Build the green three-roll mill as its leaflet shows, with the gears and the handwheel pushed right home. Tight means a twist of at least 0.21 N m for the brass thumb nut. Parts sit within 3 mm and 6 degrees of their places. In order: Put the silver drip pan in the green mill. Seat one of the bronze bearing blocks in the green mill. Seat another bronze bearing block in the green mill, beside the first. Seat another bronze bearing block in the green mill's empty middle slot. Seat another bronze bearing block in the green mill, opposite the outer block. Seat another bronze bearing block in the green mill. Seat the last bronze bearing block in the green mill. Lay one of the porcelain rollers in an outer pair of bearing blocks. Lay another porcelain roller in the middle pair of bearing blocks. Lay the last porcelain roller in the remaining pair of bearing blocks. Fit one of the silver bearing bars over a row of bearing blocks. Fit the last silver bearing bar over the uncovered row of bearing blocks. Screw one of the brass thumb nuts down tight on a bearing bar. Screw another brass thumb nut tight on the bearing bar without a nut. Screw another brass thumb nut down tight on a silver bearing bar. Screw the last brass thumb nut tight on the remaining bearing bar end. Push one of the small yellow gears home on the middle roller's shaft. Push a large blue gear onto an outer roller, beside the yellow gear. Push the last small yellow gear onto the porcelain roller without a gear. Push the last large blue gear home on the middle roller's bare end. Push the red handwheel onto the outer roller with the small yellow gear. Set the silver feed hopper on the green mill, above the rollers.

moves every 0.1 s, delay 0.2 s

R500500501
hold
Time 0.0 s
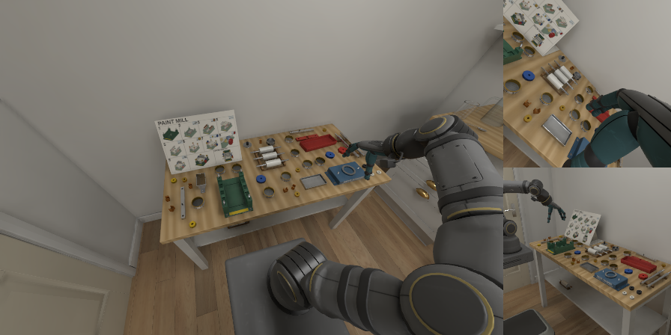C548 R582596339500600500474500597080t513490603i520589604m505590605e552554247

Ri501500500
Rm501500500
Ri502500500m502500500
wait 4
R499501502500501500500i500499500
R497509508500507500500t500506501i500491501m500494500
R494519516499515501500t500511501i500486501m500488500
R490534526497526501500t500512501i500487501m500488500
R487545535495536501500t500512500i500488500m500488500
R484555541492542501500t500511500i500489500m500488500
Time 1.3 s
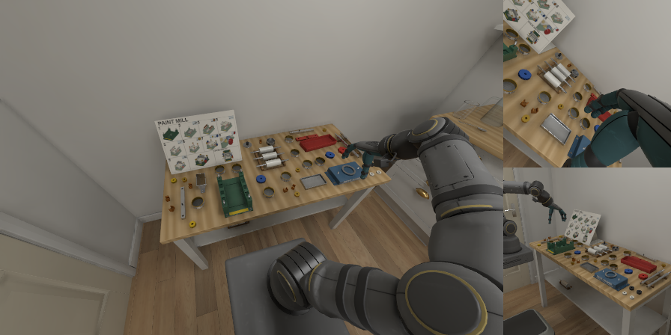C548 R581602343499600499490501599065t513499605i520576606m505579605e548551250

R483559544492545500500t500512500i500490500m500488500
R483561545494546497500t500512500i500488500m500488500
R483561545497547494500t500511500i500494500m500488500
R482560544503546492500t500510500i500494500m500495500
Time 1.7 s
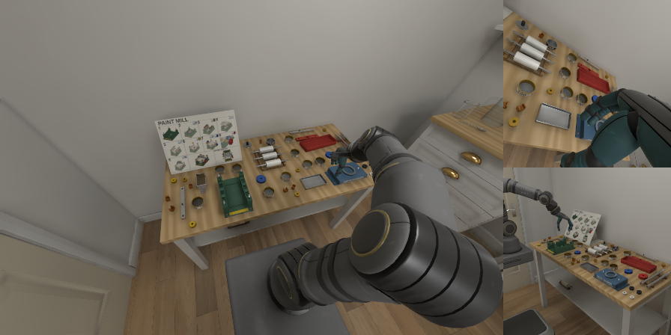C548 R575622357496599490541510590038t513513605i520562606m505565605e536546271

R482558542508544491500t500503500m500495500e450523574
R483553539511541490500t500503500i500497500e440535570
R485546535511537490500t500506499i500495499m500495499
R488536529508530492500t500502500i500499500m500499500
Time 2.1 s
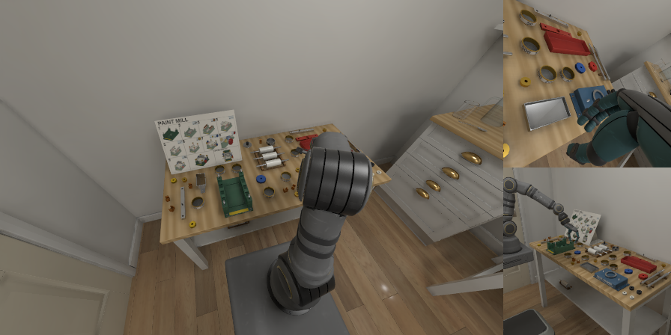C548 R570640370500600494579503561024t513521605i520557606m505558605e521553297

R491527521505522495500
R495516512503512498500
Ri500501500
R500502502500501500500
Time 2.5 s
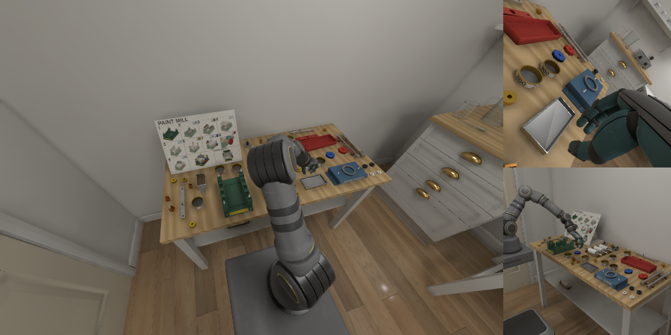C548 R566653380508600502596492528019t513523605i520555606m505556605e508566311

hold
hold
hold
R502510502
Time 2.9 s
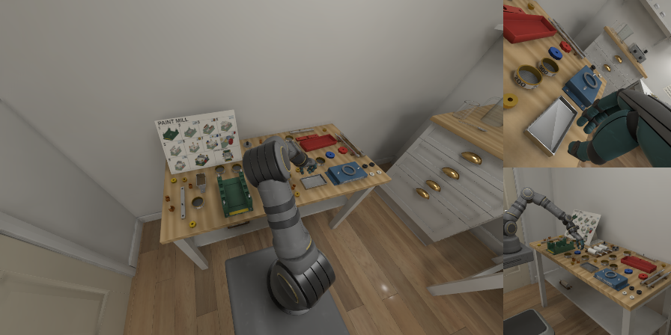C548 R566654381508600502596492527020t513523605i520556606m505556605e508566311

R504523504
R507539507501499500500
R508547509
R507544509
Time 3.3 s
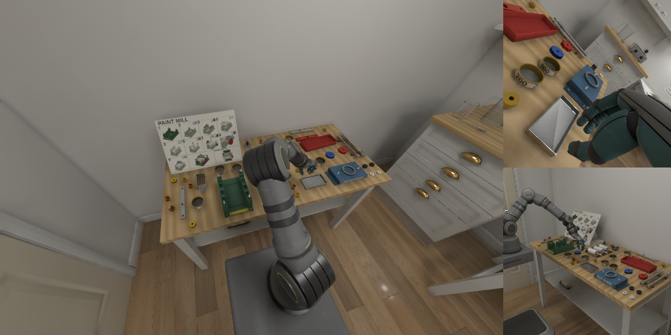C548 R567659382508600502596492527020t513523605i520556606m505556605e508571315

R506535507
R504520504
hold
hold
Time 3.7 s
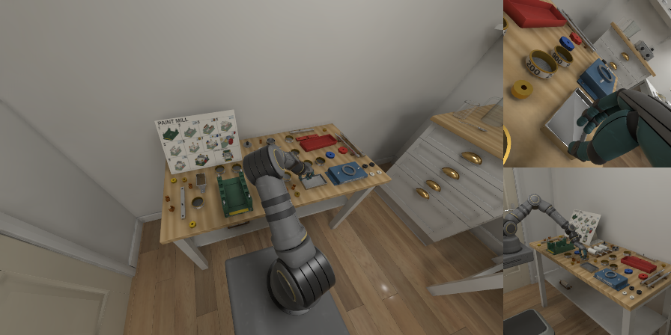C548 R569673384508600502596491528020t513523605i520556606m505556605e508580322

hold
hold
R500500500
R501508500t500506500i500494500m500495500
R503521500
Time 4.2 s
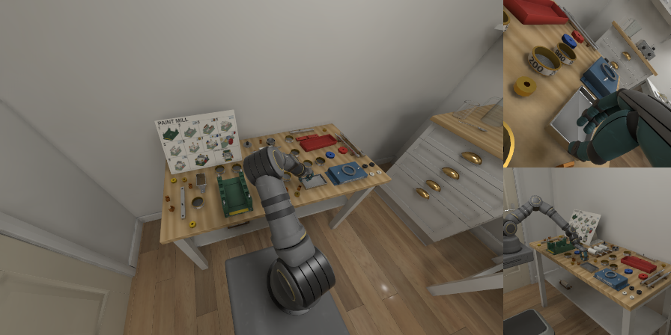C548 R569675385508600503596491528020t513523605i520556606m505556605e508580322

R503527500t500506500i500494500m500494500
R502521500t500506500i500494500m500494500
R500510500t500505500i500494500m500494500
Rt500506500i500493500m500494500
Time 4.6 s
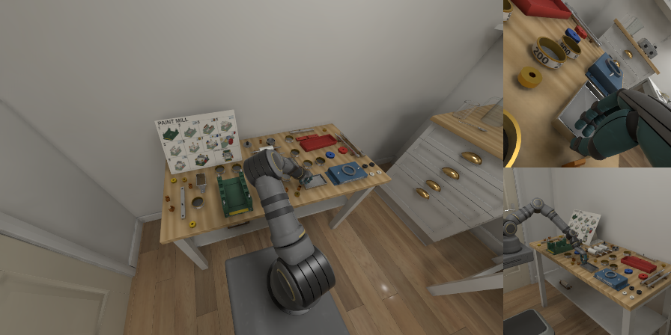C548 R570682384508600503596491528007t513530605i520549606m505549606e508586325

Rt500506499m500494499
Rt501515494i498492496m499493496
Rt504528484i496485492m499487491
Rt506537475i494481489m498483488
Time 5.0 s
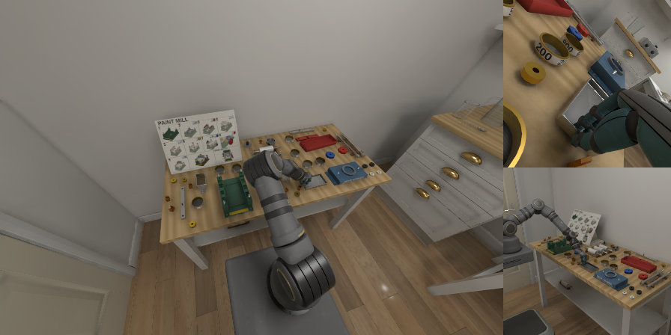C548 R570683384508600503596491528000t513534605i520544606m505544605e507586325

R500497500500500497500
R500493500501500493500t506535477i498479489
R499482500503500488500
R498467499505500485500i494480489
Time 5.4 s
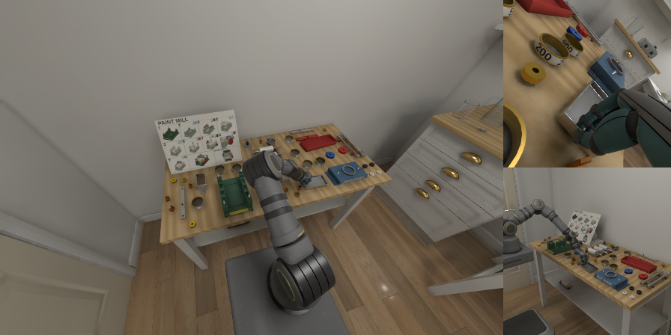C548 R570681384513599503595487528000t513535604i520545605m506544605e505587325

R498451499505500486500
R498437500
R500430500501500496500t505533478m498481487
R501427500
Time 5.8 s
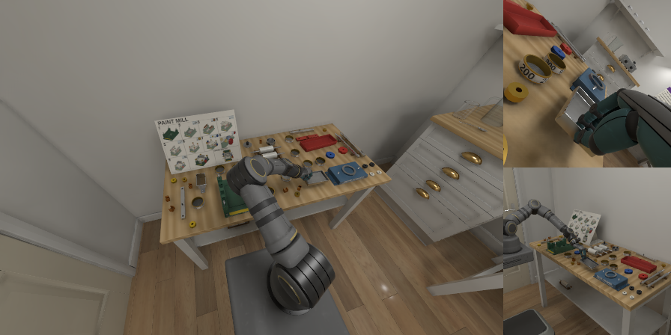C548 R570667384526596508592472527000t513536603i521545606m506545606e496585318

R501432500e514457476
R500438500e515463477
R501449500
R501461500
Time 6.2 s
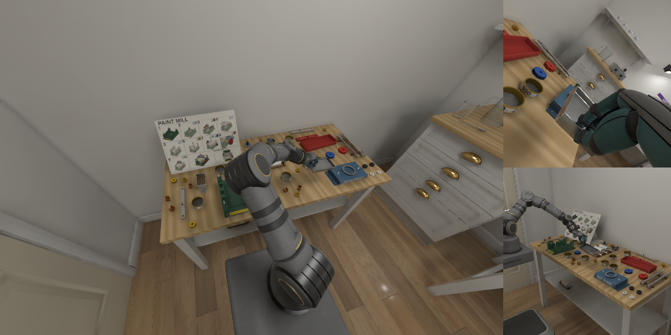C548 R570643384527596508592472527000t513536603i521545606m505546606e500570310

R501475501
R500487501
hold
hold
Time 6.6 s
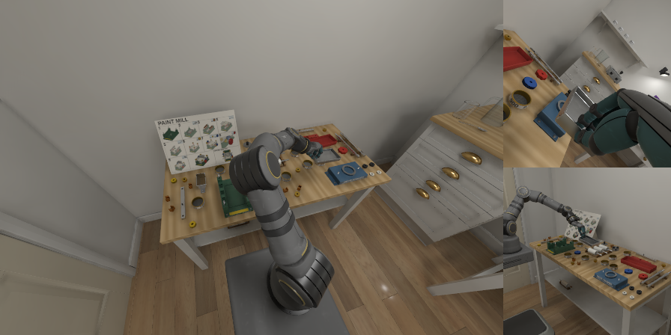C548 R570632384527596508592471527000t513536603i521545606m505546606e502564305

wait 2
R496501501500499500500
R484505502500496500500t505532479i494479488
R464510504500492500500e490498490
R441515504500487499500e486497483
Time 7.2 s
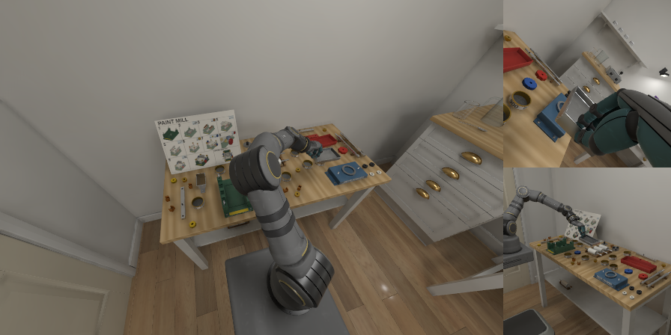C548 R566632385527596509591471530000t512537603i520545606m505546606e501564305

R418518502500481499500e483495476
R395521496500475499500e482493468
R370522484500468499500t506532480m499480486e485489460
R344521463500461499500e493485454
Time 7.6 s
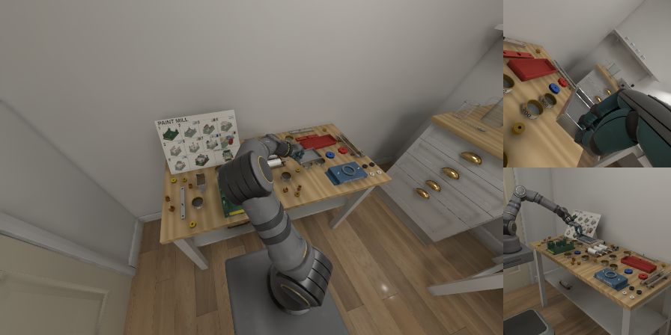C548 R542638386526596514583470547000t512537603i520545606m505546606e496563297

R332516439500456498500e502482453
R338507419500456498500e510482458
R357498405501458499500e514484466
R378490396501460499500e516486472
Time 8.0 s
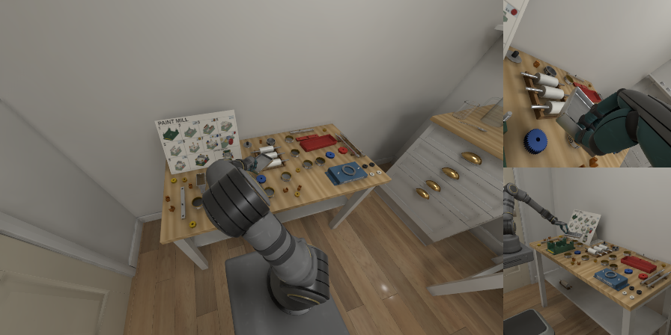C548 R485644369519595526550468581000t512537603i520545606m505546606e495557281

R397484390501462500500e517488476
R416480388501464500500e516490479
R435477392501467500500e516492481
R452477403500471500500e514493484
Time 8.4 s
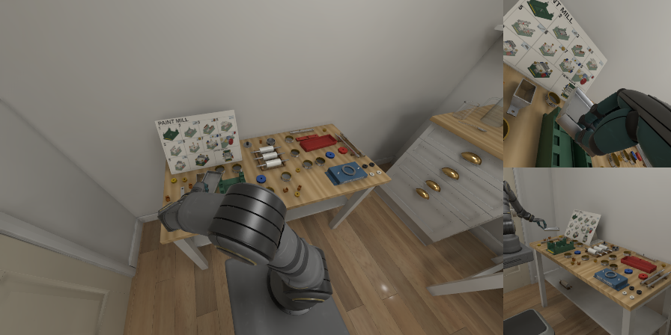C548 R445640331505594533507466594000t512537603i520545606m505546606e500553272

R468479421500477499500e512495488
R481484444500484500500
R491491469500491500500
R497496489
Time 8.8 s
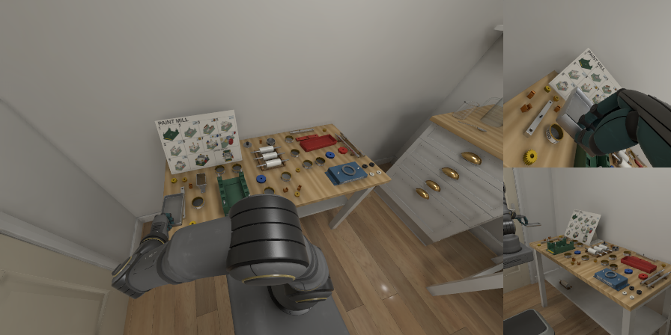C548 R430632299494594534476465591000t512537603i520545606m505546606e504551267

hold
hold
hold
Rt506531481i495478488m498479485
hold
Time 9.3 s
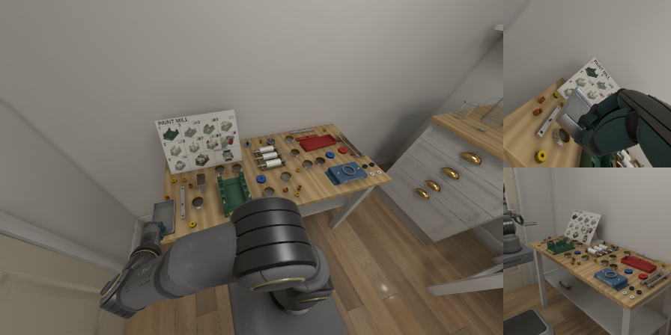C548 R429632298494594534475466591000t512536603i520545606m505545605e505551267

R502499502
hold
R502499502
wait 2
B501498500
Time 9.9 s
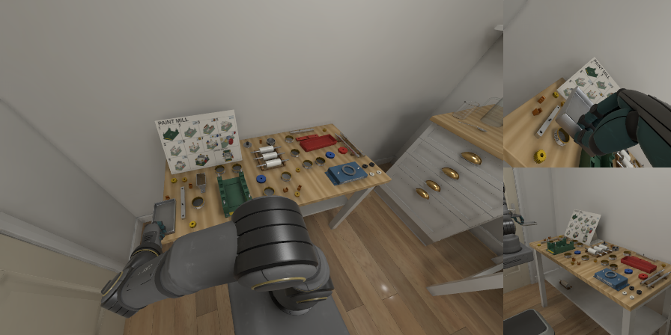C548 R430632298494594534475466591000t513536603i520545606m506545605e505551267

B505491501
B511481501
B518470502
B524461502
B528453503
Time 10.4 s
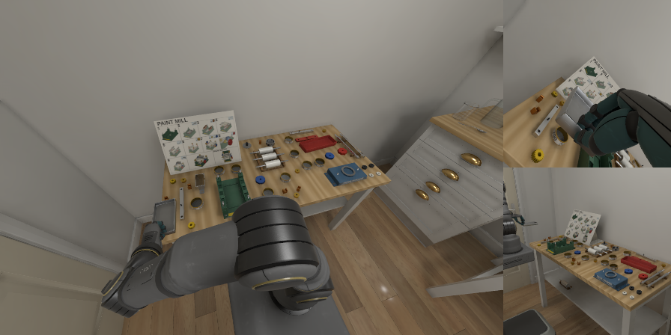C548 R430632298494594534475466591000t513536603i520545606m506545605e508550269

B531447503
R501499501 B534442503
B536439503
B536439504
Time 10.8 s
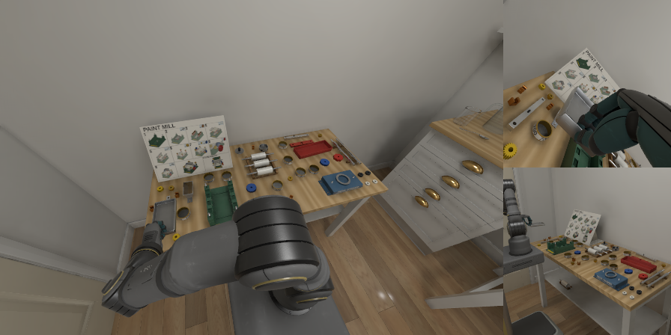C548 R430632298494594534475466591000t513536603i520545606m506545605e508551270

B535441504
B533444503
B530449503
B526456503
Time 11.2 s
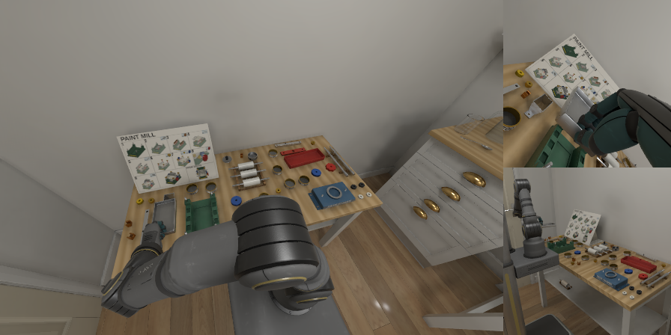C548 R430632298494594534475466591000t513536603i520545606m506545605e507551269

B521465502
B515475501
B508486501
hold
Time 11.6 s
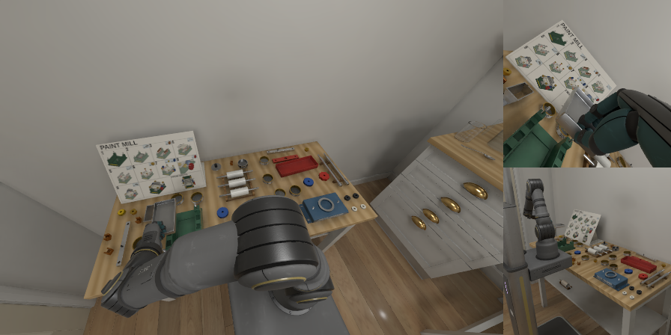C548 R430632298494594534475466591000t513536603i520545606m506545605e506551267

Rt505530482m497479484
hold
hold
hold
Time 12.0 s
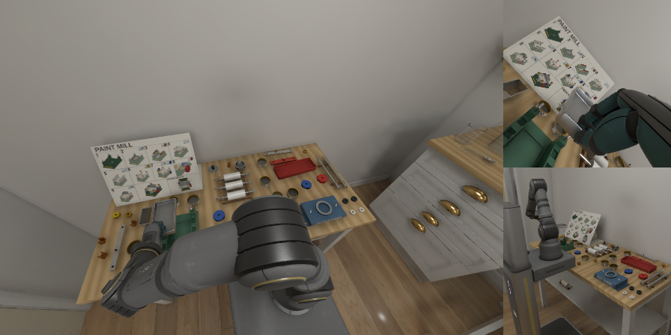C548 R430632298494594534475466591000t513536603i520545606m506545605e506551267

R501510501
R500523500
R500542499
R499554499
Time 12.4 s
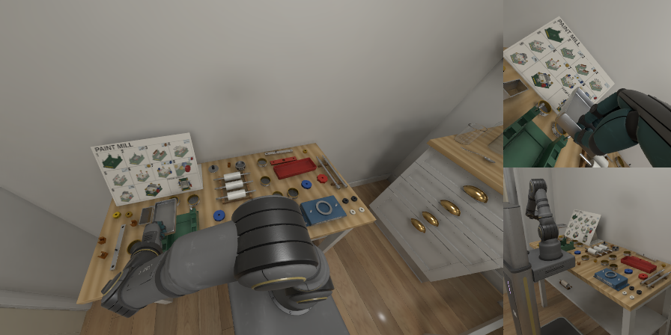C548 R430633298494594534475466591000t513536603i520545606m506545605e503551266

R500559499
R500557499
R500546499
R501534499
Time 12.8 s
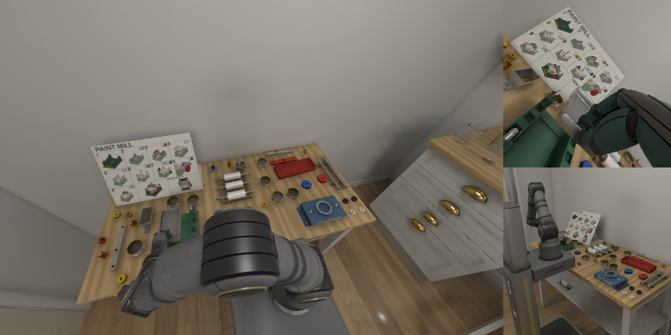C548 R429652297494594534475466591000t513536603i520545606m506545605e491559265

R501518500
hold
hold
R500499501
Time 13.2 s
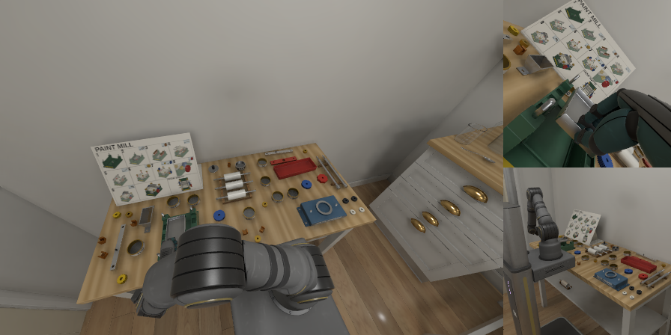C548 R429664297494594534475466591000t513536603i520545606m506545605e485564264

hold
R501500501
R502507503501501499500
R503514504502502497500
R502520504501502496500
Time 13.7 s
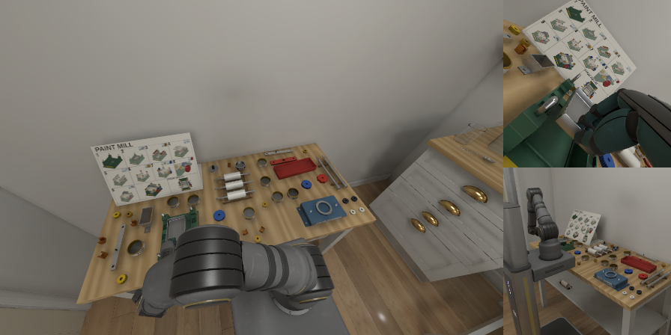C548 R429665297494594534475466591000t513536603i520545606m506545605e485564264

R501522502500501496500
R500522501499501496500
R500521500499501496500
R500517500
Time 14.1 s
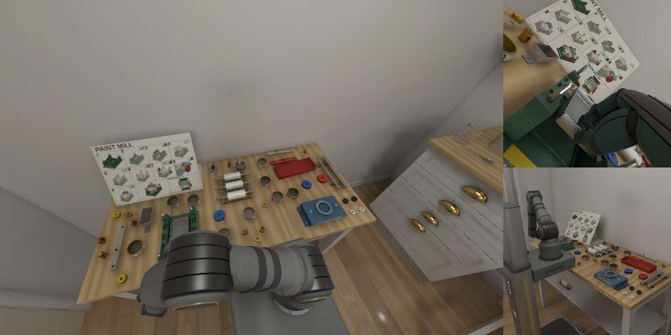C548 R430673298501594534475467591000t513536603i520545606m506545605e480570263

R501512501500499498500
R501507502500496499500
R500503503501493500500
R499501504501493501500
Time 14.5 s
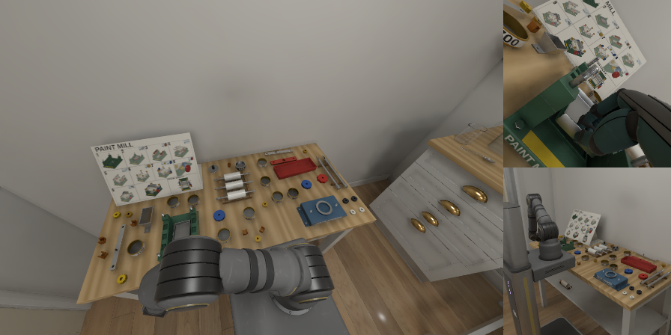C548 R430678298502594534472468591000t513536603i520545606m506545605e477573263

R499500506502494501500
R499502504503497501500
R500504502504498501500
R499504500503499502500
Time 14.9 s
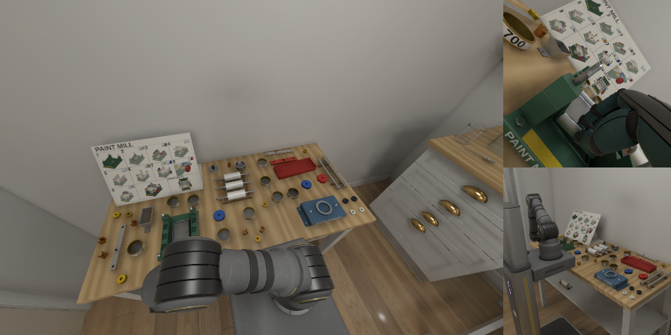C548 R429678299499593537467465588000t513536604i520545606m506545605e477573263

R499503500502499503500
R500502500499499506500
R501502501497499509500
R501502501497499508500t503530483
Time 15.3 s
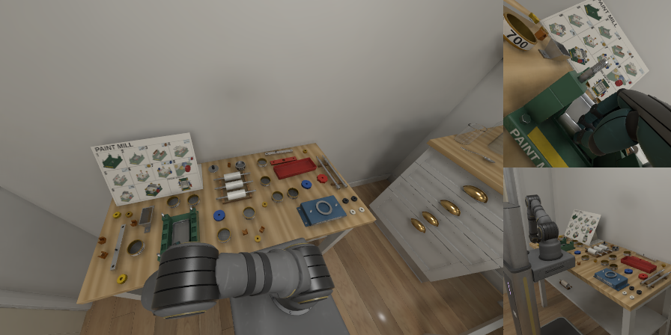C548 R429680299496592539467462587000t513536604i520545606m506544605e476575261

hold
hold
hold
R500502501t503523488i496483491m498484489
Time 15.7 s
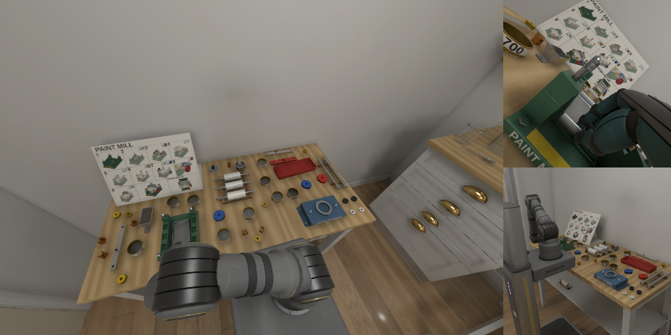C548 R429680299489593536469462587000t513536603i520545606m506545605e476574261

R500503501t501508497i499494498m499494497
Rt500499500i500501500m500501500
R500502501m500501500
R500500501t500497500i499501499m500501499
R500497501t500496500i499501499m500501499
R500488502500501500500t500493501i500505500m500505500
R502478505499504500500t500486501i500512499m500512500
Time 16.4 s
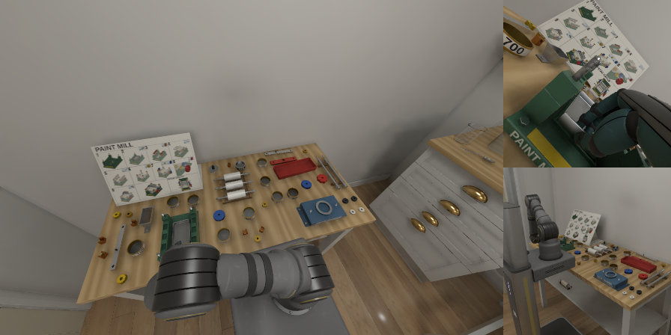C548 R429679299489593536469462587001t513534603i519548606m505548605e477574261

R507465518497513500500i500510500m500510501
R512458532495523499500t500492501i500506500
R516453545493532499500i500501500
R518453551492537500500
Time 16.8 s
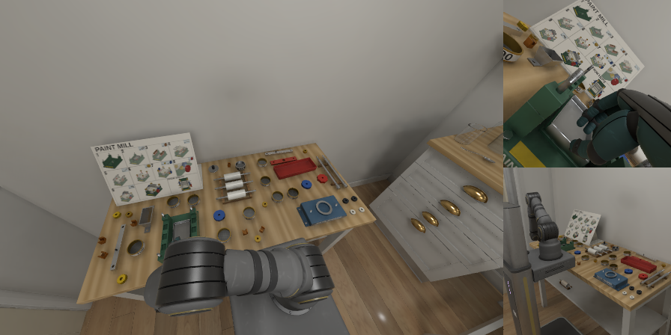C548 R430671302492593535477464590023t513522604i520558605m505558605e482567265

R518456550492537501500
R517461545493534501500
R514470535495526501500
R510478526496519501500
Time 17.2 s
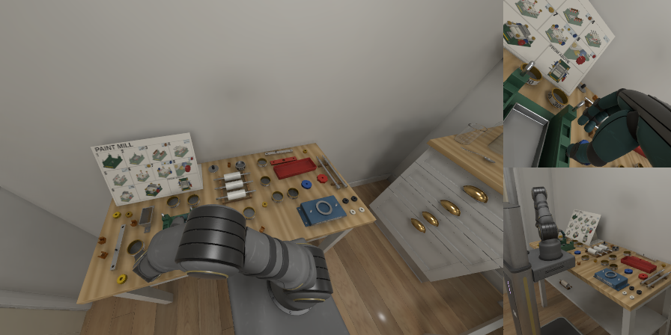C548 R437655319505596527518473594025t513520605i520558605m505558606e488562274

R506488515498511500500
R503494507
hold
hold
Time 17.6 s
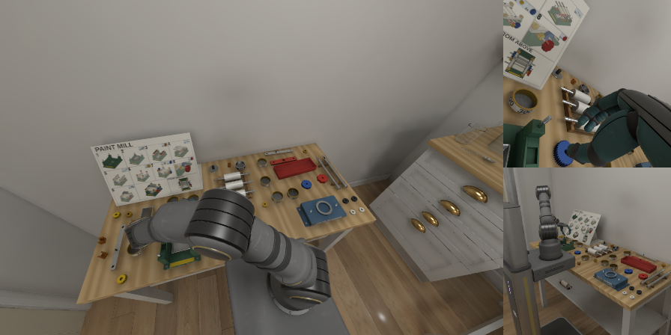C548 R440648327510597521539477589025t513520605i520558605m505558606e488561277

hold
B496500500
R501500501 B484500500
B469500500
B460500500
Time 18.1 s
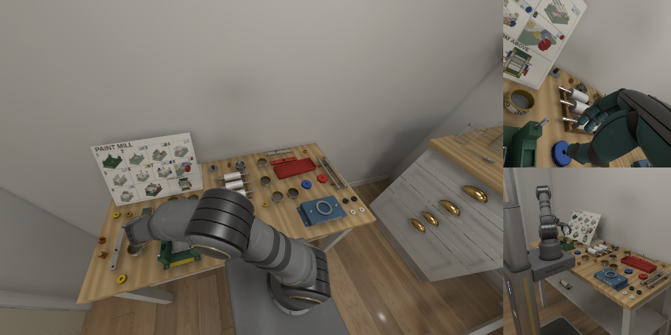C548 R440648327510597521539477589025t513520605i520558605m505558606e489561275

B463500500
B477500500
B492502500
B500509500
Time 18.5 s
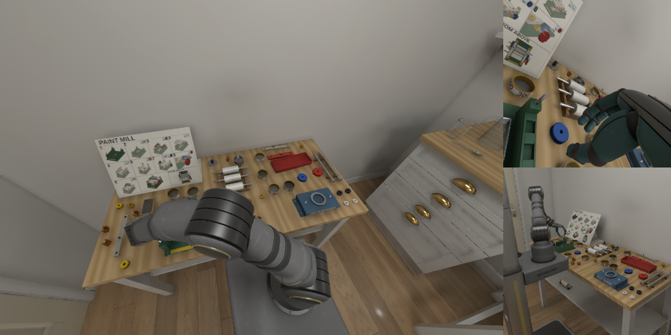C548 R440648328510597521539477589025t513520605i520558605m505558606e488561278

B501518500
B500527500
B500536500
B500544500
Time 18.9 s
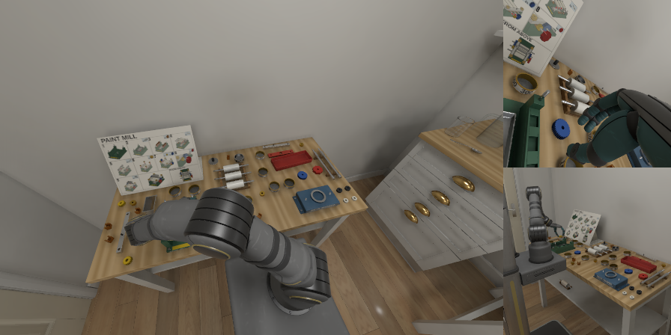C548 R440648327510597521539477589025t513520605i520558605m505558606e488561277

B500552500
B500558500
B500564500
B500569499
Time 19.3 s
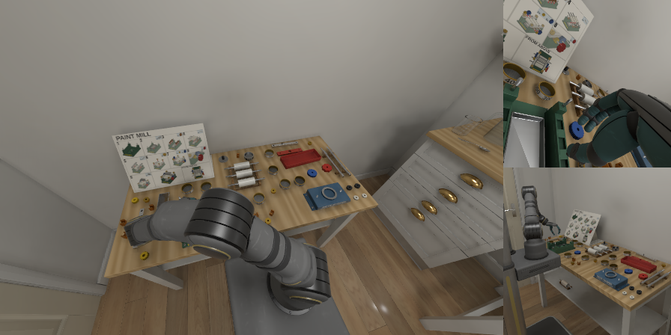C548 R440648327510597521539477589025t513520605i520558605m505558606e485561276

B500572499
B500575499
B500576500
B500576500
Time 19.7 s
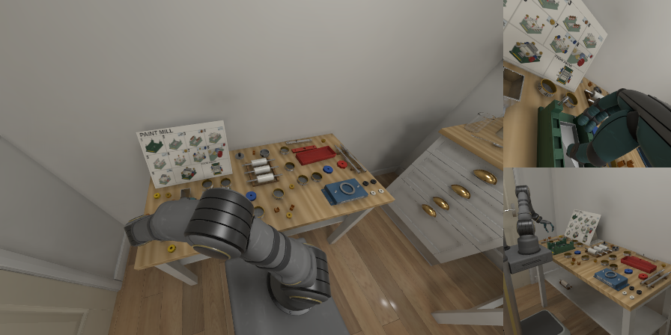C548 R440648327510597521539477589025t513520605i520558605m505558606e488561277

B500574500
B501572499
B501569499
B500564500
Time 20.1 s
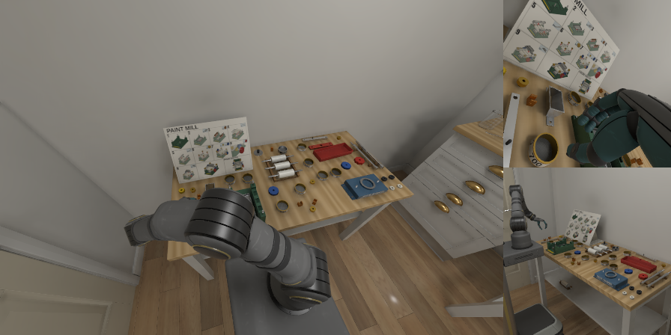C548 R440648327510597521539477589025t513520605i520558605m505558606e485561276

B500558500
B500551500
B500544500
B500536500
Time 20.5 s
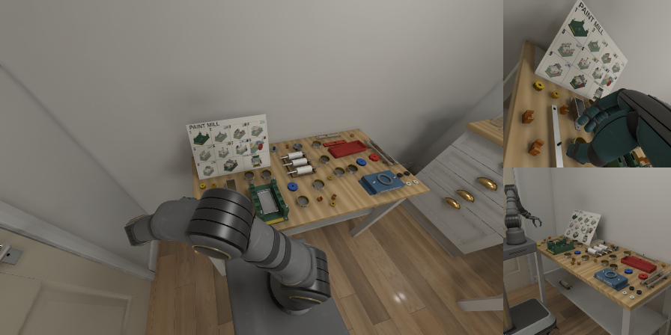C548 R440648327510597521539477589025t513520605i520558605m505558606e487561277

B500528500
B500518500
B500509500
hold
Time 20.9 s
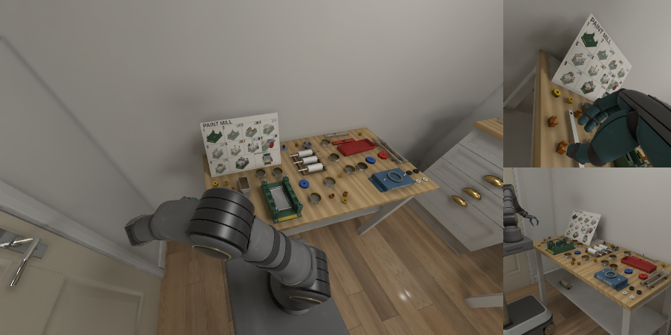C548 R441648327510597521539477589025t513520605i520558605m505558606e488561277

hold
hold
hold
R505506508499505501500
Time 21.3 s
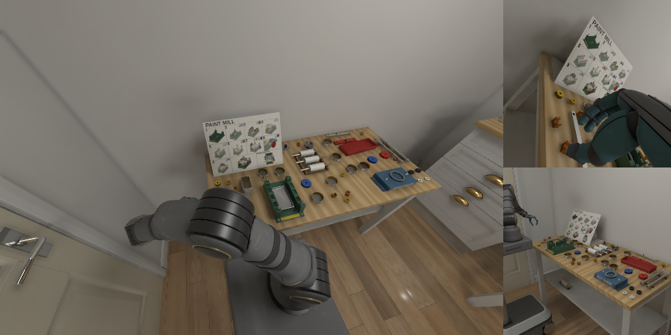C548 R440648327510597521539477589025t513520605i520558605m505558606e488561277

R510512518498512501500
R517523531496521502500
R521530541495527503500
R526537548495533505500
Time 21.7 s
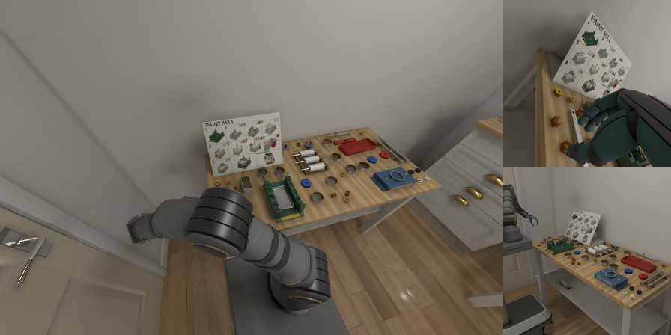C548 R442651331511598519547478586025t513520605i520558605m505558606e486564280

R528540552495535506500
R527539548496533506500
R524536542497528505500
R518530530498521504500
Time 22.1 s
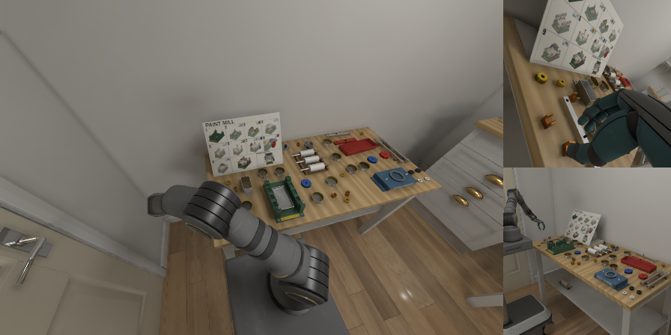C548 R452666349511599507581488558025t513520605i520558605m505558606e480576293

R512523520499514503500
R506514510
hold
hold
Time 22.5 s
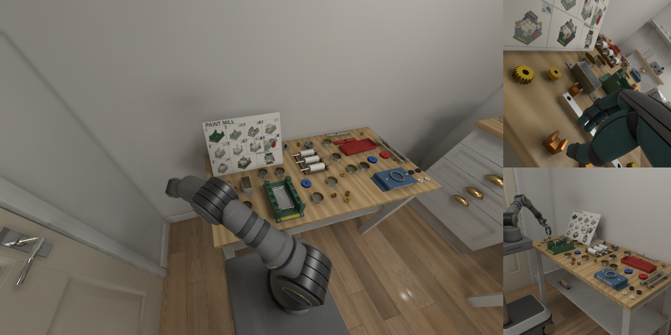C548 R457675357508600503591492540025t513520605i520558605m505558606e479585301

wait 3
R500499500
R500499499
hold
hold
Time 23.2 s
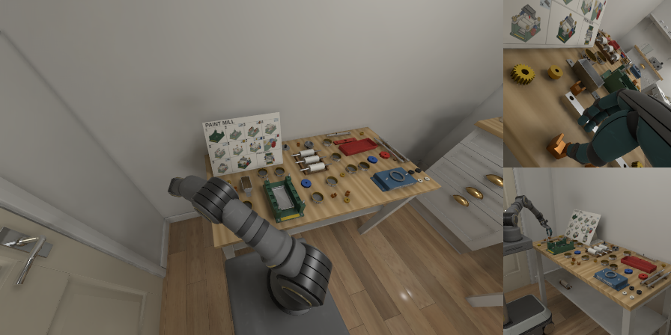C548 R457675357508600503591492540025t513520605i520558605m505558606e479585301

hold
R495499501500501501500
R491499501500502501500
R491500501
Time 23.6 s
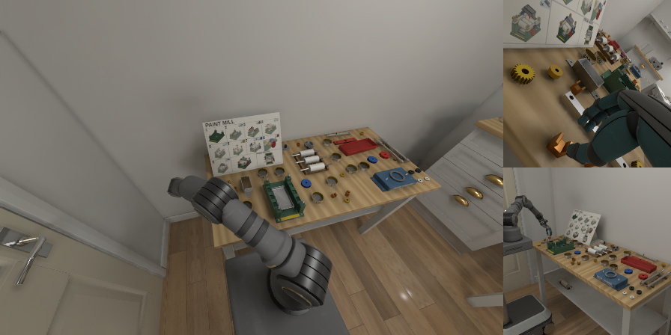C548 R456675357508600503591492540025t513520605i520558605m505558606e479585301

hold
hold
R501499500
hold
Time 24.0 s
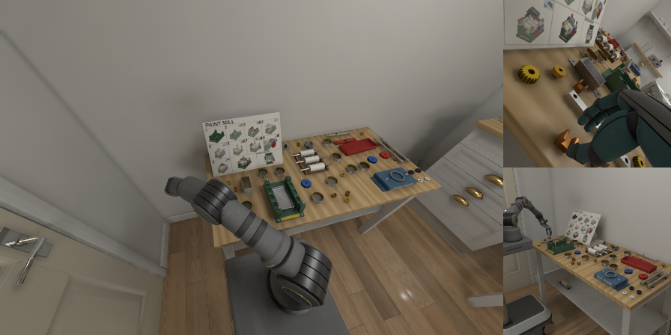C548 R454675357507600503592492538025t513520605i520558605m505558606e478588301

R501500500
R501504500
R502508501500501500500
R502513501
R503516501
R502516501
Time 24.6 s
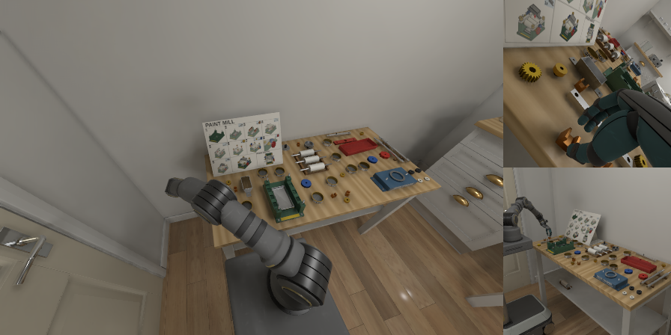C548 R454678357507600503592492538025t513520605i520558605m505558606e478589302

R502514501
hold
hold
R501500500
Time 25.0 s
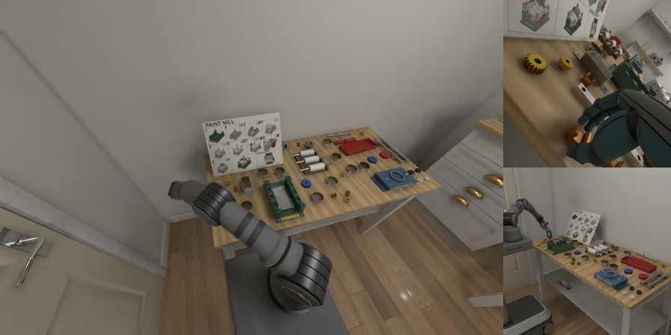C548 R455683357507600503592492537025t513520605i520558605m505558606e477593302

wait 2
Rt500507499i500496500m500494499
hold
Rt500506500i500496500m500495500
Rt500504500i500496500m500496500
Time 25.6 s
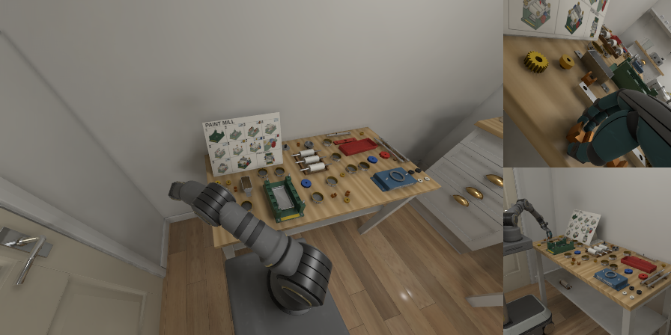C548 R455683357507600503592492537016t513525604i520555605m505553605e477593302

Rt500499500i500496500m500495500
Ri500495500m500500499
Rt500504499i500499500m500499499
Rt501512497i500498499m500497499
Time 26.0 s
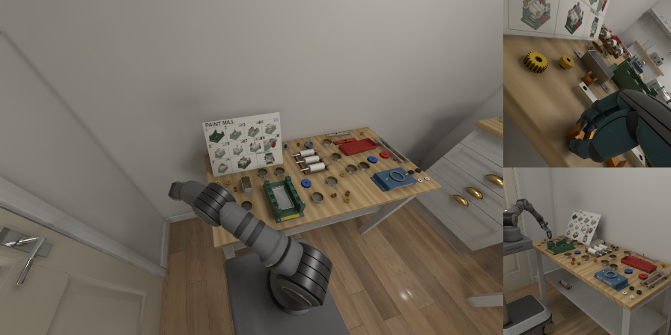C548 R455683357507600503592492537014t513524605i520551605m506551605e477592302

Rt502519494i499495497m499493497
Rt502518494i499493497m499491496
R501494501i499492497
R501484501
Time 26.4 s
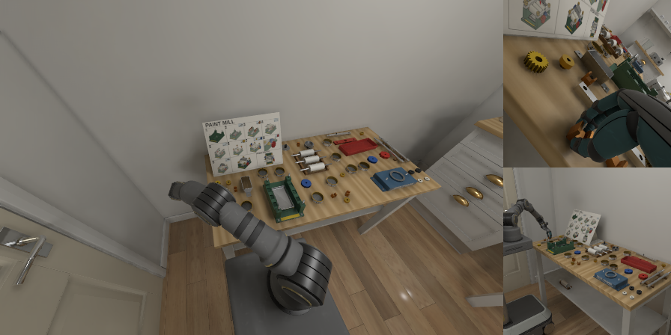C548 R455683357507600503592492537011t513528604i520552605m505551605e477593302

R508471501501500499500
R519461503502501499500
R536462505503502498500
R553473509504503497500
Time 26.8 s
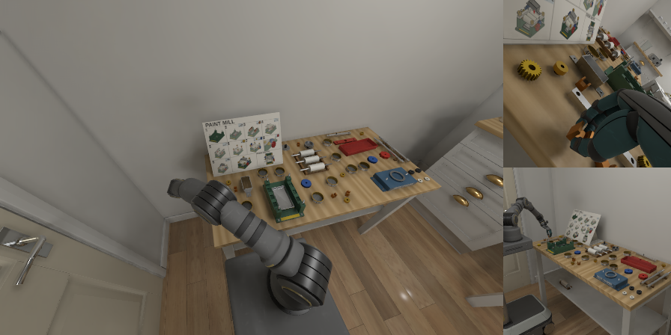C548 R457675358508600504592491537011t513528604i520552605m505551605e479586301

R566486510504503496500e522468499
R571494511504504496500
R573497511504504496500
R572498511505504496500
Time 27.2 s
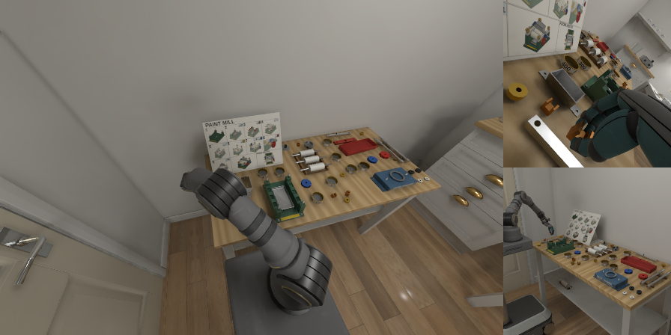C548 R481668361512599509593486533011t513528604i520552605m505551605e486574300

R572498511505503496500
R571498511505503496500
R568498511504503496500
R562498509504503497500
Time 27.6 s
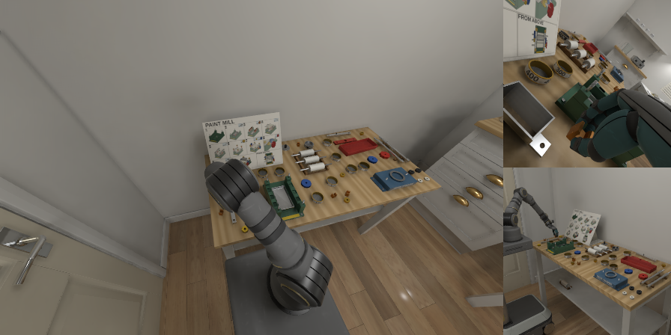C548 R503667365516598514594480529011t513528604i520552605m505551605e492568300

R551498508503503497500
R539498506
R525499504501501498500
R513499502501501499500
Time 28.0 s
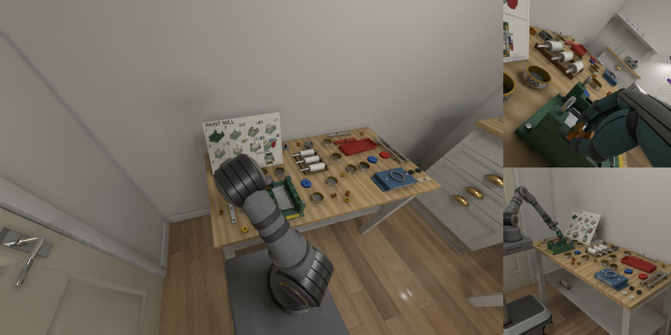C548 R522667368520597517594476525011t513528604i520552605m505551605e494567302

hold
hold
hold
R496500500499499500500
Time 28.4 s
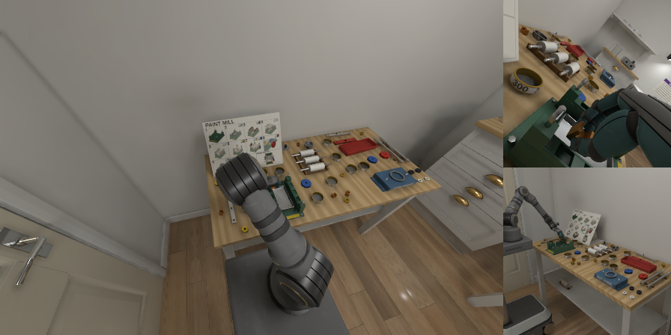C548 R526667368521596517594475524011t513528604i520552605m505551605e495567303

R493500500498497501500
R493499500
hold
R499500500499500500500
R500500500
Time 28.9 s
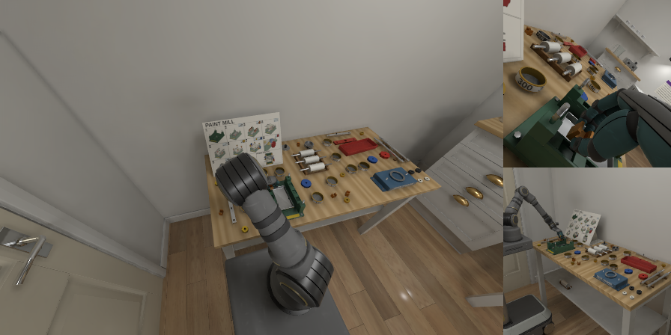C548 R523667368520597516593476526011t513528604i520552605m505551605e495567302

hold
R501500500
R501503500501500499500
R501507500
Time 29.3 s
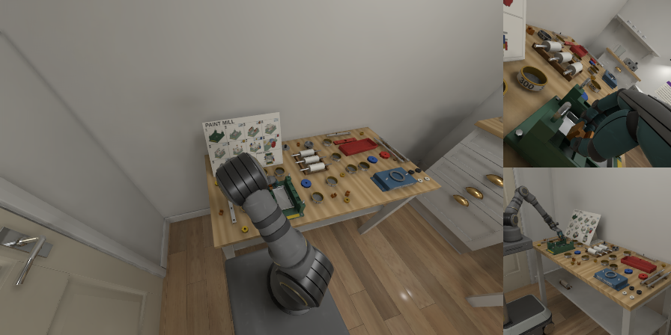C548 R523667368520597516594476526011t513528604i520552605m505551605e495567302

R500507500501499498500
R500505499t501516494m500491496
R499502497
R498501495500501501500
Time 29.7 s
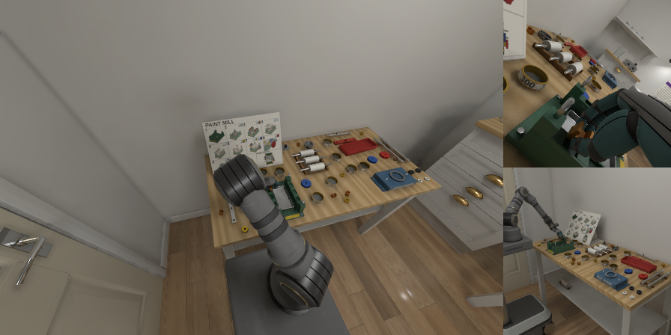C548 R523669368522596517593474527011t513528604i520551605m505551605e493569303

R498501497496501504500
R501502500491501508500
R504503504488501510500
R505503505488501511500
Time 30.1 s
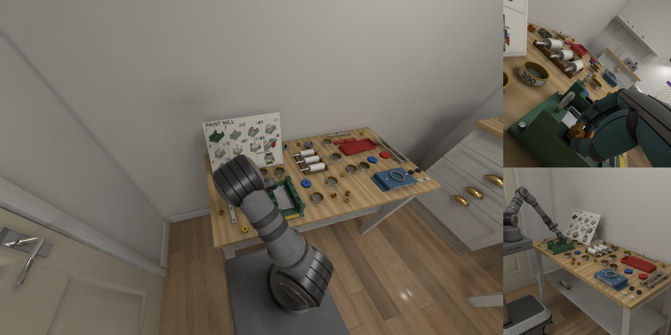C548 R523670367518597513594479527010t513528604i520552605m506551605e495568303

R504503504491501508500
hold
hold
hold
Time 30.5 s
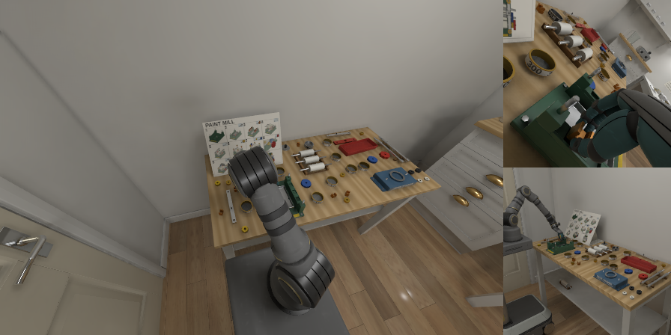C548 R523670368508600501596491528010t513527604i520550604m506550604e501566307

R501499500
R501496500501499500500
R502494501507498497500
R502493501513498494500
R501495500512498494500
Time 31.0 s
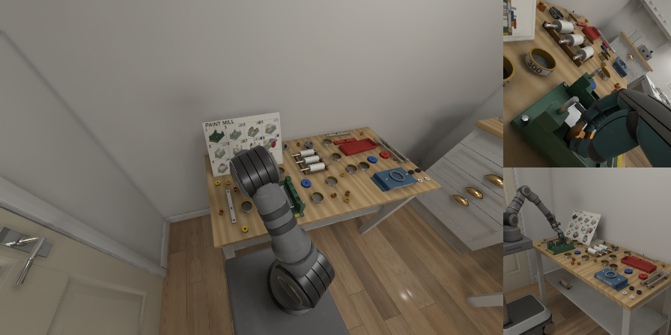C548 R523669367508600502596492528011t513527604i520551604m506550604e501565305

R501498500507499497500
hold
hold
hold
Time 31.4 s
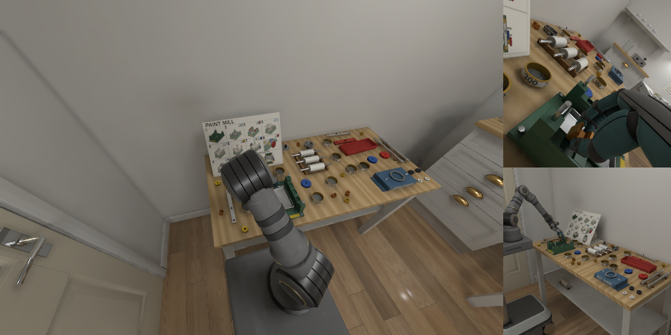C548 R524668368514598514594483528011t513527604i520551604m506550604e497565303

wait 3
R501500500
hold
hold
R499502500501500497500
R498503499503501495500
R498504499e493507502
R499504499
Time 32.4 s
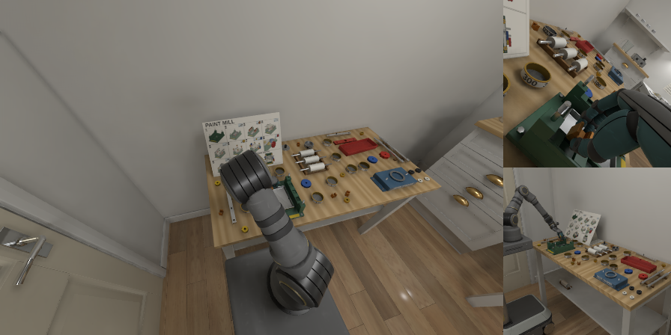C548 R524668368515598515594481528011t513527604i520551604m506550604e495567303

R499503497
R497501495499500501500
R498501496495501504500
R501502500491501507500
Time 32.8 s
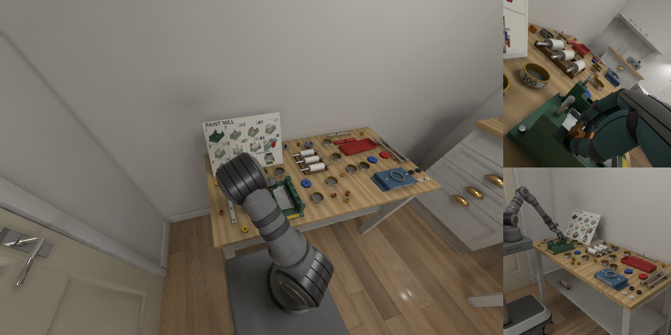C548 R523670367518597517594478527011t513527604i520551604m506550604e495567303

R504504504488501510500
R505505504488501511500
R505504503491501508500
R503504502
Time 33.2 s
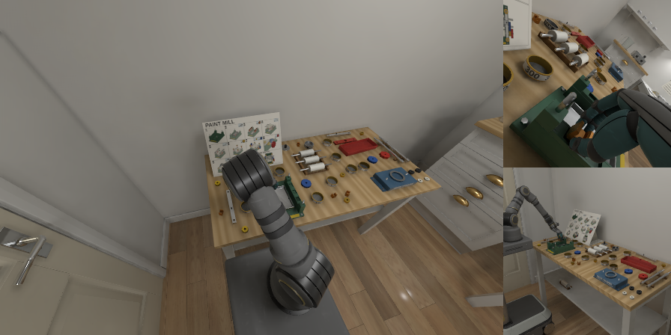C548 R523670367510599507595488528010t514527604i520551604m506550604e501565306

Rt499518494i499495499m499494498
hold
hold
R502499500
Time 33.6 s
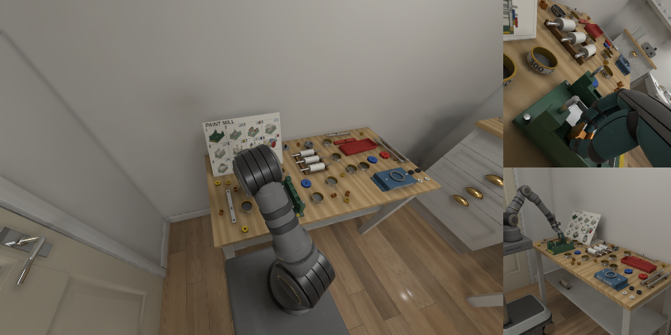C548 R523670368505600501596495528011t513526604i520550605m505549603e503565307

R503496500501499500500
R504494501507498498500
R504494502512496496500
R502495501511497496500
Rt501516494i499493497m500491496
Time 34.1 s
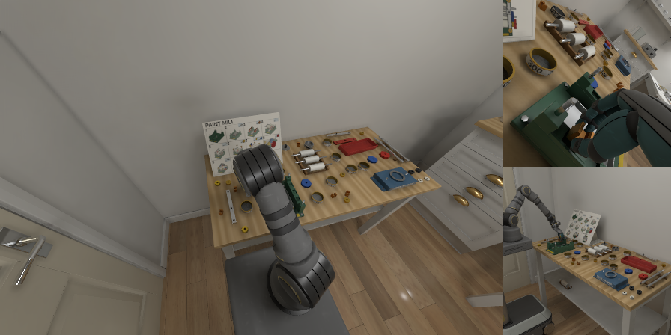C548 R524669368506600505595493529011t512528604i520551605m505551605e502564304

hold
R501500501
hold
hold
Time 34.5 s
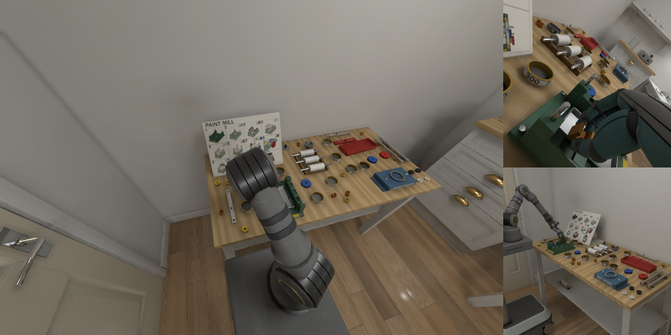C548 R524668368509599513595488530011t512528604i520551605m506551605e500564303

R498502500500504497500
R496503500501507494500
R495505500501507494500
R497504499t502517494
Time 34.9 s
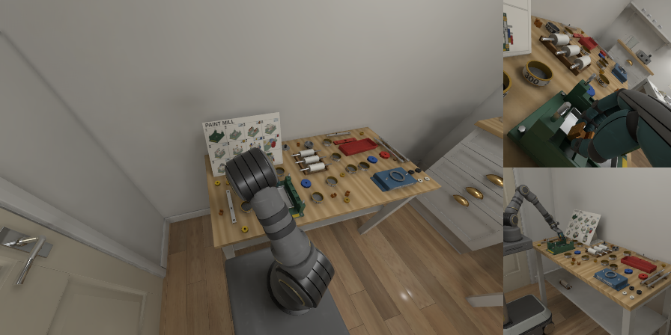C548 R524669368512598513595485526011t512528604i520551605m506551605e498566304

R498502497
R498501495499500500500
R499501497495500504500
R501501500491501507500
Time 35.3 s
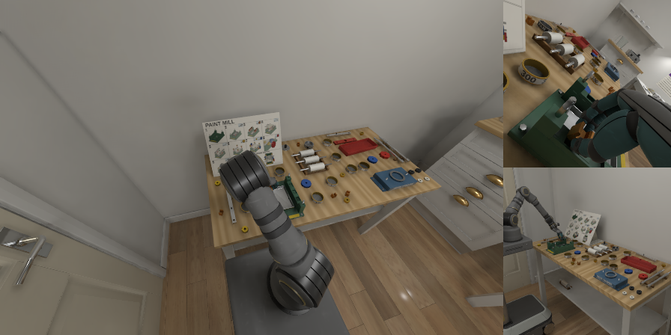C548 R523670367516598512596482523011t512528604i520551605m506551605e496567304

R504502504488501511500
R504502505488501511500
R504502504491500508500
hold
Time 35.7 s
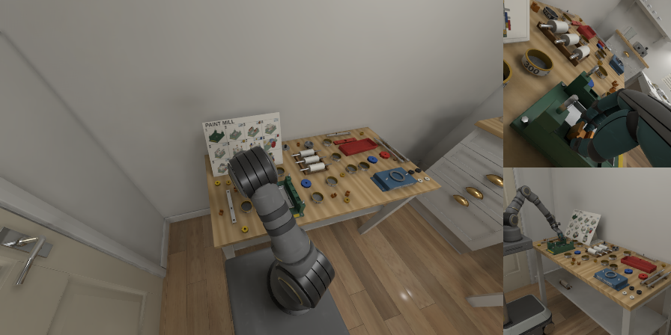C548 R523670367506600500597494524010t513527604i520551604m506551604e503566307

hold
hold
R499500500504499498500
R498497500508499495500
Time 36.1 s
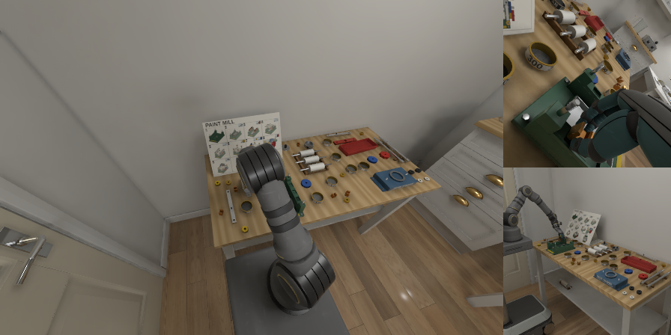C548 R523670368502600496597499524010t513527604i520551604m506551604e505565308

R497495500511498493500
R497493500511498492500
R498495500508498495500
hold
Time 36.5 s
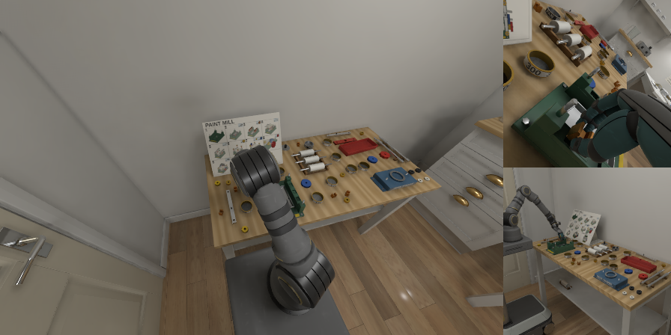C548 R522668368510599509596488525011t513527604i520551604m506551604e500565305

R500499500
hold
hold
R500502499500500497500
R499504499500501496500
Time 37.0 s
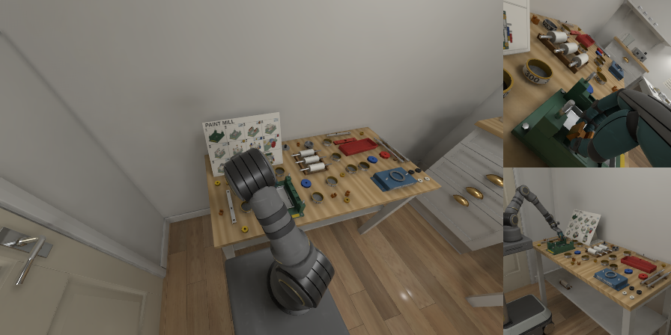C548 R522668368511599511596486526011t513527604i520551604m506551604e499565304

R499505499500501496500t502517494i499494498
R499504499
R498502497
R497501495
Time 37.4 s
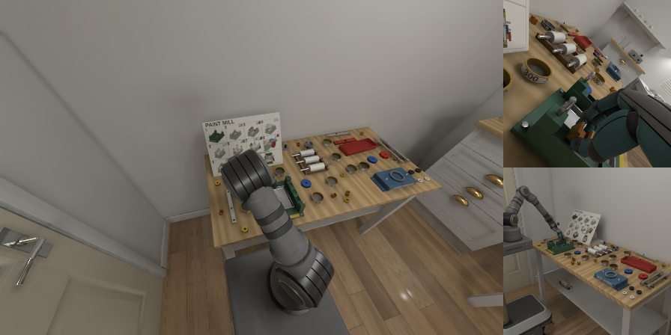C548 R522669367515598511595483525011t513527604i520551605m506551604e497567304

R499500497496500504500
R501501500492501508500
R503503503488501511500
R503503504488501511500
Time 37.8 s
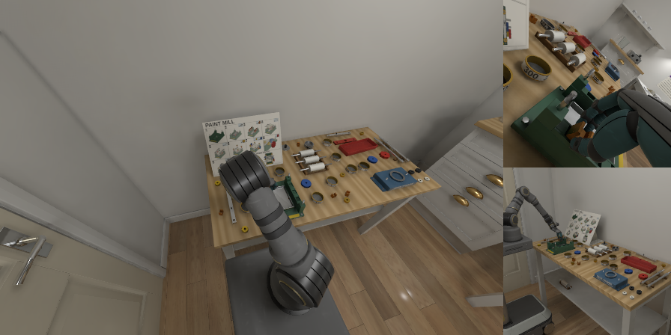C548 R521670366513599509596485525011t513528604i520552605m506551605e498566305

R503503504491500508500
R502501502
hold
hold
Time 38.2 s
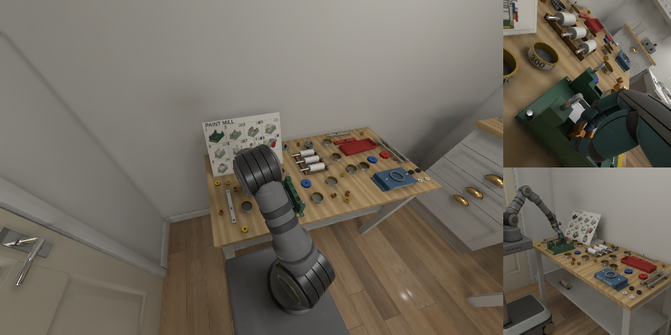C548 R522670367502600496597499525010t513528604i520552605m506551605e504565308

Rt501512496i499495499m499493497
R500502500t500504499i500498500m500497499
Rt500499500i500501500m500501500
R500501500t500499500i500502500
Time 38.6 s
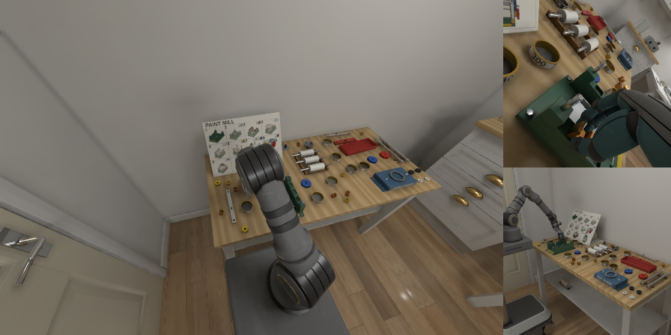C548 R522670367502600496597499525012t513527604i520551605m506551605e504565308

R500500501t500499500i500503500m500502500
R500497500t500498500i500504500m500503500
R499488500t500494500i500507501m500506500
R494480497500502500500t500491500i500509501m500508500
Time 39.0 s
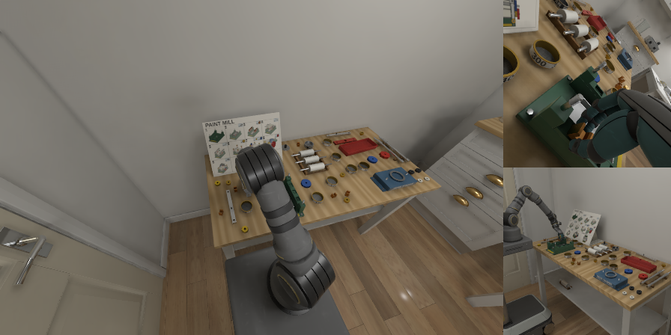C548 R522670367502600495597500525016t513525604i520554605m506554605e504565308

R478481491500505499500i500506500
R459489483501509499500i500503500m499504500
R443499477501512498500
R436505473501515498500
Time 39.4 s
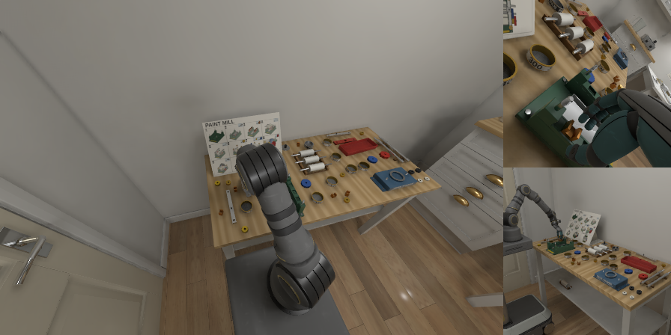C548 R512664363502600496598499519032t513517604i520562605m506562605e503563304

R432508472501515498500e473518499
R432509471501515498500e473521500
R432510471501515497500
R434510472501515497500
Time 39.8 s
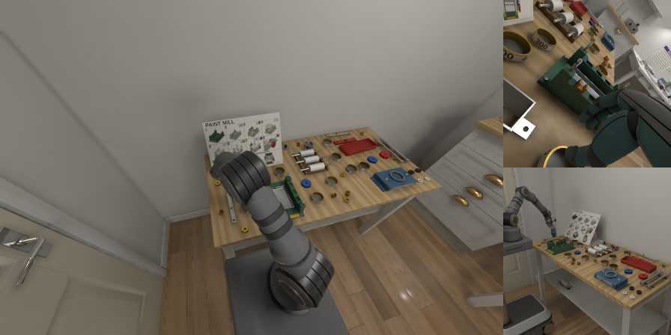C548 R492667355504600497600496502033t513516604i520562605m505562605e494568303

R440512475501513498500
R448514478501511499500
R463516484501508499500
R476516490500506500500
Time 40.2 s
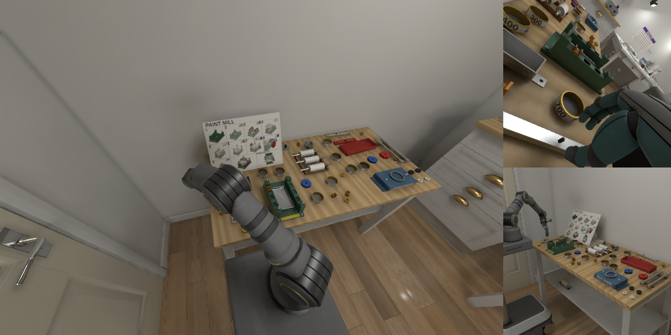C548 R468672345508600498598492484033t513516604i520562605m505562605e484579303

R489512495500503500500
hold
hold
hold
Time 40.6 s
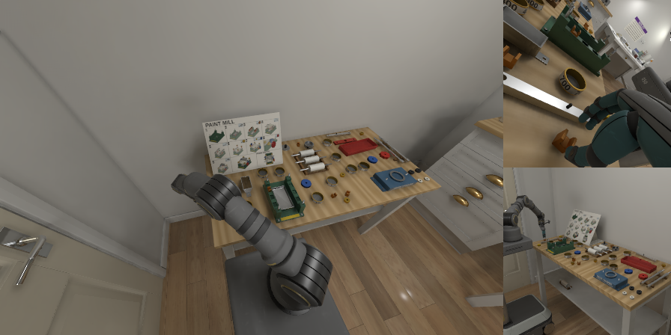C548 R463676343508600498598492480033t513516604i520562605m505562605e480585303

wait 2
R501499501
R501499502
hold
R501499501
hold
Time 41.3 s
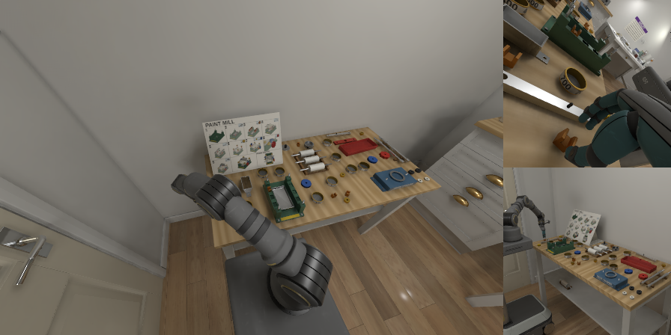C548 R463675343508600498598492480033t513516604i520562605m505562605e480585303

hold
R502513501500499500500t500505500i500495500m500496500
R503525501500498500500
R503526501t500505500i500495500m500496500
R502516500t500504500i500495500m500496500
R500505500t500504500i500495500m500496500
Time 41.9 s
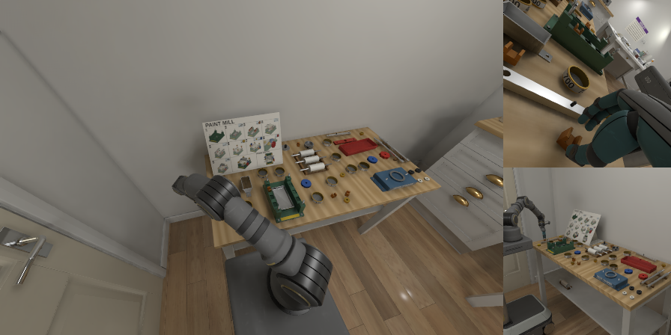C548 R464682343508600498598492482024t513521604i520557605m505559605e479589304

Rt500504500i500495500m500496500
Rt499504500i500495500m500496500
R501499500t499504500i500495500m500496500
Rt499500500i500499500m500496500
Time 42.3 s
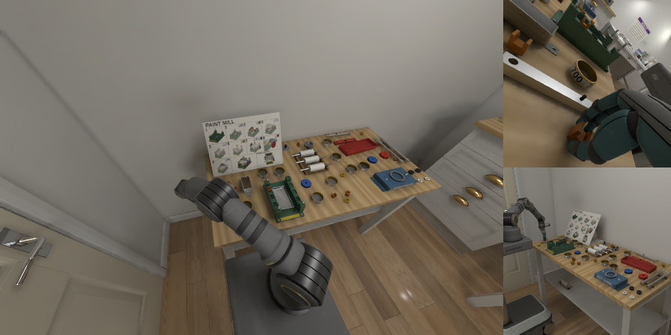C548 R464683343508600498598492482016t513525605i520552605m505554605e479590304

Rm500496501
Rt501508498i499496499m500498499
Rt502515496i498492498m500496498
Rt502520493i498490497m500494496
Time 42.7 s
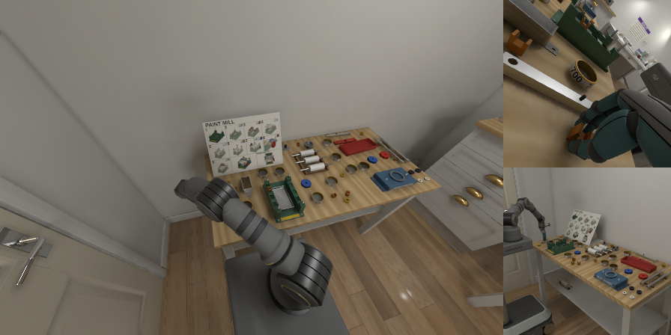C548 R464683343508600498598492482013t512525605i520551606m505551606e479590304

R501498501
R502488501i498489496m499492496
R504477501500499500500
R516465504499497499500
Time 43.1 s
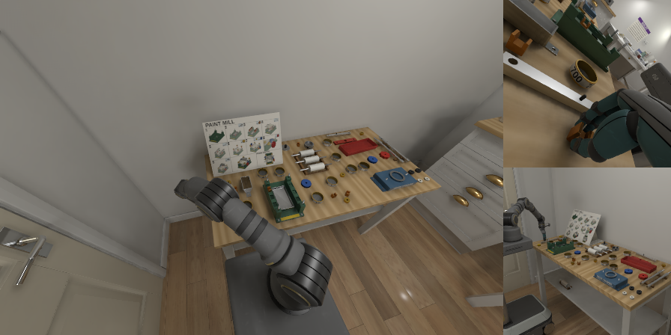C548 R464683343508600498598492482011t512527604i520550606m506552605e479589304

R531461508498493498500
R550469513497490496500
R563481515496487495500
R571492517496486494500e523475503
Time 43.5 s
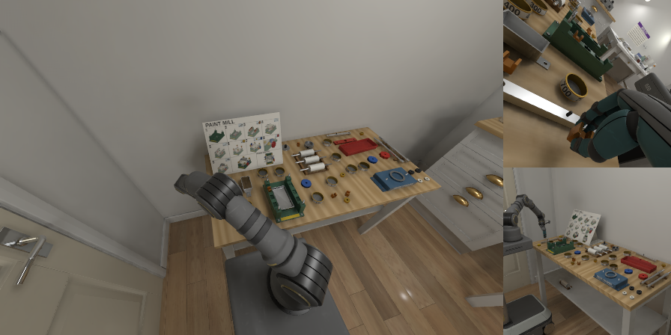C548 R473670345510599497599490489010t512527604i520550606m505551605e484578302

R574496518496485494500
R574497518496485493500
R573497517496486493500
R568497516497487494500
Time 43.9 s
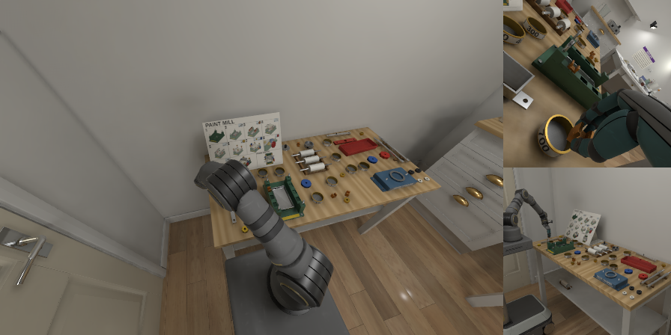C548 R498668351517598495598483507010t512527604i520550606m505551605e492570303

R560498514498488495500
R547499511499490496500
R534499508499493496500
R519499505
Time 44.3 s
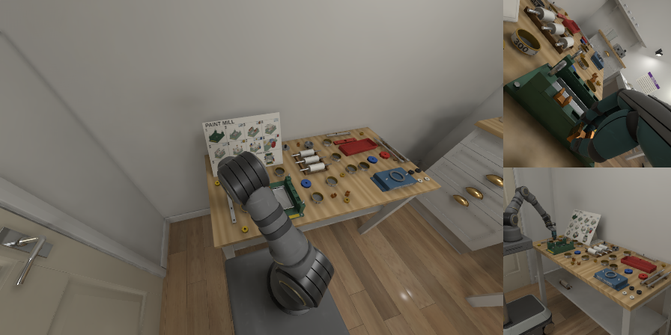C548 R518667356524597494595478521010t512527604i520550606m505551605e497566303

hold
hold
hold
hold
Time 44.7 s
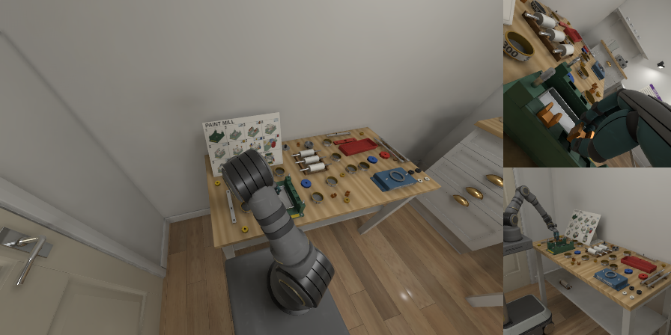C548 R525667357527596495593475526010t512527604i520550606m505551605e498566304

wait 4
R500504500502501499500
R499507501504503497500
R499507501
R498505501
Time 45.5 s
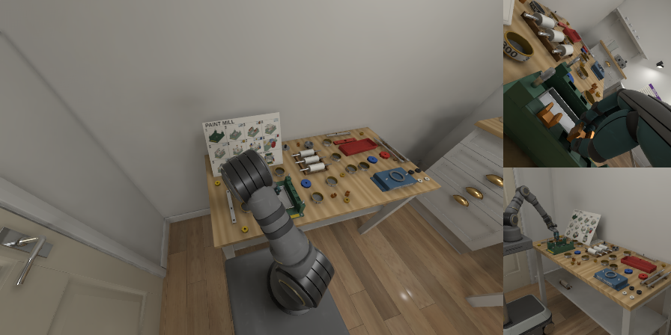C548 R524669357529596497593473523010t512527604i520550606m505551605e496567304

R497502502501500500500
R495501503501500501500
R497501502502500506500
R501501500504499511500
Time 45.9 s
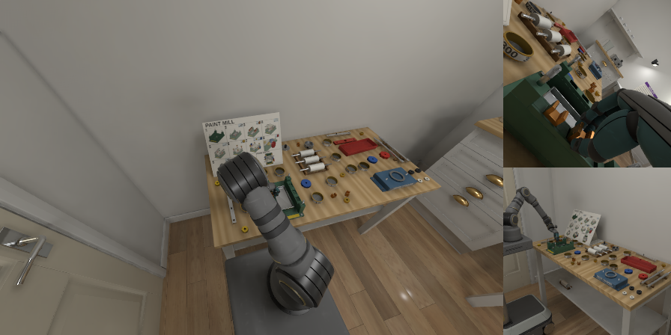C548 R523670358529596498593472522010t512528604i520550606m505551605e495569305

R503503499505499515500
R504503498506499516500
R503503499504499512500
Rt502516495
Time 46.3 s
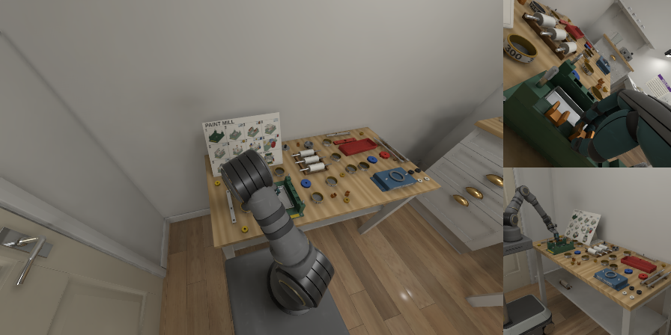C548 R524671358513599505597487521010t512528604i520551606m505552605e499565303

hold
hold
Rt501512496i499491497m500494498
R500502500t500504499i500497499m500498499
Rt500499500i500501500m500501500
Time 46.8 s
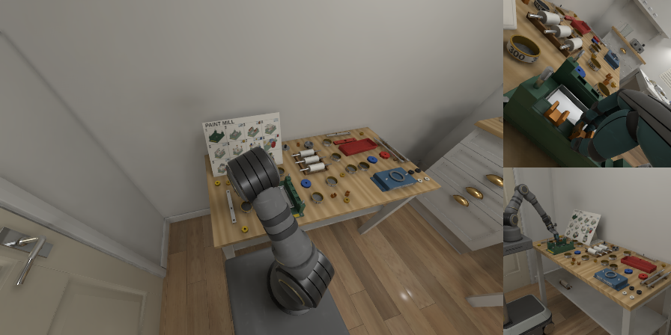C548 R524671358509599506597490522011t512528604i520551606m505552605e500563302

R500501501t500499500m500501500
R500499501t500498500i499501500m500502500
R501496501t500497500i499502500m500502500
R503487500500501500500t500494500i500507499m500506500
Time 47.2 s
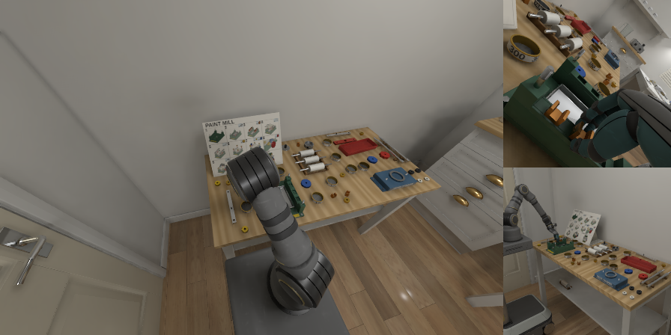C548 R524671358509599506597490522014t512526604i520553606m505554605e500563302

R509479501500502500500t500490500i500511499m500509500
R527480504499506500500t501492500i501508499m500507500
R548488508499511500500
R565497511499515500500
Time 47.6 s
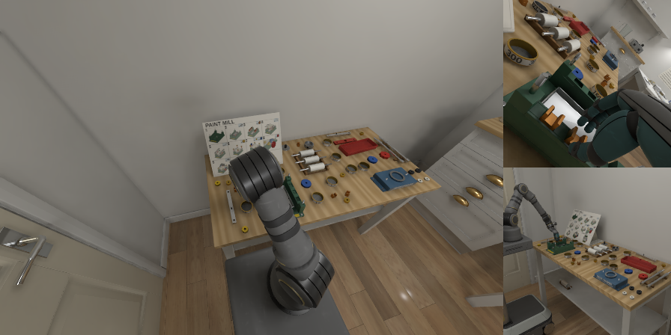C548 R526666358509599506597490521029t512519604i519561605m505561605e504560300

R572502512499517500500
R575505511499517500500e524512528
R576505511499517500500
R576506511500517501500
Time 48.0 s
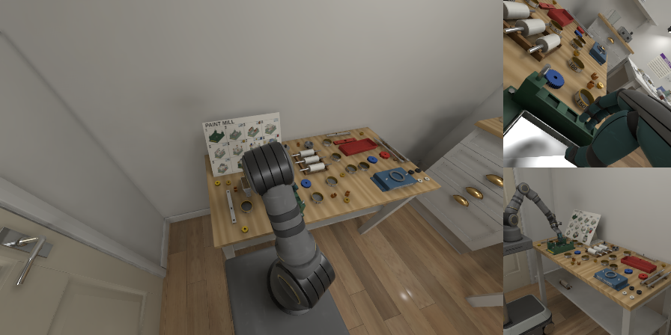C548 R551665362510599502600490500034t513516604i520563605m505563605e511562308

R576505512500517501500
R576506512500517501500
R576505512500517500500
R575506511500517500500
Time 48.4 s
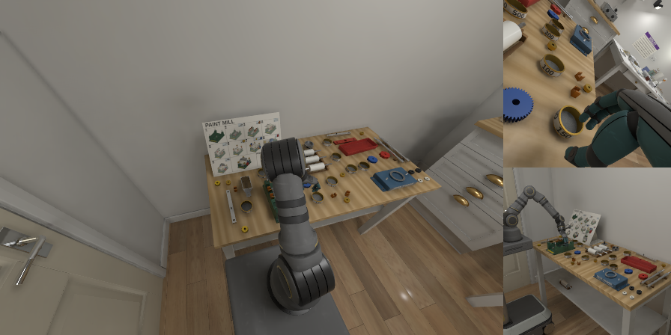C548 R578667366509600499597491479034t513516604i520563605m505563605e522569318

R574507511500517500500
R568510510500515500500
R559513509500513500500
R543516507500509500500
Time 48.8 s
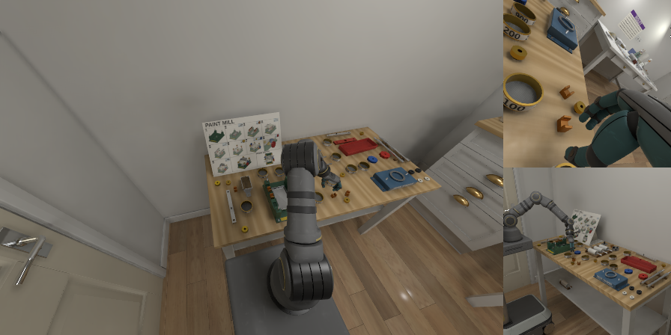C548 R604670369508600496591491459034t513516604i520563605m505563605e537581327

R527517505500506500500
R513512503501503500500
hold
hold
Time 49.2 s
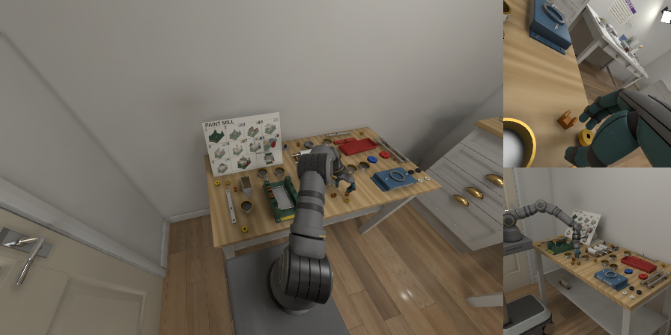C548 R616675371507600495587492451034t513516604i520563605m505563605e547593329

hold
hold
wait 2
R499499500
hold
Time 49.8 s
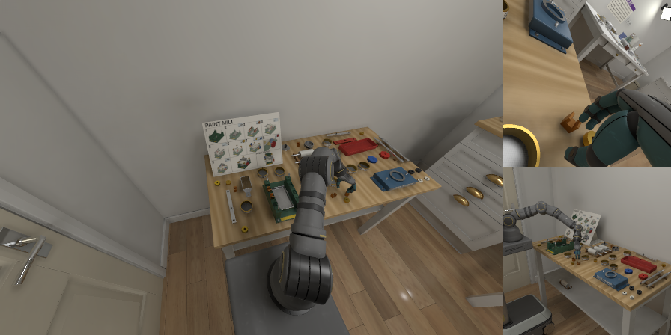C548 R617675371507600496587492451034t513516604i520563605m505563605e547593329

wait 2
R508494498500501500500
R515490497500502500500
R521494495500503500500
R519504495500503500500
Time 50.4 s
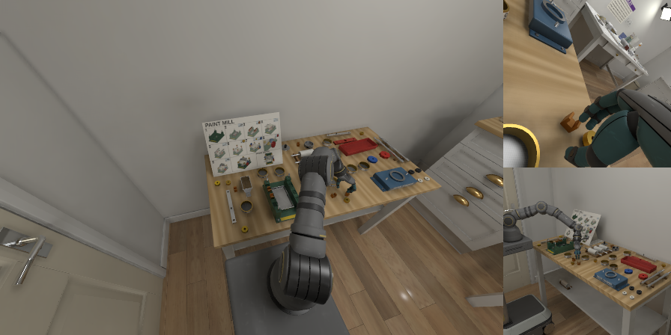C548 R619674370507600496586492450034t513516604i520563605m505563605e548592329

R512508497
hold
R501501500
hold
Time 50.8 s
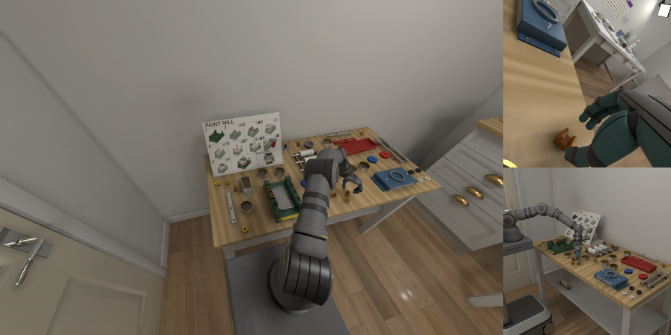C548 R624675369507600495585492447034t513516604i520563605m505563605e552596329

hold
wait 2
R501514499t500505500i500496500m500495500
R502526498500501500500
R502527498t500505500i500496500m500495500
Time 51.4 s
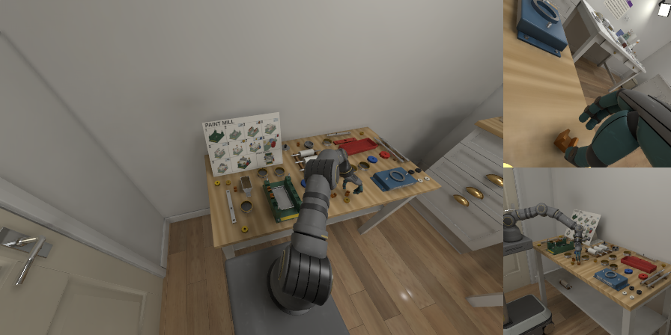C548 R624676369507600496585492448032t513517604i520562605m505562605e552596329

R501516500t500504500i500496500m500495500
Rt500504500i500496500m500495500
Rt500504500i500496500m500495500
R500499500t500504500i500496500m500495500
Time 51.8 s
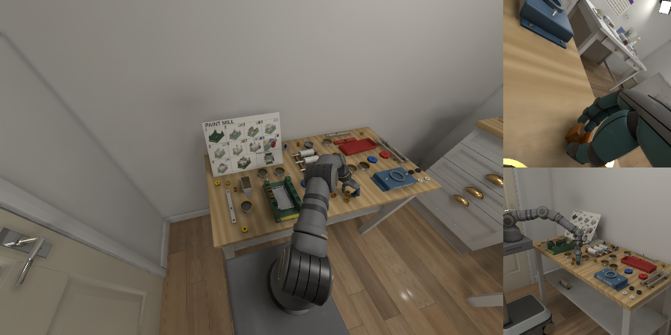C548 R624683369507600495584492447022t513522604i520558605m505556605e553602329

Rt500504500i500496500m500495500
Rt500504500i500496500m500497500
Rt499499500i500496500m500501500
Rt499501499i500499500m500499499
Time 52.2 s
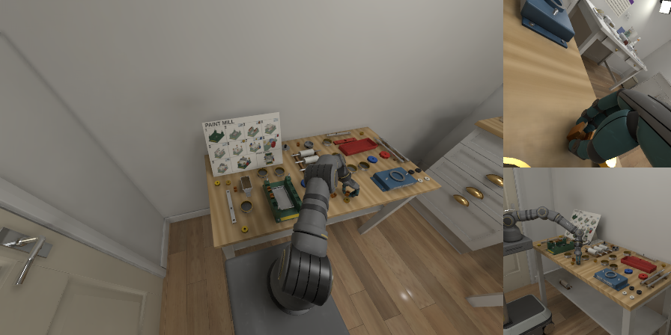C548 R624683369507600496584492447014t513525605i520553605m505551606e553602329

Rt500508498i499498499m500495498
Rt502516495i499496498m500492497
R500498500t502519493i499493497m500491496
R499489500500499500500t502518494
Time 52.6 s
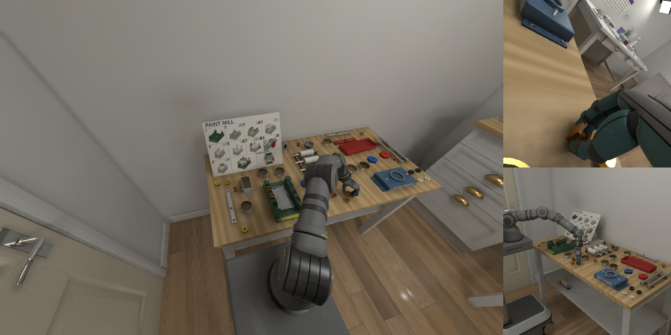C548 R624683369507600496584492447012t513526604i520551605m505550605e553602329

R497478500500498500500m499491496
R487465500499495499500e486464495
R473460499498491499500
R454467498496485498500
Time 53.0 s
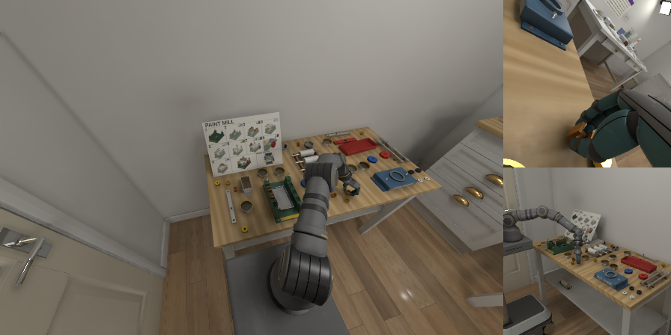C548 R623677369507600496586492449011t513527604i520551605m505550605e551596329

R439480496495480497500
R429491495495478497500
R426496495495478497500
R426498496495478496500
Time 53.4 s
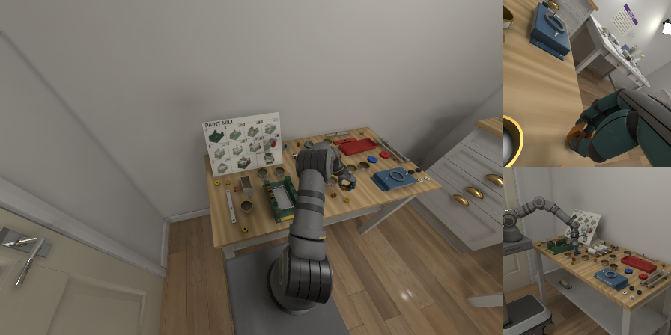C548 R604668368512599493594487469011t513527604i520551605m505550605e535579326

R427499496495477496500
R427499496496477496500
R429498495496478496500e461484476
R434498495497480495500e467488477
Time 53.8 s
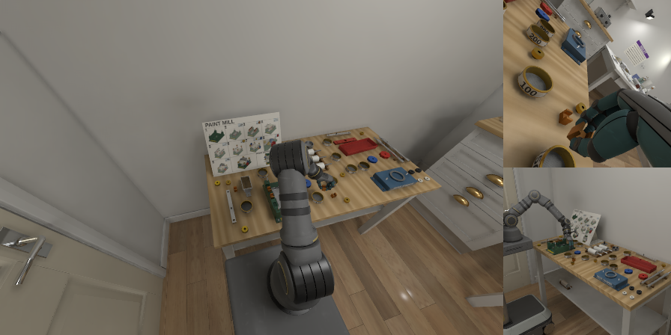C548 R582667366518598492598482494011t513527604i520551605m505550605e517571319

R443498496497482496500
R455499497498486497500
R468500498498490498500
R482500499
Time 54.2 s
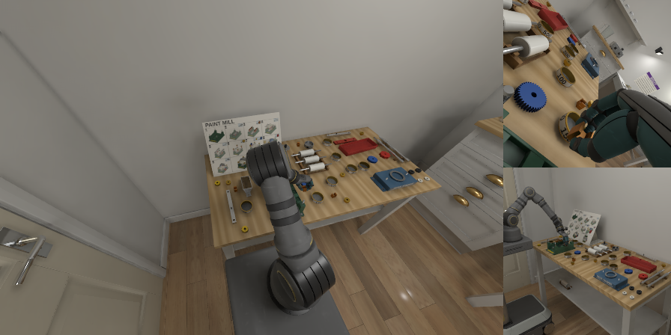C548 R557667365526597494595476521011t513527604i520551605m505550605e507567312

hold
R499500500500499500500
hold
hold
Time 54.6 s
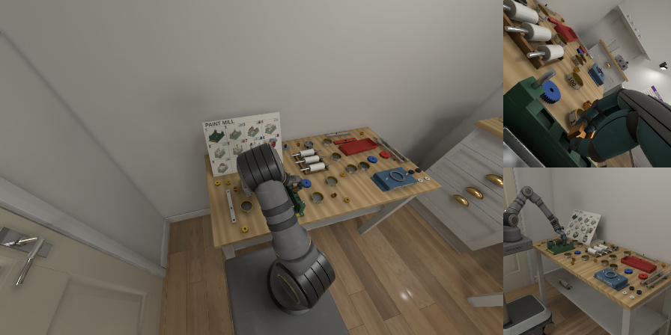C548 R553667365527596495594475525011t513527604i520551605m505550605e505567310

R500503501498497499500
R500506501495495499500
R499507500495495499500
R499505500
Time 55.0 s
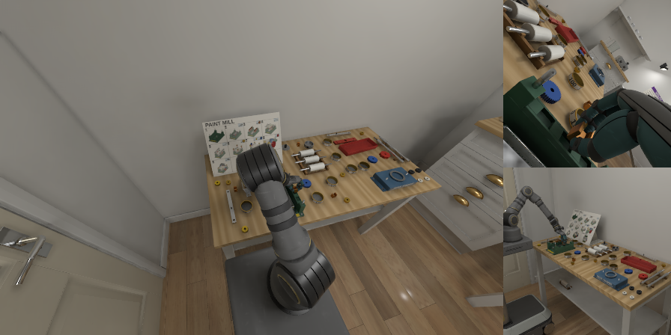C548 R553667365528596494593475528011t513527604i520551605m505550605e504568310

R497503501
R495501503501499501500
R497500502502499505500
R501501501504499510500
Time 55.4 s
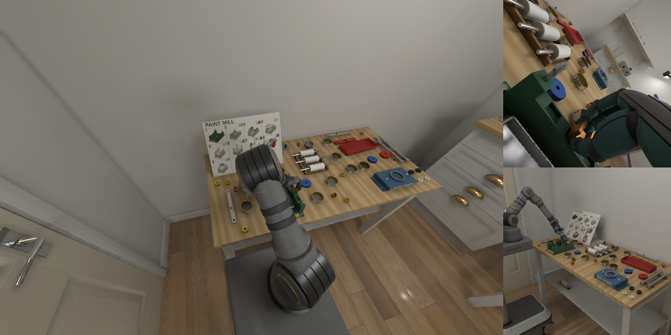C548 R552669365528596492592476532011t513527604i520551605m505550605e503568311

R504502499505499515500
R504503499506499516500t501515495i498491498m500490496
R503502499
R502501500502500506500
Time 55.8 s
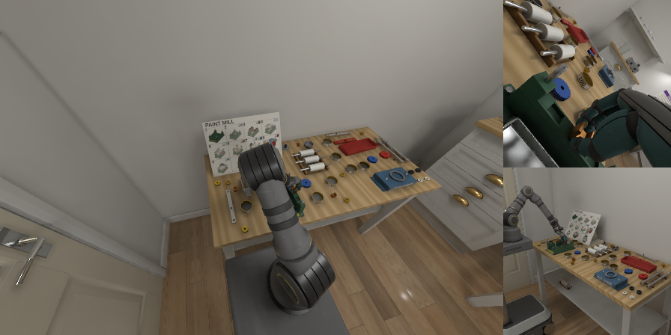C548 R552670365514599498594487532011t513528604i520552605m505551605e508565309

hold
hold
hold
R500501500t500508498i500496499m500495498
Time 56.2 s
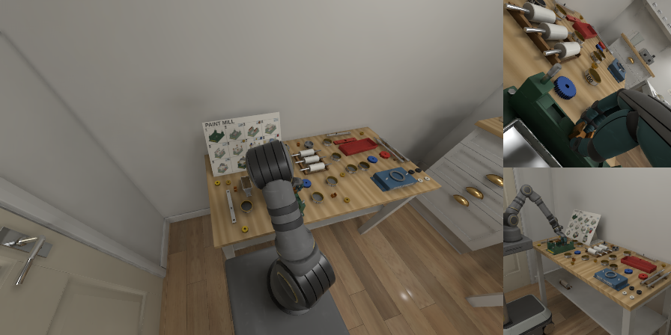C548 R552670365509600500594492532011t513527604i520551605m505550605e509563309

Rt499500500i500499500m500499500
Rt500499500i500501500m500501500
Rt500499500i500502500m500502500
R500499500t500498500i500502500m500503500
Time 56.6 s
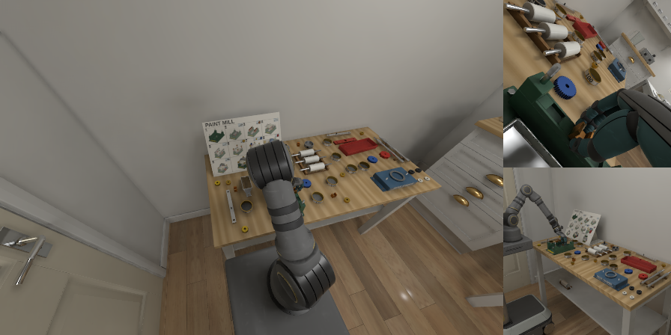C548 R552670365509600500594492532014t513526605i520553606m506551606e509563309

R500496500t500497500i500503500m500503500
R502487501499499500500t500491500i500508500m500510500
R506480501498496501500i500508500m500509500
R516480502494487504500
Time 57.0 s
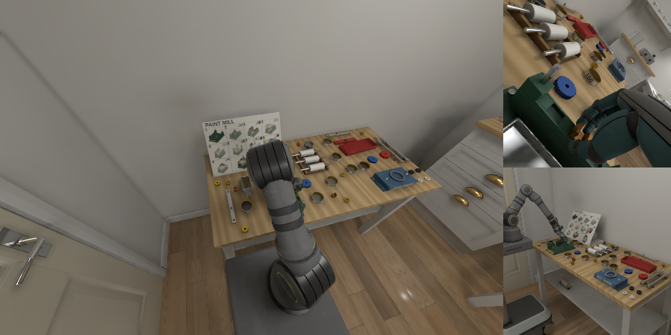C548 R553668365509600499594492533025t513520605i520559606m506558606e510563308

R527488502489479508500
R534497503484474513500
R537502503481473516500
R537504504481473518500
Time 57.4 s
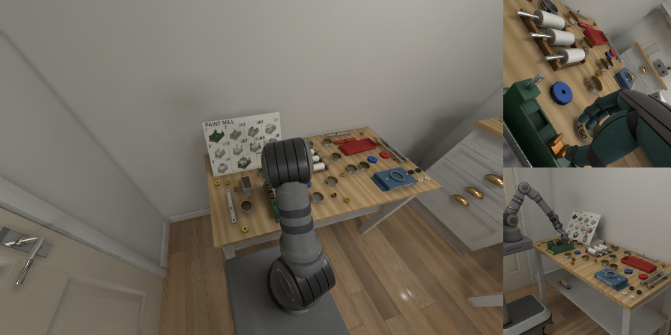C548 R561664365500599486584508554033t513516605i520562606m506563606e521557305

R537504504483472520500
R537505503489471521500
R539506502495470521500
R540506501505469517500
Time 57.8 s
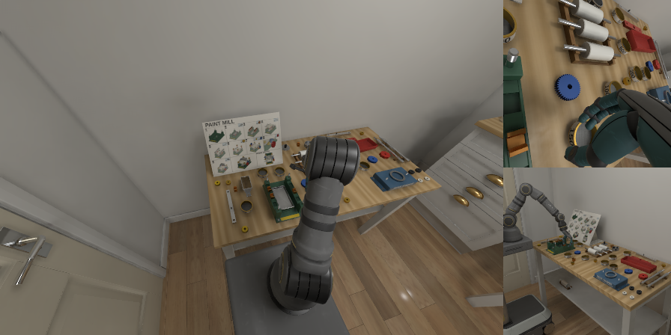C548 R574666365486593465556537574033t513516605i520563606m506563606e544560306

R540506500513468512500
R537505499521469506500
R535505498524470502500
R533506498526471498500e558530448
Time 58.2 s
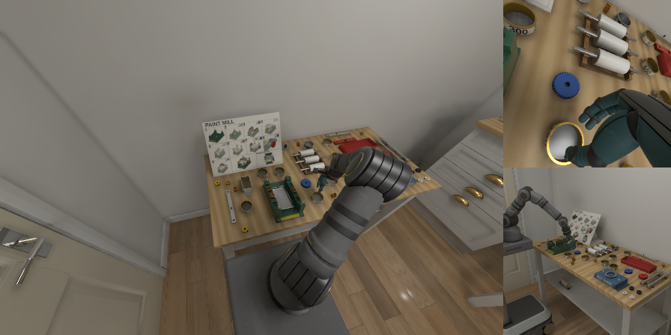C548 R588668366486596474519528594033t513516605i520563606m506563606e566565299

R533507498525472496500
R532508499523472495500
R530510499518474496500
R524514500512479497500
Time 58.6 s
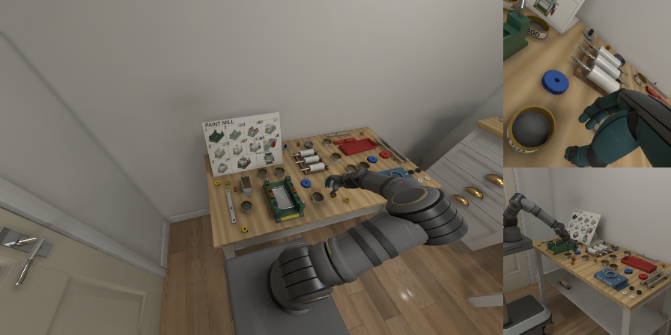C548 R600670366496600499485500599033t513516605i520563606m506563606e584578281

R518516500507485498500
R509512500503491499500
hold
hold
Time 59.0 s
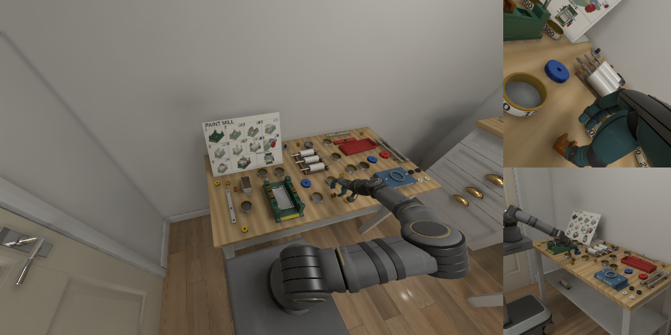C548 R606675366498600507468492595033t513516605i520563606m506563606e592592275

R499500501
hold
R499502501t500504500i500496500m500496500
R498513502500499500500t500506500i500493500m500494500
R497525503m500494500
R498525503t500505500i500493500m500494500
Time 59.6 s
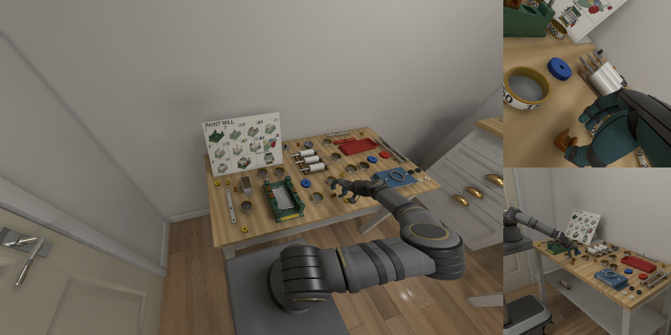C548 R606676366498600507467492594030t513518605i520561606m506561606e592593276

R499516501t500505500i500493500m500494500
Ri500493500m500494500
Rt500505500i500493500m500494500
Rt500500499i500498499m500494499
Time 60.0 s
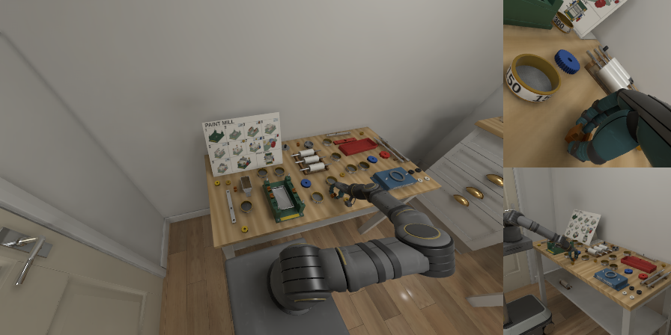C548 R605683366497600507466492594015t513524605i520552606m506553606e593598277

Rt500504499i499496499m500497499
Rt501512496i499494497m499496497
Rt502519494i498491497m499494496
R500499501t502520493i498491496m499493496
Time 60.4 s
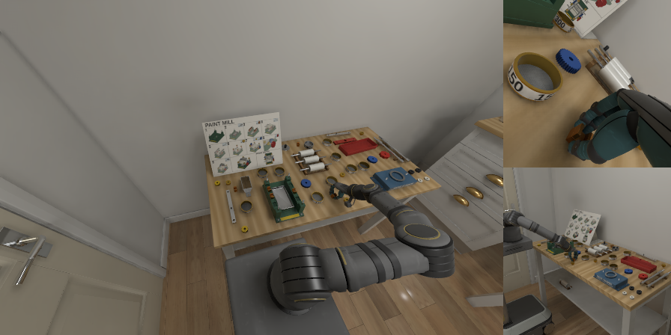C548 R605683366498600507466492594013t513524605i520549606m506549606e593598277

R500497501t502519494
R499489501
R497478501500502501500i499490497
R490466502496510503500
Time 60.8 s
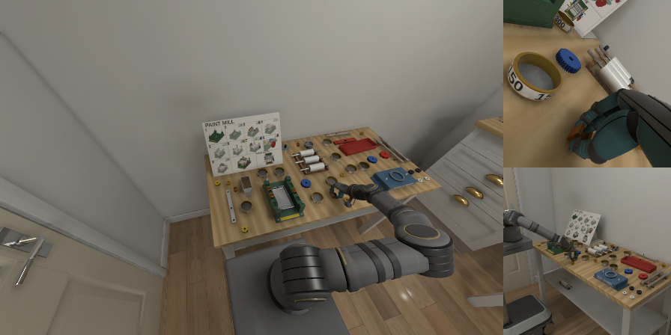C548 R605682366498600507466492594010t513526604i520549605m505549605e593597277

R481460504492518505500
R471468507485525507500
R465481508481529508500
R464492509477530507500
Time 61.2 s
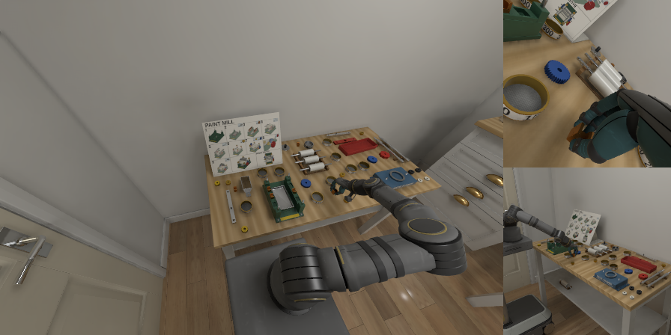C548 R601671367494600502480497598010t513526604i521549606m505550605e587582280

R464495509475530505500
R464495510475530501500
R462495510477530498500
R460495509482531492500
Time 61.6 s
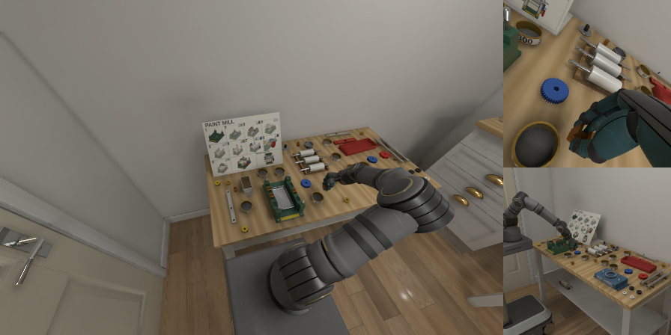C548 R588668369482596479515524596010t513526604i521549606m505550605e570569298

R459495507489532487500
R460495505499531482500
R463496504509528480500
R467496502515524480500e431489502
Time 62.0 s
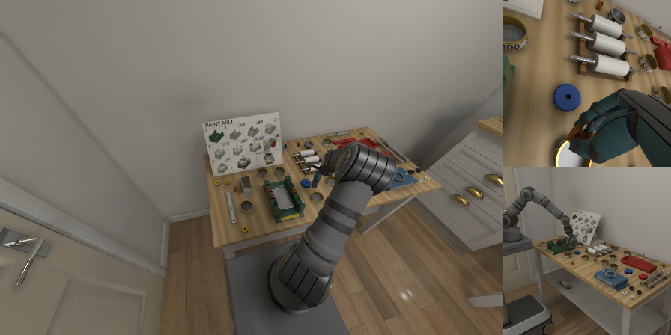C548 R574666371480593468552538577010t513526604i521549606m505550605e548562309

R471497501518521481500e429496500
R473499501520520483500e423505500
R473500501521520483500e414517499
R472499502521520484500
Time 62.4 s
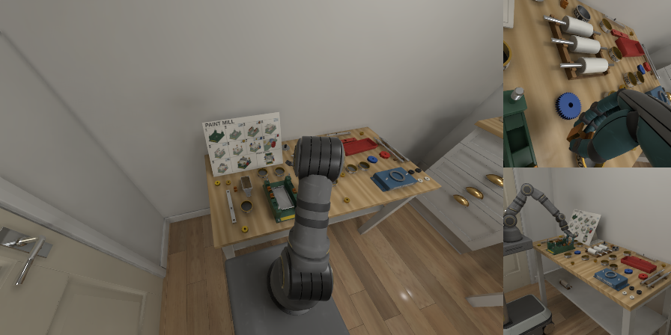C548 R562665373498600492581507559010t513526604i521549606m505550605e523560309

R473499503520520486500
R475501503516519489500
R479506503511517492500i497489496m500493497
R485507502506512495500
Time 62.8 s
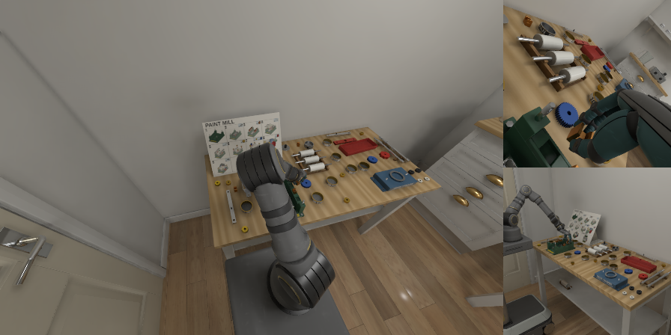C548 R554665374513598513591483539010t513526604i521549606m505550605e498569307

hold
R498502500
R500501500500501500500
hold
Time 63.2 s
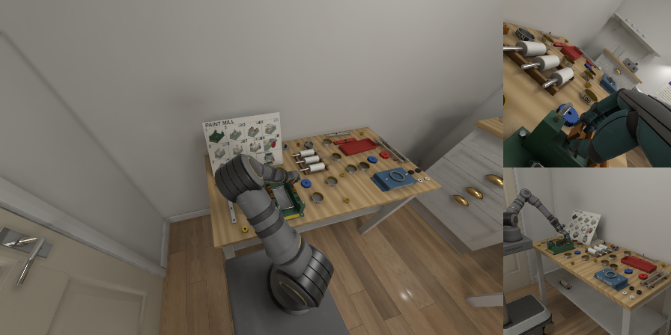C548 R550667375521596518594475524010t513526604i520549606m506550605e493573308

R501500500
hold
hold
hold
R501500500
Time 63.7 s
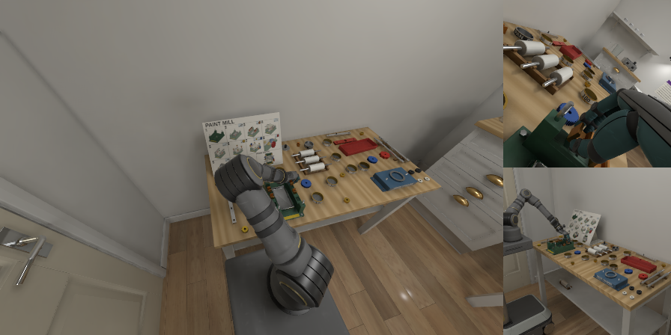C548 R550667375521596518594475524010t513526604i520549606m506550605e493573308

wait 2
R502503499502501501500
R503506499505503501500
R503507498
R501505499
R499503497
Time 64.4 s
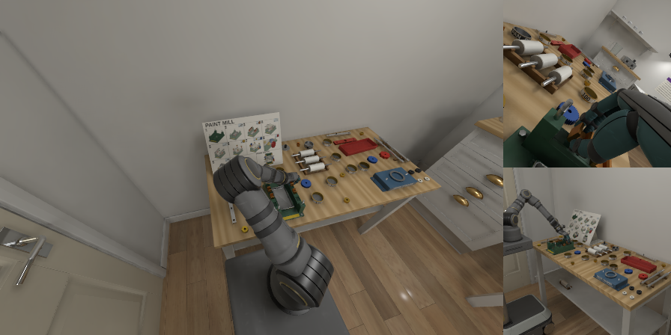C548 R551669375521595521595475520010t513526604i520549606m506550605e491576308

R497501495
R498501496496501504500
R501502500491501508500
R503503503488501511500
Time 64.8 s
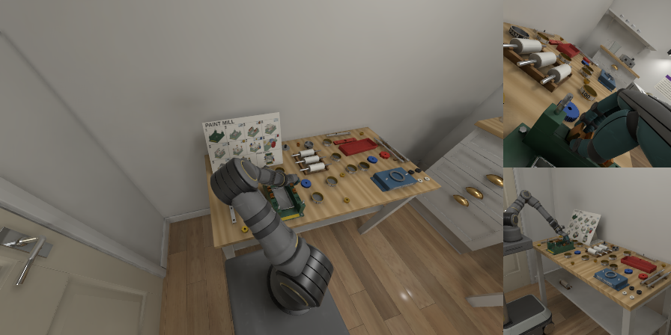C548 R550670374519596519595477520010t513527604i520550606m506551605e491575307

R504503504487500511500
R503501503491500508500
hold
hold
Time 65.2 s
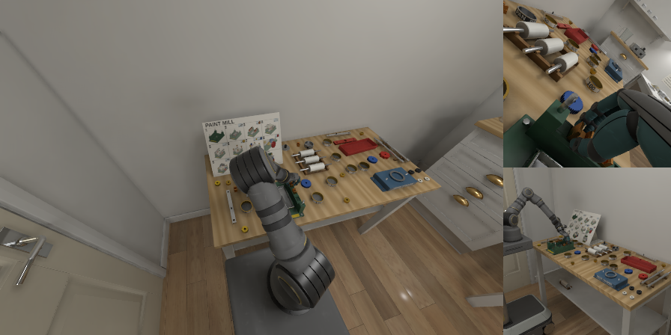C548 R550671374508599507597490522010t513527604i520550606m506550605e503570312

hold
R501502500t501513496i498491497m499494498
Rt500504499i499497499m500498499
Rt500499500i500501500m500501500
R501501500t500499500i500501500m500502500
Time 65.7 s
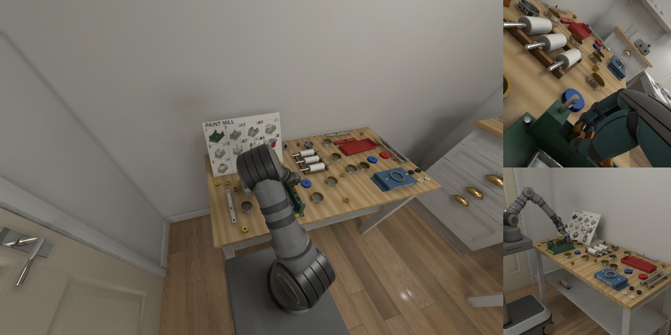C548 R550671375507600506597492522011t513526604i520550606m505550605e504569312

R500500500t500498500i500502500m500502500
R500497500t500497500i500502500m500502500
R500490500t500494500i500507499m500505500
R501480501t500489500i500512499m500510500
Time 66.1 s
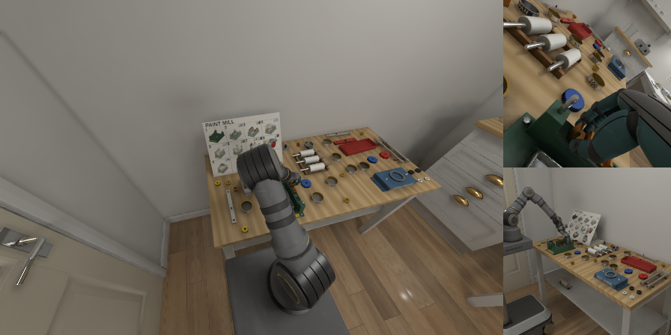C548 R550670374507600506597492522016t513524604i520552606m506553605e504569312

R501470501t500493500i500509499
R501465500
R500467500
R500474500
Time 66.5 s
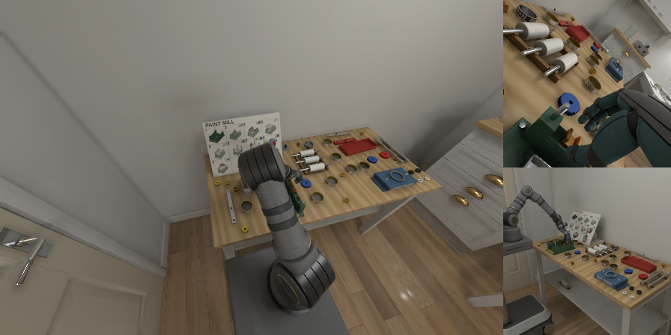C548 R551663375507600506597492522033t513516604i520562605m506562605e507564308

R500485500
hold
hold
hold
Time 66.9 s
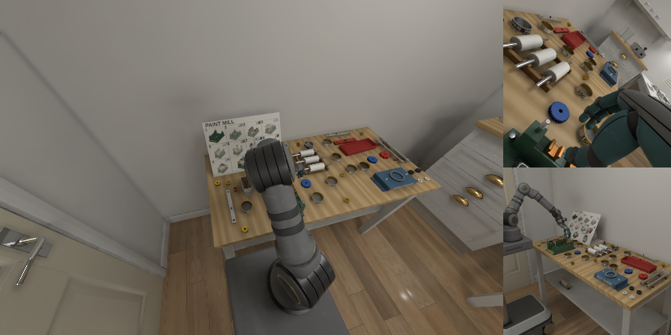C548 R550655374507600506597492522035t513515604i520563605m506563605e509560304

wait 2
B500498500
B500490500
R501499501 B500478500
B500466500
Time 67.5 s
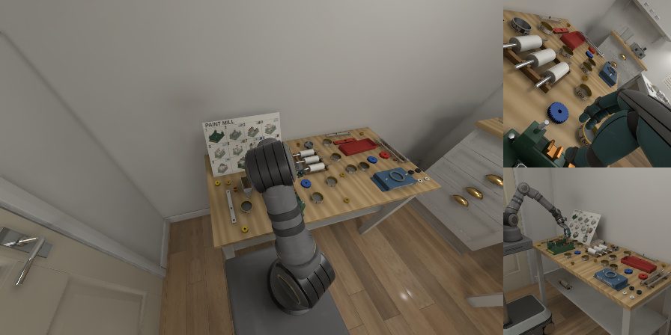C548 R551655374508600506597491522035t513515604i520563605m506563605e510560305

B500456500
B500447500
B500439500
B500433501
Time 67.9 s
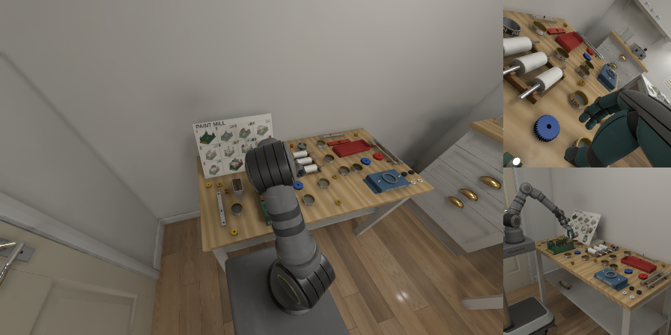C548 R551654375507600506597491522035t513515604i520563605m506563605e507560304

B500429501
B500428500
B500430500
B500433500
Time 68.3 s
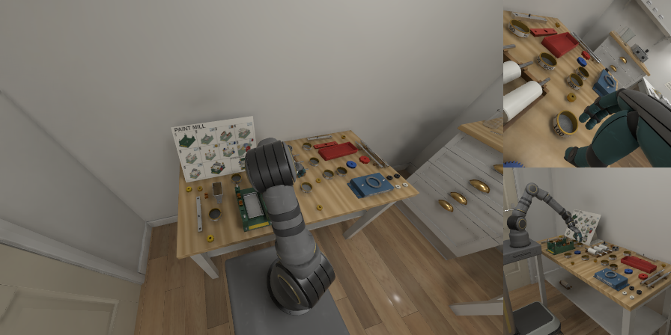C548 R550655374507600506597492522035t513515604i520563605m506563605e509560304

B500438500
R500500500 B500445500
B500455501
B500465501
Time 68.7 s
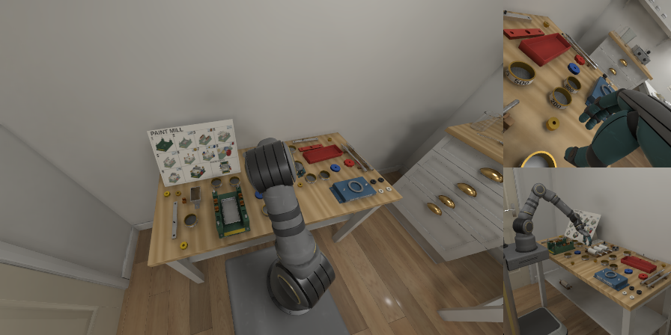C548 R550655374507600506597492522035t513515604i520563605m506563605e508560304

B500477500
B500488500
B507497500
B522500500
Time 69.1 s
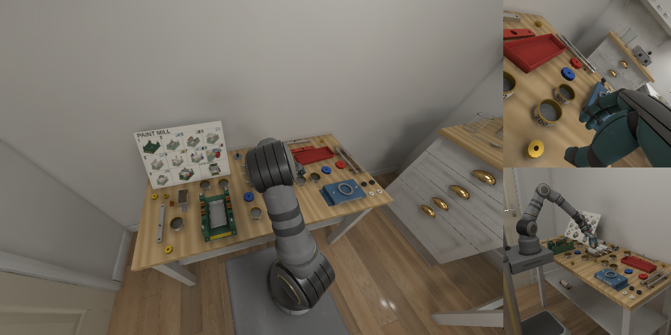C548 R550655374507600506597492522035t513515604i520563605m506563605e508560304

B536501499
B541500499
B534500499
B519500500
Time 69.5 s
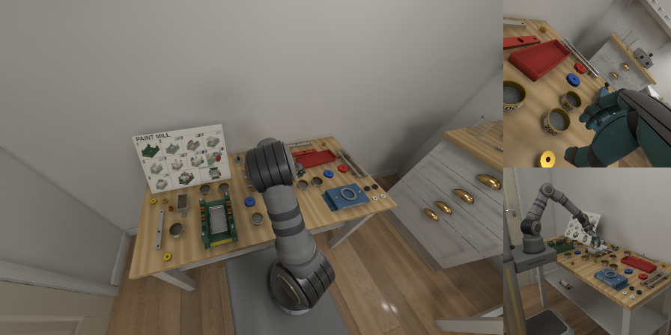C548 R550655374507600506597492522035t513515604i520563605m506563605e509560304

hold
hold
hold
hold
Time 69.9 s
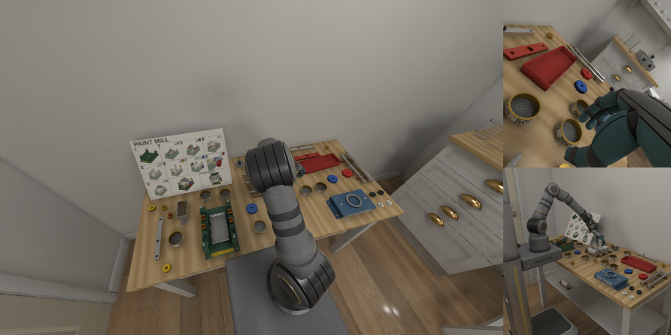C548 R550654374507600506597492522035t513515604i520563605m506563605e509560305

R493503510501494501500
R485506520502486502500
R473510536501475505500
R465514548499467507500
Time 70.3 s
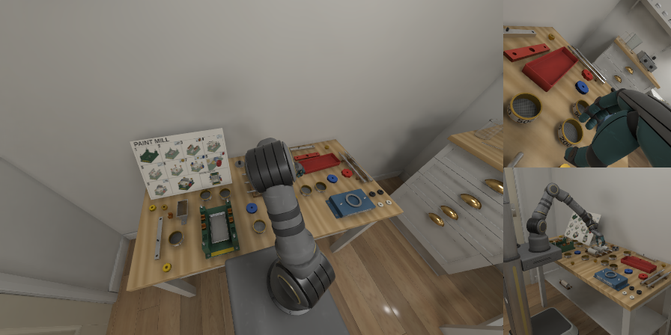C548 R548655377506600508596492528035t513515604i520563605m506563605e509561305

R459516557496461511500
R456518562493458513500
R455518563493457516500
R455517563494457518500
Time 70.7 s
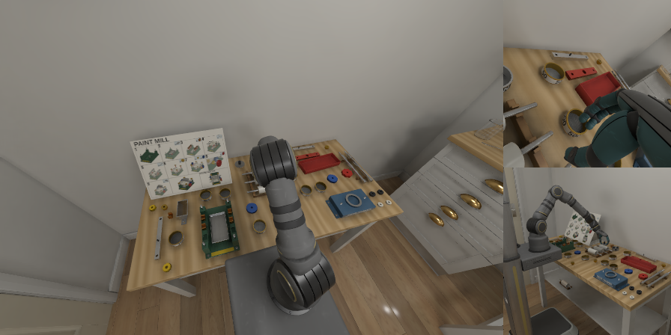C548 R534661395493600502575504566035t513515604i520563605m506563605e515565313

R457516560500459520500
R460515557507463520500
R467516548514469518500
R473517539519476514500
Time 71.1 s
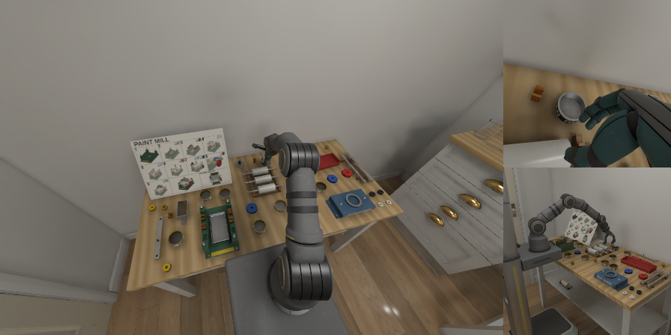C548 R516668418472595491527517595035t513515604i520563605m506563605e534581327

R481519528517483510500
R487519519512489507500
R493514510506494504500
R498507504503498502500
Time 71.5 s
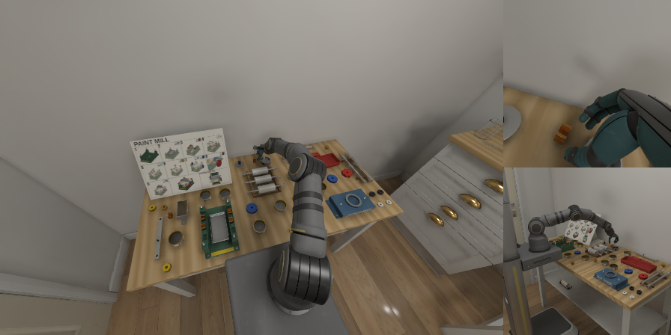C548 R509675428462593500505502600035t513515604i520563605m506563605e542598332

hold
hold
hold
hold
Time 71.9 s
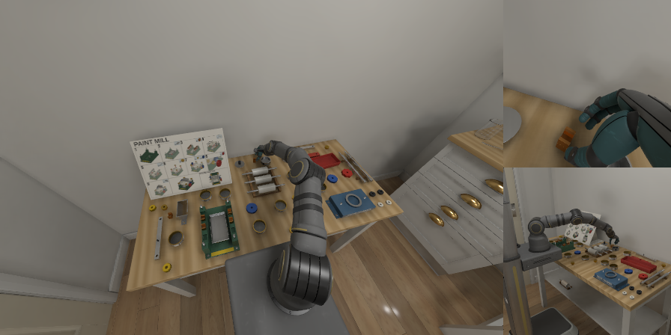C548 R509676429461592501504500600035t513515604i520563605m506563605e543601332

hold
R499500500
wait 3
R498503501500499500500
R496507503501497500500
R494512503
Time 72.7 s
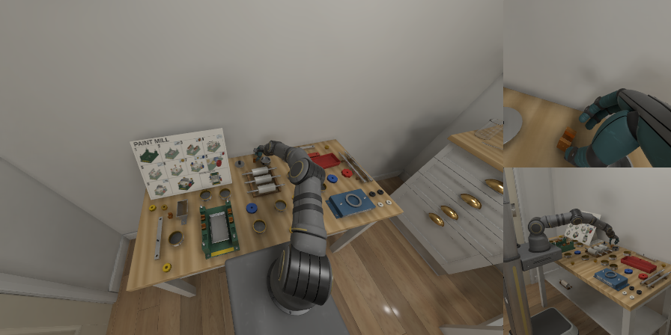C548 R508676429461592501504500600035t513515604i520563605m506563605e543601332

R494514502
R494514500500500500500
R495513499
R497508500
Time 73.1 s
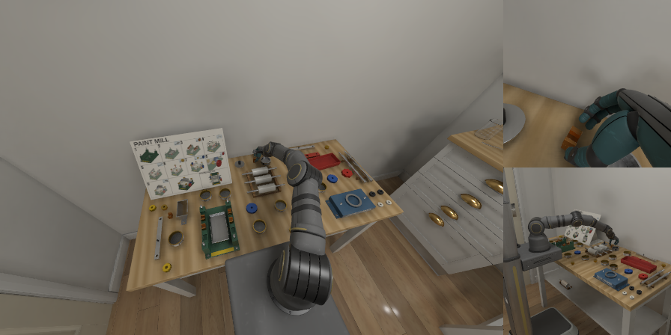C548 R506680430461592501502500600035t513515604i520563605m506563605e541606333

hold
hold
hold
Rt500503500i500498500m500497500
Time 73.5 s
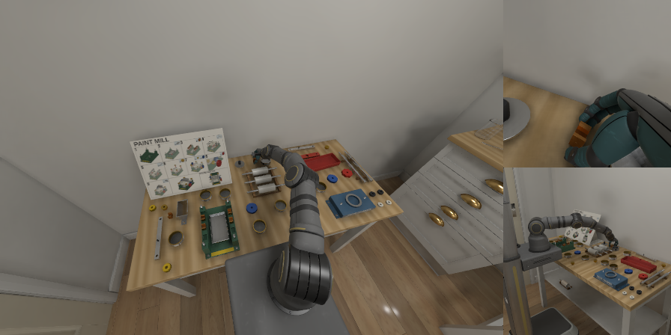C548 R505683430461592501502500600035t513515604i520563605m506563605e540608334

Rt500509500i500492500m500491500
Rt500512500i500488500m500488500
Rt500511500i500488500m500489500
Rt500502500i500495500m500496500
Rt500506498i499498499m500497498
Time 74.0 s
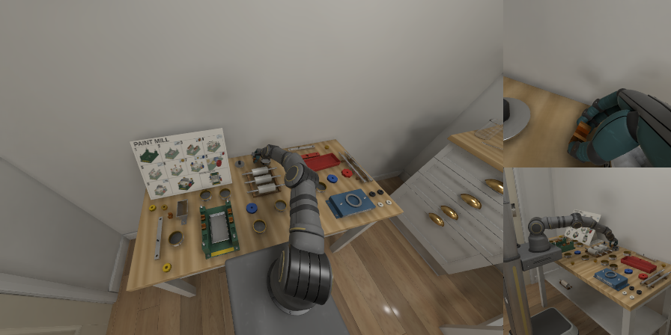C548 R505683430461592501502500600018t513523605i520554606m506554606e540608334

Rt501514495i499496498m499494496
Rt502521493i499493497m499491496
R500498500t502519493i499492497m499491496
R500490500500501500500t502519494i499490497m500490496
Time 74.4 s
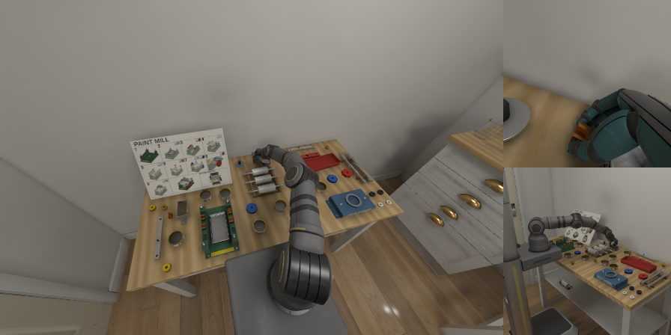C548 R505683430461592501502500600017t513524604i520554605m505553606e540608334

R500479499499503500500m500489496
R498467496495509499500
R497460492490515498500
R495467486486523496500
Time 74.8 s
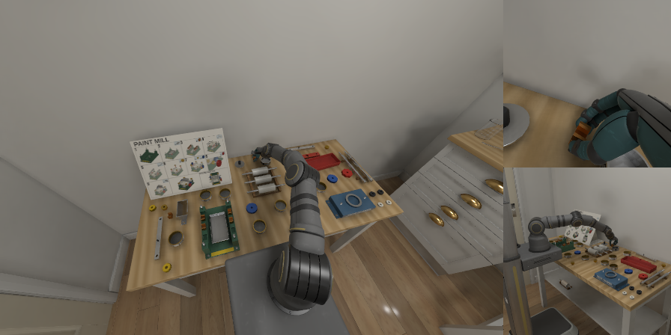C548 R505676429462592500508503600016t513524604i521553605m506553606e540602333

R493480482487529494500
R492496478495534494500e445466485
R492505476505536495500
R494514476511534498500
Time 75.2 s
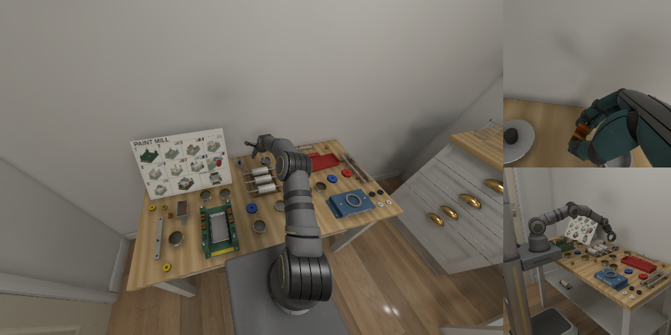C548 R503670423467594502542513590016t513524604i521553605m506553606e525587330

R495518480513529500500
R497521488511520500500
R498520494507512500500
R499515498
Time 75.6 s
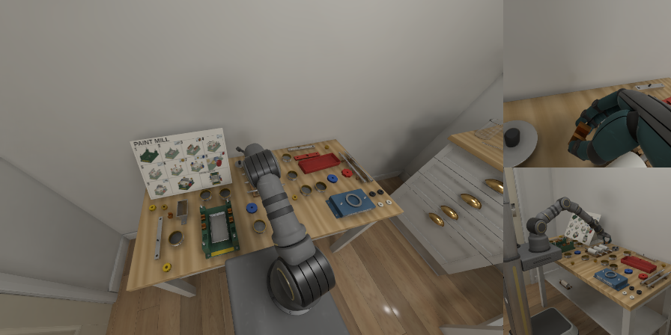C548 R501675417471593524568503574016t513524604i521553605m506553606e502585322

hold
R500502500501500499500
hold
hold
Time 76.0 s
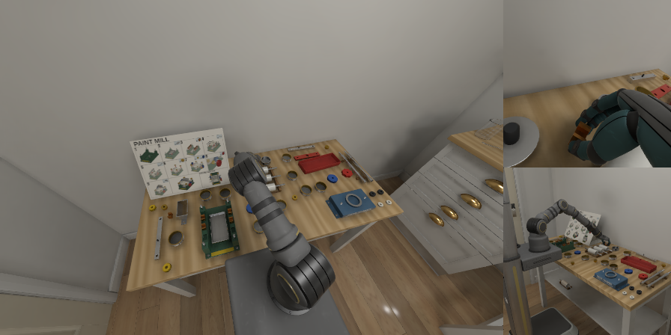C548 R501679417472592527571500570016t513524604i521553605m506553606e497589321

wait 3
R501501500
R501503500
R501505500
R501506500
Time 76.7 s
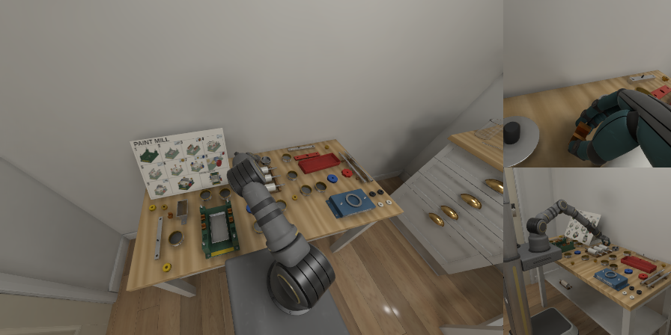C548 R501679417473592528571500571016t513524604i521553605m506553606e496590321

R500506500
R501506500
R501505499
R501503500
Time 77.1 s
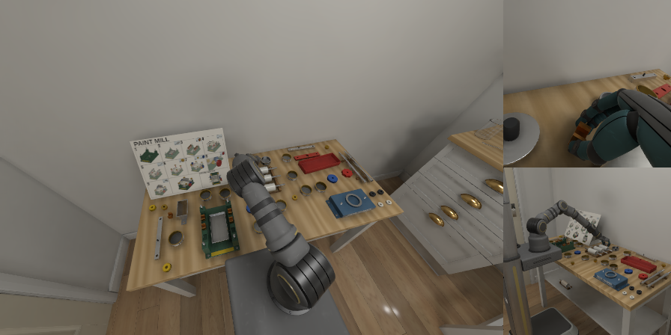C548 R501682417473592528571500571016t513524604i521553605m506553606e496592321

Rt503520493i498491497
hold
hold
Rt502513496i499494498m499493497
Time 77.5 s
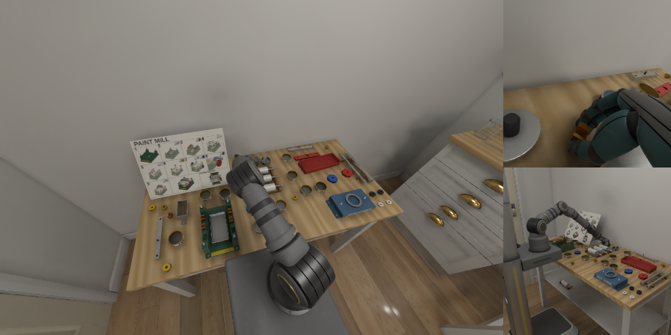C548 R501683417473592528571500571016t513524604i520553605m506553606e496592322

Rt500503499i500498499m500498499
Rt499499500i500501500m500501500
Rt499499500i500501500m500502500
Rt500499500i500502500m500502500
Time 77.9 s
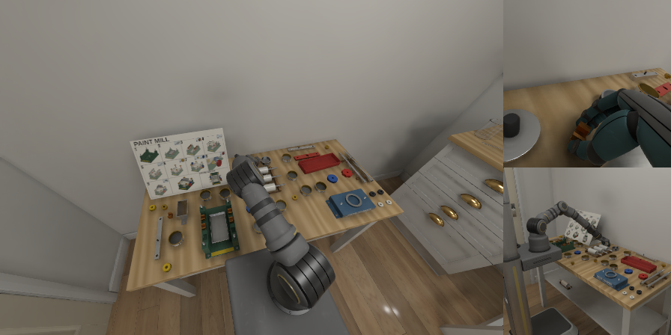C548 R501683417473592528571500571019t514522604i520554605m506554606e496592322

Rt500498500i500503500m500502500
Rt500494500i500507500m500508500
Rt500494500
Rt500496500m499505499
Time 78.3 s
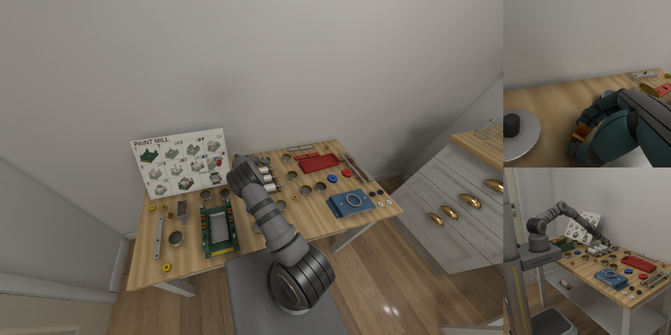C548 R501683417473592528571500571025t513520605i520558605m506558606e496592322

hold
hold
hold
hold
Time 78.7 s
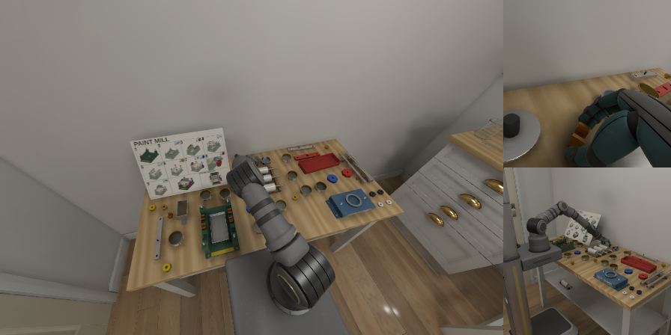C548 R501683417473592528571500571034t513516605i520562605m505563605e496592322

R501498499
R502494498
R505485496
R507477494497499500500
R506470496490493497500
R503468499482485495500
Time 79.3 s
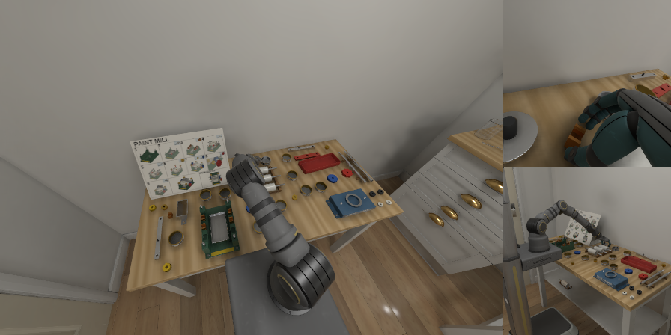C548 R503677415473593526570501571034t513516605i520562605m505563605e497588321

R500474504478474494500
R499483506477466495500
R499491506480460497500
R499495505485458499500
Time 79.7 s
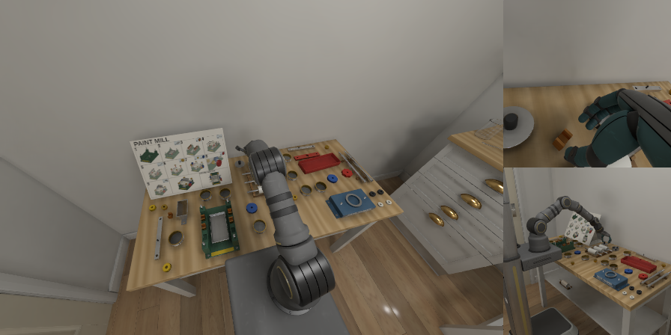C548 R502670415477597494546516587034t513516605i520562605m505563605e515582326

R499497504494456501500
R498498502503457502500
R498499501511458502500
R498499500516460502500
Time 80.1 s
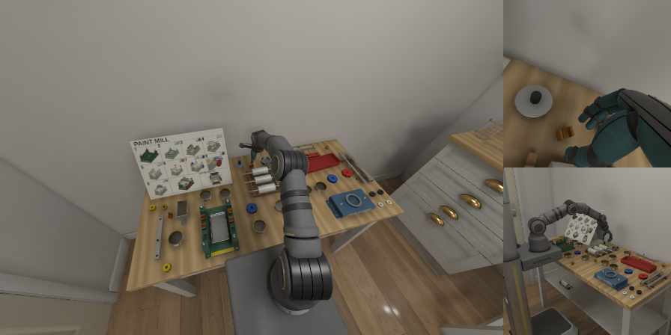C548 R502669416486597478496522598034t513516605i520562605m505563605e529588330

R498501500519461501500
R498502499520463500500
R498506499518466499500
R499510499514470499500
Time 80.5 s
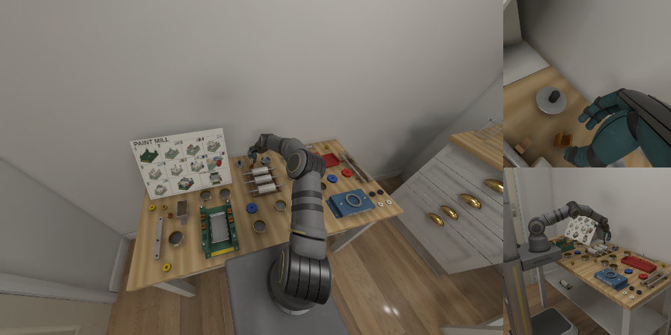C548 R501669416492599493456503590034t513516605i520562605m505563605e542589330

R500516500510478499500
R500517500506486499500
R500513500
hold
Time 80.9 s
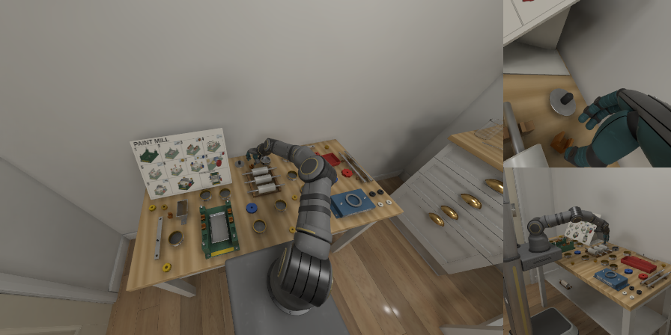C548 R501674416494600505432492572034t513516605i520562605m505563605e550598330

R500501500500499500500
hold
hold
hold
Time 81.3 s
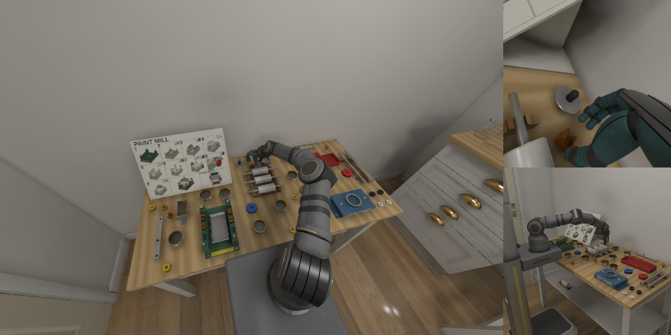C548 R501675417495600506430492571034t513516605i520562605m505563605e550599330

R499513502t500505500i500496500m500496500
R497525503t500506500i500495500m500495500
R497527502i500495500
R499517501t500505500i500495500m500495500
R501506499t500504500i500495500m500495500
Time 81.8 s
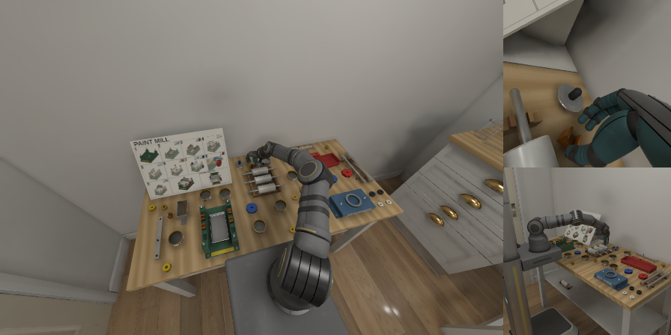C548 R500682417494600505430492571025t513521605i520558605m505558605e548604331

R501500500t500504500i500495500m500495500
Rt499504500i500495500m500495500
Rt499505500i500494500m500495500
Rt500501500i499494500m500495500
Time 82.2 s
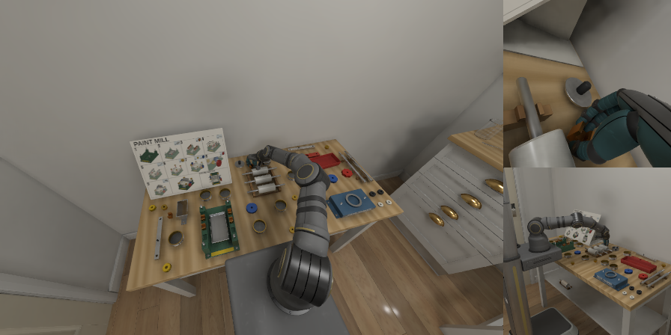C548 R500683417494600506430492571015t513525605i521552606m505553605e548605332

Rt501505499i499498499m500499499
Rt501512496i499496498m500496498
Rt502519493i498493496m500494496
Rt502519493m500493496
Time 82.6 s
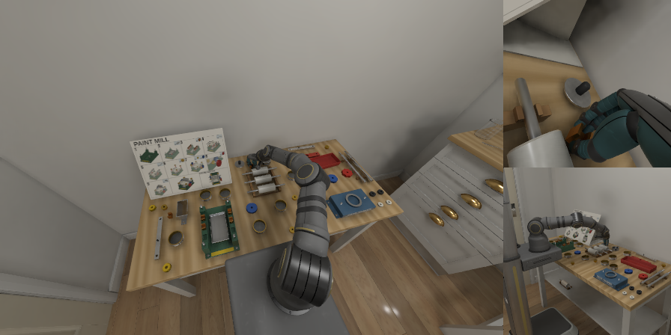C548 R500683417494600506430492571013t513525605i520550606m505551605e548605332

R500498499i498490497m499491496
R500489499500501501500
R500478497499503500500
R498465491493508498500
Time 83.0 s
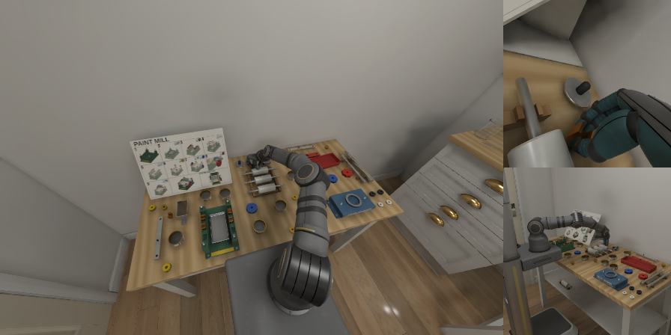C548 R500682417494600506430492571010t513527604i520550606m505551605e548604331

R495459481486514495500
R492464471480520491500e471446490
R491476463478524488500
R490487456479528485500
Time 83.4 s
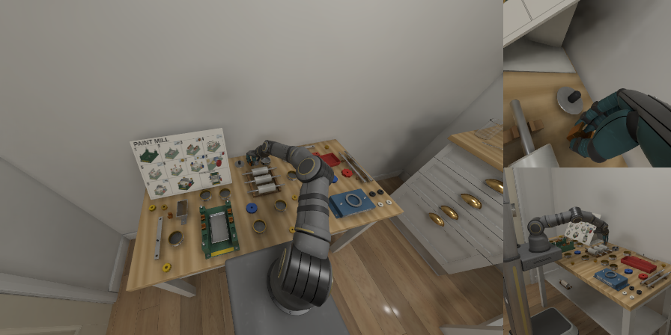C548 R499670411499600493441505580010t513527604i520550606m505550605e544589329

R489492451484530484500
R488493445493532483500
R488493441501533482500
R488493438508534483500
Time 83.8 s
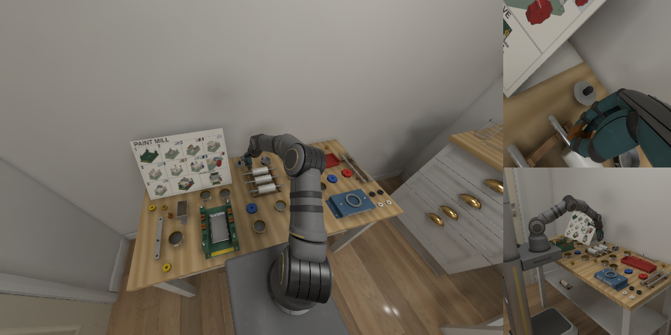C548 R496667394510595471475530592010t513527604i520550606m505550605e528574322

R489493438512534485500
R489493438515533486500
R489493439517533487500e464486457
R488494438518533489500
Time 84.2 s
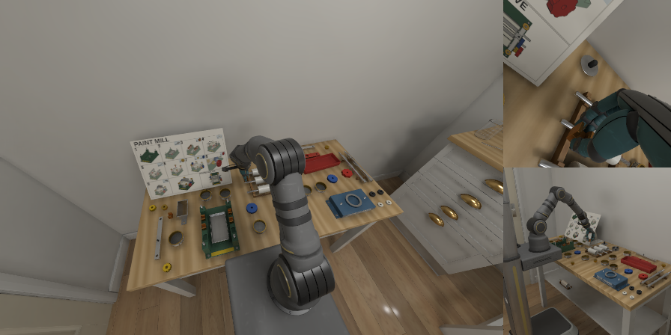C548 R492665375516596476514522597010t513527604i520550606m505550605e509561305

R489494438519534490500
R488494437518534491500
R488494436517536492500
R487496434515537494500
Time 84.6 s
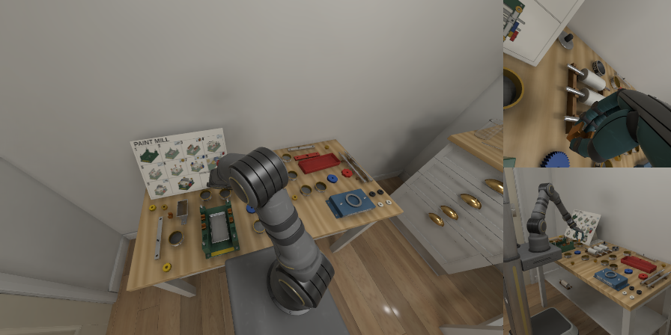C548 R487662351521597491558495582010t513527604i520550606m505550605e500558293

R487498433513537495500
R488503437510535495500
R490508444506532496500
R493515460503524497500t501517494m500492497
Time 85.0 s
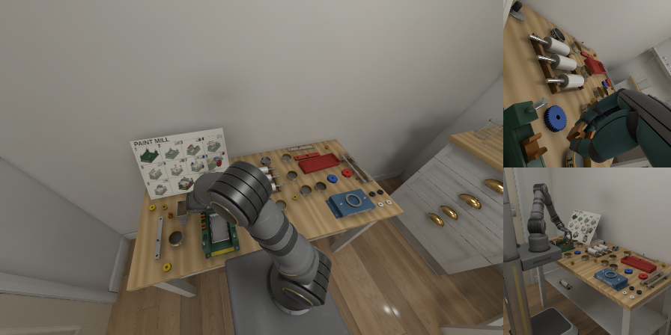C548 R483661328525597498586479547010t513527604i520550606m505550605e492561287

R496518476501515498500
R498515489
hold
hold
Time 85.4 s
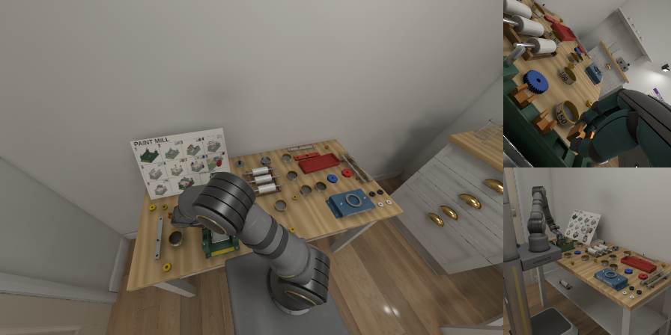C548 R481666318527596496593475526010t513527604i520550606m505551605e487566287

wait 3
R501499501
R502499502
hold
hold
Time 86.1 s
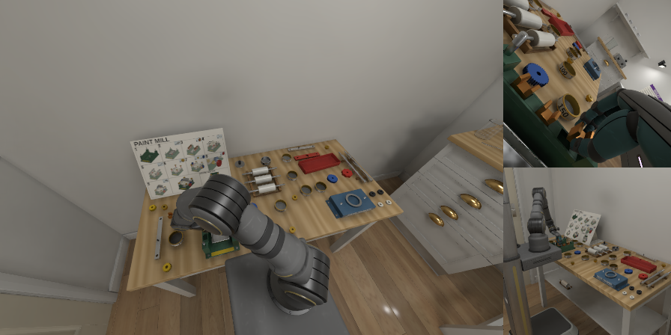C548 R481667317527596495593475525010t513527604i520550606m505551605e486566287

hold
R500503501500501499500
R499507502500501497500
R499508503
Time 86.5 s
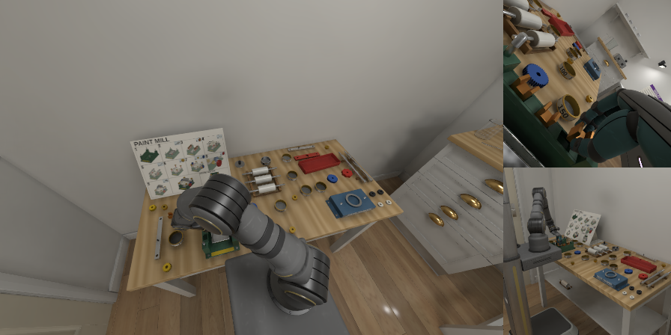C548 R481667317527596495593475525010t513527604i520550606m505551605e486566288

R498505503
R497502503
R495500503501500501500
R497500502502500506500
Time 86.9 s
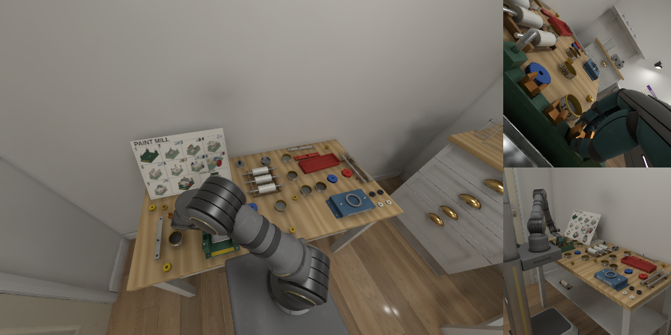C548 R480669318530595495593472525010t513527604i520550606m505551605e484569289

R501501500504500511500
R504502499505499515500
R504503499505499516500
R503502499504499512500
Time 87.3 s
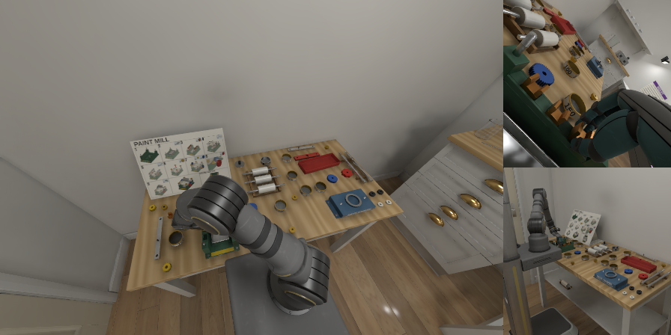C548 R480670318518598500596483524010t512527604i520551606m505551605e486566287

hold
hold
hold
Rt501512496i499492497m499493497
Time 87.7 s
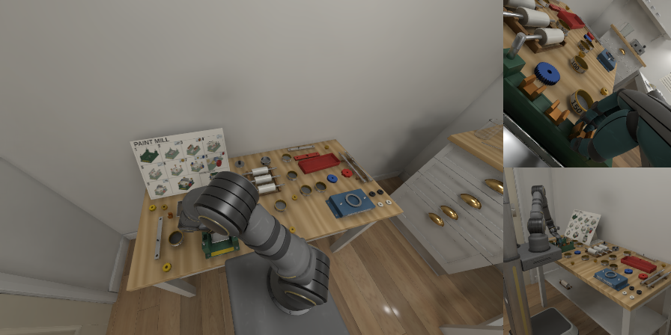C548 R480670318510599503597490524010t513527604i520551606m505551605e490562286

Rt500504499i500497499m500498499
Rt500499500i500501500m500501500
Rt500499500m500501500
Rt500498500i499502500m500501500
Rt500498500i499502500m500502500
R501500501t500494500i500507500m500505500
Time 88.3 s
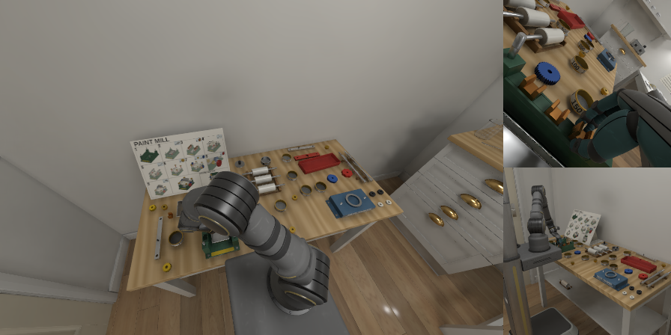C548 R480671318510599503597490524015t512526604i520553606m505553606e490562286

Ri500506499m500507499
Ri500504499m500505499
Rm500502500
hold
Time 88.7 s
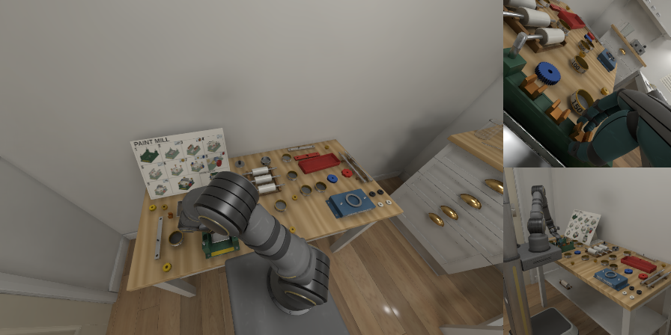C548 R480671318510599503597490524025t512521604i520559606m505558605e490562286

R501498500m500499500
R501495501i500499500m500499500
R500486501500497500500
R499475501499493500500
R493460502499483499500
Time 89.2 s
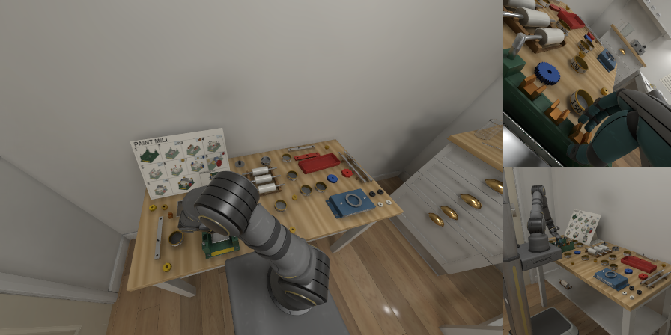C548 R480669318510599503596490525026t512520604i520559605m505559605e491561285

R486453504498473498500
R475461508497463497500
R468477511496458497500
R462492512494455496500
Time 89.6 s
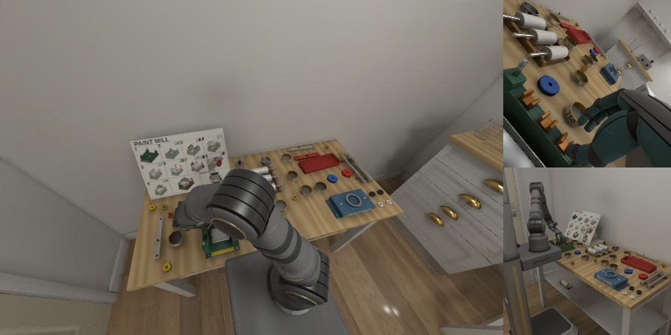C548 R477656319510599503588489546026t512520604i520558605m505559605e500554280

R460500512493455496500
R459504512491455496500
R459506512490456496500
R460505513489456497500
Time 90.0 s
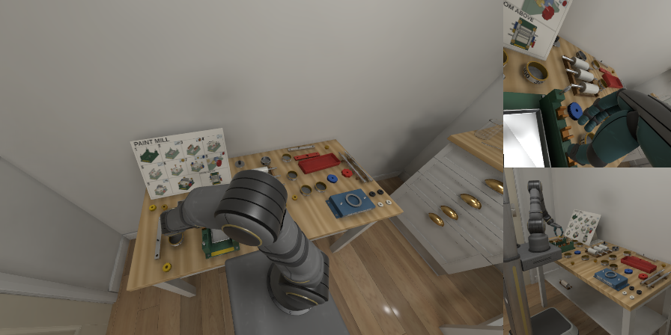C548 R462653323514599502545492589026t512520604i520558605m505559605e499554280

R460506513488456498500
R461505513487457499500
R461505513486458499500
R461505513485458501500
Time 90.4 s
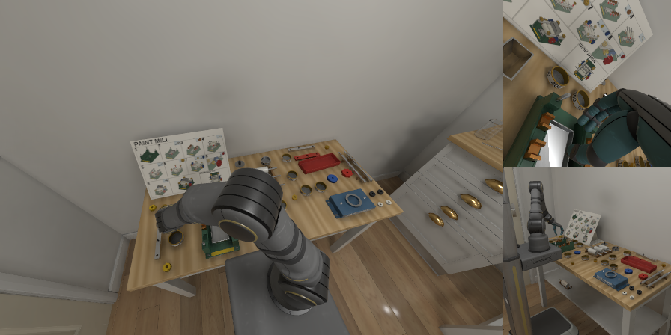C548 R448655327519598496493505600026t512520604i520558605m505559605e499555283

R461506513485458502500
R462506513485458504500
R461505513485459505500
R462505513486459507500
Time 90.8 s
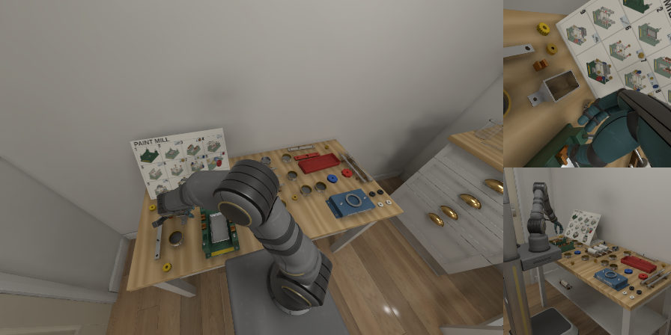C548 R434657331523597490446522581026t512520604i520558605m505559605e498559292

R462505513488459509500
R464505512492459514500
R466505511495461518500
R468509510500462521500
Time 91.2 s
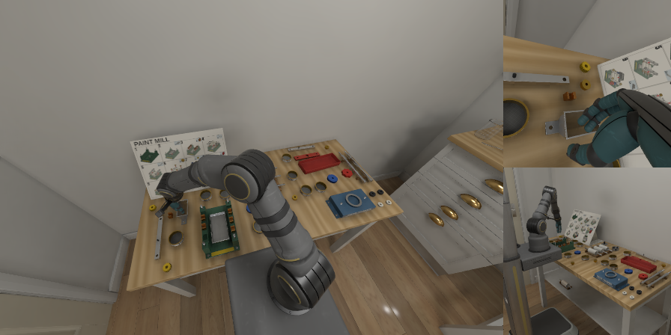C548 R422659334522597487415526546026t512520604i520558605m505559605e499570309

R471514509503463522500
R474525508505465520500
R479534508504470516500
R487537505503478511500
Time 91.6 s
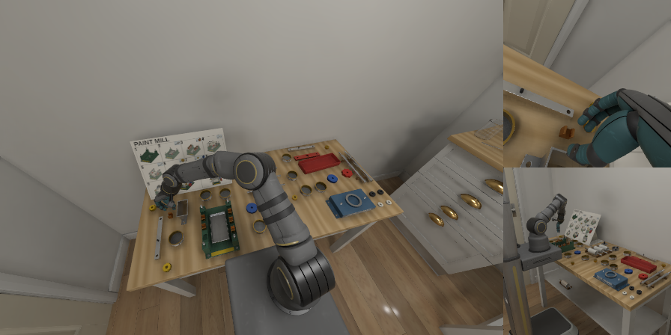C548 R410662338504600494400504501026t512520604i520558605m505559605e503587324

R494532503502486506500
R499520501
hold
R501502500500500501500
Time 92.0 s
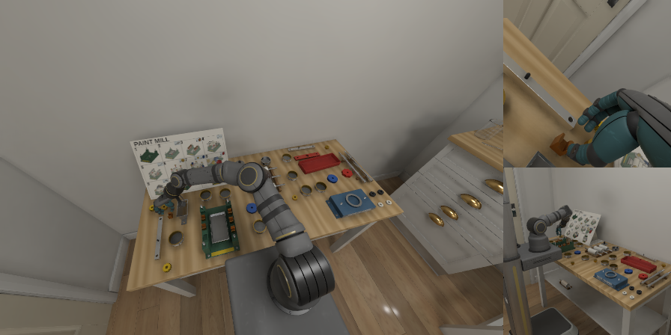C548 R405674339493600497403493475026t512520604i520558605m505559605e502603328

hold
R501499500
hold
hold
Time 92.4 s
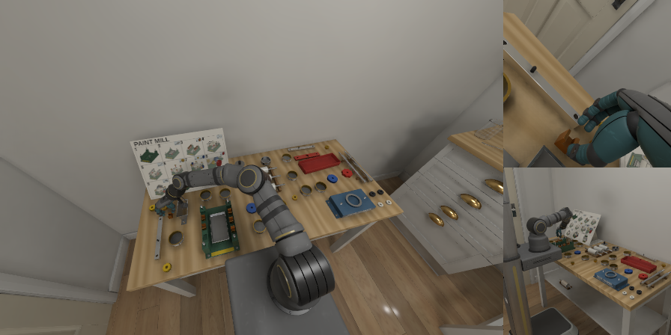C548 R405676340492600497404492474026t512520604i520558605m505559605e502603328

hold
R501498500
hold
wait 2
R501502501
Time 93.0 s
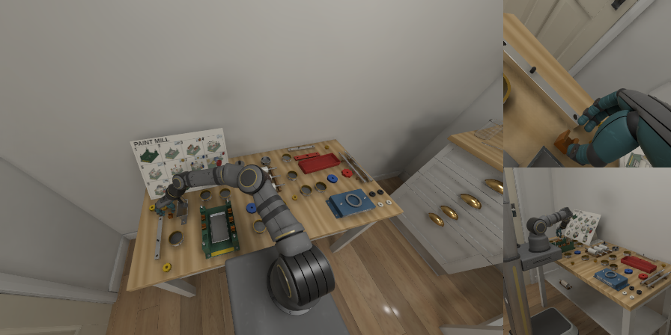C548 R405676340492600497404492474026t512520604i520558605m505559605e502603328

R501506501
R501512500501501500500
R500516500
R500516499
R500514500
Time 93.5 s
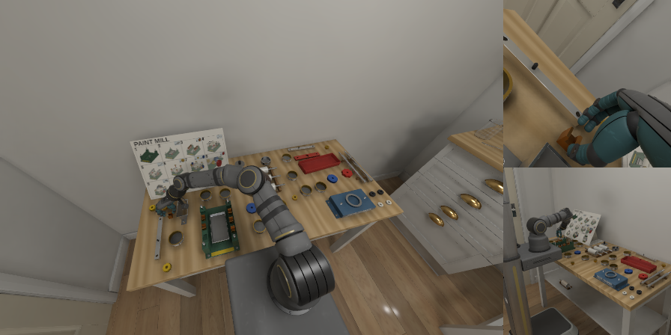C548 R405679340493600498403492475026t512520604i520558605m505559605e502605328

R501508500
hold
hold
hold
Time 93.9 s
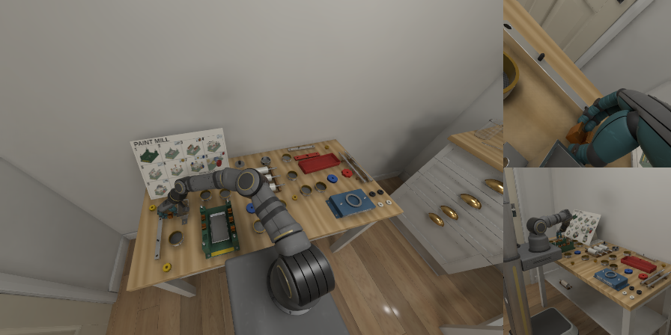C548 R404683340493600498403492475026t512520604i520558605m505559605e501607328

Rt500505500i500496500m500495500
hold
Ri500495500m500495500
Rt500504500i500495500m500495500
Rt500504500i500495500m500495500
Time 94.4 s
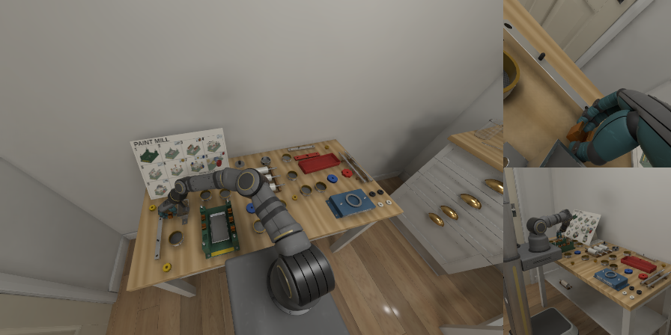C548 R405683340493600498403492475016t513524604i520554605m505553605e501607328

Rt500504500i500495500m500495500
Rt500503499i500499499m500498499
Rt501510497i499496498m500496497
Rt502517494i499494497m499493496
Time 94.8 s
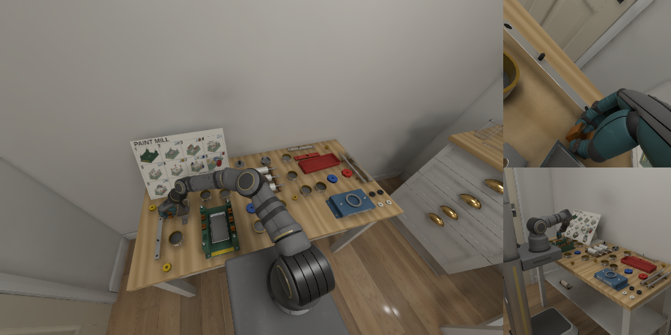C548 R404683340492600498403492475013t512525605i520551606m505551606e501607328

Rt502517494i499492498
R501494500t502517494m499492497
R501484500i499491497e505494502
R507470497499500501500e513484505
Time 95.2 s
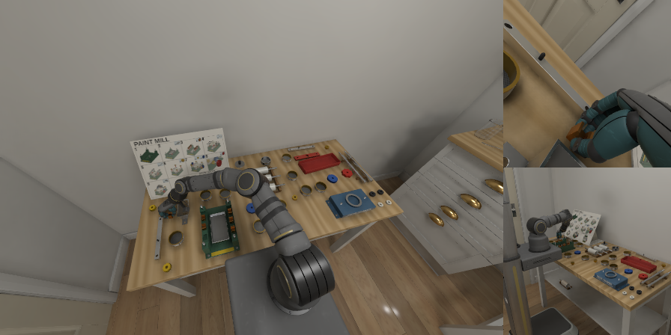C548 R405683340493600498403492475011t513527604i520551605m505551605e501607328

R517459491498500502500t501516494e525471507
R532459483497499503500e539463508
R547468473495499504500
R558479467494499504500
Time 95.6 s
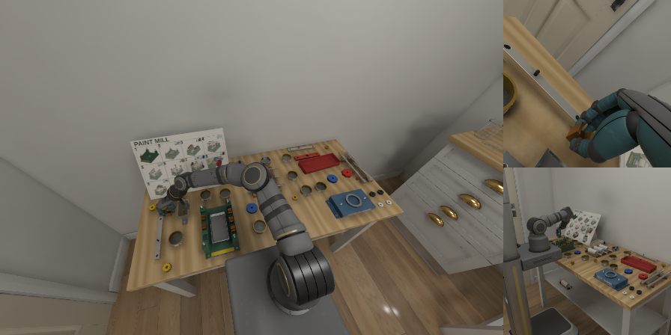C548 R411670336490599496404489475011t512527604i520550605m505550605e509598330

R563484464493499505500
R564487463494499504500
R564489463493499504500
R561493465494499504500
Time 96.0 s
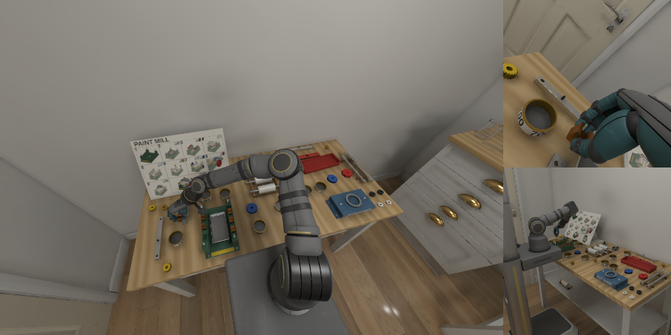C548 R432664323484598490405482475011t512527604i520550605m505550605e531588330

R555498468494499504500
R543505475495499503500
R528512483496499502500
R515514491
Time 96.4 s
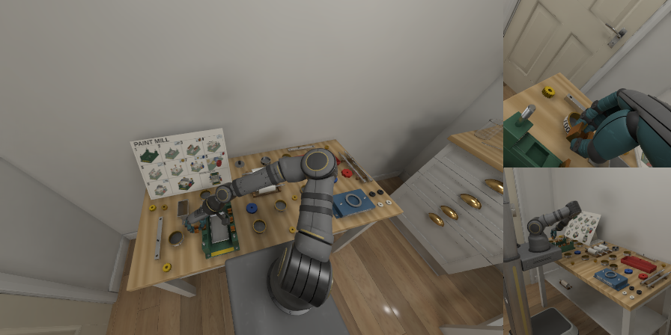C548 R449663313480597484406477476011t512527604i520550605m505550605e551587326

hold
hold
R501500500
hold
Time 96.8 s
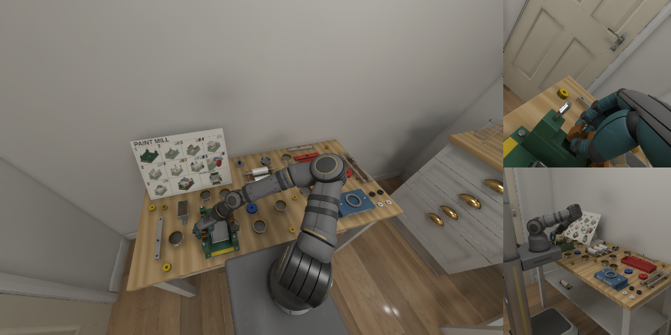C548 R453667310479596482406475476011t512527604i520550605m505550605e554590326

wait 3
R500500500
hold
hold
R500504501499501501500
R500507502498501501500
R500507502498501501500
R500504502499501501500
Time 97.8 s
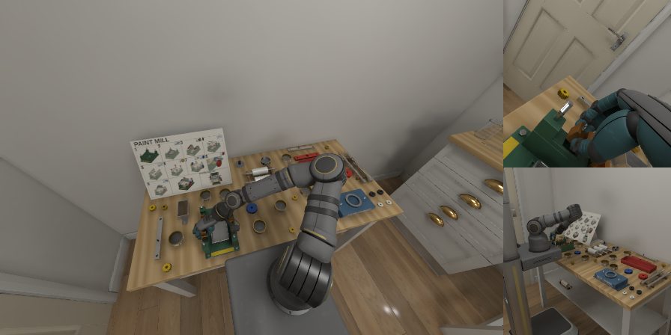C548 R453668310479596482406475476011t512527604i520550605m505550605e555592327

R502502504
R504501506501501500500
R503501504504501496500
R500501500508501492500
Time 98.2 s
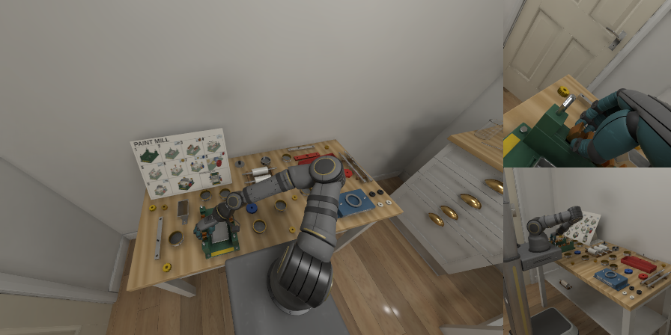C548 R453670311478596481406474478010t512527604i520550605m505550605e556594327

R498503497512501489500
R497504497513501489500
hold
R499501499
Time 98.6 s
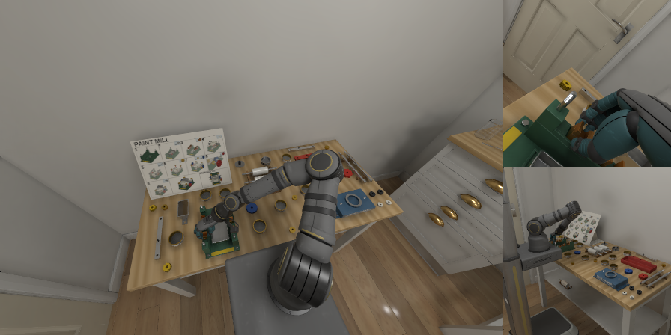C548 R453671311488599493404487476010t512528604i520551605m505551605e544579324

R500501500501500499500
hold
hold
R500502500t502512496i498493497m500493497
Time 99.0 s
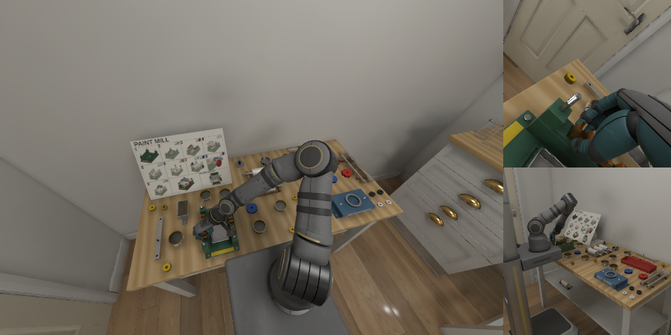C548 R452671311491600497403491476010t512527604i520551605m505551605e540575323

Rt501504499i499498499m500498499
Rt500499500i500501500m500501500
R501501501t500499500i501501500m500502500
R501500501t500498500i501502500m500502500
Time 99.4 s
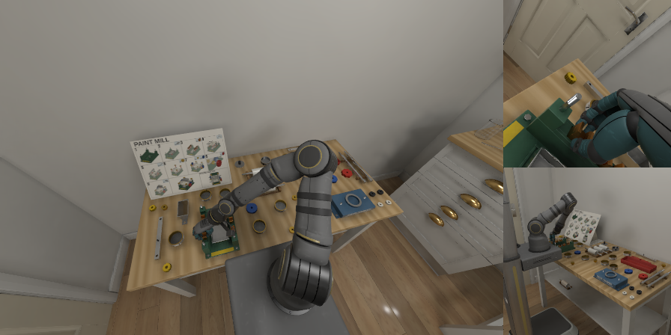C548 R452671311491600497403491476012t512526604i520552605m505551605e540575323

R501496501t500498500i500502500m500503500
R501487503500501500500t500494500i500506500m500507500
R503478508500503499500t500489500i500511500m500512500
R512477525499511497500t500485500i500515500m500515500
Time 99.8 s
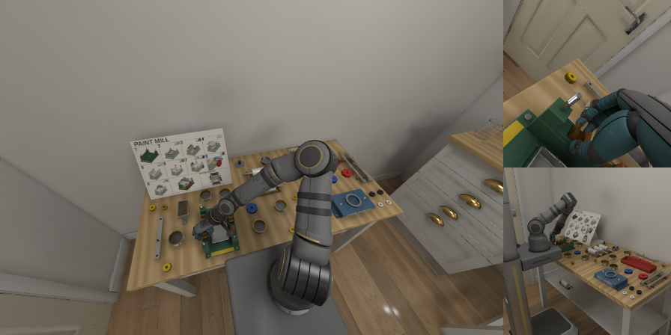C548 R453670311491600497403491476017t512524604i520554605m505554605e541574322

R523482544498519495500
R532491559496526492500
R537498566495529490500
R539502569493530489500
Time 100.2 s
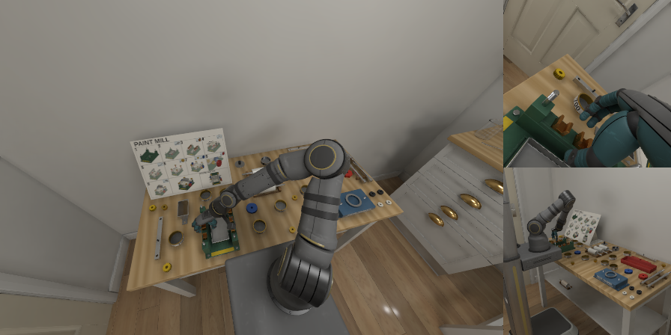C548 R459663324496600496400496496047t512509604i520569605m505570605e547569316

R540502570493531488500
R541502570492531487500
R541502570492531487500
R541502570493531487500
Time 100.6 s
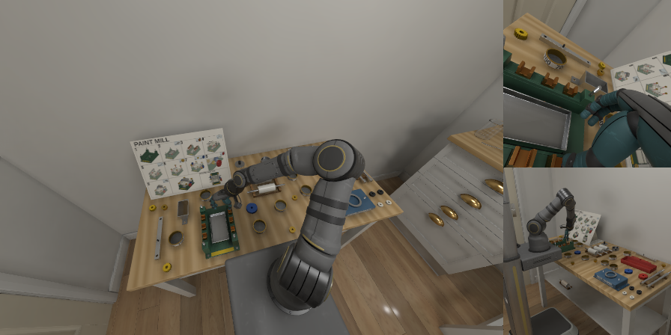C548 R472664345505599487404509528049t512508604i520570605m505570605e547567314

R541502570494531487500
R541503570497531488500
R541503569500530490500
R541503569504530492500
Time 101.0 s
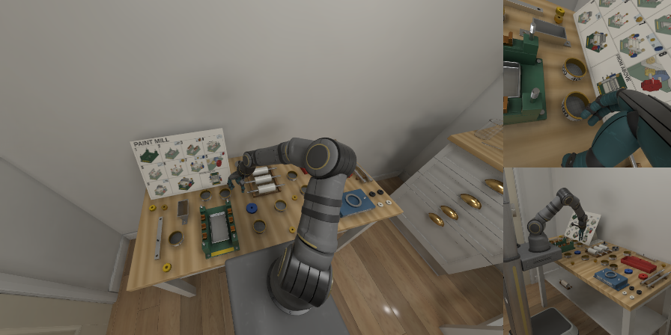C548 R487664369513596474424526559049t512508604i520570605m505570605e541569318

R541503568506530494500e490520516
R538505563507528496500
R534507556505525497500
R526511543503519498500
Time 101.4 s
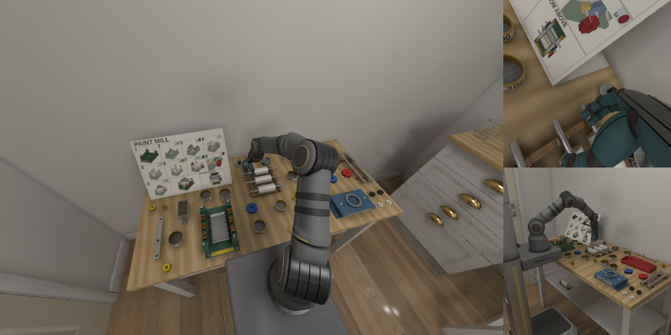C548 R503665396511596472457529586049t512508604i520570605m505570605e537576323

R518513530502513498500
R509511515501507499500
R503505506
hold
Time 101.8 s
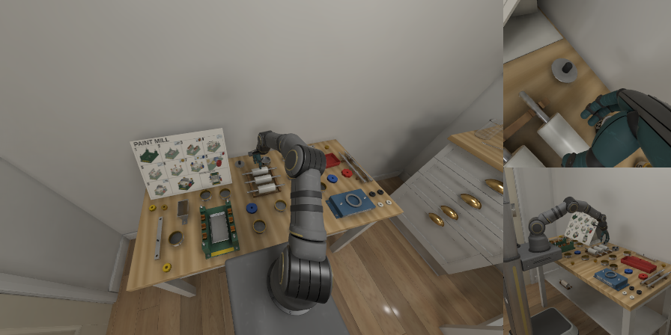C548 R510669407507596473474528592049t512508604i520570605m505570605e535584328

hold
R500500500
R500501500
R501504498
R502508496501500500500
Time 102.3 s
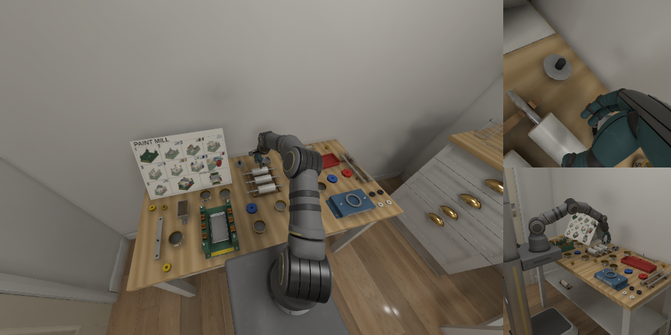C548 R511670408507596473476528593049t512508604i520570605m505570605e535584329

R503518493
R503526491
R503526492
R502518495
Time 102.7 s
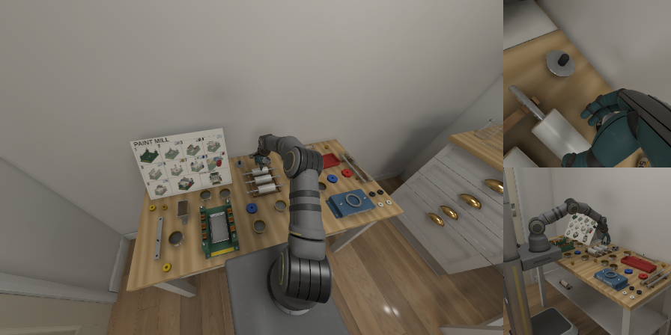C548 R512677406507596474476527593049t512508604i520570605m505570605e535585329

R501509498
R500504499
hold
hold
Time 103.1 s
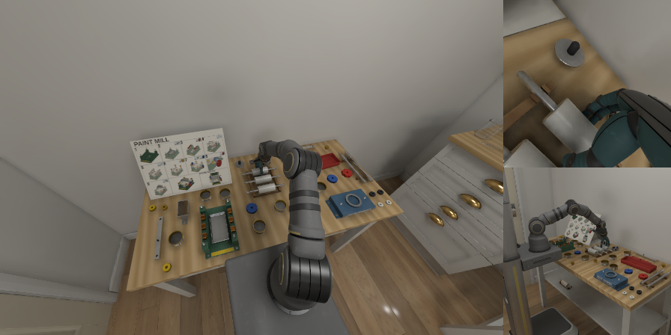C548 R512680405507596474475527593049t512508604i520570605m505570605e535586329

hold
Rt501507500i500495500m501495500
hold
Ri500495500
Rt500504500i500495500m500495500
Rt500499500m500495500
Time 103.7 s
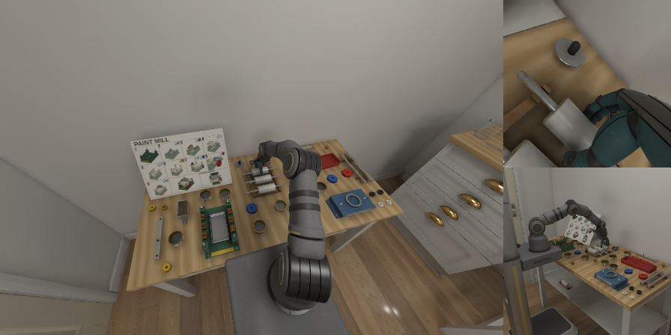C548 R512680405507596474476527593039t513514604i520565605m506566605e535586329

Ri500501500m500498500
Rt501512499i499495500m499496499
Rt502525495i498489498m499490497
Rt503533489i498483496m499485494
hold
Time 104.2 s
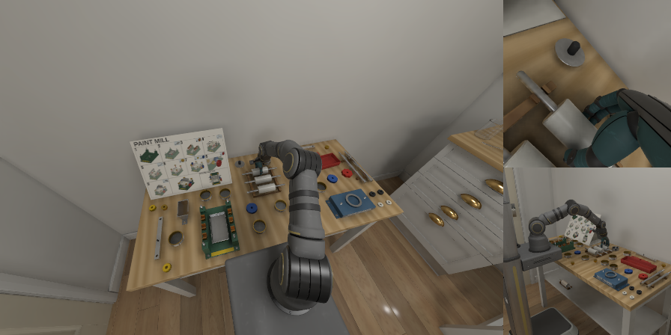C548 R512680405507596474475527593034t513516604i520563605m505563605e535586329

R501495500t503532488i498482495m500483494
R500485500
R496472495
R489460486501500501500
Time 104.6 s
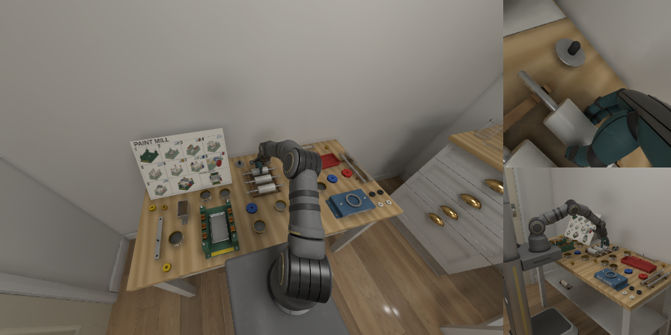C548 R512680405507596474475527593033t513517604i520563605m506563605e535586329

R478456474502500501500
R468460462504500501500
R461467454504500501500
R458472449504500501500
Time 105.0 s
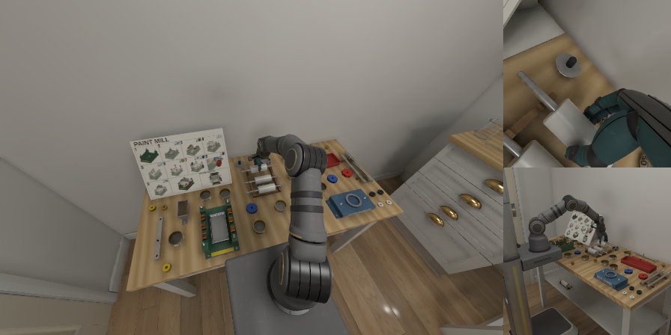C548 R507667399506597476475525594033t513517604i520563605m506563605e533572321

R458473449504500501500
R458473449504500501500
R461474453504500501500
R465476457503500502500
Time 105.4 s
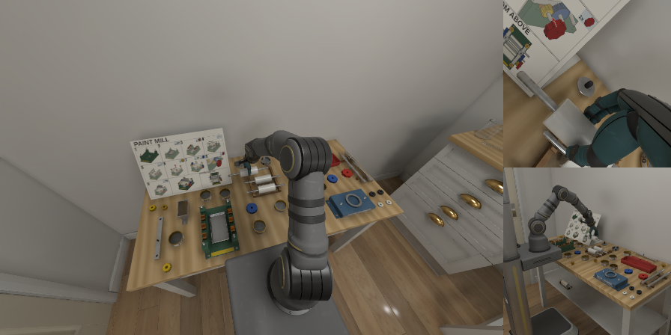C548 R490656380505598482475518595033t513517604i519563605m506563605e525558307

R471481465503500501500
R478485474502500501500
R485490483
hold
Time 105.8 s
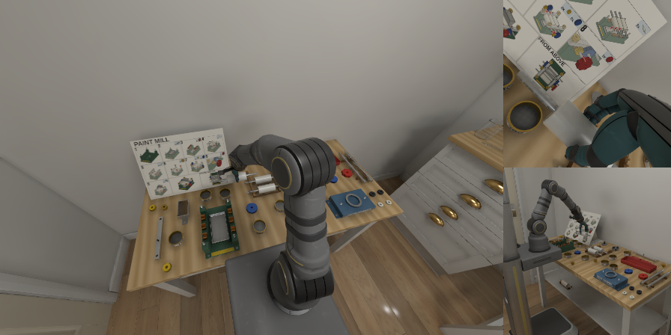C548 R480650368504599486475514596033t513517604i519563605m506563605e520552295

hold
hold
hold
B497497500
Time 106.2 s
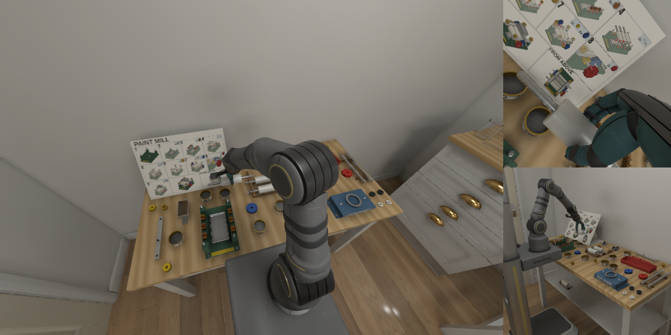C548 R477648365504599487475514596033t513517604i519563605m506563605e520551294

B490487500
B479474500
B471464499
B468460499
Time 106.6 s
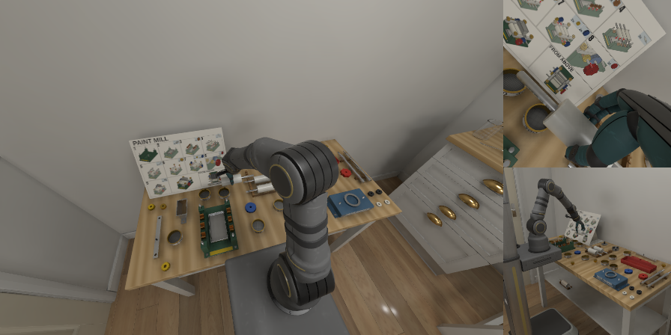C548 R478648365504599486475514596033t513517604i519563605m506563605e519551294

B471463499
Rt502532488i499482496 B478472500
B489486500
hold
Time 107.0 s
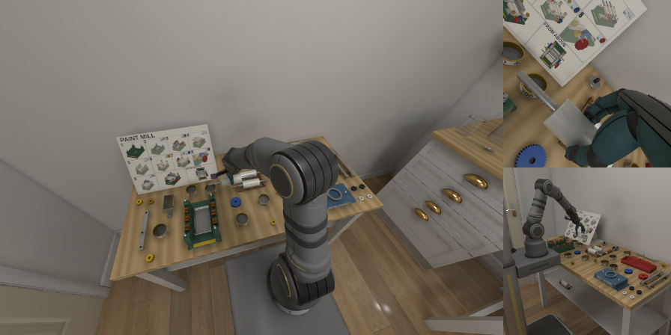C548 R477648365503599487475514596033t513517604i520563605m506563605e519552294

hold
hold
hold
R495500492501500500500
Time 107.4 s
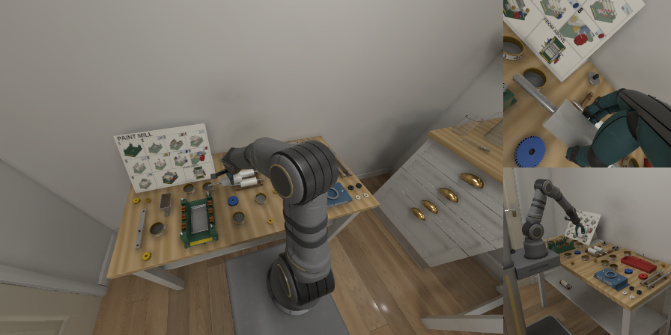C548 R477648365504599487475514596033t512517604i521562606m506563605e520551294

R486503483502500501500
R474507469503500501500
R467510458504500501500
R460513450504500501500
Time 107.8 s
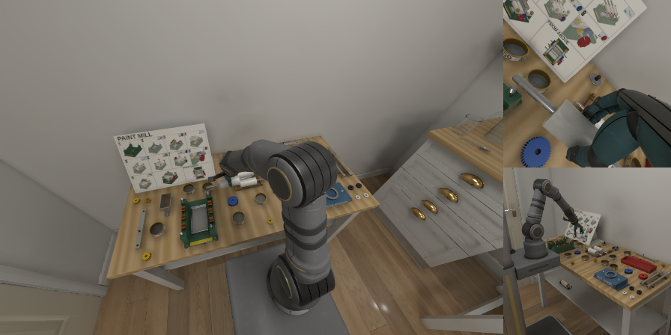C548 R473649360503599489475512596033t511517604i521562606m506563605e518551291

R456514446505500501500
R455515444505500502500
R455516445505500502500t505532488m498483495
R460518450504500502500
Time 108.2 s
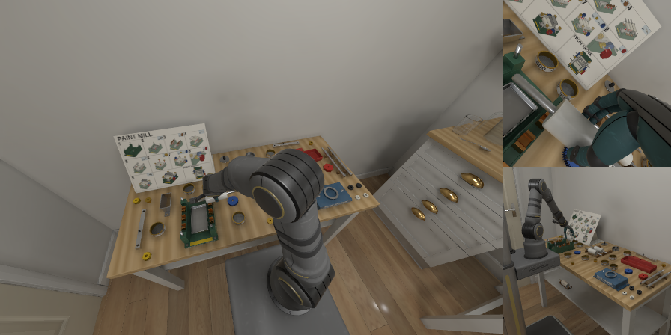C548 R456655339502600495474505597033t511517604i521562606m506563605e511551285

R466519458504500502500
R477520470
R486519482
R494513492
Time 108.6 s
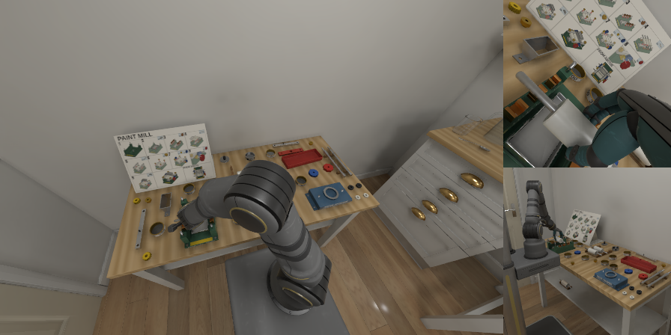C548 R444663325500600500474500597033t513517604i521562606m505563605e501554283

hold
hold
hold
hold
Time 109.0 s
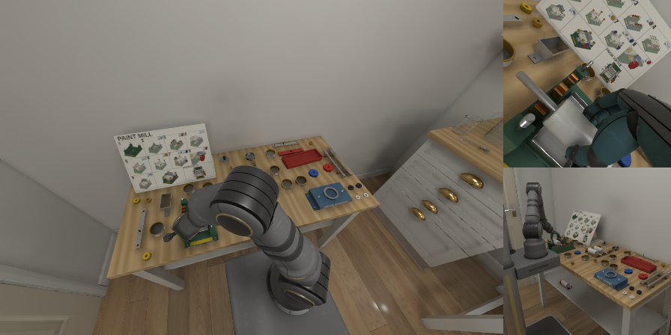C548 R443665324500600500474500597033t513517604i521562606m505563605e498556283

hold
hold
R502498501
hold
hold
R501498501
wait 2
R500500501501500499500
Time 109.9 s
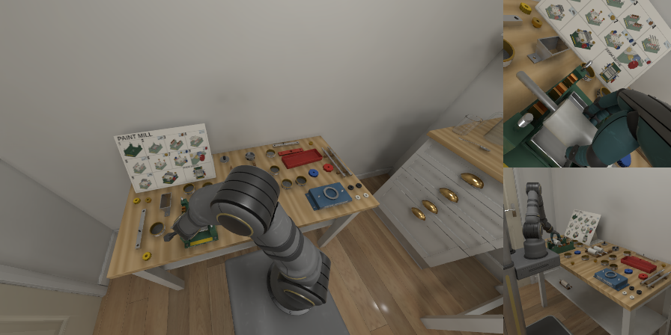C548 R443665324500600500474500597033t513517604i521562606m505563605e498556283

R499502502501501499500
R499505502
R500506501
R501507501
R501506500
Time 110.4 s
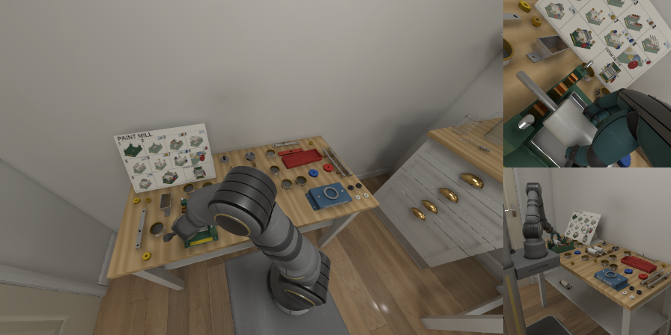C548 R443667324501600500475500597033t513517604i521562606m505563605e496557284

R501505501
R501504500
hold
R501500500
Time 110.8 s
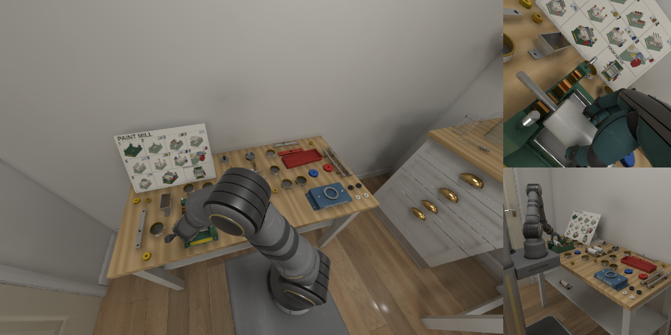C548 R443669324501600500475500597033t513517604i521562606m505563605e494558284

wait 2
Rt502525492i498486496m500488496
R501499501t501509498i499495499m500496499
Rt500499500i500501500m500501500
Rt500499500
Rt500499500i500502500m500502500
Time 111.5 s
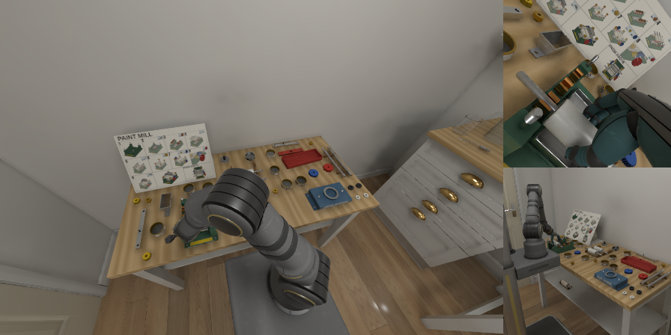C548 R443670324501600500475500597035t513515604i520563605m505563605e494559284

R501500500t500499500i500502500m500502500
Rt500495500i500506500m500505500
Rt500493500i500507500m500507500
Rt500495500i500504500m500504500
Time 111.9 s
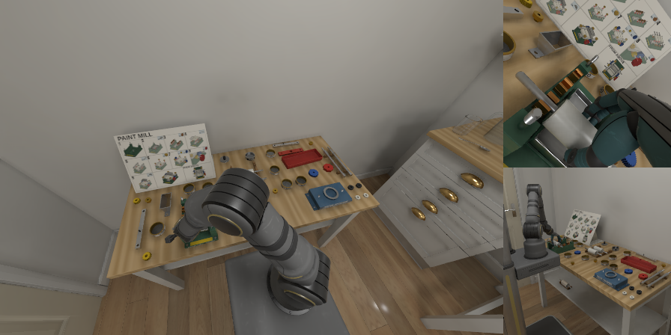C548 R443670324501600500475500597039t513513604i520565606m505566606e494559284

Rt500498500
R501499501
R501498501
R501495501
R501487500t500501500
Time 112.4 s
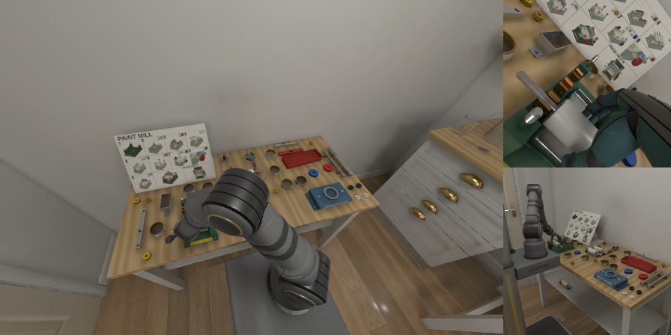C548 R443670324501600500475500597050t512508604i520571606m505570606e494559284

R501476501
R503461505498500499500
R508451513496500498500
R517459530493500497500
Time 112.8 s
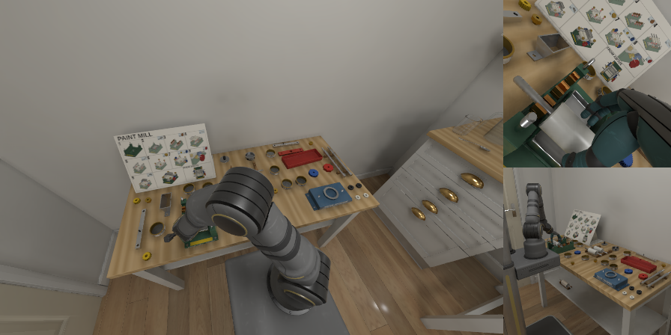C548 R443665324501600500475500597049t512508604i520571606m505570606e499555283

R527476547490500495500
R534496560488500494500
R536508564487499494500
R537514564487499494500
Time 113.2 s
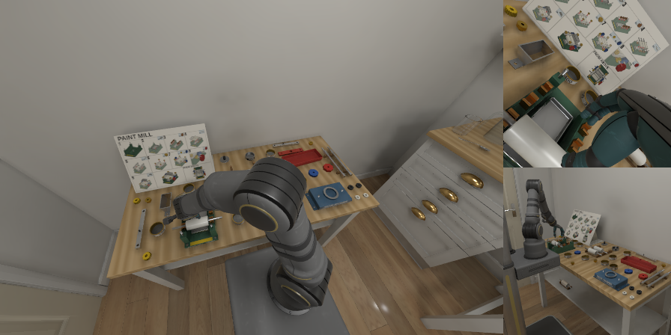C548 R451652338506599490476512596049t512509604i520571606m505570606e508552287

R537516564488499495500
R537516564490500496500
R538517563492500497500
R538517562496500500500
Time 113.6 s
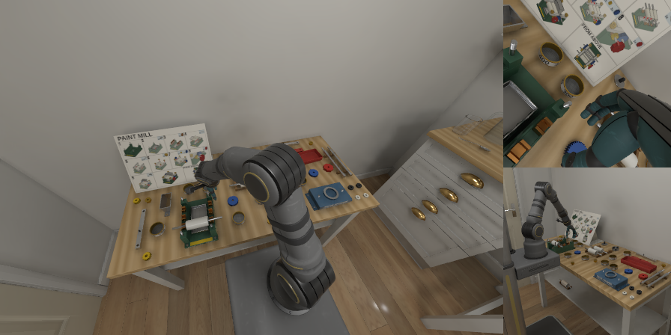C548 R462657357512596476476526594049t512509604i520571606m505570606e510558302

R539516561500500502500
R538516561503500504500
R537515560503500505500
R535515555503500504500e524532531
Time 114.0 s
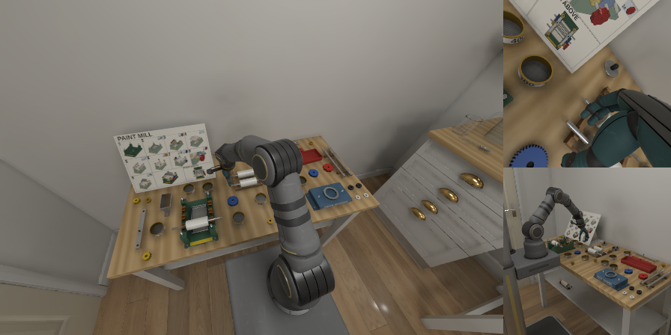C548 R477663382511595472477530592049t512509604i520571606m505570606e516568316

R531513549502500503500e521532526
R524510538
R517507528500500501500
R509503515
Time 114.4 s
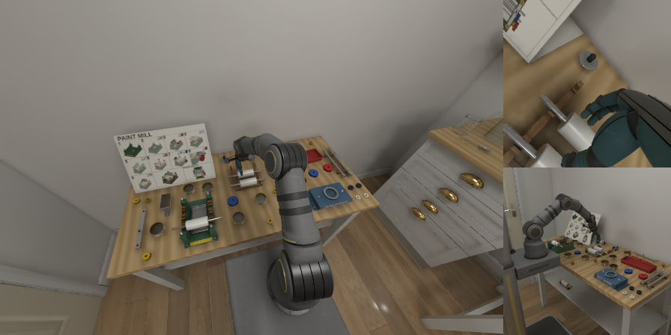C548 R489668400508596473476528593049t512509604i520571606m505570606e523579326

hold
R501500501
hold
hold
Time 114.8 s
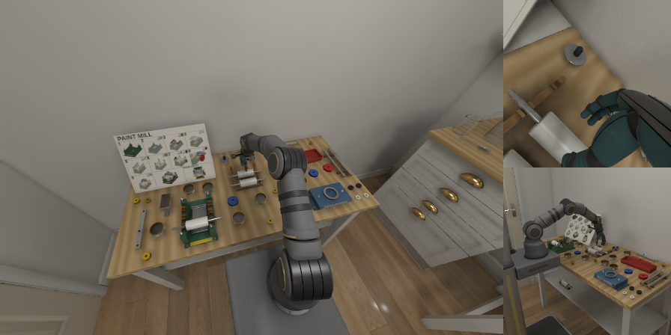C548 R491669404507596473475528593049t512509604i520571606m505570606e524583328

hold
hold
R499499499
hold
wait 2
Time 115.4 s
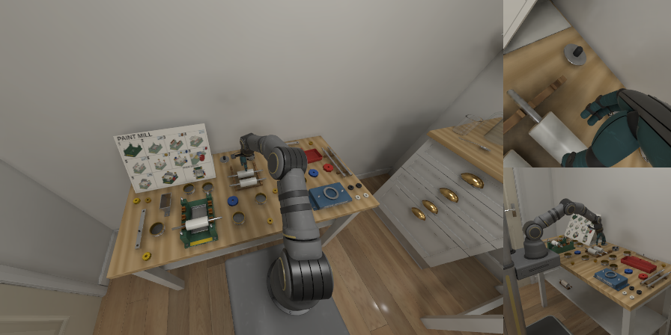C548 R491669403507596473475528593049t512509604i520571606m505570606e524582327

R502504499
R503510497
R503520495
R503527493
R502526493
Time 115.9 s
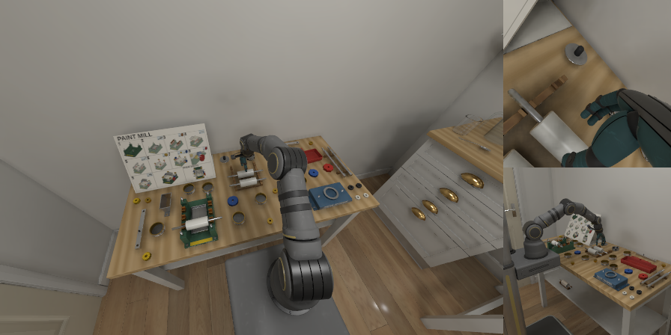C548 R491671403507596473475528593049t512509604i520571606m505570606e524583328

R502519494
R501509497
hold
R500500500
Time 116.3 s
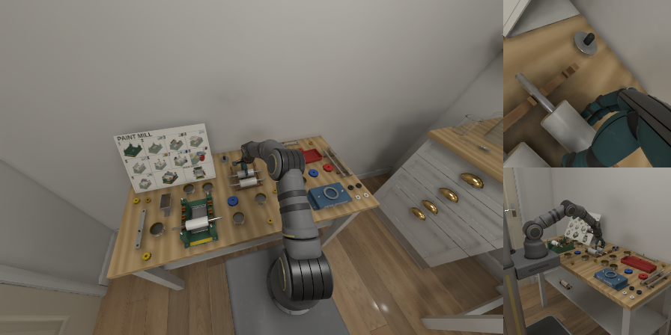C548 R492680401507596473475528593049t512509604i520571606m505570606e523585329

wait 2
Rt500505500i500495500m500495500
hold
Rt500505500m500495500
Rt500504500i500495500m500494500
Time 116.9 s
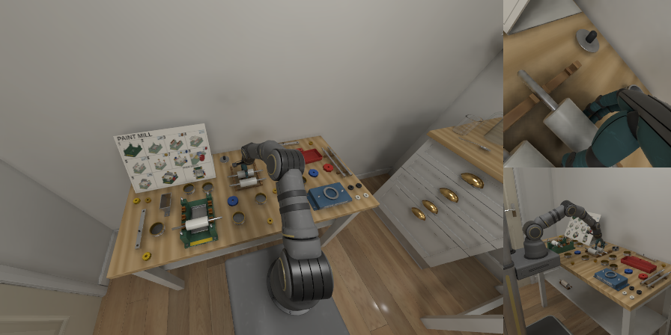C548 R492680401507596473475528593044t512511604i520568606m505568606e523585329

Rt500504500i500494500m500494500
Rt500504500i500497500m500500499
Rt501506499i499497499m500497498
Rt502519496i499491498m500491497
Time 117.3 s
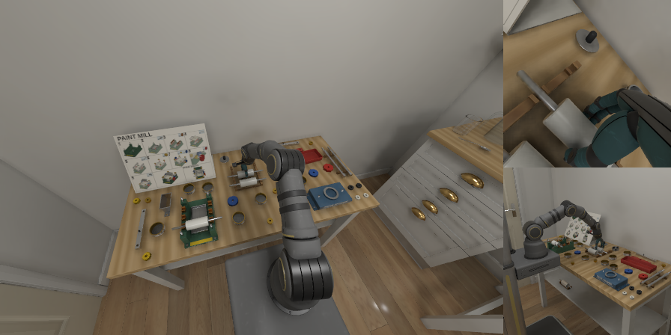C548 R492680401507596473475528593036t512514605i520563606m505563606e523585329

Rt503530490i498485496m499484495
Rt503532489i498483496m499483495
R500494500t503533488i498482495
R500484500m500483494
R498468497498500500500
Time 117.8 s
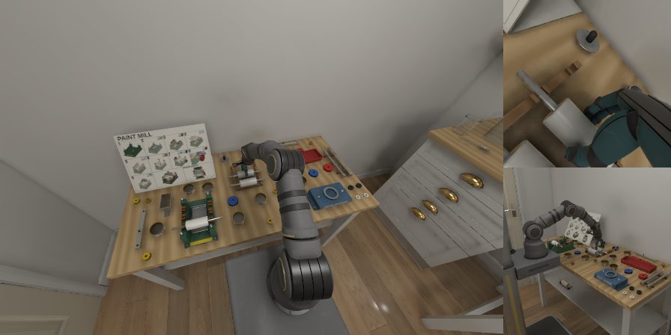C548 R492680400507596473475528593033t513517604i520562605m505562605e523585329

R494452492496500499500
R486444483494500498500
R476447471492500498500
R466458458490500498500
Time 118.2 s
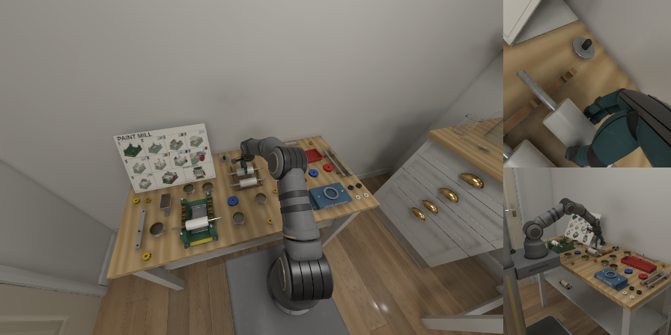C548 R490666398508595470476531592033t513517604i520562605m506562605e523578325

R460472449489500497500
R456482444489500497500
R455488442489500497500
R455490442489500497500
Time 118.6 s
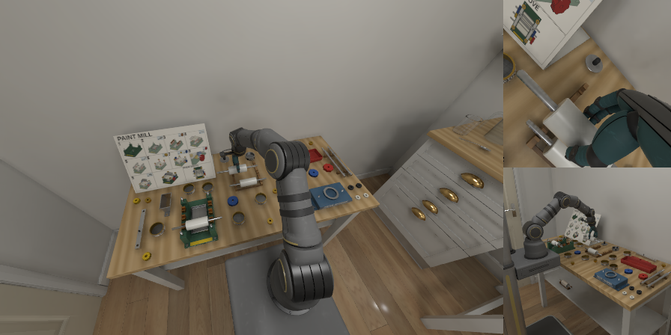C548 R479655384511591460477541588033t513517604i520562605m506562605e518569318

R455491443489499497500e484494489
R455492443489500497500
R455492443489500497500
R456497443489500497500
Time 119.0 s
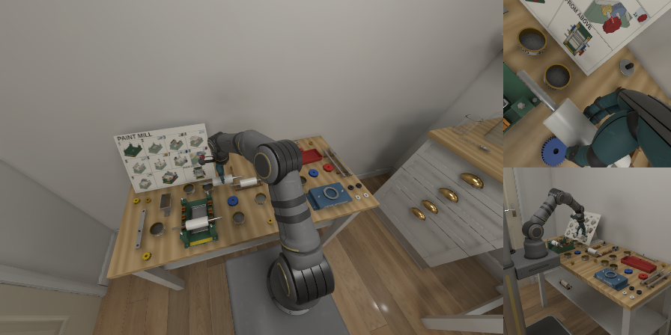C548 R463652363514585449478553582033t513517604i520562605m506562605e512566313

R457504444489500497500
R462517452490500498500
R471530463491500498500
R482536477493500499500
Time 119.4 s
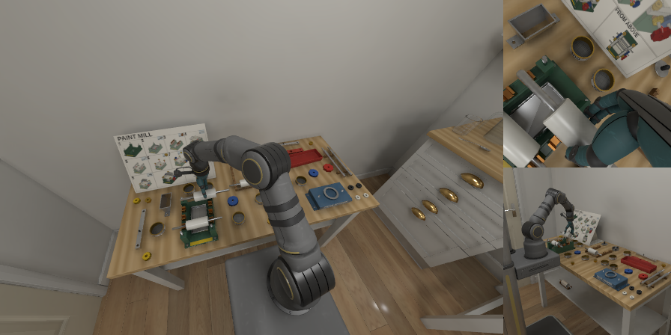C548 R445653341517576437481565573033t513517604i520562605m506562605e504568311

R492533489495500499500
R498523496
R500511500
hold
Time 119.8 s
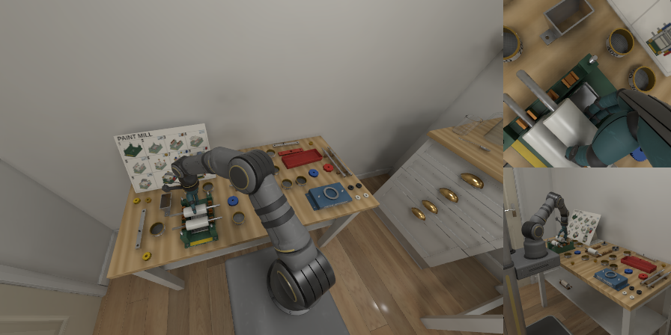C548 R440664334519571432482570569033t513517604i520562605m506563605e499575314

hold
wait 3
R502498500
hold
hold
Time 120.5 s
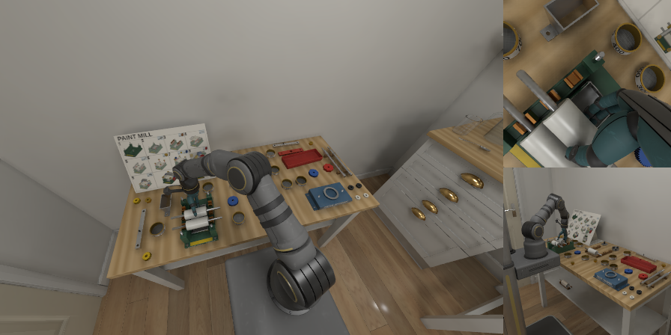C548 R440666334518571432482570569033t513517604i520562605m506563605e499576314

R501498501
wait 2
R501500501
R501502502500500499500
R500504502
R500506501
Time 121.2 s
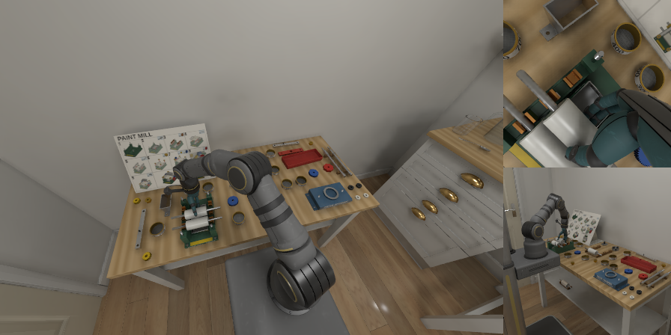C548 R440666335518571432482570569033t513517604i520562605m506562605e498576314

R501507500
R501506500
R501505501
R501504501
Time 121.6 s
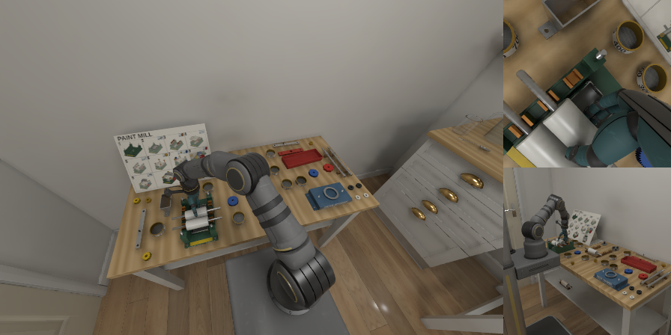C548 R440669335519571432482571568033t513517604i520562605m506563605e498578315

hold
hold
hold
R501499500t502525492i499487497m499487496
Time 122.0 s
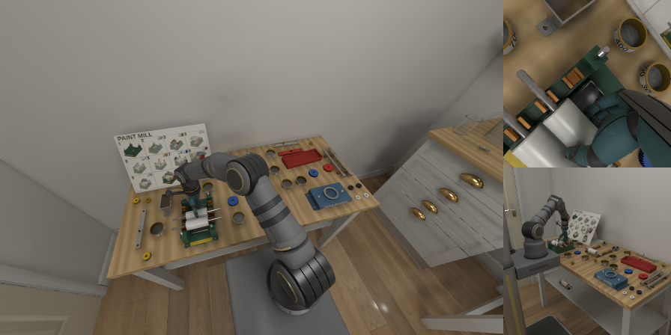C548 R440670335519571432482571569034t513516604i520563605m506563605e497578315

Rt500509498i500496499m500495499
Rt500499500i500501500m500501500
Rt500499500i500501500m500501500
Rt500499500i500501500m500501500
Rt500498500i500502500m500502500
Rt500494500i500505500m500505500
Rt500492500i499508500m500508500
Rt500495500i499505500m500505500
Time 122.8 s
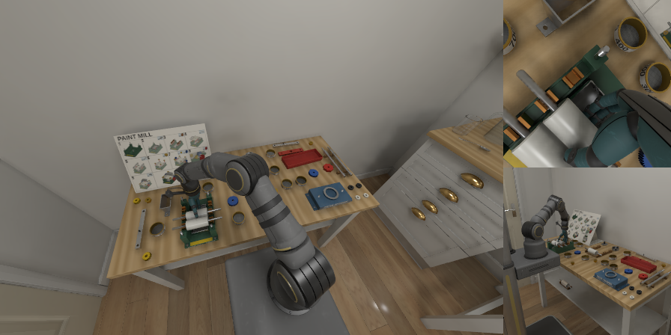C548 R440670335519571432482571569041t512513604i520567605m506567605e497578315

Rt500498500i500501500m500501500
hold
R500499501t500501500
R500497503
R498490509
R497481515
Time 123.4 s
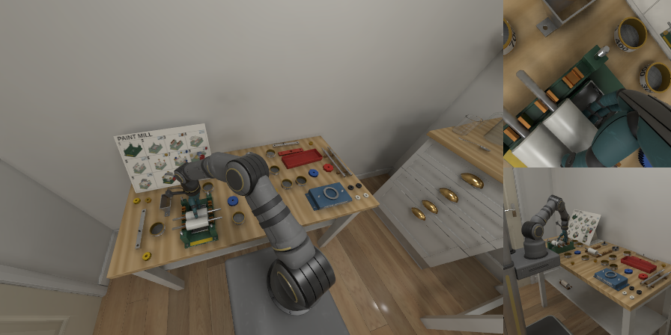C548 R440670335519571432482571569049t512508604i520571605m506571606e497579315

R497465518502500500500
R500452519504500501500
R513447522508500502500
R529453528511500504500
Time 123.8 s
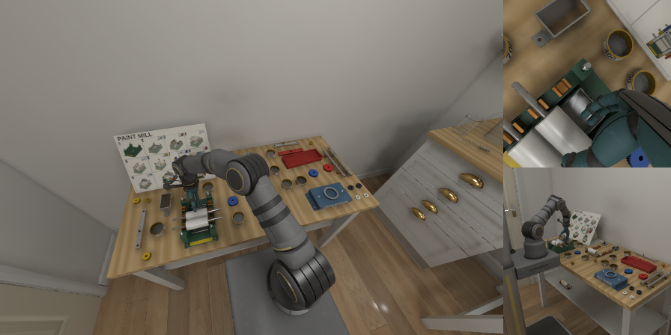C548 R439660341519572433482569570049t512509604i520571605m506571606e498577314

R544474536513500504500
R552496542513500504500e533479497
R555514544512500503500e529489503
R555521544512500503500e526495506
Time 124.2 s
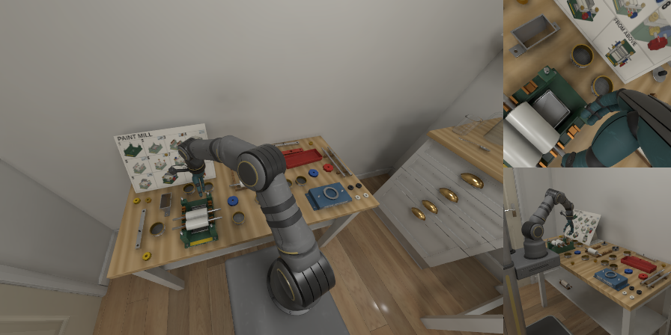C548 R454650355515583446479556580049t512509604i520571605m506571606e508566311

R555524544512500503500
R554525544512500503500
R555525544511500503500
R553524543511500503500
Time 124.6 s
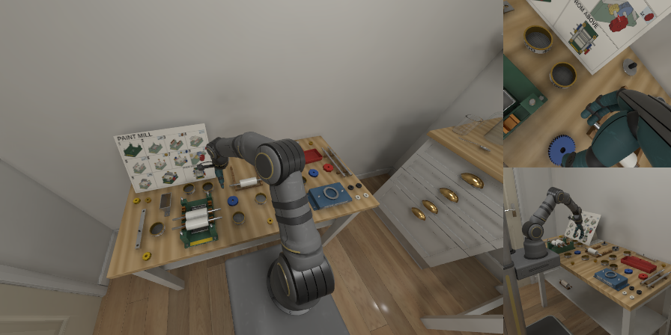C548 R471657369512590457477544587049t512509604i520571605m506571606e517565313

R550522540510500503500
R543520535510500503500
R534516527508500502500
R525511519506500501500
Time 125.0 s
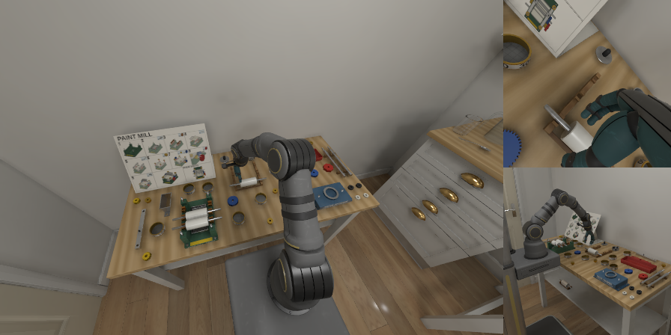C548 R488666383509595469476533591049t512509604i520571605m506571606e524568318

R514506511503500501500
hold
hold
hold
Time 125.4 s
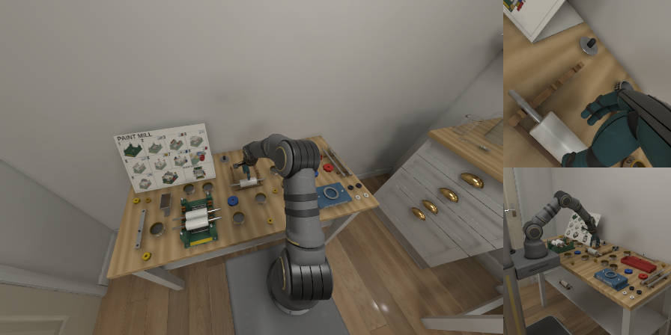C548 R495669389507596473475528593049t512509604i520571605m506571606e526570320

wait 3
R500500500
hold
hold
R501505498
R501511496
R502521494
R503527492
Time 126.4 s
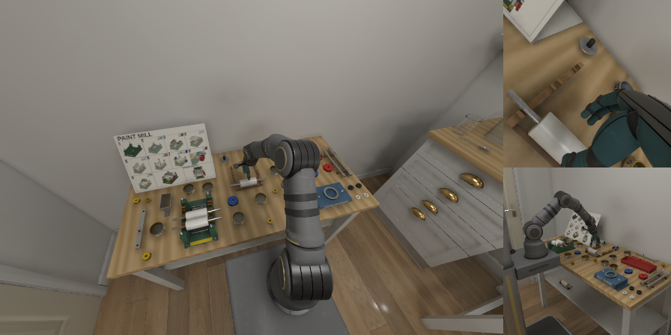C548 R495670388507596474475527593049t512509604i520571605m506571606e526570320

R503526493
R502519495
R501510497
hold
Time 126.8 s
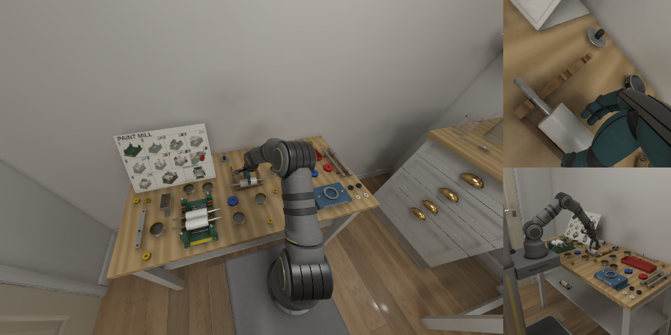C548 R495678386507596473475528593049t512509604i520571605m506571606e525573322

hold
hold
Rt500503500i500497500m500497500
Rt500505500i500495500m500495500
Ri500495500m500495500
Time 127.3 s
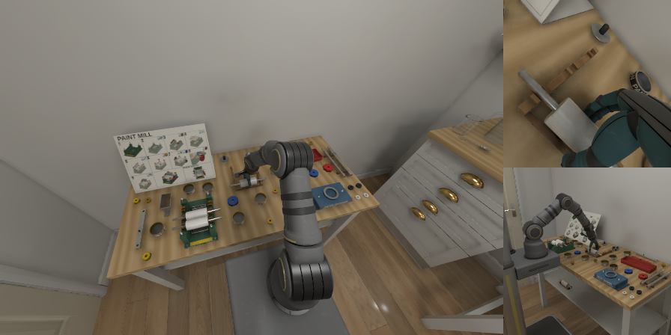C548 R495680385507596473475527593048t512509604i520570605m506570606e524574322

Rt500504500i500495500m500494500
Rt500504500i500495500m500494500
Rt500504500i499500500m500499500
Rt501500500i500499500m500499499
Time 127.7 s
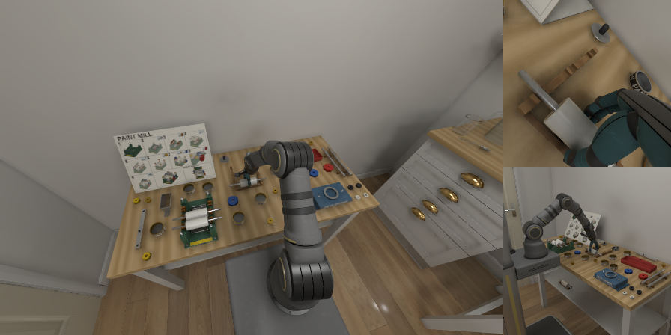C548 R495680385507596474475527593037t512514605i520564605m506564606e524574322

Rt501512498i499494499m499493498
Rt502524494i499487498m499486496
Rt503533489i498483496m499483494
R500497500
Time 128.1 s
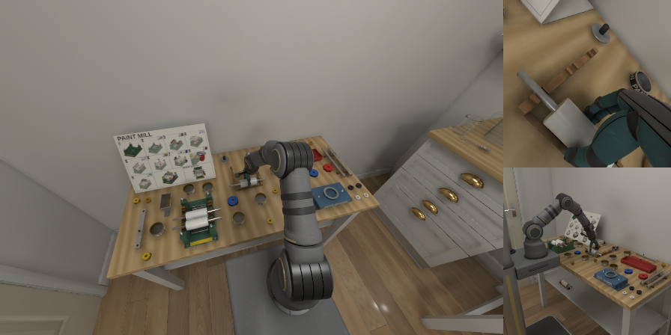C548 R495680385507596473475527593034t513516604i520563605m505562605e524574322

R500488500499500500500t503533488i498482495m499482493
R499476500498500499500m499482494
R495459497496500499500
R487446493494500498500
R475443484492500498500
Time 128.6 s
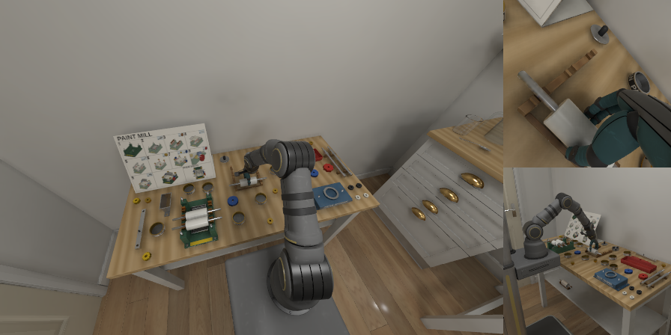C548 R495676385508596472476529593033t513517604i519562605m505562605e525571320

R461449475490500497500
R450463466488500497500e484491489
R443475461488500497500
R440484459488500497500
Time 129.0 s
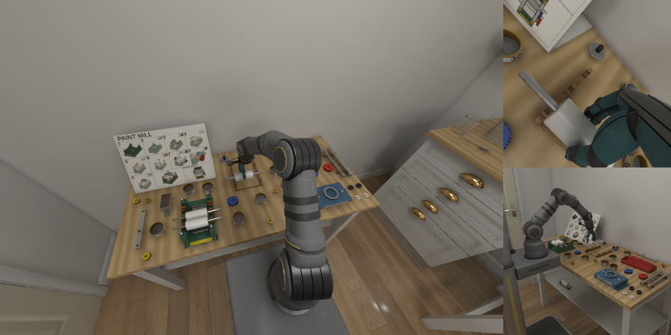C548 R483656377511592461477540589033t513517604i519563605m505562605e522564314

R439488458488500497500
R439489457488500497500
R440492457488500497500
R441500458488500497500
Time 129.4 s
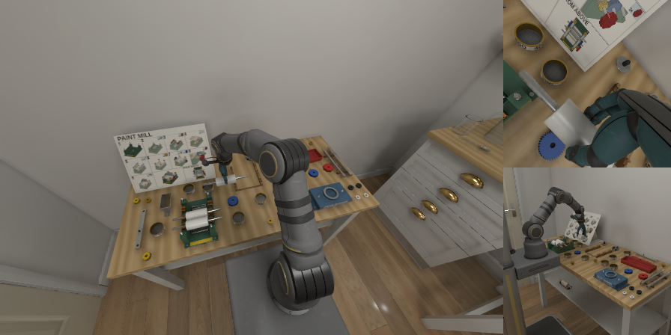C548 R465652364514585450478552583033t513517604i519563605m505562605e513566313

R444510461487500497500t502532488
R455525469489500497500
R468536478491500498500
R484537488494500499500
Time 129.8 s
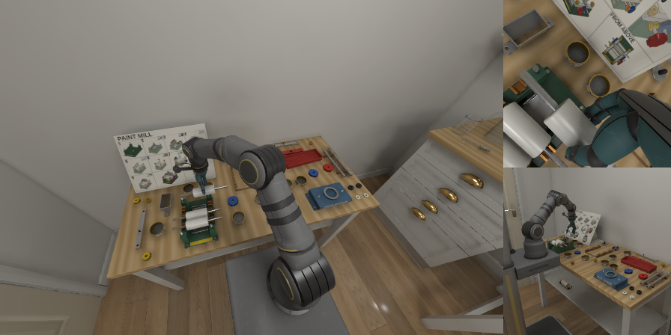C548 R442654348517575436481566573033t512517604i519563605m505562605e501575315

R493530495496500500500
R499517499498500500500
hold
hold
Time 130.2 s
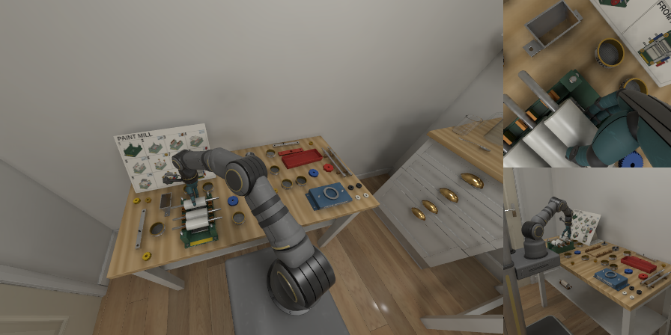C548 R437665344519571432482571568033t512517604i519563605m505562606e496583317

hold
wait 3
R502498501
hold
Rt501532488
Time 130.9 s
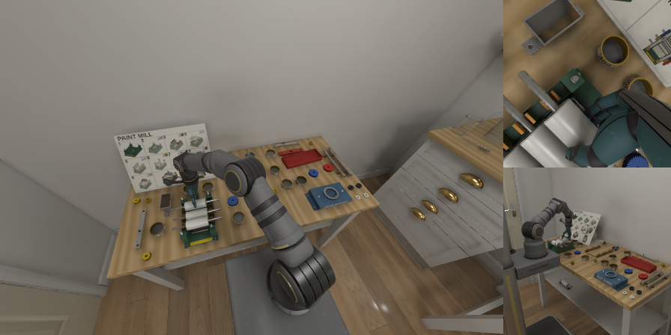C548 R438666344518571432482571568033t512517604i519563605m505562606e496584317

hold
hold
R501500500
R500502500
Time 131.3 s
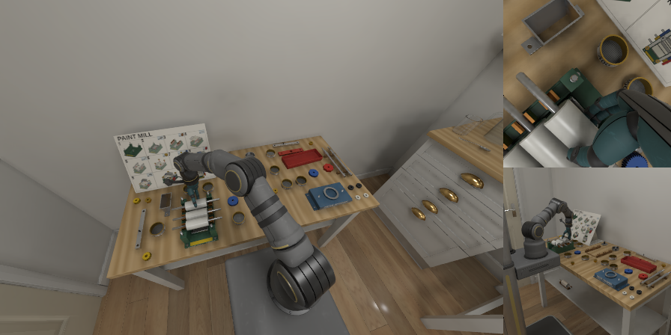C548 R438666345518571432482571568033t510517604i519562605m505563606e496584318

R500505500
R500506500
R501506500
R501506500t505532488m500481493
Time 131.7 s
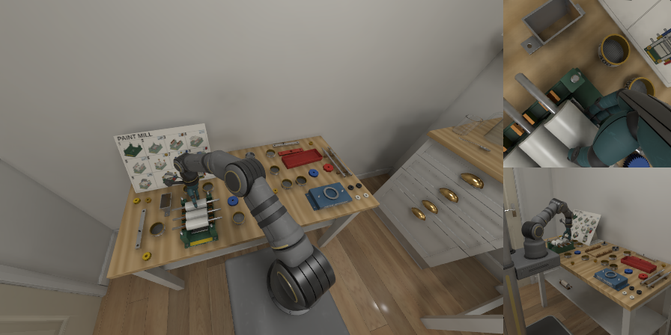C548 R438668344518571432482571568033t510517604i519562605m505563606e496585318

R501505501
R501504501
hold
R501500500
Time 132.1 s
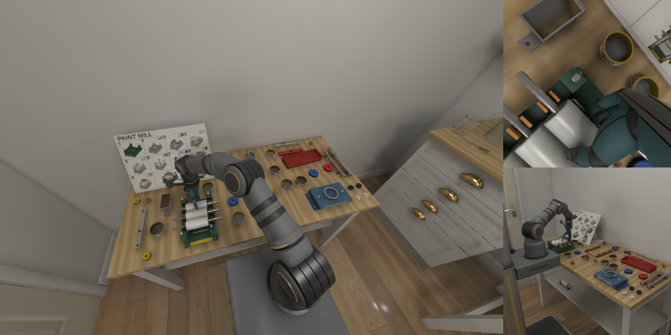C548 R438670345518571432482571568033t511517604i519562605m505563606e495586318

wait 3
Rt502525492i499486497m500486495
Rt501509499i500495500m500495499
R501499500t500499500i500501500m500501500
Rt500499500i500501500m500501500
Rt500499500i500502500m500502500
Rt500498500i500502500m500502500
Rt500494500i500505500m500505500
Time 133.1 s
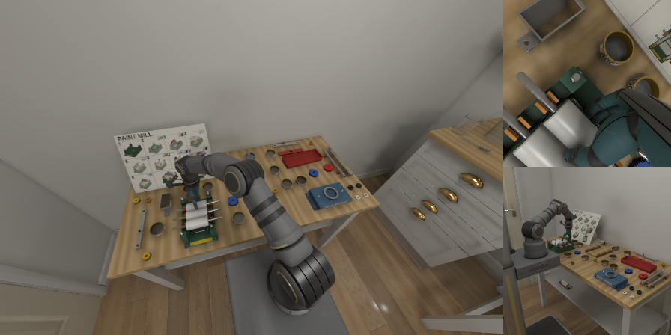C548 R438670345518571432482571568038t511514604i520565606m505565606e495586318

R501500500t501493500i500507500m500506500
Rt501495500i500505500m500504500
Rt501498500i500501500
hold
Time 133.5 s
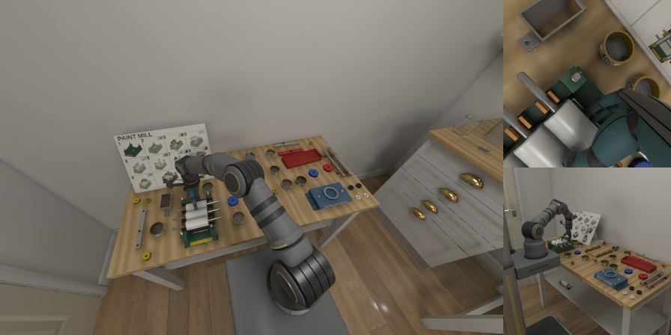C548 R438670345518571432482571568050t512508605i520571606m505571606e495586318

R500498501m500499499
R500496503
R498491508
R498484515
R503474521502500501500
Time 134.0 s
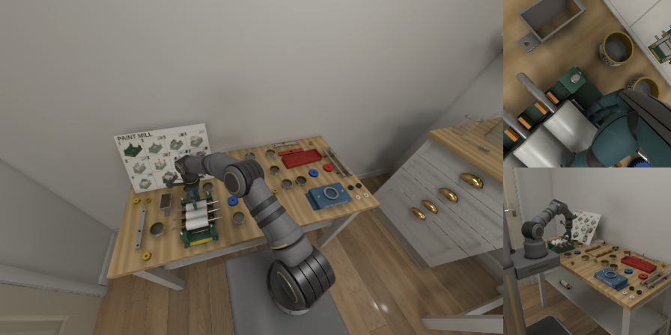C548 R437669346518571432482571568049t512508605i520571606m505570605e495586318

R512468527505500502500
R525474537509501503500
R534486548513501504500e525484506
R540496554516501504500
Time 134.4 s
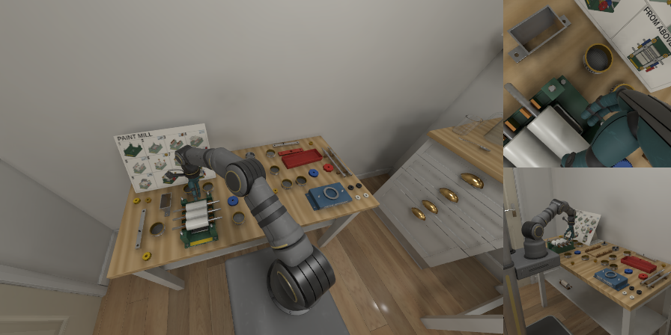C548 R440660355517575436481567572049t512508605i520571606m505570605e498583319

R542500556517501504500
R542501556517501504500
R541504555517501504500
R537506549516501504500
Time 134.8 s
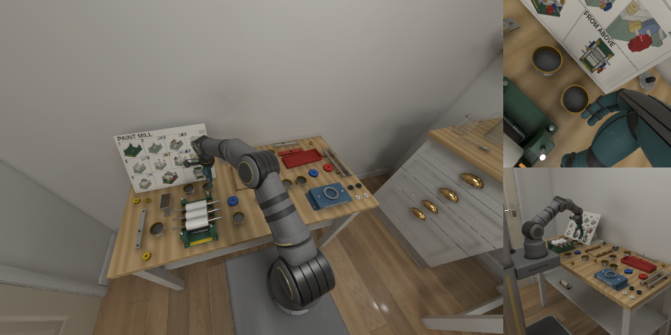C548 R454660375512586451479550584049t512508605i520570606m505570605e506579321

R532509542514501503500
R523512530510501503500
R515513520506501502500
R508510509503500501500
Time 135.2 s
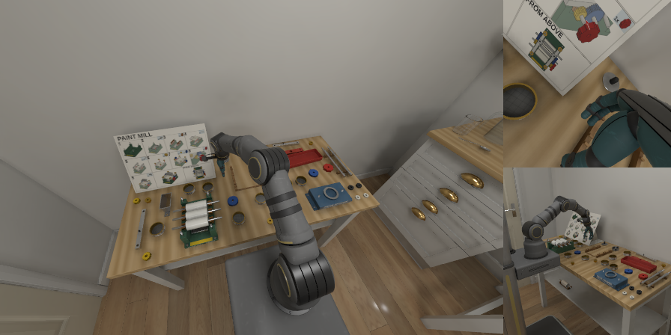C548 R466664391508594467478534592049t512508605i520570606m505570605e511580323

hold
R501501500501500500500
hold
hold
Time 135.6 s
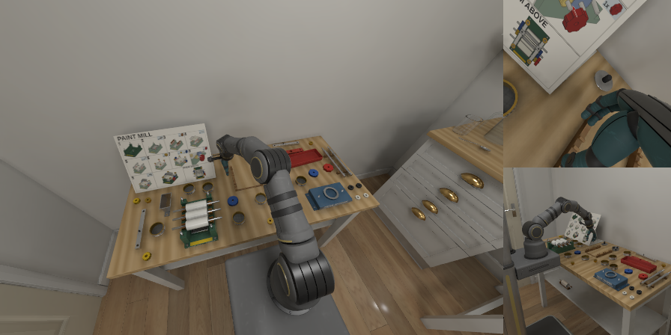C548 R468666393507595469478532592049t512508605i520570606m505570605e512581324

B500499500
B502493500
B505482500
B508469500
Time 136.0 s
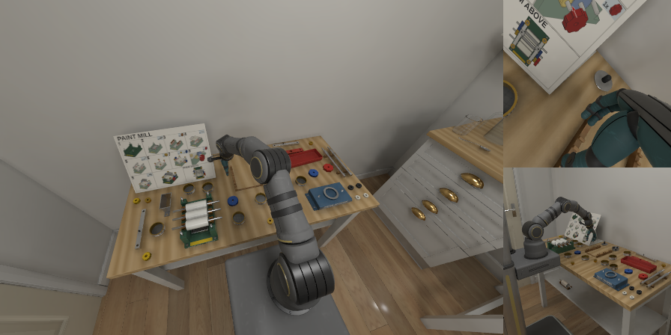C548 R468666393507595469478531592049t512508605i520570606m505570605e513581324

B511456499
B514446499
R501500501 B516439499
B517436500
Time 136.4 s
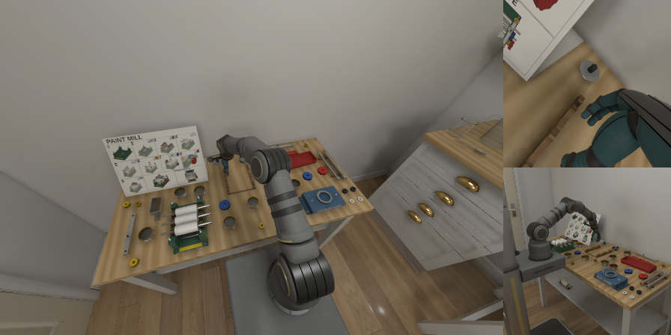C548 R468666393507595469478532592049t512508605i520570606m505570605e510580323

B518435500
B517437499
B515442499
B513451499
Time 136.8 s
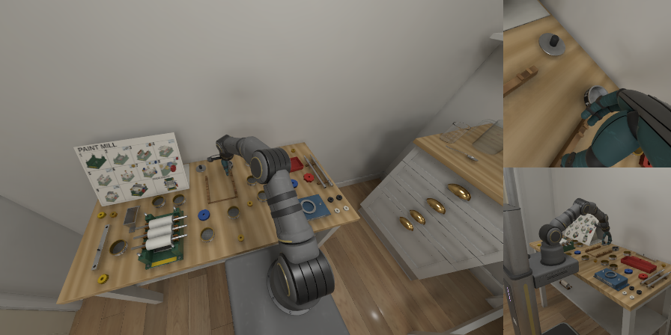C548 R467666393507595469478532592049t512508605i520570606m505570605e509581322

B510462500
B507474500
hold
hold
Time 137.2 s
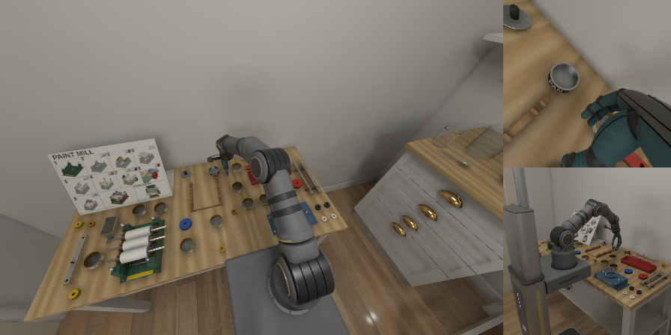C548 R467666393507595469478532592049t512508605i520570606m505570605e511581323

hold
hold
hold
hold
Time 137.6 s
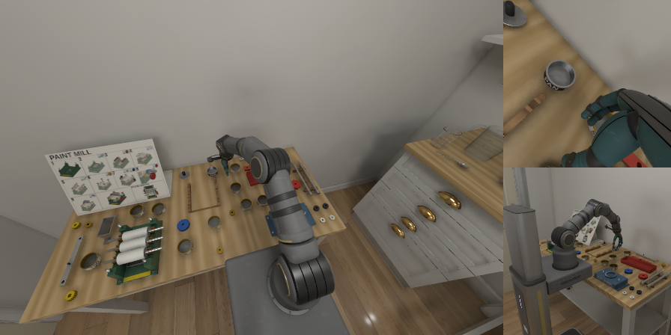C548 R468666393507595469478532592049t512508605i520570606m505570605e512581324

hold
R507500508502500501500
R514500517505500501500
R526500530510501502500
R533500540514501503500
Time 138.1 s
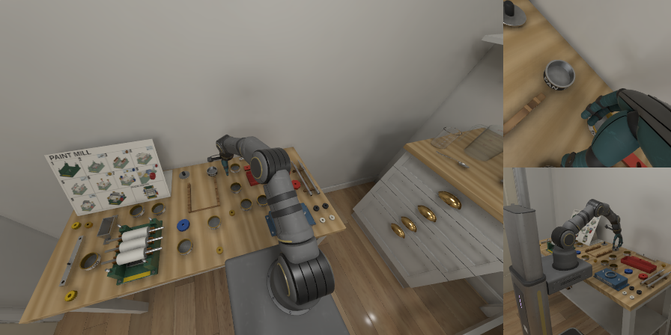C548 R470666396506596471478529593049t512508605i520570606m505570605e513581325

R541501549516501504500
R543501553517501504500
R545503555518501504500
R544506554518501504500
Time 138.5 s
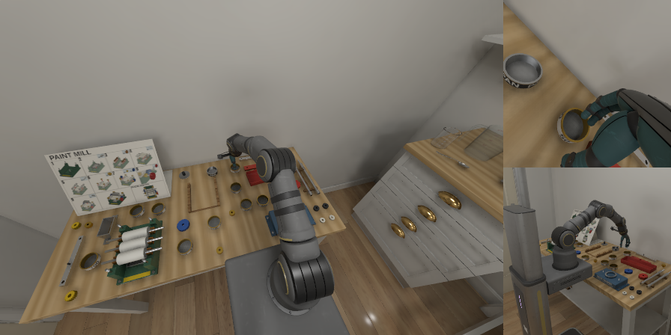C548 R480666409503599486478514597049t512508605i520570606m505570605e519584327

R540512548517501504500
R534517540514501503500
R523520528510501502500
R513521516506500501500
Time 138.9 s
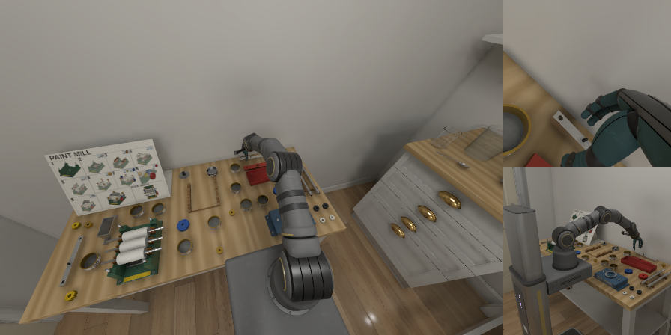C548 R496670430498600508480492598049t512508605i520570606m505570605e525594332

R505515508m500503500
hold
Rm499508500
Rm499509500
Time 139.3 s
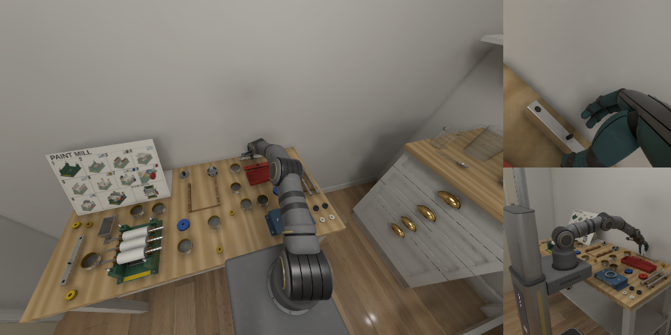C548 R500675434497599515480485597046t512508605i520570606m506564605e526599334

Rm499510500
R499504504t500503500i500498500m499500501
R498508506496500499500t500508500i500492500m499496500
R497514508494500499500t500504500i501495500m499500500
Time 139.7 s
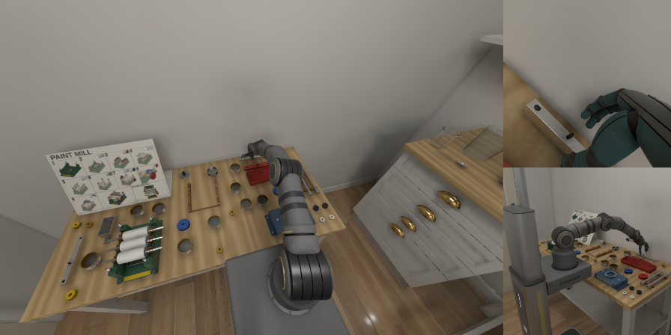C548 R500675435497599516480483597046t512508605i520570606m506564605e526599334

R497519507t501510499i500496499m500497499
R497521506496500500500t502522495i499490498m500495497
R497522505t503533490i498484497m500493496
R497518503t502527490i499485497
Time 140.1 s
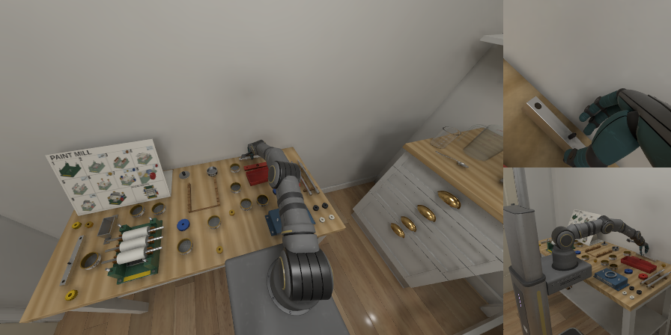C548 R500679437497599514480486597021t513521604i520562605m505548602e525607335

R497512501t498487504i501503501m501519506
Rt498479506i502505502m501525508
Rt498476505i502506502m501526507
Rt499490501i502506502m501529506
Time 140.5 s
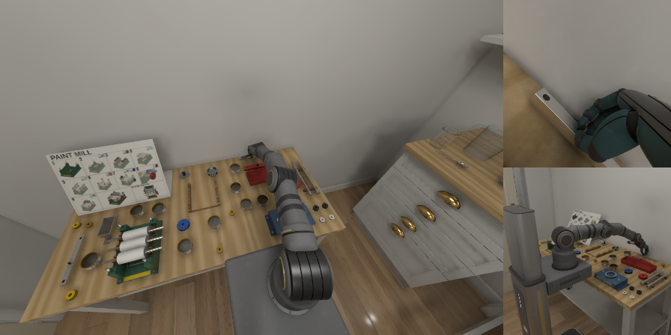C548 R499682438497599515481485597010t513526604i519555604m505543600e524611336

Rt500500499i502507503m501533506
Rt500504499m501536505
Rt500509500i501506502m501516507
Rt500507500i501504501m501505505
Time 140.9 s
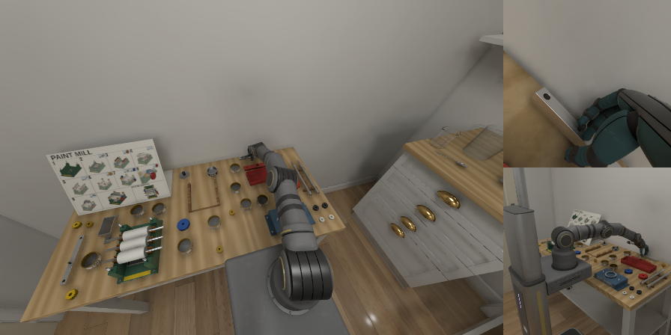C548 R499681438497599515481485597021t512517604i519557604m505545601e524611336

Rt500506500i501503501m500502504
Rt500506500i500502500m501501504
Rm501501504
Rt500505500m501501504
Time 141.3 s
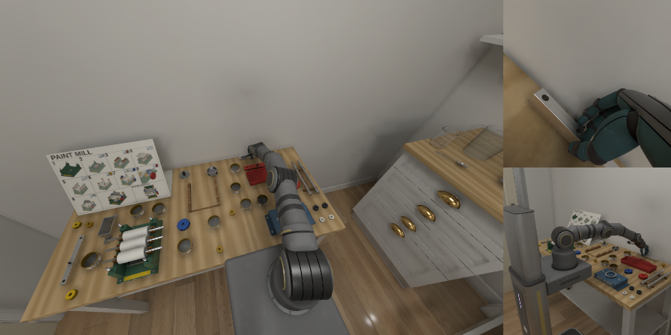C548 R499681438497599516481484597010t512525604i520556605m505541601e524611336

Rt500505500m500501504
Rt500505500
Rt501506498i500499500m500503502
Rt501507497
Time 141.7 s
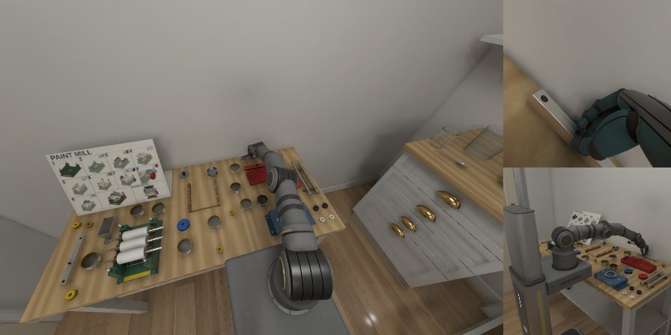C548 R499681438497599515480485597004t512529605i519553605m505539602e525611336

R498511498t501508497i501497500m500501502
R497501497495500500500
R496488495495501499500
R504471487494509498500
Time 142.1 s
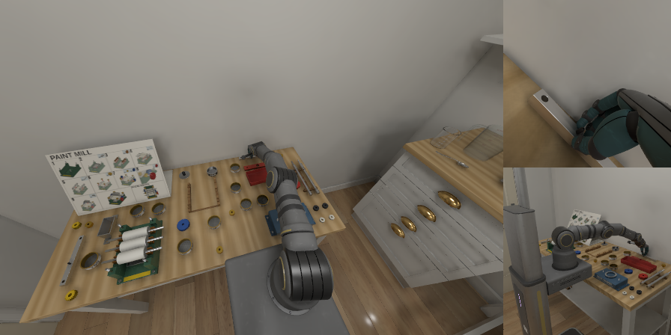C548 R499681437497599513480486597002t512531604i520552605m505539602e525611335

R516455479495520497500
R531447470497532497500t500505498i499498499m500499499
R538448466500538497500t499497501i500500501m501501501
R530462474502529498500t499500502i500498501
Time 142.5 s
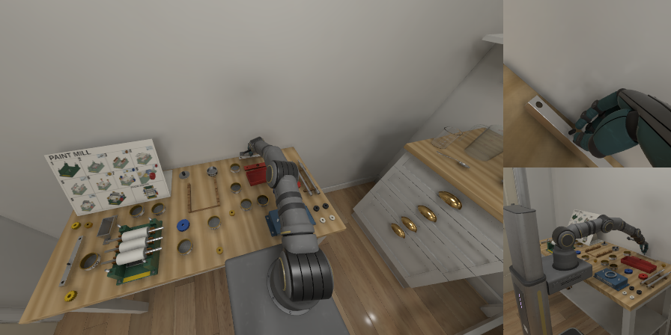C548 R502671432501600508493492599000t513535603i520550605m505541604e521592331

R516480486501516499500i501497501
Rt500503501i500495500
Ri500494500
Rt500503499i500496500m500499500
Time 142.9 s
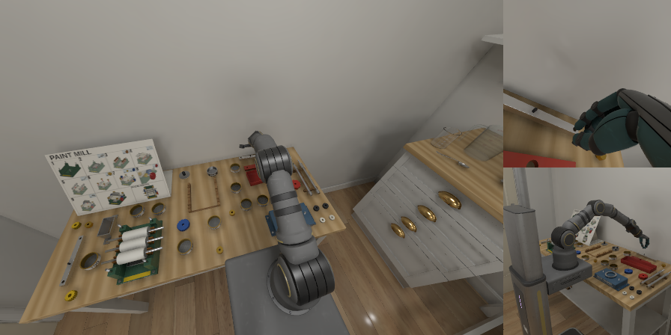C548 R511659424505600508524491597000t513535605i520547606m506542605e514580324

R499501501501499499500t500505498i500499499m499498499
R496506504502496496500t499498499i501507500m500504500
R491514509504491491500t499488500i500514501m500513500
R484524514506486485500t499482500i500514500m500517500
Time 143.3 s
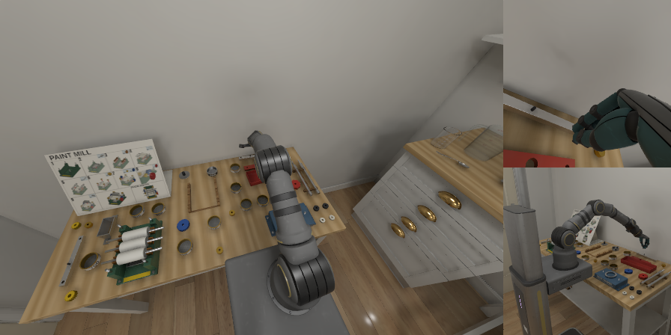C548 R511660424506599509524490597000t514536605i520545606m505542605e513581324

R480531518509482481500i499510499m500514500
R478533519511480480500
R479531518511481482500
R483524514510484486500
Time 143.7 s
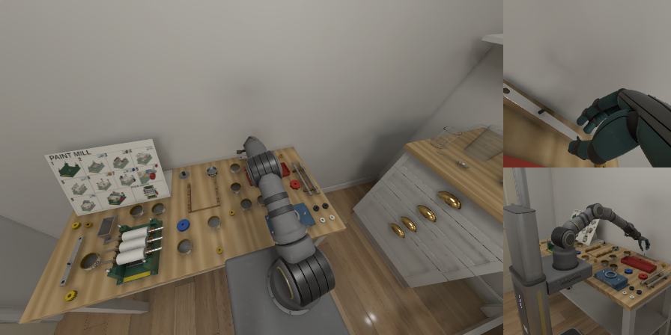C548 R506668429521596518504480598026t513520604i520559605m506559605e504593326

R488517510508489490500
R493509506505494495500
hold
hold
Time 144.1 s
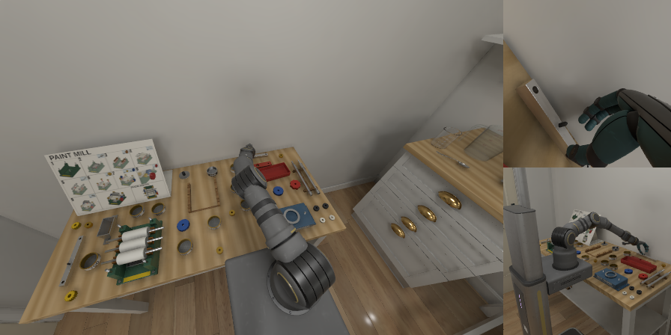C548 R501676435533588534482471594029t513518604i520561605m506561605e497605325

hold
hold
R502504501500499499500m500501500
R504508503
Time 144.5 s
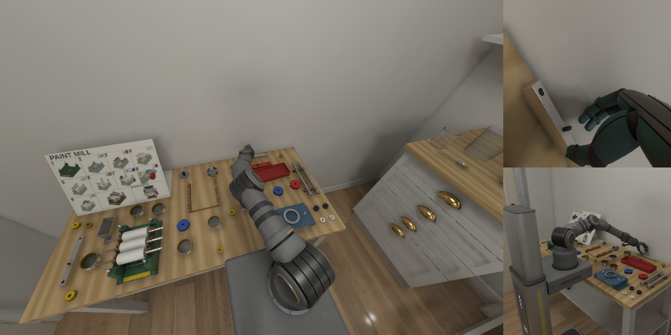C548 R500677435533588535482470594029t513518604i520561605m506560605e496606325

R506513505
R507516507499500500500
R507517507m500504500
R506515507m500505501
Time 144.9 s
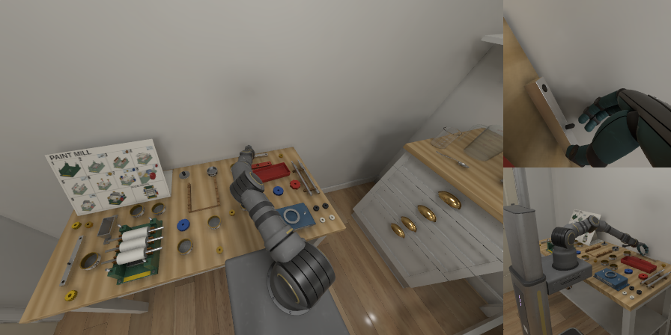C548 R501679436533587536480469593028t513518604i520561605m505558605e497610326

R504512505m500508501
Rm500511501
Rm501513501
Rm501516502
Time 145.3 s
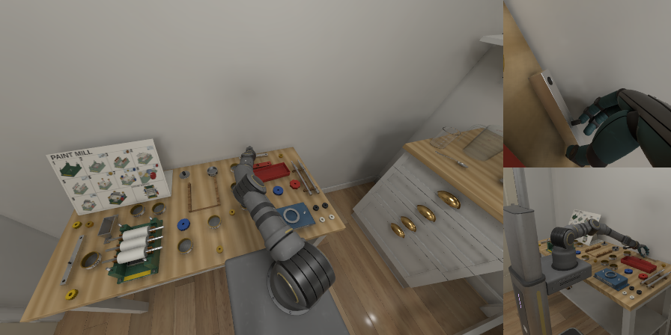C548 R502682439532587538480467592026t513518604i520561605m505552604e498614328

Rm501518502
Rt500503500i500498500m501506502
Rt500505500i500496500m501499501
Rt500505500m501498501
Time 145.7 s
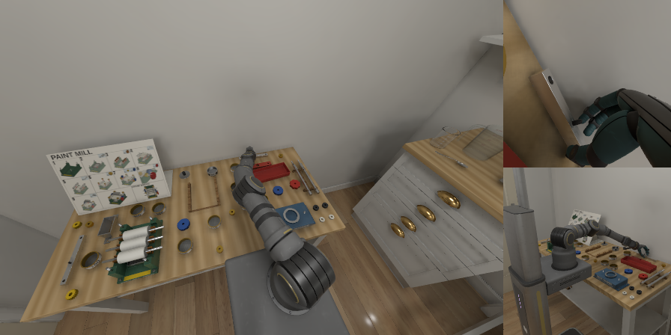C548 R502682439532586539480466592025t513518604i520561605m505552604e498615328

Rt500505500i500496500m501497501
Rt500504500i500496500m501498501
Rt500499500i500496500m500497501
R503508499i500496500m500497501
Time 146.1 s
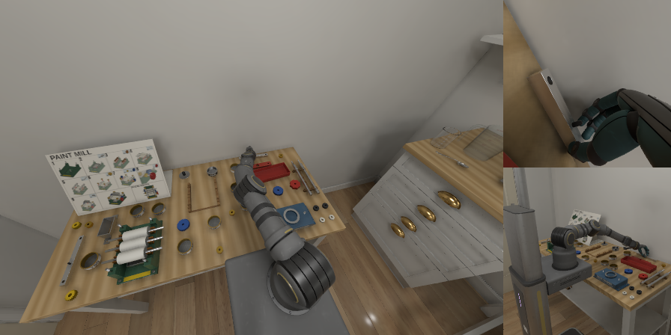C548 R502682439532587538480468592015t513523605i520555605m505546604e499614328

Ri500496500m500496501
Ri500496501
Rt500501500i500496500
Ri500496500
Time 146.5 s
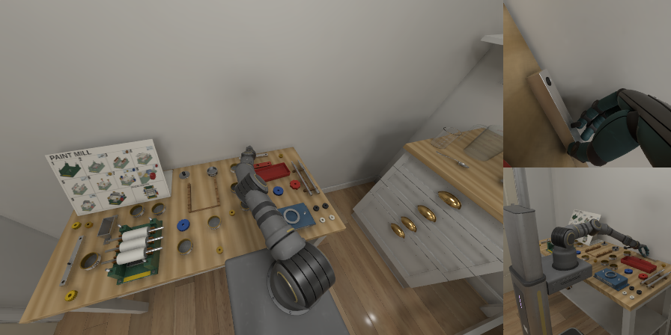C548 R502681439533587536480469593013t513521605i520551605m505545605e500613328

Rt501509498i499496498m500497498
Rt501515496i499493497m500493497
Rt502520494i498490496m499491495
R503507499
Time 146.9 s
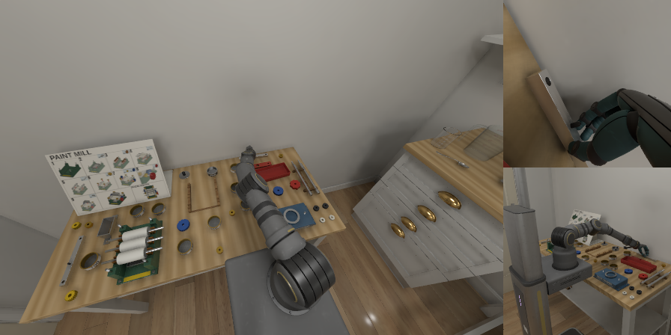C548 R503681439533587536480470593009t513525604i520549605m505544605e500612328

R502497499m499491496
R500485497i498489496
R489471485t502514495m500495498
R475464470499499500500t501513495i498489496m500497499
R461470453499499500500t502513495
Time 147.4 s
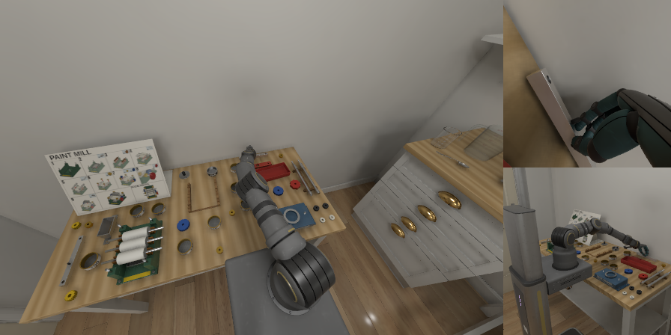C548 R502677436533588534480471594000t513531603i520549605m505538602e498607326

R454483444498499500500t501510496m500496498
R450492439498499500500
R458495447498499500500t499497503i501500502m500504503
R474497467t499498503
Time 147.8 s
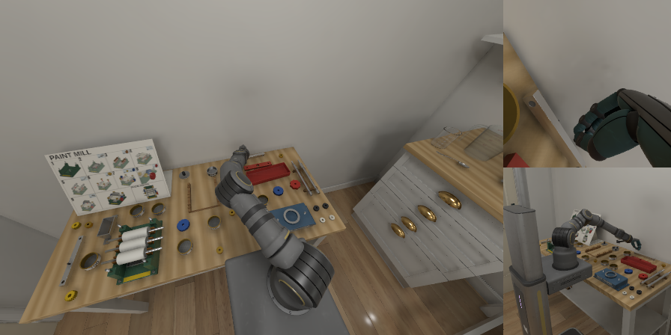C548 R487670419532588534479472594000t514535601i519542603m506537602e482596311

Rt498499502
Rt499503501
Rt499503499i499497499m500499500
Rt500510496i498494498m500496498
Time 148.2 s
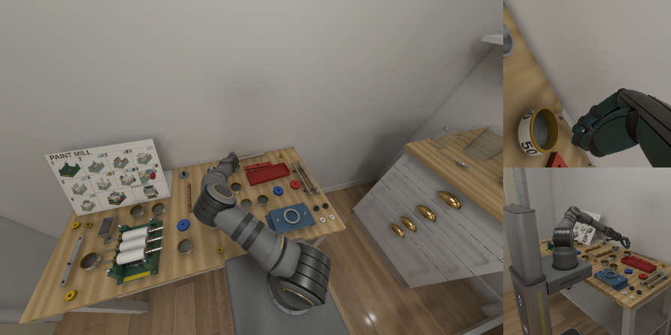C548 R480669411532589533478473594000t513533605i520543606m505541605e477594303

R501499500t500508497i499495498
Rt500503499i500498499m500499499e501500499
R501499500e502501499
Re504502499
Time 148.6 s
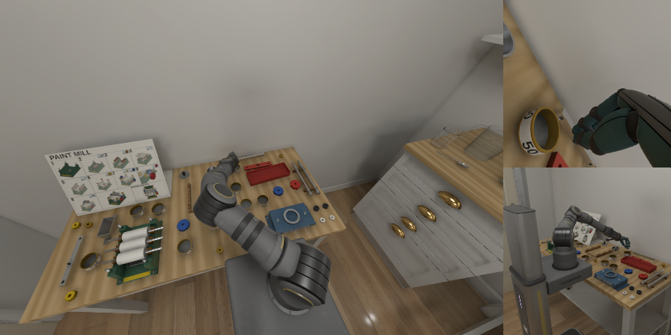C548 R480668411532589533478473594000t513535604i520541605m506540605e477593303

Re505501499
Re507502499
Re508502499
Re510503499
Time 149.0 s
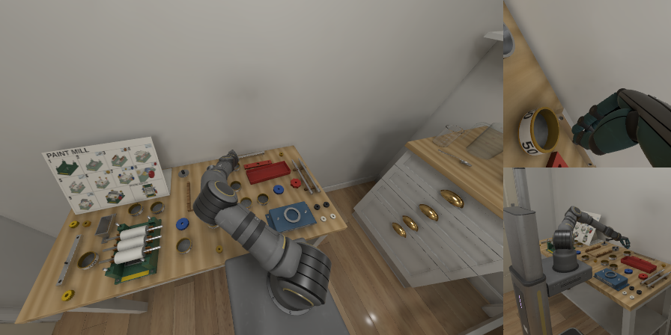C548 R480664411532589533478473594000t513535604i520542605m505541605e479590303

Re511503499
Re511505499
Re511505499
Re511506499
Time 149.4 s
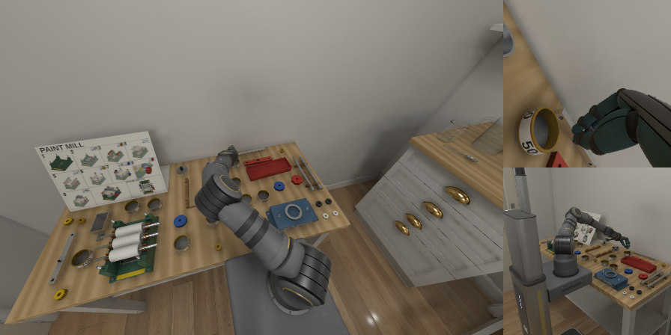C548 R480656411532589533478473594000t513535604i520542605m505541605e482583303

Re511506499
Re510506499
R501500500e508505499
Re505504500
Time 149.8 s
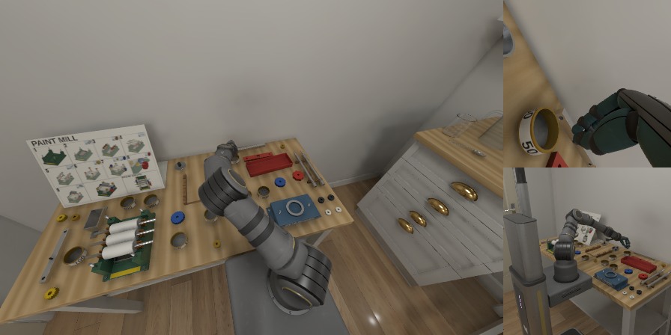C548 R480647411532589533478473594000t513535604i520542605m505541605e486577302

R501501500
hold
hold
hold
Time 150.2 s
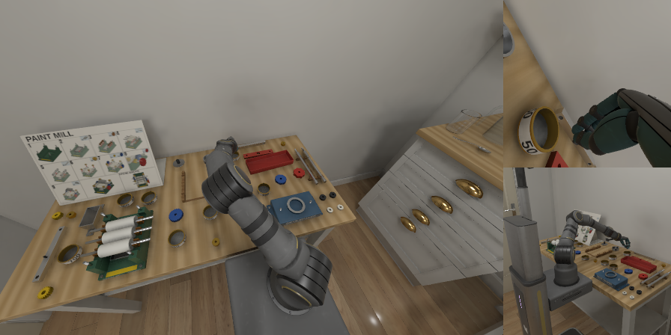C548 R480644411532589533478473594000t513535604i520542605m505541605e487574302

hold
R509501509498498504500t500502499i499499500m499500500
R517501519496496509500t500496500i501505501m500506501
R528502530494494514500t499489501i501511501m500514501
R532502535492493516500t499487500i501514500m500514500
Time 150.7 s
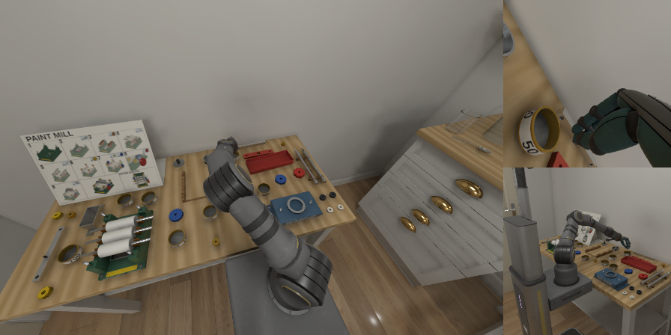C548 R482645413528591532477474594000t513534604i520543606m505542605e491573305

R535502539492492518500t500490500i500513500m500511500e583505548
R535503542491492518500i499507499e588523547
R533506542492492518500e579541542
R527510535495494514500
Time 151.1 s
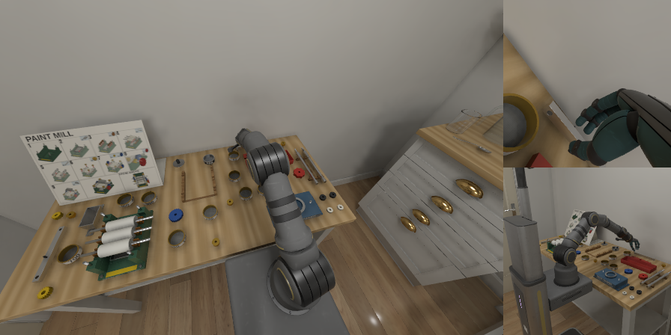C548 R494647428505597522473480594023t513522604i521558605m505557605e517574321

R518513525
R507511512
R502506506500500501500
hold
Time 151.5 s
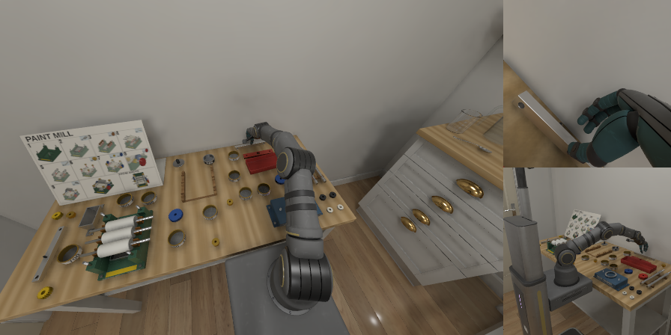C548 R499649435495598520471479594021t513522604i520558605m505554605e531587330

R500504503498500500500m500506501
Rm500508501
Rm499509501
R500503501m499510501
R501503498m499511501
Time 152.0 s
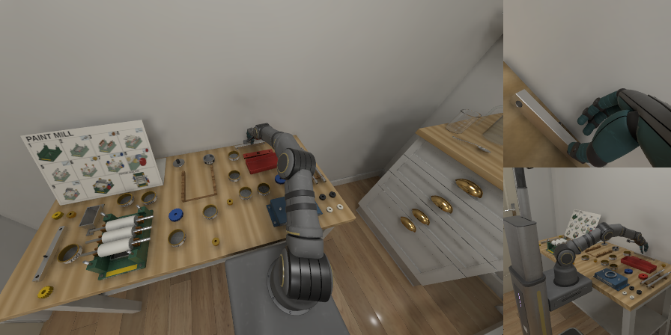C548 R499650436494598521471478593021t513521604i520558605m506553604e531587331

R503503494m499511501
hold
Rm499506501
hold
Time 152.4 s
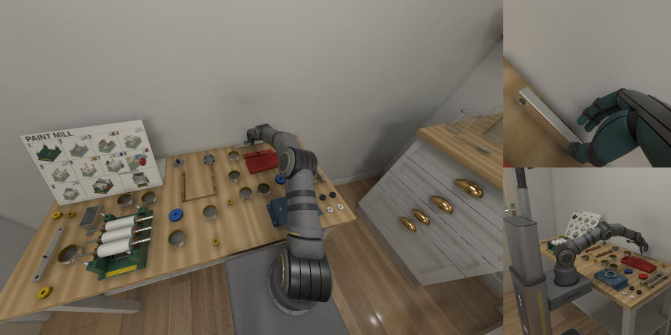C548 R500651434494598520471479594026t513521604i520558605m505562605e532585329

Rm500500501
Rm501498500
Rm501496499
Rm501495499
R499500499m500496499
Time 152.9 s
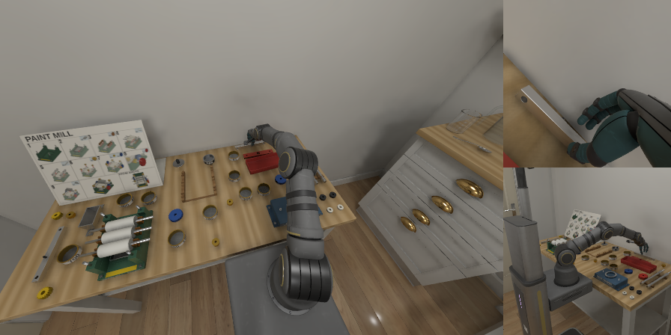C548 R500651433494598519472480594026t513521604i520558605m505561606e532585329

Rm500497500
hold
hold
R505500495496501499500
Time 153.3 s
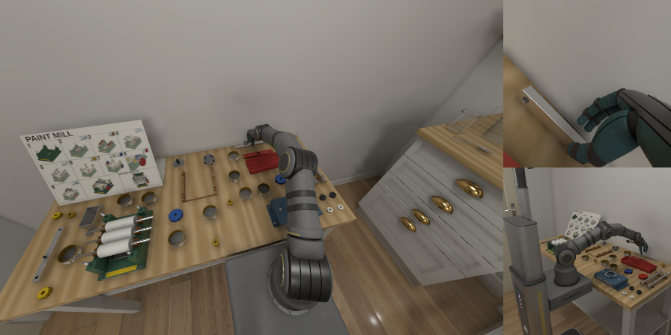C548 R500651433494598519472480594024t513521604i520558605m505558605e532585329

R509501490492502498500
R513502486489502497500
R512503486489502497500
R509502491492502498500
R504500496496501499500
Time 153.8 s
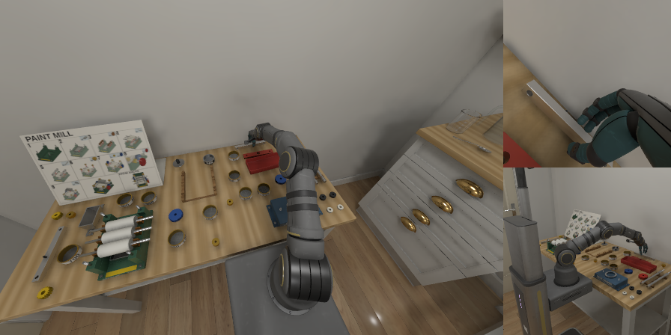C548 R503651430497599510473489596024t513521604i520558605m505558605e532583328

hold
hold
hold
hold
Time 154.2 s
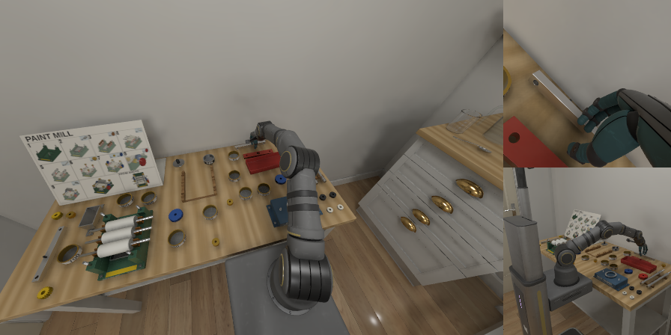C548 R504652428498600505474495596024t513521604i520558605m505558605e532583328

hold
R501500500
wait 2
R501499501t503501501i500503501m500501500
Rt523512498i501516501m500510502
Rt539529487i502541493m500535502
Rt539544473i502550482m499558489
Rt518550464i501541479m498555480
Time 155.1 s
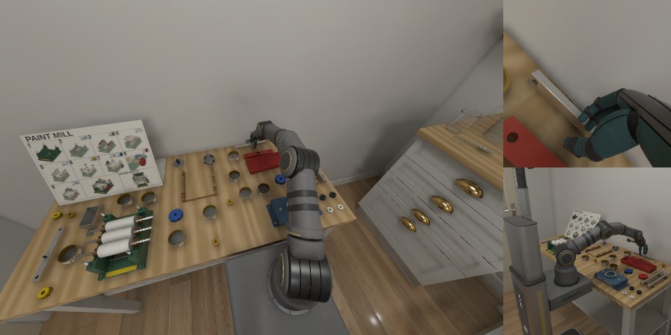C548 R504652428498600505474495596032t544538599i522586604m506581609e532584328

Rt497541467i500523484m498535480
Rt489524481i500513489m498522483
R499497504t495508493i500508493m499517487
Rt497499504i501501498m499494502
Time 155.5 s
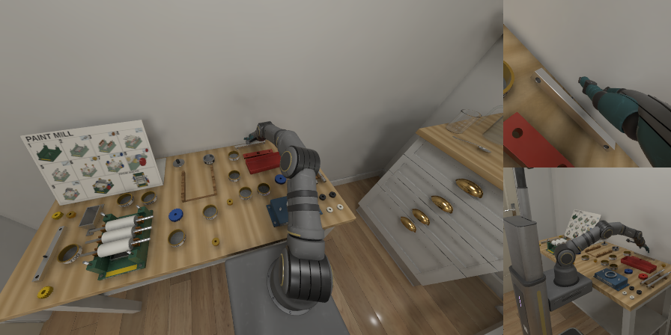C548 R505652427499600504474496596015t553583564i522610592m505611601e532583329

Rt493491511i502494504m499448502
Rt485486514i501486508m500424472
Rt480484512i501487506m501438449
Rt483489506i501491503
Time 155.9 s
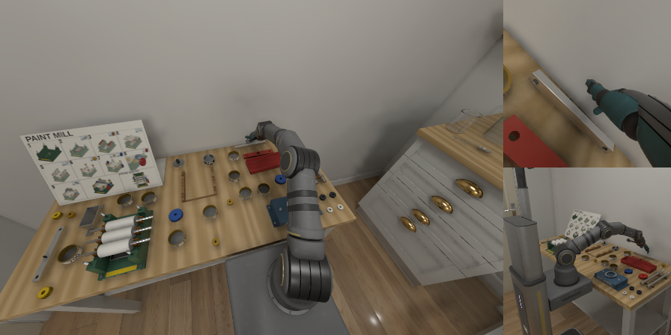C548 R504652428499600505474495596000t540575576i523598600m504544590e532584328

Rt491496500i501495501m500497478
Rt497498499i501501499m500500494
Rt500499500m500500498
R500501501i501503498
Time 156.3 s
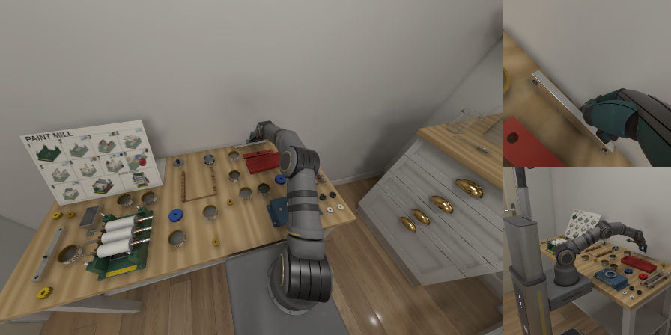C548 R504652428498600505474495596000t528567579i523588604m505534555e532584328

R500503502t500499500i501503498
R499505503t499499500i501504498
R499505503
R499505503
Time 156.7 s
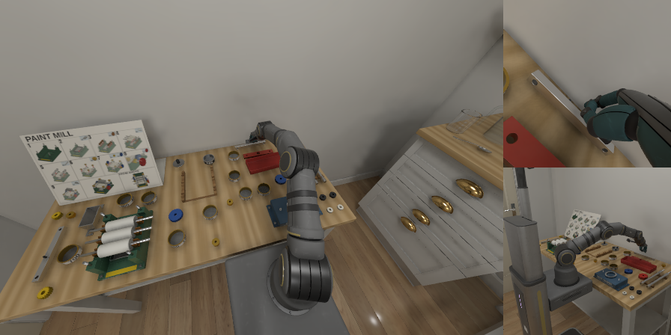C548 R504653429498600505474495596000t528566579i524589604m505534554e532585329

R499505503
R499507502
R499507502
R500506501
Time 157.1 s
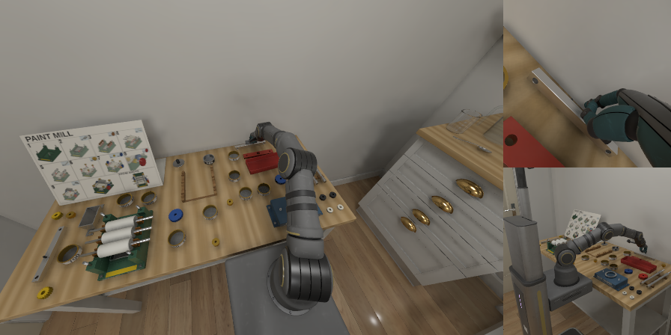C548 R504655430498600505474495596000t527566579i524589604m505534554e532587330

R501506501
R501507500
R501507500
R500505498
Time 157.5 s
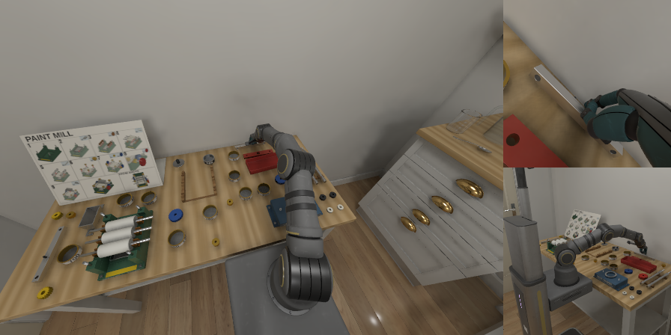C548 R504658430498600505474495596000t527566579i524589604m505534554e531588330

R501502497i500503498
R501499496i500503498
R502497496i500503498
R501497495i500503498
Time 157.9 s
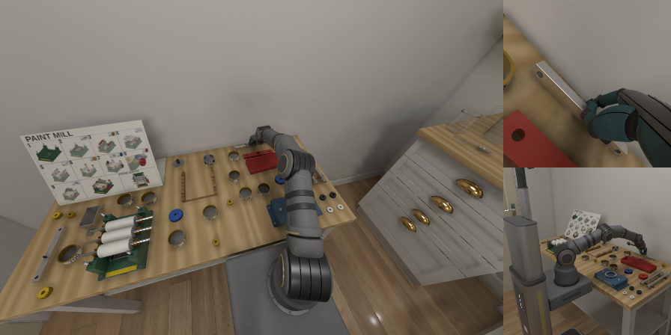C548 R504658429498600505474495596000t527566579i524590604m505534554e532588330

R502496495i501503498
R501496496
R501497496i501503498
R501497496i500503498
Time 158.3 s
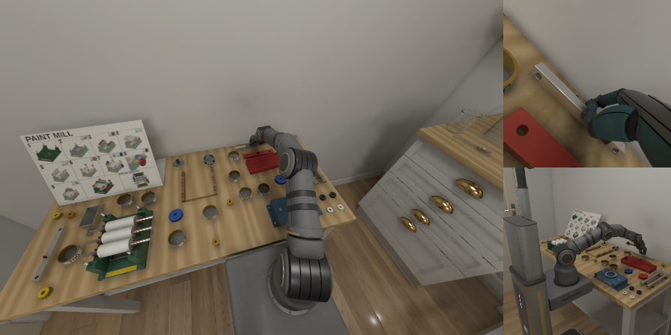C548 R504657427498600505474495596000t527566579i524590604m505534554e532585329

R502497495i500503498
R502498495i500503498
R502499495
R501499496i501503498
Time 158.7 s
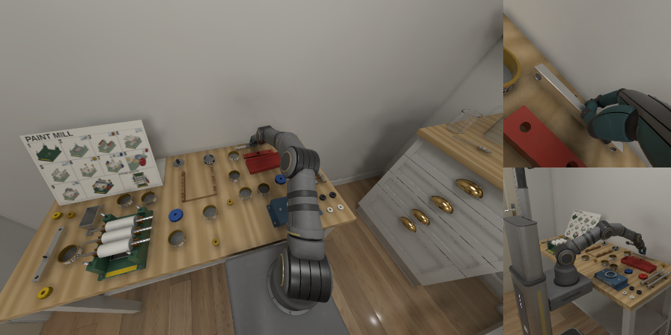C548 R505657426498600505474495596000t527566579i524590604m505534554e533583328

R501499498
Ri501503498
Ri500503497
Ri500503498
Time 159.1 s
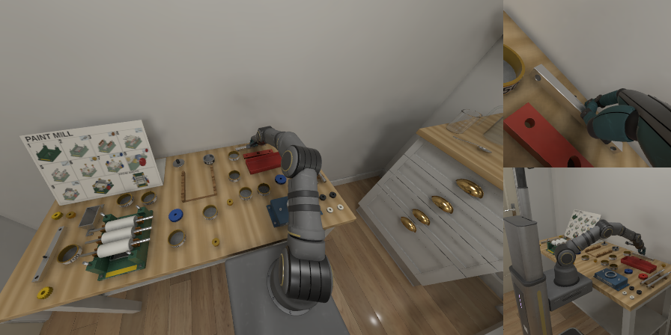C548 R505656425498600505474495596000t527566579i524590604m505534554e533582328

hold
R500501500i500501499
R500504500
R501505499
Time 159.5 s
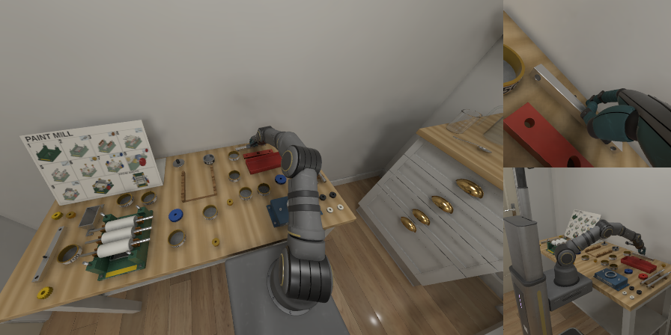C548 R505657425498600505474495596000t527566579i524593602m505534554e533582328

R501504497
R502502495
R502501494
R502500497i500499501
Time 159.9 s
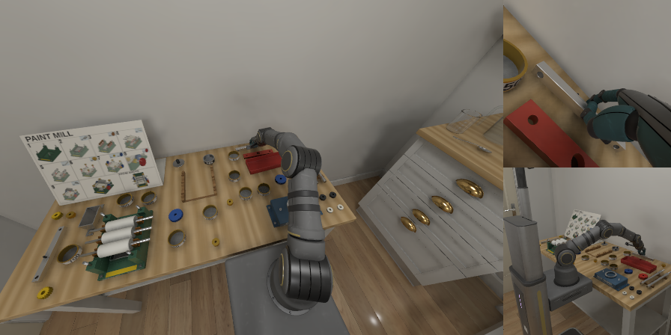C548 R505658424498600505474495596000t527566579i524593601m505534554e533582327

R500498500
R499493503
R499487504
R496480505501500500500
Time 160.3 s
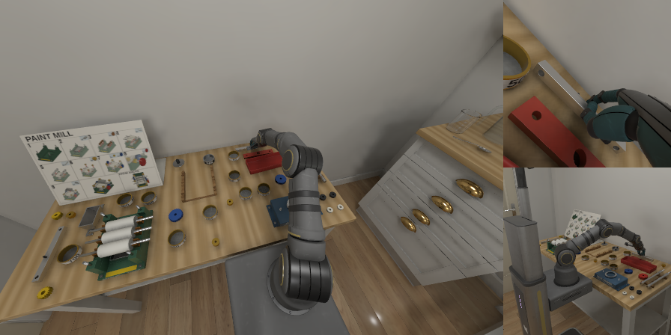C548 R505657424498600505474495596000t527566579i524592602m505534554e533581327

R493475507503499501500
R489477508505499501500
R489484508505499501500
R491491506504499501500
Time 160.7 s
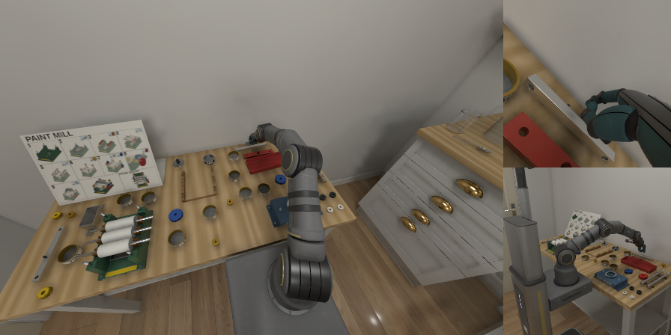C548 R503650426498600508473492596000t527566579i524592602m505534554e533580326

hold
hold
hold
hold
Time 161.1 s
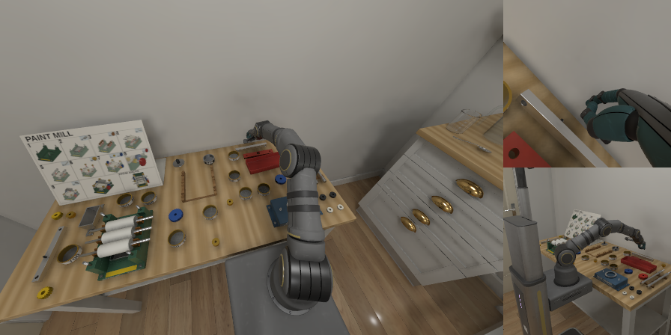C548 R501648428497599511473488595000t527566579i524592602m505534554e532580326

Rt500497505m500499502
Rt499482517i498499501m500499516
Rt493454527i497498502m500516541
Rt490440521i496497502m500542547
Rt488445508m501551533
Rt491462497m501539511
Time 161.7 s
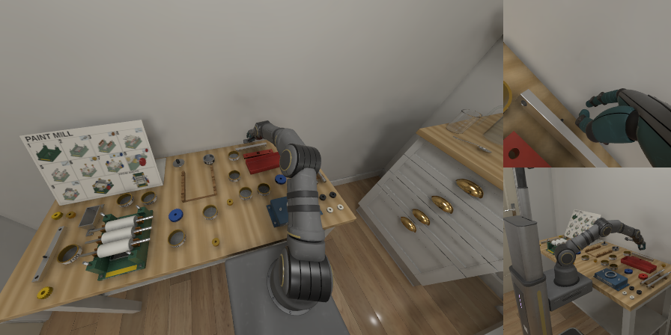C548 R501648428497599511473488595013t524538602i522591603m504537584e532580326

Rm501523500
hold
hold
hold
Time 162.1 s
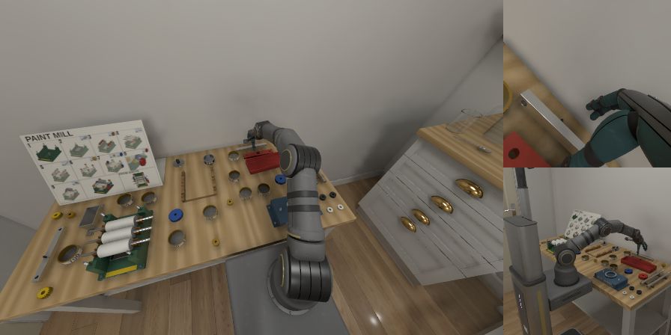C548 R501648428497599511473488595080t514491603i520589604m506588605e532580326

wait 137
R500501501t499509502i500497501m500496501
Rt499514501i500491501m500490500
R500502502t500516501i500488501m500488500
R500502502t500512500i500489500m500488500
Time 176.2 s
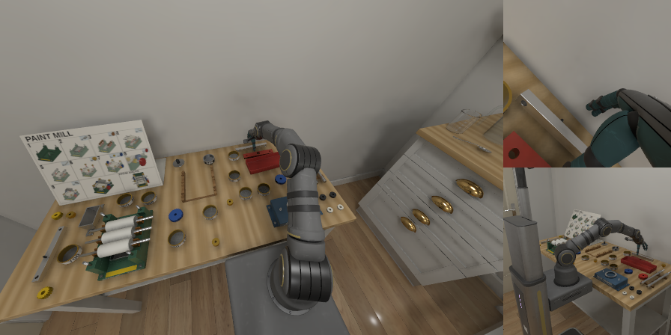C548 R501648428497599511473488595080t513494604i520587605m506588605e532580327

R500502502t500512500i500490500m500488500
R500501502t500513500i500490500m500488500
R500501502499499500500t500509500i500489500m500488500
R500501503i500489500m500488500
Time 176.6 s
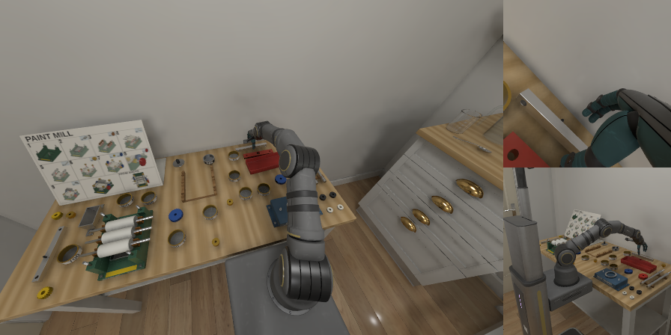C548 R501649429497599511473488595045t513513605i520571606m506570605e531581327

R500502503t500503500i500495500m500495500
Rt500503500i500494500m500496500
R500502502t500499500i500498500m500499500
R500501502t500504499i500495499m500496499
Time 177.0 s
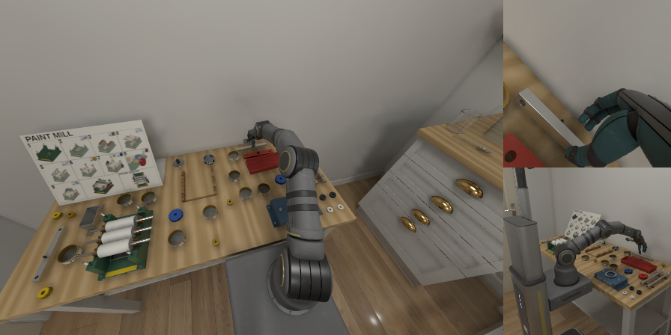C548 R501650430497599510472489595030t513518605i520561606m506560605e531583328

R500503502t500502500i500499500m500499500
R500504502t500505499i500497499m500498499
R500506502t501510498i500495499m500496499
R500506502t500499500i500501500m500501500
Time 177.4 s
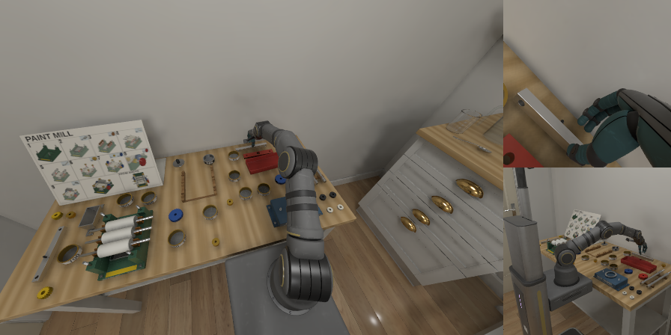C548 R500650430497599510472489595024t513521604i520558605m506558605e531584329

R500505502m500502501
R500505503500499500500
R500507503
R500510502
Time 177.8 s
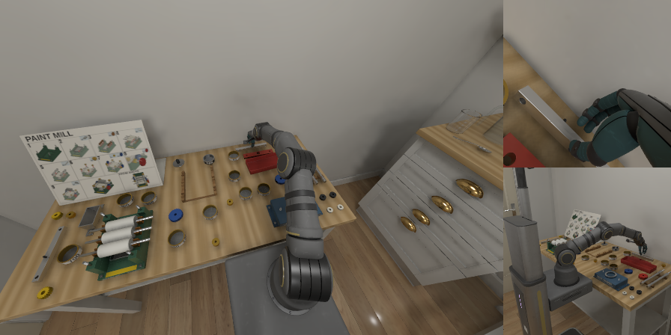C548 R500653431497599510471489595024t513521604i520558605m506558605e531586330

R500511501499500500500
R500511500
R500509501
R501507500
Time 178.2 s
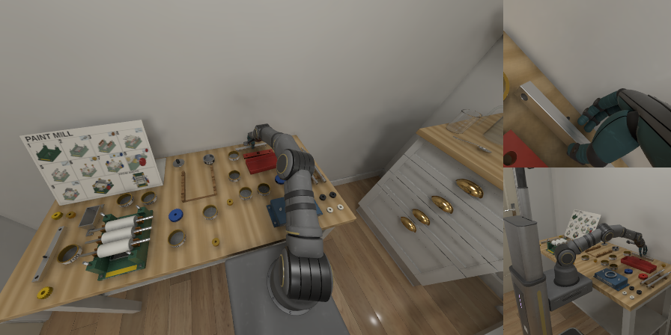C548 R500656432497600509471490595025t513520604i520558605m506558605e531589331

hold
hold
R500500500
hold
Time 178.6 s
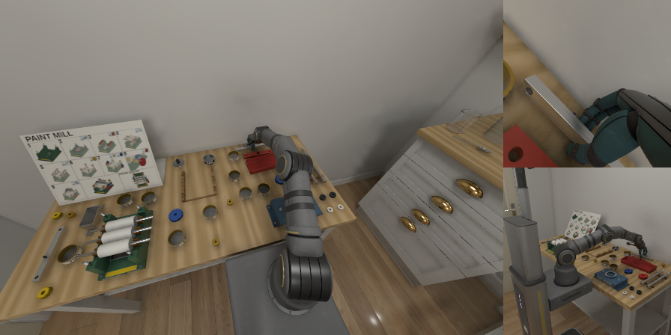C548 R500659432497600509471490595025t513520604i520558605m506558605e531590331

hold
Rt500502500i500498500m500497500
Rt500504500i500495500m500495500
Rm500495500
Rt500504500i500495500m500495500
Rt500503500i500495500m500495500
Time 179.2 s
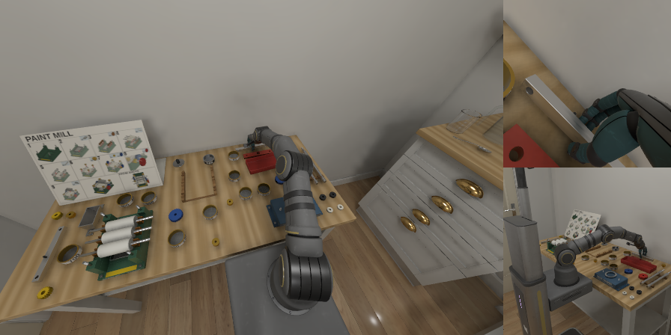C548 R500659432497600509471490595019t513523604i520555605m506554605e531590331

Rt500503500i500495500m500494500
Rt500504500m500499500
Rt500507498i500497499m499497498
Rt501515495i499494497m499493496
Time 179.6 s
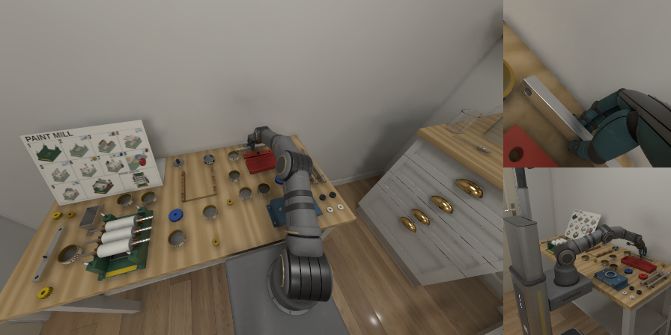C548 R500659432497600509471490595011t513526604i520550605m505550605e531590331

Rt502521492i498490496m499490495
hold
Ri498489496m500489495
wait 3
R500499500
R500497500
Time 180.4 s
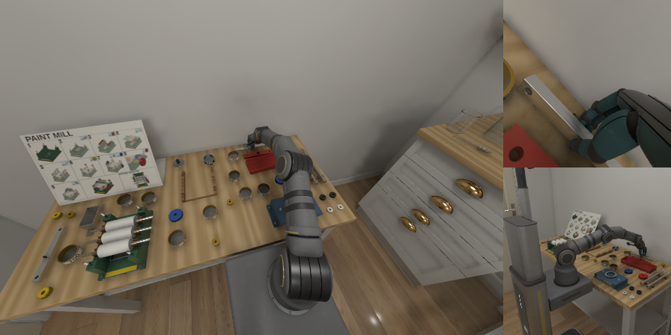C548 R500659432497600509471490595010t513527604i520550605m507550605e531590331

R501488499
R501476496501498500500
R501464484500491500500
R499459469500482500500
R498466450499470500500
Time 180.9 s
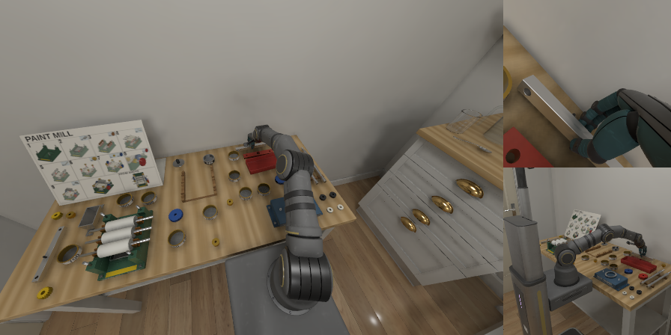C548 R500654431497599510470490595010t513526604i520550605m507550605e532586329

R497478435500462500500
R496489426500457500500
R495493422500456500500e558497473
R494496422499456500500e552505476
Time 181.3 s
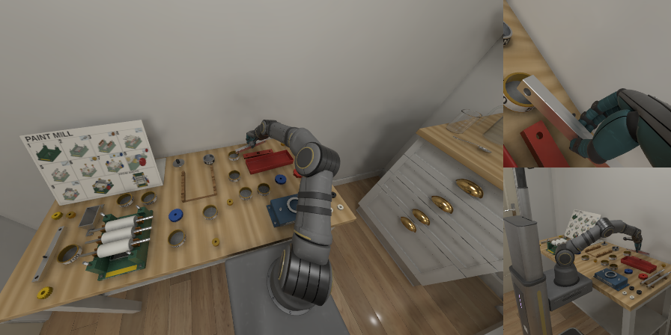C548 R499644413494600508438490578010t513526604i520550605m507550605e550575320

R495497422499456501500e544509478
R495497422499456501500e535509481
R495497422499456501500
R495497422499456500500
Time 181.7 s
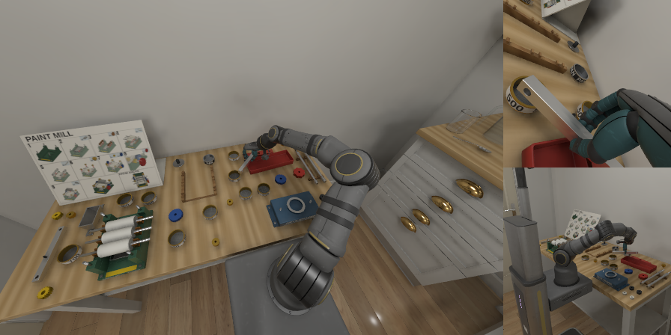C548 R497642382491600504405490530010t513526604i520550605m507550605e566576311

R495498423499455500500
R495498422498455500500
R495499423498456500500
R495502423498456500500
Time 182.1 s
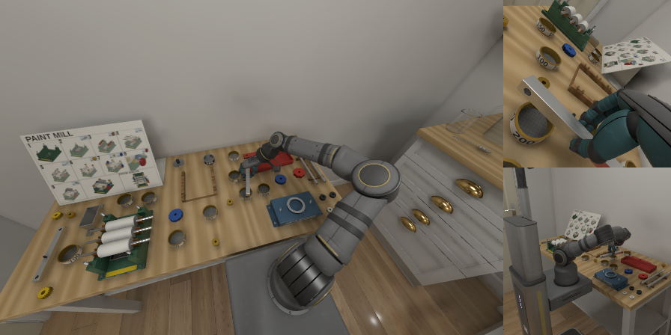C548 R495642358491600500402491484010t513526604i520550605m507550605e572578306

R495507425499457500500
R496517434499460500500
R497525446499467500500
R498529466499477500500
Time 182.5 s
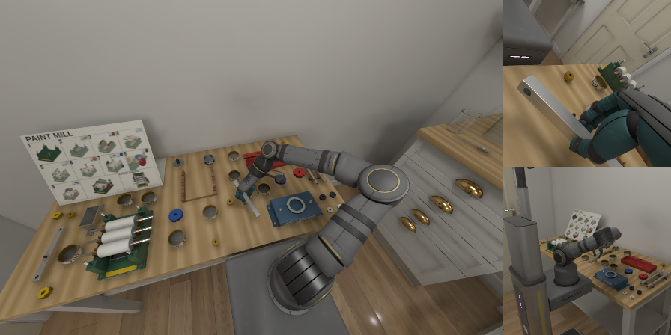C548 R493644329493600495427491433010t513526604i520550605m507550605e574580306

R499527482499487500500
R500518494
R500508498t503520492i499491496
hold
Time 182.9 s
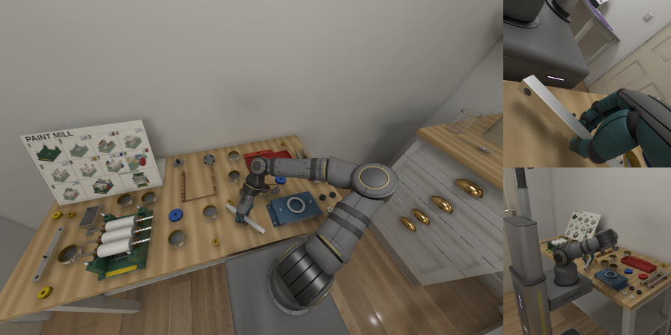C548 R493654319494600492443491419010t513526604i520550605m507549605e572583311

hold
hold
hold
R500502501
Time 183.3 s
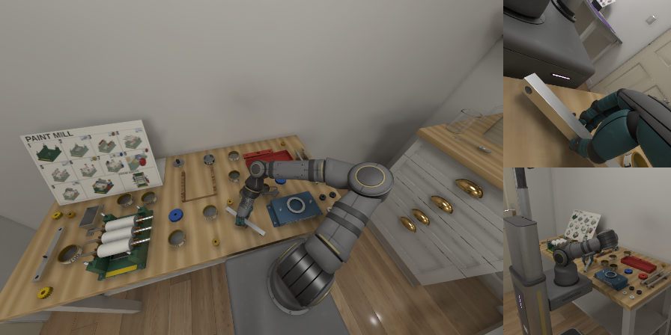C548 R493654319494600492443491419010t514527604i521550605m507550605e572583311

R500504501
R501506501499499500500
R501506501
R500506500
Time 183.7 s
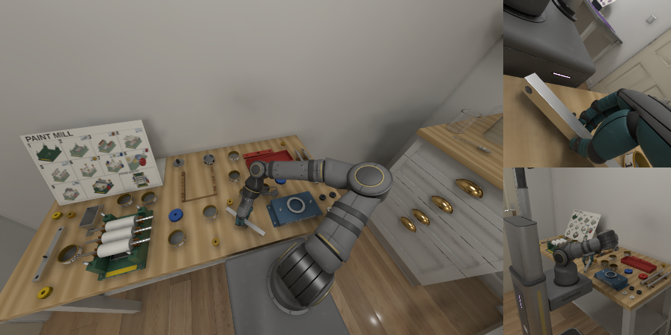C548 R493656319495600492443490418010t514527604i521550605m507550605e572584311

R500506500
R500505500
hold
hold
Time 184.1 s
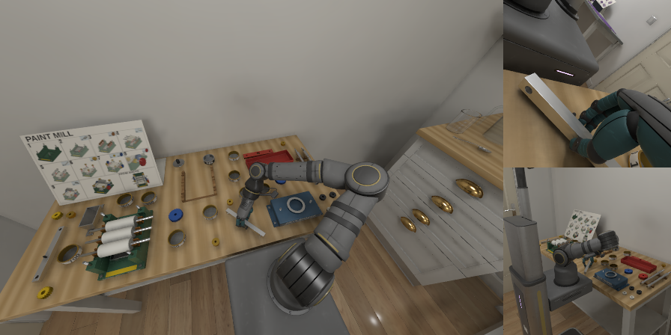C548 R493658319495599491443490418010t514527604i521550605m507550605e571585312

hold
Rt502517495i498492498m498492497
Rt501506498i499497499m499497499
Rt500499500i500501500m501500500
Rt500499500m501501500
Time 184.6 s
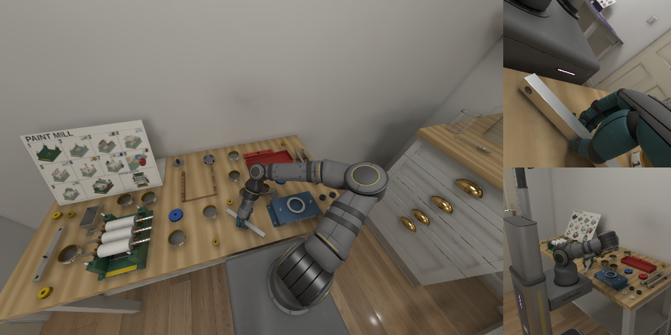C548 R493658319495599491443490418011t514526604i521550605m506550605e571585312

Rt500499500i500502500m501502500
Rt500499500i500502500m500502500
Rt500496500i500505500m500506500
Rt499494500i500506500m499507500
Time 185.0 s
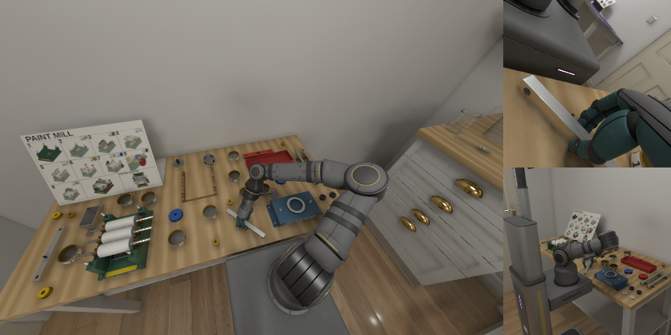C548 R493658319495599491443490418015t514524604i521552605m507552606e571585312

Rt499496500
Rm499503500
Ri499502500
R500499501m499501500
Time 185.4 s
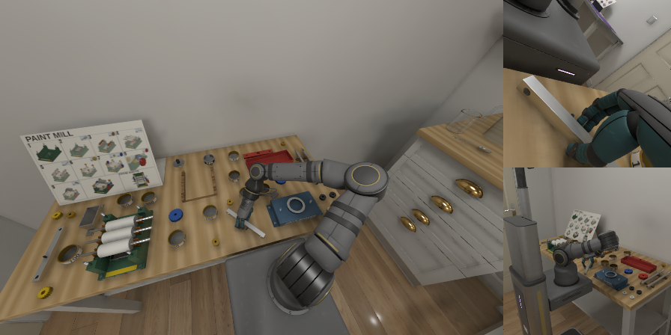C548 R493658319495599492443490418026t513519604i521558605m506559606e571585312

R500496501
R501487501
R501478502500501500500
R498470506499509500500
R494469511498518500500
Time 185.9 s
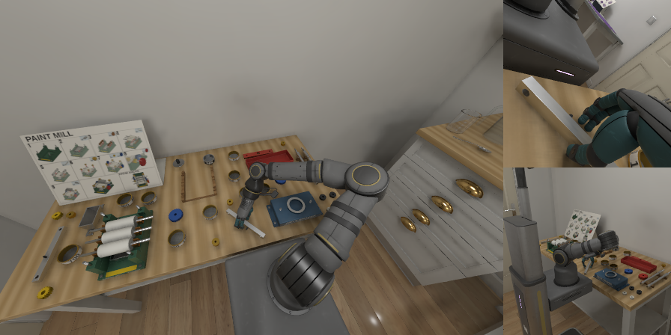C548 R493655320495599492443490418028t513519604i520559605m505560606e572584311

R487475519495529498500
R481485525493536497500
R476493532492541495500
R473496536493542493500
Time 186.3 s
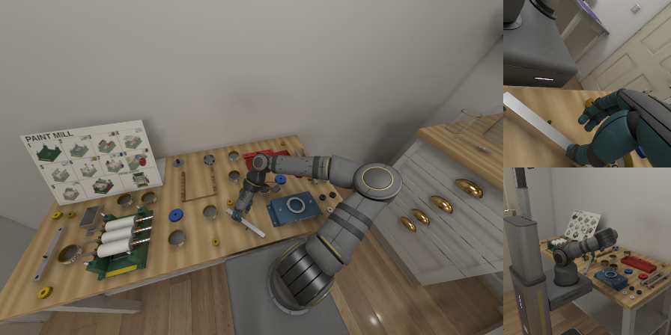C548 R490646324494599490425489434028t513519604i520559605m505560606e572579307

R471497539493542491500
R469497541494541490500
R469498541495541489500
R470498541496541487500
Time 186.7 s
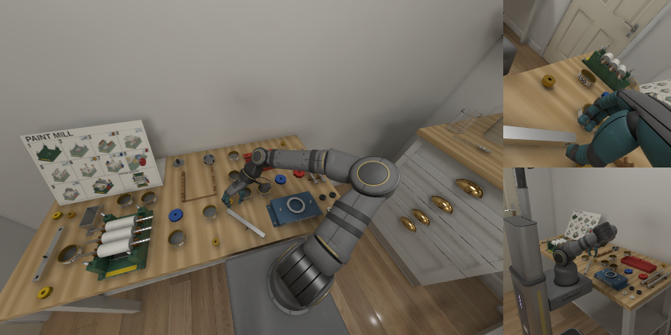C548 R479644338497598482401494486028t513519604i520559605m505560606e564572309

R471498538498540486500
R472497536500540485500
R475497532502539485500
R477496528505539485500
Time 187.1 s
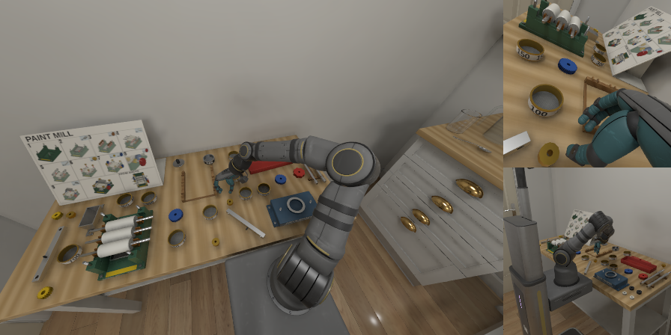C548 R470644350502597478405509529028t513519604i520559605m505560606e546562309

R482496521508539486500
R486495515510539486500
R494495504513538488500
R502495494516537491500
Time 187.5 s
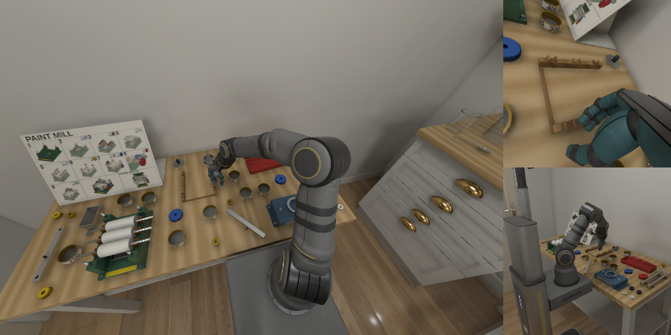C548 R463643359510597479432522570028t513519604i520559605m505560606e525555302

R511495481520536494500
R517496473522536497500
R521496467523535500500
R523497464523534502500
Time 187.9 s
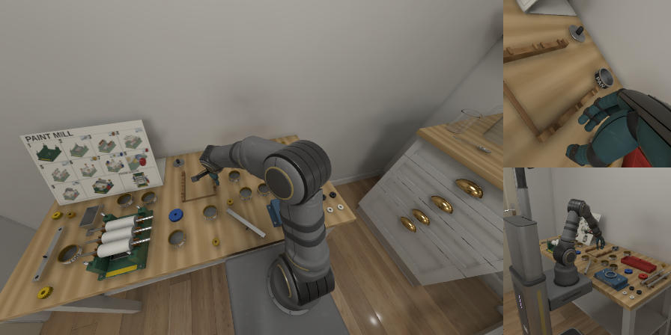C548 R465641355513599495477508597028t513519604i520559605m505560606e517550289

R523497464522534504500
R522497466521535504500
R518497472517534503500
R513498479513532502500
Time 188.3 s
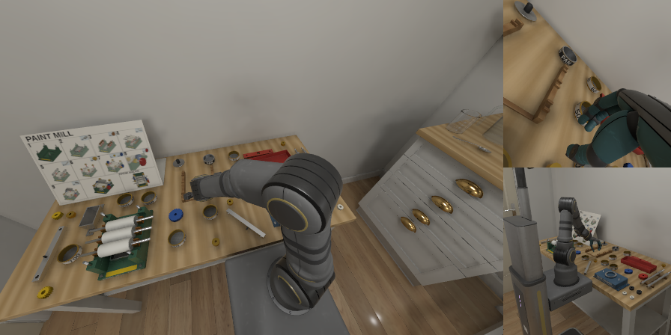C548 R471640345511598514514485598028t513519604i520559605m505560606e517548280

R507499488508527501500
R503499495505521500500e485507515
R501500499502513499500
R501500501
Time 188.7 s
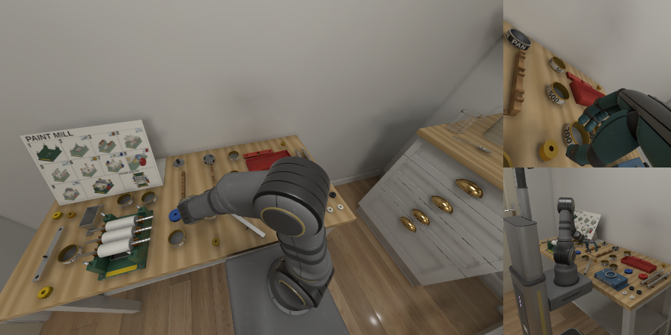C548 R475639338515596525551471581028t513519604i520559605m505560606e511550282

hold
hold
hold
B491500500
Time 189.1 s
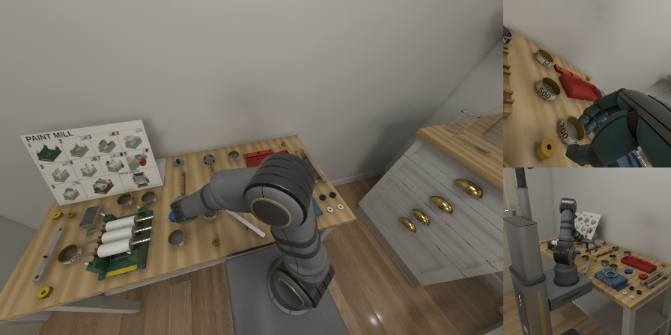C548 R475639338517595524555470578028t513519604i520559605m505560606e510551285

B476500500
B460500500
B452500501
B452500501
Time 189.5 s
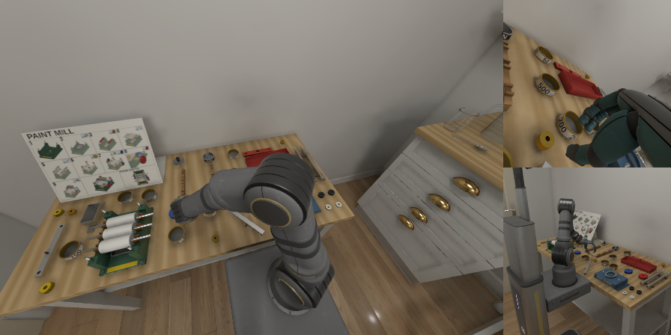C548 R475640338517596524555470578028t513519604i520559605m505560606e510551284

B460500500
B476500500
B492495500
B500484501
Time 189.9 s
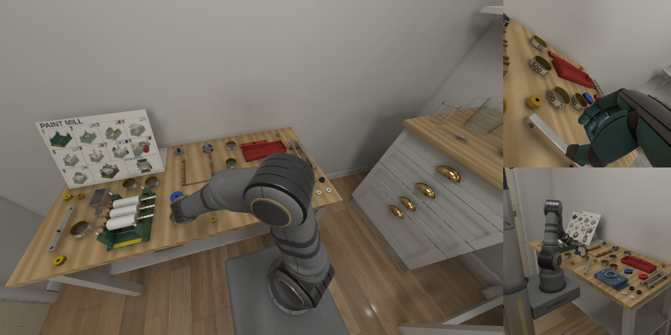C548 R475639339517595525555470578028t513519604i520559605m505560606e510551286

B501472501
B500470502
B500481501
hold
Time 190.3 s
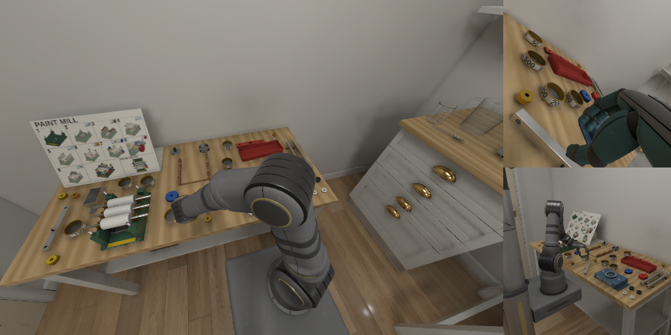C548 R475639338517596524555470578028t513519604i520559605m505560606e510551284

hold
hold
hold
hold
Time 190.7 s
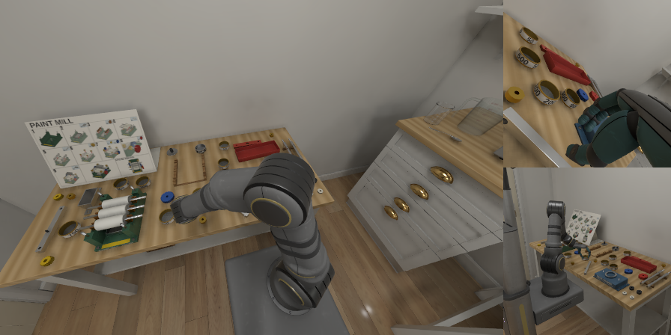C548 R475639338517595524555470578028t513519604i520559605m505560606e510551285

hold
R501511500
R501523500
R500531500
R500529501
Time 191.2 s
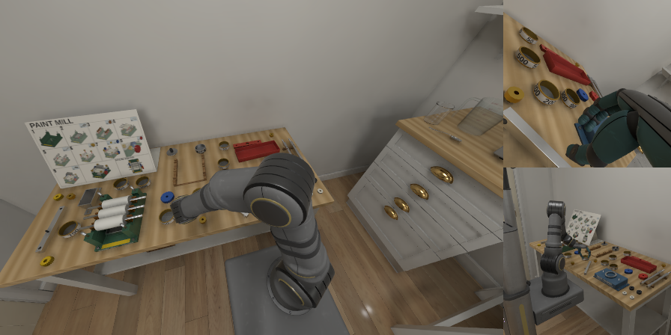C548 R475643338517595524555470578028t513519604i520559605m505560606e508552286

R500519501
R501509501
hold
hold
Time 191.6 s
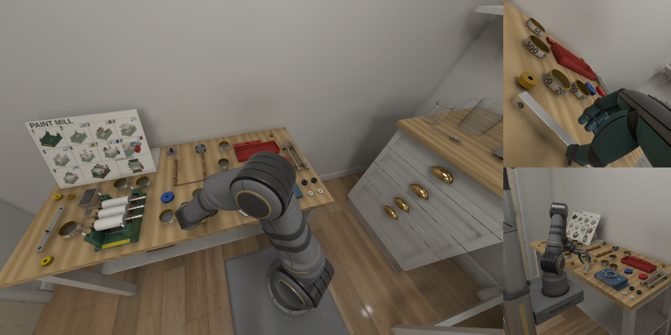C548 R475651338517595524555470578028t513519604i520559605m505560606e504555290

hold
R503504502500501501500
R506508503
R507513505
R505516505
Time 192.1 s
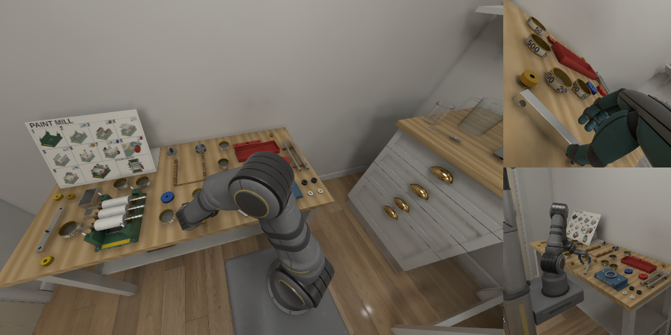C548 R476652338517596524556471578028t513519604i520559605m505560606e504555290

R504516505
R503513504
R502508502
hold
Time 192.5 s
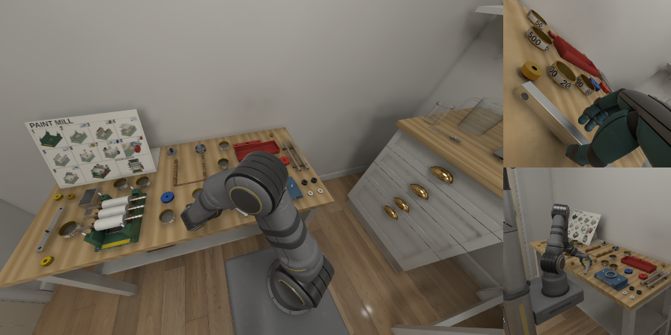C548 R477657340517596524556471578028t513519604i520559605m505560606e501557293

hold
hold
Rt500501500i500498500m500497499
Rt500504500i500496500m500494499
Rm500495500
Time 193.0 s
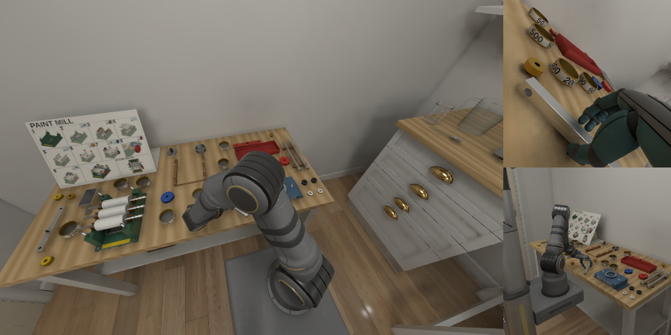C548 R477658340516596524556471578026t513520604i520559605m505559605e501557293

Ri500496500m500496500
Rt500502500i500496500m500496500
Rt500502501i500496500m500497500
Rt500502501i500496500m500501500
Rt500498500i500495500
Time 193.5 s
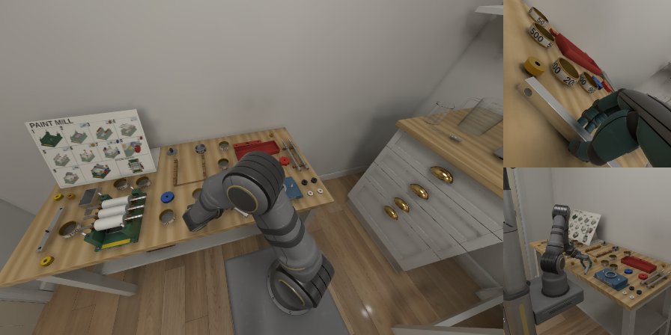C548 R477658340517596524556471578015t513525605i520553606m505554605e501558293

Rt500505498i500498499m500496498
Rt501512496i499494498m500492498
R501499501t502518494i499492497m500490497
R501490501
R501481501498500501500t502517494i499492497
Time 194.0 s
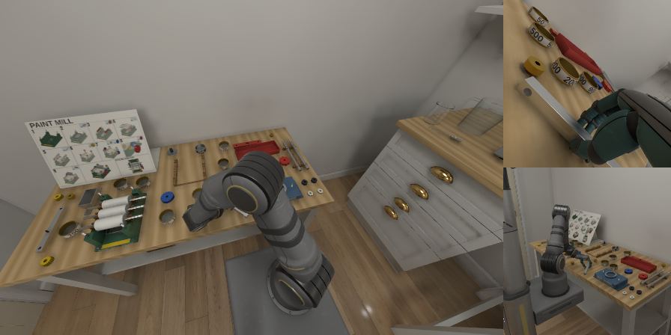C548 R477658340517596524556471578012t513527604i520551605m506551605e501558293

R500476501492497505500i498492497m499491496
R500479502484494510500
R500486503477491514500
R500494504474489516500
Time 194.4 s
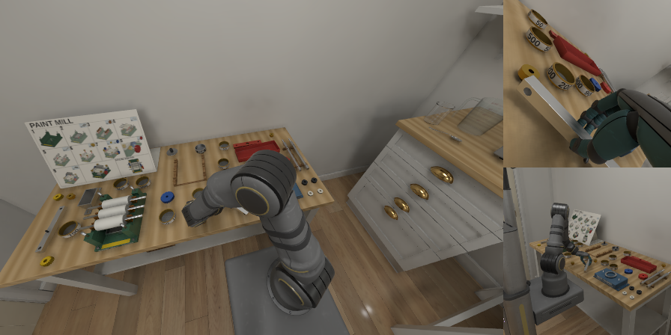C548 R477652340511598516555480581011t513527604i520551605m506550605e508553289

R499499505472488516500
R499501505471488515500
R498501506470488514500
R498502505471489513500
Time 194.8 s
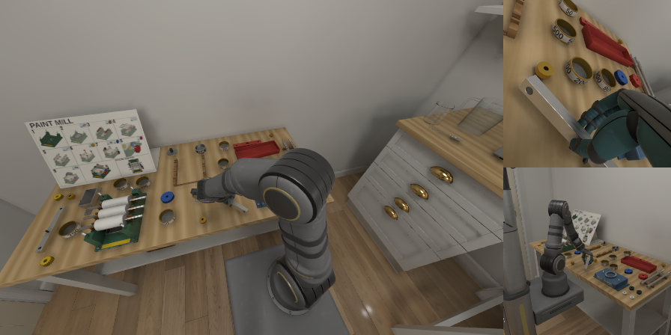C548 R476651340491597479541523588011t513527604i519551605m506550605e517549286

R497504505473490511500
R498507504476491509500
R498510503481492507500
R500512502486494505500
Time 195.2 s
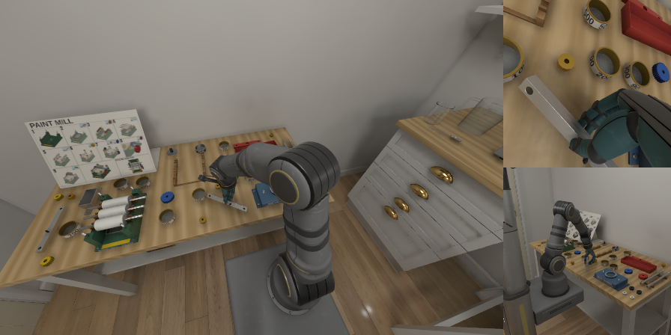C548 R475652341484586451528552581011t513527604i519551605m506550605e520552294

R500509500492497503500
hold
hold
hold
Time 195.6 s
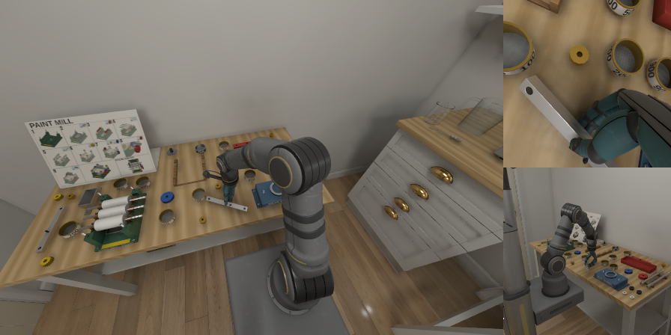C548 R474655340483578439521563575011t513527604i519551605m506550605e520555301

hold
R500501500
R500504500500499499500
R500506500t500517494
R500506501
R500505500
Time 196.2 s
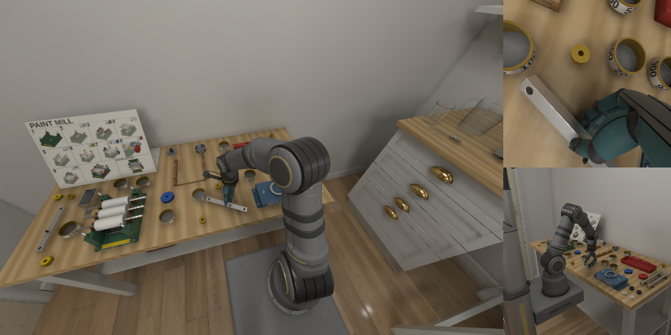C548 R474656340484578439521563575011t513527604i519551605m506550605e520555301

R501504500
R501502500
R501502500
R500499500
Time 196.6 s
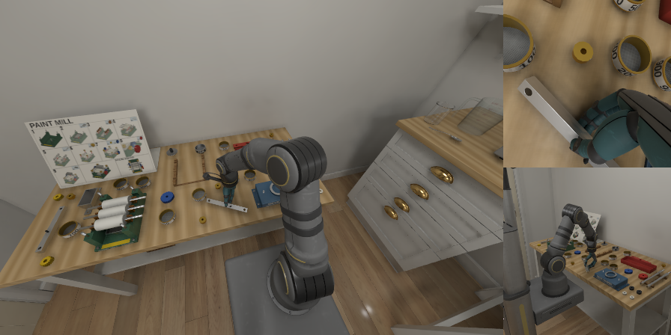C548 R474658340484578440521562575011t513527604i519550605m506550605e520556302

hold
hold
hold
hold
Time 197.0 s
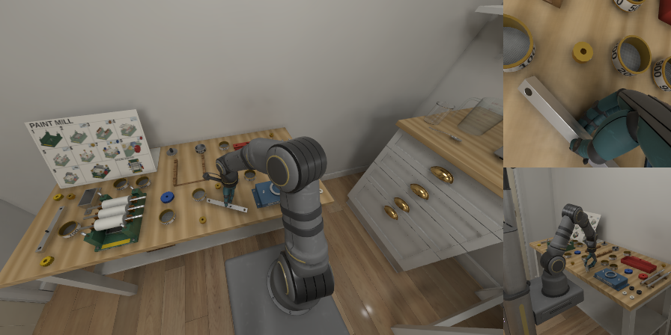C548 R474658340484578440521562575011t513526604i519550605m506550605e520556302

hold
R501500500t501510497i500496499m499496498
R501500499t500501500i500499500m500499500
R501500500t500499500i500501500m500501500
Rt500499500i500502500m500502500
R501499502t500499500i500502500m500503500
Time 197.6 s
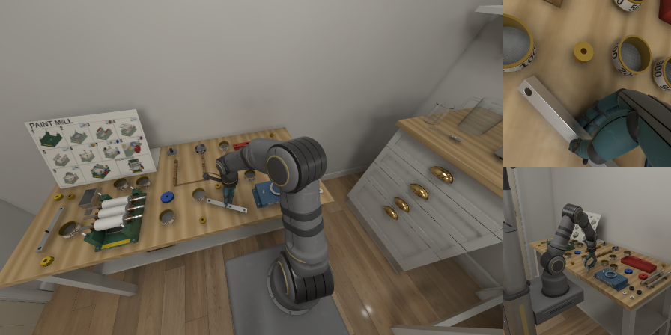C548 R474658340484578440521562575013t513525604i520551605m506550605e520556302

R502498505t500498500i500503500m500504500
R504494513t500492499i500508500m500512500
R506490519501500500500t500491500i500510500m500515500
R507483514510500498500t500494500m500513500
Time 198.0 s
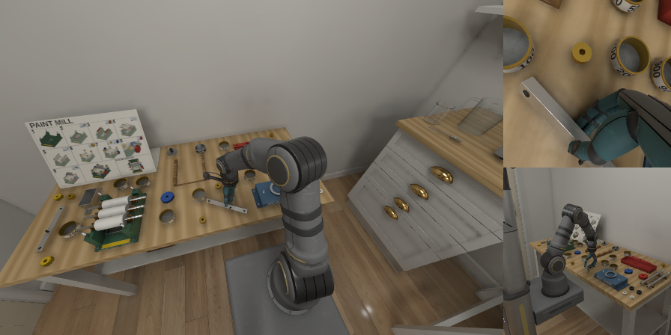C548 R475657342484578439521563575021t513521604i520555605m506555604e520556303

R507480502520500495500m500504500
R506481490529500492500t500499500m500499500
R506485484533500491500m500497501
R505491483533500491500
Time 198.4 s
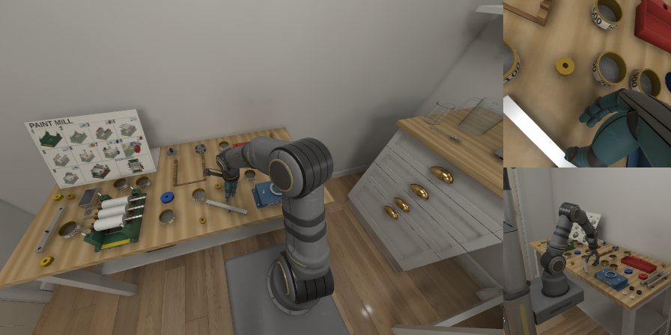C548 R478651344490591460525541588036t513515604i520563605m505565605e520551293

R504495484530500493500
R503501488523500494500
R502504493517500496500
R501505497
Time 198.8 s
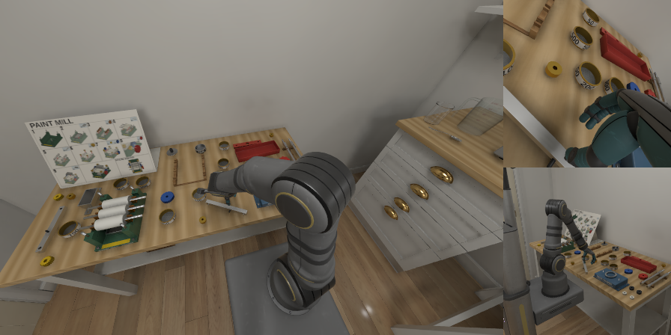C548 R479649340498600491526509596035t512515604i520563605m506564605e520547281

R501503499504500499500
hold
hold
hold
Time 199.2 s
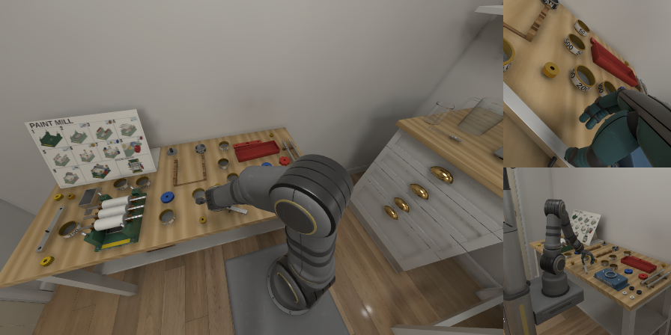C548 R479651339500600499526501597035t512515604i520563605m505563605e519548281

R500490501
R503479502500501500500
R514469507500505500500
R529467514500509500500
R545473522500515500500
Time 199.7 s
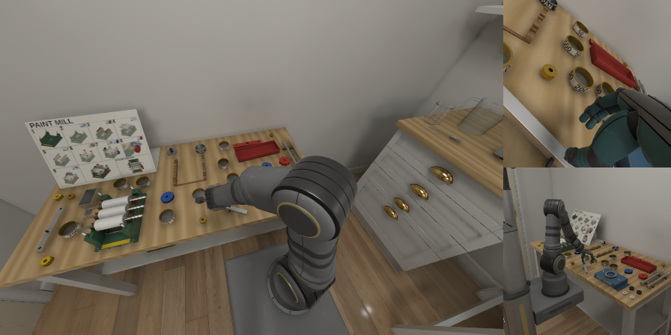C548 R480646340500600500527500596035t513515604i520563605m506563605e522547277

R556482528500518500500
R564488528500521500500
R568490526500521500500
R570490520500520500500
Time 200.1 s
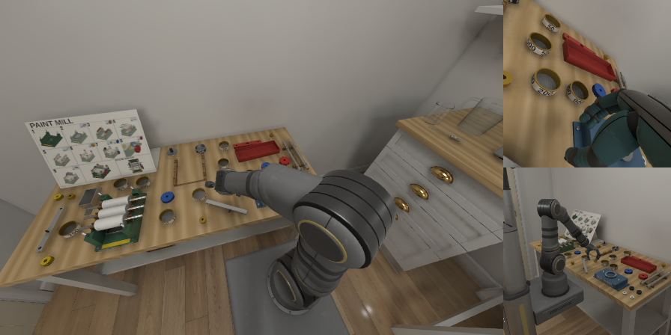C548 R498637348499600500547501588035t513515604i520563605m506563605e527546272

R569491517500520499500
R564491514500518499500
R556493512500516499500
R544494510500512499500
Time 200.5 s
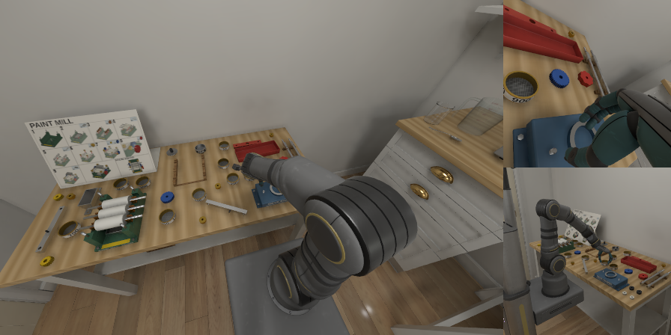C548 R523634355499600499567501574035t513515604i520563605m506563605e529546270

R532496508500509499500
R518497506500505499500
hold
hold
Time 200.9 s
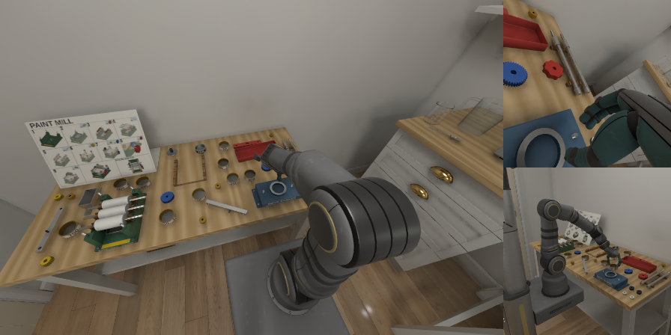C548 R535632357499600499575501566035t513515604i520563605m506563605e530546272

hold
hold
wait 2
R499500501
hold
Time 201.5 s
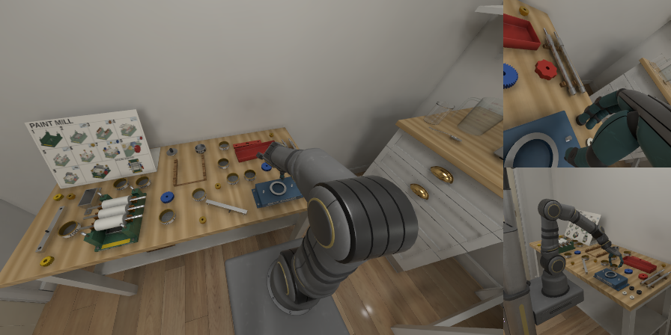C548 R536632358500600499576500565035t513515604i520563605m506563605e530546272

hold
hold
R491498497501498499500t500502500i500498500m500497500
R478497494502495498500t500505500i500496500m500495500
R459499490504491497500m500495500
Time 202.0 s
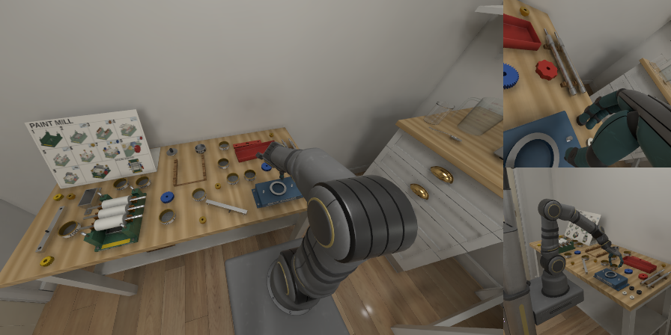C548 R535632358500600500575500566035t513515604i520563605m505563605e530546272

R444504489505488496500t500504500i500496500
R432510488505485495500t500502500i500499500m500498499
R427513488506484495500t501508499i500497500m500496499
R426515485507483495500t501500500i500501500m500499500
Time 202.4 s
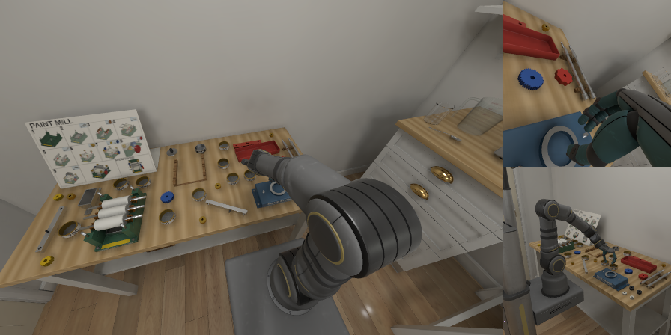C548 R518633354505600506566492575025t513520604i520558605m505558605e528546270

R427515480508482496500t500506498i500497499m500497499
R431516472508482496500t499498500i501500500m500502500
R435519465508481496500t499498501
R445523464508483497500i500501501m500502501
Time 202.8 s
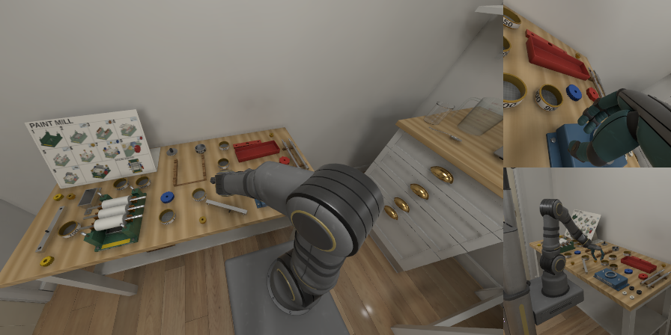C548 R492638348509598516548481586018t513525603i520557605m505555604e523547276

R455526467507485498500
R471526476505489499500
R483524485503493499500
R494516494
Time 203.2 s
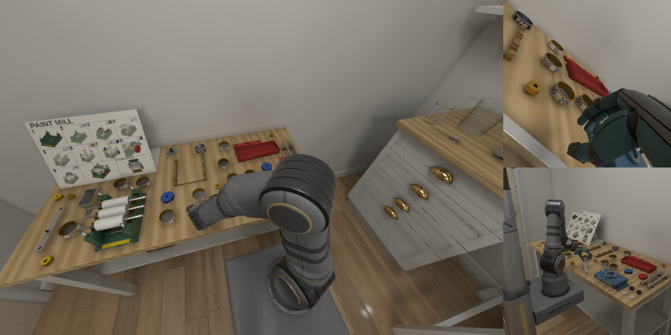C548 R474647336509596527530472591023t512521605i520558605m505558605e513549283

hold
hold
R501500500
hold
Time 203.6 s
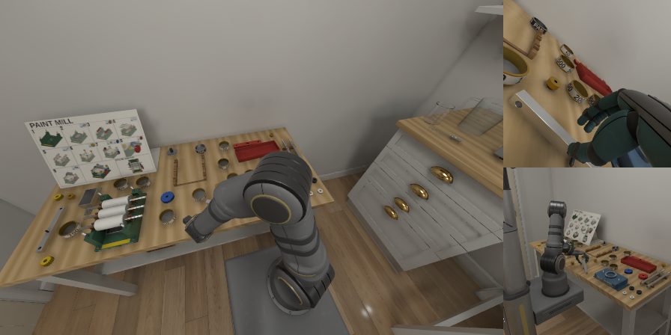C548 R472651334508596528527470592023t512521605i520558605m505558605e510551286

R501501501
R502504503
R503507505
R502510506
R502511506500499500500
R501512504
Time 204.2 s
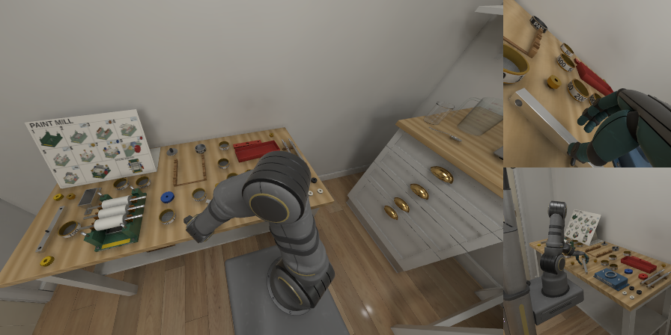C548 R473652335508596528528471592023t512521605i520558605m505558605e509552287

R501512502
R500510501
R501508500
hold
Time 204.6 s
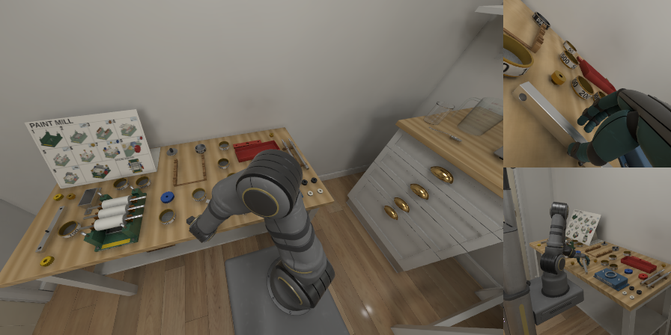C548 R473657336508596528527470592023t512521605i520558605m505558605e506554290

R501502500
Rt500499500
hold
Rt500498500
Rt500502500i500497500m500497500
Rt500504500i500494500m500495500
Rm500495500
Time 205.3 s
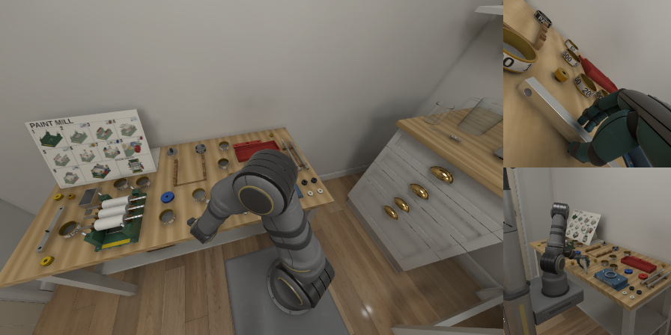C548 R473658336508596528527471592020t513523604i520556606m505556605e506554291

Rt500503500i500494500m500495500
Rt500498501i500499500m500495500
Rt500502499i500497499m500498499
Rt501508498i499495498m500497498
Rt501514495i499493497m499494496
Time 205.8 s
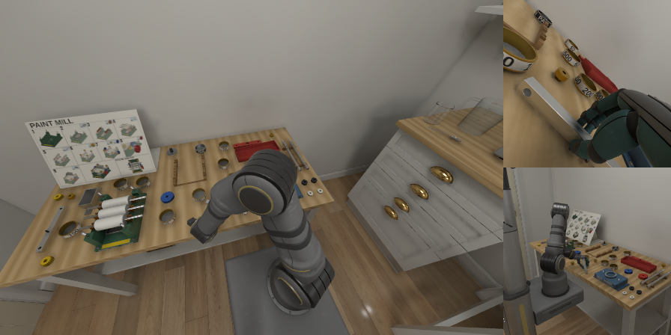C548 R473658336508596528527471592014t513525604i520552606m506552606e506554291

hold
Rt501514496i499493498
Rm500494498
hold
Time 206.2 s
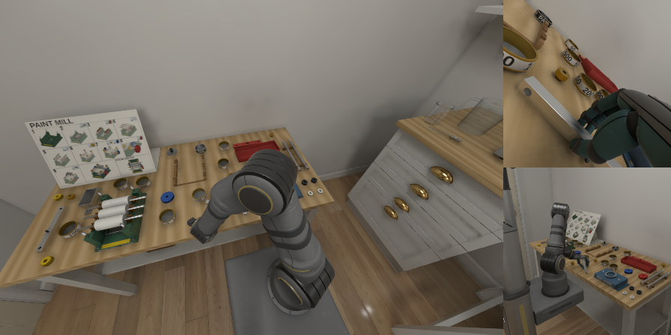C548 R473658336508596528527471592011t513527604i520551605m505551605e505555291

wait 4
R501500501
hold
hold
R502500503492500502500
R503499505485500504500
R503498506479500506500
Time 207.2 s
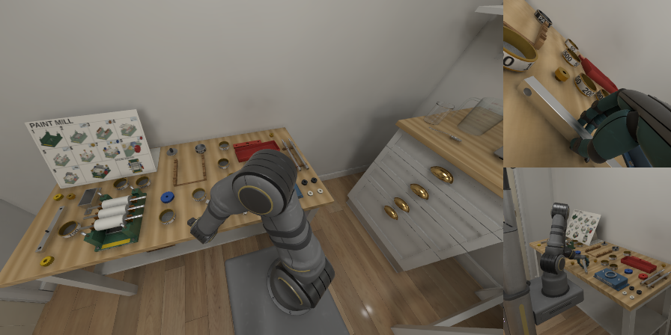C548 R473658336508596528527471592011t513527604i520551605m506551605e506554291

R502498506478500506500
R502499507478500507500
R502499507479500507500
R502499507479500507500
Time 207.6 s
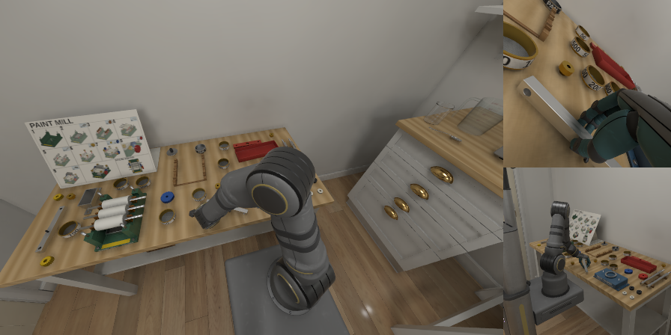C548 R474658337501600501528499596011t513527604i520551605m505551605e514551289

R502500506478500506500
R502500507478500506500
R502501507478500506500
R502501507479500507500
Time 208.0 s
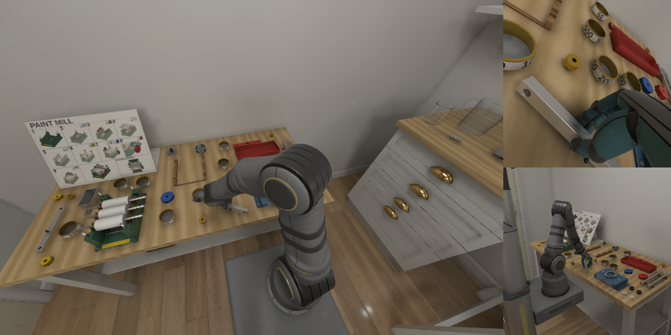C548 R474658339494597478528523593011t513527604i520551605m505551605e518551292

R501502506480500507500
R501501504486499505500
hold
hold
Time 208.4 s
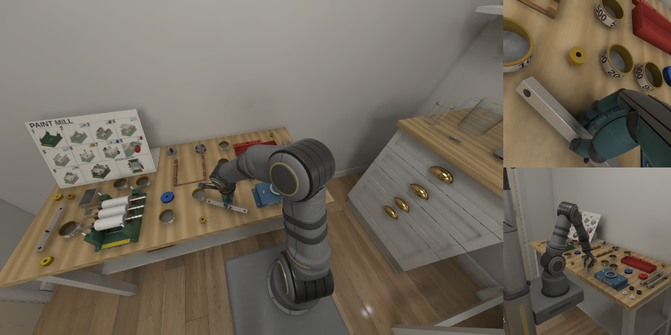C548 R474658340486588455525547584011t513527604i520551605m505551605e521554299

hold
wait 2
R501500503t501507498i499497499m500497499
R502500506t499500500i500499500m500499500
R503499509t500499500i500501500m500501500
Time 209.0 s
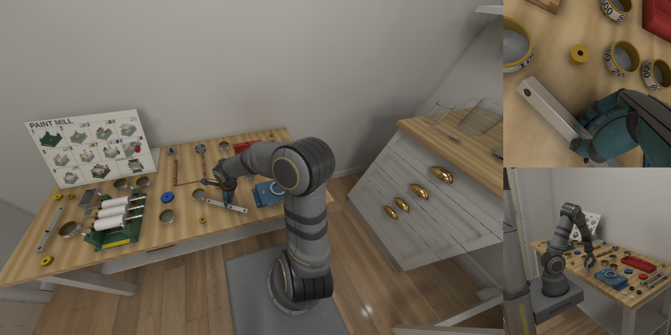C548 R474658340486586451524551583011t513527604i520551605m505551605e522554299

R503499509t500499500i500502500m500502500
R503499509t500499500i500503500m500503500
R503499508t500498500i500503500m500503500
R503499509t500497500i500503500m500503500
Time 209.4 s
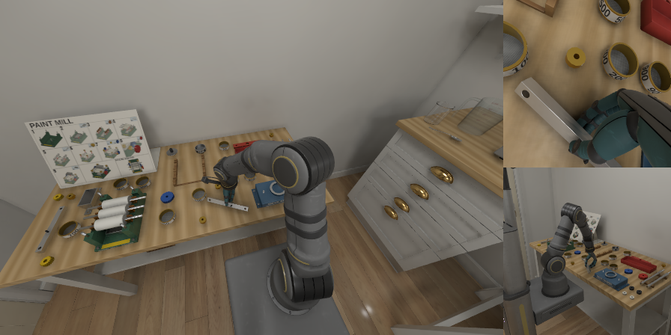C548 R475658343486586451524551583016t512524605i520553605m506553605e522555301

R503499508
R503498508t500499500i500502500
R502496507
R502493507i500502500
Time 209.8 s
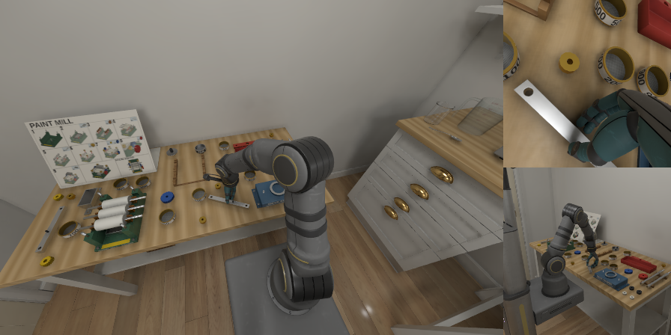C548 R476657346486586451524551583021t512521605i520555605m506556605e522555302

R502491505i500501500m500501500
R501492503
hold
hold
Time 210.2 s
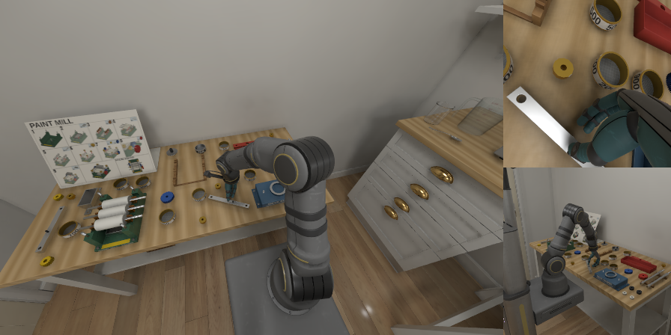C548 R477655348486586452524551583022t512521605i520557605m506557605e523555301

hold
R502494498504500499500t500498500i500503500m500503500
R503488496510500497500t500494500i500507500m500507500
R505484491519500494500i500506500
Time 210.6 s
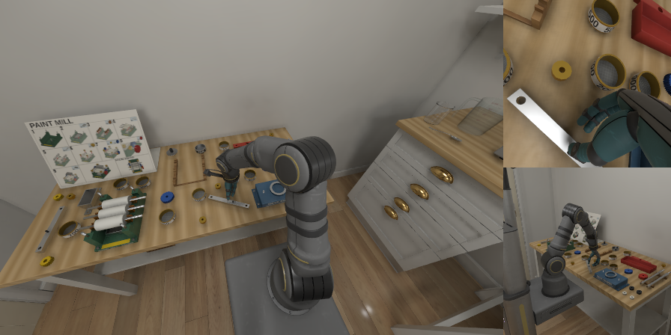C548 R477654348486587452524550583023t512521605i520558605m506558605e523554301

R506486488525499492500
R507490485527499492500
R506494486526499493500
R505500489522499494500
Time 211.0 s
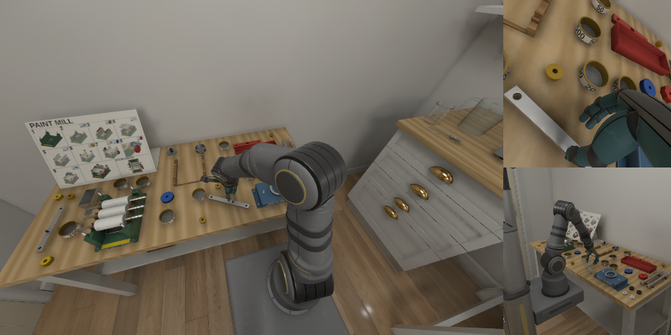C548 R479650345494597477526524593035t512516605i520563605m506564605e521549287

R503504493516499496500
R502505496509499498500
R502503499504500499500
R501501500
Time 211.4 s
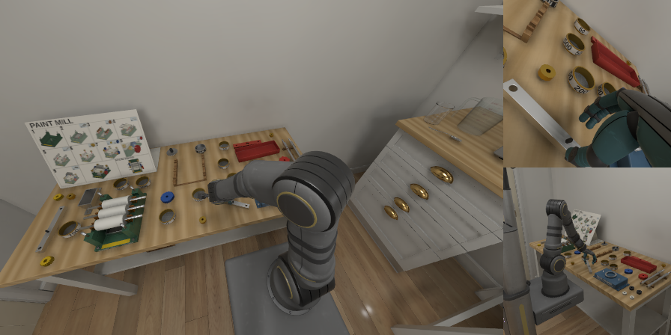C548 R480651342500600499526501597035t512516605i520564605m506564605e520548282

hold
hold
R499514500t501504500i500497500m500497500
R499525500t501506500i500495500m500495500
R499527500t500506500i500495500m500495500
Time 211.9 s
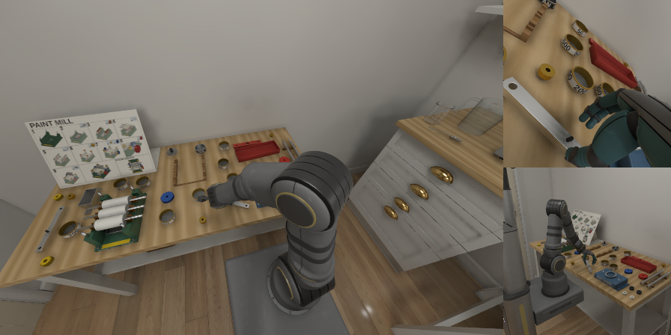C548 R480652342500600500526500597034t512516605i520563605m506563605e520548284

R500516500t500505500i500495500m500495500
Rt500504500i500495500m500495500
Rt500504500i500495500m500495500
R501499501t500504500i500495500m500495500
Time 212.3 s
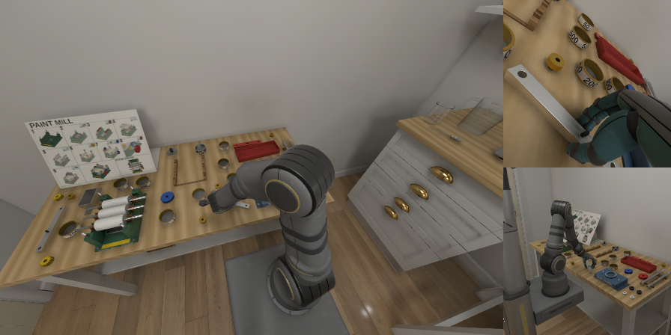C548 R480659342500600500526500597021t513523605i520556605m506557605e517550289

Rt500505500i500495500m500495500
Rt500501500i500499500m500499500
Rt500507498i499496499m499497499
Rt501515495i499493498m499494497
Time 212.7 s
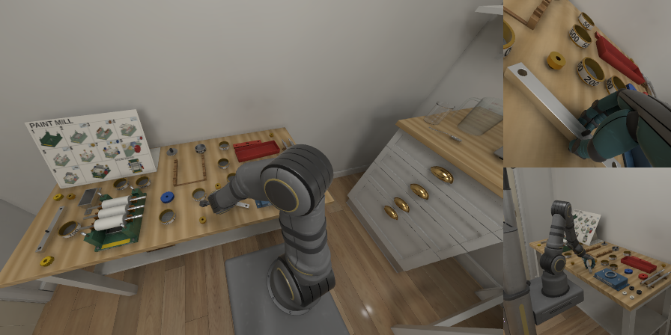C548 R480659342500600500526500597015t513525605i520553606m506553606e517550289

R500498500t502520493i498491497m499491496
R500489500500499500500t502518493
R498476501500497500500t502519493i498489496m500490496
R492462502499489500500
R483452502499479500500
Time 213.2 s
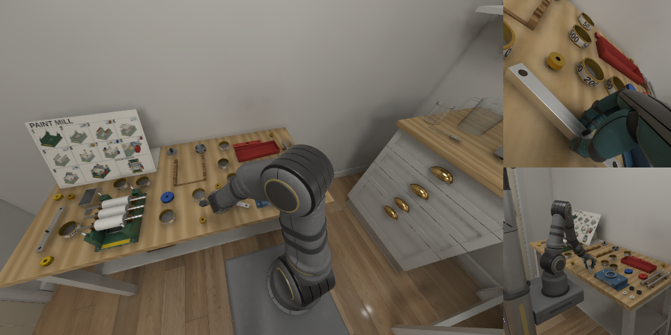C548 R480655342500600500525500597012t513527604i519553606m505553605e518549286

R474451502498467500500
R469455503497460499500
R466460504496456499500
R465462505496455500500
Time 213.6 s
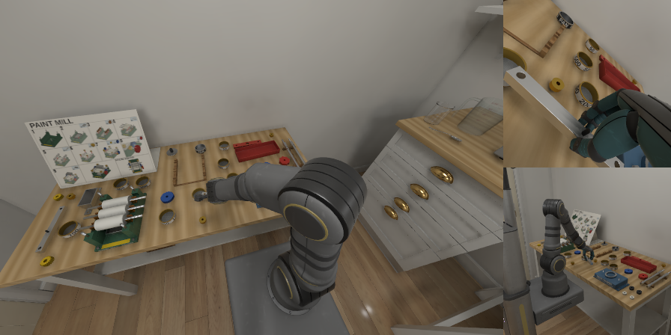C548 R473641342501600498498502600012t513527604i519552605m506552605e524546275

R468465504499458503500
R472469503501463505500
R478476503503472505500
R484483502502480504500
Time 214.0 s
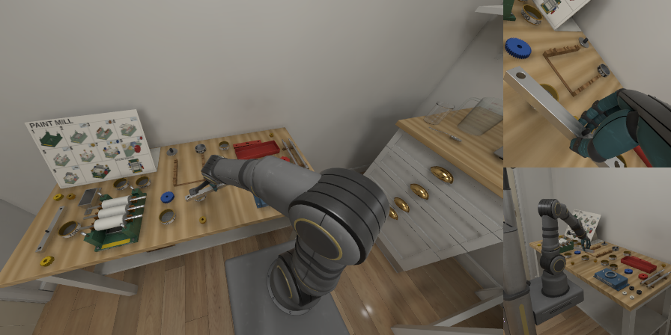C548 R462628343502600496448505585012t513527604i520552605m506552605e525546273

R491491501501488502500
hold
hold
R500500501500500501500
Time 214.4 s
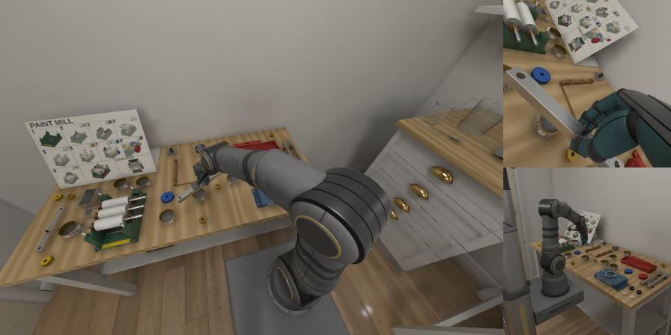C548 R456622344499600499429500571012t513527604i520552605m506552605e525546273

hold
hold
R501499500
B500506500
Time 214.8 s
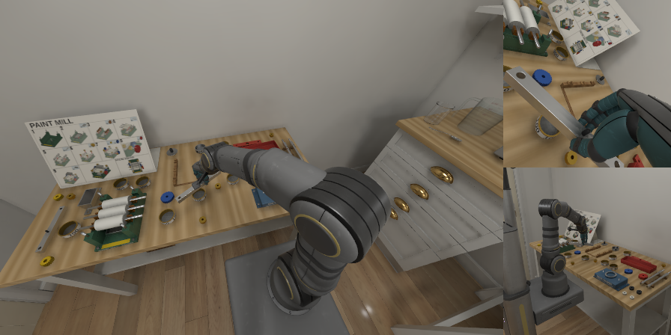C548 R456623344498600499429500571012t513527604i520552605m506552605e525546273

B500516500
B500528500
B500539500
B500550499
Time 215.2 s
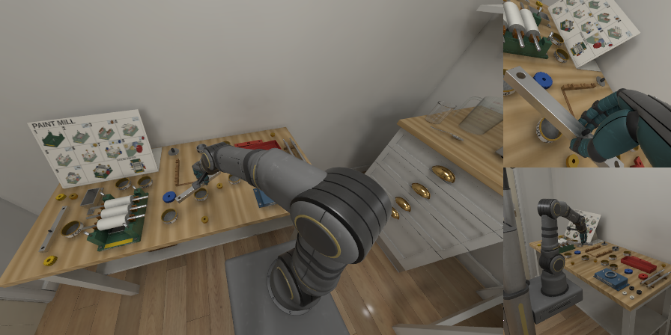C548 R456622344498600499429500571012t513527604i520552605m506552605e525546273

B500558499
B500565499
B500569500
B500571500
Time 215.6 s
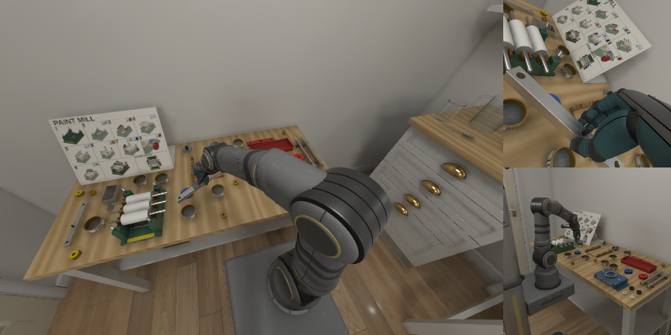C548 R456623344498600499429500571012t513527604i520552605m506552605e525546273

B500571500
B500569499
B500565499
B500559499
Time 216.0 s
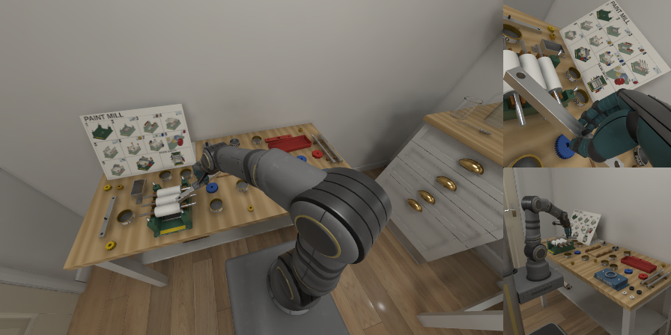C548 R456623344498600499429500571012t513527604i520552605m506552605e525546273

B500551500
B500541500
B500529500
B500517500
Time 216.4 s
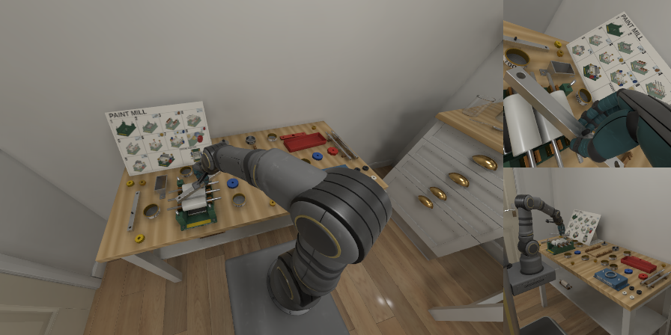C548 R456623344498600499429500571012t513527604i520552605m506552605e526546273

hold
hold
hold
hold
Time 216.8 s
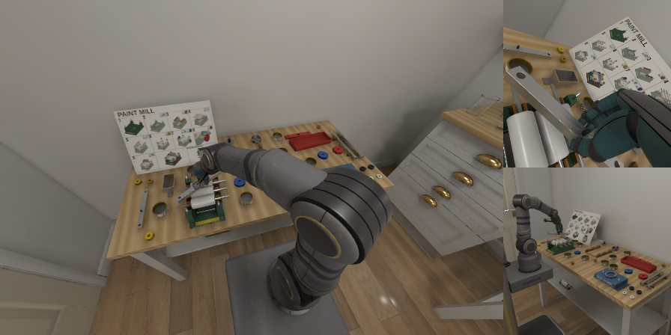C548 R456622344498600499429500571012t513527604i520552605m506552605e525546273

hold
hold
R495501501500493500500
R489503502500484500500
R480505503499472500500
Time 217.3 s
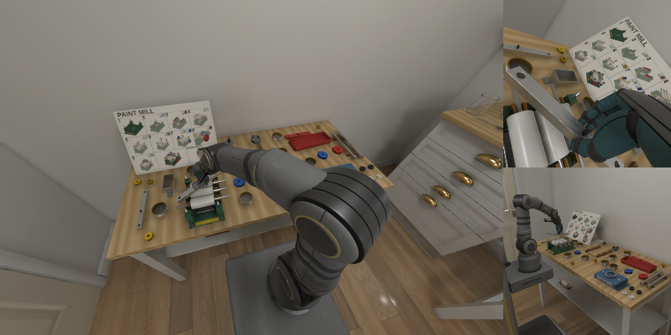C548 R456623344498600499429500571012t513527604i520552605m506552605e525546274

R474507504499463501500
R468509505499456501500
R466509505499454501500
R467509505499455501500
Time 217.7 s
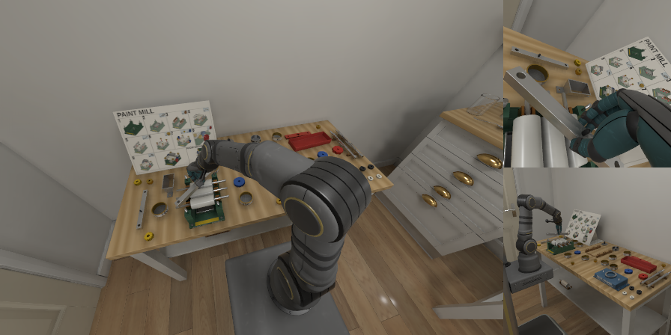C548 R447625345500600498407501536012t513527604i520552605m506552605e521548285

R470508504499459501500
R477507503499468501500
R484505502500477501500
R492502501500487501500
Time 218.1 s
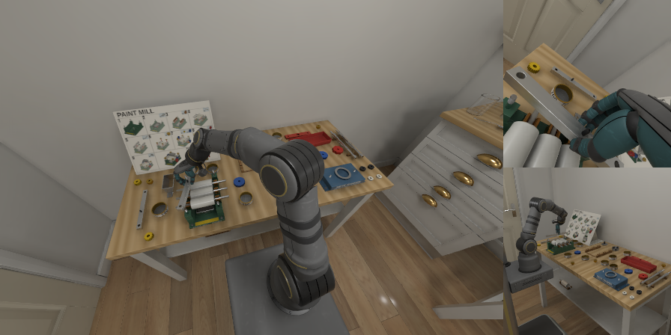C548 R436628346501600496401500485012t513527604i520552605m506552605e514557302

R497500501
hold
hold
hold
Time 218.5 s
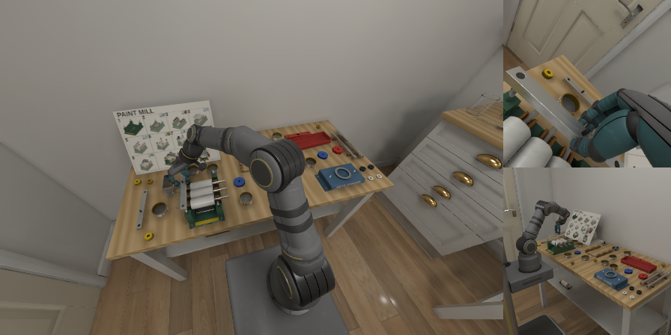C548 R434629346501600497403500474012t513527604i520552605m506552605e512560305

hold
R501498500
hold
R500498500t501518493
hold
R500499500
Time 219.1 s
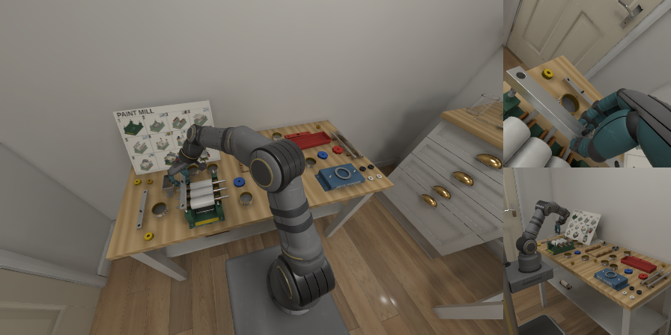C548 R434629346501600497403500474012t513527604i520552605m506552605e512560305

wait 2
R502501500
R502504500500501501500
R502505500
R502505500501501501500
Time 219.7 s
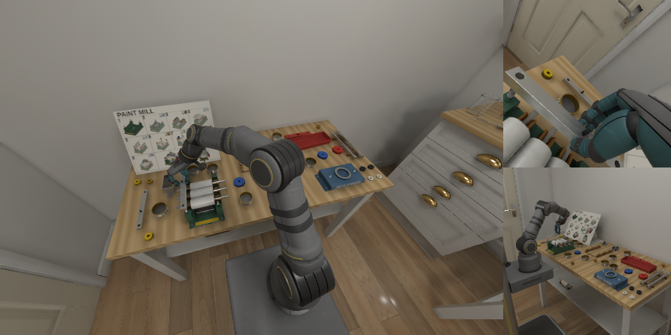C548 R434630346500600497403499475012t512527604i519552605m506552605e512560305

R501505500
R501506500501500501500
R501506500
R501505501
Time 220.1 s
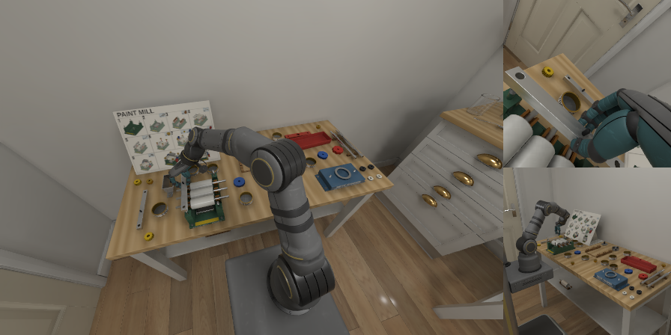C548 R434632346499600498403499475012t512527604i519552605m506552605e512560305

R501505501499500500500
R500504501498500499500
hold
R500500500
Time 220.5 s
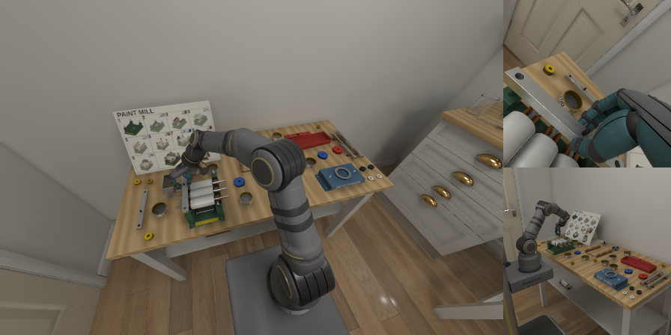C548 R434634346499600497403498475012t512527604i519552605m506552605e512561307

hold
hold
R501503501498501501500
R501507501
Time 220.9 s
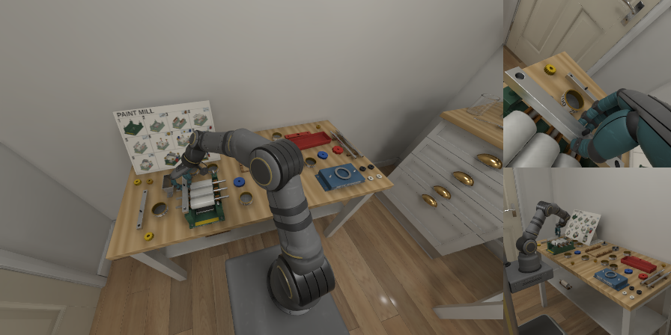C548 R434634346500600496403499475012t512527604i519552605m506552605e512561307

R501511501497501500500
R501512500498500500500
R501512500
R501510500
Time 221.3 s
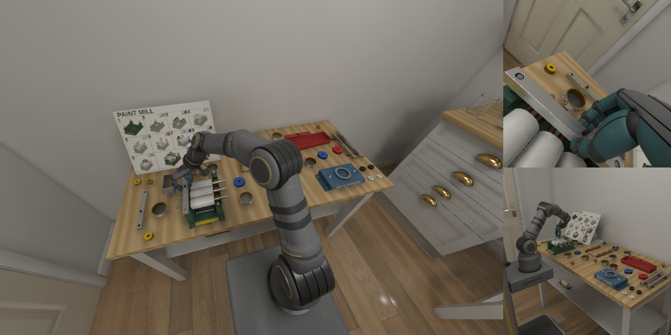C548 R434638346499600493403498476012t512527604i519552605m506552605e512562309

R503507501
R504502501
hold
R503500501
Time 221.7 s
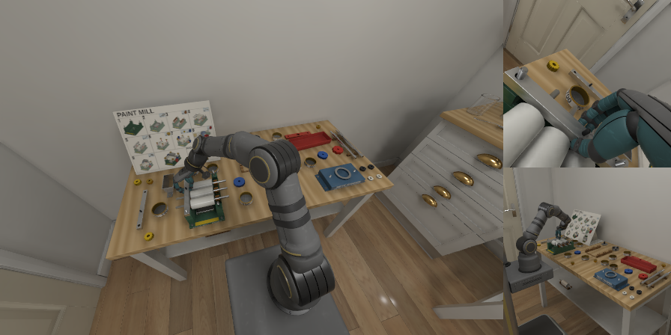C548 R435641346499600493403497476012t512528604i520552605m506553605e512563310

hold
hold
hold
hold
hold
Rt503517494i499489496m499489495
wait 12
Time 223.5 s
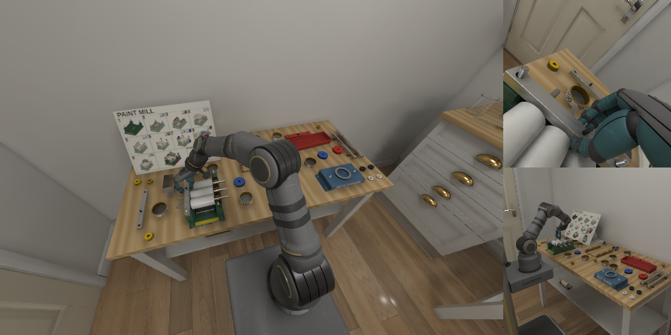C548 R435641346499600493403497476012t512528604i520553605m506553605e512563310

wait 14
Rt504516495
hold
hold
hold
hold
hold
hold
hold
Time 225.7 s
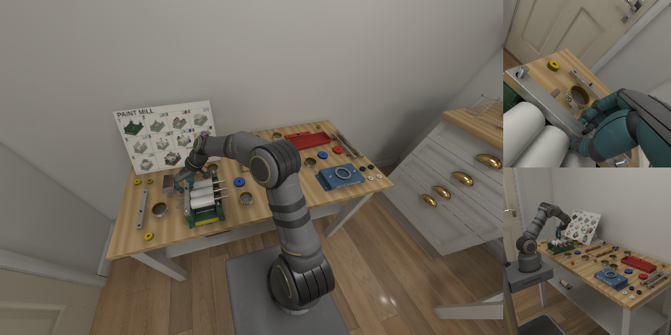C548 R435641346499600493403497476012t513528604i520553605m506553605e512563310

hold
hold
hold
hold
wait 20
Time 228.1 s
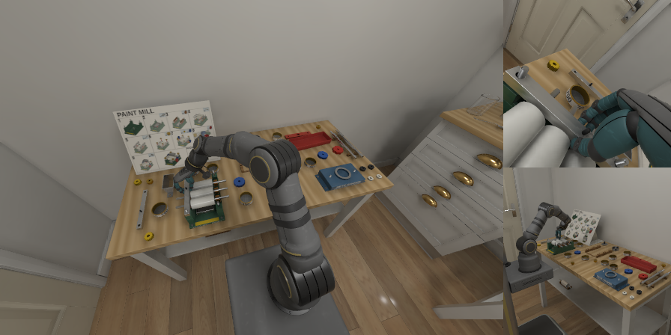C548 R435641346499600493403497476012t513528604i520553605m506553605e512563310

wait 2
R503501501t504515495
Rt502507498i499495498m499495498
Rt500499500i500501500m500501500
Ri500501500
R502499500t500497500i500501500m500501500
R502496500t500496501i500501500m500501500
R501486500t500494500i500503499m500502499
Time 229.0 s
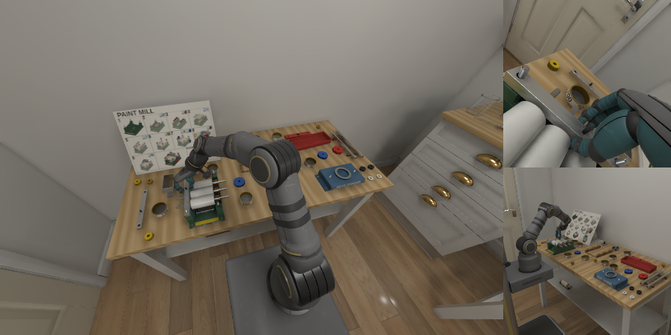C548 R435641347499600493403498476015t512528604i521556606m506556606e512563310

R496477499t501488500i499509499m500509499
R479475494501500500500m500509499
R460483487502499500500t500493500i500505500m500505500
R443500481502499499500i500501500
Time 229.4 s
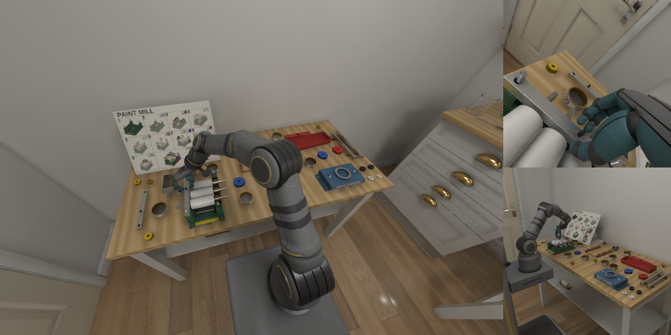C548 R434636346499600493403498476029t513519604i520561605m506561605e511562308

R435516479502499499500
R432527478503499500500
R432530478503499501500
R437529479503499501500
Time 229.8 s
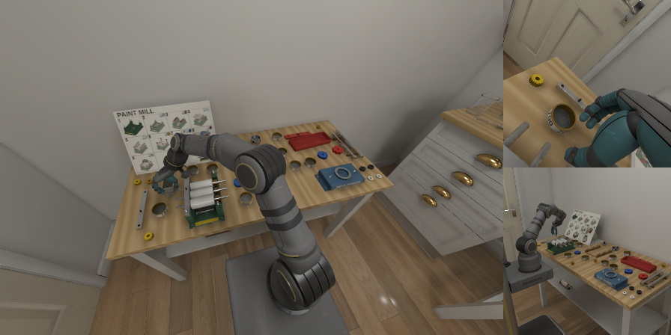C548 R414636340501600495403500475036t513515604i520564605m506564605e498570309

R445528482503499501500
R459525486
R473521491502500501500
R486513496
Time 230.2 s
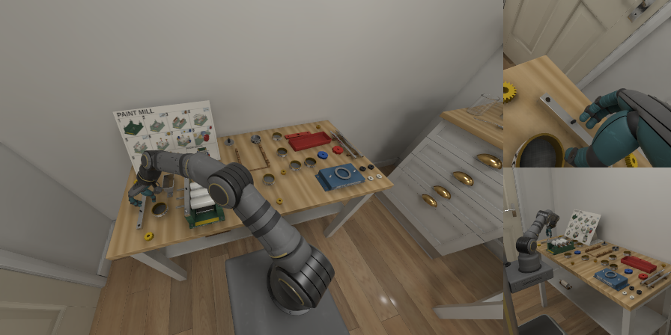C548 R393647333501600498404500473036t513515604i520564605m506564605e483586307

hold
hold
hold
R499512501t500503500i500498500m500497500
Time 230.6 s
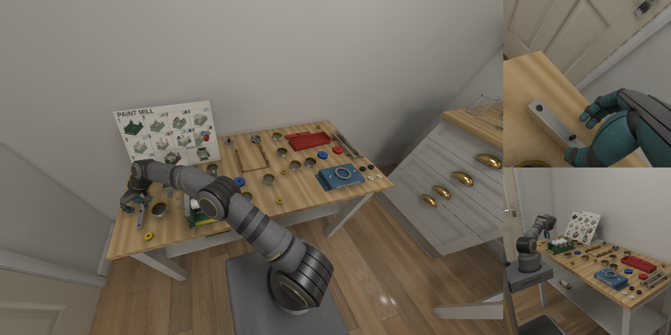C548 R387651331500600500404500473036t513515604i520564605m506564605e480590306

R498523501t500505500i500496500m500495500
R499525501i500496500m500495500
R500515500t500504500i500496500m500495500
Rt500503500i500496500m500495500
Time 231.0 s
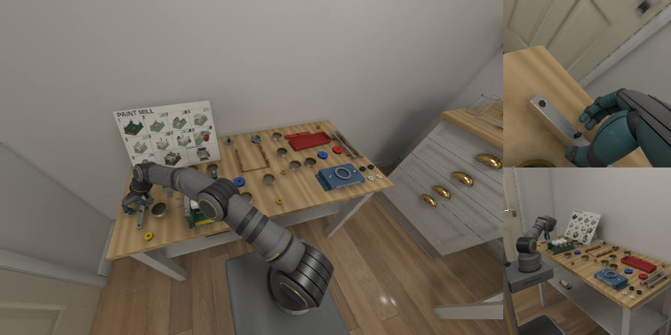C548 R387657332500600500404500473029t513519604i520561605m506560605e479594306

R501500500t500503500i500496500m500495500
Rt500503500i500496500m500495500
Rt500503500i500496500m500495500
Rt500503500i500496500m500495500
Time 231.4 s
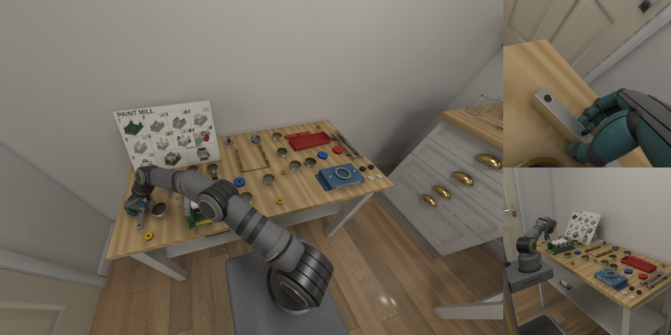C548 R387658332500600500404500473020t513522604i520556605m506554605e479594307

Rt500503500i500496500m500501500
Rt500499500i500496500
R501498500501501500500i500496500
R501488500501504500500t500504499i500499499m500496499
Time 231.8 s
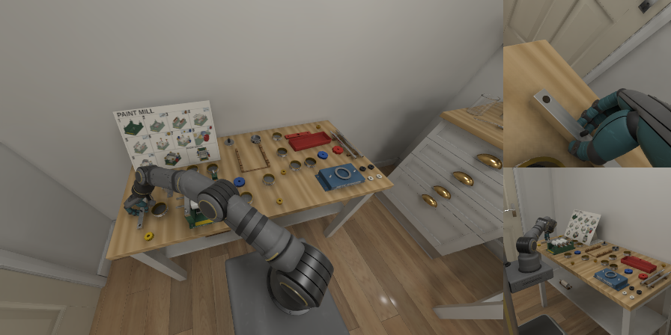C548 R387658332500600500404500473016t513523604i520552605m506553606e479594307

R502474500500508500500t501513497i499497499m499493498
R505454502500517501500t502520494i499494497m499490496
R510442503500526500500i499493497m499492496
R519441505501536500500t501510496i499494498m500494498
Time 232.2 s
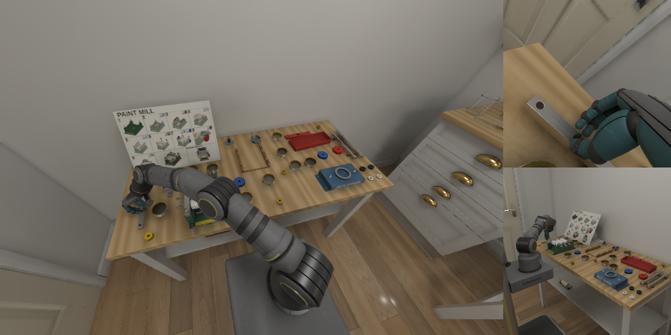C548 R387651332500600500402500482002t514533602i519548604m505547603e481587305

R526449507500541500500t499492504i501501502m501501503
R522468507500531500500t499493504
R512484504500516500500t499495504i501500502m500499503
R503497502t499500502i500497501m500497501
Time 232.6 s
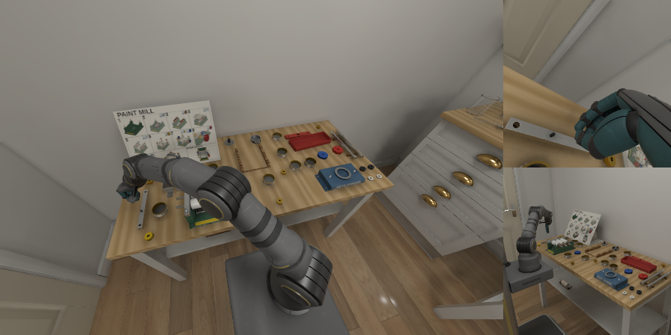C548 R394633334499600501403499526000t513534603i520547605m505545604e488568294

Rt500503501i500495500
R501499500500500500500t500504500m500499500
R499503500500496500500t500501500i500501500m500503500
R497509499500490500500t500491500i500510501m500512500
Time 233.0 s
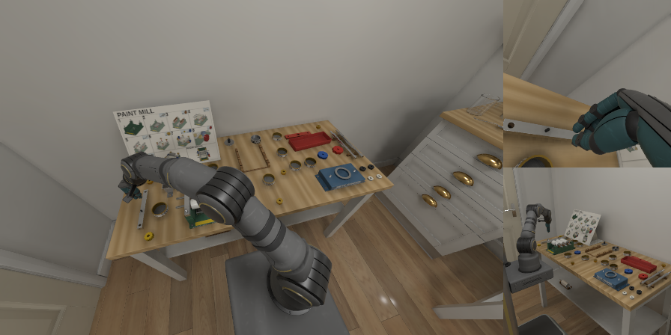C548 R395632334500600501404500530000t513534605i520543606m505543606e488567293

R493520498500481500500t500483500i500516501m500518500
R489529496499474500500t500482500i500517500m500517500
R486534496499470500500t500488499
R486534497499469500500
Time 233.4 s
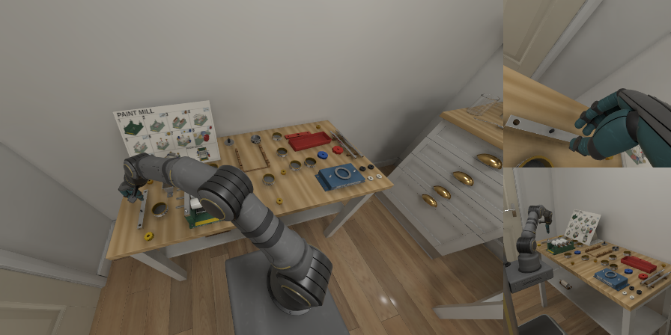C548 R392638333500600501401500511024t513521605i520557606m505559606e486572298

R489528498499474501500
R493521498499480501500
R496513498500488501500
hold
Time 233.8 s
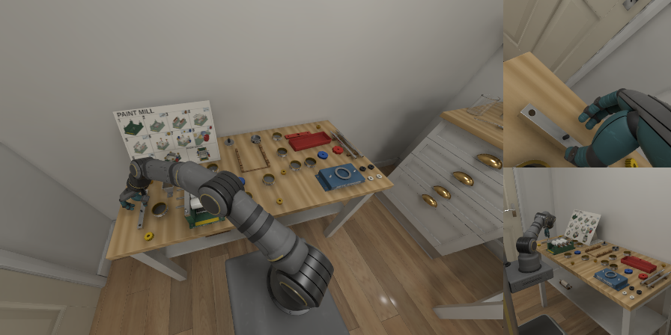C548 R388649332500600500403500476035t513515604i520563606m505563606e482587306

hold
hold
R500513501t500504500i500494499m500495499
R500525501500499500500t500505500i500493499
R500527500m500495500
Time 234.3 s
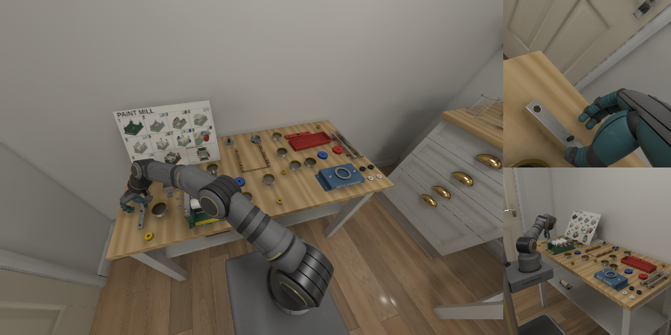C548 R387651332500600500404500473035t513515604i520563606m505563606e481590306

R500515500t500504500i500495500m500496500
Rt500503500m500496500
R501500500t500503500i500496500m500495500
Rt500504500i499495500m500495500
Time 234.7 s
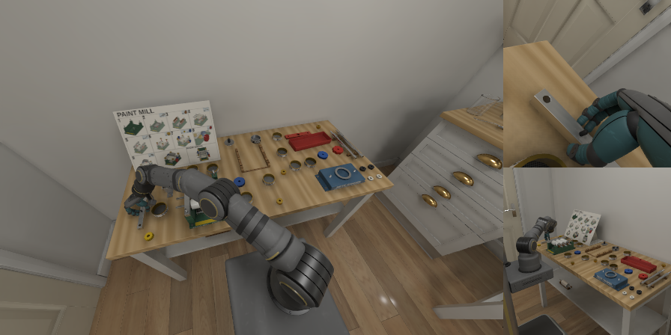C548 R387658332500600500404500472022t513521604i520555605m505557605e480594307

Rt500504500m500495500
Rt500504500i500501500m500495500
Rt500501500i500499500m500499500
Rt500508498i499495499m500497498
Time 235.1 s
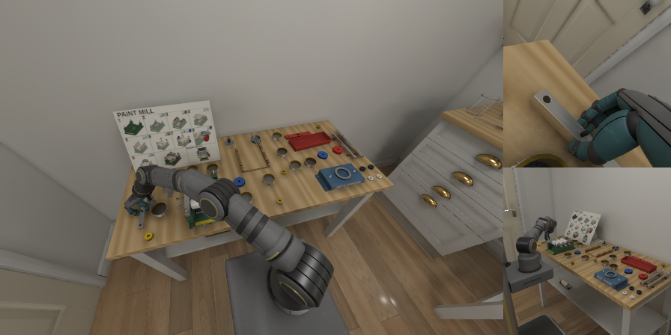C548 R387658332500600500404500472015t513524605i520552606m505551606e480594307

R501497500500501500500t501515495i499492497m499494496
R501488500500504500500t502519494i498490497m499491496
R502474501500508500500
R505454502500517500500t502518494m500491496
R510441503500526500500
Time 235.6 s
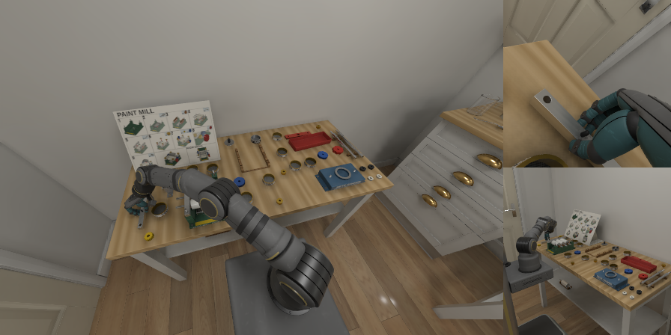C548 R387656332500600500403500475013t513525604i520551605m505551605e481590306

R518439505500536500500
R527447508500543500500
R535462511501546500500
R539475512501547500500
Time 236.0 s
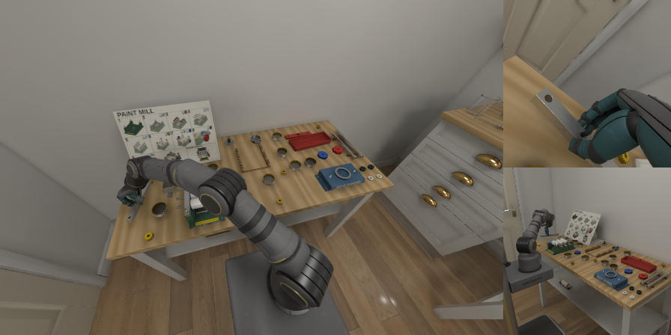C548 R391638333500600500400500508012t513525604i519551606m506551605e487571297

R542485513501547499500
R543489514501548499500
R543490514501548499500
R543491514501548499500
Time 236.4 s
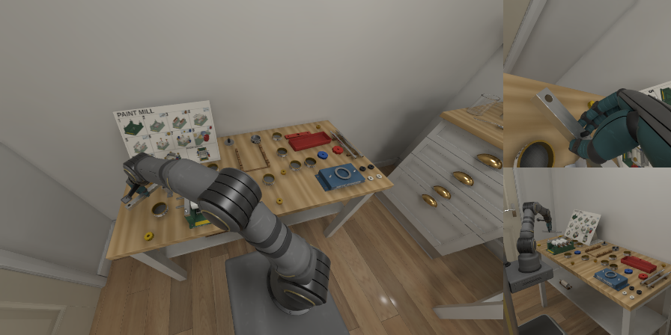C548 R405629337500600500421500561012t513525604i519551606m506551605e492560282

R543491514501547498500e495500471
R544491514501547498500e492504477
R543491513500547498500
R543492513500548498500
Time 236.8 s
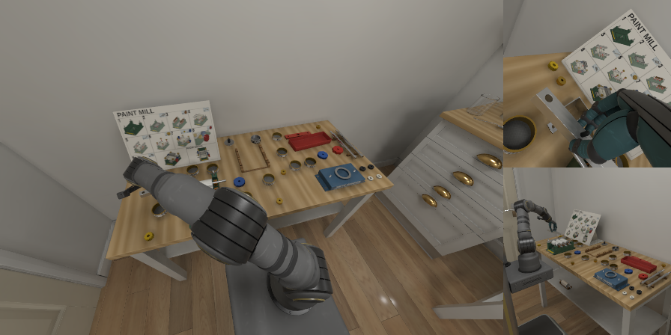C548 R420626342501600500467500594012t513525604i519551606m506551605e491558272

R543491514500548498500
R543492514500548498500
R544491514500547498500
R544492513500547498500
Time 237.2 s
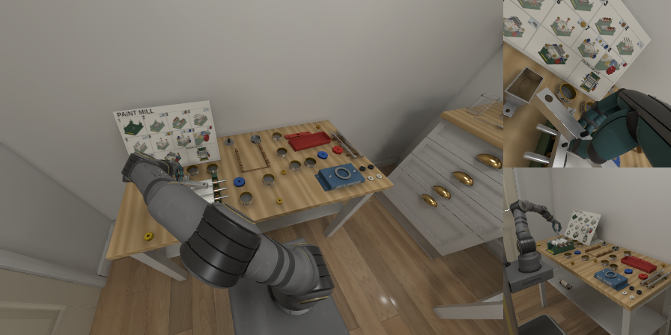C548 R435623346501600499525501597012t513525604i519551606m506551605e488561270

R543493513499547498500
R542497513499547498500
R539505513499544498500
R534514511499539498500
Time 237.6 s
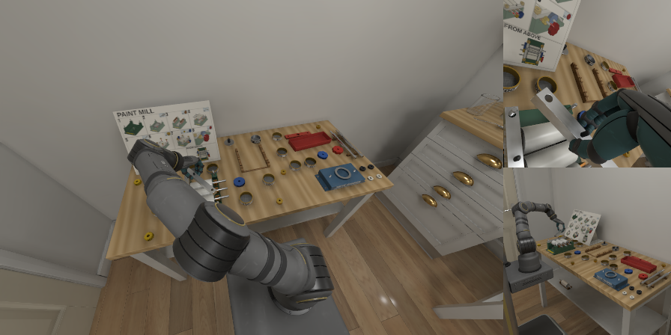C548 R450620351500600498574501567012t513525604i519551606m506551605e484565275

R524522507499527499500
R514524504499516499500
R507517501
R503508501
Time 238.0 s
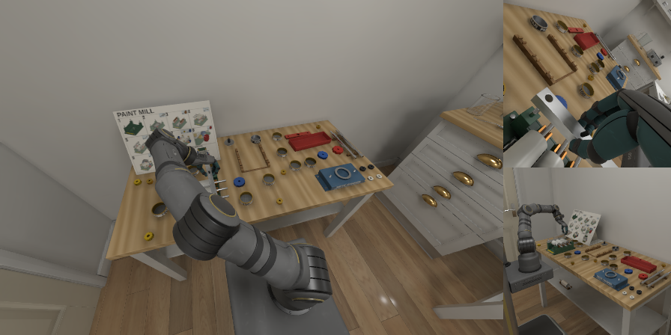C548 R461626354501600497596500530012t513525604i519551606m506551605e480570281

hold
R501500500500500500500
hold
R501499500
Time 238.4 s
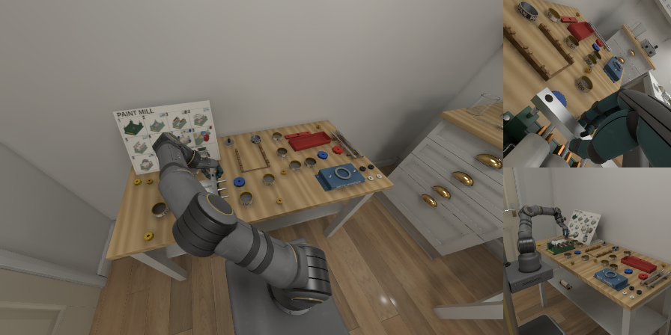C548 R462629354501600497596500526012t513525604i519551606m506551605e480571281

hold
R501499500502500499500
R501500499503500499500
R501502499503499499500
R502504500
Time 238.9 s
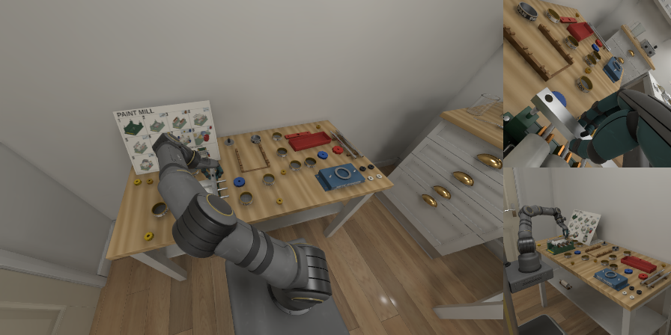C548 R462629354502600499596498526012t513525604i519551606m506551605e479571280

R502505500502500500500
R501506500
R501506500
R501506500499500500500
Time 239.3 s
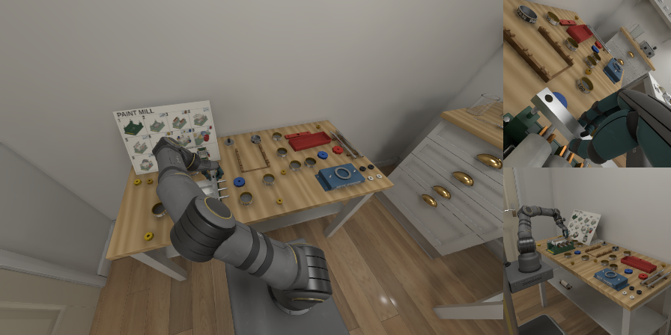C548 R462631354502600501596498526012t513525604i519551606m506551605e479571279

R501505501498500500500
R501504501497500499500
hold
R501501501
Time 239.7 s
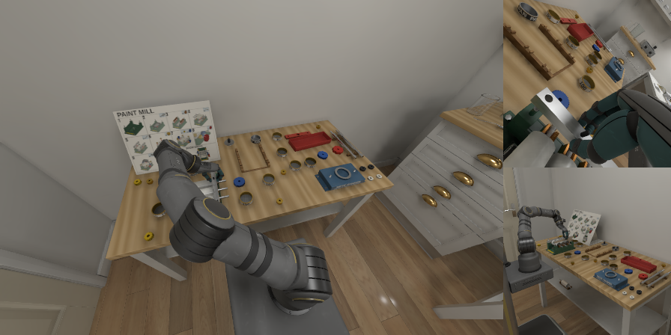C548 R462634354503600499596497527012t513525604i519551606m506551605e479572280

hold
hold
Rt501518493m499491496
hold
R501503500
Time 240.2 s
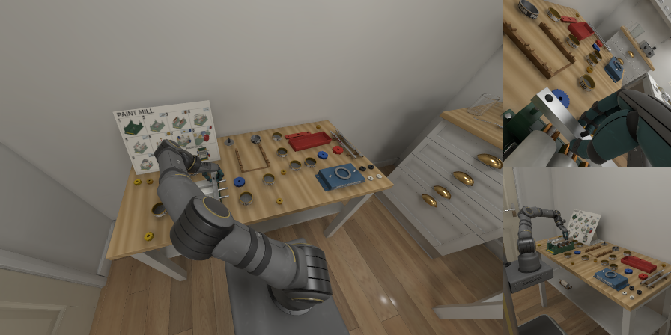C548 R462634354503600498596497527012t513526604i519551606m506551605e478573280

R501507500499499500500
R501510500498499500500
R501511501
R501511501498500500500
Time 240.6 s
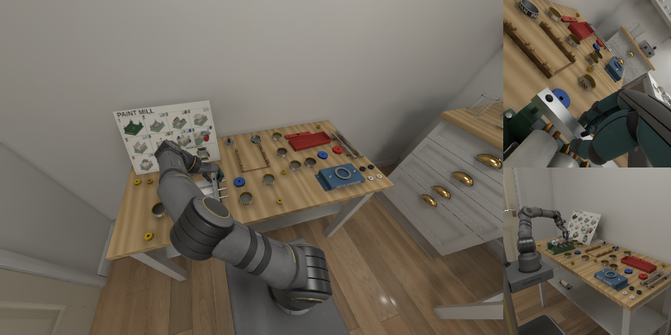C548 R462636354503600498596497527012t513526604i519551606m505551605e478573281

R502511501
R503507501t501517494i499490496
R504503501
hold
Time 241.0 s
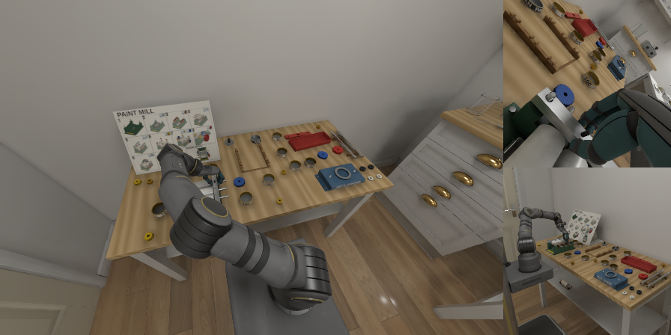C548 R463640354504600496596498527012t513526604i519551606m505551605e477575281

R503499501
Ri499492497
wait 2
R502500501t500510498i500496499m500496499
Rt500501500i499500500m500500501
Rt500499500i500501500m500501500
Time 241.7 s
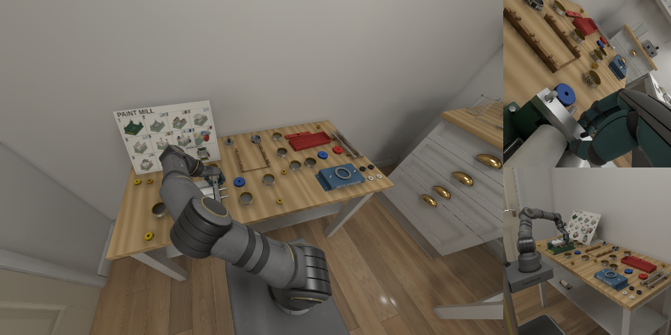C548 R463640354503600496596498527013t513524604i520550605m505550605e477574281

R501499500t500499500i500502500m500502500
R501497500t500499499i500503500m500503499
R501494500t500498500i500503500m500503500
R502486500500498500500t499492500i500510500m500510500e501497495
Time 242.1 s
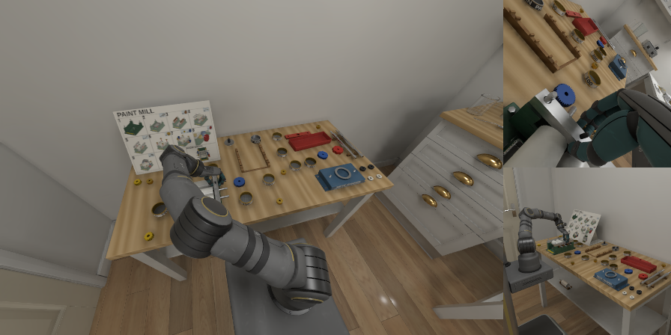C548 R463640354503600496596498527017t513522605i520551605m505551605e477574281

R505479501500495500500t500487500i500513500m500514500e505491492
R515481502499483500500t500491500i500511500
R525488504498471500500t500497500
R532499507495461500500
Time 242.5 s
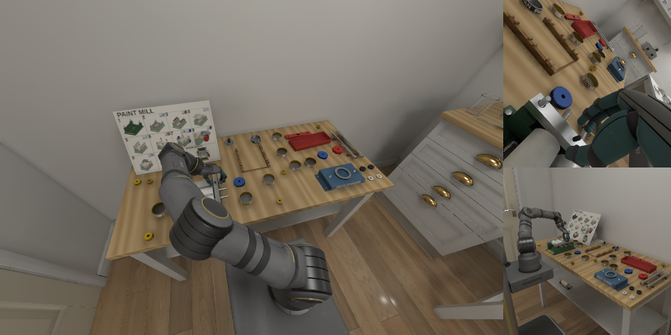C548 R464635354504600496595498531037t513513604i520563605m505563605e479571279

R535504510493458500500i500501500
R535507515491457501500
R534507517490457502500
R534507519490458503500
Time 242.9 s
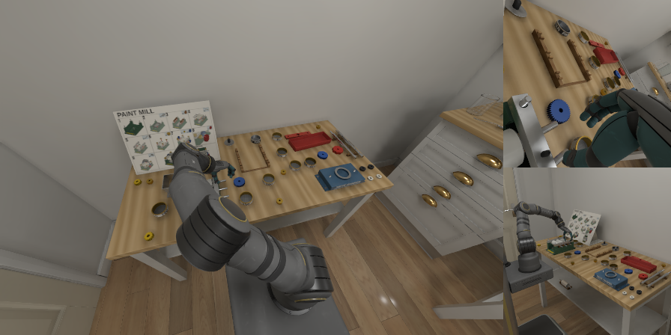C548 R477635357507599491567503575042t513512604i520566605m505567605e491559275

R534507519490458504500
R534507518490458506500
R534507516490458507500
R535507512492458508500
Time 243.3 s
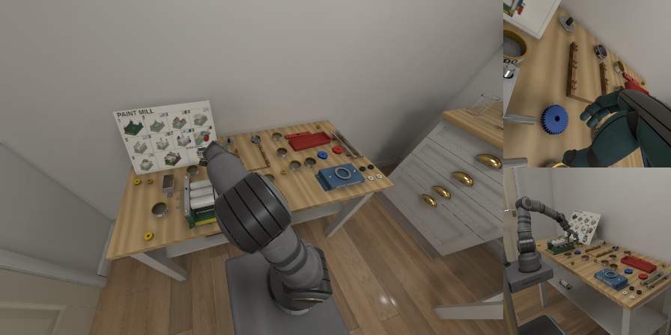C548 R487638363509598483527514595042t513512604i520566605m505567605e506551281

R536507508494458509500
R538506501497458511500
R539506492501458511500
R541506479505458512500
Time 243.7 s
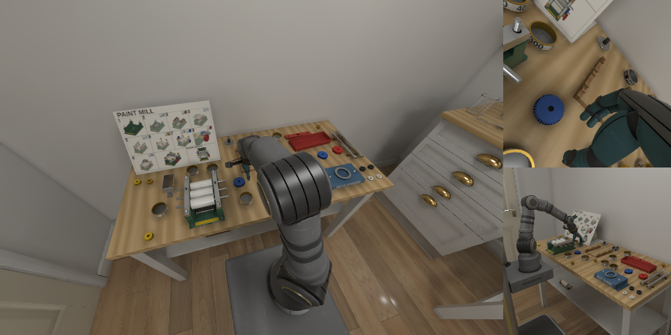C548 R501641366510597478469524592042t513512604i520566605m505567605e519549286

R542506468508458511500
R544507459509458510500
R544508456509458509500
R541509460508460507500
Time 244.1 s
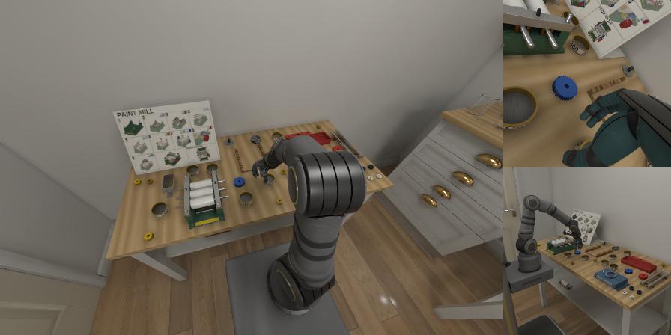C548 R514643358506599488430513570042t513512604i520566605m505567605e528547284

R535511468506464505500
R527514479503471502500
R519516487501480501500
R510512494500488500500
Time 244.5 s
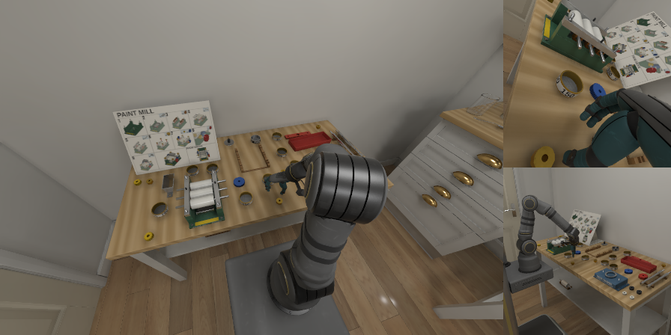C548 R527646345501600500405501532042t513512604i520566605m505567605e531548286

hold
hold
hold
R499515501499500500500t500503500i500497500m500498500
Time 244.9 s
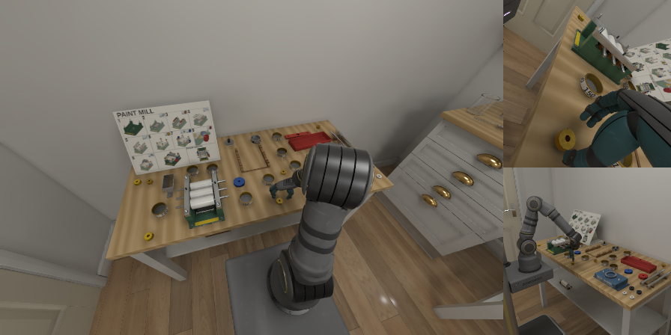C548 R531650343500600501402500518042t513512604i520566605m505567605e531549290

R498528500t500509500i500492500m500492500
R498529500498500500500t500512500i500488500m500488500
R500517500t500512500i500488500m500488500
Rt500501500i500499500m500499500
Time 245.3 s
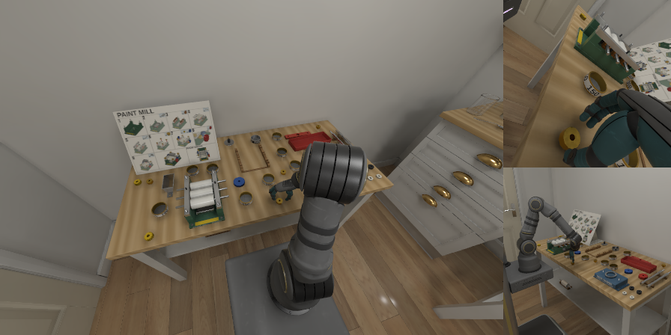C548 R530656343500600500402500518032t513517605i520561605m505562605e531552296

Rt501504498i499499499m500500499
Rt501511497i499496498m500497498
Rt502514496i499493498m500494498
Rm500494498
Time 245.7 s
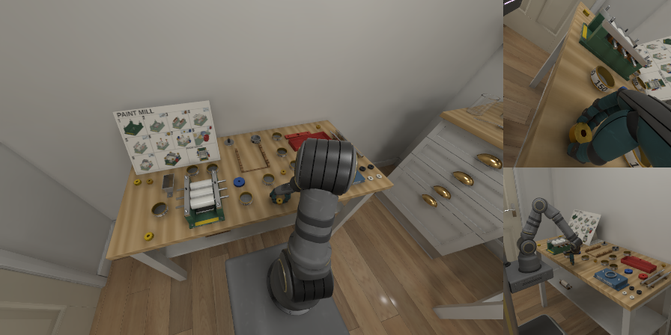C548 R530658343500600499402500518022t513522604i520557605m505557605e531552298

R500497500t501514496i499491498m500493498
R499488500
R497477500500499500500
R490462498500496500500
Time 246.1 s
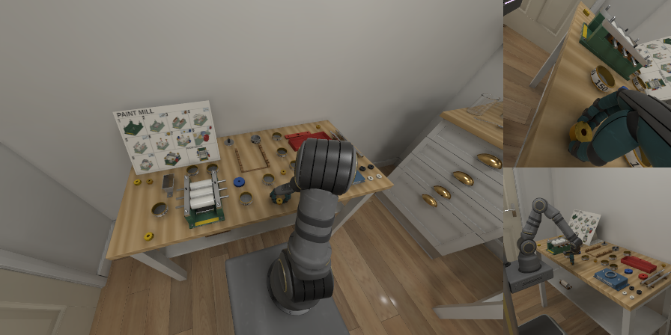C548 R530658343500600499402500518020t513524604i520556605m505556605e531552297

R479452496500493500500
R462453492500489500500
R446462488500487500500
R435472485500485501500
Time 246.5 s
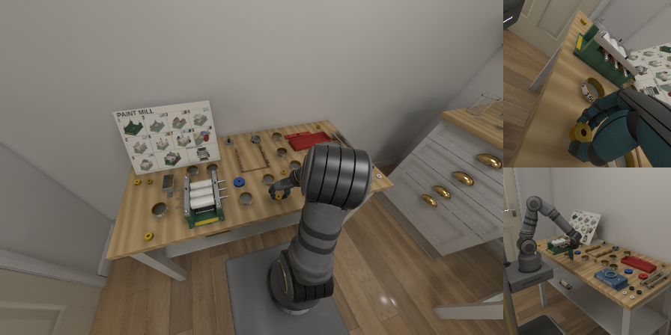C548 R524642342501600500401501511020t512523604i520556605m505556605e531547284

R431478484500484501500
R430481484499484501500
R429482484499484501500
R428482484499484501500
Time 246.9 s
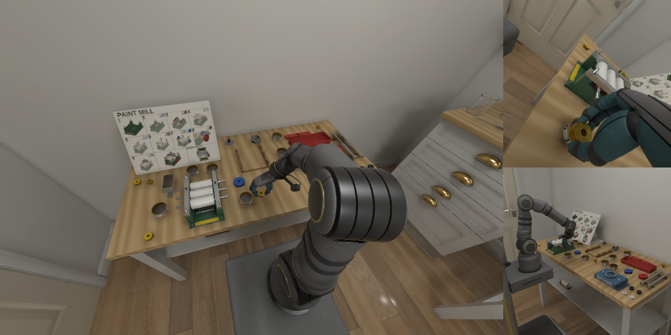C548 R500633336501600500400501492020t512523604i520556605m505556605e530546275

R428482484500484501500
R429482484500484501500
R429482484500484501500
R429484484500484501500
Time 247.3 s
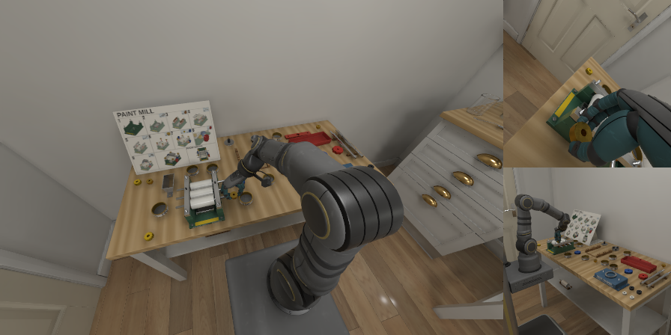C548 R478628331501600499403501475020t512523604i520556605m505556605e527546276

R429488484500484501500
R436499486500485501500
R446511488499487501500
R465520493499491501500e474511517
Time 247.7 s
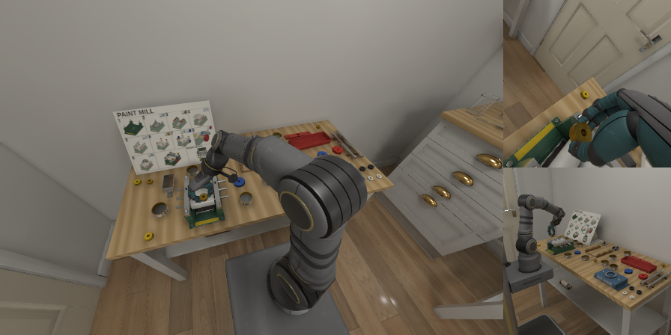C548 R450622325501600500411501454020t512523604i520556605m505556605e518548283

R481523496500495501500
R494517499
hold
hold
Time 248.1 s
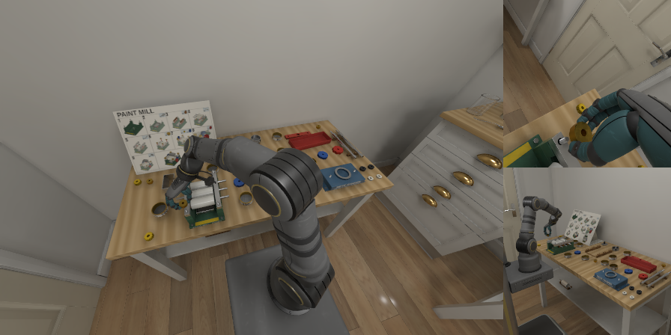C548 R441629323501600499415501447020t512523604i520556605m505556605e511552288

hold
hold
R500501501499500501500
R501503501498500501500t503514496
R501505501
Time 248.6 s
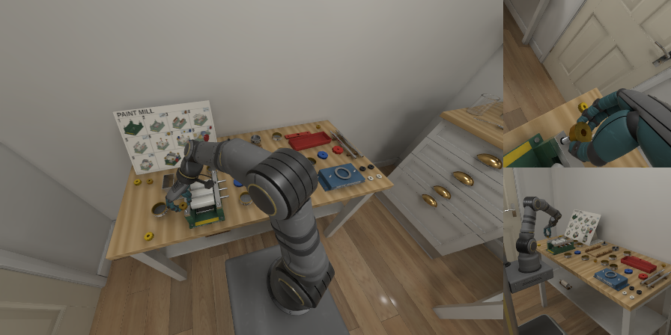C548 R440630323500600499415500447020t512523604i520556605m505556605e511552288

R501506501
R500507501
R500507501
R501507501
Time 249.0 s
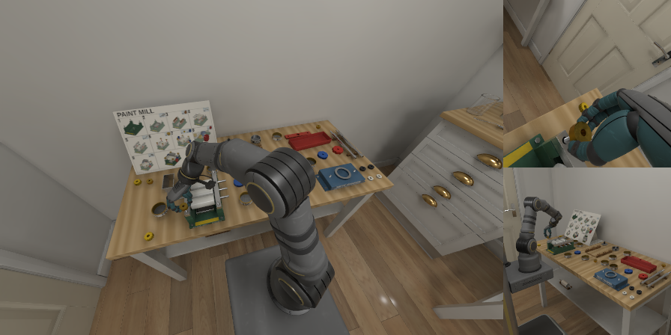C548 R440632323500600498415499447020t514523604i520556605m505555605e510552290

R501506500
R501504500
hold
Rt500514496
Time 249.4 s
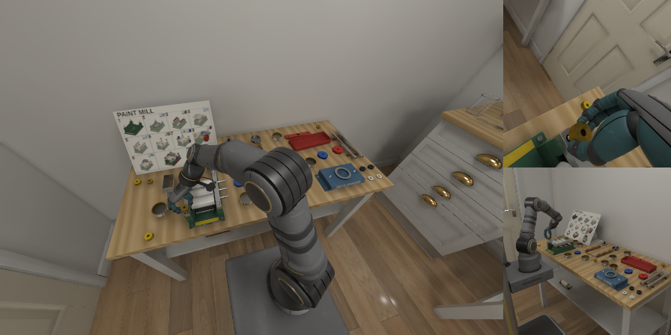C548 R440635323500600498415499447020t514523604i520556605m505555605e510553290

hold
hold
R496499498501500500500t500507498i499496499m500497499
R493499494502500500500t501500500i500500501m500499500
R493499486t500499500i500501500m500501500
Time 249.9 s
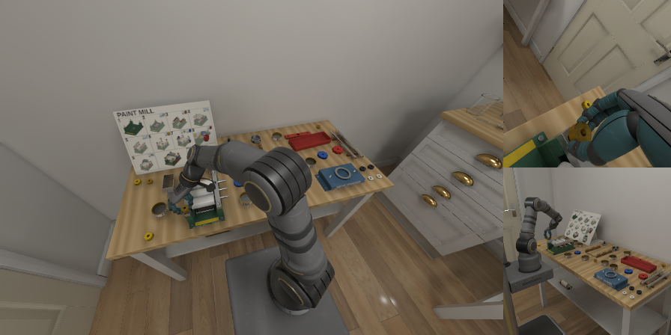C548 R440635323500600498415499447020t514523604i520556605m505555605e509553290

R494499480t500501500i500503500m500503500
R490500478t501504499i500504499m500504500
R483500481t501506499i500504500m500504500
R478501492t499506499i500504500m500505500
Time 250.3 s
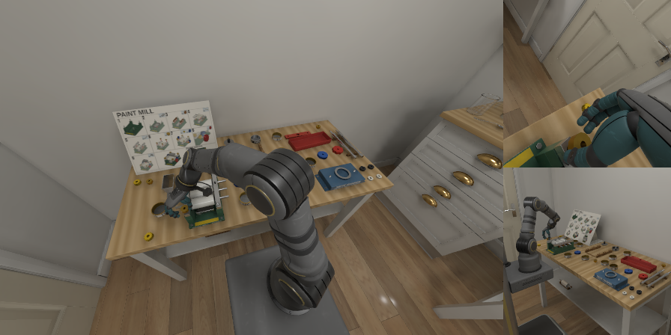C548 R437635316500600500415500447033t515512605i520558605m505557604e510552288

R478500504t496506499i500503500
R484500516t495504499i500502500
R493500522t494501500m500502501
R506500522t497499500
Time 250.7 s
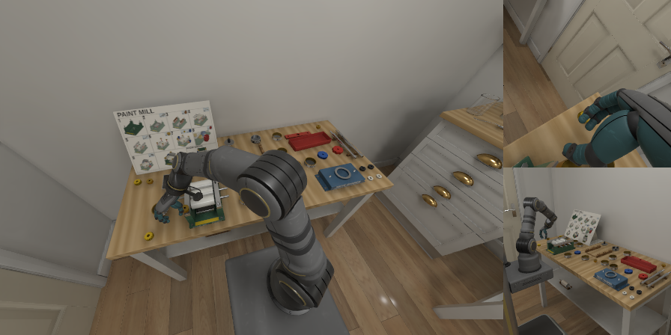C548 R431635318500600500415500447030t513519604i520562605m505562605e506554290

R515500517t499497500
R521500506t501497500
R522500496t502496501
R517500485t503497501
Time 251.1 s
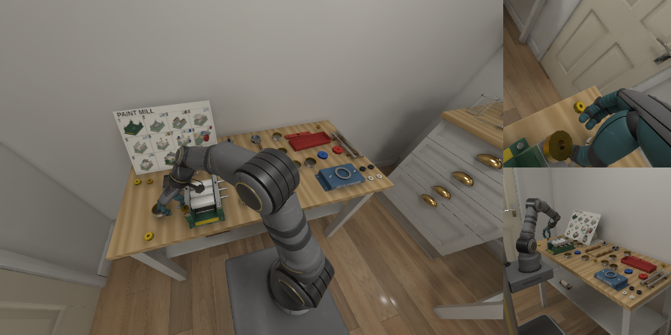C548 R434635323500600500415500447031t510518604i520562605m505563605e507554292

R509500479t506497501
R496499477t508501501
R485499481t508506500
R478500491t506510500
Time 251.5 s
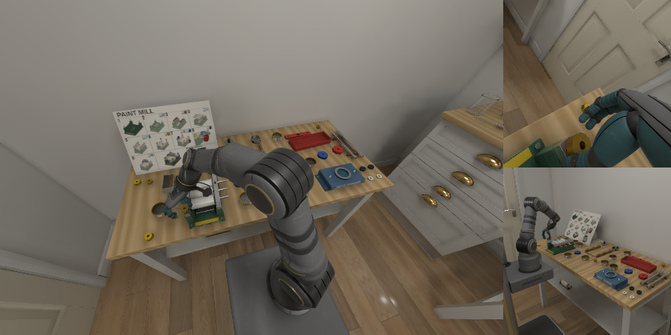C548 R438635318500600500415500447042t511507605i520562605m505563605e510552288

R477500503t501512499
R484500515t498510499
R493500522t495506499
R505500522t494502500
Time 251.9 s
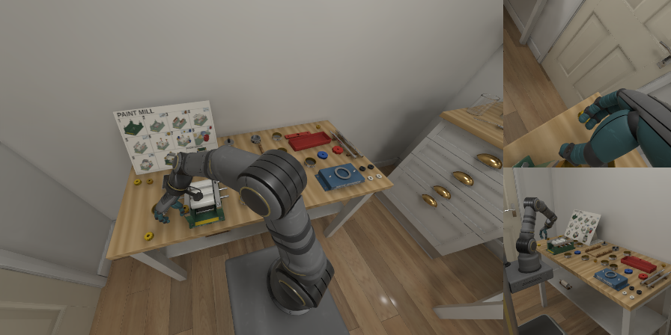C548 R431635318500600500415500447030t518520604i520562605m505563605e507554290

R515500518t495498500
R522501508t495495501
R523501497t498492501
R517500485t500491502
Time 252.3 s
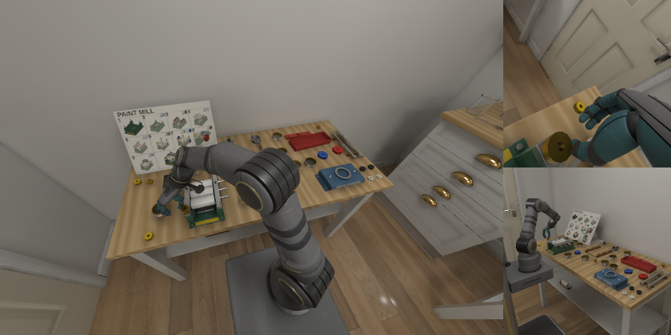C548 R435635323500600500415500447026t509524603i520562605m505563605e507554292

R509500478t505491502
R497500476t509495501
R486500480t511502501
R479500490t510509500
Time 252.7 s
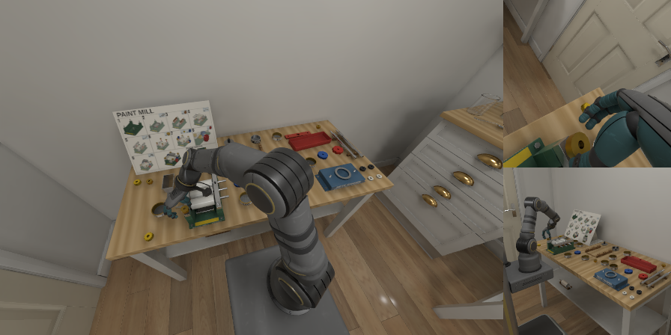C548 R438636318500600500415500447044t507506605i520562605m505563605e510552288

R477500502t504514500
R483500514t499515499e484509509
R492500522t496510499
R504500523t494504499
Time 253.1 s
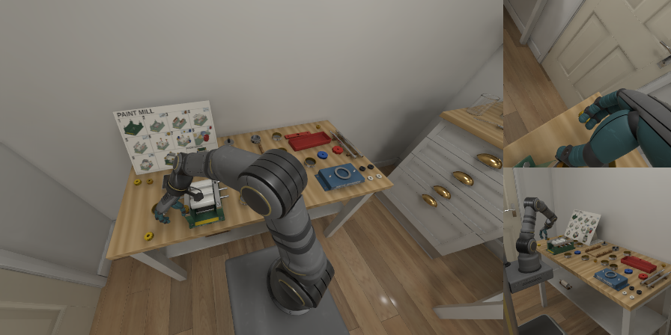C548 R431636317500600500415500447033t522517604i520562605m505563605e507554290

R515501519t493499500
R522501508t492495501
R524501497t494491502
R518500486t498488502
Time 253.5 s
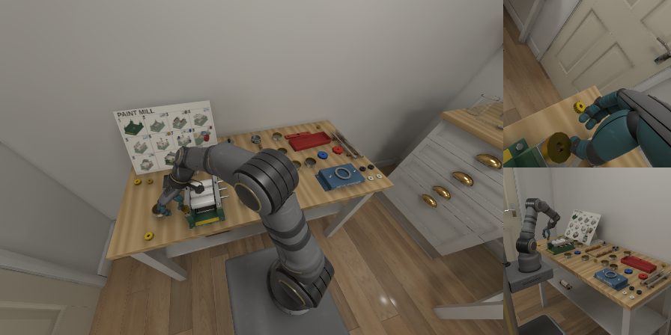C548 R434636323500600500415500447023t512527602i520562605m505563605e507554292

R509500478t504489502
R496500476t509493501
R486500479t512500501
R479500490t511508501
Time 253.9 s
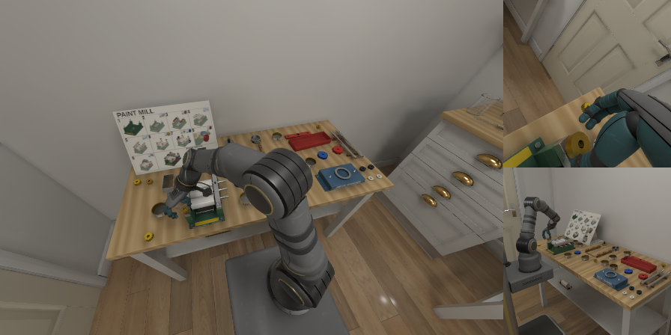C548 R438636318500600500415500447044t505506604i520562605m505563605e510552288

R477500501t507515500
R482500514t500517499
R491500522t497514499
R504501523t495507499
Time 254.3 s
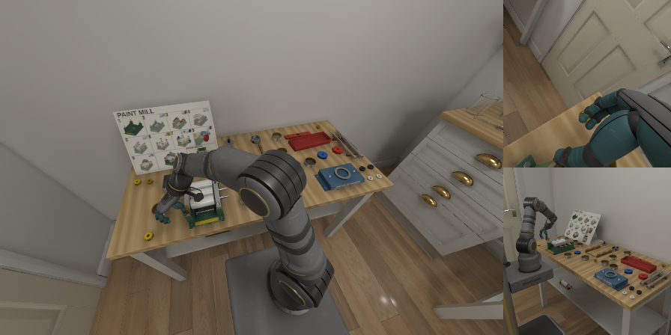C548 R431636317500600500415500447035t522515604i520562605m505563605e506554290

R515501519t493501500
R522501508t491496501
R524501498t492491502
R519501486t497487503
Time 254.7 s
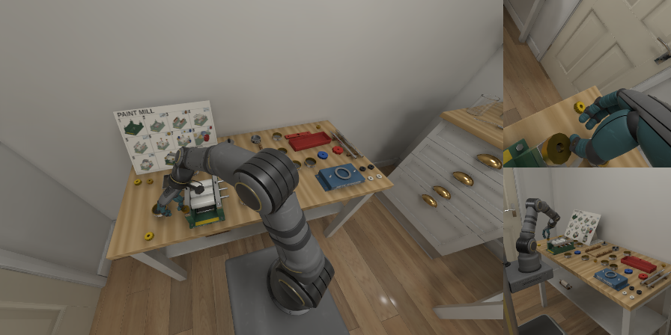C548 R434636323500600500415500447020t513529602i520562605m505563605e507555292

R510501478t503485503
R498500476t509489503
R487500479t513497502
R479500489t515506501
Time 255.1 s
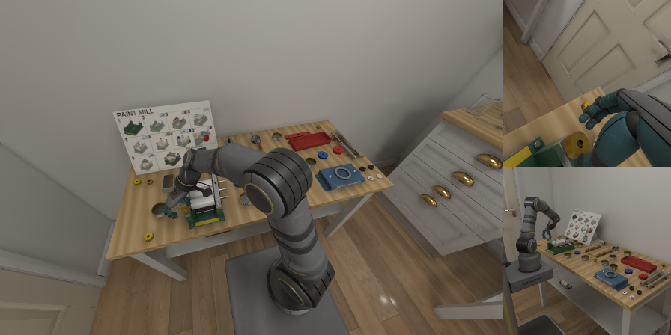C548 R437636317500600500415500447047t503503604i520562605m505563605e510552288

R476501500t512515501
R481501513t504521500
R490500521t498520499
R504501524t493514499
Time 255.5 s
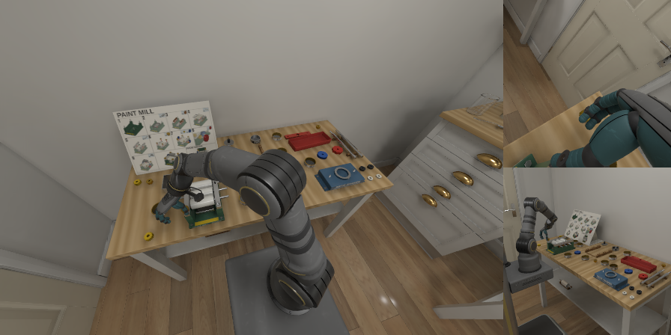C548 R431636317500600499415500447040t527509604i520562605m505563605e506554291

R515501519t493504500
R522501509t492497501
R524501500t490489503
R524502496t489481504
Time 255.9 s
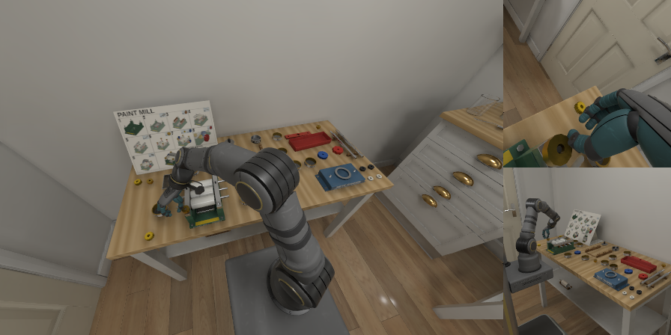C548 R434636322500600500415500447014t519536600i520562605m505563605e507555292

R522502497t493473506
R516501503t497466507
R513498508t501459508
R511497510t504453508
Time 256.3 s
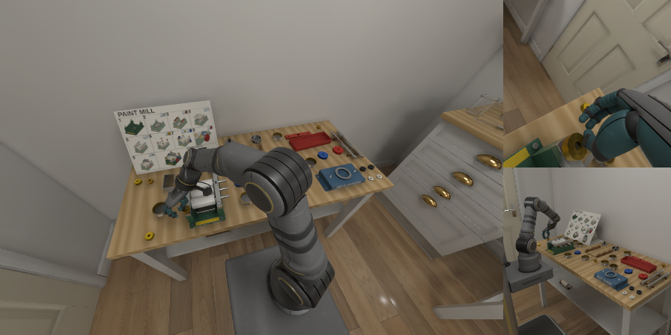C548 R439636320499600500416499446006t505544596i520562605m505563605e511552290

Rt506447506
Rt508441505
Rt511440503
Rt513440502
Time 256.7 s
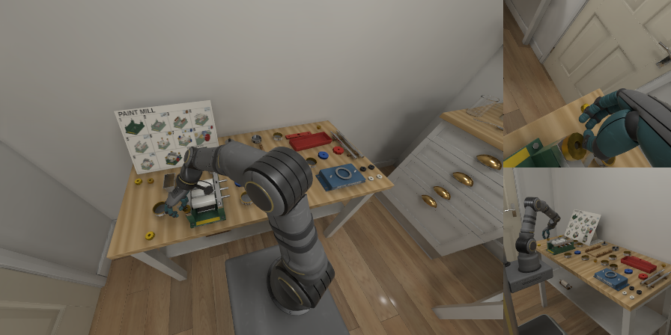C548 R439635321499600499416499446008t507542598i520562605m505563605e512552291

Rt510464507i500498500m500497500
R514501508t506479507i500492501m500491500
R514502508500504499500t505482506i500489500m500488500
R511501505500514499500t504482507i500488500m500489500
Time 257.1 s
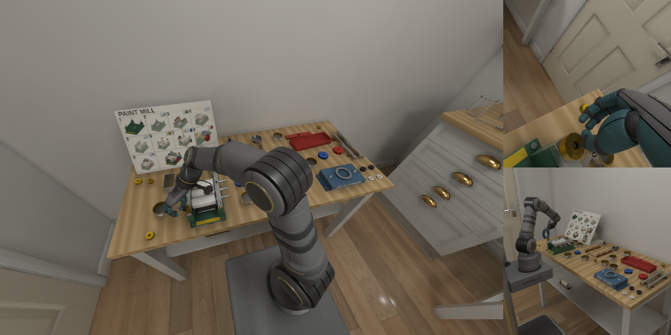C548 R439635321499600499416499446001t509546597i520560605m505560606e512552291

R509499504500527499500t504481509i500493500m500494500
R508498503500536499500t504481509i500498499m500496498
R508498503500539500500t504488507i499496498m499492496
R507499503500539500500t503490505i499494497m499490495
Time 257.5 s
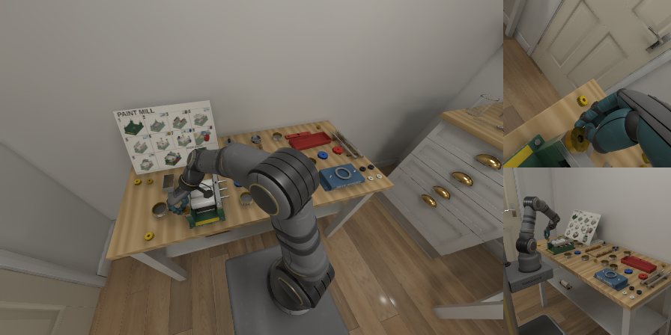C548 R440636322500600499403500474000t511552595i520550605m506554607e514550287

R507499502500539500500t502490506m499490496
R506499502500539499500
R506499502500539499500t501490506i498493498m500490496
R505500502500536500500
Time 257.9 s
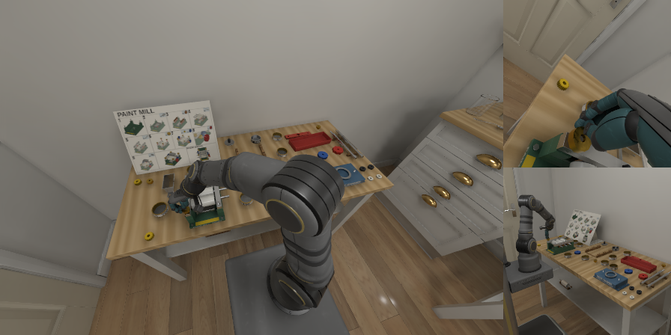C548 R440636322500600499401500515000t514553594i521550605m505553606e518548280

R505501502500531500500t500489506
R505501502500528500500i498493498m499490496
R505501501500528499500t499488507i498494498m499491496
R505501501500529500500t499487507i498495498
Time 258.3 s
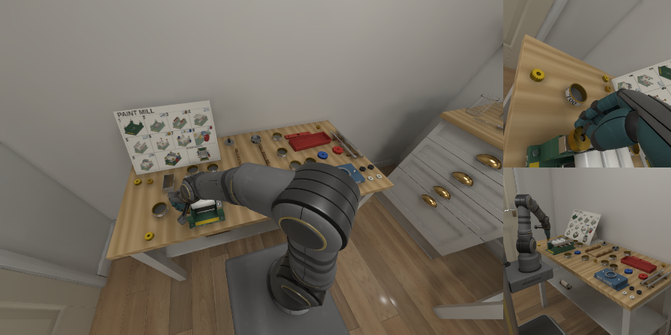C548 R440635322500600499417500555000t514552595i521550605m506554607e520547276

R505501502500531500500m499492496
R505502502500535499500t499487507i498496499
R505502502500538499500m498491496
R506502502501540499500t499489506i498495498m498490496
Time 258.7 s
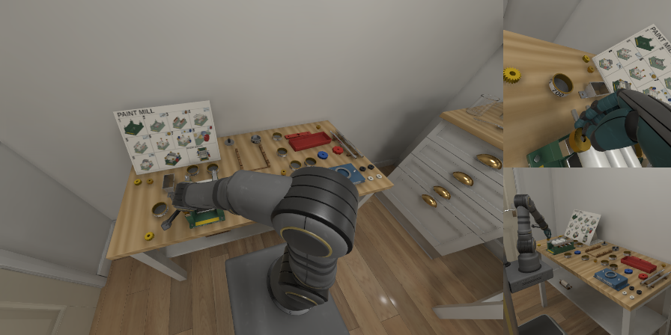C548 R440635322499600499439500579000t514551595i521549605m507555607e519547274

R506502502501540499500
R506502501500540499500
R506503500500540499500t499491505m500489496
R504503498500539499500t500492504i498494498e471511497
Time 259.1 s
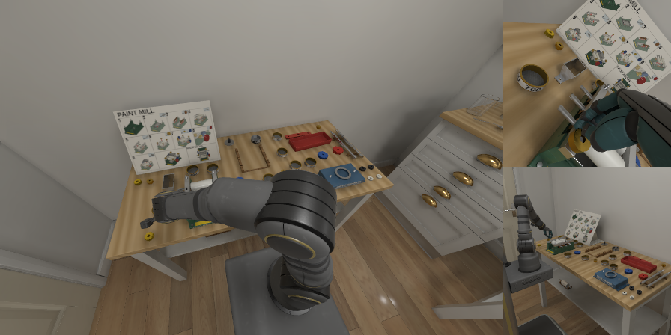C548 R440635323499600500487500599000t514550596i520550605m505552606e512549274

R504503497500539499500
R503503497499539499500
R504503497499540499500
R504503496499540499500
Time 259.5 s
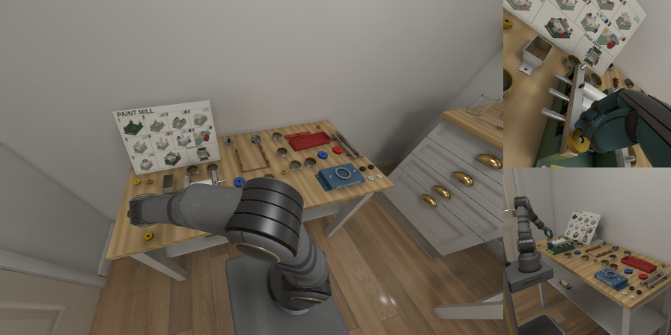C548 R440635323499600500528500596000t514550596i520549605m506553606e502552274

R503503496499539499500t500494504
R501502496499539499500
R500502496499533499500
R500503495499521500500t500493504
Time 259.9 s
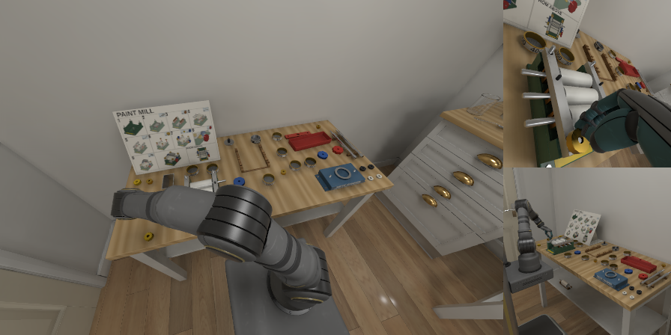C548 R440635323500600500569500572000t514550596i520549605m506552606e492558275

Rt500492504
Rt500491505
Rm499492497
hold
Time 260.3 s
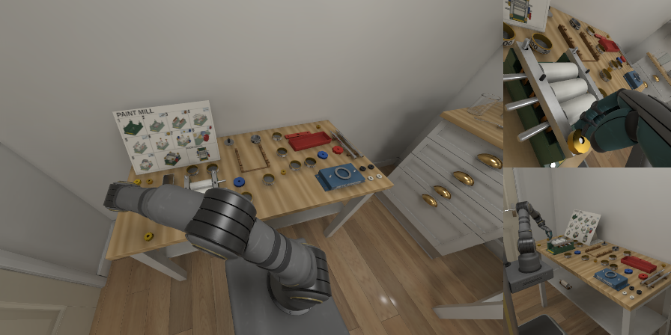C548 R440635323500600500581500558000t514550596i520549605m506552606e489561277

R501499500500500500500
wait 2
R500500498t500493504
R501499500500500500500i499496499
hold
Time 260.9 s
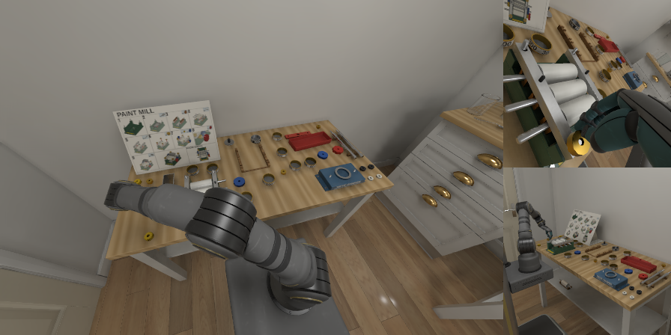C548 R441634324501600501581499558000t513547598i520547605m505551606e489561277

hold
Rm500493496
Rt500494503
R501499500
Rt500494502i500497499m499493497
hold
R500500500i500498500
Rt500494502i500499500
R500500500t499487504i501505501m500500499
Rt499476506i501513502m501509500
Rt499470506i501515501m500513500
Rt499469506i500513500
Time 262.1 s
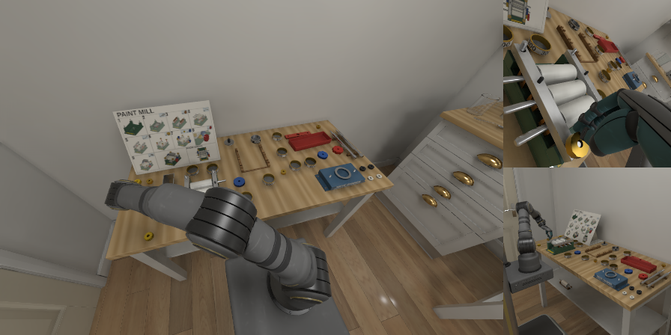C548 R441634325501600501581499558000t513542598i521551606m505551605e489561277

Rt499471504m500506500
Rt499473504i499503500
Rt499475503
R498505498499492500500t500477503i499499500
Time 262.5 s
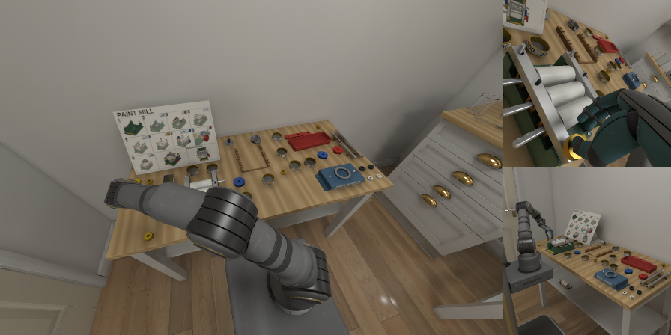C548 R441633325500600501581499558025t513525601i521563606m505562605e489561277

R497508495499471500500t500478502i499499499
R496508493499448500500t500487500
R499503494500433500500t500508500
R500501496500429500500t500514500
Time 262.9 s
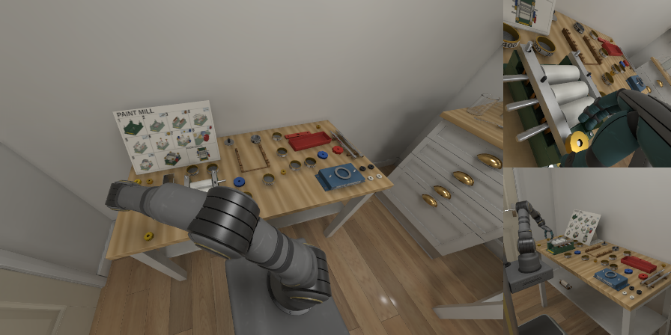C548 R441635324500600500569500573048t513502605i520562605m505562605e494557275

R501500499500428501500t500513500
R501499499500432501500
R501498500500441501500
R501499500500452501500
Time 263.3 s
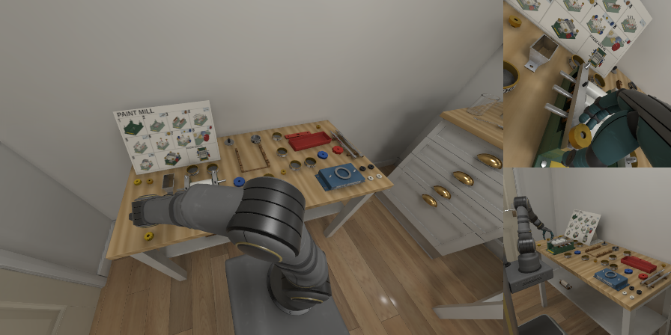C548 R440636322500600499489501599036t513514605i520562605m505562605e511549274

R501499500499458501500
R501499500499463501500
R501499501500467501500
R501499502501471501500
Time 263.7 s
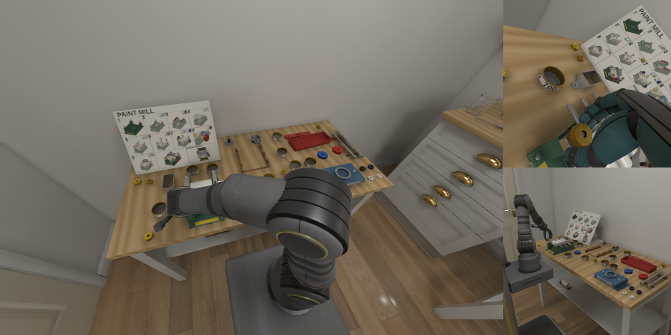C548 R440636322500600499434501575034t513515605i520562605m505562605e519547274

R501500502501473500500
R501500501500473500500
R500500500499470500500
R500499500499461501500
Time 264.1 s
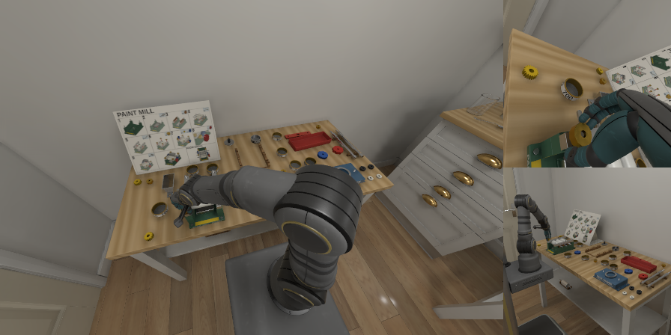C548 R441636322500600500412500548034t513515605i520562605m505562605e520547276

R500498500500454501500
R500498501500446502500
R500499501500438501500
R501500501500445501500
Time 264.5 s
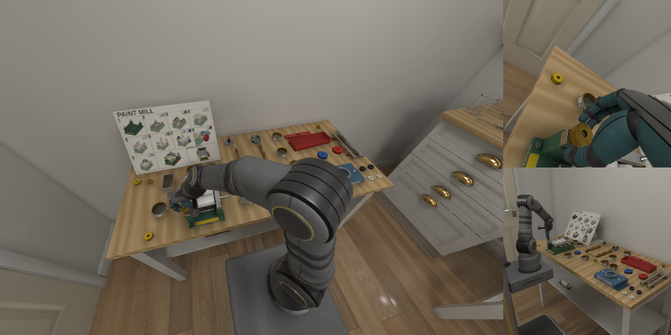C548 R441636322501600500400501502034t513515605i520562605m505562605e516548282

R502500501500465500500
R502500500499486500500
hold
hold
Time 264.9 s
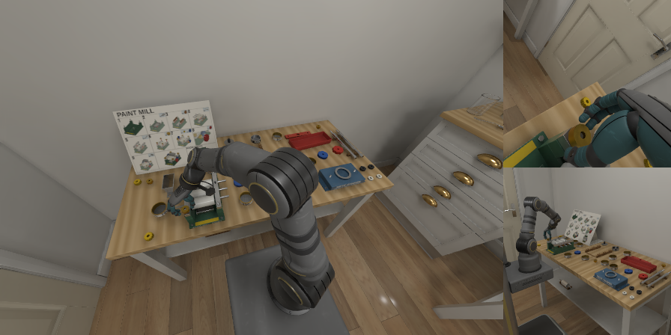C548 R441636322500600500415500447034t513515605i520562605m505562605e511552290

R500500501500500500500
Rt500505500i500495500m500494500
Rt500511500i500489500m500489500
Rt500512500i500489500m500488500
Rt500507499i500494500m500499499
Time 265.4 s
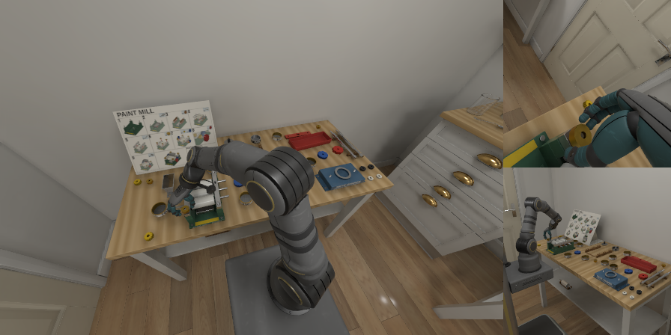C548 R441636322500600499415500447025t513519605i520558605m505557606e510552290

Rt501510497i499498499m500496497
Rt502521492i498493497m499490495
Ri498492496
R501499500t502521493i499489497m500488496
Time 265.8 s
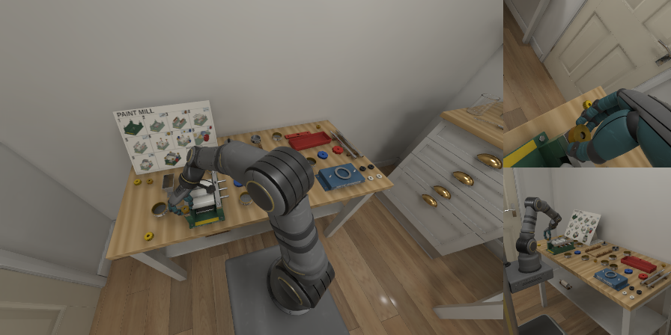C548 R441636322500600499415500447021t513522605i520556606m505557605e510552290

R500499500500507500500i499489497m500488496
R500499500501520500500
R500499500501532500500
R500499500501537500500t503522492
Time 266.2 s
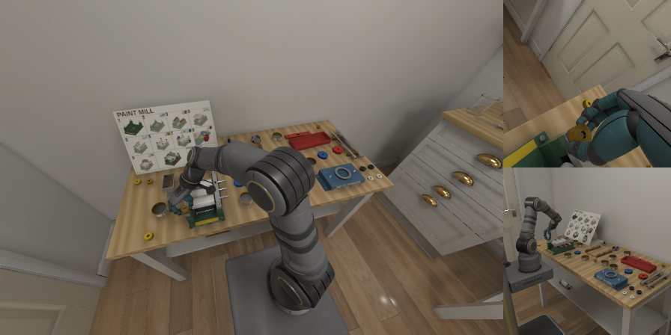C548 R440636322500600500409500459019t511523604i521554605m505555605e511552289

R500499501500538500500t505523492m500488495
R500499501500539500500t508525490i497489496m499486494
R500498501500534500500t511528489i497488496m499485493
R501500501500500500500t513529488m499484493
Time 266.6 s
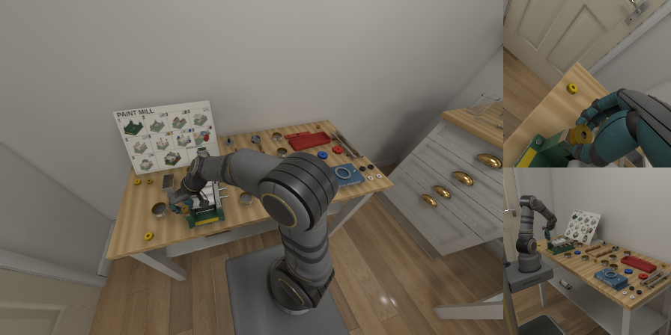C548 R440636322500600500400500498018t506523604i521553605m506555605e517548281

Rm499484493
Rt514530488
hold
R500500500
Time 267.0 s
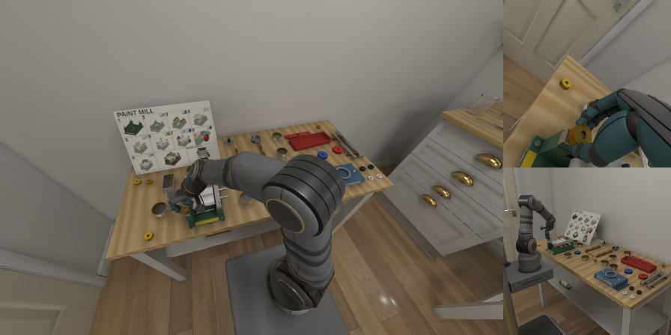C548 R440636322500600500400500498018t508523604i520553605m506555605e517548281

Rt513529487i497487495
R500499500500508500500
R500499500500520500500
R500498500500523500500
hold
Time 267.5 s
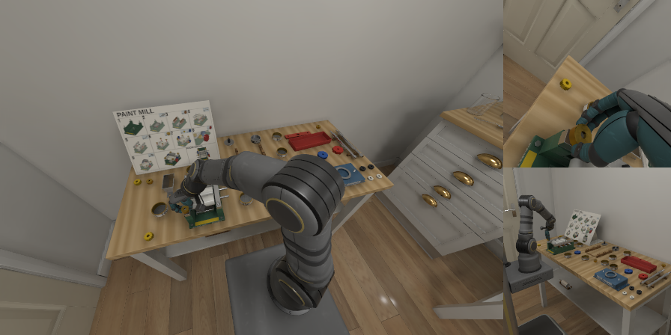C548 R440636322500600500400500506018t510523604i520553605m505555605e517548280

hold
R501499503500502501500
hold
hold
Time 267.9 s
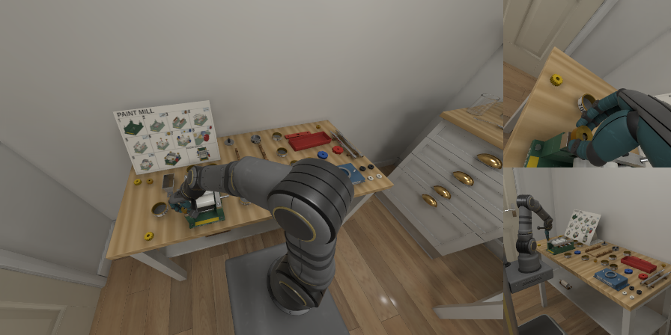C548 R440636321500600500402500519017t514524604i519552604m505555606e519547279

Rt506527489i499490496
Rt503513496i499495498m499492497
Rt500499500i499500500m500499500
Ri499501500m500501500
Rt501499500i500502500m500501500
R501498502t501499500i500502500m500502500
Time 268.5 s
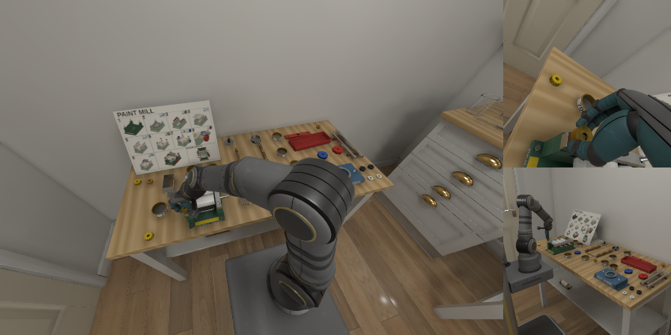C548 R440636322500600500402500519020t513522604i519553605m505556606e519547279

R502495502t500498500i500503500m500503500
R503486502t499492500i500510500m500508499
R508479505t499490500i500514500m500509499
R523481514500498499500t499493500i500511500
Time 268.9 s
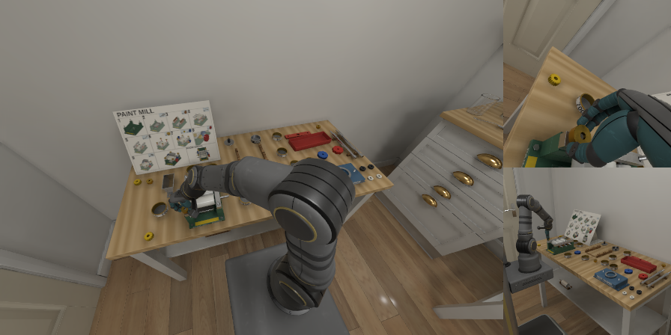C548 R440634322500600500402500520028t514518604i519558605m505561606e520547278

R540490526500496499500i500504500m500503500
R554500535499494500500i500499500
R561506539499493500500
R563509540500493500500
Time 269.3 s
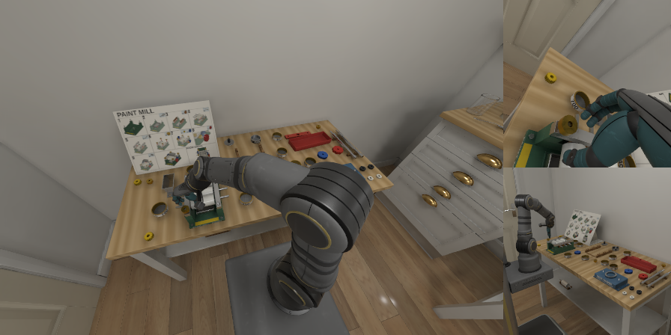C548 R452630329500600500401500516043t513512604i520568605m505567605e524546276

R564510541500493500500
R564510541500494500500
R564510541500494500500
R564510540500494499500
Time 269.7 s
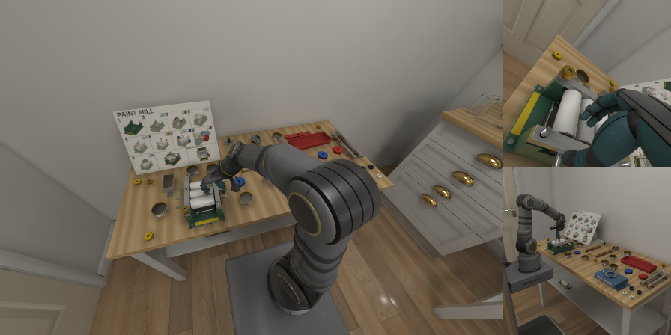C548 R472632342499600500400499508043t513511604i520567605m505567605e524547281

R564510540500494499500
R564510541500494499500
R564510541500493499500
R564510541500493500500
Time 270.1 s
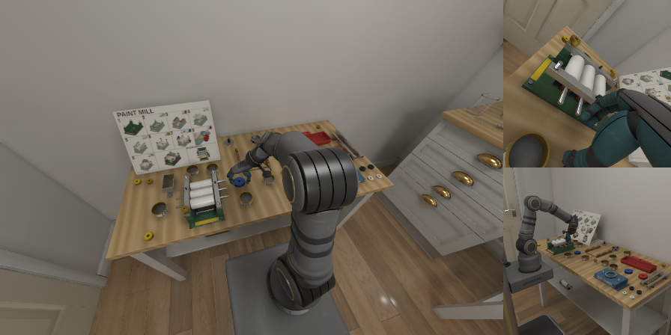C548 R494636355500600500400500501043t513511604i520567605m505567605e524551293

R564510540500494500500e507527546
R564511540501494500500
R562513539501494499500
R557516536501494499500
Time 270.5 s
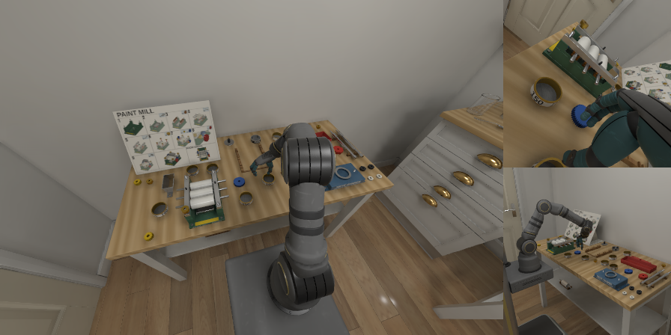C548 R520640371500600499400499492043t513511604i520567605m505567605e526560309

R549519530500495500500
R534521521
R520521513
R508515506
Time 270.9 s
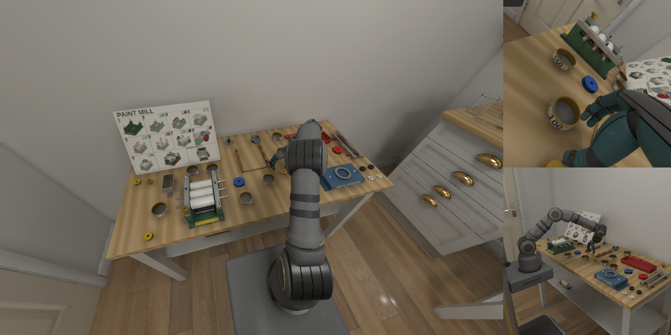C548 R538646382500600499401499485043t513511604i520567605m505567605e535574322

R503507502501500499500
hold
hold
hold
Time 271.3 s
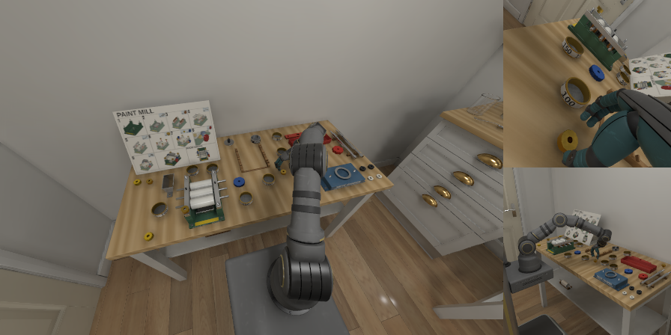C548 R540650384500600500401500485043t513511604i520567605m505567605e536577324

hold
R499500500
hold
hold
hold
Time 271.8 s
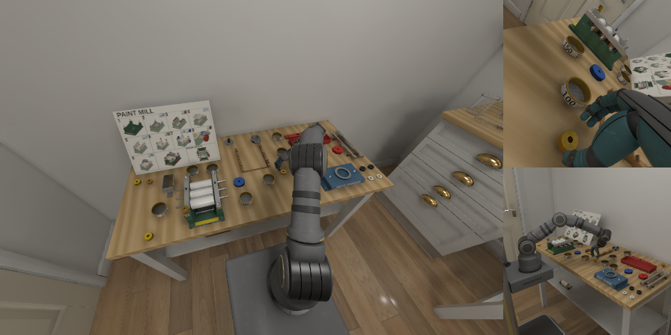C548 R540650384500600500401500485043t513511604i520567605m505567605e536576324

R499513501t500503500i500498500m500497500
R498525502t500509500i500492500m500492500
R499526501t500512500i500488500m500488500
R500516501t500511500i500489500m500488500
Rt500508500m500495500
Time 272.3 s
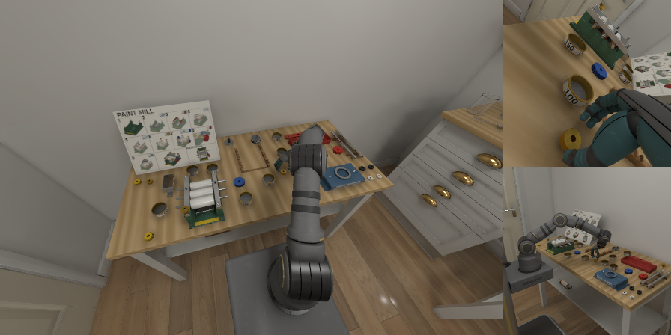C548 R540656384500600500401500485033t513516604i520562605m505562605e536579326

R500501500t500503499i500499499m500499499
Rt501509497i499497499m500497498
Rt501514495i499494498m500494497
hold
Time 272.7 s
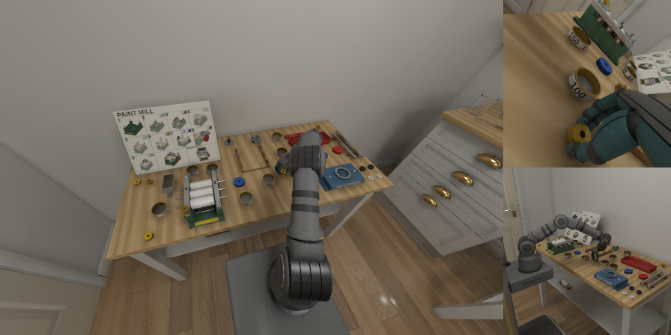C548 R540658384500600500401500485022t513522604i520556605m505556605e536580326

R500498500t501514496i499492498m499492497
R500488500500499501500
R497476498500498501500
R487461492500495500500e489479488
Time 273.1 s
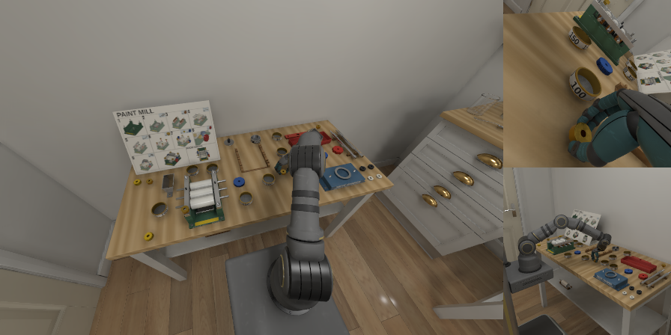C548 R540658384500600500401500485020t513523604i520556605m505556605e536579326

R474454484500491500500e481471482
R457460475500486500500
R444473467500482500500
R436483462500480500500
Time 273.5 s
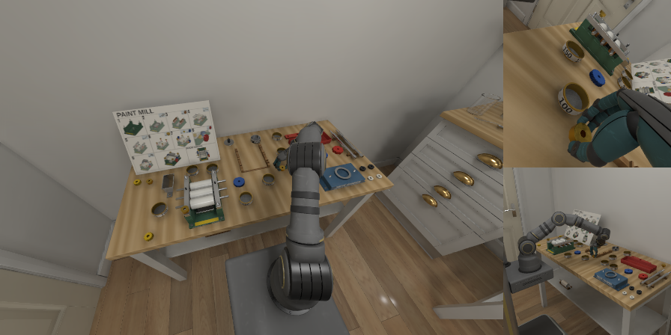C548 R532643380500600500403500475020t513523604i520556605m505556605e531570320

R433487460500480500500
R433488459499480500500
R433489459499480500500
R438490462499481500500
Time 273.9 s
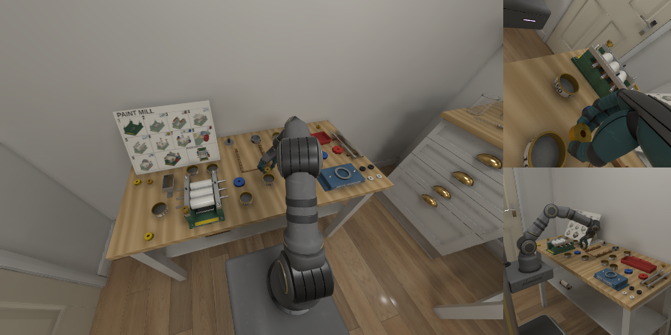C548 R512638368500600501410500456020t513523604i520556605m505556605e523560310

R445491467499483500500
R457493474499487500500
R469495482500490501500
R483497490t500514496m501493498
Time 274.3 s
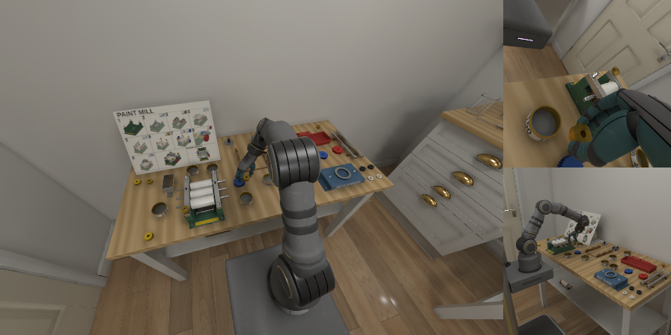C548 R489634354500600500424500435020t513523604i520556605m505556605e518556303

R493498496
hold
hold
hold
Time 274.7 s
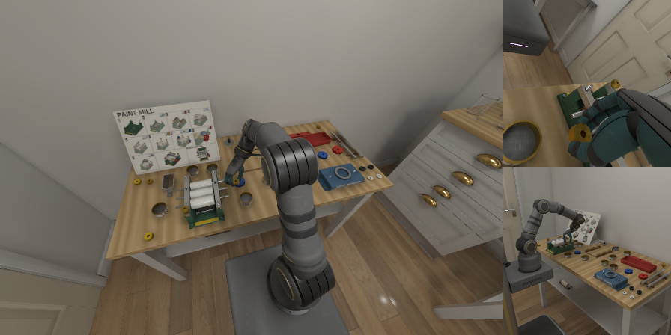C548 R484634351500600500427500432020t513523604i520556605m506556605e517556301

hold
hold
R501500501
hold
hold
R501499500
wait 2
B500496500
B500486500
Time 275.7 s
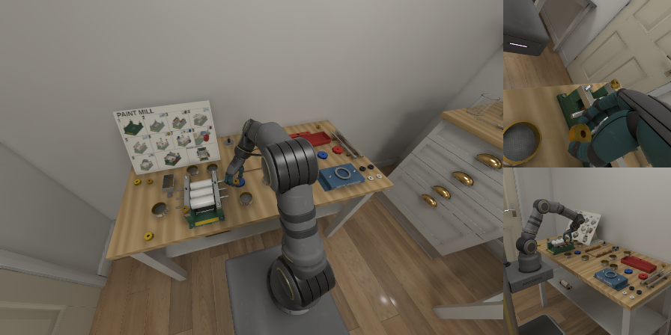C548 R484634351500600500427500432020t513523604i520556605m506556605e517556302

B500470500
B501455500
B501445500
B501440500
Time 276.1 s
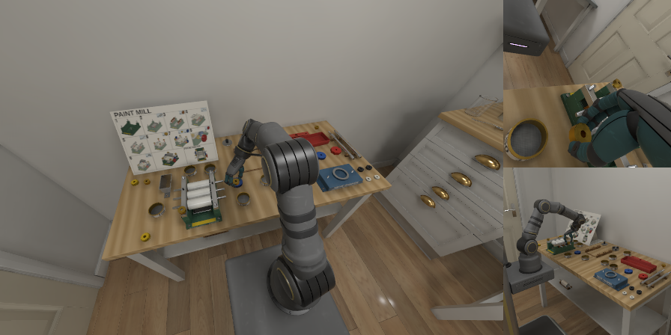C548 R485634352500600500427500432020t513523604i520556605m506556605e518556302

R500500500 B501440500
B501444500
B500454500
B500469500
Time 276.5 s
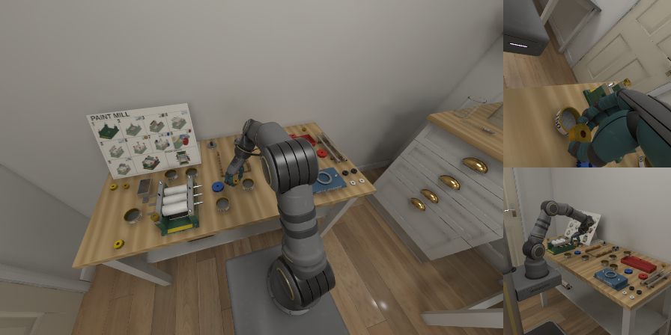C548 R484634351499600500427500432020t513523604i520556605m506556605e519556302

B500485500
hold
hold
hold
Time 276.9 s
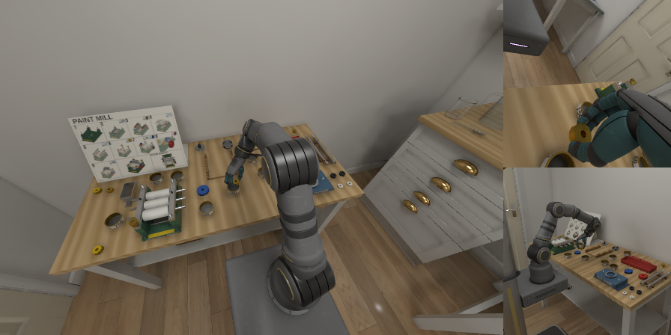C548 R484634351499600500427500432020t513523604i520556605m506556605e517556301

hold
R492499495500498500500
R482498489500495500500
R468497481500490500500
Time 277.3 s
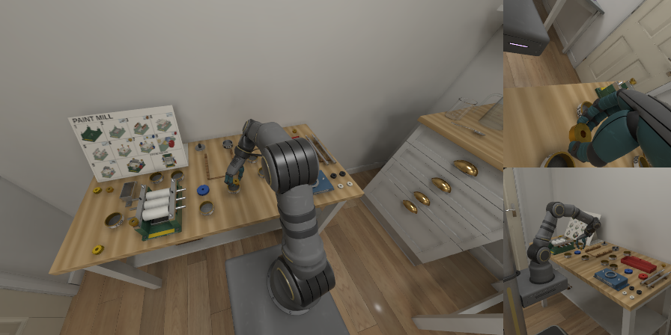C548 R483634350500600500428500431020t513523604i520556605m506556605e517556301

R458497475500487500500
R448496469500484500500
R443495466500483500500
R441495465500482500500
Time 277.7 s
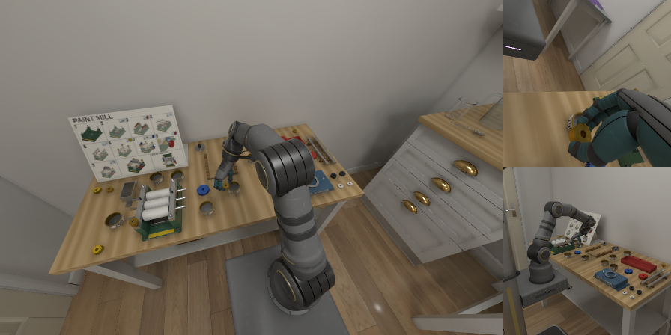C548 R470633343500600500438500422020t513523604i520556605m506556605e513556299

R441495464500481500500
R441496464499482500500
R442495465499482501500
R447496469500484501500
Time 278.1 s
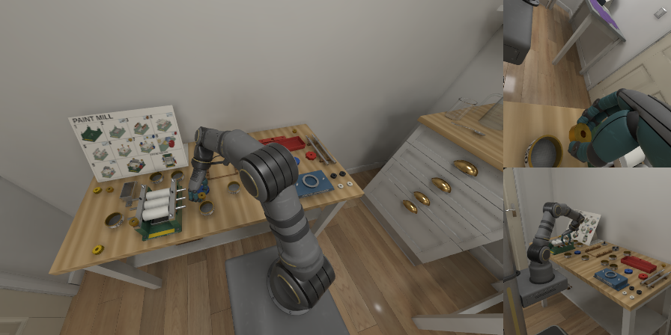C548 R449631330501600500457500410020t513523604i520556605m506556605e505559299

R455496472500486501500e471517498
R465497479500489500500
R475498484500492500500
R486498492
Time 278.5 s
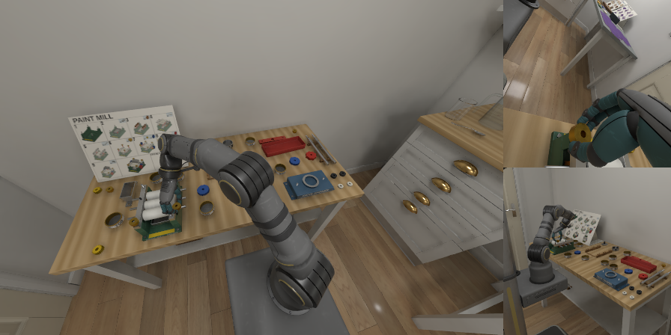C548 R430630320501600500476500403020t513523604i520556605m506556605e495565299

hold
R500499500500500501500
hold
Rt502514497m499492497
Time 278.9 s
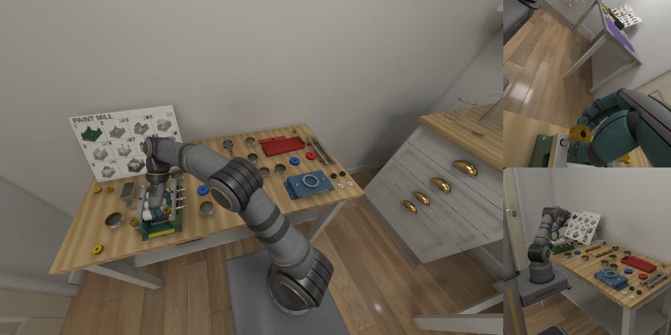C548 R428630318500600500478500403020t513523604i520556605m506556605e492567299

hold
R501500501499500501500
R501502502498500502500
R501504502
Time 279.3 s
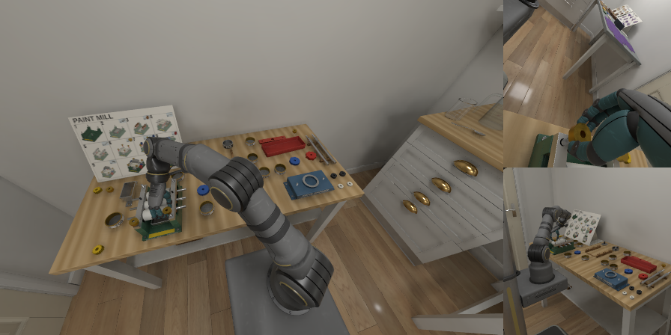C548 R428630318500600500478500403020t514523604i520556605m505556605e492567299

R501506501
R501506500
R501507500
R501507500t500514495
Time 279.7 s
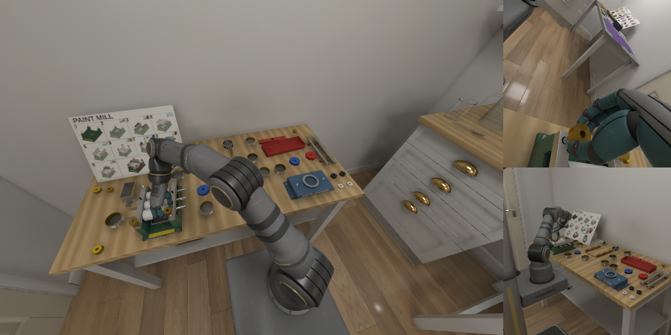C548 R428632318498600498478498403020t514523604i520556605m505555605e492568300

R501507501
hold
hold
hold
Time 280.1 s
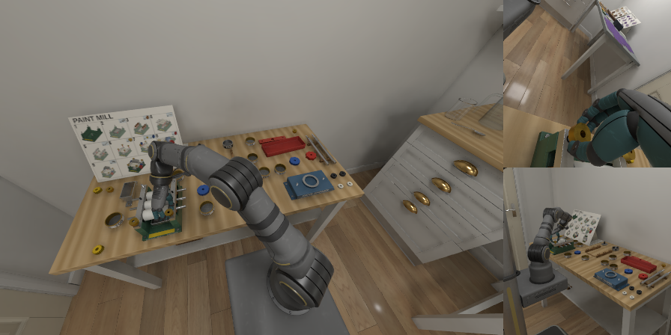C548 R428635318498600498478498403020t514523604i520556605m505556605e492568301

R499500496501500499500t499510498i500494499m500494498
R499500491t500503499i500498499m500498499
R504500485501500499500t500499500i500501500m500501500
R510500481i500503500m500503500
R508500476t501503500i500504501m500504501
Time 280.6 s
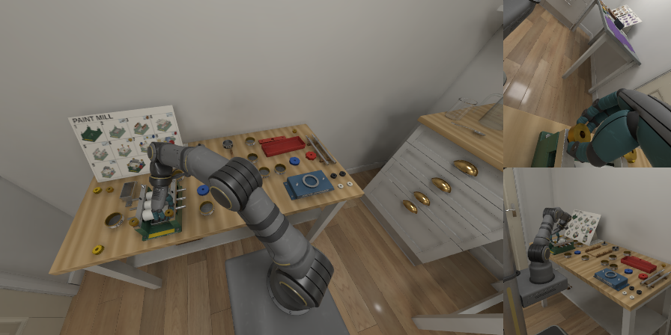C548 R427635317499600500477500403022t514519604i520554604m505554604e492567299

R502500474t502506499i500504500m500504500
R490500478t500505499i500504500m500505500
R482500487t498505499
R478500499t496503499m500502500
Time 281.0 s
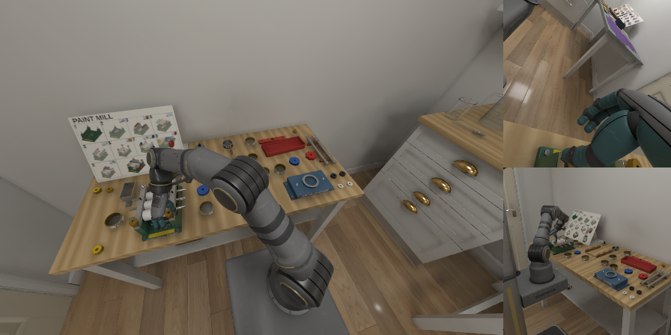C548 R429635310500600500477500403031t516515605i520559605m505559605e494563296

R481500510
R490500519t498499500i500501500m500501500
R500500522t499497500
R511500520t500497501
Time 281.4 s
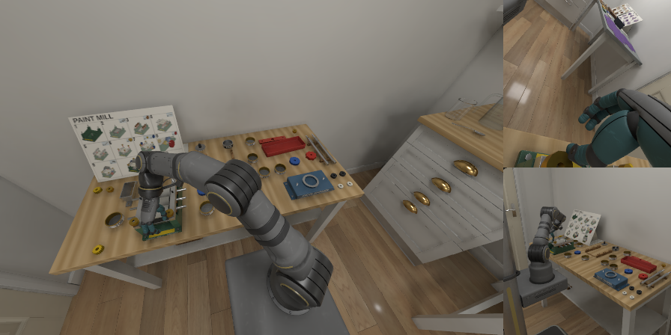C548 R422635310500600500478500403029t513519603i520561605m505562605e490568298

R520500514
R524500502t503495501
R523500491t506496501
R514500480t509500501
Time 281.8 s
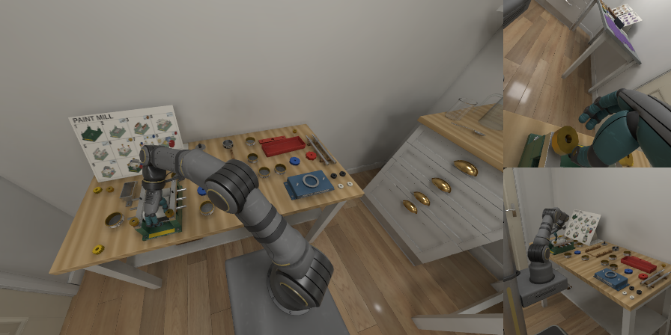C548 R426635315499600500478500402032t507517604i520562605m505562605e492567299

R503500476t509506500
R490500479t505509500
R482499486t501511499
R479500498t497510499
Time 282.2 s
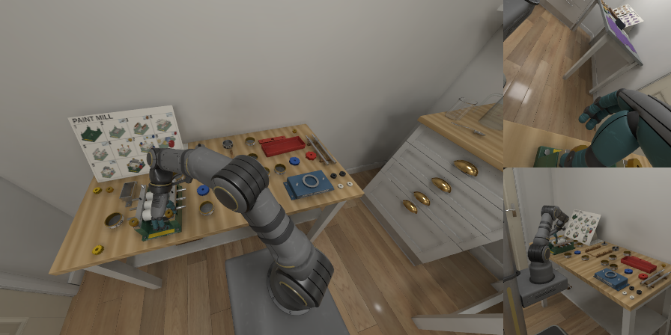C548 R428635309500600500477500403039t519510605i520562605m505562605e494563296

R481500509
R489501519t494502500
R499500523t495499500
R511500520500500500500t496497500
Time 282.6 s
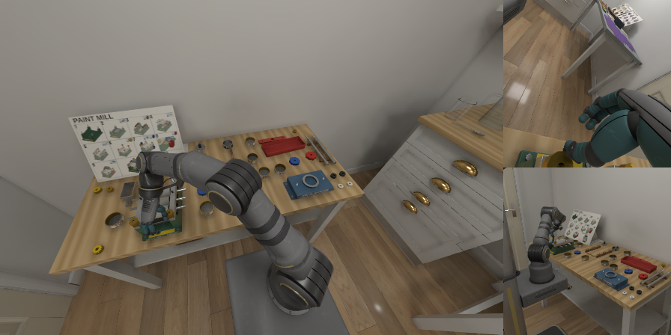C548 R422635309500600500478500403027t517522603i520562605m505562605e490568298

R520500513t498494501
R524500502t501492501e512485493
R522500491t504493501
R514499480t509497501
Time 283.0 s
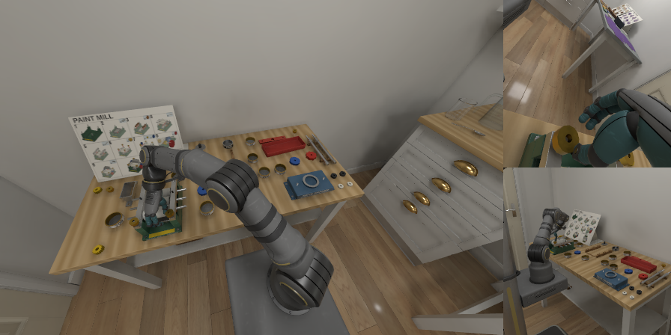C548 R427636316500600500478500402032t505517603i520562605m505562605e492568300

R504499475t510503501
R491499477t508509500
R482499485t503512500
R478500497t498511499
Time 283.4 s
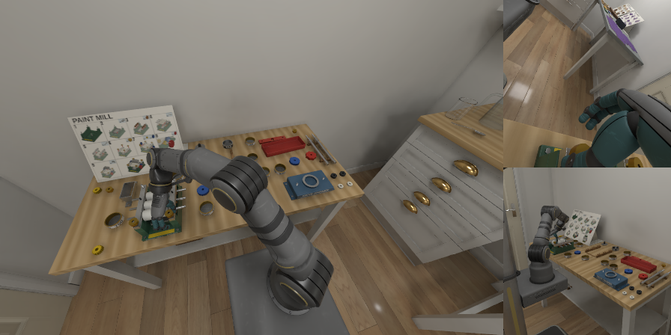C548 R429635309500600500477500403041t518509605i520562605m505562605e494563296

R480500509t495508499
R489501519t494503499
R499501523t493499500
R511500520t495496501
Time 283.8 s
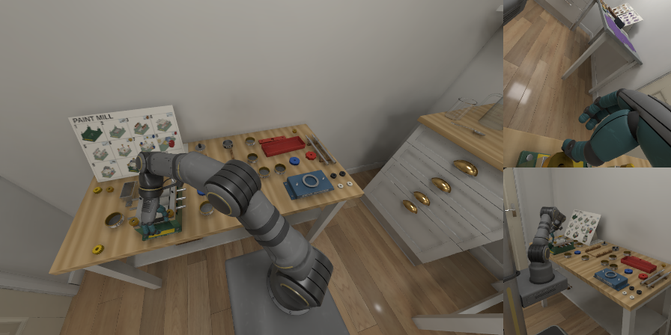C548 R422635310500600500478500403026t517523603i520562605m505562605e489569298

R520500514t497493501
R524500502t500492501
R523500492t505491502
R515500481t511495502
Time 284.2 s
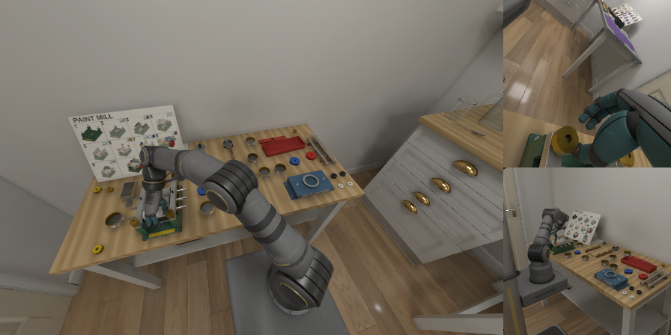C548 R426636315500600500478500402031t503519603i520562605m505562605e492568299

R504500475t514503501
R491500477t511509500
R482499484t505513499
R479499497t499513499
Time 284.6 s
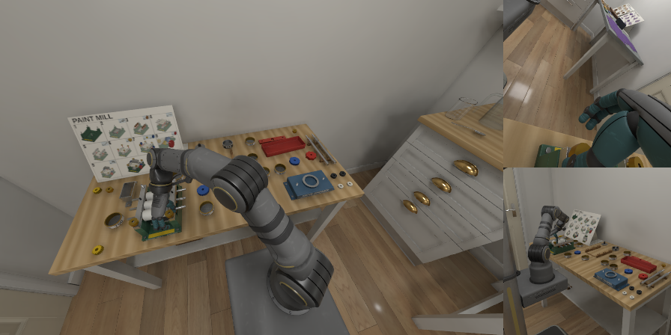C548 R428636309500600500477500403042t519508605i520562605m505562605e494564296

R480500508t497509500
R489501519t495503500
R499501523t493499500
R511501521t491495501
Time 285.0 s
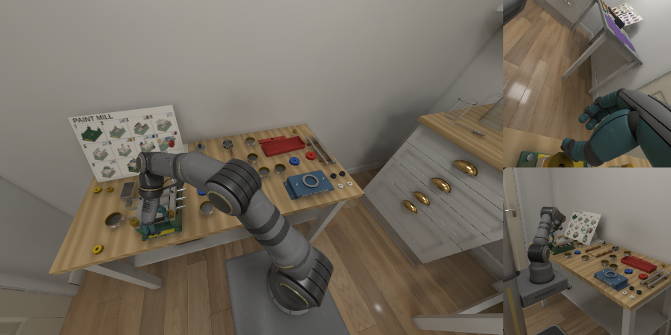C548 R422636310500600500478500403025t520524603i520562605m505562605e490569298

R520501515t494490502
R524500503t498487502
R523500492t504487502
R516500481t510491502
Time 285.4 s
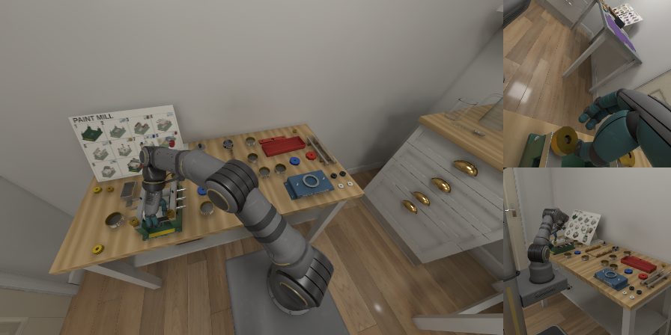C548 R425636315500600500478500402025t504524603i520562605m505562605e492568300

R505500476t514500501
R491500477t512507501
R482499484t507513500e489505494
R478499496t501515499
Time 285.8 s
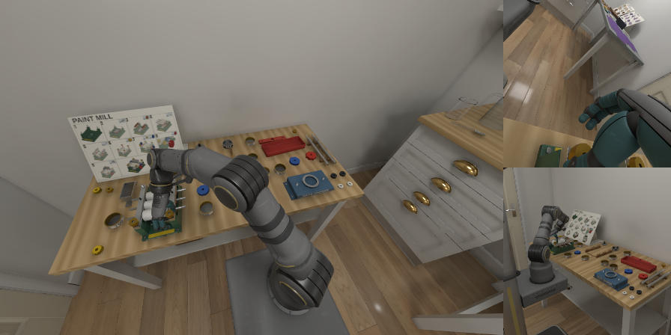C548 R429636309500600500477500403045t517504605i520562605m505562605e494564297

R479500508t495513499
R488501519t492506499
R499501523t493501500
R511501521t492496501
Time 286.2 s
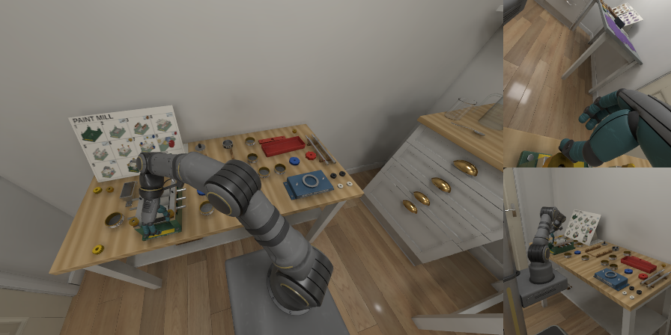C548 R422636309500600500477500403027t521522603i520562605m505562605e489569298

R520501516t495492502
R522501511t498489502
R519500508t504488502
R511497507t510491502
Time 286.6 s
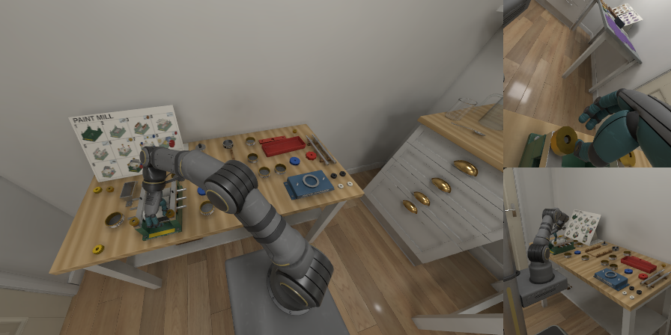C548 R425636315500600500478500402025t505524602i520562605m505562605e492568300

R502495505t510496501
R498496504t504500500
Rt500502500i500501500
Rt499503500
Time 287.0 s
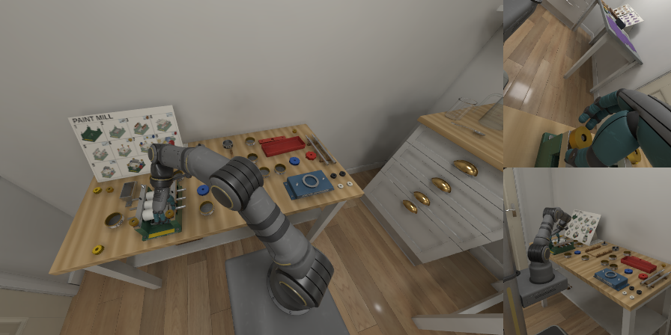C548 R428635318500600500478500403036t514513604i520562605m505562605e492568300

R501499501t499502500
hold
Rt500502500i500498500m500498500
R501500500t500508500i500492500m500492500
R501501500500502500500t500512500i500489500m500489500
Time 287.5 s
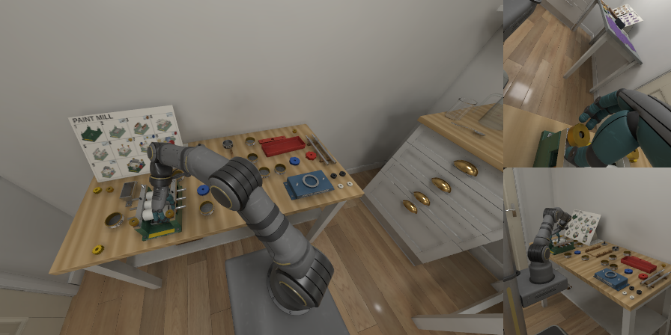C548 R428635318500600500478500403032t513517604i520562605m505561605e492568301

R501501500500513500500t500511500i500489500m500489500
R501500500500526500500t500503499i499500500m500500499
R501500501500535500500t501513495i499497498m500497497
R501500501500538500500t504524491i498492496m499492495
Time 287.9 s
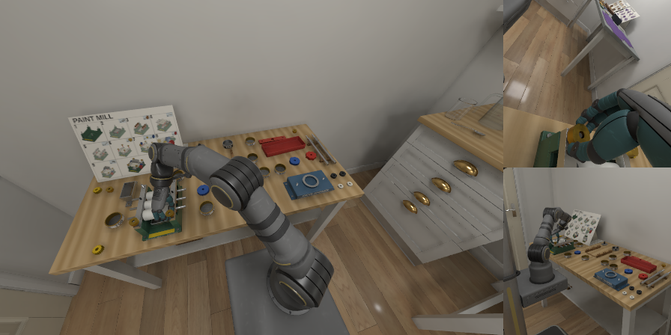C548 R428636318500600500460500408021t511521605i520555606m505556605e494566299

R501500500500538500500t506527489i498488496m499488495
R501499499500539500500i498488496
R501499499500539500500t507527489i498486495m500487495
R500499499500539500500
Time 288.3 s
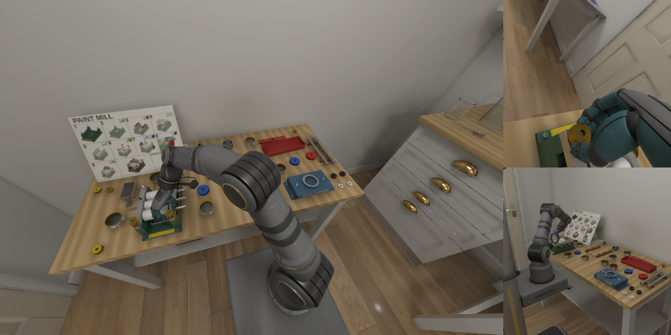C548 R428636318500600500427500432018t509524604i520555605m505555604e501558294

R500499500500538500500t510527489
R500499500500537500500
R500499501500530501500
R500499501500522501500t514528489i497488496m498486494
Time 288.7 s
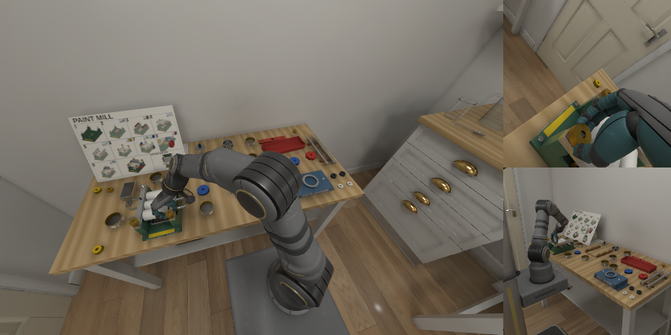C548 R428636318500600500403500478017t505524603i521553604m506556605e507552287

R501500501500499500500t516528489m498485494
Rt517528488
hold
hold
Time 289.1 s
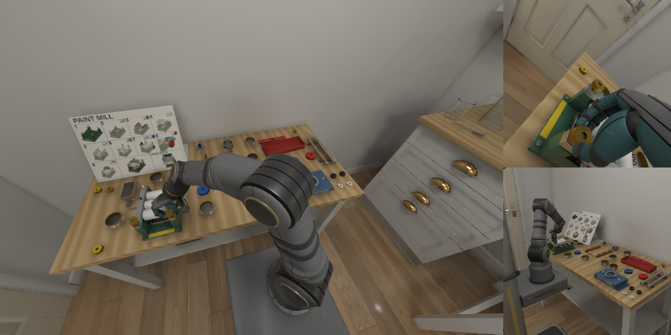C548 R428636318500600500402500482018t511524604i520553604m505556605e508551286

hold
R499499503500510500500t508527488
R499498504501519500500
R499498504501518500500
hold
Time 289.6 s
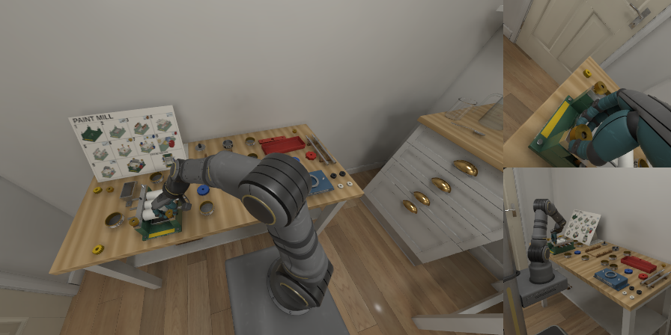C548 R428636318500600499401500490018t513524604i520553604m505556605e509551284

hold
hold
R500499504t506522492i498492497m500488495
Rt502508498i499497499m500496499
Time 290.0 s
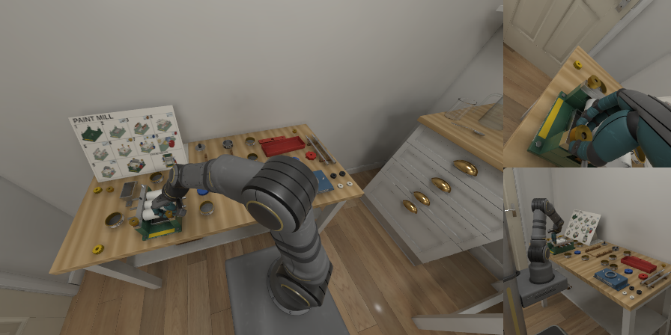C548 R428636318500600500400500498019t512522604i520553604m506556605e510550283

Rt500499500i500501500m499500500
Rt501499500m499501500
R500497504500501500500t501499500i500502500m500502500
R500495504t501499500i500502500m500503500
R499488507500502500500t500495500i499505500m500506500
R497482512500504500500t500489500i499512500m500509500
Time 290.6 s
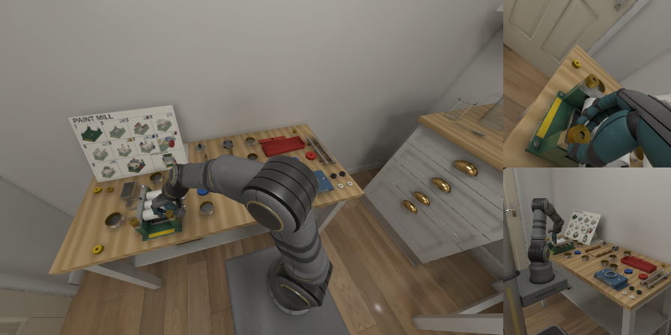C548 R427635319500600500400500499025t513520604i520557605m505559605e510550283

R490480528500511500500t500491500i500510500m500507500
R485483544500517500500t500495500i500506500
R481487554500521500500t500499500
R482489553500520500500t500501500
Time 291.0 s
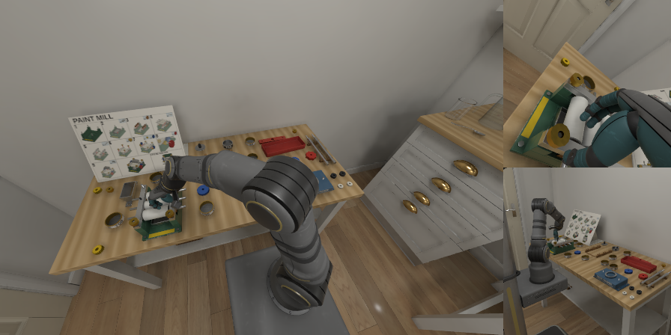C548 R424628329500600500401500513043t513511604i520567605m505567605e508551284

R485491543500516500500
R489493531501512500500
R494496518501507501500
hold
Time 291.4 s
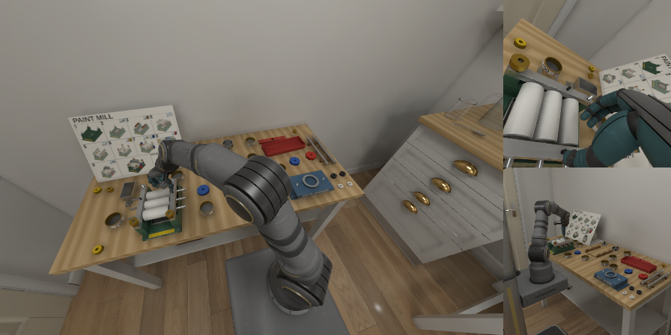C548 R418626344501600500405501532042t513512604i520567605m505567605e501556288

hold
hold
hold
B501506500
B502517500
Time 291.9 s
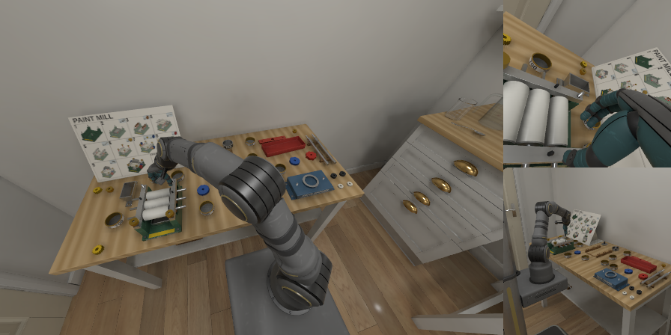C548 R418625345500600500406500533042t513512604i520567605m505567605e500556289

B503531500
B504543501
R499500500 B506553501
B507560501
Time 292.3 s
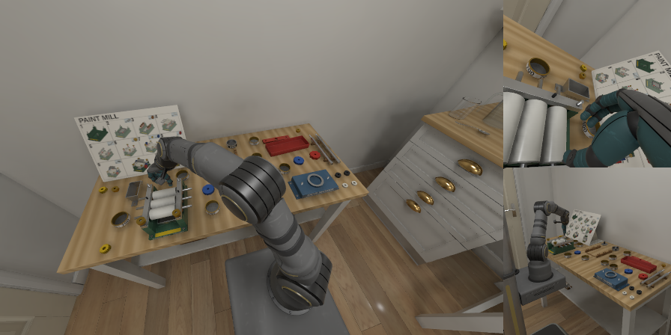C548 R418625345500600500406500533042t513512604i520567605m505567605e499556289

B507566501
B507569501
B507569501
B507566500
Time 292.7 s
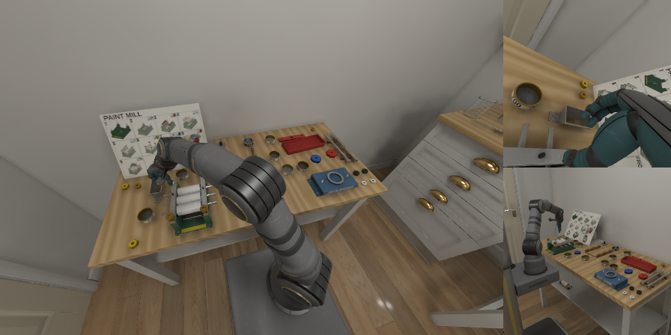C548 R418625345500600500406500533042t513512604i520567605m505567605e504556289

B506561500
B506554501
B505544501
B503532500
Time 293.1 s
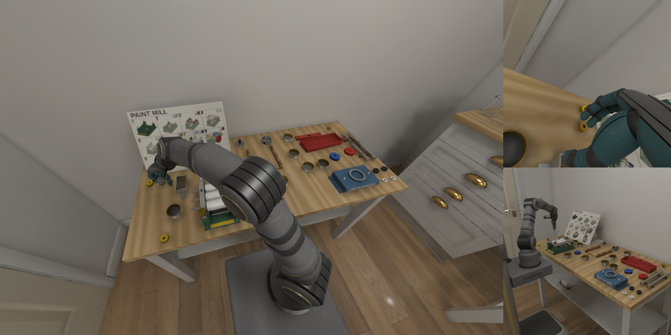C548 R418625345500600500406500533042t513512604i520567605m505567605e501556289

B502519500
hold
hold
hold
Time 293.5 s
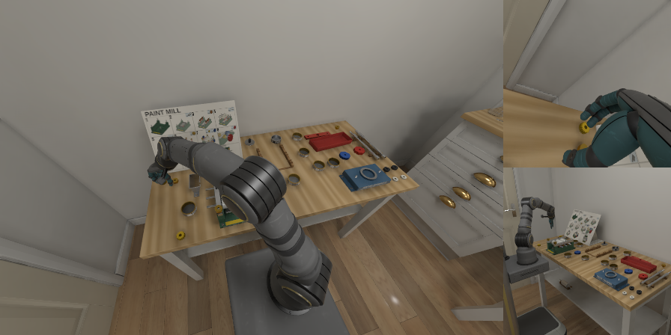C548 R418625345500600500406500533042t513512604i520567605m505567605e501556289

hold
R498508509500503500500
R496517520500508500500
R492532536500514500500
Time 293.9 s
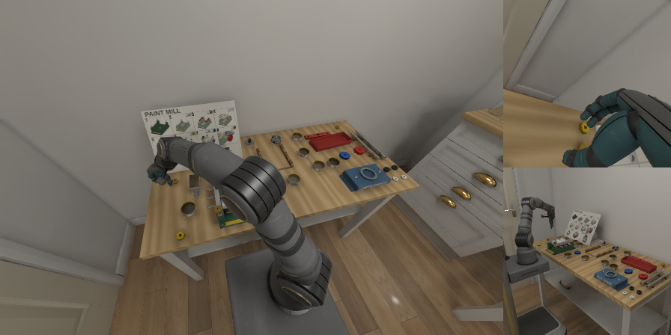C548 R418626345500600500406500534042t513512604i520567605m505567605e500557289

R488542547500518500500
R487547552500519500500
R488545550500519500500
R490536540501515501500
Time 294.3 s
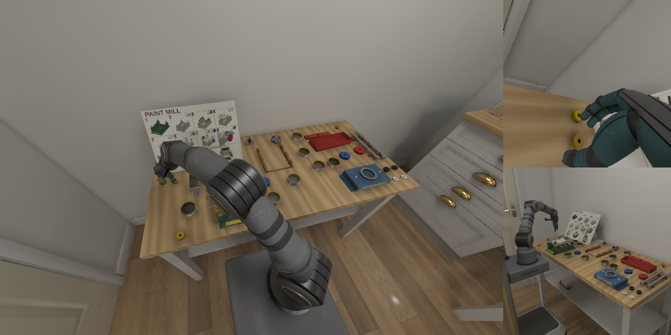C548 R414639360501600499414501551042t513512604i520567605m505567605e490567296

R492527529501512501500
R496515517
hold
hold
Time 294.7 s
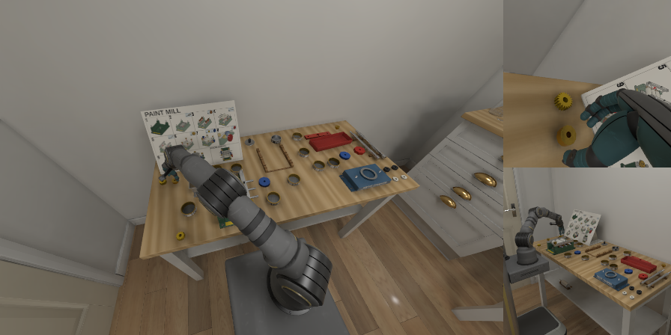C548 R411650371500600500423500564042t513512604i520567605m505567605e483579301

hold
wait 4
R501498501
hold
hold
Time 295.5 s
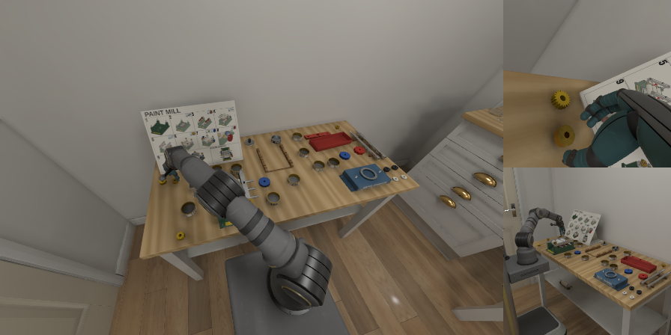C548 R411650372500600500423500564042t513512604i520567605m505567605e483579302

hold
R497504498t500503500i500498500m500497500
R495509497i500499500m500499500
R495515497t501513499i500494500m500494499
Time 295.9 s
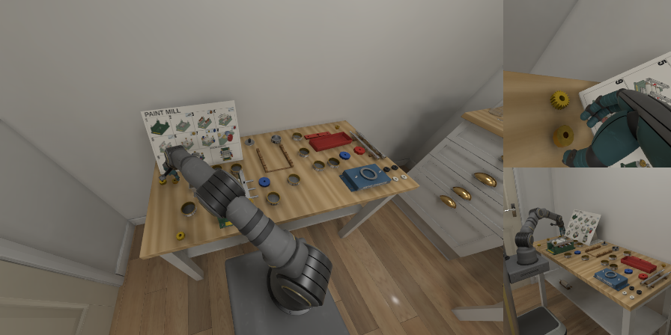C548 R411650372500600500424500564041t513512604i520567605m505567605e483580302

R498517499t500503500i500496500m500497500
R500516500t500510499i500495500m500494499
R501513500t499496500i500500501m500500501
R501508500i500501500
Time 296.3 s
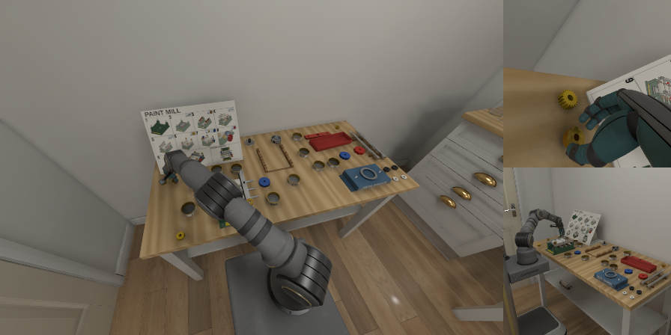C548 R409656371500600500423500564029t513520604i520562605m505562605e481582302

hold
hold
hold
hold
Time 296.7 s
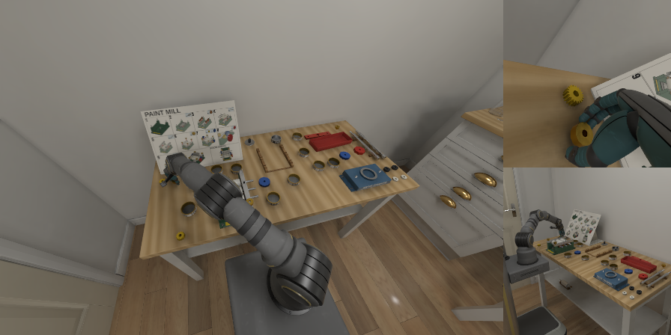C548 R409658371500600500423500564034t512516604i520563605m505562606e481583303

Rt500505500i500495500m500493499
Rt500511500i500490500m500488499
Rt500511500i500489500m500494499
Rt500501500i500496500m500498500
Rt500503499i500500499m500497499
Rt501509498i499497499m500494498
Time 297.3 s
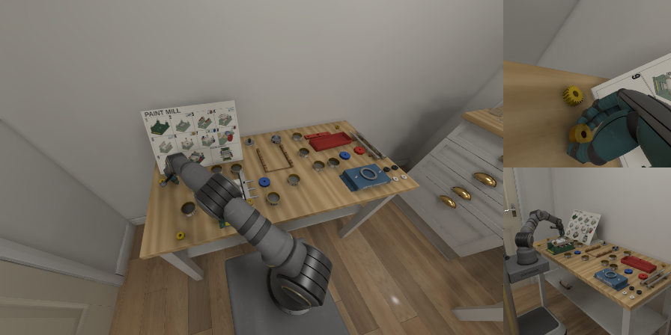C548 R409658371500600500423500564022t512521605i520555606m505556606e481583303

Rt501513497i499496499m500493498
hold
R502494501t501512497i499495499m500493498
R502484501500499500500
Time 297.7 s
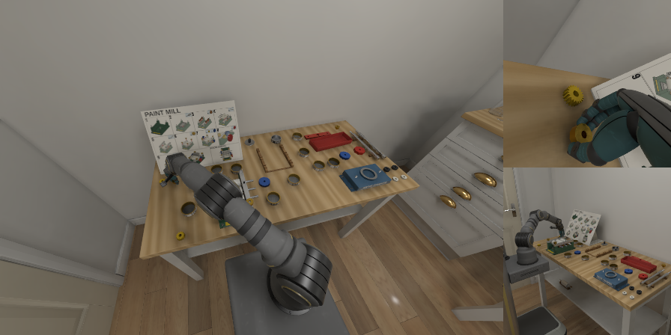C548 R409658371500600500423500564020t513522604i520555605m505556606e481583302

R507470500500494500500
R516458497500486500500
R530457495499475500500
R542466493499465500500t501513496i500494498m500492497e542468515
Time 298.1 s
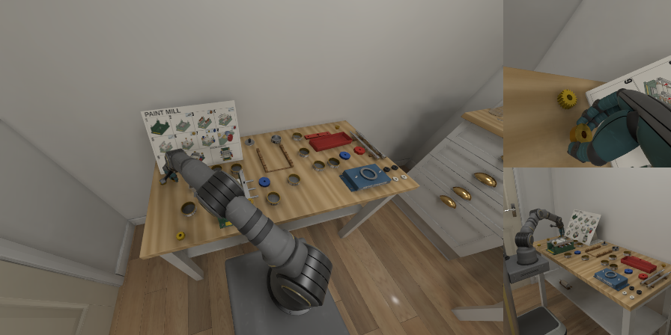C548 R411650371500600500419500559020t513522604i520555605m505555606e485578303

R550476492499459500500t501515496m500491497
R552482491500456500500t501516495i499493498m499490496
R553483491500455501500m499490496
R554484491499455501500
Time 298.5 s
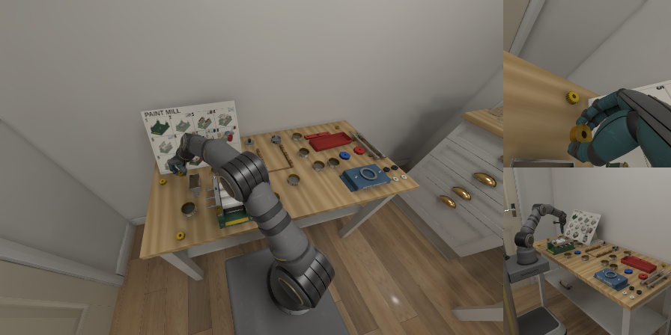C548 R427640368501600500402500518019t513522604i520554605m505555606e499568308

R554485490499455500500
R554485491499455500500
R551486491499457500500
R548487492499461499500
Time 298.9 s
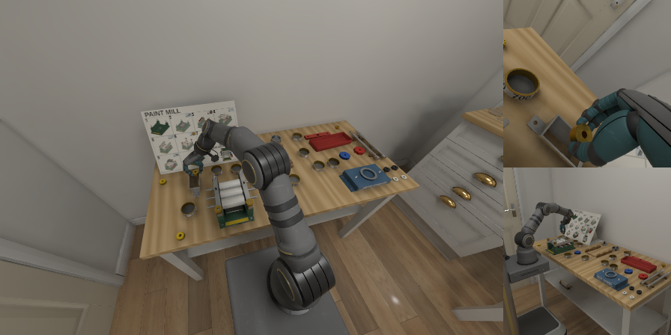C548 R445635364500600501407500464019t513523604i520554605m505555606e509567312

R539490493499468499500
R530492495499475499500
R520495497499484500500
R511497499499491500500
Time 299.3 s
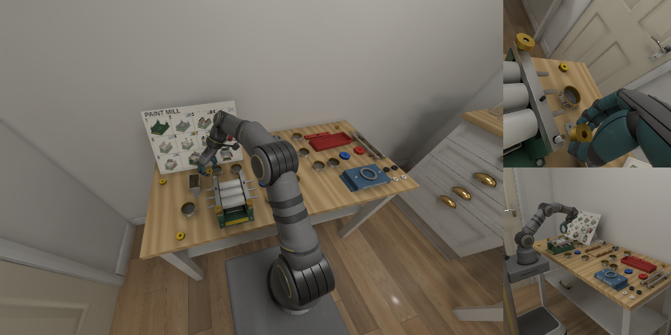C548 R460631362500600501429500430019t513523604i520554605m505555606e513568315

Rt501513497i499494499m500491497
Rt501511497i499496499m500493497
hold
hold
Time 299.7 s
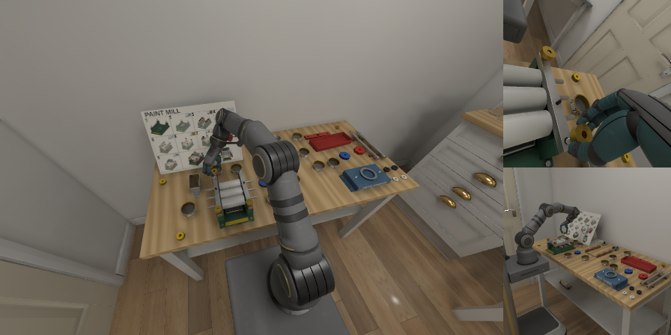C548 R462630361500600500435500424020t513522604i520554605m505555606e513568316

R497502499
R495504499499500500500
R495506499
R498506499
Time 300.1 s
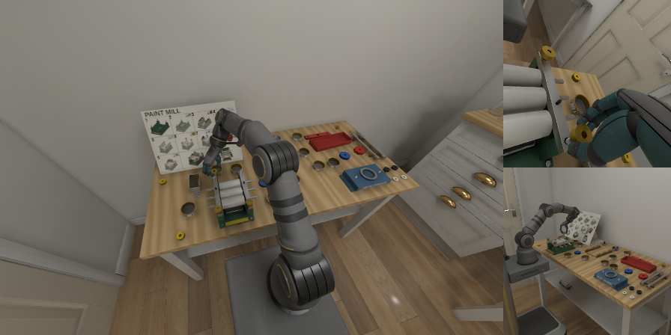C548 R461631361500600499435499424020t513522604i520554605m505555605e513569316

R500506499
R500507500
R500507501
R500507501
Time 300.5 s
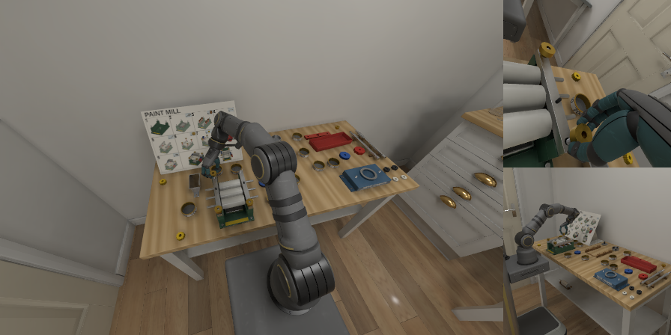C548 R461633361500600499435499424020t513522604i520554605m505555605e512570317

R501504500
hold
hold
R497499497t500509498i500496499m500495498
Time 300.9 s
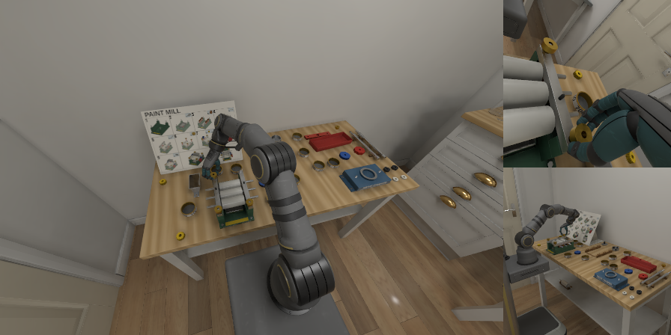C548 R460635361500600499435499424020t513522604i520555605m505555605e512570317

R494499493501500500500t500503500i500499500m500498500
R496500486t500499500i500501500m500501500
R499500480i500503500m500503500
R496500476t501504499i500504500m500504500
R489499478t501506499i500504500m500504500
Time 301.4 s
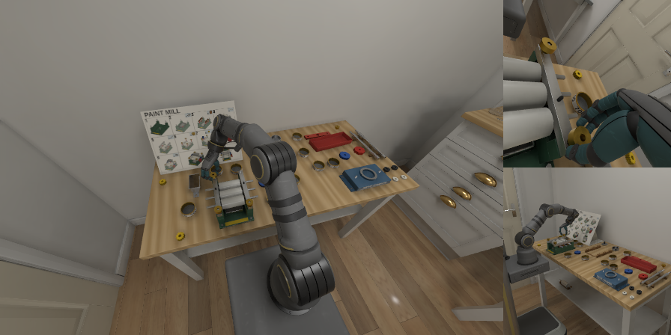C548 R459635358500600500435500424028t512514605i520554605m505555605e512567314

R480499486t500504499i500506500m500506500
R477499497t497503499
R480500510t496502499
R487501518t494500500
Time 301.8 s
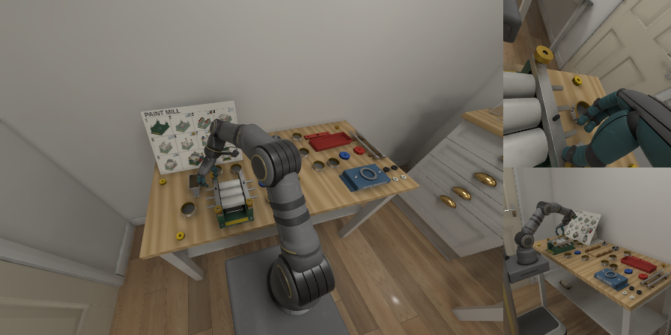C548 R456635352500600500435500424032t517515605i520560605m505561605e511566312

R499501523i500501500
R510500521t496497500
R519500513t498496500
R522500502t500497500
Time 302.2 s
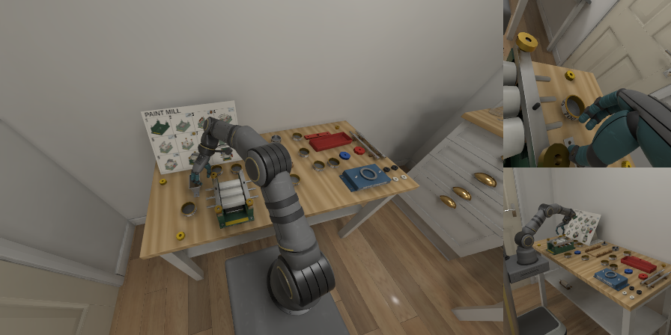C548 R452635358500600500435500424032t511518604i520562605m505562605e509572317

R520500490t503498501e509483488
R514499482t505499501
R503499477t508502501
R491499478t508506500
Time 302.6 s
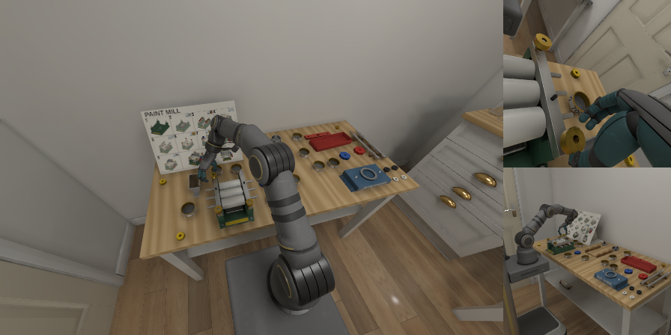C548 R459635357500600500435500424040t507509604i520563605m505562605e512567314

R481500486t506510500
R477500496t502511499
R479500509t498510499
R486500518t495506499
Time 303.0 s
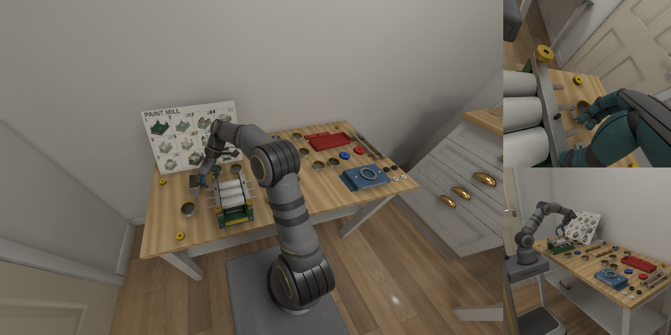C548 R456635352500600500435500424038t519512605i520563605m505562605e511566312

R498500522t493501500
R510501521t494498500
R519501512t495495501
R523501503t498493501
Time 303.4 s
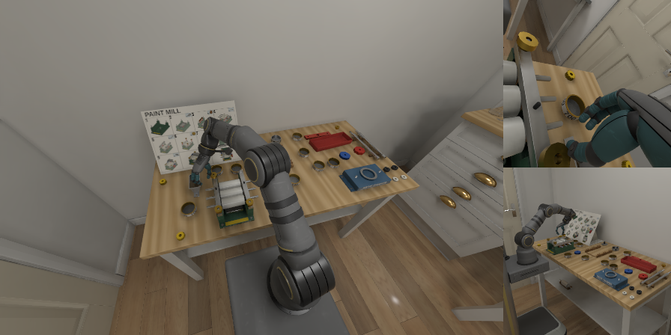C548 R452635357500600500435500424026t514523603i520563605m505562605e509571316

R521500491t500491501
R516500482t506491501
R504499477t511496501
R492499477t512503501
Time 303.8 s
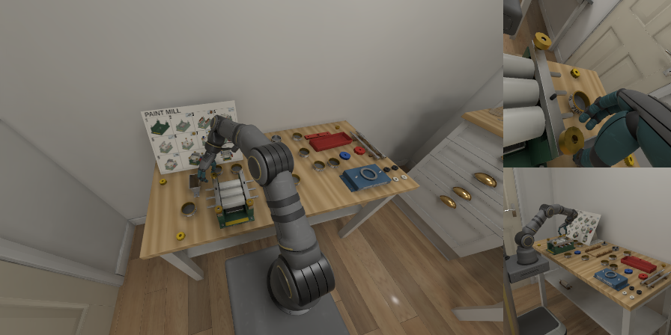C548 R459636358500600500435500424036t503513603i520563605m505562605e512568314

R481499485t509508501
R477500495t504511500
R479500508t499511500
R486501518t496508500
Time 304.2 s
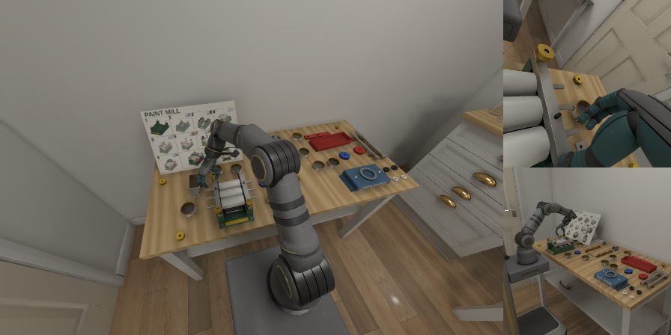C548 R455636352500600500435500424039t521511605i520563605m505562605e511566313

R498501522t494503500
R509501521t493498500
R519501514t492494500
R524501505t494490501
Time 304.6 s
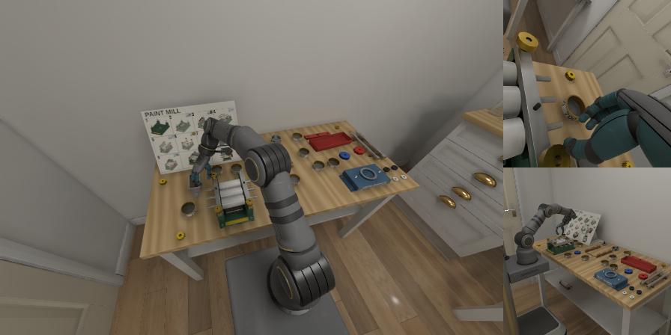C548 R452636357500600500435500424025t518525604i520563605m505562605e509571317

R523501492t498488501
R517500482t504488502
R505500476t510493502
R492499477t512501501
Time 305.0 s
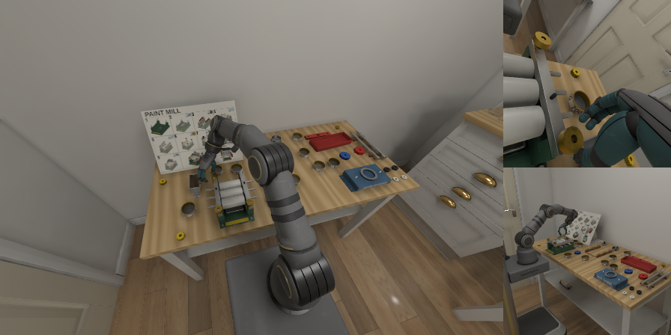C548 R459636357500600500435500424039t503510603i520563605m505562605e513568315

R481499485t510507501
R476500495t505511500
R479500508t500512500
R485500517t494511499
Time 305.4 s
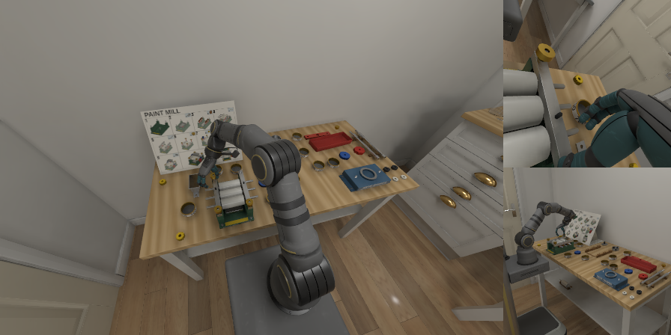C548 R456636352500600500435500424044t519506605i520563605m505562605e511566313

R498501523t491505499
R509501522t492499500
R519501514t492495501
R524501504t495491502
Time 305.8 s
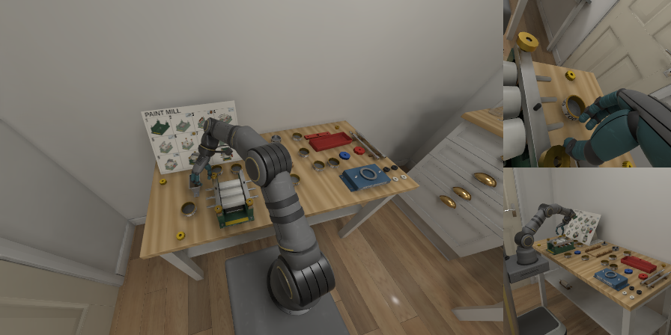C548 R452636358500600500435500424024t515525603i520563605m505562605e509572317

R522501491t498489502
R516501482t505489502
R504500477t510494501e503483484
R492500477t513501501
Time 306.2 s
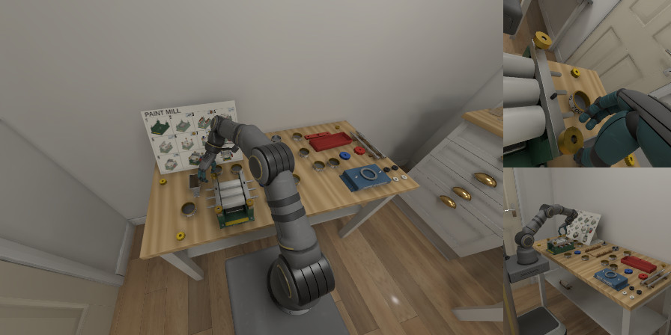C548 R459636358500600500435500424036t502514604i520563605m505562605e513568315

R481499485t511507500
R477500495t505512500
R479500508t500514499
R485500517t496511500
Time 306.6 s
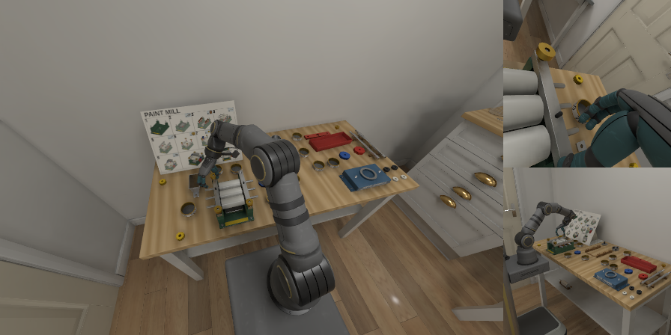C548 R455636352500600500435500424042t522508604i520563605m505562605e511566313

R497501522t494505500
R509501522t492499501
R520501514t491495501
R525501506t492490501
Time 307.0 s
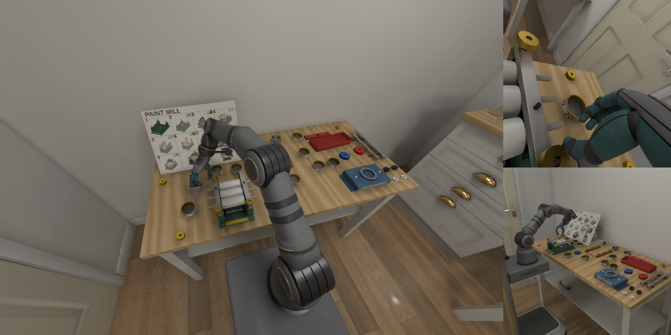C548 R452636358500600500435500424023t517527603i520563605m505562605e509572317

R525502500t496485502
R523501501t502481503
R517499505t508476504
R512497509t513472505
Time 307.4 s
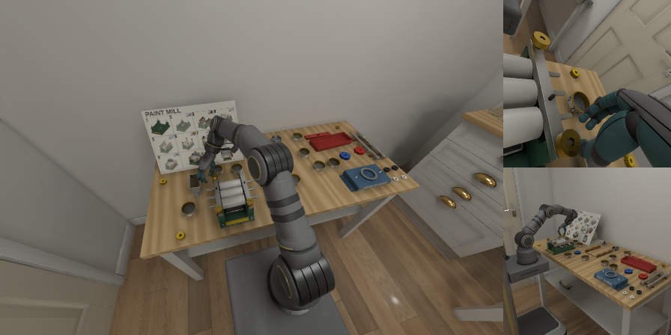C548 R458636359499600500435499424018t501532600i520563605m505562605e512569316

Rt516469505
R508500507t519466505
Rt513487501
Rt502507500
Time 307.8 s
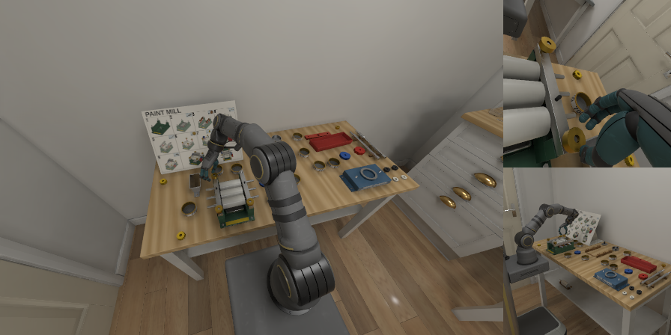C548 R461635361500600500435500424040t510510604i520563605m505563605e512570317

Rt497513500
Rt496511500
Rt498506500
Rt499503500
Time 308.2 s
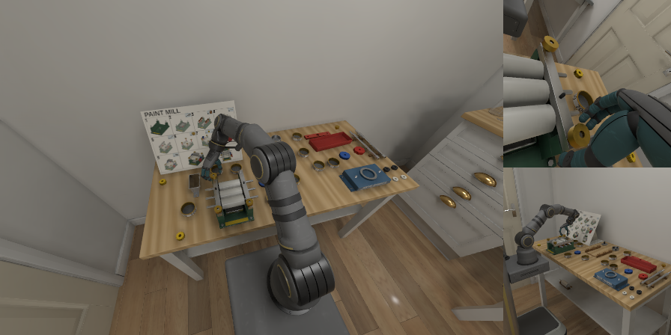C548 R460635361500600500435500424038t514512605i520563605m505563605e512570317

R500500500
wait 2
Rt500505500i500495500m500494500
R501501499500502500500t500511500i500489500m500489500
R501501499500513500500t500512500i500488500m500488500
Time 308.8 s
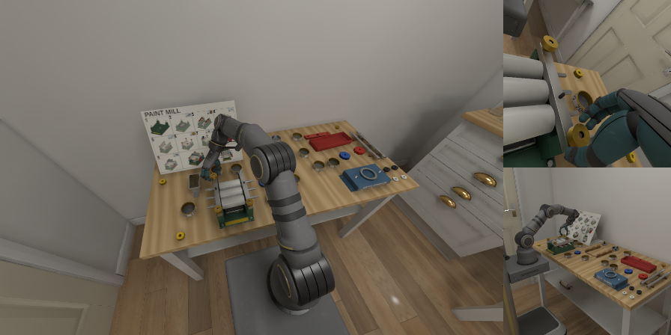C548 R460635361500600500435500424034t513516605i520563605m505562605e512570317

R501501500500526500500t500507500i500494500m500497500
R501500500500535500500t502511497i499499499m500497498
R501500500500538500500t504522492i498494497m500492495
R500500500500539500500t505525490i498492496m500489494
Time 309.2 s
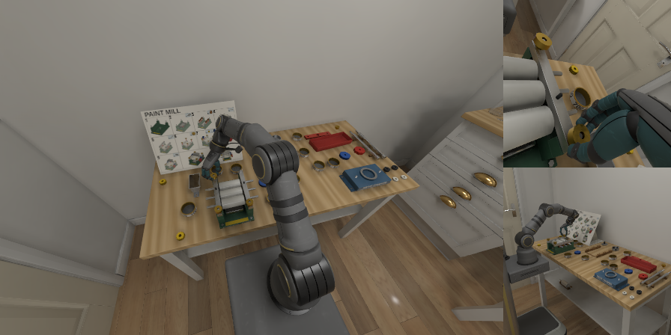C548 R460636361500600500422500438021t511520605i520554606m505555606e515565313

R500499500500539500500t505519494i499494498m499491496
R499499501500539501500t507521493i499493498m499489495
R499499501500537501500t509523491i499492497m499487494
R500499502500530500500t511526489i498492497m499485493
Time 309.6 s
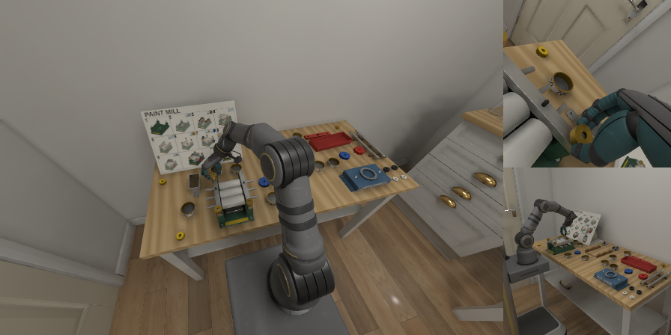C548 R460636360500600500401500486019t507523604i520553604m506557605e518557304

R501500501500488500500
Rt514526489
R500500502500480500500m498484493
hold
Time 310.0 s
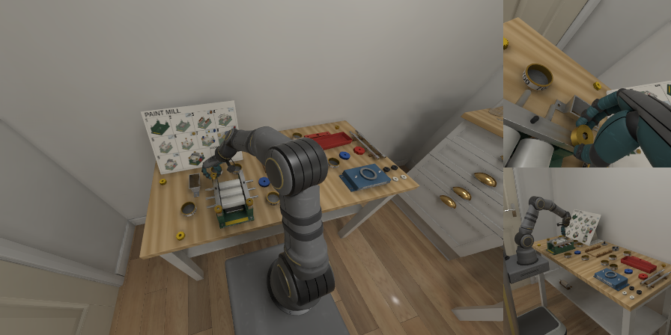C548 R460636360500600500400500496018t507524603i520552604m507557605e518557304

Rt510525490i498490497
R499499501500507500500
R499498502500518500500
R499497502501523500500t511526490i498491497
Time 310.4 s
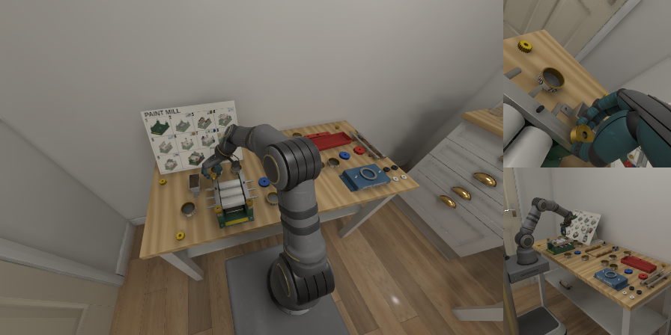C548 R460636360500600500401500487018t510524604i520553604m506557605e518557304

hold
R500498503501508500500
R500498503t513527489
hold
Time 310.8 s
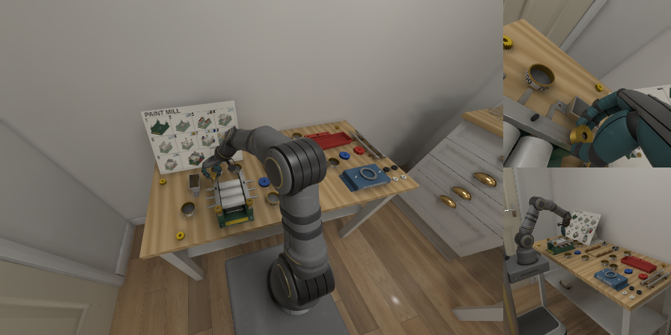C548 R460636360500600500400500507019t509523604i520553604m506557605e519554300

hold
Rt507514496i499496499m499492497
R500499503t499500500i500499500m500499500
Rt500499500i500501500m500501500
R500498503500501500500t500499500i500502500m500501500
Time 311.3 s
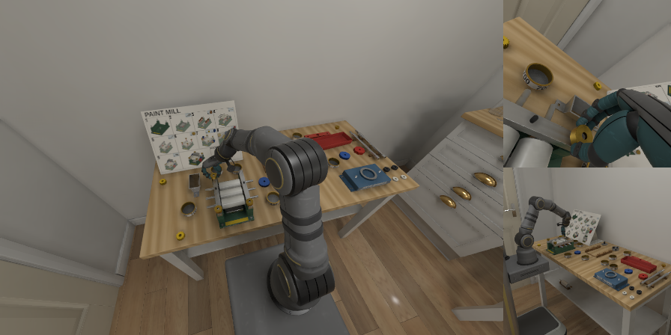C548 R460636361500600500400500508021t509521604i521553605m506557605e519554300

R501497502t501499500i499502500m500502500
R501494501t501498500i499502500m500503500
R503486502500501500500t502491500i499509500m500508500
R507479506501502500500t502493500i500511500m499506500
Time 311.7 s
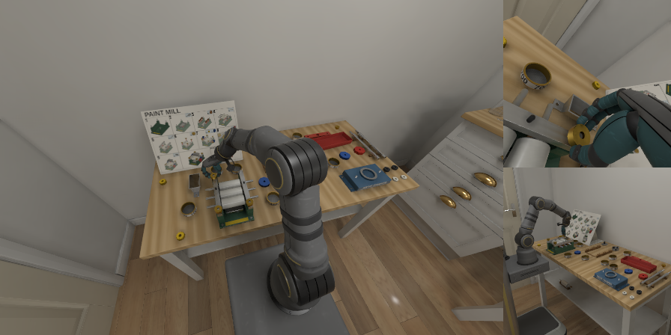C548 R460635361500600500400500509025t509520604i520556605m506559605e519554299

R522484519503506501500t502495500i500507500
R538496533505511501500t502499500
R551508545507515502500
R556514549508516501500
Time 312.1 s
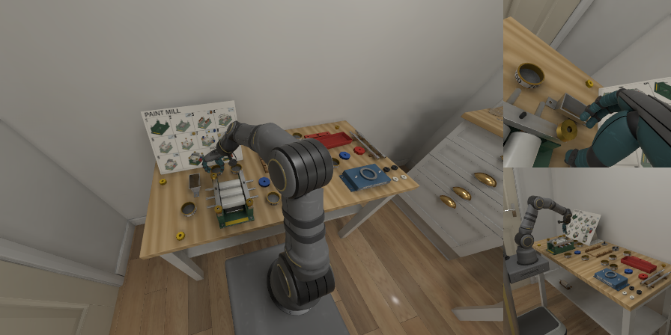C548 R469631369499600504402499518039t512513604i520566605m506565605e521553298

R558517550509517501500
R557517550509517500500
R553516547508516500500
R547514542507514499500
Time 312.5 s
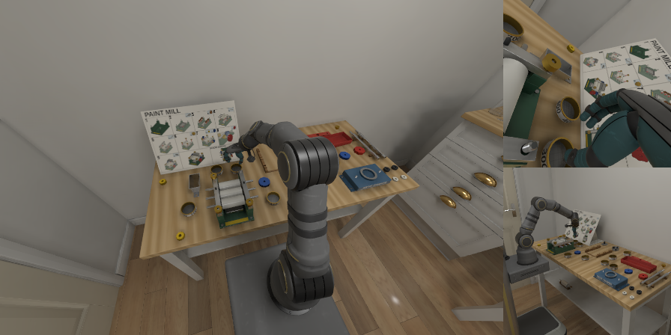C548 R489636386500599514407495537039t513513604i520566605m506565605e525555303

R538512533506511499500
R527508524504508500500
R515504513503504500500
hold
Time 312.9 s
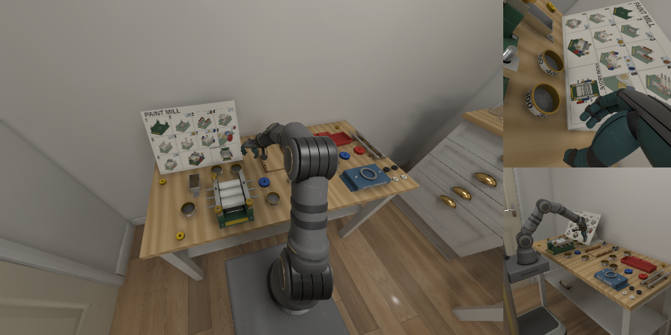C548 R502640398503598520413493548039t513513604i520566605m506565605e529559309

hold
hold
hold
B500498500
B501491500
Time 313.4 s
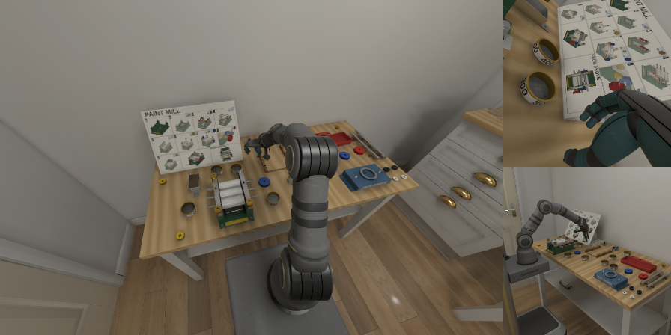C548 R502640398503598521413492549039t513513604i520566605m506565605e530560309

R501500501 B503481500
B505471500
B507461500
B508452500
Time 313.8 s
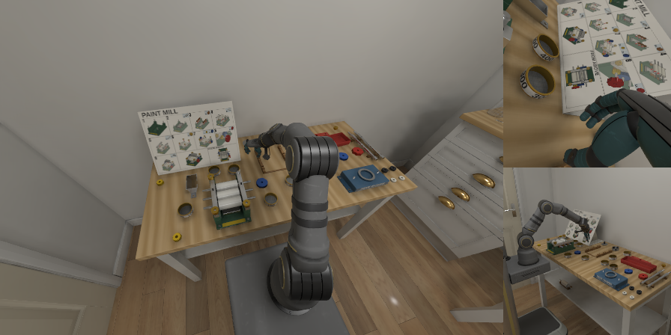C548 R503640399503598521413492549039t513513604i520566605m506565605e530560310

B509444500
B510438500
B511433500
B511430500
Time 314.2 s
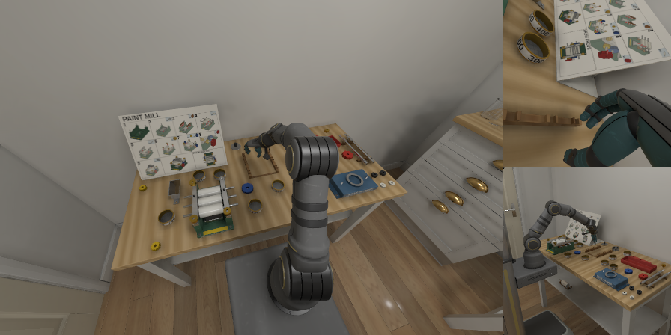C548 R502640399503598521413492549039t513513604i520566605m506565605e527560308

B511428500
B512427500
B512428500
B511431500
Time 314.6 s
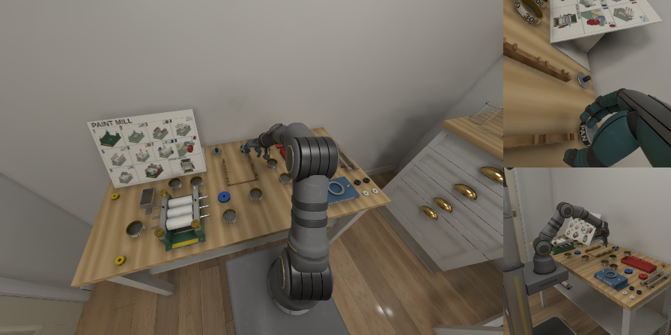C548 R502640399503598521413492549039t513513604i520566605m506565605e526560308

B510435500
B510440500
B509447499
B507456499
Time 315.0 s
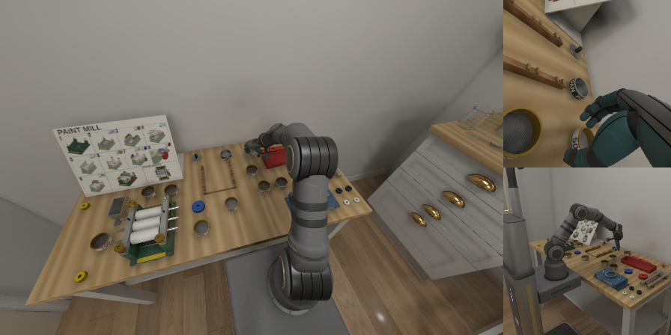C548 R502641399503598521413492549039t513513604i520566605m506565605e527560308

B505465500
B504475500
B503485500
hold
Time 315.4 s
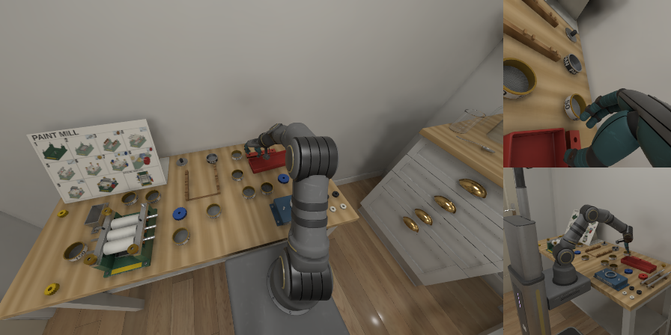C548 R502641399503598521413492549039t513513604i520566605m506565605e528560309

hold
hold
hold
hold
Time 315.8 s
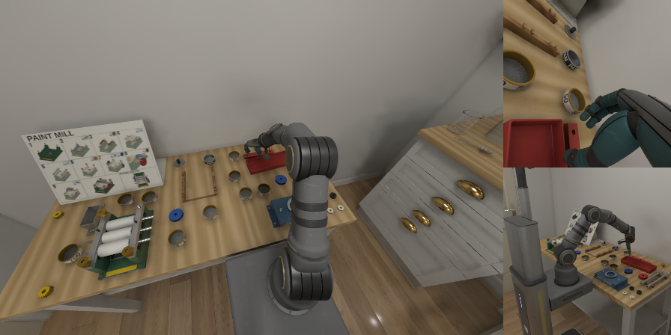C548 R502641399503598521413492549039t513513604i520566605m506565605e530560310

R509500507501502500500
R519500515503505500500
R534501528505510499500
R544502537506513499500
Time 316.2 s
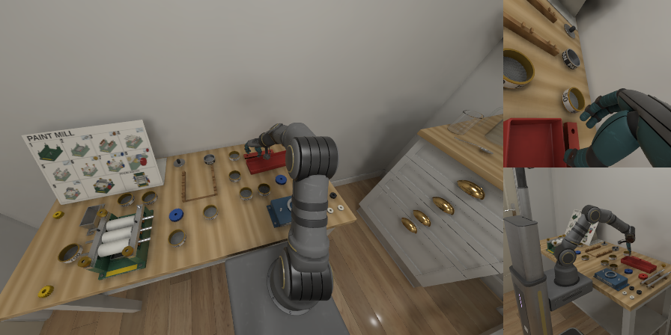C548 R505640401504597522414492551039t513513604i520566605m506565605e530560310

R553502544507516498500
R557503547507517498500
R559504548508518497500
R558506548508517496500
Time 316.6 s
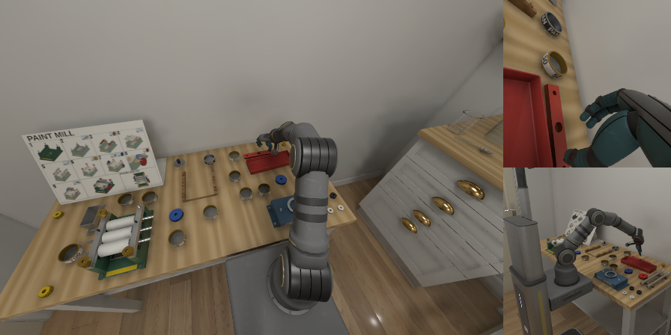C548 R525641417511595529426489566039t513513604i520566605m506565605e534566316

R553511544508516496500
R545516538506513497500
R530521526505509498500
R518522515503506498500
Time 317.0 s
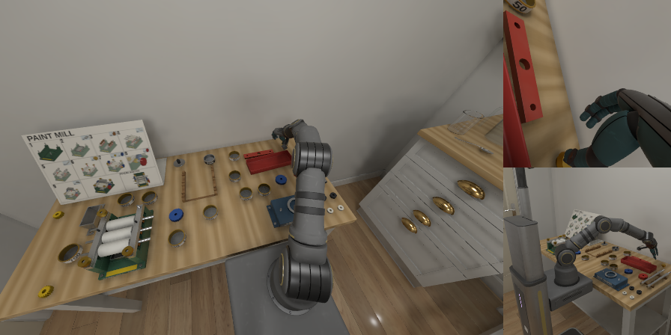C548 R543646432520592533438486577039t513513604i520566605m505565605e538577324

R508516506
hold
R500501501
hold
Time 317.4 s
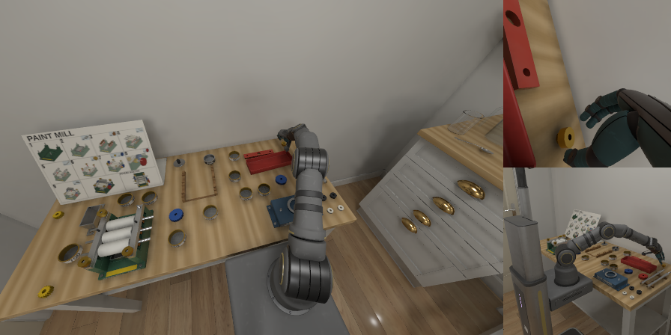C548 R547651435523591534441485579039t513513604i520566605m505565605e539583327

hold
R499504503
R498508506
R499513508
R501514507
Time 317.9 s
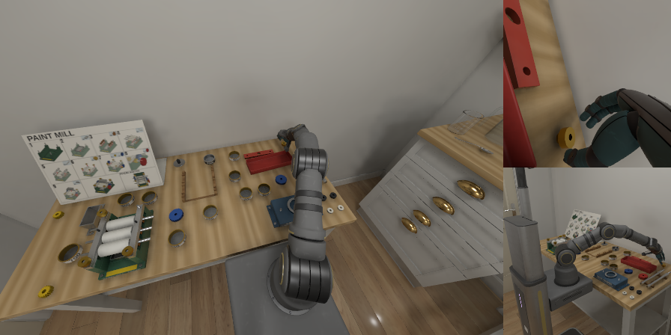C548 R546652436523591534441485579039t513513604i520566605m505565605e539585328

R503514506
R504512505
R502508503
hold
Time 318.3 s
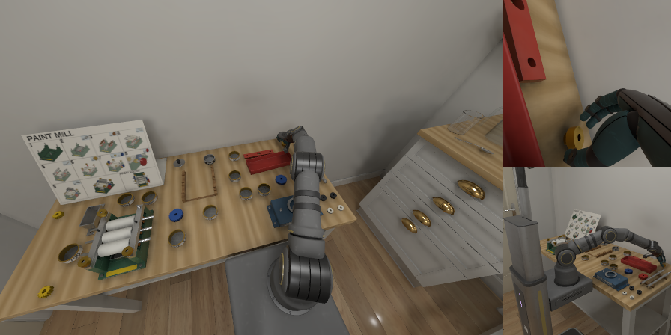C548 R547657438523591534441485579039t513513604i520566605m505565605e540590330

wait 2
Rt500506500i500495500m500494500
Rt500511500i500489500m500489500
Rt500512500i500489500m500488500
Rt500508500i500492500m500495500
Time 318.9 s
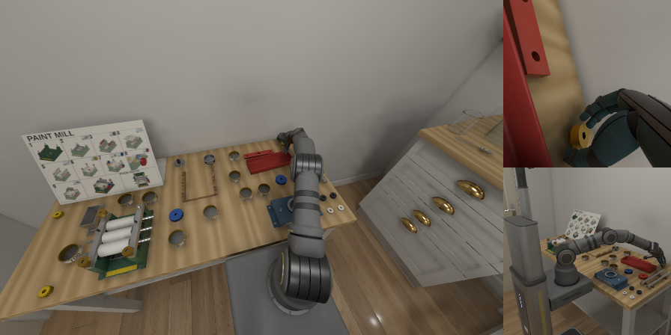C548 R547658438523591534441485579034t513516604i520563605m505562605e540591331

Rt500503499i500501500m500499499
Rt501510497i499499499m500496497
Rt502517494i499495498m499492496
Rt501515495
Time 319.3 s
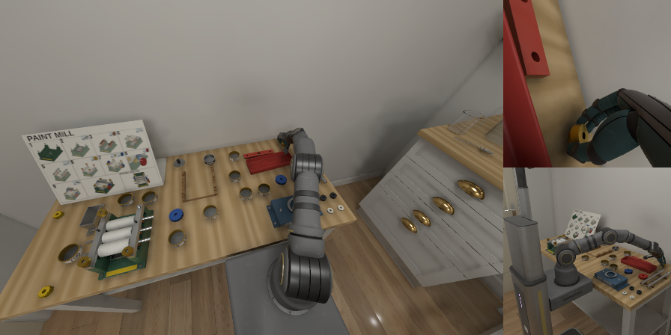C548 R547658438523591534441485579022t513522605i520556605m506557606e540591331

R500494500t501516495i499492498m499489497
R500483499500499500500
R496470492500495500500i499492498
R488460479500488500500e501462483
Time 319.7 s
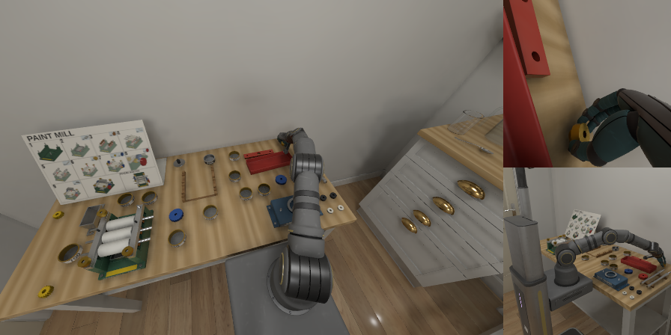C548 R547656438523591534441485579019t513524604i520556605m505556605e540590330

R478462463500479500500e506452475
R468473448500471500500e510452470
R463488439500466500500e512459469
R460498435500464500500
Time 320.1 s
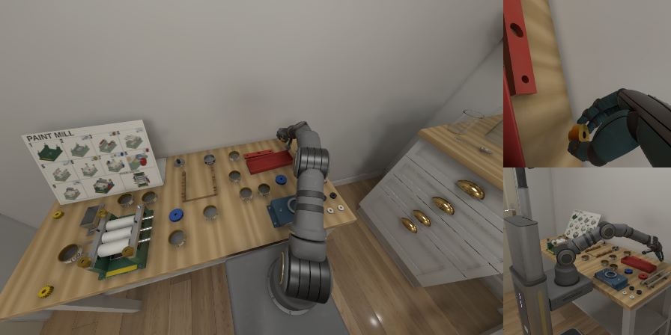C548 R540644428516591539425485565019t514523604i520555605m505556605e541576323

R462508439499466501500t499516495
R467519447499470501500
R476527462499476501500
R486529478499485500500
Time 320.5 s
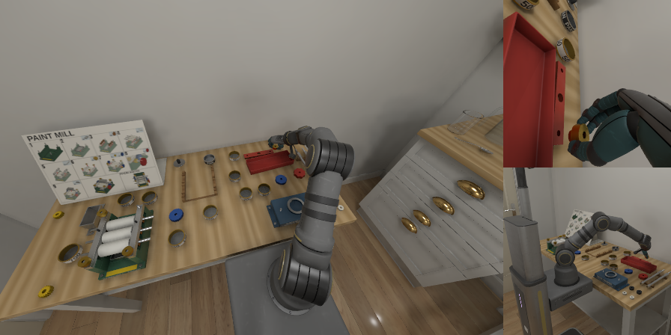C548 R528644409501591542407485534019t513523604i520555605m505556605e545566315

R495524490499492500500
hold
hold
hold
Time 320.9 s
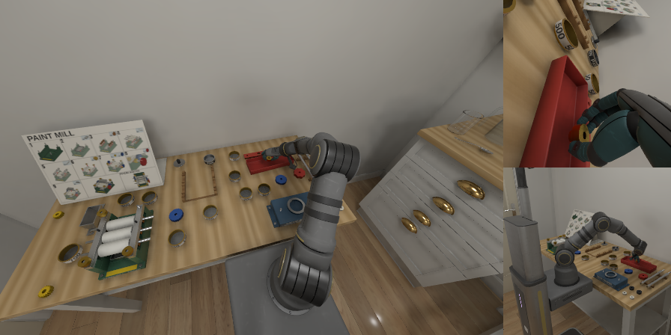C548 R523654401493591541403485517019t512523604i520555605m505556605e546569316

R500500500
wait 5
R500501500
R500503500
R500506500
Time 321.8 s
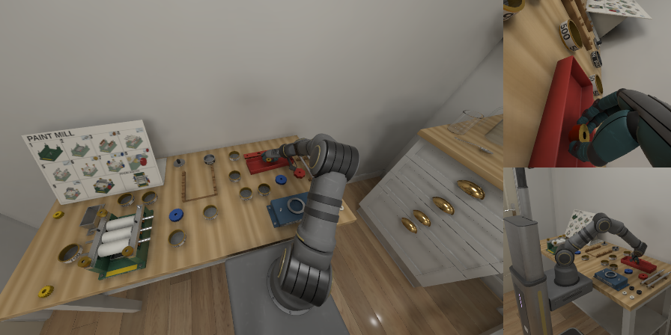C548 R522654401493591541402485517019t512523604i520555605m505556605e546569316

R501506501
R501507501
R500506500
R500505500
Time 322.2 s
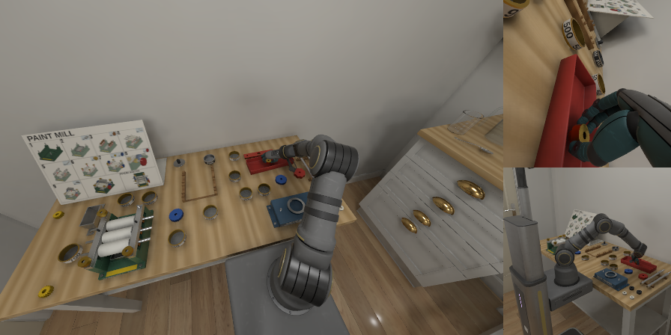C548 R523656401493591541402485517019t512523604i520555605m505556605e547570317

R500503500
hold
R500499500
hold
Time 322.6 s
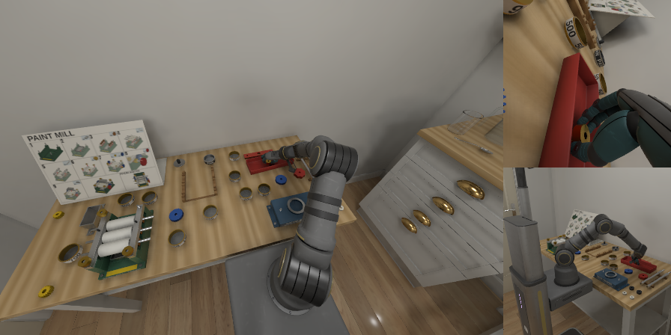C548 R522657401493591541403485516019t511524604i520555605m505556606e547571318

hold
hold
hold
hold
R501501500t501508498i500497499m500494498
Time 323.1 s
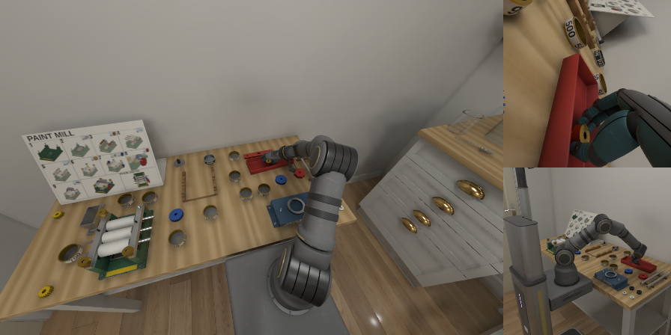C548 R522657401493591541402485517019t511523604i520555605m505556606e547571317

Rt499500500i500499500m500499500
Rt500499500i500501500m500501500
R500500500t500499500i500502500m500502500
R500499500t500498500i500503500m500502500
R500496499t500498500i500503500m500502500
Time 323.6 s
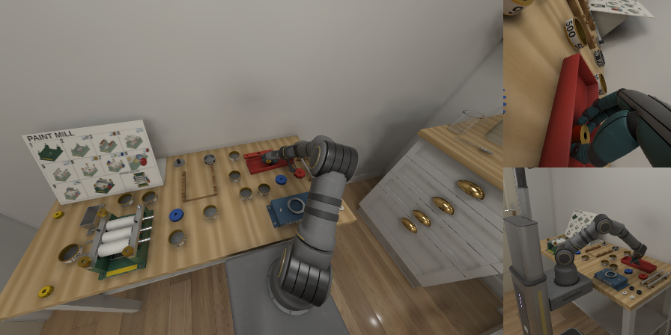C548 R523657401493591541402485517023t511521604i520557605m505559606e547571317

R501488496499500500500t501491500i500509500m500508499
R502481493496500500500
R501480496488502499500
R499485502480503497500t501497500m501502500
R498492508475504496500i500501500
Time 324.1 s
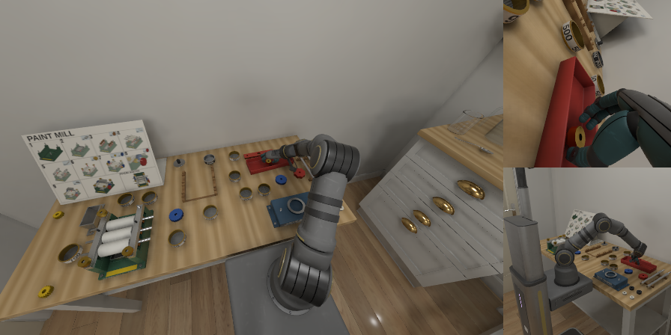C548 R523653399493592538403486517039t512514604i520565605m505566605e546568315

R498497509475504496500
R498499508479504497500
R499500506484503498500
hold
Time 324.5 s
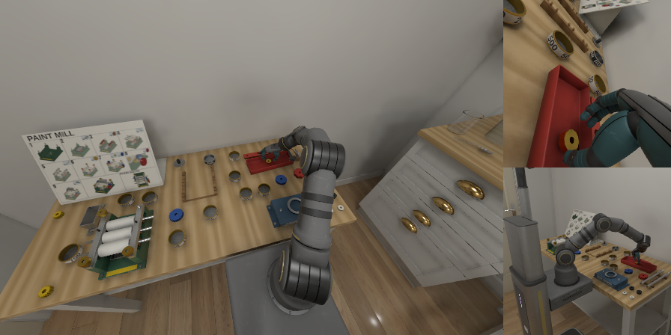C548 R523650400498599511403495524042t512512604i520566605m505567605e540574322

hold
R500499500
R500499500500500500500
hold
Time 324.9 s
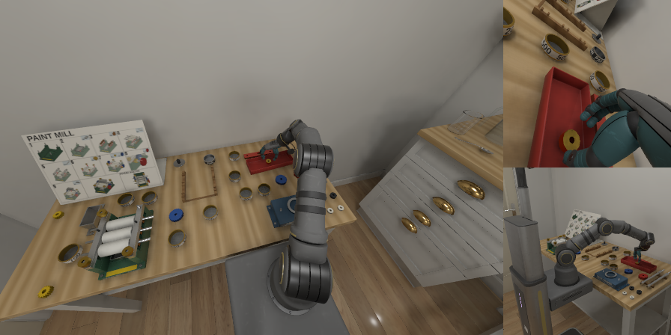C548 R523650401499600500404499526042t512512604i520566605m505567605e539577324

R500500500
R500502500t500503500i500498500m500497500
R500512502t500509500i500492500m500492500
R501522503t500512500i500489500m500488500
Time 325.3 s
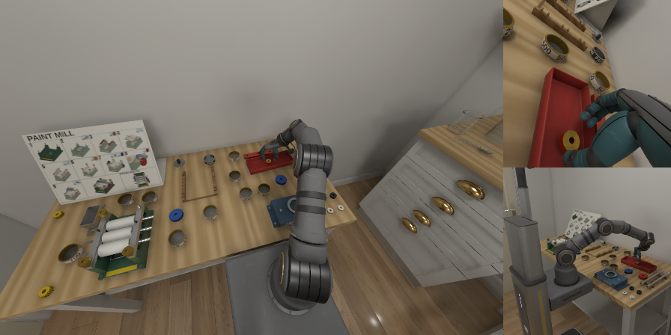C548 R522650401500600500404499526041t513512604i520566605m505566605e539577324

R501522503499500499500t500511500i500489500m500488500
R500514501t500509500i500491500m500495500
R500505500t500500499i500501500m500499499
Rt501507498i499500499m500497498
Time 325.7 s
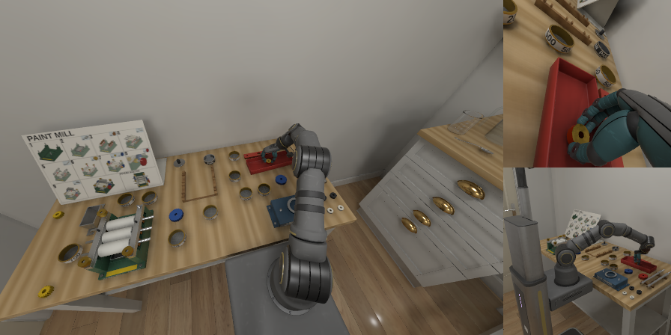C548 R523657402500600500404500526021t512521605i520555605m506556606e539581326

Rt502513496i499497498m499493497
Rt502515496i499495499
R500500500t501515496i499494499m500492498
R500498500
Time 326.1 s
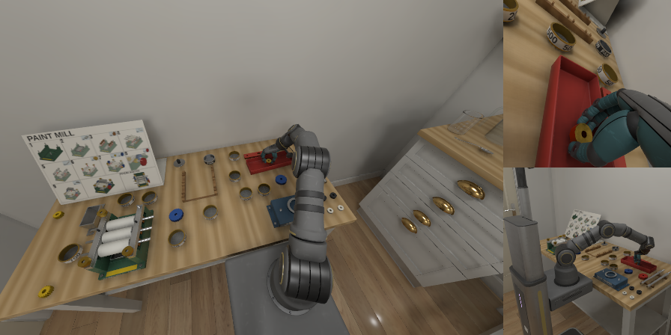C548 R523657402500600500404501526020t513523604i520555605m505556605e539581326

R500490498500498500500m500491497
R500478495500494500500
R501464486501484500500
R502454477500472501500
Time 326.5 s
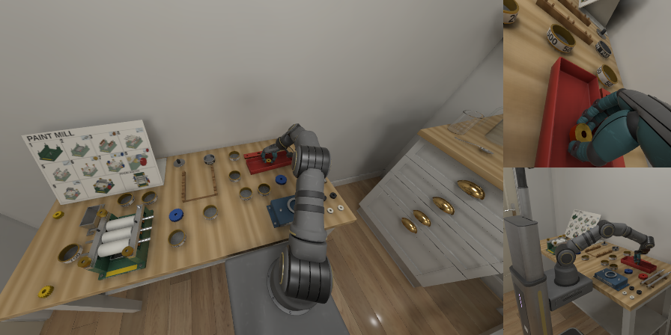C548 R523653401500600500403501522019t513523604i520555605m505556605e539580325

R502449469500463500500
R502447465499458500500
R502449466499460500500
R502455469499463500500
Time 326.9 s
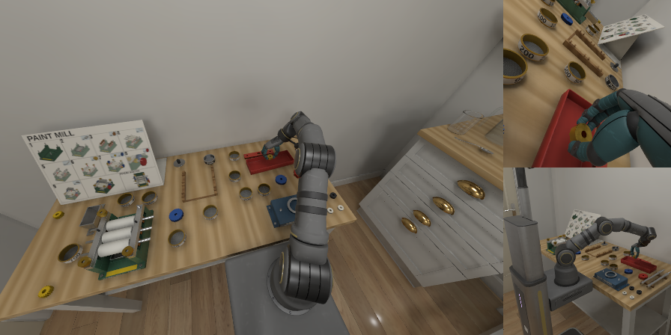C548 R523635390500600501402501479019t513523604i520555605m505556605e539575322

R502465476499471500500
R501474483499479500500
R500485490499488500500
hold
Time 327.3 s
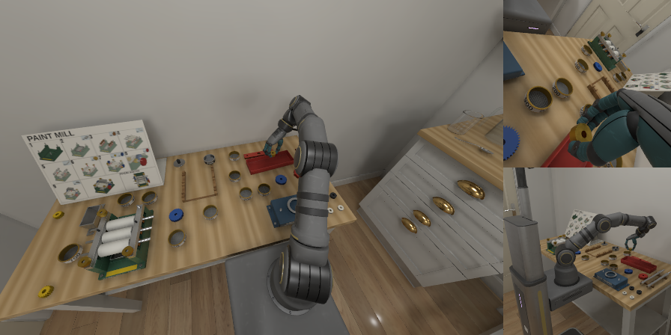C548 R524623382500600500415500448019t513523604i520555605m505556605e538572321

hold
hold
Rt499514496 B499500500
B490500500
B475500500
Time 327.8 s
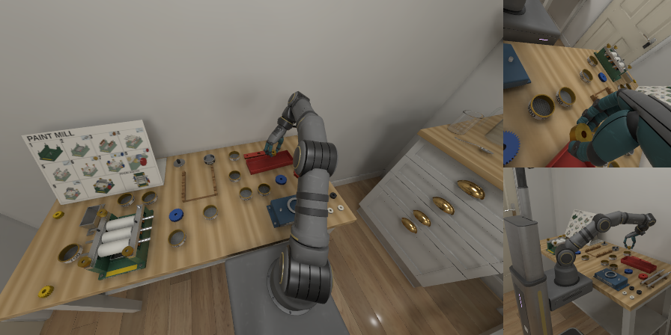C548 R524623381500600500416500446019t513523604i520555605m505556605e538572321

B459500500
B451500499
B450501499
B458501500
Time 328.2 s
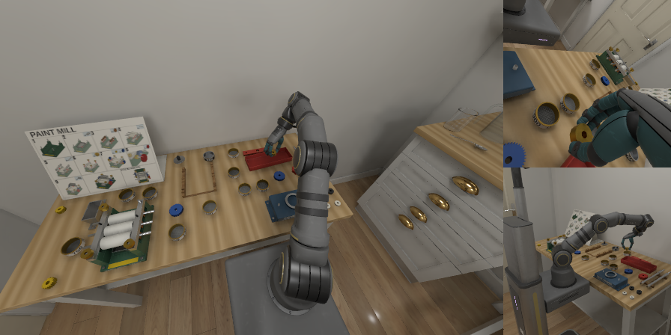C548 R524623381500600500416500446019t512523604i520555605m505556605e539572318

B473500500
B490501500
B499506500
B501514500
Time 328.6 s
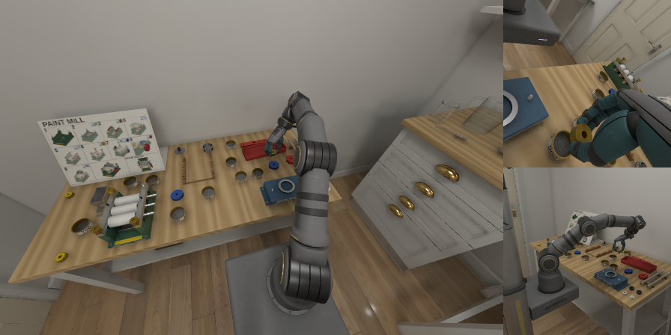C548 R524622382500600500416500446019t512523604i520555605m505556605e538572322

B501523500
B500531500
B500539500
B500546500
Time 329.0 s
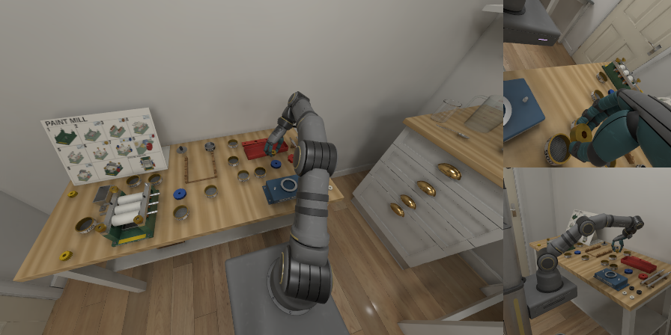C548 R523623381500600500416500446019t512523604i520555605m505556605e536572320

B501553500
B500559500
B500564500
B500568500
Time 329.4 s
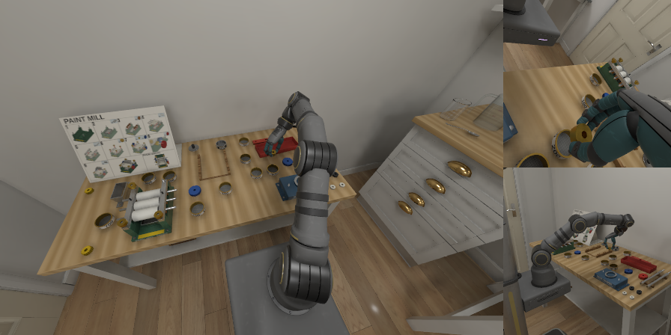C548 R523623381500600500416500446019t512523604i520555605m505556605e534572320

B501571500
B501574500
B500576500
B500577500
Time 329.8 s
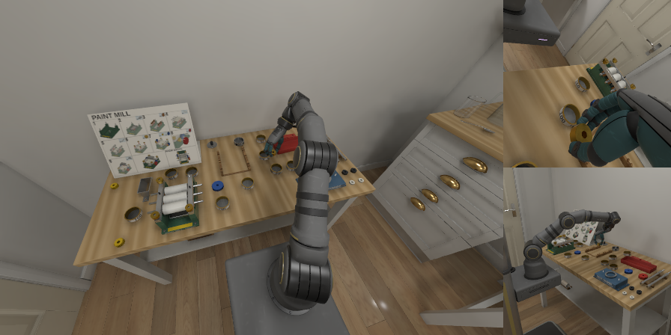C548 R524623381500600500416500446019t512523604i520555605m505556605e538572321

B500577500
B500576500
B500574500
B500570500
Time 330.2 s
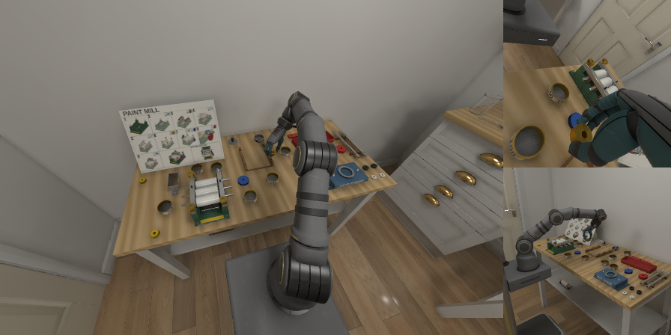C548 R524623381500600500416500446019t512523604i520555605m505556605e538572321

B500566500
B500562500
B501557500
B501550500
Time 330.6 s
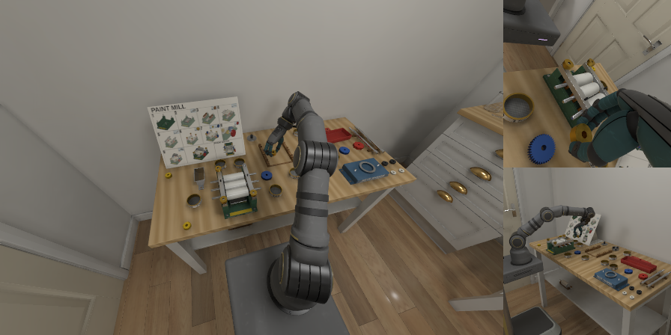C548 R524623381500600500416500446019t512523604i520555605m505556605e535572320

B500543500
B500535500
B500528500
B500520500
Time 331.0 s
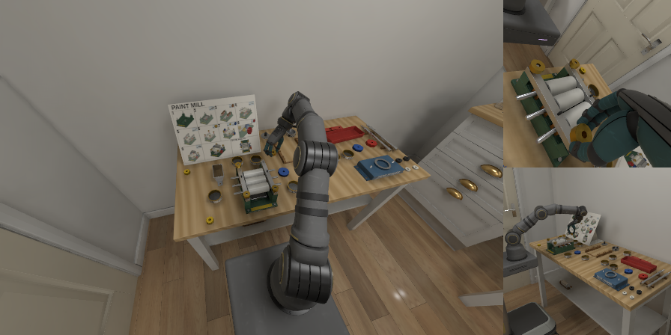C548 R524622381501600500416500446019t512523604i520555605m505556605e538572321

B500511500
hold
hold
hold
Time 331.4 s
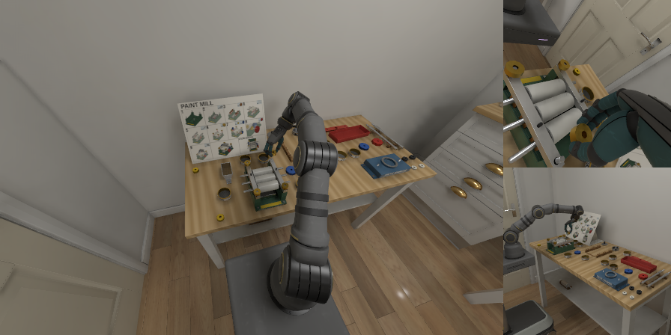C548 R524623381500600500416500446019t512523604i520555605m505556605e538572321

hold
R500507506
R500515511
R499521515
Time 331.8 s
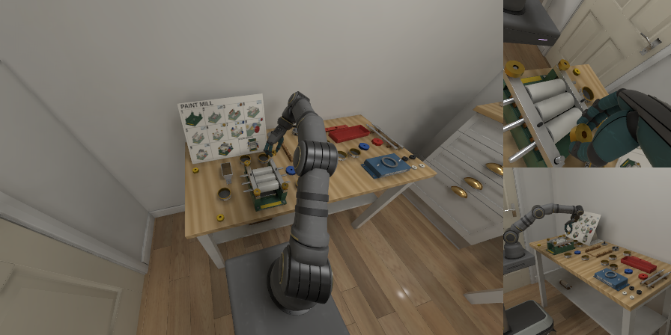C548 R524623382500600500416500446019t512523604i520555605m505556605e538572321

R499519514
R499512509
R500506504
R500501501
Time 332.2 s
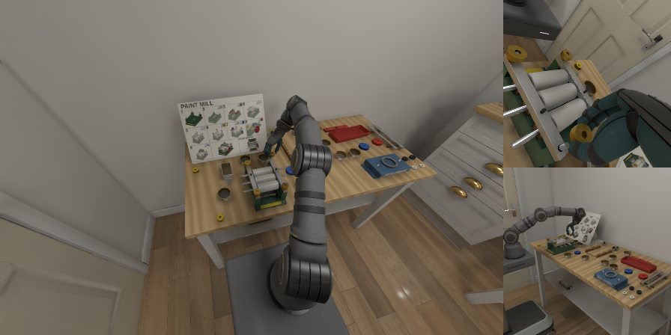C548 R523630386500600500416500446019t512523604i520555605m505556605e538580326

hold
hold
R501501499501500502500
R501503498502500503500
R501505498
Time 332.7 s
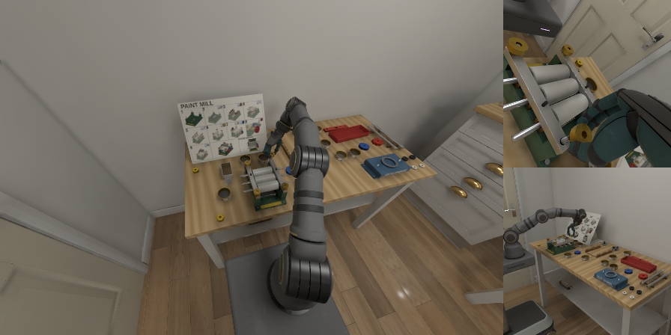C548 R523630387500600500416500446019t512523604i520555605m505556605e538580326

R501505499
R501506500
R501507500
R500508500
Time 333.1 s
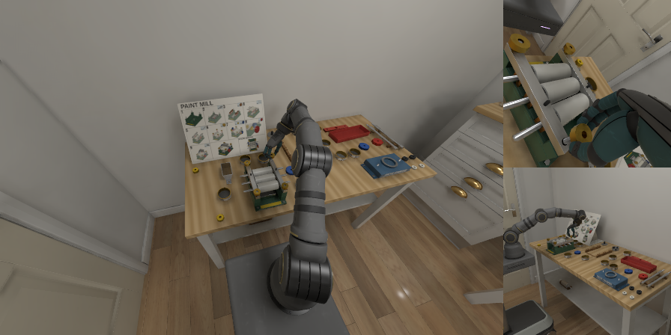C548 R524632386498600501416499446019t512523604i520555605m505556605e539579325

R500507500
R500504500
R500502500
hold
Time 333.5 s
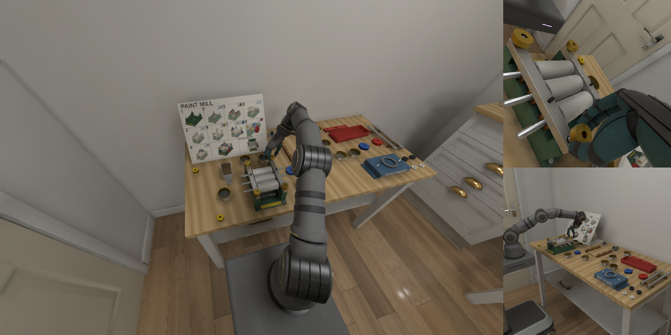C548 R524635386498600501416499446019t512523604i520555605m505556605e539579325

hold
R494500499499500499500t501510498i500495499m500493498
R490500496498500498500t500503499i500498499m500498499
R490500489t499500500i500501500m500501500
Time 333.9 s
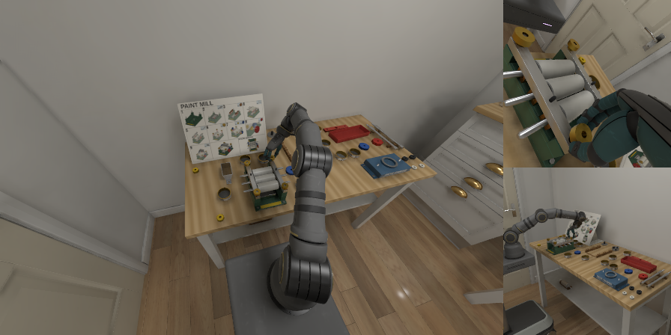C548 R523635386498600501416499446020t512523604i520555605m505556605e539579325

R492500481t499502499i500503500m500503500
R489500478t500504499i500504501m500504501
R483500481t502508499i500504500m500504500
R476500492t501508499i500506500m500506500
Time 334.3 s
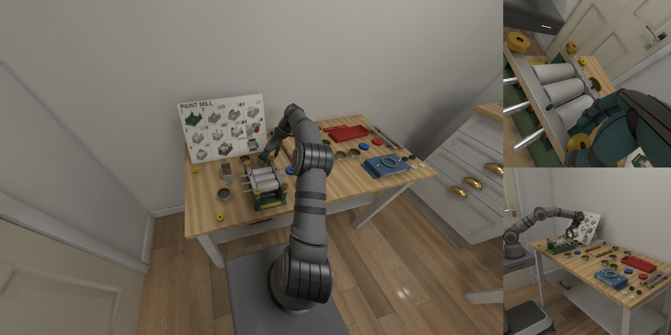C548 R521635381500600500416500446034t512510605i520556605m505557605e537573322

R476500504t497508499i500505500
R482500515
R493501521t494501500
R505501520t498499500
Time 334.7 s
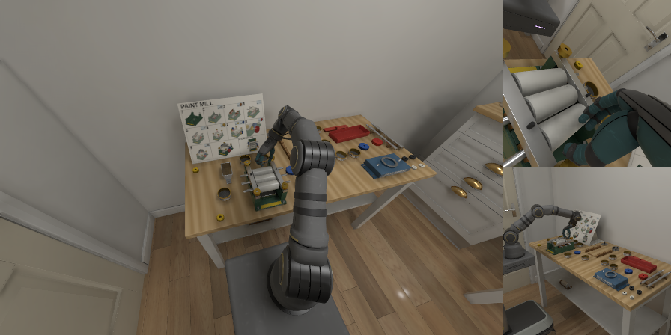C548 R513635382500600500416500446031t513519604i520562605m505563605e535573322

R515501516t500498500
R521500506
R522500496t502498500
R516499486t503497501
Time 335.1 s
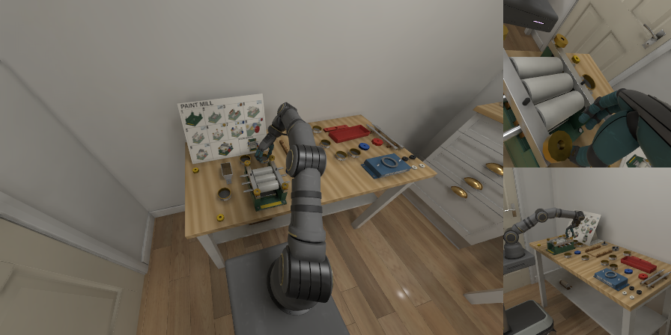C548 R518635387499600500416499445031t509518604i520562605m505563605e536580326

R509499479t506497501
R497499477t509501501
R486500480t510507501
R478500491t507511500
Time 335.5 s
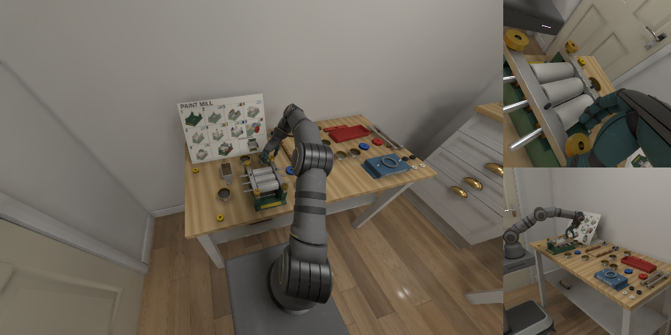C548 R520635381500600500416500446043t513506605i520562605m505563605e538574322

R476500502t502513499
R482500514t498511499
R490500521
R504501521t495501500
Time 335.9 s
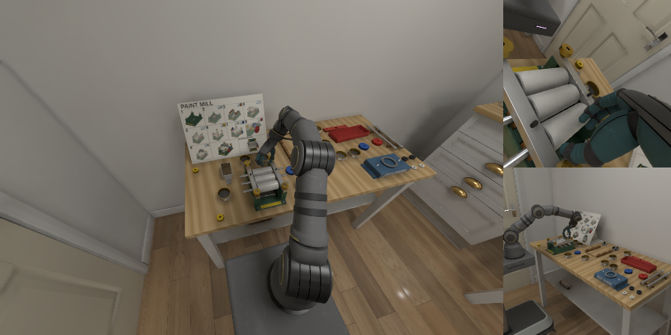C548 R514635381500600500416500446030t519519604i520562605m505563605e535573322

R514500517t495496500
R521501506t496494500
R523501496t498492501
R518500485t500491501
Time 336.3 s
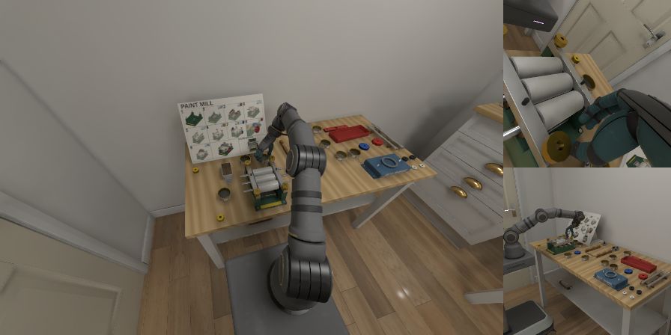C548 R517635387500600500416499446027t512522603i520562605m505563605e536581326

R509500479t504493501
R497500477t508498501
R486500481t509504501
R478499491t507510500
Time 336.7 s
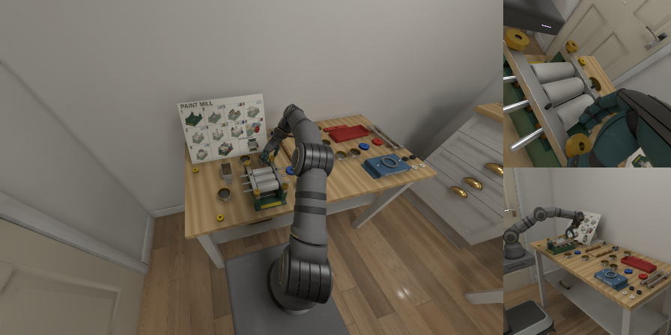C548 R521636381500600500416500446044t509506604i520562605m505563605e538574322

R475499502t503513500
R481500514t498513499
R490500521t495509499
R504502522t493504500
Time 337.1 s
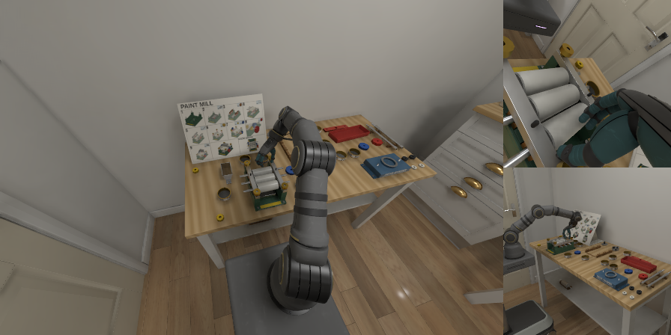C548 R514635382500600500416500446030t520519604i520562605m505563605e536573322

R514501517t492500500
R521501507t493496501
R523500496t496494501
R518500485t499492501
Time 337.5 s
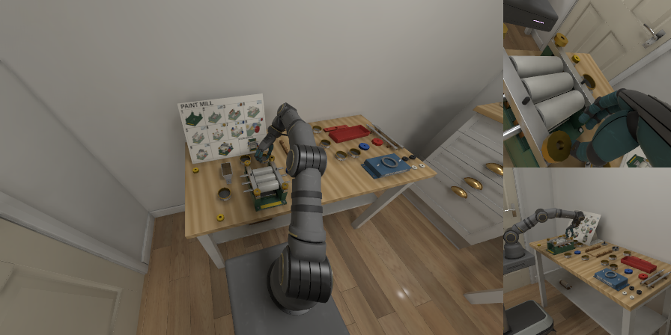C548 R517636387500600500416499446025t511524603i520562605m505563605e536580326

R509500478t504493501
R497500477t510496501
R487500480t514503501
R478500490t514511501
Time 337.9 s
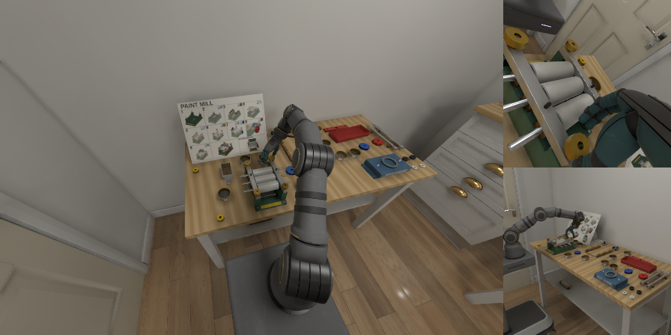C548 R520636381500600500416500446047t506503604i520562605m505563605e538574322

R475500501t509517500
R480500513t501518499
R490500521t495514499
R503501521t493507499
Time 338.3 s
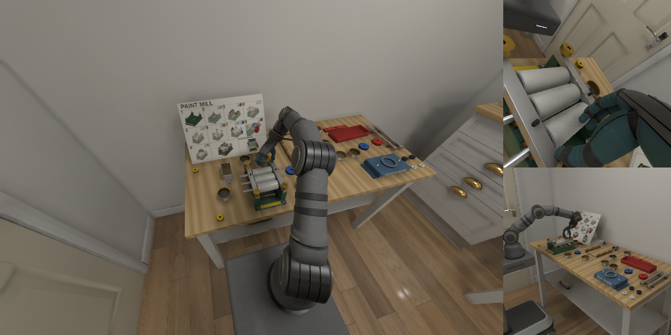C548 R514636381500600500416500446032t522517604i520562605m505563605e536573322

R514501517t494500500
R521501506t495496501
R523501496t496493501
R518500485t499491501
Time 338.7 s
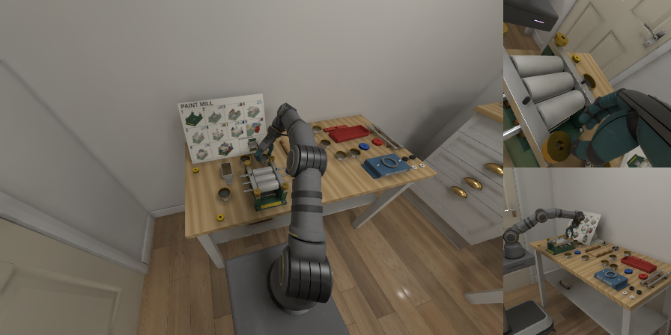C548 R517636387499600500416499446024t513526603i520562605m505563605e537581326

R510500478t504489502e501474484
R499500476t511492502
R488500479t516500502
R479500489t518510502
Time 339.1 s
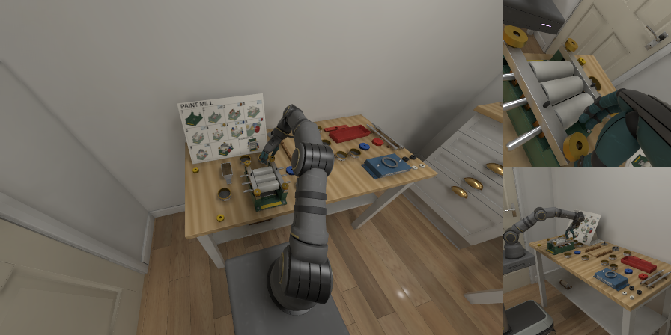C548 R520636381500600500416500446047t504502603i520562605m505563605e537574322

R475500501t511516500
R480500513t503518499
R489500521t496514499
R503501522t494507500
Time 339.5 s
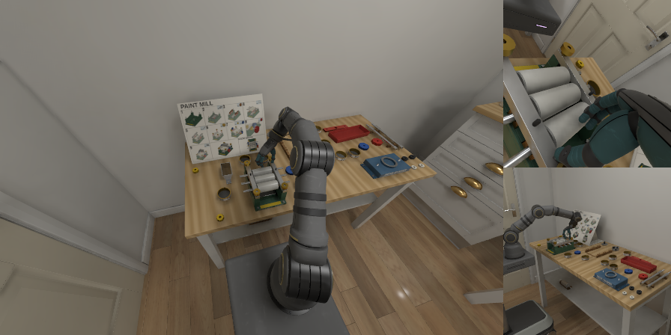C548 R514636382500600500416500446030t524519604i520562605m505563605e535573322

R514501517t492501500
R522501507t493496501
R524502498t494491502
R523501493t498487502
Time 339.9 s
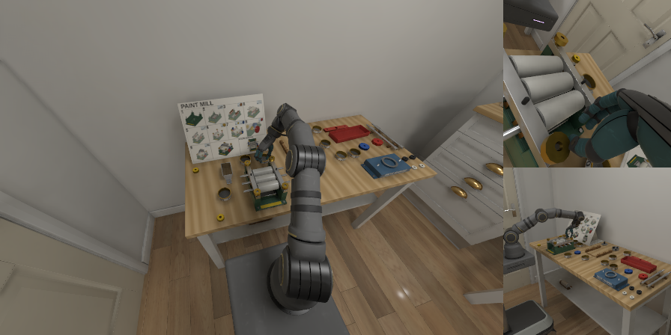C548 R518636387499600500416499446020t512529602i520562605m505563605e536580326

R520500493t503485503
R514498497t509487502
R506496502t510494501
R501496505t504500500
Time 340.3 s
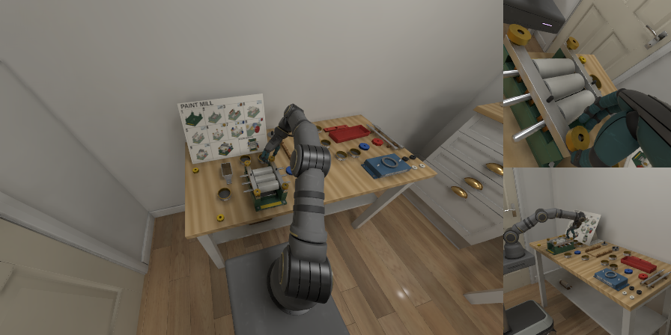C548 R523636385500600500416499446036t511513605i520562605m505563605e538579325

Rt500503500
Rt499504500
hold
hold
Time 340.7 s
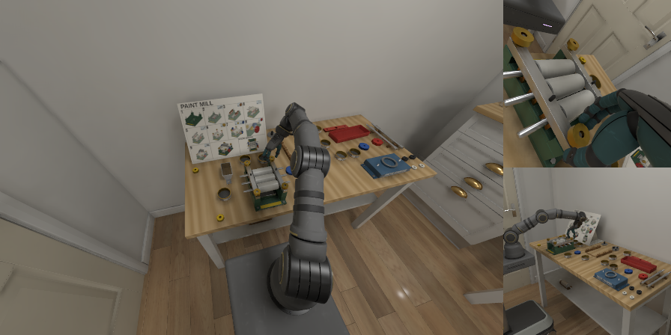C548 R523635386500600500416499446034t513515605i520562605m505563605e538581326

R500500500t500503500i500498500m500497500
R500501500500502500500t500509500i500493500m500492500
R500501499500513500500t500512500i500489500m500488500
R500500499500526500500t500512500i500489500m500489500
R501500499500535500500t500506498i500500499m500500499
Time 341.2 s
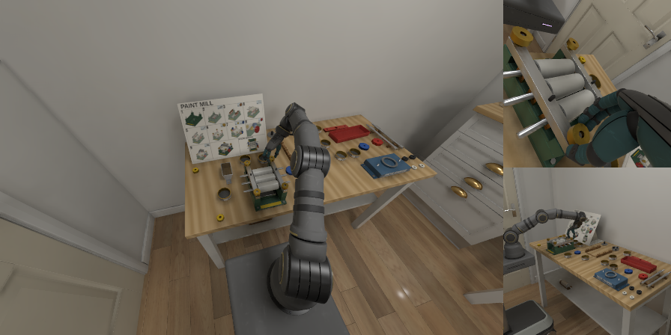C548 R523636386499600500412499453021t512521605i520556606m506555606e539579325

R501500500500538500500t503517493i499496497m499496496
R501500500500539500500t505528488i498491496m499491494
R500499500500539500500t506528488i498488496m499488494
R499499499500539500500t506527489i498486496m500487495
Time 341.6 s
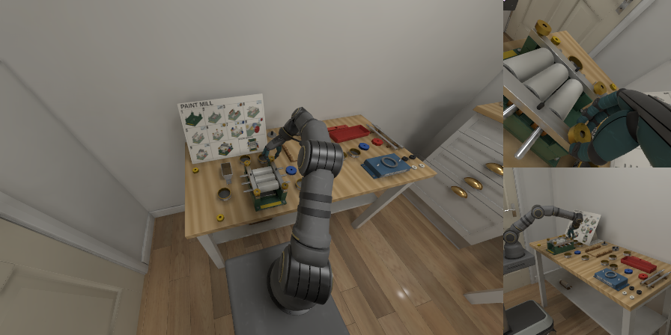C548 R523636386500600500400500491019t511524604i520556605m505555604e540568317

R499499499500539500500
R499499499500539500500t506527489
R499499499500538500500
R499499500500538500500
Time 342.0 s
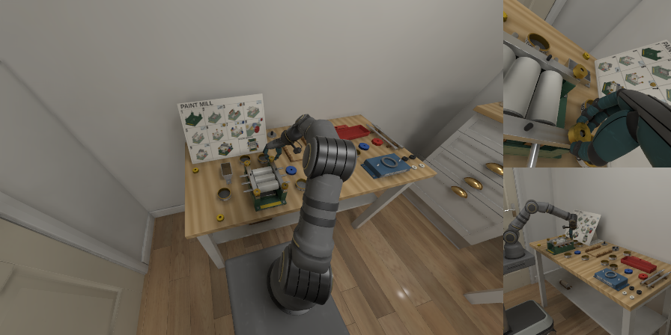C548 R524636386500600500407500538018t511524604i521555605m505554604e538559308

R499499500500538500500
R499499500499539500500
R498499500500539500500t507528488
R498499500500539500500
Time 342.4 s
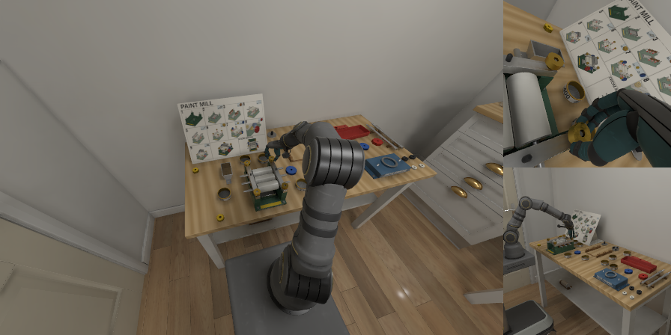C548 R524636386500600500434500575018t511524604i521555605m506554604e534554300

R498499500500539500500
R499499500499538500500
R499499500499538499500
R499500500500539499500t509528488i497486495
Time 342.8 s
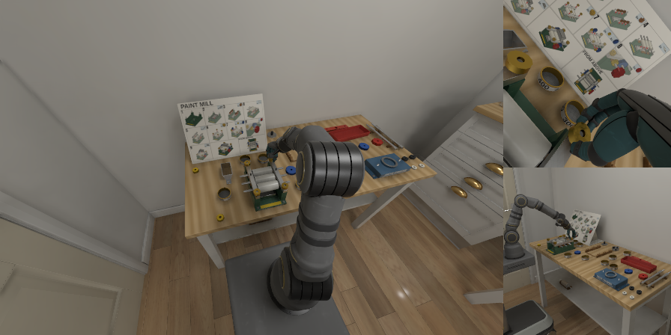C548 R524636386499600499482501598018t510524604i521555605m506555605e529551294

R499500500500539499500
R499500501500539500500t511527488e454508497
R499499501500538499500
R499498501501531499500t514527488
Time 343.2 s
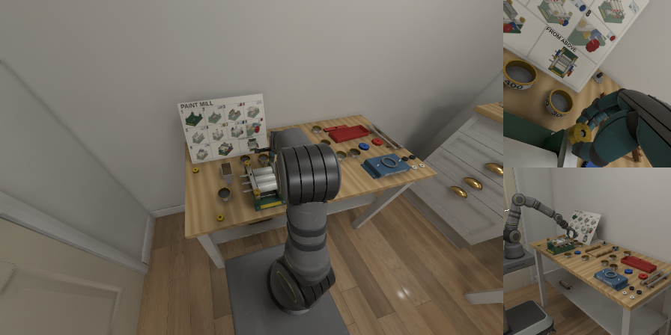C548 R523636386498600499528502596017t508525603i521554605m506555605e517551292

R500500500500492500500
hold
Rt517527488m498485493
Ri496486495m499486494
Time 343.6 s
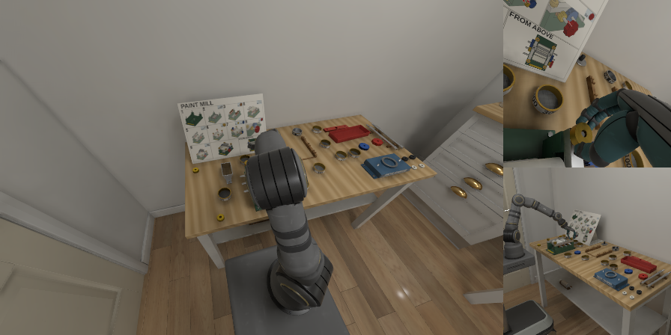C548 R523636386498600499527501596017t510525604i521555605m506555605e514552292

hold
R499500501500503500500
R499499502500509499500
R498498502500514498500
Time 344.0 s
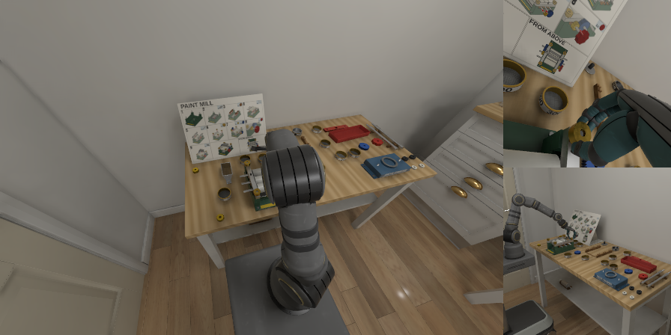C548 R523636386498600499527501596017t510525604i520555605m506555604e515552292

R498498502500512498500t515528488
hold
hold
Rt517529487
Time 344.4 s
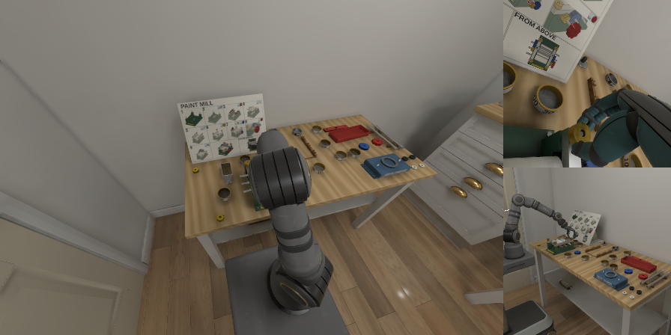C548 R523636386500600499538501592018t509524604i520555605m506555605e510553292

hold
Rt512520493i498491497m498491496
R499499502t503505499i500498499m500498499
Rt500499500i500501500m500501500
Rt501499500i500502500m501501500
R499498501t502499500i500502500m500502500
R499497501t502498500i500503500m500502500
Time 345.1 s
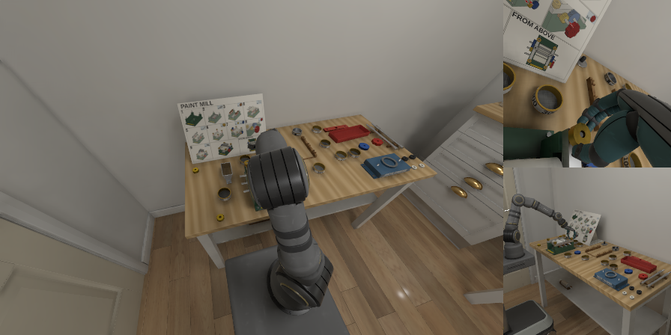C548 R523636387500600499539501592022t507522604i520556605m506557605e510553292

R500493501t503492500i500507501m500507500
R500484500500501500500t504486500i500512501m500512500
R496475496500502500500t504489500i500509500m499509500
R486466485500504500500t502495500i500504500
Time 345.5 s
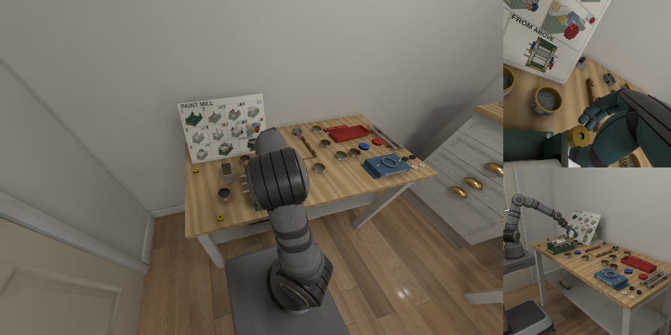C548 R523632386500600499539500592041t511512604i520566606m506566605e511553291

R474468472500506500500t501500500
R463483458500509500500
R456502449500510500500
R452514445499511500500
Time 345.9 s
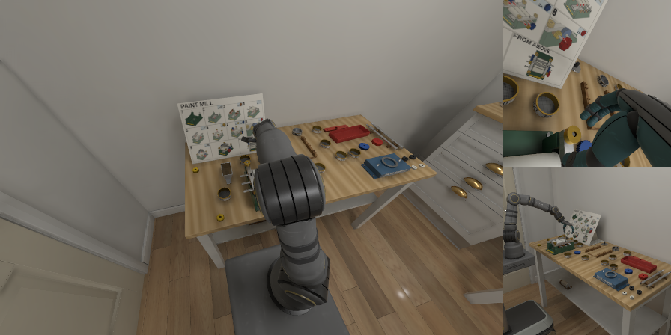C548 R513623376500600500547500588045t512510604i520568605m505568605e514549281

R451518444499511500500e514495486
R451519444499511499500e505498490
R451519444500510499500e493501489
R450518444500510500500
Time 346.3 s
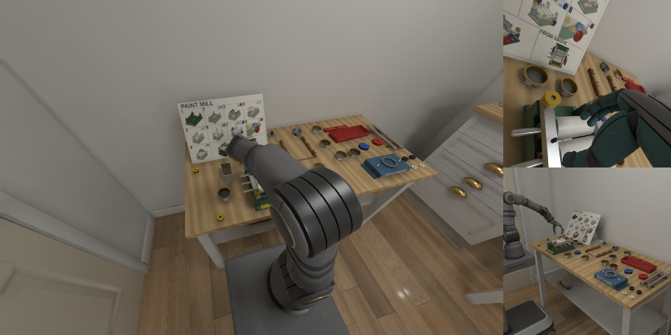C548 R496630357500600500558500582045t512510604i520568605m505568605e519547274

R450519444499510500500
R451522445499511500500
R454526448499510500500
R461532455499509500500
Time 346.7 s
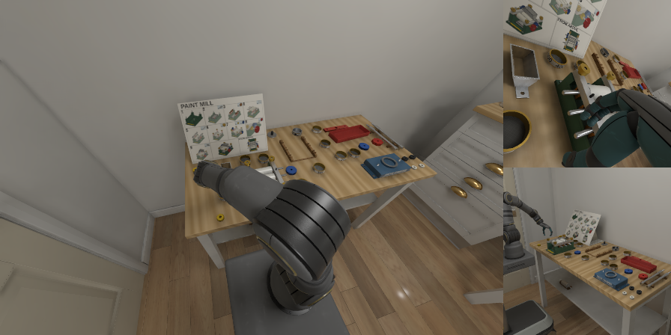C548 R480635340500600501566499575045t512510604i520568605m505568605e510549268

R470535465499507500500
R482534479
R491527490499502501500
R498516497
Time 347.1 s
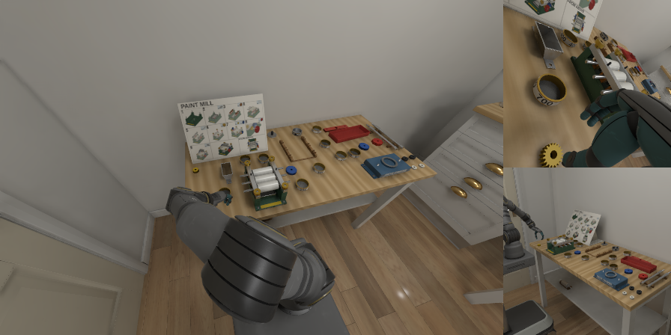C548 R468647326501600500573499568045t512510604i520568605m505568605e497556261

hold
hold
hold
hold
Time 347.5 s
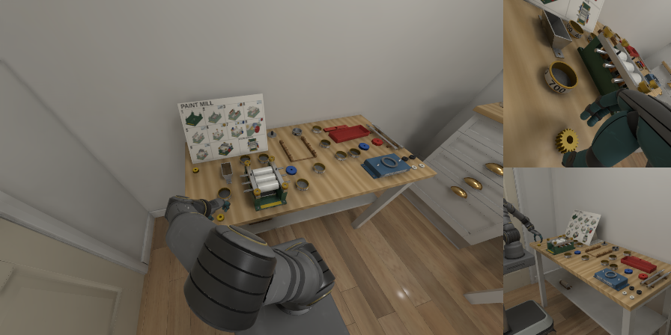C548 R468651325500600500573500568045t512510604i520568605m505568605e494557260

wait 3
R503514502t500505500i500496500m500496500
R505526502t500510500i500491500m500491500
R504527501t500512500i500488500m500488500
R502516500t500511500i500487500m500488500
Rt500510500i500494500m500490500
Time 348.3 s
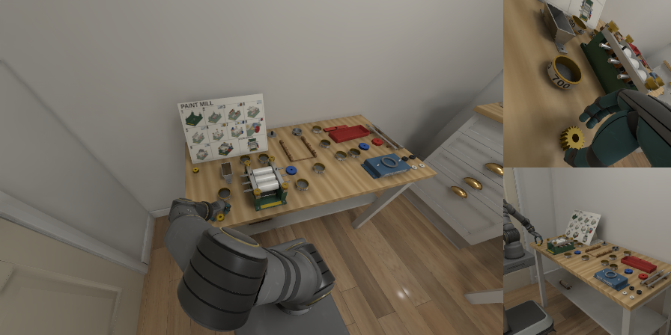C548 R469658326500600500573500568029t512518604i520560606m505560605e490560260

R500501501t500499500i500499500m500500499
R500500501500500500500t501507498i499496498m500498498
Rt502515495i499492497m500494497
Rt502520494i499490497m499492497
R500498500t502518494m499492497
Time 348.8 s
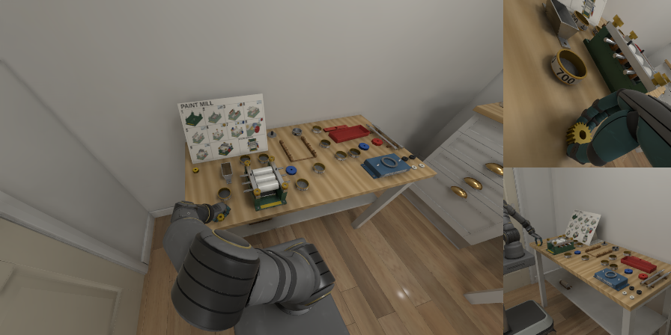C548 R469659326500600500573500568021t513521604i520555605m506556605e489561260

R501489501499499501500t502519494i498489497m499490497
R501477502498496502500m500490497
R503463505494490504500
R505457508489483505500
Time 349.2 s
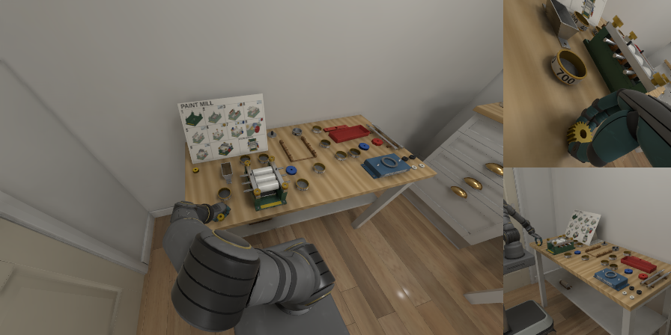C548 R468656326499600499572501569020t513522604i520555605m505555605e492559261

R507466513484476506500
R508481516481471506500
R508493518480469505500
R508497518479469503500
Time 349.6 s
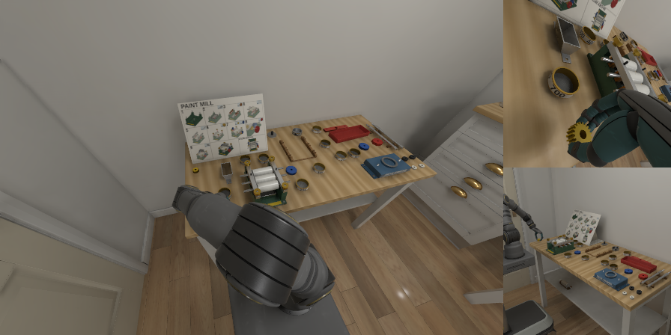C548 R470644329495598481552518584020t513522604i520554605m505555605e508549269

R507497519479469501500
R506498518478468498500
R505498518479468496500
R505499517479468494500
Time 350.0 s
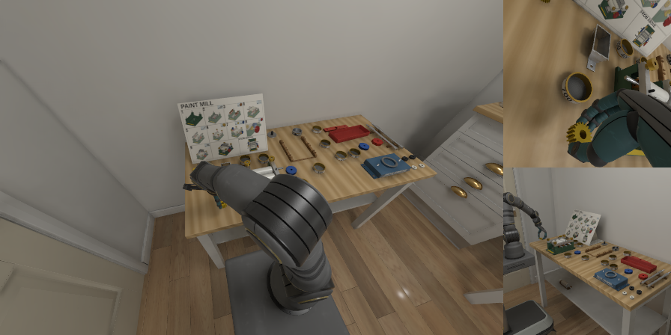C548 R472643333503591459522539589020t513522604i520554605m505555605e508550275

R505499517480468492500
R505499516481468489500
R505499515483468487500
R504499514484469485500
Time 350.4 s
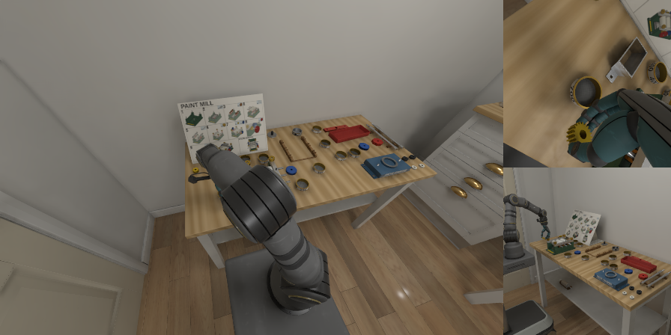C548 R475642339534575443490563577020t513522604i520554605m505555605e499556284

R505499513486469484500
R505500513488469482500e476524513
R505500513490468481500e478523507
R505500512492468480500
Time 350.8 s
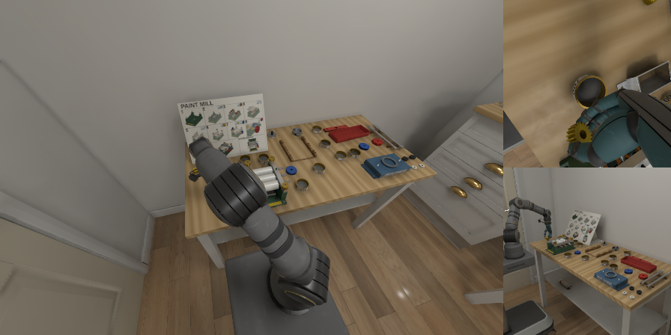C548 R478641344567555451478579558020t513522604i520554605m505555605e491564291

R505499511495469479500
R506499511497469479500
R507500511500469478500
R508502511502469479500
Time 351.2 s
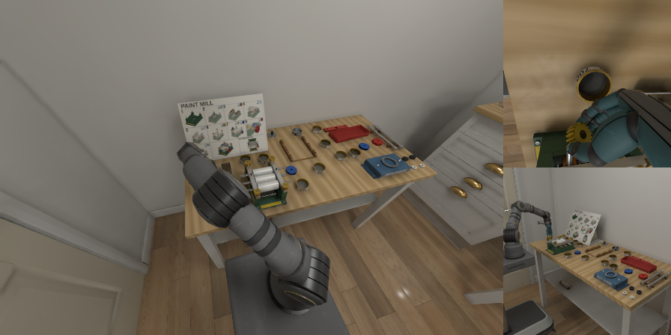C548 R481640349592532478480588543020t513522604i520554605m505555605e484570291

R507505510504471480500
R507509508504474483500
R505515506504481488500
R504518504503487493500
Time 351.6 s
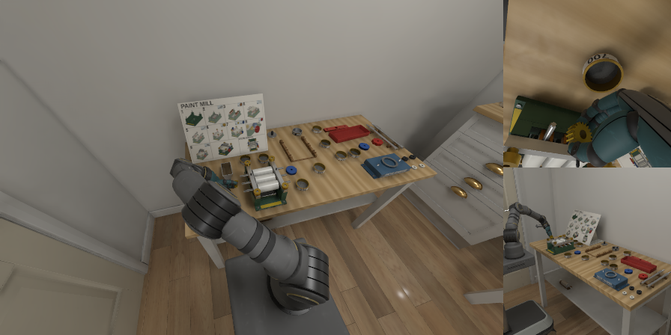C548 R483640354599510510487591539020t513522604i520554605m505555605e480573286

R502514502502494496500
R502507501
hold
hold
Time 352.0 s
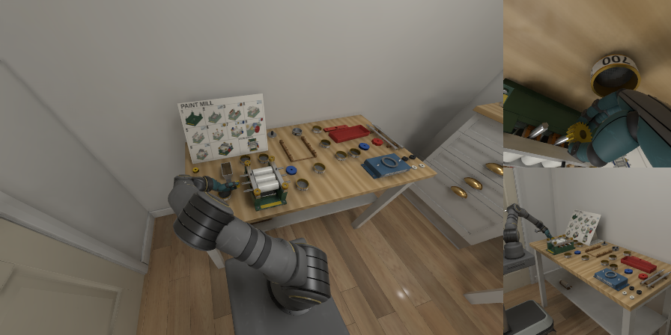C548 R484645356597500525490591541020t513522604i520554605m505555605e477575284

R501499501500500501500
hold
hold
R501500500
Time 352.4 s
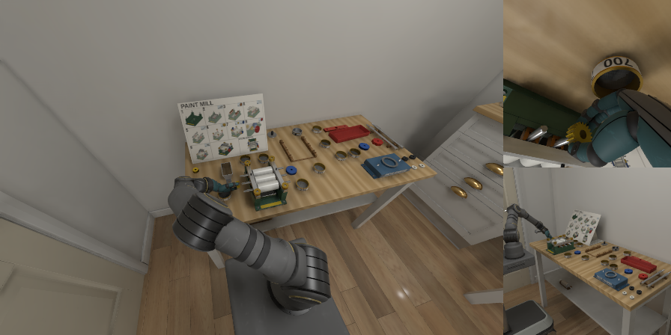C548 R484646356597500525489591541020t513522604i520554605m505555605e478575284

R503501500500499501500
R505501501499498501500
R507501502499498502500
R507500502
R508500502500499501500
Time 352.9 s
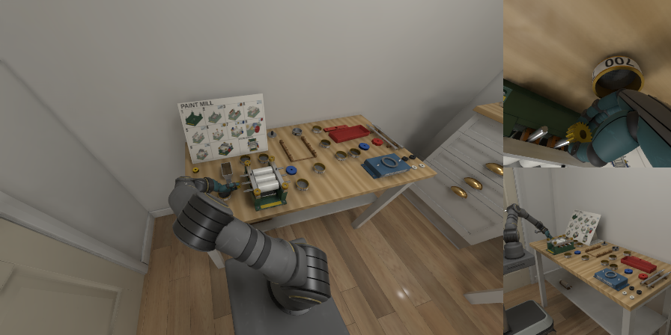C548 R485646356596501526488591540020t513522604i520554605m505555605e478574284

R507500502
R508500502
R508500502
R508499502
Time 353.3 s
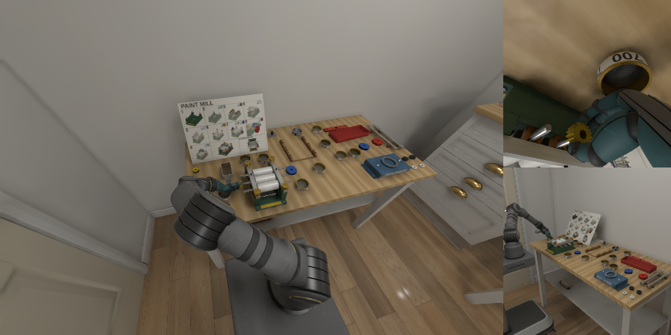C548 R488646356596502528487591540020t513522604i520554605m505555605e479572284

R507500502
R507499503
R507500503
R508499503
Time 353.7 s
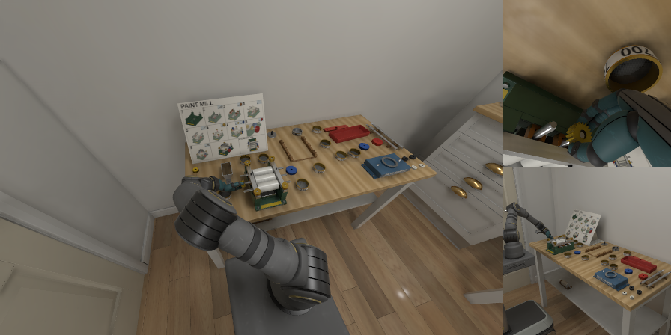C548 R490646357596502528487591540020t513522604i520554605m505555605e480572284

R508500502
R508500502
R508500502
R507500502
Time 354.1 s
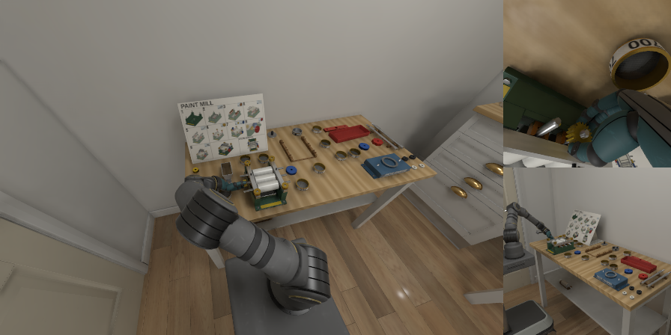C548 R492646358596502528487591540020t513522604i520554605m505555605e480571284

R507500502t501519494
R506500502
R505499502
hold
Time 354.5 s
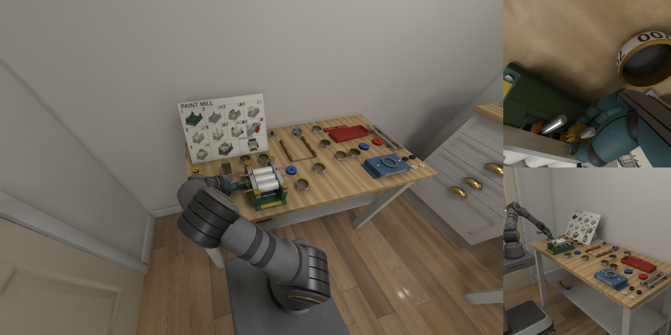C548 R494646358596502528487591540020t512522604i520554605m505555605e481571284

hold
R504500502t501514496i498492498m500494498e497502498
Rt500504499i500498499m500498499
Rt500499500i500501500m500501500
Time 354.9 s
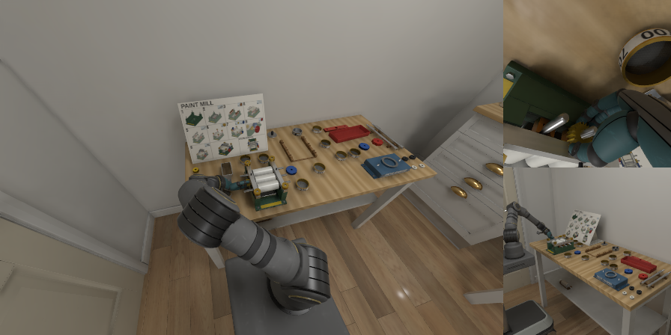C548 R495646358596502528486591540020t512522604i520554605m505555605e481570284

R503499501t500499500i500502500m500502500
R501499501t500499500i500503500m500502500
R498499500t500499500i500504500m500503500
R488500497t501495500i500509500m500506500
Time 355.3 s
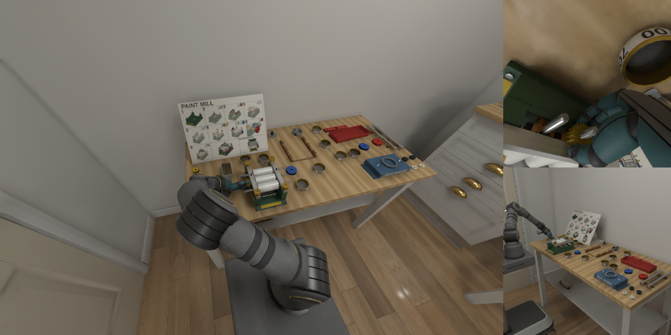C548 R495646358596502528486591540024t511520604i520555605m505557605e481571284

R477497494t501490500i500514500m500511500
R473480493498501504500t501485500i500516500m500515500
R479459496495502510500t500483500i500516500m500517500
R498442503491504519500t500486500i500512500m500514500
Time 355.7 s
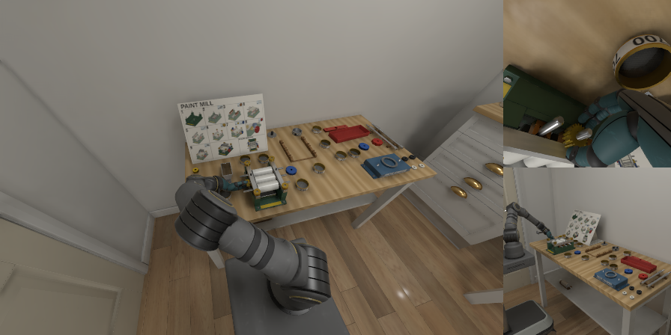C548 R490646357596502528487591540040t512513604i520567605m505566605e480571283

R519437512488505526500m500508500
R541447522487506530500
R555463529488506533500
R566482534489506533500
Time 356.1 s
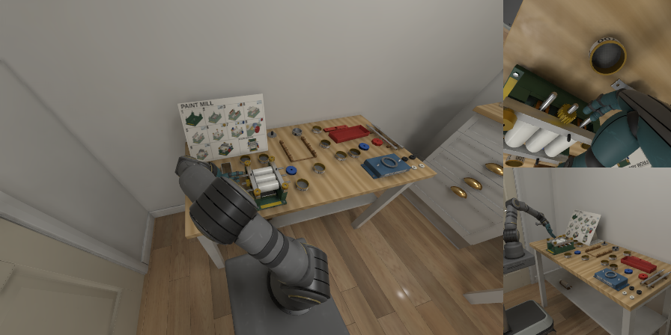C548 R492625359592533520462588529072t512497604i521581605m505582605e498556284

R571494536491506534500
R575500538492506534500
R575502538494505535500
R576506538496505535500
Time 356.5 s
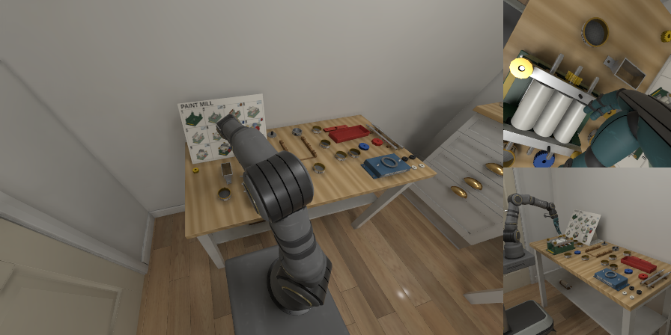C548 R515622371572569507431569524072t512496604i521581605m505582605e514551290

R574511537497505536500e529522551
R569525534498506536500
R560539529500505535500
R544552520501505530500
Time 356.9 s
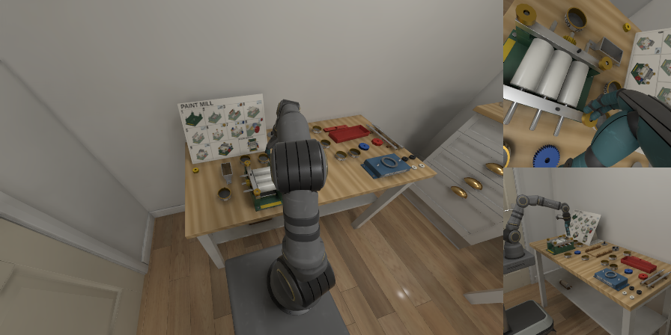C548 R537625382541591500412540526072t512496604i521581605m505582605e524558307

R529557512502504524500
R513551505501502517500
R505540502501501511500
R501522500
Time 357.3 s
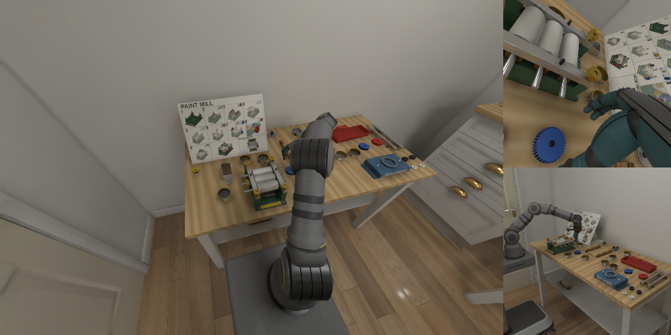C548 R551643389507600500405507531072t512496604i521581605m505582605e538571320

R500510500
hold
hold
hold
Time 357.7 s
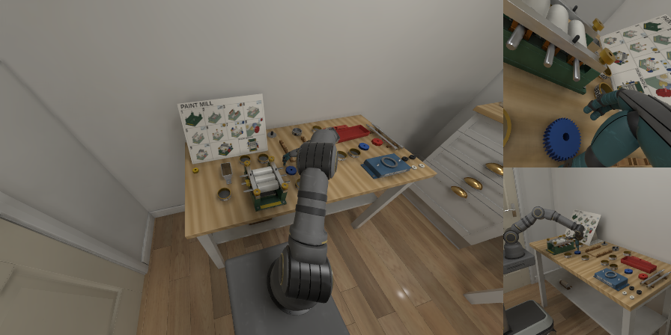C548 R551651389500600500405500532072t512496604i521581605m505582605e540574322

hold
hold
R499500499
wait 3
R498514499t500503500i499497500m500497500
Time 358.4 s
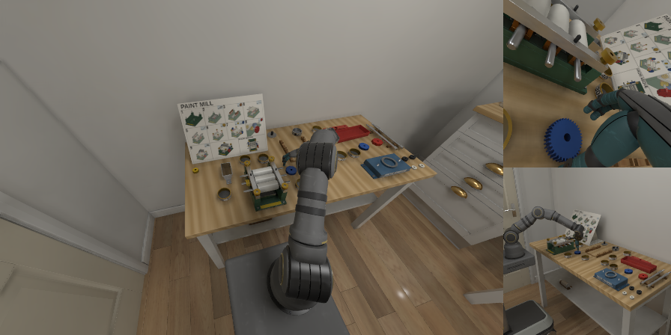C548 R551651389500600500405500532072t512496604i521581605m505582605e540574322

R497527498t500509500i499491500m500491500
R497528498t500512500i500487500m500488500
R499517500t500511500i500488500m500488500
Rt500511500i500488500m500488500
Rt500506500i500495500m500495500
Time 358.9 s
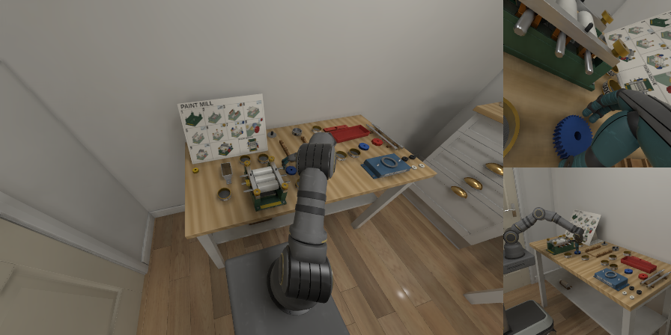C548 R550659388500600500405500532049t512507605i520569605m505570605e540576323

Rt500503500i500499500m500499500
Rt501512499i499496499m500497499
R500500500t502520497i499492499m500493498
Rt502521497i499490499m500491498
Rt502522496i499488498m500489497
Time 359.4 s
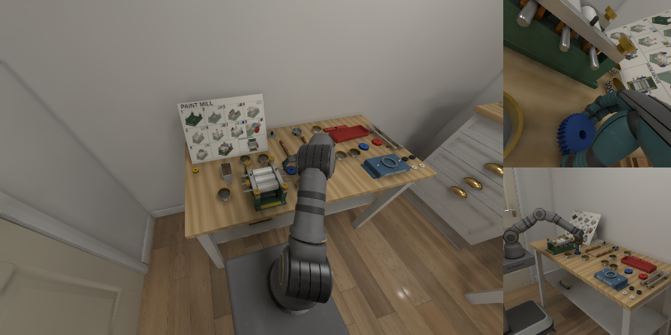C548 R550660389500600500405500532045t513509605i520567605m505567605e541577324

R500498500i499487498
R500488500499500498500
R499474500498498494500e489489494
R498454500497497489500e482482490
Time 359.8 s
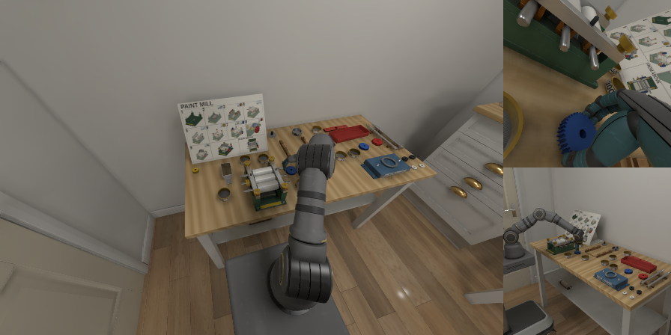C548 R550659388501600500405501532044t513510604i520567605m505567605e540576323

R494440500496495485500e477478486
R486430497495493480500
R474430493495491475500
R456442487495490469500
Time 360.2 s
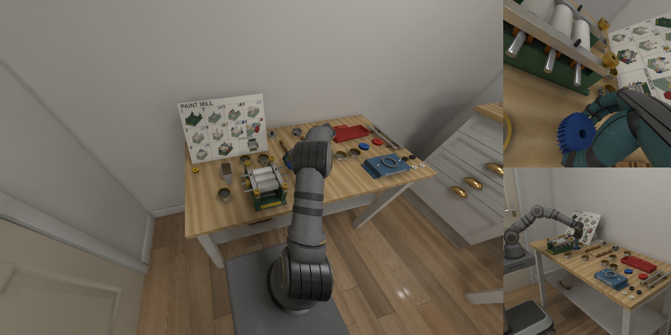C548 R549640388517598496405518526044t513510604i521567605m505567605e533569319

R440457481496489466500
R428474477496489465500
R423486475498489465500
R421495474499489466500e450500472
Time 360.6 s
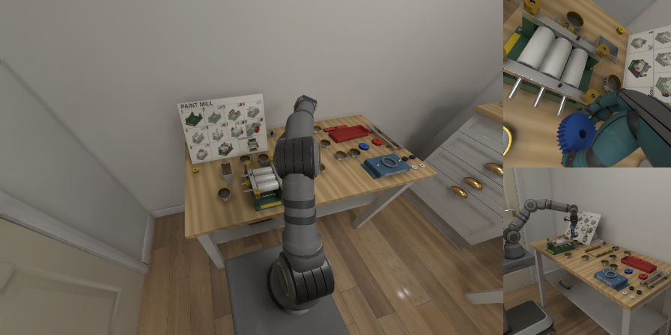C548 R532622382554584496417554513044t513510604i521567605m505567605e518560307

R420499473501489466500e448508476
R421502473502489466500
R424508474503489465500
R431524476505489465500
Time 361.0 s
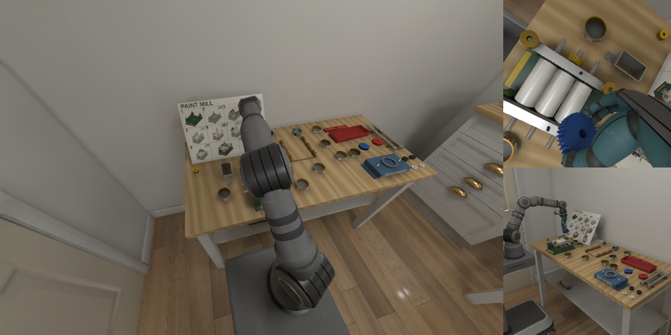C548 R509620375581559504441580504044t513510604i521567605m505567605e500561298

R441541479506489466500
R459554485506490471500
R477558490505492477500
R491551496504495485500
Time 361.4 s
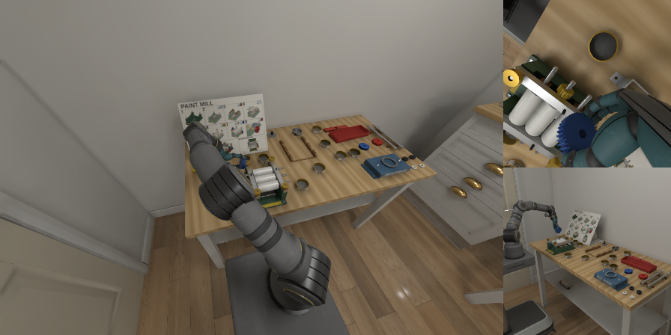C548 R484631367597516520483598505044t513510604i521567605m505567605e482576295

R498539498503497491500
R501522500502498496500
hold
hold
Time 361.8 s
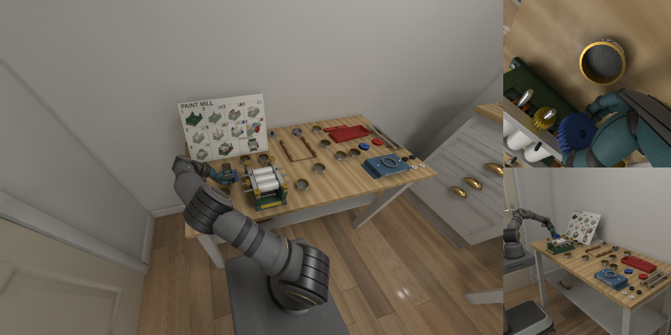C548 R481645366597500525497600508044t513510604i521567605m505567605e475587295

hold
hold
hold
Rt500521496e498502498
R501499501
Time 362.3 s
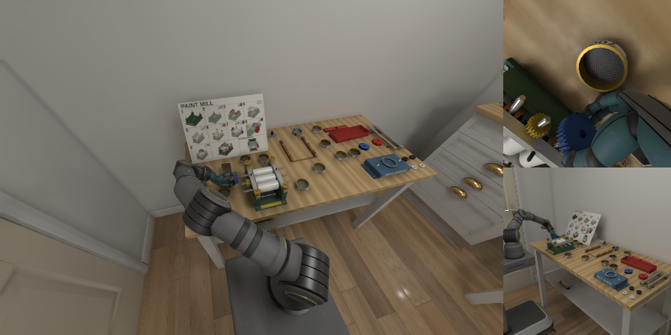C548 R481646366597500525498600509044t513510604i521567605m505567605e475587295

hold
R501499501
hold
hold
R502500500
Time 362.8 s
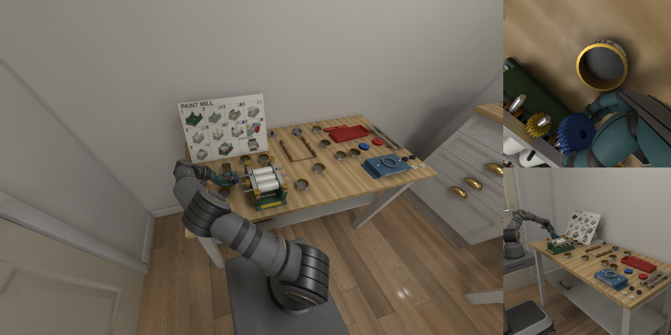C548 R481646366597500525498600509044t512510604i521567605m505567605e474587294

R504500501
R506501501500501500500
R508501502t502521497
R508500502
R508499502
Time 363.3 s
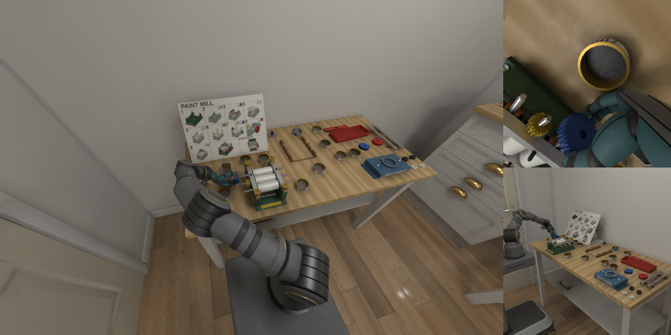C548 R483646366597500525498600509044t512510604i521567605m505567605e475587295

R508499502
R508500502
R508500502
R508500502
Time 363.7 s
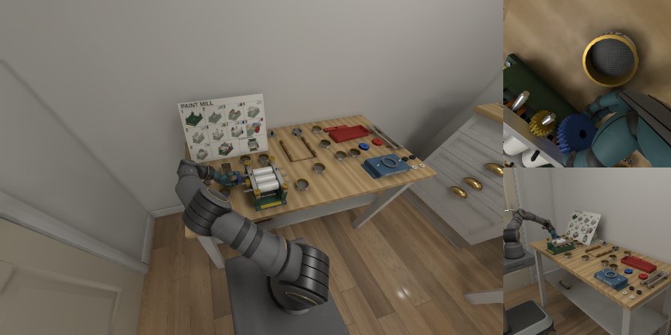C548 R485646366597500524498600509044t512510604i521567605m505567605e475586295

R507499502
R508499502t503522496m500490498
R508499502
R508500502
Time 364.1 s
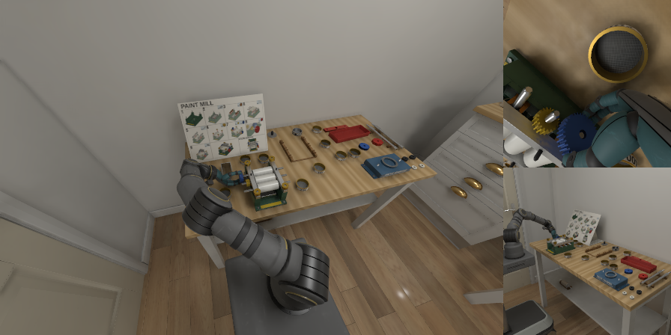C548 R488646367597500524498600509044t512510604i521567605m505567605e476585295

R507500502
R508500502
R508499502
R508499502
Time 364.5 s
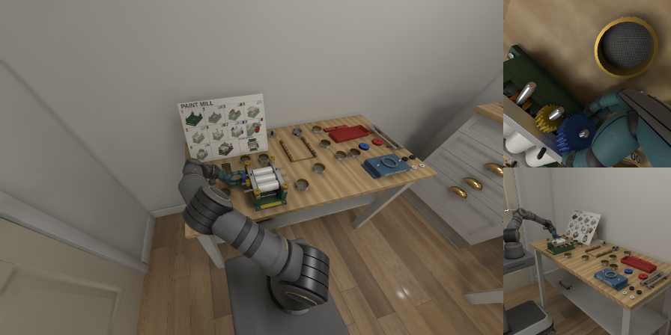C548 R490646368597500524498600509044t513510604i521567605m505567605e476584295

R507499502
R506500502
R505500502
hold
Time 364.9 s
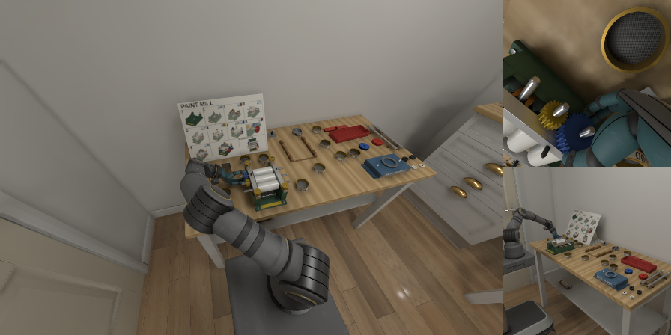C548 R492646368597500525498600509044t513510604i521567605m505567605e477584295

hold
R501500500
hold
hold
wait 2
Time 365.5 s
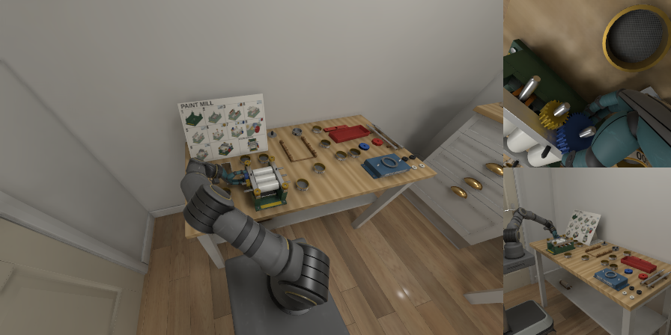C548 R492646368597500524498600509045t513509604i520567605m505566605e477584295

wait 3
Rt501519498i498490499m500492499
Rt500508500i499496500m500497500
Rt500499500i500501500m500501500
hold
Rt500499500i500502500m500502500
Rt500498500i500502500m500502500
Rt500496500i500505500m500505500
Rt500494500i500508500m500510500
Rt500496500m500511500
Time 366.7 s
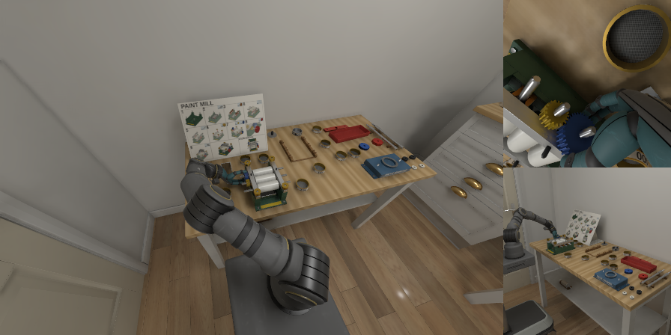C548 R492646368597500524498600509051t513506605i520570605m505569605e477584295

Rm500509500
Rm500506500
hold
R500499501m500501500
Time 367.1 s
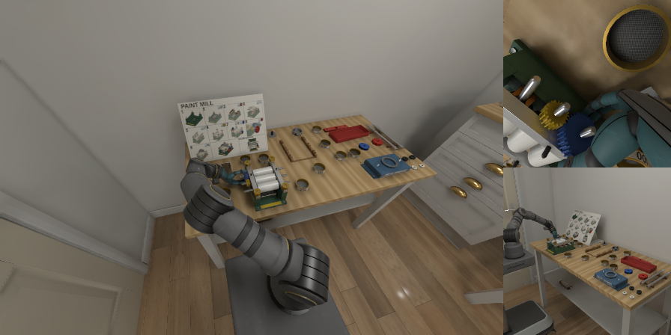C548 R492646368597500525498600509064t513502605i520577605m505580605e477584295

R492499498
R481498495m500498501
R473486493498502504500m500496500
R470470494497505510500m500496500
R471464498495509519500
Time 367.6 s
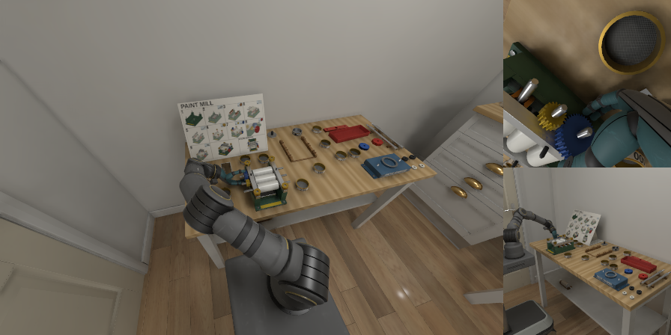C548 R487645367597501524497600508064t513501604i520577605m505579605e476585295

R473470502495512527500
R475483504495514532500
R475494504496515534500
R474501504497516534500
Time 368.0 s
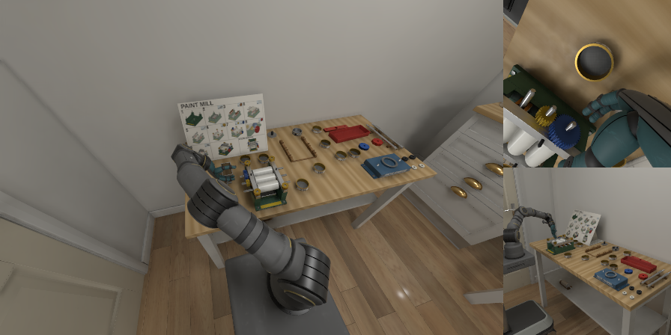C548 R478636366596524513475597505062t513501604i520577605m505577605e482579300

R473504506498516535500
R471505509501516535500
R468506513503516535500
R462507520505516535500
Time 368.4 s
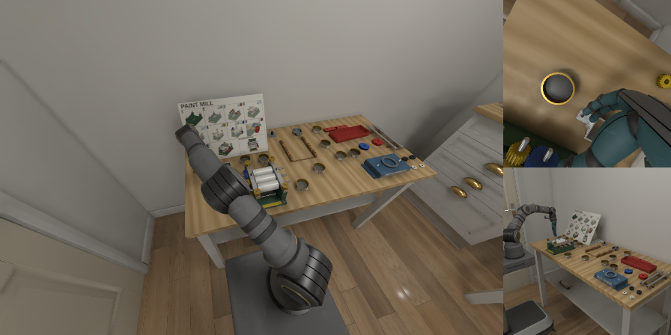C548 R466638367575566494435575512062t513501604i520577605m505577605e488575304

R457507528506516535500
R452508534508516535500
R449510536510516534500e503511513
R451513536511515532500e500513511
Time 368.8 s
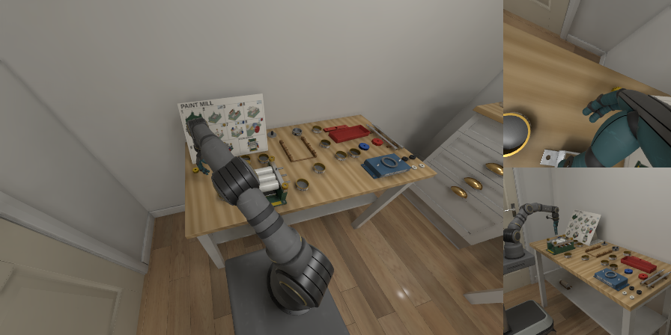C548 R450641376540591488415542531062t513501604i520577605m505577605e492575309

R455517533512514528500
R467521525510511521500
R479523516507507514500
R491518508504504508500
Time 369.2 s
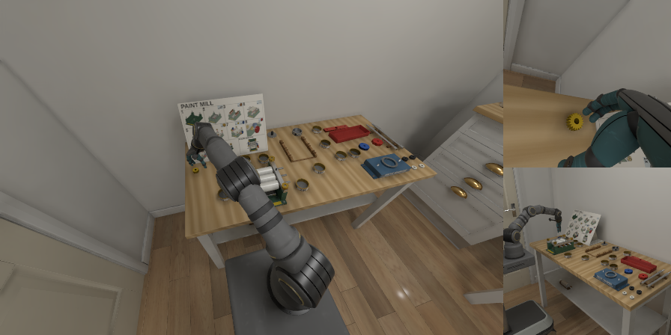C548 R434646386509599495412510547062t513501604i520577605m505577605e492581313

R497510504
hold
R501500500500500500500
R501500500
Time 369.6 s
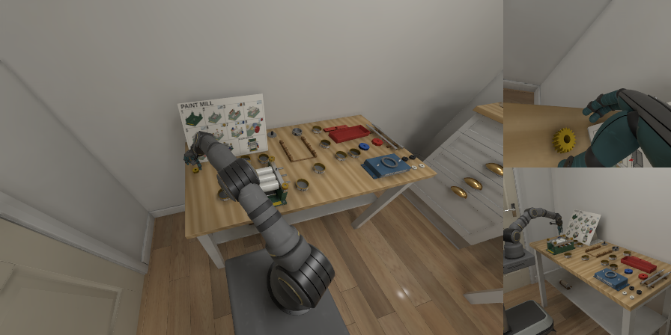C548 R430651390500600500414500551062t513501604i520577605m505577605e492582314

hold
R501501500t500502500i500498500m500498500
R500511500t500507500i500492500m500493500
R499524499t500512500i500488500m500488500
R499527499t500512500i500488500m500488500
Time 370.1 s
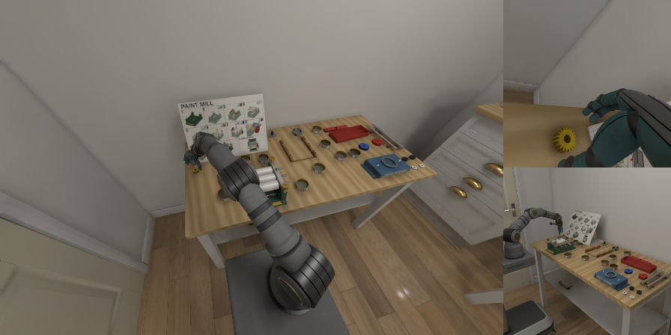C548 R430652390500600500414500551058t513504605i520574605m505574605e492583314

R500518499t500511500i500488500m500488500
R500507500t500510500i500488500m500488500
Rt500510500i500488500m500488500
Rt500510500i500494500m500495500
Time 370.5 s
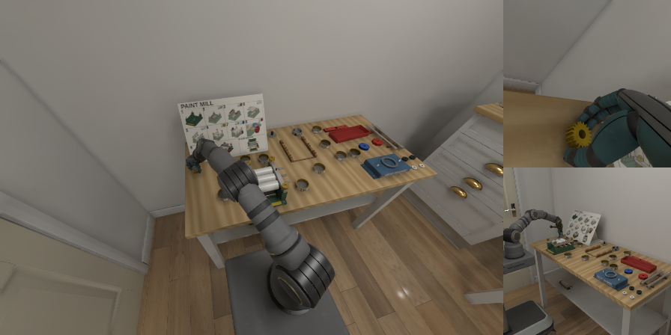C548 R429659389500600500414500551029t513517605i520559605m505559605e491586315

R501500500t500501500i499499500m500499500
R501500500t501509497i499496498m500497498
Rt501516495i498492497m500492496
Rt502520494i498490497m500490496
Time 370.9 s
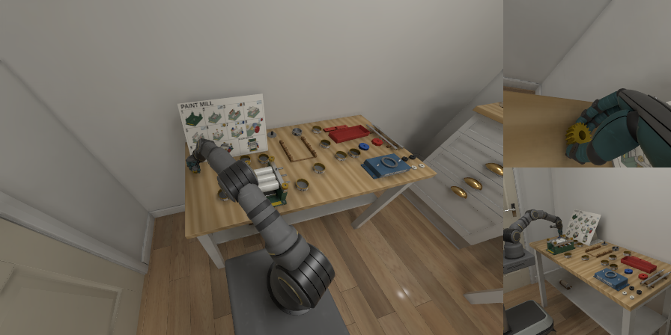C548 R429659389500600500414500551023t513519605i520555606m505555606e491586315

hold
Rt502520494i499489497m499490496
hold
hold
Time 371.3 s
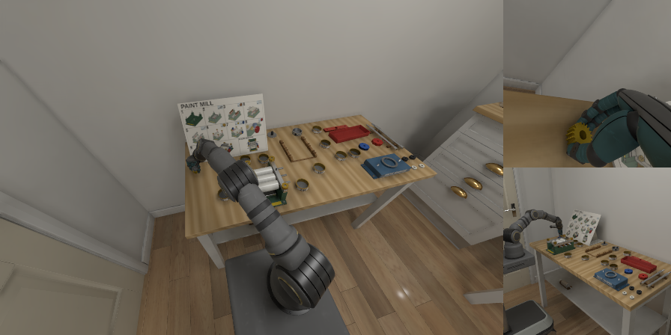C548 R429659389500600500414500551020t513521604i520554605m505554605e491586315

hold
R501490500499501499500
R501479500498503498500
R506461498496506497500
R514448494493510495500
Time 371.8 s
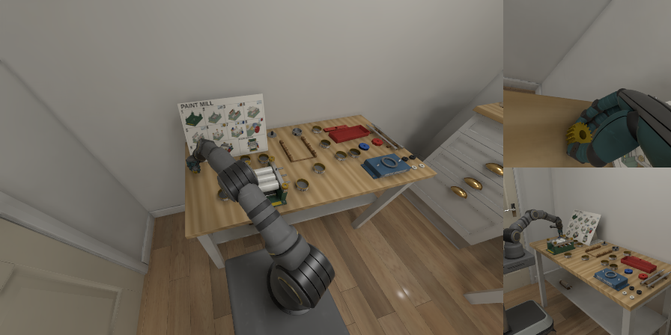C548 R430657389501600499415501552020t513521604i521553605m504554605e491585315

R527441490488515494500
R540443488484519493500
R554455488480522493500
R564468488478524493500
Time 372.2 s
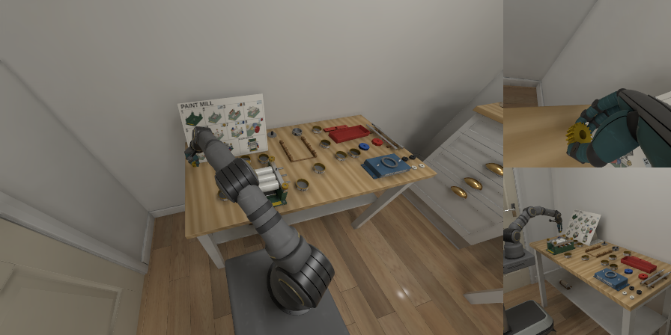C548 R435641386505599489422511562020t513521604i521553605m504554605e493576310

R570479489476525495500e518482496
R573485488476525498500
R574489488475525501500
R576490488476525503500
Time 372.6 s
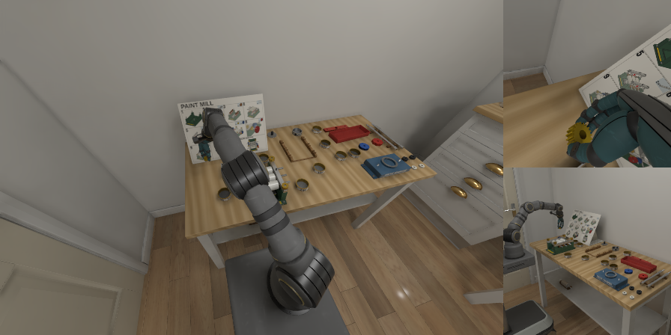C548 R460629381503591459447536576020t513521604i521553605m504554605e499568307

R576491488476525505500
R576490487477525507500
R576490486478525510500
R576490486479525512500
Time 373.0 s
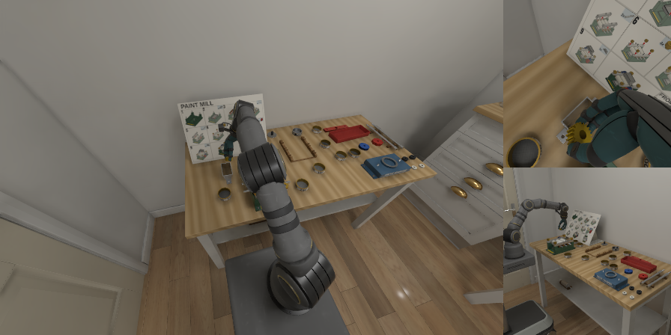C548 R486625375482575437468556576020t513521604i521553605m504554605e509563308

R576491486481525515500e530497507
R576491486483525516500
R575492485485524518500
R574493484487524519500
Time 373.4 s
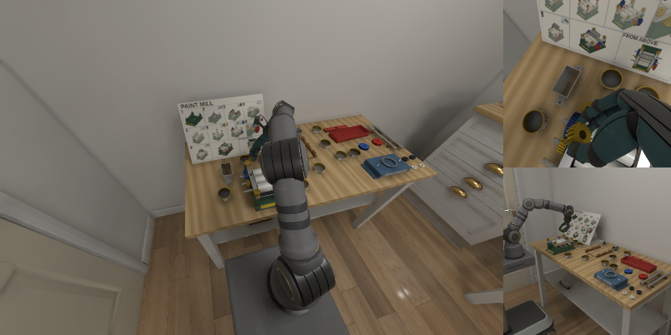C548 R511621370450554432480569570020t513521604i521553605m504554605e520561310

R572499484489524521500
R567508485491524522500
R557526487493524522500
R546544489495523521500
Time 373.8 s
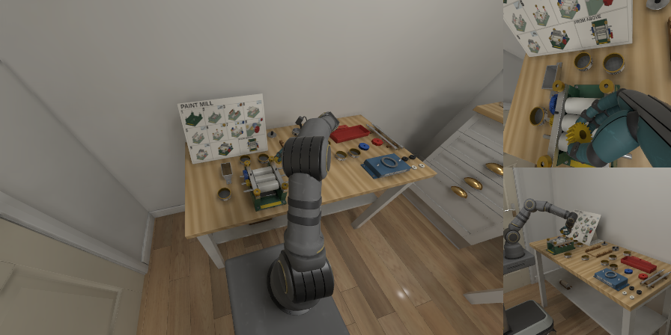C548 R535619365421528446482574565020t513521604i521553605m504554605e533563313

R530556492498520518500e528531521
R516560495500516514500e522533521
R506552497500511510500
R501540499500508506500
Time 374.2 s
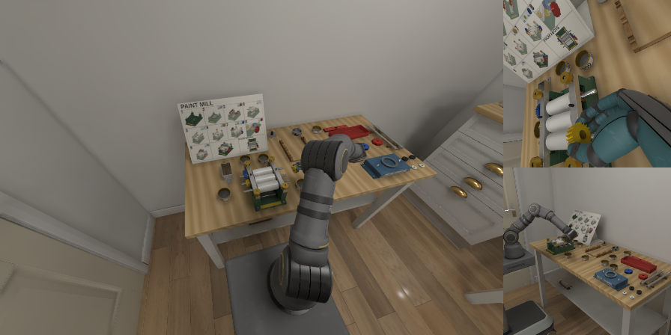C548 R548636362406506468481572567020t513521604i521553605m504554605e544573320

R500523500500504503500
R499510500
hold
R500500500
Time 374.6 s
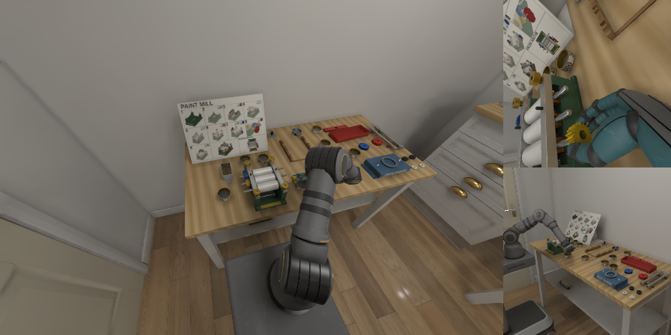C548 R548646362403500474482571568020t513521604i521553605m504554605e548579323

hold
hold
R498500499500501500500
R496500499500502501500t501520494i497489496m501491497
R494501498500503502500
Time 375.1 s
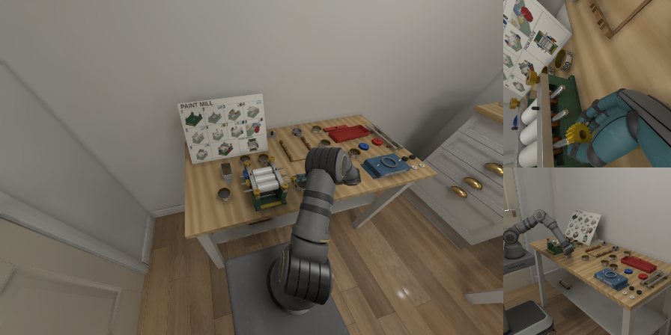C548 R548646362403500474482571568020t513521604i521553605m504554605e548579323

R493501498
R493500498
R493500498
R493500499
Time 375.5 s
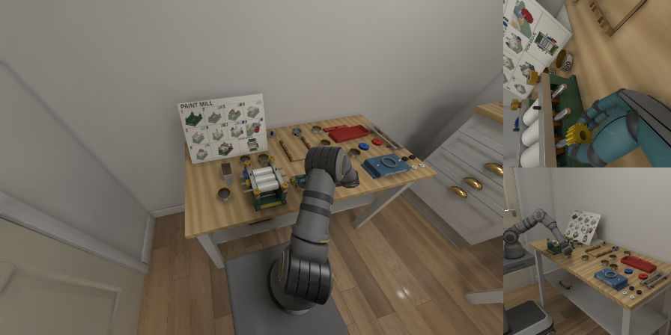C548 R546647361403498477483570569020t512521604i519553605m506554605e547578323

R493500498t502518495i499490497
R493499499t502514496i499492497m499493497
R493499498
R493500498
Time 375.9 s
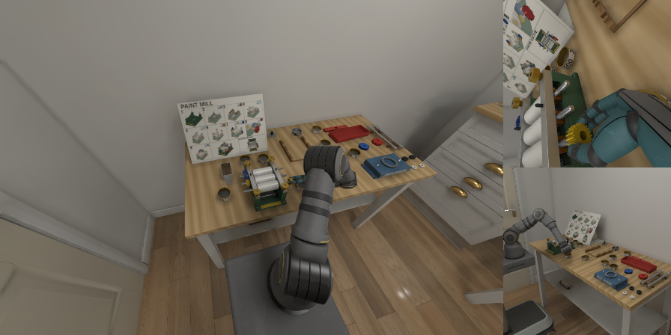C548 R543647360403498477483570569020t512520604i520553605m506554605e546577322

R493500498i499492498
R493500499
R493499499
R493499498t502516496
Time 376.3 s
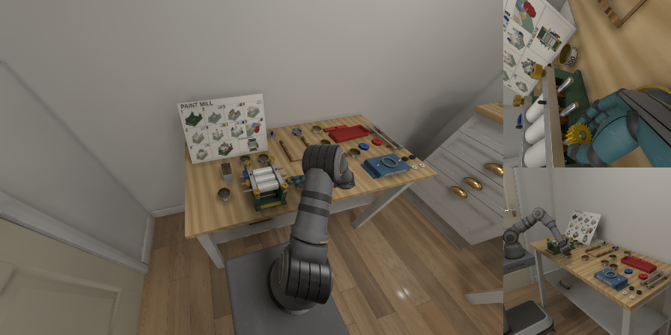C548 R540647360403498477483570569020t512520604i520553605m505554605e544575322

R493500498m500493497
R493500498i498491497
R493500499t502517496m500492497
R494499499
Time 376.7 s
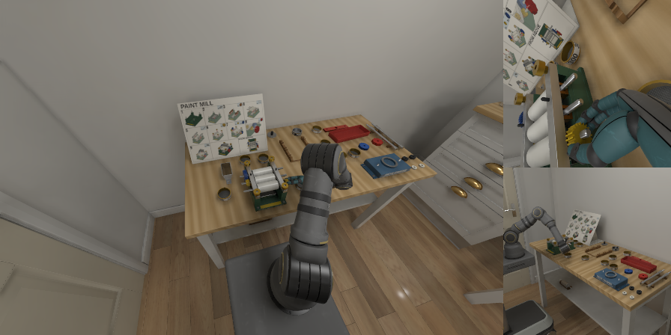C548 R538647359403498477483570569020t512520604i520553605m505554605e543574321

R495500499t502518495
R496500499i499490497
Rt502519495
Rt502521494m499491497
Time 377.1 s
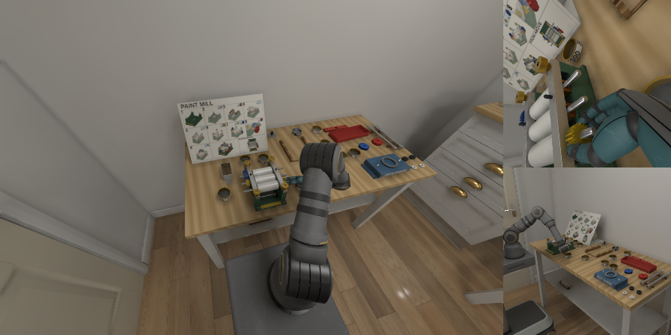C548 R536647359403498477483570569020t512520604i520553605m506554605e542573321

hold
Rt503521494
hold
Rt502514497i499493498m500494498
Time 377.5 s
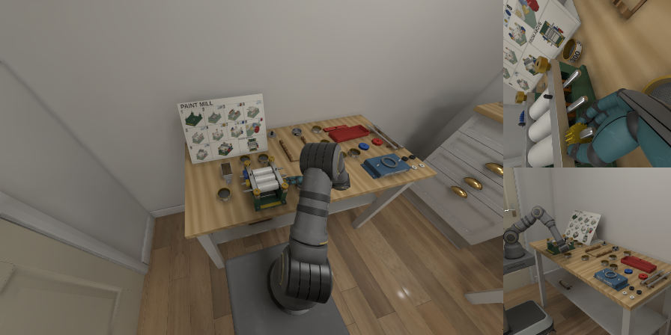C548 R536647359403499477483570569020t512521604i520553605m505553605e542573321

Rt500503500i500498500m500499500
Rt500499500i500501500m500501500
Rt500499500i500502500m500502500
Rt500499499m500503500
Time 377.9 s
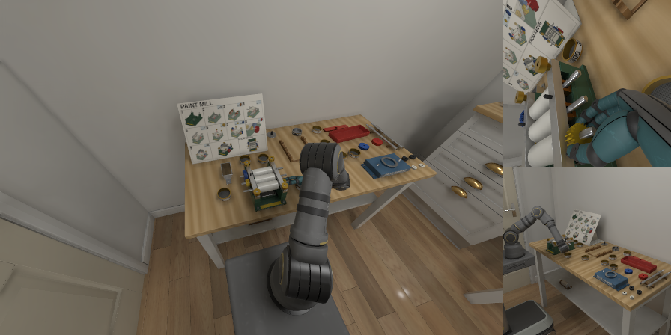C548 R536647359403499477483570569023t512518605i521554606m505554605e542573321

R500499500t500498500i500503500
R505499501t500494500i500510500m500509501
R515500504t500490500i500517500m500516501
R523498508499501497500t500486500i499521499m501519500
R524490514498501490500t500484500i499518499m501518500e498498499
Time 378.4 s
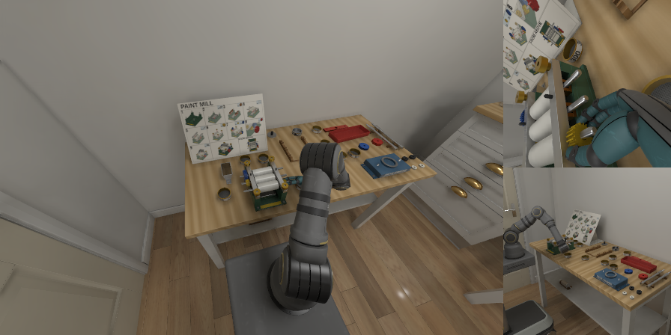C548 R538646359403498477482570569038t512513605i521564606m505563605e543574321

R517480519497501481500t501488500m500512500
R504473521497501473500i500505500
R494469521497502468500
R488467521498502467500m500501500
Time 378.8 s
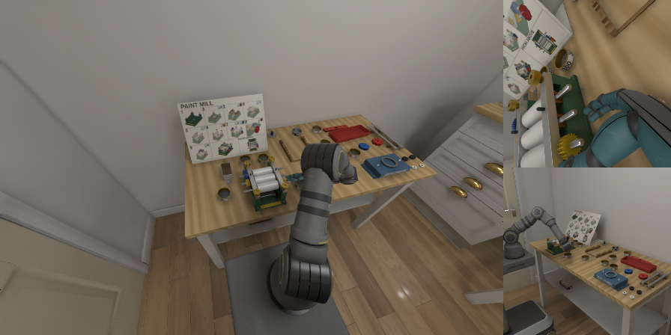C548 R545643364403512478494574567070t513498605i520581605m505580605e540570319

R487467520500502467500
R488469519501502470500
R489473516502501473500
R492480513501501479500
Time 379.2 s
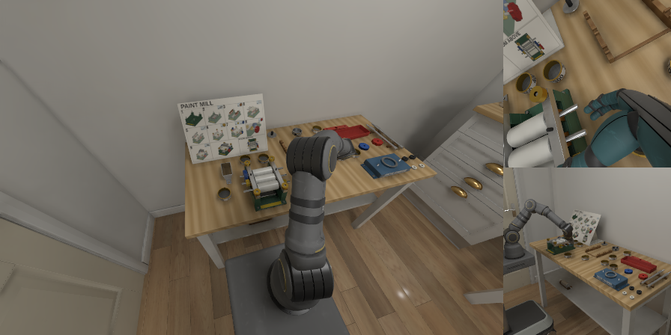C548 R542633371415549479525572565072t513496605i520582605m505582605e527559308

R494486509501501485500
R497493505
hold
hold
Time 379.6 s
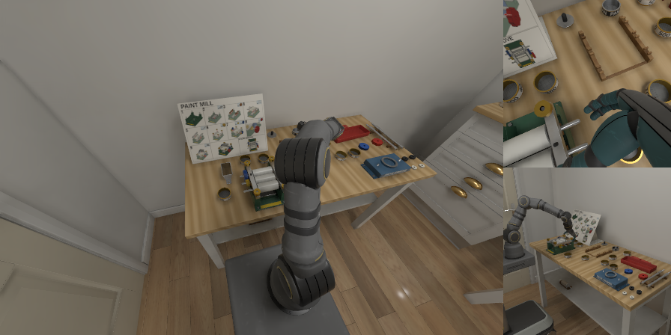C548 R539627376429568481543562565072t513496605i520582605m505582605e522555302

hold
hold
hold
R499501500
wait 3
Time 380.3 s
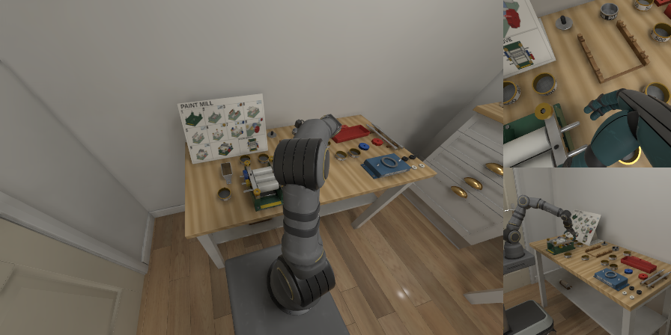C548 R539627376430569482543562566072t513496605i520582605m505582605e522555302

hold
B500498500
B501492500
R501500500 B501483500
B501474500
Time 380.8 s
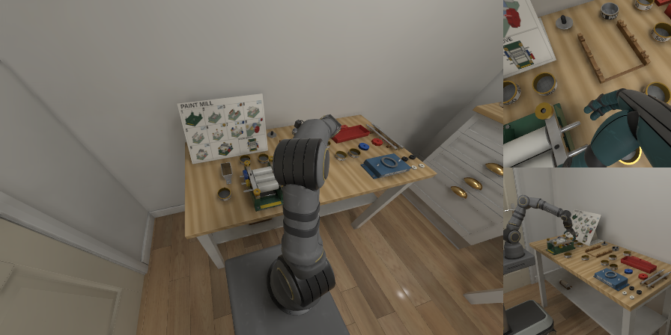C548 R539626376430569482544562566072t513496605i520582605m505582605e523555302

B502467500
B503460500
B503453500
B503446500
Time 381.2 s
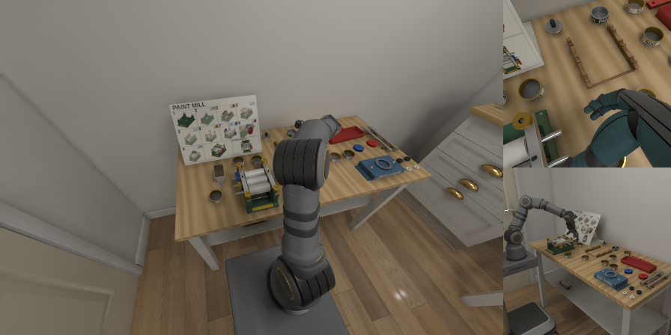C548 R539627376430569482544562566072t513496605i520582605m505582605e523555302

B503440500
B504435500
B504431499
B505427499
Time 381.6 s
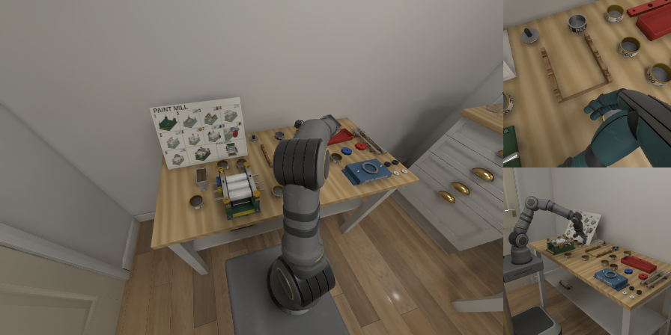C548 R539627376430569482543562566072t513496605i520582605m505582605e522555302

B505425500
B505424500
B505423500
B505423500
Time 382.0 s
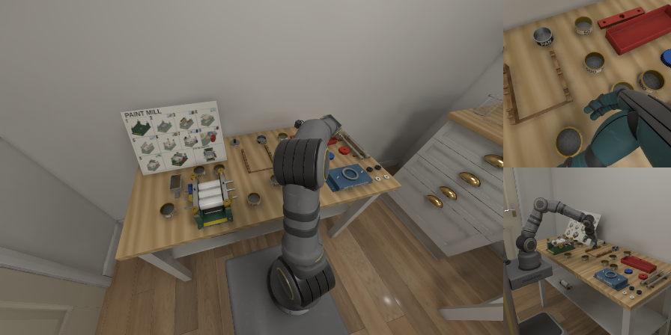C548 R539627376430569482543562566072t513496605i520582605m505582605e519555301

B505424500
B504427500
B504430500
B504434500
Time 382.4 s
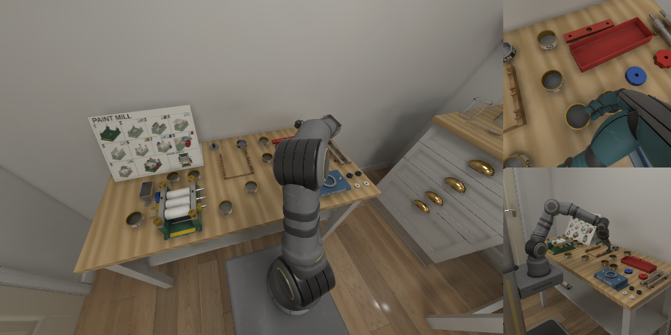C548 R539627376430569481543562566072t513496605i520582605m505582605e522555302

B504439499
B503444499
B503450500
B503457500
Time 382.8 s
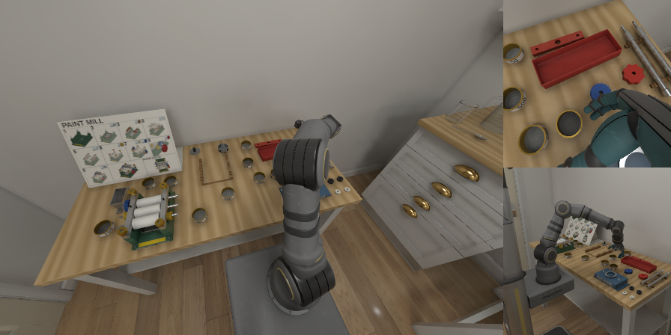C548 R539627376430569481543562566072t513496605i520582605m505582605e522555302

B502465500
B502473500
B501481500
B501489500
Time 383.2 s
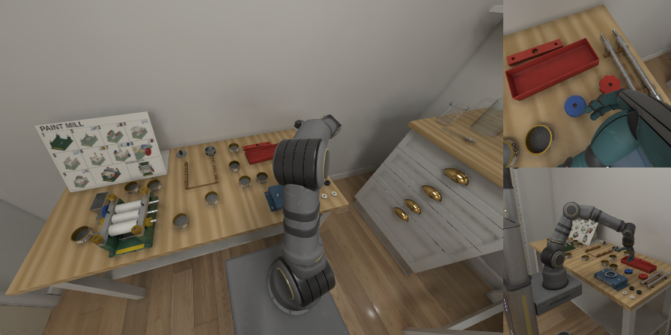C548 R539627376430569482543562566072t513496605i520582605m505582605e521555302

hold
hold
hold
hold
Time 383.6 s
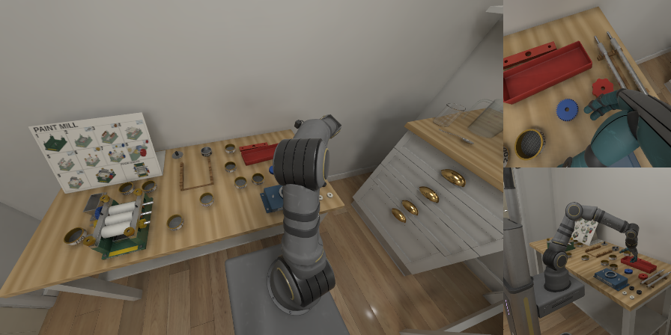C548 R539627376430569481543562566072t513496605i520582605m505582605e522555302

hold
R498505503501500495500
R494512507502501488500
R489521512504502479500
R486529516506502472500
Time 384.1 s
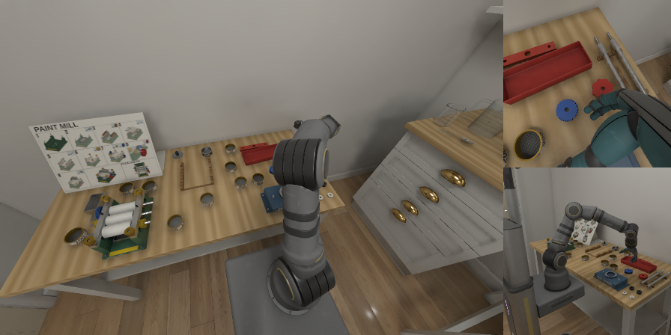C548 R538629377436575483549557566072t513496605i520582605m505582605e521555302

R484534518507502466500
R482536520508502464500
R482534519509502466500
R483531518509502469500
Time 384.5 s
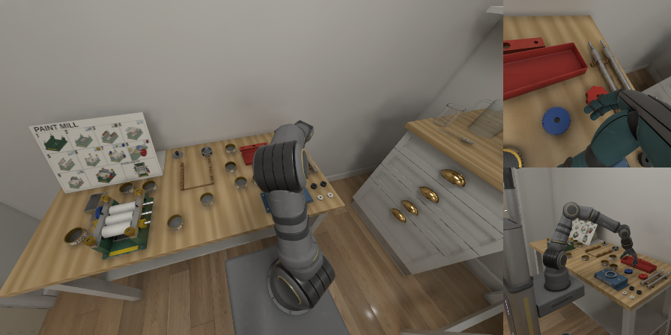C548 R534642384470595491568528568072t513496605i520582605m505582605e508558301

R487525514508501475500
R491518511506501482500
R495511506504500490500
hold
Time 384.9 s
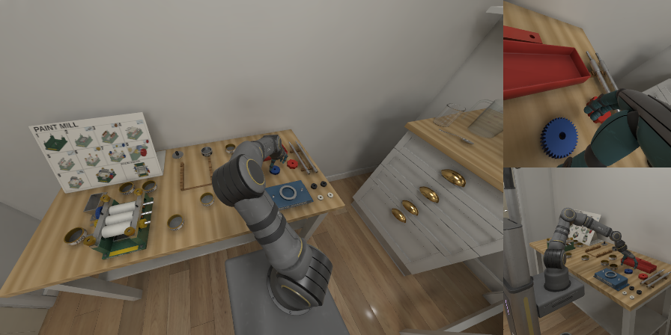C548 R530650388496600499573504568072t513496605i520582605m505582605e491570302

hold
hold
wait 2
R501499500
R502499500
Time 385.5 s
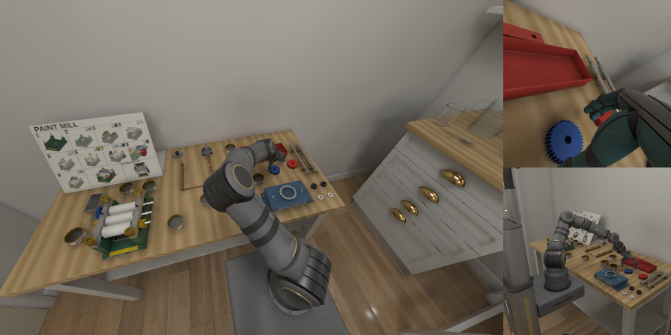C548 R530651389500600501573500568072t513496605i520582605m505582605e488573302

hold
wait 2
R499515501499501499500t500502500i500496500m500497500e494511505
R499527502t500508500i500490500m500492500e493517510
R499528502t500511500i500487500m500488500e494516510
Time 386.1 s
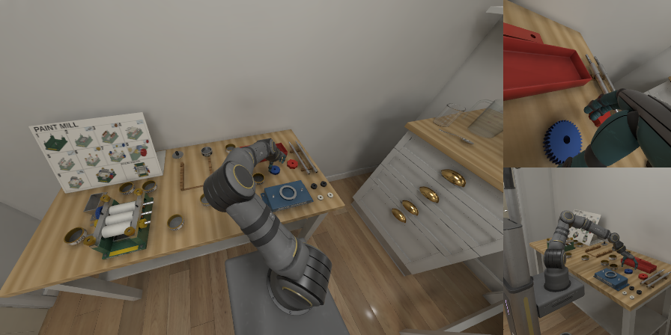C548 R530652389500600500573500568071t513497605i520581605m505581605e488573302

R500517501t499510500i500487500m500488500e498508506
Rt499510500i500488500m500488500e500502502
R501501499t500510500i500495500m500493500
Rt500498500i500501500m500498500
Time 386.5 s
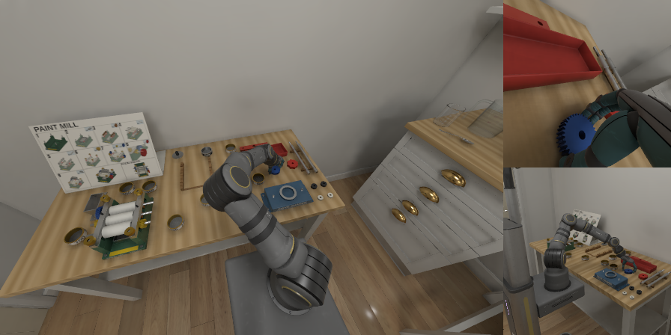C548 R530660389501600500574500568048t513507605i520567605m505569605e487577305

Rt501506500i499497500m500497499
Rt501514499i499492499m500493498
Rt501521497i499489498m500491497
hold
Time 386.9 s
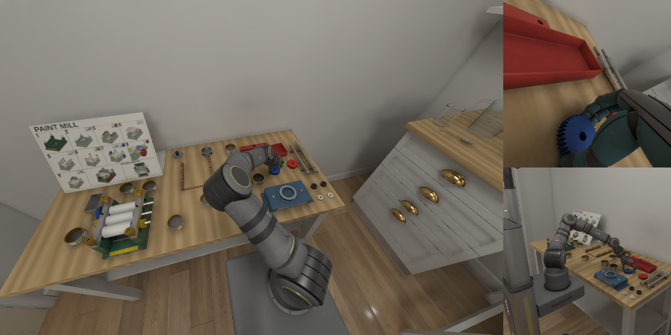C548 R530659389501600500574500568046t513507605i520566605m505566605e487577304

R500498501t501522497i499489499m500490498
R500489501500500501500
R498477499499500502500i499489498
R489464494497500505500
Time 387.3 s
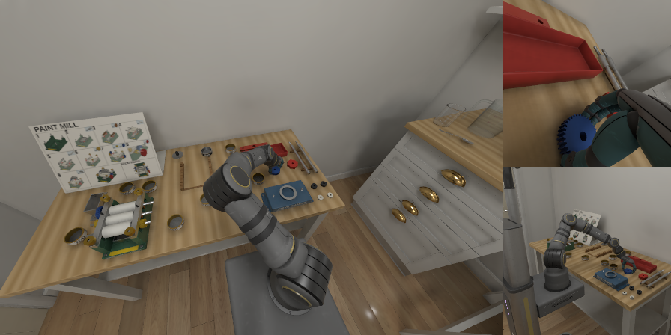C548 R530659389501600500574500568044t513508605i520565605m505566605e487577304

R478457488495501509500
R461463480492501515500e508475476
R448476473490502519500
R439487468489502521500
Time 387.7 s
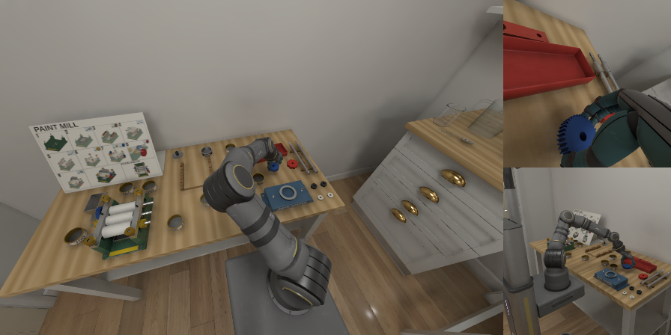C548 R523646385491599495574510567044t513508605i521564605m505565605e489568298

R437492466489502522500
R437493466489502523500
R437494466489502524500
R437495466490503524500
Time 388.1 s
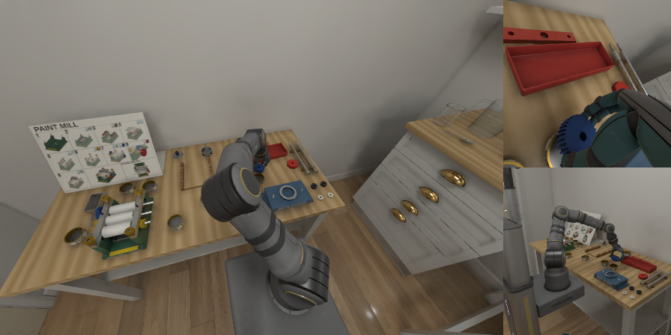C548 R500641374465592484569537562044t513508605i521564605m505565605e493561290

R436495465490503524500
R436495465491502524500e511489486
R436495465492502524500
R436495465493502524500
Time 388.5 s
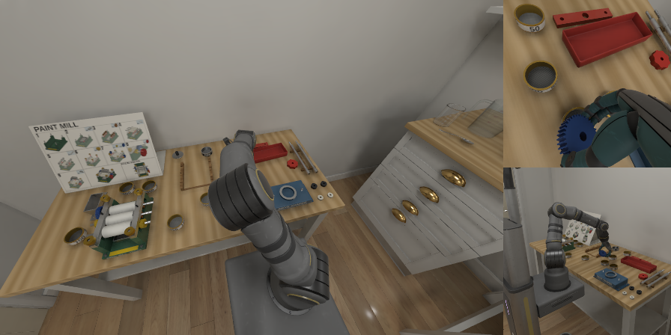C548 R479640363443579476559559555044t513508605i521564605m505565605e498556285

R436495464493502524500
R436495465494502525500
R436496464494503525500
R436496465495503525500e500499495
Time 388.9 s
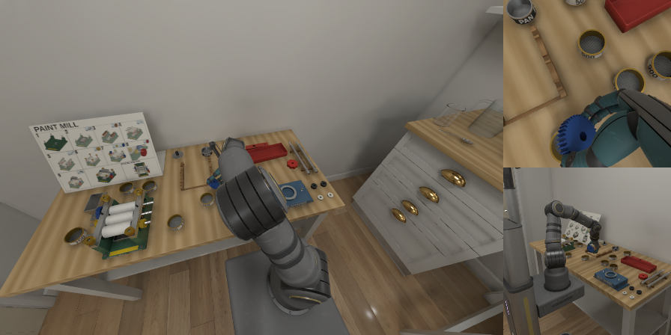C548 R456637350423557472540578549044t513508605i521564605m505565605e501554281

R436497464495503525500e494502496
R435500465496502525500e488506498
R437506466497503525500e481510500
R445517470498503522500e473517502
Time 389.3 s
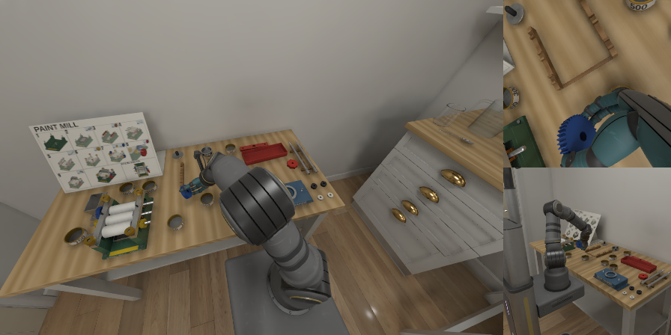C548 R432635338409530472516589543044t512508605i521564605m505565605e500554280

R457527476499503519500e467522503
R474531486499502513500e469524505
R488528494500501508500
R497518499
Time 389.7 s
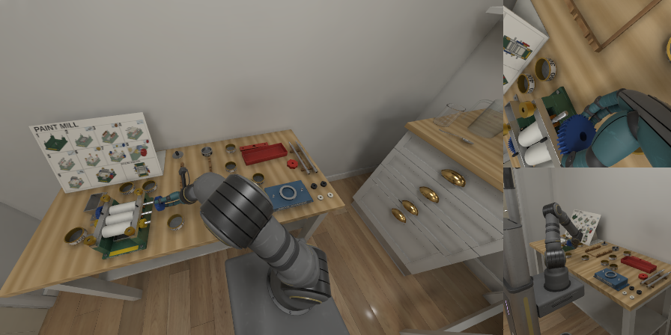C548 R412642327403503474492591541044t512508605i521564605m505565605e490561281

R500509500
hold
hold
hold
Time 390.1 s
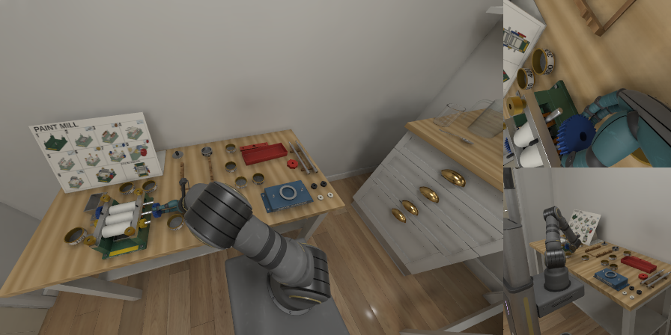C548 R411646327403501474490591541044t512508605i521564605m505565605e487564282

R500500500t503522496
R498500500
R496501500
R495501500
R494500500
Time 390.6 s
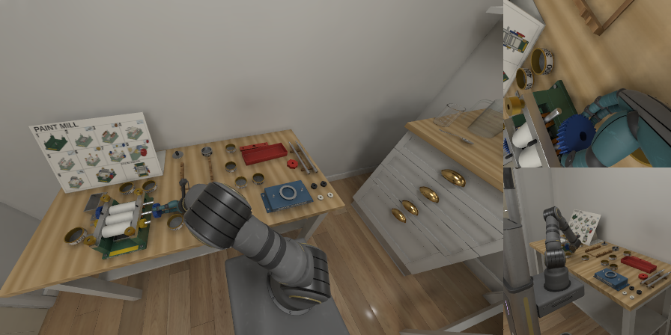C548 R411647327403501474490591541044t514509605i521565605m505565605e486564282

R494499499t501521497
R494499499
R494500498
R494500498
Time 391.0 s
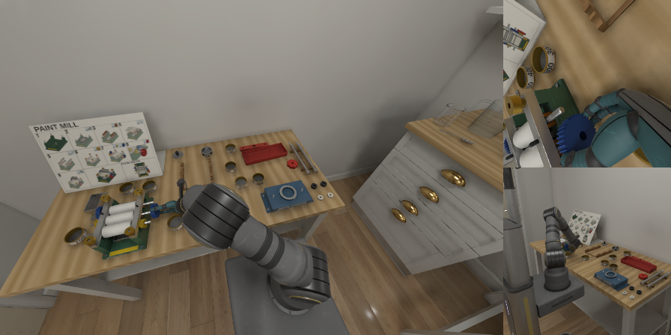C548 R408647326403501474490591541044t514509605i521565605m505565605e485565282

R500500500
R501499500
hold
hold
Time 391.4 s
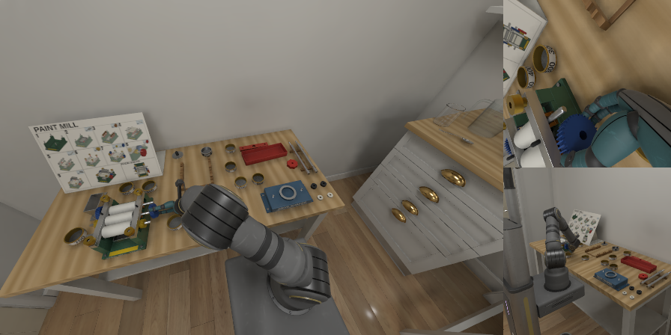C548 R408647326403500474490591541044t514508605i521565605m505565605e485565282

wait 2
R501500500t500521497
R504500501
R507500501
R509499501499501501500
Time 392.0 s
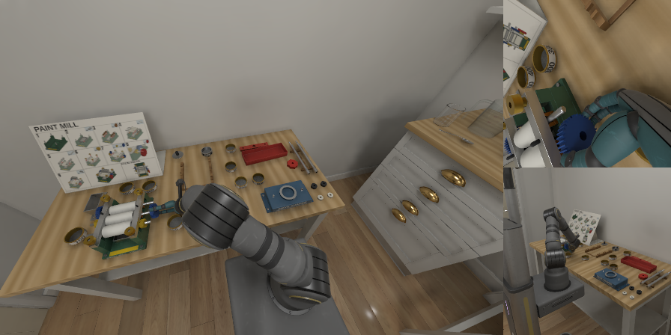C548 R408647326403501474490591541044t513508605i521565605m505565605e485565282

R508499500499503501500
R506500500
R503500500
hold
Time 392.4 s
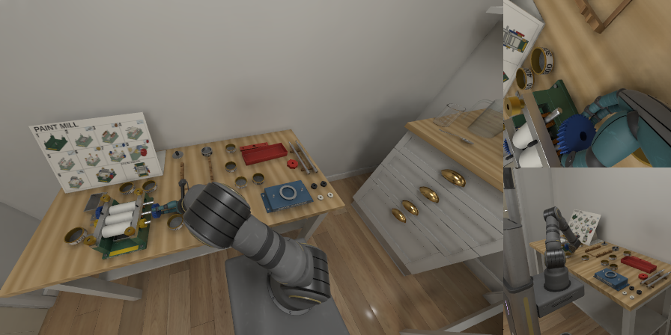C548 R411647327403500476490591540044t513508605i521565605m505565605e486564282

hold
hold
hold
R500499501
R500498501
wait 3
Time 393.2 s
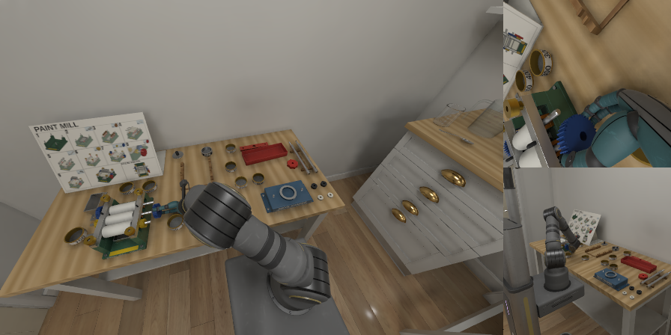C548 R411647327403500477490591540044t513508605i521565605m505565605e486564282

hold
R499500501500498500500
R496500501501497499500
R494500501
R494499499
R494499499
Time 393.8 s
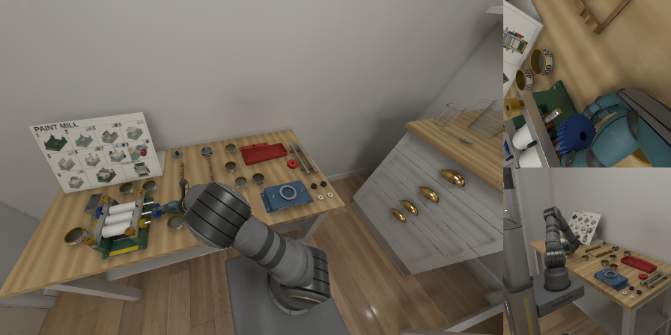C548 R410647327403501474490591541044t513508605i521565605m505565605e486565282

R494499498
R494499499
R494499499
R494499499
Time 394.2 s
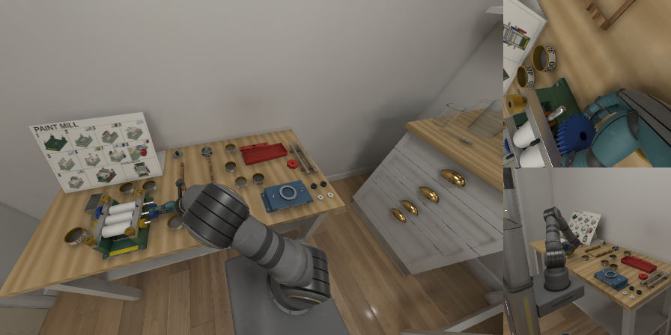C548 R407647326403501474490591541044t513508605i521564605m505565605e485565282

R494499499
R494499499
R494500499
R494500498
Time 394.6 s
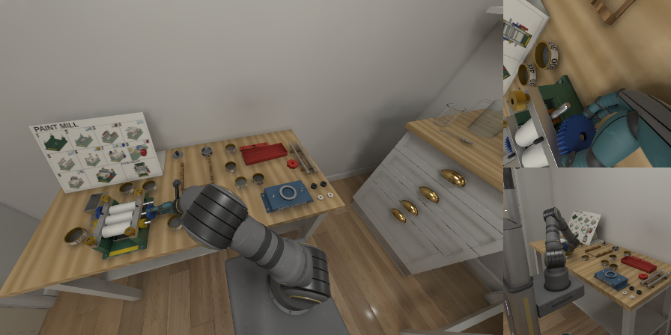C548 R405647326403501474490591541044t513508605i521564605m505565605e485566282

R494499498
R494499499
R494499499
R494500499
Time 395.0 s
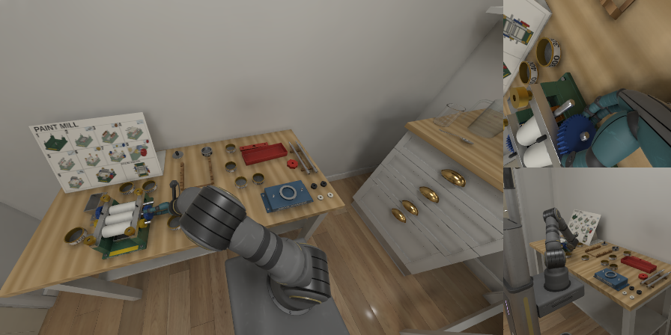C548 R403647325403501474490591541044t513508605i521564605m505565605e484566281

R495499499
R496499499
R498499500
R498499500
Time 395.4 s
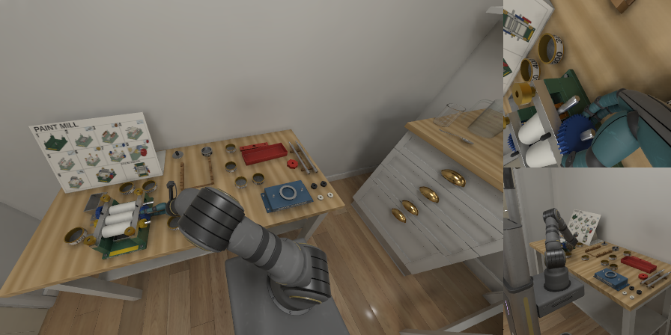C548 R400647324403501474490591541044t513508605i521564605m505565605e483567281

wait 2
Rt501512499i499494499m500495499
R498499499t500501500i500499500m500499500
Rt500499500i500501500m500501500
R499499500t500499500i500502500m500502500
R500499500t500499500i500503500m500503500
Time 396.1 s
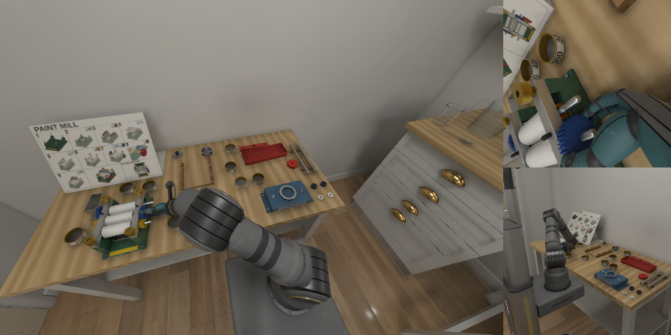C548 R400647324403501475491591541047t512506604i521565605m505566605e483567281

R503500501t500498500i500504500m500503500
R512500503t500494499i500512500m500511500
R523497507499499500500t500490500i500517500m500516500
R531482511500496498500e517484501
R534467513500492495500i499506500m500507500
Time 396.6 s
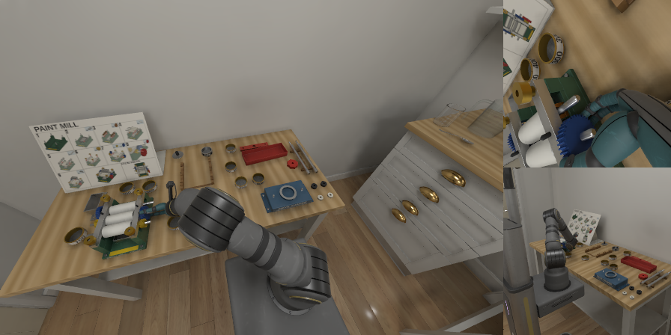C548 R404647325403501474490591541064t512500604i521577605m505576605e485566282

R541460520502485489500t500499500
R550464528504478484500
R560477536506474480500
R565490538507473479500e502504519
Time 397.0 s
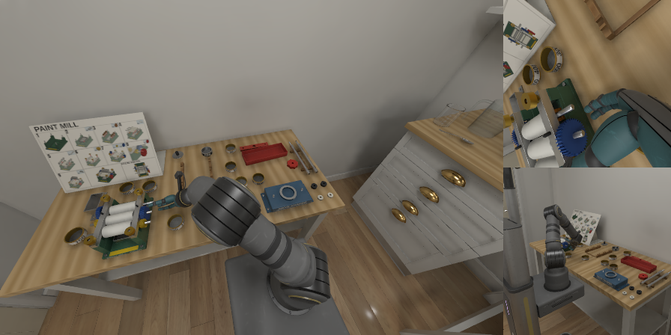C548 R415637329407509464492591541075t512495604i520583605m505583605e494558283

R567499539509473480500e496510521
R567502538511472481500e494513523
R566503538513472483500e497513524
R566504537514472484500e499512523
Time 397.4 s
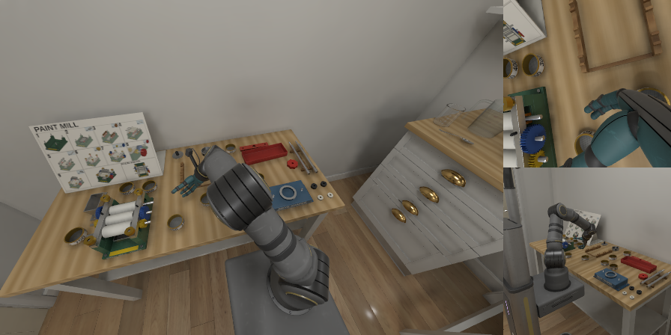C548 R438634341428534439500588548075t512495604i520583605m505583605e494560290

R566504536516473486500e502510521
R565504536517473488500e504507518
R565504535518473490500e507505516
R565504534519473491500e509502514
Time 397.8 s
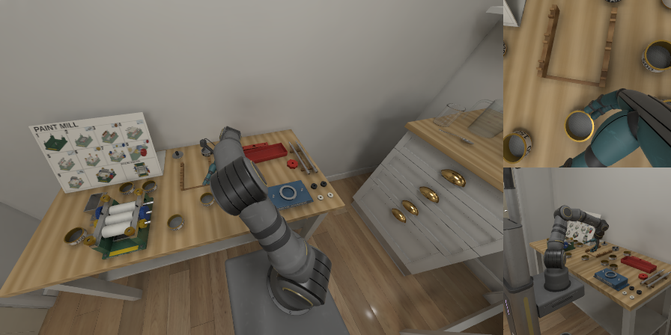C548 R465636355463559428496576565075t512495604i520583605m505583605e495564298

R565505534520474493500e512500512
R565504533520474495500e515497511
R566505533521474497500e518496511
R566505532521473498500
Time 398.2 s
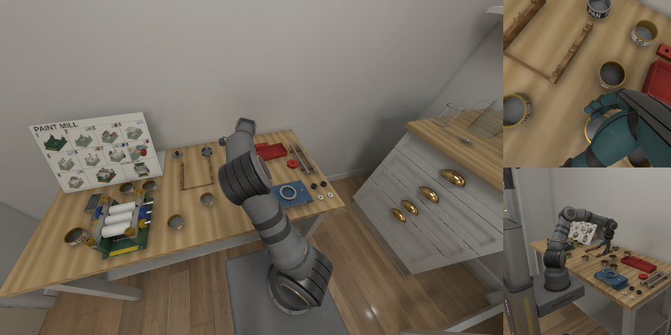C548 R489639368492578437479560577075t512495604i520583605m505583605e499564302

R567505532521473500500
R567505532521473502500
R567505533521474505500
R568506532520474507500
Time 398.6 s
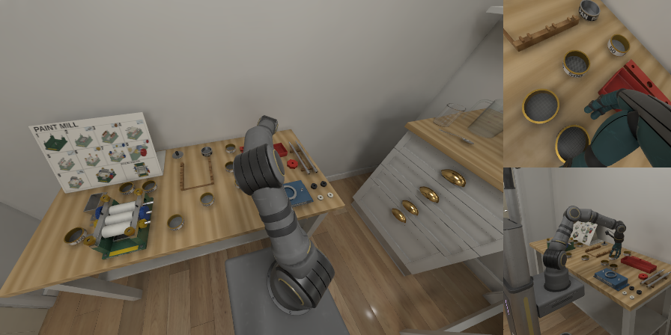C548 R513641380509591459453540579075t512495604i520583605m505583605e508563307

R568506532519474509500e543515530
R568508532518474510500e547524533
R562512529516476510500e548532533
R554517525514479510500
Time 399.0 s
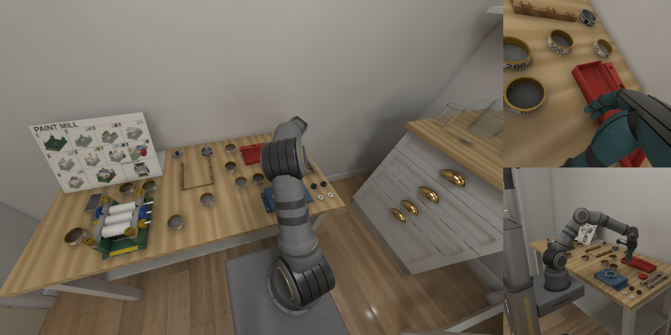C548 R534643390510598482430520568075t512495604i520583605m505583605e523567317

R538521517510485508500
R523521510506491505500
R509515504
R503507502
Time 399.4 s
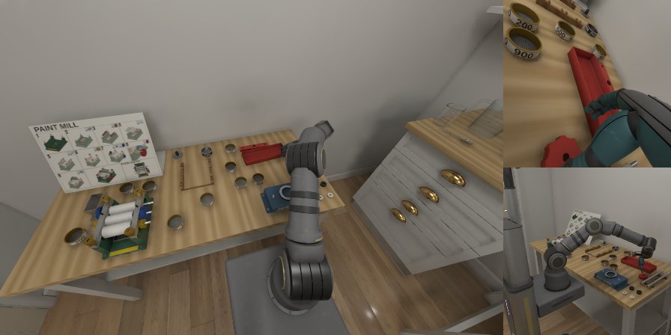C548 R552650399500600499413501550075t512495604i520583605m505583605e538579326

hold
hold
hold
hold
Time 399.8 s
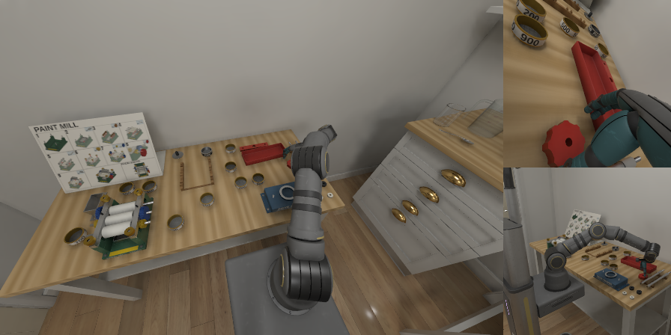C548 R553652400500600499413500550075t512495604i520583605m505583605e539581326

hold
hold
R499500500
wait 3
R502502498t500503500i500497500m500497500
R504505498501500500500i500499500m500498500
R504511498t500509501i500496500m500495500
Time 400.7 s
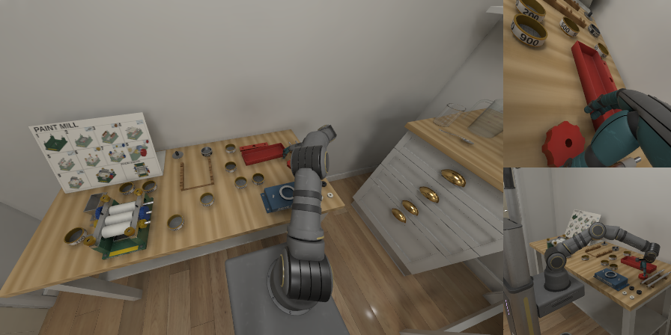C548 R553652400500600499413500550074t512496605i520582605m505583605e539581326

R502515499t500501500i500499500m500499500
R501516500t500508501i500495501m500495501
R500514500t500499499i500499500m500499500
R500509500t500504500i500497500m500497500
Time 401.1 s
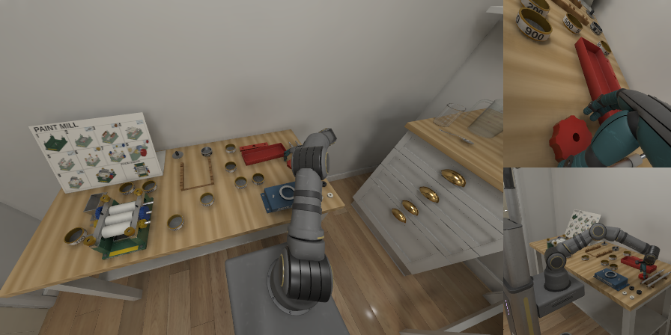C548 R554658399500600500413500550062t512503605i520578606m505578606e539582327

Rt500497499i500501499m500501499
Rm500501500
hold
hold
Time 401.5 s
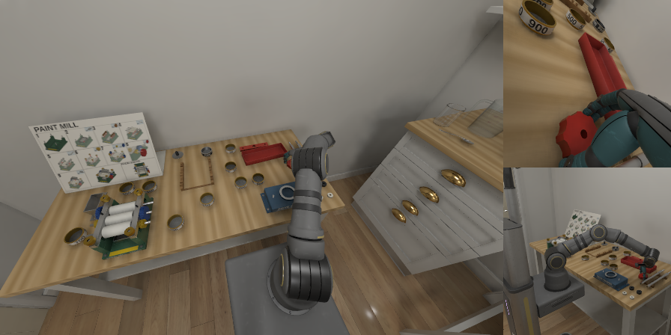C548 R554659399500600500413500550064t512501604i520578605m505578605e540583327

Rt500506500i500493500m500494500
Rt500512500i500487500m500488500
Rt500513500i500487500m500488500
Rt500512500i500489500m500488500
Rt501505500i500498500m500500499
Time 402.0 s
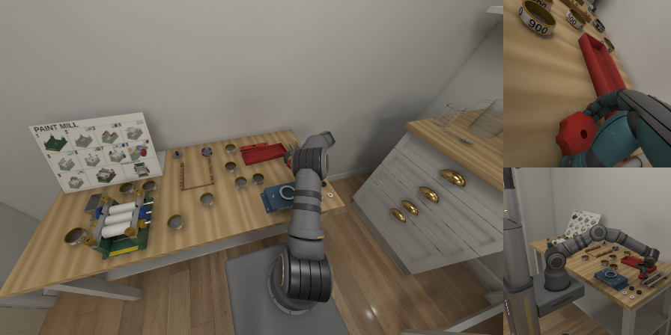C548 R554659399500600500413500550049t512507604i520569605m505570605e540583327

Rt501514499i499496500m500497499
Rt502522497i499492499m500494498
Rt502522497i499490499m500492498
R500494500t502522497i499487499m500489498
R500483500
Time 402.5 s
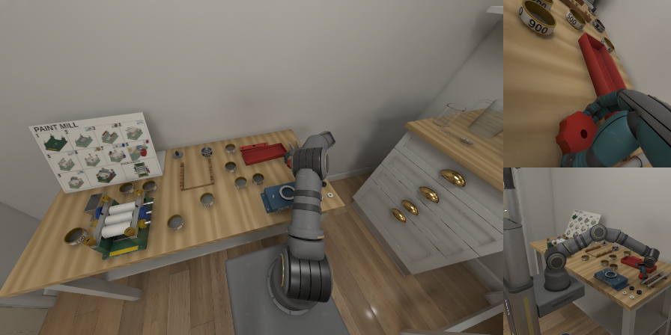C548 R554659399500600500413500550048t513509604i520569605m505570605e540583327

R500469500
R500457500m500490498
R501455500
R500460500
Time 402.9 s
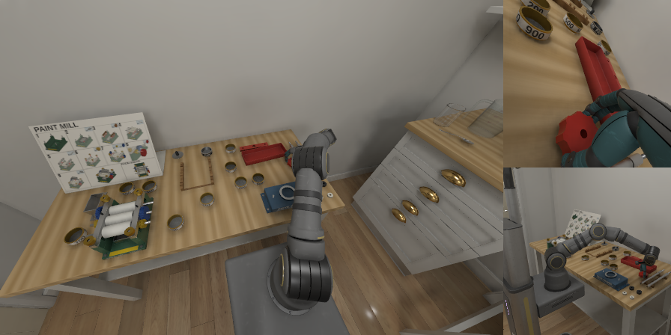C548 R554653399500600500413500550047t513509605i520569606m505569605e539579325

R500473500
R500486500
R500495500
hold
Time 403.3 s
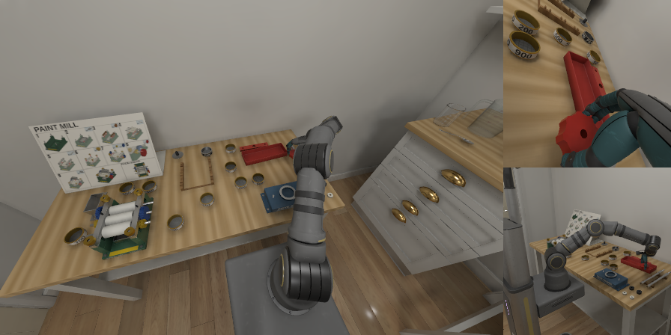C548 R554640399500600500413500550047t513509605i520569606m505569605e539576323

hold
B500502500
B500509500
B500519500
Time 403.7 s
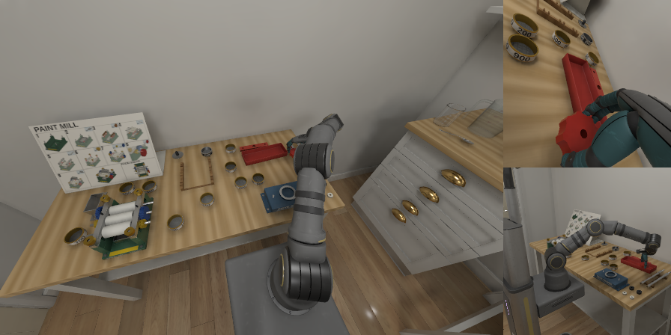C548 R554639399500600500413500550047t513509605i520569606m505569605e539576323

B500530500
R498499499500500500500 B500540500
B500549500
B500556500
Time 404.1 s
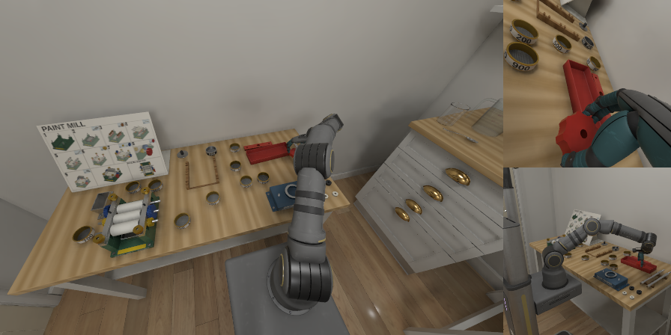C548 R553639399500600500413500550047t513509605i520569606m505569605e539576323

B499562499
B499568499
B500572500
B500574500
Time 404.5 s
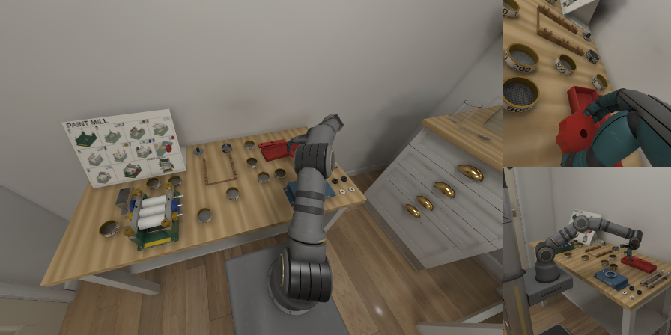C548 R553639399500600500413500550047t513509605i520569606m505569605e539576323

R500500501 B500574500
B500573500
B500570500
B499565500
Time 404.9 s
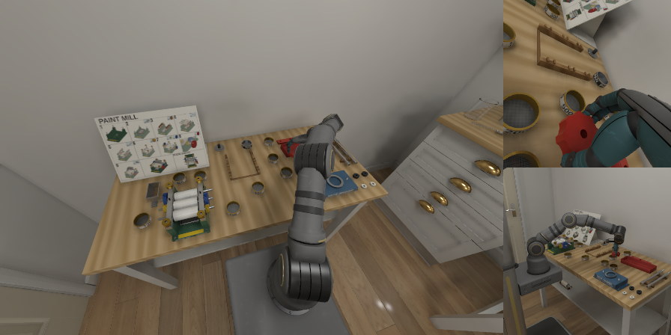C548 R554639399500600500413500550047t513509605i520569606m505569605e539576323

B499559500
B500552500
B500545499
B500535499
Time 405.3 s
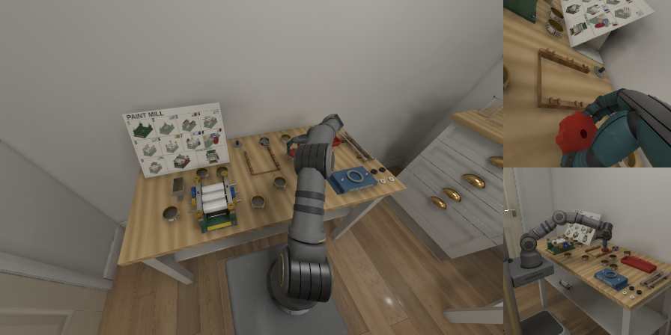C548 R554639399500600500413500550047t513509605i520569606m505569605e542576324

B500525500
B500514500
hold
hold
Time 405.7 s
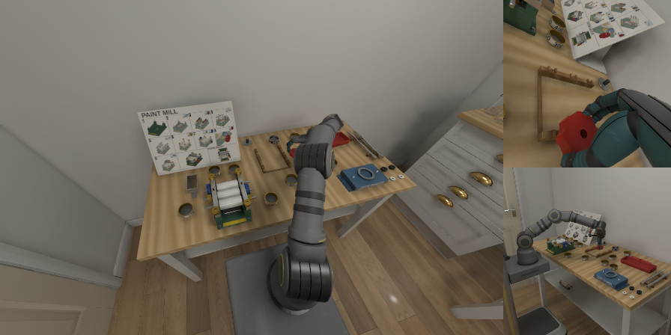C548 R554639399500600500413500550047t513509605i520569606m505569605e540576323

hold
hold
hold
R497499496497503498500
R493499492493507497500
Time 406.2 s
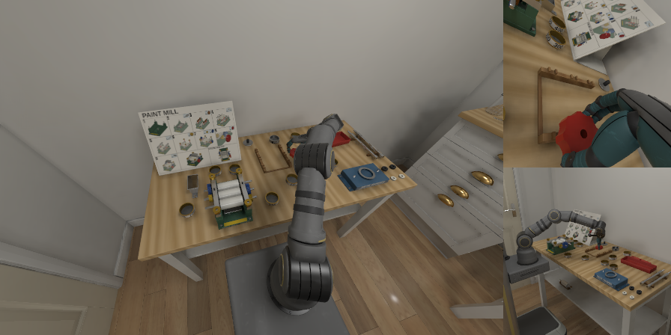C548 R554639399500600500413500550047t513509605i520569606m505569605e539576323

R487499486488513495500
R483499481483517494500
R480499478480520494500
R479499476478521495500
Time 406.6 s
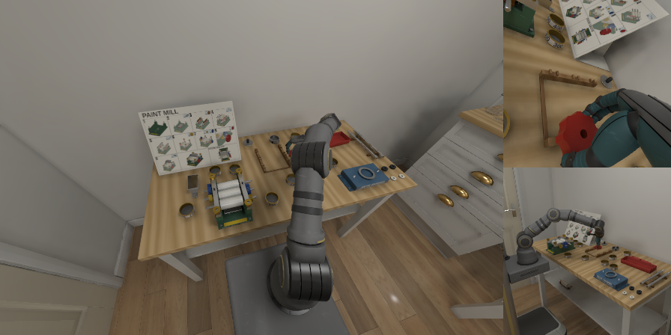C548 R550639395504599488421511560047t513509605i520569606m505569605e534572321

R480499476477522498500
R480499475476521500500
R481500475476521503500
R480500475477522505500
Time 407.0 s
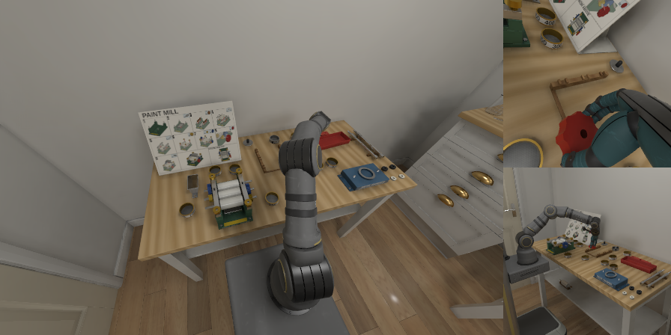C548 R543639385500592460439532573047t513509605i520569606m505569605e527569319

R481500475477522507500
R482500474478522509500
R483501474479522512500e497499499
R482501474481522514500
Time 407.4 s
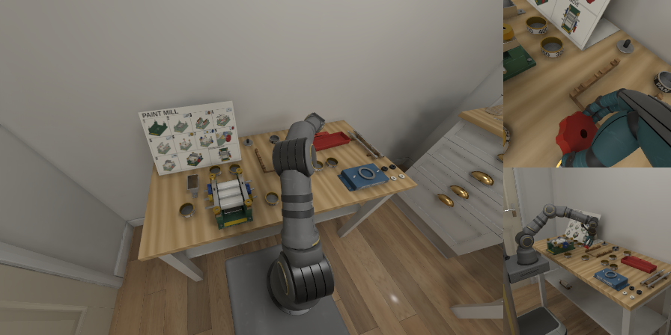C548 R536639376483579441454547575047t513509605i520569606m505569605e524569318

R482501473483522516500
R483500472485522518500
R483501472487522520500
R482501472488521521500
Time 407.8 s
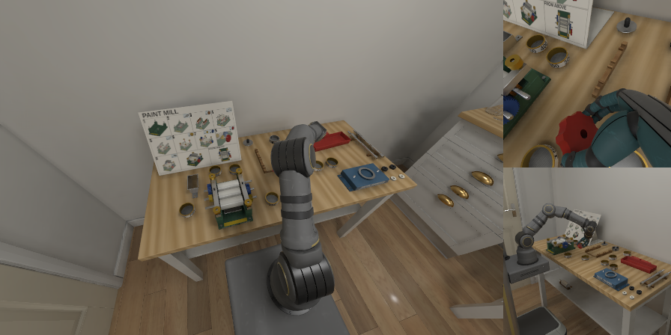C548 R529639367454559433466557574047t513509605i520569606m505569605e524566316

R482501471490521522500
R483501470492521522500
R482502470495522523500
R482504471498522522500
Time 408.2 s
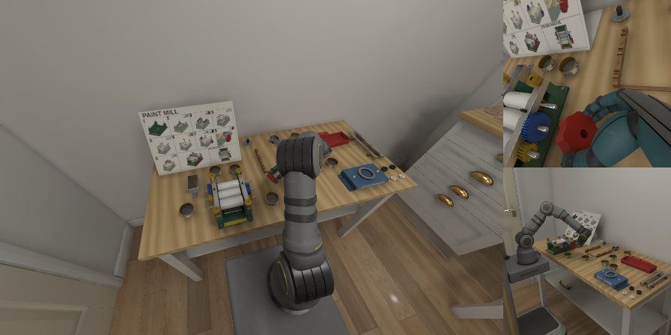C548 R520638355422531445471559575047t513509605i520569606m505569605e527562313

R483509473500520521500
R485515476501518519500
R489521482501513514500e503516517
R493524489501508508500
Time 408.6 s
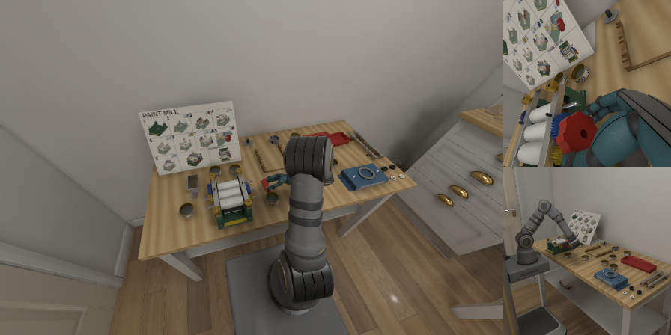C548 R514639347407510465475553581047t513509605i520569606m505569605e530561311

R497518495501503503500
hold
hold
hold
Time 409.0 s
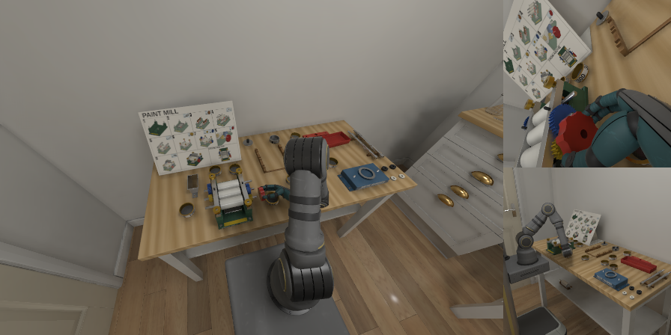C548 R511646343403500474478550584047t513509605i520569606m505569605e530566317

R499500500
R498500499499501501500
R496500497499501502500t501522497i498488498m501491499
R495499497499502502500
R494500497
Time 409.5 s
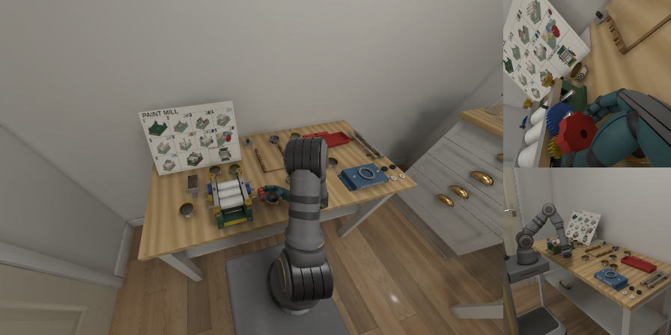C548 R511646343403499475478550584047t513509605i520569606m505569605e530566317

R494500498
R493500498
R493499498
R493499498
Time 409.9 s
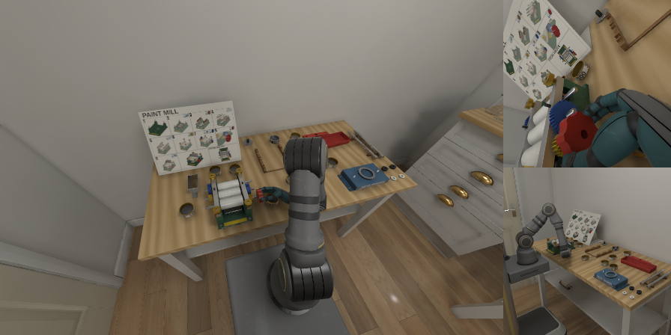C548 R508646342403498476478550584047t512509605i520568605m506569606e530566316

R493500499
R493500499
R494500499
R494500498
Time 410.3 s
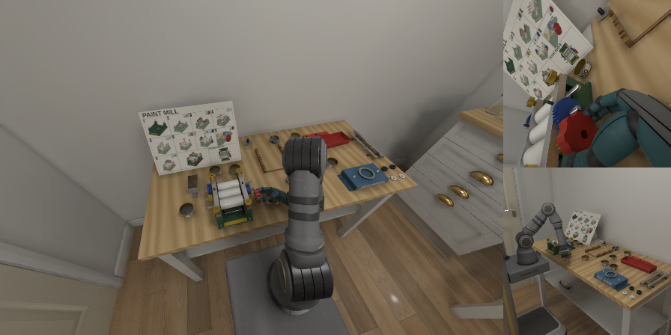C548 R506646342403498476478550584047t512508605i520568605m506569606e529565316

R494500498
R494500499
hold
R497500500
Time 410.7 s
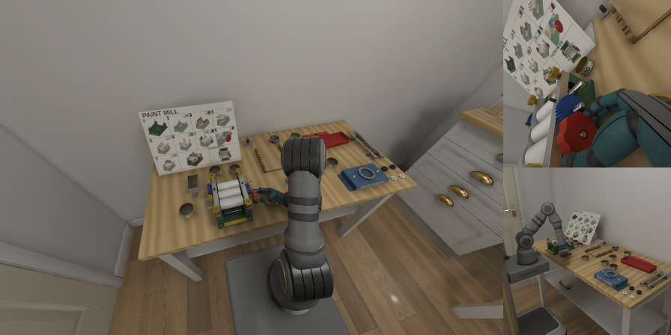C548 R504646341403498476479550584047t512508605i520568605m506569606e528565315

Rt503523496
hold
hold
R500500500
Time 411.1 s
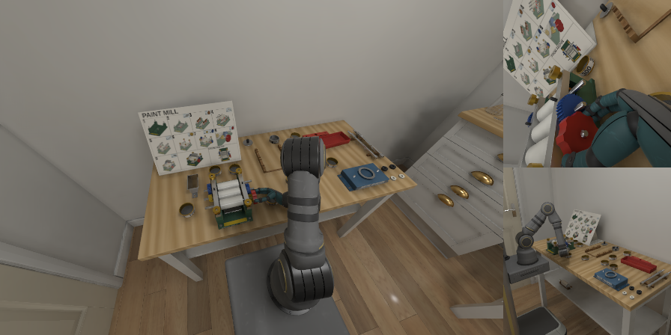C548 R503646341403498476479550584047t513508604i520568605m506569606e528564315

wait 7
Rt501516498i499492499m500493499
Rt500505500i500498500m500498500
Rt500499500i500501500m500501500
Rt500499500i500501500m500501500
Rt500499500i500502500m500502500
Rt500498500i500502500m500503500
Rt500494500i500506500m500506500
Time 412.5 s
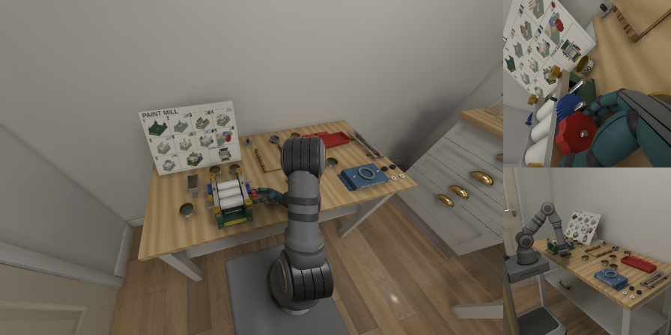C548 R503646341403498476478550584052t513506604i520571605m506571606e528565315

Rt500493500i500507500m500510500
Rt500495500i500506500m500509499
Rt500498500m499507499
Rm499501500
R501499501m500498500
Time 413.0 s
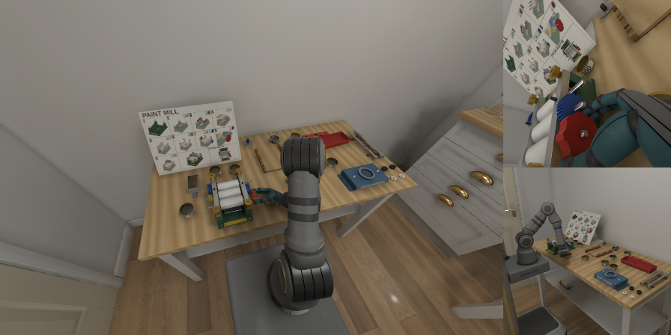C548 R503646341403498476478550584067t513499604i520578605m506581605e528565315

R504499501t500501500m500497500
R512497504500499500500
R519491506500497499500
R517471508499492494500m500499500
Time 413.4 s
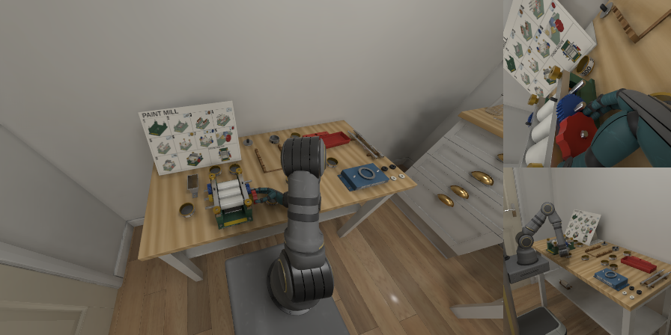C548 R506646341403498475478550584066t513500604i520579605m505579605e529565315

R507452507498485490500
R492443507499478485500
R482449509500474482500
R473463511502473481500
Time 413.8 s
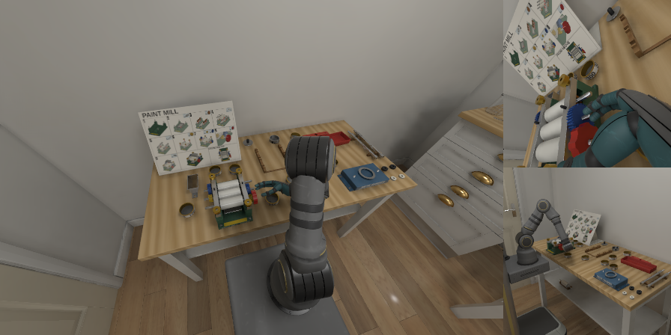C548 R508633343408508461471554579066t513500604i520579605m505579605e528556304

R467476513504473481500
R462488513506473482500
R459494514508473483500
R458497513510473484500
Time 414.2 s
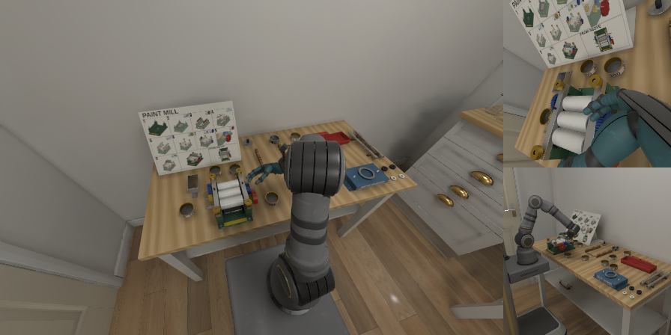C548 R497623347434532432458560568066t513500604i520579605m505579605e524552296

R458498513512473485500
R458498511514473486500
R457498511516473488500
R458498511517473490500e475510505
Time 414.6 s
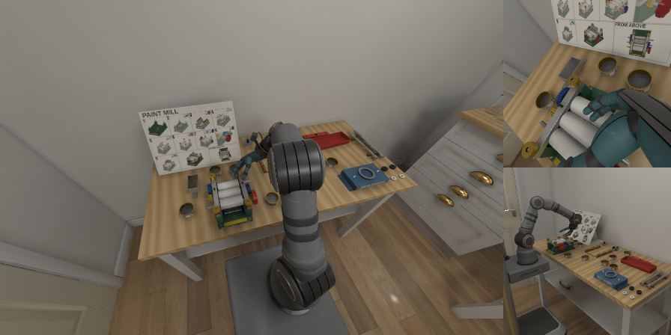C548 R483623351468552421448559561066t513500604i520579605m505579605e517555299

R458498511518473492500
R459499510518473494500
R459498509519473496500
R460499509520473499500
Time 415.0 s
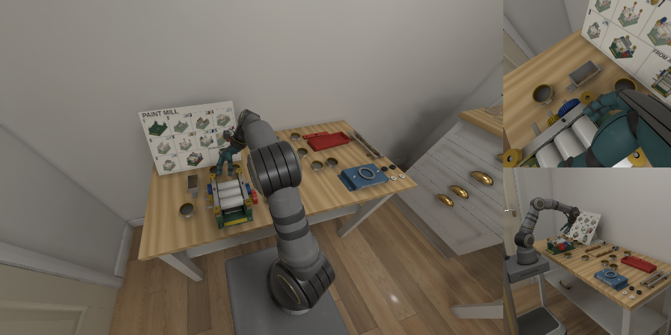C548 R471623355496569428436554555066t513500604i520579605m505579605e508559302

R460498508520473501500
R460499508520473503500
R461499508519474505500
R461499508518474507500
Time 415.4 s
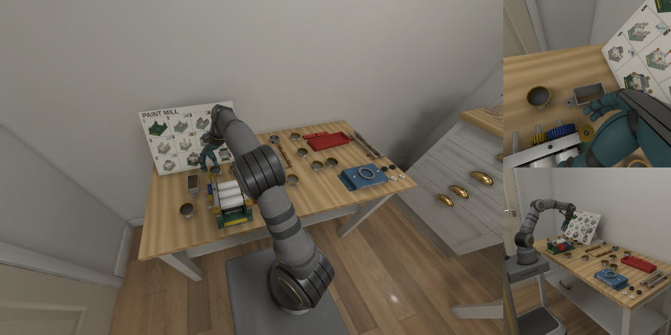C548 R455623359519586452418541540066t513500604i520579605m505579605e502563303

R463499509517473509500
R464502509517473511500
R466506508515473513500
R469517507514473515500
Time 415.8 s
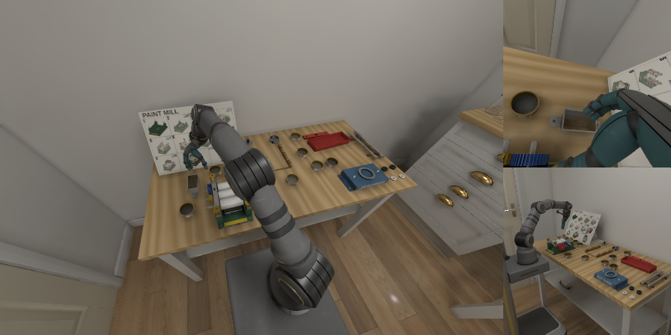C548 R443624362522594475406527520066t513500604i520579605m505579605e498566305

R474530507512474516500
R481543505509476515500
R489549504506480513500e498518515
R495544501504486510500
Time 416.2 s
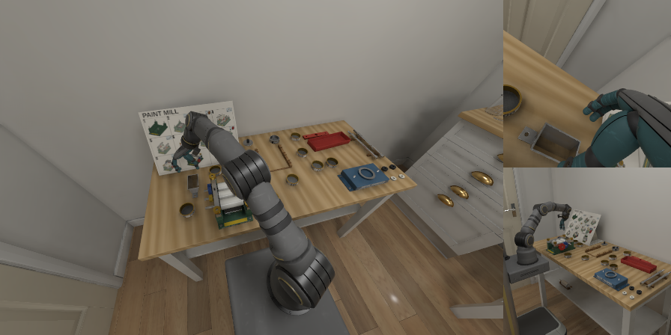C548 R433633366509599496401509491066t513500604i520579605m505579605e497571309

R499533501503491507500
R501518500
hold
hold
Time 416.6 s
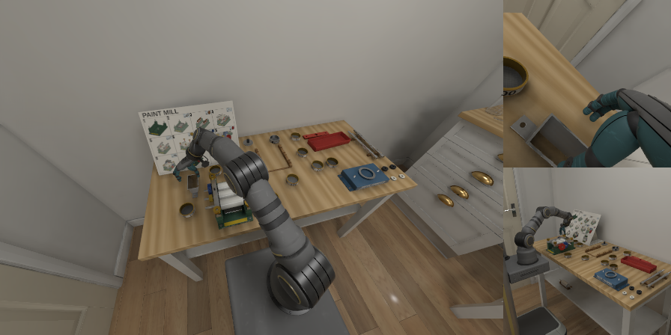C548 R431646366500600500403500477066t513500604i520579605m505579605e497575313

hold
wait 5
R505505501500499501500t500504500i500497500m500496500
R508511502499498501500t500505500i500495500m500495500
R508516502499498500500t500505500i500495500m500495500
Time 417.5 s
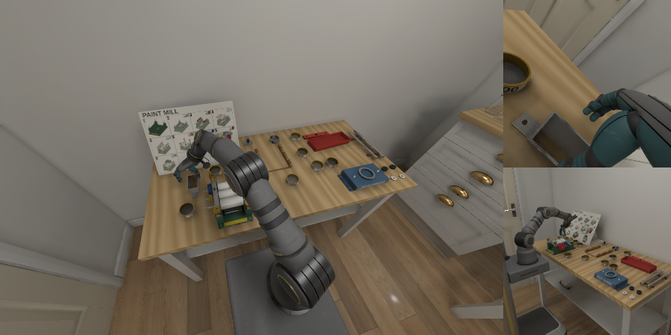C548 R431647366500600500403500477064t513501604i520578605m505578605e497575313

R504517502i500499500m500498500
R501516501t500510500i500496500m500495500
R500514500t500503500i500498500m500498500
Rt500499500i500499500m500500501
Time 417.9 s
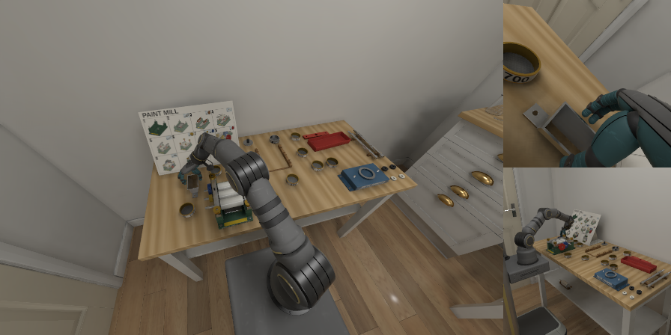C548 R433653367500600500403500475053t513507605i520574605m505573605e497578315

R500503500m500502500
R501500500m500501500
hold
hold
Rt500503500i500497500m500497500
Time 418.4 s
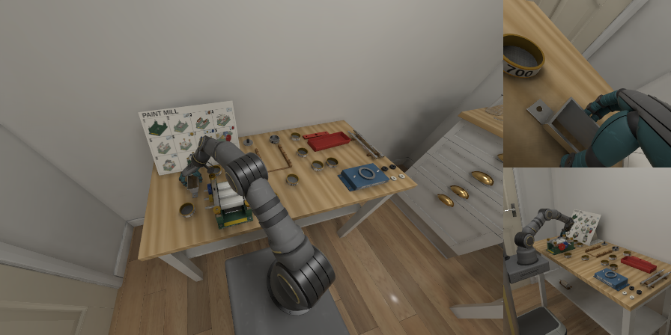C548 R433655366500600500403500475053t513507605i520572605m505573605e497579315

Rt500508500i500492500m500492500
Rt500504500i500495500m500494500
Rt500506500m500497500
Rt500501500i500498500m500498500
Rt500504500i500495500m500495500
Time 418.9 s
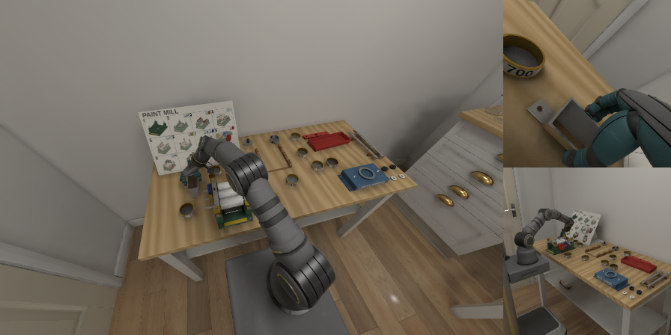C548 R433655366500600500403500475041t513513605i520567605m505566605e497579315

Rt500499500
Rt500505499i500498499m500498499
Rt501513498i499496499m500496498
Rt501521496i499493499m500494498
R501497500i499492499m500492498
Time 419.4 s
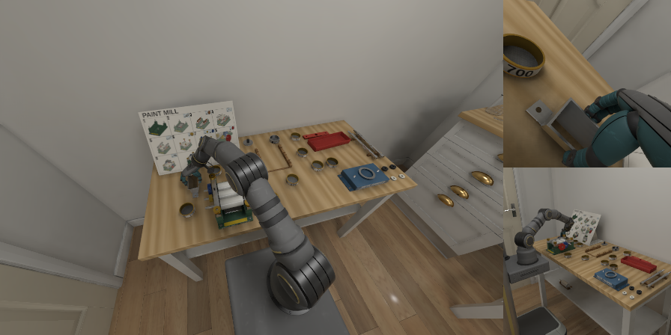C548 R433655366500600500403500475038t513513604i520565605m505565605e497579315

R501488500500502500500t501519496i499490498m500490497
R502476500500506500500i499489498
R506458498500513500500
R513446495500520500500m500490498
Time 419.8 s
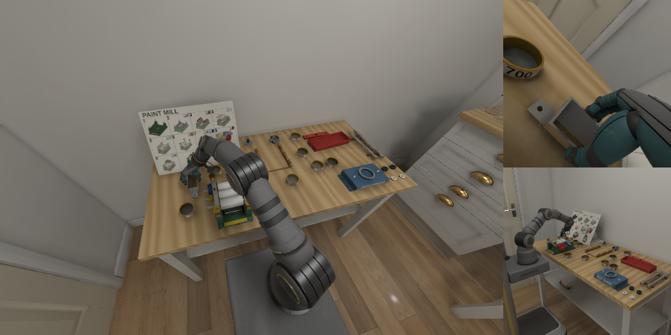C548 R433652366500600500403500478036t513515604i520564605m505564605e497577314

R526441491500530500500
R538446487500538500500
R547456483500543500500
R551464481500545500500
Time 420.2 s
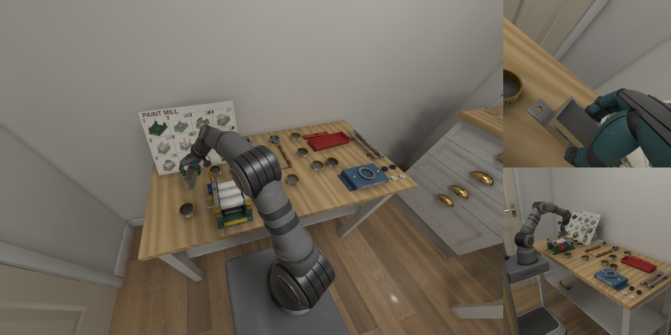C548 R440633364500600500401500510036t513515604i520564605m506564605e505560301

R552470480499545500500
R553473480499545500500
R551479481499545499500
R548485483499544499500
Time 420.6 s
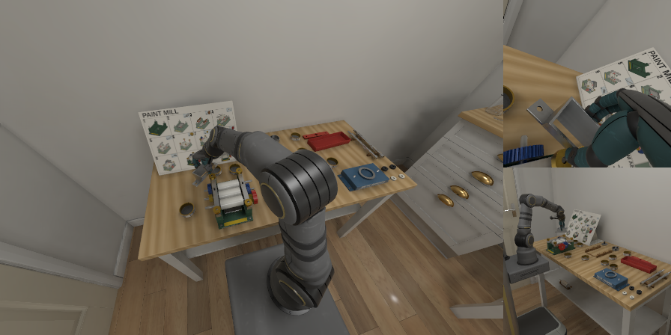C548 R461620356499600500425499566036t513515604i520564605m506564605e520548281

R542500487500540499500
R534513490500536499500
R522524494500526499500
R511525497500516499500
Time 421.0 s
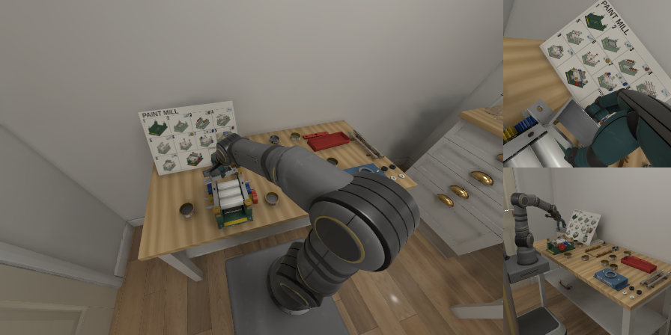C548 R473620351499600500460500592036t513515604i520564605m506564605e532546270

R504519500500507499500
R502510500500503499500
R501502501
hold
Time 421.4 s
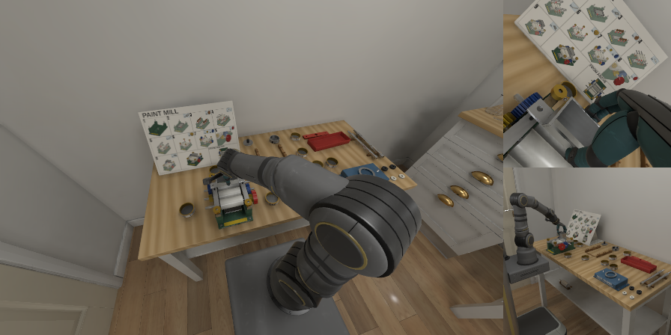C548 R476627350499600500474500597036t513515604i520564605m506564605e530546270

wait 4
R500500501
hold
hold
hold
R502501500501502500500
R502504499503503499500
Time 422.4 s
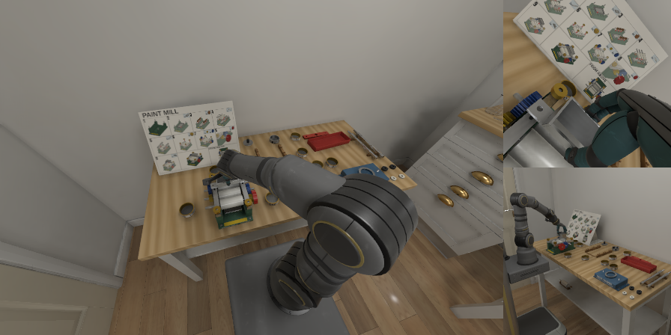C548 R476627350500600500474500597036t513515604i520564605m506564605e530546271

R502506499
R501507500
R501508501
R501509501t503519496i499490499m499490497
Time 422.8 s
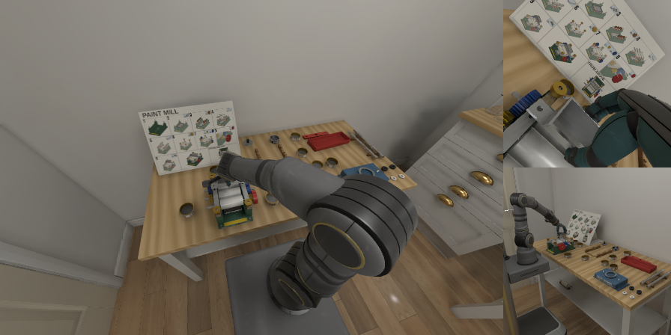C548 R477629350500600503476498597036t513515604i520564605m506564605e530546271

R501509500
R500508500
R500507500
R500506500
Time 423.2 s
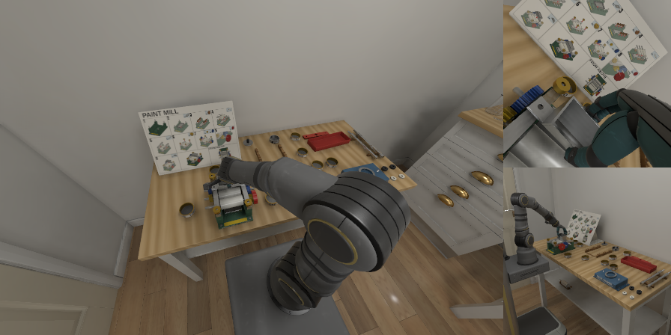C548 R477632350500600503476497597035t513516604i520564605m505564605e528546272

hold
hold
hold
hold
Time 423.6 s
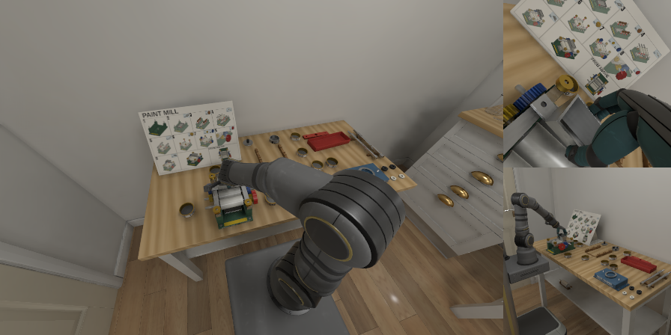C548 R477633350500600503476497597032t513518604i520562605m505563605e528546272

R501498501
R501497501500500499500t501516497
R500497501
R500498501500501498500
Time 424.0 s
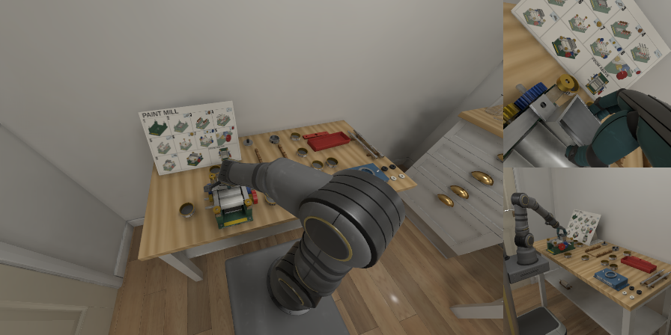C548 R477633350501600503476498597032t513517604i520562605m505563605e528546272

R500500500501501498500
R499501500501500497500
R499502500501500497500
R499503500501500497500
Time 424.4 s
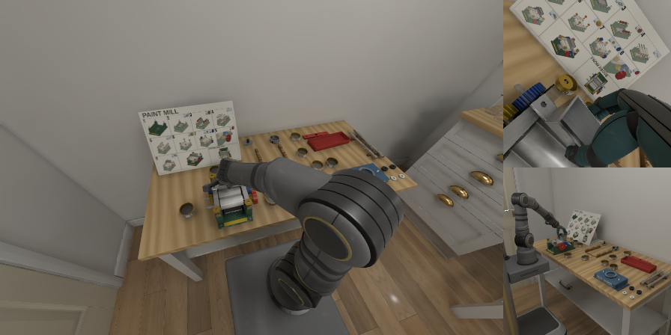C548 R477633350503600503477497597032t513517604i520562605m505563605e528546272

R500504500501500497500
R500505500501500497500
R500505501
R500504501
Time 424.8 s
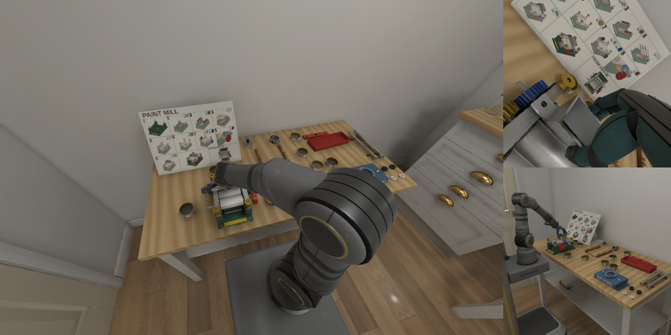C548 R477634350507600505476497597032t513518604i520562605m505563605e526546273

R500503501
hold
hold
R501502501t501512498i500495499m500494499
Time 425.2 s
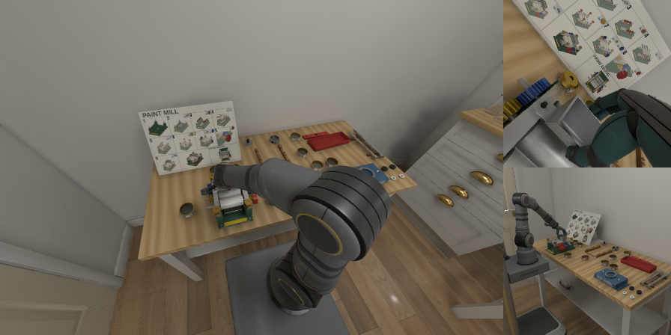C548 R476635350508600505477497597032t513517604i520562605m505562604e526546274

Rt500504500i500498500m500498500
Rt500499500i500501500m500501500
Rt500499500i500502500
R500499501t500498500i500502500m500502500
R500495500t500498500i500503500m500503500
R500487500t500494500i500506500m500506500
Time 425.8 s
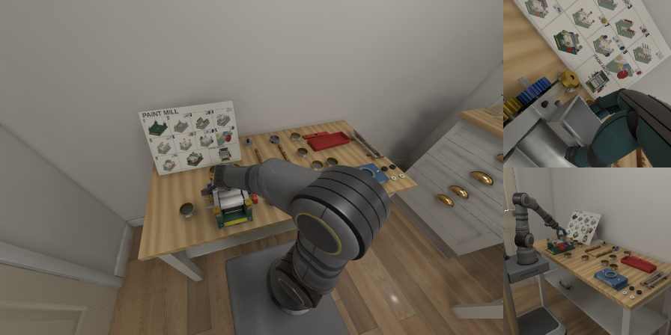C548 R477636350508600505477497597035t512516604i520563605m505564605e526546274

R501476500t500489500i500511500m500511500
R501461501t500488500i500511500m500511500
R503449499
R511442493
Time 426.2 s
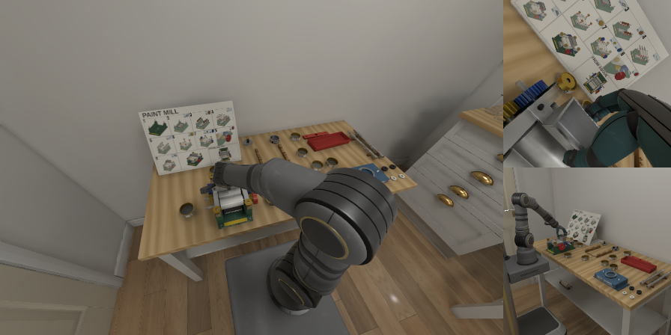C548 R477628350508600505477497597055t512506605i520574605m505574605e529546271

R520441486e536504474
R527447481
R528456480499500499500
R524467484499500499500
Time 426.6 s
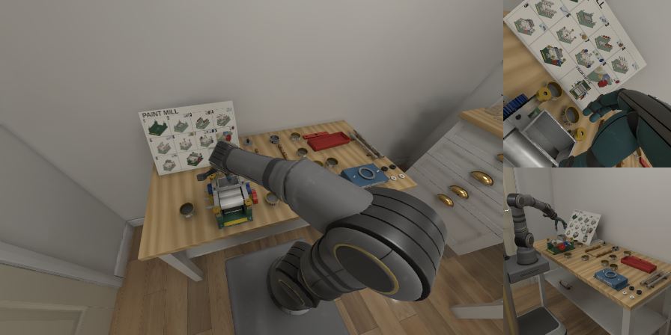C548 R481610346508600505477497597062t512502604i520577605m505577605e540547262

R518476488
R510486494
R505494498
hold
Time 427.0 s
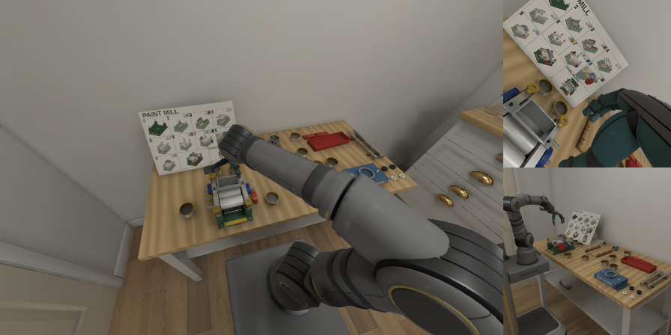C548 R489599341508600505476497597062t512502604i520577605m505577605e548550256

hold
hold
hold
hold
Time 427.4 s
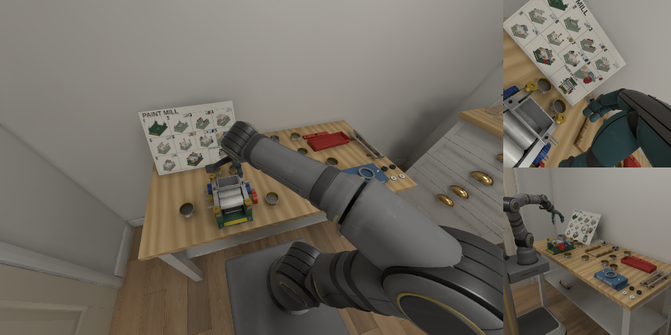C548 R489598340508600505476497597062t512502604i520577605m505577605e548550256

hold
hold
hold
hold
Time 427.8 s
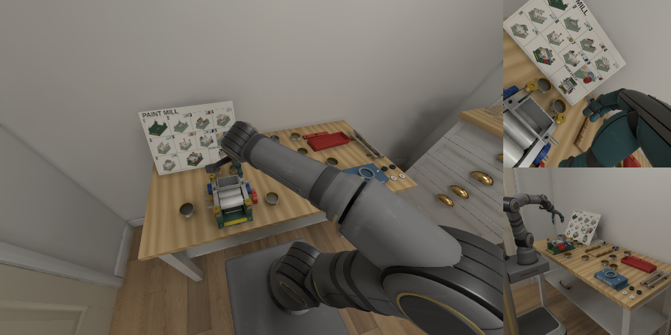C548 R489598340508600505476497597062t512502604i520577605m505577605e548550256

hold
hold
hold
hold
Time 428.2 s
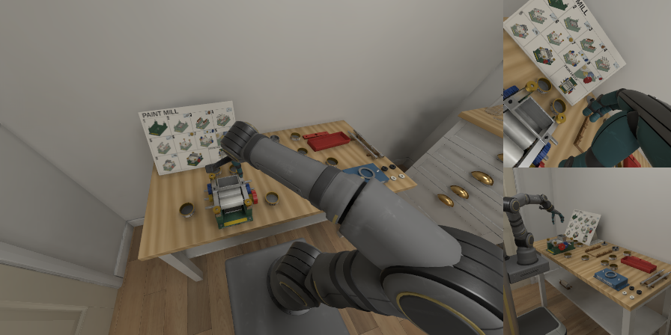C548 R489598340508600505476497597062t512502604i520577605m505577605e548550256

done
